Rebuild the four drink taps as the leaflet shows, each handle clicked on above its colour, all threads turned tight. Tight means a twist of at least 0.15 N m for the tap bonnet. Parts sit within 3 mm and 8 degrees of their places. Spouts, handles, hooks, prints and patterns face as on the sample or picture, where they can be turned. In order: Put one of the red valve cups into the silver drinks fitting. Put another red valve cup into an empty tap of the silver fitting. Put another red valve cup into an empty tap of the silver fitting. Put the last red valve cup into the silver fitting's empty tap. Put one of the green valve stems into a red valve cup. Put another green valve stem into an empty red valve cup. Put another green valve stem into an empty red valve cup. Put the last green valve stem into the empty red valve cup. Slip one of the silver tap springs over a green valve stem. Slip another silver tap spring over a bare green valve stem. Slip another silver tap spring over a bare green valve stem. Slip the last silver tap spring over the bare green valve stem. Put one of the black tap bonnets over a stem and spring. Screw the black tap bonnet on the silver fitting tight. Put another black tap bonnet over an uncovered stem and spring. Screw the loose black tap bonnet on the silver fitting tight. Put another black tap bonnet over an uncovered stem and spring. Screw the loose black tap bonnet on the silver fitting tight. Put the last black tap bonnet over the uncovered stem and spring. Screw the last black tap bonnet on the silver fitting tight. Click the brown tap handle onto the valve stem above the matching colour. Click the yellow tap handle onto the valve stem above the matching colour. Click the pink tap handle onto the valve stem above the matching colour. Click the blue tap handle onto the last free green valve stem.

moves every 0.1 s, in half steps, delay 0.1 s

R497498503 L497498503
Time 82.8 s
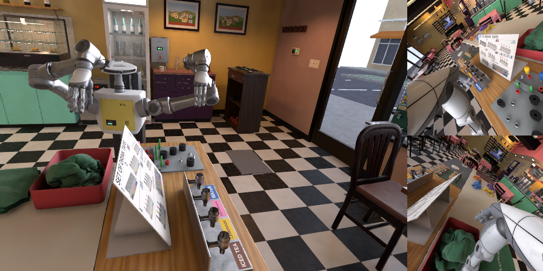C524 R381576478500600500503500400104t509490633i525612635m507613635r489613631e302560535 L494578536500600500497500600104t509510633i525388635m507387635r489387631e515589620

R497496503 L497496503
R497488503e504492499 L497488503e500488500
R497478503e504480499 L498476504e500478500
R498466504e504470499 L498466504e500468500
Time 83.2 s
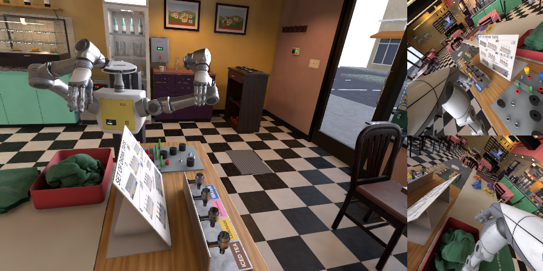C524 R381574478500600500503500400104t509490633i525612635m507613635r489613631e303559535 L494576536500600500497500600104t509510633i525388635m507387635r489387631e515588621

R498458504e504464499 L497460503e500460500
R497450503e507458499 L497450503e498452501
R497446503e508456501 L497446503e497446503
R497450503e508456501 L497448503e497448503
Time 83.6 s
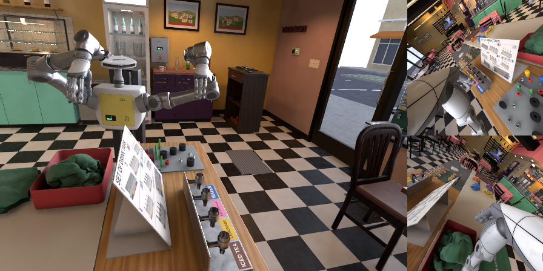C524 R381565478500600500503500400104t509490633i525612635m507613635r489613631e303551535 L494567536500600500497500600104t509510633i525388635m507387635r489387631e514580621

R497454503e506460501 L498454501e498454501
R498460501e503464497 L498460501e500460500
R498460501e503462497 L497458503e502460499
R497458503e503458497 L498456504e500458500
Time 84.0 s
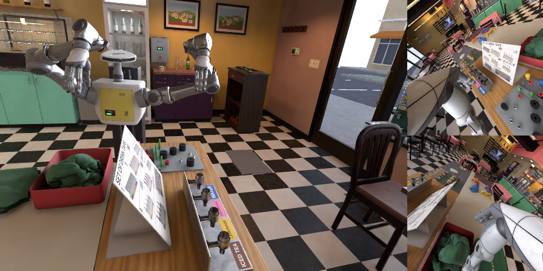C524 R381556478500600500503500400104t509490633i525612635m507613635r489613631e303542535 L494558536500600500497500600104t509510633i525388635m507387635r489387631e514570621

R497454503e504458499 L498454504e500456500
R497452503e504458499 L497452503e498454501
R497452503e506458501 L497450503e498452501
R497456503e504460499 L497456503e498456501
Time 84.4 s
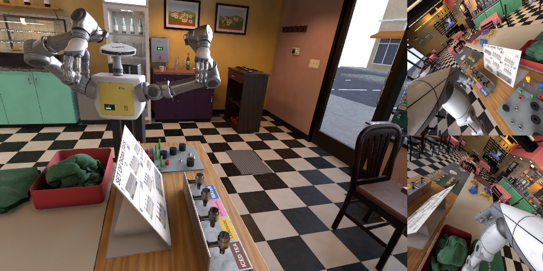C524 R381546478500600500503500400104t509490633i525612635m507613635r489613631e303533535 L494548536500600500497500600104t509510633i525388635m507387635r489387631e514560621

R497460503e503462497 L497460503e500462500
R498458504e503460497 L497458503e500460500
R497456503e504460499 L497456503e500456500
R497456503e504460499 L498456504e500456500
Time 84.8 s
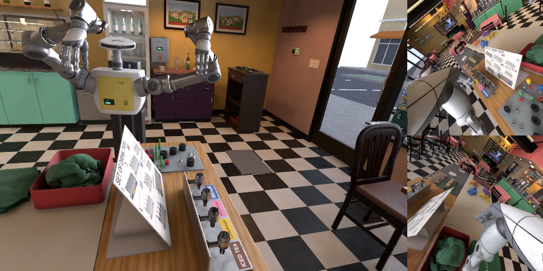C524 R381537478500600500503500400104t509490633i525612635m507613635r489613631e303524535 L494540536500600500497500600104t509510633i525388635m507387635r489387631e514552621

R497458503e504460499 L498456504e500458500
R497456503e504460499 L497456503e500456500
R497456503e504460499 L497456503e500456500
R497456503e504460499 L497456503e500456500
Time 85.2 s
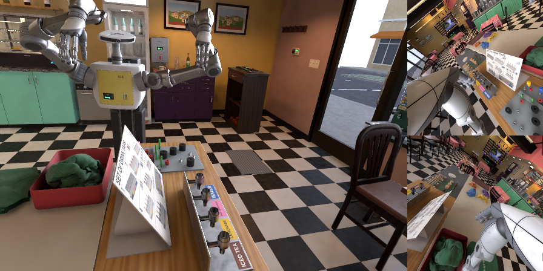C524 R381528478500600500503500400104t509490633i525612635m507613635r489613631e303515535 L494531536500600500497500600104t509510633i525388635m507387635r489387631e514543621

R498456504e504460499 L497454503e498454501
R498456504e504460499 L497456503e500456500
R497464503e502464496 L498464504e502466499
R497474503e499472496 L498474504e503476497
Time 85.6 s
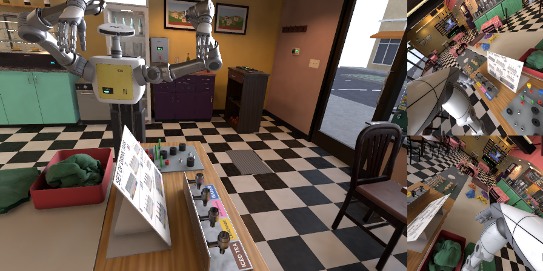C524 R381519478500600500503500400104t509490633i525612635m507613635r489613631e303506535 L494522536500600500497500600104t509510633i525388635m507387635r489387631e514533621

R497486503 L497486503
hold
hold
hold
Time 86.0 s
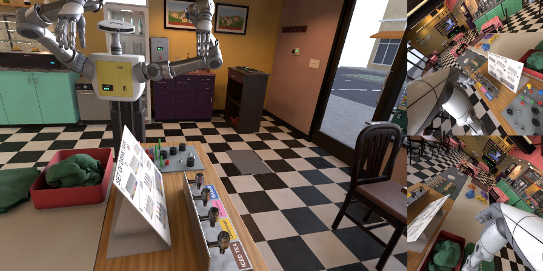C524 R381517478500600500503500400104t509490633i525612635m507613635r489613631e302502535 L494520536500600500497500600104t509510633i525388635m507387635r489387631e515531620

hold
hold
B499502499
B497507498
B494512497
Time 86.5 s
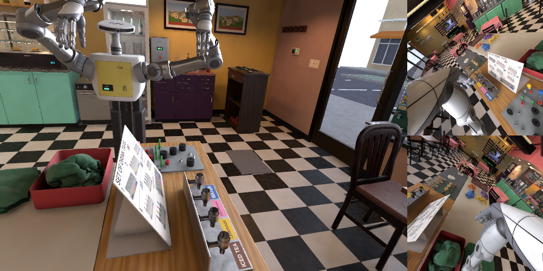C524 R381517478500600500503500400104t509490633i525612635m507613635r489613631e303502535 L494519536500600500497500600104t509510633i525388635m507387635r489387631e515531620

B491518496
B488523495
B486528494
B483533493
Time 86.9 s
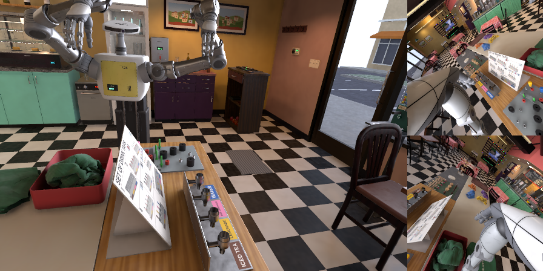C524 R387517483500600500501500400104t509490633i525612635m507613635r489613631e309501539 L502520539500600500499500600104t509510633i525388635m507387635r489387631e522531622

B481538491
B479542490
B478545490
B476549489
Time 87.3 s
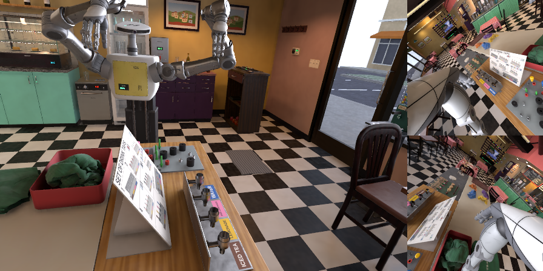C524 R399517491500600500499500400104t509490633i525612635m507613635r489613631e321502549 L515519544500600500501500600104t509510633i525388635m507387635r489387631e537531627

B474553488
B472556487
B471559486
B470561486
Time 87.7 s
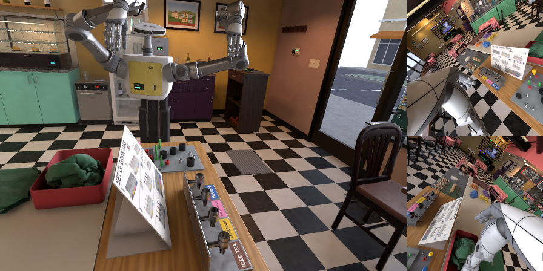C524 R416517501500600500495500400104t509490633i525612635m507613635r489613631e340502562 L534520550500600500505500600104t509510633i525388635m507387635r489387631e558531632

B469563486
B468564485
B468565485
B467566485
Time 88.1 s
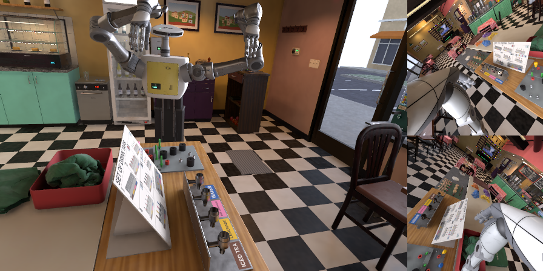C524 R437517513500600500491500400104t509490633i525612635m507613635r489613631e363502577 L557520556500600500509500600104t509510633i525388635m507387635r489387631e584531637

B467566485
B468565485
B468565485
B469564485
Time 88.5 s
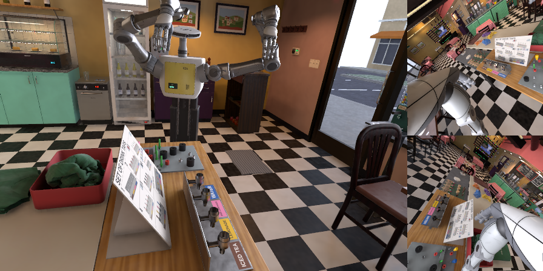C524 R459517524500600500486500401104t509490633i525612635m507613635r489613631e388502591 L581519562500600500514500599104t509510633i525388635m507387635r489387631e611530642

B470562486
B471559487
B472557487
L495496504 B473554487
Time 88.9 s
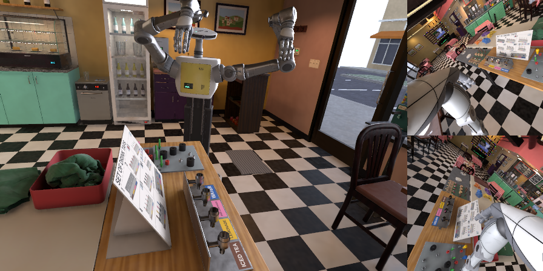C524 R480517533500600500482500402104t509490633i525612635m507613635r489613631e412502603 L603520566500600500518500598104t509510633i525388635m507387635r489387631e637530645

B475550488
B477546489
B479543490
B480539491
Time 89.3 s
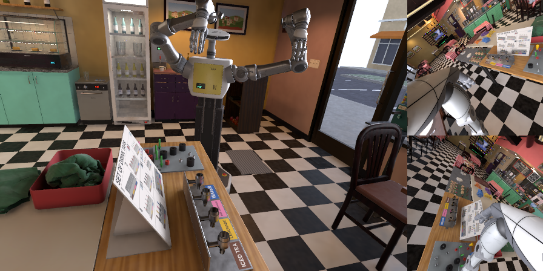C524 R497517540500600500479500402104t509490633i525612635m507613635r489613631e432502613 L621519569500600500521500598104t509510633i525388635m507387635r489387631e658530646

B483534493
B486529494
B488524494
B490519495
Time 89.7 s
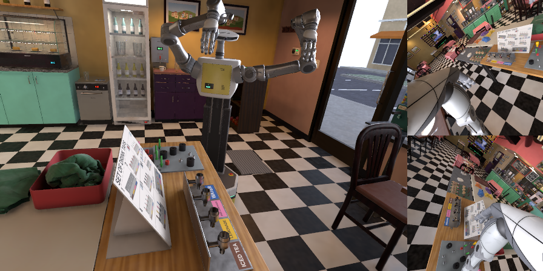C524 R508517545500600500477500403104t509490633i525612635m507613635r489613631e446502619 L633519571500600500523500597104t509510633i525388635m507387635r489387631e673530647

B493514497
B496508498
hold
B502504496
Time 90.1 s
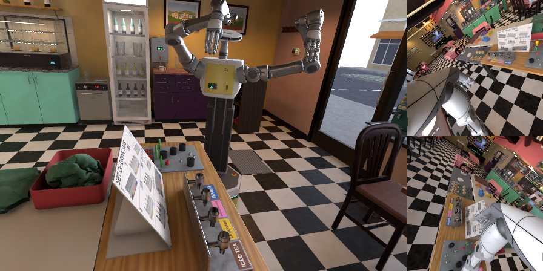C524 R512517546500600500476500403104t509490633i525612635m507613635r489613631e452502622 L638519571500600500524500597104t509510633i525388635m507387635r489387631e679530647

B505510491
B509517484
B513523478
B516529472
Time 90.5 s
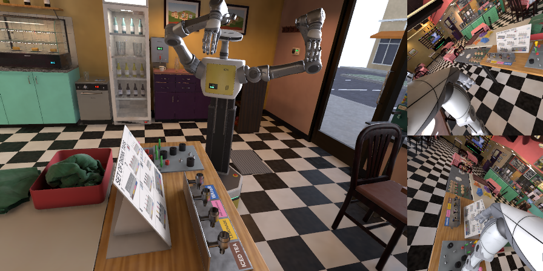C524 R510517544500600500472500404104t509490633i525612635m507613635r489613631e453502621 L636519565500600500527500596104t509510633i525388635m507387635r489387631e681530641

B519535466
B523540460
B526545455
B529549451
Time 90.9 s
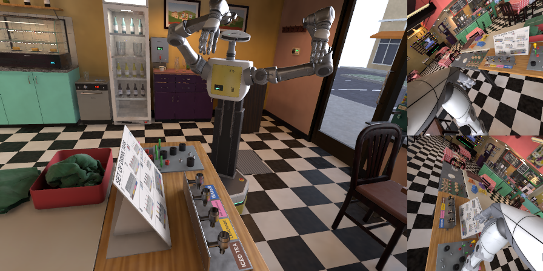C524 R506517535500600500462500407104t509490633i525612635m507613635r489613631e457502618 L634519542500600500537500593104t509510633i525388635m507387635r489387631e685530616

B531553447
B533556444
B534558442
B536560440
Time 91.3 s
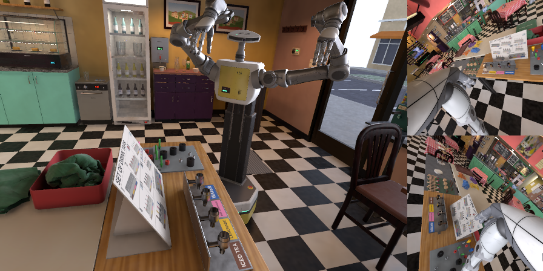C524 R498517523500600500448500414104t509490633i525612635m507613635r489613631e462502613 L625520510500600500552500586104t509510633i525388635m507387635r489387631e687530576

B537561439
B537561439
B536561439
B536561440
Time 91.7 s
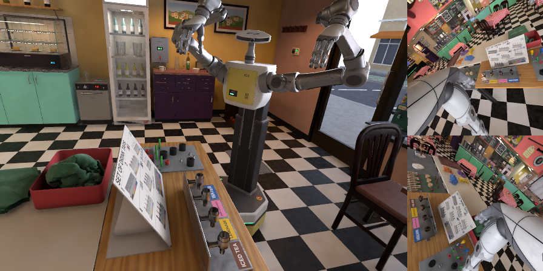C524 R485517511500600500434500425104t509490633i525612635m507613635r489613631e466502607 L608519475500600500566500575104t509510633i525388635m507387635r489387631e682530529

B535559441
B534557443
B531553447
B529550451
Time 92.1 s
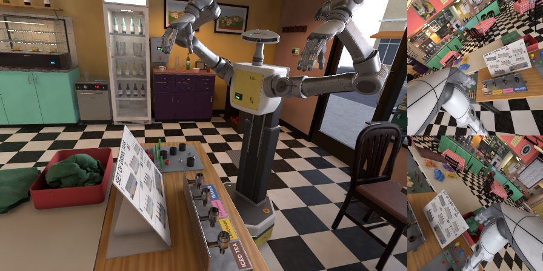C524 R472517502500600500422500438104t509490633i525612635m507613635r489613631e470502600 L587520446500600500578500562104t509510633i525388635m507387635r489387631e668530486

B527546454
B524541459
B520536464
B517531470
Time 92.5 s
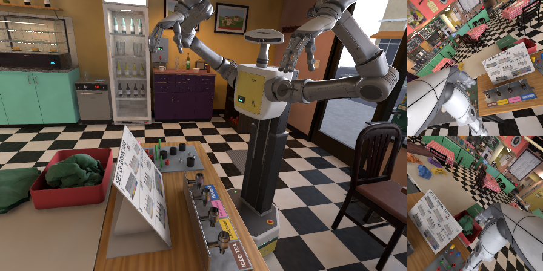C524 R461517497500600500414500448104t509490633i525612635m507613635r489613631e472502594 L567520426500600500586500552104t509510633i525388635m507387635r489387631e653530454

B514525476
B510518482
B506511488
hold
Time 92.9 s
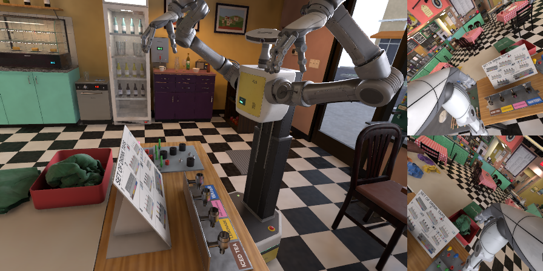C524 R455517495500600500411500454104t509490633i525612635m507613635r489613631e472502591 L556520417500600500589500546104t509510633i525388635m507387635r489387631e642530437

hold
hold
hold
hold
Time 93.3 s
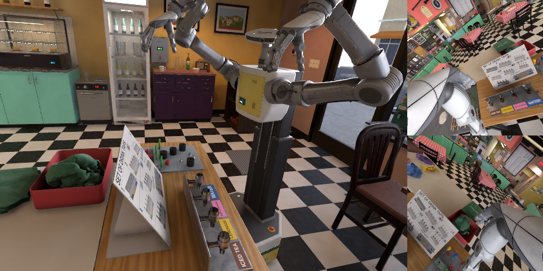C524 R455517496500600500411500455104t509490633i525612635m507613635r489613631e472502591 L556519418500600500589500545104t509510633i525388635m507387635r489387631e641530435

hold
hold
hold
hold
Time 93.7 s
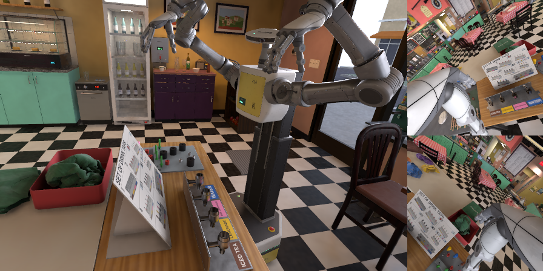C524 R455517495500600500411500455104t509490633i525612635m507613635r489613631e473502590 L556520417500600500589500546104t509510633i525388635m507387635r489387631e641530435

Lm500501500
Li498500500m499513501r500507501
L501500502i495500500m498546486r499535497
Li493500500m499557464r499564471
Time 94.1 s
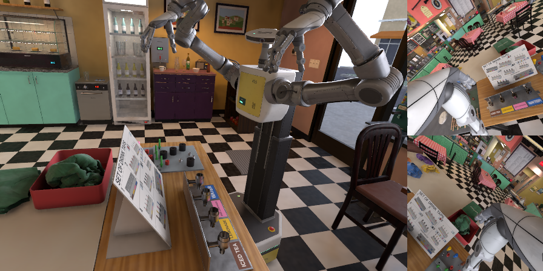C524 R455517495500600500411500455104t509490633i525612635m507613635r489613631e473502590 L556519417500600500589500545101t509510633i524387635m506397636r489392632e641530435

Li494500500m501545452r501556448
Lm501519465r500528448
Lr501506473
Lm501502493r501501493
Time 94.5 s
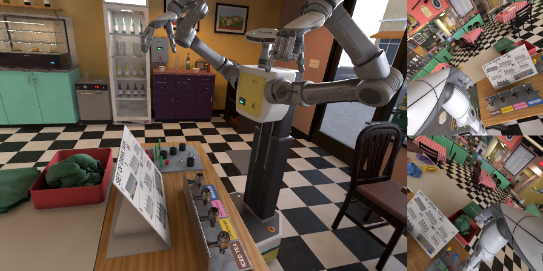C524 R455517495500600500411500455104t509490633i525612635m507613635r489613631e473502590 L556520417500600500589500545073t509510633i517388634m506453586r489456577e641530435

Lm501500495r500500496
hold
hold
Le489506493
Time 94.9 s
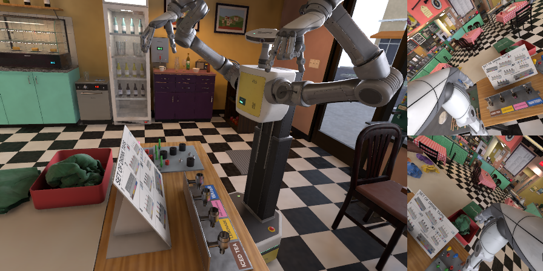C524 R455517495500600500411500455104t509490633i525612635m507613635r489613631e473502590 L556520417500600500589500545073t509510633i517388634m507453580r489456572e641530435

Le483514488
Le481518487
Le477520485
Le469524481
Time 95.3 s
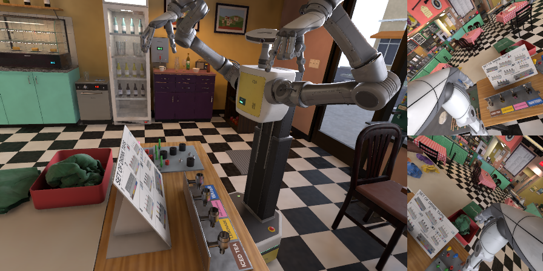C524 R455517495500600500411500455104t509490633i525612635m507613635r489613631e473502590 L556520417500600500589500546073t509510633i517388634m507453580r489456571e638533433

Le466526481
Le477518488
hold
hold
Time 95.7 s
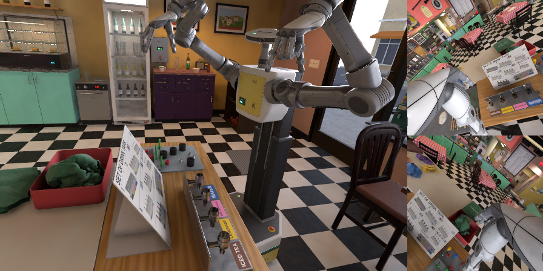C524 R455517495500600500411500455104t509490633i525612635m507613635r489613631e472502590 L556520417500600500589500546073t509510633i517388634m507453580r489456571e632538430

hold
hold
hold
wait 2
L487514519500508500500t501495501i500507501e507502502
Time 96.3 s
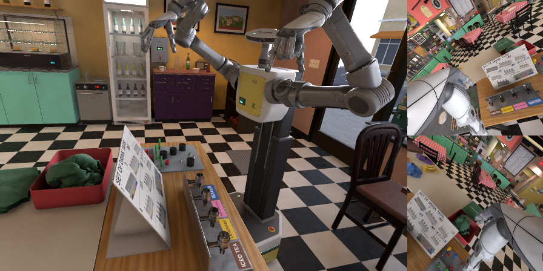C524 R455517495500600500411500455104t509490633i525612635m507613635r489613631e472502590 L556520417500600500589500546073t509510633i517388634m507453580r489456571e632538430

L470534535500518500500t501492501i499511501e517506504
L455554550500528500500t502490501i500512501e513510503
L447566559500534500500t502490500i500510500e498526494
L443572563501536502500t502491500i500510500
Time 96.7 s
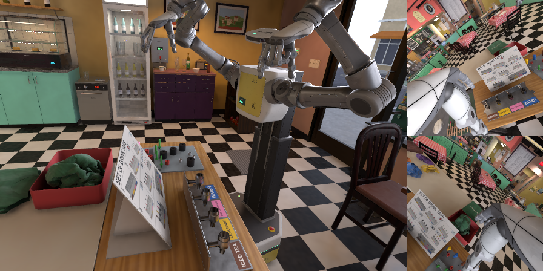C524 R455517495500600500411500455104t509490633i525612635m507613635r489613631e472502590 L550526423501600500594499535060t510502634i516399635m507453580r489456571e634539430

L441572564501536502500t502491500i500510500
L441572564501538502500t502491500i500511500
L441570564501538502500t502490500i500511500
L441570567501538502500t502491500i500511500
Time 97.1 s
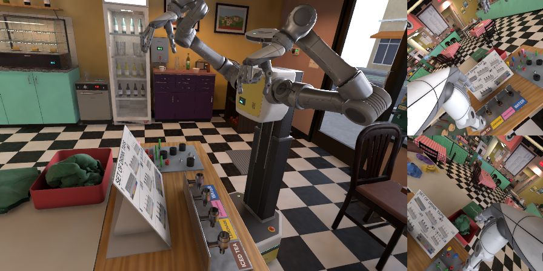C524 R455517495500600500411500455104t509490633i525612635m507613635r489613631e472502590 L538542435501600500600499509041t512490634i516412635m507453580r489456571e630546428

L441570567501536502500t502491500i500505500
L440572565500536503500t501492500i500505500
L440572562500538503500t501492500i500504500
L441572564501538502500t500499499i501507499e421570490
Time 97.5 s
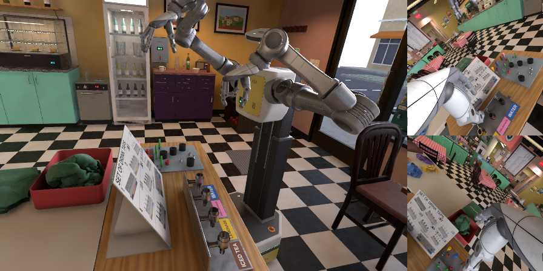C524 R455517495500600500411500455104t509490633i525612635m507613635r489613631e473501590 L525557448501600500598499483025t514479634i516422635m507453580r489456571e621554425

L440572565501536502500t501485496i502519495m500500497r500500497
L440572565501536502500t500499500i499500500m499500500r501500500
L441570564501536502500t500493499i500504499m499500500r501500500
L443570565500536503500t499505502i499490502m500500502r500500502
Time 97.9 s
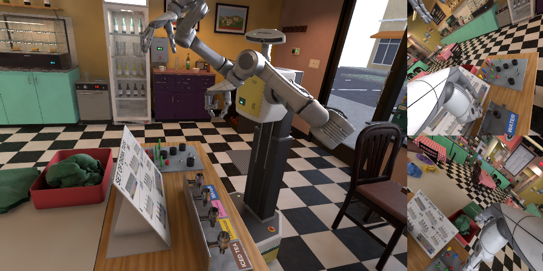C524 R455517495500600500411500455104t509490633i525612635m507613635r489613631e473502590 L512573461501600500590499457008t516468632i518435633m507453579r489456570e604567424

L441570564500536503500
L441570564500536500500
L441570564500536500500
L443570563500536503500
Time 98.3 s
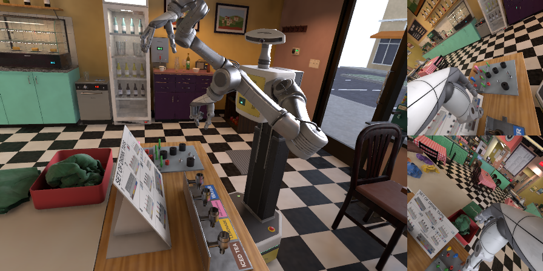C524 R455517495500600500411500455104t509490633i525612635m507613635r489613631e473502590 L499588474501600500576499434017t515473634i517426635m507453581r489456572e587579427

L443570563500536503500
R503498503 L442570561500536503500
L443570563501536502500
L443570563500536500500
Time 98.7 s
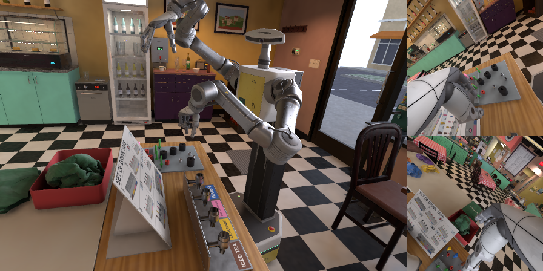C524 R455517495500600500411500455104t509490633i525612635m507613635r489613631e473502590 L487604487501600500555500417018t515473634i517426635m507453581r489456572e571589434

L442572561498536501500
L442570561500536503500
L442570561500536503500
L443568563500534503500
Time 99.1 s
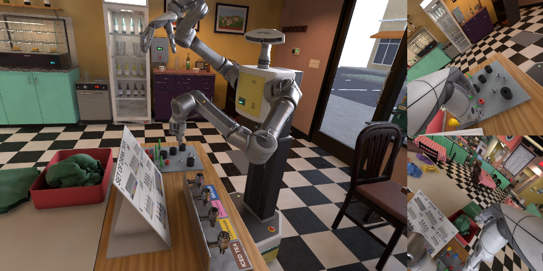C524 R455517495500600500411500455104t509490633i525612635m507613635r489613631e473502590 L474620499501600500531500405018t515473634i517426635m507453581r489456572e555595444

L446566560498534501500
L454556551498528501500
L464542538500522503500
L482522520
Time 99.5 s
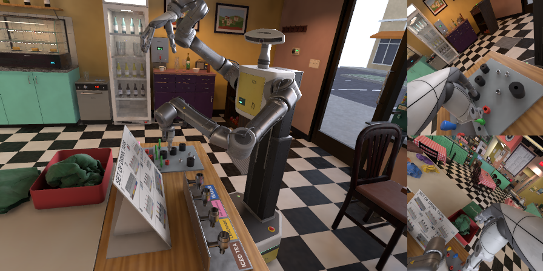C524 R455517495500600500411500455104t509490633i525612635m507613635r489613631e473502590 L462634511501600500507500400018t515473634i517426635m507453581r489456572e541598458

L496504508
L503498500
L503498500500500500500
hold
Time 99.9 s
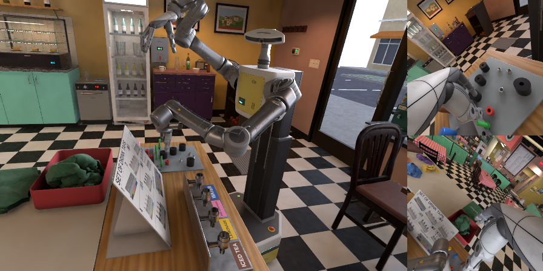C524 R455517495500600500411500455104t509490633i525612635m507613635r489613631e473501590 L460637514500600500502500400018t515473634i517426635m507453581r489456572e538598461

hold
hold
hold
L503496500
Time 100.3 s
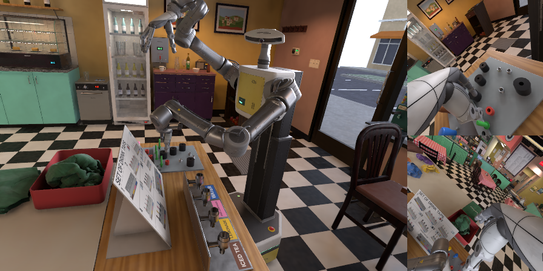C524 R455517495500600500411500455104t509490633i525612635m507613635r489613631e473502590 L459637514500600500502500400018t515473634i517426635m507453581r489456572e538598461

L504496502
L503496503
hold
hold
L502518499
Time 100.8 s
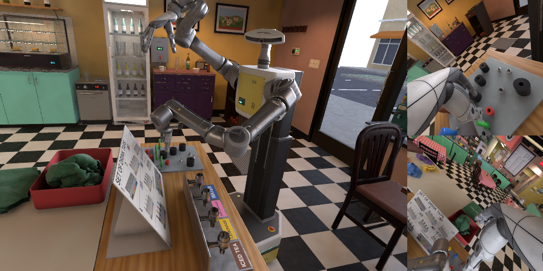C524 R455517495500600500411500455104t509490633i525612635m507613635r489613631e473502590 L460637514500600500502500400018t515473634i517426635m507453581r489456572e538598461

L500538497
L502554496
L500558497
L500552497
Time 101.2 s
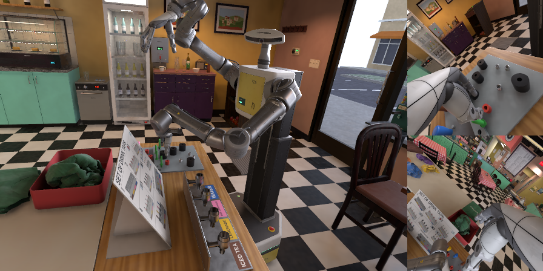C524 R455517495500600500411500455104t509490633i525612635m507613635r489613631e473502590 L460644513500600500502500400018t515473634i517426635m507453581r489456572e539601462

L502540499
L503528500
L501520502
hold
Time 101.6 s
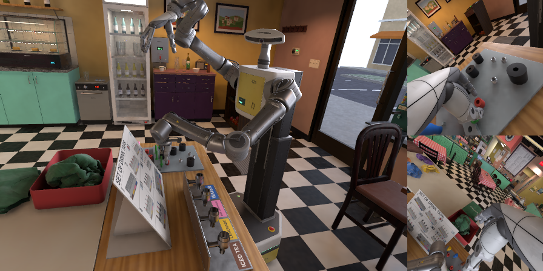C524 R455517495500600500411500455104t509490633i525612635m507613635r489613631e473502590 L459653512500600500502500400018t515473634i517426635m507453581r489456572e540605464

L503502503
hold
hold
Lt501497500
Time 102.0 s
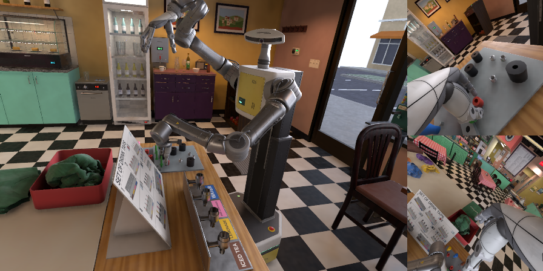C524 R455517495500600500411500455104t509490633i525612635m507613635r489613631e473502590 L459655513500600500502500400018t515473634i517426635m507453581r489456572e540606464

Lt501494500i500503500
hold
Lt501495500i500503500
Lt501496500i500503500
Lt501496500i500503500
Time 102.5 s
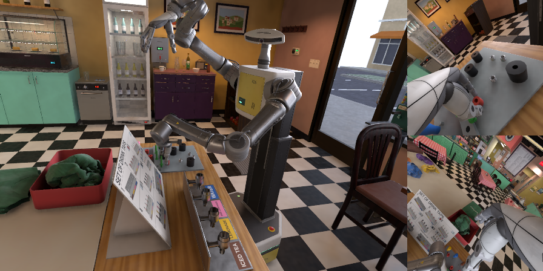C524 R455517495500600500411500455104t509490633i525612635m507613635r489613631e473502590 L459655513500600500502500400011t516467634i517428635m507453581r489456572e540606464

Lt501496500i500504500
Lt500496499i500503499m500500499r500500499
L501498502t501489496i501511497m500500497r500500497
Lt502482493i503517494m500500496
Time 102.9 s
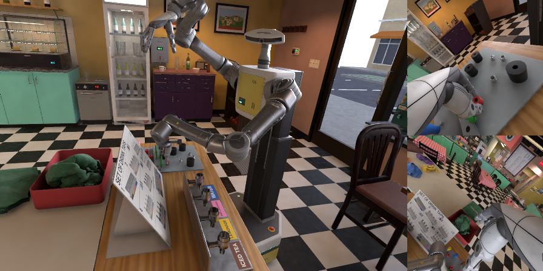C524 R455517495500600500411500455104t509490633i525612635m507613635r489613631e473502590 L459655513500600500502500400007t516465635i517430635m507453580r489456572e540606464

Lt502482493i503518494r500500497
Lt501482494i502518494m500500497r500500497
Lt501482494i502518494m500500497r500500497
Lt501482494m500500497r500500497
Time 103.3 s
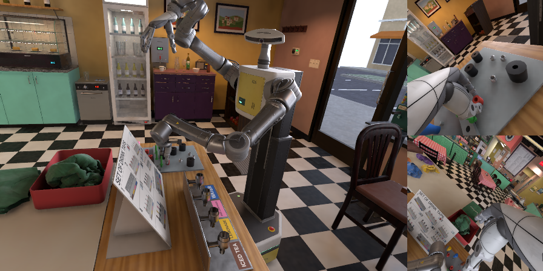C524 R455517495500600500411500455104t509490633i525612635m507613635r489613631e473502590 L459655513500600500502500400005t516463633i517431635m507453576r489456567e540606464

Lt501482494m500500497r500499497
L501496502t501482494m500500497r500499497
L503482500t501482494m500500497r500499497
L508468494t501482494m500500497r500499497
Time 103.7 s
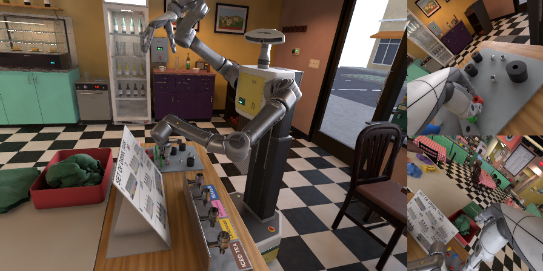C524 R455517495500600500411500455104t509490633i525612635m507613635r489613631e473502590 L459655513500600500502500400005t516463634i517431635m507453572r489456563e540606464

L525456477500492500500t501482494m500499497
L545448457500484500500t501482494r500499499
L561448439500476500500t501482494r500499499
L569452430500474500500t501482494
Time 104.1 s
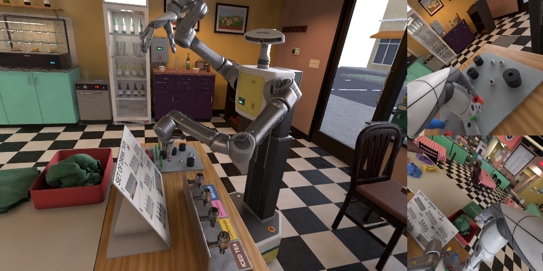C524 R455517495500600500411500455104t509490633i525612635m507613635r489613631e473502590 L464646508500600500507500400005t516463634i517431635m507452568r489454561e545604457

L572454427502474499500t501482494
L572456427502474499500t501482494
L570460424500472497500t501482494
L567462421500472497500t501482494
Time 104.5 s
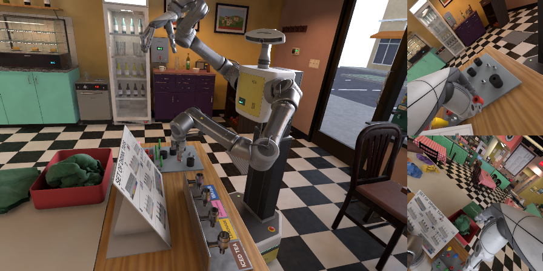C524 R455517495500600500411500455104t509490633i525612635m507613635r489613631e473502590 L479637492499600500526500404005t516463634i517431635m507452568r489454560e564603444

L563466417500472497500t501482494
L560470412500474500500t501482494
L553474407500474500500t501482494
L548478404499474498500t501482494
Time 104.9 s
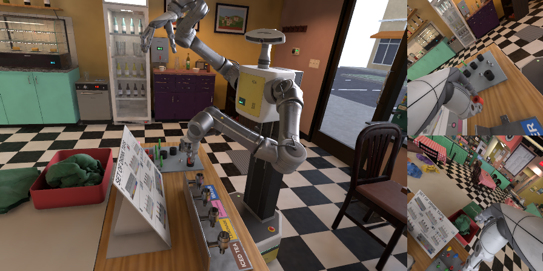C524 R455517495500600500411500455104t509490633i525612635m507613635r489613631e473502590 L492629474499600500545500411005t516463634i517431635m507452568r489454560e584598434

L544482402500474497500t501482494
L538486399499474498500t501482494
L534492397500472500500t501482494
L531494396500472500500t501482494
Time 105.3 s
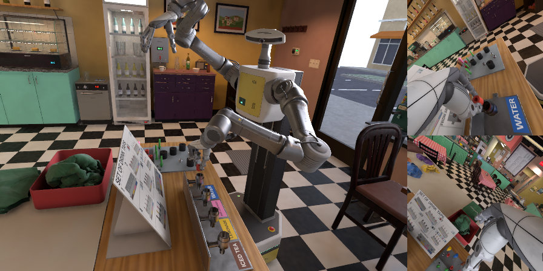C524 R455517495500600500411500455104t509490633i525612635m507613635r489613631e473502590 L502626453500600500562500421005t516463634i517431635m507452568r489454560e600591429

L528496396499474498500t501482494
L526498396499474498500t501482494
L526498396497474500500t501482494
L526498396497474500500t501482494
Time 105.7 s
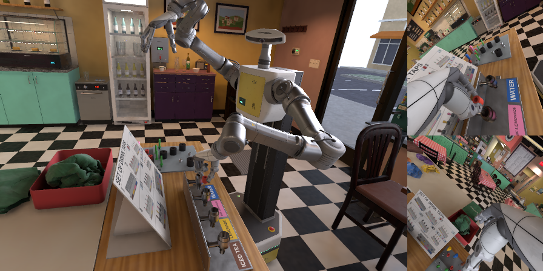C524 R455517495500600500411500455104t509490633i525612635m507613635r489613631e473502590 L508625430500600501576501435005t516463634i517431635m507452568r489454560e609587428

L527498395497472500500t501482494
L524498394498472501500t501482494
L524498394498474501500t501483494
L524496394499474498500t501483494
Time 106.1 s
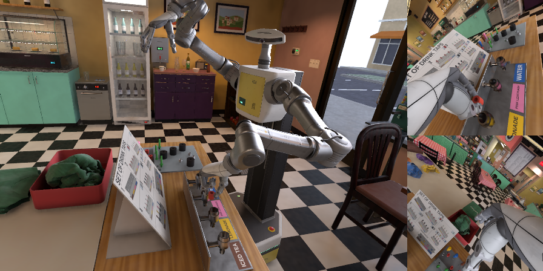C524 R455517495500600500411500455104t509490633i525612635m507613635r489613631e473502590 L513626407500600501588501452005t516463634i517431635m507452568r489454560e613584427

L526496396499472498500t501482494
L524498400497474500500t501482494
L519498417497478500500t500482494
L514498439497484500500t500483494
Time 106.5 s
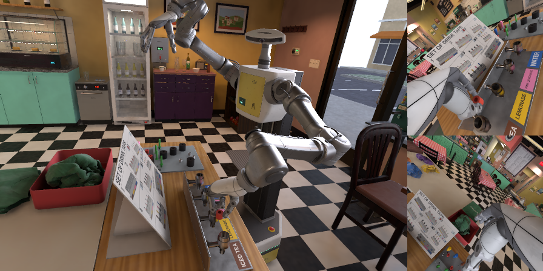C524 R455517495500600500411500455104t509490633i525612635m507613635r489613631e473502590 L518625384500600501595501470005t516463634i517431635m507452568r489454560e610582427

L507496468497490500500t500483494
Lt500482494
Lt500482494
Lt500482494
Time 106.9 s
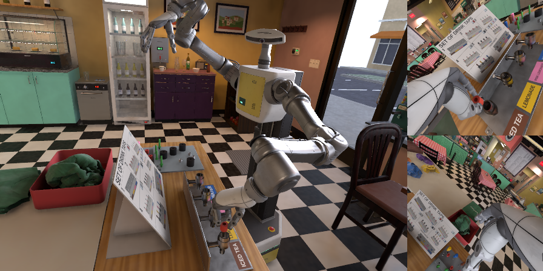C524 R455517495500600500411500455104t509490633i525612635m507613635r489613631e473502590 L520626375500600501597500478005t516463634i517431635m507452568r489454560e607581426

Lt500483494
Lt500483494
Lt500482494
Lt500482494
L499496506t500483494
Lt500483494
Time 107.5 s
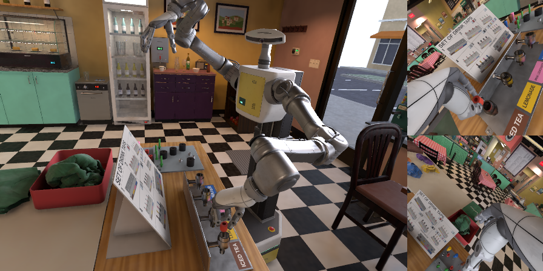C524 R455517495500600500411500455104t509490633i525612635m507613635r489613631e473502590 L520626375500600500597500478005t516463634i517431635m507452568r489454560e608581426

Lt500483494
Lt500482494
L505508506498500501500t500482494
L512526508497500505500t500483494
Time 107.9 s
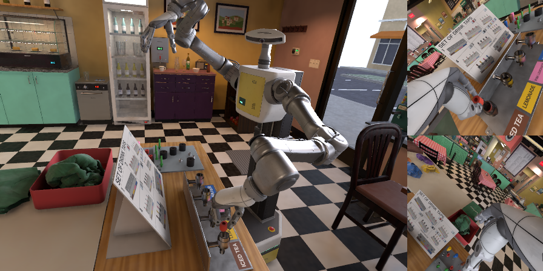C524 R455517495500600500411500455104t509490633i525612635m507613635r489613631e473502590 L520626375500600500597500477005t516463634i517431635m507452568r489454560e608581426

L513536510496500508500t500483494
L508532506t500483494
L504526505t500483494
L501524504t500483494
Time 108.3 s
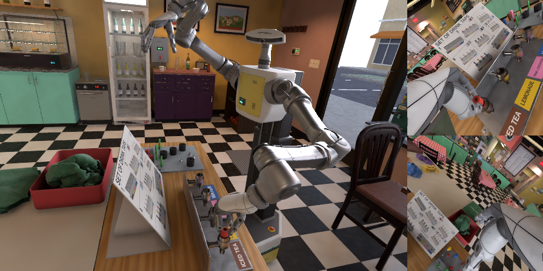C524 R455517495500600500411500455104t509490633i525612635m507613635r489613631e473502590 L522633376496600498597504477005t516463634i517431635m507452568r489454560e612585428

L500518503t500483494
Lt500483494
Lt500482494
Lt500483494
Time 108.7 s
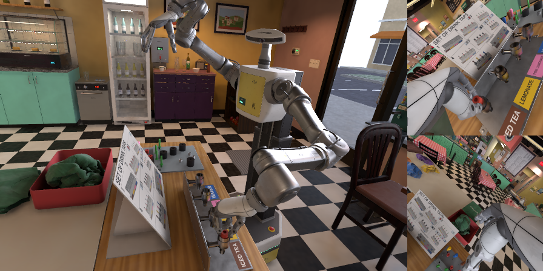C524 R455517496500600500411500455104t509490633i525612635m507613635r489613631e473502590 L522635376496600498597504478005t516463634i517431635m507452568r489454560e611586428

Lt500483494
L501504502t500491498i501509498
L501498502500502500500t500500501i500501500
L500496503t500501500i500499500
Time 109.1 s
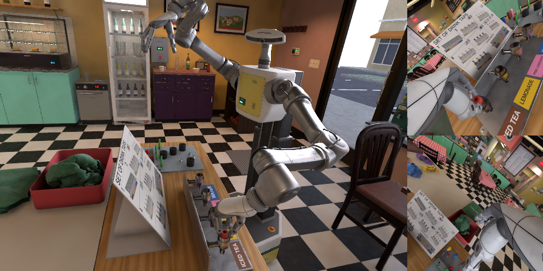C524 R455517495500600500411500455104t509490633i525612635m507613635r489613631e473502590 L522635376496600498597503477006t516464634i517431635m507452568r489454560e611586428

L500496503500500500500
L501486504t500500499i500499500
L497468505500500497500t500501500i500499500
L484462508502500496500t499503500i500497500
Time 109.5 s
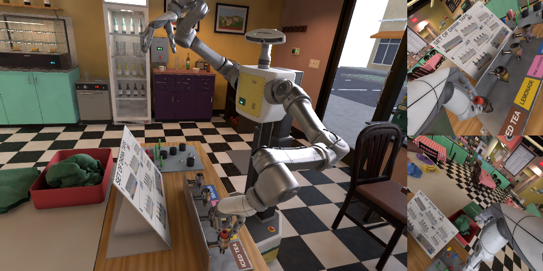C524 R455517495500600500411500455104t509490633i525612635m507613635r489613631e473502590 L521633376496600499597503477009t516466634i517429635m507452568r489454560e611586428

L466476515503500495500i500498500m500500501r500500501
L464494516502500496500t499505500i500498500m500501506r500502505
L482506510t499504500m500502508r500503507
L498514504i499500500m500501508r500503507
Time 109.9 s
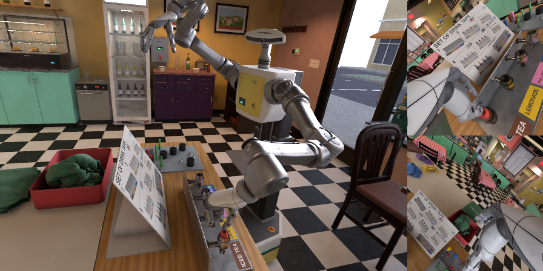C524 R455517495500600500411500455104t509490633i525612635m507613635r489613631e473502590 L515630378500600500597500477014t515470634i517427635m507453572r489455563e606584427

L503520503500500500500m500500506r500501506
L503522503t500501500m500500502
L501524504t500502500m499499502
L500520503
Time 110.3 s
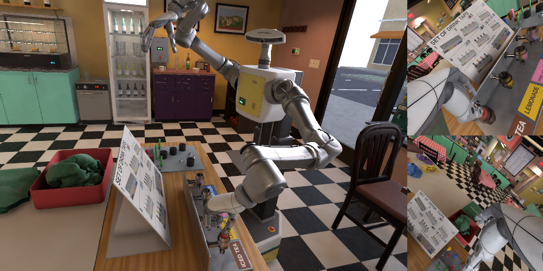C524 R455517495500600500411500455104t509490633i525612635m507613635r489613631e473502590 L516634378500600500597500477015t515471634i516426635m507454579r489457570e605586427

L503512503t499503501
L503512503
Lt499504501
Lt499504501
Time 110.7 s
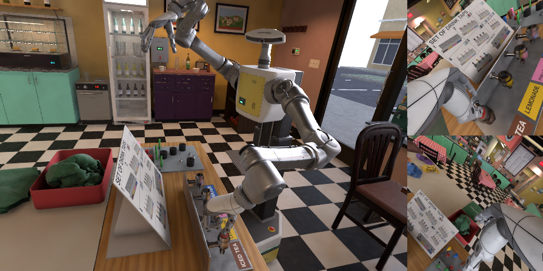C524 R455517495500600500411500455104t509490633i525612635m507613635r489613631e473502590 L515635378500600500597500477015t515470633i516426635m506453579r489457570e604587428

L503504503t499506501i500499500
L503488503
L496470514t499507502
L484454537500504500500
L471458565500510500500t500501500e499490498
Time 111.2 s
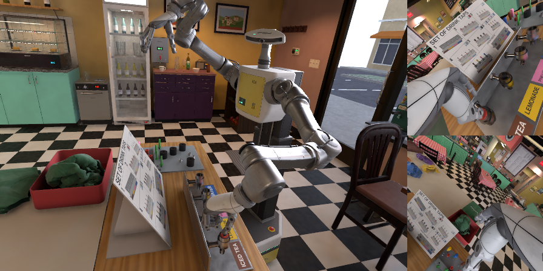C524 R455518495500600500411500455104t509490633i525612635m507613635r489613631e473502590 L515633379500600500597500477020t514475635i516425635m506453580r489457570e605586427

L459476588498514501500t501497499r500500501e492500499
L451492598501516502500
L448500600501518502500
L448502600501518502500t500499500
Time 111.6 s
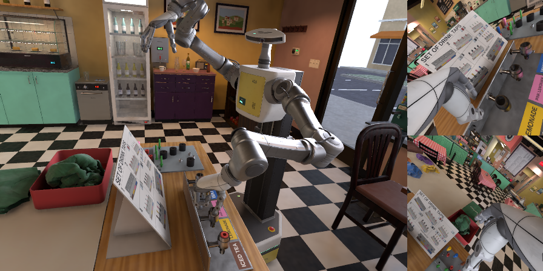C524 R455517495500600500411500455104t509490633i525612635m507613635r489613631e472501590 L507627395500600499595500468019t514475634i516425635m506453580r489457571e605585427

L448502600501518502500
L449502602500518500500
L449500602500518500500
L449500602501518502500
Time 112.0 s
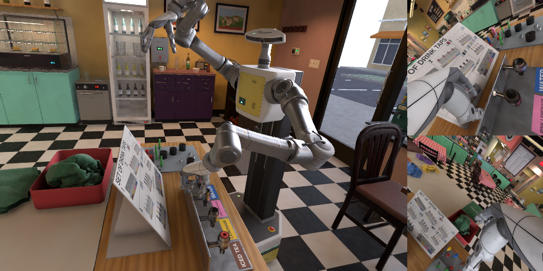C524 R455517495500600500411500455104t509490633i525612635m507613635r489613631e473501590 L495628416500600499590500456019t515474634i516425635m506453580r489457571e599590429

L448502600503518500500
L448502600500516500500
L449502602500516500500
L449502602501518502500
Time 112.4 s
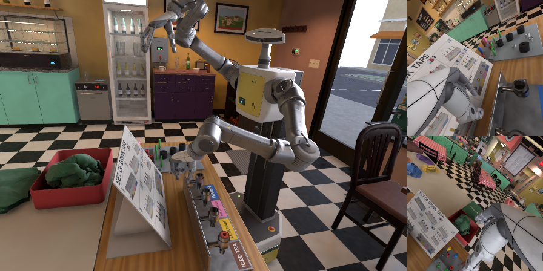C524 R455517495500600500411500455104t509490633i525612635m507613635r489613631e473501590 L484629437500600500583500445019t515474634i516425635m506453580r489457571e588594432

L449502599501518502500
L449500599500518500500
L449500602500518500500
L449502602500516500500
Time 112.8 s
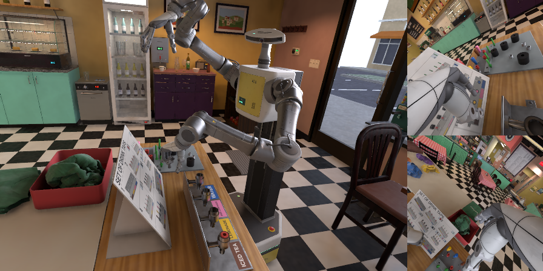C524 R455517495500600500411500455104t509490633i525612635m507613635r489613631e473501590 L473630458500600500575500434019t515474634i516425635m506453580r489457571e575597437

L449502602501516502500
L449502599501518502500
L448504600500518503500
L448504600498518501500
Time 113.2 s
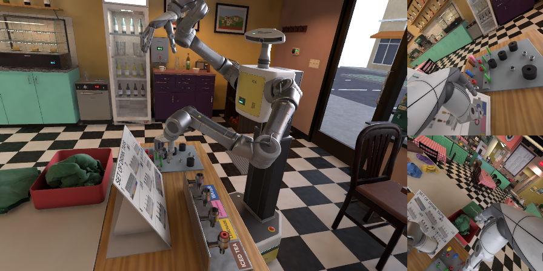C524 R455517495500600500411500455104t509490633i525612635m507613635r489613631e473501590 L461631479501600500566500425019t515474634i516425635m506453580r489457571e560599444

L448506600500518500500
L448508597500516500500
L448510597501516502500
L448510597500516503500
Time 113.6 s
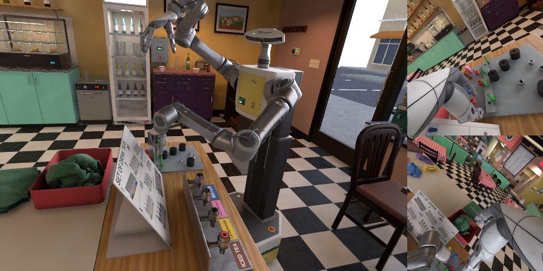C524 R455517495500600500411500455104t509490633i525612635m507613635r489613631e473501590 L450633500501600500556499417019t515474634i516425635m506453580r489457571e544599456

L447514596500518503500
L452514586500516503500
L461514569498512501500
L474508544500508500500
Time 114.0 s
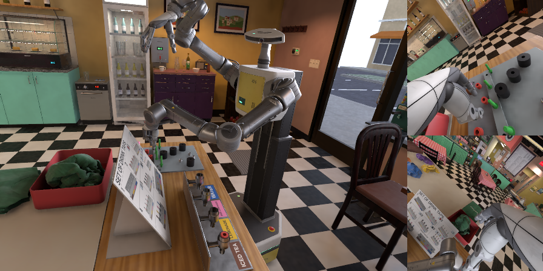C524 R455517495500600500411500455104t509490633i525612635m507613635r489613631e473501590 L438636519501600500545500411019t515474634i516425635m506453580r489457571e530597471

L491502520
hold
hold
hold
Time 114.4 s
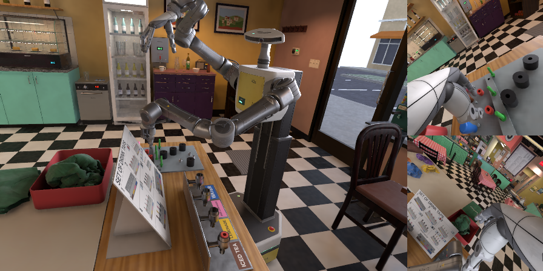C524 R455517495500600500411500455104t509490633i525612635m507613635r489613631e473501590 L435638525501600500542500409018t515474634i516425635m506453580r489457571e525596476

hold
hold
L503498500
L503498497
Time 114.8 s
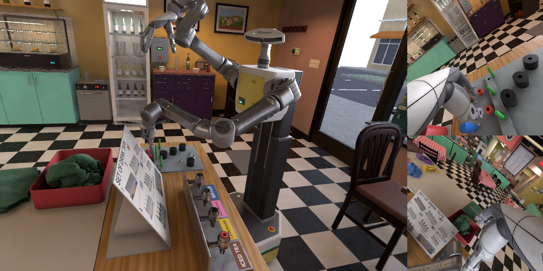C524 R455517495500600500411500455104t509490633i525612635m507613635r489613631e473501590 L435638525501600500542500409018t515474634i516425635m506453580r489457571e525596476

hold
hold
hold
L503518503
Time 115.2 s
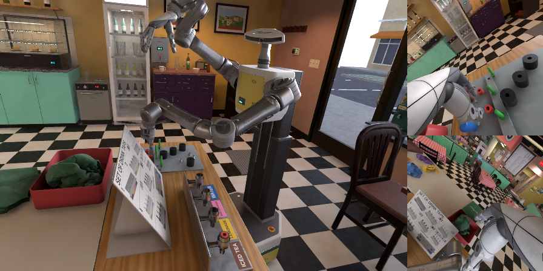C524 R455517495500600500411500455104t509490633i525612635m507613635r489613631e473501590 L435638525501600500542500409018t515474634i516425635m506453580r489457571e526596476

L503538503
L503552500
L503556500
L503548500500500503500
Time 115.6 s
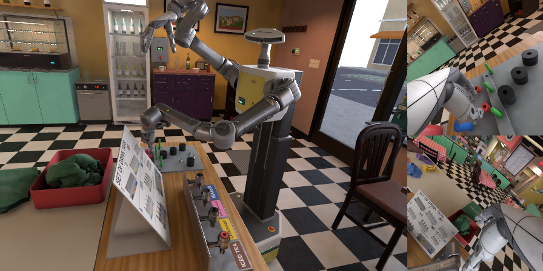C524 R455517495500600500411500455104t509490633i525612635m507613635r489613631e473501590 L435645525501600500542500409018t515474634i516425635m506453580r489457571e526599478

L504536502
L503526500
L501518502
L501510502
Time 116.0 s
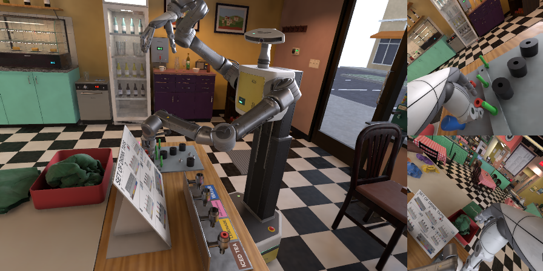C524 R455517495500600500411500455104t509490633i525612635m507613635r489613631e473501590 L435653525500600500542500409018t515474634i516425635m506453580r489457571e528602479

hold
hold
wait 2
Lt500498500i500501500
Lt501495500i500504500
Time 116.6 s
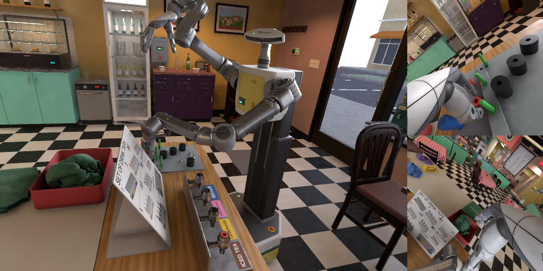C524 R455517495500600500411500455104t509490633i525612635m507613635r489613631e473501590 L435655525500600500542500409018t515474634i516425635m506453580r489457571e528603480

Lt501495500
Lt501495500i500504500
Lt501496500i500504500
Lt501496500i500504500
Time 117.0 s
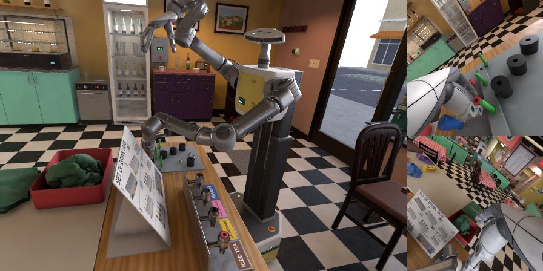C524 R455517495500600500411500455104t509490633i525612635m507613635r489613631e473501590 L435655525500600500542500409011t516468634i517429635m506453580r489457571e528603480

Lt501496500i500505500
Lt500496499i500504499
Lt501489496i502512496m500500497r500499497
Lt502482493i503518493r500500497
Lt502481493i503518493m500500497r500500497
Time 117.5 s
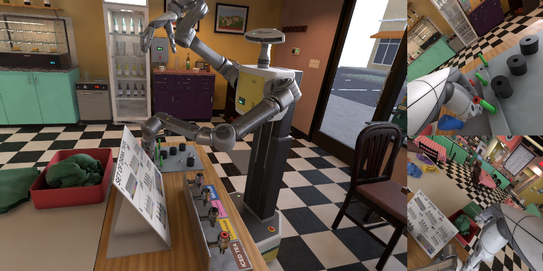C524 R455517495500600500411500455104t509490633i525612635m507613635r489613631e473501590 L435655525500600500542500409007t516466634i517432635m506452578r489456570e528603480

Lt501480494i502518494m500500497r500500497
Lt501481494m500500497r500500497
Lt501481494m500500497r500500497
Lt501482494m500500497r500499497
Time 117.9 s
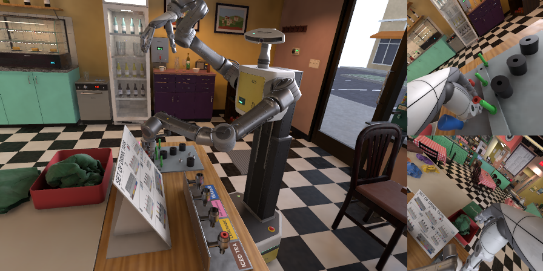C524 R455517495500600500411500455104t509490633i525612635m507613635r489613631e473501590 L435655525500600500542500409006t516465634i516432635m507452574r489456566e528603480

L503494500t501482494m500500497r500499497
L503482500t501482494m500500497r500499497
L505466496t501482494m500500497
L510446481t501482494m500500497r500499498
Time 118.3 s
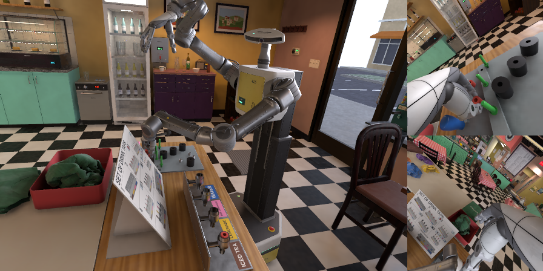C524 R455517495500600500411500455104t509490633i525612635m507613635r489613631e473501590 L435653525500600500542500409006t516465634i516432635m507452571r489455562e528603480

L519432463t501482494m500499498
L526422447t501482494r500498499
L532422435t501482494e519466441
L537430425t501482494
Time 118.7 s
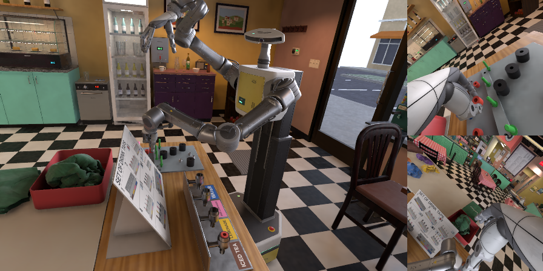C524 R455517495500600500411500455104t509490633i525612635m507613635r489613631e473501590 L439639516499600500542500409007t516465634i516432635m507451568r489453560e530599471

L545444419500498497500t501482494
L551458414t501482494
L557470412t501482494
L560478409t501482494
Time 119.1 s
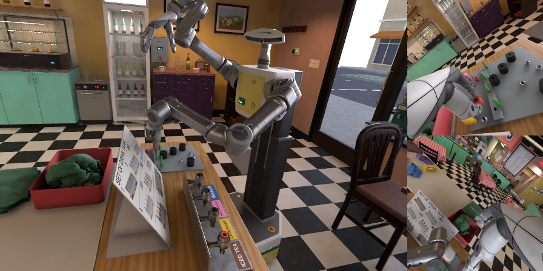C524 R455517495500600500411500455104t509490633i525612635m507613635r489613631e473501590 L448628498499600500543500410007t516465634i516432635m507451568r489453560e538594457

L561486408t500482494
L561492411t500482494
L562496412t500482494
L564498411500498500500t500482494
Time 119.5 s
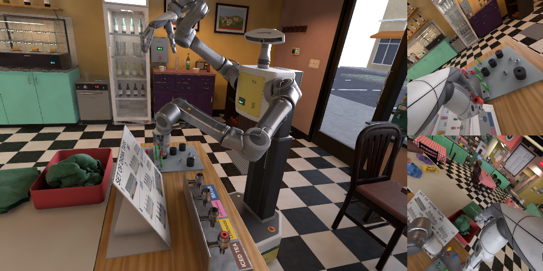C524 R455517495500600500411500455104t509490633i525612635m507613635r489613631e473501590 L461625479499600500543500410007t516465634i516432635m507451568r489453560e552593446

L563498409t500482494
L562498412t500482494
L562498412t500482494
L561498414t500482494
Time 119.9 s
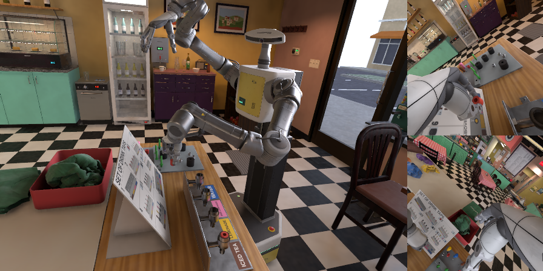C524 R455517495500600500411500455104t509490633i525612635m507613635r489613631e473501590 L474625460499600500544501410007t516465634i516432635m507451568r489453560e566592437

L561498414t500482494
L562498412t500482494
L562498412499498498500t500482494
L562498415t500482494
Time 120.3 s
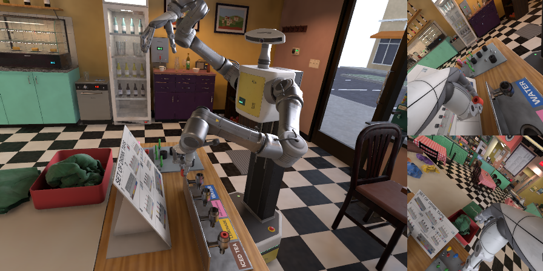C524 R455517495500600500411500455104t509490633i525612635m507613635r489613631e473502590 L487625440499600500544501410007t516465634i516432635m507451568r489453560e579589432

L561498414t500482494e534476485
L561498414t500482494e530474486
L561498414t500482494
L562498415t500482494
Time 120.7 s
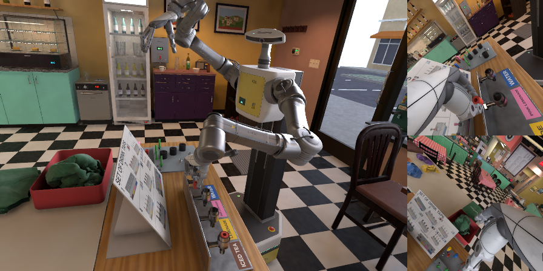C524 R455517495500600500411500455104t509490633i525612635m507613635r489613631e473501590 L500625421499600500544501410007t516465634i516432635m507451568r489453560e588585428

L561498416499498498500t500482494
L551496430t500482494
L537498451t500482494
L521498475499500498500t499482494
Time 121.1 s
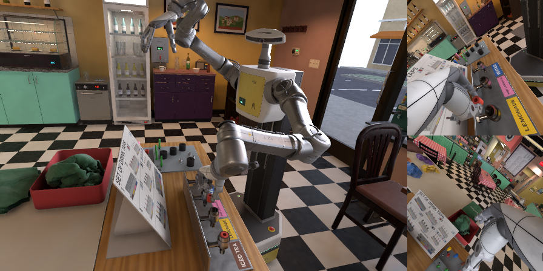C524 R455517495500600500411500455104t509490633i525612635m507613635r489613631e473502590 L512625405499600500545501411007t516465634i516432635m507451568r489453560e593581427

Lt499482494i503519493
Lt499482494
Lt499482494
Lt499482494
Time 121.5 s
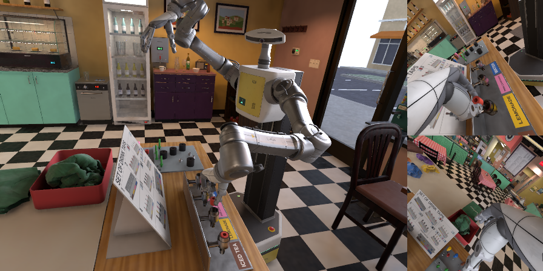C524 R455517495500600500411500455104t509490633i525612635m507613635r489613631e473502590 L514626402500600500545500411007t516465634i516432635m507451568r489453560e593580426

Lt499482494
L501496504t499482494
Lt499482494
Lt499482494
Lt499482494
Lt499482494
Lt499482494
L504508505t499482494
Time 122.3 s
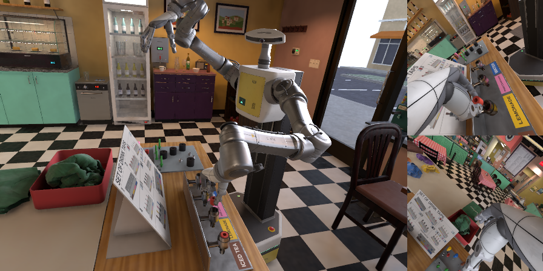C524 R455517495500600500411500455104t509490633i525612635m507613635r489613631e473502590 L514625403500600500545500411007t516465634i516432635m507451568r489453560e593580426

L508528506t499482494
L508536506t499482494
L507532505t499482494
L504524505t499482494
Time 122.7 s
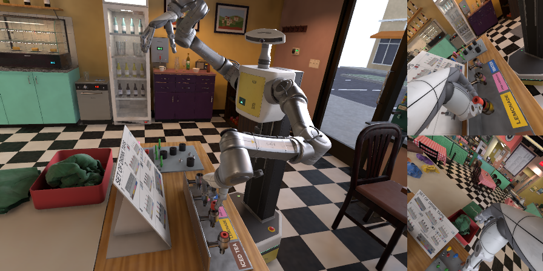C524 R455517495500600500411500455104t509490633i525612635m507613635r489613631e473502590 L515631403500600500545500411007t516465634i516432635m507451568r489453560e594583427

L501522504t499482494
L501516504t499482494
L501510504t499482494
Lt499482494i503518494
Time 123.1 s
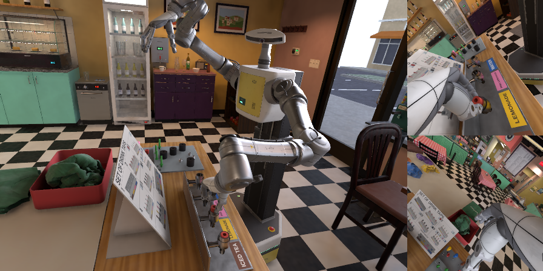C524 R455517495500600500411500455104t509490633i525612635m507613635r489613631e473502590 L515635403500600500545500411007t516465634i517433635m507451568r489453560e594585428

Lt499482494
Lt499482494
L501504502t499491497i501509497
L501498502500502500500t500500501i500501500
L503496503t500501500i500499500
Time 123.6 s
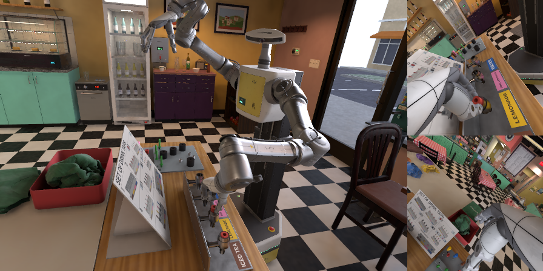C524 R455517495500600500411500455104t509490633i525612635m507613635r489613631e473502590 L515635403500600500545500411007t516465634i517433635m507451568r489453560e594585428

L503496503500500500500
L501486504t500500499i500499500
L499466508t500501500i500499500
L495462519t500503500i500497500
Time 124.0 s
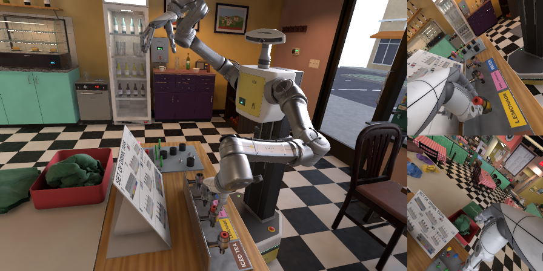C524 R455517495500600500411500455104t509490633i525612635m507613635r489613631e473502590 L515634403500600500545500411011t516468634i517431635m507451568r489453560e595585427

L488476536m500500501r500501501
L488496536t500503500m500502504r500502505
L492506519t500502500i500499500m500500506r500503507
L499514506t500502500i500499500m500501504r500502507
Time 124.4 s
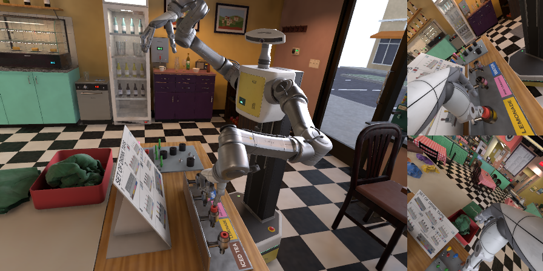C524 R455517495500600500411500455104t509490633i525612635m507613635r489613631e473502590 L513629408500600500545500411014t515471634i517428635m507452570r489454562e596584427

L503520503m500502505r500501505e494504502
L503524503m500502505r500500504
L503524503r500500502
L501520504
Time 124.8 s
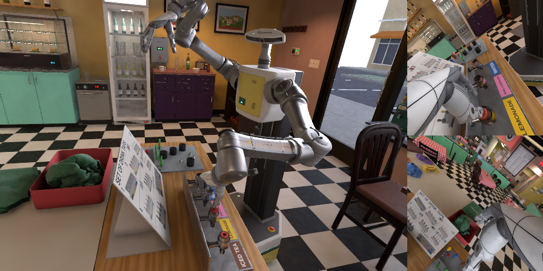C524 R455517495500600500411500455104t509490633i525612635m507613635r489613631e473501590 L512634409500600500545500411015t515472634i517426635m507455576r489456570e596585427

Lm500499502
Lt500503501
Lm500499501
hold
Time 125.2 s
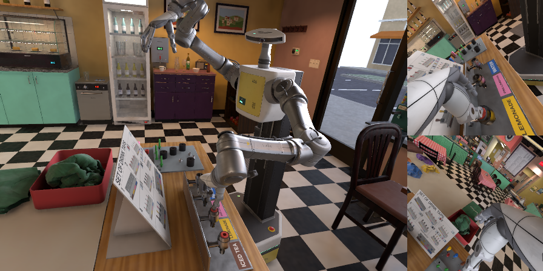C524 R455517496500600500411500455104t509490633i525612635m507613635r489613631e473502590 L512635409500600499545499411015t515471633i517426635m507454579r489456571e595586428

L501502502t499504501i499499500m500499501r500500501
L501488502t499505502
L491476518501500502500t499505502
L474474547500502503500t499505501
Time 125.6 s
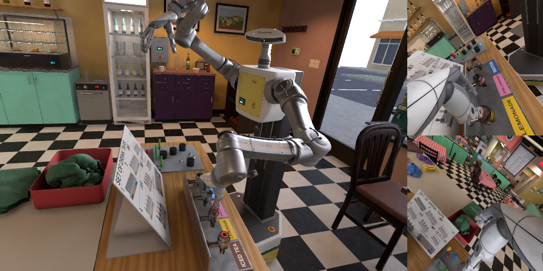C524 R455517495500600500411500455104t509490633i525612635m507613635r489613631e473502590 L512634409500600500545500411016t515472634i516425635m507453580r489456571e596585428

L460480577497506505500t500501500
L450488593498506507500t500498499
L445494597498506507500
L442496597498508507500
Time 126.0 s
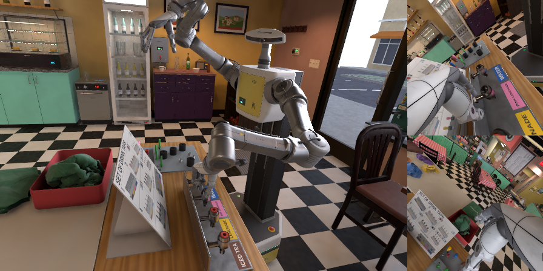C524 R455517495500600500411500455104t509490633i525612635m507613635r489613631e473501590 L504631422497600498542499409020t514475635i516425635m507453580r489456572e594587428

L444498595498508510500
L445498600498506510500
L446498599498506510500
L445496597498508507500
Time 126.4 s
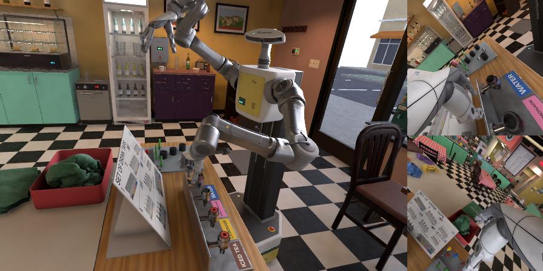C524 R455517495500600500411500455104t509490633i525612635m507613635r489613631e473501590 L492631442492600496538500407019t515474634i516425635m507453580r489456572e587592431

L444498595498508507500
L444498598498508510500e444516523
L445498597498506510500
L445498597499506508500
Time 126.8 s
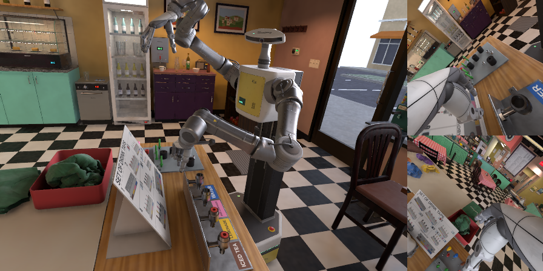C524 R455517495500600500411500455104t509490633i525612635m507613635r489613631e473501590 L479631463486599495532500405019t515474634i516425635m507453580r489456572e576597436

L445500597499508508500
L444500595498508510500
L442502597498506510500
L442504597498506510500
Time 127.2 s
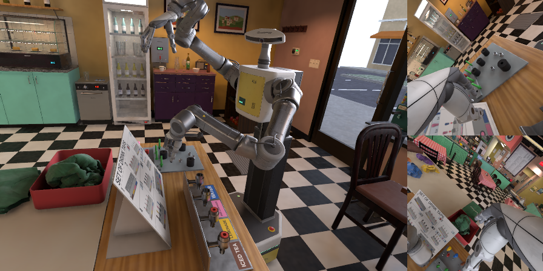C524 R455517495500600500411500455104t509490633i525612635m507613635r489613631e473501590 L467631483480598494527500404019t515474634i516425635m507453580r489456572e563600443

L443506594498508507500
L443504594499508508500
L443506594498506510500
L443510594498506510500
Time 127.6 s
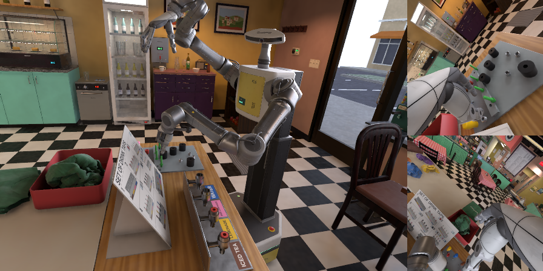C524 R455517495500600500411500455104t509490633i525612635m507613635r489613631e473501590 L454632502475597494522500402019t515474634i516425635m507453580r489456572e549602453

L440510594498508510500
L440510591499508508500
L440510591499506508500
L440512591499506511500
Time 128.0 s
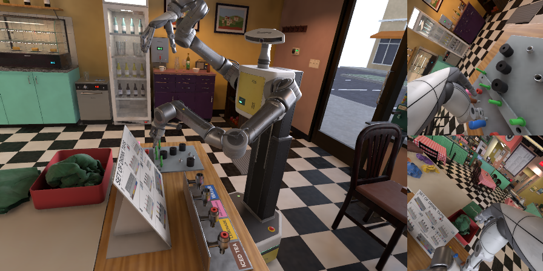C524 R455517495500600500411500455104t509490633i525612635m507613635r489613631e473501590 L441635522469595494517500401019t515474634i516425635m507453580r489456572e536602467

L448512582498506510500
L458508566499506508500
L472504541
L490502516
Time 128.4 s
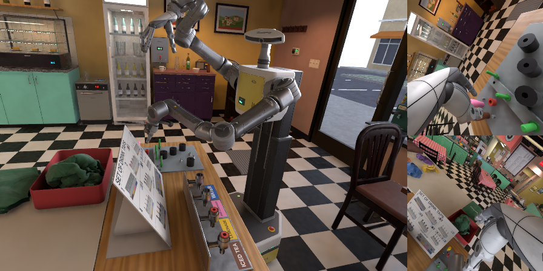C524 R455517496500600500411500455104t509490633i525612635m507613635r489613631e473501590 L429637539464593495512499401019t515474634i516425635m507453580r489456572e526601481

hold
hold
L503498500
hold
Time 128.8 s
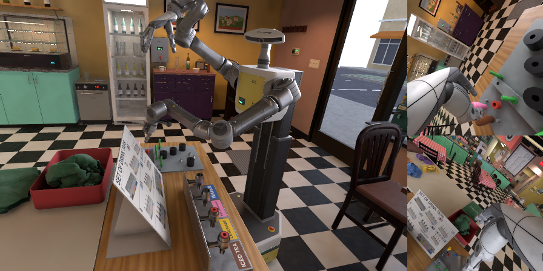C524 R455517495500600500411500455104t509490633i525612635m507613635r489613631e473501590 L427637541463593495512500401019t515474634i516425635m507453580r489456572e524601483

L501502502
L502518499
L503536497
L503552497
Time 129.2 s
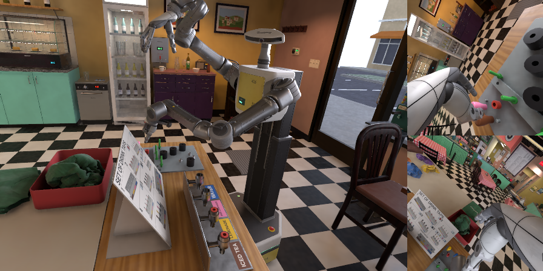C524 R455517496500600500411500455104t509490633i525612635m507613635r489613631e473501590 L427639541463593496512500401019t515474634i516425635m507453580r489456572e525601483

L503556497
L503548497
L502538499
L503528500
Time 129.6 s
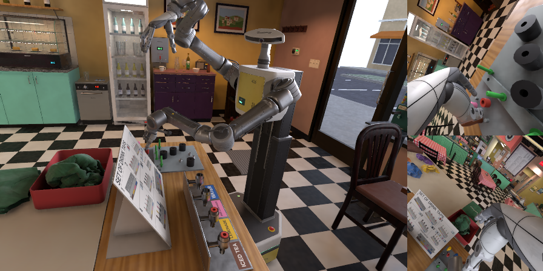C524 R455517495500600500411500455104t509490633i525612635m507613635r489613631e473501590 L427650541463593496512500401019t515474634i516425635m507453580r489456572e527606485

L504518502
L504508502
L503502500
hold
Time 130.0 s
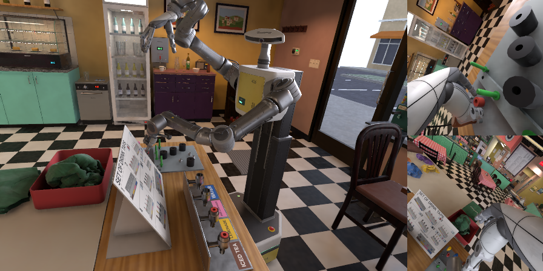C524 R455517495500600500411500455104t509490633i525612635m507613635r489613631e473501590 L427655541463593496512500401019t515474634i516425635m507453580r489456572e527607487

hold
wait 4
L503498497
hold
L503498500
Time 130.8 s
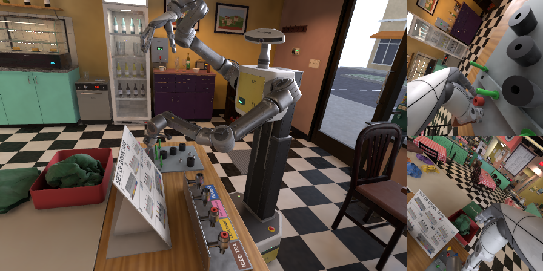C524 R455517495500600500411500455104t509490633i525612635m507613635r489613631e473501590 L427655540463593495512500401019t515474634i516425635m507453580r489456572e527607486

hold
L503498503t500496500i500502500
L503498503t501495500i500504500
L503498503t501495500
Lt501495500i500504500
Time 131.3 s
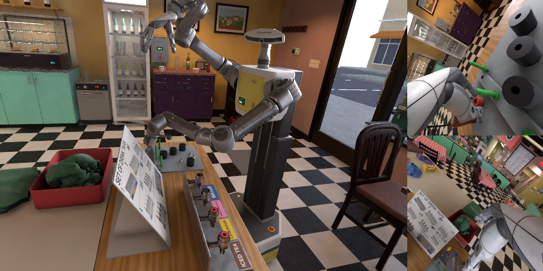C524 R455517495500600500411500455104t509490633i525612635m507613635r489613631e473501590 L427655541463593495512500401014t515470634i516427635m507453580r489456572e527607486

Li501504500
Lt501496500i501504500
Lt500499500i500501500
Lt501492498i501507498m500500499r500500499
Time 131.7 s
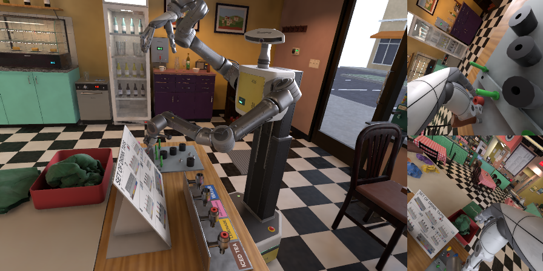C524 R455517495500600500411500455104t509490633i525612635m507613635r489613631e473501590 L427655541463593496512500401009t516467635i517430636m507453580r489456572e527607487

Lt502485495i502514495m500500496r500500497
Lt502480493i503519494
Lt502482493m500500497r500500497
Lt502482494m500500497r500500497
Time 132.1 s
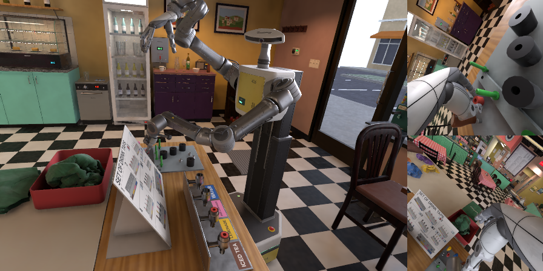C524 R455517495500600500411500455104t509490633i525612635m507613635r489613631e473501590 L427655541463593496512500401006t516464634i517431635m507453576r489456569e527607487

Lt501483494m500500497r500500497
L503490500t501489497i501513496m500500497r500500497
L504476499t500494499i500508498m500500497r500499497
L509458485t500494499m500500497r500499497
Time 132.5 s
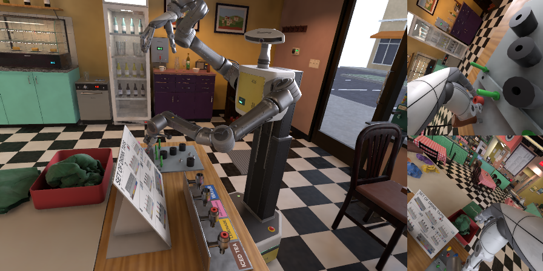C524 R455517495500600500411500455104t509490633i525612635m507613635r489613631e473501590 L427654541463593495512500401006t516464634i517431635m507453573r489456565e527607486

L519446463t501493498m500500497r500499497
L530440439t501491497i502509497m500500497r500499497
L537438423t501489497i502511497m500499498
L542442416t501487496i502513496m500499498r500499499
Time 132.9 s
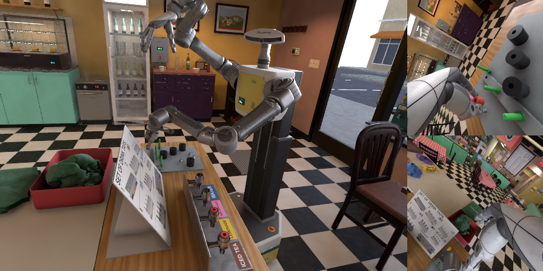C524 R455517496500600500411500455104t509490633i525612635m507613635r489613631e473501590 L432643531462593495512500401007t516465634i517431635m507452569r489454561e530605478

L544446415t501485495i502515495
L547452412t501484495i502517495
L551458411t502482494i503519494
L557464412t501482494
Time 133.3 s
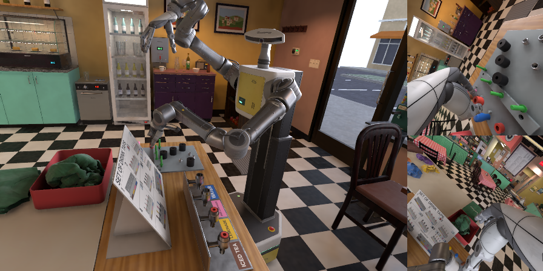C524 R455517495500600500411500455104t509490633i525612635m507613635r489613631e473501590 L441632513462592495512500401006t516464634i516432635m507452567r489454560e539602463

L562472412t501482494
L565478413t502482494
L567484414t502482494
L568488416t502482494
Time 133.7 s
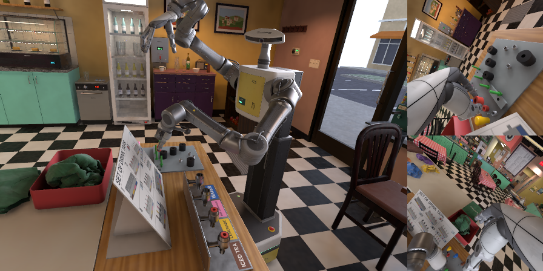C524 R455517495500600500411500455104t509490633i525612635m507613635r489613631e473501590 L454627494462592495512500401006t516464634i517432635m507452567r489454560e552600450

L571494416t502482494
L572496417t502482494
L573498419t502482494
L575498418t502483494
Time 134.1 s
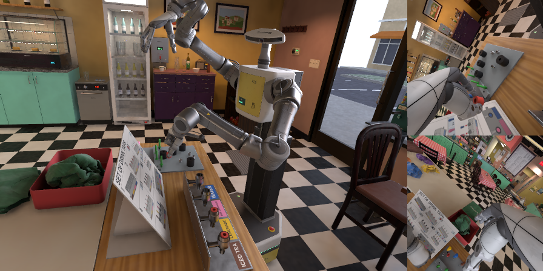C524 R455517495500600500411500455104t509490633i525612635m507613635r489613631e473501590 L469625476462592495512500401006t516464634i517432635m507452567r489454560e568598439

L575500418t502483494
L572500417t501483494
L572498417t501483494i503519493
L573498419t501483494
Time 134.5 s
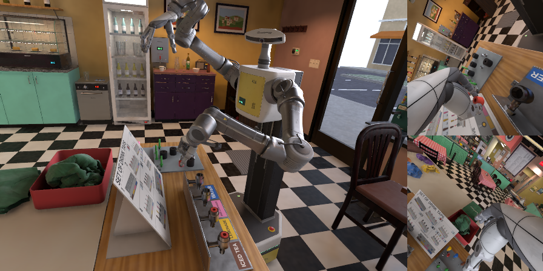C524 R455517495500600500411500455104t509490633i525612635m507613635r489613631e473501590 L484626459462592496512500401006t516464633i517432635m507452567r489454560e586595433

L573498419t501483494
L573500419t501483494
L572498420t501483494
L565498428t501483494
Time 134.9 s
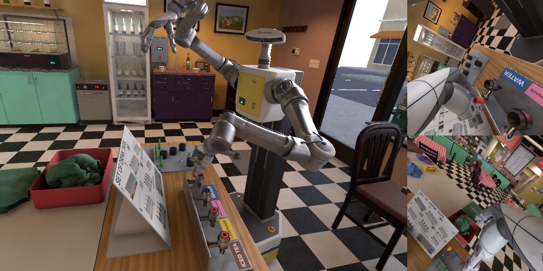C524 R455517495500600500411500455104t509490633i525612635m507613635r489613631e473502590 L500626441462593496512500401006t516464634i516432635m507452567r489454560e601590429

L553498441t501483494
L533498465t501482495
L515498487t501482495
Lt501482494
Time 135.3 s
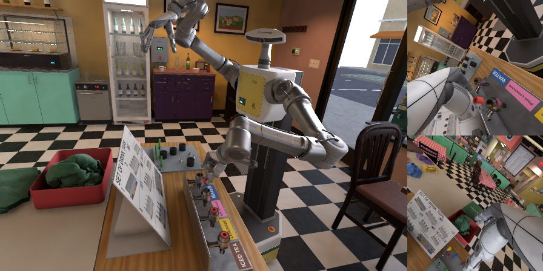C524 R455517495500600500411500455104t509490633i525612635m507613635r489613631e473502590 L509626430462593496512500401006t516465634i517432635m507452567r489454560e610587428

L500498503t501482494
Lt501482494
Lt501482494
Lt501482494
L501498504t501482494
Lt501482494
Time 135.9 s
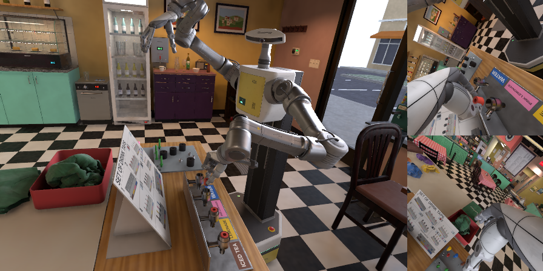C524 R455517495500600500411500455104t509490633i525612635m507613635r489613631e473502590 L509626430463593496512500401006t516464634i516432635m507452567r489454560e611587428

Lt501482494
Lt501482494
Lt501482494
L500500503t501482494
L498516501t501482494
L500534500t501482494
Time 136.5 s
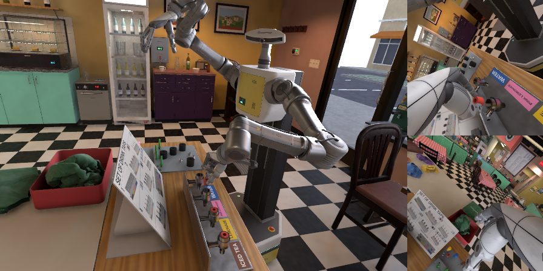C524 R455517495500600500411500455104t509490633i525612635m507613635r489613631e473502590 L509626430463593496512500401006t516464634i516432635m507452567r489454560e611587428

L501536502t501482494
L501528502t501482494
L501522502t501482494
L501520504t501482494
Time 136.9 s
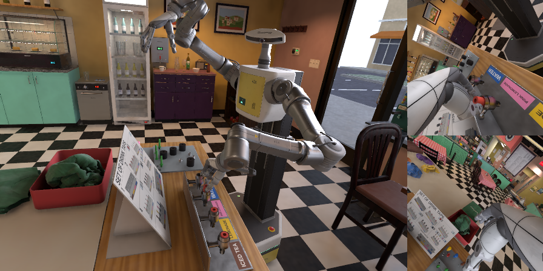C524 R455517495500600500411500455104t509490633i525612635m507613635r489613631e473502590 L509633430463593496512500401006t516464634i517432635m507452567r489454560e610590429

L501514504t501482494
Lt501482494i503518494
Lt501482494
Lt501482494
Lt501486496i502513496
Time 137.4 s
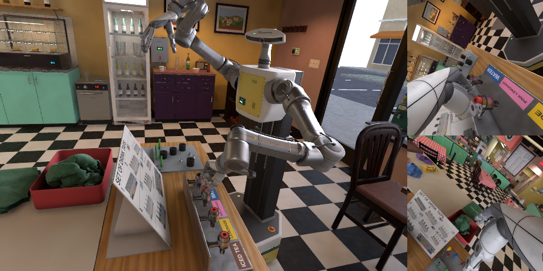C524 R455517495500600500411500455104t509490633i525612635m507613635r489613631e473502590 L509635430463593495512500401006t516465634i517433635m507452567r489454560e610591430

L501502502t500495499i501505499
L500496503499502498500t500501500i500499500
L500496503
L500494503500498500500t500501500
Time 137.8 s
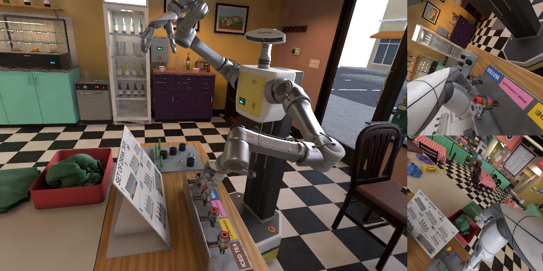C524 R455517495500600500411500455104t509490633i525612635m507613635r489613631e473502590 L509635430463593495511500401008t516466634i516431635m507452567r489454560e610591430

L501482504502498496500i500499500
L501468504501500492500t500502500i500497500
L496468508502500483500t499504500i500496500
L494478515502500475500t499505500i500497500m500501503r500501502
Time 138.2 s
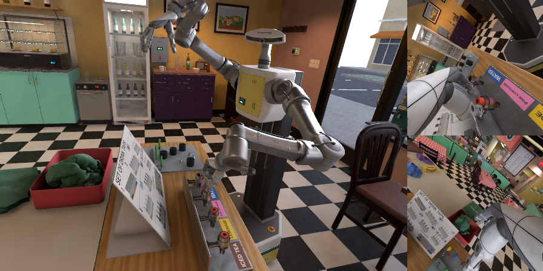C524 R455517495500600500411500455104t509490633i525612635m507613635r489613631e473502590 L509632430466594496512500401011t516468634i516430635m507452567r489454560e609589429

L492490519503500469500i500499500m500501506r500501505
L494494521505500468500m500501506r500503507
L495496522505500468500m500500507r500502507
L495498522503500472500m499500506r500501505
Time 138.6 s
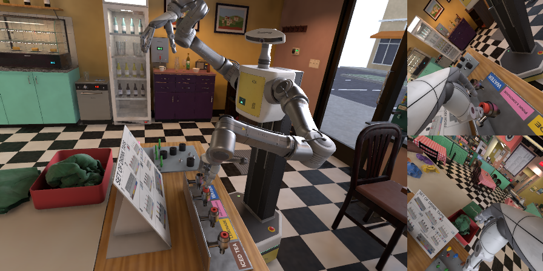C524 R455517495500600500411500455104t509490633i525612635m507613635r489613631e473502590 L508630433486599499512500401016t515472634i516427635m507453573r489456565e599586428

L497504515500500482500m499500505r500500503
L499508506r500500502
L501516504m500500502
L503522503i499500500
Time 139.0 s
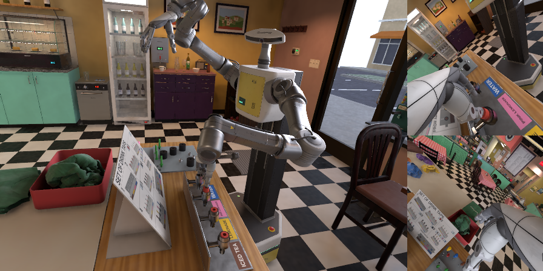C524 R455517495500600500411500455104t509490633i525612635m507613635r489613631e473501590 L508631436500600500512500401016t515472634i517427635m506453579r489457571e592586428

L501524502
L500522503
L500514503
hold
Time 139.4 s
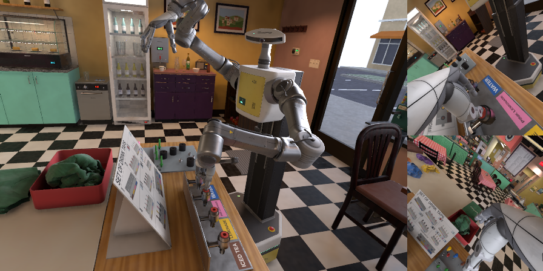C524 R455517495500600500411500455104t509490633i525612635m507613635r489613631e473501590 L508635436500600499512499401014t515470634i516426635m507453580r489457571e591588429

Lt499503500
Lt499503501
L501508502t499505501i500499500
L501494502t499506501
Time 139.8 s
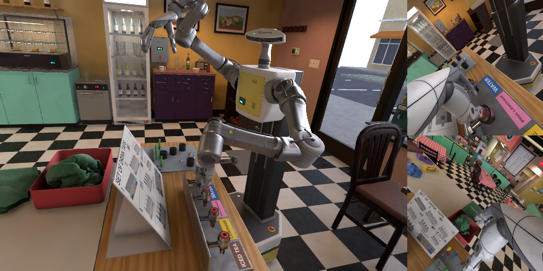C524 R455517495500600500411500455104t509490633i525612635m507613635r489613631e473502590 L508635436500600499512499401014t515470633i516426635m507453580r489457571e591588429

L498480507t499507501
L480470529502498506500t499506501
L458466556500496510500
L444472577499496514500t500498500e469508507
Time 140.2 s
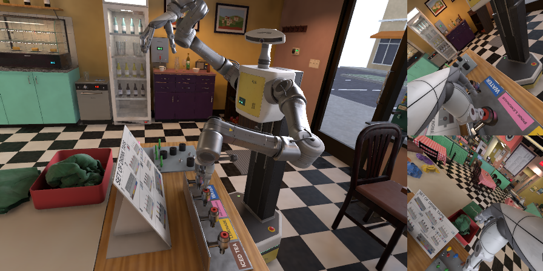C524 R455517495500600500411500455104t509490633i525612635m507613635r489613631e473502590 L506632438499600500513500401021t514476634i516425635m507453580r489457571e591587429

L438480588498494517500
L434484590498494517500
L433484589498494517500
L433484589497494518500t500499500
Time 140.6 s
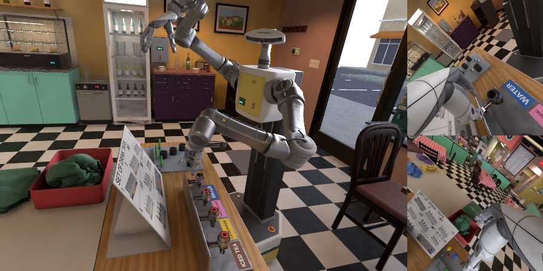C524 R455517495500600500411500455104t509490633i525612635m507613635r489613631e473502590 L493628455489599498517500401019t514475634i516425635m507453580r489457571e585590431

L433484589497494518500
L433484589497494518500
L432486590497494518500
L432486590497494518500
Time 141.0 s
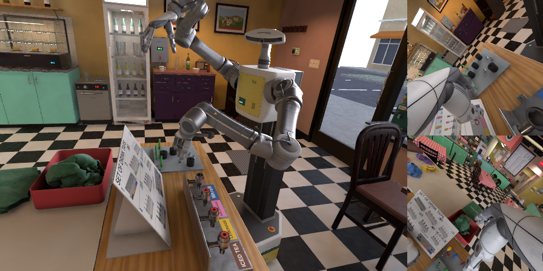C524 R455517495500600500411500455104t509490633i525612635m507613635r489613631e473502590 L478625472477597495521500402018t515474634i516425635m507453580r489457571e574595435

L429490587497494518500
L425498582497494518500
L421506578496494517500
L416516572494494518500
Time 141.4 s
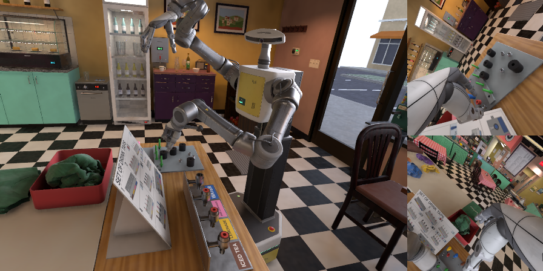C524 R455517495500600500411500455104t509490633i525612635m507613635r489613631e473501590 L462623490466594491525500403018t515474634i516425635m507453580r489457571e561599443

L413528561494494518500
L412542544494494518500
L415552529496494517500
L431552513496494517500
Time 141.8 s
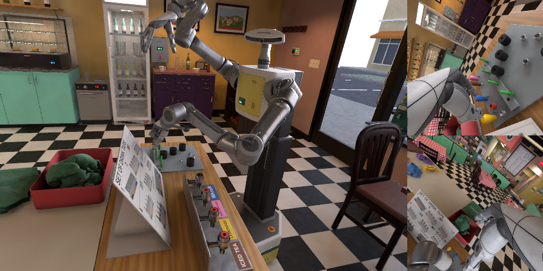C524 R455517495500600500411500455104t509490633i525612635m507613635r489613631e473501590 L443629502457589486529500404018t515474634i516425635m507453580r489457571e548604455

L450542505496496514500
L474524500
hold
hold
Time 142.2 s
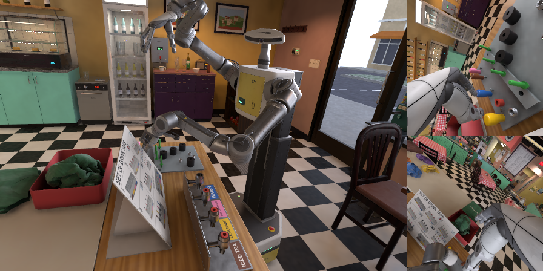C524 R455517495500600500411500455104t509490633i525612635m507613635r489613631e473501590 L431637504450585483532500405018t515474634i516425635m507453580r489457571e544607462

L503500500
L501500502
hold
L501500502
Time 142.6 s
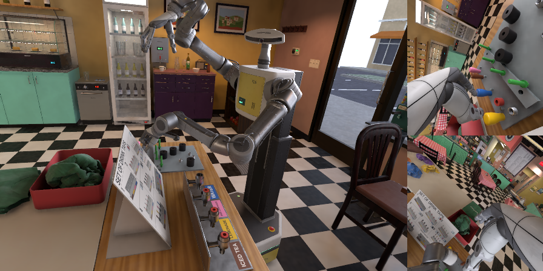C524 R455517495500600500411500455104t509490633i525612635m507613635r489613631e473501590 L431637504450585483532500405018t515474634i516425635m507453580r489457571e544607462

hold
hold
L501498502
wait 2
L501518502
L503538500
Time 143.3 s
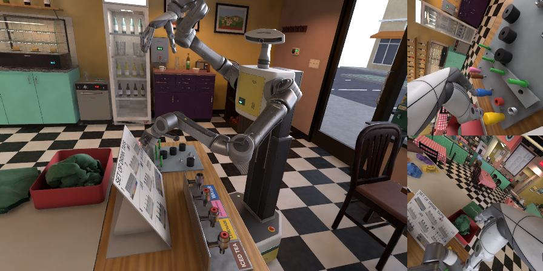C524 R455517495500600500411500455104t509490633i525612635m507613635r489613631e473501590 L431638503450585483532500405018t515474634i516425635m507453580r489457571e544608462

L503552500
L503556500
L503550500
L503538500
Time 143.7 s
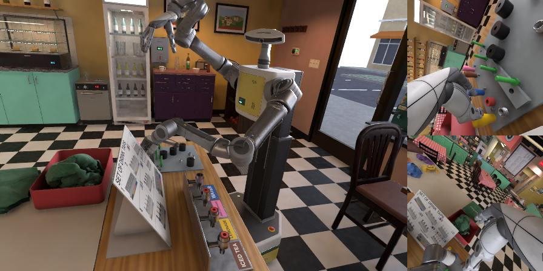C524 R455517495500600500411500455104t509490633i525612635m507613635r489613631e473501590 L431648503450585483532500405018t515474634i516425635m507453580r489457571e545611464

L501526502
L503518503
L503508503
hold
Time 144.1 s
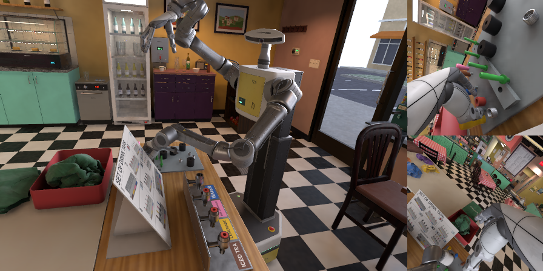C524 R455517495500600500411500455104t509490633i525612635m507613635r489613631e473501590 L431655503450585483532500405018t515474634i516425635m507453580r489457571e546614466

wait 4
L503498500
hold
hold
hold
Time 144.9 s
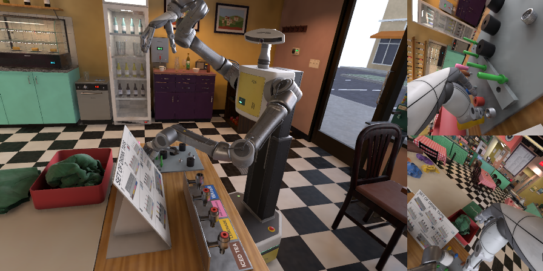C524 R455517495500600500411500455104t509490633i525612635m507613635r489613631e473501590 L431655503450585483532500405018t515474634i516425635m507453580r489457571e547614466

Lt501496500i500503500
Lt501495500i500504500
Lt501495500i500504500
Lt501496500i500505500
Lt501496500i500504500
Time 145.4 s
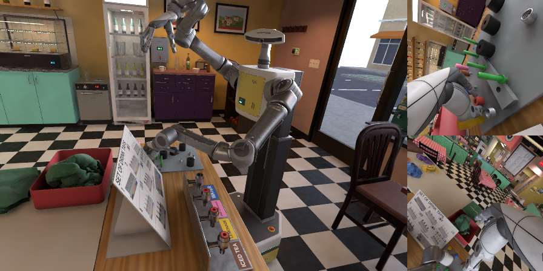C524 R455517495500600500411500455104t509490633i525612635m507613635r489613631e473501590 L431655503450585483532500405011t515468634i516429635m507453580r489457571e547614466

Lt500496500i500505500
Lt501496500i501505500
Lt500494498i501507498m500500499r500500499
Lt501487495i502513495m500500497r500500497
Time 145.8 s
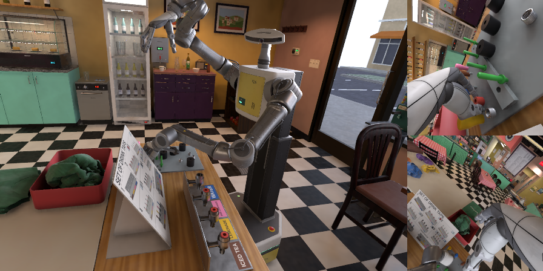C524 R455517495500600500411500455104t509490633i525612635m507613635r489613631e473501590 L431655503450585483532500405007t516466635i517432636m507453580r489457571e547614466

L501498502t502480493i503519493m500500496
Lt502481493r500500497
Lt502481494m500500497r500500497
Lt502481494m500500497r500500497
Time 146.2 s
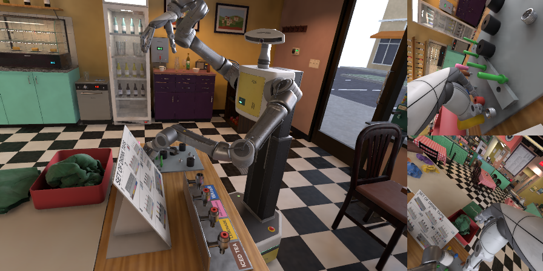C524 R455517495500600500411500455104t509490633i525612635m507613635r489613631e473502590 L431655503450585483532500405005t516465634i517433635m507453576r489457568e547614466

Lt502482494m500500497r500499497
Lt502482494m500500497r500499497
L501490502t502482494m500500497r500499497
L504476502t502482494m500500497r500499497
L517460499t502482494m500500497
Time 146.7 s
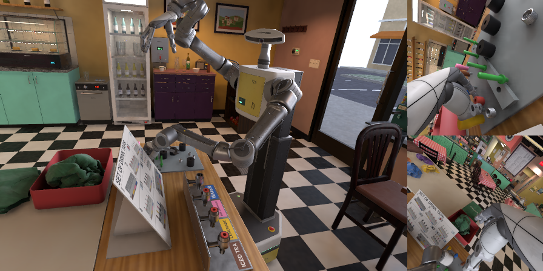C524 R455517495500600500411500455104t509490633i525612635m507613635r489613631e473502590 L431655503450585483532500405005t516464634i517433635m507453572r489456563e546614466

L540446495t502482494m500499497r500499498
L562438490t502482494r500498499
L579436489t502482494
L587438486t502482494
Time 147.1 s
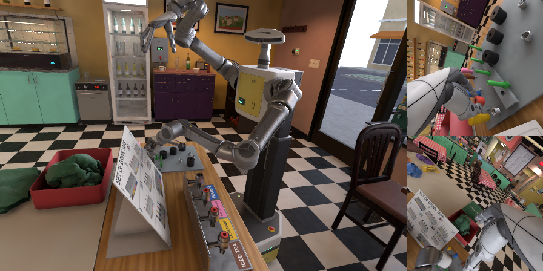C524 R455517495500600500411500455104t509490633i525612635m507613635r489613631e473501590 L439644502450585483532500405006t516464634i517433635m507452568r489454560e552613459

L590444480t502482494
L591452472502502499500t502482494e566490454
L590458462t502482494e573486453
L589466450499502498500t502482494e577480452
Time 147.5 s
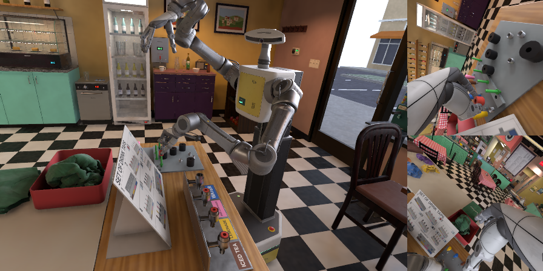C524 R455517495500600500411500455104t509490633i525612635m507613635r489613631e473502590 L457633497449584483532500405006t516464634i517433635m507452568r489453560e566611449

L587474442499502498500t502482494
L583480437t502482494
L581486431t502482494
L578490428t502482494
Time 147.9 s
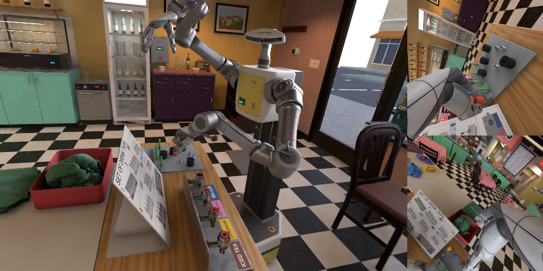C524 R455517495500600500411500455104t509490633i525612635m507613635r489613631e473502590 L475627485449584484531500405006t516464634i517433635m507452568r489453560e584606439

L575494425502502499500t502482494
L573496422t502482494
L573498422499502498500t502482494e588456482
L565498431t502482494
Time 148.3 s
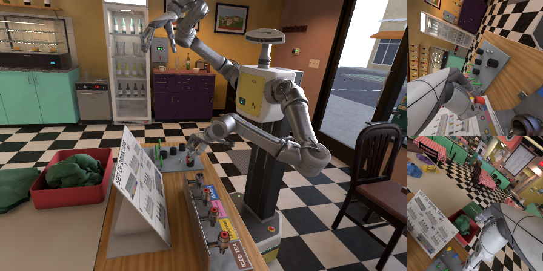C524 R455517495500600500411500455104t509490633i525612635m507613635r489613631e473502590 L491626469449585485530501405006t516464634i517433635m507452568r489453560e605597432

L551498445t502482494
L533498465t502482494
L514500486t502482494
L503498497t502482494
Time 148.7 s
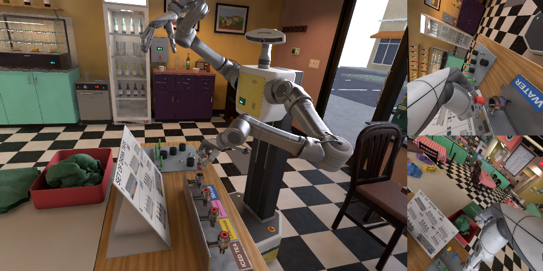C524 R455517495500600500411500455104t509490633i525612635m507613635r489613631e473502590 L503626457449585485529500404006t516464634i517433635m507452568r489453560e619590430

Lt502482494
Lt502482494
L500510503t502482494
L500530503t502482494
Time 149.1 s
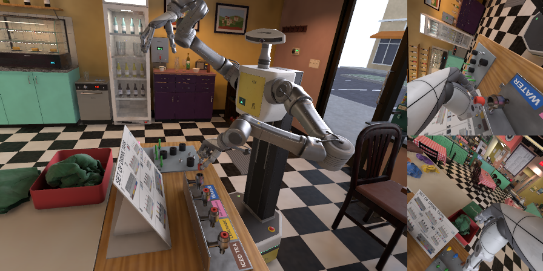C524 R455517495500600500411500455104t509490633i525612635m507613635r489613631e473502590 L503626457449585484529500404006t516464634i517433635m507452568r489453560e619590430

L500538503t502482494
L498532501t502482494i503519493
L501526502t502482494
L503524503t502482494
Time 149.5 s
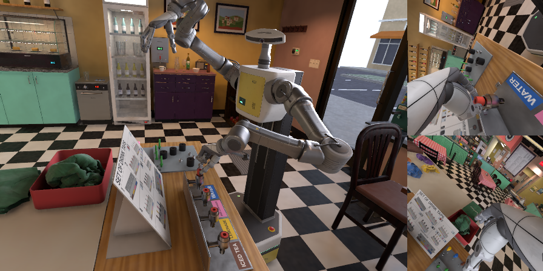C524 R455517495500600500411500455104t509490633i525612635m507613635r489613631e473502590 L502632456449585485529500404006t516464634i517433635m507452568r489453560e619593431

L500520503t502482494
Lt502482494
Lt502482494i503518494
Lt502481494
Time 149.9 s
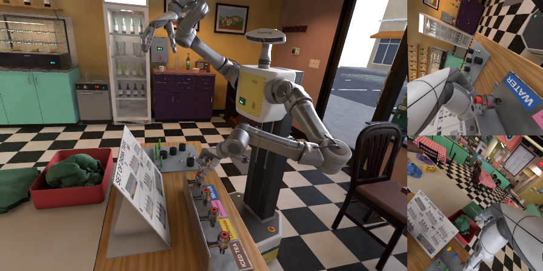C524 R455517495500600500411500455104t509490633i525612635m507613635r489613631e473502590 L503635457449585484529500404006t516465634i517434635m507452568r489453560e619595432

Lt502481494i503517494
L501506502t501491497i501509497
L501500502499502498500t500501500i500501500
L498496501i500499500
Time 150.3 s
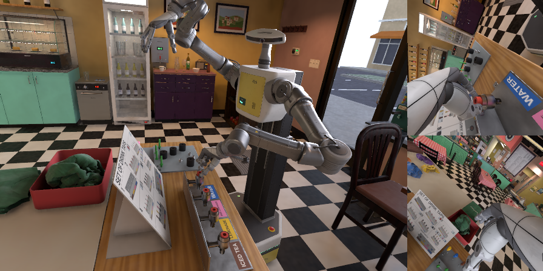C524 R455517495500600500411500455104t509490633i525612635m507613635r489613631e473502590 L503635457449585484529500404006t516465634i517434635m507452568r489453560e619595432

L498496501500500500500
L501490502502498499500t500501500i500499500
L500476503502498493500i500499500
L497468505504500483500t499504500i500496500
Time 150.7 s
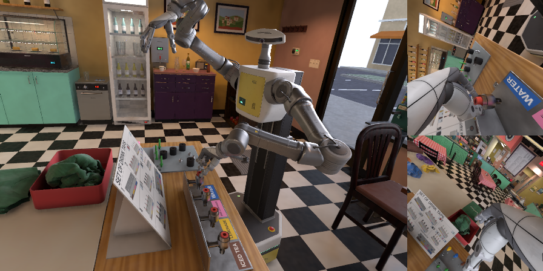C524 R455517495500600500411500455104t509490633i525612635m507613635r489613631e473502590 L503635456450585485529500404009t516467634i517432635m507452568r489453560e619594432

L495474507508500475500
L493484511509500470500m500499504r500502505
L493492514509500467500t500502500i500498500m500502508r500503507
L491494515510500465500m500502508r500503507
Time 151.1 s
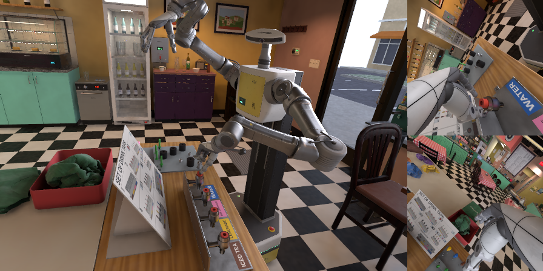C524 R455517495500600500411500455104t509490633i525612635m507613635r489613631e473502590 L502630458464593489529500404015t515471634i517428635m507452569r489454562e610590429

L490494516510500465500m500501505r500501505
L490496516509500467500m500499504r500500504
L491496515509500467500m500500502
L493500514508500475500m500500502
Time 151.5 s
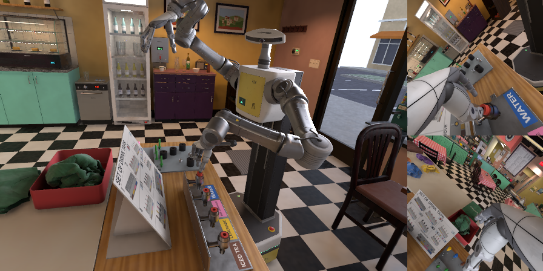C524 R455517495500600500411500455104t509490633i525612635m507613635r489613631e473502590 L501630460489599496529500404016t515472634i517426635m507453577r489456570e597588428

L496506508504500489500m500500502
L501512504
L504518502
L503522503
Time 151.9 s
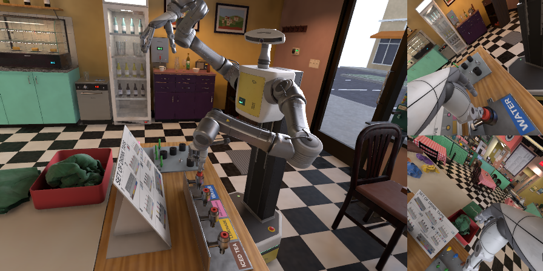C524 R455517495500600500411500455104t509490633i525612635m507613635r489613631e473502590 L500631462500600500529500404016t515472634i517426635m507453580r489456571e591588429

L500524503
L498520501
Lt499502501
Lt499503501
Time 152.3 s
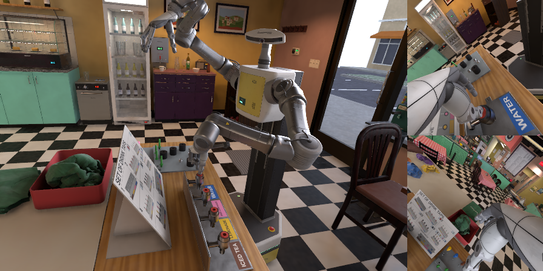C524 R455517495500600500411500455104t509490633i525612635m507613635r489613631e473502590 L501635462500600500529500404014t515470633i517426635m507453580r489456571e591590430

L501512502t499504501
hold
L501504502t499506501i500499500
L500490503t499507502
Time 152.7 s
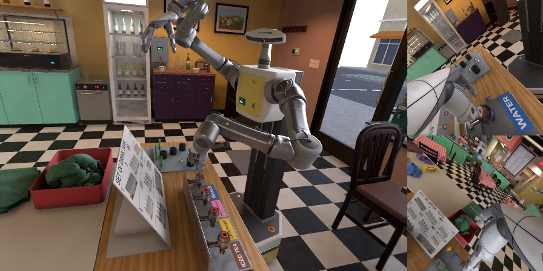C524 R455517495500600500411500455104t509490633i525612635m507613635r489613631e473502590 L501635462500600499529499404014t515470633i517426635m507453580r489456571e591590430

L500470503t498508502i499499500
L501452502
L503454503t500501500
L504474505t501497499
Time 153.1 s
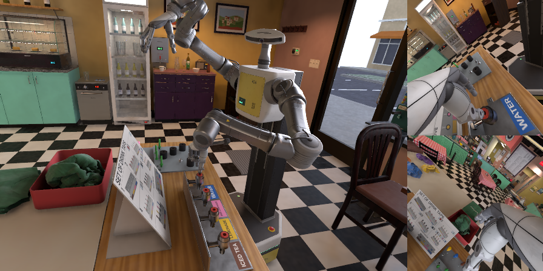C524 R455517495500600500411500455104t509490633i525612635m507613635r489613631e473502590 L500630462500600500529500404022t514477635i516425635m507453580r489456571e591588429

L501492504
hold
Lt500499500
hold
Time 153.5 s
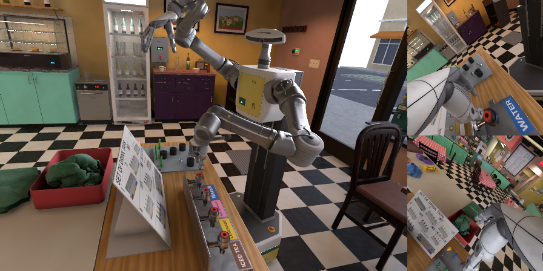C524 R455517495500600500411500455104t509490633i525612635m507613635r489613631e473502590 L501627462500600500529500404019t515474634i516425635m507453580r489456571e590586428

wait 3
L500498503
Lt499504501i501494502m499500505
Lt497515502i501486502m499496522
Lt496523501i504475501m497474544
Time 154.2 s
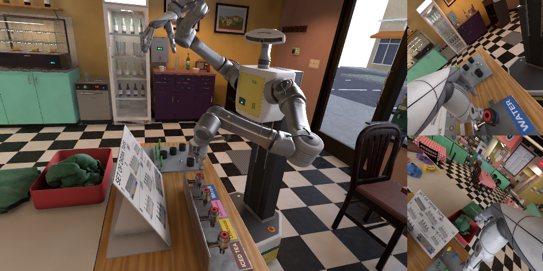C524 R455517495500600500411500455104t509490633i525612635m507613635r489613631e473502590 L500627462500600500529500404020t514475635i516424636m507453581r489456571e590586428

Lt495530498i506474499m499449547
Lt497522497i506482499m499442529
Li505491499m503461509
Li503494499m502482500
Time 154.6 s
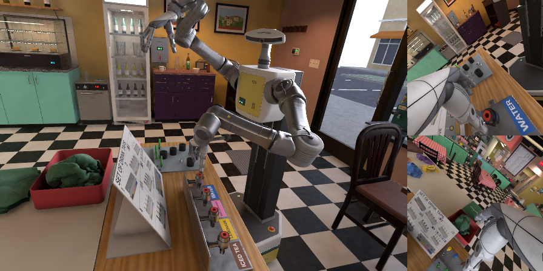C524 R455517495500600500411500455104t509490633i525612635m507613635r489613631e473502590 L500627462500600500529500404090t509506634i522393636m505406635r489456571e590586428

hold
L498498507t500499501i501499500m500501500
L486500527t501495501i501503500m500506500
L471504553t501492501i500507500m500509500
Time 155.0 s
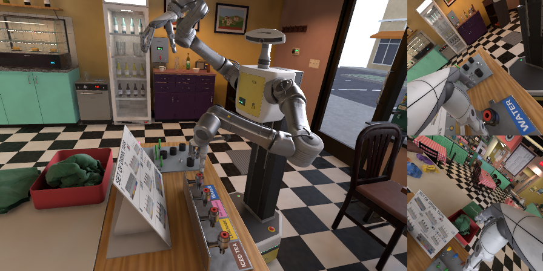C524 R455517495500600500411500455104t509490633i525612635m507613635r489613631e473502590 L500627462500600500529500404104t509509633i525389635m507389636r489456571e590586428

L454506577t502490501i500509500m500510500
L446508591t501493500i500509500m500511500
L442508600500498500500i500510500m500511500
L443508601t501498499i500510500m500511500
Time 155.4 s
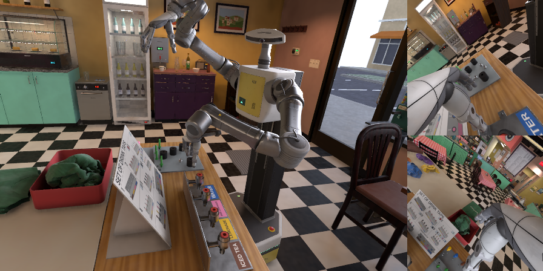C524 R455517495500600500411500455104t509490633i525612635m507613635r489613631e473502590 L491629477500600500529500404081t510498635i526400636m506401636r489456571e579591432

L442508600t501494500i500510500m500510500
L442508600t501491500i500510500m500511500
L442508600t502491500i500510500m500511500
L442510600500498503500t501491500i500511500m500511500
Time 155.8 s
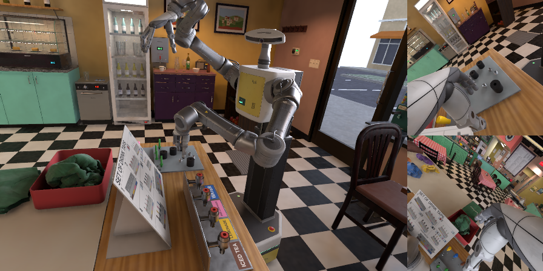C524 R455517495500600500411500455104t509490633i525612635m507613635r489613631e473501590 L479631497501600500530500405062t512492634i525413636m506415636r489456571e562596441

L441510598t502491500i500511500m500510500
L441508598t502490500i500511500m500506500
L441508601500498500500t502490500i500506500m500506500
L441510601t502489500i500504500
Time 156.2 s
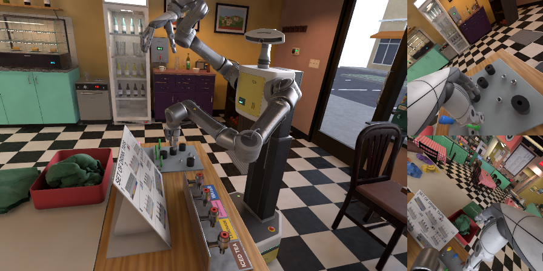C524 R455517495500600500411500455104t509490633i525612635m507613635r489613631e473501590 L466633518500600500531500405037t513481634i526427636m506428636r489456571e546598453

L441510598m500501500
L442510597t500495499i500504499m500503499
L442508597501498504500t500499500i500501500m501500500
L444508595t500497500
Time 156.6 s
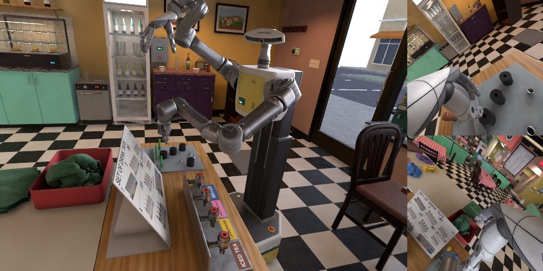C524 R455517495500600500411500455104t509490633i525612635m507613635r489613631e473501590 L453635539501600500531499405022t515470634i526432636m506431636r489456571e531598470

L452506581t500494499i500502499m500502499
L464506560t500498500i500500499m499500500
L481502531i500499500m500499500
L495500509
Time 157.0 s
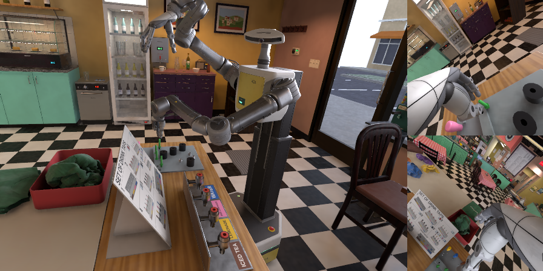C524 R455517496500600500411500455104t509490633i525612635m507613635r489613631e473501590 L442637556501600500532500405017t516466634i526434635m507433635r489456571e521596485

hold
hold
hold
hold
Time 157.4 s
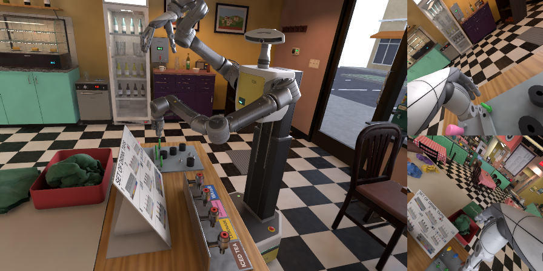C524 R455517495500600500411500455104t509490633i525612635m507613635r489613631e473501590 L441638557500600500532500405020t516467634i526431635m507431635r489456571e520596487

hold
L503498497
hold
hold
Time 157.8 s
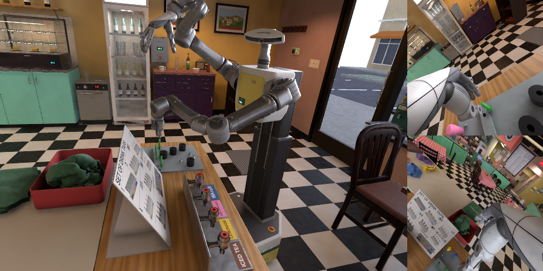C524 R455517496500600500411500455104t509490633i525612635m507613635r489613631e473501590 L441638557500600500532500405020t516467634i526431635m507431635r489456571e521596486

hold
L503524500
L504548499
L504560499
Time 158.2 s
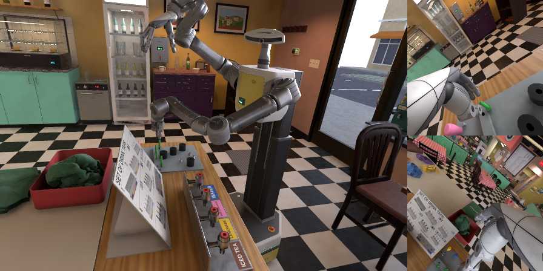C524 R455517496500600500411500455104t509490633i525612635m507613635r489613631e473501590 L442641557500600500532500405020t516467634i526431635m507431635r489456571e521597487

L504556499
L503542500
L503528500
L503512500
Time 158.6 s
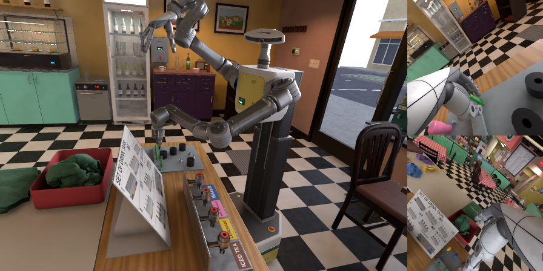C524 R455517495500600500411500455104t509490633i525612635m507613635r489613631e473501590 L442652556500600500532500405020t516467634i526431635m507431635r489456571e523602489

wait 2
Lt500499500i500502500m500502500
Lt501495500i500505500m500505500
Li500505500m500505500
Lt501496500i500506500m500505500
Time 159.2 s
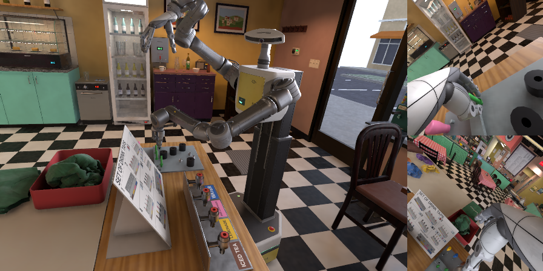C524 R455517495500600500411500455104t509490633i525612635m507613635r489613631e473501590 L442653556500600500532500405016t516466634i526434636m507433635r489456571e523603489

Lt501496500i500506500m500505500
Li500506500m500505500
Lt501496500i500506500m500506500
Lt500501500i500503500m500503500
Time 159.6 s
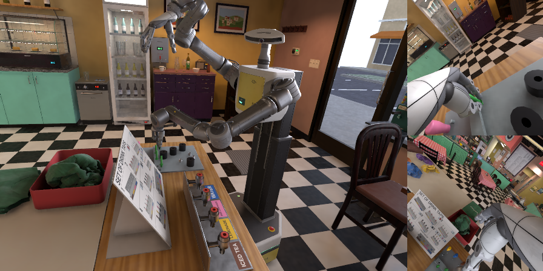C524 R455517495500600500411500455104t509490633i525612635m507613635r489613631e473501590 L442653556500600500532500405004t517461634i526441636m507440636r489456571e523603489

Lt500496498i499502498m499502498
Lt501492497i499502498m499502498r500500497
hold
Lt501493498i499503499r500500497
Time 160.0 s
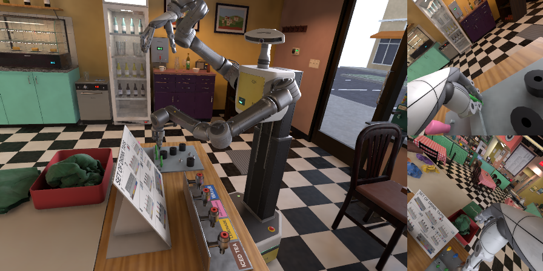C524 R455517495500600500411500455104t509490633i525612635m507613635r489613631e473501590 L442653556500600500532500405002t517460634i526443635m506442635r489456570e523603489

Lt500494499i499504499m500503499r500500497
Lt500494499r500500497
Lt500494499r500500497
L503496500t500494498r500499497
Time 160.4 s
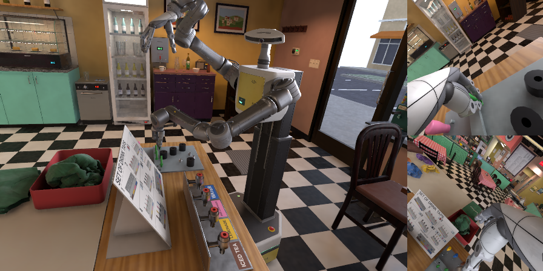C524 R455517495500600500411500455104t509490633i525612635m507613635r489613631e473501590 L442653556500600500532500405001t517459634i526443635m506441635r489456566e523603489

L502484499
L505468493500498500500t500494498r500499498
L514456470500494500500t500494498r500499499
L524452441500490500500t500494498
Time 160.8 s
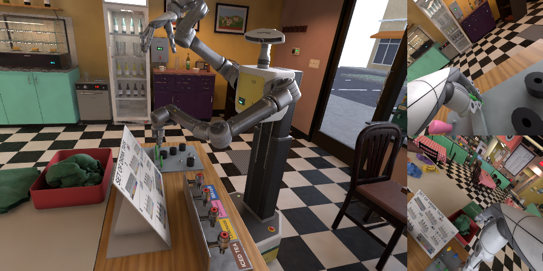C524 R455517496500600500411500455104t509490633i525612635m507613635r489613631e473501590 L442650556500600500533500405001t517459634i526443635m506441635r489455563e523602488

L532452419500488500500t500494498
L539456409499486498500t500494498e540488420
L538458404500484497500t499494498
L538460404502484499500t499494498
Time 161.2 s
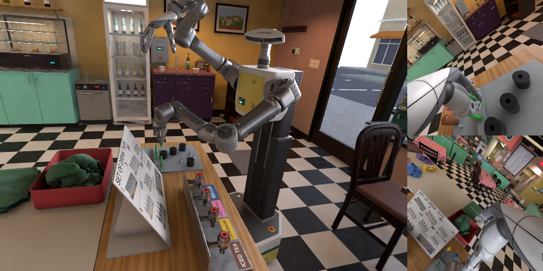C524 R455517495500600500411500455104t509490633i525612635m507613635r489613631e473501590 L448640540499600500541500409001t517459634i526443635m506441635r489454562e530601473

L540464404502484499500t499494498
L540464404499484498500t499494498
L539466403499484498500t499494498
L539468403499486498500t499494498
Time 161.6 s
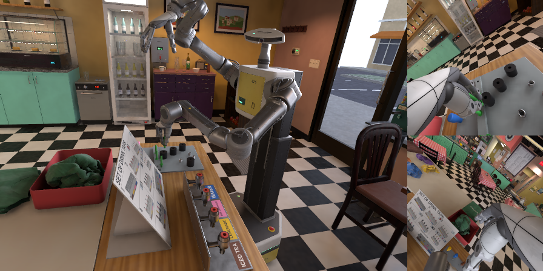C524 R455517495500600500411500455104t509490633i525612635m507613635r489613631e473501590 L456632520499600500551501414001t517459634i526443635m506442635r489454562e542599457

L542472403500486497500t499494498
L542476403500484497500t499494498
L542480403500484500500t499494498
L544482402500484500500t499494498
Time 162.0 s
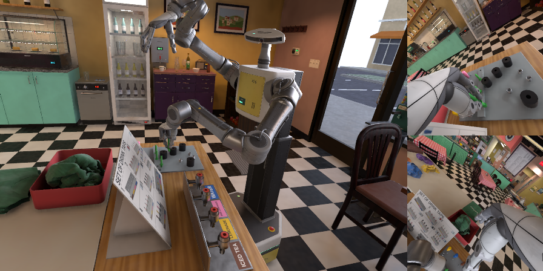C524 R455517495500600500411500455104t509490633i525612635m507613635r489613631e473501590 L464627499500600500561500421001t517459634i526443635m506442635r489454562e556596445

L545484403499484498500t499494498
L545488403499484498500t499494498
L545492403499484498500t499494498
L545494403500484500500t498494498i499503499
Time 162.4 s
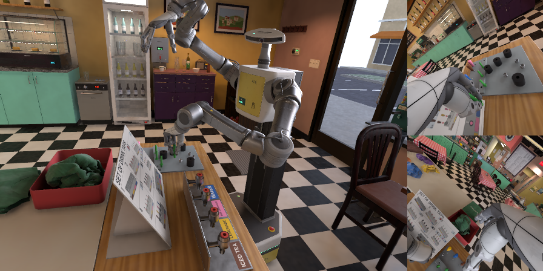C524 R455517495500600500411500455104t509490633i525612635m507613635r489613631e473501590 L474624478499600500570500428001t517459634i526443635m506442635r489454562e572593435

L546496405500486500500t498494498
L548498404499486498500t498494499
L548498404499484498500t498494499
L546498405499484498500t498494498
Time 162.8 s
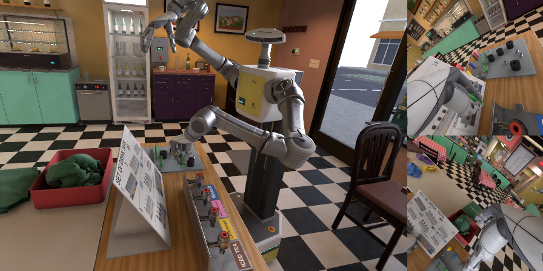C524 R455517495500600500411500455104t509490633i525612635m507613635r489613631e473501590 L483623456499600500577501437001t517460634i525443636m506442635r489454562e587589430

L546498402499484498500t498494498
L546498405500484500500t498494498
L548498404500484500500t498494498
L548498404499484498500t498494498
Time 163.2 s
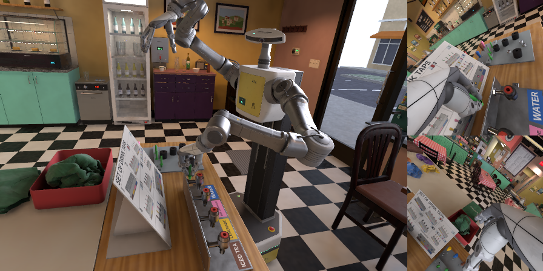C524 R455517495500600500411500455104t509490633i525612635m507613635r489613631e473501590 L493623435500600500584501446001t517459634i525443636m506442635r489454562e599584427

L548498404499484498500t498494498
L546498405500484500500t498494498
L546498405498484501500t498494498
L548496404497484500500t497494498
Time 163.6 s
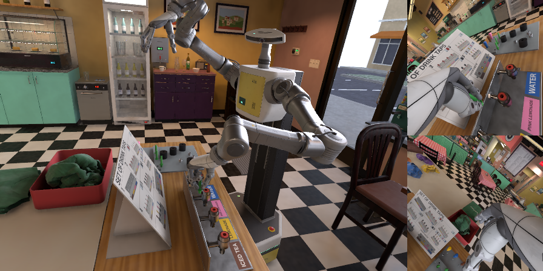C524 R455517495500600500411500455104t509490633i525612635m507613635r489613631e473501590 L503623414500600501590501457001t517459634i525443636m506442635r489454562e608581426

L548498404499484498500t497494498
L546498405499484498500t497494498
L547496407499484498500t497494498
L546496411497486500500t497494498
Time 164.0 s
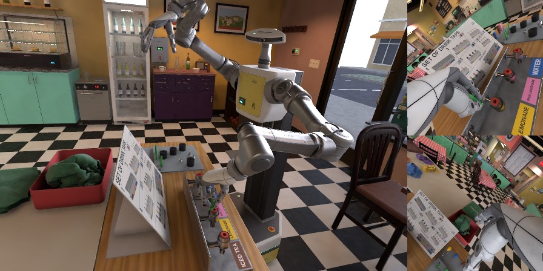C524 R455517495500600500411500455104t509490633i525612635m507613635r489613631e472501590 L513623393500600501595501468001t517459634i525443636m506442635r489454562e611578426

L539498424497488500500t497494498
L528498443499490498500t497494498
L514496470499494498500t497494498
L505496493t497494498
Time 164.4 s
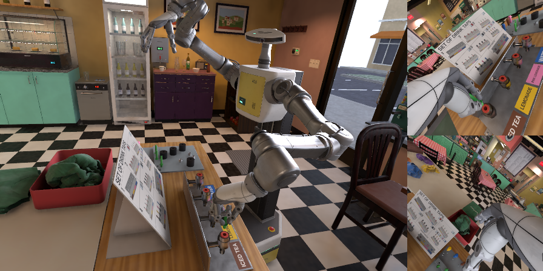C524 R455517495500600500411500455104t509490633i525612635m507613635r489613631e472501590 L521623376500600501597500476001t517459634i525443636m506442635r489454562e610576425

Lt497494498
Lt497494498
Lt497494498
Lt497494498
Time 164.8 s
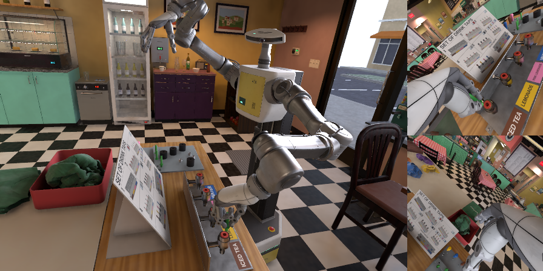C524 R455517495500600500411500455104t509490633i525612635m507613635r489613631e472501590 L522623375500600500597500477001t517459634i525443636m506442635r489454562e610576425

Lt497494498
L499496506t497494498
Lt497494498
Lt497494498
Lt497494498
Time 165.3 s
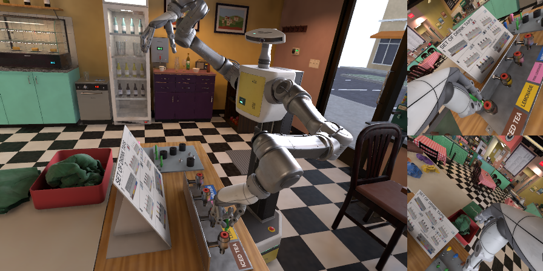C524 R455517495500600500411500455104t509490633i525612635m507613635r489613631e472501590 L522623375500600500597500477001t517459634i525443636m506442635r489454562e610576425

Lt497494498
L499506506t497494498
L497520513t497494498e496508501
L499526514t497494498
L500522510t497494498
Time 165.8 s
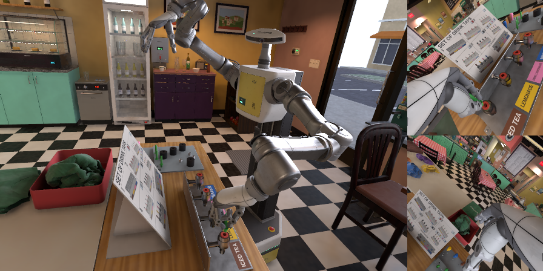C524 R455517495500600500411500455104t509490633i525612635m507613635r489613631e473502590 L521626376500600500597500477001t517459634i525443636m506442635r489454562e610577425

L499516506t497494498
L501514504t497494498
L503510503t497494498
Lt497494498
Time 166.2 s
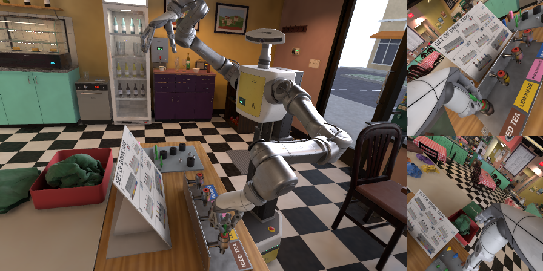C524 R455517495500600500411500455104t509490633i525612635m507613635r489613631e473502590 L521630377500600500597500477001t517459634i525443636m506442635r489454562e610579426

Lt497494498
Lt497494498
L500500503t497494498
L501504502t497494498
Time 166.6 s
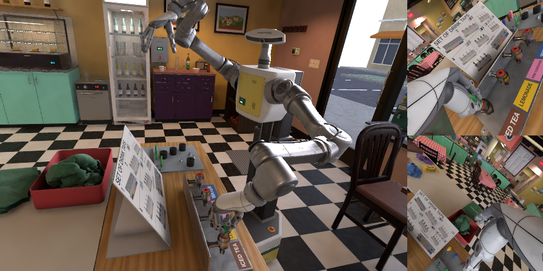C524 R455517495500600500411500455104t509490633i525612635m507613635r489613631e473502590 L521630377500600500597500477001t517459634i525443636m506442635r489454562e610579426

L504510502t497494498
L505516503t497494498
L503520503t497494498
L500522503t497494498
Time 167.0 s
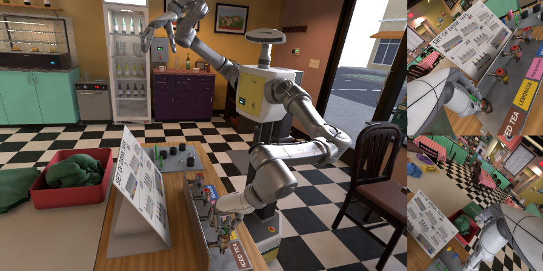C524 R455517495500600500411500455104t509490633i525612635m507613635r489613631e473502590 L521633377500600500597500477001t517459634i525443636m506442635r489454562e610580426

L500522503t497494498
L503526503t497493498i500502499m500501500
hold
hold
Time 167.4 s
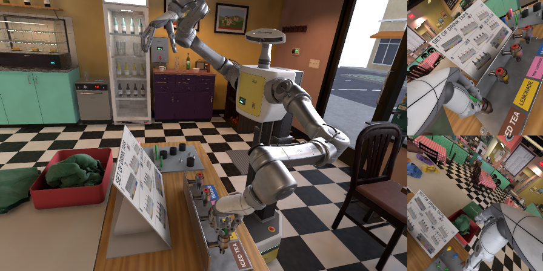C524 R455517496500600500411500455104t509490633i525612635m507613635r489613631e473502590 L521633377499600499597501477000t517460634i525444635m506443633r489454562e609581426

hold
L503524503
L503516503t500496499m500501500
L504504502502502499500t500499500i499500500m500501500
L504498502t500501500i500499500m500499500
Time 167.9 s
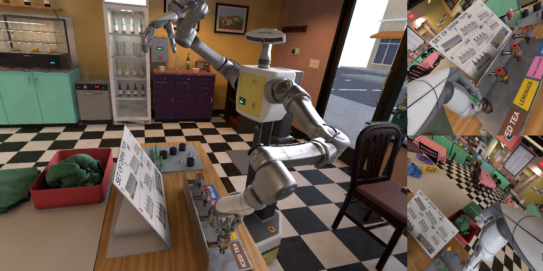C524 R455517496500600500411500455104t509490633i525612635m507613635r489613631e473502590 L521633377500600499597500477001t517460634i526444635m506443633r489454562e609581426

L501498502
L501498504500498500500t500501500i500499500m500499500
L499498506t500502500i500498500m500499500
Lt499506500i500494500m500494500
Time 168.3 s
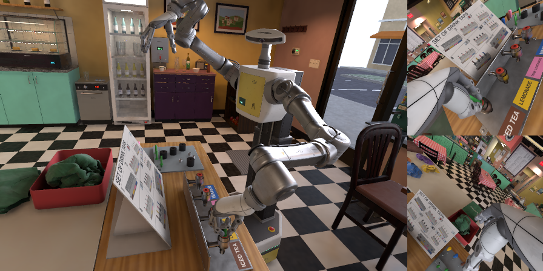C524 R455517495500600500411500455104t509490633i525612635m507613635r489613631e473502590 L521633376500600500597500477003t517462634i526443635m506442633r489454562e610581426

Lt499506500i501488500m500490501r500501504
L500488503i500490500m500488502r500501506
L500472503t500501500i500495501m500493502r500501506
L501446504m500499501r500501505
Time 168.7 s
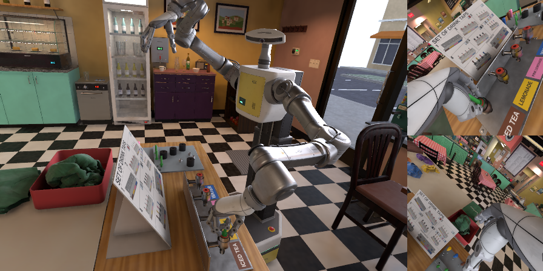C524 R455517495500600500411500455104t509490633i525612635m507613635r489613631e473502590 L521633377500600500597500477019t516468634i526432635m506432634r489455566e610580426

L503422503
L495416519
L478426546500504500500
L465452573500508500500r500500501e497484497
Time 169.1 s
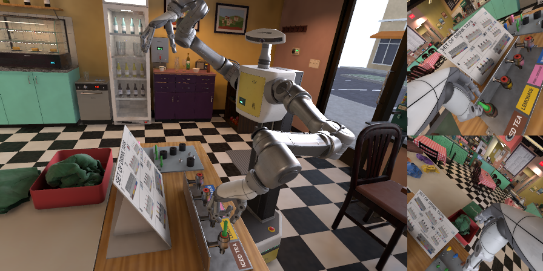C524 R455517495500600500411500455104t509490633i525612635m507613635r489613631e473502590 L520619378500600500597500477020t516468634i526431636m506431635r489456571e611574425

L454486589500510500500e494498499
L451508600500510500500
L449518604501510502500
L449518602501510502500
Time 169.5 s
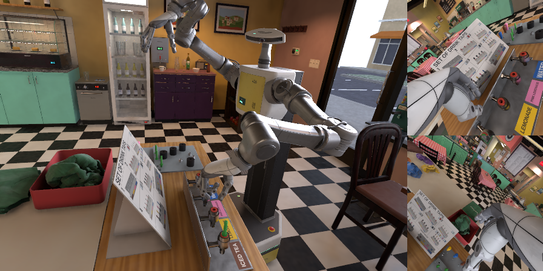C524 R455517495500600500411500455104t509490633i525612635m507613635r489613631e472501590 L511615395500600499596499471020t516468634i526431636m506431635r489456571e612573425

L449520602501512502500
L449518602500512500500
L450518603502512499500
L449516602501510502500
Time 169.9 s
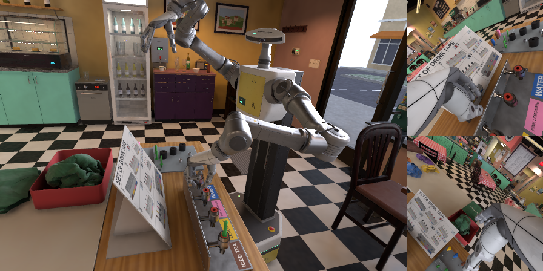C524 R455517495500600500411500455104t509490633i525612635m507613635r489613631e473501590 L500619416500600499593500463020t516467634i526431636m506431635r489456572e607579426

L451518600501510502500
L451518600500512500500
L451518600500512500500
L449518602501510502500
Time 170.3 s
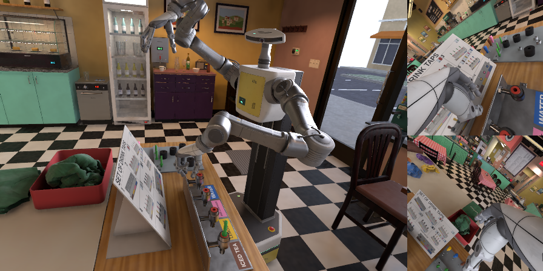C524 R455517495500600500411500455104t509490633i525612635m507613635r489613631e473501590 L489623437501600500590499456020t516467634i526431636m506431635r489456572e597585428

L449518602501510502500
L451516600498512501500
L451518600498512501500
L451518600501510502500
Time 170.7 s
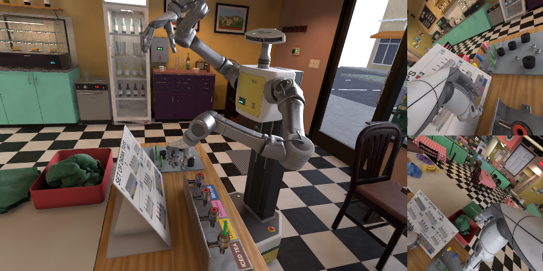C524 R455517495500600500411500455104t509490633i525612635m507613635r489613631e473501590 L478628458501600500586499449020t516467634i526431636m506431635r489456572e583592432

L449518602501510502500
L449518602500510500500
L449518602500512500500
L451518600501512502500
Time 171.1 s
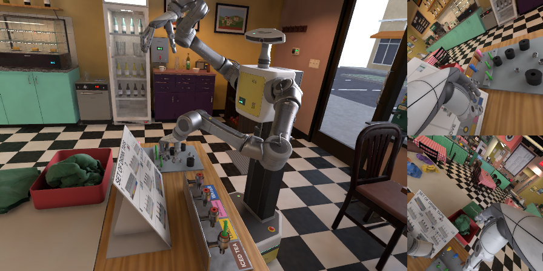C524 R455517495500600500411500455104t509490633i525612635m507613635r489613631e473501590 L467632479501600500582499442020t516467634i526431636m506431635r489456572e568598439

L451518600500510503500
L456516591500510503500
L466512575498508501500
L478506549500504500500
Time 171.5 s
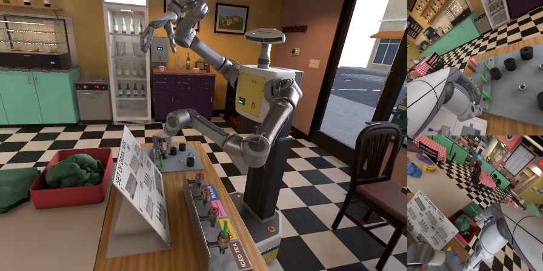C524 R455517495500600500411500455104t509490633i525612635m507613635r489613631e473501590 L456636500500600500577500436020t516467634i526431636m506431635r489456572e554602450

L491502523501502502500
hold
hold
hold
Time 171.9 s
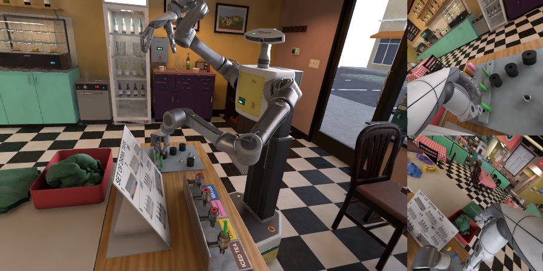C524 R455517495500600500411500455104t509490633i525612635m507613635r489613631e473501590 L453637506500600500575500434020t516467634i526431636m506431635r489456572e549603453

hold
hold
hold
L503498500
hold
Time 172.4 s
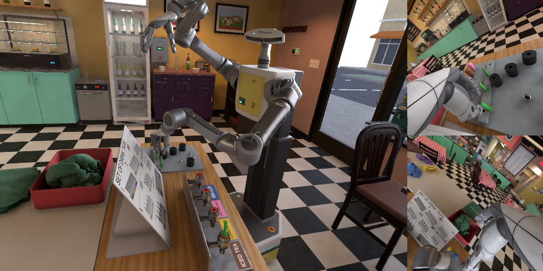C524 R455517495500600500411500455104t509490633i525612635m507613635r489613631e473501590 L453637506500600500575500434020t516467634i526431636m506431635r489456572e550603453

hold
hold
L501524502
L501550502
L503560503
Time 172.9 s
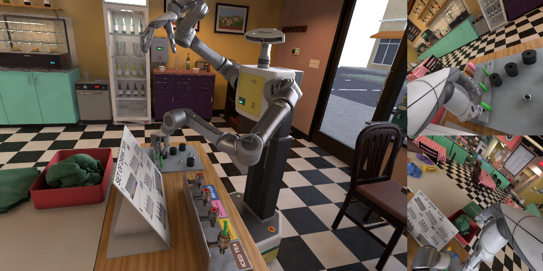C524 R455517495500600500411500455104t509490633i525612635m507613635r489613631e473501590 L453639505500600500575500434020t516467634i526431636m506431635r489456572e550604454

L501554502
L501544502
L503528503
L503512503
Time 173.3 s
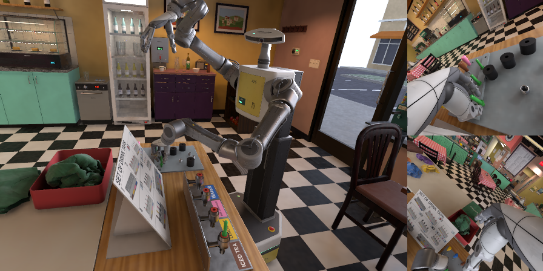C524 R455517495500600500411500455104t509490633i525612635m507613635r489613631e473501590 L453651505500600500575500434020t516467634i526431636m506431635r489456572e552609456

hold
hold
L501498502
Lt500499500i500503500m500502500
Lt501496500i500506500m500505500
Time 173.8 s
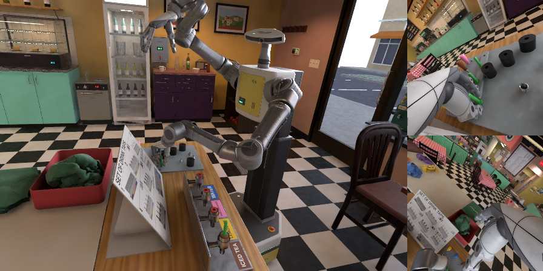C524 R455517495500600500411500455104t509490633i525612635m507613635r489613631e473501590 L453653506500600500575500434020t516467634i526432636m506431635r489456572e552610457

Li500506500
Lt501496501i500506500m500505500
Lt501497501i500506500m500505500
Lt501496500i500506500m500505500
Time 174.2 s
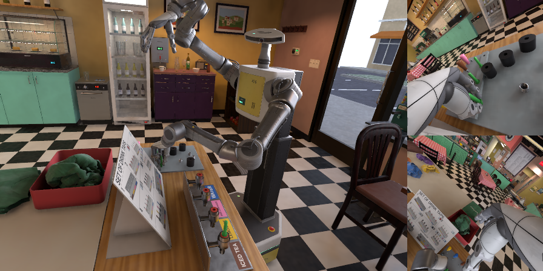C524 R455517495500600500411500455104t509490633i525612635m507613635r489613631e473501590 L453653506500600500575500434009t516463635i526439636m506437635r489456572e552610457

Lt501494500i500505500m500505500
Lt501494500m500505500
Lt500496499i499503499m500501499
Lt501492497i498505498m500502498r500500497
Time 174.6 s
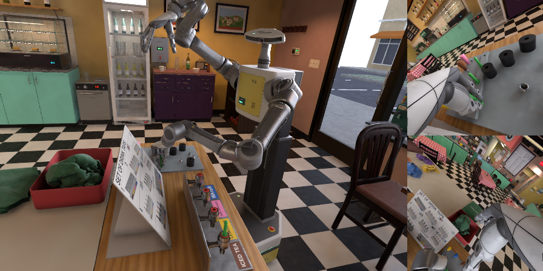C524 R455517495500600500411500455104t509490633i525612635m507613635r489613631e473501590 L453653506500600500575500434001t517460636i526443637m506442636r489456572e552610457

Lt501492497
Li499506498m500505498r500500497
Lt500494498m500504499r500500497
Lt500494498r500500497
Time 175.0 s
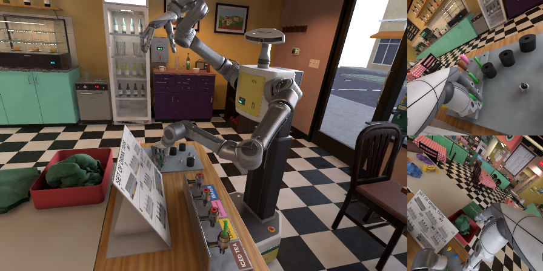C524 R455517495500600500411500455104t509490633i525612635m507613635r489613631e473501590 L453653506500600500575500434000t517459635i526444636m507442635r489456568e552610457

Lt501493498i499504499r500499497
L501496502t501492498
L501484502
L504468499
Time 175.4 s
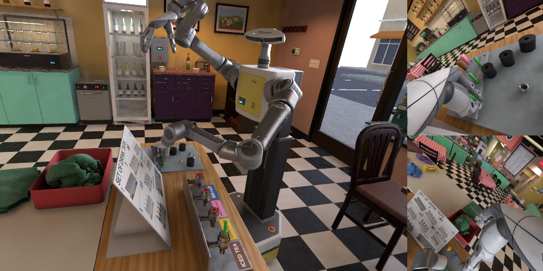C524 R455517495500600500411500455104t509490633i525612635m507613635r489613631e473501590 L453653506500600500575500434000t517460635i526445636m507442636r489455565e552610457

L524456485
L547450469
L567450452t501492498
L579452445t501491497i499504498r500500499
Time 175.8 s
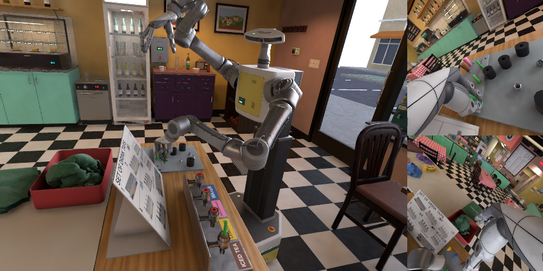C524 R455517495500600500411500455104t509490633i525612635m507613635r489613631e473501590 L460643501499600500575501434000t517460635i526445636m507442636r489455565e556607451

L582454443t501490497i498505498m500504498r500499498
L581456441500502497500t501491497
L580458439t501491498
L577460434t501491497r500500499
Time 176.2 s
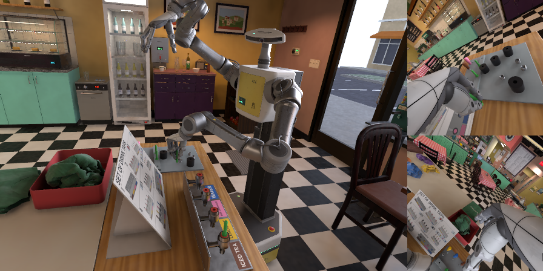C524 R455517495500600500411500455104t509490633i525612635m507613635r489613631e473501590 L477634488499600500575501434000t517459635i526445636m507442636r489454563e572601440

L572464427
L569466423
L563472417499502498500
L558476410
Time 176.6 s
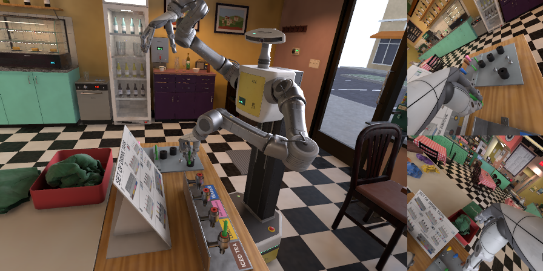C524 R455517495500600500411500455104t509490633i525612635m507613635r489613631e473501590 L492627472499600500575500434000t517459635i526445636m507442636r489454562e589593431

L549480405
L544484402502500499500
L538490401
L534492400
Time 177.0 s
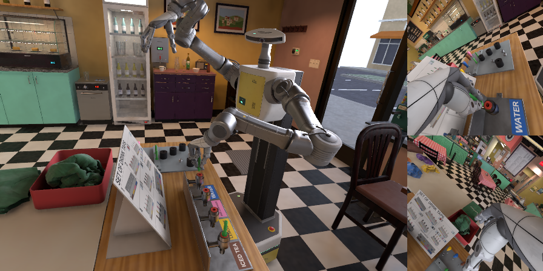C524 R455517495500600500411500455104t509490633i525612635m507613635r489613631e473501590 L502624452499600500574501433000t517459635i526445636m507442636r489454562e604583427

L530494398499502498500
L527496397
L524498397
L524498397
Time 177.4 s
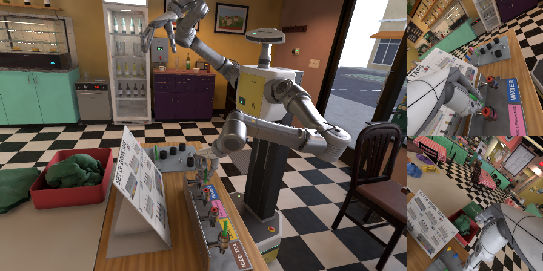C524 R455517495500600500411500455104t509490633i525612635m507613635r489613631e473501590 L508623429500600501573501432000t517459635i526445636m507442636r489454562e610578426

L524498397
L524496403
L521498418499502498500
L516498440
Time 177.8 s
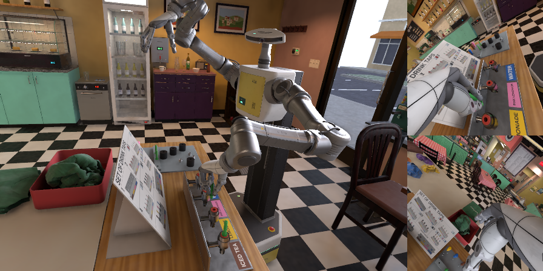C524 R455517495500600500411500455104t509490633i525612635m507613635r489613631e472501590 L513623408500600501573501432000t517459635i526445636m507442636r489454562e608577425

L507498468
hold
hold
hold
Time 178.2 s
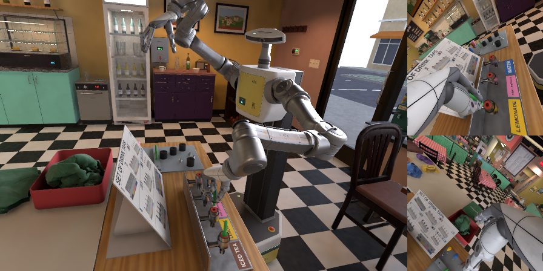C524 R455517495500600500411500455104t509490633i525612635m507613635r489613631e472501590 L514623401500600501573500431000t517459635i526445636m507442636r489454562e605577425

L503498503
Lt500491498i499504499m499505498
L502506506t500491498
L503520513t500491498
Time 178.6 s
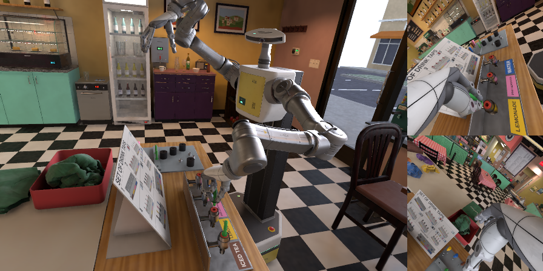C524 R455517495500600500411500455104t509490633i525612635m507613635r489613631e473501590 L514623401500600500573500432000t517459635i526444636m506442636r489454562e605576425

L504526515t501491497i498506498m500504498
L503522510498500501500
L501518507
L501514504
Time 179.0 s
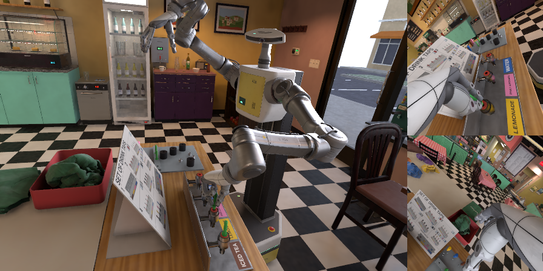C524 R455517495500600500411500455104t509490633i525612635m507613635r489613631e473501590 L515629403500600500573500431000t517460635i526445636m506443635r489454562e607579426

L500510503
hold
Lt501492498i499504499m500503499
Lt501491497
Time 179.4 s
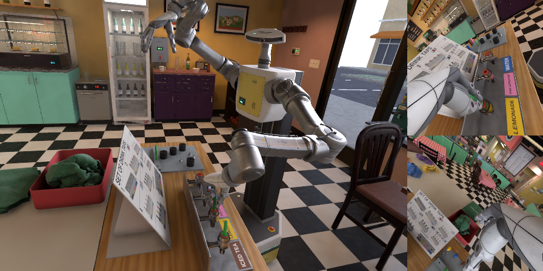C524 R455517495500600500411500455104t509490633i525612635m507613635r489613631e472501590 L515631403500600500573500431000t517460635i526445636m506443635r489454562e606580426

Lt501493498m500502499r500500501
L504502502i499503499
L506510501r500500502
L504516502t501492498
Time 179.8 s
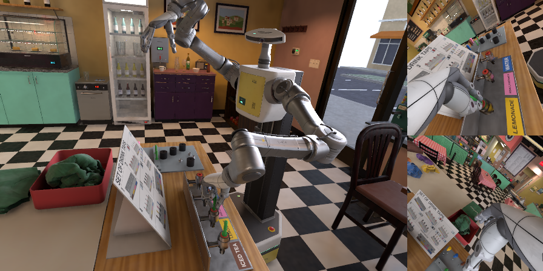C524 R455517495500600500411500455104t509490633i525612635m507613635r489613631e473501590 L515631403500600500573500432000t517460635i526446636m507443635r489454563e607580426

L503518503t501491497m500503498
L501520502t501490497r500500499
L501524502t501490497
L501526502i499503499r500500498
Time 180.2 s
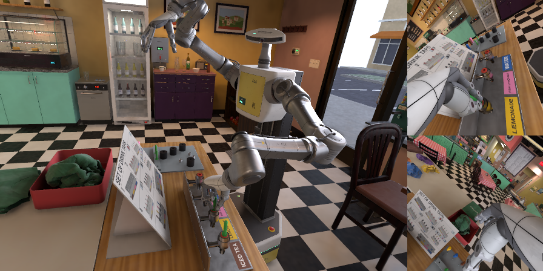C524 R455517496500600500411500455104t509490633i525612635m507613635r489613631e473501590 L515633403499600500573500432000t517460635i526446636m507443634r489454564e606581426

L501526502i499504499m500503500
Lt501490497
hold
hold
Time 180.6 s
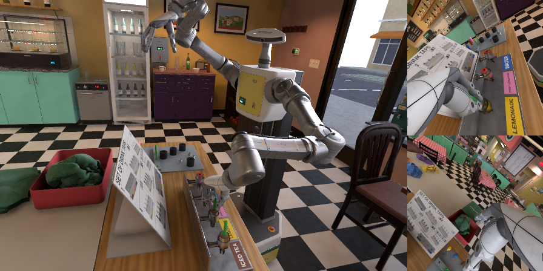C524 R455517496500600500411500455104t509490633i525612635m507613635r489613631e473502590 L515633403499600499573500432000t517460635i526447635m507444634r489454562e606582427

L503514500e497498500
L504504499
L503502500
hold
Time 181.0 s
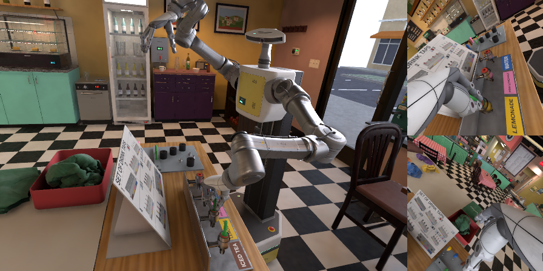C524 R455517495500600500411500455104t509490633i525612635m507613635r489613631e473502590 L515633403500600500573500431000t517460635i526446636m507443635r489454562e606581426

hold
hold
L503510503
L503516503
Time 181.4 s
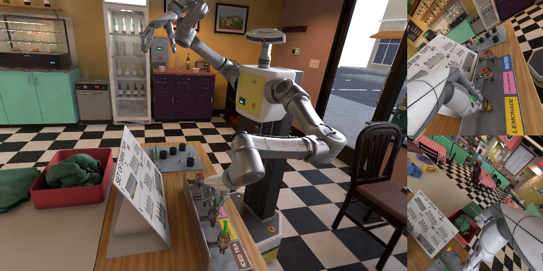C524 R455517495500600500411500455104t509490633i525612635m507613635r489613631e473501590 L515633403500600500573500432000t517460635i526446636m507443635r489454562e606580426

L503522503
L501526504
hold
hold
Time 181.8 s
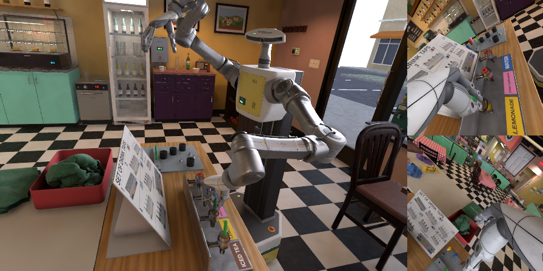C524 R455517496500600500411500455104t509490633i525612635m507613635r489613631e473501590 L515633403499600499573500432000t517461635i526447635m507444634r489454562e606581426

hold
hold
L504512499t501490497
L504500499502502499500t501494498i500499500m500498501r500500502
L503498500502500499500t500501499i500492500m500492501r500501506
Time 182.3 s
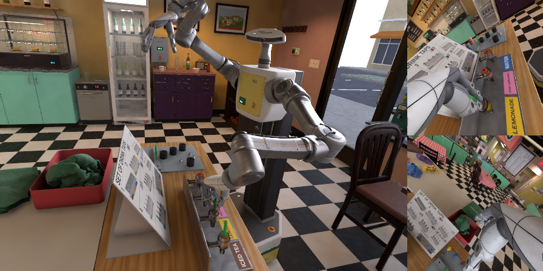C524 R455517496500600500411500455104t509490633i525612635m507613635r489613631e473502590 L515633403499600499573500431000t517460635i526447635m507444634r489454562e606581426

Lt499507500i499492499m500489501r500501506
L499498506t499508500i501486501m500489501r500501506
Li500488500m500491501r500501504
L499498506
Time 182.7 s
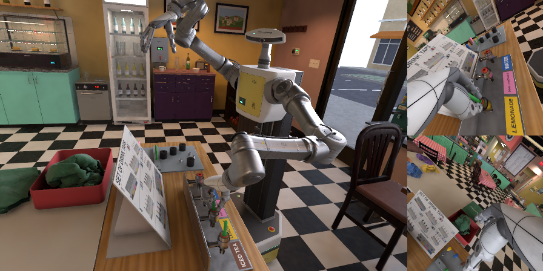C524 R455517495500600500411500455104t509490633i525612635m507613635r489613631e473501590 L515633403500600500573500431014t516465634i526437635m507434635r489456569e606581426

L501496504i499499499m501500500
L503482503m500501500
L503462503i500502500
L501434504m500501500
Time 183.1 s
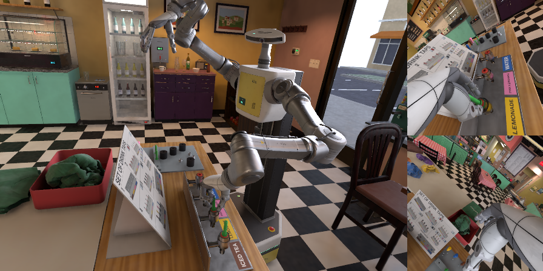C524 R455517495500600500411500455104t509490633i525612635m507613635r489613631e473501590 L515632403500600500573500431021t516468634i525430635m507431635r489456571e606580426

L496414508
L483418532
L467442561
L452476583500498500500
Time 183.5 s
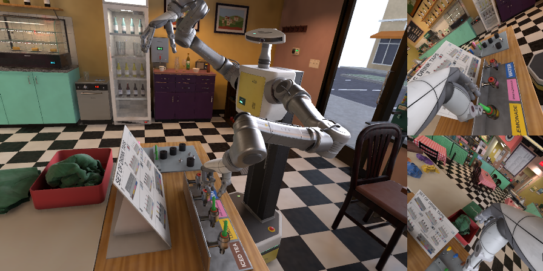C524 R455517495500600500411500455104t509490633i525612635m507613635r489613631e473501590 L513617406500600500573500431020t516468634i526432635m507432635r489456571e607574425

L445502594
L443516601e467522504
L444518598
L445520600
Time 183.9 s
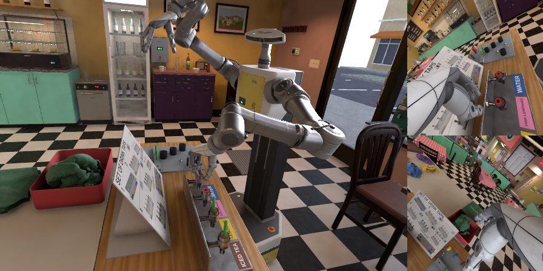C524 R455517495500600500411500455104t509490633i525612635m507613635r489613631e473501590 L502616424500600500573499432020t516468634i526432635m507432635r489456571e602576425

L443520601
L443520601
L444520598501498502500
L444520598
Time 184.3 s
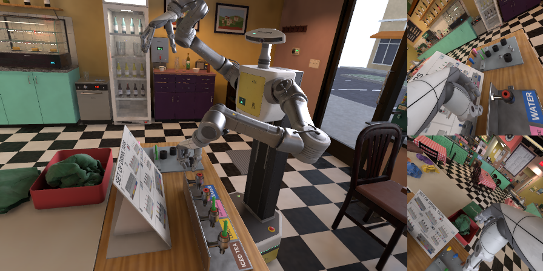C524 R455517495500600500411500455104t509490633i525612635m507613635r489613631e473501590 L490620445501600500573499432020t516468634i526432635m507432635r489456571e592582427

L445520600
L444520598
L444520598
L444520598498498501500
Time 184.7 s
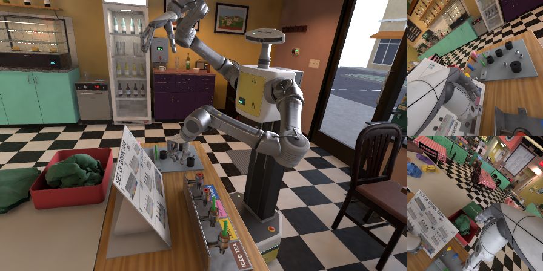C524 R455517495500600500411500455104t509490633i525612635m507613635r489613631e473501590 L477625465500600500574500433020t516468634i526432635m507432635r489456571e579589432

L445520600
L445520600
L445520600
L444520598
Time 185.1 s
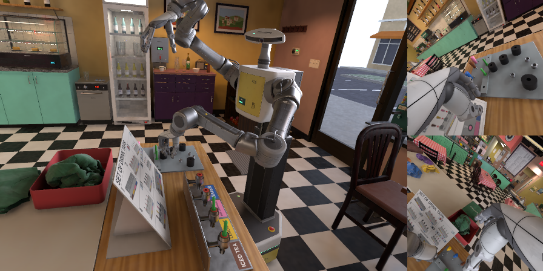C524 R455517495500600500411500455104t509490633i525612635m507613635r489613631e473501590 L465630486501600500575499433020t516468634i526432635m507432635r489456571e563596440

L444520598
L444520598501498502500
L445518594
L454516579
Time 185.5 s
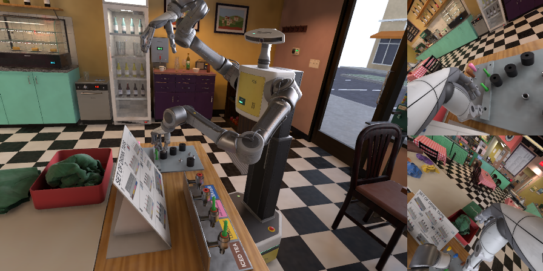C524 R455517495500600500411500455104t509490633i525612635m507613635r489613631e473501590 L452634507501600500575500434020t516468634i526432635m507432635r489456571e548600453

L467512561
L483506532
hold
hold
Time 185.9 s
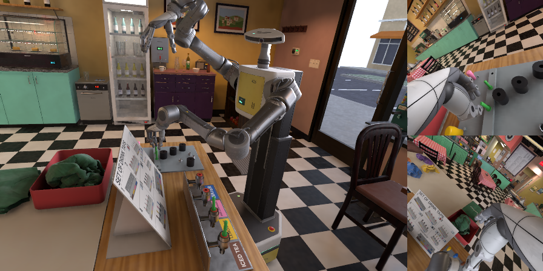C524 R455517495500600500411500455104t509490633i525612635m507613635r489613631e473501590 L445637520501600500575500434020t516468634i526432635m507432635r489456571e539602462

hold
hold
hold
L501524502
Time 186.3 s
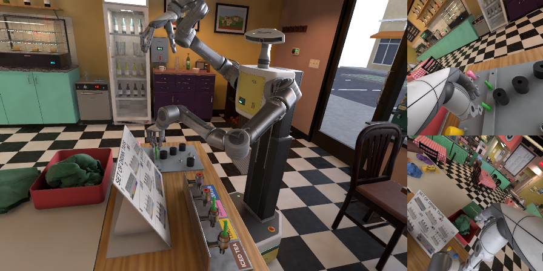C524 R455517495500600500411500455104t509490633i525612635m507613635r489613631e473501590 L445637520500600500575500434020t516468634i526432635m507432635r489456571e539602462

L504550502
L504562502
L503556500
L503542500
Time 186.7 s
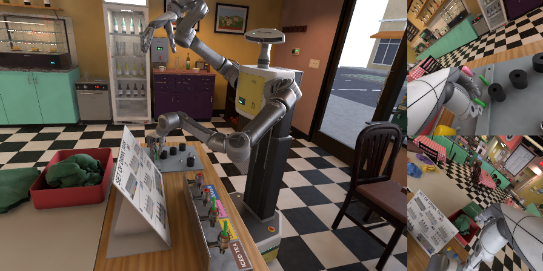C524 R455517495500600500411500455104t509490633i525612635m507613635r489613631e473501590 L445647520500600501575500434020t516468634i526432635m507432635r489456571e541606464

L503530500
L501514502
hold
hold
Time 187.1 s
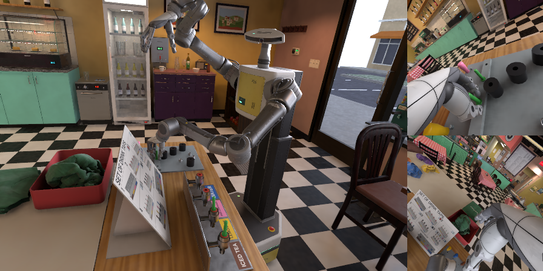C524 R455517495500600500411500455104t509490633i525612635m507613635r489613631e473501590 L445653519500600500575500434020t516468634i526432635m507432635r489456571e542609465

Lt500499500m500501500
Lt501496500i500504500m500505500
hold
Lt501496500i500504500m500505500
Lt501496500i500504500m500505500
Li500504500m500505500
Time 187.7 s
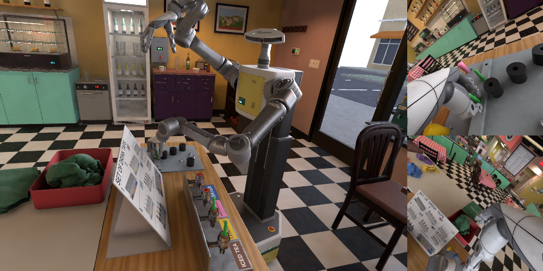C524 R455517495500600500411500455104t509490633i525612635m507613635r489613631e473501590 L445653519500600500575500434010t516463634i526436635m507437635r489456571e542609465

Lt501496500i500504500m500505500
Lt501496500i500504500m500503500
Lt500501500i500504500m500499500
Li500505500
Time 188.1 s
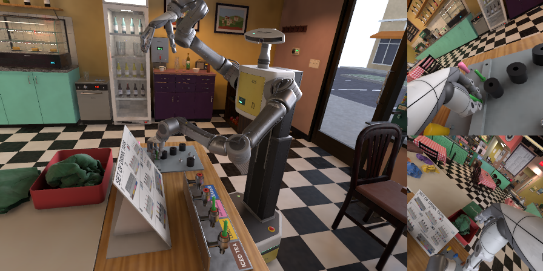C524 R455517495500600500411500455104t509490633i525612635m507613635r489613631e473501590 L445653519500600500575500434003t517460635i526441635m507441636r489456571e542609465

Lt500496499i499501500m499503499
Lt501492498i499502498m499505498r500500497
Lt501494499i499500499m500504499
Lt500496499i499502499r500500497
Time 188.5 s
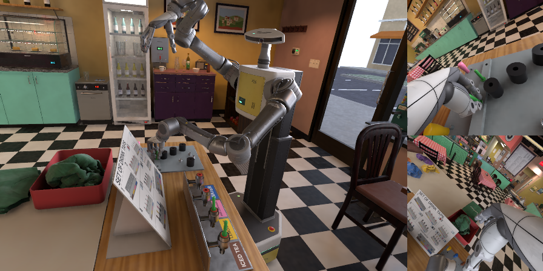C524 R455517495500600500411500455104t509490633i525612635m507613635r489613631e473501590 L445653519500600500575500434001t517459634i526441635m506442635r489456569e542609465

Lt500496499i499503499r500500497
Lt500496499
Lt500495499r500499498
L501496502t500495499r500499498
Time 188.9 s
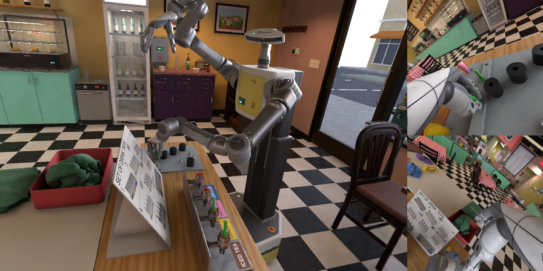C524 R455517495500600500411500455104t509490633i525612635m507613635r489613631e473501590 L445653519500600500575500434002t517460634i525441635m507442635r489456566e542609465

L501484502t500495499
L504466499t500495498
L519450485t500495498
L532438466t499495498
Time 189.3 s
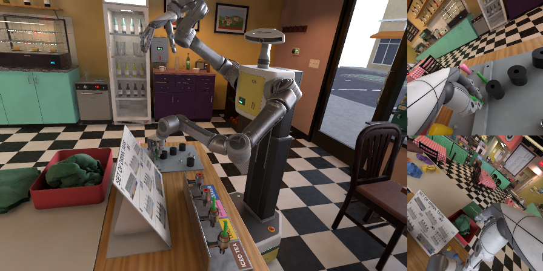C524 R455517495500600500411500455104t509490633i525612635m507613635r489613631e473501590 L445648519500600500575500434001t517459634i525441635m507442636r489455564e542608464

L545432450t499495498m499503498r500499499
L553430441t499494498m499504498
L559436433499502498500t499493498r500499499
L560442428t499494499r500500499
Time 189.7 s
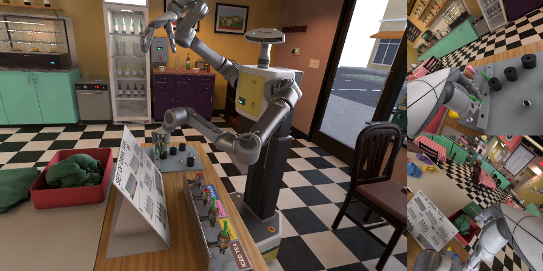C524 R455517495500600500411500455104t509490633i525612635m507613635r489613631e473501590 L455635508499600500575501434001t517459634i525441635m506443635r489454563e548602454

L560452422t499494499r500500499
L562462418t499494498
L562472415t499494498
L561478414t499494498
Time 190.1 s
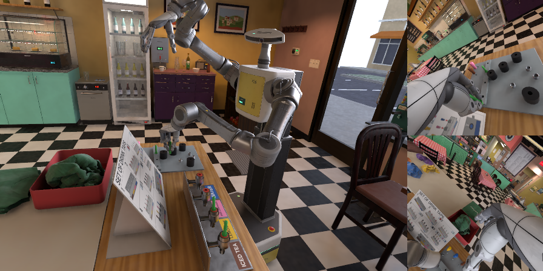C524 R455517495500600500411500455104t509490633i525612635m507613635r489613631e473501590 L467626491499600500575500434001t517459634i525441635m506443635r489454562e562596441

L561486411500502497500t498494498
L560490409t498494498r500500499
L560494409t498494498
L560498409t498494498
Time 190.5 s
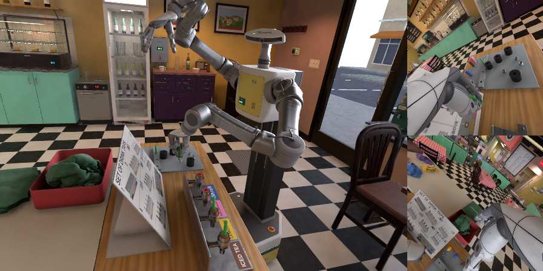C524 R455517495500600500411500455104t509490633i525612635m507613635r489613631e473501590 L480623472500600500574500433001t517459634i525441635m506443635r489454562e578591433

L560498409t498494498
L558498410500502500500t498494498i500503499
L557498412t498494498
L558498410t497494498
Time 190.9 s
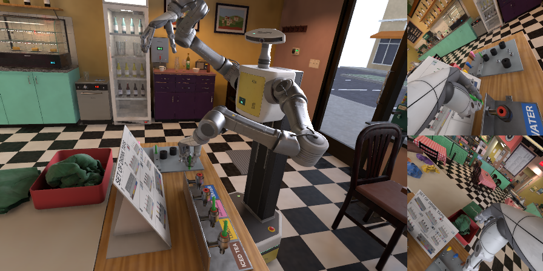C524 R455517495500600500411500455104t509490633i525612635m507613635r489613631e473501590 L493623452499600500573501432001t517459634i526441635m506443635r489454561e594585428

L558498410t498495498i499502499m500503499
L555498416t498496499m500502499r500500501
L546498431499502498500t498496499r500500502
L535498448t498496499
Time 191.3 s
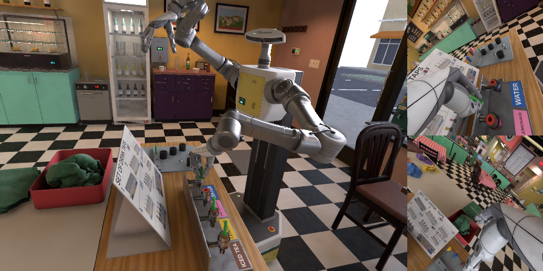C524 R455517495500600500411500455104t509490633i525612635m507613635r489613631e473501590 L504623433499600500573501432001t517460634i525441635m506443635r489454562e606580426

L518498472t498495499
L506498492t498495499r500501501
Lt498495499
Lt498495498
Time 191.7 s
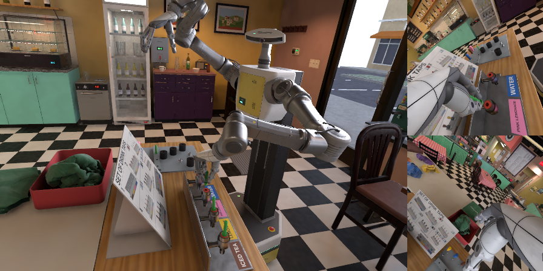C524 R455517495500600500411500455104t509490633i525612635m507613635r489613631e473502590 L508623428500600500573500431001t517459635i525441635m506443635r489455564e609578426

Lt498495498
Lt498496498
L504506505t498496499
L505520509t498496499
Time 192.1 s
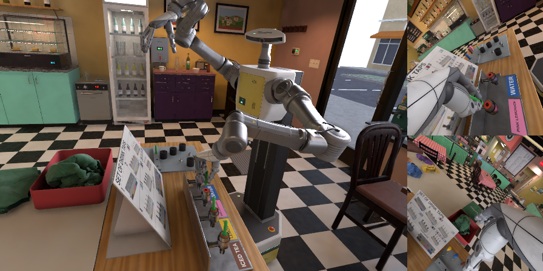C524 R455517495500600500411500455104t509490633i525612635m507613635r489613631e473501590 L508623428500600500573500431001t517459634i525441635m506442635r489455564e609578426

L506528511t498495499e503512503
L504524507t498495499e498508501
L503518503t498495499
L503516503t498495498
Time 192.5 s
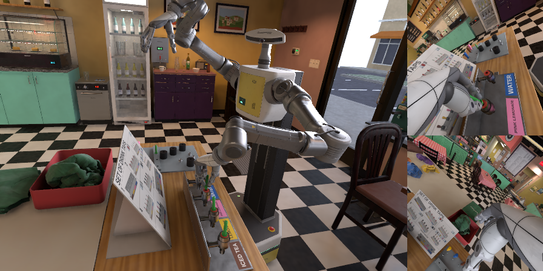C524 R455517495500600500411500455104t509490633i525612635m507613635r489613631e473502590 L508629429500600500573500431001t517459635i525441635m506442635r489455564e610580426

L503512503t498495498
Lt498496498
Lt498495499
Lt498494499m500503499
Lt498494498r500499499
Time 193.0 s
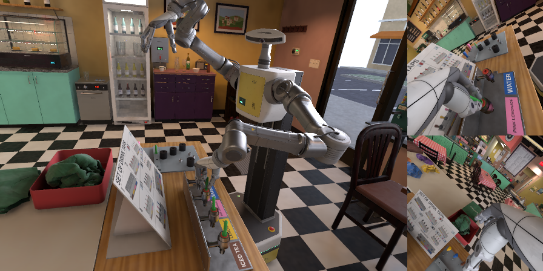C524 R455517495500600500411500455104t509490633i525612635m507613635r489613631e473502590 L509631429500600500573500431001t517459634i525441635m506443635r489455564e610581426

L501504504t498493497
L502510506t498494497r500499498
L502516506t497494498
L501518504t497494498
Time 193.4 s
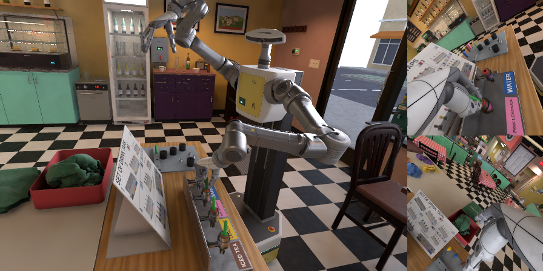C524 R455517495500600500411500455104t509490633i525612635m507613635r489613631e473502590 L509632429500600500573500431001t517459634i525441635m506443635r489454563e610581427

L501520504t497494498
L501522504t497493498
L501524504t497493498
L503524503
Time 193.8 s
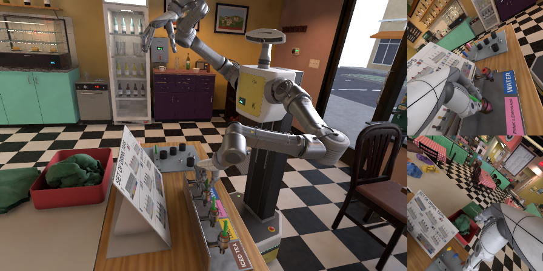C524 R455517496500600500411500455104t509490633i525612635m507613635r489613631e473502590 L508633430499600500573500431000t517460634i525442635m506445633r489454562e610583427

hold
hold
hold
L506510501t500496499m500501500
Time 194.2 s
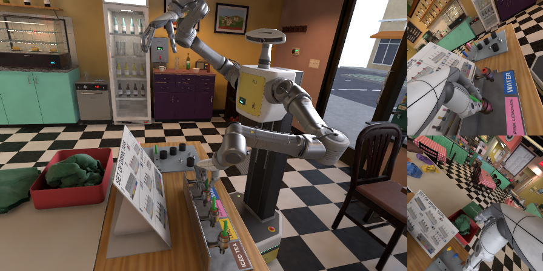C524 R455517496500600500411500455104t509490633i525612635m507613635r489613631e473502590 L508633430499600499573500431000t517460634i525443634m506445633r489454562e610583427

L504498499t500499500m500501500
L501498502t500501500i500500499m500500499
L501498504t500501500i500499500m500499500
Lt500501500
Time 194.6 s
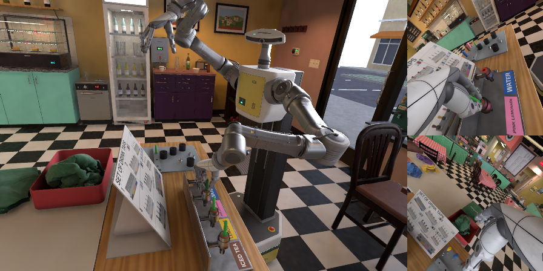C524 R455517495500600500411500455104t509490633i525612635m507613635r489613631e473502590 L508633429500600500573500431002t517461634i525442634m506444633r489454562e610582427

L499498506t500502500i500498500m500499500
Lt499506500i500494500m500494500
L500496503t499506500i500491501m500488501r500502504
L501482502m500486502r500502507
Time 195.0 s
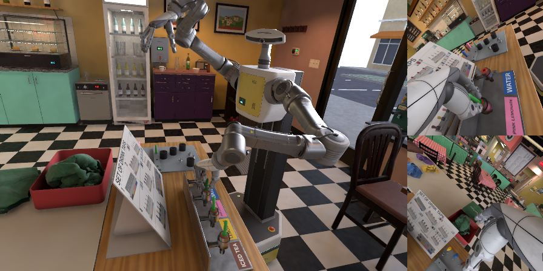C524 R455517495500600500411500455104t509490633i525612635m507613635r489613631e473502590 L508633430500600500573500431010t516465634i525437634m506440633r489454562e610582427

L501464504t500501500r500502507
L501440504m501498501r500500505
L499420506m501502500
L488420526500502500500
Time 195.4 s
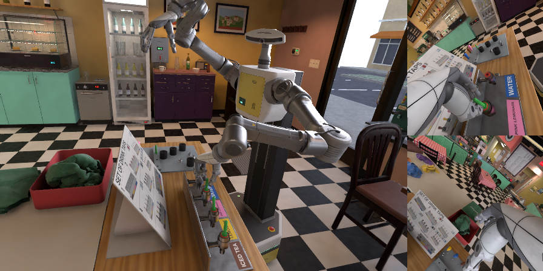C524 R455517495500600500411500455104t509490633i525612635m507613635r489613631e473502590 L508624430500600500573500431021t516468634i525432635m507429635r489456570e610579426

L473434549500504500500r500500501
L458466571500508500500
L446496586502510499500
L443516594500512500500
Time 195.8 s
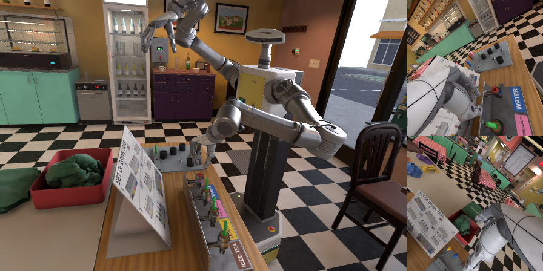C524 R455517495500600500411500455104t509490633i525612635m507613635r489613631e473502590 L501614441500600500570500428020t516468634i525432635m507431635r489456571e604576425

L444520593500512500500
L446520591501512502500
L446520591501512502500
L444520593501512502500
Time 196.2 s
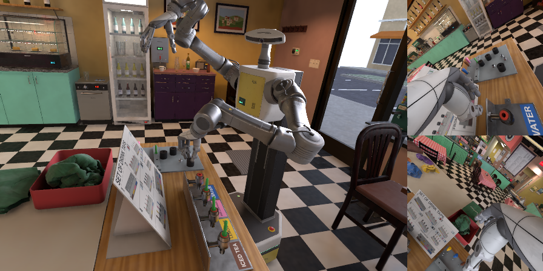C524 R455517495500600500411500455104t509490633i525612635m507613635r489613631e473502590 L489618460501600500563500423020t516468634i525432635m507431635r489456571e589583427

L444520593498512501500
L444520593498512501500
L446520591500512503500
L446520591501512502500
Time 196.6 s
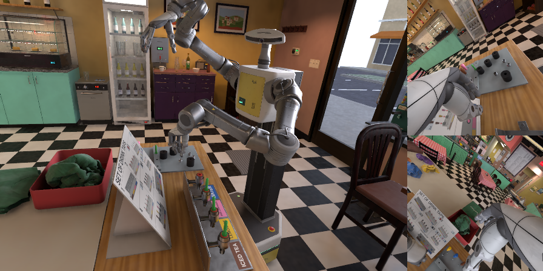C524 R455517495500600500411500455104t509490633i525612635m507613635r489613631e473502590 L477623479501600500556499417020t516468634i525432635m507431635r489456571e573589433

L444520593500512500500
L444518593498512501500
L444520593500512503500
L445520594501512502500
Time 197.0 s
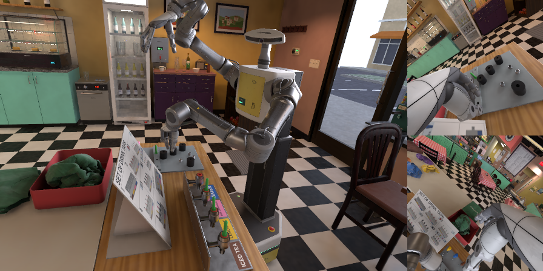C524 R455517495500600500411500455104t509490633i525612635m507613635r489613631e473501590 L465628498501600500548499412020t516468634i525432635m507431635r489456571e556593443

L446520591501512502500
L446520591500510503500
L446522591500510503500
L444520590498512501500
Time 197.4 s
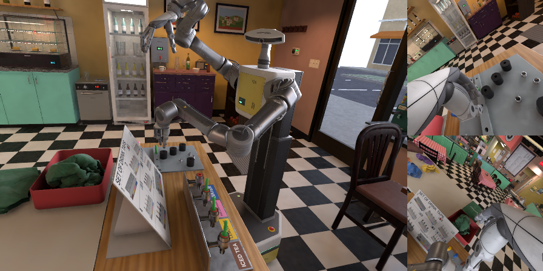C524 R455517495500600500411500455104t509490633i525612635m507613635r489613631e473501590 L452633517501600500541500409020t516468634i525432635m507431635r489456571e540595456

L448518587501512502500e434490577
L457516574501510502500e448488566
L468512555500506503500
L484506528
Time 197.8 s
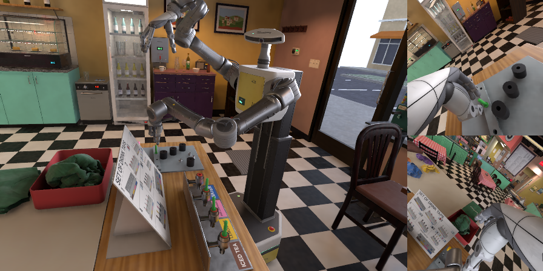C524 R455517496500600500411500455104t509490633i525612635m507613635r489613631e473501590 L442637534501600500533500406020t516468634i525432635m507431635r489456571e527594472

L496500508
hold
hold
hold
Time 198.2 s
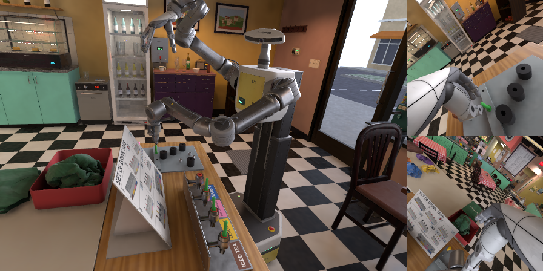C524 R455517495500600500411500455104t509490633i525612635m507613635r489613631e473501590 L440637536500600500533500406020t516467634i525432635m507431635r489456571e525593475

hold
L503524500
L503548500
L504560499
L503556500
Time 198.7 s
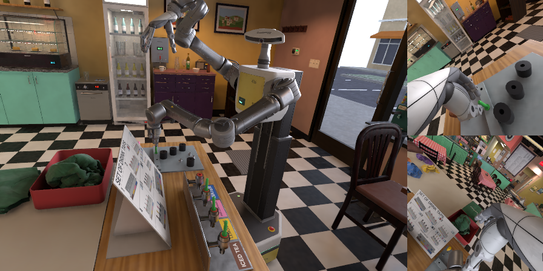C524 R455517495500600500411500455104t509490633i525612635m507613635r489613631e473501590 L440643536500600500533500406020t516467634i525432635m507431635r489456571e525596476

L502542499
L503528500
hold
L503502503
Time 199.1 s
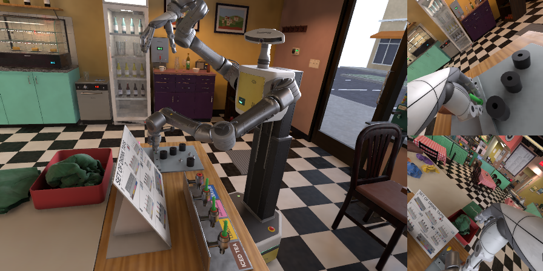C524 R455517495500600500411500455104t509490633i525612635m507613635r489613631e473501590 L440652536500600500533500406020t516467634i525432635m507431635r489456571e527600478

hold
hold
L503498500t500499500i500502500m500501500
Lt501496500i500505500m500504500
hold
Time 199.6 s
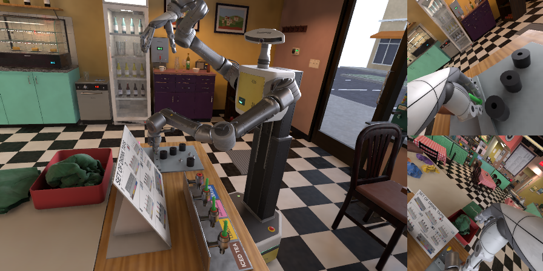C524 R455517495500600500411500455104t509490633i525612635m507613635r489613631e473501590 L440653536500600500533500406018t516467634i525433635m507432635r489456571e527600478

Lt501496500i500505500m500504500
Lt501496500i500505500m500504500
Li500505500m500504500
Lt501496501i500506500m500504501
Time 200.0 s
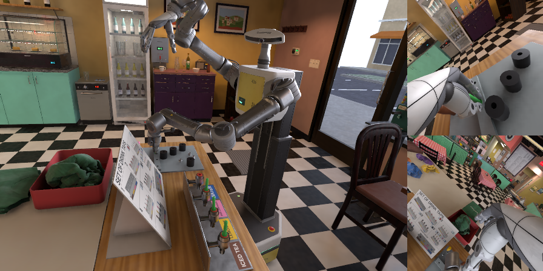C524 R455517495500600500411500455104t509490633i525612635m507613635r489613631e473501590 L440653536500600500533500406007t517462634i525440636m507437635r489456571e527600478

Lm500504500
Lt500501500i500501499m500505500
Lt501496498i500503498m499501499
Lt501491497i499505499m499502499r500500498
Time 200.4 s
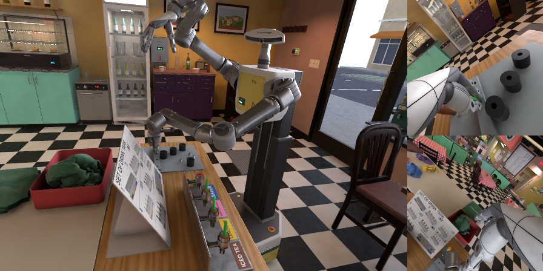C524 R455517495500600500411500455104t509490633i525612635m507613635r489613631e473501590 L441653536500600500533500406003t516462635i526442636m507441636r489456571e527600478

Lt501491498i499504499m500501499r500500497
Lt501494499m500502499r500500497
Lt500495499r500500497
Li499504499r500500497
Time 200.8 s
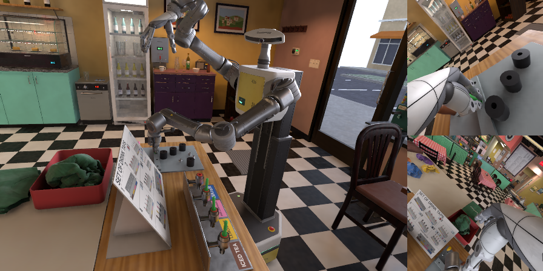C524 R455517495500600500411500455104t509490633i525612635m507613635r489613631e473501590 L440653536500600500533500406001t517459635i526443636m507441635r489456568e527600478

hold
Lt500495498r500499498
L503496500
L501482502
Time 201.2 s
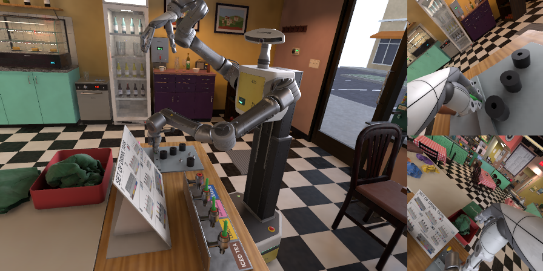C524 R455517495500600500411500455104t509490633i525612635m507613635r489613631e473501590 L441653536500600500533500406001t517459634i526443636m507441635r489456565e527600478

L502466499
L504446483500502500500
L512432464
L519434438t500494498i499504498
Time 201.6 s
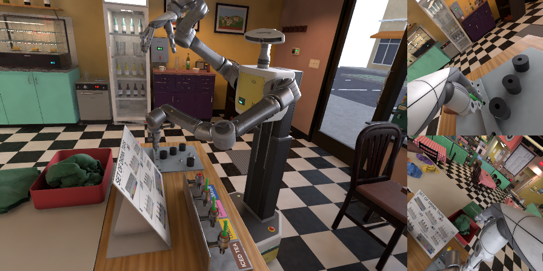C524 R455517496500600500411500455104t509490633i525612635m507613635r489613631e473501590 L441645534500600500532500405001t517459634i526443636m507441635r489455565e526598476

L531446418t500493498i499505498r500500499
L543458410t500493498m500503499
L556468410t500492498r500499498
L564476411500502497500t500493498
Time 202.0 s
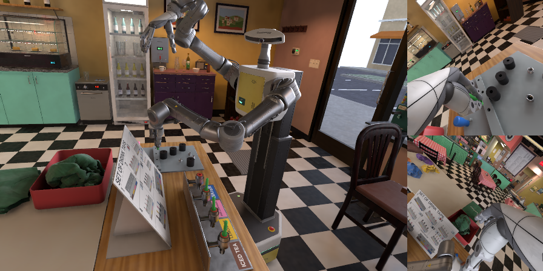C524 R455517495500600500411500455104t509490633i525612635m507613635r489613631e473501590 L448634517499600500532500405000t517459634i526443636m507441635r489455564e533594463

L568478413t500493498e562488433
L569482417t500493498r500500499e563486438
L572484417t500493498
L573486419500502500500t500493498
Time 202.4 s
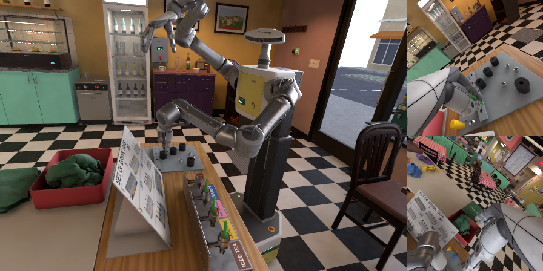C524 R455517495500600500411500455104t509490633i525612635m507613635r489613631e473501590 L462630499500600500531500405000t517459634i526443636m507441635r489454562e547592449

L573486419t500493498i498505498
L575486418500502497500t500493498
L573488419t500493498
L574488421t500492498
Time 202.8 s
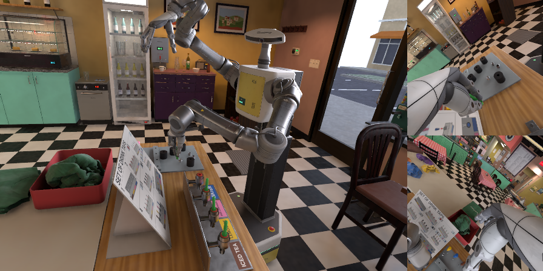C524 R455517495500600500411500455104t509490633i525612635m507613635r489613631e473501590 L477627481499600500530500405000t517459634i526443636m507441635r489454562e564590437

L574488421t500492498
L573486419499502498500t500492498
L571486423t500493497
L560488435t499493497
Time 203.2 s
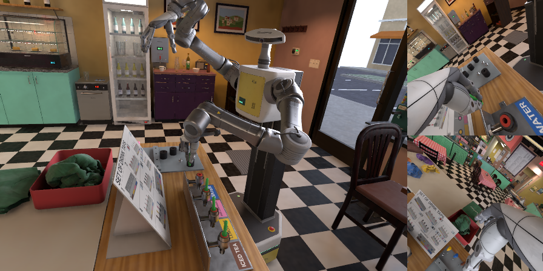C524 R455517495500600500411500455104t509490633i525612635m507613635r489613631e473501590 L493624464499600500529500404000t517459635i526443636m507441635r489454562e581586430

L546492452t499493497
L525496474t499493498
Lt499495499i499504499m500502499
Lt499495499r500500501
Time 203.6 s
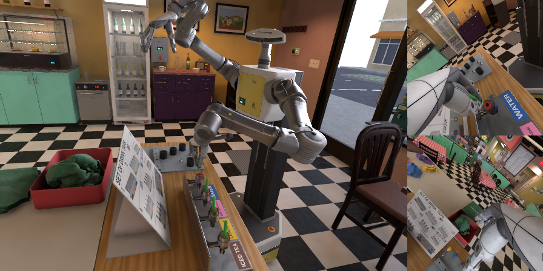C524 R455517495500600500411500455104t509490633i525612635m507613635r489613631e473502590 L501623455500600500529500404001t517459634i526443636m507441635r489454562e591582427

Lt499495499r500501502
Lt499494499
Lt499494498
L504504505t499494498
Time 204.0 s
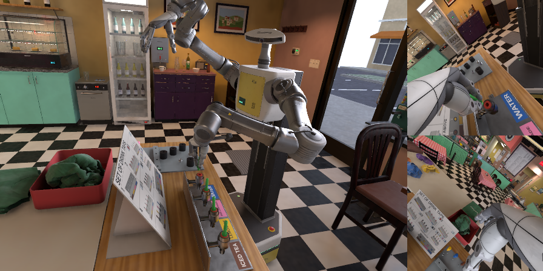C524 R455517495500600500411500455104t509490633i525612635m507613635r489613631e473501590 L501623455500600500529500404001t517460635i526443636m507441635r489455564e591582427

L508520509t499494498
L510528510t499494498
L508524506t499494498
L504516505t499494498
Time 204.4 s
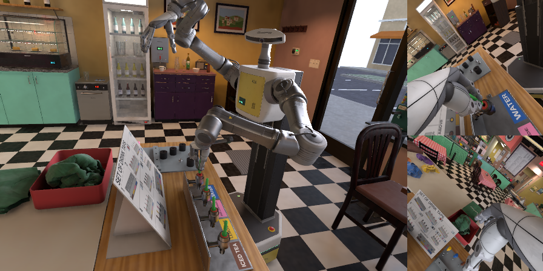C524 R455517495500600500411500455104t509490633i525612635m507613635r489613631e473501590 L502627456500600500529500404001t517459634i526443636m507441635r489455564e592584428

L501514504t499494498
L501512502t499494498
L501506502t499495498
Lt499494498
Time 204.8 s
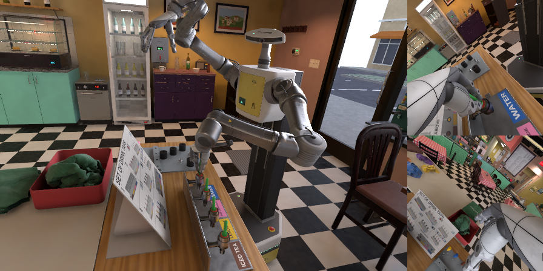C524 R455517495500600500411500455104t509490633i525612635m507613635r489613631e473501590 L502630456500600500529500404001t517459634i526443636m507441635r489455564e592586428

Lt499493498
Lt499492498i499505498r500499499
L501504502t499492498m500502499
L501510502t499492498r500499499
L501518502t498493498r500500499
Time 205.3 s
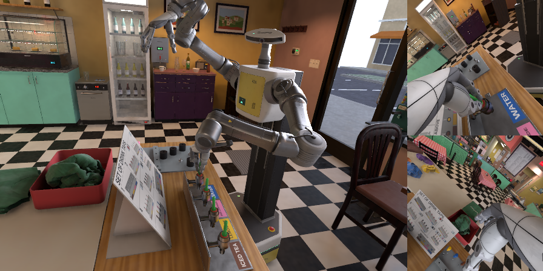C524 R455517495500600500411500455104t509490633i525612635m507613635r489613631e473502590 L502631456500600500529500404000t517459634i526444636m507441635r489454563e592586428

L503520503t498493498
L501522504t498493498
L501524504t498493498e497506503
L503526503t501492498
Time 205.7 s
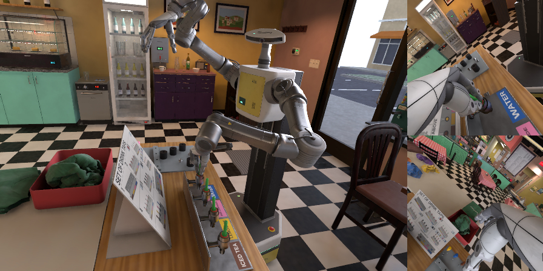C524 R455517495500600500411500455104t509490633i525612635m507613635r489613631e473501590 L502633456500600500529500404000t517459634i526444635m507442634r489454562e593587429

hold
hold
hold
hold
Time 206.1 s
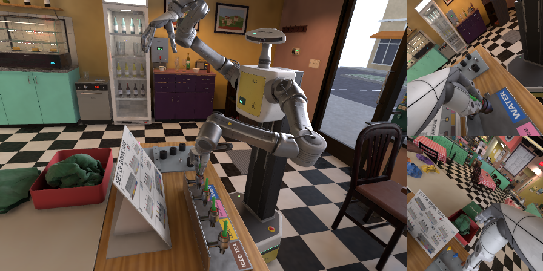C524 R455517496500600500411500455104t509490633i525612635m507613635r489613631e473502590 L502633456499600499529500404000t517460635i526445635m507443633r489454562e593587428

L502510499502502499500t500496499i499501500
L502500499t500501500i500501500m500501500
L501498502i500500499m500500499
L501500504499498498500t500501500i500500499m500500499
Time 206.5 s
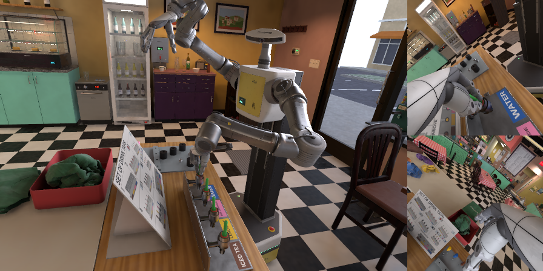C524 R455517495500600500411500455104t509490633i525612635m507613635r489613631e473502590 L502633456500600500528500404001t517461635i526444636m507442634r489454562e592586428

Lt500501500i500499500m500499500
L502498506t500501500i500498500m500498500
Lt499505500i500494500m500494500
L500496503t499507499i501485500m500488501r500501504
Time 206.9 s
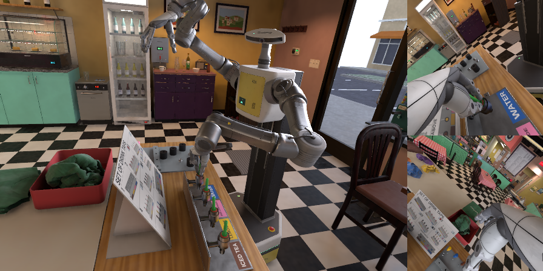C524 R455517495500600500411500455104t509490633i525612635m507613635r489613631e473501590 L502633456500600500529500404004t516462635i526443635m507441633r489454562e592586428

L500484503t499505499i499486500r500501506
L503468503t500502500i499494501m500496502r500502507
L503446503m500501501r500501505
L502428499i500502500
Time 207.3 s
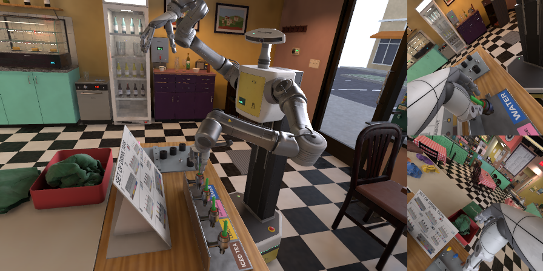C524 R455517495500600500411500455104t509490633i525612635m507613635r489613631e473501590 L502629456500600500529500404022t515468634i525430636m507430635r489456569e592585428

L505422478500498500500t500499500
L513430450500496500500r500500501
L520448427500494500500
L524468413500492500500
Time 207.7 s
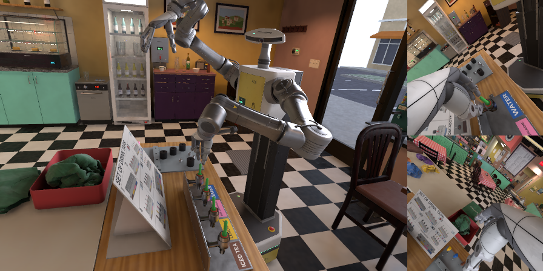C524 R455517495500600500411500455104t509490633i525612635m507613635r489613631e473501590 L504614449500600500531500405019t516467634i525431635m507432635r489457571e593577426

L526486406502490499500
L526496403500490500500
L525504404499490498500
L525510404497490500500
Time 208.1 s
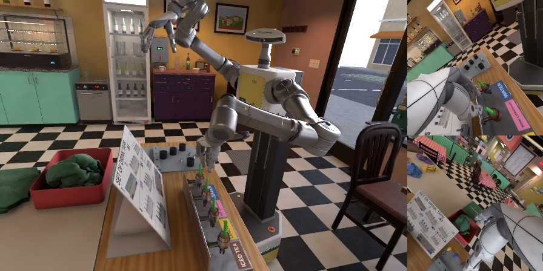C524 R455517495500600500411500455104t509490633i525612635m507613635r489613631e473501590 L509612428500600501538501407019t516467634i525431635m507432635r489457571e598573424

L523516406497492500500e489494499
L523518411497492500500
L520516427499492498500
L515514446499494498500
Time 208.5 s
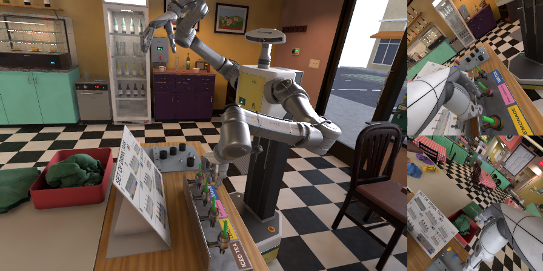C524 R455517495500600500411500455104t509490633i525612635m507613635r489613631e473502590 L514615408500600501544501410019t516467634i525431635m507432635r489457571e598571424

L508508472
hold
hold
hold
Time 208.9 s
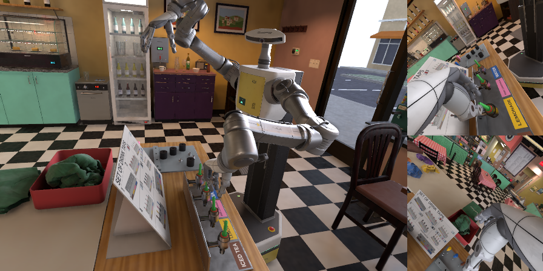C524 R455517495500600500411500455104t509490633i525612635m507613635r489613631e473501590 L515617402500600501545501411019t516467634i525431635m507432635r489457571e596572424

hold
hold
L494510502t500502500i500498500m500498500
L488522502
L491530502m500498500
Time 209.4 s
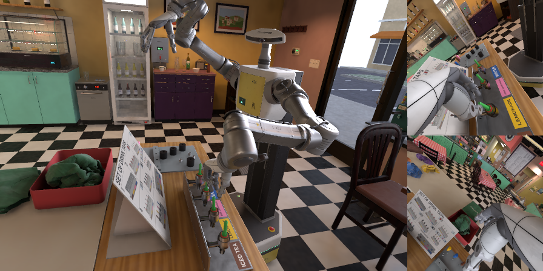C524 R455517495500600500411500455104t509490633i525612635m507613635r489613631e473501590 L515618402500600500545500411020t516468634i525431635m507431635r489457571e596572424

L498532501
L504532502
L505530503498500501500
L504528505
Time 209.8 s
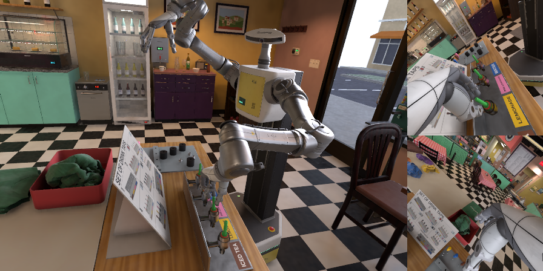C524 R455517495500600500411500455104t509490633i525612635m507613635r489613631e473502590 L514625402500600501545500411023t515469634i525430635m507430635r489457571e594576425

L504524505
L503520503
L503516503
L503508503
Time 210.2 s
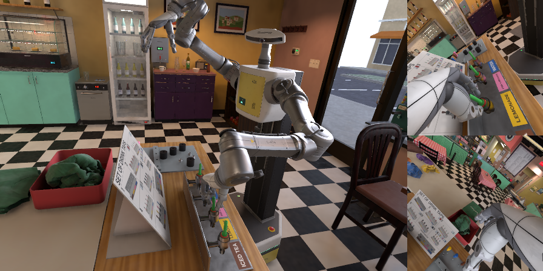C524 R455517495500600500411500455104t509490633i525612635m507613635r489613631e473501590 L514631402500600500545500411023t515469634i525430635m507430635r489457571e594578426

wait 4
L501496504
hold
hold
hold
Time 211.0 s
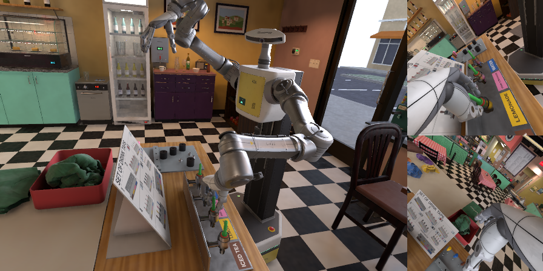C524 R455517495500600500411500455104t509490633i525612635m507613635r489613631e473501590 L514632402500600500545500411023t515469634i525430635m507430635r489457571e595579426

Lt501496500i500503500m500504500
Lt501494500i500504500m500505500
Li500504500m500505500
Lt501495500i500505500m500505500
Lt501496500i500505500m500505500
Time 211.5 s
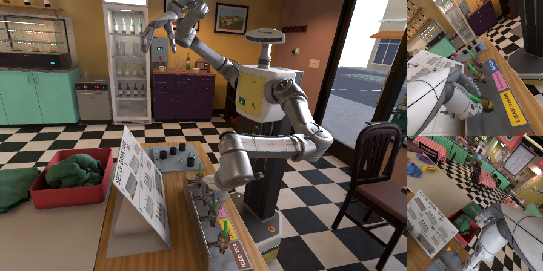C524 R455517495500600500411500455104t509490633i525612635m507613635r489613631e473501590 L514632402500600500545500411013t516464634i525434635m507435635r489457571e595579426

Lt501496500i500505500m500505500
Lt501496500i500505500m500505500
Lt501496500i500505500m500506500
Lt500500499i500502500m500501500
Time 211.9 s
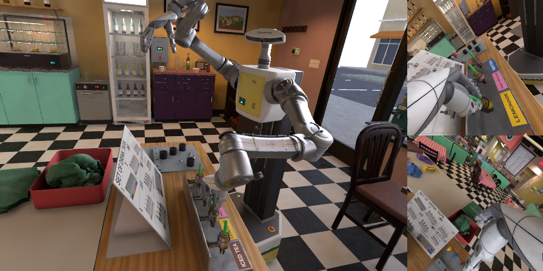C524 R455517495500600500411500455104t509490633i525612635m507613635r489613631e473501590 L514632402500600500545500411003t517459635i526439636m507440636r489457571e595579426

Lt500495498i499502499m500502498r500500499
Lt501492497i499502498m499503497r500500497
Lt501492498
Lt501493498i500503499r500500497
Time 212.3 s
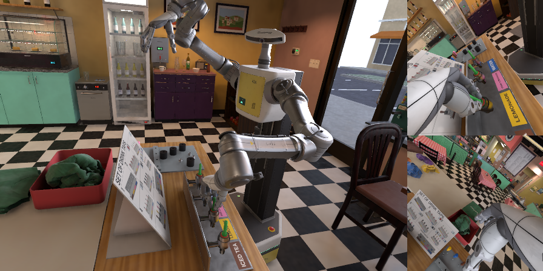C524 R455517495500600500411500455104t509490633i525612635m507613635r489613631e473502590 L514632402500600500545500411002t517458634i525440635m507441635r489456569e595579426

Lt500494498m500503499r500500497
Lt500494498i499504499r500500497
Lt500494498r500500497
hold
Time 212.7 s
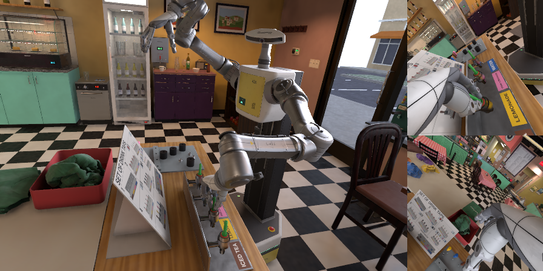C524 R455517495500600500411500455104t509490633i525612635m507613635r489613631e473501590 L514632402500600500545500411001t517458634i526440635m507442635r489456566e595579426

L502502506t500494499r500499498
L504510507t500494499r500499498
L504518507t500494498m500502499r500499498
L502524506
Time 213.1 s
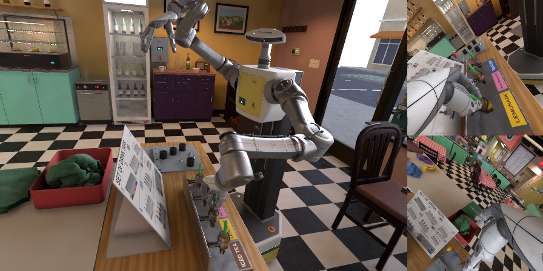C524 R455517495500600500411500455104t509490633i525612635m507613635r489613631e473501590 L515633403500600500545500411000t517458634i525440635m506443635r489455563e595579426

L501526504t500494498r500499499
hold
L501524504
hold
hold
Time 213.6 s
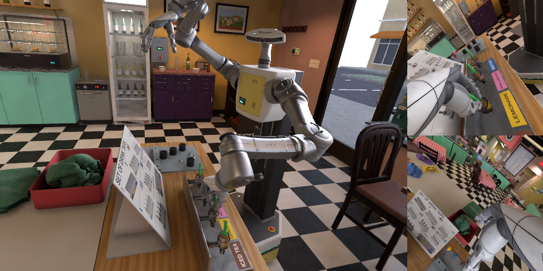C524 R455517496500600500411500455104t509490633i525612635m507613635r489613631e473502590 L515633403499600499545500411000t517459634i525441635m506444633r489454562e595580426

L501510502t500497499i500501500
L501498502502502499500t500500499i500501500
L500498503t500501500i500499500m500500499
L499498506500498500500t500501500m500499499e496494498
Li500499500
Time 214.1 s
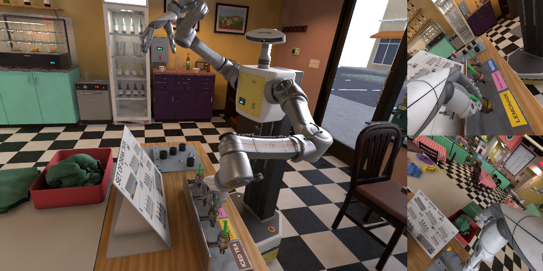C524 R455518495500600500411500455104t509490633i525612635m507613635r489613631e473502590 L515633403500600500544500410002t517460634i526441635m506443634r489454562e595580426

L502498506t500501500i500498500m500498500
Lt499505500i500494500m500494501
L501496504t499508500i500491500m500489501r500501505
L501484504t499506501m500490502r500501506
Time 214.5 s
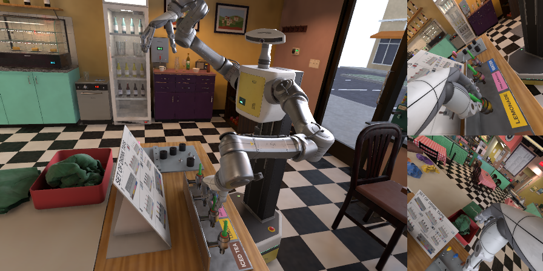C524 R455517495500600500411500455104t509490633i525612635m507613635r489613631e473502590 L515633403500600500545500411007t517462634i525438635m506440633r489454562e596579426

L501468504t500502500i500497500m500495501r500501506
L501444504i500500501r500501505
L501428504
L501428502
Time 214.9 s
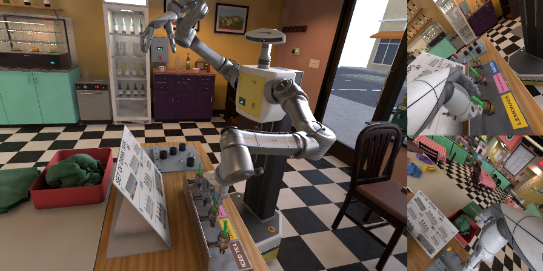C524 R455517495500600500411500455104t509490633i525612635m507613635r489613631e473502590 L515627403500600500545500411020t516467634i525431635m507431635r489456569e596576425

L501440502r500500501
L500464503
hold
L503498503
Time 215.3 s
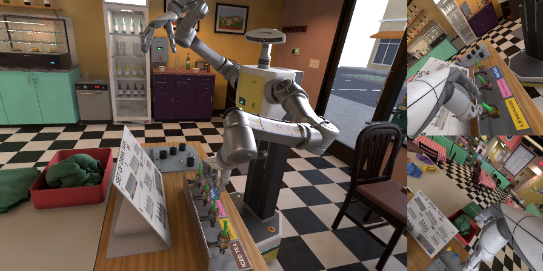C524 R455517495500600500411500455104t509490633i525612635m507613635r489613631e473502590 L514615403500600500545500411019t516467634i525432636m507431635r489456571e596571424

hold
Li500499500
Lt499505501i500493501m500504498
Lt497518503i498479503m499516485
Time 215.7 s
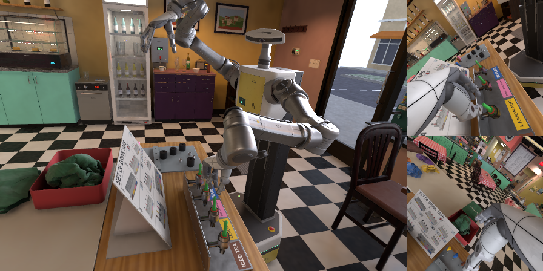C524 R455517495500600500411500455104t509490633i525612635m507613635r489613631e473502590 L515615403500600500545500411019t516467634i525432636m507431635r489456571e596571424

Lt495532502i496467501m499523464
Lt495534499i493467497m500514457
Lt496525496i494478496m501505468
Li495490497m501501485
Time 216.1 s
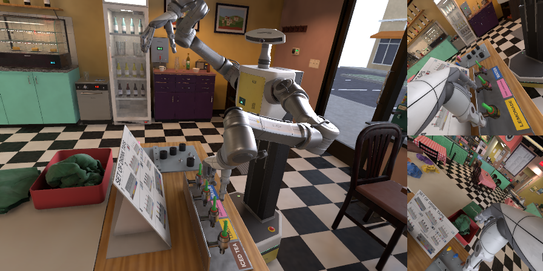C524 R455517495500600500411500455104t509490633i525612635m507613635r489613631e473502590 L515615403500600500545500411055t511497636i521398637m506454598r489456571e596571424

Lm501501494
Lm500499495
hold
hold
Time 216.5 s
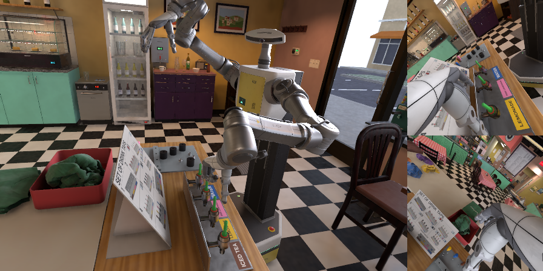C524 R455517495500600500411500455104t509490633i525612635m507613635r489613631e473502590 L515615403500600500545500411072t509510633i516388634m507454582r489456571e596571424

hold
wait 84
L492500528500502497500t501495501i500506501
L480504555t501492501i500510501
L470506579502502496500t502490501i500511501
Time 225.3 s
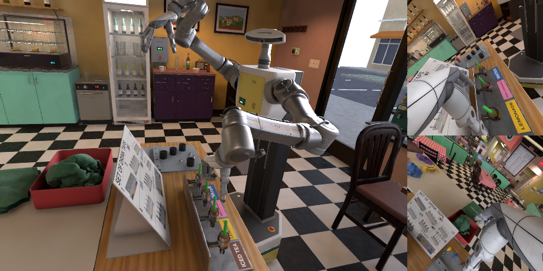C524 R455517495500600500411500455104t509490633i525612635m507613635r489613631e473502590 L513615407501600500545500411068t509507634i516393635m506453580r489456571e596572424

L464506595503502495500t502490500i500510500e483514504
L460508603503504495500t502490500i500510500e478512505
L462510604502504496500t502491500i500511500e471518506
L463510603505504496500t502491500i500511500
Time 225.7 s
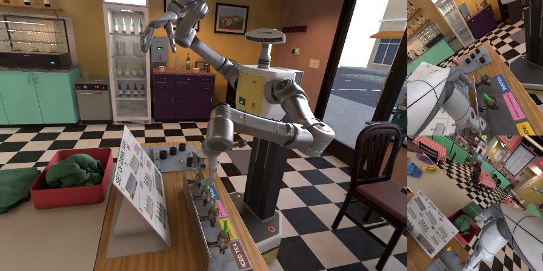C524 R455517495500600500411500455104t509490633i525612635m507613635r489613631e473502590 L506618426505600501543499410048t511494634i516407635m506453580r489456571e594574425

L463508603505504496500t502490500i500511500
L460508603503502495500t502491500i500510500
L462510604503502495500t502491500i500510500
L462510604503504495500t501492500i500505500
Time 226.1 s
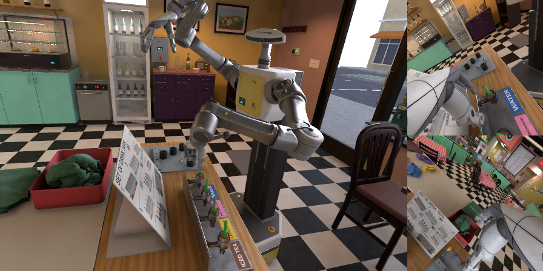C524 R455517495500600500411500455104t509490633i525612635m507613635r489613631e473502590 L497620447509600503541499409029t513482634i517420636m506453580r489456571e587579427

L462510601503504497500t501492500i499506500
L462510601503504497500t501495500i500502500
L462508601502502496500t500498499i501507499m500500499r500500499
L463512603503502495500t500501500i500503500m500500501r500501500e435516528
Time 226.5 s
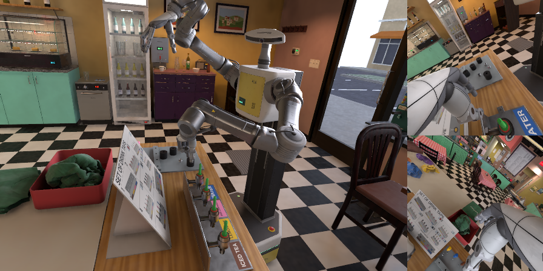C524 R455517495500600500411500455104t509490633i525612635m507613635r489613631e473501590 L489623469513599505538500407018t515474634i516426636m506453580r489456571e576584431

L463514603503504495500t500497500m500500501r500500501
L463518603502504496500t500498500i500501500r500500501
L465520602502502496500t501492499i501507498m500500497r500499497
L466524600502502496500t500499500i499500500m500499500r500500499
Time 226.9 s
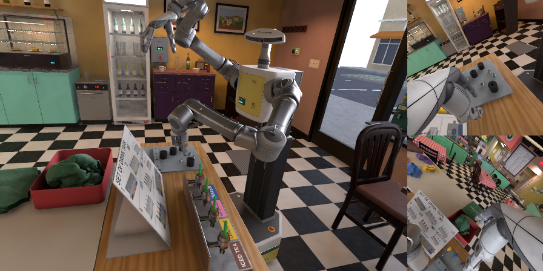C524 R455517495500600500411500455104t509490633i525612635m507613635r489613631e473501590 L481626490517598506536499407014t515472634i517429635m507453580r489457572e562588437

L466526600503504497500t500499500i500501500m500500501
L469530598503504497500t500502501i499496501r500500502
L471532594502502496500r500500501
L478530580502502496500
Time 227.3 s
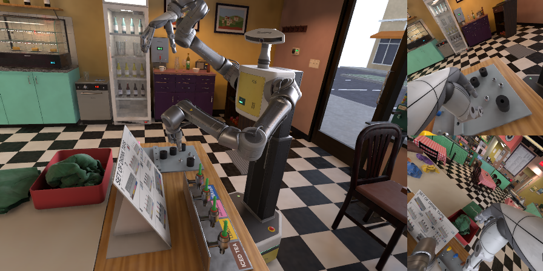C524 R455517495500600500411500455104t509490633i525612635m507613635r489613631e473501590 L474633511521597507533500406013t515470634i517429636m507453580r489456571e550593447

L484524560
L493514532
L499504511500500500500
hold
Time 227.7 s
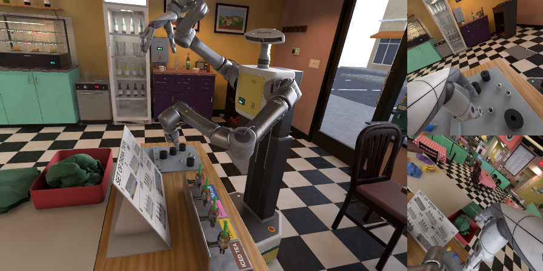C524 R455517495500600500411500455104t509490633i525612635m507613635r489613631e473501590 L471637521523597508533500405014t515471634i516428636m507453580r489457571e543597455

hold
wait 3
L503500500
hold
hold
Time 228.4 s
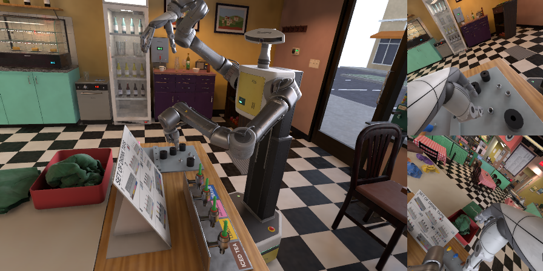C524 R455517495500600500411500455104t509490633i525612635m507613635r489613631e473501590 L471637521523597508533500405014t515471634i516428636m507453580r489457571e543597455

L501498502
hold
L504508502
L511528504
L519548505
L524558507
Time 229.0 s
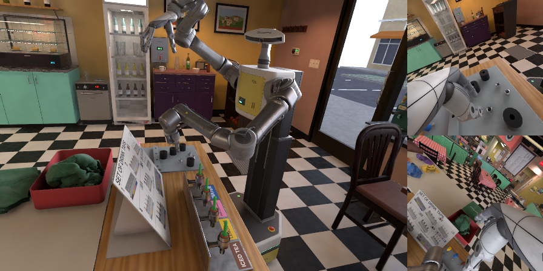C524 R455517495500600500411500455104t509490633i525612635m507613635r489613631e473501590 L472640521523597508532500405014t515471634i516428636m507453580r489457571e544599455

L521558506
L512548505
L507538502
L504528502
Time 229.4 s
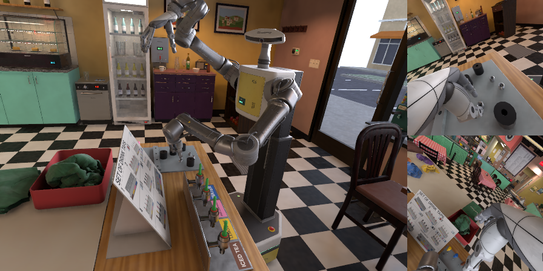C524 R455517495500600500411500455104t509490633i525612635m507613635r489613631e473501590 L475652522523597508532500405014t515471634i516428636m507453580r489457571e548605457

L503518500
L501506502
hold
hold
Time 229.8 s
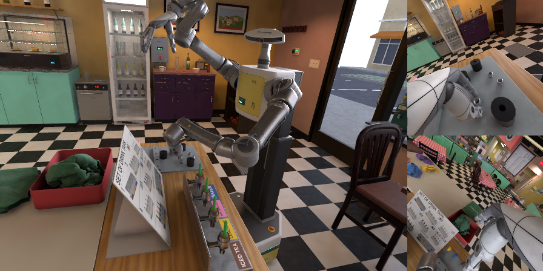C524 R455517495500600500411500455104t509490633i525612635m507613635r489613631e473501590 L476657522523597508532500405014t515471634i516428636m507453580r489457571e549607457

hold
Lt501495500i500505500
Lt501494500i500506500
Lt501494500i500506500
Lt501495500i501507500
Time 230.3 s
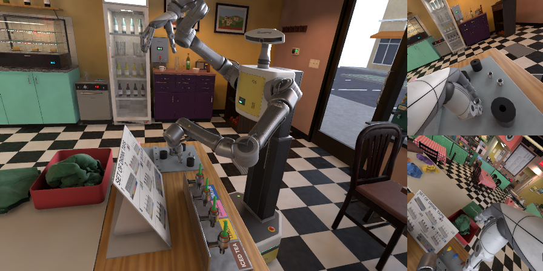C524 R455517495500600500411500455104t509490633i525612635m507613635r489613631e473501590 L476657522523597508532500405007t516466634i517433636m507453580r489457571e549607457

Lt501498500i501505500
Lt500496498i501505498m500500499
Lt501491497i501509496m500500497r500500497
Lt501487496i501511496m500500496
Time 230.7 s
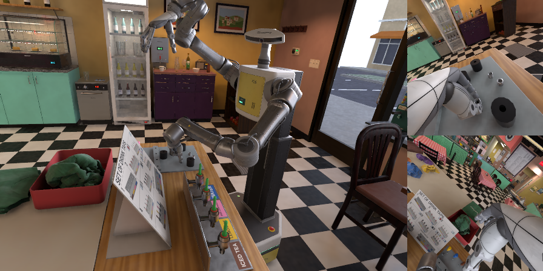C524 R455517495500600500411500455104t509490633i525612635m507613635r489613631e473501590 L476657522523597508532500405005t516465634i517436636m507453580r489457571e549607457

Lt501488496r500500497
Lt501488497m500500497r500500497
Lt501489497i502511496m500500497r500500497
Lt501489497m500500497r500500497
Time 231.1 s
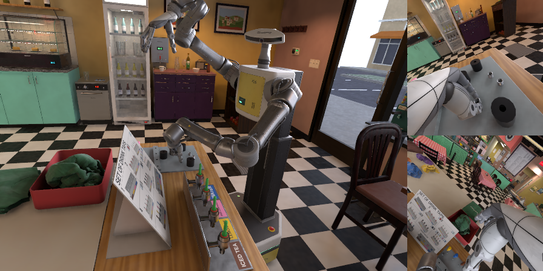C524 R455517495500600500411500455104t509490633i525612635m507613635r489613631e473501590 L476657522523597508533500405004t516464634i517436636m507453576r489456567e549607457

Lt501489497m500500497r500499497
L501490502
L501474502t501489497m500500497r500499497
L503450500
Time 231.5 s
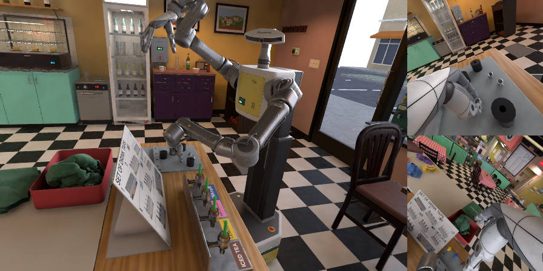C524 R455517495500600500411500455104t509490633i525612635m507613635r489613631e473501590 L476655522523597508533500405004t516464634i517436635m507452572r489455563e549607457

L505424496t501488497m500500497r500499498
L512412480500494500500
L521412457500484500500t501488497m500499498r500499499
L532422432502476499500e553460438
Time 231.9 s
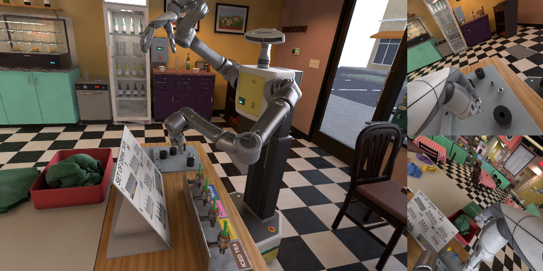C524 R455517495500600500411500455104t509490633i525612635m507613635r489613631e473501590 L477640519522597508536500407004t516464634i517436635m507452569r489454561e549601453

L539436416502472499500
L543450408502468499500
L545456406502468499500
L546460405499470498500
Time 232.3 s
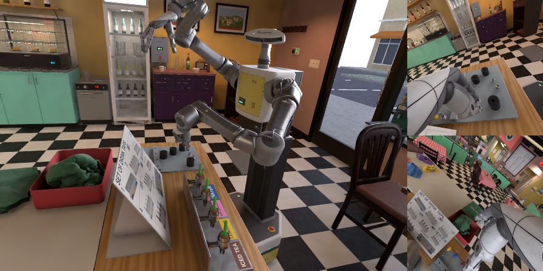C524 R455517495500600500411500455104t509490633i525612635m507613635r489613631e473501590 L485627501520597514555501416004t516464634i517436635m507451568r489454560e563594439

L542462403499470498500
L541466402499470498500
L539470400502470499500
L538474399500470500500
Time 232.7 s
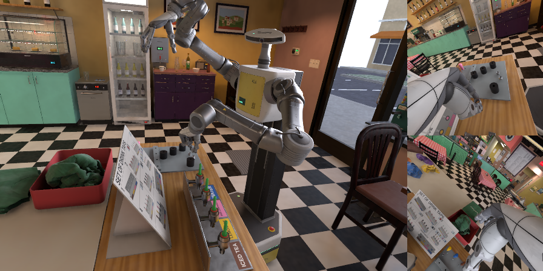C524 R455517495500600500411500455104t509490633i525612635m507613635r489613631e473501590 L494620480516597517572500431004t516464634i517436635m507451568r489454560e583586430

L535480398499470498500
L534484397499470498500
L533486395499470498500
L532490394500470500500
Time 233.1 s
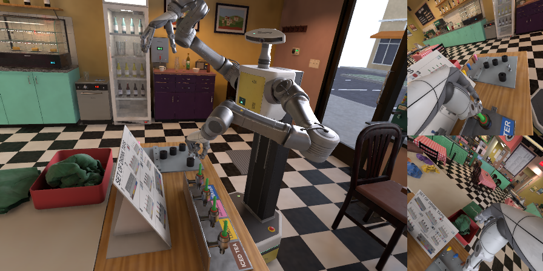C524 R455517495500600500411500455104t509490633i525612635m507613635r489613631e473501590 L501616457512597521586500449004t516464634i517436635m507451568r489454560e600579426

L530494395500470500500
L530496395499468498500
L529496393499468498500
L529498393497470500500
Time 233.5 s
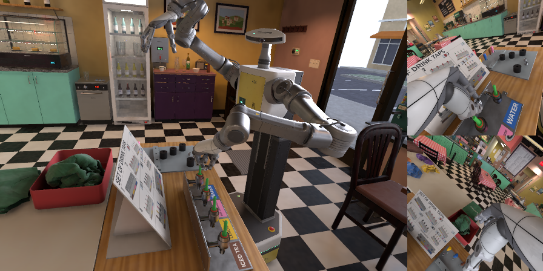C524 R455517495500600500411500455104t509490633i525612635m507613635r489613631e473502590 L507615434507597524595500470004t516464634i517436635m507451568r489454560e612574425

L529500393497470500500
L529498393499470498500e516482500
L530498395500470500500
L529496393498468501500
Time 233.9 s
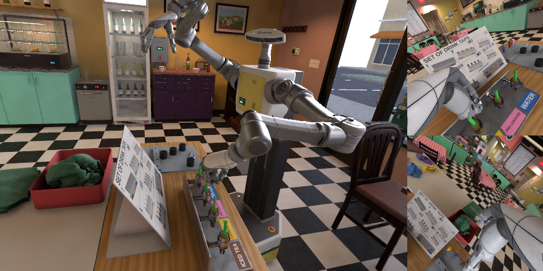C524 R455517495500600500411500455104t509490633i525612635m507613635r489613631e473502590 L513615411502597525600500492004t516464634i517436635m507451568r489454560e618569425

L528498396497468500500
L527498395497470500500
L527498395497470500500
L526498406499472498500
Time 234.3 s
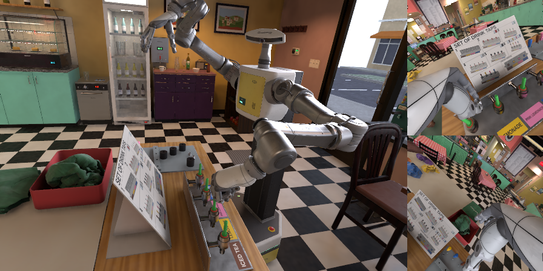C524 R455517495500600500411500455104t509490633i525612635m507613635r489613631e473502590 L519615387496597525599500515004t516464634i517436635m507451568r489454560e619568425

L521498425499478498500
L513498453497486500500
L503498482
L500498500497498500500
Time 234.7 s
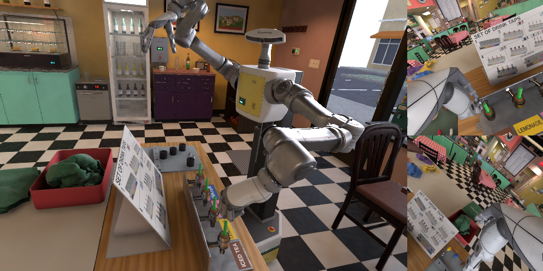C524 R455517495500600500411500455104t509490633i525612635m507613635r489613631e473502590 L523615373493597524596500529004t516464634i517436635m507451568r489454560e616569425

hold
hold
L497510515
L493524526
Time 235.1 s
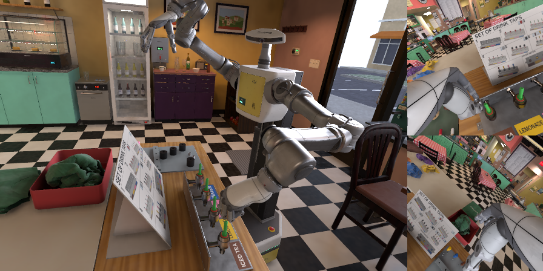C524 R455517495500600500411500455104t509490633i525612635m507613635r489613631e473502590 L522615373493597523596500529004t516464634i517436635m507451568r489454560e616569425

L495530522
L497528513
L501530507e494514502
L501530504
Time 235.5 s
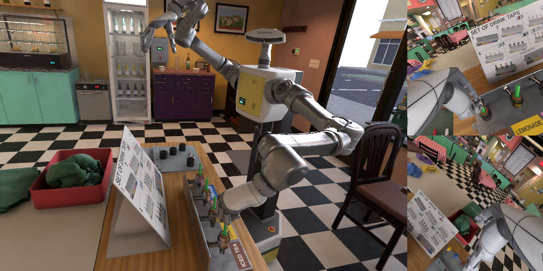C524 R455517495500600500411500455104t509490633i525612635m507613635r489613631e473502590 L521622376493597523596500529004t516464634i517436635m507451568r489454560e618571425

L503528503
L501528504
L501528504
L503528503
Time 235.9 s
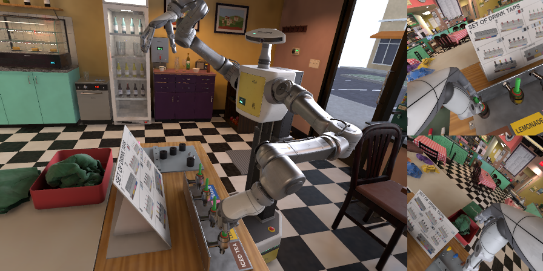C524 R455517495500600500411500455104t509490633i525612635m507613635r489613631e472502590 L521629376493597523596500529004t516464634i517436635m507451568r489454560e617574426

L503516503
hold
L500496503t502488496i501510497m500500499
hold
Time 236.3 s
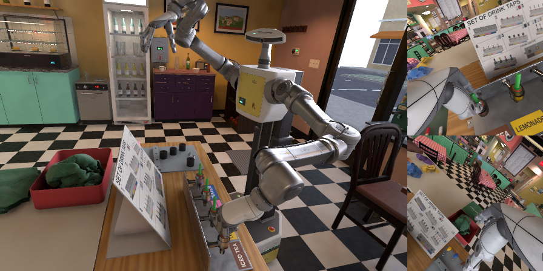C524 R455517495500600500411500455104t509490633i525612635m507613635r489613631e472502590 L521632376493597523596500529004t516464634i517436635m507451568r489454560e617576426

Lt502491497i501508498
Lt501498499i501503499m500500501
L503498503500502500500t500501501i501501500
L503496503500500500500t500501500i500500499
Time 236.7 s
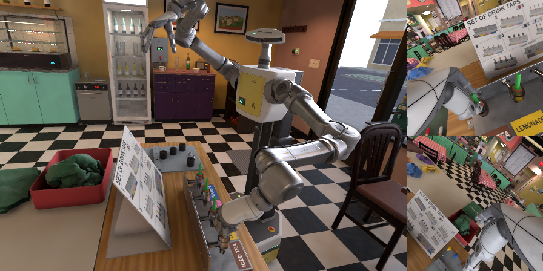C524 R455517495500600500411500455104t509490633i525612635m507613635r489613631e473502590 L521632376493597523596500529005t516464634i517435636m507451568r489454560e617576426

Lt500501500
L503482503t500501500i500499500
L501462504t500503500i500497500
L500434503t499505500i499494500m500500502r500501503
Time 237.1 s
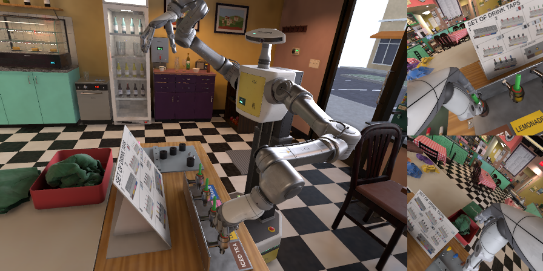C524 R455517495500600500411500455104t509490633i525612635m507613635r489613631e473502590 L521630376493597523596500529008t516467634i517434635m507451569r489454560e617576426

L499416508t499504500i499495500m500502507r500501506
L494418536t500502500m500501505r500501506
L485436570500502500500r500501506e524464501
L480460595500504500500m500501504r500501505e525472502
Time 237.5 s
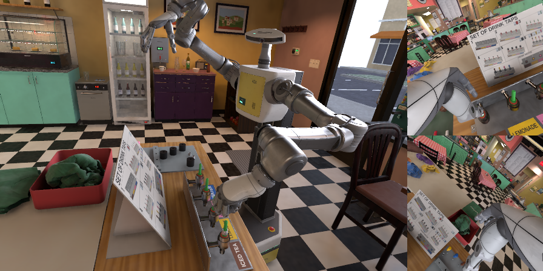C524 R455517495500600500411500455104t509490633i525612635m507613635r489613631e472501590 L520615381493597523596500529014t515471634i516428635m507453574r489455567e620568425

L477482607501506502500e520480502
L475496611503506500500m500501504
L475498611503506500500
L475498611501506502500m500499502
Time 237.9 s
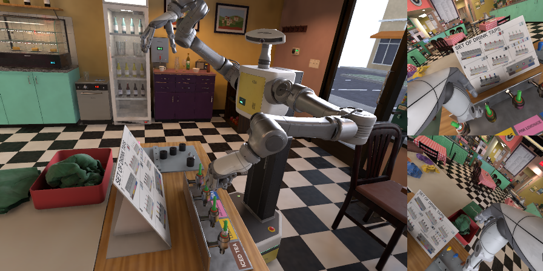C524 R455517495500600500411500455104t509490633i525612635m507613635r489613631e473502590 L515611403494597523597500525013t515471634i516428635m507454578r489456571e625562426

L475498611500506500500
L475498611500506500500
L475498611501506502500
L475498611503506500500
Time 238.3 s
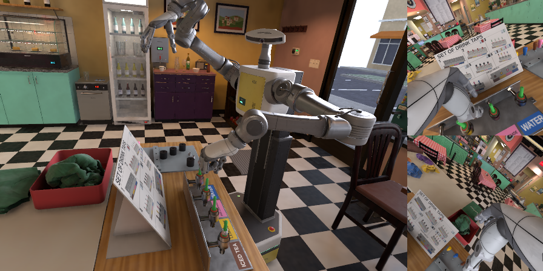C524 R455517495500600500411500455104t509490633i525612635m507613635r489613631e473502590 L509611426495597523598500521014t515471634i516428635m507453580r489456571e625563426

L475498611503506500500
L475500611501506502500
L476504613500506500500
L478506612500506500500
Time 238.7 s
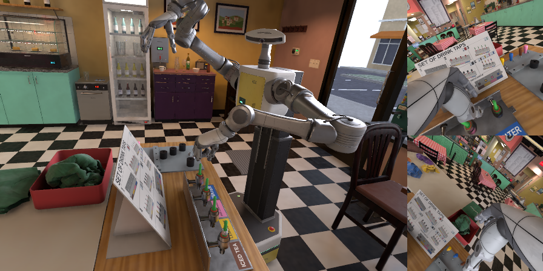C524 R455517495500600500411500455104t509490633i525612635m507613635r489613631e473502590 L504612449496597524598500517014t515471634i516428635m507453580r489456571e620569425

L477510610500506500500
L477514610501506502500
L479516610501506502500
L481522609500506500500
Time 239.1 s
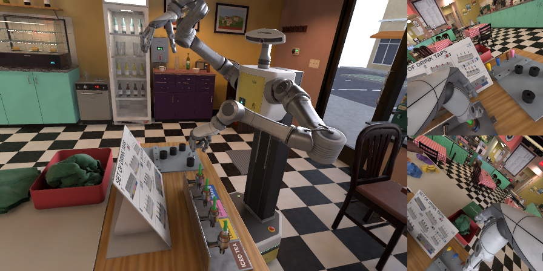C524 R455517495500600500411500455104t509490633i525612635m507613635r489613631e473502590 L499614472497597524599500513014t515471634i516428635m507453580r489456571e607581426

L479524610500506500500
L481528609
L483532608500506500500
L484536606500506500500
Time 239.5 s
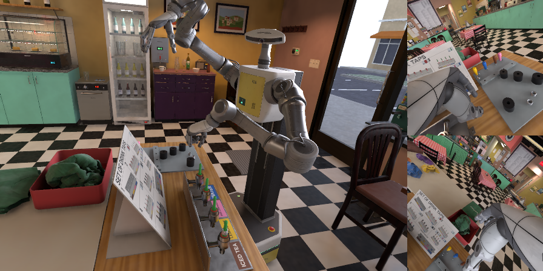C524 R455517495500600500411500455104t509490633i525612635m507613635r489613631e473502590 L494620495497597524599500510014t515471634i516428635m507453580r489456571e591595431

L484536606500506500500
L486538605500506500500
L486540605500506500500
L484540604500506500500
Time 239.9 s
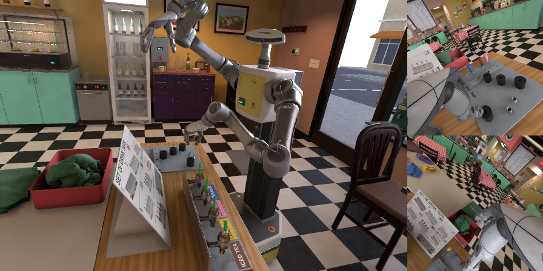C524 R455517495500600500411500455104t509490633i525612635m507613635r489613631e473502590 L491629517499597524600500505014t515471634i516428635m507453580r489456571e575608442

L485536601
L487530585501504502500
L491524564
L496512537
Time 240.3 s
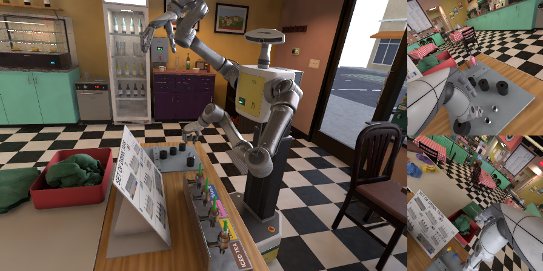C524 R455517495500600500411500455104t509490633i525612635m507613635r489613631e473502590 L487636536500597524600500502014t515471634i516428635m507453580r489456571e563618456

L500504513500502500500e493498504
Le499492493
hold
L501502502
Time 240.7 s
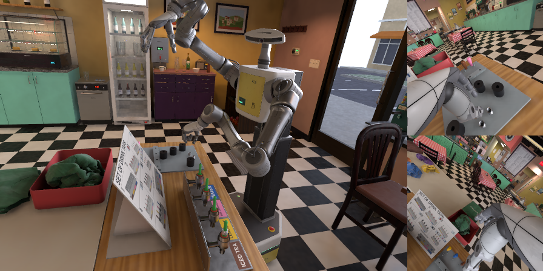C524 R455517495500600500411500455104t509490633i525612635m507613635r489613631e473502590 L487637539500597524600500501014t515471634i516428635m507453580r489456571e561620459

L502520509
L503540513
L503556516
L501560517
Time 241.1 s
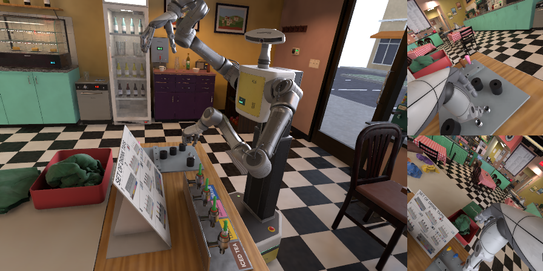C524 R455517495500600500411500455104t509490633i525612635m507613635r489613631e473502590 L487643540500597524600500501014t515471634i516428635m507453580r489456571e563622461

L503556516
L502544509
L502532506e513508503
L501522502
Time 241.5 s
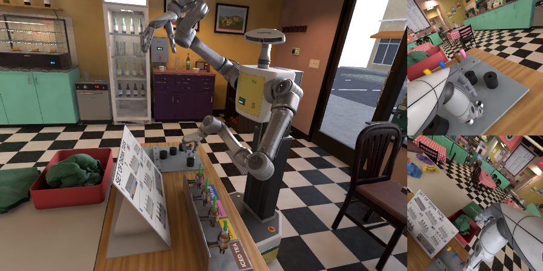C524 R455517495500600500411500455104t509490633i525612635m507613635r489613631e473502590 L487654543500597524600500501014t515471634i516428635m507453580r489456571e567627464

L501512502
hold
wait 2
Lt501496500i500504500
Lt501495500i500505500
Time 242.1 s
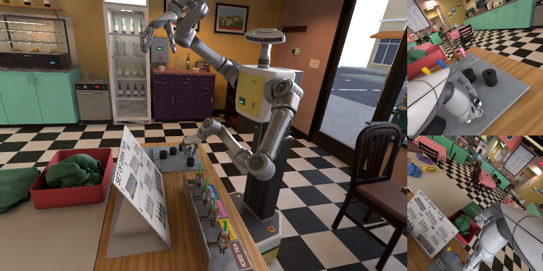C524 R455517495500600500411500455104t509490633i525612635m507613635r489613631e473501590 L487657543500597524600500501014t515471634i516428635m507453580r489456571e568628464

Lt501495500i500505500
Lt501495500i501506500
Lt501496500i501506500
Lt500499499i500502499
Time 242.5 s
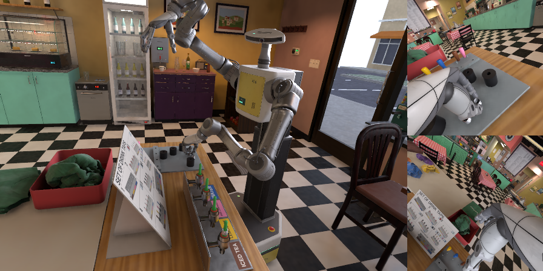C524 R455517495500600500411500455104t509490633i525612635m507613635r489613631e473501590 L487657543500597524600500501006t516465634i517433636m507453580r489456571e568628464

Lt500495498i500505498m499500499
Lt501490497i501509497m500500497r500500497
Lt501488497i502511497m500500496
Lt501489497r500500497
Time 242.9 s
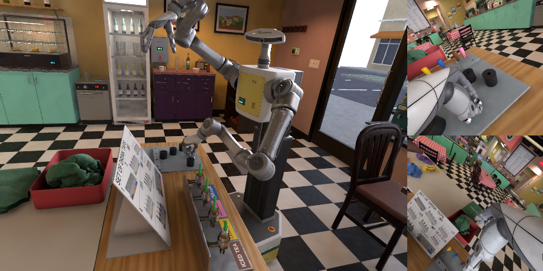C524 R455517495500600500411500455104t509490633i525612635m507613635r489613631e473501590 L487657543500597524600500501004t516465634i517435635m507453579r489456570e568628464

Lt501489497m500500497r500500497
Lt501489497m500500497r500500497
Lt501489497m500500497r500500497
Lt501489497m500500497r500499497
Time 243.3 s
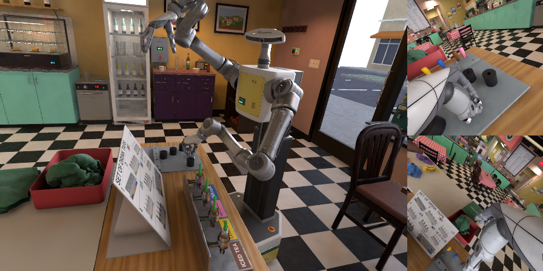C524 R455517495500600500411500455104t509490633i525612635m507613635r489613631e473501590 L487657543500597524600500501003t516464634i517436636m507453574r489456566e568628464

hold
L501490502t501489497i501511496m500500497r500499497
L501474502
L502452499t501489497m500499497r500499498
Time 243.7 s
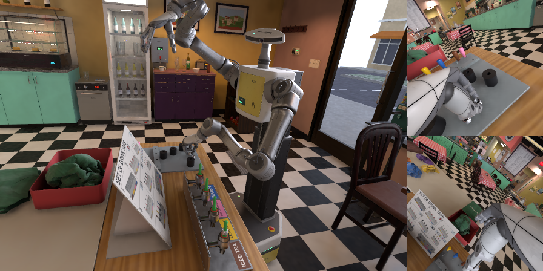C524 R455517495500600500411500455104t509490633i525612635m507613635r489613631e473501590 L487656543500597524600500501003t516464634i517436636m507453571r489455562e568628464

L503426495
L504412476e473458468
L509414448e491446448
L513428422e518442431
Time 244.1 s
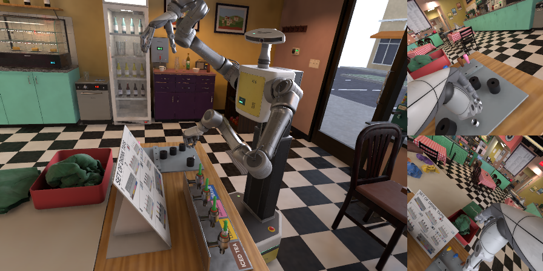C524 R455517495500600500411500455104t509490633i525612635m507613635r489613631e473501590 L488642540499597524600500501004t516464634i517436635m507452568r489454560e564623461

L516446406
L518458399500502500500
L518462397
L517466395499502498500
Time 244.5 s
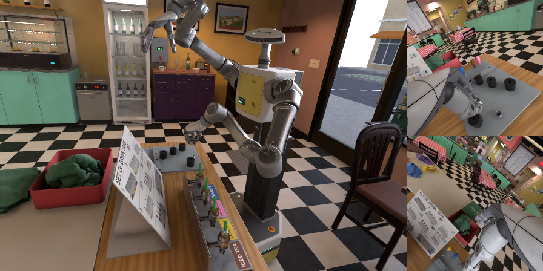C524 R455517495500600500411500455104t509490633i525612635m507613635r489613631e473501590 L491630521499597524600500501004t516464634i517436635m507452568r489454560e572611446

L516466396
L517468395500502500500
L517470395
L519472394500502500500
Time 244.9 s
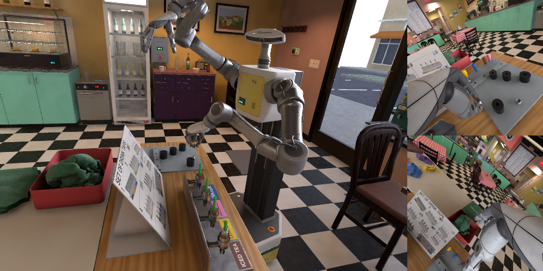C524 R455517495500600500411500455104t509490633i525612635m507613635r489613631e473501590 L494623499500597524600500499004t516464634i517436635m507452568r489454560e588597433

L519474394
L520478393
L520480393
L520482393499502498500
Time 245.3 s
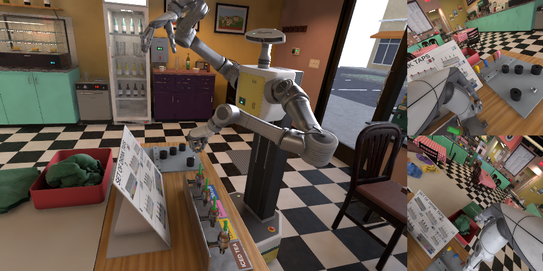C524 R455517495500600500411500455104t509490633i525612635m507613635r489613631e473502590 L498618475500597525600500498004t516464634i517436635m507452568r489454560e604582426

L523486393
L523490393
L523492393
L525494392498502501500
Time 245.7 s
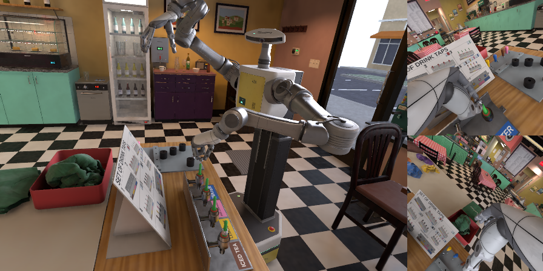C524 R455517495500600500411500455104t509490633i525612635m507613635r489613631e473502590 L503615452501597524600500497004t516464634i517436635m507452568r489454560e615570425

L526496393
L526498393
L526498393499500498500
L526498393499502498500
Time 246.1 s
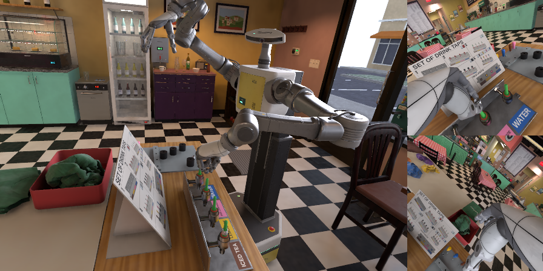C524 R455517495500600500411500455104t509490633i525612635m507613635r489613631e473502590 L508615428500597524600500496004t516464634i517436635m507452568r489454560e620564425

L524498394
L522498404
L519498425e473506496
L513496453
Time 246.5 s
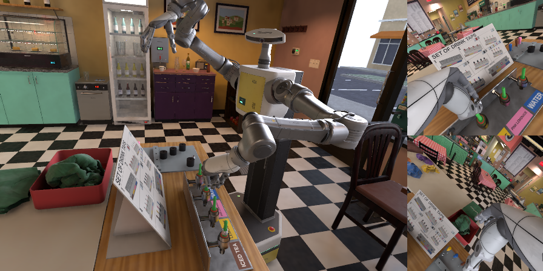C524 R455517495500600500411500455104t509490633i525612635m507613635r489613631e473502590 L513615405501597525600500495004t516464634i517436635m507452568r489454560e618566425

L506496479
hold
hold
hold
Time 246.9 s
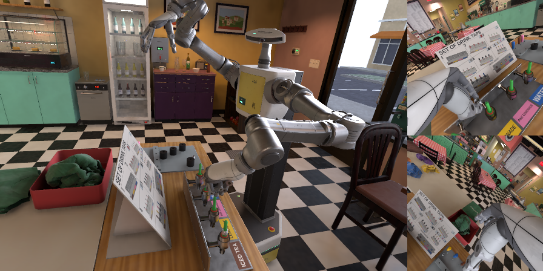C524 R455517495500600500411500455104t509490633i525612635m507613635r489613631e472501590 L515615398501597524600500495004t516464634i517436635m507452568r489454560e616566424

L501498504500502500500
L501500507
L501508520
L500520531
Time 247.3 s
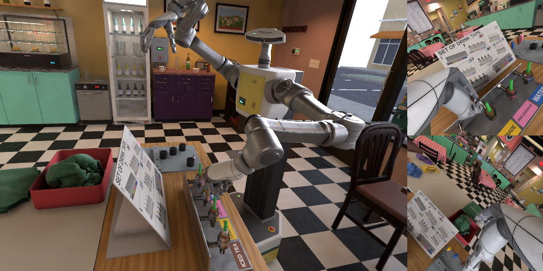C524 R455517495500600500411500455104t509490633i525612635m507613635r489613631e472501590 L514615399502597524600500494004t516464634i517436635m507452568r489454560e616566424

L502528527
L501530514
L501530507
L501530504
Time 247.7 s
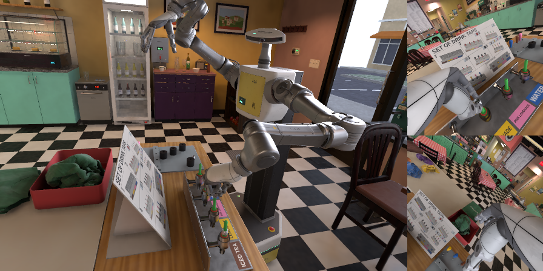C524 R455517495500600500411500455104t509490633i525612635m507613635r489613631e472501590 L514621403502597524600500494004t516464634i517436635m507452568r489454560e618568425

L501530502
L503530500
L503530500
L503526503
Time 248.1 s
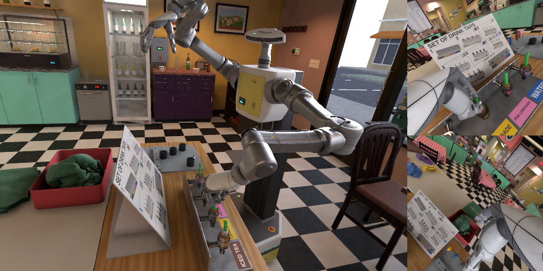C524 R455517495500600500411500455104t509490633i525612635m507613635r489613631e472501590 L514628403502597524600500494004t516464634i517436635m507452568r489454560e617571425

L503516503
hold
hold
hold
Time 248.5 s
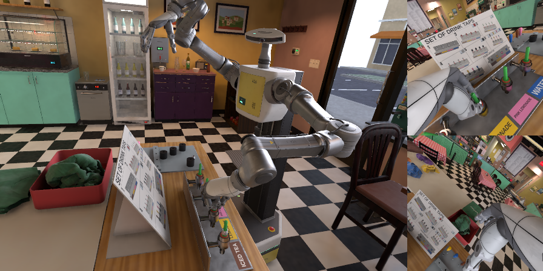C524 R455517495500600500411500455104t509490633i525612635m507613635r489613631e472501590 L515632403502597524600500494004t516464634i517436635m507452568r489454560e617573426

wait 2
L500496503
hold
L501496504
L501496504
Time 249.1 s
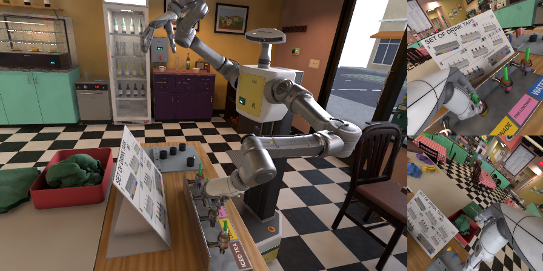C524 R455517495500600500411500455104t509490633i525612635m507613635r489613631e472501590 L515632403502597524600500494004t516464634i517436635m507452568r489454560e617573426

hold
hold
Lt501494499i501505499
Lt500499500i500501500
Lt500501500i500499500
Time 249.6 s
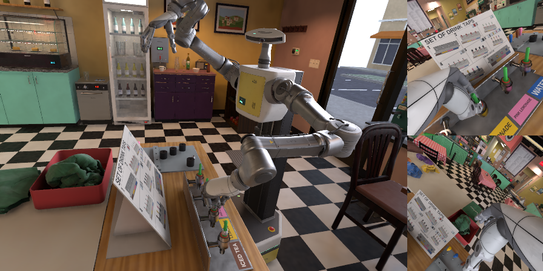C524 R455517495500600500411500455104t509490633i525612635m507613635r489613631e472501590 L515632403502597524600500494005t516464634i517435636m507452568r489454560e617573426

L500496503
L501482504t500501499i500499499
L503464503
L503438503t499505500i499495500m500500501r500500501
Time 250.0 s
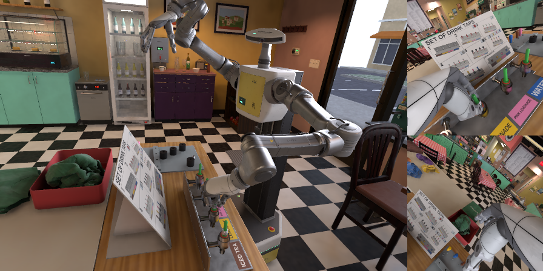C524 R455517495500600500411500455104t509490633i525612635m507613635r489613631e472501590 L514630403502597524600500494007t516466634i517434635m507452568r489454560e617573426

L499424511t499504500m500501505r500502505e498460494
L490436545500504500500m500501504r500503507e499466496
L482458582500510500500m499501508r500502507
L477480602500512500500r500500505
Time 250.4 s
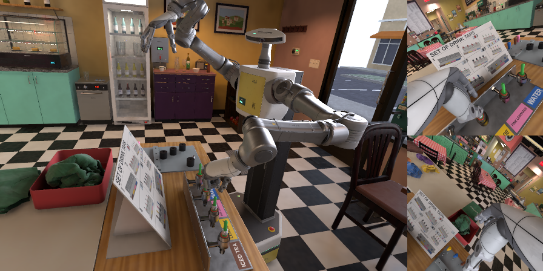C524 R455517495500600500411500455104t509490633i525612635m507613635r489613631e473501590 L513617409502597524600500492013t515470634i516429635m507453572r489457566e619565425

L477490607500512500500m500500505r500500504
L475496608501514502500
L475498608501514502500m500500502
L475500608503514500500m500499502
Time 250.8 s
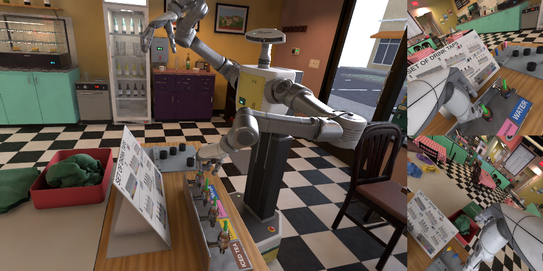C524 R455517495500600500411500455104t509490633i525612635m507613635r489613631e473501590 L508615431504597523598500483013t515470634i516428635m507453578r489457571e618565425

L477500610502514499500
L477502610500512500500
L477504607501512502500
L478508609501514502500
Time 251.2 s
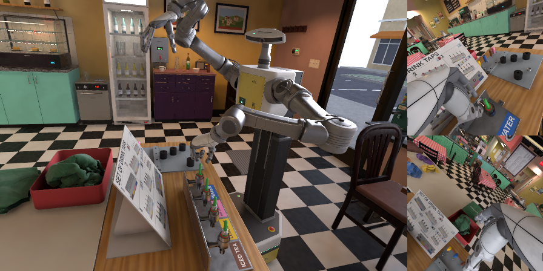C524 R455517495500600500411500455104t509490633i525612635m507613635r489613631e473501590 L503616454507597523596500474013t515470634i516428635m507453580r489457571e611570424

L478512609500514500500
L479516610500514500500
L481518609501512502500
L484522606501512502500
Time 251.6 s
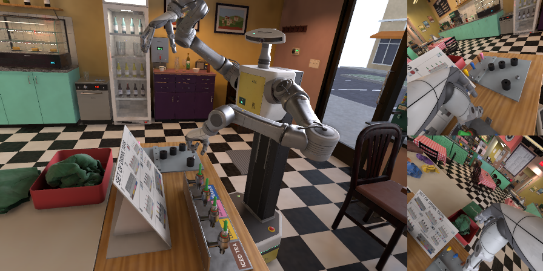C524 R455517495500600500411500455104t509490633i525612635m507613635r489613631e473501590 L498619476509597522593499464013t515470634i516428635m507453580r489457571e600578425

L484524606500514500500
L484528606500514500500
L484530606501514502500
L486534602501512502500
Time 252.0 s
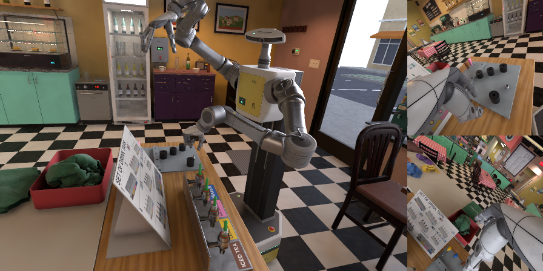C524 R455517495500600500411500455104t509490633i525612635m507613635r489613631e473501590 L494625499511597521589499455013t515470634i516428635m507453580r489457571e587589430

L487536601500512500500
L487536604500514500500
L487534601500512500500
L491528583501510502500
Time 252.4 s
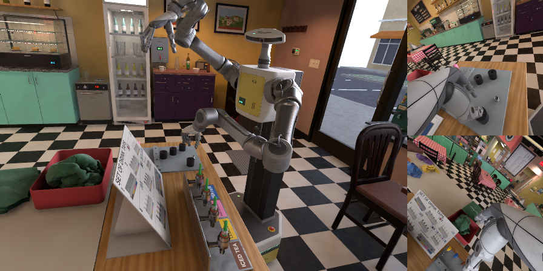C524 R455517495500600500411500455104t509490633i525612635m507613635r489613631e473501590 L491633520514597520584499446013t515470634i516428635m507453580r489457571e573600439

L494522562500508503500
L498512535
hold
L501498502
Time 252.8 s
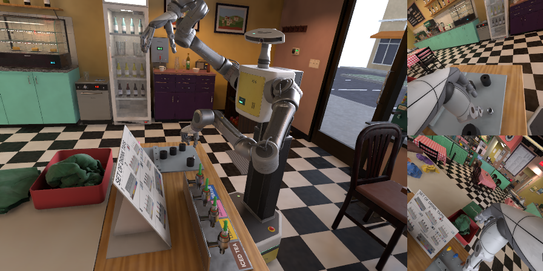C524 R455517495500600500411500455104t509490633i525612635m507613635r489613631e473501590 L490637531514597519582500443013t515470634i516428635m507453580r489457571e565606446

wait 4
L501500502
hold
hold
hold
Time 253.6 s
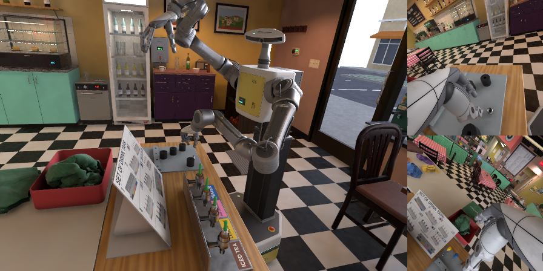C524 R455517495500600500411500455104t509490633i525612635m507613635r489613631e473501590 L490637531514597520582500443013t515470634i516428635m507453580r489457571e565607446

L505520506
L510540512
L514556517
L514560517
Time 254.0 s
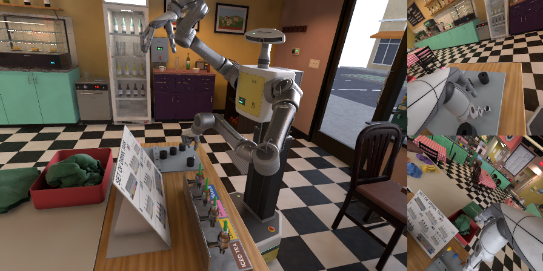C524 R455517495500600500411500455104t509490633i525612635m507613635r489613631e473501590 L491643532514597520582500443013t515470634i516428635m507453580r489457571e567609447

L511556514
L508546509500500500500
L505532506
L503522503
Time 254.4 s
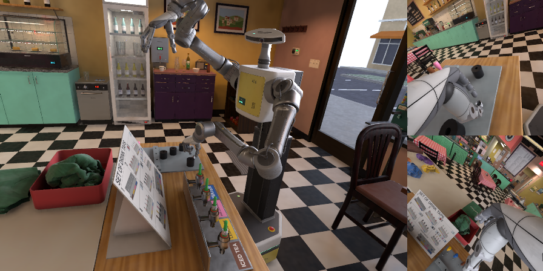C524 R455517495500600500411500455104t509490633i525612635m507613635r489613631e473501590 L493655534514597520582500443013t515470634i516428635m507453580r489457571e570616451

L501510502
L501502502
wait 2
Lt500497500i500504500
Lt501496500i501505500
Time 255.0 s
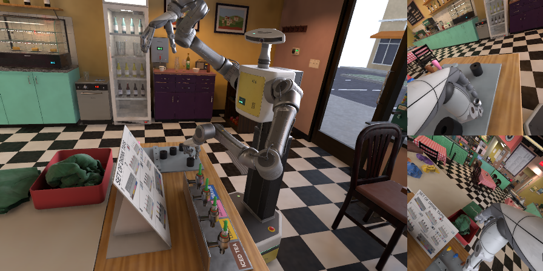C524 R455517495500600500411500455104t509490633i525612635m507613635r489613631e473501590 L493657534514597520582500443013t515470634i516429635m507453580r489457571e572617451

Li501505500
Lt501497500i501505500
Lt500497500i500505500
Li500505500
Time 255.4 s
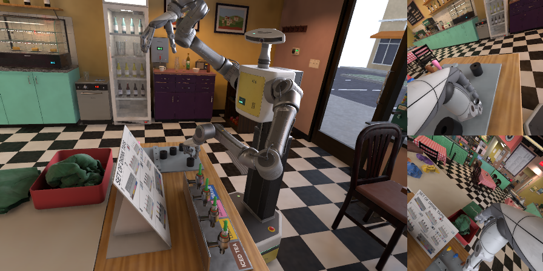C524 R455517495500600500411500455104t509490633i525612635m507613635r489613631e473501590 L493657534514597520582500443006t516466634i517435636m507453580r489457571e572617451

Li500503498
Lt500493498i501507497m500500497r500499498
Lt501489496i502510496r500500497
Lt501489496m500500496r500500497
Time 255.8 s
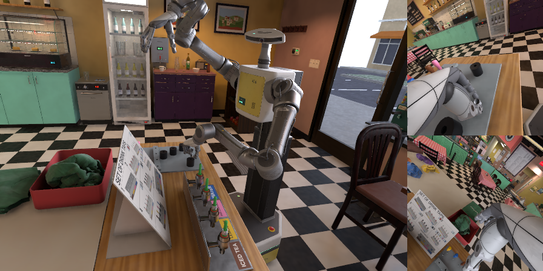C524 R455517495500600500411500455104t509490633i525612635m507613635r489613631e473501590 L493657534514597520582500443005t516466634i517437635m507452578r489456570e572617451

Lt501489497m500500497r500500497
Lt500490498i501510497m500500497r500500497
Lt500490498m500500497r500500497
Lt500490497m500500497r500500497
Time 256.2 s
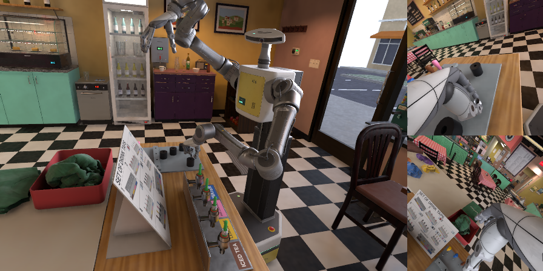C524 R455517495500600500411500455104t509490633i525612635m507613635r489613631e473501590 L493657534514597520582500443004t516465634i517437635m507452574r489456566e572617451

Lt501489497m500500497r500499497
L501492502t501489497m500500497r500499497
L501478502t501490497m500500497
L500454503t501490497m500500497r500499498
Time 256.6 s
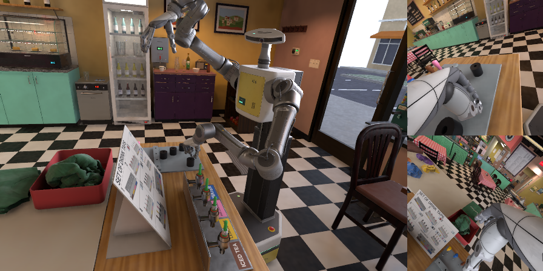C524 R455517495500600500411500455104t509490633i525612635m507613635r489613631e473501590 L493656534514597520582500443004t516465634i517437635m507452571r489455562e571617451

L500430503t501490497m500499497
L502412496t501490497r499499499
L503402487t501490497r499499499
L503408466t501490497
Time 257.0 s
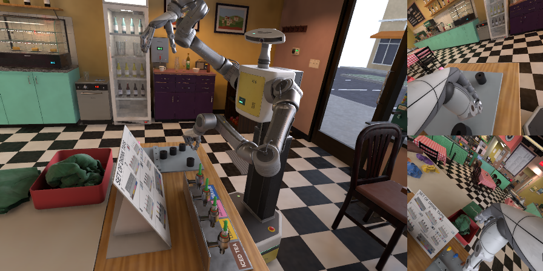C524 R455517495500600500411500455104t509490633i525612635m507613635r489613631e473501590 L493640533514597520582500443005t516465634i517437635m507451567r489454561e568611448

L506426438t501490497
L507444414t500490497
L508460403t500490497
L510470399t500490497
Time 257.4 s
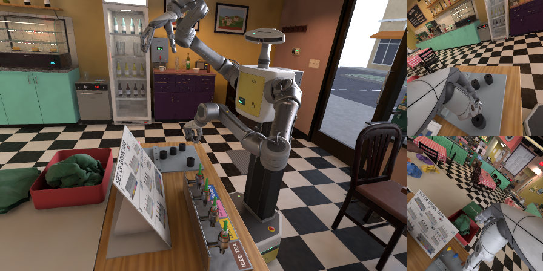C524 R455517495500600500411500455104t509490633i525612635m507613635r489613631e473501590 L494626519513597520582500443005t516465634i517437635m507451567r488454560e571598438

L510474399500498500500t500490497
L510476399t500490497
L510478399t500490497
L511478397t500490497
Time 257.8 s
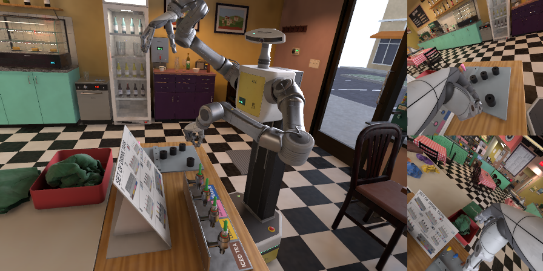C524 R455517495500600500411500455104t509490633i525612635m507613635r489613631e473501590 L496621497513597520582501443005t516465634i517437635m507451567r488454560e584586430

L511480397499498498500t500490497
L511482397t500490497
L514486398t500490497
L514488398t500490497
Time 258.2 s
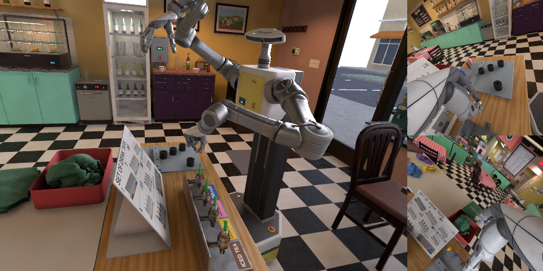C524 R455517495500600500411500455104t509490633i525612635m507613635r489613631e473501590 L498617474513597520583501444005t516465634i517437635m507451567r488454560e595577426

L516490396t500490497
L517492398499498498500t500490497
L517494398t500490497
L518494397t500490497
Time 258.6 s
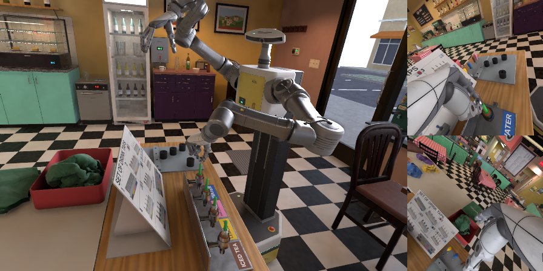C524 R455517495500600500411500455104t509490633i525612635m507613635r489613631e473501590 L502615451513597521583500445005t516465634i517437635m507451567r488454560e601572424

L520496398t500490497
L517498411t500490497
L513498427t500490497
L509496454t500490497
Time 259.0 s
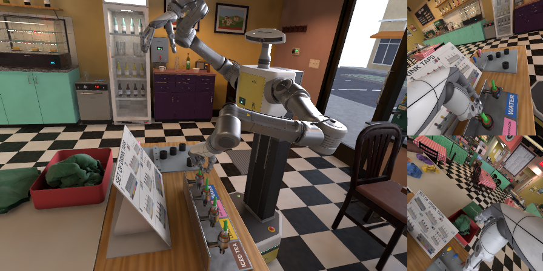C524 R455517495500600500411500455104t509490633i525612635m507613635r489613631e473501590 L505615431513597521583501445005t516465634i517437635m507451567r488454560e603571424

L506498482t500490497
Lt500490497
L501498504t500490497
Lt500490497
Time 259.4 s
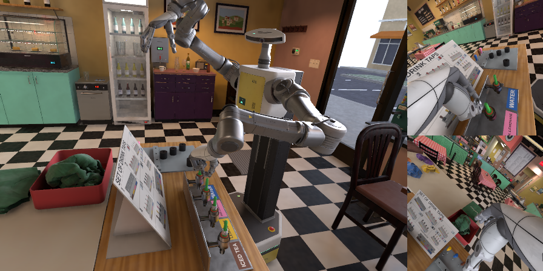C524 R455517495500600500411500455104t509490633i525612635m507613635r489613631e473501590 L506615426513597520583500445005t516465634i517437635m507451567r488454560e602571424

Lt500490497
L502500506t500490497
L510510515t500490497
L515520524t500490497e516500500
L512526521t500489497e511506501
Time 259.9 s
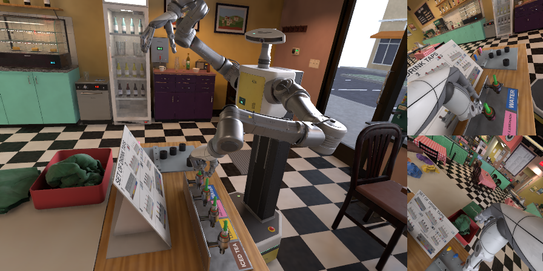C524 R455517495500600500411500455104t509490633i525612635m507613635r489613631e473501590 L507616427514597520583500445005t516465634i517437635m507451567r488454560e603571424

L507528512t500489497
L502530506t500490497
L500530503t500490497
L500530503t500490497
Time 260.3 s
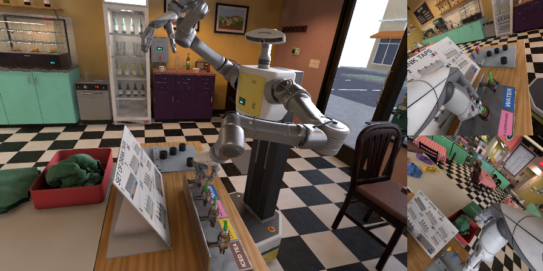C524 R455517495500600500411500455104t509490633i525612635m507613635r489613631e473502590 L508623430514597520583500445005t516465634i517437635m507451567r488454560e605572424

L503530503500498500500t500490497
L503530503t500489497
L500526503t499489497
L500516503t499490497
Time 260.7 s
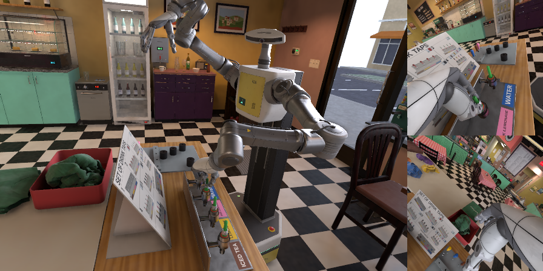C524 R455517495500600500411500455104t509490633i525612635m507613635r489613631e473502590 L508630430514597521584500446005t516465634i517437635m507451567r488454560e605576425

Lt499490497
Lt499489497
Lt499489497
Lt499489497
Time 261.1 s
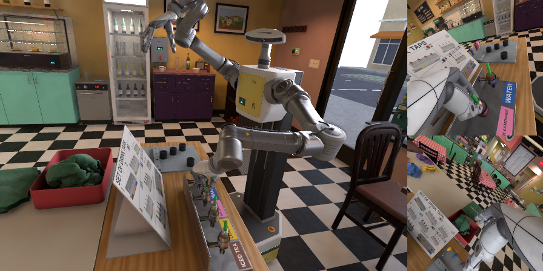C524 R455517495500600500411500455104t509490633i525612635m507613635r489613631e473502590 L508632430514597521584500445005t516465634i517437635m507451567r488454560e605577425

Lt499490497
Lt500495499i501505499
L501498504500502500500t500499500i500501500
Lt500501500i500499500
hold
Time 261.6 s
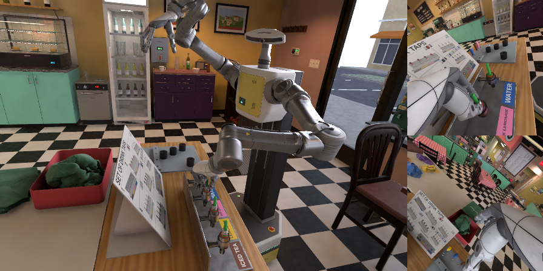C524 R455517495500600500411500455104t509490633i525612635m507613635r489613631e473502590 L508632430514597520583500445006t516466634i517436636m507451567r488454560e605577425

L501490502498498501500t500501500i500499500
L501474502i500499500
L501450502t499504500i499495500
L501426504i499496500
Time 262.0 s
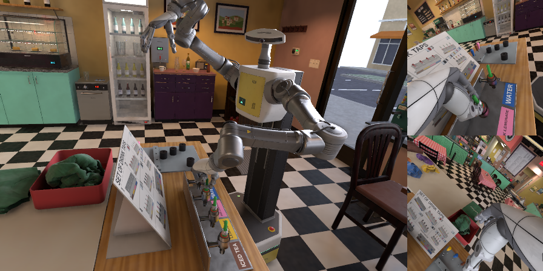C524 R455517495500600500411500455104t509490633i525612635m507613635r489613631e473502590 L508629430513597520584500446008t516467634i517434636m507451567r488454560e606576425

L490420519497500503500i500496500m500500502r500501504
L471432547491502505500i500498500m500503505r501503506
L455458571486502509500m500501505r501503507e475486498
L445486587483500511500m499501508r500501506e467506501
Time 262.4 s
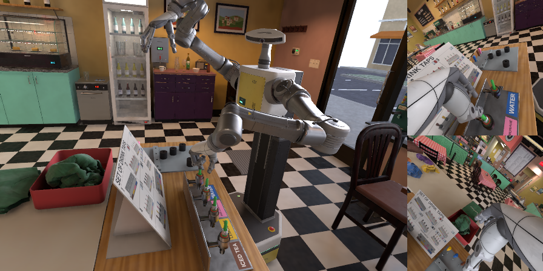C524 R455517495500600500411500455104t509490633i525612635m507613635r489613631e473502590 L504614435511598516583500445013t515471634i516429636m507453571r489456565e605570424

L440504594482500512500r500500505e457524504
L440512596481502515500m499499504e448528506
L440512596481502515500m500500502e445532509
L440512596481500515500m500500502r500500501e435542515
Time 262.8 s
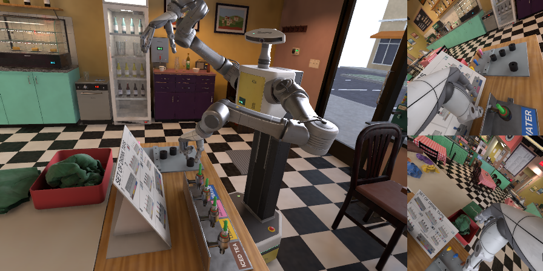C524 R455517495500600500411500455104t509490633i525612635m507613635r489613631e473502590 L491615454502600502583499444014t515471634i516428636m506453577r489457571e597572424

L440514596480500514500m500500502
L440514596480502514500m500500502
L438516595480502517500
L438516595480502517500
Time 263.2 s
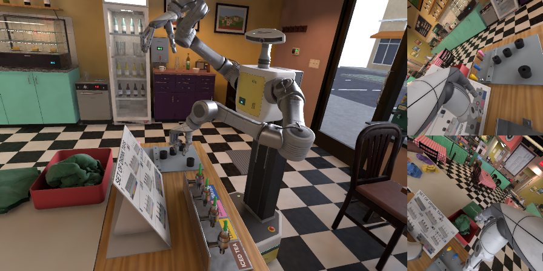C524 R455517495500600500411500455104t509490633i525612635m507613635r489613631e473501590 L477618473493599488583499444014t515471634i516429636m507453580r489457571e582581428

L436518592480500514500
L432522587480500514500
L428528580480502514500
L424534571479502515500
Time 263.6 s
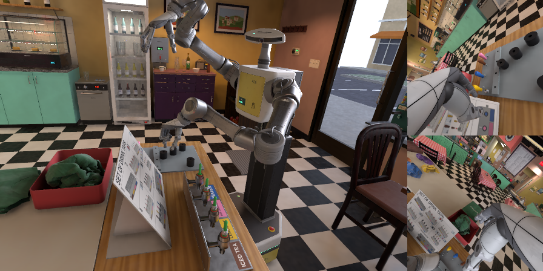C524 R455517495500600500411500455104t509490633i525612635m507613635r489613631e473501590 L463623491483595474583500444014t515471634i516429636m507453580r489457571e564591438

L418544552480502517500
L413554530481502515500
L424554508483502514500
L441546491485500513500
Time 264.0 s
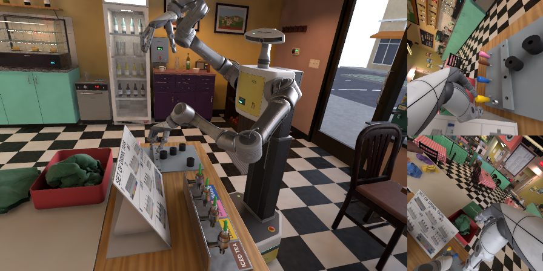C524 R455517495500600500411500455104t509490633i525612635m507613635r489613631e473501590 L444632499474589462582500443014t515471634i516429636m507453580r489457571e549598451

L466532487489500509500
L487516490
hold
hold
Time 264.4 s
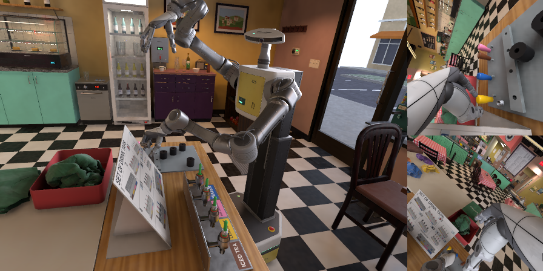C524 R455517495500600500411500455104t509490633i525612635m507613635r489613631e473501590 L438637497470585457582500442014t515471634i516429636m507453580r489457571e545602456

hold
hold
L500500497
L501500494
hold
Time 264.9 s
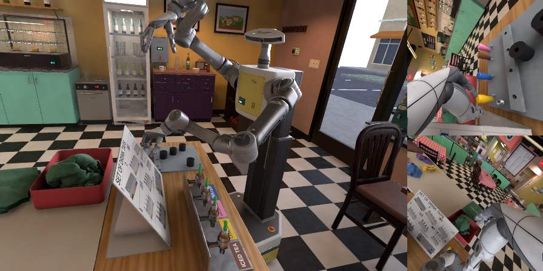C524 R455517495500600500411500455104t509490633i525612635m507613635r489613631e473501590 L437638497469585457582500442014t515471634i516429636m507453580r489457571e546602456

hold
hold
L503518503
L503540503
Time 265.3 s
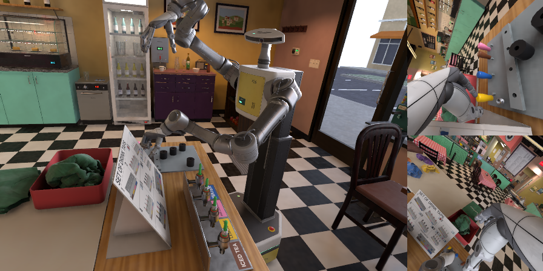C524 R455517495500600500411500455104t509490633i525612635m507613635r489613631e473501590 L437638496469585457582500442014t515471634i516429636m507453580r489457571e546602456

L504558502
L503562500
L501554502
L503544503
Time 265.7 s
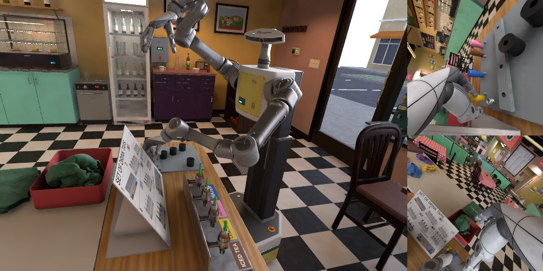C524 R455517495500600500411500455104t509490633i525612635m507613635r489613631e473501590 L438649496470585457582500443014t515471634i516429636m507453580r489457571e548608458

L503532503
L501522502
L501510502
hold
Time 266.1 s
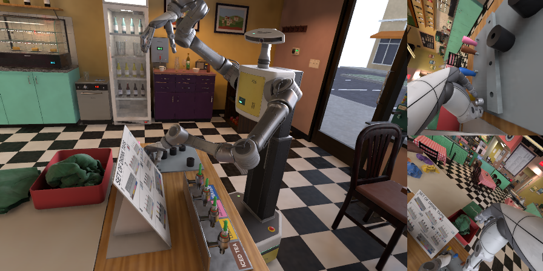C524 R455517495500600500411500455104t509490633i525612635m507613635r489613631e473501590 L438657496470585457582500442014t515471634i516429636m507453580r489457571e549612461

hold
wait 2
L500498500t501497500i500504500
L499498498t501495500i500506500
hold
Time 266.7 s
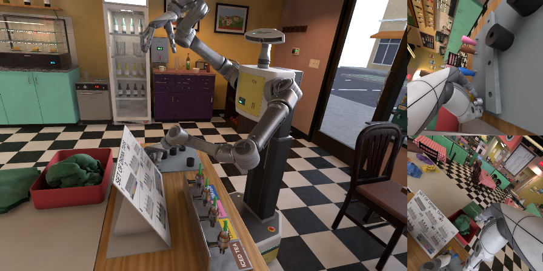C524 R455517495500600500411500455104t509490633i525612635m507613635r489613631e473501590 L438657496469585457582500442011t515469634i517430636m507453580r489457571e550612461

Lt501496500i501506500
Lt501496500i501506500
Lt500500499i500502499
Lt500496499i500505498m500500499r500500499
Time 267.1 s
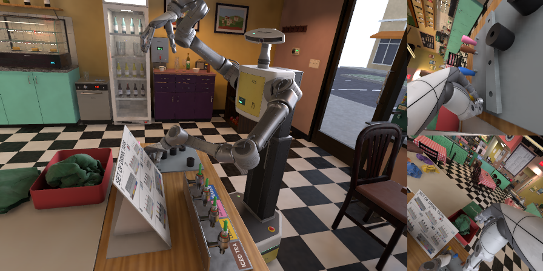C524 R455517495500600500411500455104t509490633i525612635m507613635r489613631e473501590 L437657496469585457582500442005t516466635i517436636m507453580r489457571e549612461

Lt501491497i501509496m500500497r500500497
Lt501488497i502510497
Lt501488497m500500496r500500497
Lt501489497m500500497r500500497
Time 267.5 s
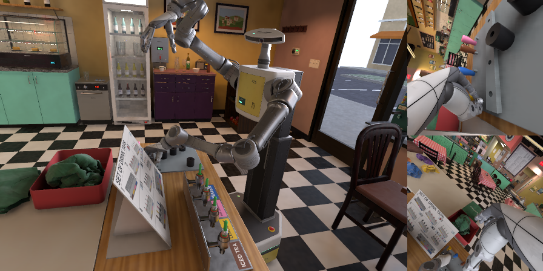C524 R455517495500600500411500455104t509490633i525612635m507613635r489613631e473501590 L437657496469585457582500442004t516465634i517437635m507453577r489457569e549612461

Lt501489497i501510496m500500497r500500497
L501496502t501490497i501511496m500500497r500500497
L501482502
L505466503500502500500t501490497m500500497r500499497e491478486
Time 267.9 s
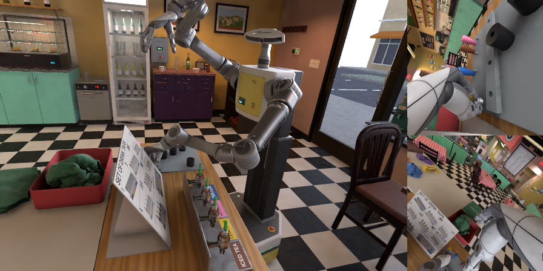C524 R455517495500600500411500455104t509490633i525612635m507613635r489613631e473501590 L437657496469585457582500442004t516465634i517437635m507453573r489457565e549612461

L517446514500510500500
L529430523500520500500t501489497i502510497m500500497r500499498
L544420526500526500500
L561420520500530500500t501489497m500499497r500499498
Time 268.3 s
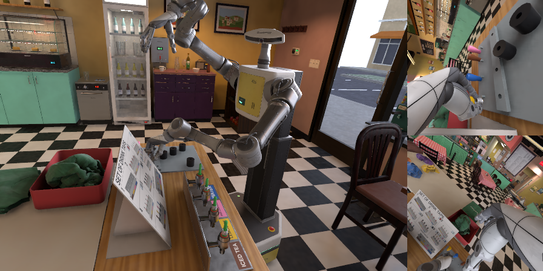C524 R455517495500600500411500455104t509490633i525612635m507613635r489613631e473501590 L441645499465585460576501435004t516465634i517437635m507453570r489455562e550606455

L575430493499534498500
L584442467500534497500
L586454447502534499500t501490497r500499500
L584460438502534499500
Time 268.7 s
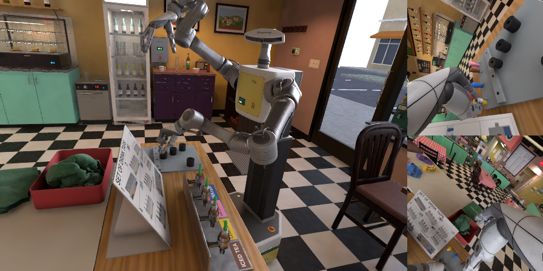C524 R455517495500600500411500455104t509490633i525612635m507613635r489613631e473501590 L457631496456584469558500419004t516465634i518436635m507452568r489455560e560593441

L583466434500534497500
L583470431500534497500
L582472430502534499500
L580474427502532499500
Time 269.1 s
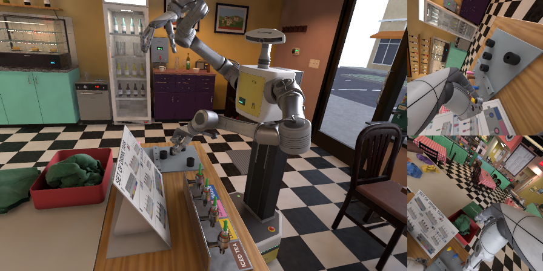C524 R455517495500600500411500455104t509490633i525612635m507613635r489613631e473501590 L474625482450584480536500407004t516465634i518436635m507452568r489454561e580574427

L578474425500532497500
L580472427500532497500
L579470429500534497500
L576472432500534497500
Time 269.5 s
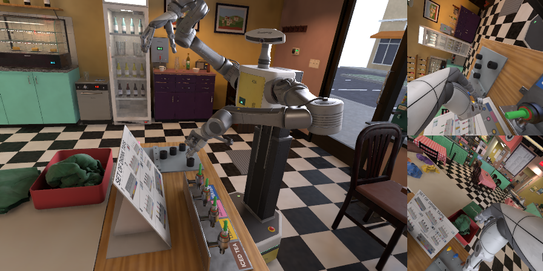C524 R455517495500600500411500455104t509490633i525612635m507613635r489613631e473502590 L491619467447584492514500401004t516465634i518436635m507452568r489454561e597554423

L564476445502528499500
L547482459502520499500
L525490477500512497500
L508496494
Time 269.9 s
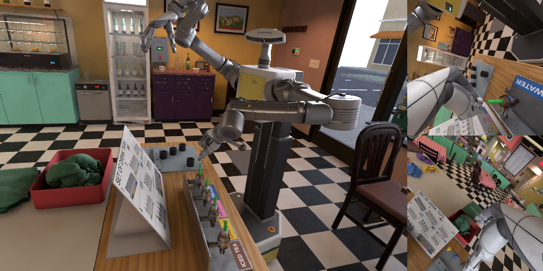C524 R455517495500600500411500455104t509490633i525612635m507613635r489613631e473502590 L503615457446584503495500400004t516465634i518436635m507452568r489454561e609550423

hold
hold
L500514503
L500530503
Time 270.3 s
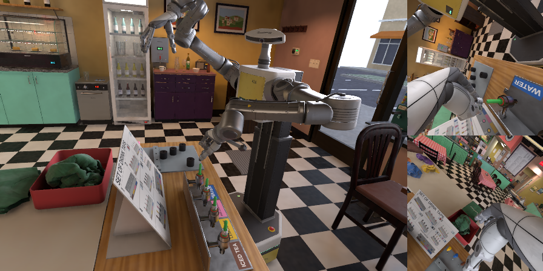C524 R455517495500600500411500455104t509490633i525612635m507613635r489613631e473502590 L503615456447585503494500400004t516465634i518436635m507452568r489454561e609550423

L500534503
L500530503e489514499
L500528503e489514499
L500526503499500498500e487512500
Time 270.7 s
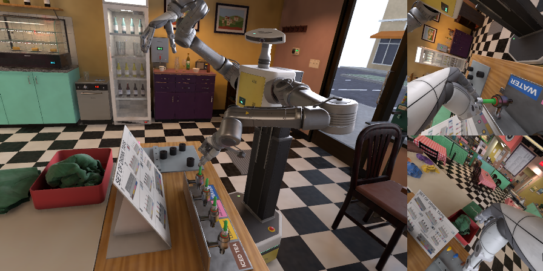C524 R455517495500600500411500455104t509490633i525612635m507613635r489613631e473501590 L503623456447585503494500400004t516465634i518436635m507452568r489454561e608553423

L500516503499500486500
L497504503498500473500
L493500504498500466500
L493500504496500464500
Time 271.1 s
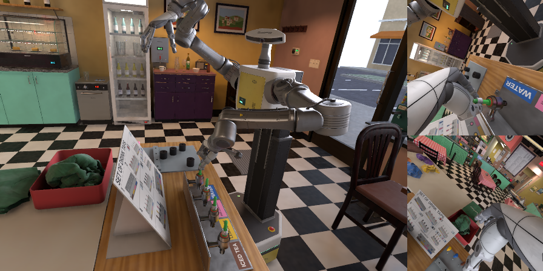C524 R455517495500600500411500455104t509490633i525612635m507613635r489613631e473502590 L502626456459591503494501400004t516465634i518436635m507452568r489454561e603555423

L493498504496500464500
L495500504496500464500
L495500504496500464500
L494502502498500463500
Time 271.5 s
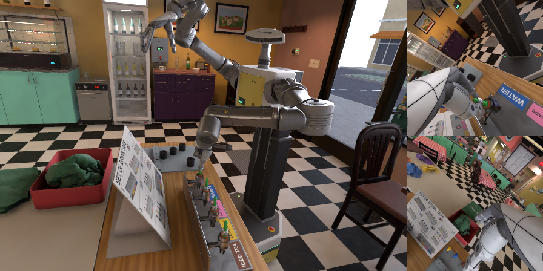C524 R455517495500600500411500455104t509490633i525612635m507613635r489613631e473501590 L502627456484599501494500400004t516465634i518436635m507452568r489454561e590556424

L493502504498500463500
L493504504496500464500
L493504504496500464500e428506520
L495508504496500467500e428506523
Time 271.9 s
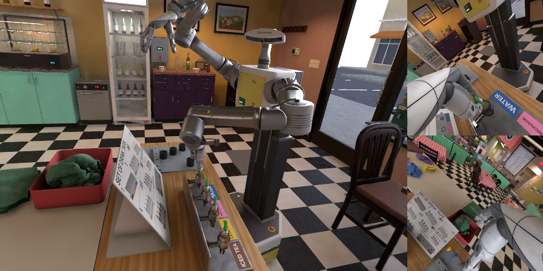C524 R455517495500600500411500455104t509490633i525612635m507613635r489613631e473501590 L501628456511599500494500400004t516465634i518436635m507452568r489454561e576557426

L498514504498500478500
L500520503498500491500
L503516503
hold
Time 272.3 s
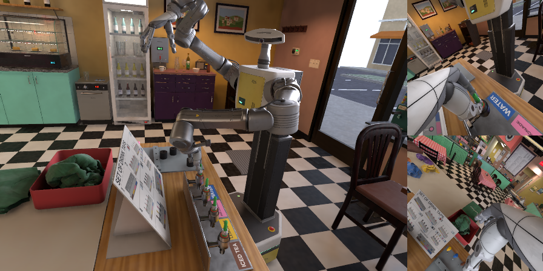C524 R455517495500600500411500455104t509490633i525612635m507613635r489613631e473501590 L501632456524597499494500400004t516465634i518436635m507452568r489454561e567559429

L501500502500500500500
L501498502t503490497
hold
Lt502492498i500508498
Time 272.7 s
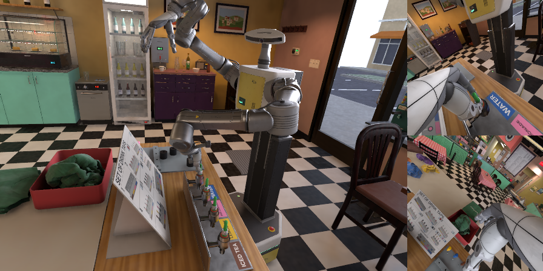C524 R455517495500600500411500455104t509490633i525612635m507613635r489613631e473501590 L501632456524597499494500400004t516464634i518436635m507452568r489454561e567559429

Lt501497499i500503499
Lt500501500i501500500
Li501500500
L503496503t500501500i500499500
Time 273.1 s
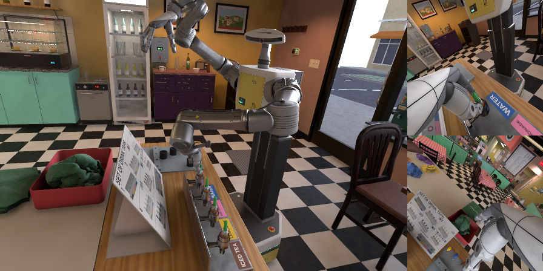C524 R455517495500600500411500455104t509490633i525612635m507613635r489613631e473501590 L501632456524597499494500400006t516466634i518435636m507452568r489454561e567559429

L501484502t500501500
L500470503t499503500i499497499
L501450504t499505500i499494499m500501503r500501503
L503436503t499504500i499495500m500500505r500502506
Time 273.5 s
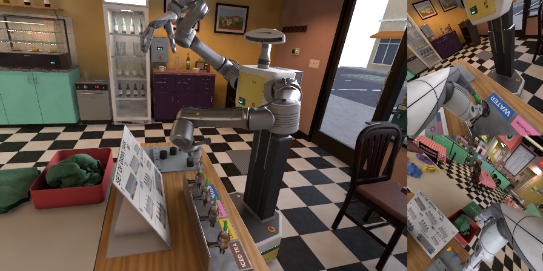C524 R455517495500600500411500455104t509490633i525612635m507613635r489613631e473501590 L501628456524597499494500400010t516468634i517433635m507452568r489454561e567558429

L503436503t500501500m500503506r500503507
L500446503m500501507r500501506e497476503
L501468504m500499505r500500504e493480504
Lm500499504r500500503e493492504
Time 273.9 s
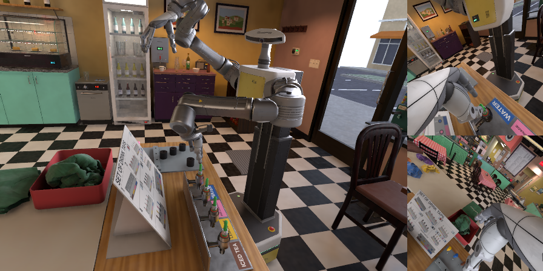C524 R455517495500600500411500455104t509490633i525612635m507613635r489613631e473501590 L501616456524597499494500400013t515470634i516428636m507454576r489456569e569552428

hold
Lm499500502
L501498502m499500502
Lt499505501i500494501m499500506
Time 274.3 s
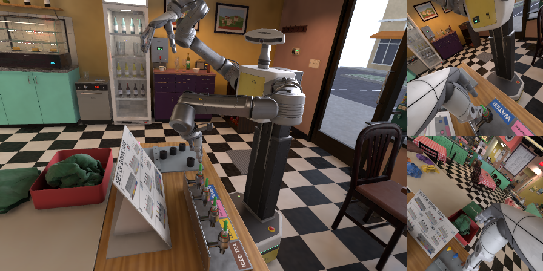C524 R455517495500600500411500455104t509490633i525612635m507613635r489613631e473502590 L501616456524597499494500400013t515470634i516428636m507453579r489457571e569551429

Lt497516503i501483503m499494525
Lt495529501i504470501m499470547
Lt495532498i507469498m499443546
Lt496524497i507478497m500448527
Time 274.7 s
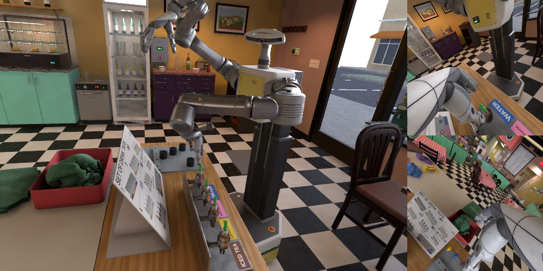C524 R455517495500600500411500455104t509490633i525612635m507613635r489613631e473502590 L501616456524597499494500400056t511492636i519403638m505437620r489457571e569551429

Li505490498m502464507
Lm502484500
hold
L501498507t500497501i500502501m500502500
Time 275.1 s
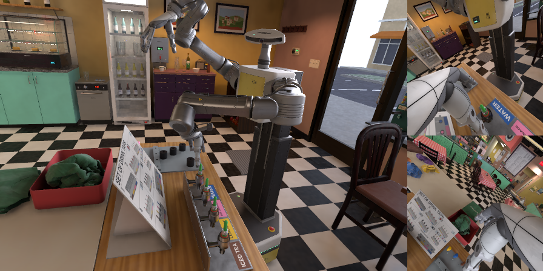C524 R455517495500600500411500455104t509490633i525612635m507613635r489613631e473502590 L501616456524597499494500400104t509510633i525388635m507388635r489457571e569551429

L498498525500500503500t501493501i500505501m500507500
L492502550499500506500t502490500i500509500m500510500
L489508574499502508500t502490500i500508499m500511500
L486516590500502510500t502491500m500511500
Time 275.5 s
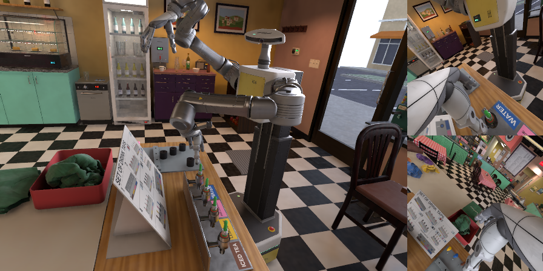C524 R455517495500600500411500455104t509490633i525612635m507613635r489613631e473502590 L500616463522598499494500400088t510501634i525397637m507396635r489457571e568551429

L487522594502502512500t501491500i501505499m500511500
L487528594502500512500t502490500i501507500m500511500e476518509
L487532594502500512500t502490500i500510500m500511500e470518511
Re499504496 L487536594502502512500t502491500i500511500m500505500e466524515
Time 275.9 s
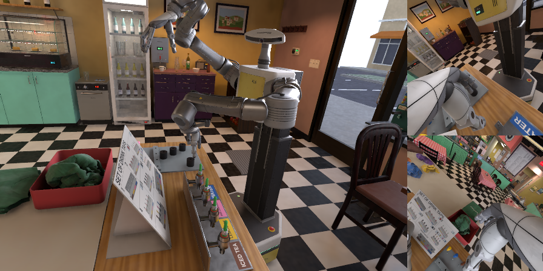C524 R455517495500600500411500455104t509490633i525612635m507613635r489613631e473501590 L496622482514599499493500400065t512489634i526405635m507411635r489457571e565554430

L487540594502502512500t501497500i500506500m500504500e463530518
L484540591502500512500t500498500i500505500e466532518
L487544588502500512500i500501500e465540521
L487540585502502512500t500495499i500503500m500503499r500500499e462532523
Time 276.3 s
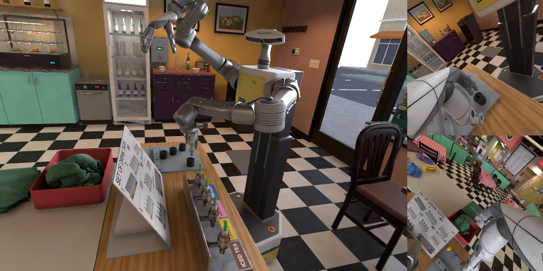C524 R455517495500600500411500455104t509490633i525612635m507613635r489613631e473502590 L492630501507600499492500400052t513483634i526414635m507416635r489457571e557559433

L492536572502502512500t500499500m500501500r500500501e468530521
L492526553t500498500m500501500r500500501
L499514530501500504500t500501500i500501500m500499500
Li500501500m500499500
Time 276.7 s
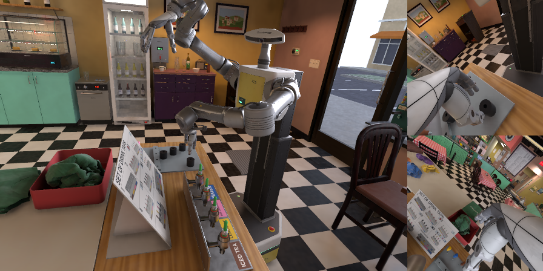C524 R455517495500600500411500455104t509490633i525612635m507613635r489613631e473502590 L490637515501600500491500400048t513481634i526416635m507418635r489457572e551565438

L501498502
hold
L500502503
L500526503
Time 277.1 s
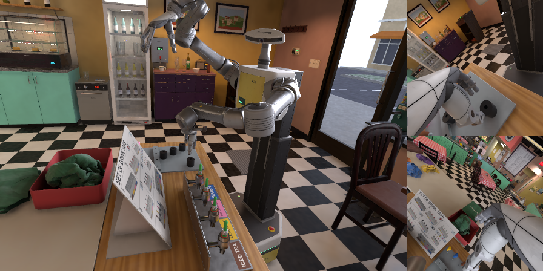C524 R455517495500600500411500455104t509490633i525612635m507613635r489613631e473501590 L490637515500600500491500400048t513482634i526417635m507417635r489457572e551565438

L498550501
L500562500
L500560500
L503546503
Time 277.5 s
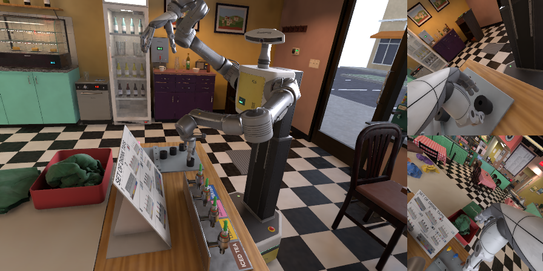C524 R455517495500600500411500455104t509490633i525612635m507613635r489613631e473502590 L490648515501600500491500400048t513482634i526417635m507417635r489457572e550571439

L501528504
L503512503
hold
L501498502
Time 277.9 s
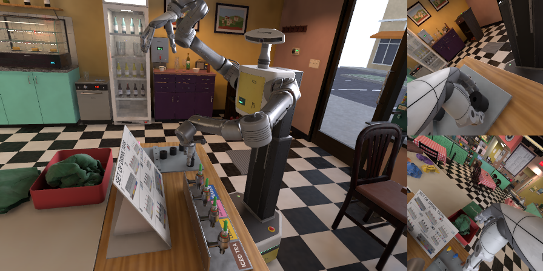C524 R455517495500600500411500455104t509490633i525612635m507613635r489613631e473501590 L490654515500600500491500400048t513482634i526417635m507417635r489457572e550576440

hold
Lt500499500i500501500m500501500
Lt501496500i500505500m500505500
hold
Lt501496500i500505500m500505500
Lt500497500i500505500m500505500
Lt500497500i500505500m500505500
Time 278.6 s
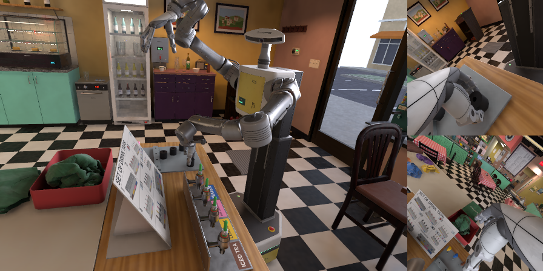C524 R455517495500600500411500455104t509490633i525612635m507613635r489613631e473502590 L490654515500600500491500400039t514478634i526422635m507422635r489457572e550576440

Lt500501500i500499500m500505500
Lt500499500i500501500m500501500
Lt500492499i499504499m500502499r500500498
Lt501486498i499507499m500504498r500500497
Lt501489498i499505499m500504498r500500497
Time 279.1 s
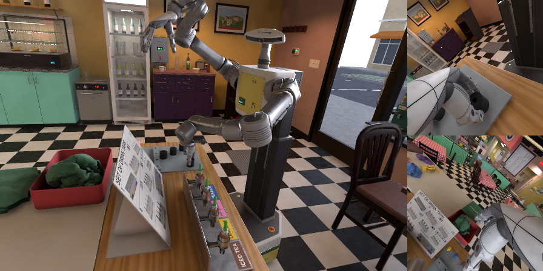C524 R455517495500600500411500455104t509490633i525612635m507613635r489613631e473502590 L490654515500600500491500400036t514478634i526425635m507426635r489457571e550576440

Lt501489498i499506499m500505498r500500497
Lt500489498r500500497
Lt500489498r500500497
Lt500489498r500500497
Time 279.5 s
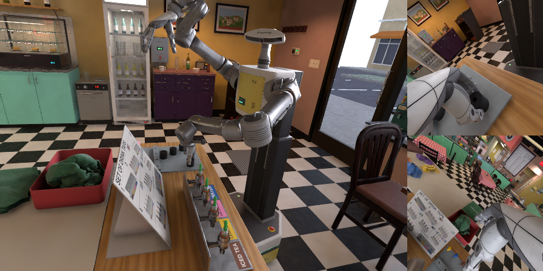C524 R455517495500600500411500455104t509490633i525612635m507613635r489613631e473502590 L490654515500600500491500400035t514476634i525425635m507426635r489457567e550576440

L501496502t500488498i499507499r500499497
L501484502t500488497r500499497e493486501
L502466499t500487497i499507498r500499497
L504442486500492500500t500487497m500506498r500499498
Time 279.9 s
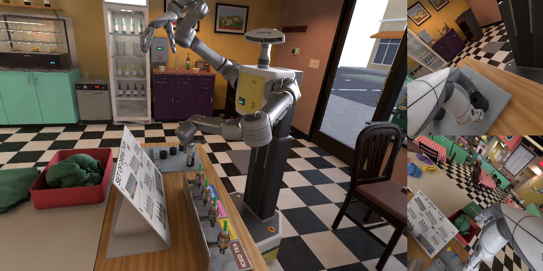C524 R455517495500600500411500455104t509490633i525612635m507613635r489613631e473502590 L490653515500600500491500400034t514476634i525425636m507426635r489456563e550575440

L508426465500484500500t500487497r500499498
L514420445500474500500t500486497r500499499
L517422429500466500500t500485497i499508498m500507498r500499499
L518424421500464500500t500485497e575440462
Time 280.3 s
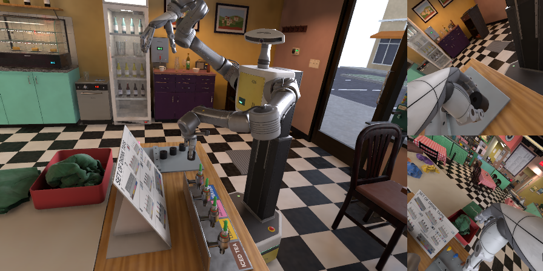C524 R455517495500600500411500455104t509490633i525612635m507613635r489613631e473502590 L491639508500600500502500400034t514476634i525425635m507426635r489454561e557565434

L518428418500464500500t500485497
L518434415502464499500t500484497
L520438411500464497500t500484497
L520446408499464498500t500484497
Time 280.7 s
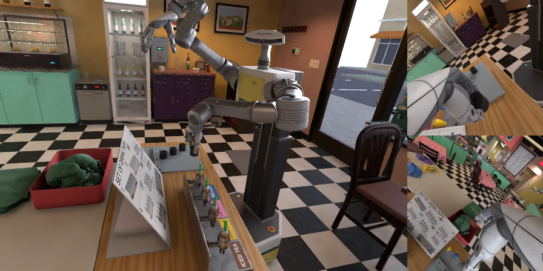C524 R455517495500600500411500455104t509490633i525612635m507613635r489613631e473502590 L495623489499600500529501404034t514476634i525425635m507426635r489454560e575553426

L522452404499462498500t500484496e576460489
L524462400499462498500t500484496e572466493
L523470398500464500500t500484496e567472497
L524478397500464500500t500485497e562478500
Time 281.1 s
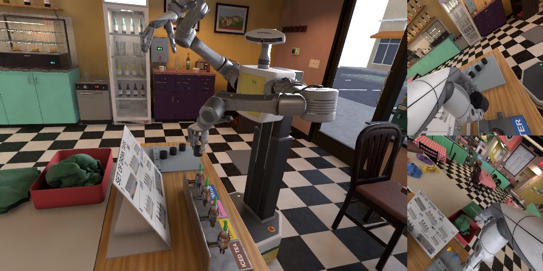C524 R455517495500600500411500455104t509490633i525612635m507613635r489613631e473501590 L499613468500600500554500416034t514476634i525425635m507426635r489454560e593545424

L524482394497464500500t500485497e557480503
L524486394497464500500t500485497e549484503
L527492395500464500500t500485497e545488504
L527496395500464500500t500485496
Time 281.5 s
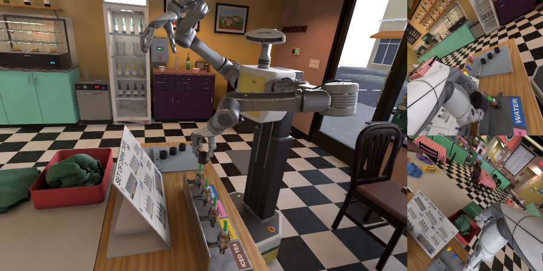C524 R455517495500600500411500455104t509490633i525612635m507613635r489613631e473502590 L504610446500600500574500433034t514476634i525425635m507426635r489454560e606540424

L527498395497464500500t500485496
L524498394497462500500t500485497
L526496393497462500500t500485497
L527498395499464498500t500485497
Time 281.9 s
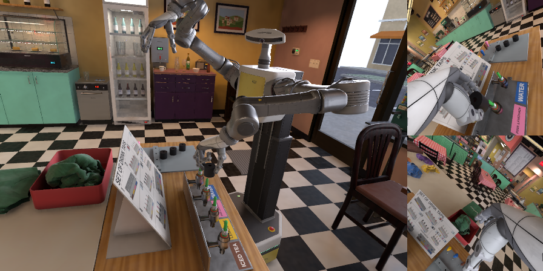C524 R455517495500600500411500455104t509490633i525612635m507613635r489613631e473502590 L510610422500600501590500456034t514476634i525425635m507426635r489454560e615538425

L526496396500464500500t500484497
L526498396498464501500t500484497e500498500
L526498396497464500500t500485497
L526496396497464500500t500485496
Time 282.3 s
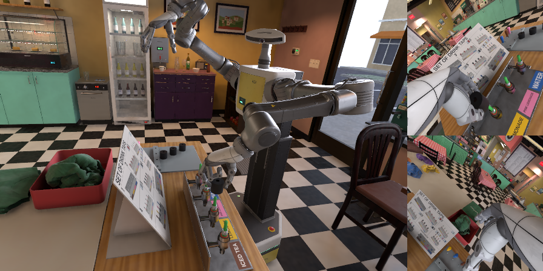C524 R455517495500600500411500455104t509490633i525612635m507613635r489613631e473502590 L515610399500600501598500481034t514476634i525425635m507426635r489454560e618538426

L524498400497464500500t500484496
L521498415497470500500t500485496
L516498438497478500500t500485497
L509496467497486500500t500485497
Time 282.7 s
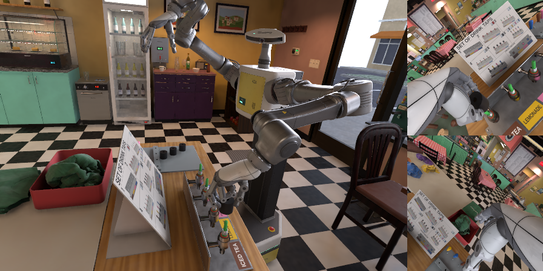C524 R455517495500600500411500455104t509490633i525612635m507613635r489613631e472502590 L521610378500600501600500506034t514476634i525425635m507426635r489454560e616539425

Lt500485497
Lt500484497
Lt500484497
Lt500484497
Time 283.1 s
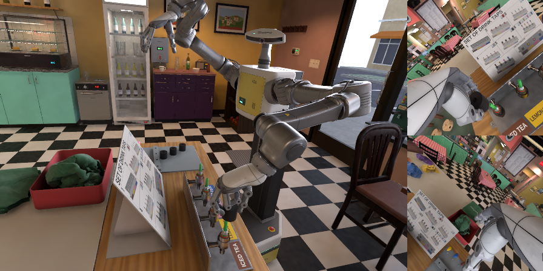C524 R455517495500600500411500455104t509490633i525612635m507613635r489613631e472502590 L522610373500600500599500512034t514476634i525425635m507426635r489454560e616540425

Lt499485496i500508498
Lt499485496
Lt499484496
L499496506t499484497
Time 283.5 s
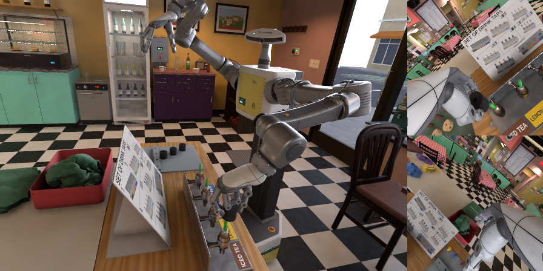C524 R455517495500600500411500455104t509490633i525612635m507613635r489613631e473502590 L522610373500600500599500512034t514476634i527425635m507426635r489454560e616540425

Lt499485497m499507498
Lt500485497
Lt500484497
L501510507t500484497m500506498
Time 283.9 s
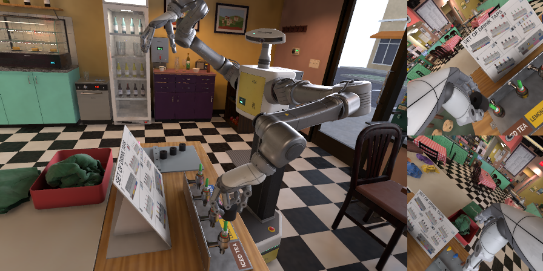C524 R455517495500600500411500455104t509490633i525612635m507613635r489613631e472502590 L521609373500600500599500512034t514476634i527425635m506426635r489454560e616540425

L500530518t500484497
L499548521t500484496
L500558516t500484496
L499554508t500484496e483520496
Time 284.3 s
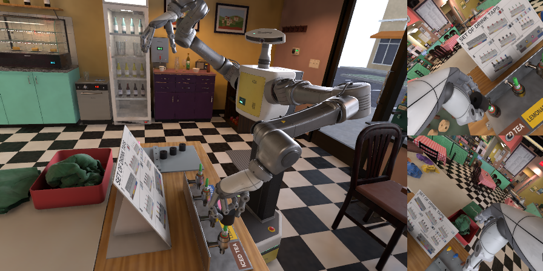C524 R455517495500600500411500455104t509490633i525612635m507613635r489613631e472502590 L521617376500600500599500512034t514476634i527425635m507426635r489454560e616541425

L501542504t500485497e481514495
L500530503t500485497e483516496
L501526504500500500500t500485497
L501526504t500485497
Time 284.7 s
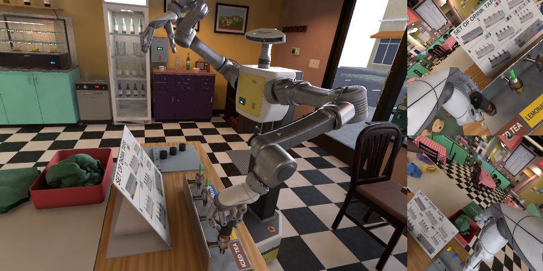C524 R455517495500600500411500455104t509490633i525612635m507613635r489613631e472502590 L521627376500600500599500512034t514476634i527425635m507426635r489454560e614544424

L503528503t500484497
L503520503t500484496
L501508504t500484496i498508499
Lt500485496
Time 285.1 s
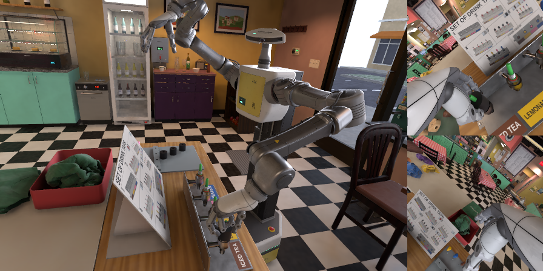C524 R455517495500600500411500455104t509490633i525612635m507613635r489613631e472502590 L521631376500600500599500512034t514475634i527425635m507426635r489454560e613547424

Lt500485496
Lt500485497
Lt500492499i499504499m500503499
L501500502500502500500t500499500i500499500m500500501
Lt500501500m500499500
Li500499500m500499500
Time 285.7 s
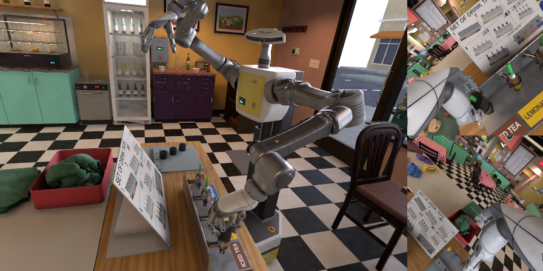C524 R455517495500600500411500455104t509490633i525612635m507613635r489613631e472502590 L521631376500600500599500512035t514477634i526424636m507426635r489454560e613547424

L503500503500498500500i500499500m500499500
Lt500501500i500499500m500498500
L501500502499486498500t499505500i500495500m500494500r500500501
L501500502499464498500t499506500i500492500m500492500r500502505
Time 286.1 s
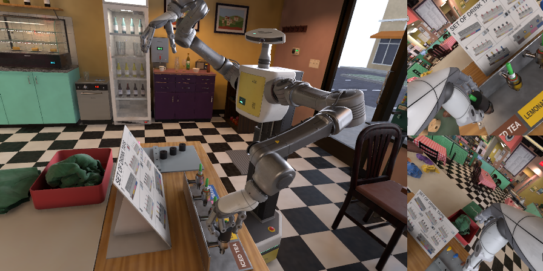C524 R455517495500600500411500455104t509490633i525612635m507613635r489613631e472502590 L521632376500600500599500512038t514478634i526423636m507424635r489454560e613547424

L503496503500448500500t499504500i500494500m500494500r500501506
L501494507500442500500t500501500i499498500r500501506
L499496508500438500500t500499500r500501506
L499498506498424501500e506532498
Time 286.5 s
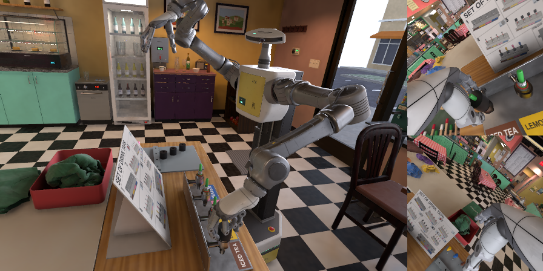C524 R455517495500600500411500455104t509490633i525612635m507613635r489613631e472501590 L521632376501600501590499543050t513483634i526416636m507416635r489455566e615544425

L500498503498412501500r500501503
L500498500498404501500
L498494501498402501500
L500496503497402500500e432532493
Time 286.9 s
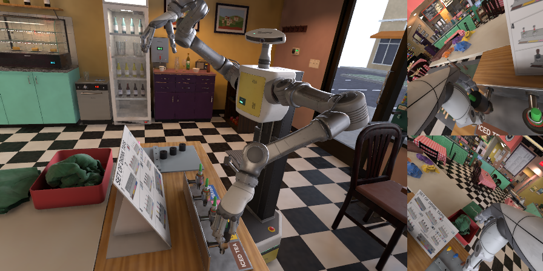C524 R455517495500600500411500455104t509490633i525612635m507613635r489613631e473502590 L521632376500600501549499587049t513482634i525416636m507416635r489457571e614550424

L500496503499400498500
L500496503499400498500
L500496503500400497500e402530503
L501498504500400497500e395522508
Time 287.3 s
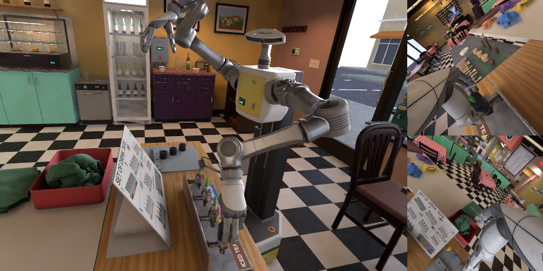C524 R455517495500600500411500455104t509490633i525612635m507613635r489613631e473502590 L521632376499600500478500598049t513482634i525416636m507416635r489457571e601556423

L499496506500400497500
L499496506500400497500
L499496506502418499500
L501498507502458499500
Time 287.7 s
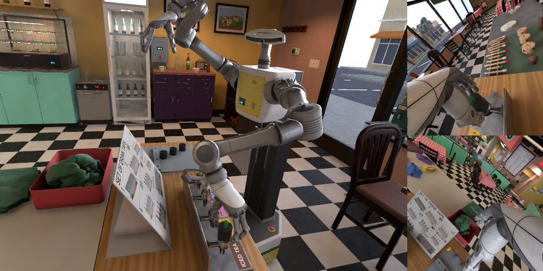C524 R455517495500600500411500455104t509490633i525612635m507613635r489613631e473502590 L521632376499600499419500558049t513482634i525416636m507416635r489457571e582561425

hold
hold
hold
hold
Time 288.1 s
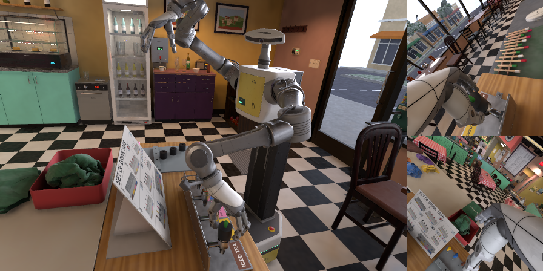C524 R455517495500600500411500455104t509490633i525612635m507613635r489613631e473502590 L521632376500600500409500542049t513482634i525416636m507416635r489457571e577563426

Lt500499500i500502500m500501500
L499496506t501496500i500505500m500505500e490496503
Li500505500
Lt501496500i500505500m500505500
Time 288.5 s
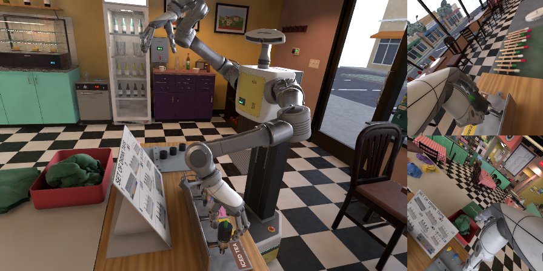C524 R455517495500600500411500455104t509490633i525612635m507613635r489613631e473502590 L521632376500600500409500542046t513481634i525418636m507418635r489457571e576562426

Lt501497500i500505500m500505500
L503498503500506500500t500497500i500506500m500505500
L501498502500544500500t500497501i500501500m500501500
L500498503500584500500t500497499i500502499m500501499
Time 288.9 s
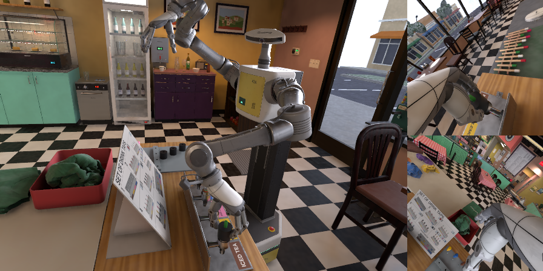C524 R455517495500600500411500455104t509490633i525612635m507613635r489613631e473502590 L521632376500600500410500544037t514477634i525424636m507424636r489457571e577562426

L501498504500606500500t501491498i500505498m500504498r500499498
L503498503500610500500t501485496i499509498m500508497r500500497e591470487
L503496503500610503500t501484497m500508498r500500497
L503498503500610503500t501484497m500508498r500500497
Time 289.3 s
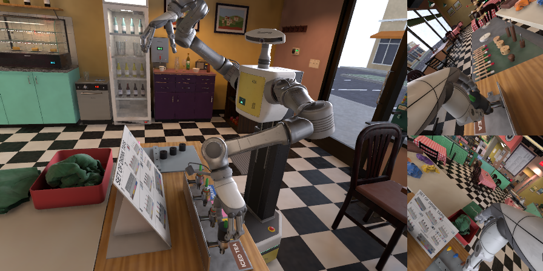C524 R455517495500600500411500455104t509490633i525612635m507613635r489613631e473502590 L521632376501600500459500591035t514476634i526425635m507424635r489456569e594557423

L503496503501610502500t501484497i499508498r500500497
L503496503501610502500t501484496r500500497e568466507
L503498503501608502500t501485496r500499497
L503498503501604502500t501485496r500499497
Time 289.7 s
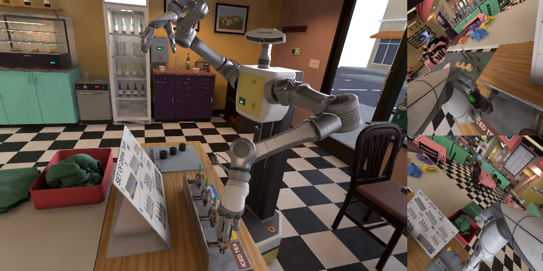C524 R455517495500600500411500455104t509490633i525612635m507613635r489613631e473502590 L521632377501600500537499593034t514475634i526425635m507424635r489456565e612550424

L501496502501588504500t501485496i499509498r500499497
L501496502501570504500t500486497
L503496500501562502500t501485497r500499498
L503498500500560500500t501485497
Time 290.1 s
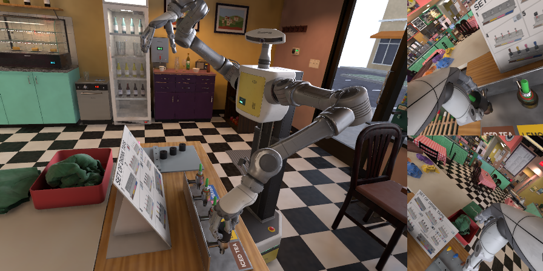C524 R455517495500600500411500455104t509490633i525612635m507613635r489613631e472502590 L521632377500600500586500551034t514475633i526425635m507424635r489455562e616545425

L501496502499560498500t501485497r500499499
L501496502499568498500t501485497e475554492
L501498502500576500500t501484497
L503498500503588500500t501484496
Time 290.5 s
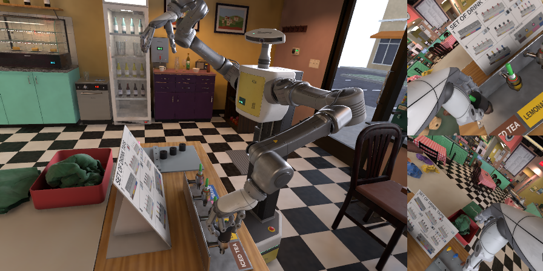C524 R455517495500600500411500455104t509490633i525612635m507613635r489613631e473501590 L521632377501600499600499507034t514476634i526426635m507425635r489454560e613548424

L500496500502598499500t501484496
L500496503503572500500t501484496
L500496503503532500500t501485496
Lt501484496
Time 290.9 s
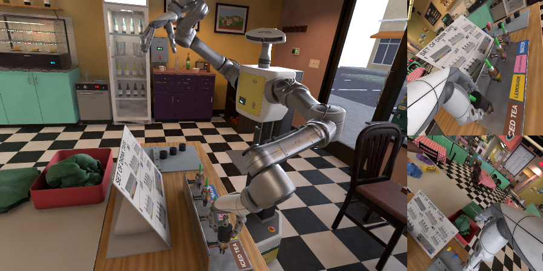C524 R455517495500600500411500455104t509490633i525612635m507613635r489613631e472501590 L521632377499600500586500449034t514475634i526425635m507425635r489454560e599560423

L503496503499500498500t501484496
Lt501484497
Lt501484497
Lt501487497i499507498m500507498
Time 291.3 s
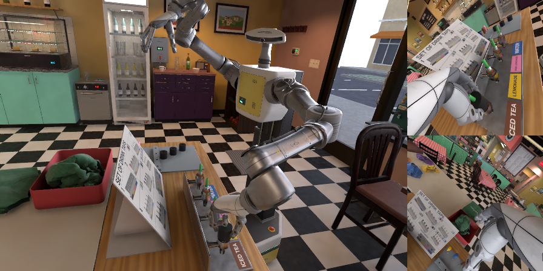C524 R455517495500600500411500455104t509490633i525612635m507613635r489613631e472501590 L521632377500600500584500446034t514475634i526425635m507425635r489454560e597561423

Lt500494499i499503499m500503499
L500496503500502500500t500500499i500499500m500499500
Lt500501500
L501496502500498500500i500499500m500499500
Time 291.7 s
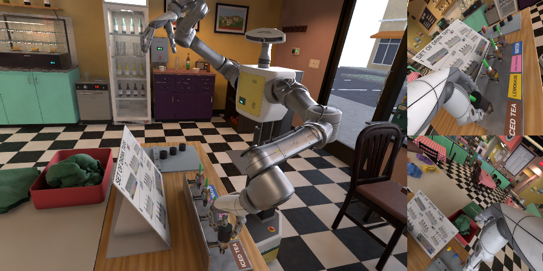C524 R455517495500600500411500455104t509490633i525612635m507613635r489613631e472501590 L521632377500600500584500446036t514476634i526425635m507424635r489454560e597561423

Li500499500m500499500
L503496503500496500500t500501500i500497500m500498500
L501498504500466500500t499506500i500493500m500494500r500501502
L500498503499428498500t499506500i499493500r500501506e570462497
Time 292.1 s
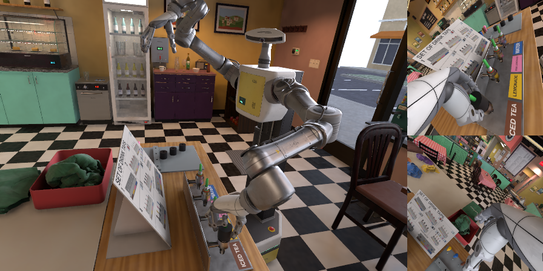C524 R455517495500600500411500455104t509490633i525612635m507613635r489613631e472501590 L521632376500600500585500447039t514477634i526423635m507423635r489454560e597561423

L505496503499410498500t499504500i499496500r500503507
L504494505500410500500t500500501r500502507
L502496506500418503500t500499500r500501505e534448506
L499498506500430503500
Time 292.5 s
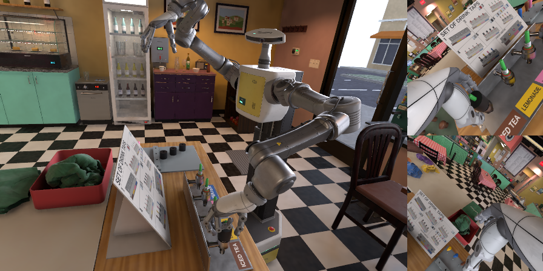C524 R455517495500600500411500455104t509490633i525612635m507613635r489613631e472501590 L521632376502600500600498502050t513483634i525416635m507417635r489457568e612551424

L501498504500436503500
L501498504498438501500r500500501
L501500507498434501500
L501498507498422501500
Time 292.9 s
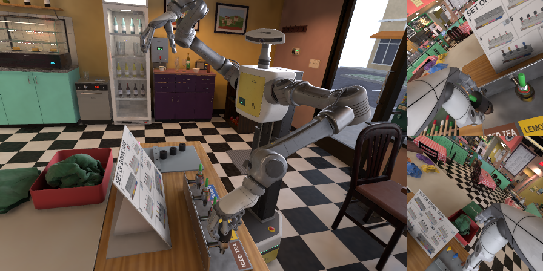C524 R455517495500600500411500455104t509490633i525612635m507613635r489613631e473502590 L521632376501600501587499549049t513482634i525416635m507417635r489457571e616545425

L501498504498412501500e478520495
L498498501498404501500
L497498503498400501500
L498496504499400498500
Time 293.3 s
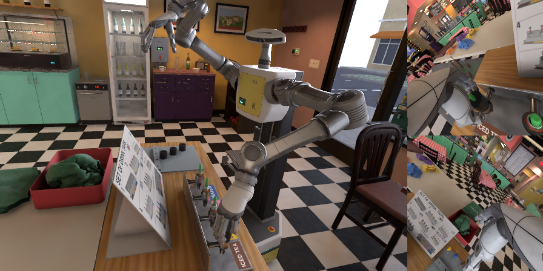C524 R455517495500600500411500455104t509490633i525612635m507613635r489613631e473502590 L521632377500600501542499591049t513482634i525416635m507417635r489457571e613549424

L500496503500400497500
L501498504500398497500e401530499
L501498504500398497500
L501498504500400497500
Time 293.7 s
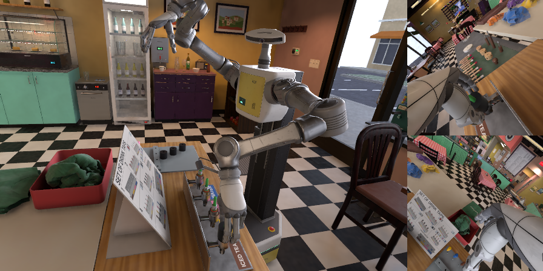C524 R455517495500600500411500455104t509490633i525612635m507613635r489613631e473502590 L521632376499600500470499595049t513482634i525416635m507417635r489457571e598555423

L501498504500400497500
L499498506500398497500
L499498508503416497500e404526525
L501498507503456497500
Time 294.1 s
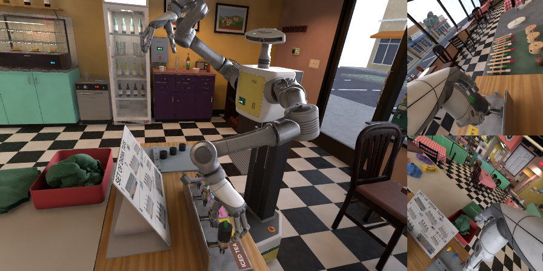C524 R455517495500600500411500455104t509490633i525612635m507613635r489613631e472501590 L521632376499600499414499550049t513482634i525416635m507417635r489457571e579562426

hold
hold
hold
L501498507t500497500i500503500m500503500
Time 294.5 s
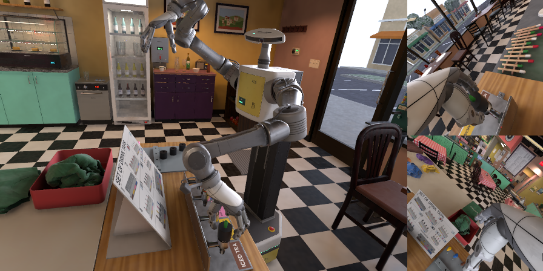C524 R455517495500600500411500455104t509490633i525612635m507613635r489613631e473501590 L521632376500600500405500533049t513482634i525416635m507417635r489457571e573563427

L501496507500502500500t501495500i500505500m500505500
Lm500505500
L503496503t501496500i500505500m500505500
L503498503500498500500t501497500i500504500m500505500
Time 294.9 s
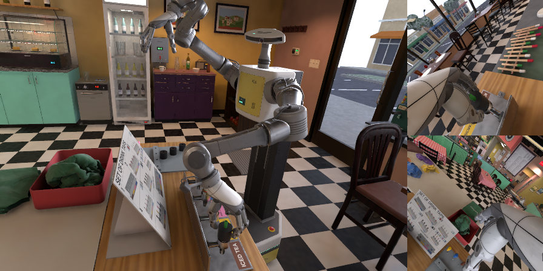C524 R455517495500600500411500455104t509490633i525612635m507613635r489613631e473501590 L521632377500600500406500533040t514478634i525421635m507421635r489457571e574563427

L503498503500506500500t500497500i500505500m500505500
L501498502498542501500t500501500i501500500m500501500
L501498502498580501500t500494499i500502499m500503499r500500499
L501498504500598500500t501487498i499505499m500506498r500500497
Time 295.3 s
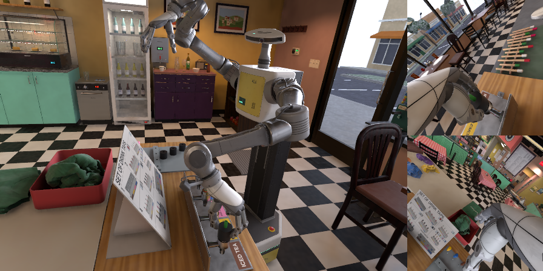C524 R455517495500600500411500455104t509490633i525612635m507613635r489613631e473501590 L521632377500600500410500544037t514477634i526424636m507425636r489457571e577562426

L501498504500602500500t501482496i499508498m500507497e585472487
L501498504501604502500t501484496m500508497r500500497
L501496504501604502500t501483496i499509498m500509497r500500497
L501496502500604503500t501484496r500500497e585470500
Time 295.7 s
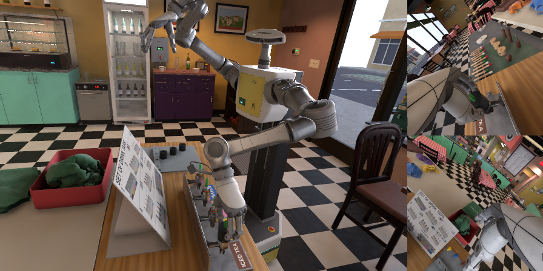C524 R455517495500600500411500455104t509490633i525612635m507613635r489613631e473502590 L521632377501600500464500593034t515474634i526424635m507425635r489457568e596556423

L500496503500604503500t501484496i499510498r500500497
L501498504501602502500t501484496r500499497
L501498504501602502500t501484496r500499497
L501498504503598503500t501485496r500499497
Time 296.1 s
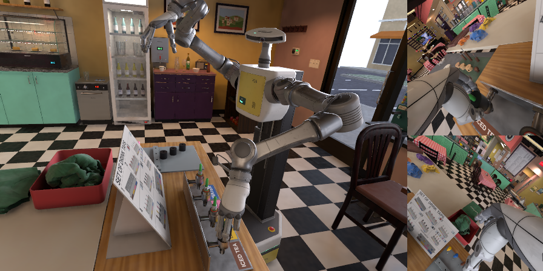C524 R455517495500600500411500455104t509490633i525612635m507613635r489613631e472501590 L521632377501600500538500592033t515474634i526424635m507425635r489456564e612550424

L499498506503592503500t500485497r500499498e503472503
L501498504501578502500t500485497m499510497
L501496504501562502500t500485497r500498499
L501496504501556502500t500485496
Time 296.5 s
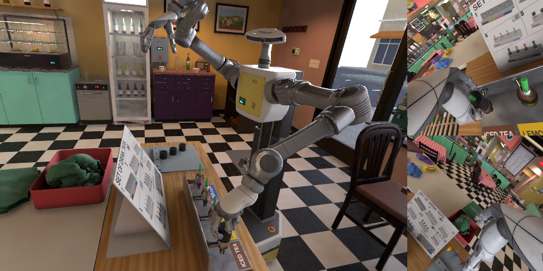C524 R455517495500600500411500455104t509490633i525612635m507613635r489613631e472502590 L521632377501600500587499549034t515474634i526424635m507425635r489455561e616544425

L501498504500556500500t500484496
L501498504500564500500t500484496
L501498504502578499500t500484496
L499496506502590499500t500484496
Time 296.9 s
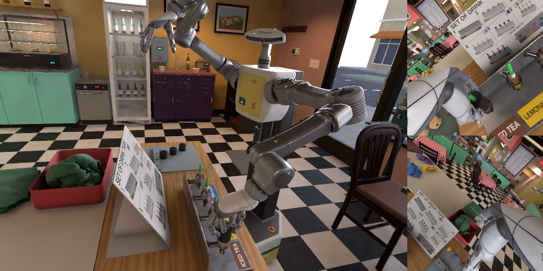C524 R455517495500600500411500455104t509490633i525612635m507613635r489613631e472501590 L521632376500600499600500508033t515474634i526424635m506425635r489453560e612546424

L499496506500598500500t500484496
L501496507500582500500t500484496
L502496506500546500500t500483496i499509498
Lt500483496
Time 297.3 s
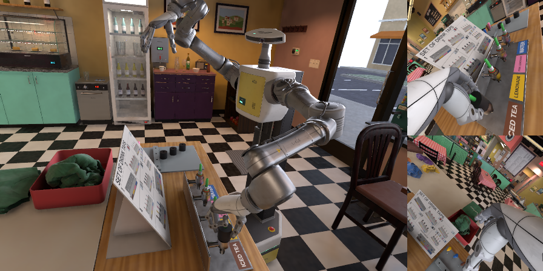C524 R455517495500600500411500455104t509490633i525612635m507613635r489613631e472501590 L521632376499600500585500447034t514475634i526425635m506426635r489453560e597558423

Lt500483496
Lt500483496
Lt500490498i499504499m500504499
L502496506499500498500t500499500i500501500m500501500
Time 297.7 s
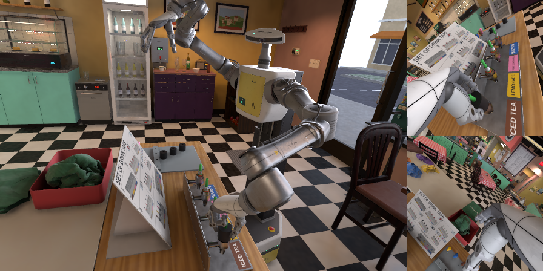C524 R455517495500600500411500455104t509490633i525612635m507613635r489613631e472501590 L521632377499600500581501442034t514475634i526425635m506426635r489453560e594559423

Lt500501500i500499500m500499500
hold
Lt500500499i500499500m500499500
Li500498500m500498500
L501496502499480498500t499503500i500495500m500495500
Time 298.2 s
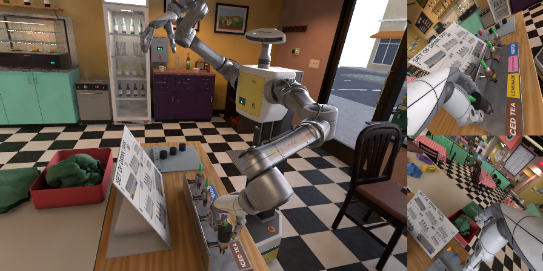C524 R455517495500600500411500455104t509490633i525612635m507613635r489613631e472501590 L521632377499600500581501441038t514478634i526424635m506424635r489453560e594559423

L501496502499440498500t499505500i500494500m501492500r500502505e559470496
L504496502499412498500t499505501
L507496502498408501500t500502500r500501506
L503496503498414501500t500499500i500499500r500501506
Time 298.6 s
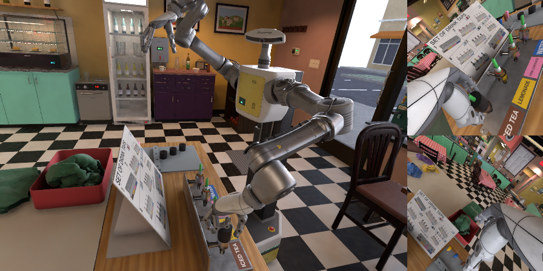C524 R455517495500600500411500455104t509490633i525612635m507613635r489613631e473502590 L521632377502600500598499482050t513483634i526418635m507417635r489455565e605553423

L500496503498426501500r500501505e526454507
L498496504497436503500
L499496506497442503500
L499498508500444503500r500500501
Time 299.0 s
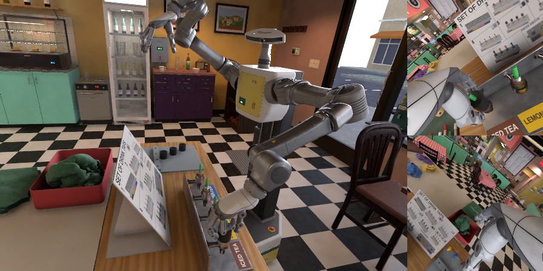C524 R455517495500600500411500455104t509490633i525612635m507613635r489613631e472502590 L522632376502600500594498534049t513482634i526417635m507416635r489456570e613544424

L499498508500434503500e513522500
L502498506498422501500
L500496503497410503500
L497496503498402501500
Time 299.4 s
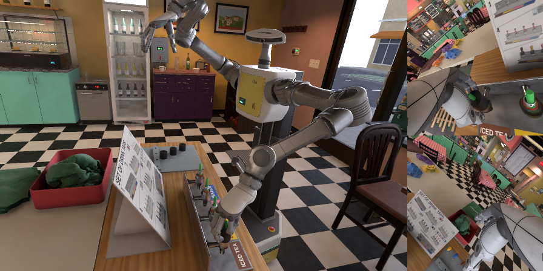C524 R455517495500600500411500455104t509490633i525612635m507613635r489613631e473502590 L522632377501600501565499576049t513482634i526417635m507416635r489456571e616546425

L497498505498398501500
L498498504499398498500
L501498504499396498500e409528497
L501498504500396497500
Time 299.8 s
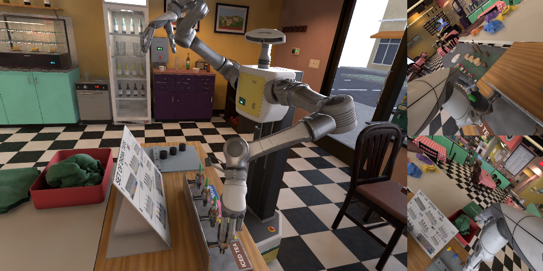C524 R455517495500600500411500455104t509490633i525612635m507613635r489613631e473502590 L521632377499600500496500600049t513482634i526417635m507416635r489456571e607552423

L499496506500398497500
L499498506500398497500e396528513
L499498506500396497500
L497494505500400497500
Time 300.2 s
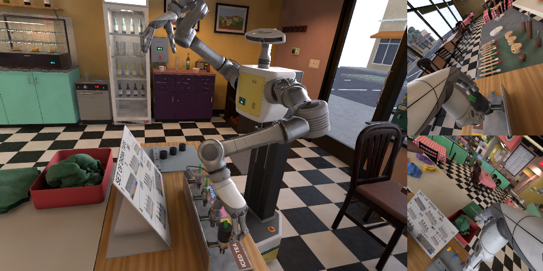C524 R455517495500600500411500455104t509490633i525612635m507613635r489613631e473502590 L522632376499600499428500570049t513482634i526417635m507416635r489456571e588557424

L499496508502432499500
L501498507502470499500
hold
hold
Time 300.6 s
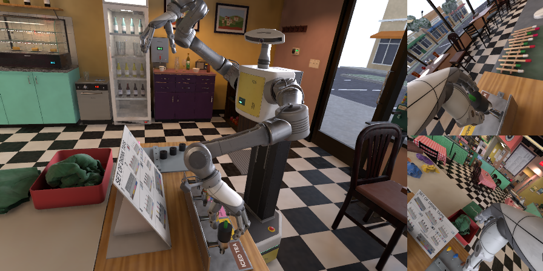C524 R455517495500600500411500455104t509490633i525612635m507613635r489613631e473502590 L521632377500600500407500536049t513482634i526417635m507416635r489456571e575562427

L501496504
hold
L500496503500502500500t500498500i500502500m500503500
Lt501495500i500505500m500505500
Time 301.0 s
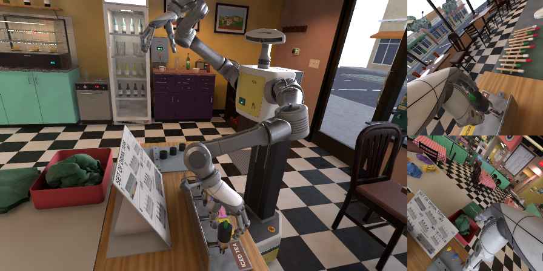C524 R455517495500600500411500455104t509490633i525612635m507613635r489613631e473502590 L521632377500600500407500536049t513482634i526417635m507416635r489456571e574562427

L501496502m500505500
Lt501496500i500505500m500505500
Lt500497500i500504500m500505500
Lt500497500i500504500m500505500
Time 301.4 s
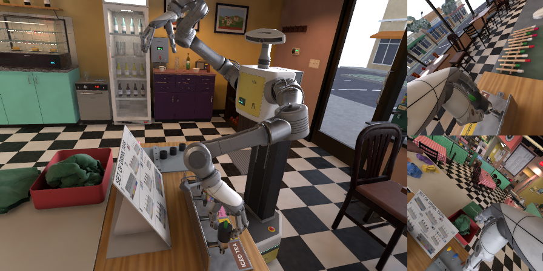C524 R455517495500600500411500455104t509490633i525612635m507613635r489613631e473502590 L521632377500600500407500537038t514477634i526423635m507422635r489456571e574562427

L500496503500516500500t499500500i499500500m500501500
L500498503500558500500t500493499i499503500m500503499r500500499e540484488
L501498502500594500500t501486497i499506498m500506497r500500497
L503498503500608500500t501483496i500508498m500509497
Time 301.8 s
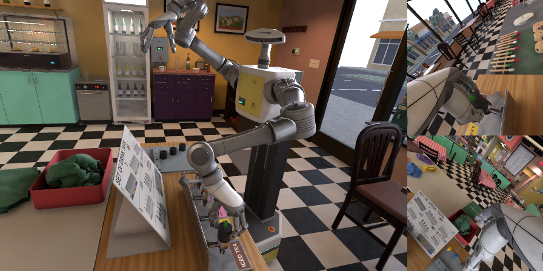C524 R455517495500600500411500455104t509490633i525612635m507613635r489613631e473502590 L521632376501600500420500561036t514476634i525424636m507423636r489456571e579560426

L503498503500610503500t501484496r500500497e595470489
L503496503500610503500t501483497i499508499m500509498r500500497
L503496503501610502500t501484497r500500497
L503496503501610502500t501483496r500500497
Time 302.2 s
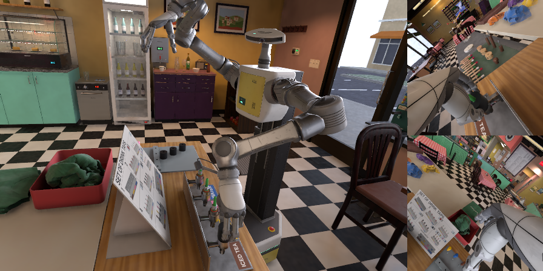C524 R455517495500600500411500455104t509490633i525612635m507613635r489613631e473501590 L521632377501600500489500599034t514475634i526425635m507424635r489456566e599553423

L503498503501612502500t501483496i499508498r500499497e570470507
L503498503501612502500t501484496r500499497
L501498502503604503500t501484496r500499497
L501498502501584504500t501484496
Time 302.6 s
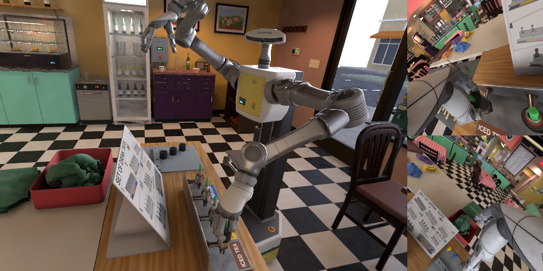C524 R455517495500600500411500455104t509490633i525612635m507613635r489613631e473502590 L521632377502600500565499576034t514475634i526425635m507424636r489455563e614547424

L501498502500568503500t501484496r500499498e484478500
L503498500500560500500t501484496
L503496500500556500500t501484496r500499499
L501496502500558500500t501484496e479528494
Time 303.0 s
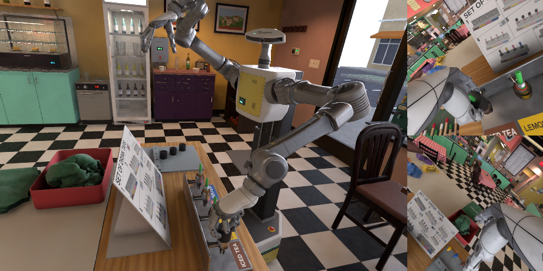C524 R455517495500600500411500455104t509490633i525612635m507613635r489613631e472502590 L521632377500600500593500536034t514475634i526425635m507424636r489454560e614542425

L501498502502564499500t501484496
L501498502502574499500t501483496
L501496502502590499500t501483496
L500496503500594500500t501483496
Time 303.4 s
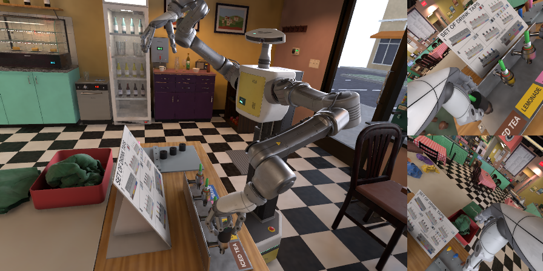C524 R455517495500600500411500455104t509490633i525612635m507613635r489613631e473501590 L521632377500600499599499486034t514475634i526425635m507424636r489454560e609549423

L500498503501560502500t501483496
L500496503502522499500t501483496
L503496503t501483496
Lt501483496
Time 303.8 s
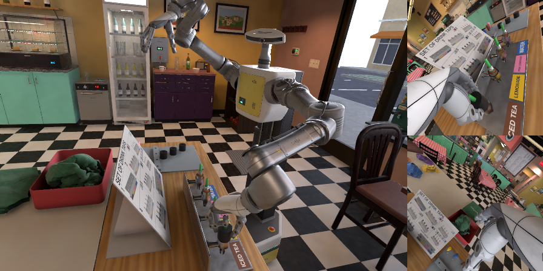C524 R455517495500600500411500455104t509490633i525612635m507613635r489613631e472502590 L521632377500600500588500452034t514475634i526426635m507425636r489454560e599557423

Lt501488498i499505499m500506498
L501496502500502500500t500497500i500502500m500502500
Lt500501500i500499500m500499500
hold
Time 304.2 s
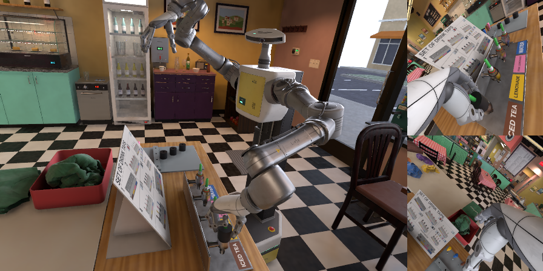C524 R455517495500600500411500455104t509490633i525612635m507613635r489613631e473501590 L521632377500600500587500451036t514477634i526425635m507424636r489454560e598558423

L501498504502498499500i500499500m500499500
Lt500501500i500499500m500499500
L503498503500490500500t500503500i500496500m500497500
L501498502499454498500t499506500i500493500m500493500r500501504
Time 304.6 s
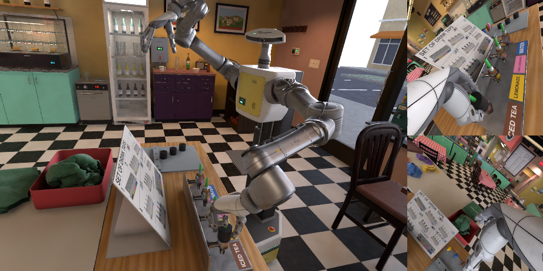C524 R455517495500600500411500455104t509490633i525612635m507613635r489613631e472502590 L521632377500600500588500452039t514478634i526423635m507422636r489454560e598558423

L503496503499420498500r500501506
L504496505498414501500t500502500m500497499r500501506
L504494505498422501500t500499500r500501506e536448506
L501496504498432501500i499500500r500501505
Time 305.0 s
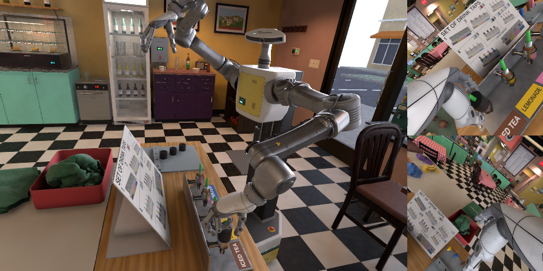C524 R455517495500600500411500455104t509490633i525612635m507613635r489613631e472501590 L521632376501600500600499503050t513483634i526417635m507416635r489455566e610550423

L500496503498438501500r500501504
L499500506500442503500
L501498507500442503500
L502498506498432501500e512530498
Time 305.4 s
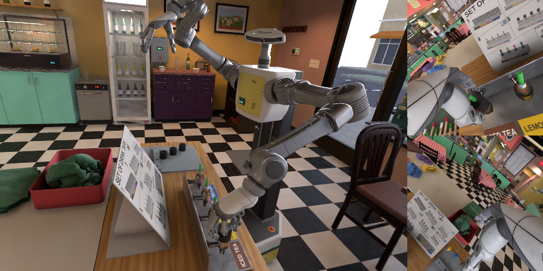C524 R455517495500600500411500455104t509490633i525612635m507613635r489613631e472502590 L521632377501600501589499546049t513482634i525417635m507417635r489456571e614543425

L501498504498416501500
L500498503498404501500
L498496501498398501500
L498498501499398498500
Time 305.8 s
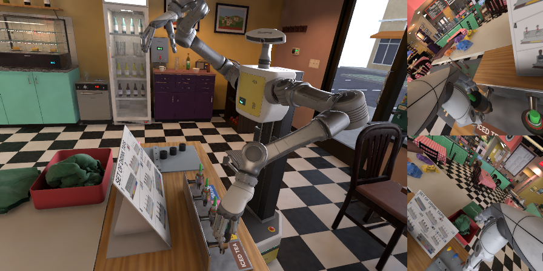C524 R455517495500600500411500455104t509490633i525612635m507613635r489613631e473502590 L521632377500600501545500589049t513482634i525417635m507417635r489456571e615548424

L500498503499398498500e420528494
L500498503499398498500
L500496503500400497500
L499498506502398496500e395534508
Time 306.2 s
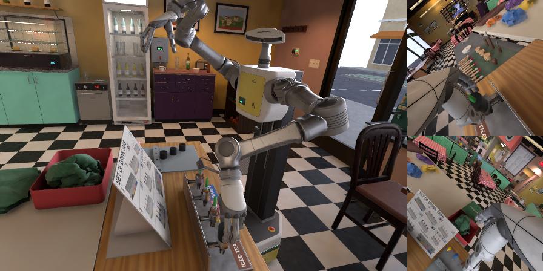C524 R455517495500600500411500455104t509490633i525612635m507613635r489613631e472501590 L521632376498600500473500596049t513482634i525417635m507417635r489456571e601554423

L499498506500398497500e392524514
L499496506500398497500
L501494504500400497500
L502498509503428497500
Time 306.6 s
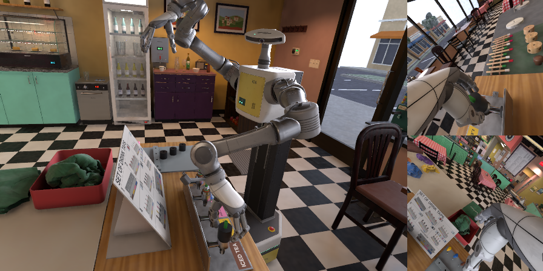C524 R455517495500600500411500455104t509490633i525612635m507613635r489613631e473502590 L521632376499600499415499552049t513482634i525417635m507417635r489456571e582559425

L501498507502468499500
L502496506
hold
Lt500499500i500501500
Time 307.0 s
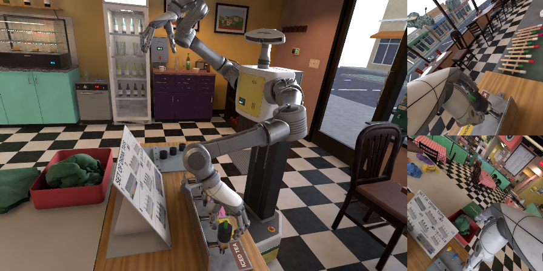C524 R455517495500600500411500455104t509490633i525612635m507613635r489613631e473502590 L521632377500600500405500531049t513482634i525417635m507417635r489456571e573562427

Lt501496500i500504500m500504500
L501498504t501495500i500505500
Lt501495500i500505500m500505500
Lt501496500i500505500m500504500
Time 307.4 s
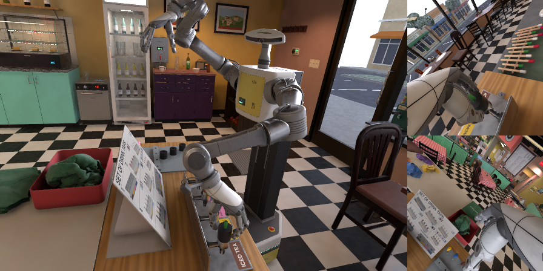C524 R455517495500600500411500455104t509490633i525612635m507613635r489613631e473502590 L521632377500600500405500532041t514478634i525421635m507420635r489456571e573562427

Lt501496500i500505500m500504500
Lt500501500i501500500m500504500
L501498504500530500500i500499500m500505500
L501498504500570500500t500497500i500503500m499500500e555480485
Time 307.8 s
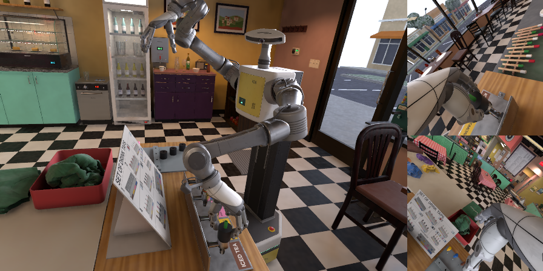C524 R455517495500600500411500455104t509490633i525612635m507613635r489613631e473502590 L521632377500600500406500534037t514477634i526423636m507424635r489456571e573562427

L503498503500596500500t501491499i499507499m499503499r500500499
L503498503500604500500t501485497i499509498m500505498r500500497
L503498503500604500500t501482495i499510497m500508497e586472488
L501498504501604502500t501483496r500500497
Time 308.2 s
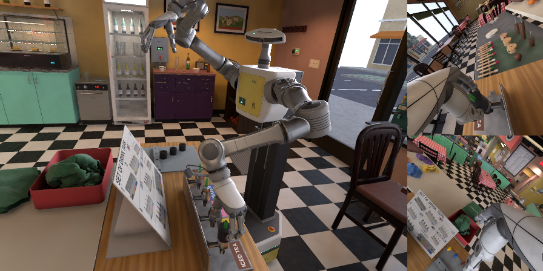C524 R455517495500600500411500455104t509490633i525612635m507613635r489613631e473501590 L521632377501600500449501586034t514475634i526424636m507425635r489456569e589557424

L500498503501602502500t501483496i499511498m500508498r500500497
L500496503500602503500t501483496r500500497
L501496504501604504500t501483496r500500497e569472505
L501498504503604503500t501483496r500499497
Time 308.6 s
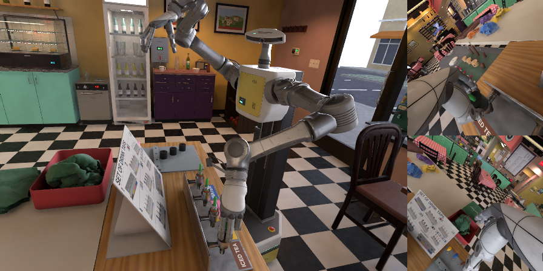C524 R455517495500600500411500455104t509490633i525612635m507613635r489613631e473502590 L521633377501600500522500598033t515474634i526424636m507425635r489456566e607551423

L501498504501600502500t501483496m500509497r500499497
L501498504501594502500t501484496r500499497
L501498504501580502500t501484496e491472502
L501498504501564502500t500484496r500499498
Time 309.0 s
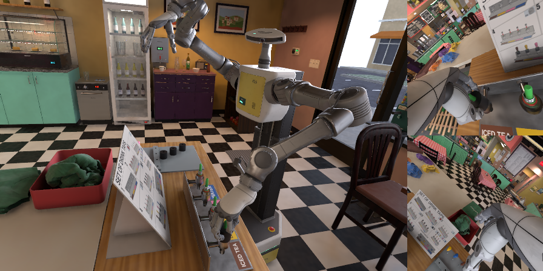C524 R455517495500600500411500455104t509490633i525612635m507613635r489613631e472502590 L521633377501600500581499559033t515474634i526424636m507425635r489455562e616546424

L501498504501556502500t500484496
L501498504501554502500t500484496r499499499
L501498504502556499500t500484496e479538494
L501498504500566497500t500484496r500499500
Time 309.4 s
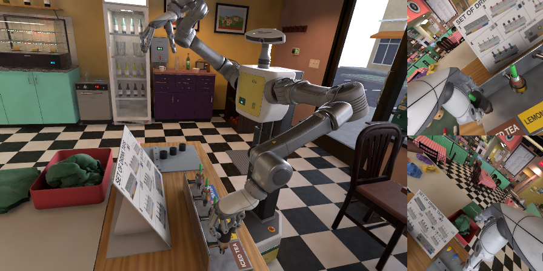C524 R455517495500600500411500455104t509490633i525612635m507613635r489613631e472502590 L521633376500600499598500521033t515474634i527424636m507425635r489454560e613542424

L501498504502580499500t500483496i498511497
L499496506500592500500t500483496
L499496506500596500500t500483496
L502496506500570500500t500483496m500508498
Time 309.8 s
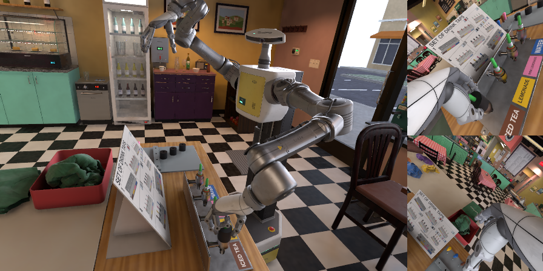C524 R455517495500600500411500455104t509490633i525612635m507613635r489613631e472502590 L521633376500600499593500462033t514475634i526425636m507426635r489453560e605554423

L502496506502530499500t500482496
Lt500482496m500507498
Lt500482496
Lt500484496i499508498m500506498
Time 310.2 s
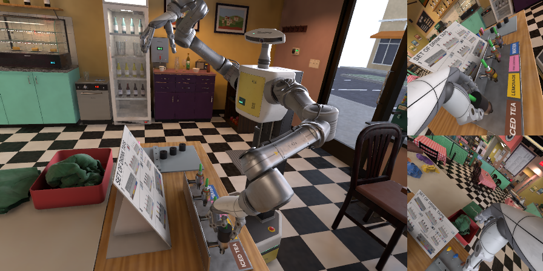C524 R455517495500600500411500455104t509490633i525612635m507613635r489613631e472501590 L521633377499600501582501443034t514475634i526425635m506426635r489453560e595560423

L502496506499500498500t500493499i499503499m500503499
L502496506499502498500t500501500i500499500m501500500
Lm500499500
L503496503499498498500i500499500m500499500
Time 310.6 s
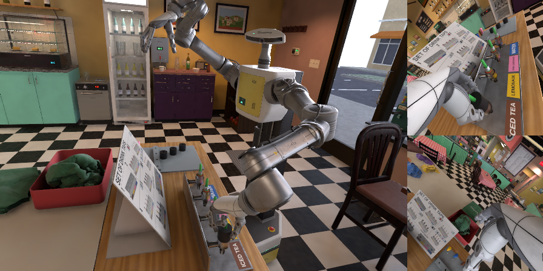C524 R455517495500600500411500455104t509490633i525612635m507613635r489613631e472501590 L521633377500600501581501442036t514477634i526424635m506425635r489453560e594560423

Lt500500499i500499500m500498500
L503498503497496500500t500501500i500497500m500497500
L503498503497464500500t499505500i500494500m500492500r500501502
L503496500499426498500t499505500i500494500r500502506
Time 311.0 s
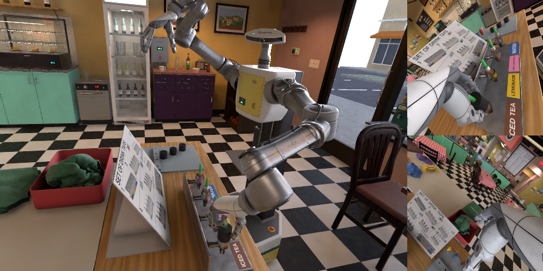C524 R455517495500600500411500455104t509490633i525612635m507613635r489613631e473501590 L521633377500600500584500445040t514479634i526422635m506422635r489453560e595560423

L504494502500408500500r500503507e581450504
L503494503498408501500t500501500m501499500r500502507e559440506
L501496504497418503500t500499500r500501505
L500496503497432503500e518456506
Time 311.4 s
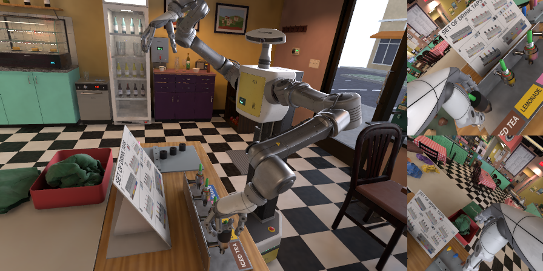C524 R455517495500600500411500455104t509490633i525612635m507613635r489613631e473502590 L522633377502600501600498506050t513483634i526417635m507417635r489456569e610549423

L498496504500440503500r500500502
L499496506500444503500
L501498507498440501500
L501498507498434501500
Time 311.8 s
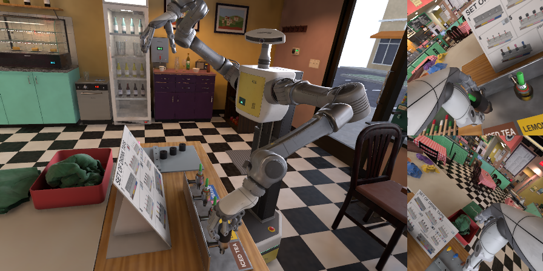C524 R455517495500600500411500455104t509490633i525612635m507613635r489613631e473502590 L521633377501600501588498548049t513482634i526417635m507417635r489457571e614543425

L499496506497424503500e489518496
L498496504498412501500
L497496503498402501500
L498498504498398501500
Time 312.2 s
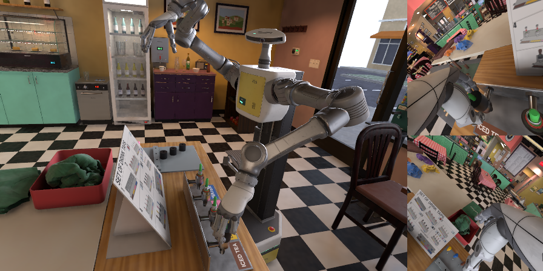C524 R455517495500600500411500455104t509490633i525612635m507613635r489613631e473502590 L521633377500600501546499589049t513482634i526417635m507417635r489456571e614546424

L500498503499398498500e422526494
L501498502500398497500
L498496504500398497500
L499498506500398497500e397530507
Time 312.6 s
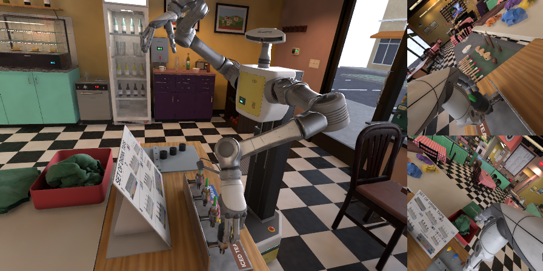C524 R455517495500600500411500455104t509490633i525612635m507613635r489613631e472501590 L521633376499600500473499596049t513482634i526417635m507417635r489456571e600551423

L499498506500398497500
L499496506500398497500
L499496506502406499500
L498498507502444499500
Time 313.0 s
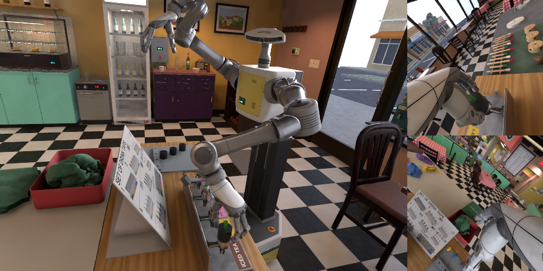C524 R455517495500600500411500455104t509490633i525612635m507613635r489613631e472501590 L521633376499600500415500552049t513482634i526417635m507417635r489456571e581557425

L499498506502480499500
hold
hold
hold
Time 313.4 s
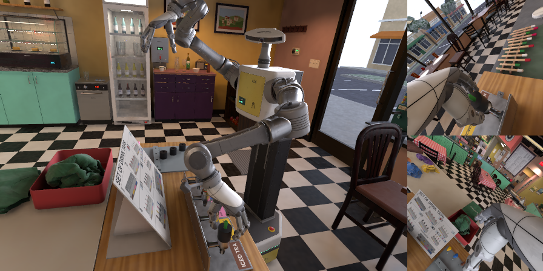C524 R455517495500600500411500455104t509490633i525612635m507613635r489613631e472501590 L521633377500600500407500537049t513482634i526417635m507417635r489456571e574560427

hold
L500498503500502500500t501496500i500504500m500504500
Lt501495500i500505500m500505500
Li500505500m500505500
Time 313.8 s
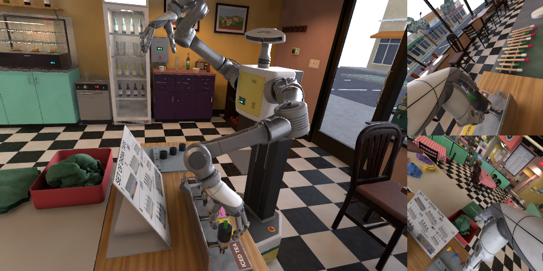C524 R455517495500600500411500455104t509490633i525612635m507613635r489613631e472501590 L521633377500600501408500538045t514480634i526419635m507419635r489456571e574560427

Lt501496500i500505500m500505500
Li500505500m500505500
L500498503500506500500t500501500i500505500m500505500
L500498503498544501500t500497499i499502499m500501499e529484491
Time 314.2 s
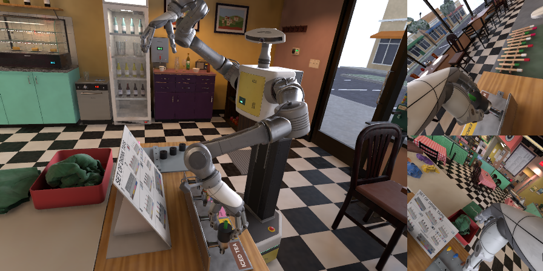C524 R455517495500600500411500455104t509490633i525612635m507613635r489613631e472501590 L521633377500600501408500538037t514477634i526424636m507424635r489456571e574560427

L500498503498586501500t501490498i499504498m499503498r500500498
L503496503500608500500t501483496i499507498m499506497r500500497
L503496503500610500500t501483497i499508499m500507498r500500497
L503496503500610503500t501484497m500507498r500500497e595472492
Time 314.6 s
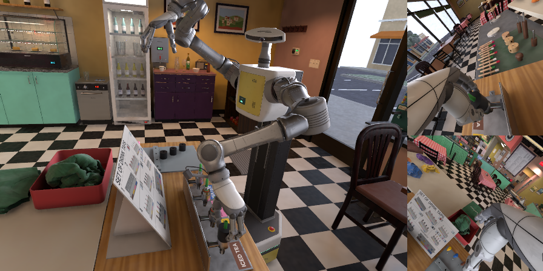C524 R455517495500600500411500455104t509490633i525612635m507613635r489613631e472501590 L521633377501600500447500585034t514475633i525424635m506425635r489456569e587555424

L501496502500610503500t501485497i499509498r500500497
L501498502501612502500t501485497r500500497
L500498503501612502500t500485497r500499497
L501498504501610502500t500485496r500499497
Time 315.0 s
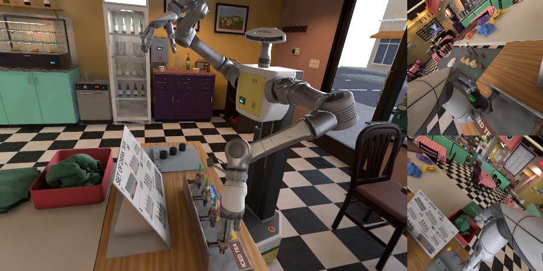C524 R455517495500600500411500455104t509490633i525612635m507613635r489613631e472501590 L521633377501600500526500597034t514475634i525425635m506425635r489456565e606549423

L501498504503604503500t500485496r500499497e532472507
L501496504501586504500t500485497r500499497
L500496503500568503500t500486497m500508498
L501496502501558502500t500486497r500499499
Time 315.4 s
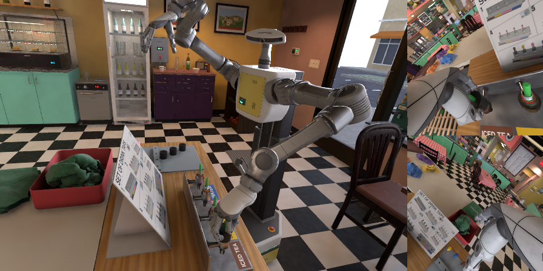C524 R455517495500600500411500455104t509490633i525612635m507613635r489613631e472502590 L521633377501600500582500557034t515474634i525424635m506424635r489455561e615544425

L501496502501554502500t500485497r500499499
L501498502500552500500t499485497
L500498503499558498500t499485497e479538494
L500498503502566499500t499485496
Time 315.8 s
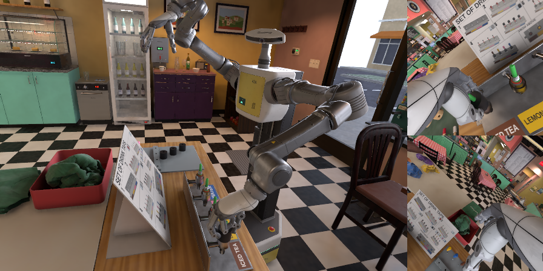C524 R455517495500600500411500455104t509490633i525612635m507613635r489613631e472502590 L521633377500600500598500521034t514475634i525425635m506425635r489454560e612542424

L501498502502580499500t499484496
L500496503500598500500t499484496
L501496504501584502500t499484496m500506498
L501496504503544500500t499484496i499508498
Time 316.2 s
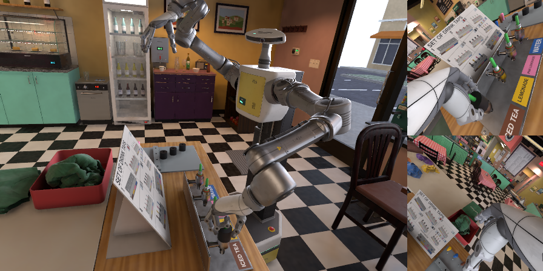C524 R455517495500600500411500455104t509490633i525612635m507613635r489613631e473502590 L521633377500600499592500461034t514476634i525425635m506426635r489454560e603554423

Lt499484496
L503496503499502498500t499484496
Lt499484496
L501496504t499484496
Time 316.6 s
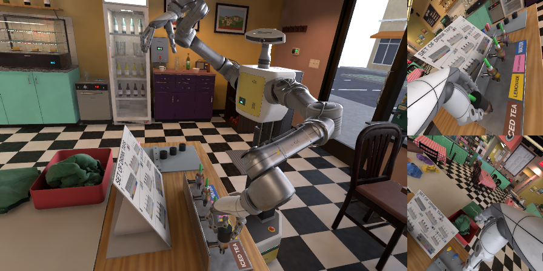C524 R455517495500600500411500455104t509490633i525612635m507613635r489613631e472501590 L521633377500600500587500451034t514475634i525425635m507425635r489454560e598557423

L501496504t499484496
Lt498484496
Lt499492498i500504499m500503499
L501496504500502500500t500500501i500500501m500501500
Lt500501500i500499500m500499500
L501496504500500500500
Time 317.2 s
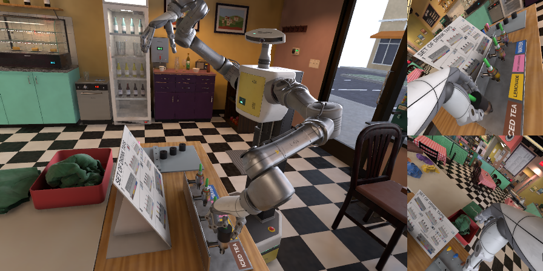C524 R455517495500600500411500455104t509490633i525612635m507613635r489613631e472501590 L521633377500600500587500450036t514477634i526424636m507425635r489454560e597558423

L503498503500498500500t500500499i500499500m500499500
Li500498500m500498500
L503496503500476500500t499504500i500495500m500495500r500500501
L501496504499436498500t499505500i500494500m500493500r500502505
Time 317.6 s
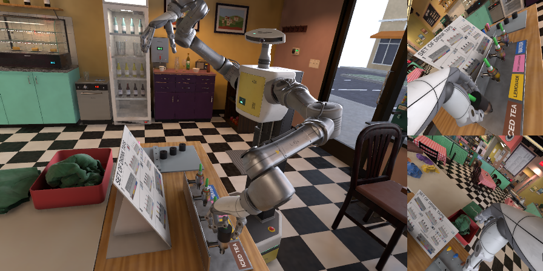C524 R455517495500600500411500455104t509490633i525612635m507613635r489613631e472501590 L521633377500600500588500452039t514478633i526422635m507423635r489454560e597558423

L503496503499414498500m500495500r500503507e565446503
L504496505498416501500t500501500r500502507
L503496503498426501500r500501506
L501498504500436503500r500500504
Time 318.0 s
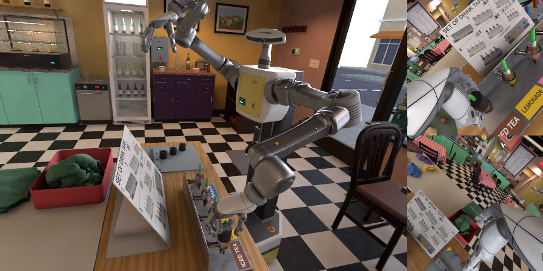C524 R455517495500600500411500455104t509490633i525612635m507613635r489613631e473502590 L521633376502600500600498507049t513482633i526417635m507417635r489457568e609548424

L498498504500442503500
L499498506498444501500
L501498507498444501500
L502498506498434501500
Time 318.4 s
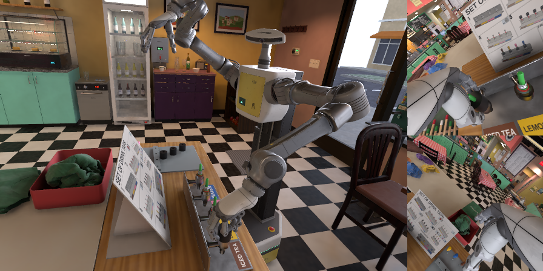C524 R455517495500600500411500455104t509490633i525612635m507613635r489613631e473502590 L521633377502600501588498548049t513482634i526417635m507417635r489457571e613542425

L501496504498418501500
L498496501497406503500
L497498503498400501500
L498498504500398500500
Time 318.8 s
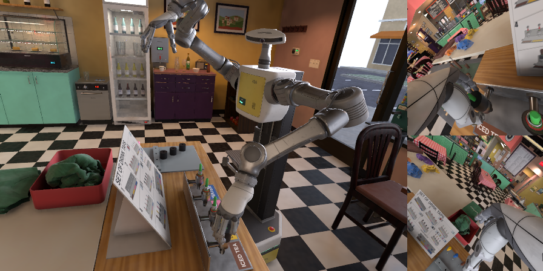C524 R455517495500600500411500455104t509490633i525612635m507613635r489613631e473502590 L521633377500600500544500590049t513482634i526417635m507417635r489457571e613546424

L500496503499396498500e415524495
L500498503499394498500
L498496504499396498500
L501498504500396497500
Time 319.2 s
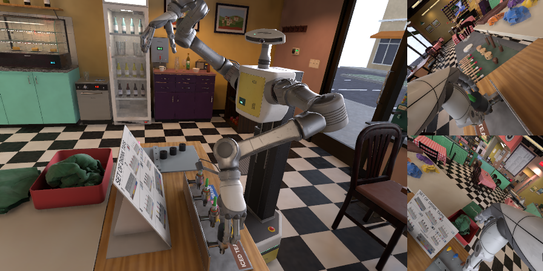C524 R455517495500600500411500455104t509490633i525612635m507613635r489613631e473502590 L521633376499600500470500595049t513482634i526417635m507417635r489457571e599551423

L501498504502396496500
L499498506502422496500e416524517
L499496508500464497500
hold
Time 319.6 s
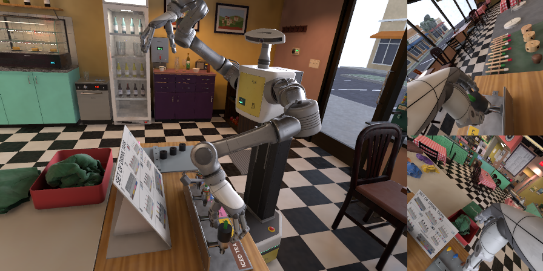C524 R455517495500600500411500455104t509490633i525612635m507613635r489613631e473502590 L521633376500600500420500559049t513482634i526417635m507417635r489457571e581557425

hold
Li500501500
Lt500497501i500504500m500503500
L498498501t501496501i500505500m500505500
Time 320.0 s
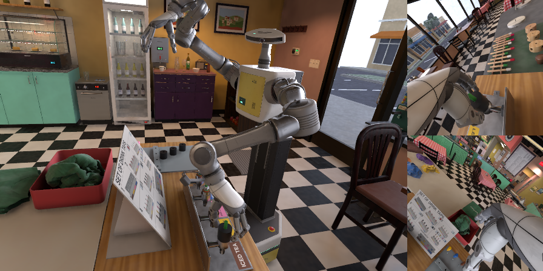C524 R455517495500600500411500455104t509490633i525612635m507613635r489613631e473501590 L521633377500600500419500559048t513482634i526418635m507417635r489457571e580557425

Lt501496500i500505500
Lt501495500i500505500m500505500
Lt501495500i500505500m500504500
Li500501500m500504500
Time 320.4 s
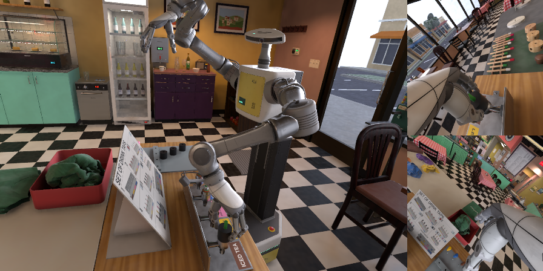C524 R455517495500600500411500455104t509490633i525612635m507613635r489613631e473501590 L521633377500600500419500559037t514477634i526423636m506423635r489457571e580557425

Lt500499500i500502500m501500500
L503498503500506500500t501489498i499506499m500504499r500500499
L503498503500542500500t502479495i498512497m500509497r500500497
L501498502500584500500t503472492i498515496m499513496
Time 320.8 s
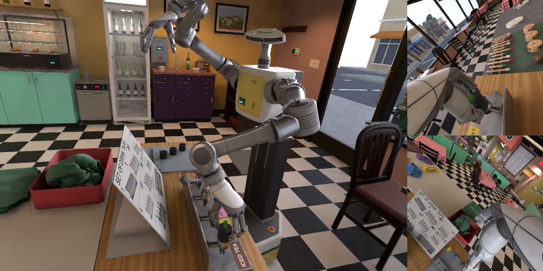C524 R455517495500600500411500455104t509490633i525612635m507613635r489613631e473501590 L521633377500600500422500563035t514475634i526424636m507424635r489456570e580557425

L503498503501604502500t502473492r500500497
L503496503501608502500t503472491i498515496m500513495r500500497e590470493
L503498503500608503500t502472492r500500497
L503498503500608503500t502472492r500499497
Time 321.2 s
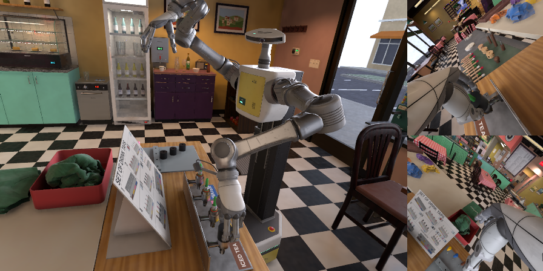C524 R455517495500600500411500455104t509490633i525612635m507613635r489613631e473501590 L521633377501600500486500599033t514474634i526425635m506425635r489456566e597552423

L503496503501608502500t502472492m500512496r500499497
L503498503501608502500t502472491r500499497
L503498503500600503500t502472491r500499497e534476506
L503498503501590502500t502472491
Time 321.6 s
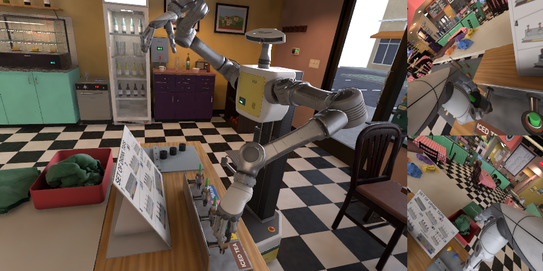C524 R455517495500600500411500455104t509490633i525612635m507613635r489613631e472501590 L521633377501600500559499580033t514474634i526425635m507425635r489455562e613547424

L501496502501576502500t502473492r500499499
L501496502500562503500t502473492i498516496r500499499
L503496500498552501500t502473492
L501498502499552498500t502473492
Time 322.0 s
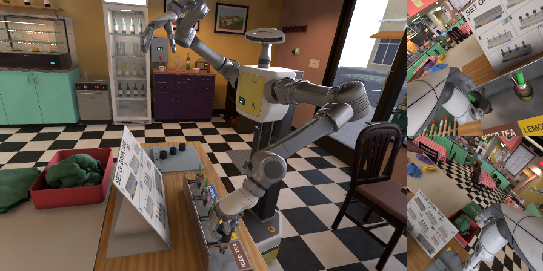C524 R455517495500600500411500455104t509490633i525612635m507613635r489613631e472501590 L521633377500600500592500540033t515474634i526425636m507425635r489454560e614542425

L501498502499558498500t502473492e475536492
L500496503502568499500t502473492e477568491
L501496502502578499500t502473492
L501498502503592500500t502472492i498515496
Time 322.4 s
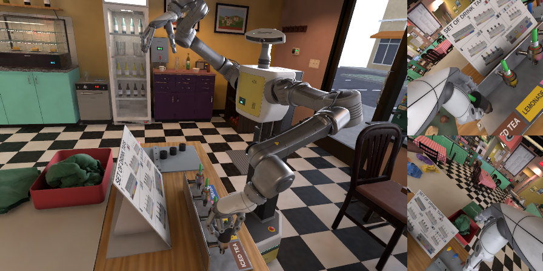C524 R455517495500600500411500455104t509490633i525612635m507613635r489613631e473502590 L521633377501600499600499496033t514474634i526425636m507425635r489454560e611548424

L501496502500598500500t502472492
L501496504500568500500t502472492
L501496504502528499500t502473492
Lt502472491
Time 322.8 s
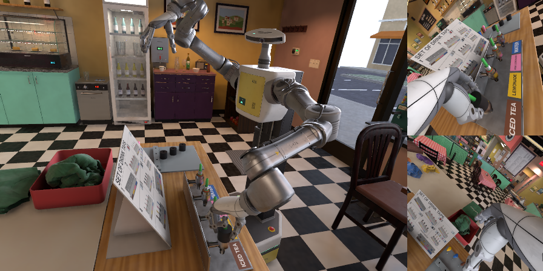C524 R455517495500600500411500455104t509490633i525612635m507613635r489613631e472502590 L521633377499600500583500444033t514474634i527426636m507425635r489454560e597560423

L503496503t502472491
Lt502472492
Lt502478494i498512497m499510497
Lt500491498i499505499m500504499
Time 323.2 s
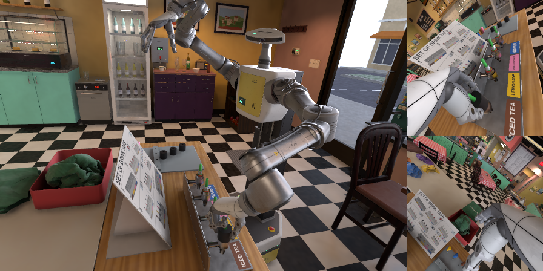C524 R455517495500600500411500455104t509490633i525612635m507613635r489613631e473501590 L521633377500600500583500444033t514474634i527425636m507425635r489454560e595561423

L501496504500502500500t500501500i500499500m501500500
Lm500499500
L503498503500498500500i500499500m500499500
Lt500500499i500499500m500499500
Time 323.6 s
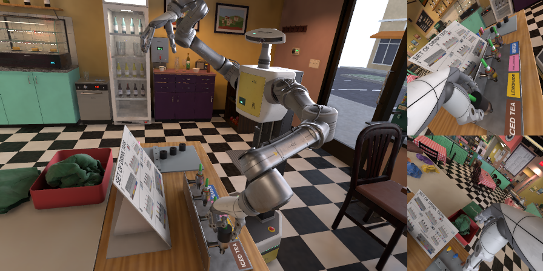C524 R455517495500600500411500455104t509490633i525612635m507613635r489613631e472501590 L521633377500600500582500443037t514477634i527424636m507424635r489454560e594561423

L503496503500494500500t500502500i500497500m500497500
L500496503499462498500t499505500i499493500m500493500r500501503e537480498
L500498503499422498500t499506500m500493500r500501506
L504496505498406501500t499504500m500496500r500501506
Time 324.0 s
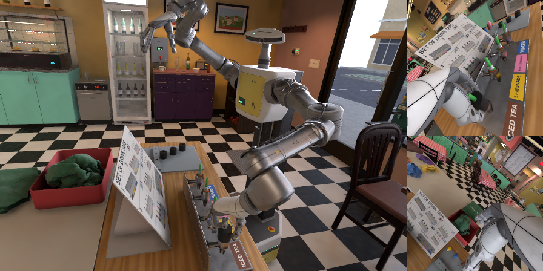C524 R455517495500600500411500455104t509490633i525612635m507613635r489613631e472501590 L521633376501600500592499460045t514480634i527418636m507419635r489454562e598559423

L507494505498408501500t500501500r500501506e555438504
L502496506498422501500r500501505e525442505
L498498504498436504500r500501504
L498498504500442503500
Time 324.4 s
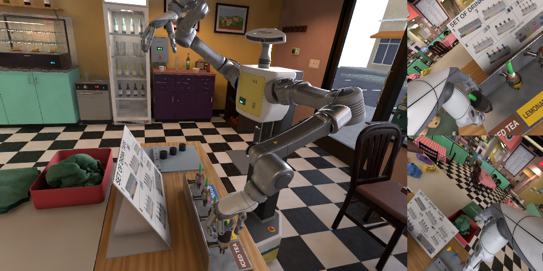C524 R455517495500600500411500455104t509490633i525612635m507613635r489613631e472501590 L521633376501600500598499521050t513482634i526416636m507416636r489456570e611546424

L501498504498446501500i499500500
L501498507498442501500e516520500
L501498507498428501500e510542497
L501498504498412501500
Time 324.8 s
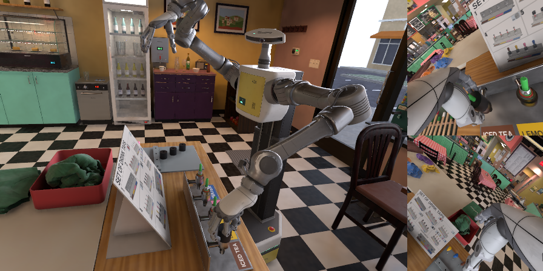C524 R455517495500600500411500455104t509490633i525612635m507613635r489613631e473502590 L521633377501600501580499560050t513482634i525416636m507416636r489456571e615544425

L498498501498400501500
L498496501498396501500
L498496501497396500500e427528493
L500496503499394498500
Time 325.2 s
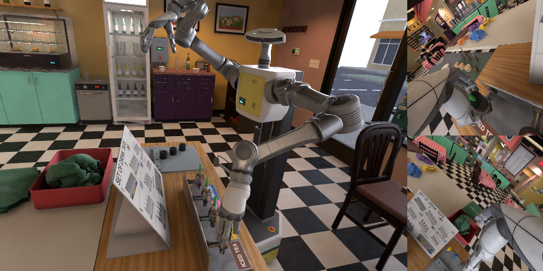C524 R455517495500600500411500455104t509490633i525612635m507613635r489613631e472502590 L521633377499600501520500598050t513482634i525416636m507416636r489456571e611552423

L498496504500394497500
L499498506500404497500
L501498507500442497500
L502498506
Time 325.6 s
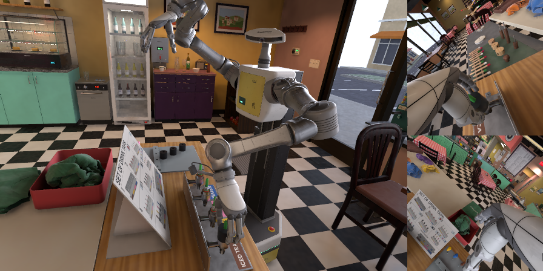C524 R455517495500600500411500455104t509490633i525612635m507613635r489613631e472501590 L521633376499600500452500588050t513482634i525416636m507416636r489456571e595558423

L504496505500496497500
L503496503
hold
Lt500498500i500503500m500502500
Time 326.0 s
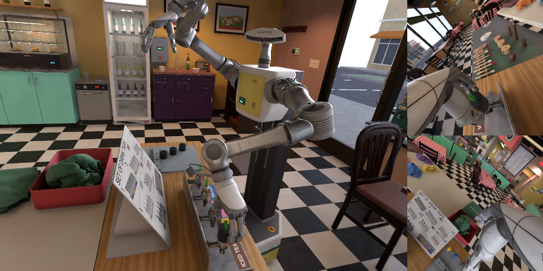C524 R455517495500600500411500455104t509490633i525612635m507613635r489613631e472501590 L521633377500600500448500586050t513482634i525416636m507416636r489456571e592559423

L500498503500502500500t501495500i500506500m500505500
L500498503t501495500i500506500m500505500
Lt501495500i500506500m500505500
Lt501496500i500506500m500505500
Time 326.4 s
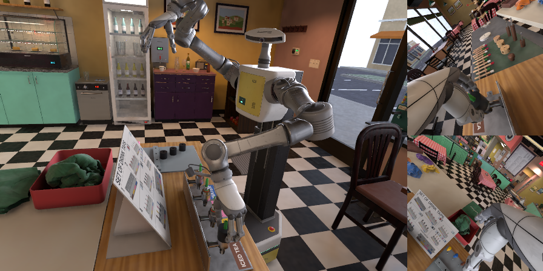C524 R455517495500600500411500455104t509490633i525612635m507613635r489613631e472501590 L521633377500600500449500586040t514478634i525422636m507421635r489456571e592559423

Lt501496500i500507500m500505500
Lt500501500i500501499m500506500
Lt501493499i500505499m500503499
L501498504500508500500t502482496i499510497m500507497r500500497
L500498503500542500500t503472492i498515496m499511495
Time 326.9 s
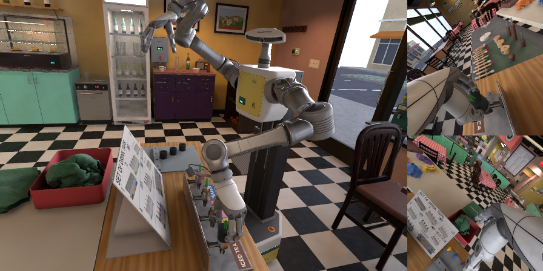C524 R455517495500600500411500455104t509490633i525612635m507613635r489613631e472501590 L521633376500600500449500586036t514477634i526425636m507425636r489456571e592559423

L501498502500578500500t502480495i499511497m499508497r500500497e560478494
L503496503501594502500t501481495r500500497
L503496503501596502500t502478494i499512497m500509497r500500497
L501496502500598503500t502476493i498514496m500511496r500500497
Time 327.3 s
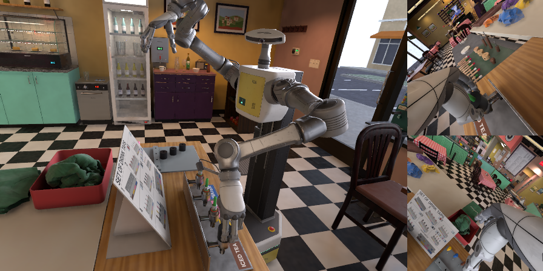C524 R455517495500600500411500455104t509490633i525612635m507613635r489613631e473502590 L521634377501600500493500600033t514475634i526425636m506425635r489456567e603555423

L501496504500598503500t502473492i498515496m500512496r500499497e555470507
L501496504500598503500t502473492r500499497
L501496504501594502500t502474492r500499497
L503496503501582502500t502474492r500499498
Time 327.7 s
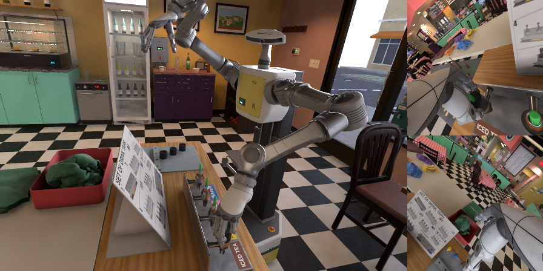C524 R455517495500600500411500455104t509490633i525612635m507613635r489613631e473502590 L521634377501600500560499580033t514475634i526425635m506425635r489455563e615549424

L501496502501566502500t502474493i497516496
L500496503500540503500t502474493r500499499
Lt502474492
Lt502476493i499514496m500510496r500499499
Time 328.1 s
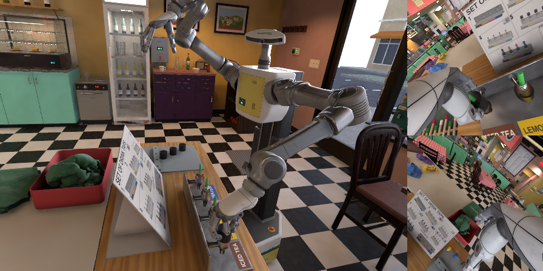C524 R455517495500600500411500455104t509490633i525612635m507613635r489613631e473502590 L521634377500600500590500543033t514475634i525426636m506426635r489454561e615545425

Lt501481495i499511497m500507497
L503496503499502498500t501481495
L503496503499516498500t501481495
L501496502499534498500t501481495
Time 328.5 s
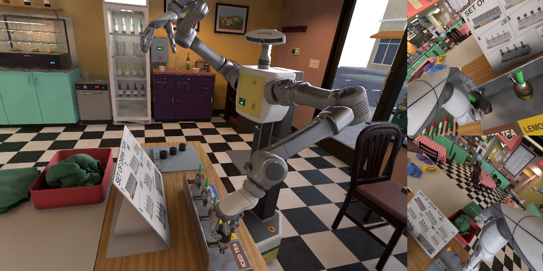C524 R455517495500600500411500455104t509490633i525612635m507613635r489613631e473502590 L521634377500600500591500542034t514475634i526425636m507425635r489453560e615545425

L501496502500548500500t501480495i498512497m500508497
L501496502500554500500t501478494i498514497m500510497
L501496502500566500500t502475493i498515496m500511496
L500496503500572500500t502474492i498516496
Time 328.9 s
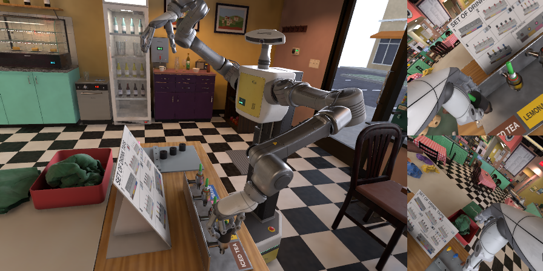C524 R455517495500600500411500455104t509490633i525612635m507613635r489613631e473502590 L521634377500600500599500512033t514475634i526425636m507425635r489453560e612547424

L501496504501552502500t502474492
Lt502474492
Lt502474492
Lt501480495i498512497m499508498
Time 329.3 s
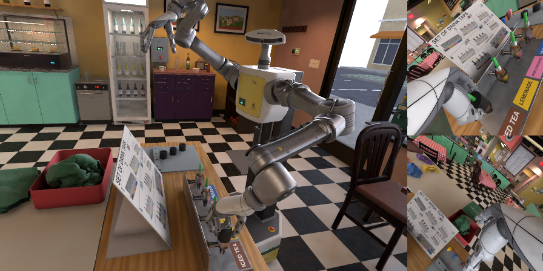C524 R455517495500600500411500455104t509490633i525612635m507613635r489613631e473502590 L521634377499600500597501476033t514475634i526425636m507425635r489453560e607554423

Lt501482496
Lt501482496
Lt501481495
L501494502t501481495m500507497
Lt501481495
Lt500481495
Lt501478494i499513496m500509497
Lt501479494
Lt500488498i499507499m500505499
L503494503500502500500t500499500i499501500m500501500
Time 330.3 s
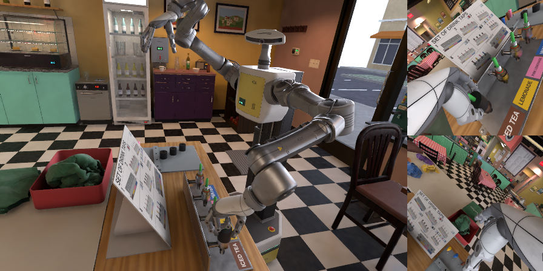C524 R455517495500600500411500455104t509490633i525612635m507613635r489613631e473502590 L521634376500600500597500477033t514475634i526425635m507425635r489453560e606554423

Lt500501500i499500500m500499500
Li499500500
L501496504500498500500t500501500i500499500m500499500
Lt500501500
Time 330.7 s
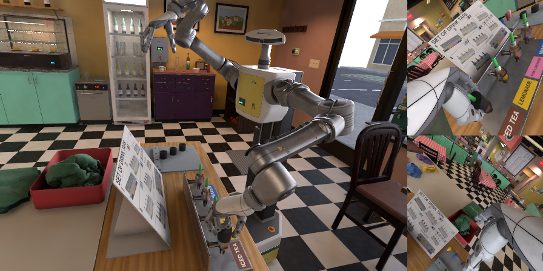C524 R455517495500600500411500455104t509490633i525612635m507613635r489613631e473502590 L521633376500600500597500476037t514477634i525423636m507423635r489453560e606554423

L500496503500484500500t499504499i500496499m500496499e497488500
L501496502499450498500t499506500i500493500m500494500r500502505
L504496502499428498500t499504500i500494500r500503507
L504496505498430501500i500497500r500502508
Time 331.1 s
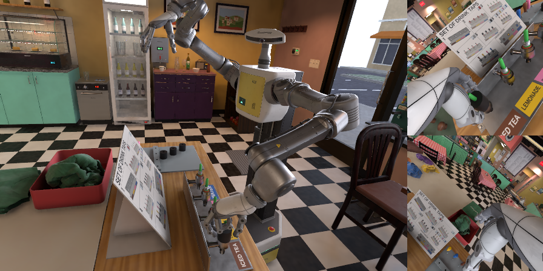C524 R455517495500600500411500455104t509490633i525612635m507613635r489613631e473502590 L521633376501600500600499500047t513482634i525417636m507419635r489455563e609550423

L501496504498438501500m500499500r500501506
L499498506498444501500
L498500507498442501500r500500502
L499500508498436501500t500499500i500501500e512526498
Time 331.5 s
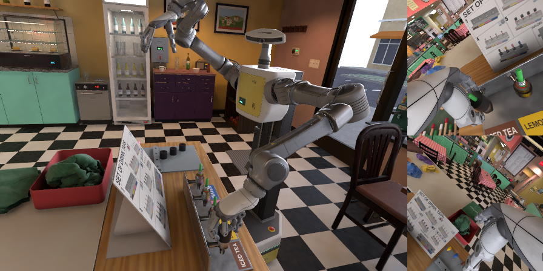C524 R455517495500600500411500455104t509490633i525612635m507613635r489613631e473502590 L521633376501600500590499543050t513482634i525416636m507417635r489456570e614543424

L501498504498426501500r500500501
L503498503498414501500
L500496503498420501500
L498496501498454501500
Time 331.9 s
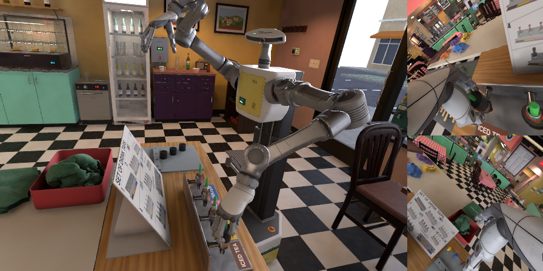C524 R455517495500600500411500455104t509490633i525612635m507613635r489613631e472501590 L521633377500600500553500585049t513482634i525417636m507417635r489456571e615548424

L500498503
hold
hold
hold
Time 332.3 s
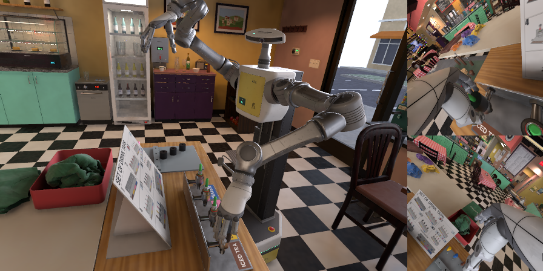C524 R455517495500600500411500455104t509490633i525612635m507613635r489613631e473501590 L521633377500600500542500591049t513482634i525417636m507417635r489456571e613550424

Lt500499500i500502500m500501500
L500498503t501496500i500505500m500505500
Lt501495500i500506500
Li500506500m500505500
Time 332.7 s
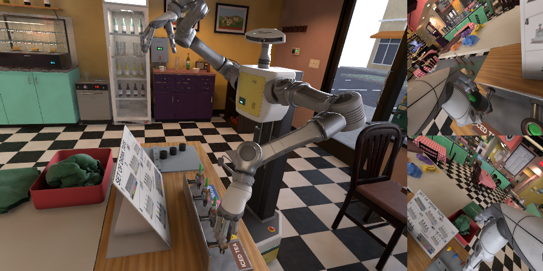C524 R455517495500600500411500455104t509490633i525612635m507613635r489613631e472501590 L521633377500600500542500591043t514479634i525420636m507420635r489456571e613550424

Lt501496500i500506500m500505500
Li500506500m500505500
Lt500501500i500502500m500501500
L501498504500506500500t501490498i499506498m500504498r500500499
L501498504500542500500t502479495i499511497m500509496r500500497
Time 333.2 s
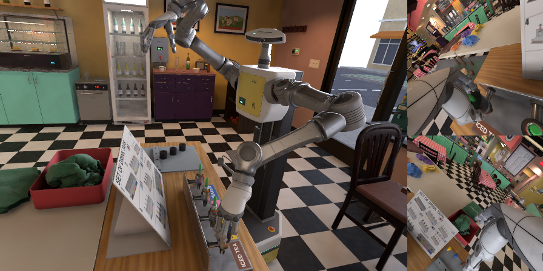C524 R455517495500600500411500455104t509490633i525612635m507613635r489613631e473501590 L521633376500600500542500591037t514477634i526425636m507424636r489456571e613550424

L501498504500578500500t502473492i498514495m500513495
L503496503500584500500t502474493i498514496r500500497
L503496503501574502500t502474493i498515496m500513496r500500497e488470502
L500496503500552503500t502475493i498516496r500500497
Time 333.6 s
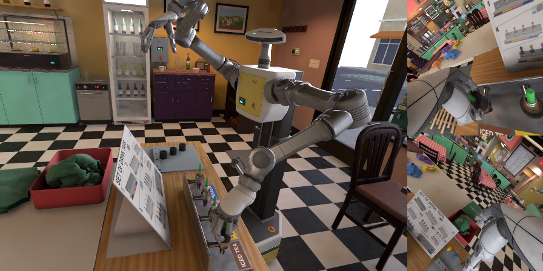C524 R455517495500600500411500455104t509490633i525612635m507613635r489613631e472501590 L521634377501600500576499565033t515474633i525425635m507425635r489456568e616547424

L500494503498524501500t502475493r500500497
Lt502474493r500499497
L500496503500504500500t502474493r500499497
Lt502474493r500499497
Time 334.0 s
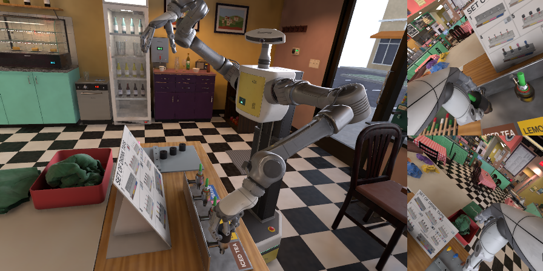C524 R455517495500600500411500455104t509490633i525612635m507613635r489613631e473502590 L521633377500600500589500547034t514475634i525425635m506425635r489456564e615544425

L501496504t502474493r500499498
Lt501475493i499515496m500512496
Lt501488497i500507498m500506498
Lt500501500i500499500m501500500r500501501
Lm500499500
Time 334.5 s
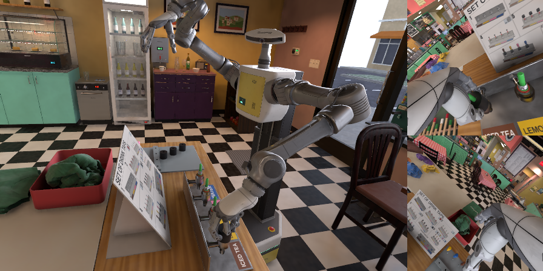C524 R455517495500600500411500455104t509490633i525612635m507613635r489613631e473502590 L521633377500600500589500546034t514475634i525425635m506425635r489455561e615544425

hold
Lt500500499i500499500m500499500
Lt500501500m500498500
L501486504t499505500i500495500m500494500r500500501
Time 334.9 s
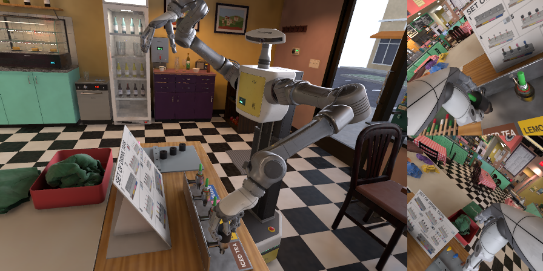C524 R455517495500600500411500455104t509490633i525612635m507613635r489613631e473502590 L521633376500600500589500545038t514477634i525423636m506424635r489456562e615543425

L501470504i500495500m501494500r500501505
L501446504t500503500r500501506
L501422504i501498500r500501506
L494426531500504500500r500500504
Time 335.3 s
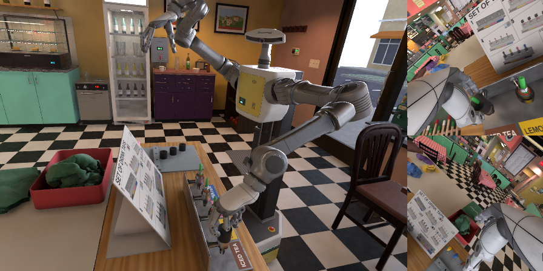C524 R455517495500600500411500455104t509490633i525612635m507613635r489613631e473502590 L521628376500600500589500545048t513482634i525418636m507417635r489457566e616541425

L483452574500510500500r500500503
L476482603500514500500
L474500613500516500500
L472510614500518500500
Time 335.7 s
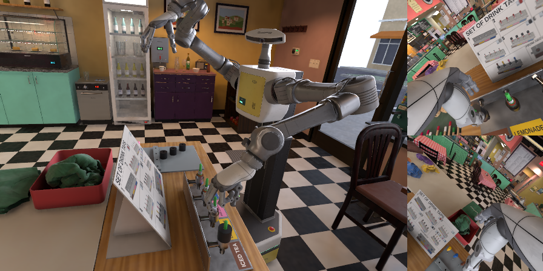C524 R455517495500600500411500455104t509490633i525612635m507613635r489613631e473502590 L518617389500600500592500540049t513482634i526417636m507417635r489457571e621537427

L474512613502518499500e486504496
L475514614503518500500e481506495
L473512615501518502500
L474512613500516500500
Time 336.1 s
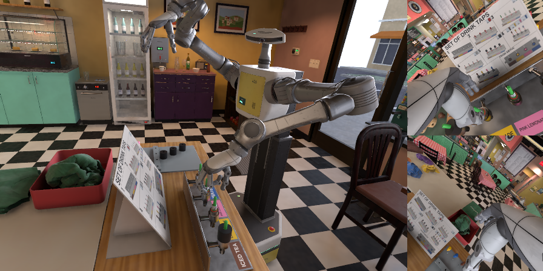C524 R455517495500600500411500455104t509490633i525612635m507613635r489613631e473502590 L512620412500600499596500528049t513482634i526417636m507417635r489457571e620537426

L474512613502516499500
L474512613503518500500
L474512613501518502500
L474512613500518500500
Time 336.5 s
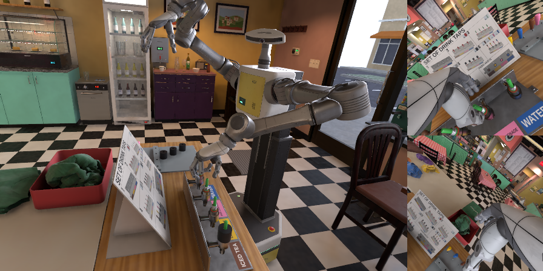C524 R455517495500600500411500455104t509490633i525612635m507613635r489613631e473502590 L506623436500600500599500515049t513482634i526417636m507417635r489457571e614542425

L474512613502518499500e440528493
L474510613503518500500e438528494
L475510611501516502500e432536499
L475512611500516500500e426538499
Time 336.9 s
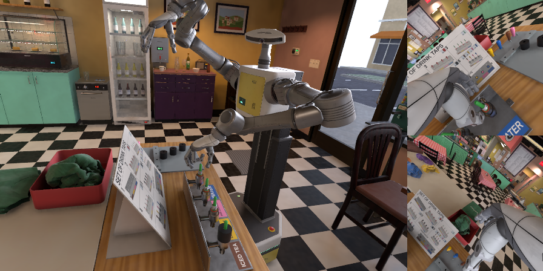C524 R455517495500600500411500455104t509490633i525612635m507613635r489613631e473502590 L500625459500600500600500502049t513482634i526417636m507417635r489457571e602548423

L474512613500518500500e417540503
L474510613500518500500e415542510
L474512613500518500500e410546517
L472510611500516500500e411542521
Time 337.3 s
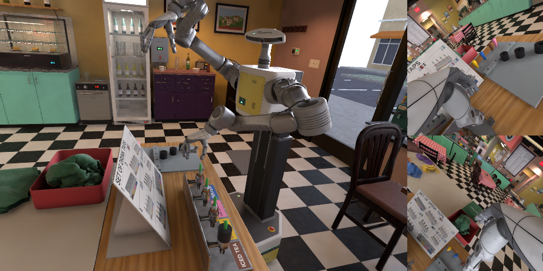C524 R455517495500600500411500455104t509490633i525612635m507613635r489613631e473502590 L495628483500600500600500490049t513482634i526417636m507417635r489457571e586557424

L474510613501516502500e409540528
L476512613501518502500e407534535
L475512611500518500500
L472510611500518500500
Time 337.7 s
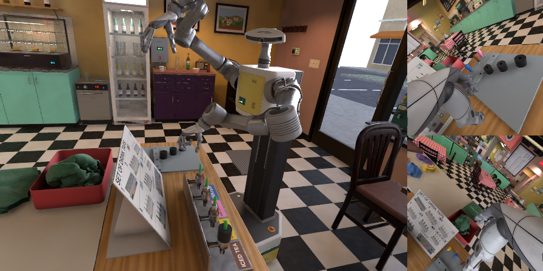C524 R455517495500600500411500455104t509490633i525612635m507613635r489613631e473501590 L489631506500600500597500478049t513482634i526417636m507417635r489457571e566565430

L474512613500518500500
L474512613501516502500
L475510611501516502500e415524567
L475510611501518502500e419518572
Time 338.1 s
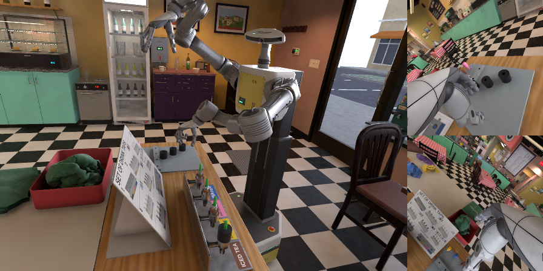C524 R455517495500600500411500455104t509490633i525612635m507613635r489613631e473501590 L483634529500600500594500466049t513482634i526417636m507417635r489457571e546572442

L475512611500518500500e425516575
L478510599500514500500e436516571
L482508579501512502500e453514559
L489504550501508502500
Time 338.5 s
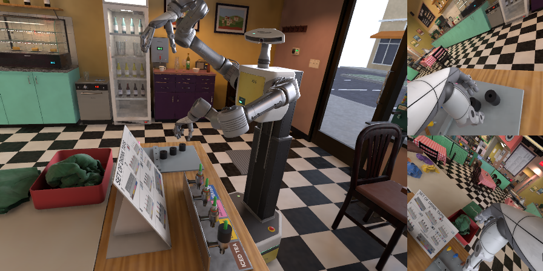C524 R455517495500600500411500455104t509490633i525612635m507613635r489613631e473501590 L477637552501600499589499454049t513482634i526417636m507417635r489457571e530575458

hold
hold
L502498499
hold
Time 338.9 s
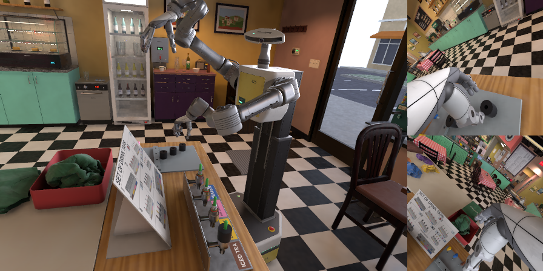C524 R455517495500600500411500455104t509490633i525612635m507613635r489613631e473501590 L475637558500600500587500451049t513482634i526417636m507417635r489457571e526576462

hold
L500500500
L502500499
hold
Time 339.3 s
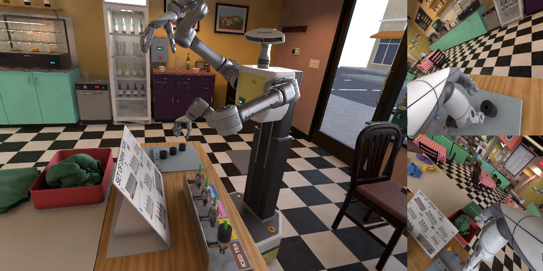C524 R455517495500600500411500455104t509490633i525612635m507613635r489613631e473501590 L475637558500600500587500451049t513482634i526417636m507417635r489457571e526577462

hold
hold
L501526502
L503552503
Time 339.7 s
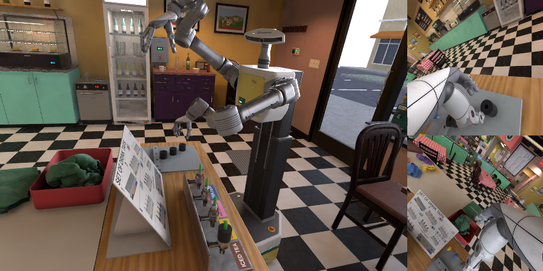C524 R455517495500600500411500455104t509490633i525612635m507613635r489613631e473501590 L475638558500600500587500451049t513482634i526417636m507417635r489457571e527577462

L504564502
L504560502
L503546500
L501530502
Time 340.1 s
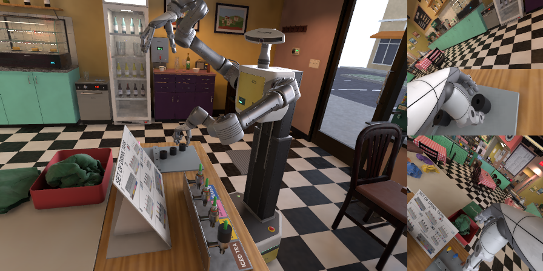C524 R455517495500600500411500455104t509490633i525612635m507613635r489613631e473501590 L476651558500600500587500451049t513482634i526417636m507417635r489457571e529586464

L503514503
hold
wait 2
Lt500497501i500504500m500504500
Lt501495501i500506500m500505500
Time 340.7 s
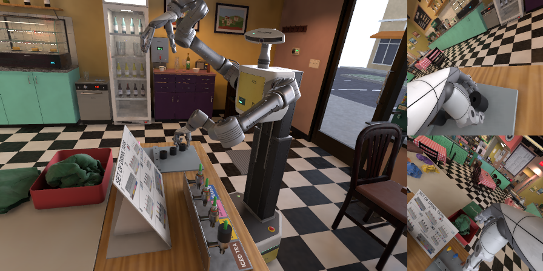C524 R455517495500600500411500455104t509490633i525612635m507613635r489613631e473501590 L476654558500600500587500451049t513482634i526417636m507417635r489457571e530590464

Lt501495500i500506500m500505500
Lt501495500i500506500m500505500
Lt501495500i500506500m500505500
Lt500501500i500502500m500505500
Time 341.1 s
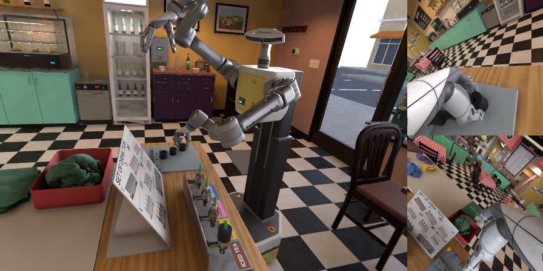C524 R455517495500600500411500455104t509490633i525612635m507613635r489613631e473501590 L476654558500600500587500451037t514477634i526424636m507423636r489457571e530590464

Lt500495499i499503499m500502499
Lt501487497i499505498m500504498r500499498
Lt502480495i499508498m500506497r500500497
Lt502481496r500500497
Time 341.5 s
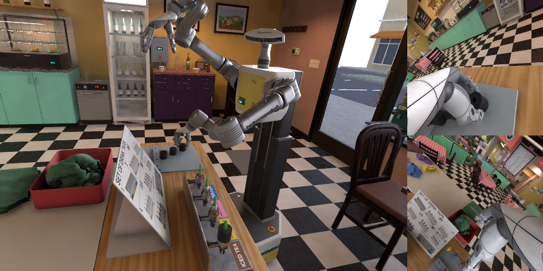C524 R455517495500600500411500455104t509490633i525612635m507613635r489613631e473501590 L476654558500600500587500451035t514476634i526425635m507425635r489456570e530590464

Lt501482496i499510498m499508498r500500497
Lt501483497r500500497
Lt501483496r500500497
Lt501483496r500499497
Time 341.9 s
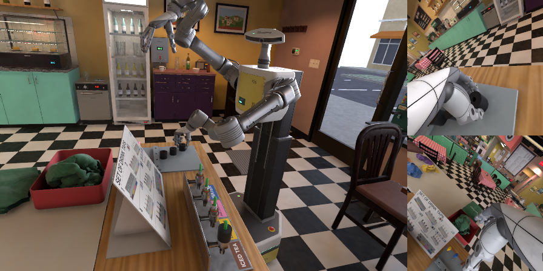C524 R455517495500600500411500455104t509490633i525612635m507613635r489613631e473501590 L476654558500600500587500451034t514475634i526426636m506425635r489456566e530590464

Lt501482496r500499497
L502490499t501482496r500499497e494486499
L503476497t501482496
L506460482500496500500t501482496r500499498
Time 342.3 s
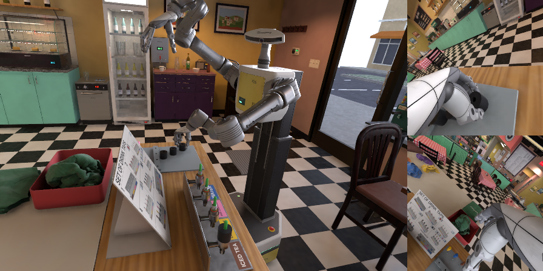C524 R455517495500600500411500455104t509490633i525612635m507613635r489613631e473501590 L476653558500600500587500451034t514475634i526426636m506425635r489455562e530589464

L513450456500488500500t501482496m500508497
L520448427500482500500t501482496r500498499
L524448410500478500500t501482496e548460432
L528452405500476500500t501482496e555458431
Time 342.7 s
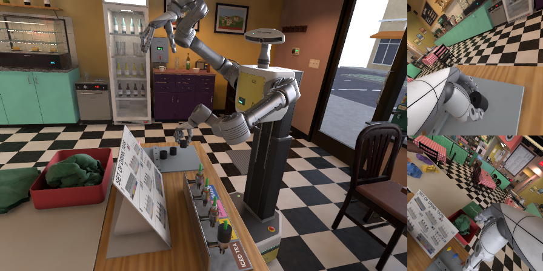C524 R455517495500600500411500455104t509490633i525612635m507613635r489613631e473501590 L478643547500600500592500460034t514475634i526426636m506425635r489453560e534583456

L526454403499474498500t501482496
L528454402499474498500t501482496
L528456402499476498500t501482496
L527454400499476498500t501482496e572452446
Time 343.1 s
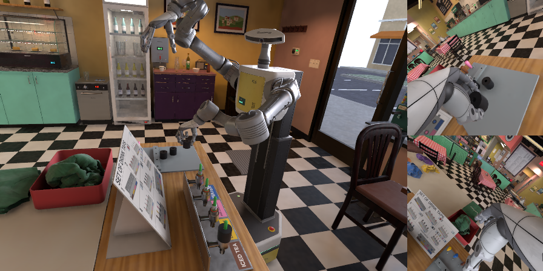C524 R455517495500600500411500455104t509490633i525612635m507613635r489613631e473501590 L484633526500600501597500478034t514475634i526426636m506425635r489453560e547575442

L526454403499474498500t501482496e571448451
L526454403497474500500t500482496e575448456
L526456403497474500500t500482496e581450459
L526458403499474498500t500482496e583450465
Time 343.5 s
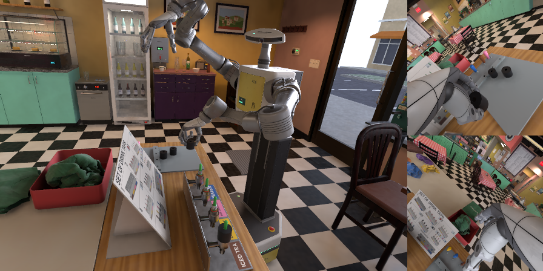C524 R455517495500600500411500455104t509490633i525612635m507613635r489613631e473501590 L490624505500600500600500496034t514475634i526426636m506425635r489453560e563565431

L528460402499476498500t500482496e582448471
L527462400500476500500t500482496e586448478
L527468400500474500500t500482496m500507498
L527470397499474498500t500482496
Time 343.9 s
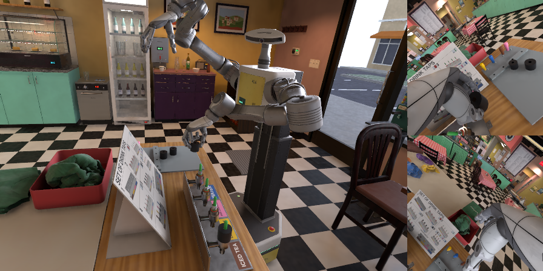C524 R455517495500600500411500455104t509490633i525612635m507613635r489613631e473502590 L495616483500600501599500514034t514475634i526426636m506425635r489453560e582554425

L528476399499476498500t500482496
L530478398497476500500t500482496
L528482396497474500500t500482496
L528486396500474500500t500482496
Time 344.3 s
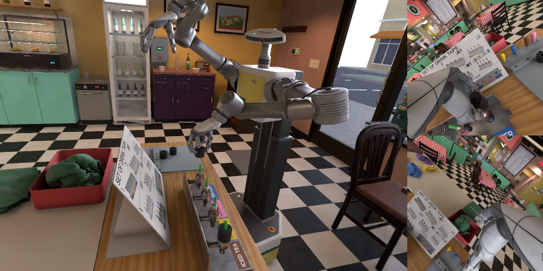C524 R455517495500600500411500455104t509490633i525612635m507613635r489613631e473501590 L501611460500600500595500532034t514475634i526426636m507425635r489453560e600546423

L528490396500476500500t500482496e553472508
L530494395497476500500t500482496
L530496395497474500500t500482496
L528496396498474501500t500482496
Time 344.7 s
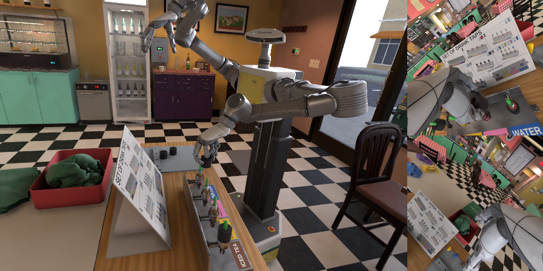C524 R455517495500600500411500455104t509490633i525612635m507613635r489613631e473502590 L507610438500600500587500549034t514475634i526426636m507425635r489453560e613540425

L528496396500474500500t500482496
L531498396499474498500t500482496
L531498396497476500500t500482496
L526498409497478500500t500482496
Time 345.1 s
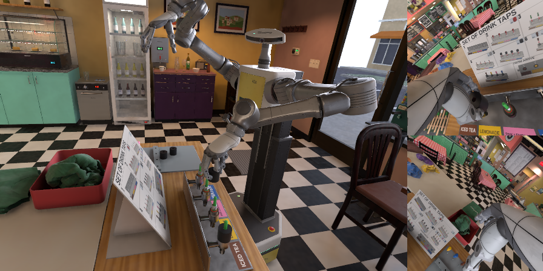C524 R455517495500600500411500455104t509490633i525612635m507613635r489613631e473502590 L514610415500600501576499565034t514475634i526426636m507425635r489453560e620538426

L521496425498482501500t500482496
L515496452498488501500t500482496
L508496481t500482496
Lt500482496
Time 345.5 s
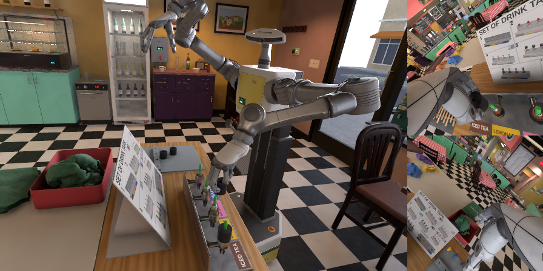C524 R455517495500600500411500455104t509490633i525612635m507613635r489613631e473502590 L517610400500600501569500573034t514475634i526426636m507425635r489453560e623537427

Lt500482496
Lt500482496
Lt499482496
Lt499482496
Lt499482496
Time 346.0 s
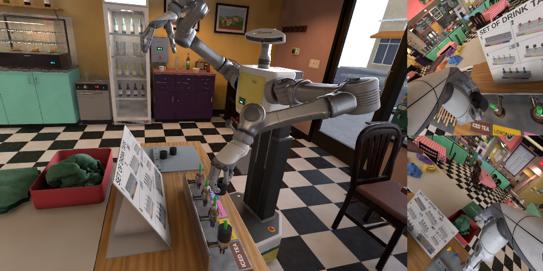C524 R455517495500600500411500455104t509490633i525612635m507613635r489613631e473502590 L517610400500600500569500573034t514475634i526426636m507425635r489453560e623537427

L501496504t499482496
Lt499482496
Lt499482496
Lt499482496
L499500506t499482496
L493514511t499482496e483506496
L487532519t499482496
L488546517t499482496
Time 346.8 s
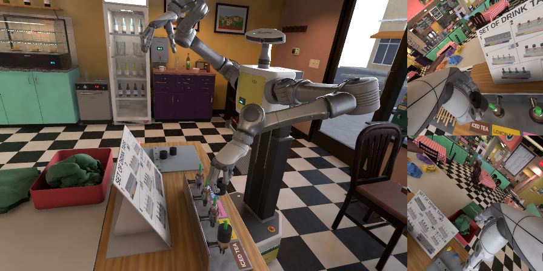C524 R455517495500600500411500455104t509490633i525612635m507613635r489613631e473502590 L517611401500600500569500573034t514475634i526426636m507425635r489453560e622538427

L492552512t499482496
L497546505t499482496
L499538506t499482496
L501530504t499482496
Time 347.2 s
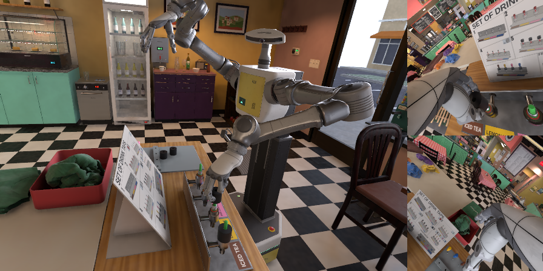C524 R455517495500600500411500455104t509490633i525612635m507613635r489613631e473502590 L515621403500600500569500573034t514475634i526426636m507425635r489453560e618542425

L503526503t499482496
L501522502t499482496
L501522502t499482496
L501524502t499482496
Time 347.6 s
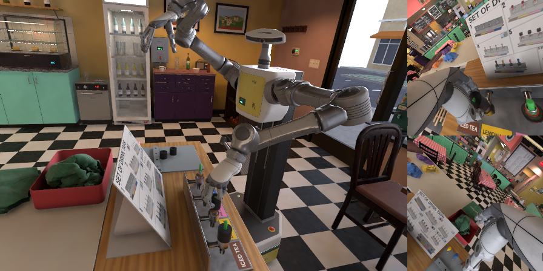C524 R455517495500600500411500455104t509490633i525612635m507613635r489613631e473502590 L515628403500600500569500573034t514475634i526426636m507425635r489453560e617546425

L501522502t499482496
Lt499482496
L503502503t499482496
Lt499482496
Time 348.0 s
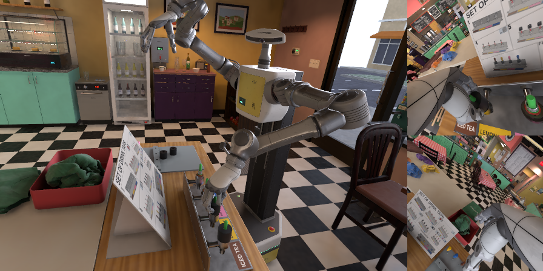C524 R455517495500600500411500455104t509490633i525612635m507613635r489613631e473502590 L515632403500600500569500573034t514475634i526426636m507425635r489453560e616548424

Lt499482496
L501500504500506500500t499482496
L501502504500542500500t499482496
L503502503502580499500t499482496e508474504
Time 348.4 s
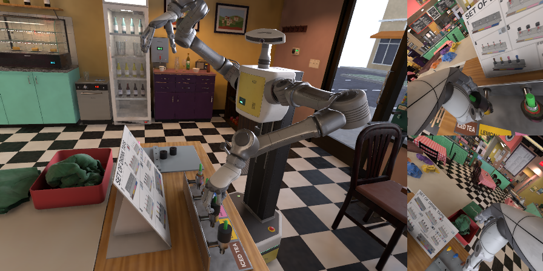C524 R455517495500600500411500455104t509490633i525612635m507613635r489613631e473502590 L515632403500600500572500569034t514475634i526426636m507425635r489453560e616548424

L503502503502586499500t498482496m501507498
L501502502500576500500t498483496
L501502502498566501500t498483496i498510498e469470500
L503502500498558501500t498483496
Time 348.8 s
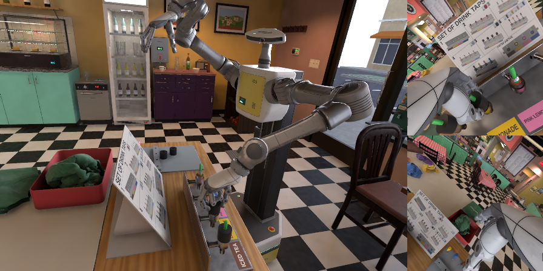C524 R455517495500600500411500455104t509490633i525612635m507613635r489613631e472501590 L515632403501600500598499518034t514475634i526426636m508425635r489453560e617542425

L503502500500556500500t498483496
L501502502502558499500t498483496
L501502502502564499500t498483496e460530492
L501502502500582500500t498483496
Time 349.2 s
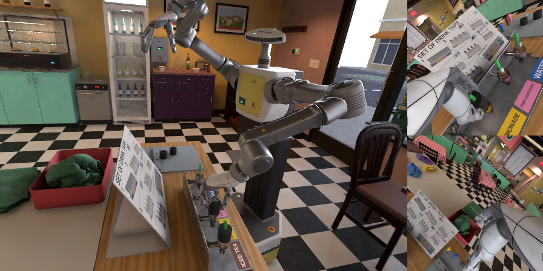C524 R455517495500600500411500455104t509490633i525612635m507613635r489613631e473501590 L515632403500600500597500476034t514475634i526425636m508425635r489453560e611541425

L500500503500598500500t498483496
L500500503502606499500t498483496
L500502503502608499500t498483495e386552503
L500502503500608500500t498483495
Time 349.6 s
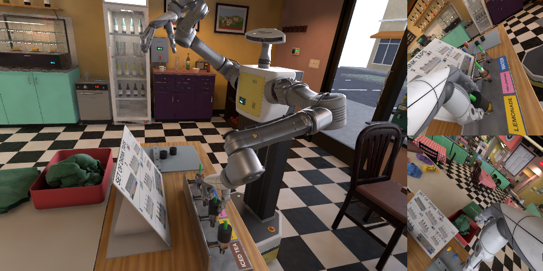C524 R455517495500600500411500455104t509490633i525612635m507613635r489613631e473501590 L515632403500600500559500419034t514475634i526425636m508424635r489453560e599550423

L500500503499608498500t498483496
L500500503499608498500t498483496e382532527
L500500503499608498500t498484496
L500500503497608497500t498483496
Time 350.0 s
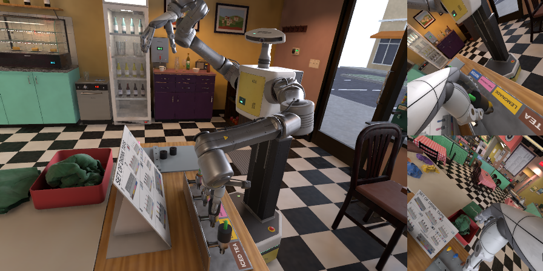C524 R455517495500600500411500455104t509490633i525612635m507613635r489613631e472501590 L515632403499600501485500401034t514475634i526425636m508424635r489453560e577557426

L500500503497606497500t498483496m499508497e431508526
L500500503499608498500t498483496
L500500503499598498500t498483496
L500500503499560498500t498483496
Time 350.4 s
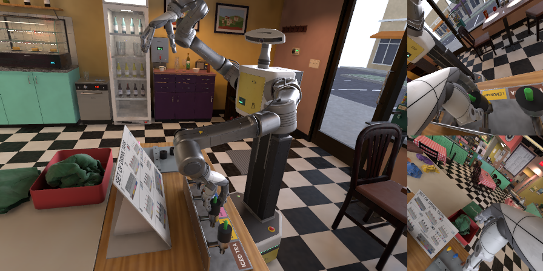C524 R455517495500600500411500455104t509490633i525612635m507613635r489613631e473502590 L515632403500600501420500440034t514475634i526425636m507425635r489453560e565559430

L501500504498522501500t498483496
L501500504498504501500t498483496
Lt498483496
L500500503t499488498i499507499m500505499
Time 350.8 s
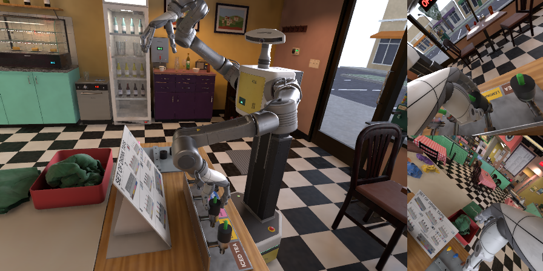C524 R455517495500600500411500455104t509490633i525612635m507613635r489613631e473501590 L515632403500600500411500454034t514475634i526425636m507425635r489453560e565558430

L500500503500502500500t500497500i500502500m500502500
Lt500501500i500499500m500499500
hold
Lt500501500i500499500m500499500
Li500499500m500499500
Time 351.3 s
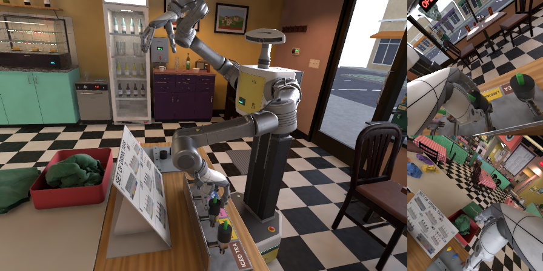C524 R455517495500600500411500455104t509490633i525612635m507613635r489613631e473502590 L515632403500600500411500455037t514477634i526424636m507423635r489453560e565558430

L501498504500490500500t499503500i500497500m500497500
L501498504500452500500t499506500i499491500m500493500r500502503
L501498502498416501500t499505500i500493499r500501505e494510502
L501496502498398501500t500502500i500497499m500497500r500501506
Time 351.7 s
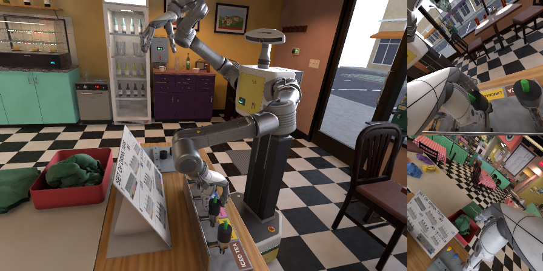C524 R455517495500600500411500455104t509490633i525612635m507613635r489613631e473501590 L514633403500600500423500436047t513481634i525417636m507418635r489454562e565559430

L503496503501394502500r500501506e530500489
L504496505501394502500i500501500r500501505
L504494505501394502500r500502504
L503494503500396503500e587480477
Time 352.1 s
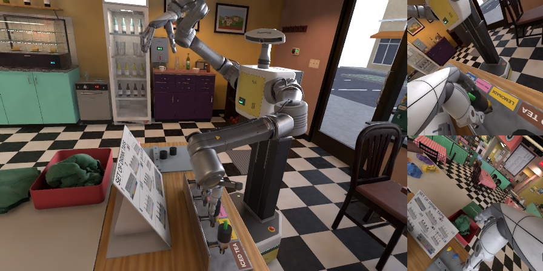C524 R455517495500600500411500455104t509490633i525612635m507613635r489613631e473501590 L514633403501600499489500401049t513482634i526416635m507416635r489455569e573558427

L503494503500396503500
L503496503500394503500
L503496503500394503500e596462494
L503496503500394503500
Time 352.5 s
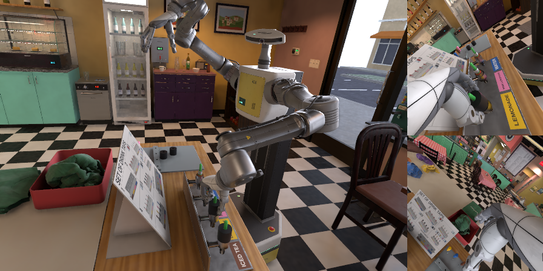C524 R455517495500600500411500455104t509490633i525612635m507613635r489613631e473502590 L515633403502600499561498421049t513482634i526417635m507416635r489457571e594553423

L503494503500396503500e569446505
L501496504498410504500
L501496504498424504500
L501496504498436504500e514464507
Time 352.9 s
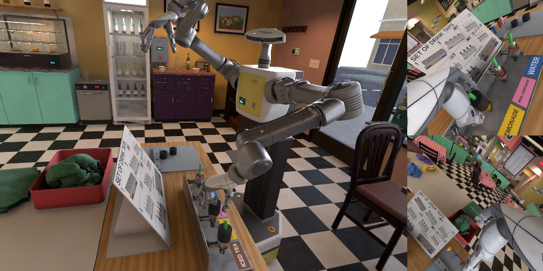C524 R455517495500600500411500455104t509490633i525612635m507613635r489613631e472501590 L515633403502600500598498480049t513482634i526417635m507416635r489457571e609541424

L501496504500446503500
L500496510500450503500e518512500
L502498509498450501500
L502498506498438501500
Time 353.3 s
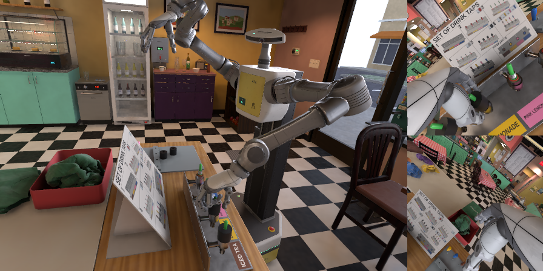C524 R455517495500600500411500455104t509490633i525612635m507613635r489613631e473501590 L515633403501600500598499520049t513482634i526417635m507416635r489457571e613537425

L499498506500422503500
L499498506500408503500
L498496504498400501500
L498496501497396500500e436526491
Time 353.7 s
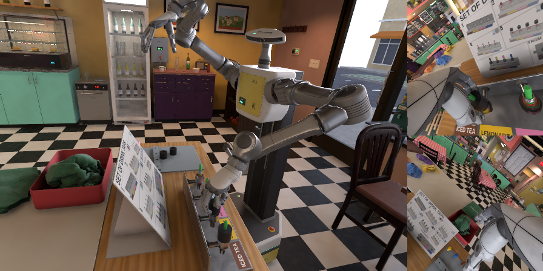C524 R455517495500600500411500455104t509490633i525612635m507613635r489613631e473502590 L515633403500600501570499572049t513482634i526417635m507416635r489457571e615544425

L500498503499396498500
L499498506499396498500
L501498504499396498500
L501498504500394497500e400526505
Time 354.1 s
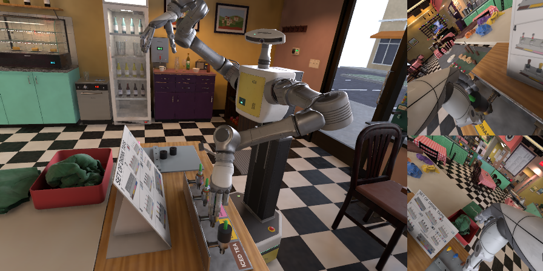C524 R455517495500600500411500455104t509490633i525612635m507613635r489613631e473502590 L515633403499600500501500600049t513482634i526417635m507416635r489457571e602549423

L501498504500394497500
L499496506499414496500
L501496507501454494500
hold
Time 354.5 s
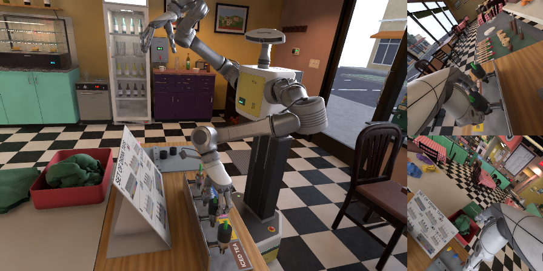C524 R455517495500600500411500455104t509490633i525612635m507613635r489613631e473502590 L515633403499600500439500579049t513482634i526417635m507416635r489457571e585555424

hold
hold
L500496503500502500500t500497500i500503500m500503500
L500494503t501495500i500504500m500505500
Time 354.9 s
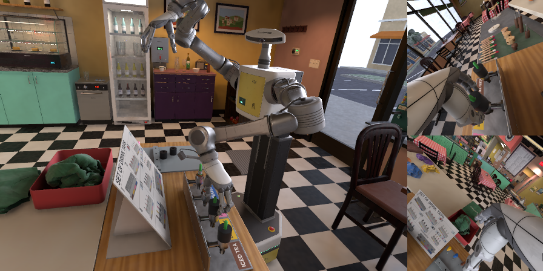C524 R455517495500600500411500455104t509490633i525612635m507613635r489613631e473501590 L515632403500600500437500578049t513481634i526417635m507417635r489457571e583555425

Li500505500
Lt501496500i500504500m500505500
Lt501496500i500504500m500505500
L503498503500506500500t500501500i500504500m500505500
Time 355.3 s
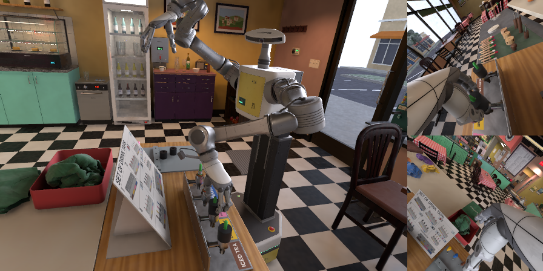C524 R455517495500600500411500455104t509490633i525612635m507613635r489613631e473502590 L515632403500600500438500578038t514477634i526423635m507423635r489457571e584555424

L503498503500540500500i500504500m500499500
L501498502500580500500t500494499i500501500m500502499e558482491
L501498504500600503500t501486497i499503499m500505498r500500497
L502498506500604503500t502481496i499507498m500508498
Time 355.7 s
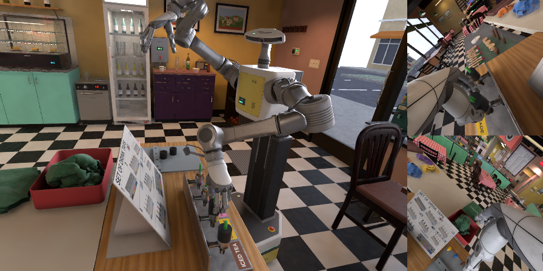C524 R455517495500600500411500455104t509490633i525612635m507613635r489613631e473501590 L515632403501600500472500596036t514477634i526424635m507424635r489457571e590553424

L503498503501606502500t501483496i499508498r500500497
L501498502501606502500t501484497i499509498m500509498r500500497e579470505
L501498502501604502500t501484496r500500497
L501496504501604502500t501483496r500500497
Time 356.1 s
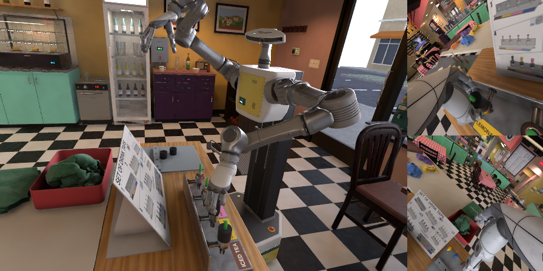C524 R455517495500600500411500455104t509490633i525612635m507613635r489613631e473501590 L515632403501600500546500589034t514475634i525425635m507425635r489457566e607547423

L503498503501602502500t501483496r500499497
L503498503501596502500t501484496r500499497e512470505
L503498503501580502500t501484496r500499497
L503498503501564502500t500484496r500499498
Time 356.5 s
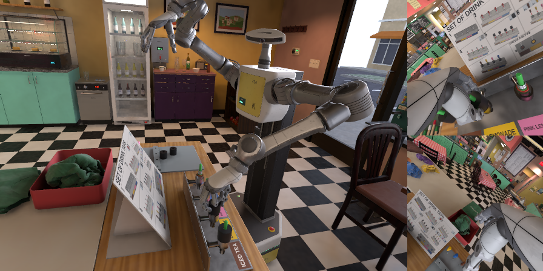C524 R455517495500600500411500455104t509490633i525612635m507613635r489613631e473502590 L515632403501600500593499537034t514475634i525424635m507425635r489456563e616541425

L501498502501554502500t500484496
L503498500500550500500t500484496r500498499
L501498502499552498500t500484496
L501498502499560498500t500484497m499508497e480540491
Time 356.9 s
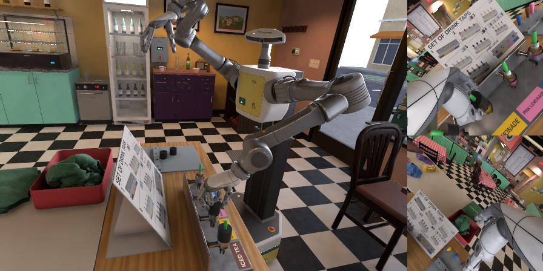C524 R455517495500600500411500455104t509490633i525612635m507613635r489613631e473502590 L515632403500600500600500498034t514475634i526424635m507425635r489454561e612536425

L501498502502570499500t500484497
L503498503502586499500t500484496
L500496503502600499500t500484496e424558493
L500496503502604499500t500485496
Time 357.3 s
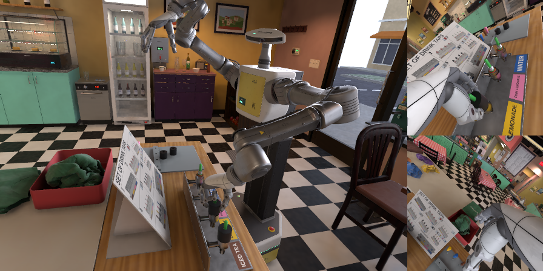C524 R455517495500600500411500455104t509490633i525612635m507613635r489613631e473501590 L515632403500600499584500445034t514474634i525424635m506425635r489453560e607544424

L500498503502606499500t500484496e389550506
L501498504500606497500t500484496
L501496504499604498500t500484496
L501498504499604498500t499484496e381526525
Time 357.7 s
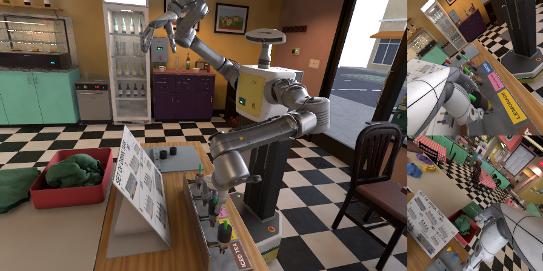C524 R455517495500600500411500455104t509490633i525612635m507613635r489613631e473502590 L515632403499600500522500403034t514475634i525424635m506425635r489453560e588554424

L503498503497606497500t499484496
L501496504496606495500t499484496
L501496504497606497500t499484496e432510525
L503496503497604497500t499484496
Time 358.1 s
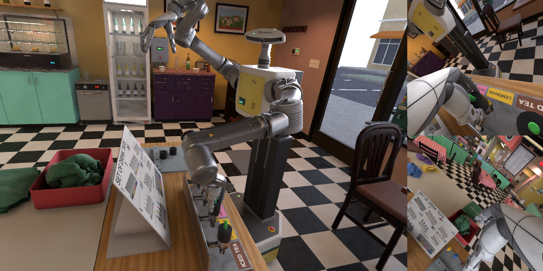C524 R455517495500600500411500455104t509490633i525612635m507613635r489613631e473501590 L515632403498600500448500414034t514475634i525424635m506425635r489453560e569558428

L503496503497592497500t499484496
L501496504497554497500t499484496
Lt499484496
Lt499484496
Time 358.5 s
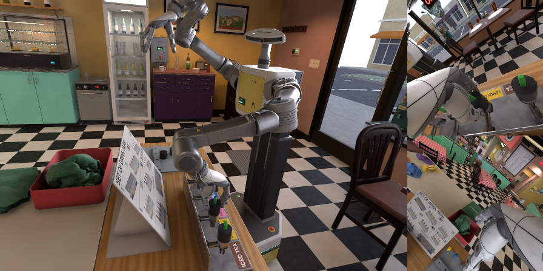C524 R455517495500600500411500455104t509490633i525612635m507613635r489613631e473501590 L515632403499600501413500451034t514475634i525424635m506425635r489453560e565557430

Lt499484496
Lt499490498i500505499m500505498
L503496503499502498500t500498500i500501500m500501500
Lt500501500i500499500m500499500
hold
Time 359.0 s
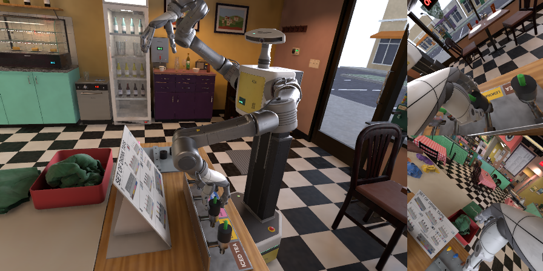C524 R455517495500600500411500455104t509490633i525612635m507613635r489613631e473501590 L515632403500600501412500452036t514476634i526424635m506425635r489453560e565557430

L501496502497498500500t500501500i500499500m500499500
Li500499500m500499500
L503498503500486500500t500503500i500496500m500496500
L503498503500450500500t499504500i500494500m500494500r500502504
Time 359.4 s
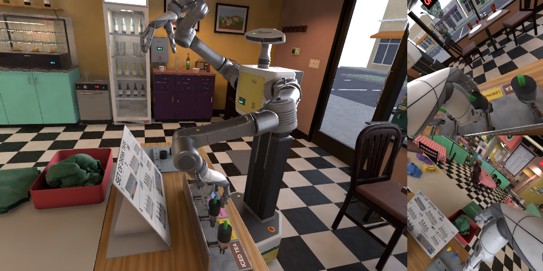C524 R455517495500600500411500455104t509490633i525612635m507613635r489613631e473501590 L515632403500600500413500451039t514477634i526422635m506423635r489453560e565557430

L503498503500414500500t499504500i500496500r500501506e494504502
L503498503500398500500r500501506
L501496502500396500500r500501506
L504496502500396500500r500502505
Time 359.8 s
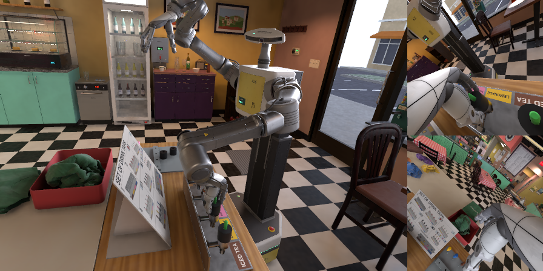C524 R455517495500600500411500455104t509490633i525612635m507613635r489613631e473501590 L515633403500600500457500410048t513481634i526417635m506417635r489455567e567557429

L503494503500394500500e576484476
L503494503500394503500
L503496503500396503500
L503496503500396503500e596468488
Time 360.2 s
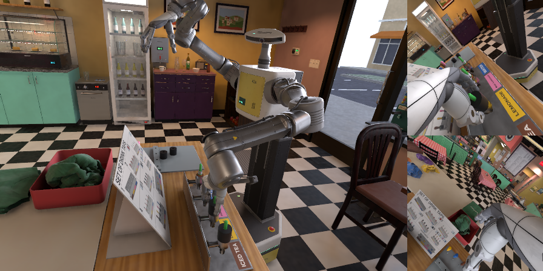C524 R455517495500600500411500455104t509490633i525612635m507613635r489613631e473501590 L515633403501600499532499405048t513482634i526417635m506417635r489457571e583554425

L503496503500396503500
L503494503500396503500e582452502
L503496503500400503500
L503496503500412503500
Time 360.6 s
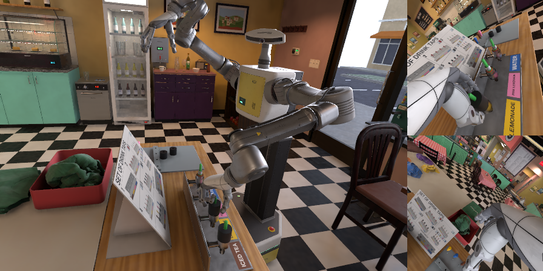C524 R455517495500600500411500455104t509490633i525612635m507613635r489613631e473502590 L515632403502600500588498453048t513482634i526417635m506417635r489457571e603545423

L501496504500426503500e520452509
L501496504498440504500
L501496507497450503500
L502498512498454501500e520516499
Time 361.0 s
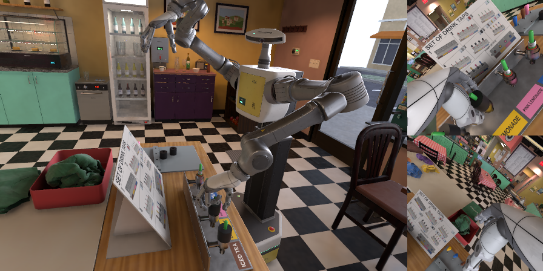C524 R455517495500600500411500455104t509490633i525612635m507613635r489613631e473501590 L515632402501600500600499503048t513482634i526417635m506417635r489457571e610535425

L500498510500452503500
L504500505500444503500
L501498504500426503500
L498496504498412501500
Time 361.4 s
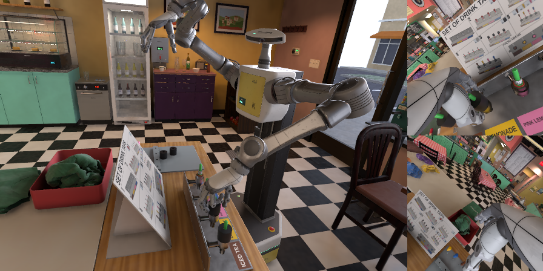C524 R455517495500600500411500455104t509490633i525612635m507613635r489613631e473501590 L515633403501600500591499541048t513482634i526417635m506417635r489457571e615539425

L497496503498402501500e460522492
L497496503498398501500
L500498503500396500500
L501498504500396497500
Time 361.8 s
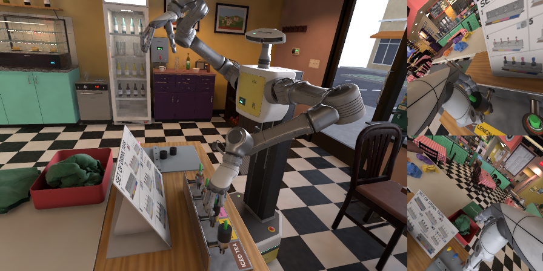C524 R455517495500600500411500455104t509490633i525612635m507613635r489613631e473502590 L515632403499600500542500591048t513482634i526417635m506417635r489457571e610544424

L501498504500396497500e403520499
L501498504499396496500
L499496506499396496500
L499496506500408497500
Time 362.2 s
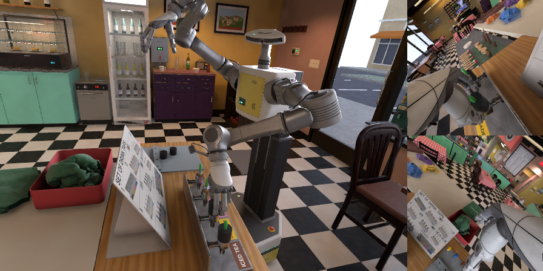C524 R455517495500600500411500455104t509490633i525612635m507613635r489613631e473502590 L515632403499600500467499595048t513482634i526417635m506417635r489457571e593549423

L501498507500446497500
hold
L501496504
hold
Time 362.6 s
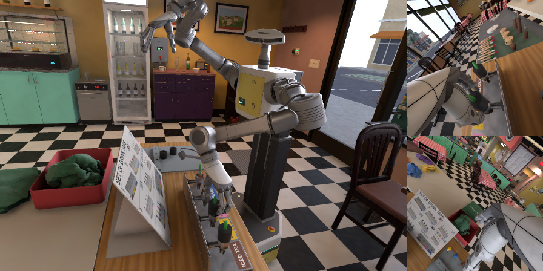C524 R455517495500600500411500455104t509490633i525612635m507613635r489613631e473502590 L515632403500600500438500579048t513482634i526417635m506417635r489457571e584552425

Lt500498500i500502500m500502500
Lt501495500i500505500m500505500
L500496503
Lt501496500i500505500m500505500
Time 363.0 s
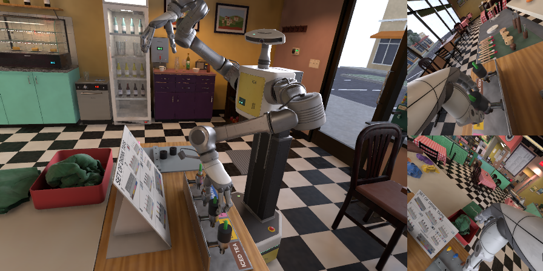C524 R455517495500600500411500455104t509490633i525612635m507613635r489613631e473502590 L515632403500600500438500579042t514479634i526421635m506420635r489457571e583552425

Lt501496500i500505500m500505500
Li500505500m500505500
L501498504500512500500t500498500i499501500m500501500
L500498503500550500500t500492498i499503499m500503498r500500499e527488496
L501498502500586500500t501485496i499506498m500506497r500500497
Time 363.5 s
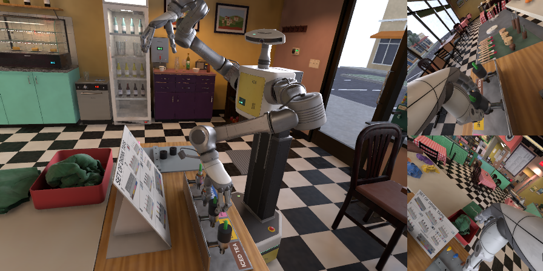C524 R455517495500600500411500455104t509490633i525612635m507613635r489613631e473502590 L515632403500600500441500581037t514477634i526424636m506424636r489457571e584551425

L503498503498602501500t501483496i499508498m500508497
L503498503500604503500t501483496i499508498m500508498r500500497
L503496503501604502500t501483497r500500497
L501496502501606502500t501484497r500500497e579476505
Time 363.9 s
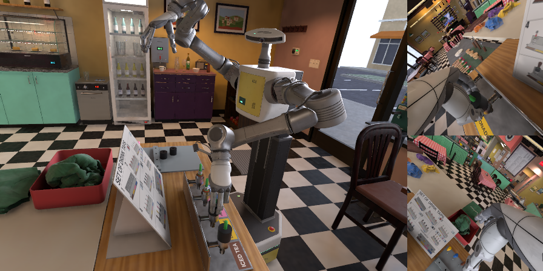C524 R455517495500600500411500455104t509490633i525612635m507613635r489613631e473501590 L515632403501600500505500600034t514475634i525425635m506424635r489457568e599548423

L501496502500606503500t501484497r500500497
L503496503500602503500t501483496r500499497
L503498503501596502500t501483496r500499497
L501498502501588502500t501484496e507474505
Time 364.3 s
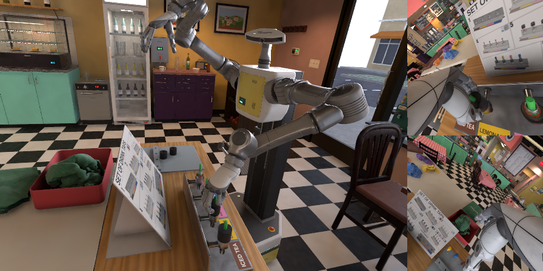C524 R455517495500600500411500455104t509490633i525612635m507613635r489613631e473501590 L515632403501600499573500569034t514475634i525425635m506424635r489456564e614543425

L501496502503574503500t500484496r500499498
L501496502501560502500t500484496
L500498500500550500500t500484496r500498499
L500496500500546500500t500484496
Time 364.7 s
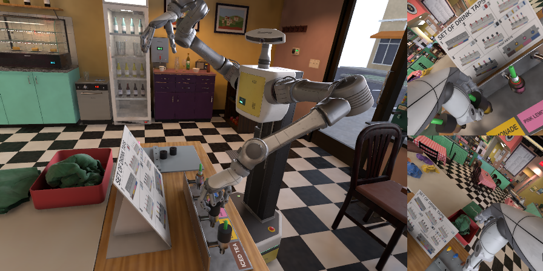C524 R455517495500600500411500455104t509490633i525612635m507613635r489613631e473502590 L515632403500600500598500520034t514475634i525425635m506424635r489455561e614536426

L501496502499550498500t500483497e478514495
L500498503499558498500t500484497e490548490
L501498502500566500500t500484496
L501498502502582499500t500483496
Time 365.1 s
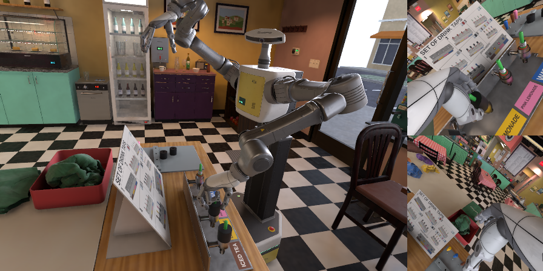C524 R455517495500600500411500455104t509490633i525612635m507613635r489613631e473502590 L515632403500600499599499483034t514475634i525425635m506425635r489454561e610538425

L500496503502596499500t500484496
L498496504502604499500t500484496e408560495
L500498503502606499500t500484496
L501496504502606499500t500484496e383546509
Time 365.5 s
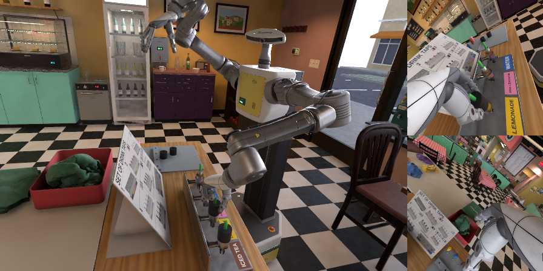C524 R455517495500600500411500455104t509490633i525612635m507613635r489613631e473502590 L515632403500600499567500426034t514475634i526425635m506425635r489454561e599549423

L501496504500606497500t500484496
L501498504499606498500t500484496e381528525
L501498504497606497500t500484496
L501496504497606497500t500484496e406514531
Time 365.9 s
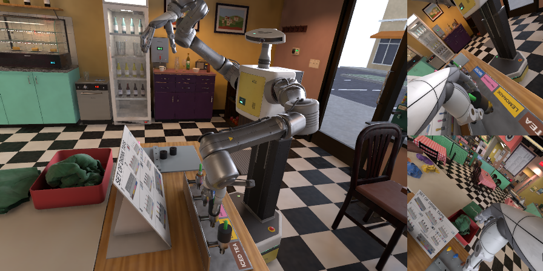C524 R455517495500600500411500455104t509490633i525612635m507613635r489613631e473501590 L515633403498600500497500400034t514475634i526425635m506425635r489454561e578556426

L501496504497606497500t499484496
L501496504497606497500t499484496
L501496504497598497500t499484496
L501496504497562497500t499484496e482502507
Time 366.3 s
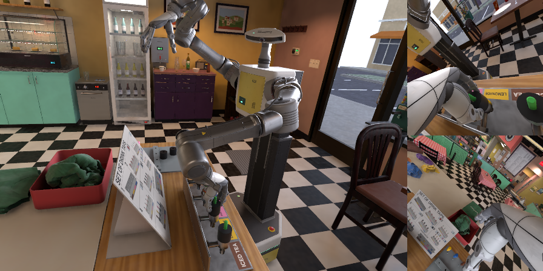C524 R455517495500600500411500455104t509490633i525612635m507613635r489613631e472501590 L515633403498600501428499430034t514475634i526424635m506425635r489454561e566557430

L501496504497524497500t499484496
Lt499484496
Lt499484496
Lt499488498i500506499m500506498
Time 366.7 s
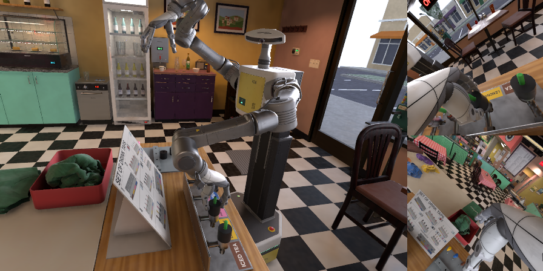C524 R455517495500600500411500455104t509490633i525612635m507613635r489613631e473501590 L515633403500600501412500453034t514475634i526424635m506424635r489454561e564557430

Lt500496500i500502500m500502500
L503496503499502498500t500501500i499500500m500499500
Li499499500
L503498503497498500500t500501500
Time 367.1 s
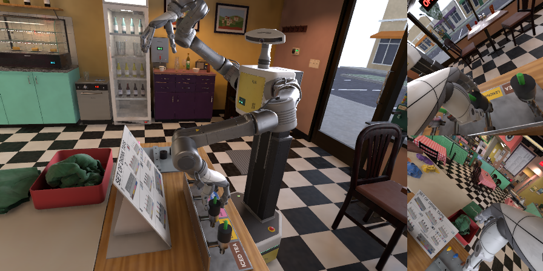C524 R455517495500600500411500455104t509490633i525612635m507613635r489613631e473501590 L515632403500600501411500454037t514476634i526423635m507423636r489454561e564557430

Li500499500m500499500
L503496503500492500500t500503500i500497500m500497500
L503496503500456500500t499505500i500494500m500493500r500501503
L503498503500414500500m500495500r500502506e494512502
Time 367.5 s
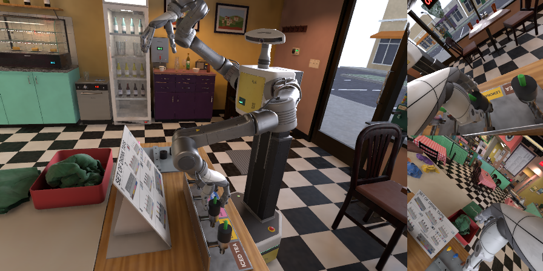C524 R455517495500600500411500455104t509490633i525612635m507613635r489613631e473501590 L514632403500600500415500448042t514478634i525421635m507421635r489454561e565557430

L504498502500394500500r500503507
L504498502500390500500r500501506
L504496502500388500500r500501504e556492480
L504496502500388500500r500500503
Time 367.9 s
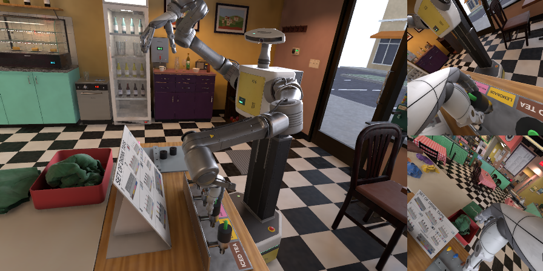C524 R455517495500600500411500455104t509490633i525612635m507613635r489613631e473501590 L514633403500600500474500403049t513482634i525416635m507417635r489456569e570558428

L503494503500390503500
L504496505500390503500e604470482
L503496503501388502500
L504496502501388502500e594454498
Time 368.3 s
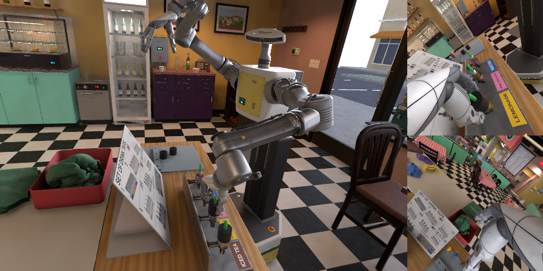C524 R455517495500600500411500455104t509490633i525612635m507613635r489613631e473501590 L514633403501600499552499415049t513482634i525416635m507417635r489456571e590552424

L504496502500394503500
L505496503498402504500
L504498505500418503500
L501496504500434503500e516462507
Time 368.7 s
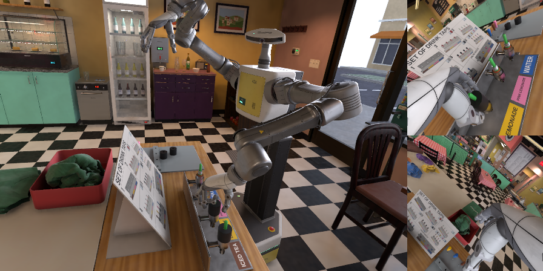C524 R455517495500600500411500455104t509490633i525612635m507613635r489613631e473501590 L515633403501600500596499473049t513482634i525416635m507417635r489456571e607541424

L500498503498446501500
L499496506498452501500
L500498510500452503500
L503500510500446503500e530544496
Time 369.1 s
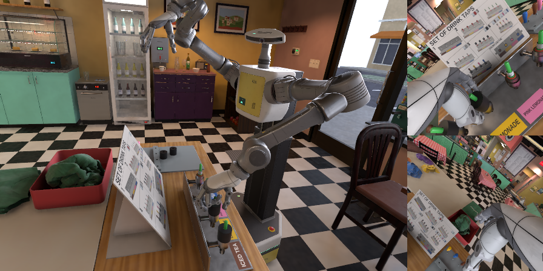C524 R455517495500600500411500455104t509490633i525612635m507613635r489613631e473501590 L515632403501600501599498513049t513482634i525416635m507417635r489456571e611535426

L504500507498438501500e527548496
L503498503498422501500e506542495
L497496503498406501500
L497496503498394501500
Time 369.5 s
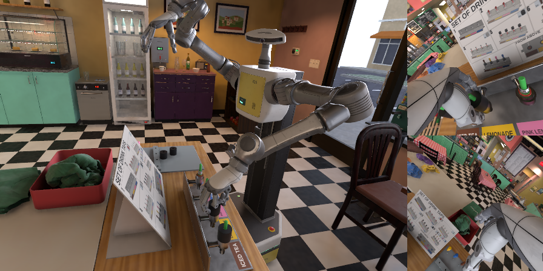C524 R455517495500600500411500455104t509490633i525612635m507613635r489613631e473502590 L515632403501600501580499559049t513482634i525416635m507417635r489456571e616542425

L500498503497390500500
L501498504499388498500e416530492
L501498504499390498500
L501498504499390498500
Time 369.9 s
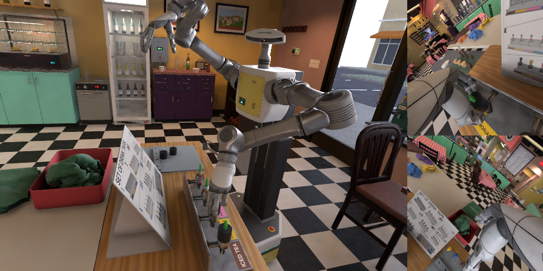C524 R455517495500600500411500455104t509490633i525612635m507613635r489613631e473502590 L515632403499600501513499599049t513482634i525416635m507417635r489456571e605548423

L501500504500390497500e397522507
L501498507501418494500
L501496507501462494500
L504496505500490497500
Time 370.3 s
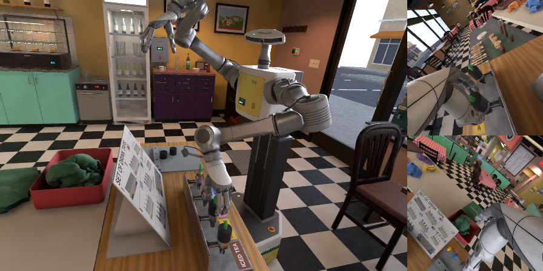C524 R455517495500600500411500455104t509490633i525612635m507613635r489613631e473502590 L514632403499600500449500586049t513482634i525416635m507417635r489456571e588553424

hold
Lt500499500m500501500
Lt501496500i500504500m500504500
L500500503t501495500i500505500m500505500
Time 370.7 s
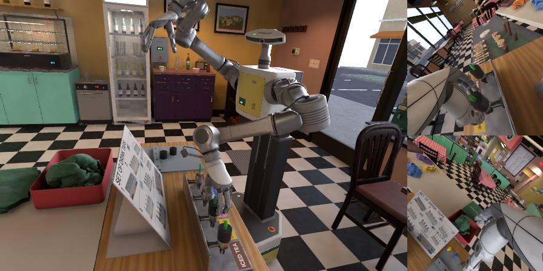C524 R455517495500600500411500455104t509490633i525612635m507613635r489613631e473502590 L515632403500600500448500586049t513482634i525416635m507417635r489456571e586553424

L501498502t501495500i500505500m500505500
Lt501496500i500505500m500505500
Lt501496500i500505500m500505500
Lt500501500i500505500m500505500
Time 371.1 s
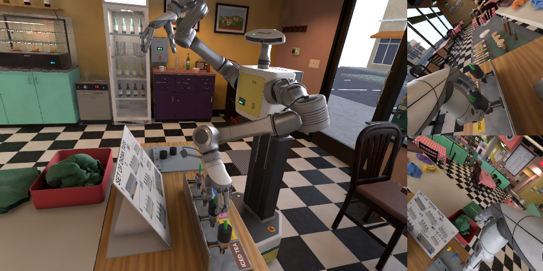C524 R455517495500600500411500455104t509490633i525612635m507613635r489613631e473502590 L515633403500600500448500586038t514477634i525423635m507423636r489456571e586553424

L501498502500526500500t500498500i500501500m500501500e512490498
L500498503500566500500t501490498i500503499m500504498r500500499
L501498504500594500500t502483496i499505498m500506497r500500497
L503498503500604503500t502481495i499507498m500508497
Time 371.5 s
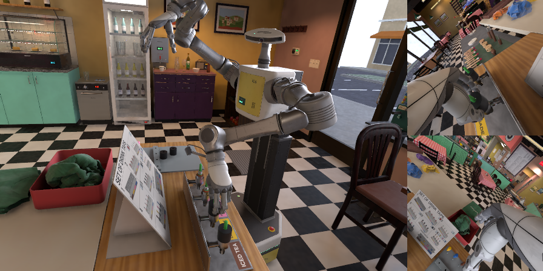C524 R455517495500600500411500455104t509490633i525612635m507613635r489613631e473501590 L515633403501600500477500597036t514477634i526425635m507425635r489456570e591551424

L503498503500606503500t501482496r500500497
L503498503501606502500t501482496i499508498r500500497e579474505
L501498502501606502500t501483496m500509497r500500497
L501498504501604502500t501483496r500500497
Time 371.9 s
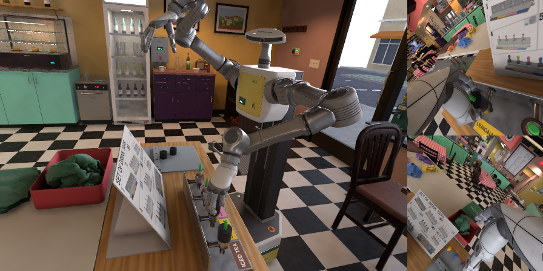C524 R455517495500600500411500455104t509490633i525612635m507613635r489613631e473501590 L515633403501600500551499586034t514475634i525425635m507425635r489456566e608546424

L503496503501600502500t501483496r500499497
L503498503501594502500t501483496r500499497e504470505
L501498504501578502500t501483496r500499497
L503496503501560502500t501483496r500499498e466460502
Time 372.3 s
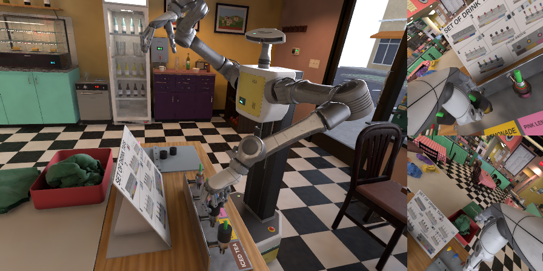C524 R455517495500600500411500455104t509490633i525612635m507613635r489613631e472501590 L515633403501600500595499532034t514475634i525425635m507425635r489455562e616541425

L503496500501548502500t501483496
L503498500498544501500t501483496r500498499
L503496503497544500500t501483496
L501498502499554498500t501484496e485542491
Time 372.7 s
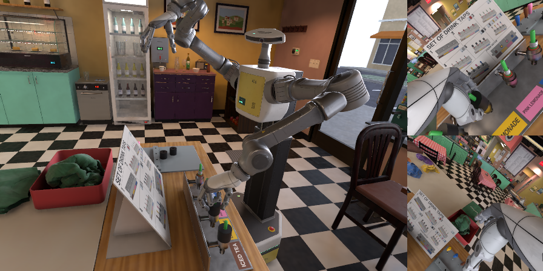C524 R455517495500600500411500455104t509490633i525612635m507613635r489613631e472501590 L515633403500600499600500497034t514475634i526424635m507425635r489454560e610534426

L501498502500570497500t501484496
L503496503502584499500t501484496
L501496504502596499500t500484496i499509498
L501496504502602499500t500484496e411558496
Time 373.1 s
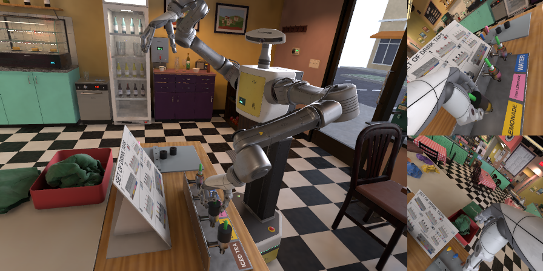C524 R455517495500600500411500455104t509490633i525612635m507613635r489613631e473502590 L515633403500600499585500447034t514475634i526424635m507425635r489453560e606543424

L501496504502606499500t500484496
L503496503500606497500t500484496e384548513
L503498503500604497500t500484496
L503498503500604497500t500484496e382532527
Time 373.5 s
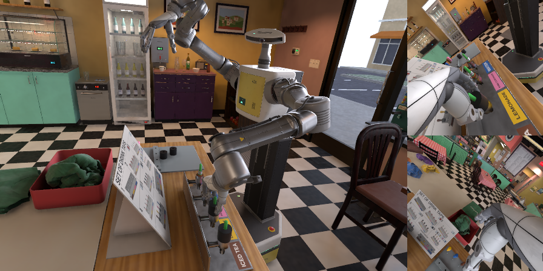C524 R455517495500600500411500455104t509490633i525612635m507613635r489613631e473501590 L515633403499600500524500403034t514475634i526424635m507425635r489453560e588553424

L503496503497604497500t500484497e392520529
L503496503497606497500t500484497
L504496502497606497500t500484496e428510526
L504498502497606497500t500483496
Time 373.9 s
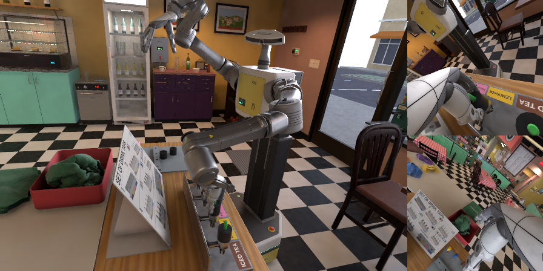C524 R455517495500600500411500455104t509490633i525612635m507613635r489613631e473502590 L515633403498600501450500413034t514475634i526424635m507425635r489453560e569557428

L504498502497604497500t500484496
L503496503497586497500t500484496
L503496503497546497500t500484496
Lt500484496
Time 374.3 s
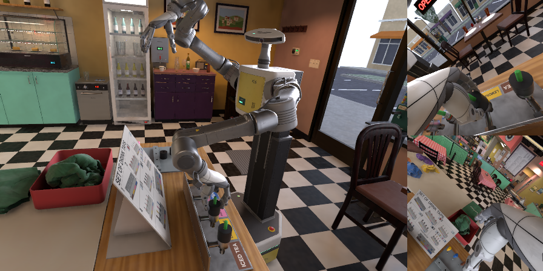C524 R455517495500600500411500455104t509490633i525612635m507613635r489613631e473501590 L515633403500600501407500462034t514475634i526425635m507425635r489453560e565557430

Lt500486497i499507499m500507498
Lt500489498i499506499m500506498
Lt500494499i500503500m500504499
Lt500499500i500501500m500501500
L503496503498502501500t500500499i500500499m500499500
L501498502498500501500t500500499i500499500e488496505
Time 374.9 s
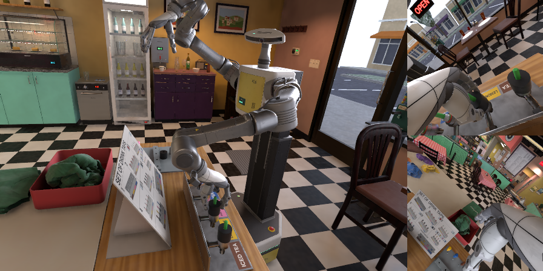C524 R455517495500600500411500455104t509490633i525612635m507613635r489613631e473501590 L515633403500600500407500464036t514476634i526424635m507424635r489453560e565557430

Lt500501500i500499500m500499500e484500506
Li500499500m500499500
L503498503500480500500t499504501i500496500m500496500
L503498503500436500500t499504500i500494500m500492499r500502505
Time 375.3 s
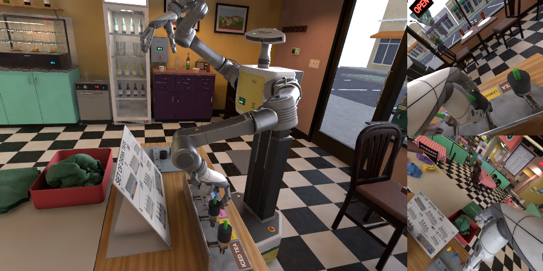C524 R455517495500600500411500455104t509490633i525612635m507613635r489613631e473501590 L515633403500600500407500464039t514478634i526423635m507423636r489453560e565556430

L503498503500404500500m500494500r500503507
L503496503500392500500m500498500r500503507e506506498
L503496503500388500500r500501506
L503496503501388502500
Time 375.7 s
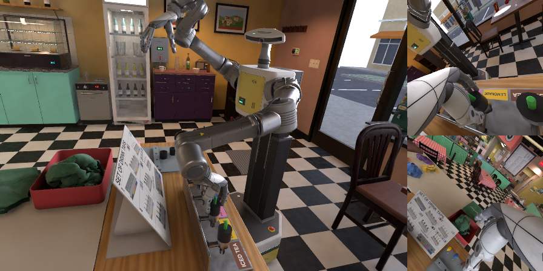C524 R455517495500600500411500455104t509490633i525612635m507613635r489613631e473501590 L515633403500600500443500418049t513482634i526417635m507416635r489456567e566557430

L504496505501390502500e578490475
L504496505500388503500r500500501
L501494504500388503500e604468482
L503494503500388503500
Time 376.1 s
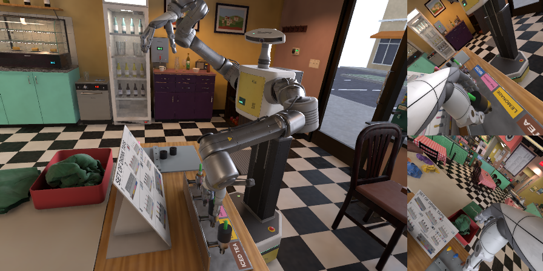C524 R455517495500600500411500455104t509490633i525612635m507613635r489613631e473501590 L515633403501600499521499402049t513482634i526417635m507417635r489456571e583554425

L503496503500390503500e597452498
L503496503500388503500
L501496504500398503500
L502496506500418503500
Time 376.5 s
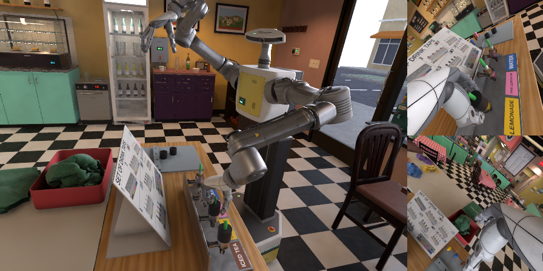C524 R455517495500600500411500455104t509490633i525612635m507613635r489613631e473501590 L515633403502600499586498449049t513482634i526417635m507417635r489456571e603543424

L501496504498434504500e515456509
L499498506498448504500
L499496506498456504500
L500498510500458503500e518508500
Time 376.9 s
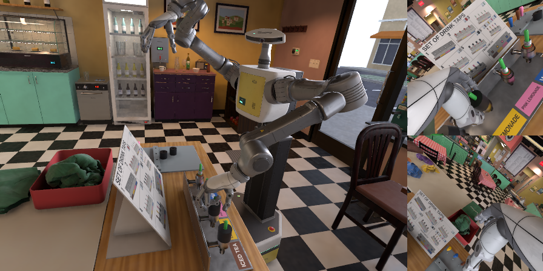C524 R455517495500600500411500455104t509490633i525612635m507613635r489613631e473502590 L515633402501600500600499498049t513482634i526417635m507417635r489456571e609534425

L502498512501456502500e530538496
L504500507500448500500
L501498504498430501500
L498498504498408501500
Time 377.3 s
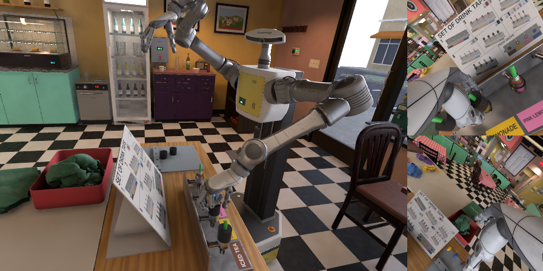C524 R455517495500600500411500455104t509490633i525612635m507613635r489613631e473501590 L515633403502600501595498531049t513482634i526417635m507417635r489456571e615538425

L497496503498394501500
L497496503498390501500
L498498504498388501500
L501498504499388498500e410528494
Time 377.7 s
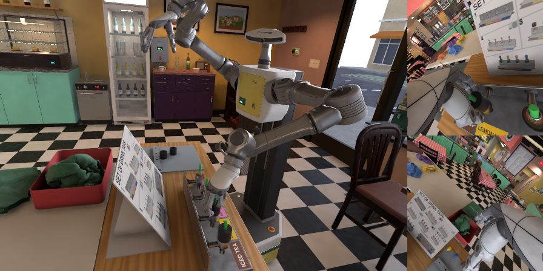C524 R455517495500600500411500455104t509490633i525612635m507613635r489613631e473502590 L515633403500600501550499587049t513482634i526417635m507417635r489456571e610545424

L501498504499390498500
L501496504499390496500e397524504
Re501502494 L499498506500390497500e392516511
L499496506500392497500
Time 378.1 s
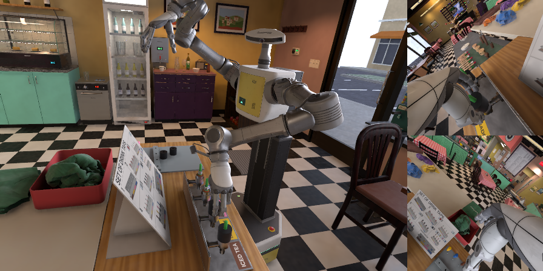C524 R455517495500600500411500455104t509490633i525612635m507613635r489613631e473501590 L515633403499600500471499596049t513482634i526417635m507417635r489456571e593551423

L501496507500426497500
L501496507502468496500
hold
hold
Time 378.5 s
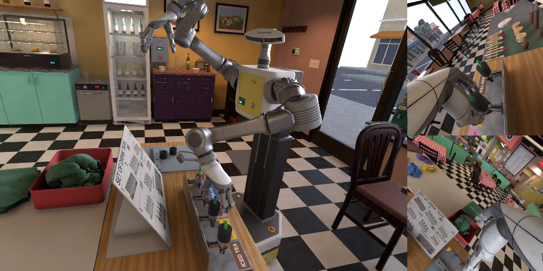C524 R455517495500600500411500455104t509490633i525612635m507613635r489613631e473501590 L515633403499600500426500567049t513482634i526417635m507417635r489456571e580553425

L498498504t500499500i500501500m500501500
L498498504500502500500t501496500i500504500m500504500
Lt501495500i500505500m500505500
L501498502500498500500i500505500m500505500
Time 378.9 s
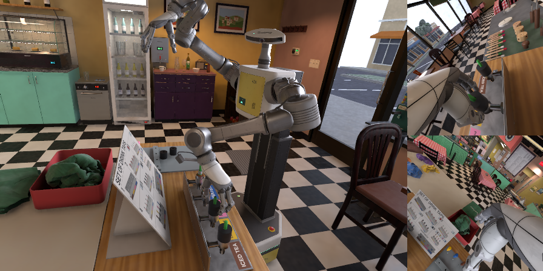C524 R455517495500600500411500455104t509490633i525612635m507613635r489613631e473501590 L515633403500600500426500568046t513481634i526418635m507418635r489456571e580553425

Lt501496500i500504500m500505500
Li500504500m500505500
Lt500501500i500504500m500505500
L501496504498508501500t500496499i499502499m500502499
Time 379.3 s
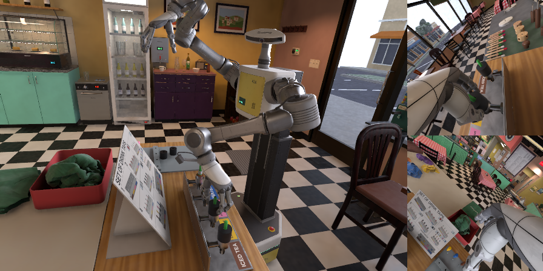C524 R455517495500600500411500455104t509490633i525612635m507613635r489613631e473501590 L515633403500600501426500567037t514477634i526424635m507424636r489456571e579553425

L500498503498544501500t501485497i499506499m500506498r500500498e525488495
L500498503500582500500t502475494i498510498m500510496r500500497
L501496504500602500500t502474493i499512497m500512496r500500497
L503496503500608500500t502474492i499514496m500514495r500500497e582478492
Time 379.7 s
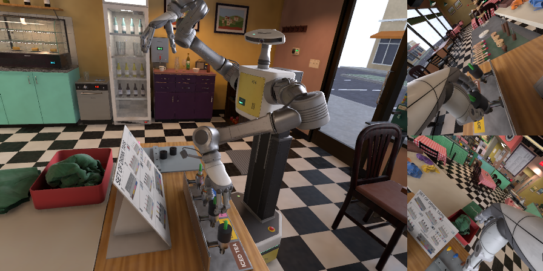C524 R455517495500600500411500455104t509490633i525612635m507613635r489613631e473502590 L515633403500600500458500591034t515474634i525424635m507425635r489456569e585551424

L501498502501608502500t502474492r500500497
L500498503500606503500t502474492m499514495r500500497
L500496503500606503500t502473492i498513497r500499497
L500496503501606502500t502473492r500499497e568478507
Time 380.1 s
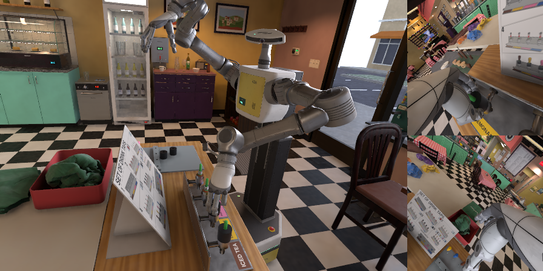C524 R455517495500600500411500455104t509490633i525612635m507613635r489613631e473502590 L515633403501600500535500594033t515474634i526425635m507425635r489456565e603546423

L501498504501606502500t502473492r500499497
L501498504501606502500t502474492
L501498504501590502500t502474492r500499498
L501498504503574503500t502474492e474460503
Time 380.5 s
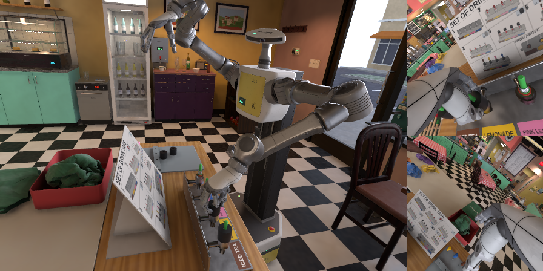C524 R455517495500600500411500455104t509490633i525612635m507613635r489613631e473501590 L515633403502600500590499544033t515474634i526425635m506425635r489455561e615541425

L500498503501558502500t502474492r499499499
L500496500500546500500t502474492e457468502
L501496502500542500500t502474493r500499500
L500498503500546500500t501474492e486530493
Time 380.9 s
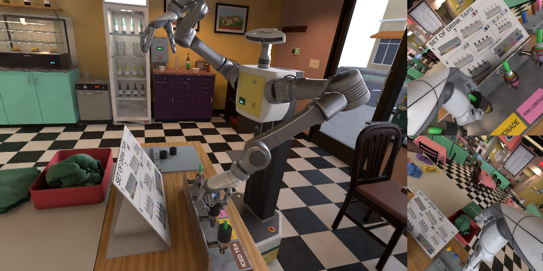C524 R455517495500600500411500455104t509490633i525612635m507613635r489613631e472501590 L515633403500600500600500504033t515474634i526425635m506426635r489454560e610534426

L500498503502554499500t501474492
L503498503502568499500t501473493
L501496504502584499500t501474492
L499496506502596499500t501474492
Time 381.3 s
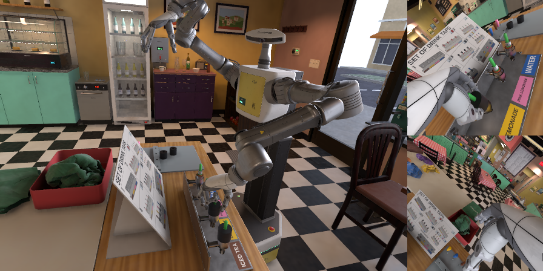C524 R455517495500600500411500455104t509490633i525612635m507613635r489613631e473501590 L515633403500600499592500461033t515474634i526425635m506425635r489453560e608541424

L498498504502604499500t501474492
L501496504502606499500t501474492e389554501
L501496504502606499500t501474492
L501498504500608497500t501474492
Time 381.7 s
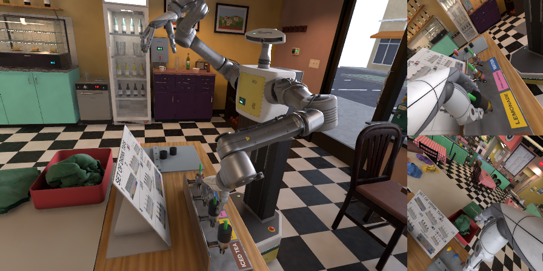C524 R455517495500600500411500455104t509490633i525612635m507613635r489613631e473501590 L515633403499600499540500408033t515474634i526425635m506425635r489453560e592552423

L501498504500606497500t501474492e378528528
L501496504500576497500t501474492
L501496504500534497500t501474492
L501496504500508497500t501474492i498514496
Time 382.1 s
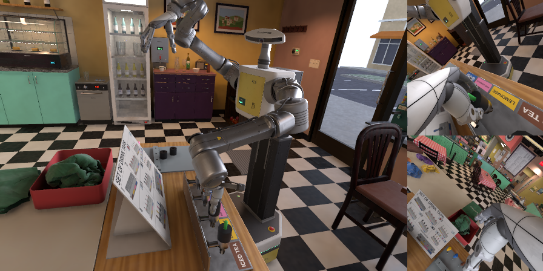C524 R455517495500600500411500455104t509490633i525612635m507613635r489613631e473501590 L515633403499600500479500402033t515474634i526425635m506426635r489453560e573556427

Lt501474492
L501496504499502498500t501474492
L501496504499528498500t500474492
L501496504499562498500t500474492
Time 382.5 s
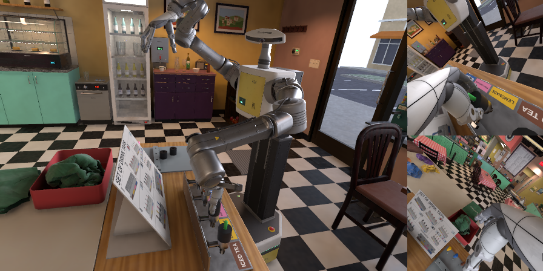C524 R455517495500600500411500455104t509490633i525612635m507613635r489613631e473501590 L515633403500600500475500403033t515474634i525425635m506425635r489453560e571557428

L501496504500584500500t500474492e447506520
L501496504500592500500t500474492
L501496504499568498500t500475492
L502496506499532498500t500475493i499516496
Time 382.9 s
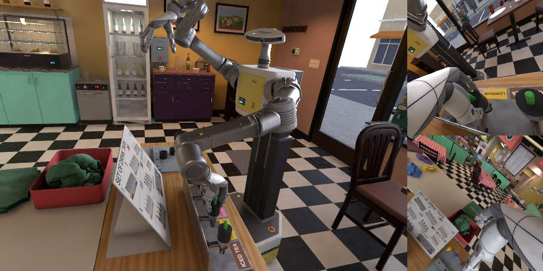C524 R455517495500600500411500455104t509490633i525612635m507613635r489613631e473501590 L514634403499600500427500432032t515473633i524424635m504426635r489453560e565557430

Lt499476493
Lt499476493
Lt499478494i500515497m502512496
Lt499490498i500507499m501505499
L502496506500512500500t500500499i500500499m501500500
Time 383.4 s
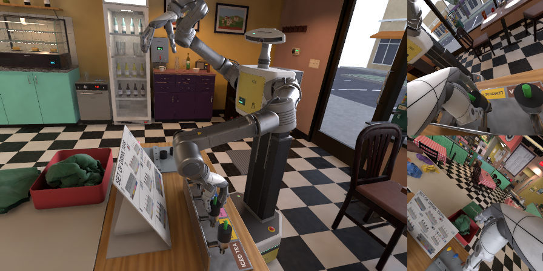C524 R455517495500600500411500455104t509490633i525612635m507613635r489613631e473501590 L515634403500600500425500434032t515473633i524423635m503426635r489453560e564557430

Lt500501500i500499500m501499500
Lm501499500
L504496505499504498500t500500501i500499500m500498500
Lt500501500i500499500m500497500
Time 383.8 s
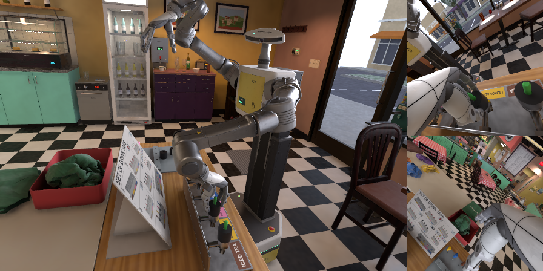C524 R455517495500600500411500455104t509490633i525612635m507613635r489613631e473501590 L514633403500600500422500437036t514476634i524421636m503425635r489453560e564557430

L503498503500476500500t499505500i500495500m500492500r500501502
L501498504500438500500t499506500m502493500r500502505
L503498503500416500500i501497500m503495500r500501506e515506496
L503498503500410500500t500502500r500501506
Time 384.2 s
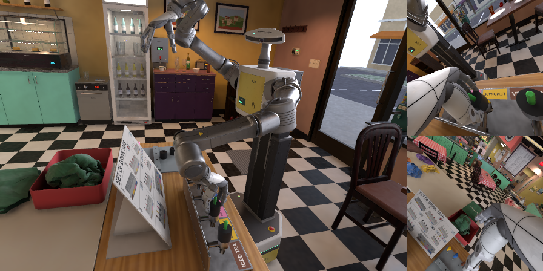C524 R455517495500600500411500455104t509490633i525612635m507613635r489613631e473501590 L514633403500600500437500422046t514480634i524417636m503418635r489454563e565558430

L503496503500408500500m502500500r500501505e551492484
L504496505501408502500r500502504
L504494505501408502500m501500500e574482480
L503494503500408503500
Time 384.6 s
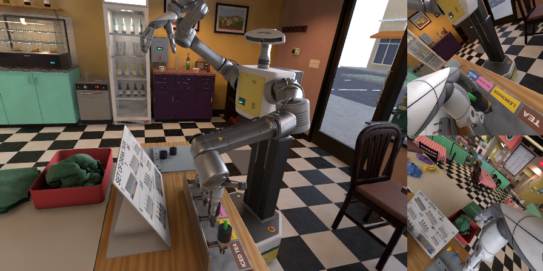C524 R455517495500600500411500455104t509490633i525612635m507613635r489613631e473501590 L515634403501600500498500400049t513482634i525417636m506417635r489456570e576556426

L501496504500434503500r500500501
L501496504501470502500
hold
hold
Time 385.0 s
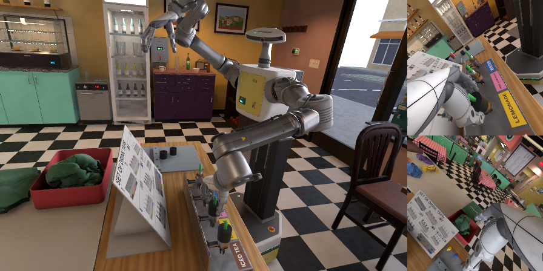C524 R455517495500600500411500455104t509490633i525612635m507613635r489613631e472501591 L515633403501600500543500410049t513482634i525417636m507417635r489457571e589552424

L504500502t500499500i500501500m500501500
L506498501498502501500t501496500i500504500m500504500
Lt501495500i500505500m500505500
L503496503500500500500i500505500m500505500
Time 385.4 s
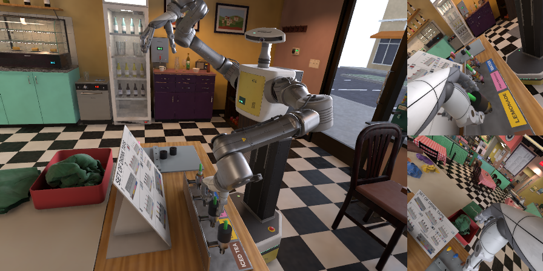C524 R455517495500600500411500455104t509490633i525612635m507613635r489613631e472501590 L515634403500600500543500410047t513481634i525418636m507418635r489457571e590552424

Lt501496500i500506500m500505500
Li500506500m500505500
Lt500497501i500501500m500500499
L501498502500506500500t500495499i500503499m500503499
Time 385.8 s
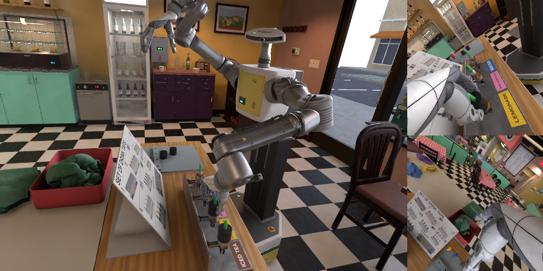C524 R455517495500600500411500455104t509490633i525612635m507613635r489613631e472501590 L515633403500600500543500410037t514476634i525424636m507423636r489457571e590552424

L501498502500536500500t501485497i499508498m500507498r500500497
L500498503498570501500t502476493i499514496m500513496e416524515
L501498504500588500500t502476493i499515496m500514495r500500497
L499496506500588500500t502477493r500500497
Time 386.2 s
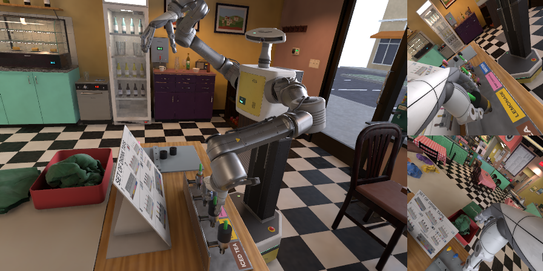C524 R455517495500600500411500455104t509490633i525612635m507613635r489613631e473501590 L515634403500600500519500402034t515474634i525424635m506424635r489457569e582554425

L502496506499558498500t501477493m501512496r500500497
L507496505499526498500t501478494i499517496m501510497r500500497
Lt501478494r500499497
Lt501478493r500499497
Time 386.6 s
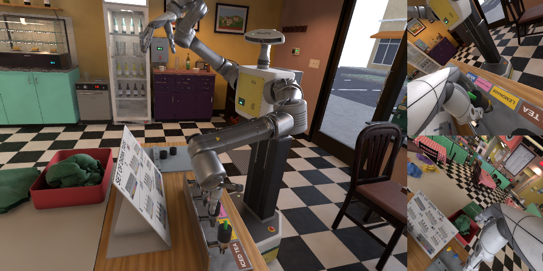C524 R454517495500600500411500455104t509490633i525612635m507613635r489613631e473502590 L514634403499600501481500402032t515473634i524422636m504427635r489457565e573557427

Lt500483495i500513497m501507497r500500498
L507496505499510498500t500494499i501505499m501502499r500501501
Lt500501500i501500500m501500500r500501502
Li501499500m501499500
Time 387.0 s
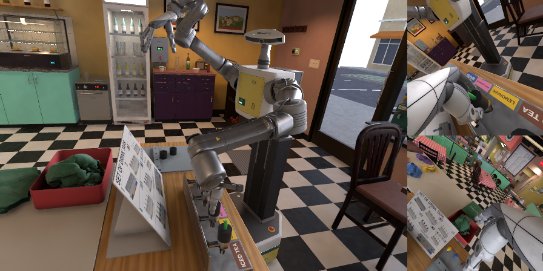C524 R455517495500600500411500455104t509490633i525612635m507613635r489613631e473502590 L514634403500600501480500402033t515473633i522422636m503427635r489456563e572557427

L507498505
Lt500500499i500499500m501498500
L504494505t500502500i500497500m500496500
L504480505500500500500t499506500i501495500m501491500r500500502
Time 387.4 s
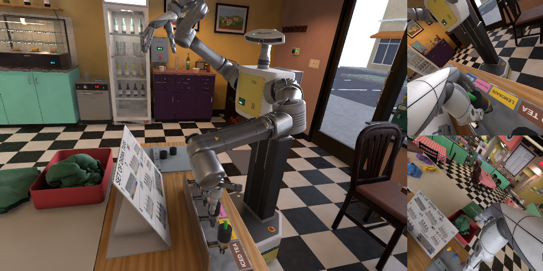C524 R455517495500600500411500455104t509490633i525612635m507613635r489613631e473502590 L515634403500600500477500403037t514476633i523420636m504426635r489457565e572557427

L504462505t499506501i502497500m502491500r500500504
L501434504m503495501r500500505e498466504
L497416513t500501500i501501500m502499500
L490428547499498498500i501501500m501501500r500500502
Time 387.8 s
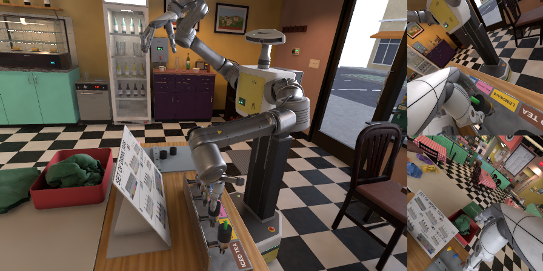C524 R455517495500600500411500455104t509490633i525612635m507613635r489613631e473501590 L515626403500600501478500403050t513482634i525416636m506416635r489457569e573553427

L482458588500496500500r500500501
L477478607500492500500r500500501e522480495
L475490614500492500500e512484498
L475498617503492500500e503490500
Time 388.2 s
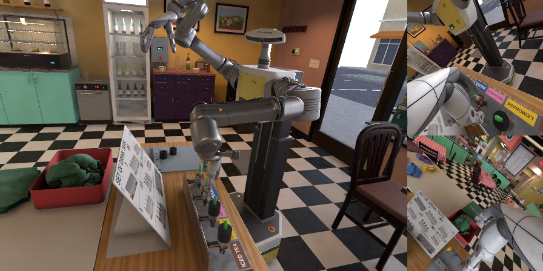C524 R455517495500600500411500455104t509490633i525612635m507613635r489613631e473501590 L511616418500600499480499402048t513481634i526417636m507417635r489457571e580545426

L475498617503492500500e496496501
L473500615501492502500e490494503
L472500617501492502500e483500504
L470502615503492500500e474504506
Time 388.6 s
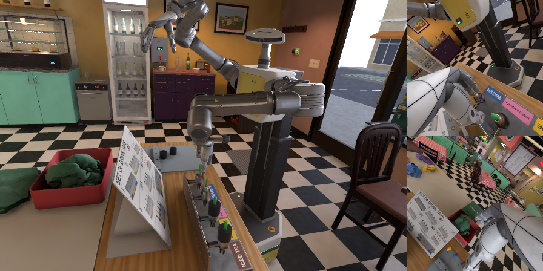C524 R455517495500600500411500455104t509490633i525612635m507613635r489613631e473501590 L506616441500600499486499401048t513481634i526417636m507417635r489457571e581542426

L468506615503492500500e461504509
L466510613501492502500e455506511
L465512615501492502500e452506514
L462514611501492502500
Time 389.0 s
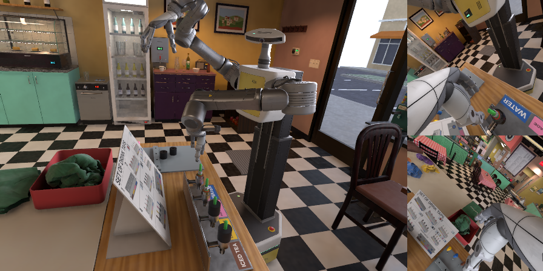C524 R455517495500600500411500455104t509490633i525612635m507613635r489613631e473501590 L499617465501600499491499400048t513481634i526417636m507417635r489457571e574542427

L459518611501492502500
L458520610501492502500e431516526
L457522608501492502500e427512531
L454526608501492502500e424518537
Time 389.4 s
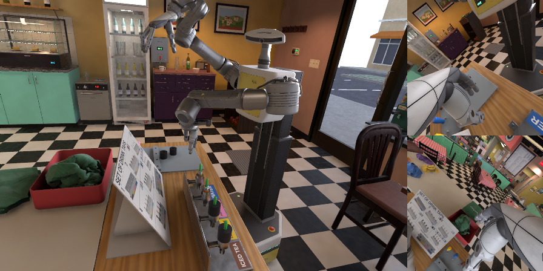C524 R455517495500600500411500455104t509490633i525612635m507613635r489613631e473501590 L490621487501600499497499400048t513481634i526417636m507417635r489457571e562544432

L453530606501490502500e427520540
L452528605501490502500e426520545
L452528605501492502500e425522551
L453530603500492503500e423522558
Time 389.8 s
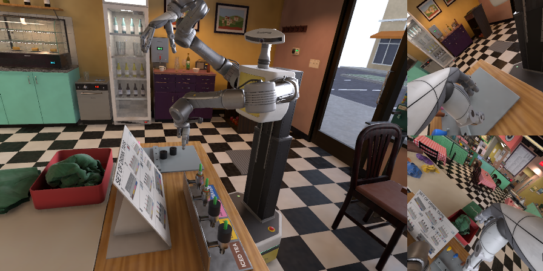C524 R455517495500600500411500455104t509490633i525612635m507613635r489613631e473501590 L480627509501600500503500400048t513481634i526417636m507417635r489457571e546546440

L452532602500492503500e427522563
L452532605500492503500e425528570
L453530601501492502500e434528570
L460524587503494503500e444520564
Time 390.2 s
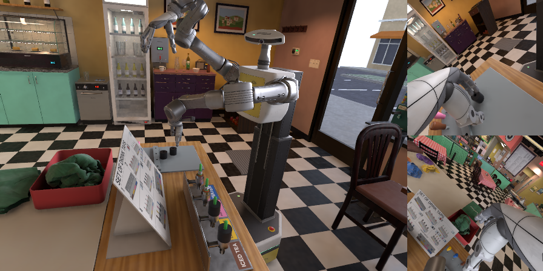C524 R455517495500600500411500455104t509490633i525612635m507613635r489613631e473502590 L470633530501600499508499400048t513481634i526417636m507417635r489457571e531550453

L471520565501496504500
L484508537500496503500
hold
hold
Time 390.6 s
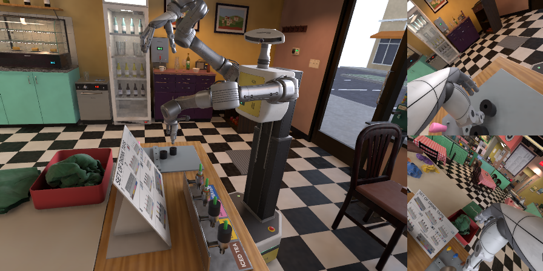C524 R455517496500600500411500455104t509490633i525612635m507613635r489613631e473501590 L463637544501600500512499401048t513481634i526417636m507417635r489457571e522552464

hold
hold
hold
L501500502
L503500500
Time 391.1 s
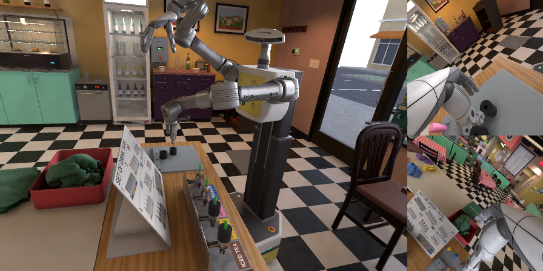C524 R455517495500600500411500455104t509490633i525612635m507613635r489613631e473501590 L463638544500600500512500401048t513481634i526417636m507417635r489457571e522553464

hold
hold
hold
L501524502
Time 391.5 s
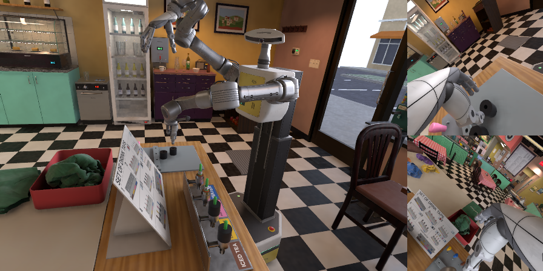C524 R455517495500600500411500455104t509490633i525612635m507613635r489613631e473501590 L464638544500600500512500401048t513481634i526417636m507417635r489457571e522553464

L500552500
L500564500
L501558502e496544511
L501544502e496532511
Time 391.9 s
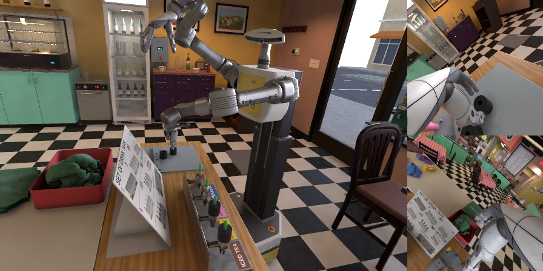C524 R455517495500600500411500455104t509490633i525612635m507613635r489613631e473501590 L463648544501600500512500401048t513481634i526417636m507417635r489457571e522559465

L503528503e499524506
L504514502e500516503
Le498508504
hold
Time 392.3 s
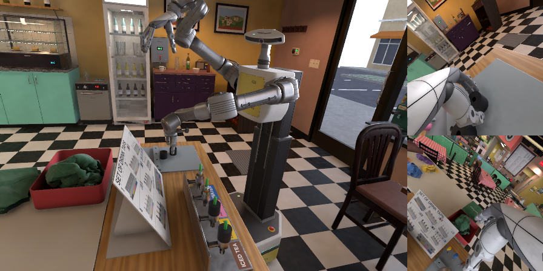C524 R455517495500600500411500455104t509490633i525612635m507613635r489613631e473502590 L463654544500600500512500401048t513481634i526417636m507417635r489457571e521564466

hold
Lt500499500i500503500m500502500
Lt501496500i500506500m500505500
Li500506500m500505500
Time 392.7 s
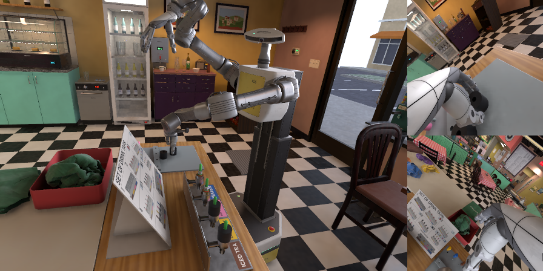C524 R455517495500600500411500455104t509490633i525612635m507613635r489613631e473501590 L463654544500600500512500401046t513481634i526419636m507418635r489457571e521564466

Lt501496500i500506500m500505500
Lt500497501i500506500m500505500
Lt500501500i500503500m500505500
Li500500499m500505500
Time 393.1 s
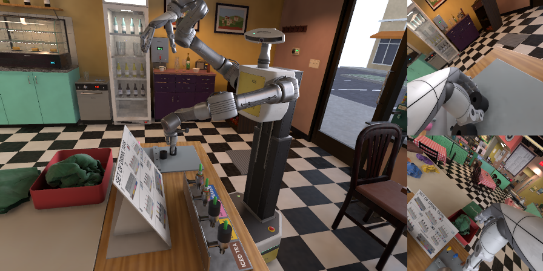C524 R455517495500600500411500455104t509490633i525612635m507613635r489613631e473501590 L463654544500600500512500401037t514478634i526425636m507425635r489457571e521564466

Lm500502500
Lt501491499i499505499m500501499
Lt502484498i499509499m500503498r500500497
Lt501488498i499507499
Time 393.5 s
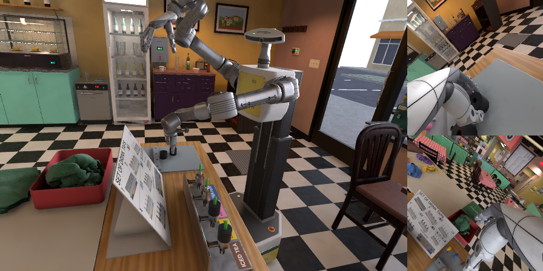C524 R455517495500600500411500455104t509490633i525612635m507613635r489613631e473501590 L463654544500600500512500401035t514478634i526426635m507426635r489457571e521564466

Lt501488498i499507499m500505499r500500497
Lt501487497i499508498r500500497
Lt501487497m500505498r500500497
Lt501487498r500500497
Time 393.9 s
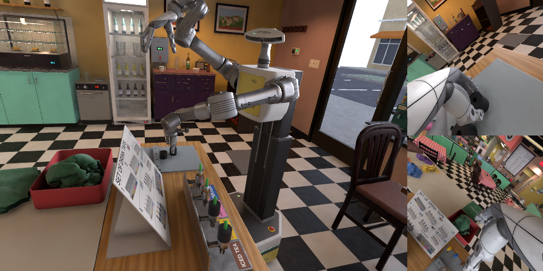C524 R455517495500600500411500455104t509490633i525612635m507613635r489613631e473501590 L463654544500600500512500401034t514477634i526426636m507427635r489457566e521564466

L501496502t501486498m500505498r500499497
L502484499t501486497i499508498r500499497
L504468492t501485497r500499497
L505456468500488500500t501485497i499509498m500505498r500499498
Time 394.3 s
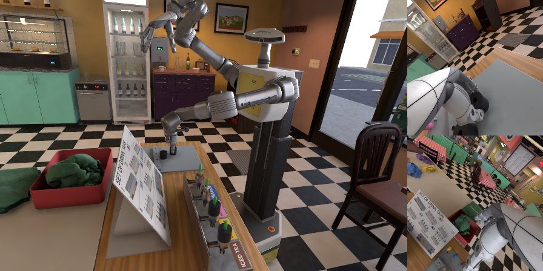C524 R455517495500600500411500455104t509490633i525612635m507613635r489613631e473501590 L463652543500600500512500401034t514477634i526427635m507427635r489456563e521563466

L509450441500476500500t501485497m500506498r500499499e531452453
Re501506494 L511448416500468500500t501484497r500498499e545442442
L512452405500466500500t501482496i498510497m499507498e553442441
L513456399500464500500t501482496
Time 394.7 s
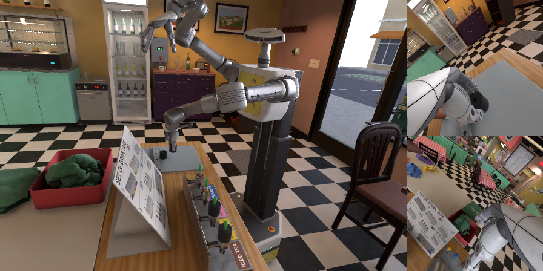C524 R455517495500600500411500455104t509490633i525612635m507613635r489613631e472501590 L465642529500600500530500405034t514477634i526427636m507427635r489454561e528552457

L513454399500462500500t501482496
L519458401500462500500t501482496
L525462402499462498500t501482496m500506498e567452455
L531464402499464498500t501482496e568454460
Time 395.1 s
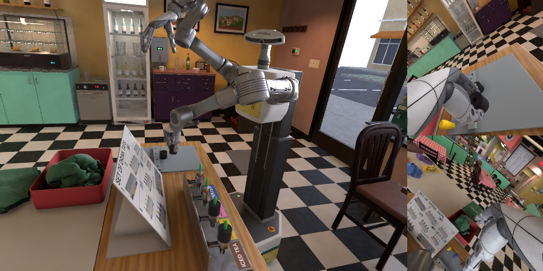C524 R455517495500600500411500455104t509490633i525612635m507613635r489613631e473502590 L468633507500600500555501416034t514477634i525427635m506427635r489454560e542540444

L535466404500464500500t501482496e576458460
L540468404500462500500t501482496
L545470406499462498500t501482496
L547470407499464498500t501482496
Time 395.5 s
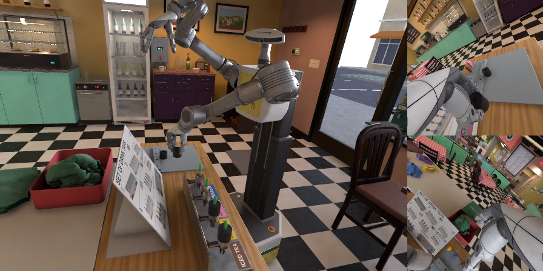C524 R455517495500600500411500455104t509490633i525612635m507613635r489613631e473501590 L475626486500600500576501435034t514477634i525427635m506427635r489454560e559531436

L551472408500464500500t501482496
L553474410500462500500t501482496
L554474411499462498500t501482496
L554474411499464498500t501482496e582490489
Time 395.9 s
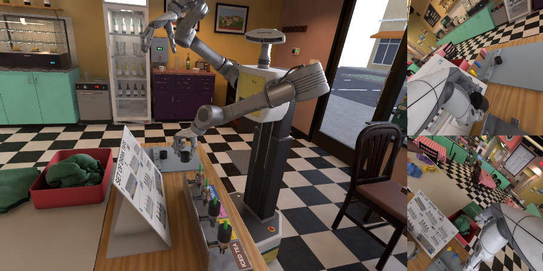C524 R455517495500600500411500455104t509490633i525612635m507613635r489613631e473501590 L486620466500600501591501458034t514477634i525427635m506427635r489454560e580530428

L554474411499464498500t500482496e580490494
L554474411499462498500t500482496e578492498
L554474411500462500500t500482496e574494501
L554474411500464500500t500482496
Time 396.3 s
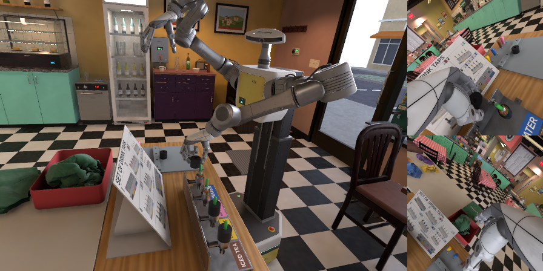C524 R455517495500600500411500455104t509490633i525612635m507613635r489613631e473501590 L497615446500600501599500484034t514477634i525427635m506427635r489454560e600528427

L552474413497464500500t500482496
L544478428497470500500t500482496
L534484446499478498500t500482496
L518490472499488498500t500482496
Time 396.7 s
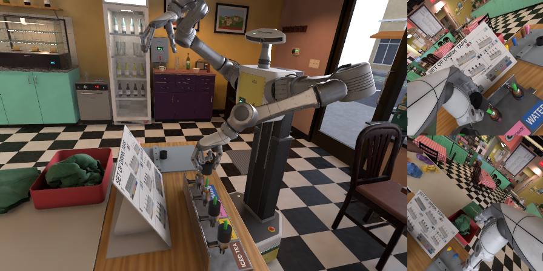C524 R455517495500600500411500455104t509490633i525612635m507613635r489613631e473501590 L508610429500600500600500508034t514477634i525427635m506427635r489454560e615527428

Lt500482496
Lt500482496
L501498504500500500500t500482496
Lt500482496
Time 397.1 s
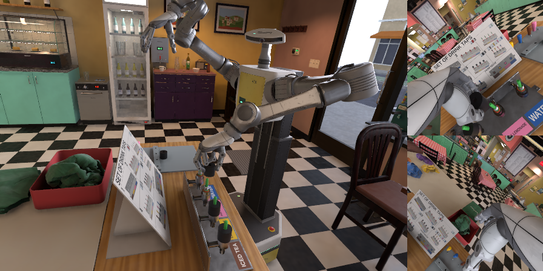C524 R455517495500600500411500455104t509490633i525612635m507613635r489613631e473502590 L509610426500600500599500512034t514477634i525427635m506427635r489454560e617527428

Lt500482496e497508497
Lt500482496e501520494
L500498503t500482496e502526493
Lt500483496e502528493
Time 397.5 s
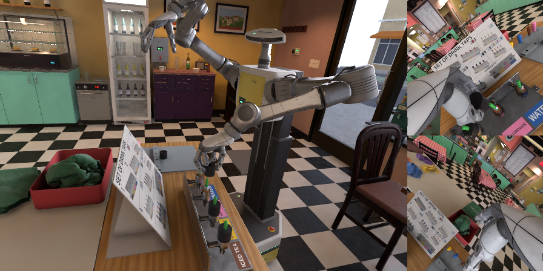C524 R455517495500600500411500455104t509490633i525612635m507613635r489613631e473501590 L509610426500600500599500512034t514477634i525427635m506427635r489454560e618529428

Lt499483496e505530493
Lt499482496e503528495
Lt499483496e503528495
Lt499483496i499511497e503530495
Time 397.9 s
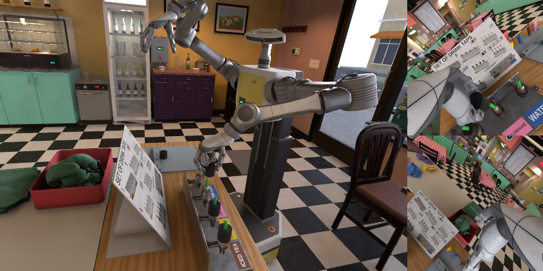C524 R455517495500600500411500455104t509490633i525612635m507613635r489613631e473502590 L509610426500600500599500512034t514477634i525427635m506427635r489454560e620535427

Lt499483496e503532495
Lt499483496e501534494
Lt499482496e501534494
Lt499482496
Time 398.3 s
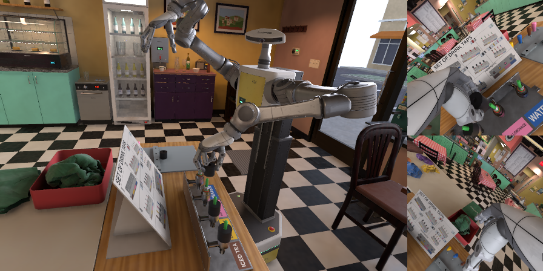C524 R455517495500600500411500455104t509490633i525612635m507613635r489613631e473502590 L509610426500600500599500512034t514477634i526427635m506427635r489454560e621541426

Lt499482496
Lt499483496
Lt499483496
Lt499482496
L502502506t499482496
L498520517t499483496
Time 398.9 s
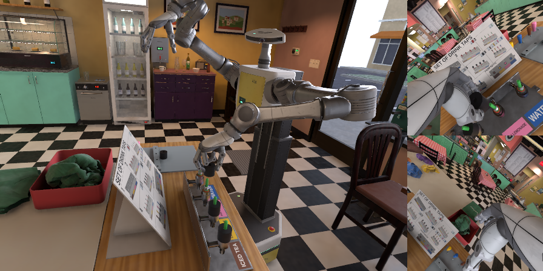C524 R455517495500600500411500455104t509490633i525612635m507613635r489613631e473501590 L509610426500600500599500512034t514477634i526427635m506427635r489454560e622543426

L495540525t499483496
L497554521t499483496
L499558511t499483496
L501548504t499482496
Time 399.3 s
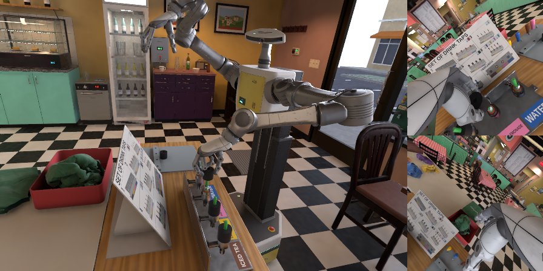C524 R455517495500600500411500455104t509490633i525612635m507613635r489613631e473501590 L508617429500600500599500512034t514477634i526427635m506427635r489454560e620547425

L503536503t499482496
L501528504t499483496
L501528504t499483496
L500528503t499483496
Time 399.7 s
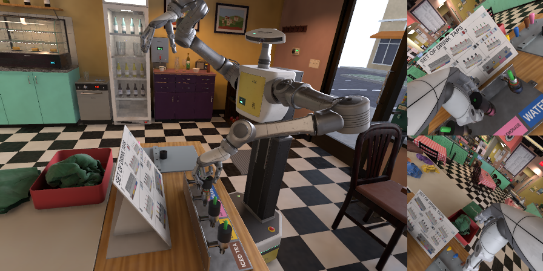C524 R455517495500600500411500455104t509490633i525612635m507613635r489613631e473501590 L508627430500600500599500512034t514477634i526427635m506427635r489454560e619553424

L500524503t499483496
L501514502t499483496
Lt499483496
Lt499483496
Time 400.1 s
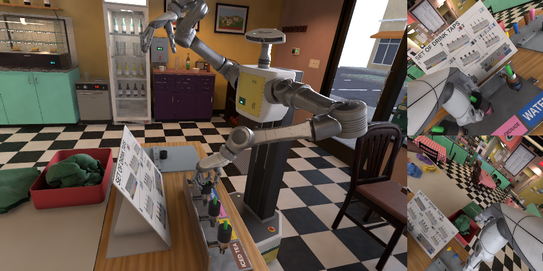C524 R455517495500600500411500455104t509490633i525612635m507613635r489613631e473501590 L508632429500600500599500512034t514477634i526427635m506427635r489454560e618556424

Lt498483496
L503500503500506500500t498483496
L503500503500534500500t498483496
L503500503500560500500t498483496
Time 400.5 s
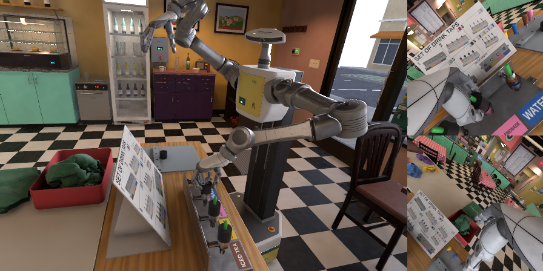C524 R455517495500600500411500455104t509490633i525612635m507613635r489613631e473501590 L508632429500600500600500507033t514477634i526427635m506427635r489454560e618556424

L503500503500574500500t498483496
L501500502499576498500t498483496
L501500502499584498500t498484496e450530492
L501500502500596500500t498484497m500506499
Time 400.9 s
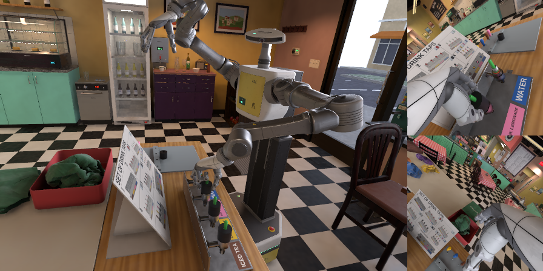C524 R455517495500600500411500455104t509490633i525612635m507613635r489613631e473501590 L508632430500600499590499456033t514476634i526426635m506427635r489454560e613551424

L501500502503606500500t498484497
L501498502502608499500t498484497i498512497
L501500502500608497500t498484497
L501500502499608498500t498484497m500507498e389532513
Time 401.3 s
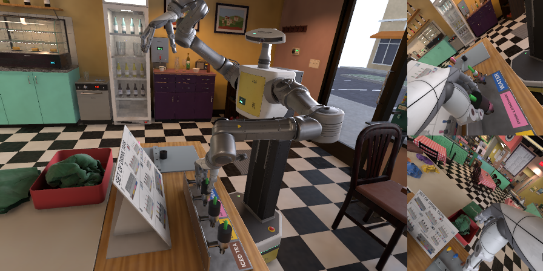C524 R455517495500600500411500455104t509490633i525612635m507613635r489613631e473501590 L508632430499600500535500406033t514476634i526426635m507426636r489454560e599561423

L501500502499606498500t498485497
L500500500499606498500t498485497
L500500500499608498500t498485497e405504524
L500500500497608497500t498485497e410470523
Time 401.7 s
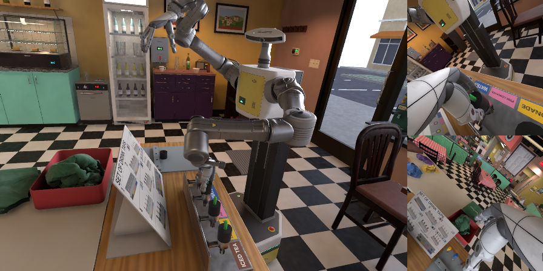C524 R455517495500600500411500455104t509490633i525612635m507613635r489613631e472501590 L508632430499600501459500409033t514476634i526426635m507426636r489454560e579566426

L498500501496608498500t498485497e424442521
Re501502494 L500500500497608500500t498485497e436436519
L500498500497608500500t497485497e453450515
L499500498499604498500t497485497e467460514
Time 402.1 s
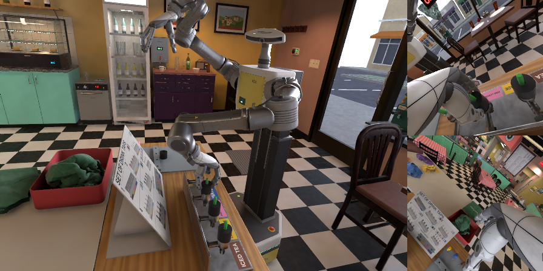C524 R455517495500600500411500455104t509490633i525612635m507613635r489613631e473501590 L508632430499600501407500464034t514476634i526426635m507426636r489454560e566556430

L497500500499572498500t497485497
L498498501497532500500t497485497
L498500501498508501500t497485496
L497500500t497484496
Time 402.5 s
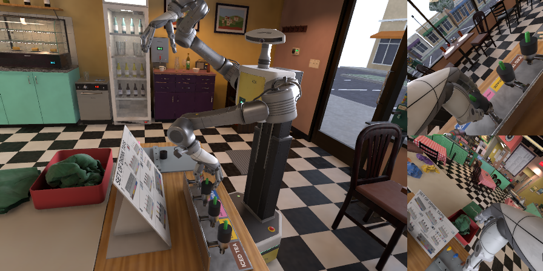C524 R455517495500600500411500455104t509490633i525612635m507613635r489613631e473501590 L509632430500600500400500506034t514476634i526426635m507426636r489454560e563550431

Lt497485496
Lt498487497i499511497m500506498
Lt499495499i500505499m500503499
L497498500500502500500t500501500i500499500m500499500
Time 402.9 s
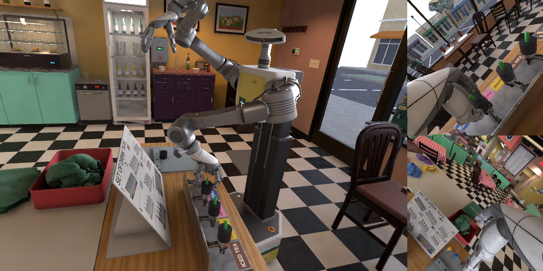C524 R455517495500600500411500455104t509490633i525612635m507613635r489613631e473501590 L508632430500600500400500506034t514476634i526426635m507426636r489454560e563550431

hold
L498500501498498501500t500501500
Lt500501500i499500500m500499500
L498498501498496501500t500502500i500498500m500498500
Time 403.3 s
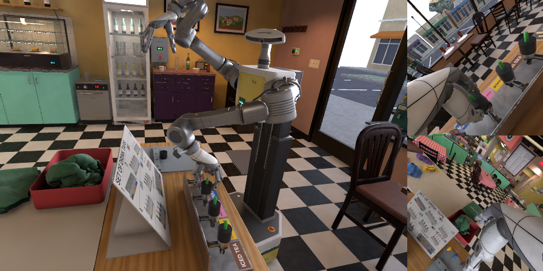C524 R455517495500600500411500455104t509490633i525612635m507613635r489613631e473502590 L508632430500600500400500505037t514477634i526424635m507424636r489454560e562551431

L498498501500464500500t499505500i500493500m500493500r500501502
L500498503500424500500t499505500i500492500m500491500r500501505
Re499504496 L501498502500400500500t500503500i500495500r500501506e503508497
L503496503500392503500i500499500m500499500r500501506
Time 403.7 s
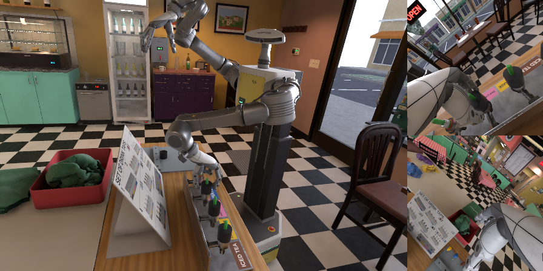C524 R455517495500600500411500455104t509490633i525612635m507613635r489613631e473501590 L508632430500600500405500470050t513482634i526416635m507416636r489455564e562552431

L503496503500392503500i500501500r500501505e531500487
L504496502501392502500r500501504
L501496502500392500500e553494482
L501496502501392502500
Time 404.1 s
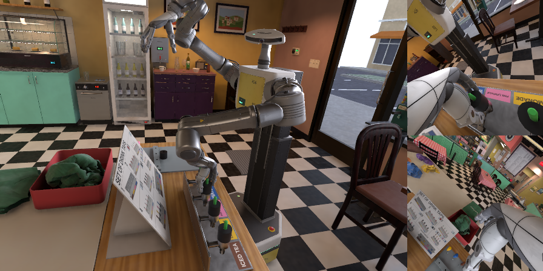C524 R455517495500600500411500455104t509490633i525612635m507613635r489613631e473502590 L508632430500600499455499411050t513482634i526416635m507416636r489456570e570551428

L503496503501394502500e578482482
L504496502501392502500
L503494503501392502500e588470490
L503496503500392503500
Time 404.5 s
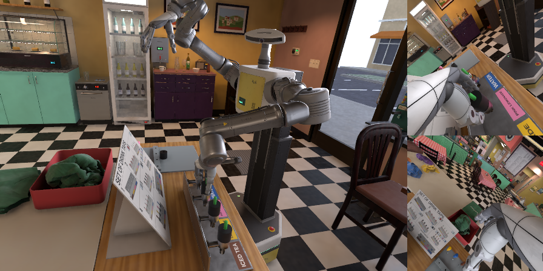C524 R455517495500600500411500455104t509490633i525612635m507613635r489613631e473502590 L508632429501600499531499405050t513482634i526417635m507416636r489456571e586547424

L503496503500400503500e568458501
L503496503500408503500
L500496503500420503500
L499496506498438504500
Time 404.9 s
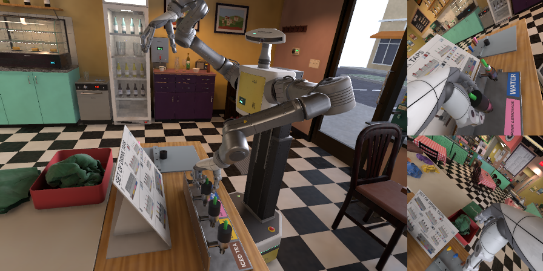C524 R455517495500600500411500455104t509490633i525612635m507613635r489613631e473501590 L508632429502600500586498449050t513482634i526417635m507416636r489456571e601538424

L502496506498450504500
L502496509500456503500
L502498509501456502500
L504500507500450500500
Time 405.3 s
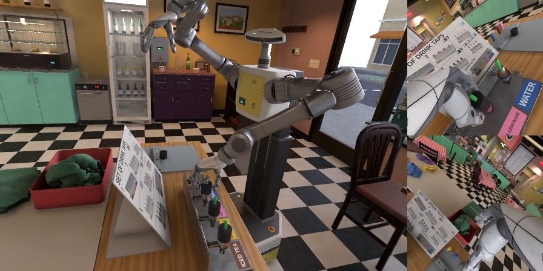C524 R455517495500600500411500455104t509490633i525612635m507613635r489613631e473501590 L508632429501600500599499484050t513482634i526417635m507416636r489456571e606533425

L504500507498436501500
L501496504500424503500
L500496503500410503500
L498496504498398501500
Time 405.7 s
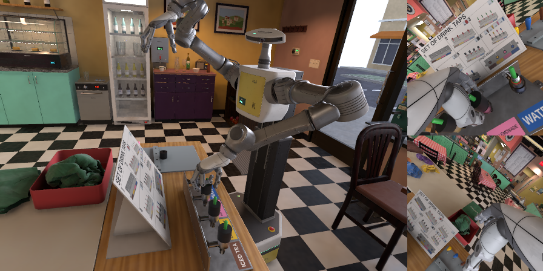C524 R455517495500600500411500455104t509490633i525612635m507613635r489613631e473501590 L508632429501600501595499533050t513482634i526417635m507416636r489456571e611542424

L498498504498394501500
L498498504497392500500e414532496
L501498504499392498500
L501498504499394498500
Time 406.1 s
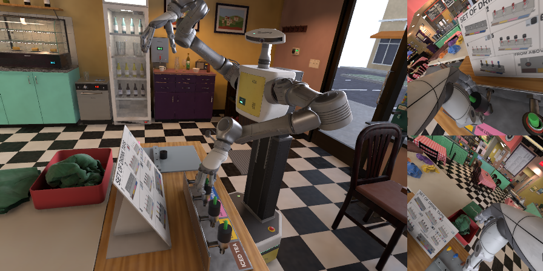C524 R455517495500600500411500455104t509490633i525612635m507613635r489613631e473502590 L508632429499600501544500590050t513482634i526417635m507416636r489456571e601549423

L501498504499394496500e395518511
L502498506499402496500e402506513
L499496506499440496500
hold
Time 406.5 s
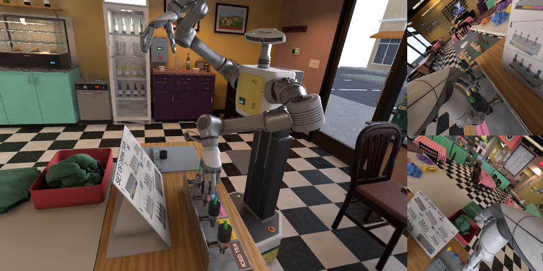C524 R455517495500600500411500455104t509490633i525612635m507613635r489613631e473501590 L508632429499600500474500597050t513482634i526417635m507416636r489456571e583553425

hold
hold
hold
hold
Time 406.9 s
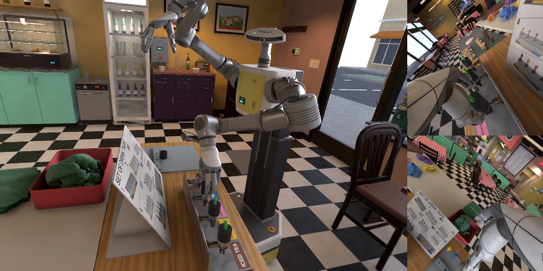C524 R455517495500600500411500455104t509490633i525612635m507613635r489613631e472501590 L508632429500600500471500596050t513482634i526417635m507416636r489456571e580553425

L499496506
hold
hold
Lm500501500
L504498502t501497500i500504500m500504500
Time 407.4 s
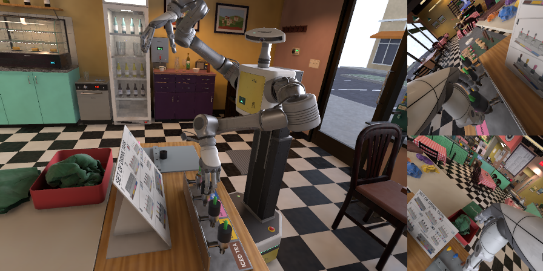C524 R455517495500600500411500455104t509490633i525612635m507613635r489613631e472501590 L508632430500600500471500596050t513482634i526417635m507416636r489456571e579553425

L506496501t501495500i500505500m500506500
L504496502i500505500m500506500
Lt501496500i500505500m500506500
Lt500497500i500505500m500506500
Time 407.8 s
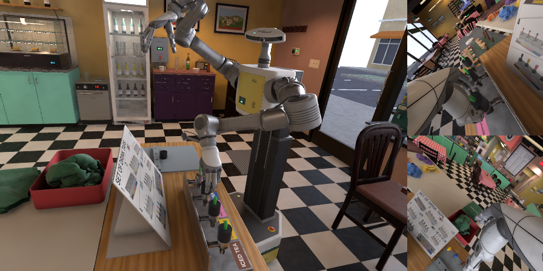C524 R455517495500600500411500455104t509490633i525612635m507613635r489613631e472501590 L509632430500600500471500596039t514478634i526422635m507423636r489456571e580553425

L501498502500506500500t500497501i500505500m500506500
L500498503500542500500t500497500i500502500m500502499
L501498504500582500500t501490498i499504499m500504498r500500498
L501498504500604503500t501483496i499507498m500507497r500500497e585480490
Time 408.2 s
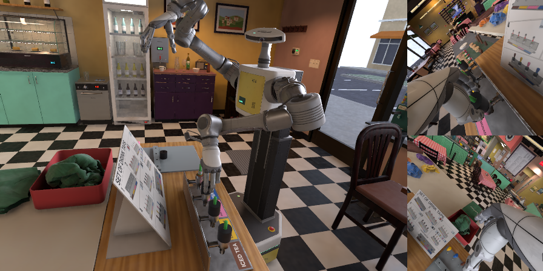C524 R455517495500600500411500455104t509490633i525612635m507613635r489613631e472501590 L508632430501600500491500600036t514477634i526424636m507425636r489456571e583552425

L503498503500608503500t501484496i499508498m500508497r500500497
L503498503501608502500t501482496i499510498m500510497r500500497
L501498504501608502500t501483496r500500497
L501498504501608502500t501483496r500500497e569468505
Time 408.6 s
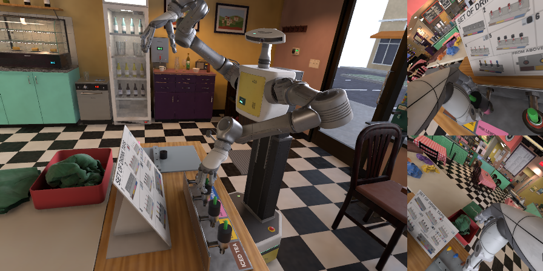C524 R455517495500600500411500455104t509490633i525612635m507613635r489613631e473501590 L508632430501600500564499577034t514475634i526425636m507426635r489456567e601548423

L503498503501606502500t501483496r500499497
L503498503501596502500t501483496r500499497
L504498505501584502500t501484497r500499497
L501498504501560502500t501484497
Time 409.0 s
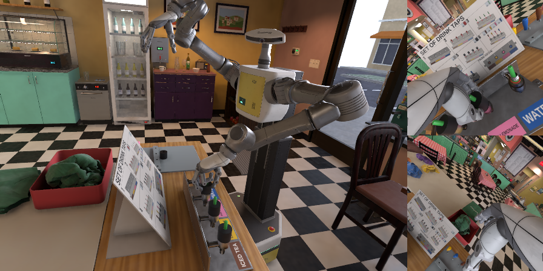C524 R455517495500600500411500455104t509490633i525612635m507613635r489613631e473502590 L508632430501600499599499514033t514475634i526425636m507425636r489455563e612541424

L501498504501528502500t501484496r500499498
Lt501483496
L503498503t501483496r500499499
Lt501483496
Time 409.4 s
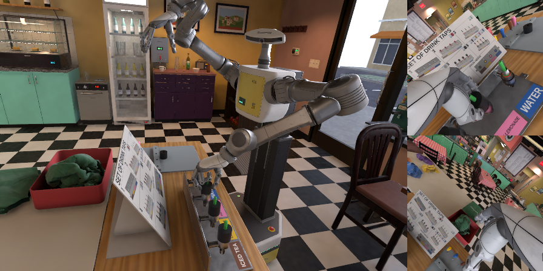C524 R455517495500600500411500455104t509490633i525612635m507613635r489613631e473502590 L508632430500600500600500495033t514475634i526425636m507426636r489454560e610537425

Lt501483496
L503498503500508500500t501483496e483486501
L503498503500524500500t501483496
L503498503500536500500t501483496e455462506
L503498500499540498500t501483496e461478503
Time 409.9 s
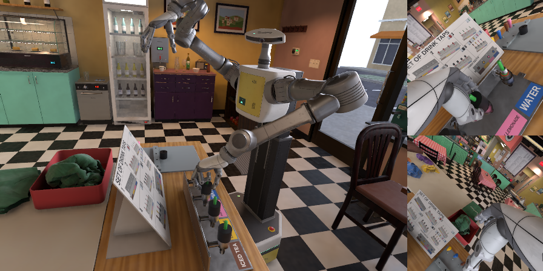C524 R455517495500600500411500455104t509490633i525612635m507613635r489613631e473501590 L508632430500600500599500487033t514475634i526425636m507426636r489453560e608534425

L503498503499542498500t501484496
L503498503499552498500t501484496
L503500503500568497500t501484496
L503498503502582499500t501484496
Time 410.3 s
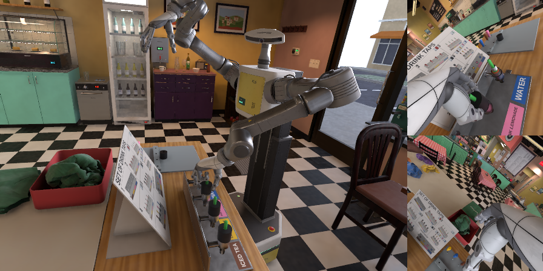C524 R455517495500600500411500455104t509490633i525612635m507613635r489613631e473502590 L508632429500600499590500456033t514475634i526425636m507426636r489453560e603533425

L503498503502596499500t500484496e432552493
L503498503500604500500t500484496
L503498503499608498500t500484496e403544505
L503498503499608498500t500484496
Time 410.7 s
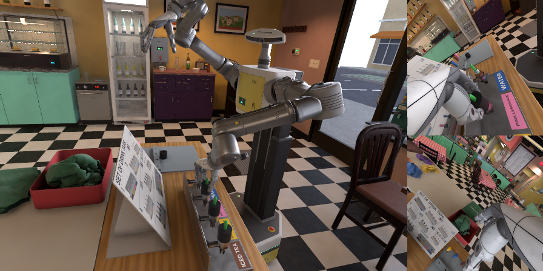C524 R455517495500600500411500455104t509490633i525612635m507613635r489613631e473501590 L508632430499600500543500410033t514475634i526425636m507425636r489453560e592543424

L503498503499608498500t500484496e396528518
L503498503499608498500t500483496
L501498502497608497500t501483496e411516527
L503498500497608497500t501483496e424508527
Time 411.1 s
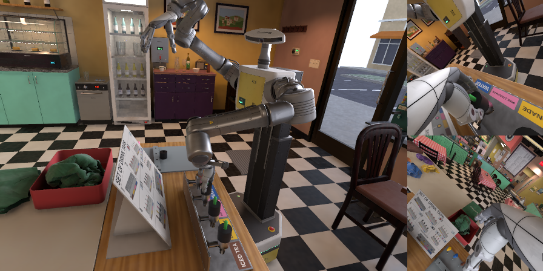C524 R455517495500600500411500455104t509490633i525612635m507613635r489613631e473501590 L508632430499600501466500406034t514475634i526425636m507426636r489453560e574549427

L501498502497606500500t501483496
L501498502497606500500t501483496e457502517
L501498502497606500500t500483496
L501498502497600500500t500483496e485494507
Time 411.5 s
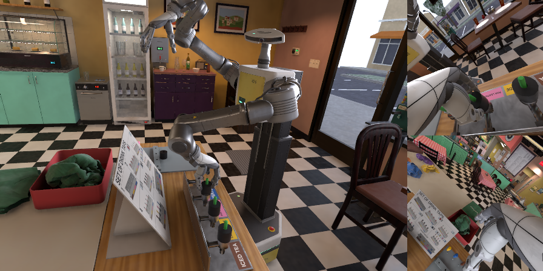C524 R455517495500600500411500455104t509490633i525612635m507613635r489613631e473501590 L508632430499600501409500458033t514475634i526425636m507426636r489453560e563549431

L501498502499564498500t500483496
Lt500482496
Lt500483496
Lt500482496
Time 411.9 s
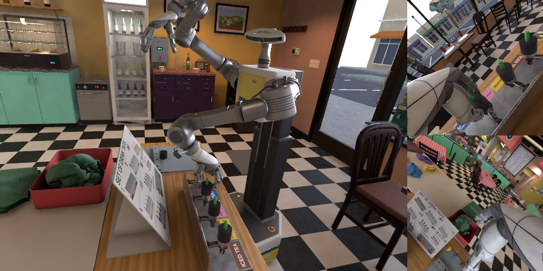C524 R455517495500600500411500455104t509490633i525612635m507613635r489613631e473501590 L509632430501600500400501505033t514476634i526426636m507426636r489453560e562548431

Lt500487497i499507498m500507497
L501498502500500503500t500495499i500502499m500502499
Lt500501500i500499500m500499500
L501496502500500500500
L501498502500498500500i500499500m500499500
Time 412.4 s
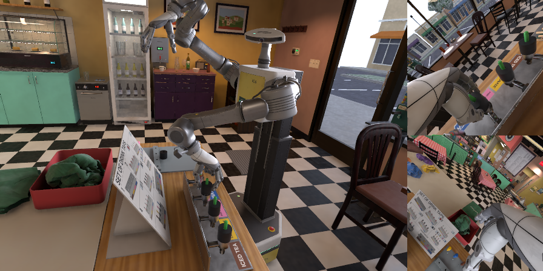C524 R455517495500600500411500455104t509490633i525612635m507613635r489613631e473501590 L508632430500600500400500506036t514477634i526425635m506425636r489453560e562548431

L500498503t500501500i500499500m500499500
L500498503500492500500t500503500i500497500m500497500
L501498502500458500500t499506500i500493500m500491500r500501503
L503498503500420500500t499505500m501491500r500501506
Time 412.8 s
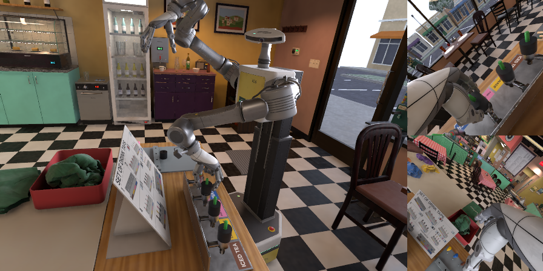C524 R455517495500600500411500455104t509490633i525612635m507613635r489613631e473501590 L508632430500600500400500504039t514479634i526423636m506423636r489453560e562548431

L503498503500402500500t500502500m500495500r500501506e504508499
L503498503500398500500m500500499r500501506
L500496503500398500500t500499500r500501505
L503496503501398502500m500501500r500501504e540498485
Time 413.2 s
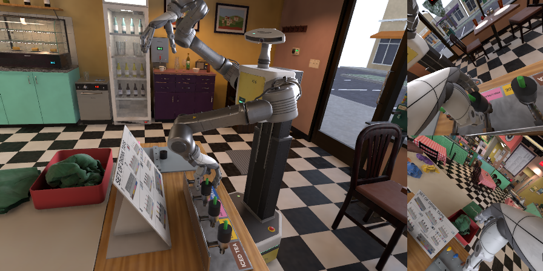C524 R455517495500600500411500455104t509490633i525612635m507613635r489613631e473501590 L508632430500600499418500442050t513483634i526416636m507416636r489455567e564549430

L503496503501398502500r500501502
L503496503501398502500
L503498503501400502500e566484482
L501496502501398502500
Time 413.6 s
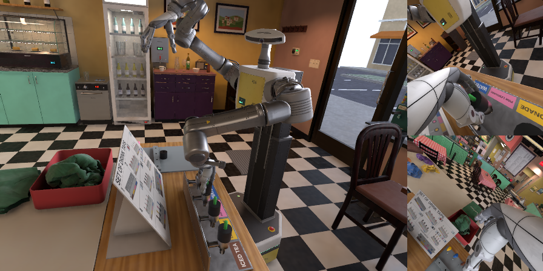C524 R455517495500600500411500455104t509490633i525612635m507613635r489613631e473502590 L509632430501600499479500402049t513482634i526416636m506416635r489456571e576548426

L500496503500398503500
L501496504500398503500e580470494
L504496505500398503500
L503496503500406503500e553454505
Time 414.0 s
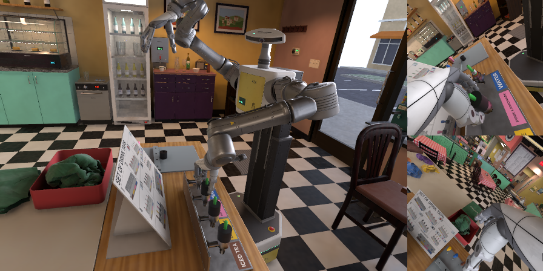C524 R455517495500600500411500455104t509490633i525612635m507613635r489613631e473501590 L508632429501600499551499414049t513482634i526416636m506417636r489456571e593541424

L502498506500440503500
hold
L501498504501496502500
hold
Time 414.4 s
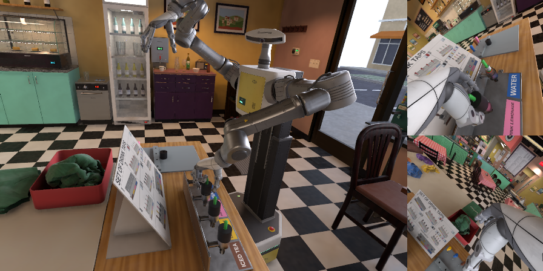C524 R455517495500600500411500455104t509490633i525612635m507613635r489613631e473502590 L509632430501600500584499445049t513482634i526416636m507417636r489456571e600534425

hold
hold
hold
hold
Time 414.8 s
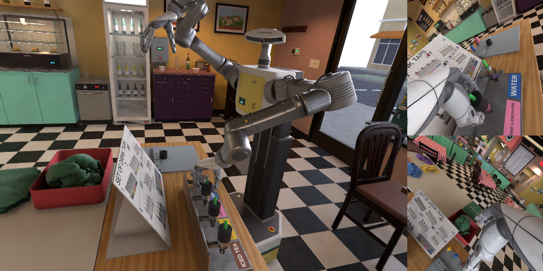C524 R455517495500600500411500455104t509490633i525612635m507613635r489613631e473502590 L509632430500600501584500445049t513482634i526416636m507417636r489456571e601535425

L501496504
hold
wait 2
L500498503498502501500t501497500i499504500m500504500
Lt501495500i499506500m500505500
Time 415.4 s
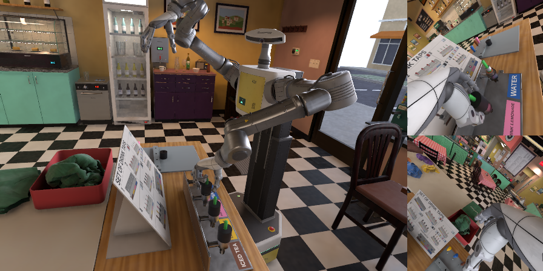C524 R455517495500600500411500455104t509490633i525612635m507613635r489613631e473502590 L509632430500600500584500445049t513482634i526416636m507417636r489456571e601534425

Li500506500m500505500
L501498504500498500500t501496500i500506500m500505500
Lt501496500i500506500m500505500
L501498502500506500500i500506500m500505500
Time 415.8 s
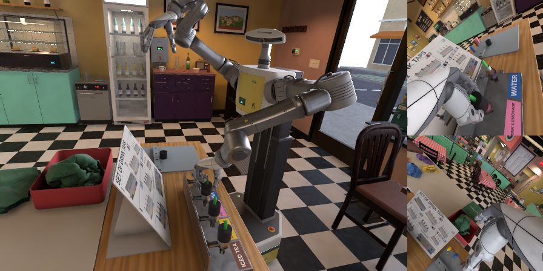C524 R455517495500600500411500455104t509490633i525612635m507613635r489613631e473502590 L508632430500600500583500445038t514477634i526423636m506423636r489456571e601534425

L501498502499542498500i500502499m500502499
L501500502499580498500t501490498i499505498m500504498r500500498
L501500502502598499500t501484497i499509498m500507497r500500497e422550497
L500498503502602499500t501484496i499509498m500508497r500500497
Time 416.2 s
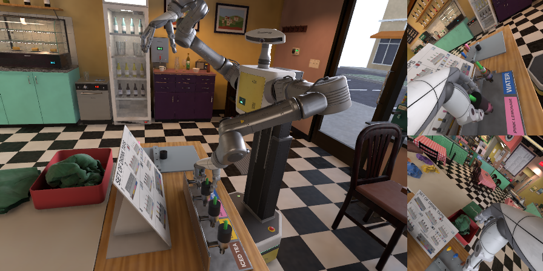C524 R455517495500600500411500455104t509490633i525612635m507613635r489613631e473502590 L508632430500600499564499423035t514476634i526424635m506424635r489456570e597540424

L501498504500602500500t501484496i499511497m500510497r500500497
L501498504500604500500t501484496r500500497e405530516
L503498503499604498500t501484497i498510498r500500497
L501498502499604498500t501483496r500499497
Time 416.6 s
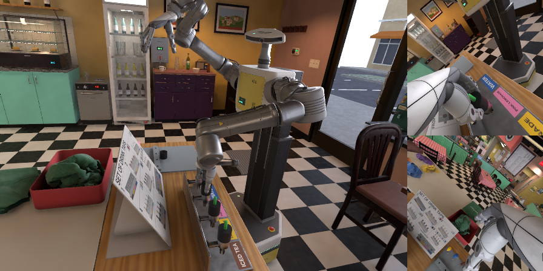C524 R455517495500600500411500455104t509490633i525612635m507613635r489613631e473501590 L508632430499600500496500400033t514475634i526426635m507425635r489456566e580547425

L501498502499602498500t501483496r500499497e424518524
L501498504499602498500t501483496m500508498r500499497
L501498504497602497500t501483496
L500498503497602497500t501483496r500499498e458502519
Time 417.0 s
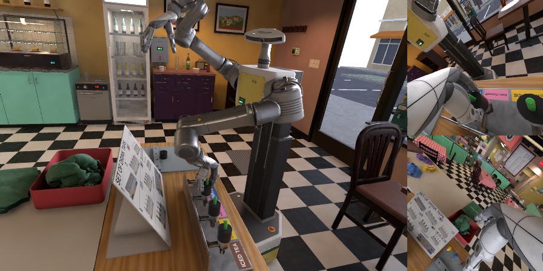C524 R455517495500600500411500455104t509490633i525612635m507613635r489613631e473501590 L508632430499600501429500430034t514475634i526426636m506425635r489455562e567549429

L501498504499602498500t501483496m500508497
L503498503499596498500t501483496r500498499
L501498504499562498500t501483496
L501498504498524501500t501483496
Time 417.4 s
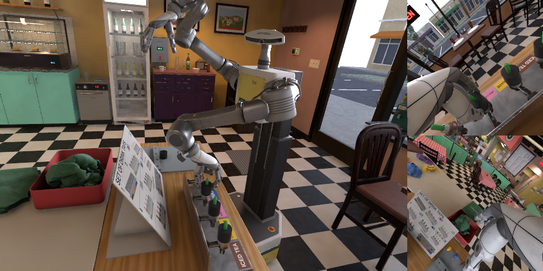C524 R455517495500600500411500455104t509490633i525612635m507613635r489613631e473502590 L508632430500600501400500495034t514475634i526426636m507426635r489454560e562549431

Lt501483496
Lt501483496
Lt501487497i499507498m500506498
Lt500496499i500502499m500502499
L501498504500502500500t500501500i500499500m500499500
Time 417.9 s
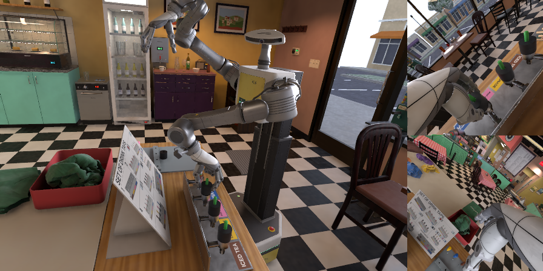C524 R455517495500600500411500455104t509490633i525612635m507613635r489613631e473502590 L508632430500600500400500506034t514476634i526426635m507425635r489453560e563549431

hold
L501496502500500500500t500501500m500499500
L501496502500498500500t500501500i500499500
L501498504500492500500t500503500i500497500m500497500e488498505
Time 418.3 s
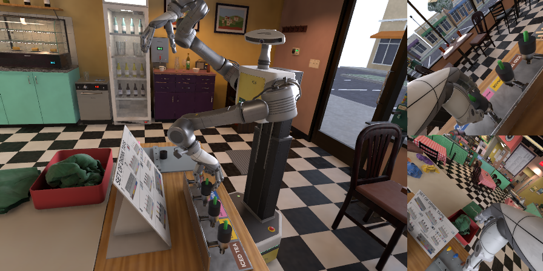C524 R455517495500600500411500455104t509490633i525612635m507613635r489613631e473502590 L508632430500600500400500506038t514478634i526424636m506424635r489453560e563549431

L501498504500458500500t499506500i499491500m500492500r500502503
L501498502500418500500t499505500i499493500m500493500r500503507
L503498500500400500500t500502500i500496500m500496500r500503507
L503498500500396500500r500501506e515508493
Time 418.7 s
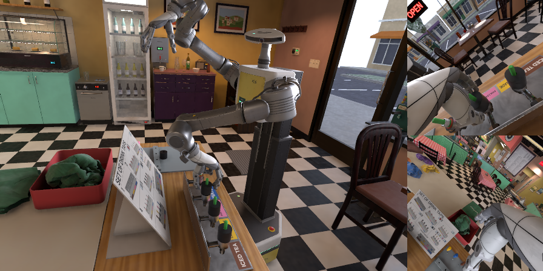C524 R455517495500600500411500455104t509490633i525612635m507613635r489613631e473501590 L508632430500600500406500467050t513483634i525416636m507416635r489456565e562549431

L501496502500396500500t500499500i500501500r500500504
L503496503500394500500r500500503e537496485
L503496503500396500500
L503496503501396502500
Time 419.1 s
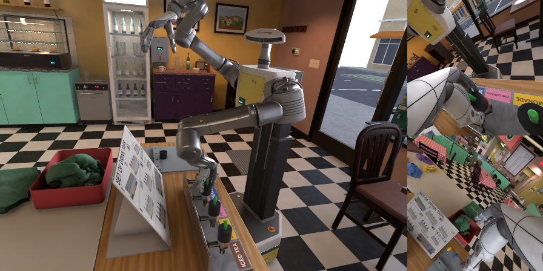C524 R455517495500600500411500455104t509490633i525612635m507613635r489613631e473501590 L508633430501600499455499411049t513482634i525417636m507416635r489456570e569549429

L503498503501394502500e576484482
L503496500501394502500
L501496502500396503500
L503498503500396503500e579466495
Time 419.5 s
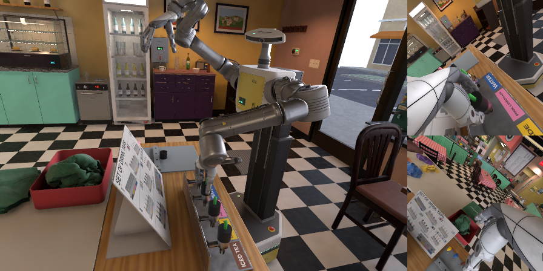C524 R455517495500600500411500455104t509490633i525612635m507613635r489613631e473501590 L508632430501600500529499404049t513482634i525417636m507416635r489456571e585545425

L503498503500398503500
L504496502500402503500
L503496503500420503500e530452509
L501496504500438503500
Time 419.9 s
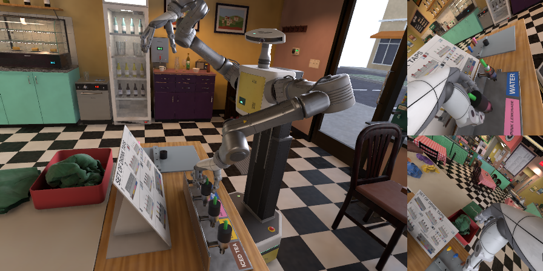C524 R455517495500600500411500455104t509490633i525612635m507613635r489613631e473501590 L509633429501600500585499448049t513482634i525417636m507416635r489456571e600536425

L500496503498450501500
L502498506500460503500e507484505
L503498510500466503500
L506500511500458500500
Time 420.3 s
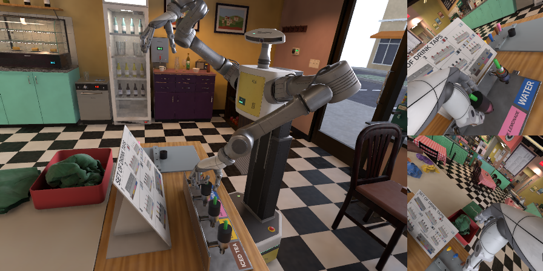C524 R455517495500600500411500455104t509490633i525612635m507613635r489613631e473502590 L508632429501600500598499480049t513482634i525417636m507416635r489456571e602528427

L504498507498446501500
L503498503498430501500
L500498503500412503500
L497496503500400503500
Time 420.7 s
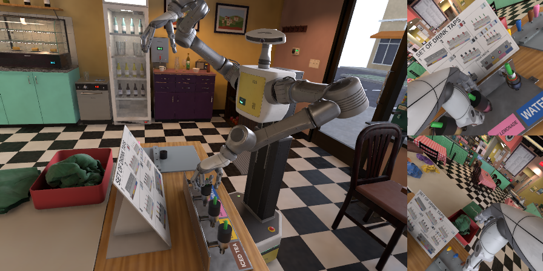C524 R455517495500600500411500455104t509490633i525612635m507613635r489613631e473502590 L509633430502600500597498524049t513482634i525417636m507416635r489456571e610539425

L498496504498396501500e450530492
L499498506498416501500
L501498504497456500500
L503500503
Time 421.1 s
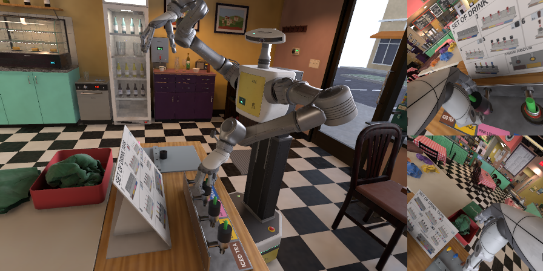C524 R455517495500600500411500455104t509490633i525612635m507613635r489613631e473501590 L508632430499600501563500578049t513482634i525417636m507416635r489456571e604545423

L503498503499498498500
hold
hold
hold
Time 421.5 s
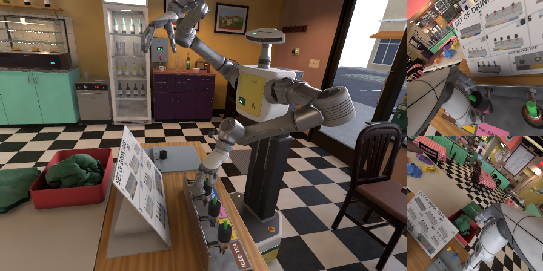C524 R455517495500600500411500455104t509490633i525612635m507613635r489613631e473501590 L509632430500600500561500579049t513482634i525417636m507416635r489456571e602546423

hold
L500500500
hold
hold
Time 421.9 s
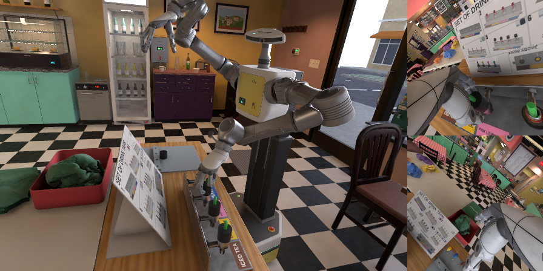C524 R455517495500600500411500455104t509490633i525612635m507613635r489613631e473501590 L508633430500600500561500579049t513482634i525417636m507416635r489456571e602546423

L501498504
hold
Lt500499500i500502500m500501500
L501496504500502500500t501495500i500506500m500505500
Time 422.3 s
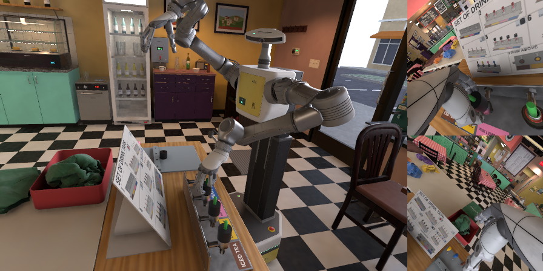C524 R455517495500600500411500455104t509490633i525612635m507613635r489613631e473501590 L508633430500600500561500579049t513482634i525417636m507416635r489456571e602546423

hold
Lt501496500i500506500m500505500
Lt501496500i500506500m500505500
L501498502500498500500i500503500m500505500
L501498504500504500500t500501500m500501500
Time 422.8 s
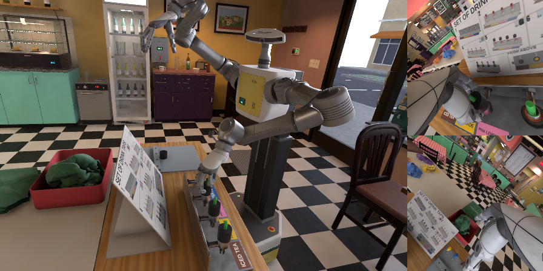C524 R455517495500600500411500455104t509490633i525612635m507613635r489613631e473501590 L508632430500600500562500579037t514477634i525424636m507422635r489456571e602546423

L501498504500538500500t500494499i500505499m500502499
L503498503500576500500t501487498i499508498m500505498r500500497
L503498503501598502500t501483496i499510497m500508497e546472506
L503498503501602502500t501484496r500500497
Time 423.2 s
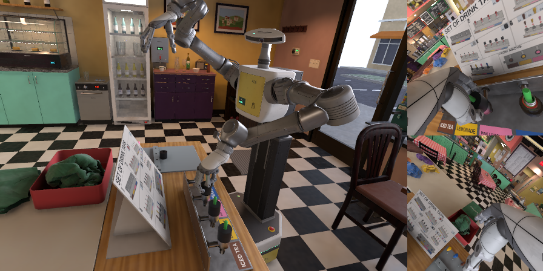C524 R455517495500600500411500455104t509490633i525612635m507613635r489613631e473501590 L508633430501600500580499560035t514476634i526425636m506423635r489456570e607545424

L503498503501590502500t501484496i499511497m500509497r500500497
L501498504501576502500t501484497r500500497
L500496503501562502500t501484497m500509498r500500497
L500496500498546501500t501484496i498510498r500499497e448444509
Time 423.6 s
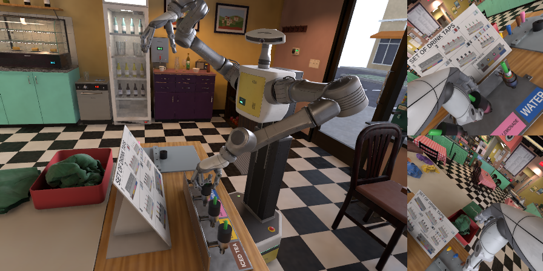C524 R455517495500600500411500455104t509490633i525612635m507613635r489613631e473502590 L508633430501600500600499498034t514475634i526426635m507424635r489456566e609537425

L502496499497538500500t501483496r500499497e460474505
L503498500499542498500t501483496r500499497
L501498502499550498500t501484496r500499498
L501498502500566497500t501484496
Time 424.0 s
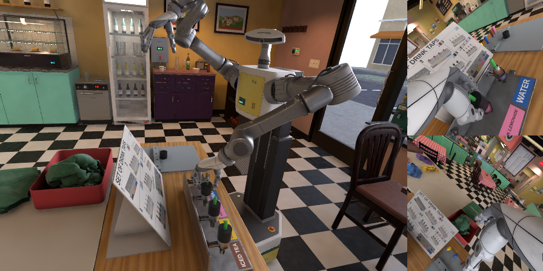C524 R455517496500600500411500455104t509490633i525612635m507613635r489613631e473502590 L508633430500600499594500466034t514475634i526425636m507424635r489455562e602531426

L500498503502580499500t501484496r500498499
L500496503503592500500t501484496e442554493
L500496503500600500500t501483496
L500496503499604498500t501483496e410544504
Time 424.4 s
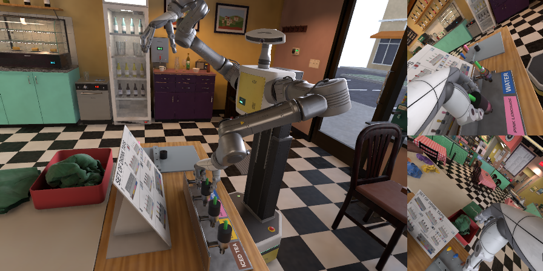C524 R455517495500600500411500455104t509490633i525612635m507613635r489613631e473502590 L508633430500600500562500422034t514475634i526426636m507424635r489453560e597541424

L500496503500604497500t501483496
L500496503500604497500t501483496e403532518
L500498503499604498500t501483496
L501496504499604498500t501483496e414518524
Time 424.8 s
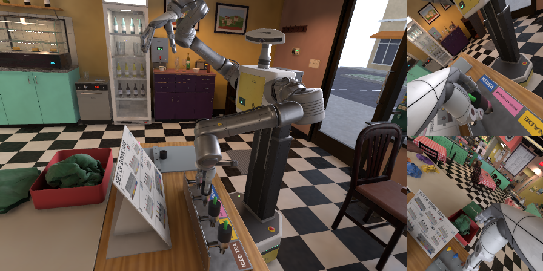C524 R455517495500600500411500455104t509490633i525612635m507613635r489613631e473502590 L509633430499600501492500400034t514475634i526426636m507424635r489453560e580548426

L501496504497604497500t501483496e418508526
L501498504497604497500t501483496
L499496506497604500500t501483496e447500520
L501496504497604500500t501483496
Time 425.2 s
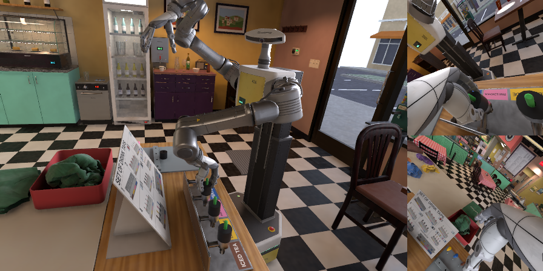C524 R455517495500600500411500455104t509490633i525612635m507613635r489613631e473501590 L509633430499600501426500433034t514475634i526426636m507425635r489453560e565549430

L501496504496602498500t501483496
L499496506497570497500t501483496
L499496506499530498500t501483496
Lt501483496
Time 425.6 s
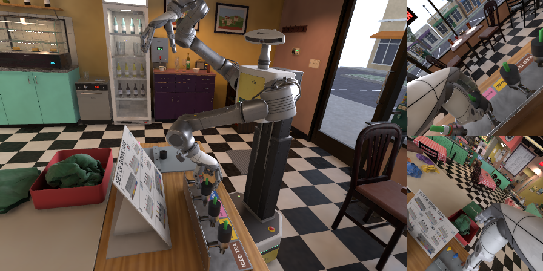C524 R455517495500600500411500455104t509490633i525612635m507613635r489613631e473502590 L508633430500600501400500493034t514475634i526426636m507425635r489453560e562548431

Lt501483496
Lt501486497i499509498m500507498
Lt500494499i499504499m500503499
L501496504497502500500t500501500i499500500m500499500
Li500499500
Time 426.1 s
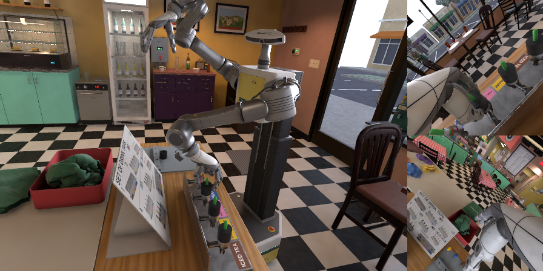C524 R455517495500600500411500455104t509490633i525612635m507613635r489613631e473502590 L508633430500600501400500496035t514476634i526425636m507424636r489453560e562548432

L501496504498498501500t500501500
Lt500501500i500499500m500499500
L503498503500496500500t500502500i499498500m500498500
L501498502499466498500t499505500i499493500m500494500r500501502e488506505
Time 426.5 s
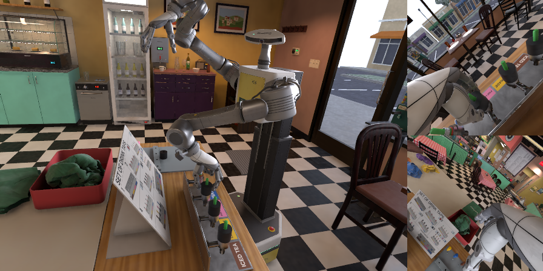C524 R455517495500600500411500455104t509490633i525612635m507613635r489613631e473502590 L508633430500600500400500496038t514477634i527423636m507422636r489453560e562548431

L501498502499426498500t499505500i499491499r500503506
L501498502500404500500i500495499r500503507
L501498502500398500500t500501500i500499500r500502507e518506493
L503498500500396500500i500501500r500501505
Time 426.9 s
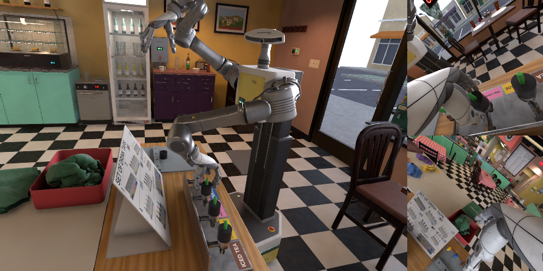C524 R455517495500600500411500455104t509490633i525612635m507613635r489613631e473502590 L508633430500600500416500446050t513482634i526415635m507417636r489456567e563550431

L503496503500396500500i500501500
L504496502500396500500r500500502e559496480
L504496502500398503500
L504498502500398503500e576480482
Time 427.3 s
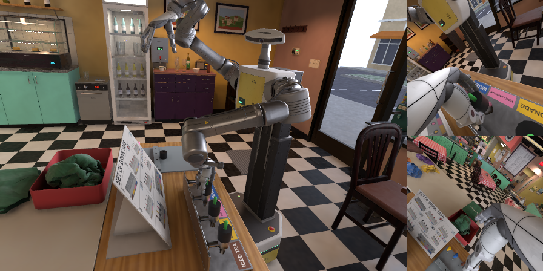C524 R455517495500600500411500455104t509490633i525612635m507613635r489613631e473502590 L508633430501600500476500403049t513482634i526416635m507416636r489457571e573548427

L503498503501396502500
L501496502501396502500e580472491
L504496502501398502500
L504496502498400501500e565460501
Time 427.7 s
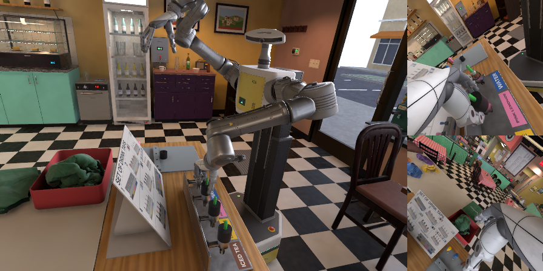C524 R455517495500600500411500455104t509490633i525612635m507613635r489613631e473502590 L508633430501600500550499413049t513482634i526416635m507416636r489457571e590543424

L503498503498404501500
L501496504498420504500e522446511
L501496504498438504500
L500496503500452503500e483448514
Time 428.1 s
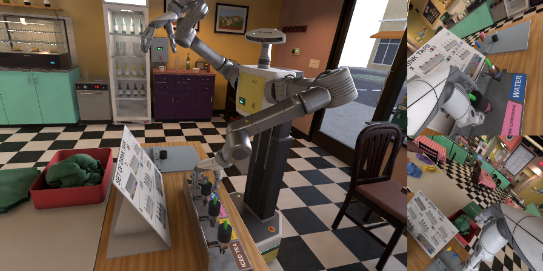C524 R455517495500600500411500455104t509490633i525612635m507613635r489613631e473502590 L508633429501600500592499460049t513482634i526416635m507416636r489457571e600532426

L501496507501466502500e497480505
L502498512501474502500
L506500511500468500500
L505500506498454501500
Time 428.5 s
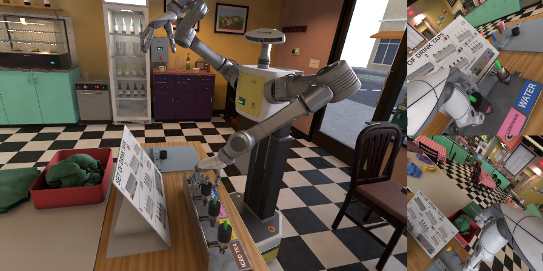C524 R455517495500600500411500455104t509490633i525612635m507613635r489613631e473502590 L508633430501600501599499485049t513482634i526416635m507416636r489457571e602528427

L503498503498440501500
L500496503500422503500
L498496501500406503500e489538493
L498498504498398501500
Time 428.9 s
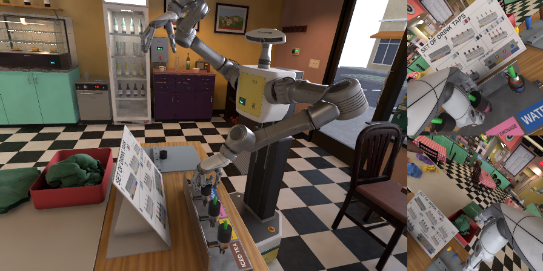C524 R455517495500600500411500455104t509490633i525612635m507613635r489613631e473502590 L509633430501600501594499533049t513482634i526416635m507416636r489457571e610540424

L498496504498402501500
L501498504497436500500
L503498503499474498500
hold
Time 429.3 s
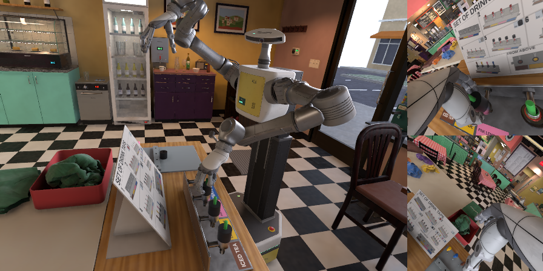C524 R455517495500600500411500455104t509490633i525612635m507613635r489613631e473502590 L508633430500600500561500579049t513482634i526416635m507416636r489457571e603546423

L503498503
Lt500499500i500501500m500502499
Lt501495500i500505500m500506499
L500498503500502500500m500505500
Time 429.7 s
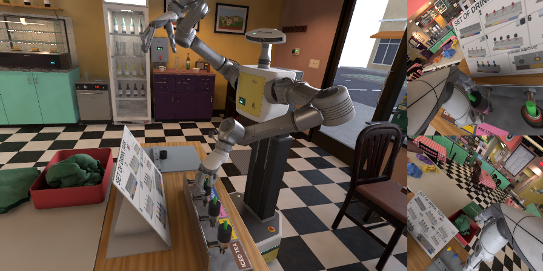C524 R455517495500600500411500455104t509490633i525612635m507613635r489613631e473501590 L509633430500600500561500579048t513482634i526417635m507418635r489457571e602546423

Lt501496500i500505500m500504500
L501498502500500500500t501496500i500505500m500504500
Li500505500m500505500
L501498502500502500500t500501500i500501500m500500501
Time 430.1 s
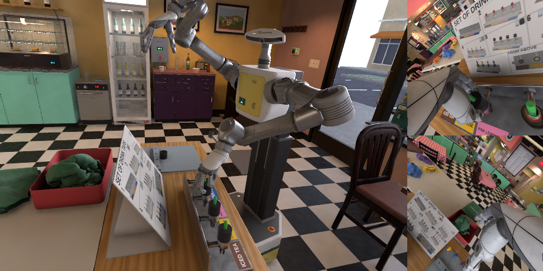C524 R455517495500600500411500455104t509490633i525612635m507613635r489613631e473502590 L508633430500600501561500579037t514477634i526423635m507423635r489457571e602546423

L501498504500528500500t500495499i500502499m500502499r500500499
L501498504500560500500t501488498i499505499m500505498r500500497e535482502
L503498503498576501500t501482496i499507498m500508497
L503498503498580501500t501484497r500500497
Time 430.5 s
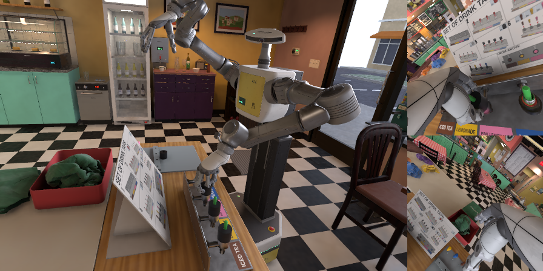C524 R455517495500600500411500455104t509490633i525612635m507613635r489613631e473501590 L508633430501600500581499559035t514475634i526424635m507424635r489457569e606544424

L501498502500580500500t501483496i499509498m500509497r500500497
L500498503503576500500t501484497r500500497
L500498503501550502500t501484497r500500497
Lt501484497m500508498r500499497
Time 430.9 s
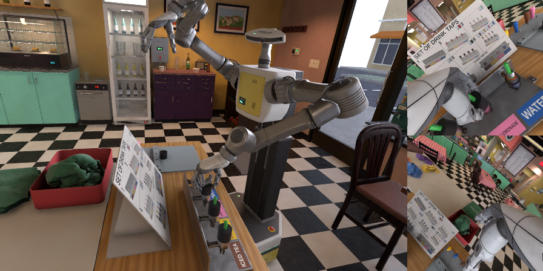C524 R455517495500600500411500455104t509490633i525612635m507613635r489613631e472501590 L508633430501600500600499508034t514475634i526425635m507425635r489457566e610539425

Lt501483496r500499497
Lt501483496r500499497
L503498503500502500500t501483496r500499498
L501498504500518500500t501483496e481478502
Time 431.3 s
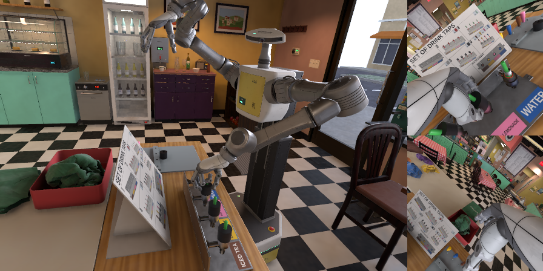C524 R455517495500600500411500455104t509490633i525612635m507613635r489613631e472501590 L508633430500600500600500504034t514475634i526425635m507425635r489455562e610538425

L501498504500536500500t501484496r500498499
L501498504500542500500t501483496
L501498502500536500500t501484496e427434516
L500498500497528500500t501483496e446462510
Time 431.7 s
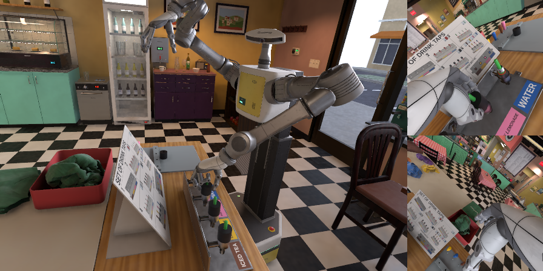C524 R455517495500600500411500455104t509490633i525612635m507613635r489613631e473502590 L508633430500600501598500480034t514475634i526425635m507425635r489453560e604530426

L500498503497524500500t501484496e482504500
L501498504499534498500t501484496
L501498502500550497500t501483496
L501498502502566499500t501483496e486560486
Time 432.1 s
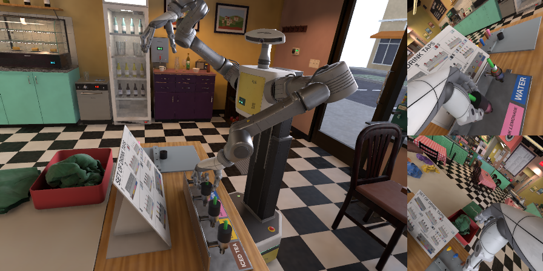C524 R455517495500600500411500455104t509490633i525612635m507613635r489613631e473502590 L508633430500600499591500458034t514475634i526425635m507425635r489453560e600529427

L501498504502584499500t501484496
L501498504502602499500t500484496
L501498504502610499500t500484496e412556500
L501498504502612499500t501484496
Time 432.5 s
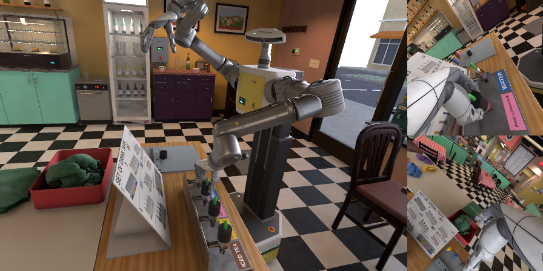C524 R455517495500600500411500455104t509490633i525612635m507613635r489613631e472502590 L508633430500600500547500412034t514475634i526425635m507425635r489453560e594540424

L501498504499612498500t501484496e396536516
L501498504499612498500t501484496
L501498504499612498500t501483496e407524525
L503498503497612497500t501483496e414514527
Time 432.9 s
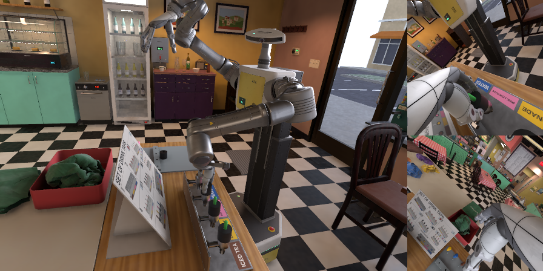C524 R455517495500600500411500455104t509490633i525612635m507613635r489613631e473501590 L508633430498600501469500405034t514475634i526425635m507425635r489453560e576547427

L503498503497612497500t501483496e426506527
L503498503497610497500t501483496
L503498503497610497500t501483496e460500517
L503498503496604498500t501483496
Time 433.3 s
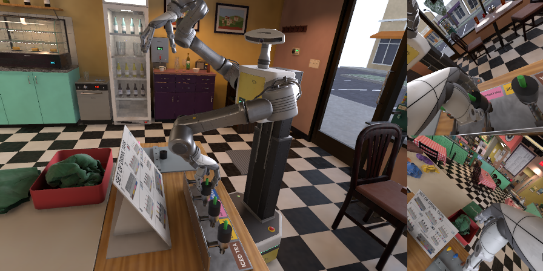C524 R455517495500600500411500455104t509490633i525612635m507613635r489613631e473502590 L508633430499600501410500457034t514475634i526425635m507425635r489453560e563548431

L501498504497566500500t501483496
L501496504499526498500t501483496
Lt500483496
Lt500483496
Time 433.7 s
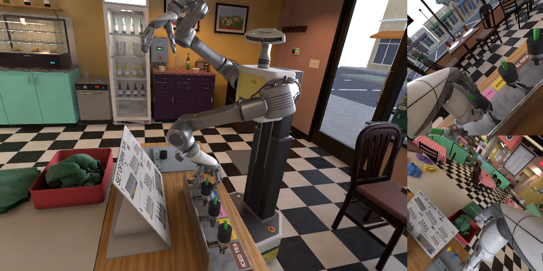C524 R455517495500600500411500455104t509490633i525612635m507613635r489613631e473501590 L508633430500600501400500496034t514475634i526425635m507425635r489453560e561547432

Lt500487497i499506499m499506498
L503498503497502500500t500496500i500502500m500502500
Lt500501500i500499500m500499500
L503498503498500501500
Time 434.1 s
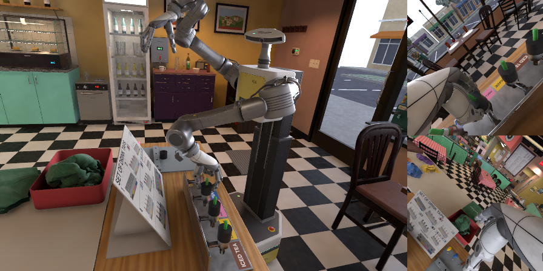C524 R455517495500600500411500455104t509490633i525612635m507613635r489613631e473501590 L508633430500600500400500497035t514476634i526424635m507425635r489453560e561547432

L501498502i500499500m500499500
Lt500501500i500499500m500499500
L501498502499492498500t500503500i500497500m500497500
L503498503500460500500t499506500i500494500m500493500r500501503
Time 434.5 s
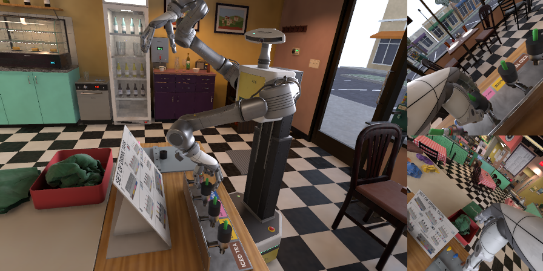C524 R455517495500600500411500455104t509490633i525612635m507613635r489613631e473501590 L508633430500600500400500496039t514478634i526423635m507423635r489453560e561547432

L503498503500428500500t499504500m500494500r500501506e493510501
L501498502500410500500r500501506
L501496502500406500500r500501506
L503496500500406500500r500502505e528502490
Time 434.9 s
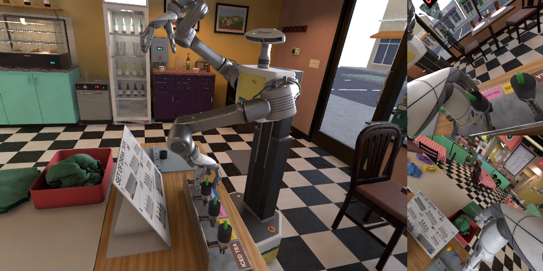C524 R455517495500600500411500455104t509490633i525612635m507613635r489613631e473501590 L508633430500600500416500446049t513482634i526417635m507416635r489455567e562548431

L503496500500406500500
L501496502500406500500r500501502
L503498503501406502500e557494481
L503498503500406503500
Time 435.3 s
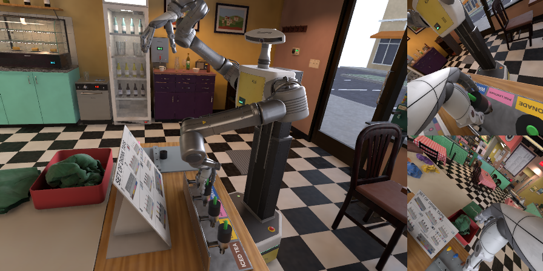C524 R455517495500600500411500455104t509490633i525612635m507613635r489613631e473501590 L508633430501600500469500405049t513482634i526417635m507416635r489457571e570547428

L503496503501406502500e568480485
L503496503501406502500
L501496502501412502500
L503496503500444503500
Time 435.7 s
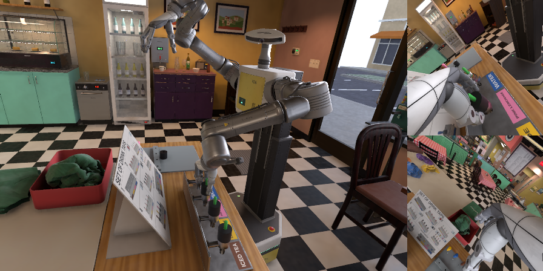C524 R455517495500600500411500455104t509490633i525612635m507613635r489613631e473502590 L508633430501600500536500407049t513482634i526417635m507416635r489457571e586543425

hold
hold
L500498503
Lt500498500i500502500m500502500
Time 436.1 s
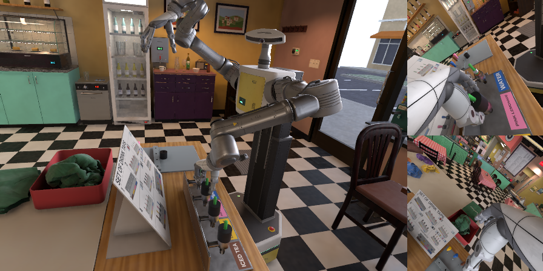C524 R455517495500600500411500455104t509490633i525612635m507613635r489613631e473502590 L508633430500600500550500414049t513482634i526417635m507416635r489457571e592541424

Lt501495500i500505500m500505500
L504496502500502500500m500505500
Lt501496500i500505500m500505500
L500498503500498500500t501496500i500505500m500505500
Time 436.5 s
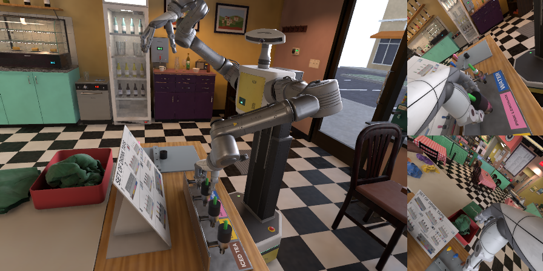C524 R455517495500600500411500455104t509490633i525612635m507613635r489613631e473502590 L509633430500600500550500413040t514478634i526422635m507421635r489457571e592541424

Li500505500m500505500
Lt500501500i499500500m500506500
Lt501491498i499504499m500504498r500500499
L501498502500506500500t502480496i498509498m499508497r500500497
L501498502499540498500t502472493i498513497m499512495e458514503
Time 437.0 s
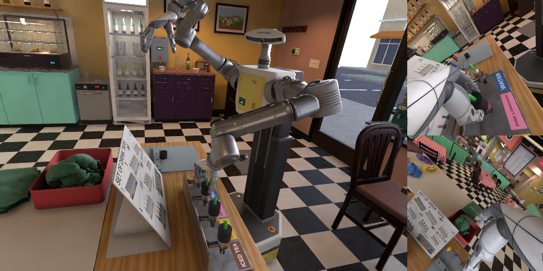C524 R455517495500600500411500455104t509490633i525612635m507613635r489613631e473502590 L508633430500600500551500414036t514477634i526424635m507425636r489457571e592541424

L501498502499574498500t502474493r500500497
L500498503500592500500t502474492i499516496m500514495r500500497e414532512
L501498504500596500500t502474492r500500497
L501498504499596498500t502474492r500500497e414522522
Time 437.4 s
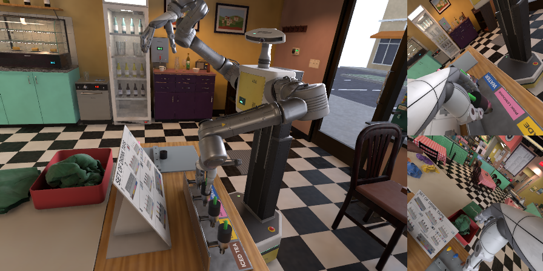C524 R455517495500600500411500455104t509490633i525612635m507613635r489613631e472501590 L508633430500600500508500400033t515474634i525424635m506425635r489457567e582545425

L503498503499594498500t502474492i498515496r500499497
L503498503499594498500t502474492r500499497
L503498503499596498500t502474492r500499497e441510523
L501498502497596500500t502473492
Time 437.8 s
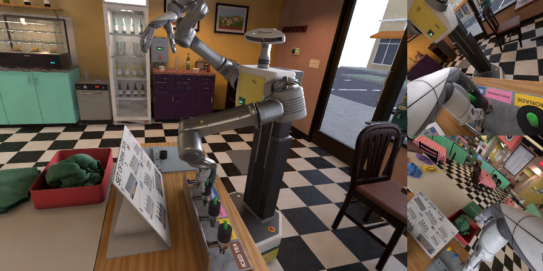C524 R455517495500600500411500455104t509490633i525612635m507613635r489613631e473501590 L508633430500600501443500418033t514475634i526425635m507426635r489456563e568548429

L501498502497596500500t502473492i498514496r500499499
L501498502499596498500t502473492r499498499e472498513
L501498502499588498500t502473492
L501498502500554500500t502473492
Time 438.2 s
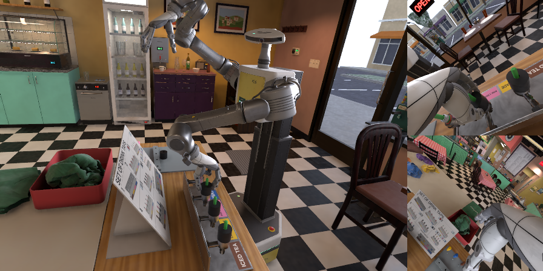C524 R455517495500600500411500455104t509490633i525612635m507613635r489613631e473501590 L508633430500600500403500475033t514475634i526425635m507426635r489454561e561548432

L501498502500520500500t501473492
Lt501473492
Lt501473492
Lt501479495i499511498m500510497
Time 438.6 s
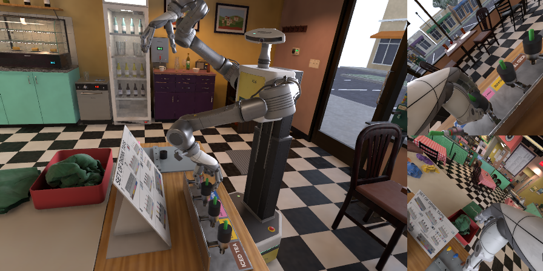C524 R455517495500600500411500455104t509490633i525612635m507613635r489613631e473501590 L508633430500600500400500500033t514475634i526425635m507426635r488453560e561547432

Lt500493499i500504499m500503499
L501498502498500501500t500501500i500499500m500499500
hold
L501498502500498500500i500499500
Lt500500499i500499500m500499500
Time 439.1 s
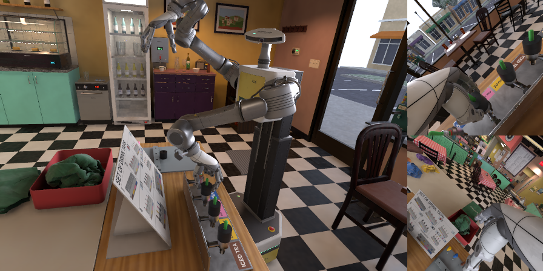C524 R455517495500600500411500455104t509490633i525612635m507613635r489613631e473501590 L508633430500600500400500500037t514477634i526424635m507424636r488453560e561547432

L501498504500492500500t500502500i500497500m500497500
L503498503500454500500t499506500i500494500m500492500r500501503
L501498502500412500500r500501506e496512501
L501498502500392500500t500503500m500496500
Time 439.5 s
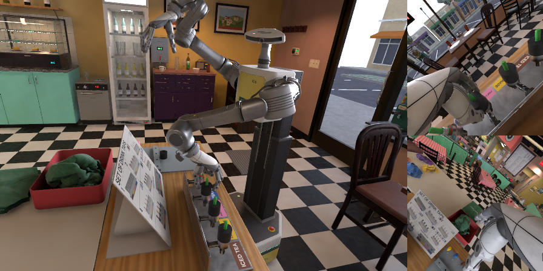C524 R455517495500600500411500455104t509490633i525612635m507613635r489613631e473501590 L508633430500600500401500486043t514479634i526420636m507420636r489454561e561548432

L500496503500390500500i499499500r501501506e521508491
L503496503500388500500r501502505
L503496503501388502500e554494481
L503496503501388502500r500501502
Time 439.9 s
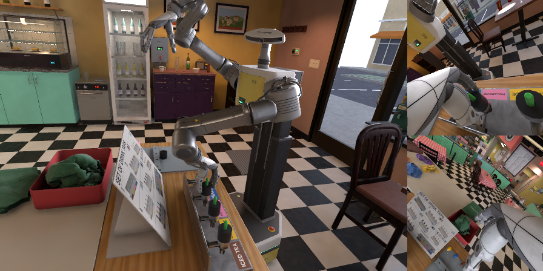C524 R455517495500600500411500455104t509490633i525612635m507613635r489613631e473501590 L508634430501600499441500420050t513482634i525417635m507416636r489456569e567548429

L503496503501386502500e576482479
L503496503501386502500
L501496502500388503500e589468489
L503496503500388503500
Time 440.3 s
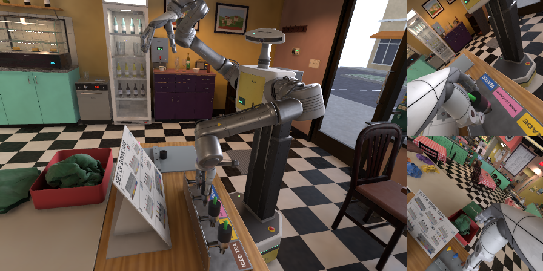C524 R455517495500600500411500455104t509490633i525612635m507613635r489613631e473501590 L508634430501600499518499402050t513482634i525417635m507416636r489457571e583544425

L501496504500390503500e571454501
L501496504500408503500
L501496504500426503500
L501496504500440503500e496444514
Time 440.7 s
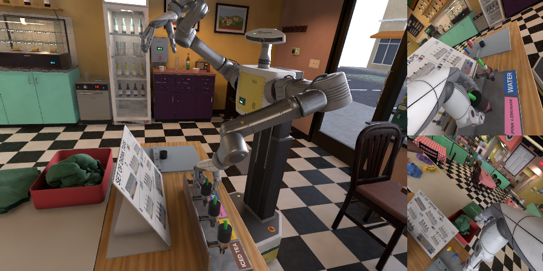C524 R455517495500600500411500455104t509490633i525612635m507613635r489613631e473501590 L508634429501600499581498442050t513482634i525417635m507416636r489457571e598534425

L499494506501464504500
L501494507
hold
hold
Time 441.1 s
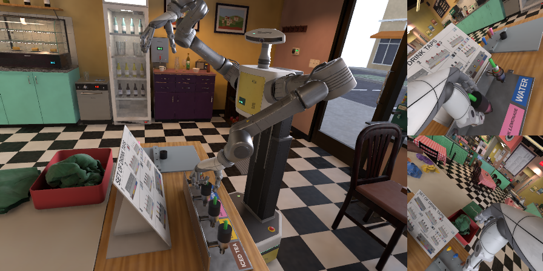C524 R455517495500600500411500455104t509490633i525612635m507613635r489613631e473502590 L508633430500600500594500467050t513482634i525417635m507416636r489457571e598526427

hold
hold
hold
L501496504
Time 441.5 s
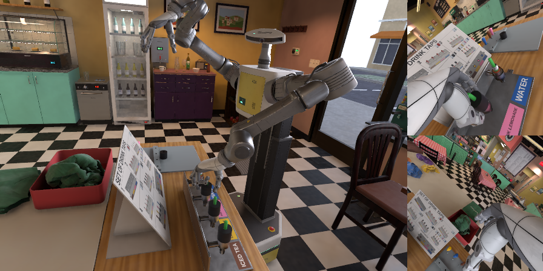C524 R455517495500600500411500455104t509490633i525612635m507613635r489613631e473501590 L509633429500600500594500466050t513482634i525417635m507416636r489457571e598526427

L501496504
hold
hold
L502498506t500498500i500502500m500503500
L502498506500502500500t501495500i500505500m500505500
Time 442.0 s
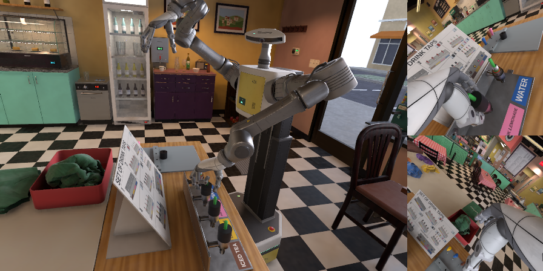C524 R455517495500600500411500455104t509490633i525612635m507613635r489613631e473502590 L508633430500600500594500466049t513482634i525417635m507416636r489457571e598526427

Li500505500m500505500
L501498504500498500500t501496500i500505500m500506500
Lt501496500i500505500m500506500
Li500505500m500502500
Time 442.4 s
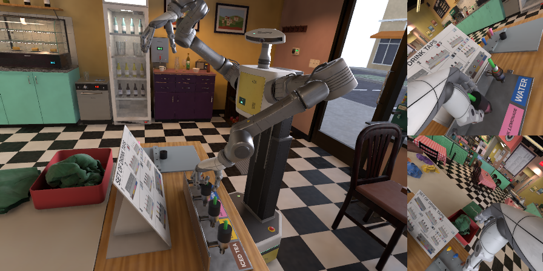C524 R455517495500600500411500455104t509490633i525612635m507613635r489613631e473502590 L508633430500600501594500466038t514477634i525423636m507423636r489457571e599526427

Li500502500m500503499
L503498503499504498500t501486497i499506498m500507497r500500498
L503498503499526498500t502476494i499511497m499512496r500500497
L503498503499550498500t502474492i499513496m499513495r500500497e501556486
L503498503500570500500t502474492i499514496m499514495r500500497
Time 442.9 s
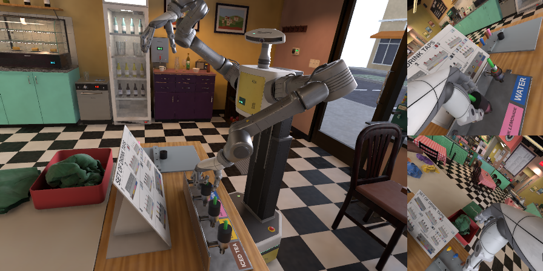C524 R455517495500600500411500455104t509490633i525612635m507613635r489613631e473501590 L508633430501600500591499460034t514475634i525425635m507424635r489457569e599529426

L500498503501590502500t502475493m500515495r500500497e454558491
L501496504503604500500t502475493r500500497
L499496506502608499500t502475493r500499497e406548502
L501498504500610500500t502474493i498513497r500499497
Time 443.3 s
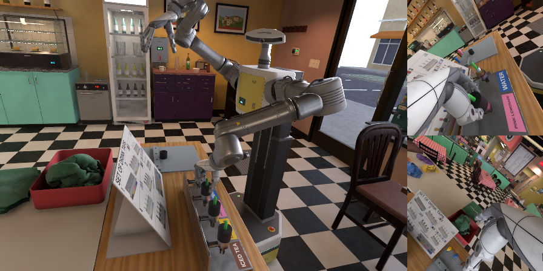C524 R455517495500600500411500455104t509490633i525612635m507613635r489613631e473502590 L509633430500600500551500414033t514475634i526426635m507425635r489457565e593540424

L501496504500610500500t502474493r500499497
L501496504500592497500t502474492e413526520
L499496506500552497500t502474492r500499498
L501496504499518498500t502473492m500513495
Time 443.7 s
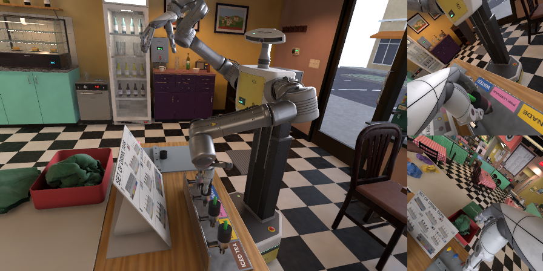C524 R455517495500600500411500455104t509490633i525612635m507613635r489613631e473501590 L509633430499600501479500402033t514475634i526426635m506425635r489455562e576547427

Lt502473492m500512496r500498499
Lt502473492i499514496
Lt501484496i499508498m500507497r500499500
L501496504499504498500t500497500i500501500m500501500r500501500
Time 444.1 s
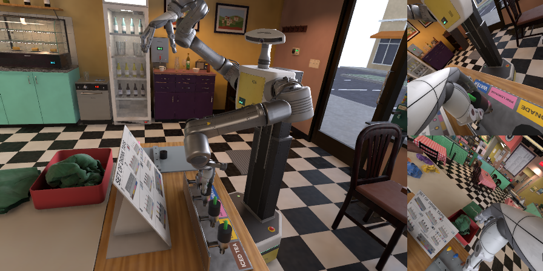C524 R455517495500600500411500455104t509490633i525612635m507613635r489613631e473501590 L508633430500600500472500404033t514475634i525426635m506426635r489453560e574547427

Lt500501500i500499500m500499500
hold
L501498504i500499500m500499500
Lt500500499i500499500m500499500
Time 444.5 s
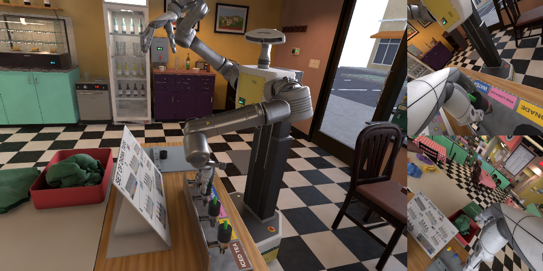C524 R455517495500600500411500455104t509490633i525612635m507613635r489613631e473502590 L508633430500600500471500404037t514478634i525424636m506424636r489454560e573547427

L501492504500500500500t500503500i500496500m500496500
L501478504t499505500i500494500m501493500r500502505
L501456502r500503507
L501432502t500501500r500501508
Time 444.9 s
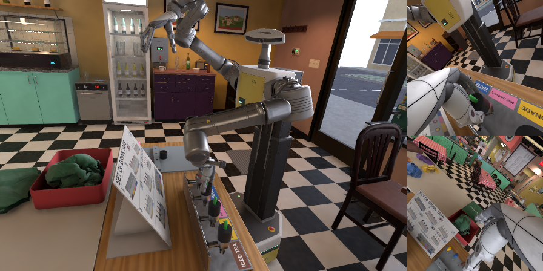C524 R455517495500600500411500455104t509490633i525612635m507613635r489613631e473502590 L508631430500600500471500404046t513482634i525419636m506419636r489456563e574546427

L496422517500498500500r500500506e503466503
L477436548500496500500e488470507
L461458576500492500500r500500502e476482509
L451480592500490500500e466488512
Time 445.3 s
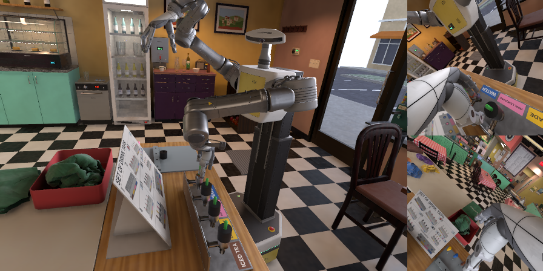C524 R455517495500600500411500455104t509490633i525612635m507613635r489613631e473501590 L505617436500600500473500404048t513482634i525418636m507417636r489456570e575539428

L450492596500490500500
L449498599500490500500
L449498599501490502500e453500518
L449498599501488502500e450500521
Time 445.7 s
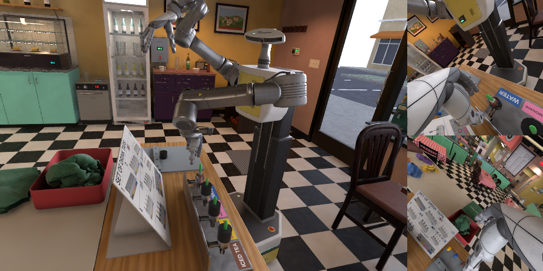C524 R455517495500600500411500455104t509490633i525612635m507613635r489613631e473501590 L494616456501600499481500402048t513482634i525418636m507417636r489456571e568537430

L451498600501488502500e447500523
L448500600501490502500e444506526
L449506599501490502500e439506530
L448510597501488502500e439510532
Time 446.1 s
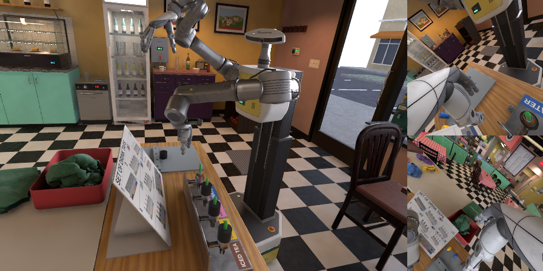C524 R455517495500600500411500455104t509490633i525612635m507613635r489613631e473501590 L483616476501600500488500401048t513482634i525418636m507417636r489456571e558536435

L448514597501488502500e435510538
L450520596500490503500
L448524594500490503500
L448530594501488502500e434522549
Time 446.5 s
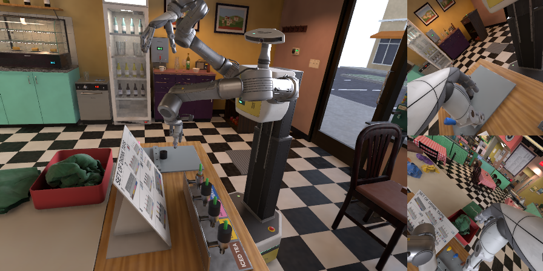C524 R455517495500600500411500455104t509490633i525612635m507613635r489613631e473501590 L472619496501600500496500400048t513482634i525418636m507417636r489456571e545537442

L450534593501488502500e434520555
L450538590500488503500e438524557
L450544588500490503500e439530561
L452548586500490503500
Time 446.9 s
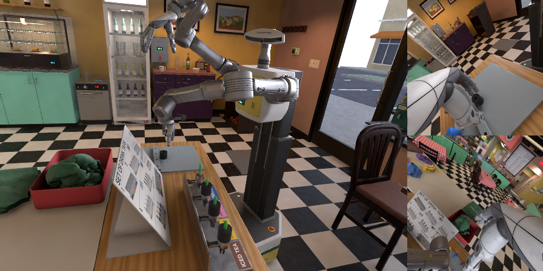C524 R455517495500600500411500455104t509490633i525612635m507613635r489613631e473501590 L461627515501600500505500400048t513482634i525418636m507417636r489456571e532541453

L456546578500490503500
L464540563500490503500
L474528544
L489514522
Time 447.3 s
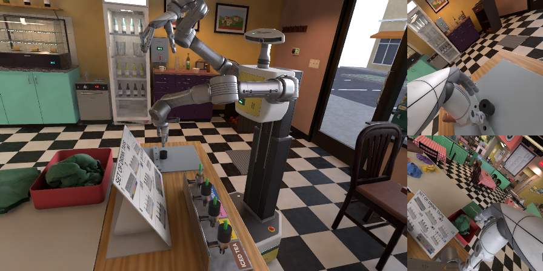C524 R455517495500600500411500455104t509490633i525612635m507613635r489613631e473501590 L452636530501600500511500401048t513482634i525418636m507417636r489456571e521547465

L499504506501498502500
hold
hold
L501498502
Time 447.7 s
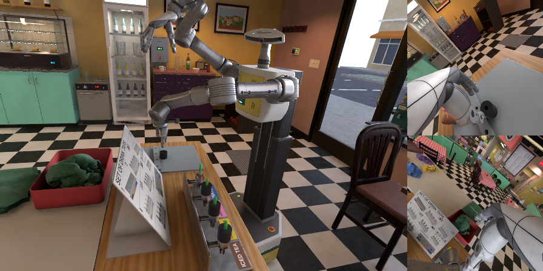C524 R455517495500600500411500455104t509490633i525612635m507613635r489613631e473501590 L451637532500600500512500401048t513482634i525418636m507417636r489456571e520549467

hold
L502500499
hold
hold
hold
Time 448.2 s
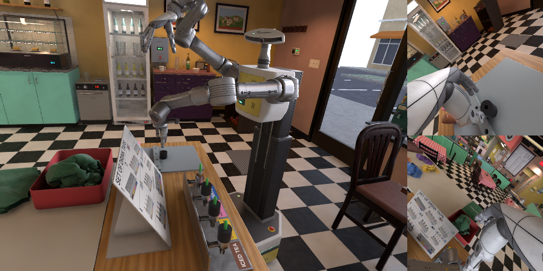C524 R455517495500600500411500455104t509490633i525612635m507613635r489613631e473501590 L451638531500600500512500401048t513482634i525418636m507417636r489456571e520549467

hold
L503524500e495516509
L503550500
L503564500
L503560500
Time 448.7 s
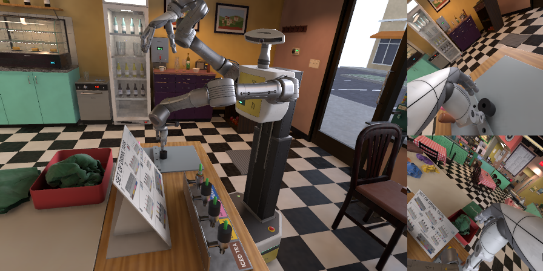C524 R455517495500600500411500455104t509490633i525612635m507613635r489613631e473502590 L451643531500600500512500401048t513482634i525418636m507417636r489456571e519552468

L503546500
L503528503
L503512503
hold
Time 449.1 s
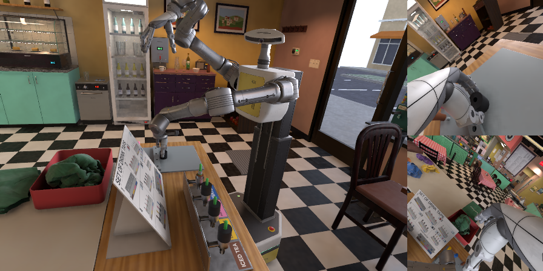C524 R455517495500600500411500455104t509490633i525612635m507613635r489613631e473502590 L451653531500600501512501401048t513482634i525418636m507417636r489456571e518560470

hold
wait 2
Lt500499501i501502500m500502500
Lt501495501i501505500m500506500
Lt501495500i500506500
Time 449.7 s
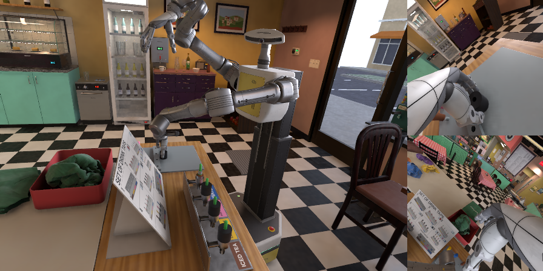C524 R455517495500600500411500455104t509490633i525612635m507613635r489613631e473502590 L451654531500600500512500401046t513481634i526419636m507418636r489456571e518561470

Lt501494500i500506500m500506500
Lt501495500i500506500m500506500
Lt500500499i500501500m500506500
Lt500495499i499503499m500502499
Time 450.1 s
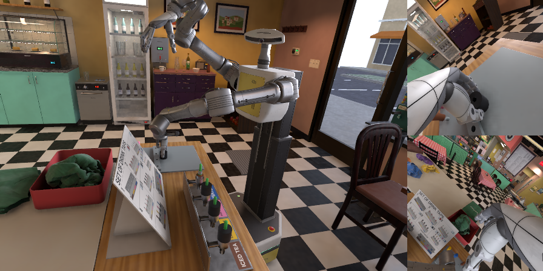C524 R455517495500600500411500455104t509490633i525612635m507613635r489613631e473502590 L451654531500600500512500401036t514477635i526425636m507425636r489456571e518561470

Lt501487498i499505499m500503498r500500498
Lt502480496i499508498m500506497r500500497
Lt502481496i499509498m500507497r500500497
Lt501482495i499511497m500509497r500500497
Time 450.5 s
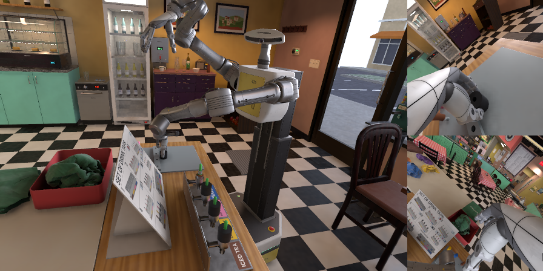C524 R455517495500600500411500455104t509490633i525612635m507613635r489613631e473502590 L451654531500600500512500401034t514475634i526425636m507425635r489456569e518561470

Lt501482495r500500497
Lt501482496r500500497
Lt501482496r500499497
Lt501481496r500499497
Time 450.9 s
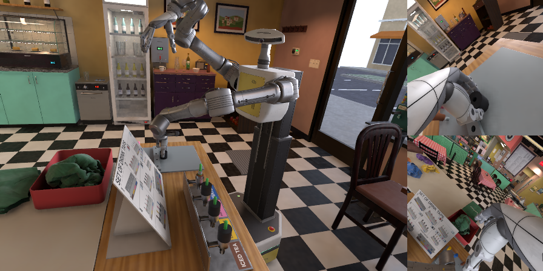C524 R455517495500600500411500455104t509490633i525612635m507613635r489613631e473502590 L451654531500600500512500401034t514476634i526426635m507426635r489456565e518561470

L503496500t501481496r500499497
L504482499t501481496e497490503
L508468494t501481496r500499498
L520454473500496500500t501481496
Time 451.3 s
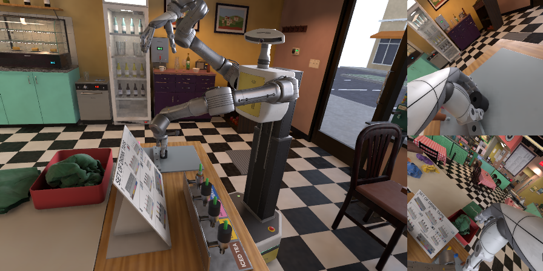C524 R455517495500600500411500455104t509490633i525612635m507613635r489613631e473501590 L452652531500600500512500401034t514476634i526426635m507426635r489455562e518559469

L533450449500490500500t501481496r500498499
L545448426500486500500t502481496e549442437
L553450417500484500500t502481496
L555452416499482498500t502481496
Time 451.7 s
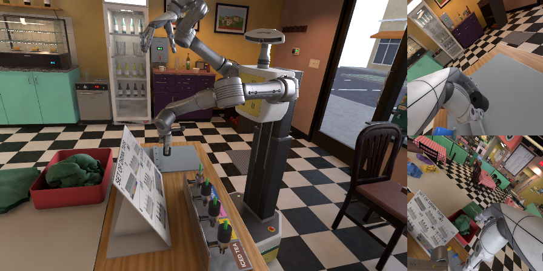C524 R455517495500600500411500455104t509490633i525612635m507613635r489613631e473501590 L459642519499600500520500402034t514476634i526426635m507426635r489453560e525548459

L557454415499482498500t502481496
L555456413500484497500t502481496e574460442
L554456414502484499500t502481496e576462448
L554456414499484498500t502481496e576468453
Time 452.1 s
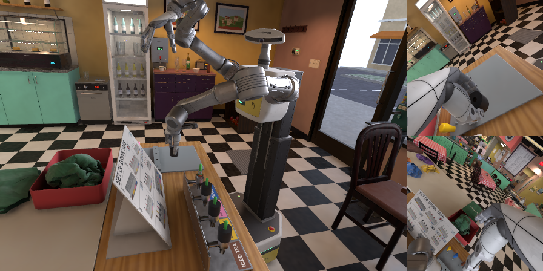C524 R455517495500600500411500455104t509490633i525612635m507613635r489613631e473501590 L470632500499600500532501405034t514476634i526426635m507426635r489453560e541537445

L555456416499484498500t502481495e581472457
L554454414499482498500t502481495e582474461
L555456416500482497500t502481495e581478467
L555456416500484497500t502481496e582482471
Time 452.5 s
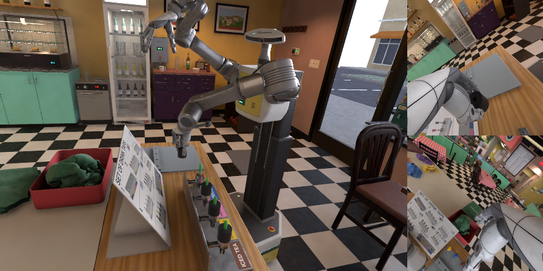C524 R455517495500600500411500455104t509490633i525612635m507613635r489613631e473501590 L482623482499600500544500410033t514475634i526426635m507426635r489453560e560529436

L552456416499484498500t502481496e583486475
L552454416499484498500t502481496e583486481
L552456418499484498500t502481496e578488485
L543464433500486500500t502481496e562492490
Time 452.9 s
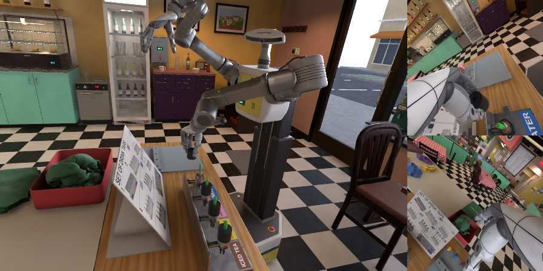C524 R455517495500600500411500455104t509490633i525612635m507613635r489613631e473502590 L493614463500600500555500416034t514476634i526426635m507426635r489453560e579524430

L533472449500490500500t502481496
L520484473499494498500t502481495
Lt502481495
Lt502481495
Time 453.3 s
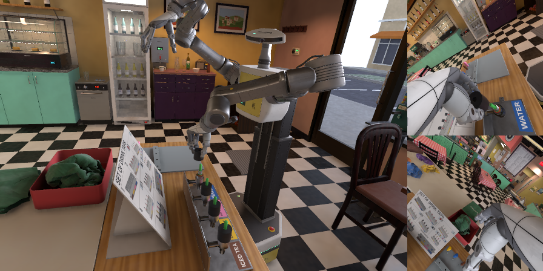C524 R455517495500600500411500455104t509490633i525612635m507613635r489613631e473502590 L499609454500600500560501420033t514475634i526426635m507426635r489453560e591523429

Lt502481496
L500498503t502481496
Lt502481496e498520494
Lt502481496e505538488
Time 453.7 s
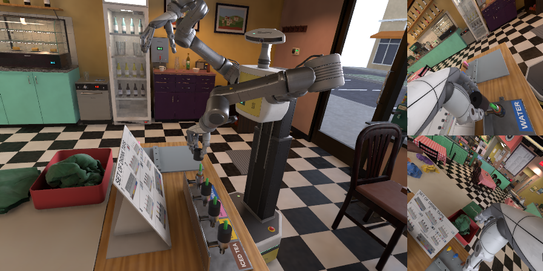C524 R455517495500600500411500455104t509490633i525612635m507613635r489613631e473501590 L499610454500600500560500420034t514476634i526426635m507426635r489453560e591523429

Lt502481496e511548485
Lt502481495e510548487
Lt502481495e508550488
Lt502481495e507550489
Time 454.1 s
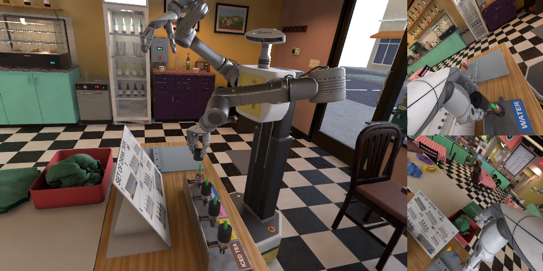C524 R455517495500600500411500455104t509490633i525612635m507613635r489613631e473501590 L499610454500600500560500420033t514475634i526426635m507426635r489453560e594531426

Lt502481496e504544492
Lt502481496
Lt502481496
Lt502481496m499508498
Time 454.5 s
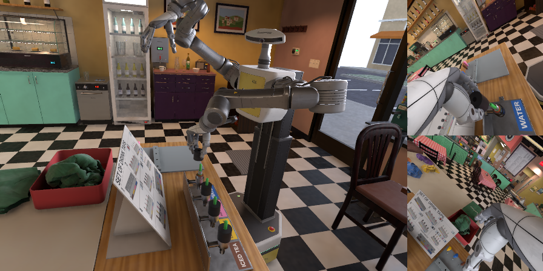C524 R455517495500600500411500455104t509490633i525612635m507613635r489613631e473502590 L499610454500600500560500420034t514476634i526426635m507426635r489453560e596539424

Lt502481495
Lt502481495
L504504505t502481495
L515522511t502481496i499510498
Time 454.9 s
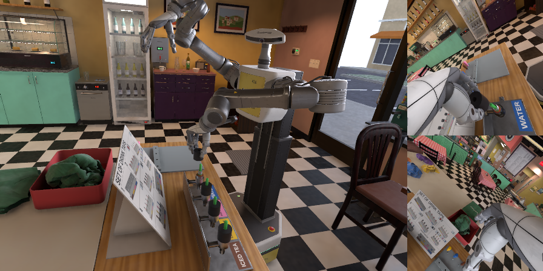C524 R455517495500600500411500455104t509490633i525612635m507613635r489613631e473502590 L499610454500600500560500420033t514475634i526426635m506426635r489453560e596538424

L521542516t502481496
L517556514t501481496
L506558508t501481496
L502548506t501481495
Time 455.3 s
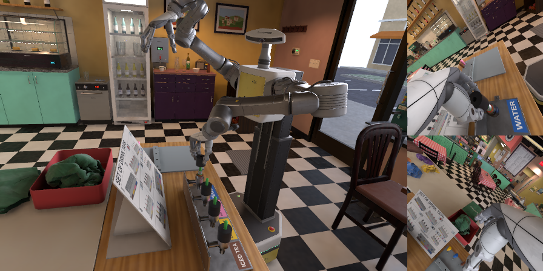C524 R455517495500600500411500455104t509490633i525612635m507613635r489613631e473502590 L502619456500600500560500420033t514475634i526425636m506426636r489453560e597541424

L501536504t501481495
L501528504t501481495
L501528504t501482495
L501526504t501482495
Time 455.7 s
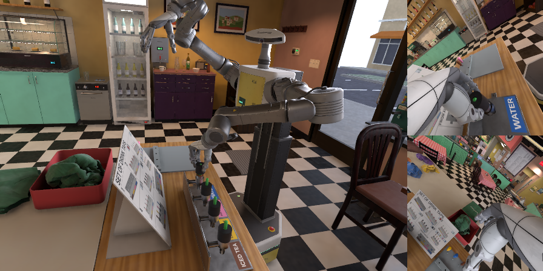C524 R455517495500600500411500455104t509490633i525612635m507613635r489613631e473502590 L502628456500600500560500420033t514475634i526425636m506426636r489453560e596546423

L500524503t501482495
L500514503t501482496m500508497
Lt501482496
Lt501481496
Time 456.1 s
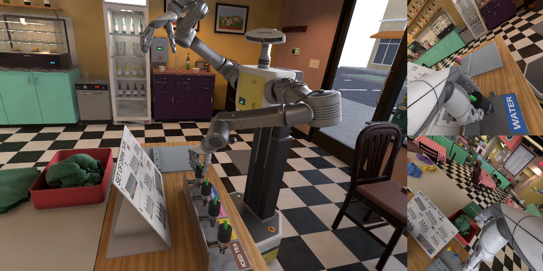C524 R455517495500600500411500455104t509490633i525612635m507613635r489613631e473502590 L502632456500600500560500420033t514475634i526426636m506426635r489453560e595548423

Lt501481496
L501500502500512500500t501481496
L501500502499550498500t501481496
L501500502499586498500t501481496e430528509
L500500503500600500500t501482496
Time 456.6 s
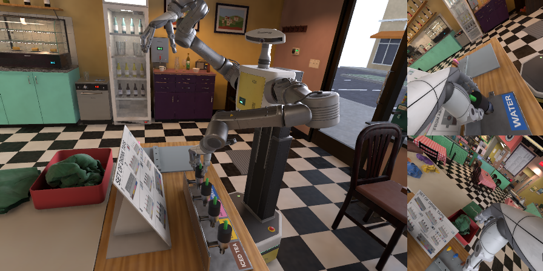C524 R455517495500600500411500455104t509490633i525612635m507613635r489613631e473502590 L502632456500600500548500412033t514475634i526425636m507426635r489453560e592550423

L500500503500602500500t501482496
L503500503499604498500t501482496e405526524
L501500502499604498500t501482496
L501500502499604498500t501482496
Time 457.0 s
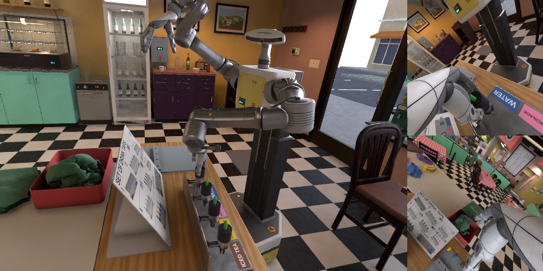C524 R455517495500600500411500455104t509490633i525612635m507613635r489613631e473502590 L502632456499600500476500403033t514475634i526425636m507425635r489453560e575556427

L501500502499604498500t501482496e420512532
L501500502497604500500t501482496
Re499506496 L501500502497602500500t501482496e437486531
L500500500497602500500t501482496e439458530
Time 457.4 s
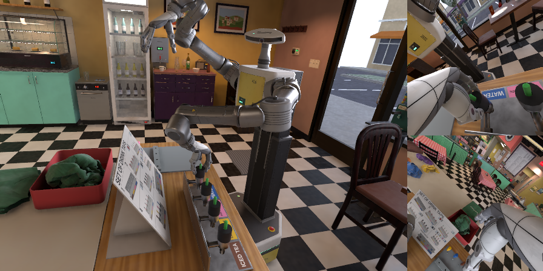C524 R455517495500600500411500455104t509490633i525612635m507613635r489613631e473501590 L502632456499600501416500445033t514475634i526425636m507425635r489453560e560558432

L500500500497602500500t501482496e454456525
L500500500497604500500t501482496e464458522
L500500500497592500500t501482496
L500500500499554498500t501482496
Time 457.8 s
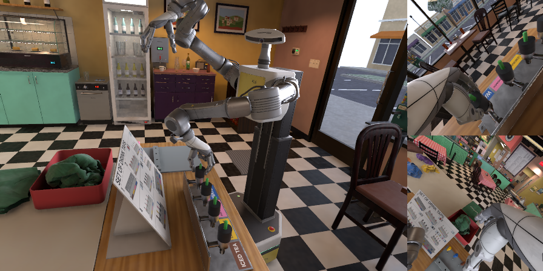C524 R455517495500600500411500455104t509490633i525612635m507613635r489613631e473502590 L502632457500600501401500517033t514475634i526425636m506425635r489453560e552549437

Lt501482496
Lt501482496
Lt501482496
Lt501488498i499507499m500505499
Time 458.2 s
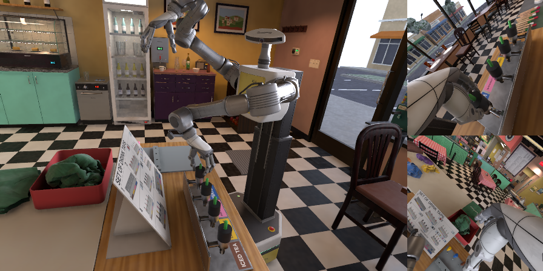C524 R455517495500600500411500455104t509490633i525612635m507613635r489613631e473502590 L502632456501600500408501539033t514475634i526425636m506425635r489453560e551548437

L500500500498502501500t500497500i500502500m500501500
Lt500501500i500499500m500499500
L498500501501500502500
L498500501501498502500i500499500m500499500
Lt500501500i500499500m500499500
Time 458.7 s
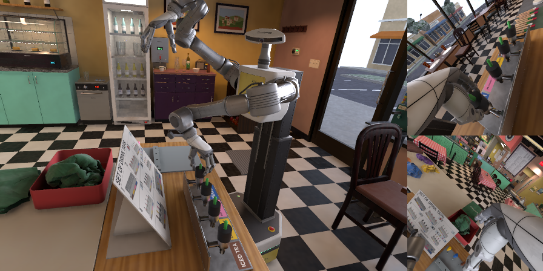C524 R455517495500600500411500455104t509490633i525612635m507613635r489613631e473502590 L502632456500600500408500540037t514477634i526423636m506424635r489453560e551548437

L501498502500486500500t499504500i500497500m500497500
L501498502500446500500t499508500i500492500m500492500r500502504e491500505
L501498502500408500500t499505500i499494500r500503507
L501496502500392500500t500502500m500497500r500503507
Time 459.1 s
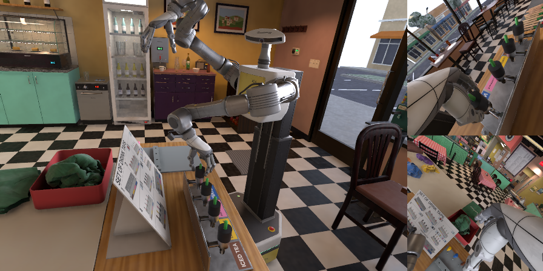C524 R455517495500600500411500455104t509490633i525612635m507613635r489613631e473502590 L502632456500600500403500524045t513480634i526419636m506420635r489454561e551548437

L501498502500390500500t500499500r500501506
L501498502500390500500i500501500r500500504e530502483
L503496503500390500500r500500503
L503494503501390502500
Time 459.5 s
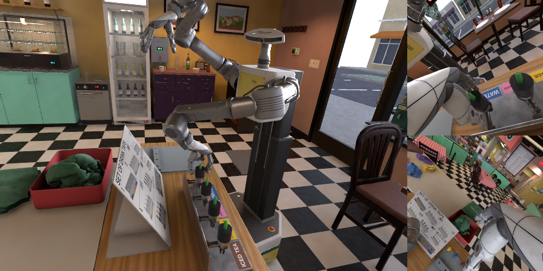C524 R455517495500600500411500455104t509490633i525612635m507613635r489613631e473502590 L502633456500600499415500447050t513482634i525416636m506416635r489456570e556549434

L503496503501390502500e574492470
L501496502501390502500
L501496502501390502500e579478476
L501496502501390502500
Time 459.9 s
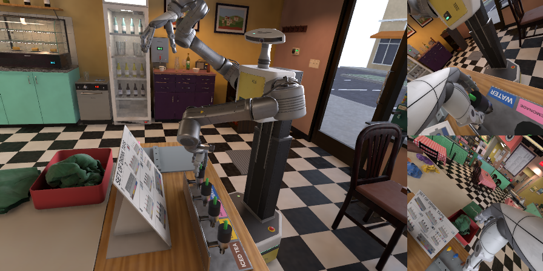C524 R455517495500600500411500455104t509490633i525612635m507613635r489613631e473502590 L502632456501600499479499402049t513482634i526417636m506416635r489456571e571546428

L501496502501392502500e578464488
L504498502500398503500
L503496503500408503500e544446503
L501496504501428504500
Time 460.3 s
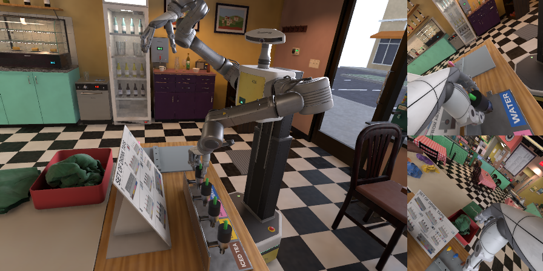C524 R455517495500600500411500455104t509490633i525612635m507613635r489613631e473502590 L502633456502600499554498416049t513482634i526417636m506416635r489456571e587538425

L499494506501448504500
L502496506500458503500e508482504
L502498506498460501500
L505498509501460502500
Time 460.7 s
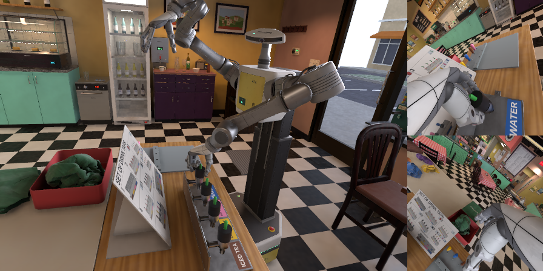C524 R455517495500600500411500455104t509490633i525612635m507613635r489613631e472502590 L501632456501600500585499447049t513482634i526417636m506416635r489456571e591529427

L505498506501456502500
L504500505498440501500
L500500503498420501500
L498498501500404503500
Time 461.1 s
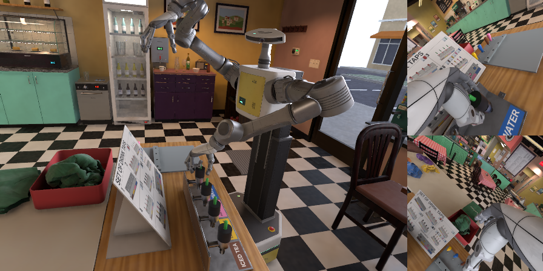C524 R455517495500600500411500455104t509490633i525612635m507613635r489613631e473502590 L502632456502600500598498479049t513482634i526417636m506416635r489456571e600541424

L498496504500396503500e465548498
L498496504498392501500
L498498504497390500500
L501500504499390498500e399544513
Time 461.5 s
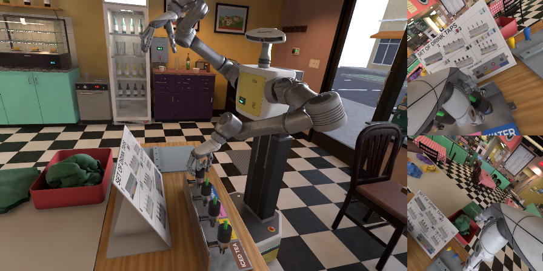C524 R455517495500600500411500455104t509490633i525612635m507613635r489613631e472501590 L502632456500600501586500551049t513482634i526417636m506416635r489456571e595552423

L501498504499390498500
L501498504497390497500e392534527
L504498505496392495500e396522531
L502496506496422495500e427506524
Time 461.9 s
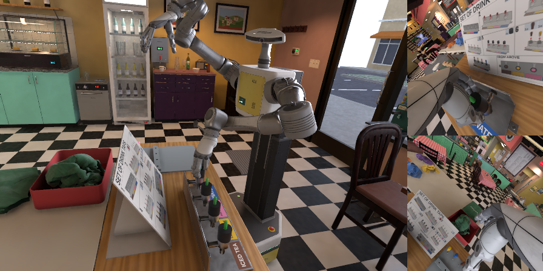C524 R455517495500600500411500455104t509490633i525612635m507613635r489613631e473502590 L501632456498600502522499597049t513482634i526417636m506416635r489456571e576560426

hold
L503498503499492496500
hold
hold
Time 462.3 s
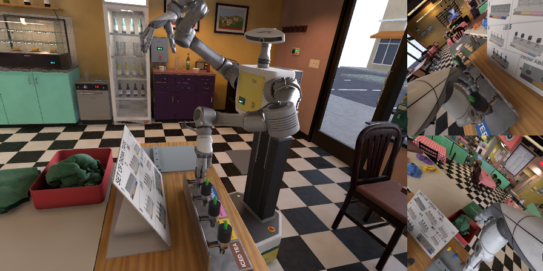C524 R455517495500600500411500455104t509490633i525612635m507613635r489613631e472501590 L502632456500600500488500599049t513482634i526417636m506416635r489456571e567561430

L499498506500502500500
hold
Lt500497500i500504500m500503500
L503496503t501495500i500506500m500505500
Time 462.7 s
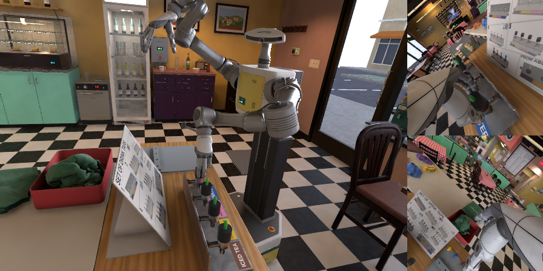C524 R455517495500600500411500455104t509490633i525612635m507613635r489613631e472501590 L502632456500600500488500599049t513482634i526417636m506416635r489456571e566561430

L503494503500502500500t501495500i500507500m500505500
L501494504500500500500t501495500i500507500m501505500
Lt501496500i500507500m501505500
L500498503t501495500i500502499m500505500
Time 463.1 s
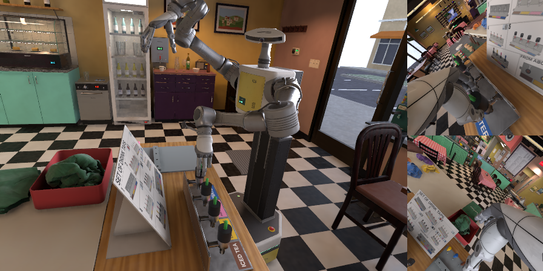C524 R455517495500600500411500455104t509490633i525612635m507613635r489613631e472501590 L502632456500600500488500599038t514477634i526423636m507422635r489456571e566561430

L500498503500512500500t500495499i499505498m500502499
L500498503500546500500t501488497i499508498m500504498r500500497
L501498504500580500500t501484496i499511498m500507497e556478480
L503498503500594503500t501485497r500500497
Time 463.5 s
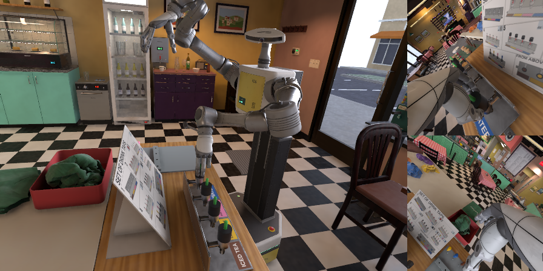C524 R455517495500600500411500455104t509490633i525612635m507613635r489613631e472501590 L502632456501600500502500600035t514476634i526424636m507424635r489456570e569560428

L501498502501598502500t501483496r500500497
L500498503501598502500t501483496i499511497r500500497e591472482
L500498503501596502500t501483496r500500497
L501498504501596502500t501483496r500499497
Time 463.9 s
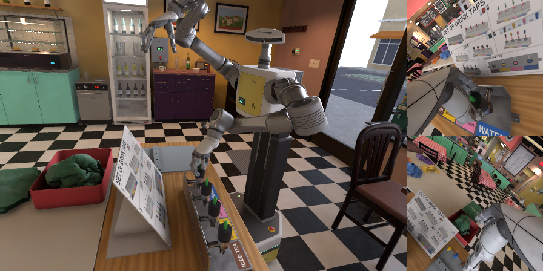C524 R455517495500600500411500455104t509490633i525612635m507613635r489613631e473502590 L502632456501600500567500574034t514475634i526426636m507425635r489456566e586554424

L501498504501596502500t501482496i498510498r500499497e563462498
L501498504501598502500t501482496r500499497
L501498504503596500500t501482496
L501498504503588500500t501483496r500499498
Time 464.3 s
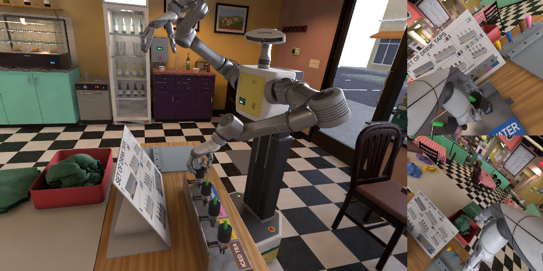C524 R455517495500600500411500455104t509490633i525612635m507613635r489613631e473502590 L502632456501600499599499513034t514475634i526425636m507425635r489455562e600546423

L501498504501574502500t501483496e459428513
L500496503501544502500t501483496r499498499
Lt501482496
L500496503500502500500t501482496
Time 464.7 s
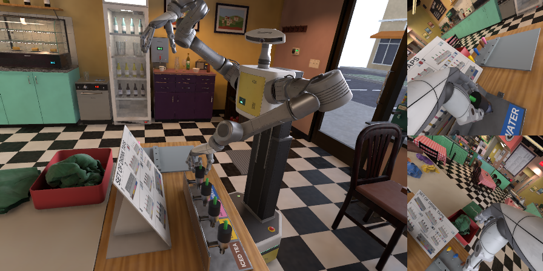C524 R455517495500600500411500455104t509490633i525612635m507613635r489613631e472502590 L502632456500600500592500462034t514476634i526426636m507425635r489454560e596534425

Lt501482495
L501498504498502501500t501488497i499508498m500504499
L501498504500512500500t501488497
L501498504500522500500t501487497e452452517
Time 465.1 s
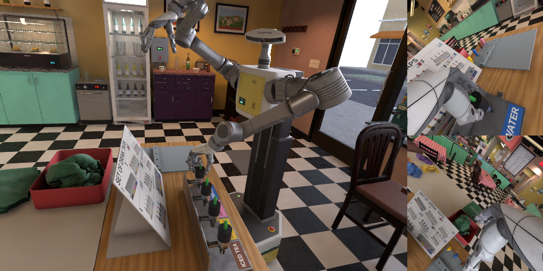C524 R455517495500600500411500455104t509490633i525612635m507613635r489613631e473502590 L502632456500600500592500461034t514476634i526425636m507425635r488453560e596533425

L500498503499528498500t501487498e444448520
L498498501497532500500t501485497
L500498503497538500500t501483496i499510497m499506498
L500498503499546498500t501482496
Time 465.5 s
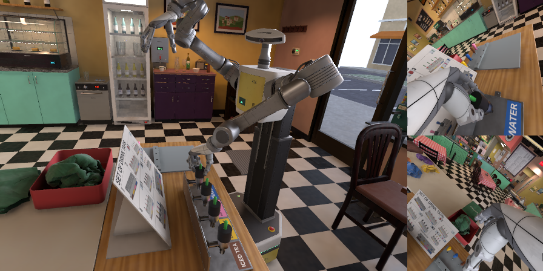C524 R455517496500600500411500455104t509490633i525612635m507613635r489613631e473502590 L502632456500600500583500444034t514476634i526425636m507425635r488453560e588525428

L501498502500568497500t501482496
L500496503502592499500t501483496i498510498m500506498e458566493
L499496506502604499500t501484496i498511498
L499496506502608499500t501484496e416544512
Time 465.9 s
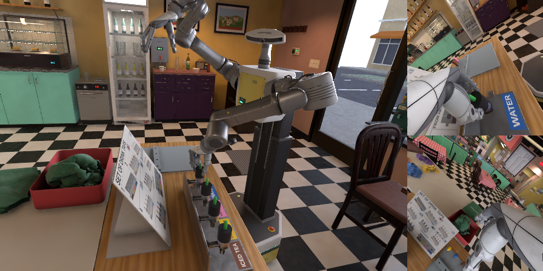C524 R455517495500600500411500455104t509490633i525612635m507613635r489613631e473502590 L502632456500600499547500412034t514474634i526425636m506424635r488453560e586537426

L499498506500608500500t501483496
L499498506499608498500t501483496e405530526
L501496504499608498500t501483496
L500498503499610498500t501483496e416522533
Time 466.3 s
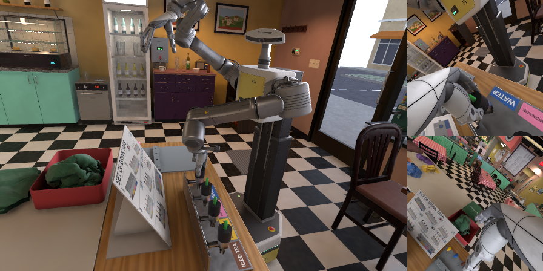C524 R455517495500600500411500455104t509490633i525612635m507613635r489613631e473502590 L502632456499600500472500404034t514475634i526425636m507425635r488453560e570544429

L501498504499610498500t501483496e421506536
L501496504496608498500t501483496e428498536
L501496504496608498500t501483496
L501498504497608500500t501483496e458498524
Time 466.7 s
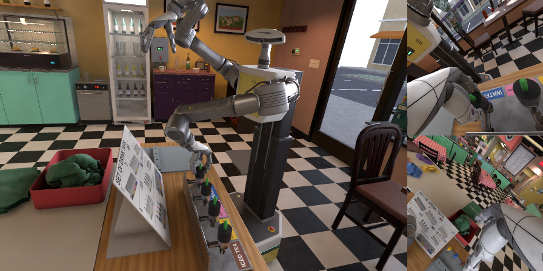C524 R455517495500600500411500455104t509490633i525612635m507613635r489613631e473502590 L502632456499600501412500452034t514475634i526425636m507425635r488453560e555546435

L501498504497608500500t501483496
L501496504497604500500t500484496
L501496504497568500500t501483496
L500496503497528500500t500483496
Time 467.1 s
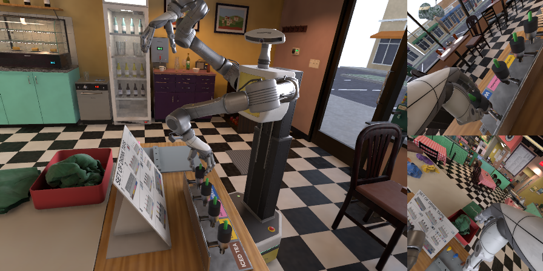C524 R455517495500600500411500455104t509490633i525612635m507613635r489613631e473502590 L502632456500600501404500528034t514475634i526425636m507425635r488453560e550545438

Lt500483496
Lt500483496
Lt500487497i499509498m500505499
Lt500495499i500503499m500502499
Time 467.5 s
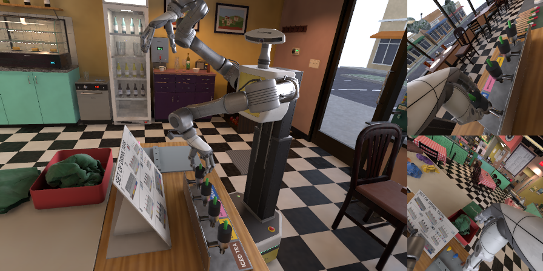C524 R455517495500600500411500455104t509490633i525612635m507613635r489613631e473502590 L502632456500600500408500539034t514475634i526425636m507424635r488453560e550545438

L501496504500502500500t500501500i500499500m500500499
Lm500499500
L501498502500498500500t500501500
L501498502t500501500i499500500m500499500
L503498503500494500500t500503500i500498500m500498500
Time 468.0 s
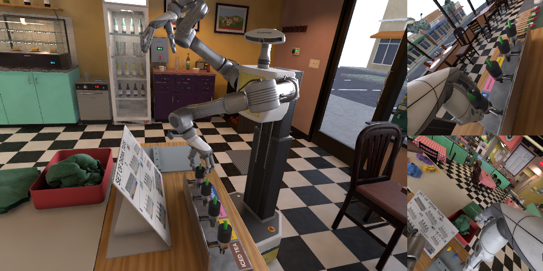C524 R455517495500600500411500455104t509490633i525612635m507613635r489613631e473502590 L502632456500600500408500539038t514477634i526423636m507423635r488453560e550545438

L501498504500462500500t499506500i500492500m500494500r500501503e491504505
L501498502500422500500t499505500i500493499r501503506
L501498502500400500500t500502500i500496499r501503507e505508496
L501498502500396500500r500502507
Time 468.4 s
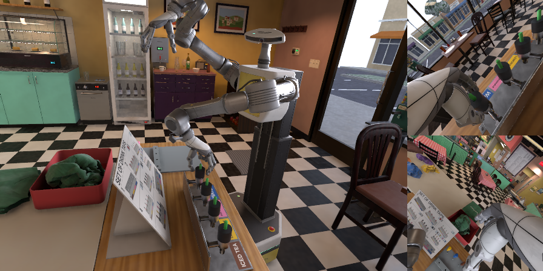C524 R455517495500600500411500455104t509490633i525612635m507613635r489613631e473502590 L502632457500600500400500503049t513482634i526416636m507417635r489455565e550545438

L501496502500394500500i500501500
L503498503500394500500r500500503e542502478
L503498503501394502500
L501498502501394502500e558494473
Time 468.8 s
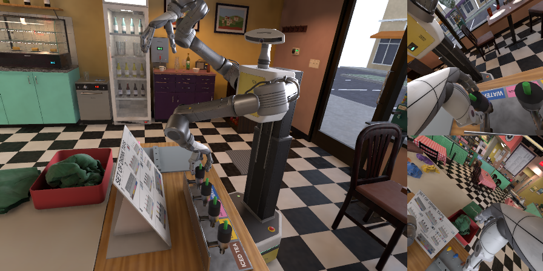C524 R455517495500600500411500455104t509490633i525612635m507613635r489613631e473502590 L502632457500600499427500432049t513481634i526417635m507416635r489456571e556546434

L501498502501394502500
L501496502501394502500e576486473
L504498502501394502500
L504498502501394502500e577470483
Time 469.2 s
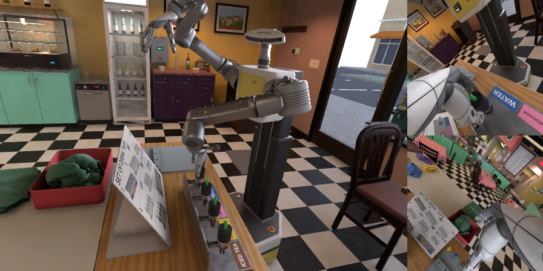C524 R455517495500600500411500455104t509490633i525612635m507613635r489613631e473502590 L502632456501600499495499400049t513481634i526417635m507416635r489456571e571543428

L503498503501394502500
L501496502500400503500e554448500
L501496504500434503500
hold
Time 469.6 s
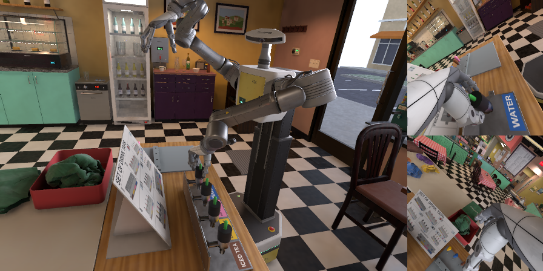C524 R455517495500600500411500455104t509490633i525612635m507613635r489613631e473502590 L502632456501600500563499422049t513481634i526417635m507416635r489456571e586534426

hold
hold
L505498503t500499500i500501500m500501500
L508498504500502500500t501496500i500505500m500505500
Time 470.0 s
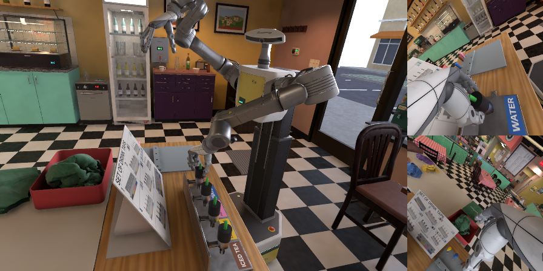C524 R455517495500600500411500455104t509490633i525612635m507613635r489613631e473502590 L502632456500600500567500425049t513481634i526417635m507416635r489456571e587531427

Lt501495500
L503498503500498500500i500505500m500505500
L500498503t501496500i500505500m500505500
L500498503500506500500i500505500m500505500
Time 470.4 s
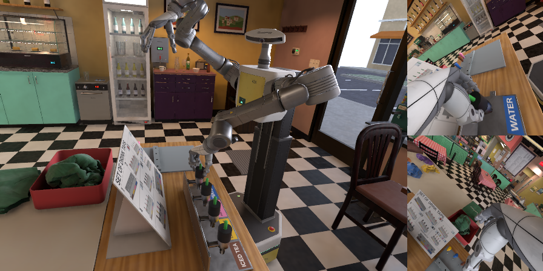C524 R455517495500600500411500455104t509490633i525612635m507613635r489613631e473502590 L502632456500600500567500426038t514477634i526423635m507422635r489456571e588531427

L501498502498544501500t500501500i500502500m500499500
L501500502498584501500t500495499i499502499m500502499e453554497
L501500502500606500500t501488498i499505499m500506498r500500497
L500498503502610499500t501483496i499508498m500509497e411544514
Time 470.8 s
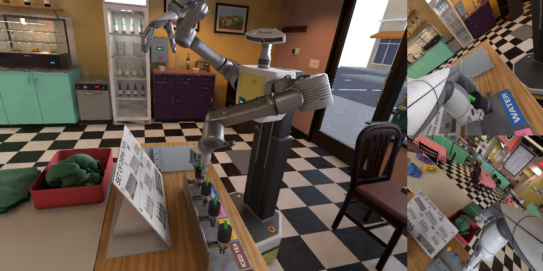C524 R455517495500600500411500455104t509490633i525612635m507613635r489613631e473502590 L502632456499600499532500405036t514476634i526424635m507423635r489456571e585537426

L501498504500610497500t501484496i499509498r500500497
L501498504499610498500t501484496i499510498m500509497r500500497e402528529
L501498504499610498500t501484496i499509498r500500497
L501496504499610498500t501483497m500508498r500500497e417516535
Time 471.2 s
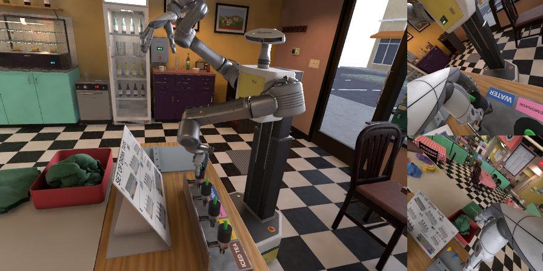C524 R455517495500600500411500455104t509490633i525612635m507613635r489613631e473502590 L502632456499600500455500411034t514475634i526425635m507424635r489456566e568544429

L501498504499610498500t501483496r500499497
L501498504497610500500t501482496i499507499r500499497e436504532
L502498506497610500500t501483496r500499497
L504498505497610500500t501483496r500499498
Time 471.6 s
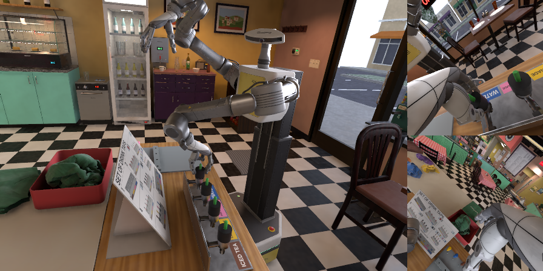C524 R455517495500600500411500455104t509490633i525612635m507613635r489613631e473502590 L502632456499600501405499470034t514476634i526426635m507424635r489455562e554546435

L504498505499610498500t501483496e476496515
L502498506499602498500t501482496r500498499
L502498506497566500500t501482496
Lt501482496
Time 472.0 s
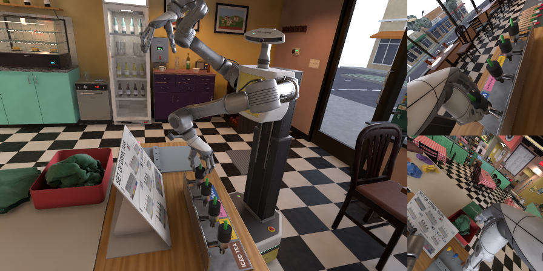C524 R455517495500600500411500455104t509490633i525612635m507613635r489613631e473502590 L502633456500600501409500542034t514476634i526426635m507425635r489453560e551545438

Lt501482496
Lt501482496
Lt501486498i499505499m499505499
L504496505500502500500t500495499i500502499m500502499
Lt500501500i500499500m501500500
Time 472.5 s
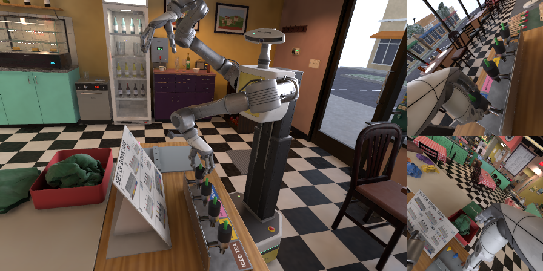C524 R455517495500600500411500455104t509490633i525612635m507613635r489613631e473502590 L502632456500600500412500547035t514476634i526425635m507424635r489453560e551545438

Lm500499500
Lt500501500i500499500m500499500
L503498503i500499500m500499500
L503498503500492500500t500502500i500497500m500497500
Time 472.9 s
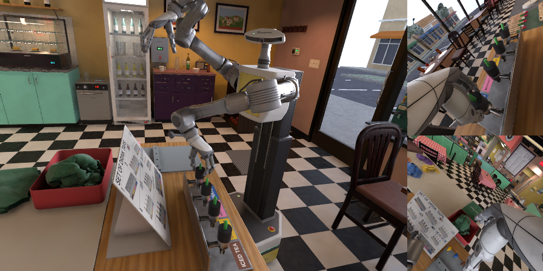C524 R455517495500600500411500455104t509490633i525612635m507613635r489613631e473502590 L502632456500600500412500548039t514478634i526424635m507423635r489453560e551545437

L501498502500456500500t499505500i500493500m500494500r500502503
L501498502500420500500t499505500r500503507
L500498503500402500500t500502500i499496500r500503507e496508501
L500498503500398500500r500501506
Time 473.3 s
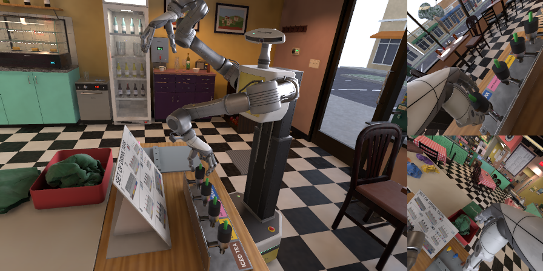C524 R455517495500600500411500455104t509490633i525612635m507613635r489613631e473502590 L502632456500600500401500510049t513483634i526417635m507418635r489456565e551546437

L501496502500396500500t500499500r500500504
L503498500500396500500m500499500r500500503e532504482
L503498500500398500500
L503498503501398502500
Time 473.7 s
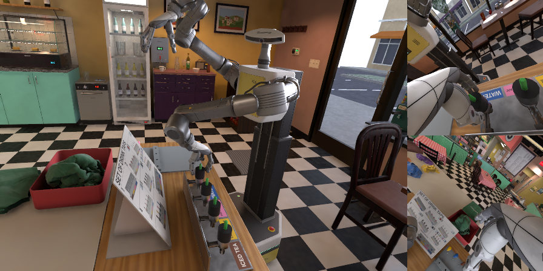C524 R455517495500600500411500455104t509490633i525612635m507613635r489613631e473502590 L502632456500600499421500439049t513482634i525417635m507417635r489456571e556546434

L503498503501396502500e565494472
L501496502501396502500
L501496502501398502500e575480477
L501498502501398502500
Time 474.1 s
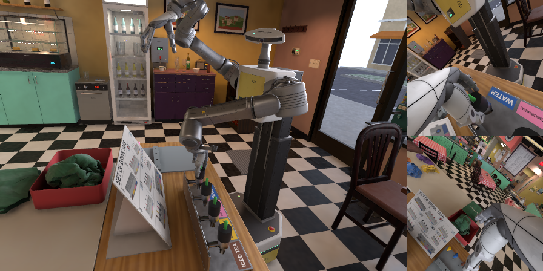C524 R455517495500600500411500455104t509490633i525612635m507613635r489613631e473502590 L502632456501600499484499401049t513482634i525417635m507416635r489456571e570544429

L501498502501398502500e572468487
L503498503500404503500
L503496503500438503500
L502496506
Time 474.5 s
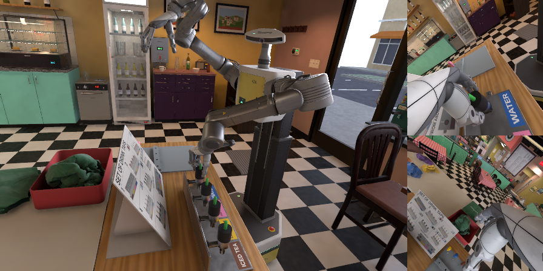C524 R455517495500600500411500455104t509490633i525612635m507613635r489613631e473502590 L502633456501600500552499414049t513482634i525417635m507416635r489456571e585537426

hold
hold
L501498502t500498500i500502500m500502500
Lt501495500i500505500m500505500
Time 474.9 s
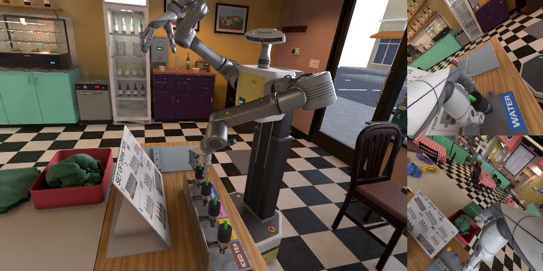C524 R455517495500600500411500455104t509490633i525612635m507613635r489613631e473502590 L502633456500600500555500416049t513482634i525417635m507416635r489456571e587536426

L501498502t501495500
Lt501495500i500505500m500505500
Lt501496500i500505500m500505500
L500498503500506500500t501496500i500505500m500505500
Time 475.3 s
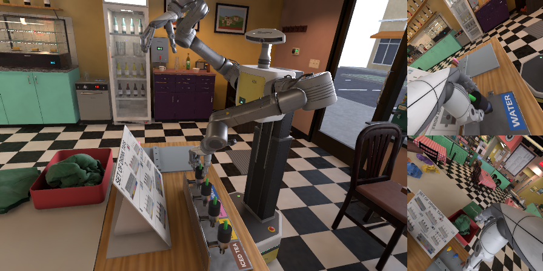C524 R455517495500600500411500455104t509490633i525612635m507613635r489613631e473502590 L502633456500600500555500416038t514477634i525423636m507422635r489456571e587536426

L501498502500540500500t500497499i500502499m499501499e470522501
L501498502500578500500t501490498i500504499m499503498r500500498
L501498502500598500500t501485496i499507498m500507497r500500497e421542511
L500498503500602500500t501484496i499509498m500508497r500500497
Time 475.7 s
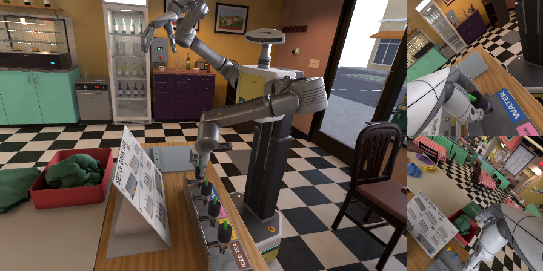C524 R455517495500600500411500455104t509490633i525612635m507613635r489613631e473502590 L502633456500600500520500402036t514475634i526423635m506423635r489456570e582540426

L501498504500604500500t501484497i499510498m500509498r500500497e411530524
L503496503499602498500t501485497r500500497
L503496503499602498500t501484497r500500497e417516532
L503498503497602500500t501484496r500499497
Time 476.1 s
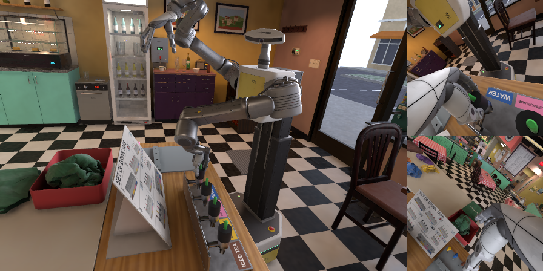C524 R455517495500600500411500455104t509490633i525612635m507613635r489613631e473502590 L502633456499600501448500414034t514475634i526424635m507424635r489456566e566546430

L503498503497602500500t501483496i499508498r500499497e435510531
L503498503497602500500t501483496r500499497
L501498502497602500500t501483496e454500525
L501498502499602498500t501483496r500499498
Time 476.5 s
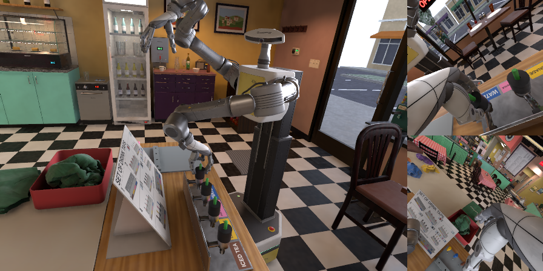C524 R455517495500600500411500455104t509490633i525612635m507613635r489613631e473502590 L502633456499600501404499473034t514475634i525425635m507425635r489455562e554547435

L501498502499600498500t501483496
L503498503497592500500t501483496r500499499e488498507
L504498502498558501500t501483496
L503498500500522500500t501483496m500507498
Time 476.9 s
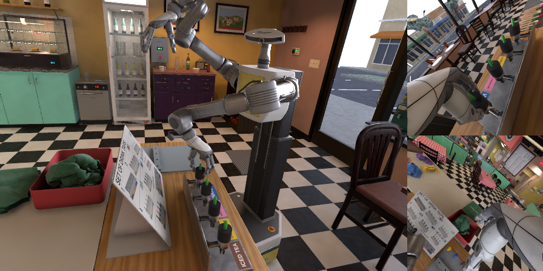C524 R455517495500600500411500455104t509490633i525612635m507613635r489613631e473502590 L502633456500600500409500541034t514475634i525425635m507425635r489454560e550546438

Lt500483496
Lt500482496
L501496502498498501500t500487497i499506499m500505498
L501496502498500501500t500495499i500502499m500502499
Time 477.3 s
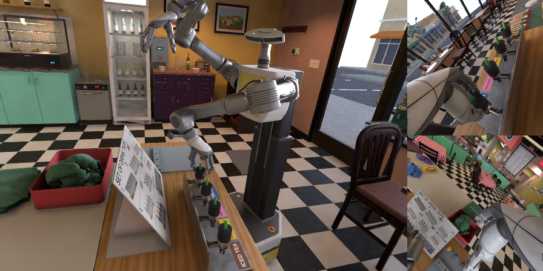C524 R455517495500600500411500455104t509490633i525612635m507613635r489613631e473502590 L502633456500600500411500545034t514475634i525425635m507425635r489454560e551546437

Lt500501500i500499500m500499500
hold
L501498502500496500500t500501500i500499500m500499500
Li500499500m500499500
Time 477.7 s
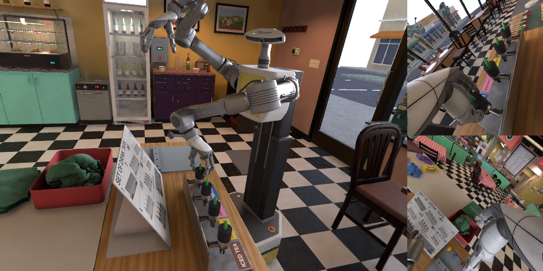C524 R455517495500600500411500455104t509490633i525612635m507613635r489613631e473502590 L502633456500600500411500546038t514478634i525424635m507424635r489454560e551545437

L503498503500492500500t500502500i500497500m500497500
L503498503500458500500t499505500i500494500m500494500r500501503
L501498502500418500500r500502506
L500498503500400500500t500502500r500503507e502508499
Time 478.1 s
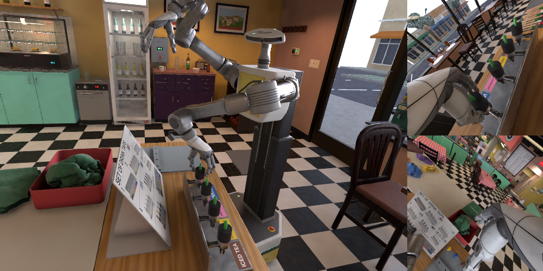C524 R455517495500600500411500455104t509490633i525612635m507613635r489613631e473502590 L502633456500600500403500525046t513481634i525419635m507419635r489455562e551546437

L501498502500396500500r500501506
L501496502500396500500i500499500m500499500r500500505e527504486
L503496503501394502500
L503498503501394502500r500500502e545500476
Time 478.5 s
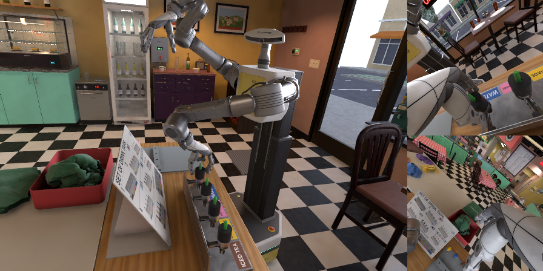C524 R455517495500600500411500455104t509490633i525612635m507613635r489613631e473502590 L502633456500600499413500452049t513482634i526417635m507417635r489456570e554547435

L503498503503394500500
L500496503501394502500e564490473
L501496502501396502500
L501496502501396502500e577480478
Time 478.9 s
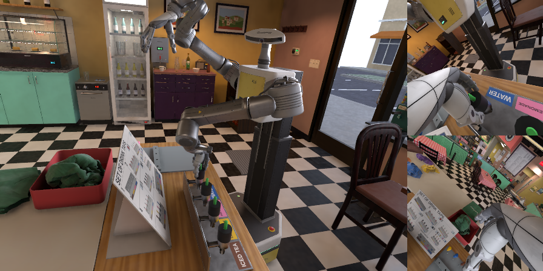C524 R455517495500600500411500455104t509490633i525612635m507613635r489613631e473502590 L502633456500600499471499404049t513482634i525417635m507416635r489456571e567545430

L503498503501394502500
L503498503501394502500e574464489
L501498502500398503500
L500496503500412503500
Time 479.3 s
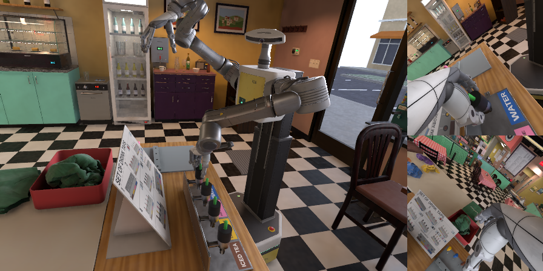C524 R455517495500600500411500455104t509490633i525612635m507613635r489613631e473502590 L502633456501600500546499411049t513482634i525417635m507416635r489456571e583539426

L501496504500428503500e512442511
L501496504500442503500
L501496504500460503500e490456513
L502496509501472502500e513504497
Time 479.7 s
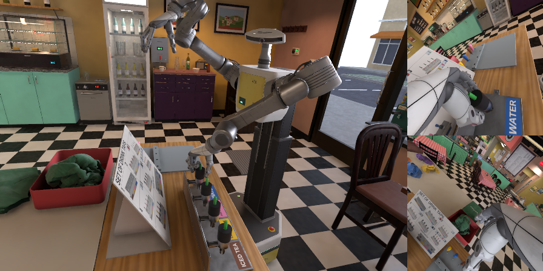C524 R455517495500600500411500455104t509490633i525612635m507613635r489613631e473502590 L502633455501600500583499444049t513482634i525417635m507416635r489456571e587526428

L505500509501472502500e547554479
L506500508500458500500e564586473
L505500503498446501500e556588480
L501498504498428501500
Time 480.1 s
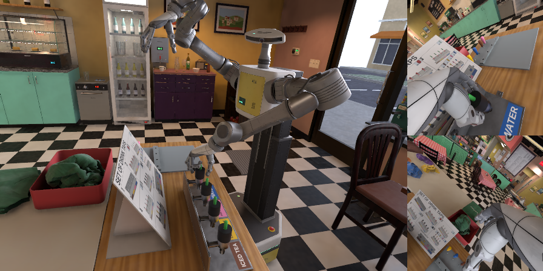C524 R455517495500600500411500455104t509490633i525612635m507613635r489613631e473502590 L502633456502600500595498468049t513482634i525417635m507416635r489456571e595534425

L498496504500410503500
L498496504498398504500
L498498504500396503500e456550497
L500498503498394501500
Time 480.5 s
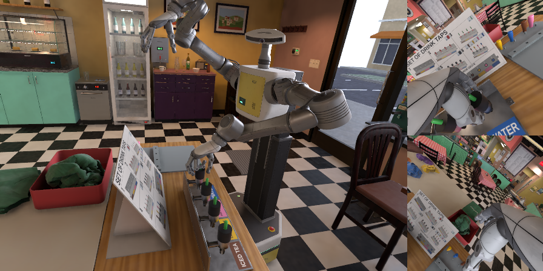C524 R455517495500600500411500455104t509490633i525612635m507613635r489613631e473502590 L502633456500600500594500533050t513482634i525417635m507416635r489456571e600549423

L500500503499394498500e405536508
L501500504499396498500
L502498506497398497500
L502498506497426497500e424522518
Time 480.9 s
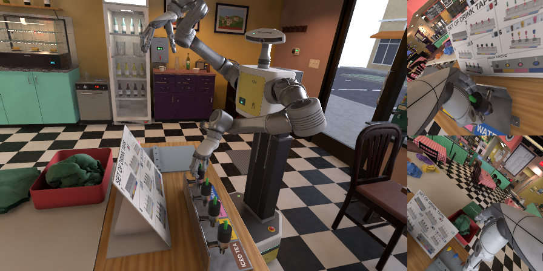C524 R455517495500600500411500455104t509490633i525612635m507613635r489613631e473502590 L502633456499600502545499589050t513482634i525417635m507416635r489456571e584556424

L502498506497466497500
L504498505497492497500
hold
Lt500499500m500501500
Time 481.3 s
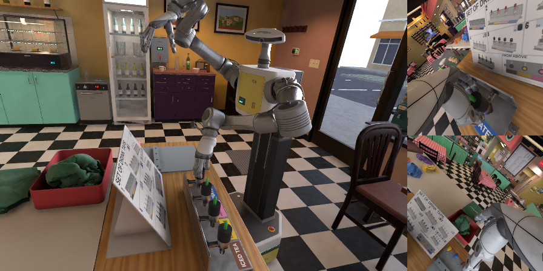C524 R455517495500600500411500455104t509490633i525612635m507613635r489613631e472502590 L502633456499600500522500598049t513482634i525417635m507416635r489456571e575559427

Lt501495500i500504500m500504500
L501498504500502500500m500505500
Lt501495500i500504500m500505500
Lt501496500i500504500m500505500
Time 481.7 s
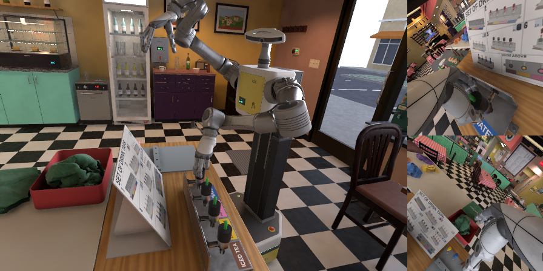C524 R455517495500600500411500455104t509490633i525612635m507613635r489613631e472502590 L502633456500600500523500597041t514478634i525420635m507421635r489456571e574559427

Lt501496500i500504500m500505500
Lt500501500i500504500m500505500
L500498503500526500500t500496499i500501500m500502499
L500498503500566500500t501489498i499503499m500504498r500500498
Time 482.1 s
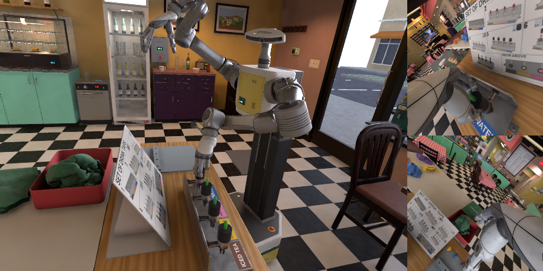C524 R455517495500600500411500455104t509490633i525612635m507613635r489613631e472502590 L502633456500600500525500597037t514477634i526423635m507425636r489456571e574559427

L503498503500592500500t501483497i499505499m500506498r500500497e580470481
L503496503500598500500t501484496i499506499m500507498r500500497
L501496502501598502500t501484496i499507499r500500497
L500498503501598502500t501485496m500508497r500500497
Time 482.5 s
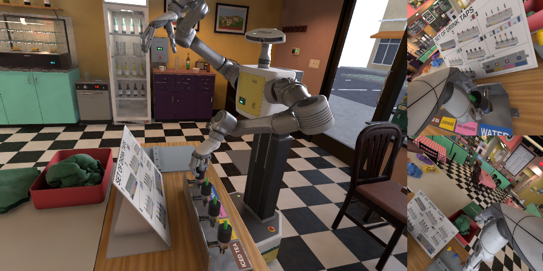C524 R455517495500600500411500455104t509490633i525612635m507613635r489613631e472502590 L502633456501600500578499562034t515474634i525423635m507424635r489456568e589554424

L500498503501598502500t501485496r500500497e554462500
L503498503501598502500t501485496r500499497
L503498503503592500500t501485497r500499497
L501498504503584500500t500485497r500499497e474430509
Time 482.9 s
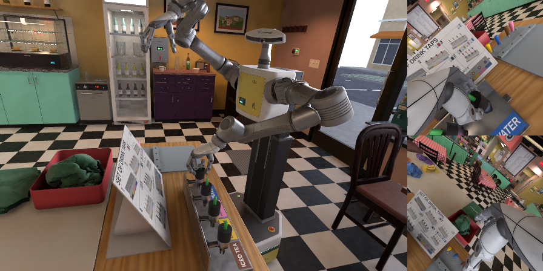C524 R455517495500600500411500455104t509490633i525612635m507613635r489613631e472502590 L502633456501600499600499496034t515474634i525423635m506424635r489456564e601546423

L501496504501560502500t500485497r500499497
L501496504501528502500t500485497
L501496504t500485496r500499499
Lt500484496
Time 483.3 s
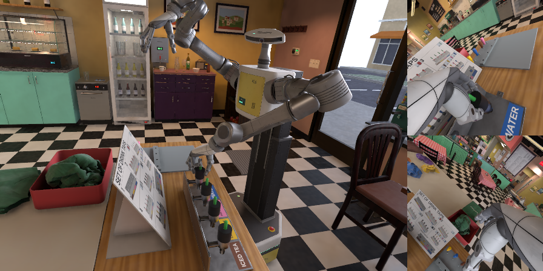C524 R455517495500600500411500455104t509490633i525612635m507613635r489613631e472502590 L502633456500600500592500461034t514474634i525424635m506424635r489454561e597535425

Lt500485496
L501498504499506498500t500485496
L502498506499516498500t500485496
L501498504500524500500t500485497
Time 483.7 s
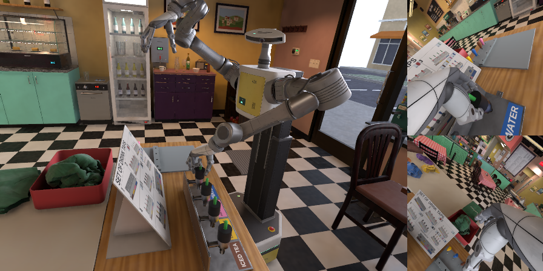C524 R455517495500600500411500455104t509490633i525612635m507613635r489613631e473502590 L502633456500600500591500458034t515474634i525423635m506424635r489454561e595534425

L500498503500526500500t500485497e438444522
L501496502497530500500t500485496i500507498
L501498504497536500500t500485496
L501498504499544498500t499485496
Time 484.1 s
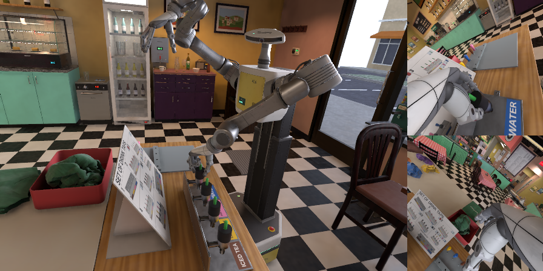C524 R455517496500600500411500455104t509490633i525612635m507613635r489613631e473502590 L502633456499600500580500440034t515474634i526423635m507424635r489454561e587525428

L503498503500564497500t500484497m500507498e487562487
L503496503500590497500t499485497
L502496506502604499500t499486497e436560501
L502498506502608499500t499486497m500509498
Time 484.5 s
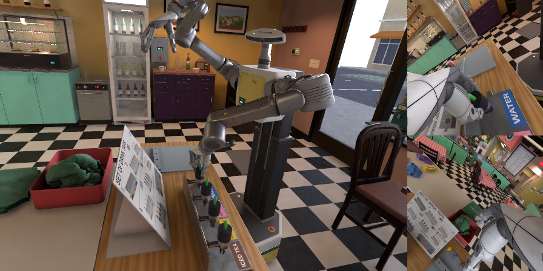C524 R455517495500600500411500455104t509490633i525612635m507613635r489613631e473502590 L502633456500600499539500408034t515473634i526423635m507424635r489454561e586537426

L502496506500608500500t499486497e409540518
L504496505499608498500t499485496m500508498
L504498505499608498500t499484496e409522531
L503498503497608497500t500484496
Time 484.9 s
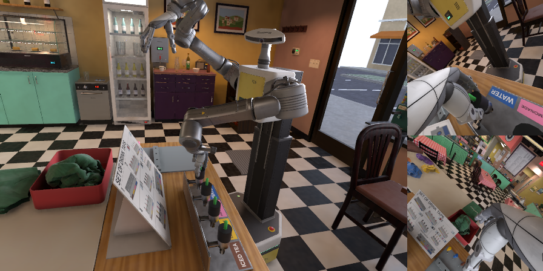C524 R455517495500600500411500455104t509490633i525612635m507613635r489613631e473502590 L502633456499600501463500407034t514475634i526424635m507425635r489454561e570545429

L503498503496608498500t500483496m500506498e418508536
L504498502496608498500t500483496e433498535
L504496502496608498500t500484496
L504498502497608500500t500484496e458496524
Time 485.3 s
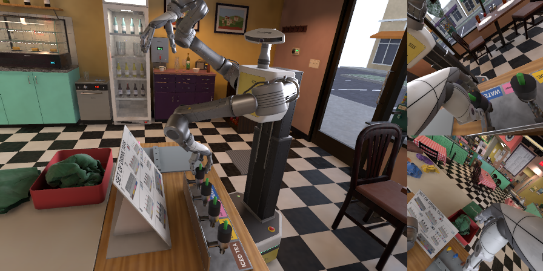C524 R455517495500600500411500455104t509490633i525612635m507613635r489613631e473502590 L502633456499600501408500461034t514475634i526425635m507425635r489454561e555546435

L503498500497608500500t500483496
L504496502497602500500t500483496
L503496503497568500500t500483496
L501496502497528500500t500483496
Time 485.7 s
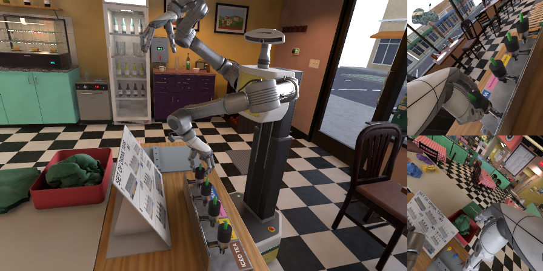C524 R455517495500600500411500455104t509490633i525612635m507613635r489613631e473502590 L502633457500600501406499533034t514475634i526425635m507425635r489454561e550545438

Lt500483496
Lt500484496
Lt500487497i499504499m500505498
Lt500495499i500502500m500502499
L501496502498502501500t500501500i500499500m500499500
hold
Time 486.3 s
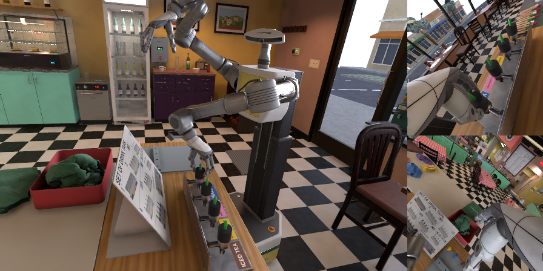C524 R455517495500600500411500455104t509490633i525612635m507613635r489613631e473502590 L502633457500600501408500539035t514475634i526424635m507425635r489454561e550545438

L501498502498498501500i500499500m500499500
L501498502t500501500i500499500m500499500
L501498502500494500500t500502500i500497500m500497500
L501498502500464500500t499506500i500494500m500493500r500501503e491502505
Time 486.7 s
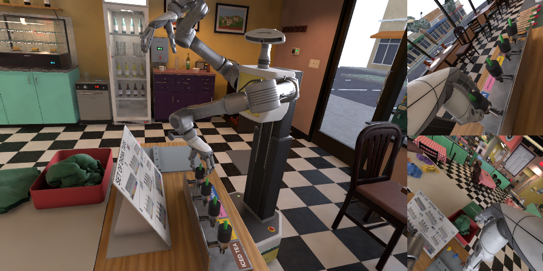C524 R455517495500600500411500455104t509490633i525612635m507613635r489613631e473502590 L502633456500600500408500539038t514477634i526423635m507423635r489454561e550545438

L501498502499428498500t499505500r500501506
L500496503500408500500t500503500i499497500r500502507
L503498503500404500500r500501506e515512490
L503498503500402500500t500499500r500501504
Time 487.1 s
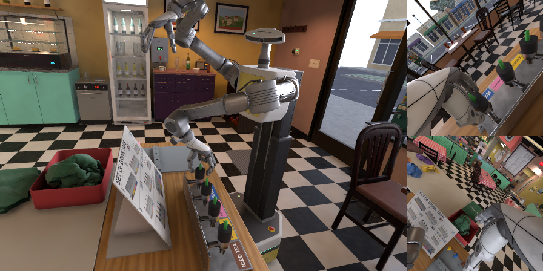C524 R455517495500600500411500455104t509490633i525612635m507613635r489613631e473502590 L502633456500600500400500496049t513482634i526417635m507417635r489455566e551546437

L501498502500402500500r500501503e529500484
L501496502500402500500
L501496502501402502500r500500501
L503498503501404502500e561496473
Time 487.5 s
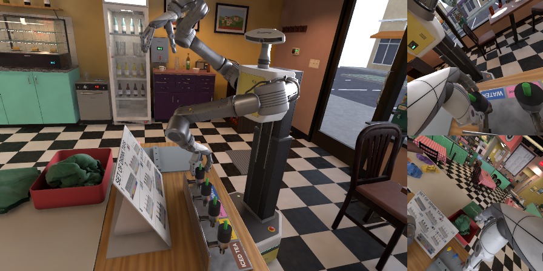C524 R455517495500600500411500455104t509490633i525612635m507613635r489613631e473502590 L502633456500600499428500431049t513482634i525417635m507417635r489457571e558545433

L504498502501404502500
L501498502501404502500e570480478
L501498502501402502500
L503498503500402500500
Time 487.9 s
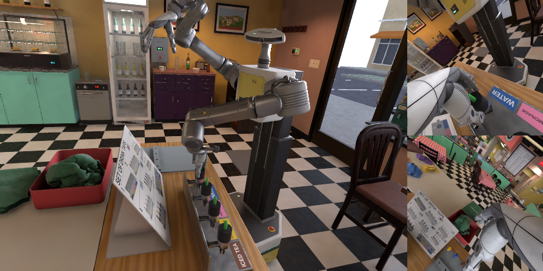C524 R455517495500600500411500455104t509490633i525612635m507613635r489613631e473502590 L502633456501600500490500400049t513482634i525417635m507417635r489457571e572542428

L503496503500406503500e563464492
L503496503500440503500
L504496505500476503500
L501498504
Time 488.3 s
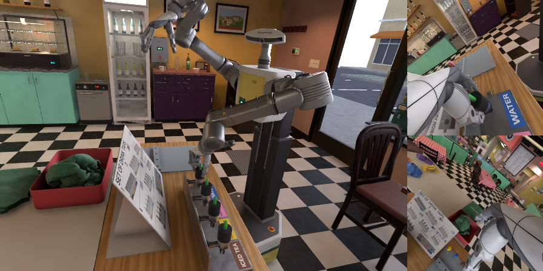C524 R455517495500600500411500455104t509490633i525612635m507613635r489613631e473502590 L502633456501600500550500413049t513482634i525417635m507417635r489457571e585535426

hold
Lt500498500m500501500
L503500503500502500500t501495500i500504501m500505500
Lt501495500
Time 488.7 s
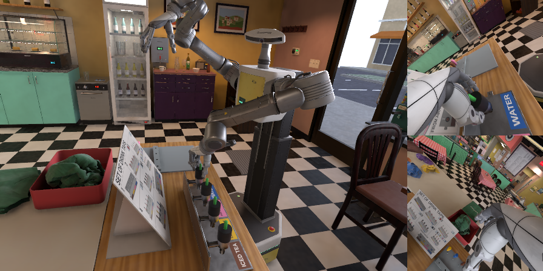C524 R455517495500600500411500455104t509490633i525612635m507613635r489613631e473502590 L502633456500600500551500414048t513481634i525417635m507417635r489457571e585535426

L500498503t501495500i500505500m500505500
Lt501496500i500506500m500505500
L500498503500498500500t500501500i500506500m500505500
Li500506500m500500499
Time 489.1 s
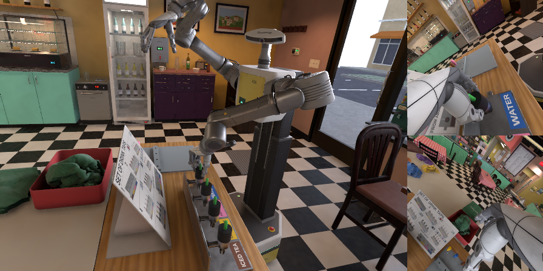C524 R455517495500600500411500455104t509490633i525612635m507613635r489613631e473502590 L502633456500600500551500414037t514476634i525423636m507422636r489457571e585536426

Lt501490498i500504499m500504498r500500499
L501498502500506500500t502479495i499507498m500508497r500500497
L501498502500538500500t502477494i499508497m500510497r500500497
L501498502498576501500t502481496m500509498r500500497e444538505
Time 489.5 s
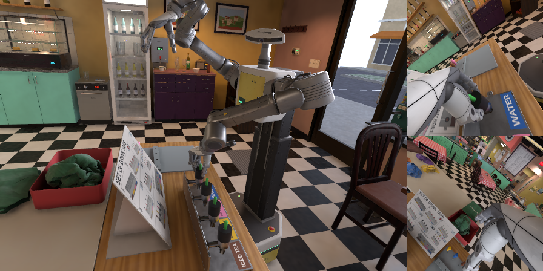C524 R455517495500600500411500455104t509490633i525612635m507613635r489613631e473502590 L502633456500600500550500414035t514475634i526425636m507424635r489457570e585536426

L500498503500596500500t502480495i499510497m500510497r500500497
L501498504499602498500t502478494i498512497m500512496r500500497e414536519
L501498504499602498500t502475493i498513497m499514496r500500497
L501498504499602498500t502474493i498514497r500499497e413522530
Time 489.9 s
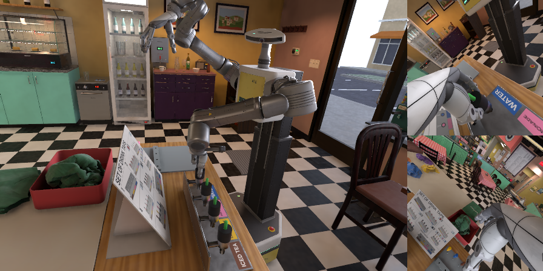C524 R455517495500600500411500455104t509490633i525612635m507613635r489613631e472502590 L502633456499600500490500401034t515474634i526425635m507424635r489457566e573543428

L503498503499604498500t502474492r500499497
L503498503499604498500t502473492r500499497e429512533
L503498503499602498500t502473492r500499498
L503498503497602500500t502473492e448502528
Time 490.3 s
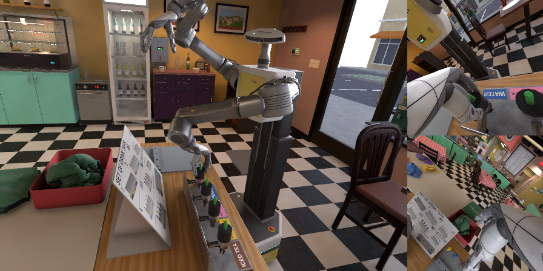C524 R455517495500600500411500455104t509490633i525612635m507613635r489613631e473502590 L502633456499600501424500434033t514474634i526425635m506425635r489455562e558546433

L503498503497602500500t502473492r500498499
L503498503497602500500t502473492e467498520
L503498503497602500500t502473492
L503498503497598500500t502472492
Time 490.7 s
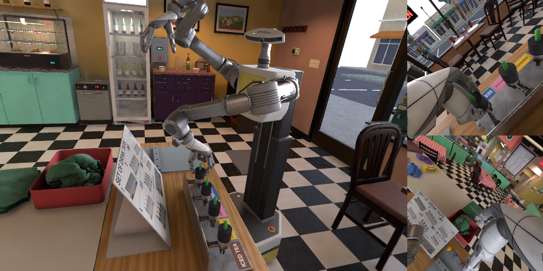C524 R455517495500600500411500455104t509490633i525612635m507613635r489613631e473502590 L502633456500600501400500503033t514475634i526426635m506425635r489453560e551546437

L503498503499566498500t502472492
Lt502473492
Lt502472492
Lt502472492
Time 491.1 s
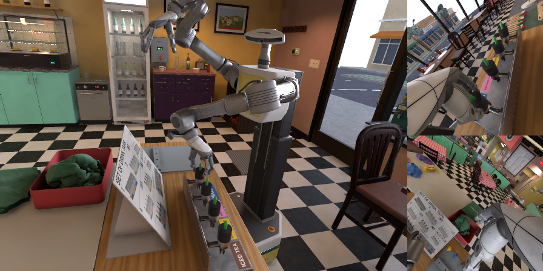C524 R455517495500600500411500455104t509490633i525612635m507613635r489613631e473502590 L502633456500600500413500548033t514475634i526426635m506425635r489453560e550546438

Lt501478494i498510497m500510497
L503498503498502501500t500491498i499504499m500504499
Lt500501500i500499500m500499500
hold
Li500499500m500499500
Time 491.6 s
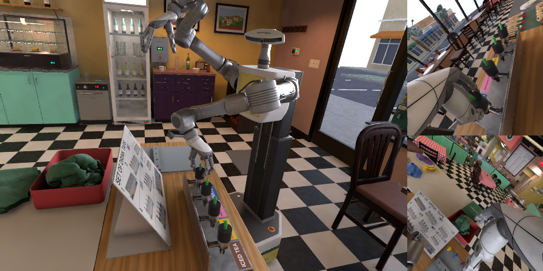C524 R455517495500600500411500455104t509490633i525612635m507613635r489613631e473502590 L502633456500600500413500549036t514476634i526425635m506424635r489453560e550545438

L501498502500498500500t500500499i500499500m500499500
L501498502500494500500t500502500i500497500m500497500
L501498502500462500500t499505500i500494500m500494500r500501503e489502506
L501498502500424500500t499506500i500494500r500502506
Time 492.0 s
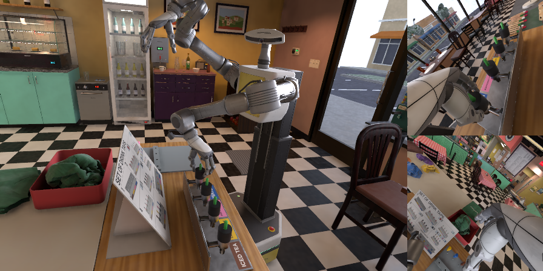C524 R455517495500600500411500455104t509490633i525612635m507613635r489613631e473502590 L502633456500600500411500545041t514479634i526422635m506421635r489453560e550546438

L500498503500402500500t499503500m501497500r500503507
L501498504500398500500r500502507e508512494
L503498503500398500500t500499500
L501496502500398500500r500500503e533502483
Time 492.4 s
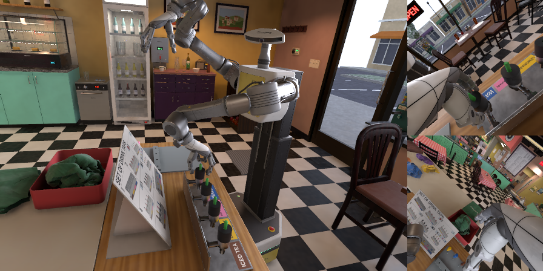C524 R455517495500600500411500455104t509490633i525612635m507613635r489613631e473502590 L502633456500600499403500477049t513483634i526417636m507417635r489457569e551547437

L501498502501398502500
L501498502501398502500e552496475
L503498500501396502500
L503496503501398502500e566486474
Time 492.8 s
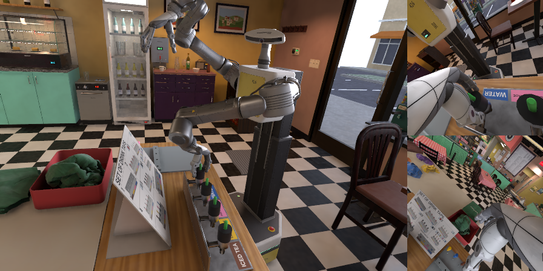C524 R455517495500600500411500455104t509490633i525612635m507613635r489613631e473502590 L502634456500600499445499417049t513482634i526417636m507417635r489456571e560546432

L503498503501398502500
L503496503501396502500e576478479
L501498502501396502500
L501498502501398502500e568464491
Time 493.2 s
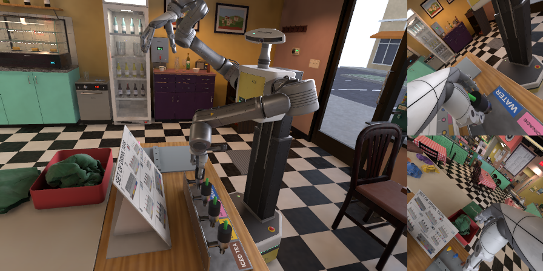C524 R455517495500600500411500455104t509490633i525612635m507613635r489613631e473502590 L502634456501600499517499401049t513482634i526417636m507417635r489456571e576542427

L503498503500406503500
L503498503500414503500e528438508
L502496506500440503500
L501494507500474503500
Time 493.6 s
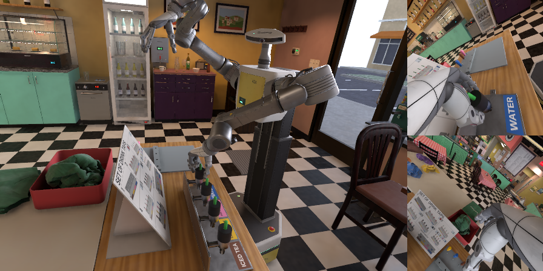C524 R455517495500600500411500455104t509490633i525612635m507613635r489613631e473502590 L502634456501600500574499432049t513482634i526417636m507417635r489456571e587531427

hold
hold
hold
hold
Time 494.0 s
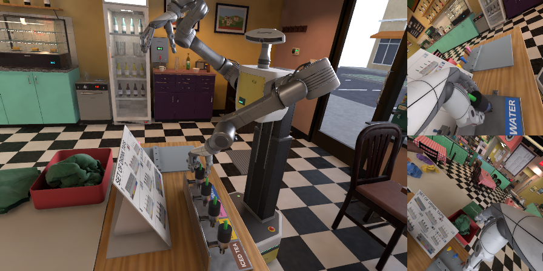C524 R455517495500600500411500455104t509490633i525612635m507613635r489613631e473502590 L502634456500600500578500437049t513482634i526417636m507417635r489456571e587527428

L502496506500500500500
hold
L502498506
hold
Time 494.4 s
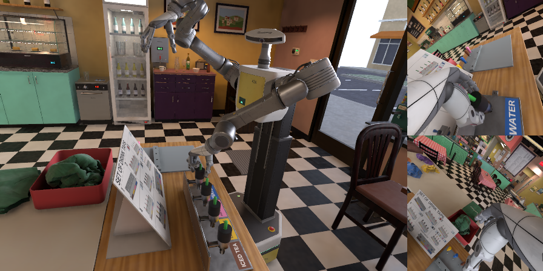C524 R455517495500600500411500455104t509490633i525612635m507613635r489613631e473502590 L502633456500600500578500437049t513482634i526417636m507417635r489456571e587527428

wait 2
L500496503t500498500i500502500m500502500
L500494503500502500500t501495500i500505500m500505500
Li500505500m500505500
L503498503500498500500t501496500i500505500m500505500
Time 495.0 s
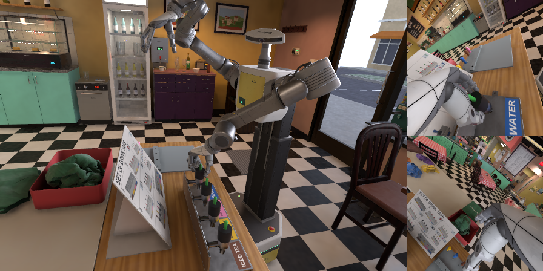C524 R455517495500600500411500455104t509490633i525612635m507613635r489613631e473502590 L502633456500600500577500436045t514480634i526419636m507419635r489456571e587527428

Lt501496500i500505500m500505500
Li500505500m500505500
L501498504i500502499m500502499
L501498504498506501500t501486497i499507498m500506497r500500498
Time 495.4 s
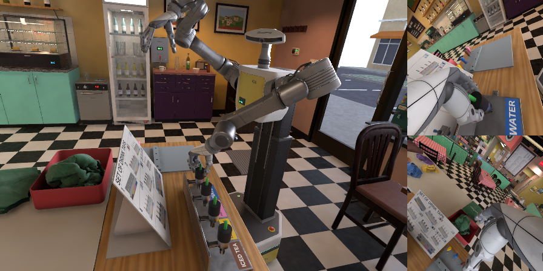C524 R455517495500600500411500455104t509490633i525612635m507613635r489613631e473502590 L502633456500600500578500437036t514477634i526424636m507424636r489456571e587527428

L501500502497530500500t502476494i498511497m499511496r500500497
L501500502499558498500t502473492i498512497m499512496r500500497
L503498503502580499500t502473492i498514497m499513496r500500497e470566491
L501498504503596500500t502474493m500513496r500500497
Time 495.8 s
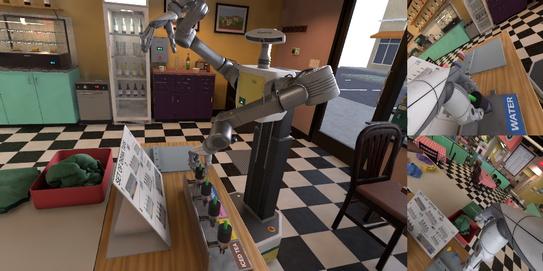C524 R455517495500600500411500455104t509490633i525612635m507613635r489613631e473502590 L502633456500600499563499422033t515474634i525425635m506425635r489456568e587534426

L501498504502604499500t502475493r500500497e422548510
L501498504500604500500t502474492r500499497
L501498504499606498500t502474492r500499497e407530525
L503498503499606498500t502474492r500499497
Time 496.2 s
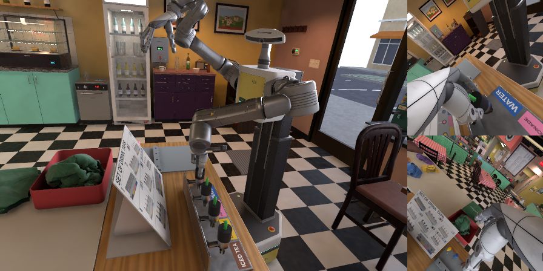C524 R455517495500600500411500455104t509490633i525612635m507613635r489613631e473502590 L502633456499600500495500400033t514475634i525425635m506426635r489456564e575544427

L503498503499606498500t502473492e411514534
L503498503499604498500t502473492r500499498
L501498504496582498500t501473492
L501498504497542500500t501473492r499499499
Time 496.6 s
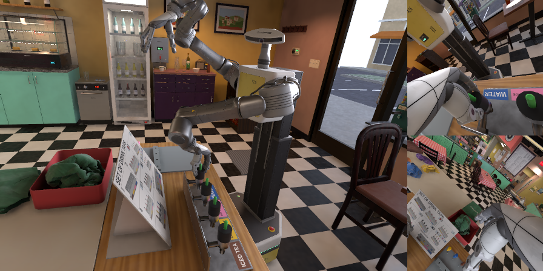C524 R455517495500600500411500455104t509490633i525612635m507613635r489613631e473502590 L502633456499600501427500432033t514475634i525425635m506426635r489455561e559547433

Lt501473492
Lt501474492
Lt501473492
L501498502497504500500t500486497i500507498m500506498
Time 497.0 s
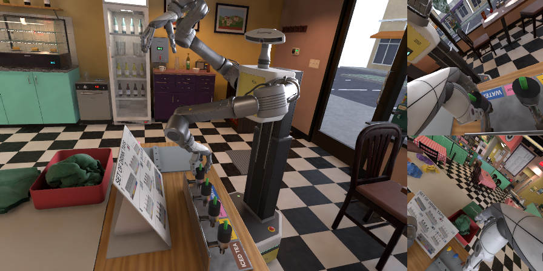C524 R455517495500600500411500455104t509490633i525612635m507613635r489613631e473502590 L502633456500600501416500446033t514475634i525425635m506427635r488454560e556547434

L501498502497506500500t500501500i500501500m500501500
Li500499500m500499500
L501498504500502500500
L501498502t500500499i500499500m500499500
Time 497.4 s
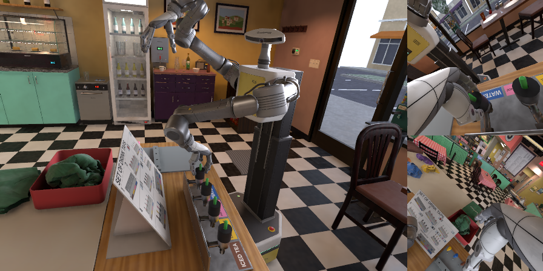C524 R455517495500600500411500455104t509490633i525612635m507613635r489613631e473502590 L502633457500600500415500447036t514477634i525424636m505426635r488454560e556547434

Lt500501500i500499500m500499500
L501490502t499504500i500495500m500494500r500500501
L503476503t499505500m501492500r501502505
L501456504t500502500i501497500r501501506
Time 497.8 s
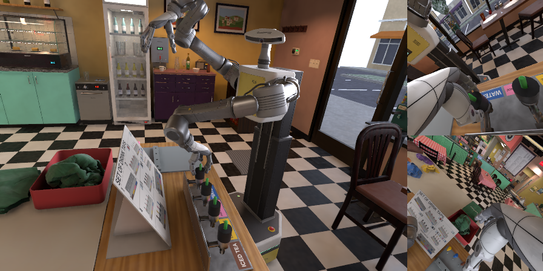C524 R455517495500600500411500455104t509490633i525612635m507613635r489613631e473502590 L502633456500600501415500447040t514479634i525421636m505423635r488454560e556547434

L500438503m501498500r500501506e503466503
L501430502r500501506e501460504
L503434503
L501454504
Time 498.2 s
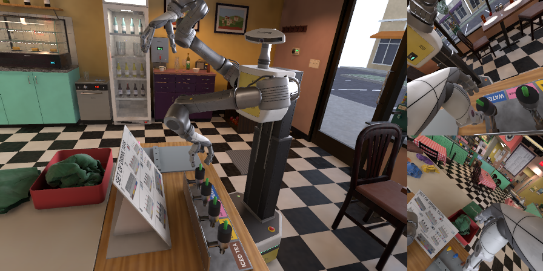C524 R455517495500600500411500455104t509490633i525612635m507613635r489613631e473502590 L502621456500600500415500447047t513481634i525418636m506418635r489456568e558540434

L500476503r500500501
hold
hold
hold
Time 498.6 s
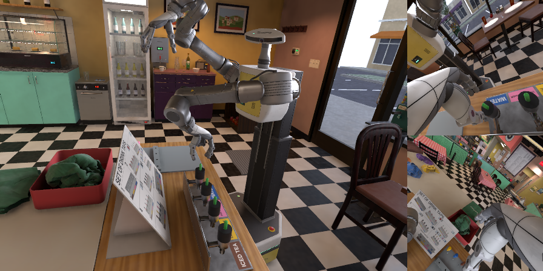C524 R455517495500600500411500455104t509490633i525612635m507613635r489613631e473502590 L502615456500600500415500447046t513481634i526418636m507418635r489456571e559537434

hold
hold
L501500502
hold
hold
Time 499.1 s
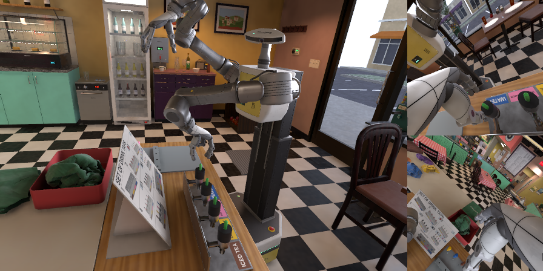C524 R455517495500600500411500455104t509490633i525612635m507613635r489613631e473502590 L502616456500600500415500447046t513481634i526418636m507418635r489456571e559537434

hold
Le497512500
Le501532494
Le504544492
Le504552492
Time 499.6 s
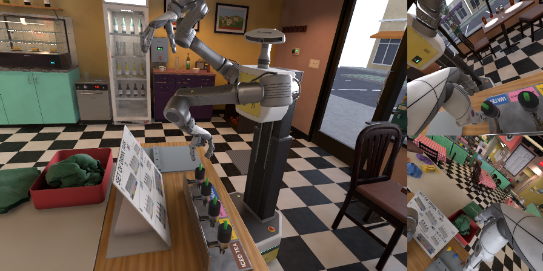C524 R455517495500600500411500455104t509490633i525612635m507613635r489613631e473502590 L502615456500600501415500447046t513481634i526418636m507418635r489456571e559540434

Le505552493
hold
hold
hold
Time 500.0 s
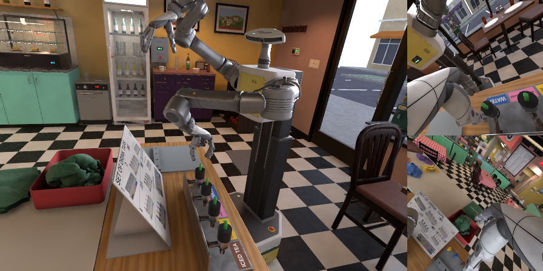C524 R455517495500600500411500455104t509490633i525612635m507613635r489613631e473502590 L502616456500600501415500447046t513481634i526418636m507418635r489456571e561548432

L482500520500486500500
L465506536500472500500
L456510544498464501500
L453510547498462501500
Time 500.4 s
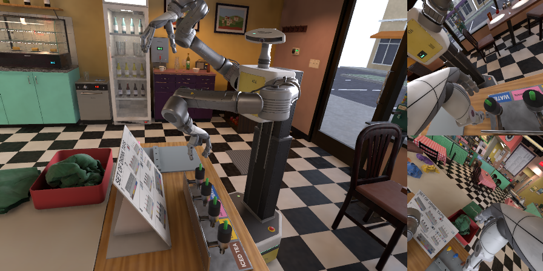C524 R455517495500600500411500455104t509490633i525612635m507613635r489613631e473502590 L498616460500600500421500439046t513481634i526418636m507418635r489456571e558549433

L453510547500460500500
L453510547500460500500
L453510547501462502500e470506517
L453510547501462502500e471508516
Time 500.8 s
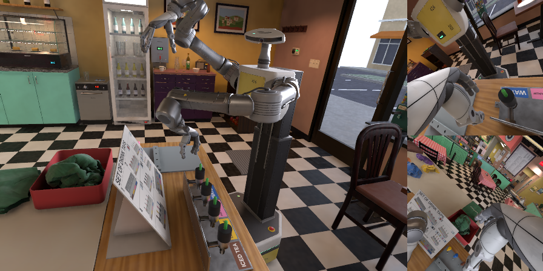C524 R455517495500600500411500455104t509490633i525612635m507613635r489613631e473502590 L488619469501600500441500419046t513481634i526418636m507418635r489456571e553552436

L451510548500462503500e474510516
L451510548498460501500
L453508547500460503500
L453510547501462502500
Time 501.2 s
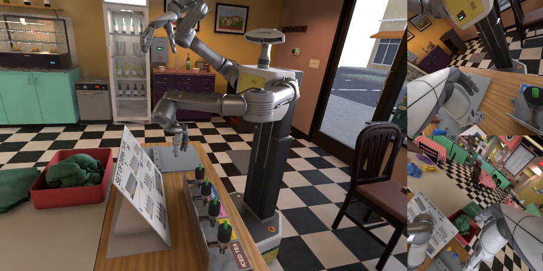C524 R455517495500600500411500455104t509490633i525612635m507613635r489613631e473502590 L477622478501600500466500406046t513481634i526418636m507418635r489456571e548553439

L453510547501462502500
L451512548500460503500e477502516
L453510547500460503500
L454510548500462503500
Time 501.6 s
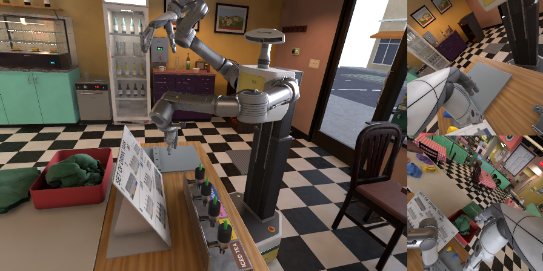C524 R455517495500600500411500455104t509490633i525612635m507613635r489613631e473502590 L467624488501600500494500400046t513481634i526418636m507418635r489456571e543555442

L454510548500462503500
L453510547500462503500
L453510547500460503500
L453510547498460501500e469492525
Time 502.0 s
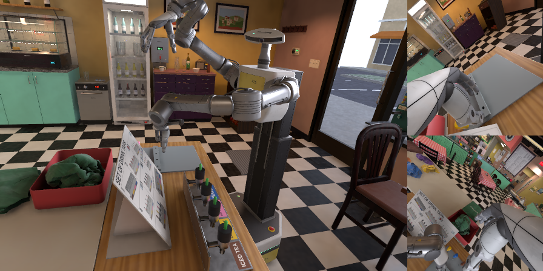C524 R455517495500600500411500455104t509490633i525612635m507613635r489613631e473502590 L457627497501600500522500402046t513481634i526418636m507418635r489456571e539555446

L453510547500462500500e464488532
L451510548500462503500
L453510547500460503500
L453510547500460503500
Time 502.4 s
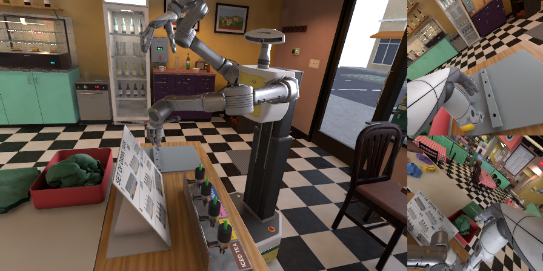C524 R455517495500600500411500455104t509490633i525612635m507613635r489613631e473502590 L446629507501600500549500413046t513481634i526418636m507418635r489456571e532552451

L453510547500462503500
L453510547500462503500e459472554
L453510547498460501500e456472562
L453510547497460503500
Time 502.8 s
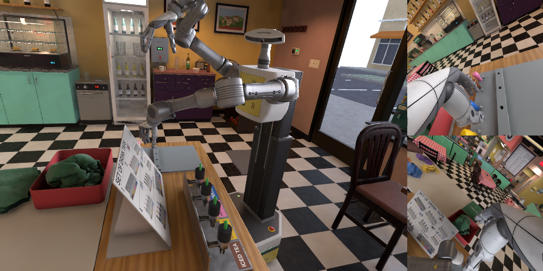C524 R455517495500600500411500455104t509490633i525612635m507613635r489613631e473502590 L436632516501600501571500430046t513481634i526418636m507418635r489456571e524547461

L454512545498462504500
L454510545500462503500
L453512547500462503500
L453512544500462503500
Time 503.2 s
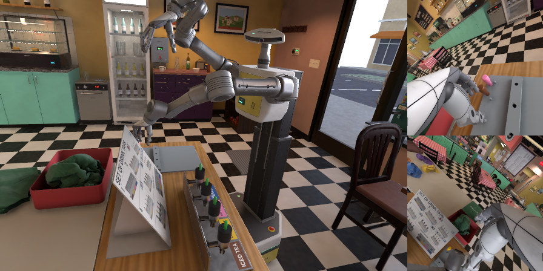C524 R455517495500600500411500455104t509490633i525612635m507613635r489613631e473502590 L425635526501600500588499453046t513481634i526418636m507418635r489456571e516546473

L456510541498462501500
L462508536498468501500
L478504523500480503500
hold
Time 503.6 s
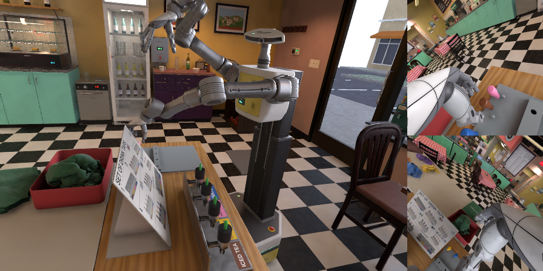C524 R455517495500600500411500455104t509490633i525612635m507613635r489613631e473502590 L415637535501600500597499477046t513481634i526418636m507418635r489456571e511554485

hold
hold
hold
hold
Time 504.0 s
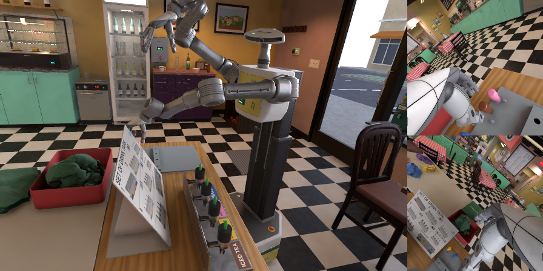C524 R455517495500600500411500455104t509490633i525612635m507613635r489613631e473502590 L414637535500600501598500481046t513481634i526418636m507418635r489456571e510555486

L503498500
L503498497
Le496494508
hold
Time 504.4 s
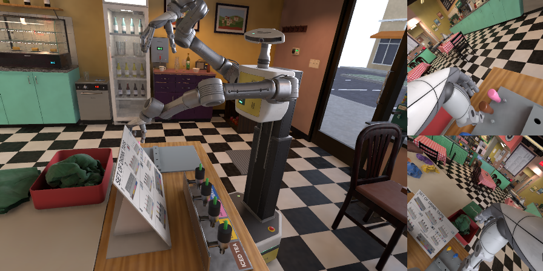C524 R455517496500600500411500455104t509490633i525612635m507613635r489613631e473502590 L414637535500600500598500481046t513481634i526418636m507418635r489456571e510555486

hold
hold
L506514501t500497500i500504500m500503500
L507530502t501496500i500506500m500505500
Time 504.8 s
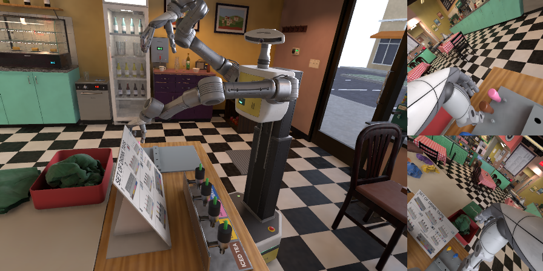C524 R455517496500600500411500455104t509490633i525612635m507613635r489613631e473502590 L414637535500600501598500481046t513481634i526418636m507418635r489456571e510554486

L507536502t501496500m500505500
L507530502t501496500
L504522502t500495499i500504499m500502499
L503518500t500501500i500500499m500501500
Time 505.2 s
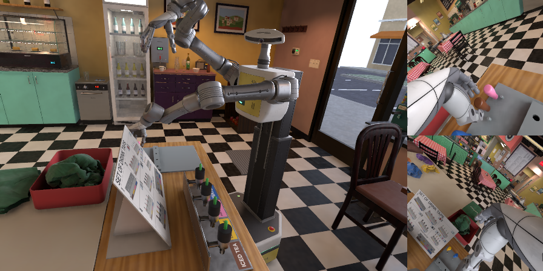C524 R455517495500600500411500455104t509490633i525612635m507613635r489613631e473502590 L415644535500600500598500481036t514476634i526424636m507423635r489456571e510559487

Lt500501500i500500499
Lt500492499i500503500m500504499r500500499
Lt501482496i499508498m500508497r500500497
Lt500502501i500498501m500499501r500500501
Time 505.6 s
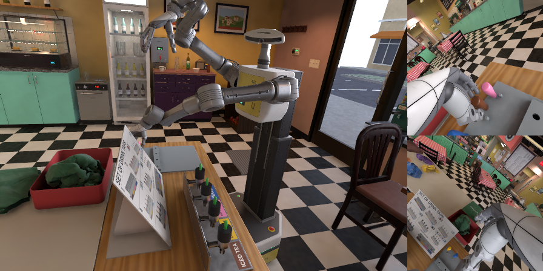C524 R455517495500600500411500455104t509490633i525612635m507613635r489613631e473502590 L415647535500600501598500481032t515474633i526426635m506425635r489456571e510561487

Lt499506502i500497501m500498502
Lt499501501i500500501m500500501r500500501
Lt501488497i499506499m500506498r500500497
Lt500499500i500501500m500501500r500501500
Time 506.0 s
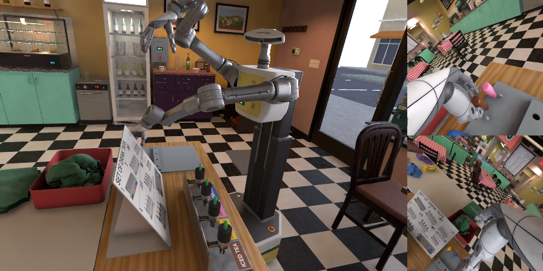C524 R455517495500600500411500455104t509490633i525612635m507613635r489613631e473502590 L415647535500600500598500481029t515472634i525427635m507426635r489456571e510561487

Lm500503501r500500501
Lt500499500i500501500m500501500
Lt501489498i500506499m500505498r500499498
Lt502482495i499509498m500507497r500500497
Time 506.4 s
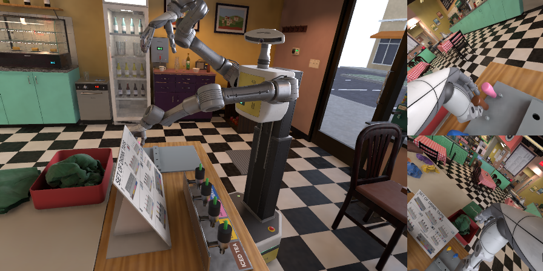C524 R455517495500600500411500455104t509490633i525612635m507613635r489613631e473502590 L415647535500600500598500481024t515469634i525428635m506430635r489457571e510561487

Lt501485495i499508498r500500497
Lt501485495i499509497m500508497r500500497
Lt501486496r500500497
Lt501486496i499509498r500500497
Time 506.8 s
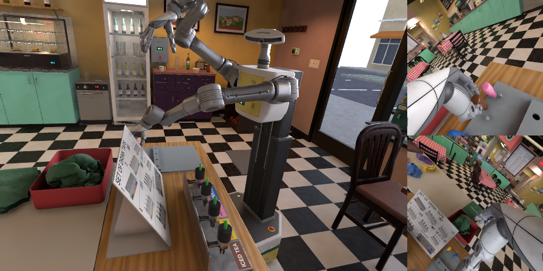C524 R455517495500600500411500455104t509490633i525612635m507613635r489613631e473502590 L415647535500600500598500481018t516465633i525430635m507431635r489456567e510561487

Lt501486496r500499497
L504496499t501485495r500499497
L504484499t501485495r500499497
L509466495t501485495
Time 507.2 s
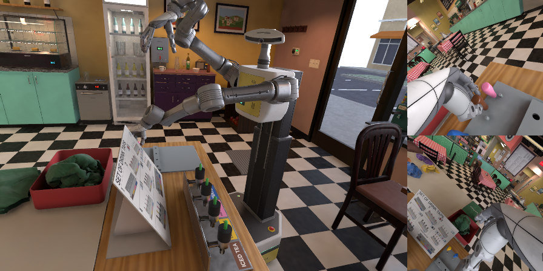C524 R455517496500600500411500455104t509490633i525612635m507613635r489613631e473502590 L415647535500600500598500481018t516465633i526431635m507431634r489455563e510561487

L528448480t501485495r500499498
L550438464t501485495
L568436447t501485495r500499499e537438423
L577438439t501485495
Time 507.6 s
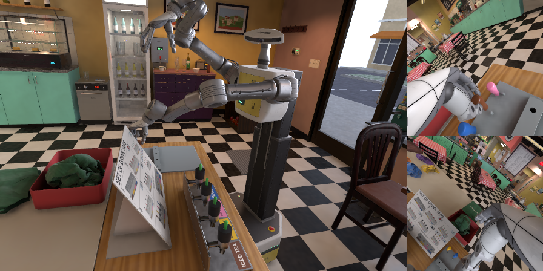C524 R454517496500600500411500455104t509490633i525612635m507613635r489613631e473502590 L420637531499600500598501481018t516465633i526431635m507431634r489454561e514554478

L578446431t501485495
L575454425500502497500t501485495
L572464417t501485495
L570470412t501485495e567458434
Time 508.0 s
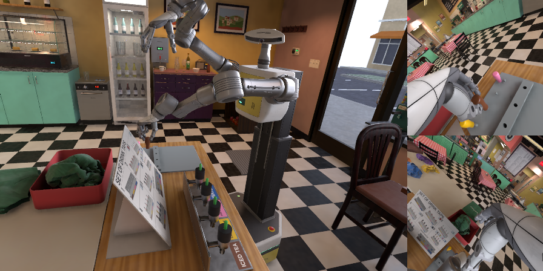C524 R455517495500600500411500455104t509490633i525612635m507613635r489613631e473502590 L435626517499600500598501480018t516465633i526431635m507431634r489454560e526543460

L567474408t501485495
L566476407t501485495
L565482405t501485495
L562486402499502498500t501485495
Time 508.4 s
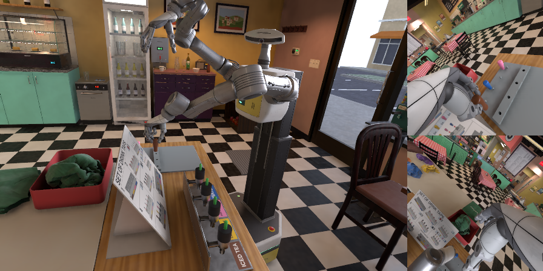C524 R455517495500600500411500455104t509490633i525612635m507613635r489613631e473502590 L449620498499600500598501480018t516465633i526431635m507431634r489454560e542535445

L559486402t501485495e575466462
L559484405t501485495
L559484405t501485495
L559488405t501485495
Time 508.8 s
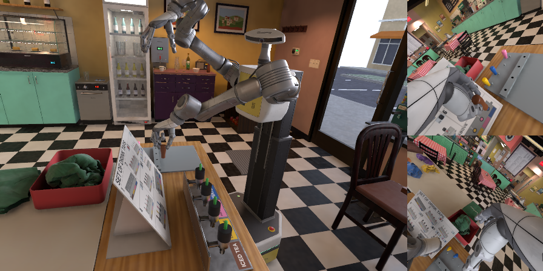C524 R455517495500600500411500455104t509490633i525612635m507613635r489613631e473502590 L461617477499600500598501479018t516465633i526431635m507431634r489454560e559530436

L557486406t501485496e561462489
L557486406t501485496i498509497e556458495
L557484406t501485496e553462498
L557486406t501485495m500507498e548470499
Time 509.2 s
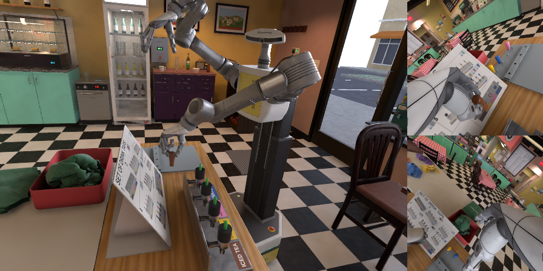C524 R455517495500600500411500455104t509490633i525612635m507613635r489613631e473502590 L474615456499600500598501479018t516465634i526431635m507431634r489454560e575523432

L556486405499502498500t501485495e550484495
L557486406t501485495e554502490
L559484408t501485495e555518485
L559486408t501485495e555526485
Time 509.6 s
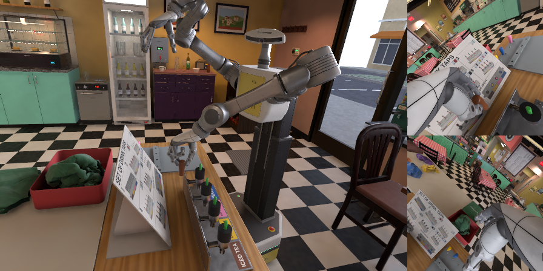C524 R455517495500600500411500455104t509490633i525612635m507613635r489613631e473502590 L486612435499600500598501478018t516466634i525431635m507431635r489454560e588519430

L557484406t501485495e547528487
L557484406t501485495e539524491
L557484406t501485495e531522493
L557484406t501485495e523522494
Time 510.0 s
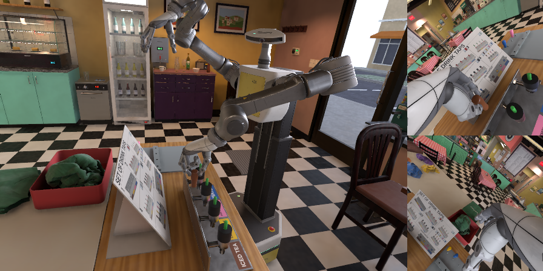C524 R455517495500600500411500455104t509490633i525612635m507613635r489613631e472502590 L498609414499600500598501478018t516466634i525431635m507431635r489454560e601524428

L556484405t501485495e513520494
L556484405499502498500t501485495e503520495
L557484406t501485495e496518495
L557486409t501485495e489522493
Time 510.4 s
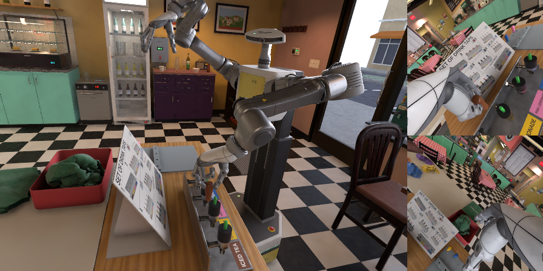C524 R455517495500600500411500455104t509490633i525612635m507613635r489613631e472502590 L510606393500600500597500478018t516466634i525431635m507431635r489454560e606528427

L549486424t501485495e481518492
L537490444t501485495
L520492471t501485495
L505496493500500500500t501485495
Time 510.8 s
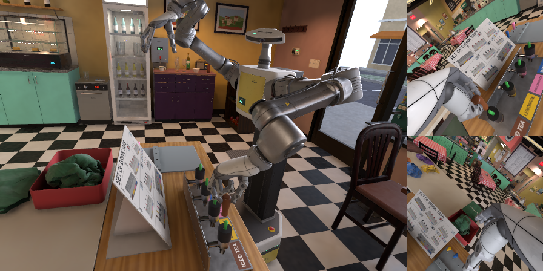C524 R455517495500600500411500455104t509490633i525612635m507613635r489613631e472502590 L521604376500600500597500477018t516466633i525431635m507431635r489454560e605531426

Lt501485495
Lt501485495
Lt501485495
Lt501485495
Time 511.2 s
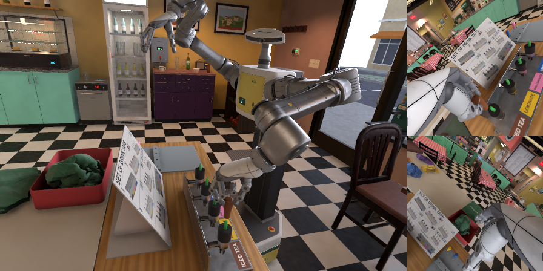C524 R455517495500600500411500455104t509490633i525612635m507613635r489613631e472502590 L521604375500600500597500477018t516466633i525431635m507431635r489454560e605531426

Lt501485495
L501496504t501485495
Lt501485495
Lt501485495
L501496504t501485495
Lt501485495
L502504506t501485495
L503518510504500499500t501485495
L503526510507500499500t501485495
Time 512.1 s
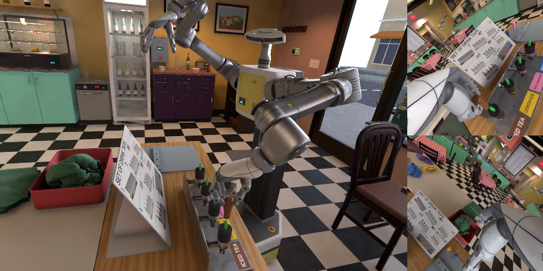C524 R455517495500600500411500455104t509490633i525612635m507613635r489613631e472502590 L521605375500600501597500477018t516466633i525431635m507431635r489454560e605531426

L501522507t501485495
L501516504t501485495
L502512506t501485495
L502508506t501485495
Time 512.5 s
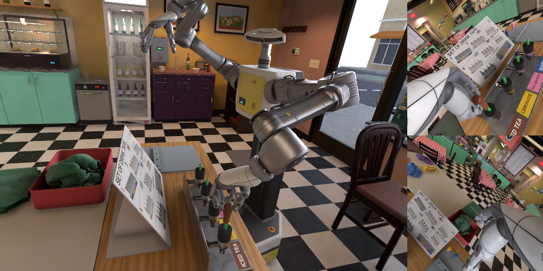C524 R455517495500600500411500455104t509490633i525612635m507613635r489613631e472502590 L521610376500600504597501477018t516466633i525431635m507431635r489454560e603534425

L501502504t501485495
Lt501485495
Lt501485495
Lt501485495
L501500504t502474490i498513495m499511495r500500501
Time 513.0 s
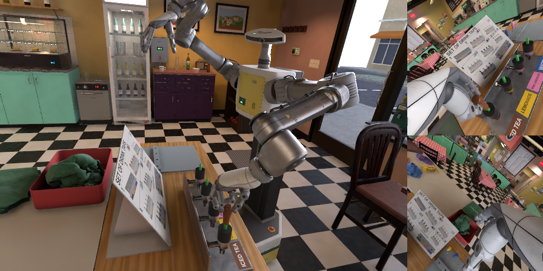C524 R455517495500600500411500455104t509490633i525612635m507613635r489613631e472502590 L521611376500600504597501477018t516466633i525431635m507431635r489454560e603534425

L501504504t504464483i497519493m499517492
L501506504t504463483
L503506503t504463482i497520492m499518492r500500499
Lt504464483
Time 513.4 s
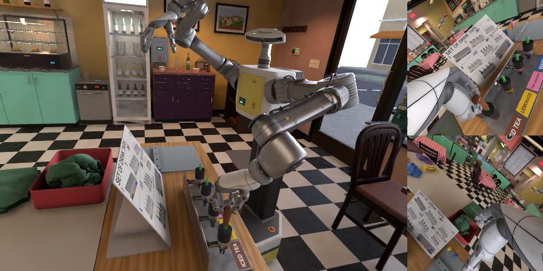C524 R455517495500600500411500455104t509490633i525612635m507613635r489613631e472502590 L521613376500600504597501477017t516464633i525431635m507432635r489454561e603535425

L501500504t504464483i498521492
L501502504t504464483
L501504504t504464482
L501510504t504464483
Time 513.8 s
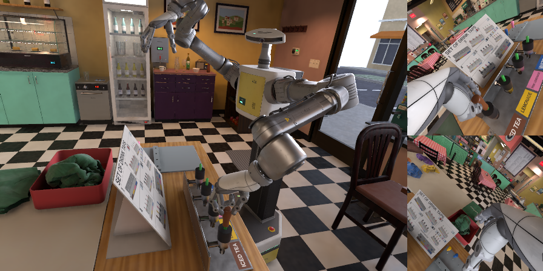C524 R455517495500600500411500455104t509490633i525612635m507613635r489613631e472502590 L521614376500600503597501477016t516464633i527432635m506432635r489454560e603535425

L501514504t504464483
L503520503t504464483
L503524503t504464483
L504528502t504464482i496519493
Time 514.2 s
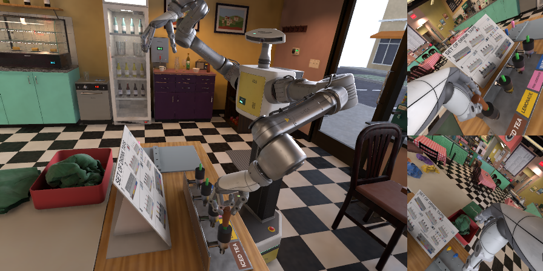C524 R455517496500600500411500455104t509490633i525612635m507613635r489613631e472502590 L521614377499600503597501477016t516464633i527432635m506432635r489454560e603536425

L503532500t504464482
L503534500t504464483
L504532502t504464483
Lt504464483
Lt504464483
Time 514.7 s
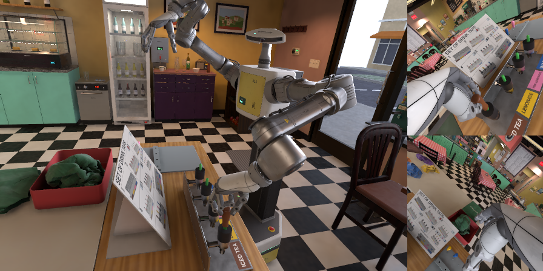C524 R455517496500600500411500455104t509490633i525612635m507613635r489613631e473502589 L521614377499600503597502478016t516464633i527432635m506432635r489454560e602537425

Lt504464483
L506526501t503469486i496516494m500516493
L506514501t503473489i497514495m500514494e490498500
L506502501t502475491i497513496m500513495
L506490501t502477492i497513496m499512495
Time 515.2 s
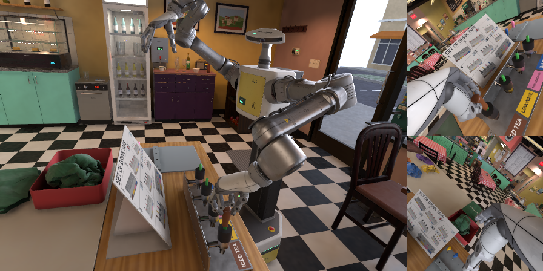C524 R455517495500600500411500455104t509490633i525612635m507613635r489613631e473502589 L521614376499600503597501477016t516464633i526431635m507431635r489454560e602536425

L507486502t502478493i497512497m499511496
Lt502479493i498511497
Lt502479492m500510496
Lt502480492
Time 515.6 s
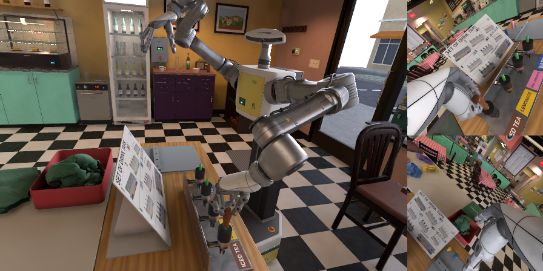C524 R455517495500600500411500455104t509490633i525612635m507613635r489613631e473502590 L522613376500600504597501477017t516465634i526431635m506431635r489454560e603535425

Lt502480493
Lt501481493i498510497m500509496
L501494504t501491497i499505498m500504498
L501498504t500500499i501500500m499500500
Lt500501500i500499500m500499500
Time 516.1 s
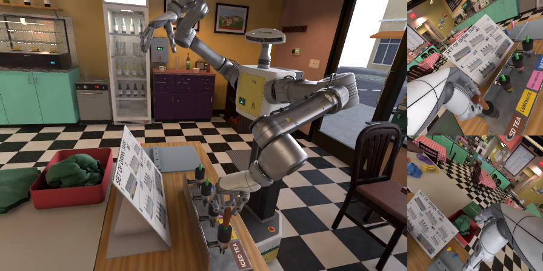C524 R455517495500600500411500455104t509490633i525612635m507613635r489613631e472502590 L522614376500600504597501477018t516465634i526430635m506431635r489454560e603535425

L501496504500502500500
L501496504t500500501i499499500m500499500
L501496504500500500500t500501500i500498500m500498500
L501486504t499505500i500495500m500494500r500501501
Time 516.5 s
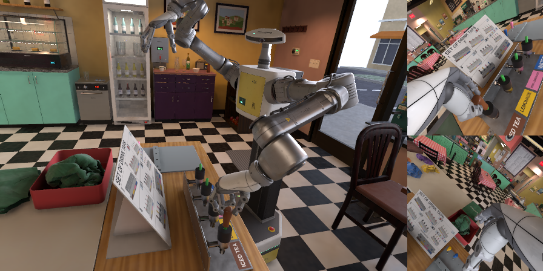C524 R455517495500600500411500455104t509490633i525612635m507613635r489613631e472502590 L522613376500600504597501477022t516467634i526429636m506429635r489454560e603535425

L501472504t499507500i500494500m501493500r500502505
L496452511500498500500i500497500m501497500r500502508
L489434525r500501508
L474442550499496498500m500501500r500501506
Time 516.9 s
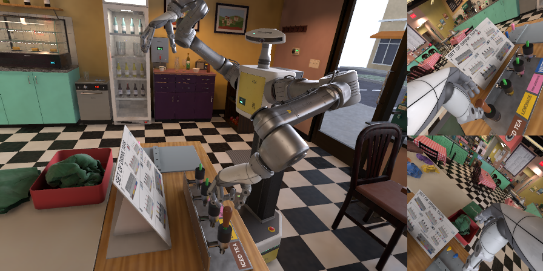C524 R455517495500600500411500455104t509490633i525612635m507613635r489613631e472502590 L521606377500600504597501478034t515474634i526423636m507423635r489456566e604533425

L456468578497492500500e509470508
L445494594498490501500e504474507
L442506600500490500500e494482505
L444510598500490500500e484486503
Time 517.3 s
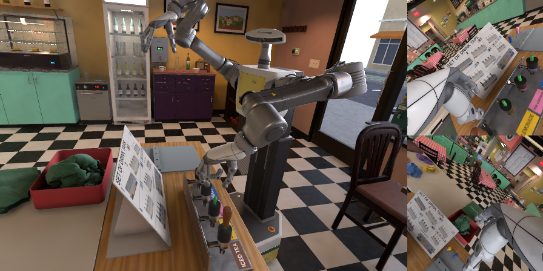C524 R455517495500600500411500455104t509490633i525612635m507613635r489613631e472502590 L511601393500600503599500483034t514474634i526424636m507424635r489457571e608526427

L444510598500490500500e475482505
L445510600500490503500e465478505
L444510598498490501500e458480506
L444510598500490500500r500500501e448480506
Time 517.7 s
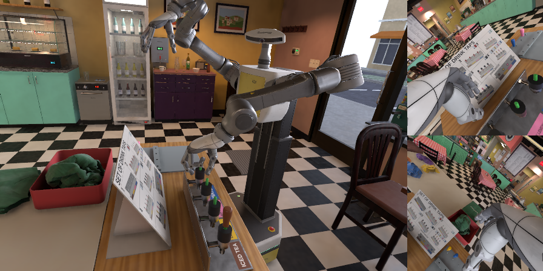C524 R455517495500600500411500455104t509490633i525612635m507613635r489613631e473502590 L499604413500600502600500491034t514474634i526424636m507424635r489457571e604522428

L444512598500490500500
L444512598500490503500
L443512601500488503500
L444510598501488502500
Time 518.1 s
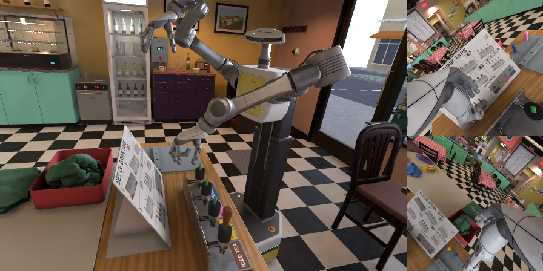C524 R455517495500600500411500455104t509490633i525612635m507613635r489613631e473502590 L487607434500600502600500498034t514474634i526424636m507424635r489457572e593518430

L444510598500490500500
L444512595498490501500
L442512597500490503500e421526511
L444512598501490502500
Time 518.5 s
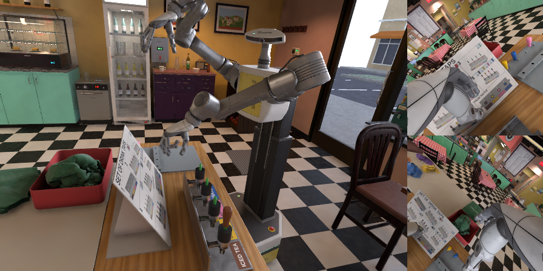C524 R455517495500600500411500455104t509490633i525612635m507613635r489613631e473502590 L474610454500600501600500506034t514474634i526424636m507424635r489457572e580523431

L444510598500490500500
L444510598498488501500
L444510598498490501500e407520538
L444512595500490500500e406518546
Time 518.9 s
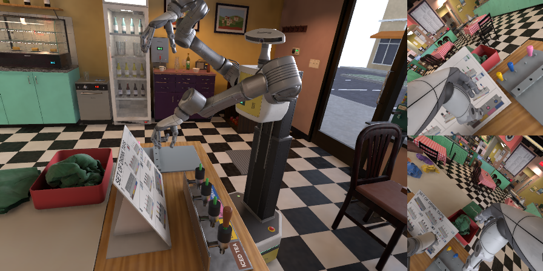C524 R455517495500600500411500455104t509490633i525612635m507613635r489613631e473502590 L462612474500600501599500513034t514474634i526424636m507424635r489457572e562527435

L442512597498490501500e405522552
L440516594498490501500e409526557
L436522589498490501500e408526568
L431534577498490501500e414540568
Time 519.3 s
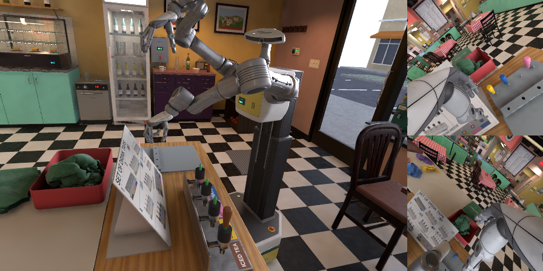C524 R455517495500600500411500455104t509490633i525612635m507613635r489613631e473501590 L449616494500600501598499521034t514474634i526424636m507424635r489457572e542531446

L426546561498490501500e421552568
L425560531501490502500e434558562
L426570499500490503500
L440568474498492501500
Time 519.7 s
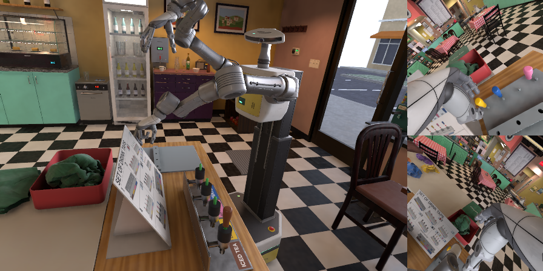C524 R455517496500600500411500455104t509490633i525612635m507613635r489613631e473502590 L433627504501600501596499528034t514474634i526424636m507424635r489457572e526539461

L459552466498492501500
L479532471
hold
L502500496500500503500
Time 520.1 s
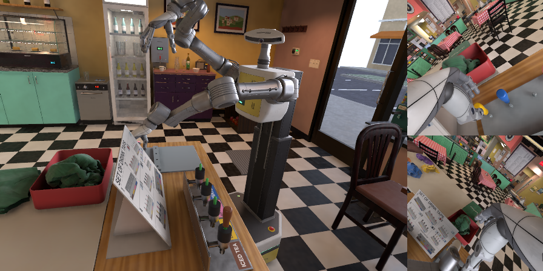C524 R455517495500600500411500455104t509490633i525612635m507613635r489613631e473502590 L425637499501600500595499532034t514474634i526424636m507424635r489457572e521550466

hold
hold
L502508493
L505522481
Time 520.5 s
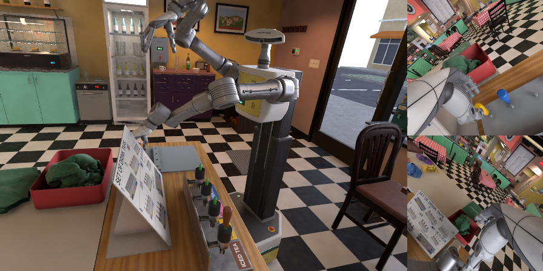C524 R455517495500600500411500455104t509490633i525612635m507613635r489613631e473502590 L425637498500600500595500532034t514474634i526424636m507424635r489457572e521551465

L507530476
L507532484
L505528491e498520504
L503522497
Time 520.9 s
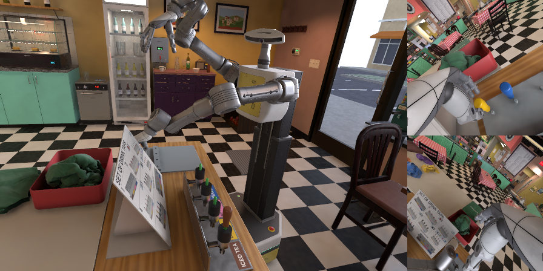C524 R455517495500600500411500455104t509490633i525612635m507613635r489613631e473502590 L426644494500600500595500532034t514474634i526424636m507424635r489457572e522555464

L501512502
L503506503
hold
hold
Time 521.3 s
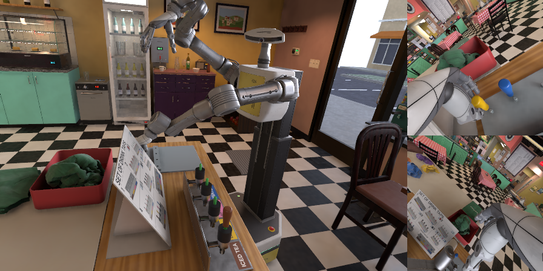C524 R455517495500600500411500455104t509490633i525612635m507613635r489613631e472501590 L426647494500600500595500532034t514474634i526424636m507424635r489457572e522557464

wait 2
Lt500498500i500503500m500502500
Lt501495500i500506500m500505500
Lm500505500
Lt501496500i500506500m500505500
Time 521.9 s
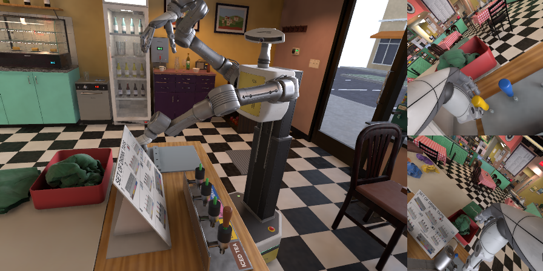C524 R455517495500600500411500455104t509490633i525612635m507613635r489613631e472501590 L426647494500600500595500532027t515471634i526428636m507427635r489457572e522557464

Lt501496500i500506500m500505500
Li500506500m500505500
Lt500501500i500501500m500505500
Lt501494499i499503499m500502499r500500499
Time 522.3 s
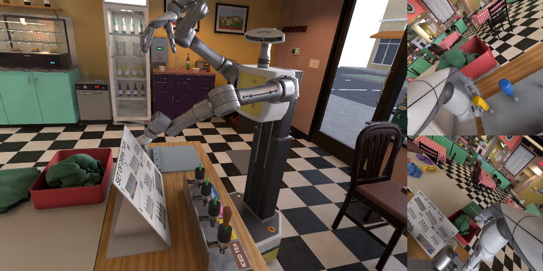C524 R455517495500600500411500455104t509490633i525612635m507613635r489613631e472501590 L426647494500600500595500532020t515469635i526433636m507433636r489457572e522557464

Lt501486496i499506498m500504498r500500497
Lt502481495i499508498m500505497
Lt501486496i499507498r500500497
Lt501486496i498508497m499507497r500500497
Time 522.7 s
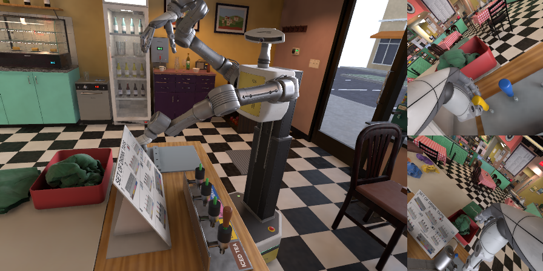C524 R455517495500600500411500455104t509490633i525612635m507613635r489613631e472501590 L426647494500600500595500532018t516467634i526433636m507433635r489457569e522557464

Lt501486496r500500497
Lt501486496r500500497
Lt501485496i499509498r500499497
L501494502t501485496r500499497
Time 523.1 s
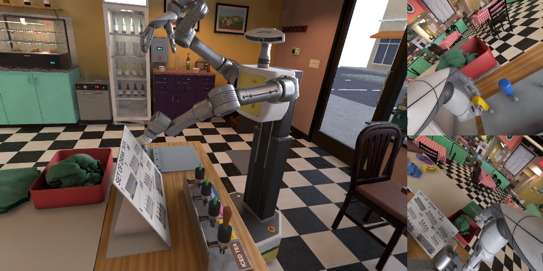C524 R455517495500600500411500455104t509490633i525612635m507613635r489613631e472501590 L426647494500600500595500532018t516468634i526433635m506433635r489457565e522557464

L501480502t501484495r500499497
L504462505t501484495i498509497m500507497
L514442520500506500500t501483495r500499498
L525426539500512500500t501483495e506448492
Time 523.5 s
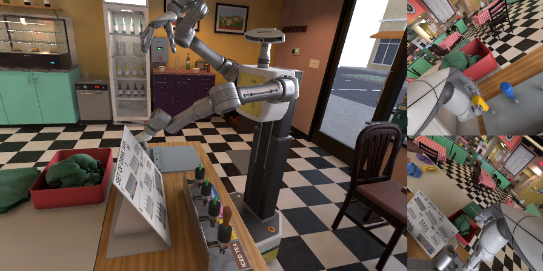C524 R455517495500600500411500455104t509490633i525612635m507613635r489613631e472501590 L426642495500600500595500532018t516467634i526434636m506433635r489456562e522555464

L536422559500516500500t501482495i498510497m500508497r500498499e506438498
L548428564500520500500t501481494i498511496
L566436536499522498500t501481494
L577440496500524497500t501481494
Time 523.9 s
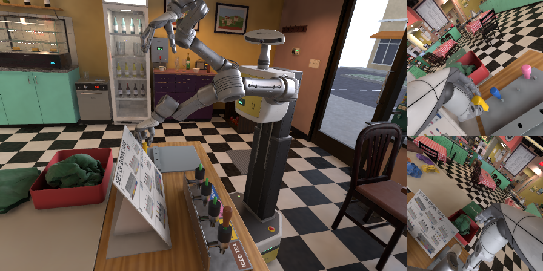C524 R455517496500600500411500455104t509490633i525612635m507613635r489613631e473502590 L434627506499600500598501520018t516467634i526434636m507433635r489453560e525543461

L581454457502524499500t501481494e570454434
L579466429502522499500t501481494e582462430
L575476415502522499500t501481494e589466435
L571484410500522497500t501481494e588472443
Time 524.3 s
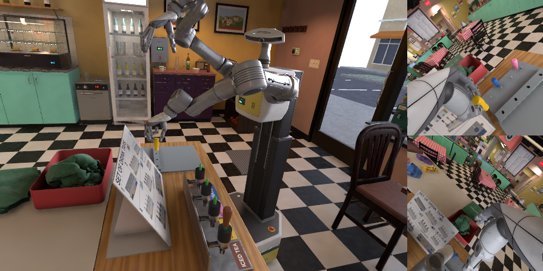C524 R455517495500600500411500455104t509490633i525612635m507613635r489613631e473501590 L450617496499600500600501503018t516467634i526434636m507433635r489453560e539533448

L566484410500522497500t501481494e587470452
L564484408500524497500t501481494e583466463
L564486408502524499500t501481494e579460474
L564484408500522500500t501481494
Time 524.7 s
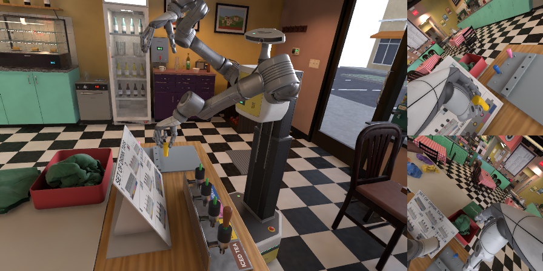C524 R455517495500600500411500455104t509490633i525612635m507613635r489613631e473502590 L464615476500600500599500486018t516467634i526434636m507433635r489453560e559526437

L564484408499520498500t501481494
L564484408499522498500t501481494e552450501
L563484407499522498500t501481494e558478491
L563486409499522498500t501481494e567514478
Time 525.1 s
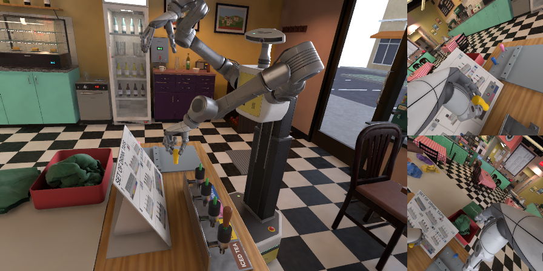C524 R455517495500600500411500455104t509490633i525612635m507613635r489613631e473502590 L477612456499600500595501470018t516467634i526434636m507433635r489453560e575517434

L564486411500522497500t501481494e568538472
L566486410500522497500t501481494e566546474
L565484413500524497500t501481494e556542480
L565484413499524498500t501481494e543534486
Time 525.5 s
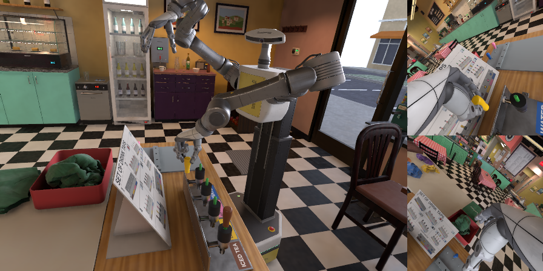C524 R455517495500600500411500455104t509490633i525612635m507613635r489613631e473502590 L491609436499600500590501456018t516467634i526434636m507433635r489453560e591522429

L564482411499522498500t501481494e532528489
L563484409500522497500t501481494e519526492
L563484409500524497500t501481494e508524494
L561486414500522497500t501481494e499520496
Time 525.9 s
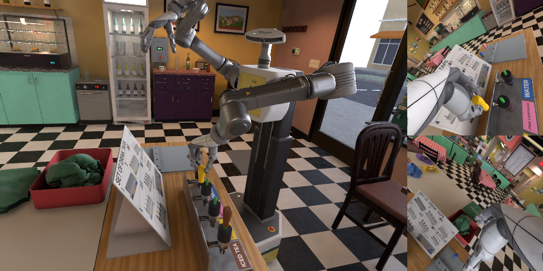C524 R455517495500600500411500455104t509490633i525612635m507613635r489613631e472502590 L504606417499600500581500441018t516467634i526434636m507433635r489453560e601527427

L551488430500518497500t501481494e492516496
L538490448500514500500t501481494e486514496
L520494473t501481494
L508496494t501481494
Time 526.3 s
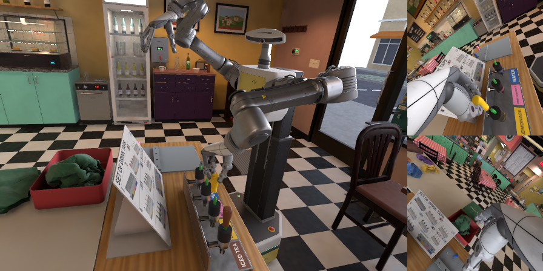C524 R455517495500600500411500455104t509490633i525612635m507613635r489613631e473502590 L514604402499600500573501432018t516467634i526434636m507433635r489453560e602530426

Lt501481494
Lt501481494
L501502504500500497500t500481494
L505514509t500481494
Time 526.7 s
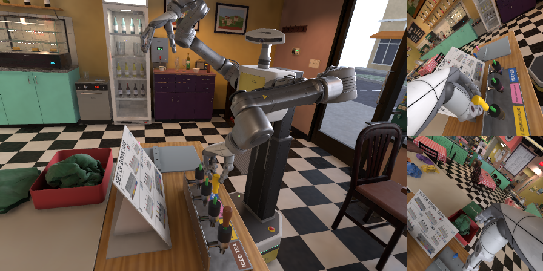C524 R455517495500600500411500455104t509490633i525612635m507613635r489613631e473502590 L514604402499600500573501432018t516467634i526434636m507433635r489453560e602530426

L507526512t500481494
L506524511t500481494
L504518507498500501500t500481494
L502514506t500481494
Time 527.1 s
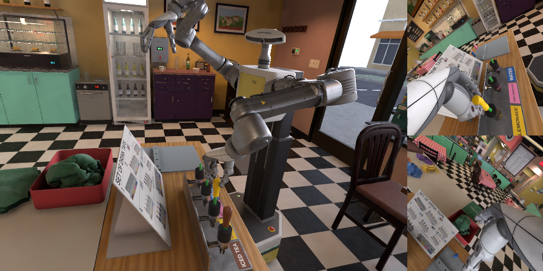C524 R455517495500600500411500455104t509490633i525612635m507613635r489613631e473502590 L515609403500600500573500432018t516467634i526434636m507433635r489453560e602532426

L501512504t500481494
L501506504t500481494
Lt500481494
Lt500481494
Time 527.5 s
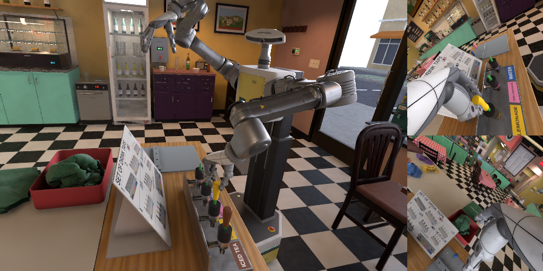C524 R455517495500600500411500455104t509490633i525612635m507613635r489613631e473502590 L515612404500600500573500432018t516467634i526434636m507433635r489453560e602533425

Lt500481494
L500498503t501476491i498513495m499511495
L500502503t503463484i496520492m499517492r500500501
L501506502t504460481i496521491m499519491
L501506502t504460481i496522491
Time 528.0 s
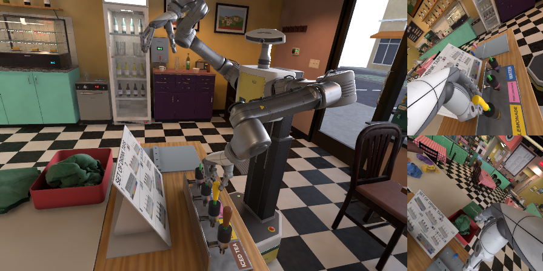C524 R455517495500600500411500455104t509490633i525612635m507613635r489613631e473502590 L515612404500600500573500432016t516466634i526434635m506434635r489453561e602533425

L501504502t504460481r500500499
L503502503t503461481m499519490
L503502503t503461481
L503504503t503461481
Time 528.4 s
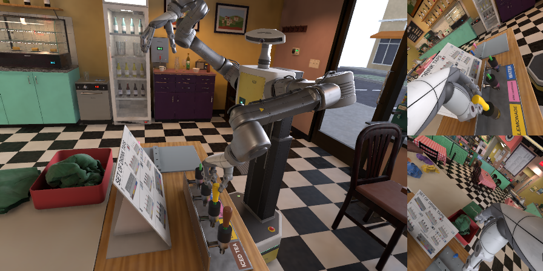C524 R455517495500600500411500455104t509490633i525612635m507613635r489613631e473502590 L515614403500600500573500432016t516466634i528434635m506434635r489453560e601534425

L503508503t503461482
L501512502t503461482
L501518502t503461482
L501524502t503461482m500519491
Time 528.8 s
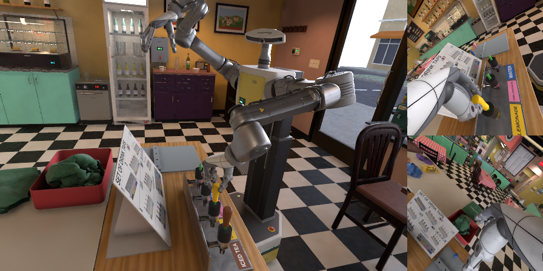C524 R455517496500600500411500455104t509490633i525612635m507613635r489613631e473502590 L515614404499600500573500432015t516466634i528434635m506434635r489453560e601534425

L503528500t505461481
L503532500t505461481
L503534500t505461481
Lt505461481
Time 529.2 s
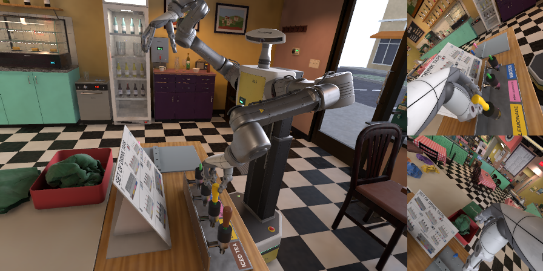C524 R455517496500600500411500455104t509490633i525612635m507613635r489613631e473502590 L514614404499600499573500432016t516466634i528434635m507434635r489453560e601535425

Lt505461481
Lt505461482
Lt505461482
L506530501t504463484i495520493m499518492
L506520501t504468487i495517494m499516493
L506508501t503471489i495516495m499514494
L506498501t503473490i496515495m500513495e496494501
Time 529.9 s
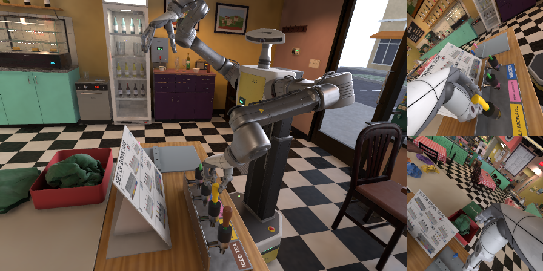C524 R455517496500600500411500455104t509490633i525612635m507613635r489613631e473502589 L514614403499600500573500432016t516466633i528434636m506434635r489453560e601535425

L504490502t503474491i497514495m500512495e494488502
L503488503t502475491i497513495m500511495e496494501
Lt502476492
Lt502476492i497512496
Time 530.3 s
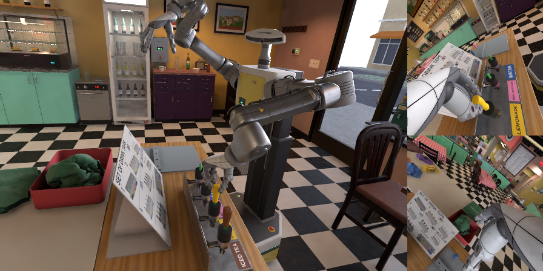C524 R455517495500600500411500455104t509490633i525612635m507613635r489613631e473502590 L515614403500600500573500432017t516467634i527434636m507434635r489453560e601533425

Lt502477492
L503492503t502483495i498508497m500507497
L501498504t500495499i500503499m500502499
L501500504t500501500i500500499m500499500
L501498504500502500500i500499500
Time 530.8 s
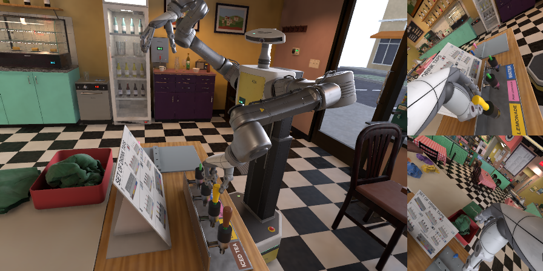C524 R455517495500600500411500455104t509490633i525612635m507613635r489613631e472502590 L515614403500600500573500432018t516468634i526434636m507433635r489453560e601533425

Lt500500499m500499500
L501496502500500500500t500500499i500499500
L501494502t500503500i500497500m500497500
L501480504t499506500i499492500m500493500r500502504
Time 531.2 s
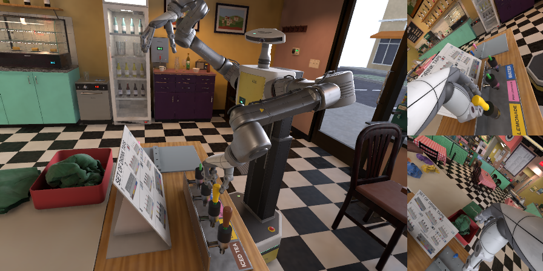C524 R455517495500600500411500455104t509490633i525612635m507613635r489613631e472502590 L515614403500600500573500431022t515469634i527432636m507431636r489453560e601534425

L499462508500498500500i499492500m500492500r500503507
L492444519i499495500m500496500r500503507
L478438536500496500500t500501500i500499500r500501506
L458464563499490498500r500500504e489478506
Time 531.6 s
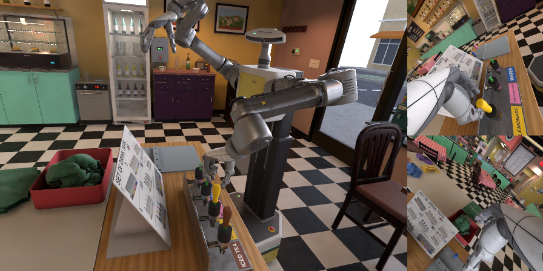C524 R455517495500600500411500455104t509490633i525612635m507613635r489613631e472502590 L514607404500600500573500432035t514475634i526424636m507424636r489457567e603531426

L442494584500484500500e478482505
L436512592500482500500t500499500r500500502
L436518592500482500500r500500501
L437522593498482501500
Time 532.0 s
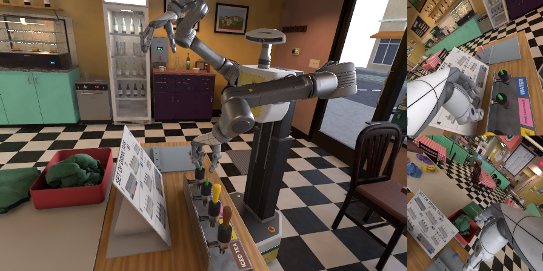C524 R455517495500600500411500455104t509490633i525612635m507613635r489613631e473502590 L503604419501600500580500440035t514475634i526424636m507424636r489457571e600527427

L438524595500482503500e448486506
L438522595500482503500e436480511
L435522595501482502500e426476517
L435524595500482500500e412470526
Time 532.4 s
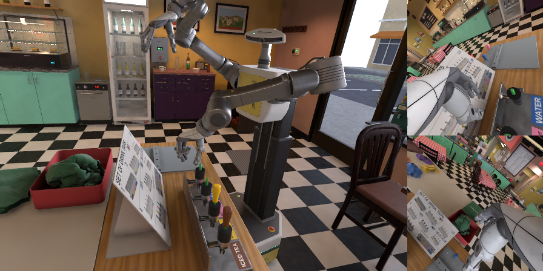C524 R455517495500600500411500455104t509490633i525612635m507613635r489613631e473502590 L490609438501600500587499451034t514474634i526424636m507424635r489457571e590523428

L436524592498482501500e406466534
L437522593498482501500e412488528
L440524596500484503500e431532510
L438526595500482503500e436564501
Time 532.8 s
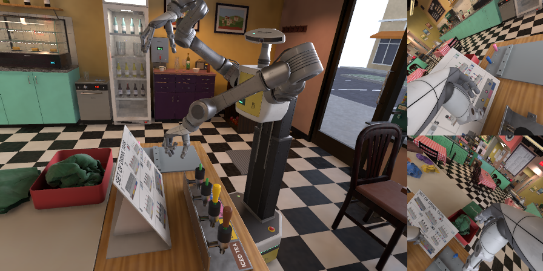C524 R455517495500600500411500455104t509490633i525612635m507613635r489613631e473502590 L476614457501600500593499463034t514474634i526424636m507424635r489457571e573517434

L437526593500482503500e431572505
L436524592500482503500e426566514
L435524595500482503500e419564525
L434524593500482503500e419558533
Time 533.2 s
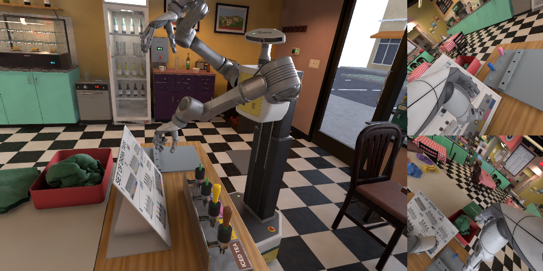C524 R455517495500600500411500455104t509490633i525612635m507613635r489613631e473502590 L462619477501600500597499474034t514474634i526424636m507424635r489457571e559529436

L434524593501482502500
L436524592501480502500
L436522592500480503500
L437524593500482503500e417546569
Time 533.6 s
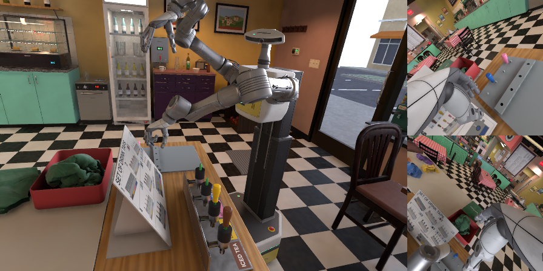C524 R455517495500600500411500455104t509490633i525612635m507613635r489613631e473502590 L448624496501600500599499488034t514474634i526424636m507424635r489457571e541540445

L435524595498482501500e415538583
L434524593498482501500e420540589
L436524592498482501500e429542593
L436524592500482503500e434544599
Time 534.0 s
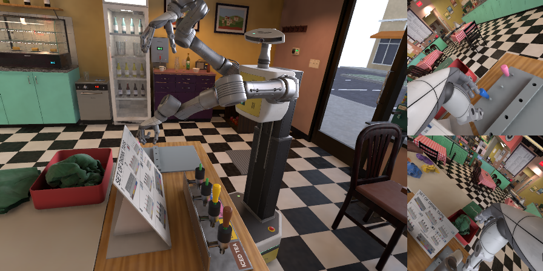C524 R455517495500600500411500455104t509490633i525612635m507613635r489613631e473502590 L435629515501600500600499501034t514474634i526424636m507424635r489457571e524547461

Re498504494 L437524591500482503500e438542608
L437522591498480501500
L440522588498482501500
L450520575498486501500
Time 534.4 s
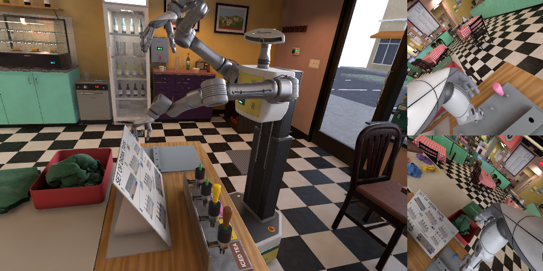C524 R455517495500600500411500455104t509490633i525612635m507613635r489613631e473502590 L421634534501600501599499514034t514474634i526424636m507424635r489457571e512555483

L464514553500488503500
L483506527
hold
hold
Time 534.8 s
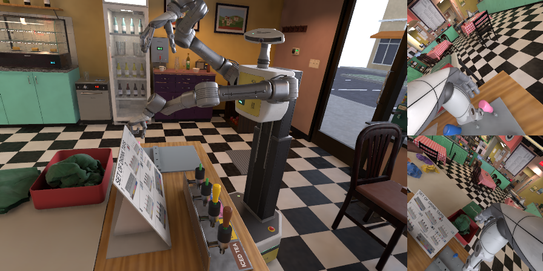C524 R454517496500600500411500455104t509490633i525612635m507613635r489613631e473502590 L412637546501600500598499522034t514474634i526424636m507424635r489457571e507561499

L503500497
L502504499
L502518499
L502530499e500520513
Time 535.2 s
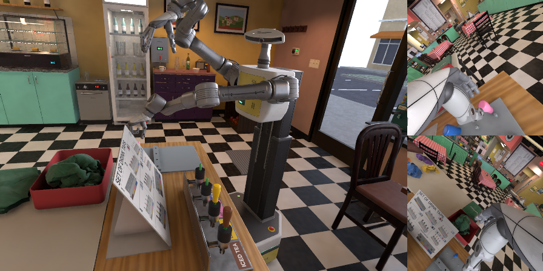C524 R455517495500600500411500455104t509490633i525612635m507613635r489613631e473502590 L412638546500600500598500522034t514474634i526424636m507424635r489457571e507561500

L503532497
L503526497
L503522497
L503516500
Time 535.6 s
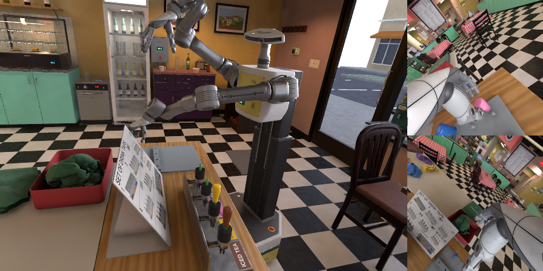C524 R455517496500600500411500455104t509490633i525612635m507613635r489613631e473502590 L412644546500600500598500522034t514474634i526424636m507424635r489457571e507565501

L503508500
hold
hold
hold
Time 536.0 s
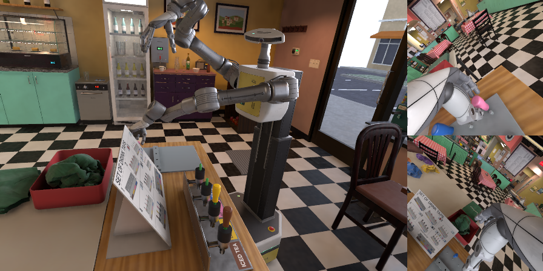C524 R455517496500600500411500455104t509490633i525612635m507613635r489613631e473502590 L412647545500600500598500522034t514474634i526424636m507424635r489457571e507567502

hold
hold
L503498497
L505498496
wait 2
Li500502500m500501500
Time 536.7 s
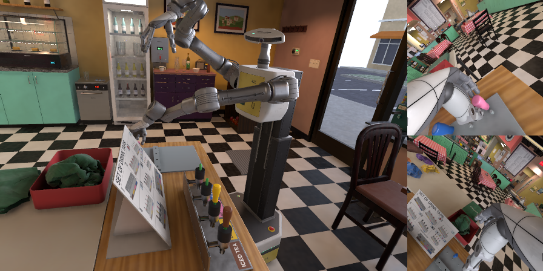C524 R455517496500600500411500455104t509490633i525612635m507613635r489613631e473502590 L412647545500600500598500522034t514474634i526424636m507424635r489457571e507567501

L503496503t500497500i500505500m500504500
L502496506t501496500i500506500m500505500
Li500506500m500505500
Lt501496501i500506500m500505500
Li500506500m500505500
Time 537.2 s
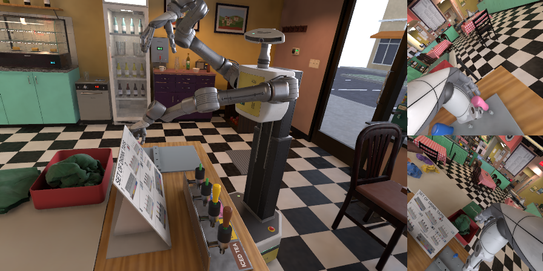C524 R455517496500600500411500455104t509490633i525612635m507613635r489613631e473502590 L412647546500600500598500522025t515471634i526430636m507429636r489457571e507567502

Lt501496500i500507500m500506500
Lt500495499i499503499m500502499
Lt501488497i499505498m500504498r500500498
Lt502481494i498507497m500507496r500500497
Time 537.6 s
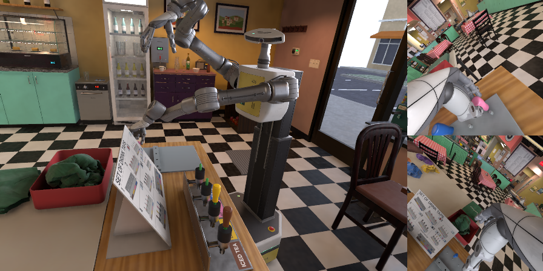C524 R455517496500600500411500455104t509490633i525612635m507613635r489613631e473502590 L412647546500600500598500522020t515470635i526435636m507433636r489457571e507567502

Lt502480493i498509496m500508496r500500497
Lt502480494i498511496m499510496r500500497
Lt502481494r500500497
L504496499t502481494r500500497
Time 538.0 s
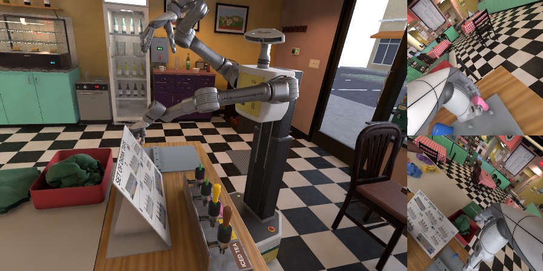C524 R455517496500600500411500455104t509490633i525612635m507613635r489613631e473502590 L412647546500600500598500522018t516468634i526435635m507433635r489457568e507567502

L504484499t502481494r500499497
L508468494t502481494r500499497
L526460471500504500500t502481494r500499497
L545458447500510500500t501481494r500499497e516454419
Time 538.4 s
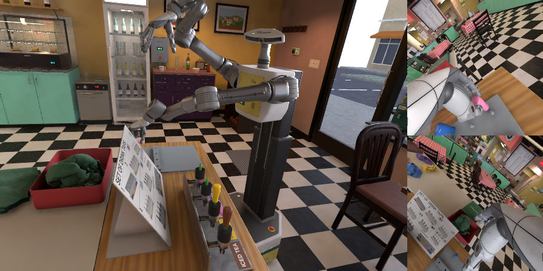C524 R455517496500600500411500455104t509490633i525612635m507613635r489613631e473502590 L413644545500600500598500522017t516468634i526435635m506433635r489456564e507565500

L560462428500514500500t501481494
L568466418500516500500t501480494r500499499
L571472416500516497500t501481494r500498499
L571472416500516497500t501481494e555464400
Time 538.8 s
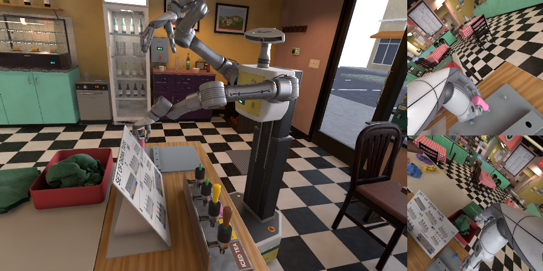C524 R455517495500600500411500455104t509490633i525612635m507613635r489613631e472501590 L423636532499600500599501513017t516468634i526435635m506433635r489455561e513556479

L571474416500518497500t501481494e560464406
L571472416500518497500t501480494e565464413
L571472416502516499500t501480494e570462419
L571474416502516499500t501481494
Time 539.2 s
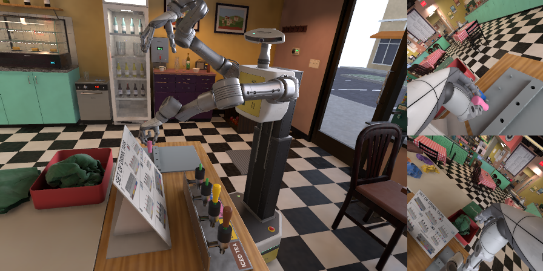C524 R455517495500600500411500455104t509490633i525612635m507613635r489613631e473502590 L438631514499600500600501501017t516468634i526435635m506433635r489453560e526549458

L569474417500518497500t501481494
L569474417499518498500t501480494
L570472419499516498500t501480494
L572474417500516497500t501481494e584450454
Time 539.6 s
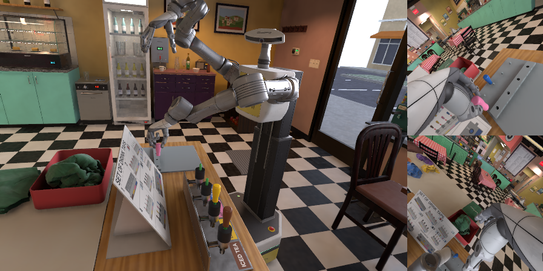C524 R455517495500600500411500455104t509490633i525612635m507613635r489613631e473502590 L452625497499600500599501489017t516468634i526435635m506433635r489453560e543541443

L570474419500516497500t501481494e582444464
L569472417500516497500t501480494
L569472417500518497500t501480494
L568472418500518500500t501481494
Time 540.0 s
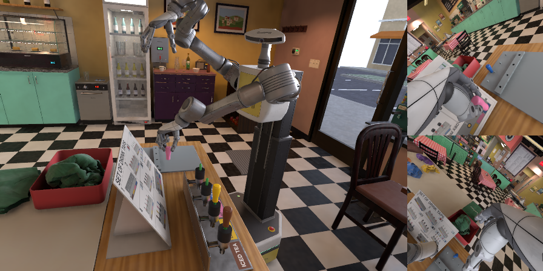C524 R455517495500600500411500455104t509490633i525612635m507613635r489613631e473502590 L467620479500600500597500477017t516468634i526435635m506433635r489453560e562531434

L569472420500516500500t500481494e564434499
L569472417499516498500t500481494e559434506
L569472417499516498500t500480494e561456502
L569474420499516498500t500480494e570488491
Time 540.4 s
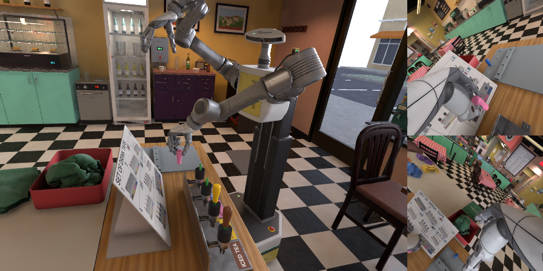C524 R455517495500600500411500455104t509490633i525612635m507613635r489613631e473502590 L481614461499600500594501465017t516468634i526435635m506433635r489453560e578519432

L569472423499516498500t500481494e577514483
L570472422500516497500t500481494e576528482
L569470420500518497500t500481494e569526487
L566472423500516497500t500480494e556522493
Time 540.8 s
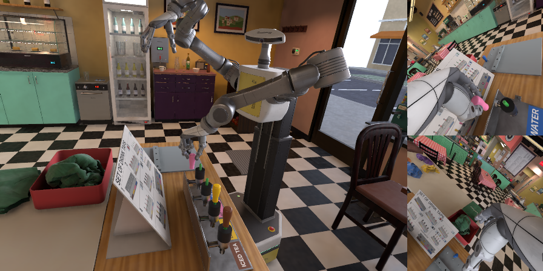C524 R455517495500600500411500455104t509490633i525612635m507613635r489613631e473502590 L495609444499600500589501455017t516468634i526435635m506434635r489453560e596520429

L556476436499514498500t500480494e540516495
L543482452499510498500t500481494e524510498
L522488474499506498500t500481494
Lt500481494
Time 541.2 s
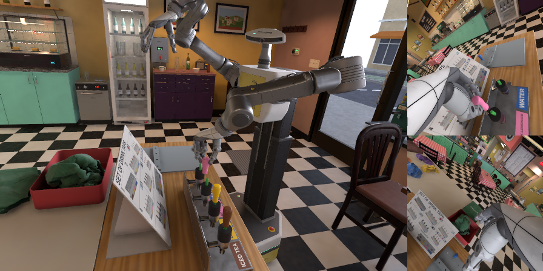C524 R455517495500600500411500455104t509490633i525612635m507613635r489613631e472502590 L507604430499600500584500446017t516468634i526435635m506434635r489453560e607523428

L501496502t500480494
Lt500481494
Lt500481494m500509496
Lt500481494
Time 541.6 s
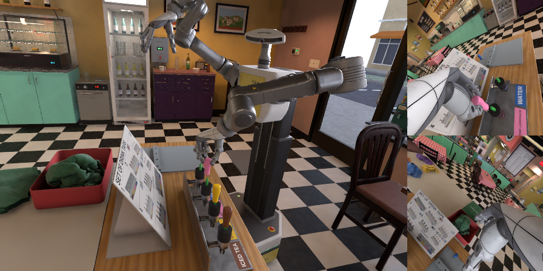C524 R455517495500600500411500455104t509490633i525612635m507613635r489613631e472502590 L508604428500600500584500445017t516468634i526435635m506434635r489453560e608523428

L501498504t500481494
L499498506t499481494
Lt499481494
Lt499481494
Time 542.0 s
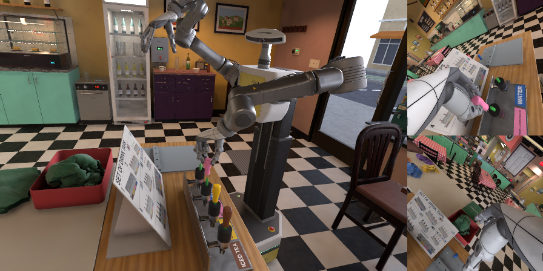C524 R455517495500600500411500455104t509490633i525612635m507613635r489613631e473502590 L508604428500600500584500445017t516468634i526435635m506433635r489453560e608523428

Lt499481494
Lt499481494
L504506507t499481494
L505520512t499481494
L506528513t499481494
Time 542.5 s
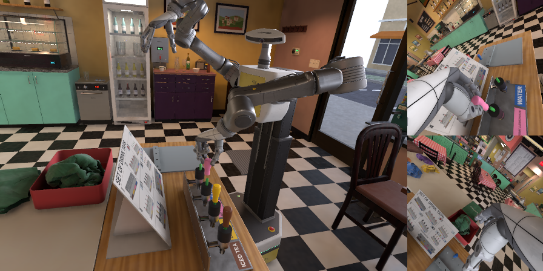C524 R455517495500600500411500455104t509490633i525612635m507613635r489613631e472502590 L508605429500600500584500445017t516468634i526435635m506433635r489453560e608523428

L503524510t499481494
L502520506t499481494
L501516504t499481494
L503510503t499481494
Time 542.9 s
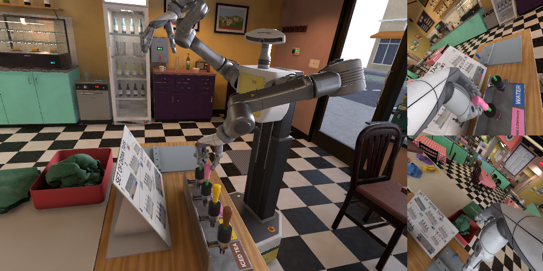C524 R455517495500600500411500455104t509490633i525612635m507613635r489613631e472502590 L508611430500600500584500445017t516468634i526435635m506433635r489453560e607525428

Lt499481494
Lt499481494
Lt499481494
L501498504t499481494
L500500503t500470489i497516494m500514494r500501501
L500504503t503460482i496521492m499519491
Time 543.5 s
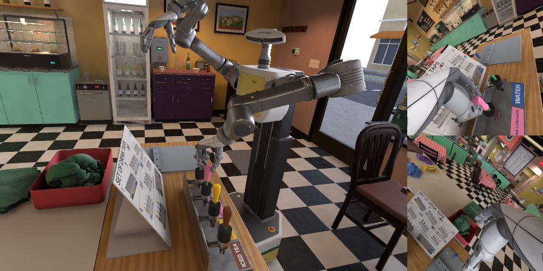C524 R455517495500600500411500455104t509490633i525612635m507613635r489613631e472502590 L508612430500600500584500445017t516468634i526435635m506433635r489453560e607525428

L501506502t503459481i495521491m499519490
L501506502t503459481i495521491m499519490
L501504502t503460481
L501502504t502460481
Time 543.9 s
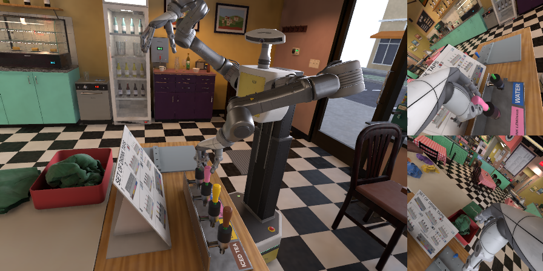C524 R455517495500600500411500455104t509490633i525612635m507613635r489613631e472502590 L508613430500600500584500445016t516467634i525435636m506434635r489454561e606526427

L501502504t502460481r500499499
L503506503t502460481m499520490
L503510503t502460481
L503516503t502460481
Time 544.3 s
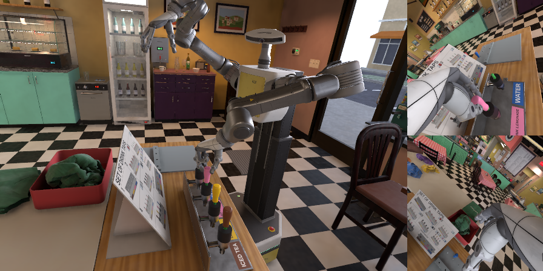C524 R455517495500600500411500455104t509490633i525612635m507613635r489613631e472502590 L508614430500600500584500445016t516467634i526436636m506434635r489453560e606526427

L501520502t502460481
L503526500502500499500t505460481
L503530500t505460481
L504534502t505460481
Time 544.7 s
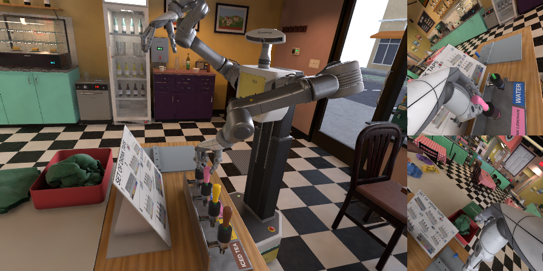C524 R455517496500600500411500455104t509490633i525612635m507613635r489613631e472502590 L508614430499600499584500446016t516466634i526435636m506434635r489453560e605527427

L504534502t505460481
Lt505460481
Lt505460481
Lt505460481
Lt505460481
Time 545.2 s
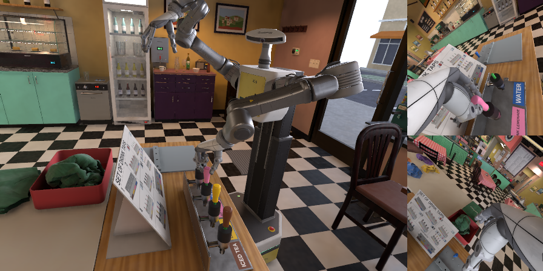C524 R455517496500600500411500455104t509490633i525612635m507613635r489613631e473502589 L508615430499600500584501446016t516467634i526436635m506434635r489453560e605527427

L506526501t504464485i496518493m500517493e489502499
L506514501t504468488i497516494m500515494
L506504501t503471489i497515494m500513494
L507492502t503473491i497514495
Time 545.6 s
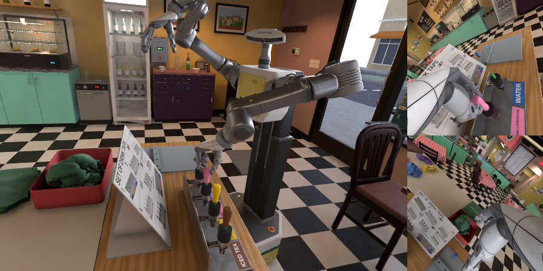C524 R455517495500600500411500455104t509490633i525612635m507613635r489613631e473502589 L508614430500600500584500446016t516467634i527436635m506434635r489453560e605526427

L505488503t503474491i497513495m500512495
Lt503475491m500511495
L502490506t503475492i497512496
Lt503476492m499511495
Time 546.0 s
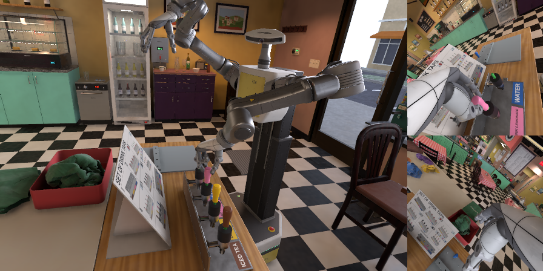C524 R455517495500600500411500455104t509490633i525612635m507613635r489613631e473502590 L508614430500600500584500445017t516468634i527436635m507434635r489453560e606526427

Lt503476492
L501494504t501488497i499506498m500506498
L501500504t500501500i500501500m501500500
Li501500500
L503498503500502500500i500499500m500499500
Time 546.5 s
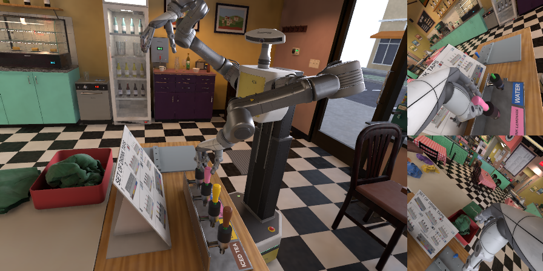C524 R455517495500600500411500455104t509490633i525612635m507613635r489613631e472502590 L508614430500600500584500445019t515469635i526435636m507433636r489453560e606526427

L501496502t500500499
Li499499499m500499499
L501490504500498500500t499504499i500495499m500495499r500500501
L501474504t499506500i500488499m500491499r500502505
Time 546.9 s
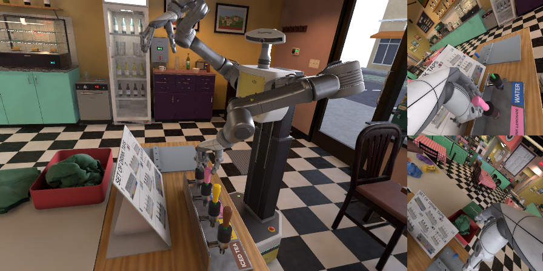C524 R455517495500600500411500455104t509490633i525612635m507613635r489613631e472502590 L509614430500600500583500445022t515470634i526433636m507431636r489453560e606526427

L498454510i499490500m500493500r500503507
L488438520t500501500i499496500m500497500r500503507
L468448540r500501505e474476506
L445476566t500499500r500501504
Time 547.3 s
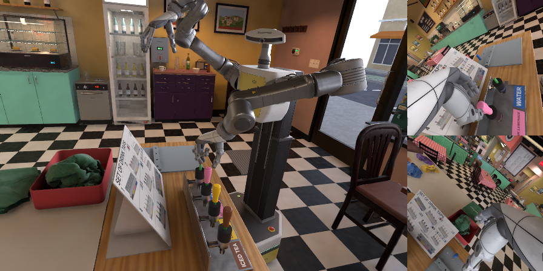C524 R455517495500600500411500455104t509490633i525612635m507613635r489613631e472502590 L507605431500600500584501445036t514476634i526423635m507424635r489456567e608524428

L431502583499498498500r500500503
L428518585
L429522584e411488511
L432522584500498503500e406486518
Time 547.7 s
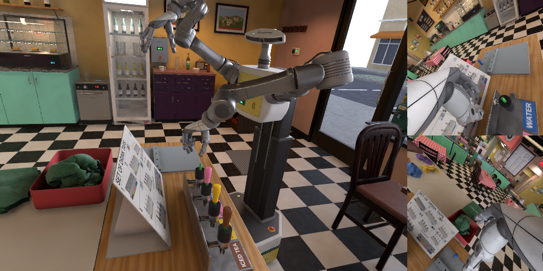C524 R455517495500600500411500455104t509490633i525612635m507613635r489613631e472502590 L494604446501600500584499446035t514475634i525424635m507424635r489456571e595520429

L432522584e403488523
L431522586501498502500e399490529
L429522584e394488538
L428524583498498501500e393488547
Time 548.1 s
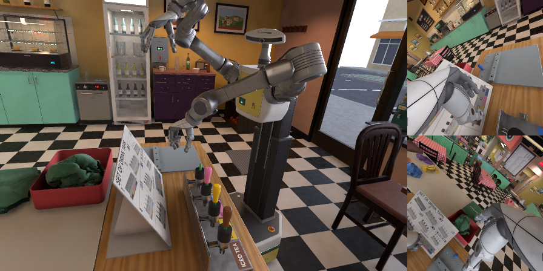C524 R455517495500600500411500455104t509490633i525612635m507613635r489613631e473502590 L479609463501600500585499447035t514475634i525424635m507424635r489456571e575516434

L427528581e392492555
L427528581500498503500e400510551
L427530578e416544533
L426532574500498503500e422564525
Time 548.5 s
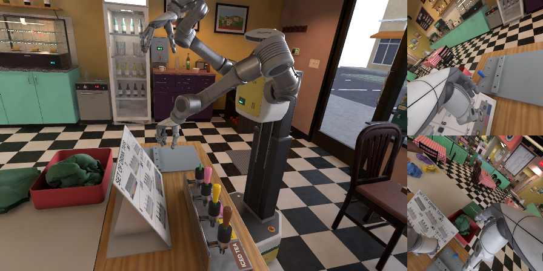C524 R455517495500600500411500455104t509490633i525612635m507613635r489613631e473502590 L463615480501600500585499448035t514475634i525424635m507424635r489456571e553514445

L424536571501496502500
L421538568
L418540567500498503500
L418542565e421556565
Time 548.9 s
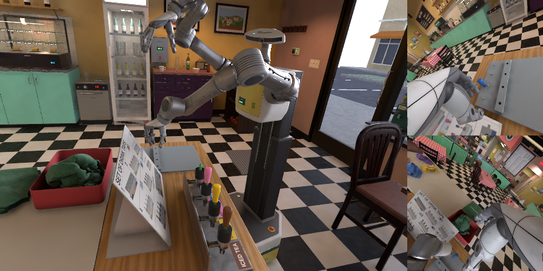C524 R455517495500600500411500455104t509490633i525612635m507613635r489613631e473502590 L447622495501600500586499449035t514475634i525424635m507424635r489456571e537525452

L419544562500498503500e425562570
L419546559e432570572
L427542550500498503500e441574567
L441536538e458572553
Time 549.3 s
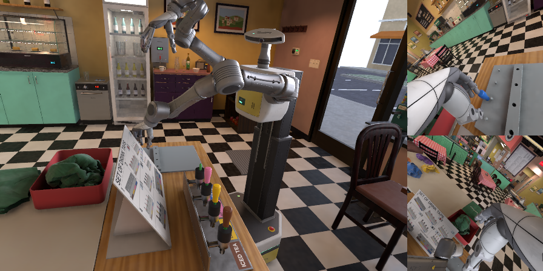C524 R455517495500600500411500455104t509490633i525612635m507613635r489613631e473502590 L429632508501600500587499450035t514475634i525424635m507424635r489456571e522537467

L464524525500498503500
L485510510
hold
hold
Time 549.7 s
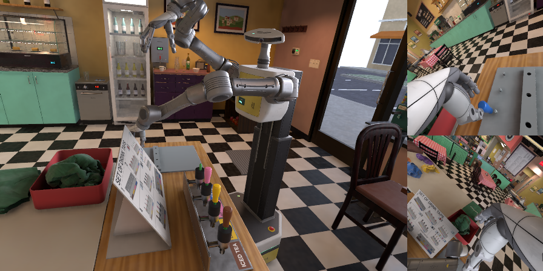C524 R455517495500600500411500455104t509490633i525612635m507613635r489613631e473502590 L420638514501600500587499451035t514475634i525424635m507424635r489456571e516546474

L504498502
L504508502
L506524501
L504532499
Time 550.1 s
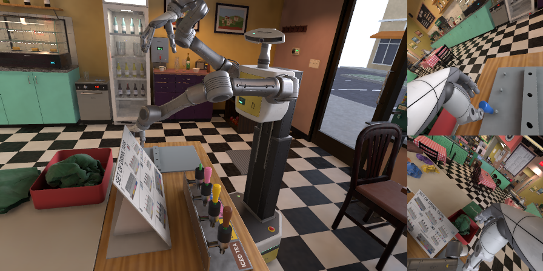C524 R455517495500600500411500455104t509490633i525612635m507613635r489613631e473502590 L420638514500600500587500451035t514475634i525424635m507424635r489456571e516547474

L504532499
L504524502
L504520502
L504512502
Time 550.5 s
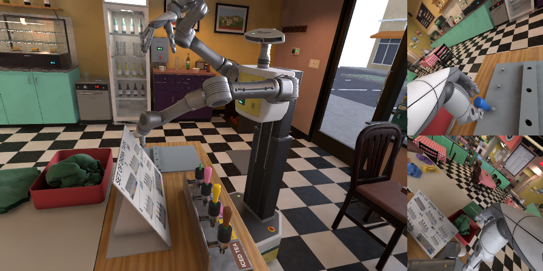C524 R455517495500600500411500455104t509490633i525612635m507613635r489613631e473502590 L420645513500600500587500451035t514475634i525424635m507424635r489456571e515552475

L504506502
hold
hold
L504496502
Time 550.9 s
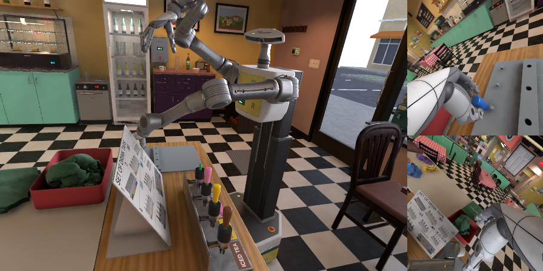C524 R455517495500600500411500455104t509490633i525612635m507613635r489613631e473502590 L420647513500600500587500451035t514475634i525424635m507424635r489456571e515553475

hold
hold
L506496501
hold
L506498501
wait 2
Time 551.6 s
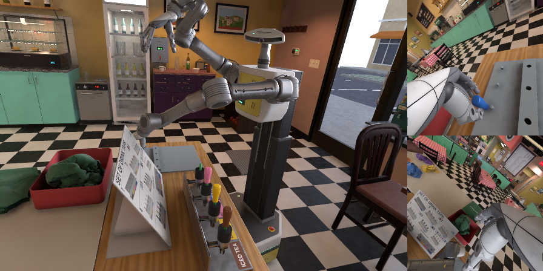C524 R455517495500600500411500455104t509490633i525612635m507613635r489613631e473502590 L421647513500600500587500451035t514475634i525424635m507424635r489456571e515553475

L505498503m500501500
L504498505t501496500i500504500m500504500
L504496505
Li500504500m500504500
Lt500497500i500504500m500504500
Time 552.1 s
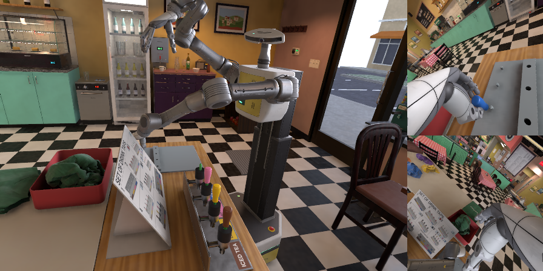C524 R455517495500600500411500455104t509490633i525612635m507613635r489613631e473502590 L421647513500600500587500451029t515472634i525427635m507427635r489456571e515553475

Li500504500m500504500
Lt500497500i500504500m500504500
Lt500497500i500504500m500504500
Lt500501500i500504500m500499500
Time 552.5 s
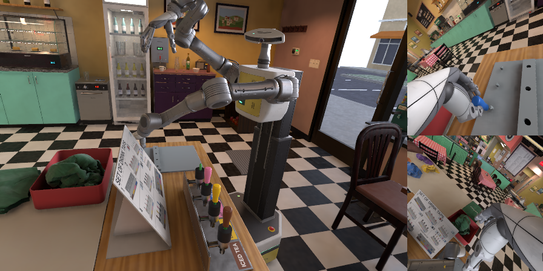C524 R455517495500600500411500455104t509490633i525612635m507613635r489613631e473502590 L421647513500600500587500451022t515469634i526432635m507431635r489456571e515553475

Li500504500
Lt501493499i500501500m500503499r500500499
Lt501486497i499503499m500507498r500500497
Lt501490498i499502499m500505499
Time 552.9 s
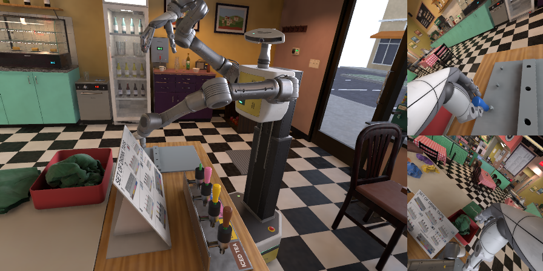C524 R455517495500600500411500455104t509490633i525612635m507613635r489613631e473502590 L421646513500600500587500451021t515470634i526434636m507431635r489456571e515553475

Lt501491497i499504498m499505498r500500497
L504500502t501489497i499505498m499506498r500500497
Lt501488497i499506498r500500497
L504500502t501488497m500506498r500500497
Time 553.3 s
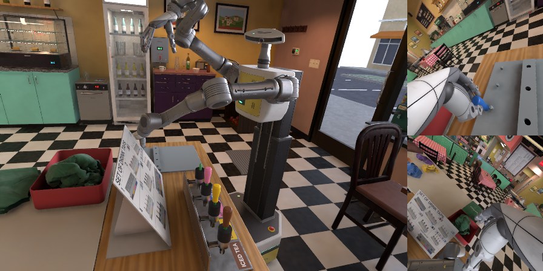C524 R455517495500600500411500455104t509490633i525612635m507613635r489613631e473502590 L421647513500600500587500451018t516468634i525434635m506432635r489456567e515553475

Lt501487496i499506498m500507497r500499497
Lt501486496i499507498r500499497
Lt501484496i499508498m500508497r500499497
L504492502t501483495
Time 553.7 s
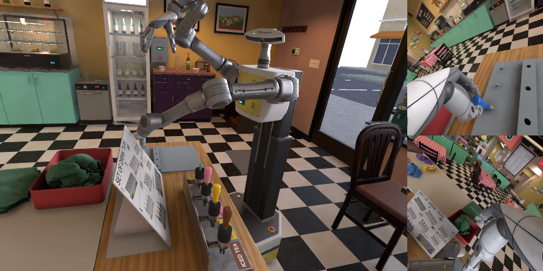C524 R455517495500600500411500455104t509490633i525612635m507613635r489613631e473502590 L421647513500600500587500451018t516467634i525434635m507433635r489455563e515553475

L506478501t501483495r500499498
L518462493t501483495m500509497e505464491
L542448481t501483495i498508497r500499499e520438471
L565444469t501483495
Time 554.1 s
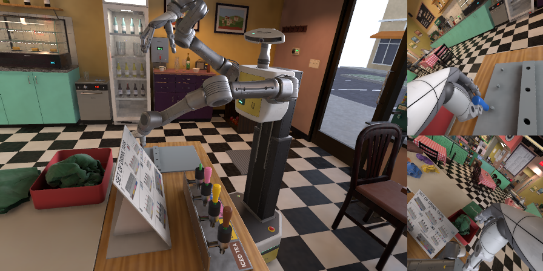C524 R454517495500600500411500455104t509490633i525612635m507613635r489613631e473502590 L422643513500600500587500451018t516467634i526434635m507432635r489454560e516549474

L581446459500502500500t501483495m499509496
L587450452t501483495
L590454449t501483495
L591458451500502497500t501483495
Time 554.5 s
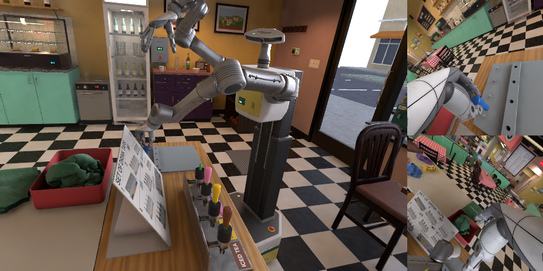C524 R455517495500600500411500455104t509490633i525612635m507613635r489613631e472502590 L436632504499600500587501450018t516467634i525434635m507433635r489454560e526534461

L590460449t501483495e569454448
L589460447500504497500t501483495e571450457
L588462446t500483495e572448464
L586464444t500483495e578460462
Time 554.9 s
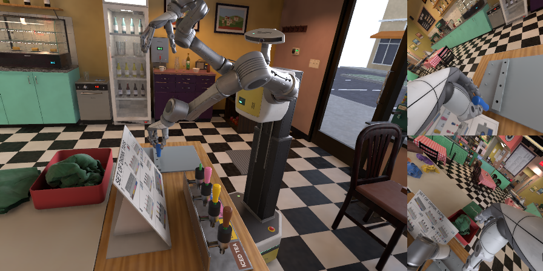C524 R455517495500600500411500455104t509490633i525612635m507613635r489613631e473502590 L454623492499600500586500449018t516467634i525434635m507433635r489454560e543525447

L587466442500502500500t500483495e583470460
L585468440t500483495e583470468
L584468438500502497500t500483495e583468475
L583468440t500483495e586480476
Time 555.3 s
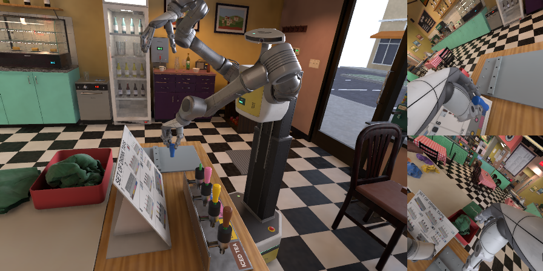C524 R455517495500600500411500455104t509490633i525612635m507613635r489613631e473502590 L472615479499600500585501448018t516467634i525434635m507433635r489454560e563518438

L581466441499504498500t500483495e594494472
L581468438t500483495e598506474
L581470438t500483495e600512477
L574472445500502497500t500483495e587514483
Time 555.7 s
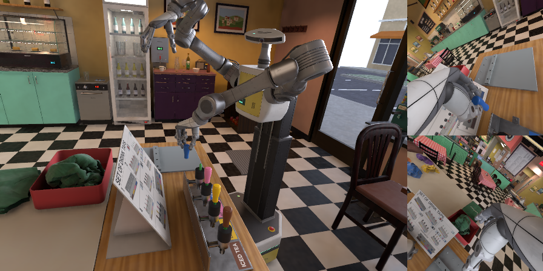C524 R455517495500600500411500455104t509490633i525612635m507613635r489613631e473502590 L489609466499600500584501446018t516467634i525434635m507433635r489454560e584515433

L558476454t500483495
L538482471t500483495
Lt500483495
Lt499483495
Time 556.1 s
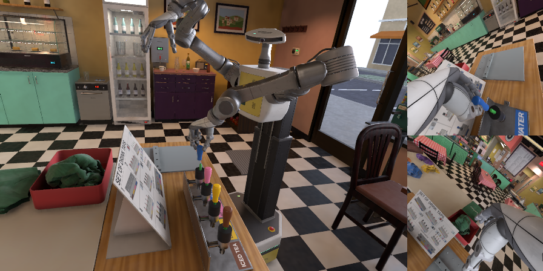C524 R455517495500600500411500455104t509490633i525612635m507613635r489613631e472502590 L501604456499600501584501446018t516467634i525434635m507433635r489454560e601517430

L500498503t499483495
Lt499483495
Lt499483495
Lt499483495
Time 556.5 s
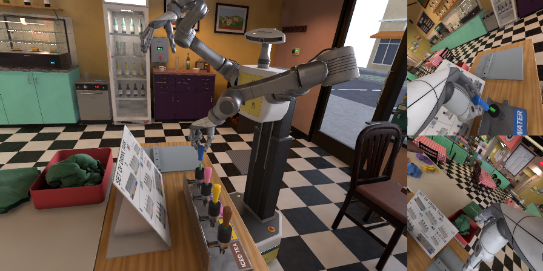C524 R455517495500600500411500455104t509490633i525612635m507613635r489613631e472502590 L501604455500600501584500446018t516467634i525434635m507433635r489454560e601517430

L500498503t499483495
Lt499483495
Lt499483495
Lt499483495
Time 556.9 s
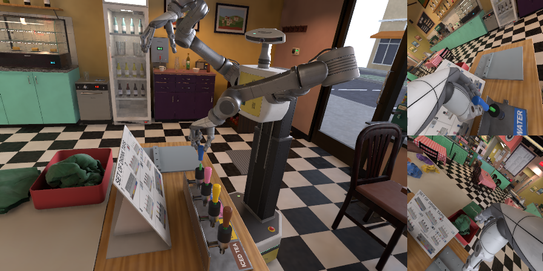C524 R455517495500600500411500455104t509490633i525612635m507613635r489613631e472502590 L501604455500600501584500446018t516467634i525434635m507433635r489454560e601517430

Lt499483495
L503500503t499483495
L504512507t499483495
L505524512t499483495
L503524510t498483495
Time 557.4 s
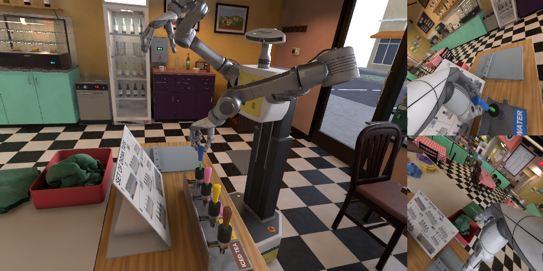C524 R455517495500600500411500455104t509490633i525612635m507613635r489613631e472502590 L502605455500600501584500446018t516467634i525434635m507433635r489454560e600518430

L502518509t498483495
L502516506t498483495i499507498
L501514504t498483495
Lt498483495
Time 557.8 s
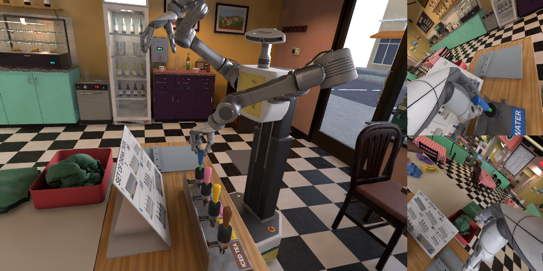C524 R455517495500600500411500455104t509490633i525612635m507613635r489613631e472502590 L502610456500600501584500446018t516467634i525434635m507433635r489454560e599519429

L501500504t498483495
Lt498483495
Lt498483495
Lt498483495
Lt498483495
Lt498484495
L500498503t498484495
Lt498483495
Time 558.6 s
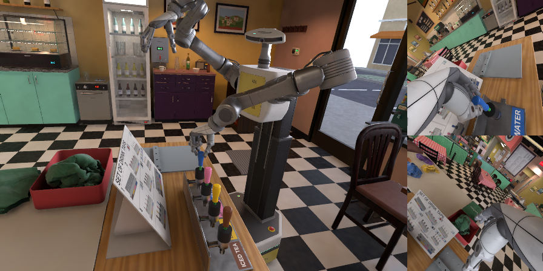C524 R455517495500600500411500455104t509490633i525612635m507613635r489613631e472502590 L502611456500600501584500446018t516467634i525434635m507433635r489454560e598519429

Lt497483495
Lt497484495
Lt497484495
L501500504t499473490i498513495m499513494r500500501
L501504504t501463483i497518493m499519491
L501508504t501462482i497519492
L501506504t501462482m500520490
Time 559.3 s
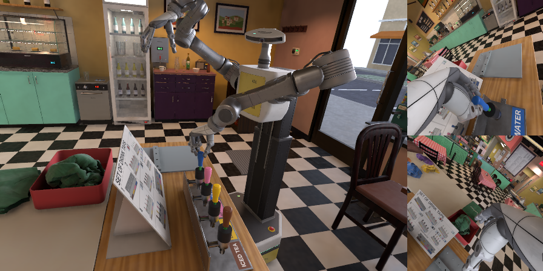C524 R455517495500600500411500455104t509490633i525612635m507613635r489613631e472502590 L502612456500600501584500446017t516466634i525434635m506433635r489454561e598519429

L501504504t501462483i497520492r500500499
L501502504t501463483
L503504503t501462482i497519492
L503506503t501462482
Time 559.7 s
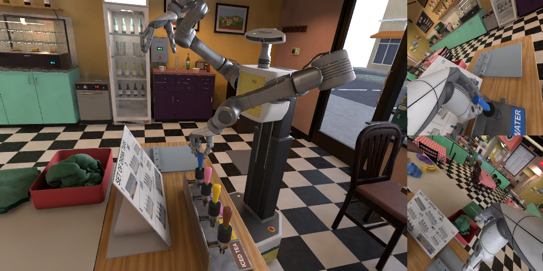C524 R455517495500600500411500455104t509490633i525612635m507613635r489613631e472502590 L501613457500600501584500446017t516467634i526435635m509433635r489454560e597520429

L503510503t501462482
L503516503t501462482i496518493e483502501
L503520503t501462482
L503526503t505461482m496520491
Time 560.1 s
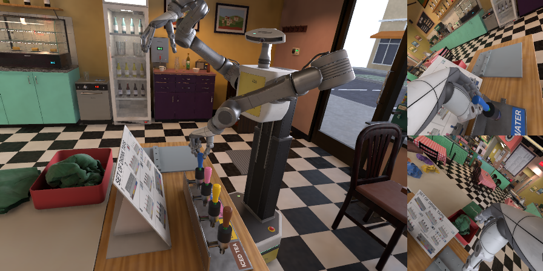C524 R455517495500600500411500455104t509490633i525612635m507613635r489613631e472502590 L501614457499600500584501446016t516466634i527435635m510433635r489454560e597520429

L503530500t505461482
L504532499t505461482
L504534499t505462482
Lt505462482
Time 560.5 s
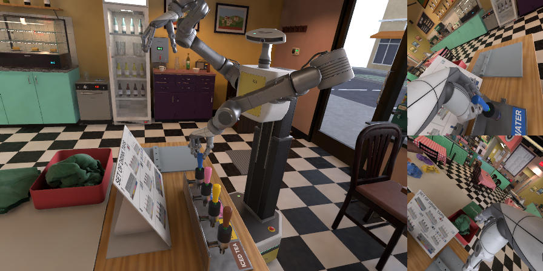C524 R456517496500600500411500455104t509490633i525612635m507613635r489613631e472502589 L501614457499600500584501446016t516466633i527435635m507433635r489454560e596520429

L504532502500500497500t505462482
Lt505462482
Lt505462482
L504532499t505462482
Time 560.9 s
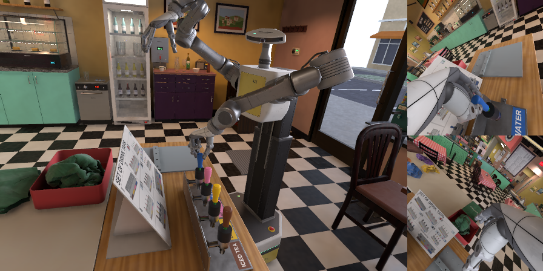C524 R455517496500600500411500455104t509490633i525612635m507613635r489613631e472502589 L501614457499600500584501446016t516466633i527435635m507433634r489454560e596520429

Lt505462482
Lt505462482
L504526499t504467487i496516494m499517493
L507514499t503470489i496514495m499515494
L507502499t503473490i497513495m499514494
L507492499t502475491i497512496m499513495
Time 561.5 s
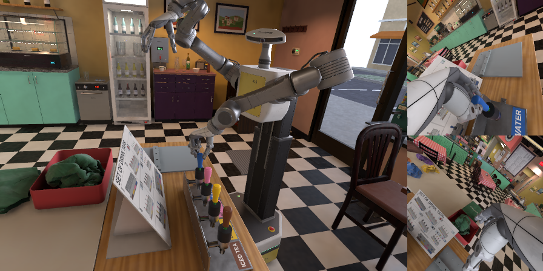C524 R455517495500600500411500455104t509490633i525612635m507613635r489613631e473502589 L501614457499600500584500446016t516466633i526435635m507433635r489454560e596520429

L506488501t502476492i498511496m499512495
Lt502476492
Lt502477493i498510497m499511496
Lt502478493
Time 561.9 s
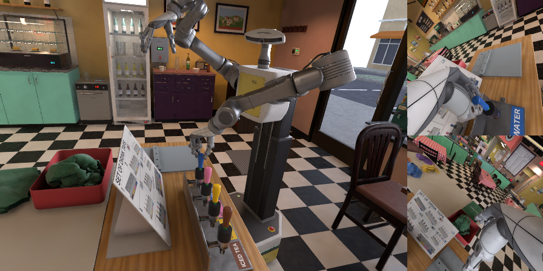C524 R455517495500600500411500455104t509490633i525612635m507613635r489613631e473502590 L502613456500600501584500446017t516467634i526435635m507433635r489454560e598520429

Lt502478493
L501496504t501489497i499505498m500506498
L501500504t500500499i500501500m500500499
Lt500501500i500499500
L501498504500502500500m500499500
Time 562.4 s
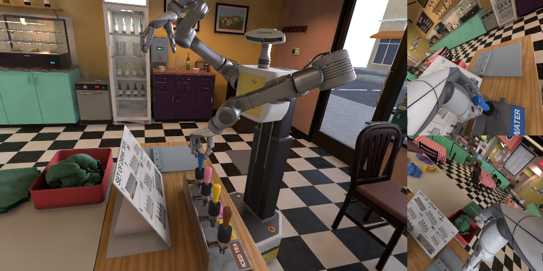C524 R455517495500600500411500455104t509490633i525612635m507613635r489613631e473502590 L502613456500600500584500446020t515469634i526434636m507432635r489454560e598520429

Lt500500499i500499500m500499500
Li500499500m500499500
L503490503499498498500t499504500i500495500m500495500r500500501
L503476503t499506501i500491500m500492500r500502505
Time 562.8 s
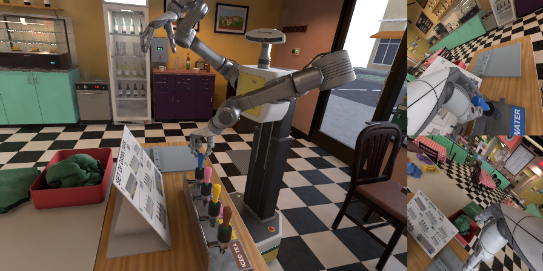C524 R455517495500600500411500455104t509490633i525612635m507613635r489613631e473502590 L502613456500600500583500445022t515470633i526432636m507430635r489454560e598520429

L503454503i500493500m500494500r500501506
L501434504t500502500m500498500r500501506e516480507
L501426504r500501506e515478509
L501432504r500501505e514482507
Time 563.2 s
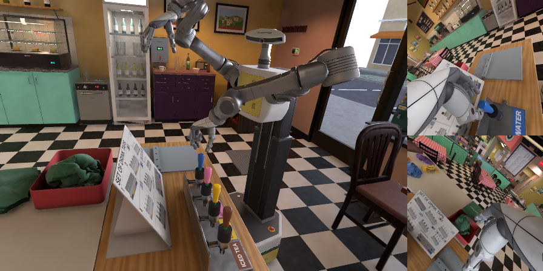C524 R455517495500600500411500455104t509490633i525612635m507613635r489613631e473502590 L502603456500600500584500446035t514475634i526424636m507424635r489455567e601517430

L501450504
L500476503
Li499500500
hold
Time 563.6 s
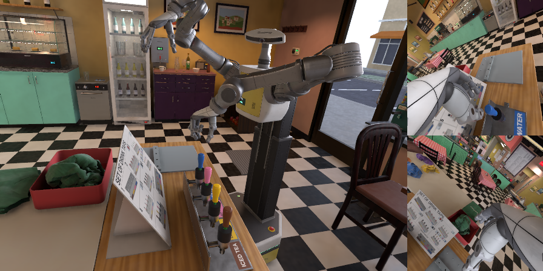C524 R455517495500600500411500455104t509490633i525612635m507613635r489613631e473502590 L502594456500600500584500446034t514474634i526424636m507424635r489456571e604515431

hold
hold
hold
L503498503
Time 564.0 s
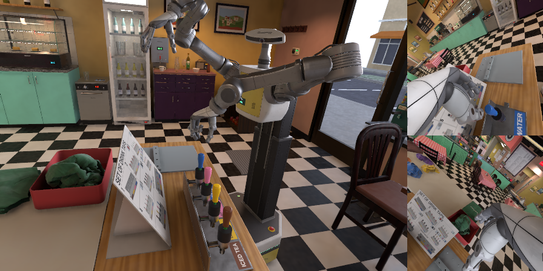C524 R455517495500600500411500455104t509490633i525612635m507613635r489613631e472502590 L502595456500600500584500446034t514474634i525424636m507424635r489456571e604515431

hold
hold
hold
hold
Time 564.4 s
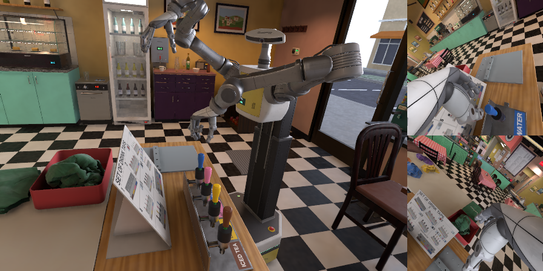C524 R455517495500600500411500455104t509490633i525612635m507613635r489613631e472502590 L502595456500600500584500446034t514474634i525424636m507424635r489456571e604515431

done
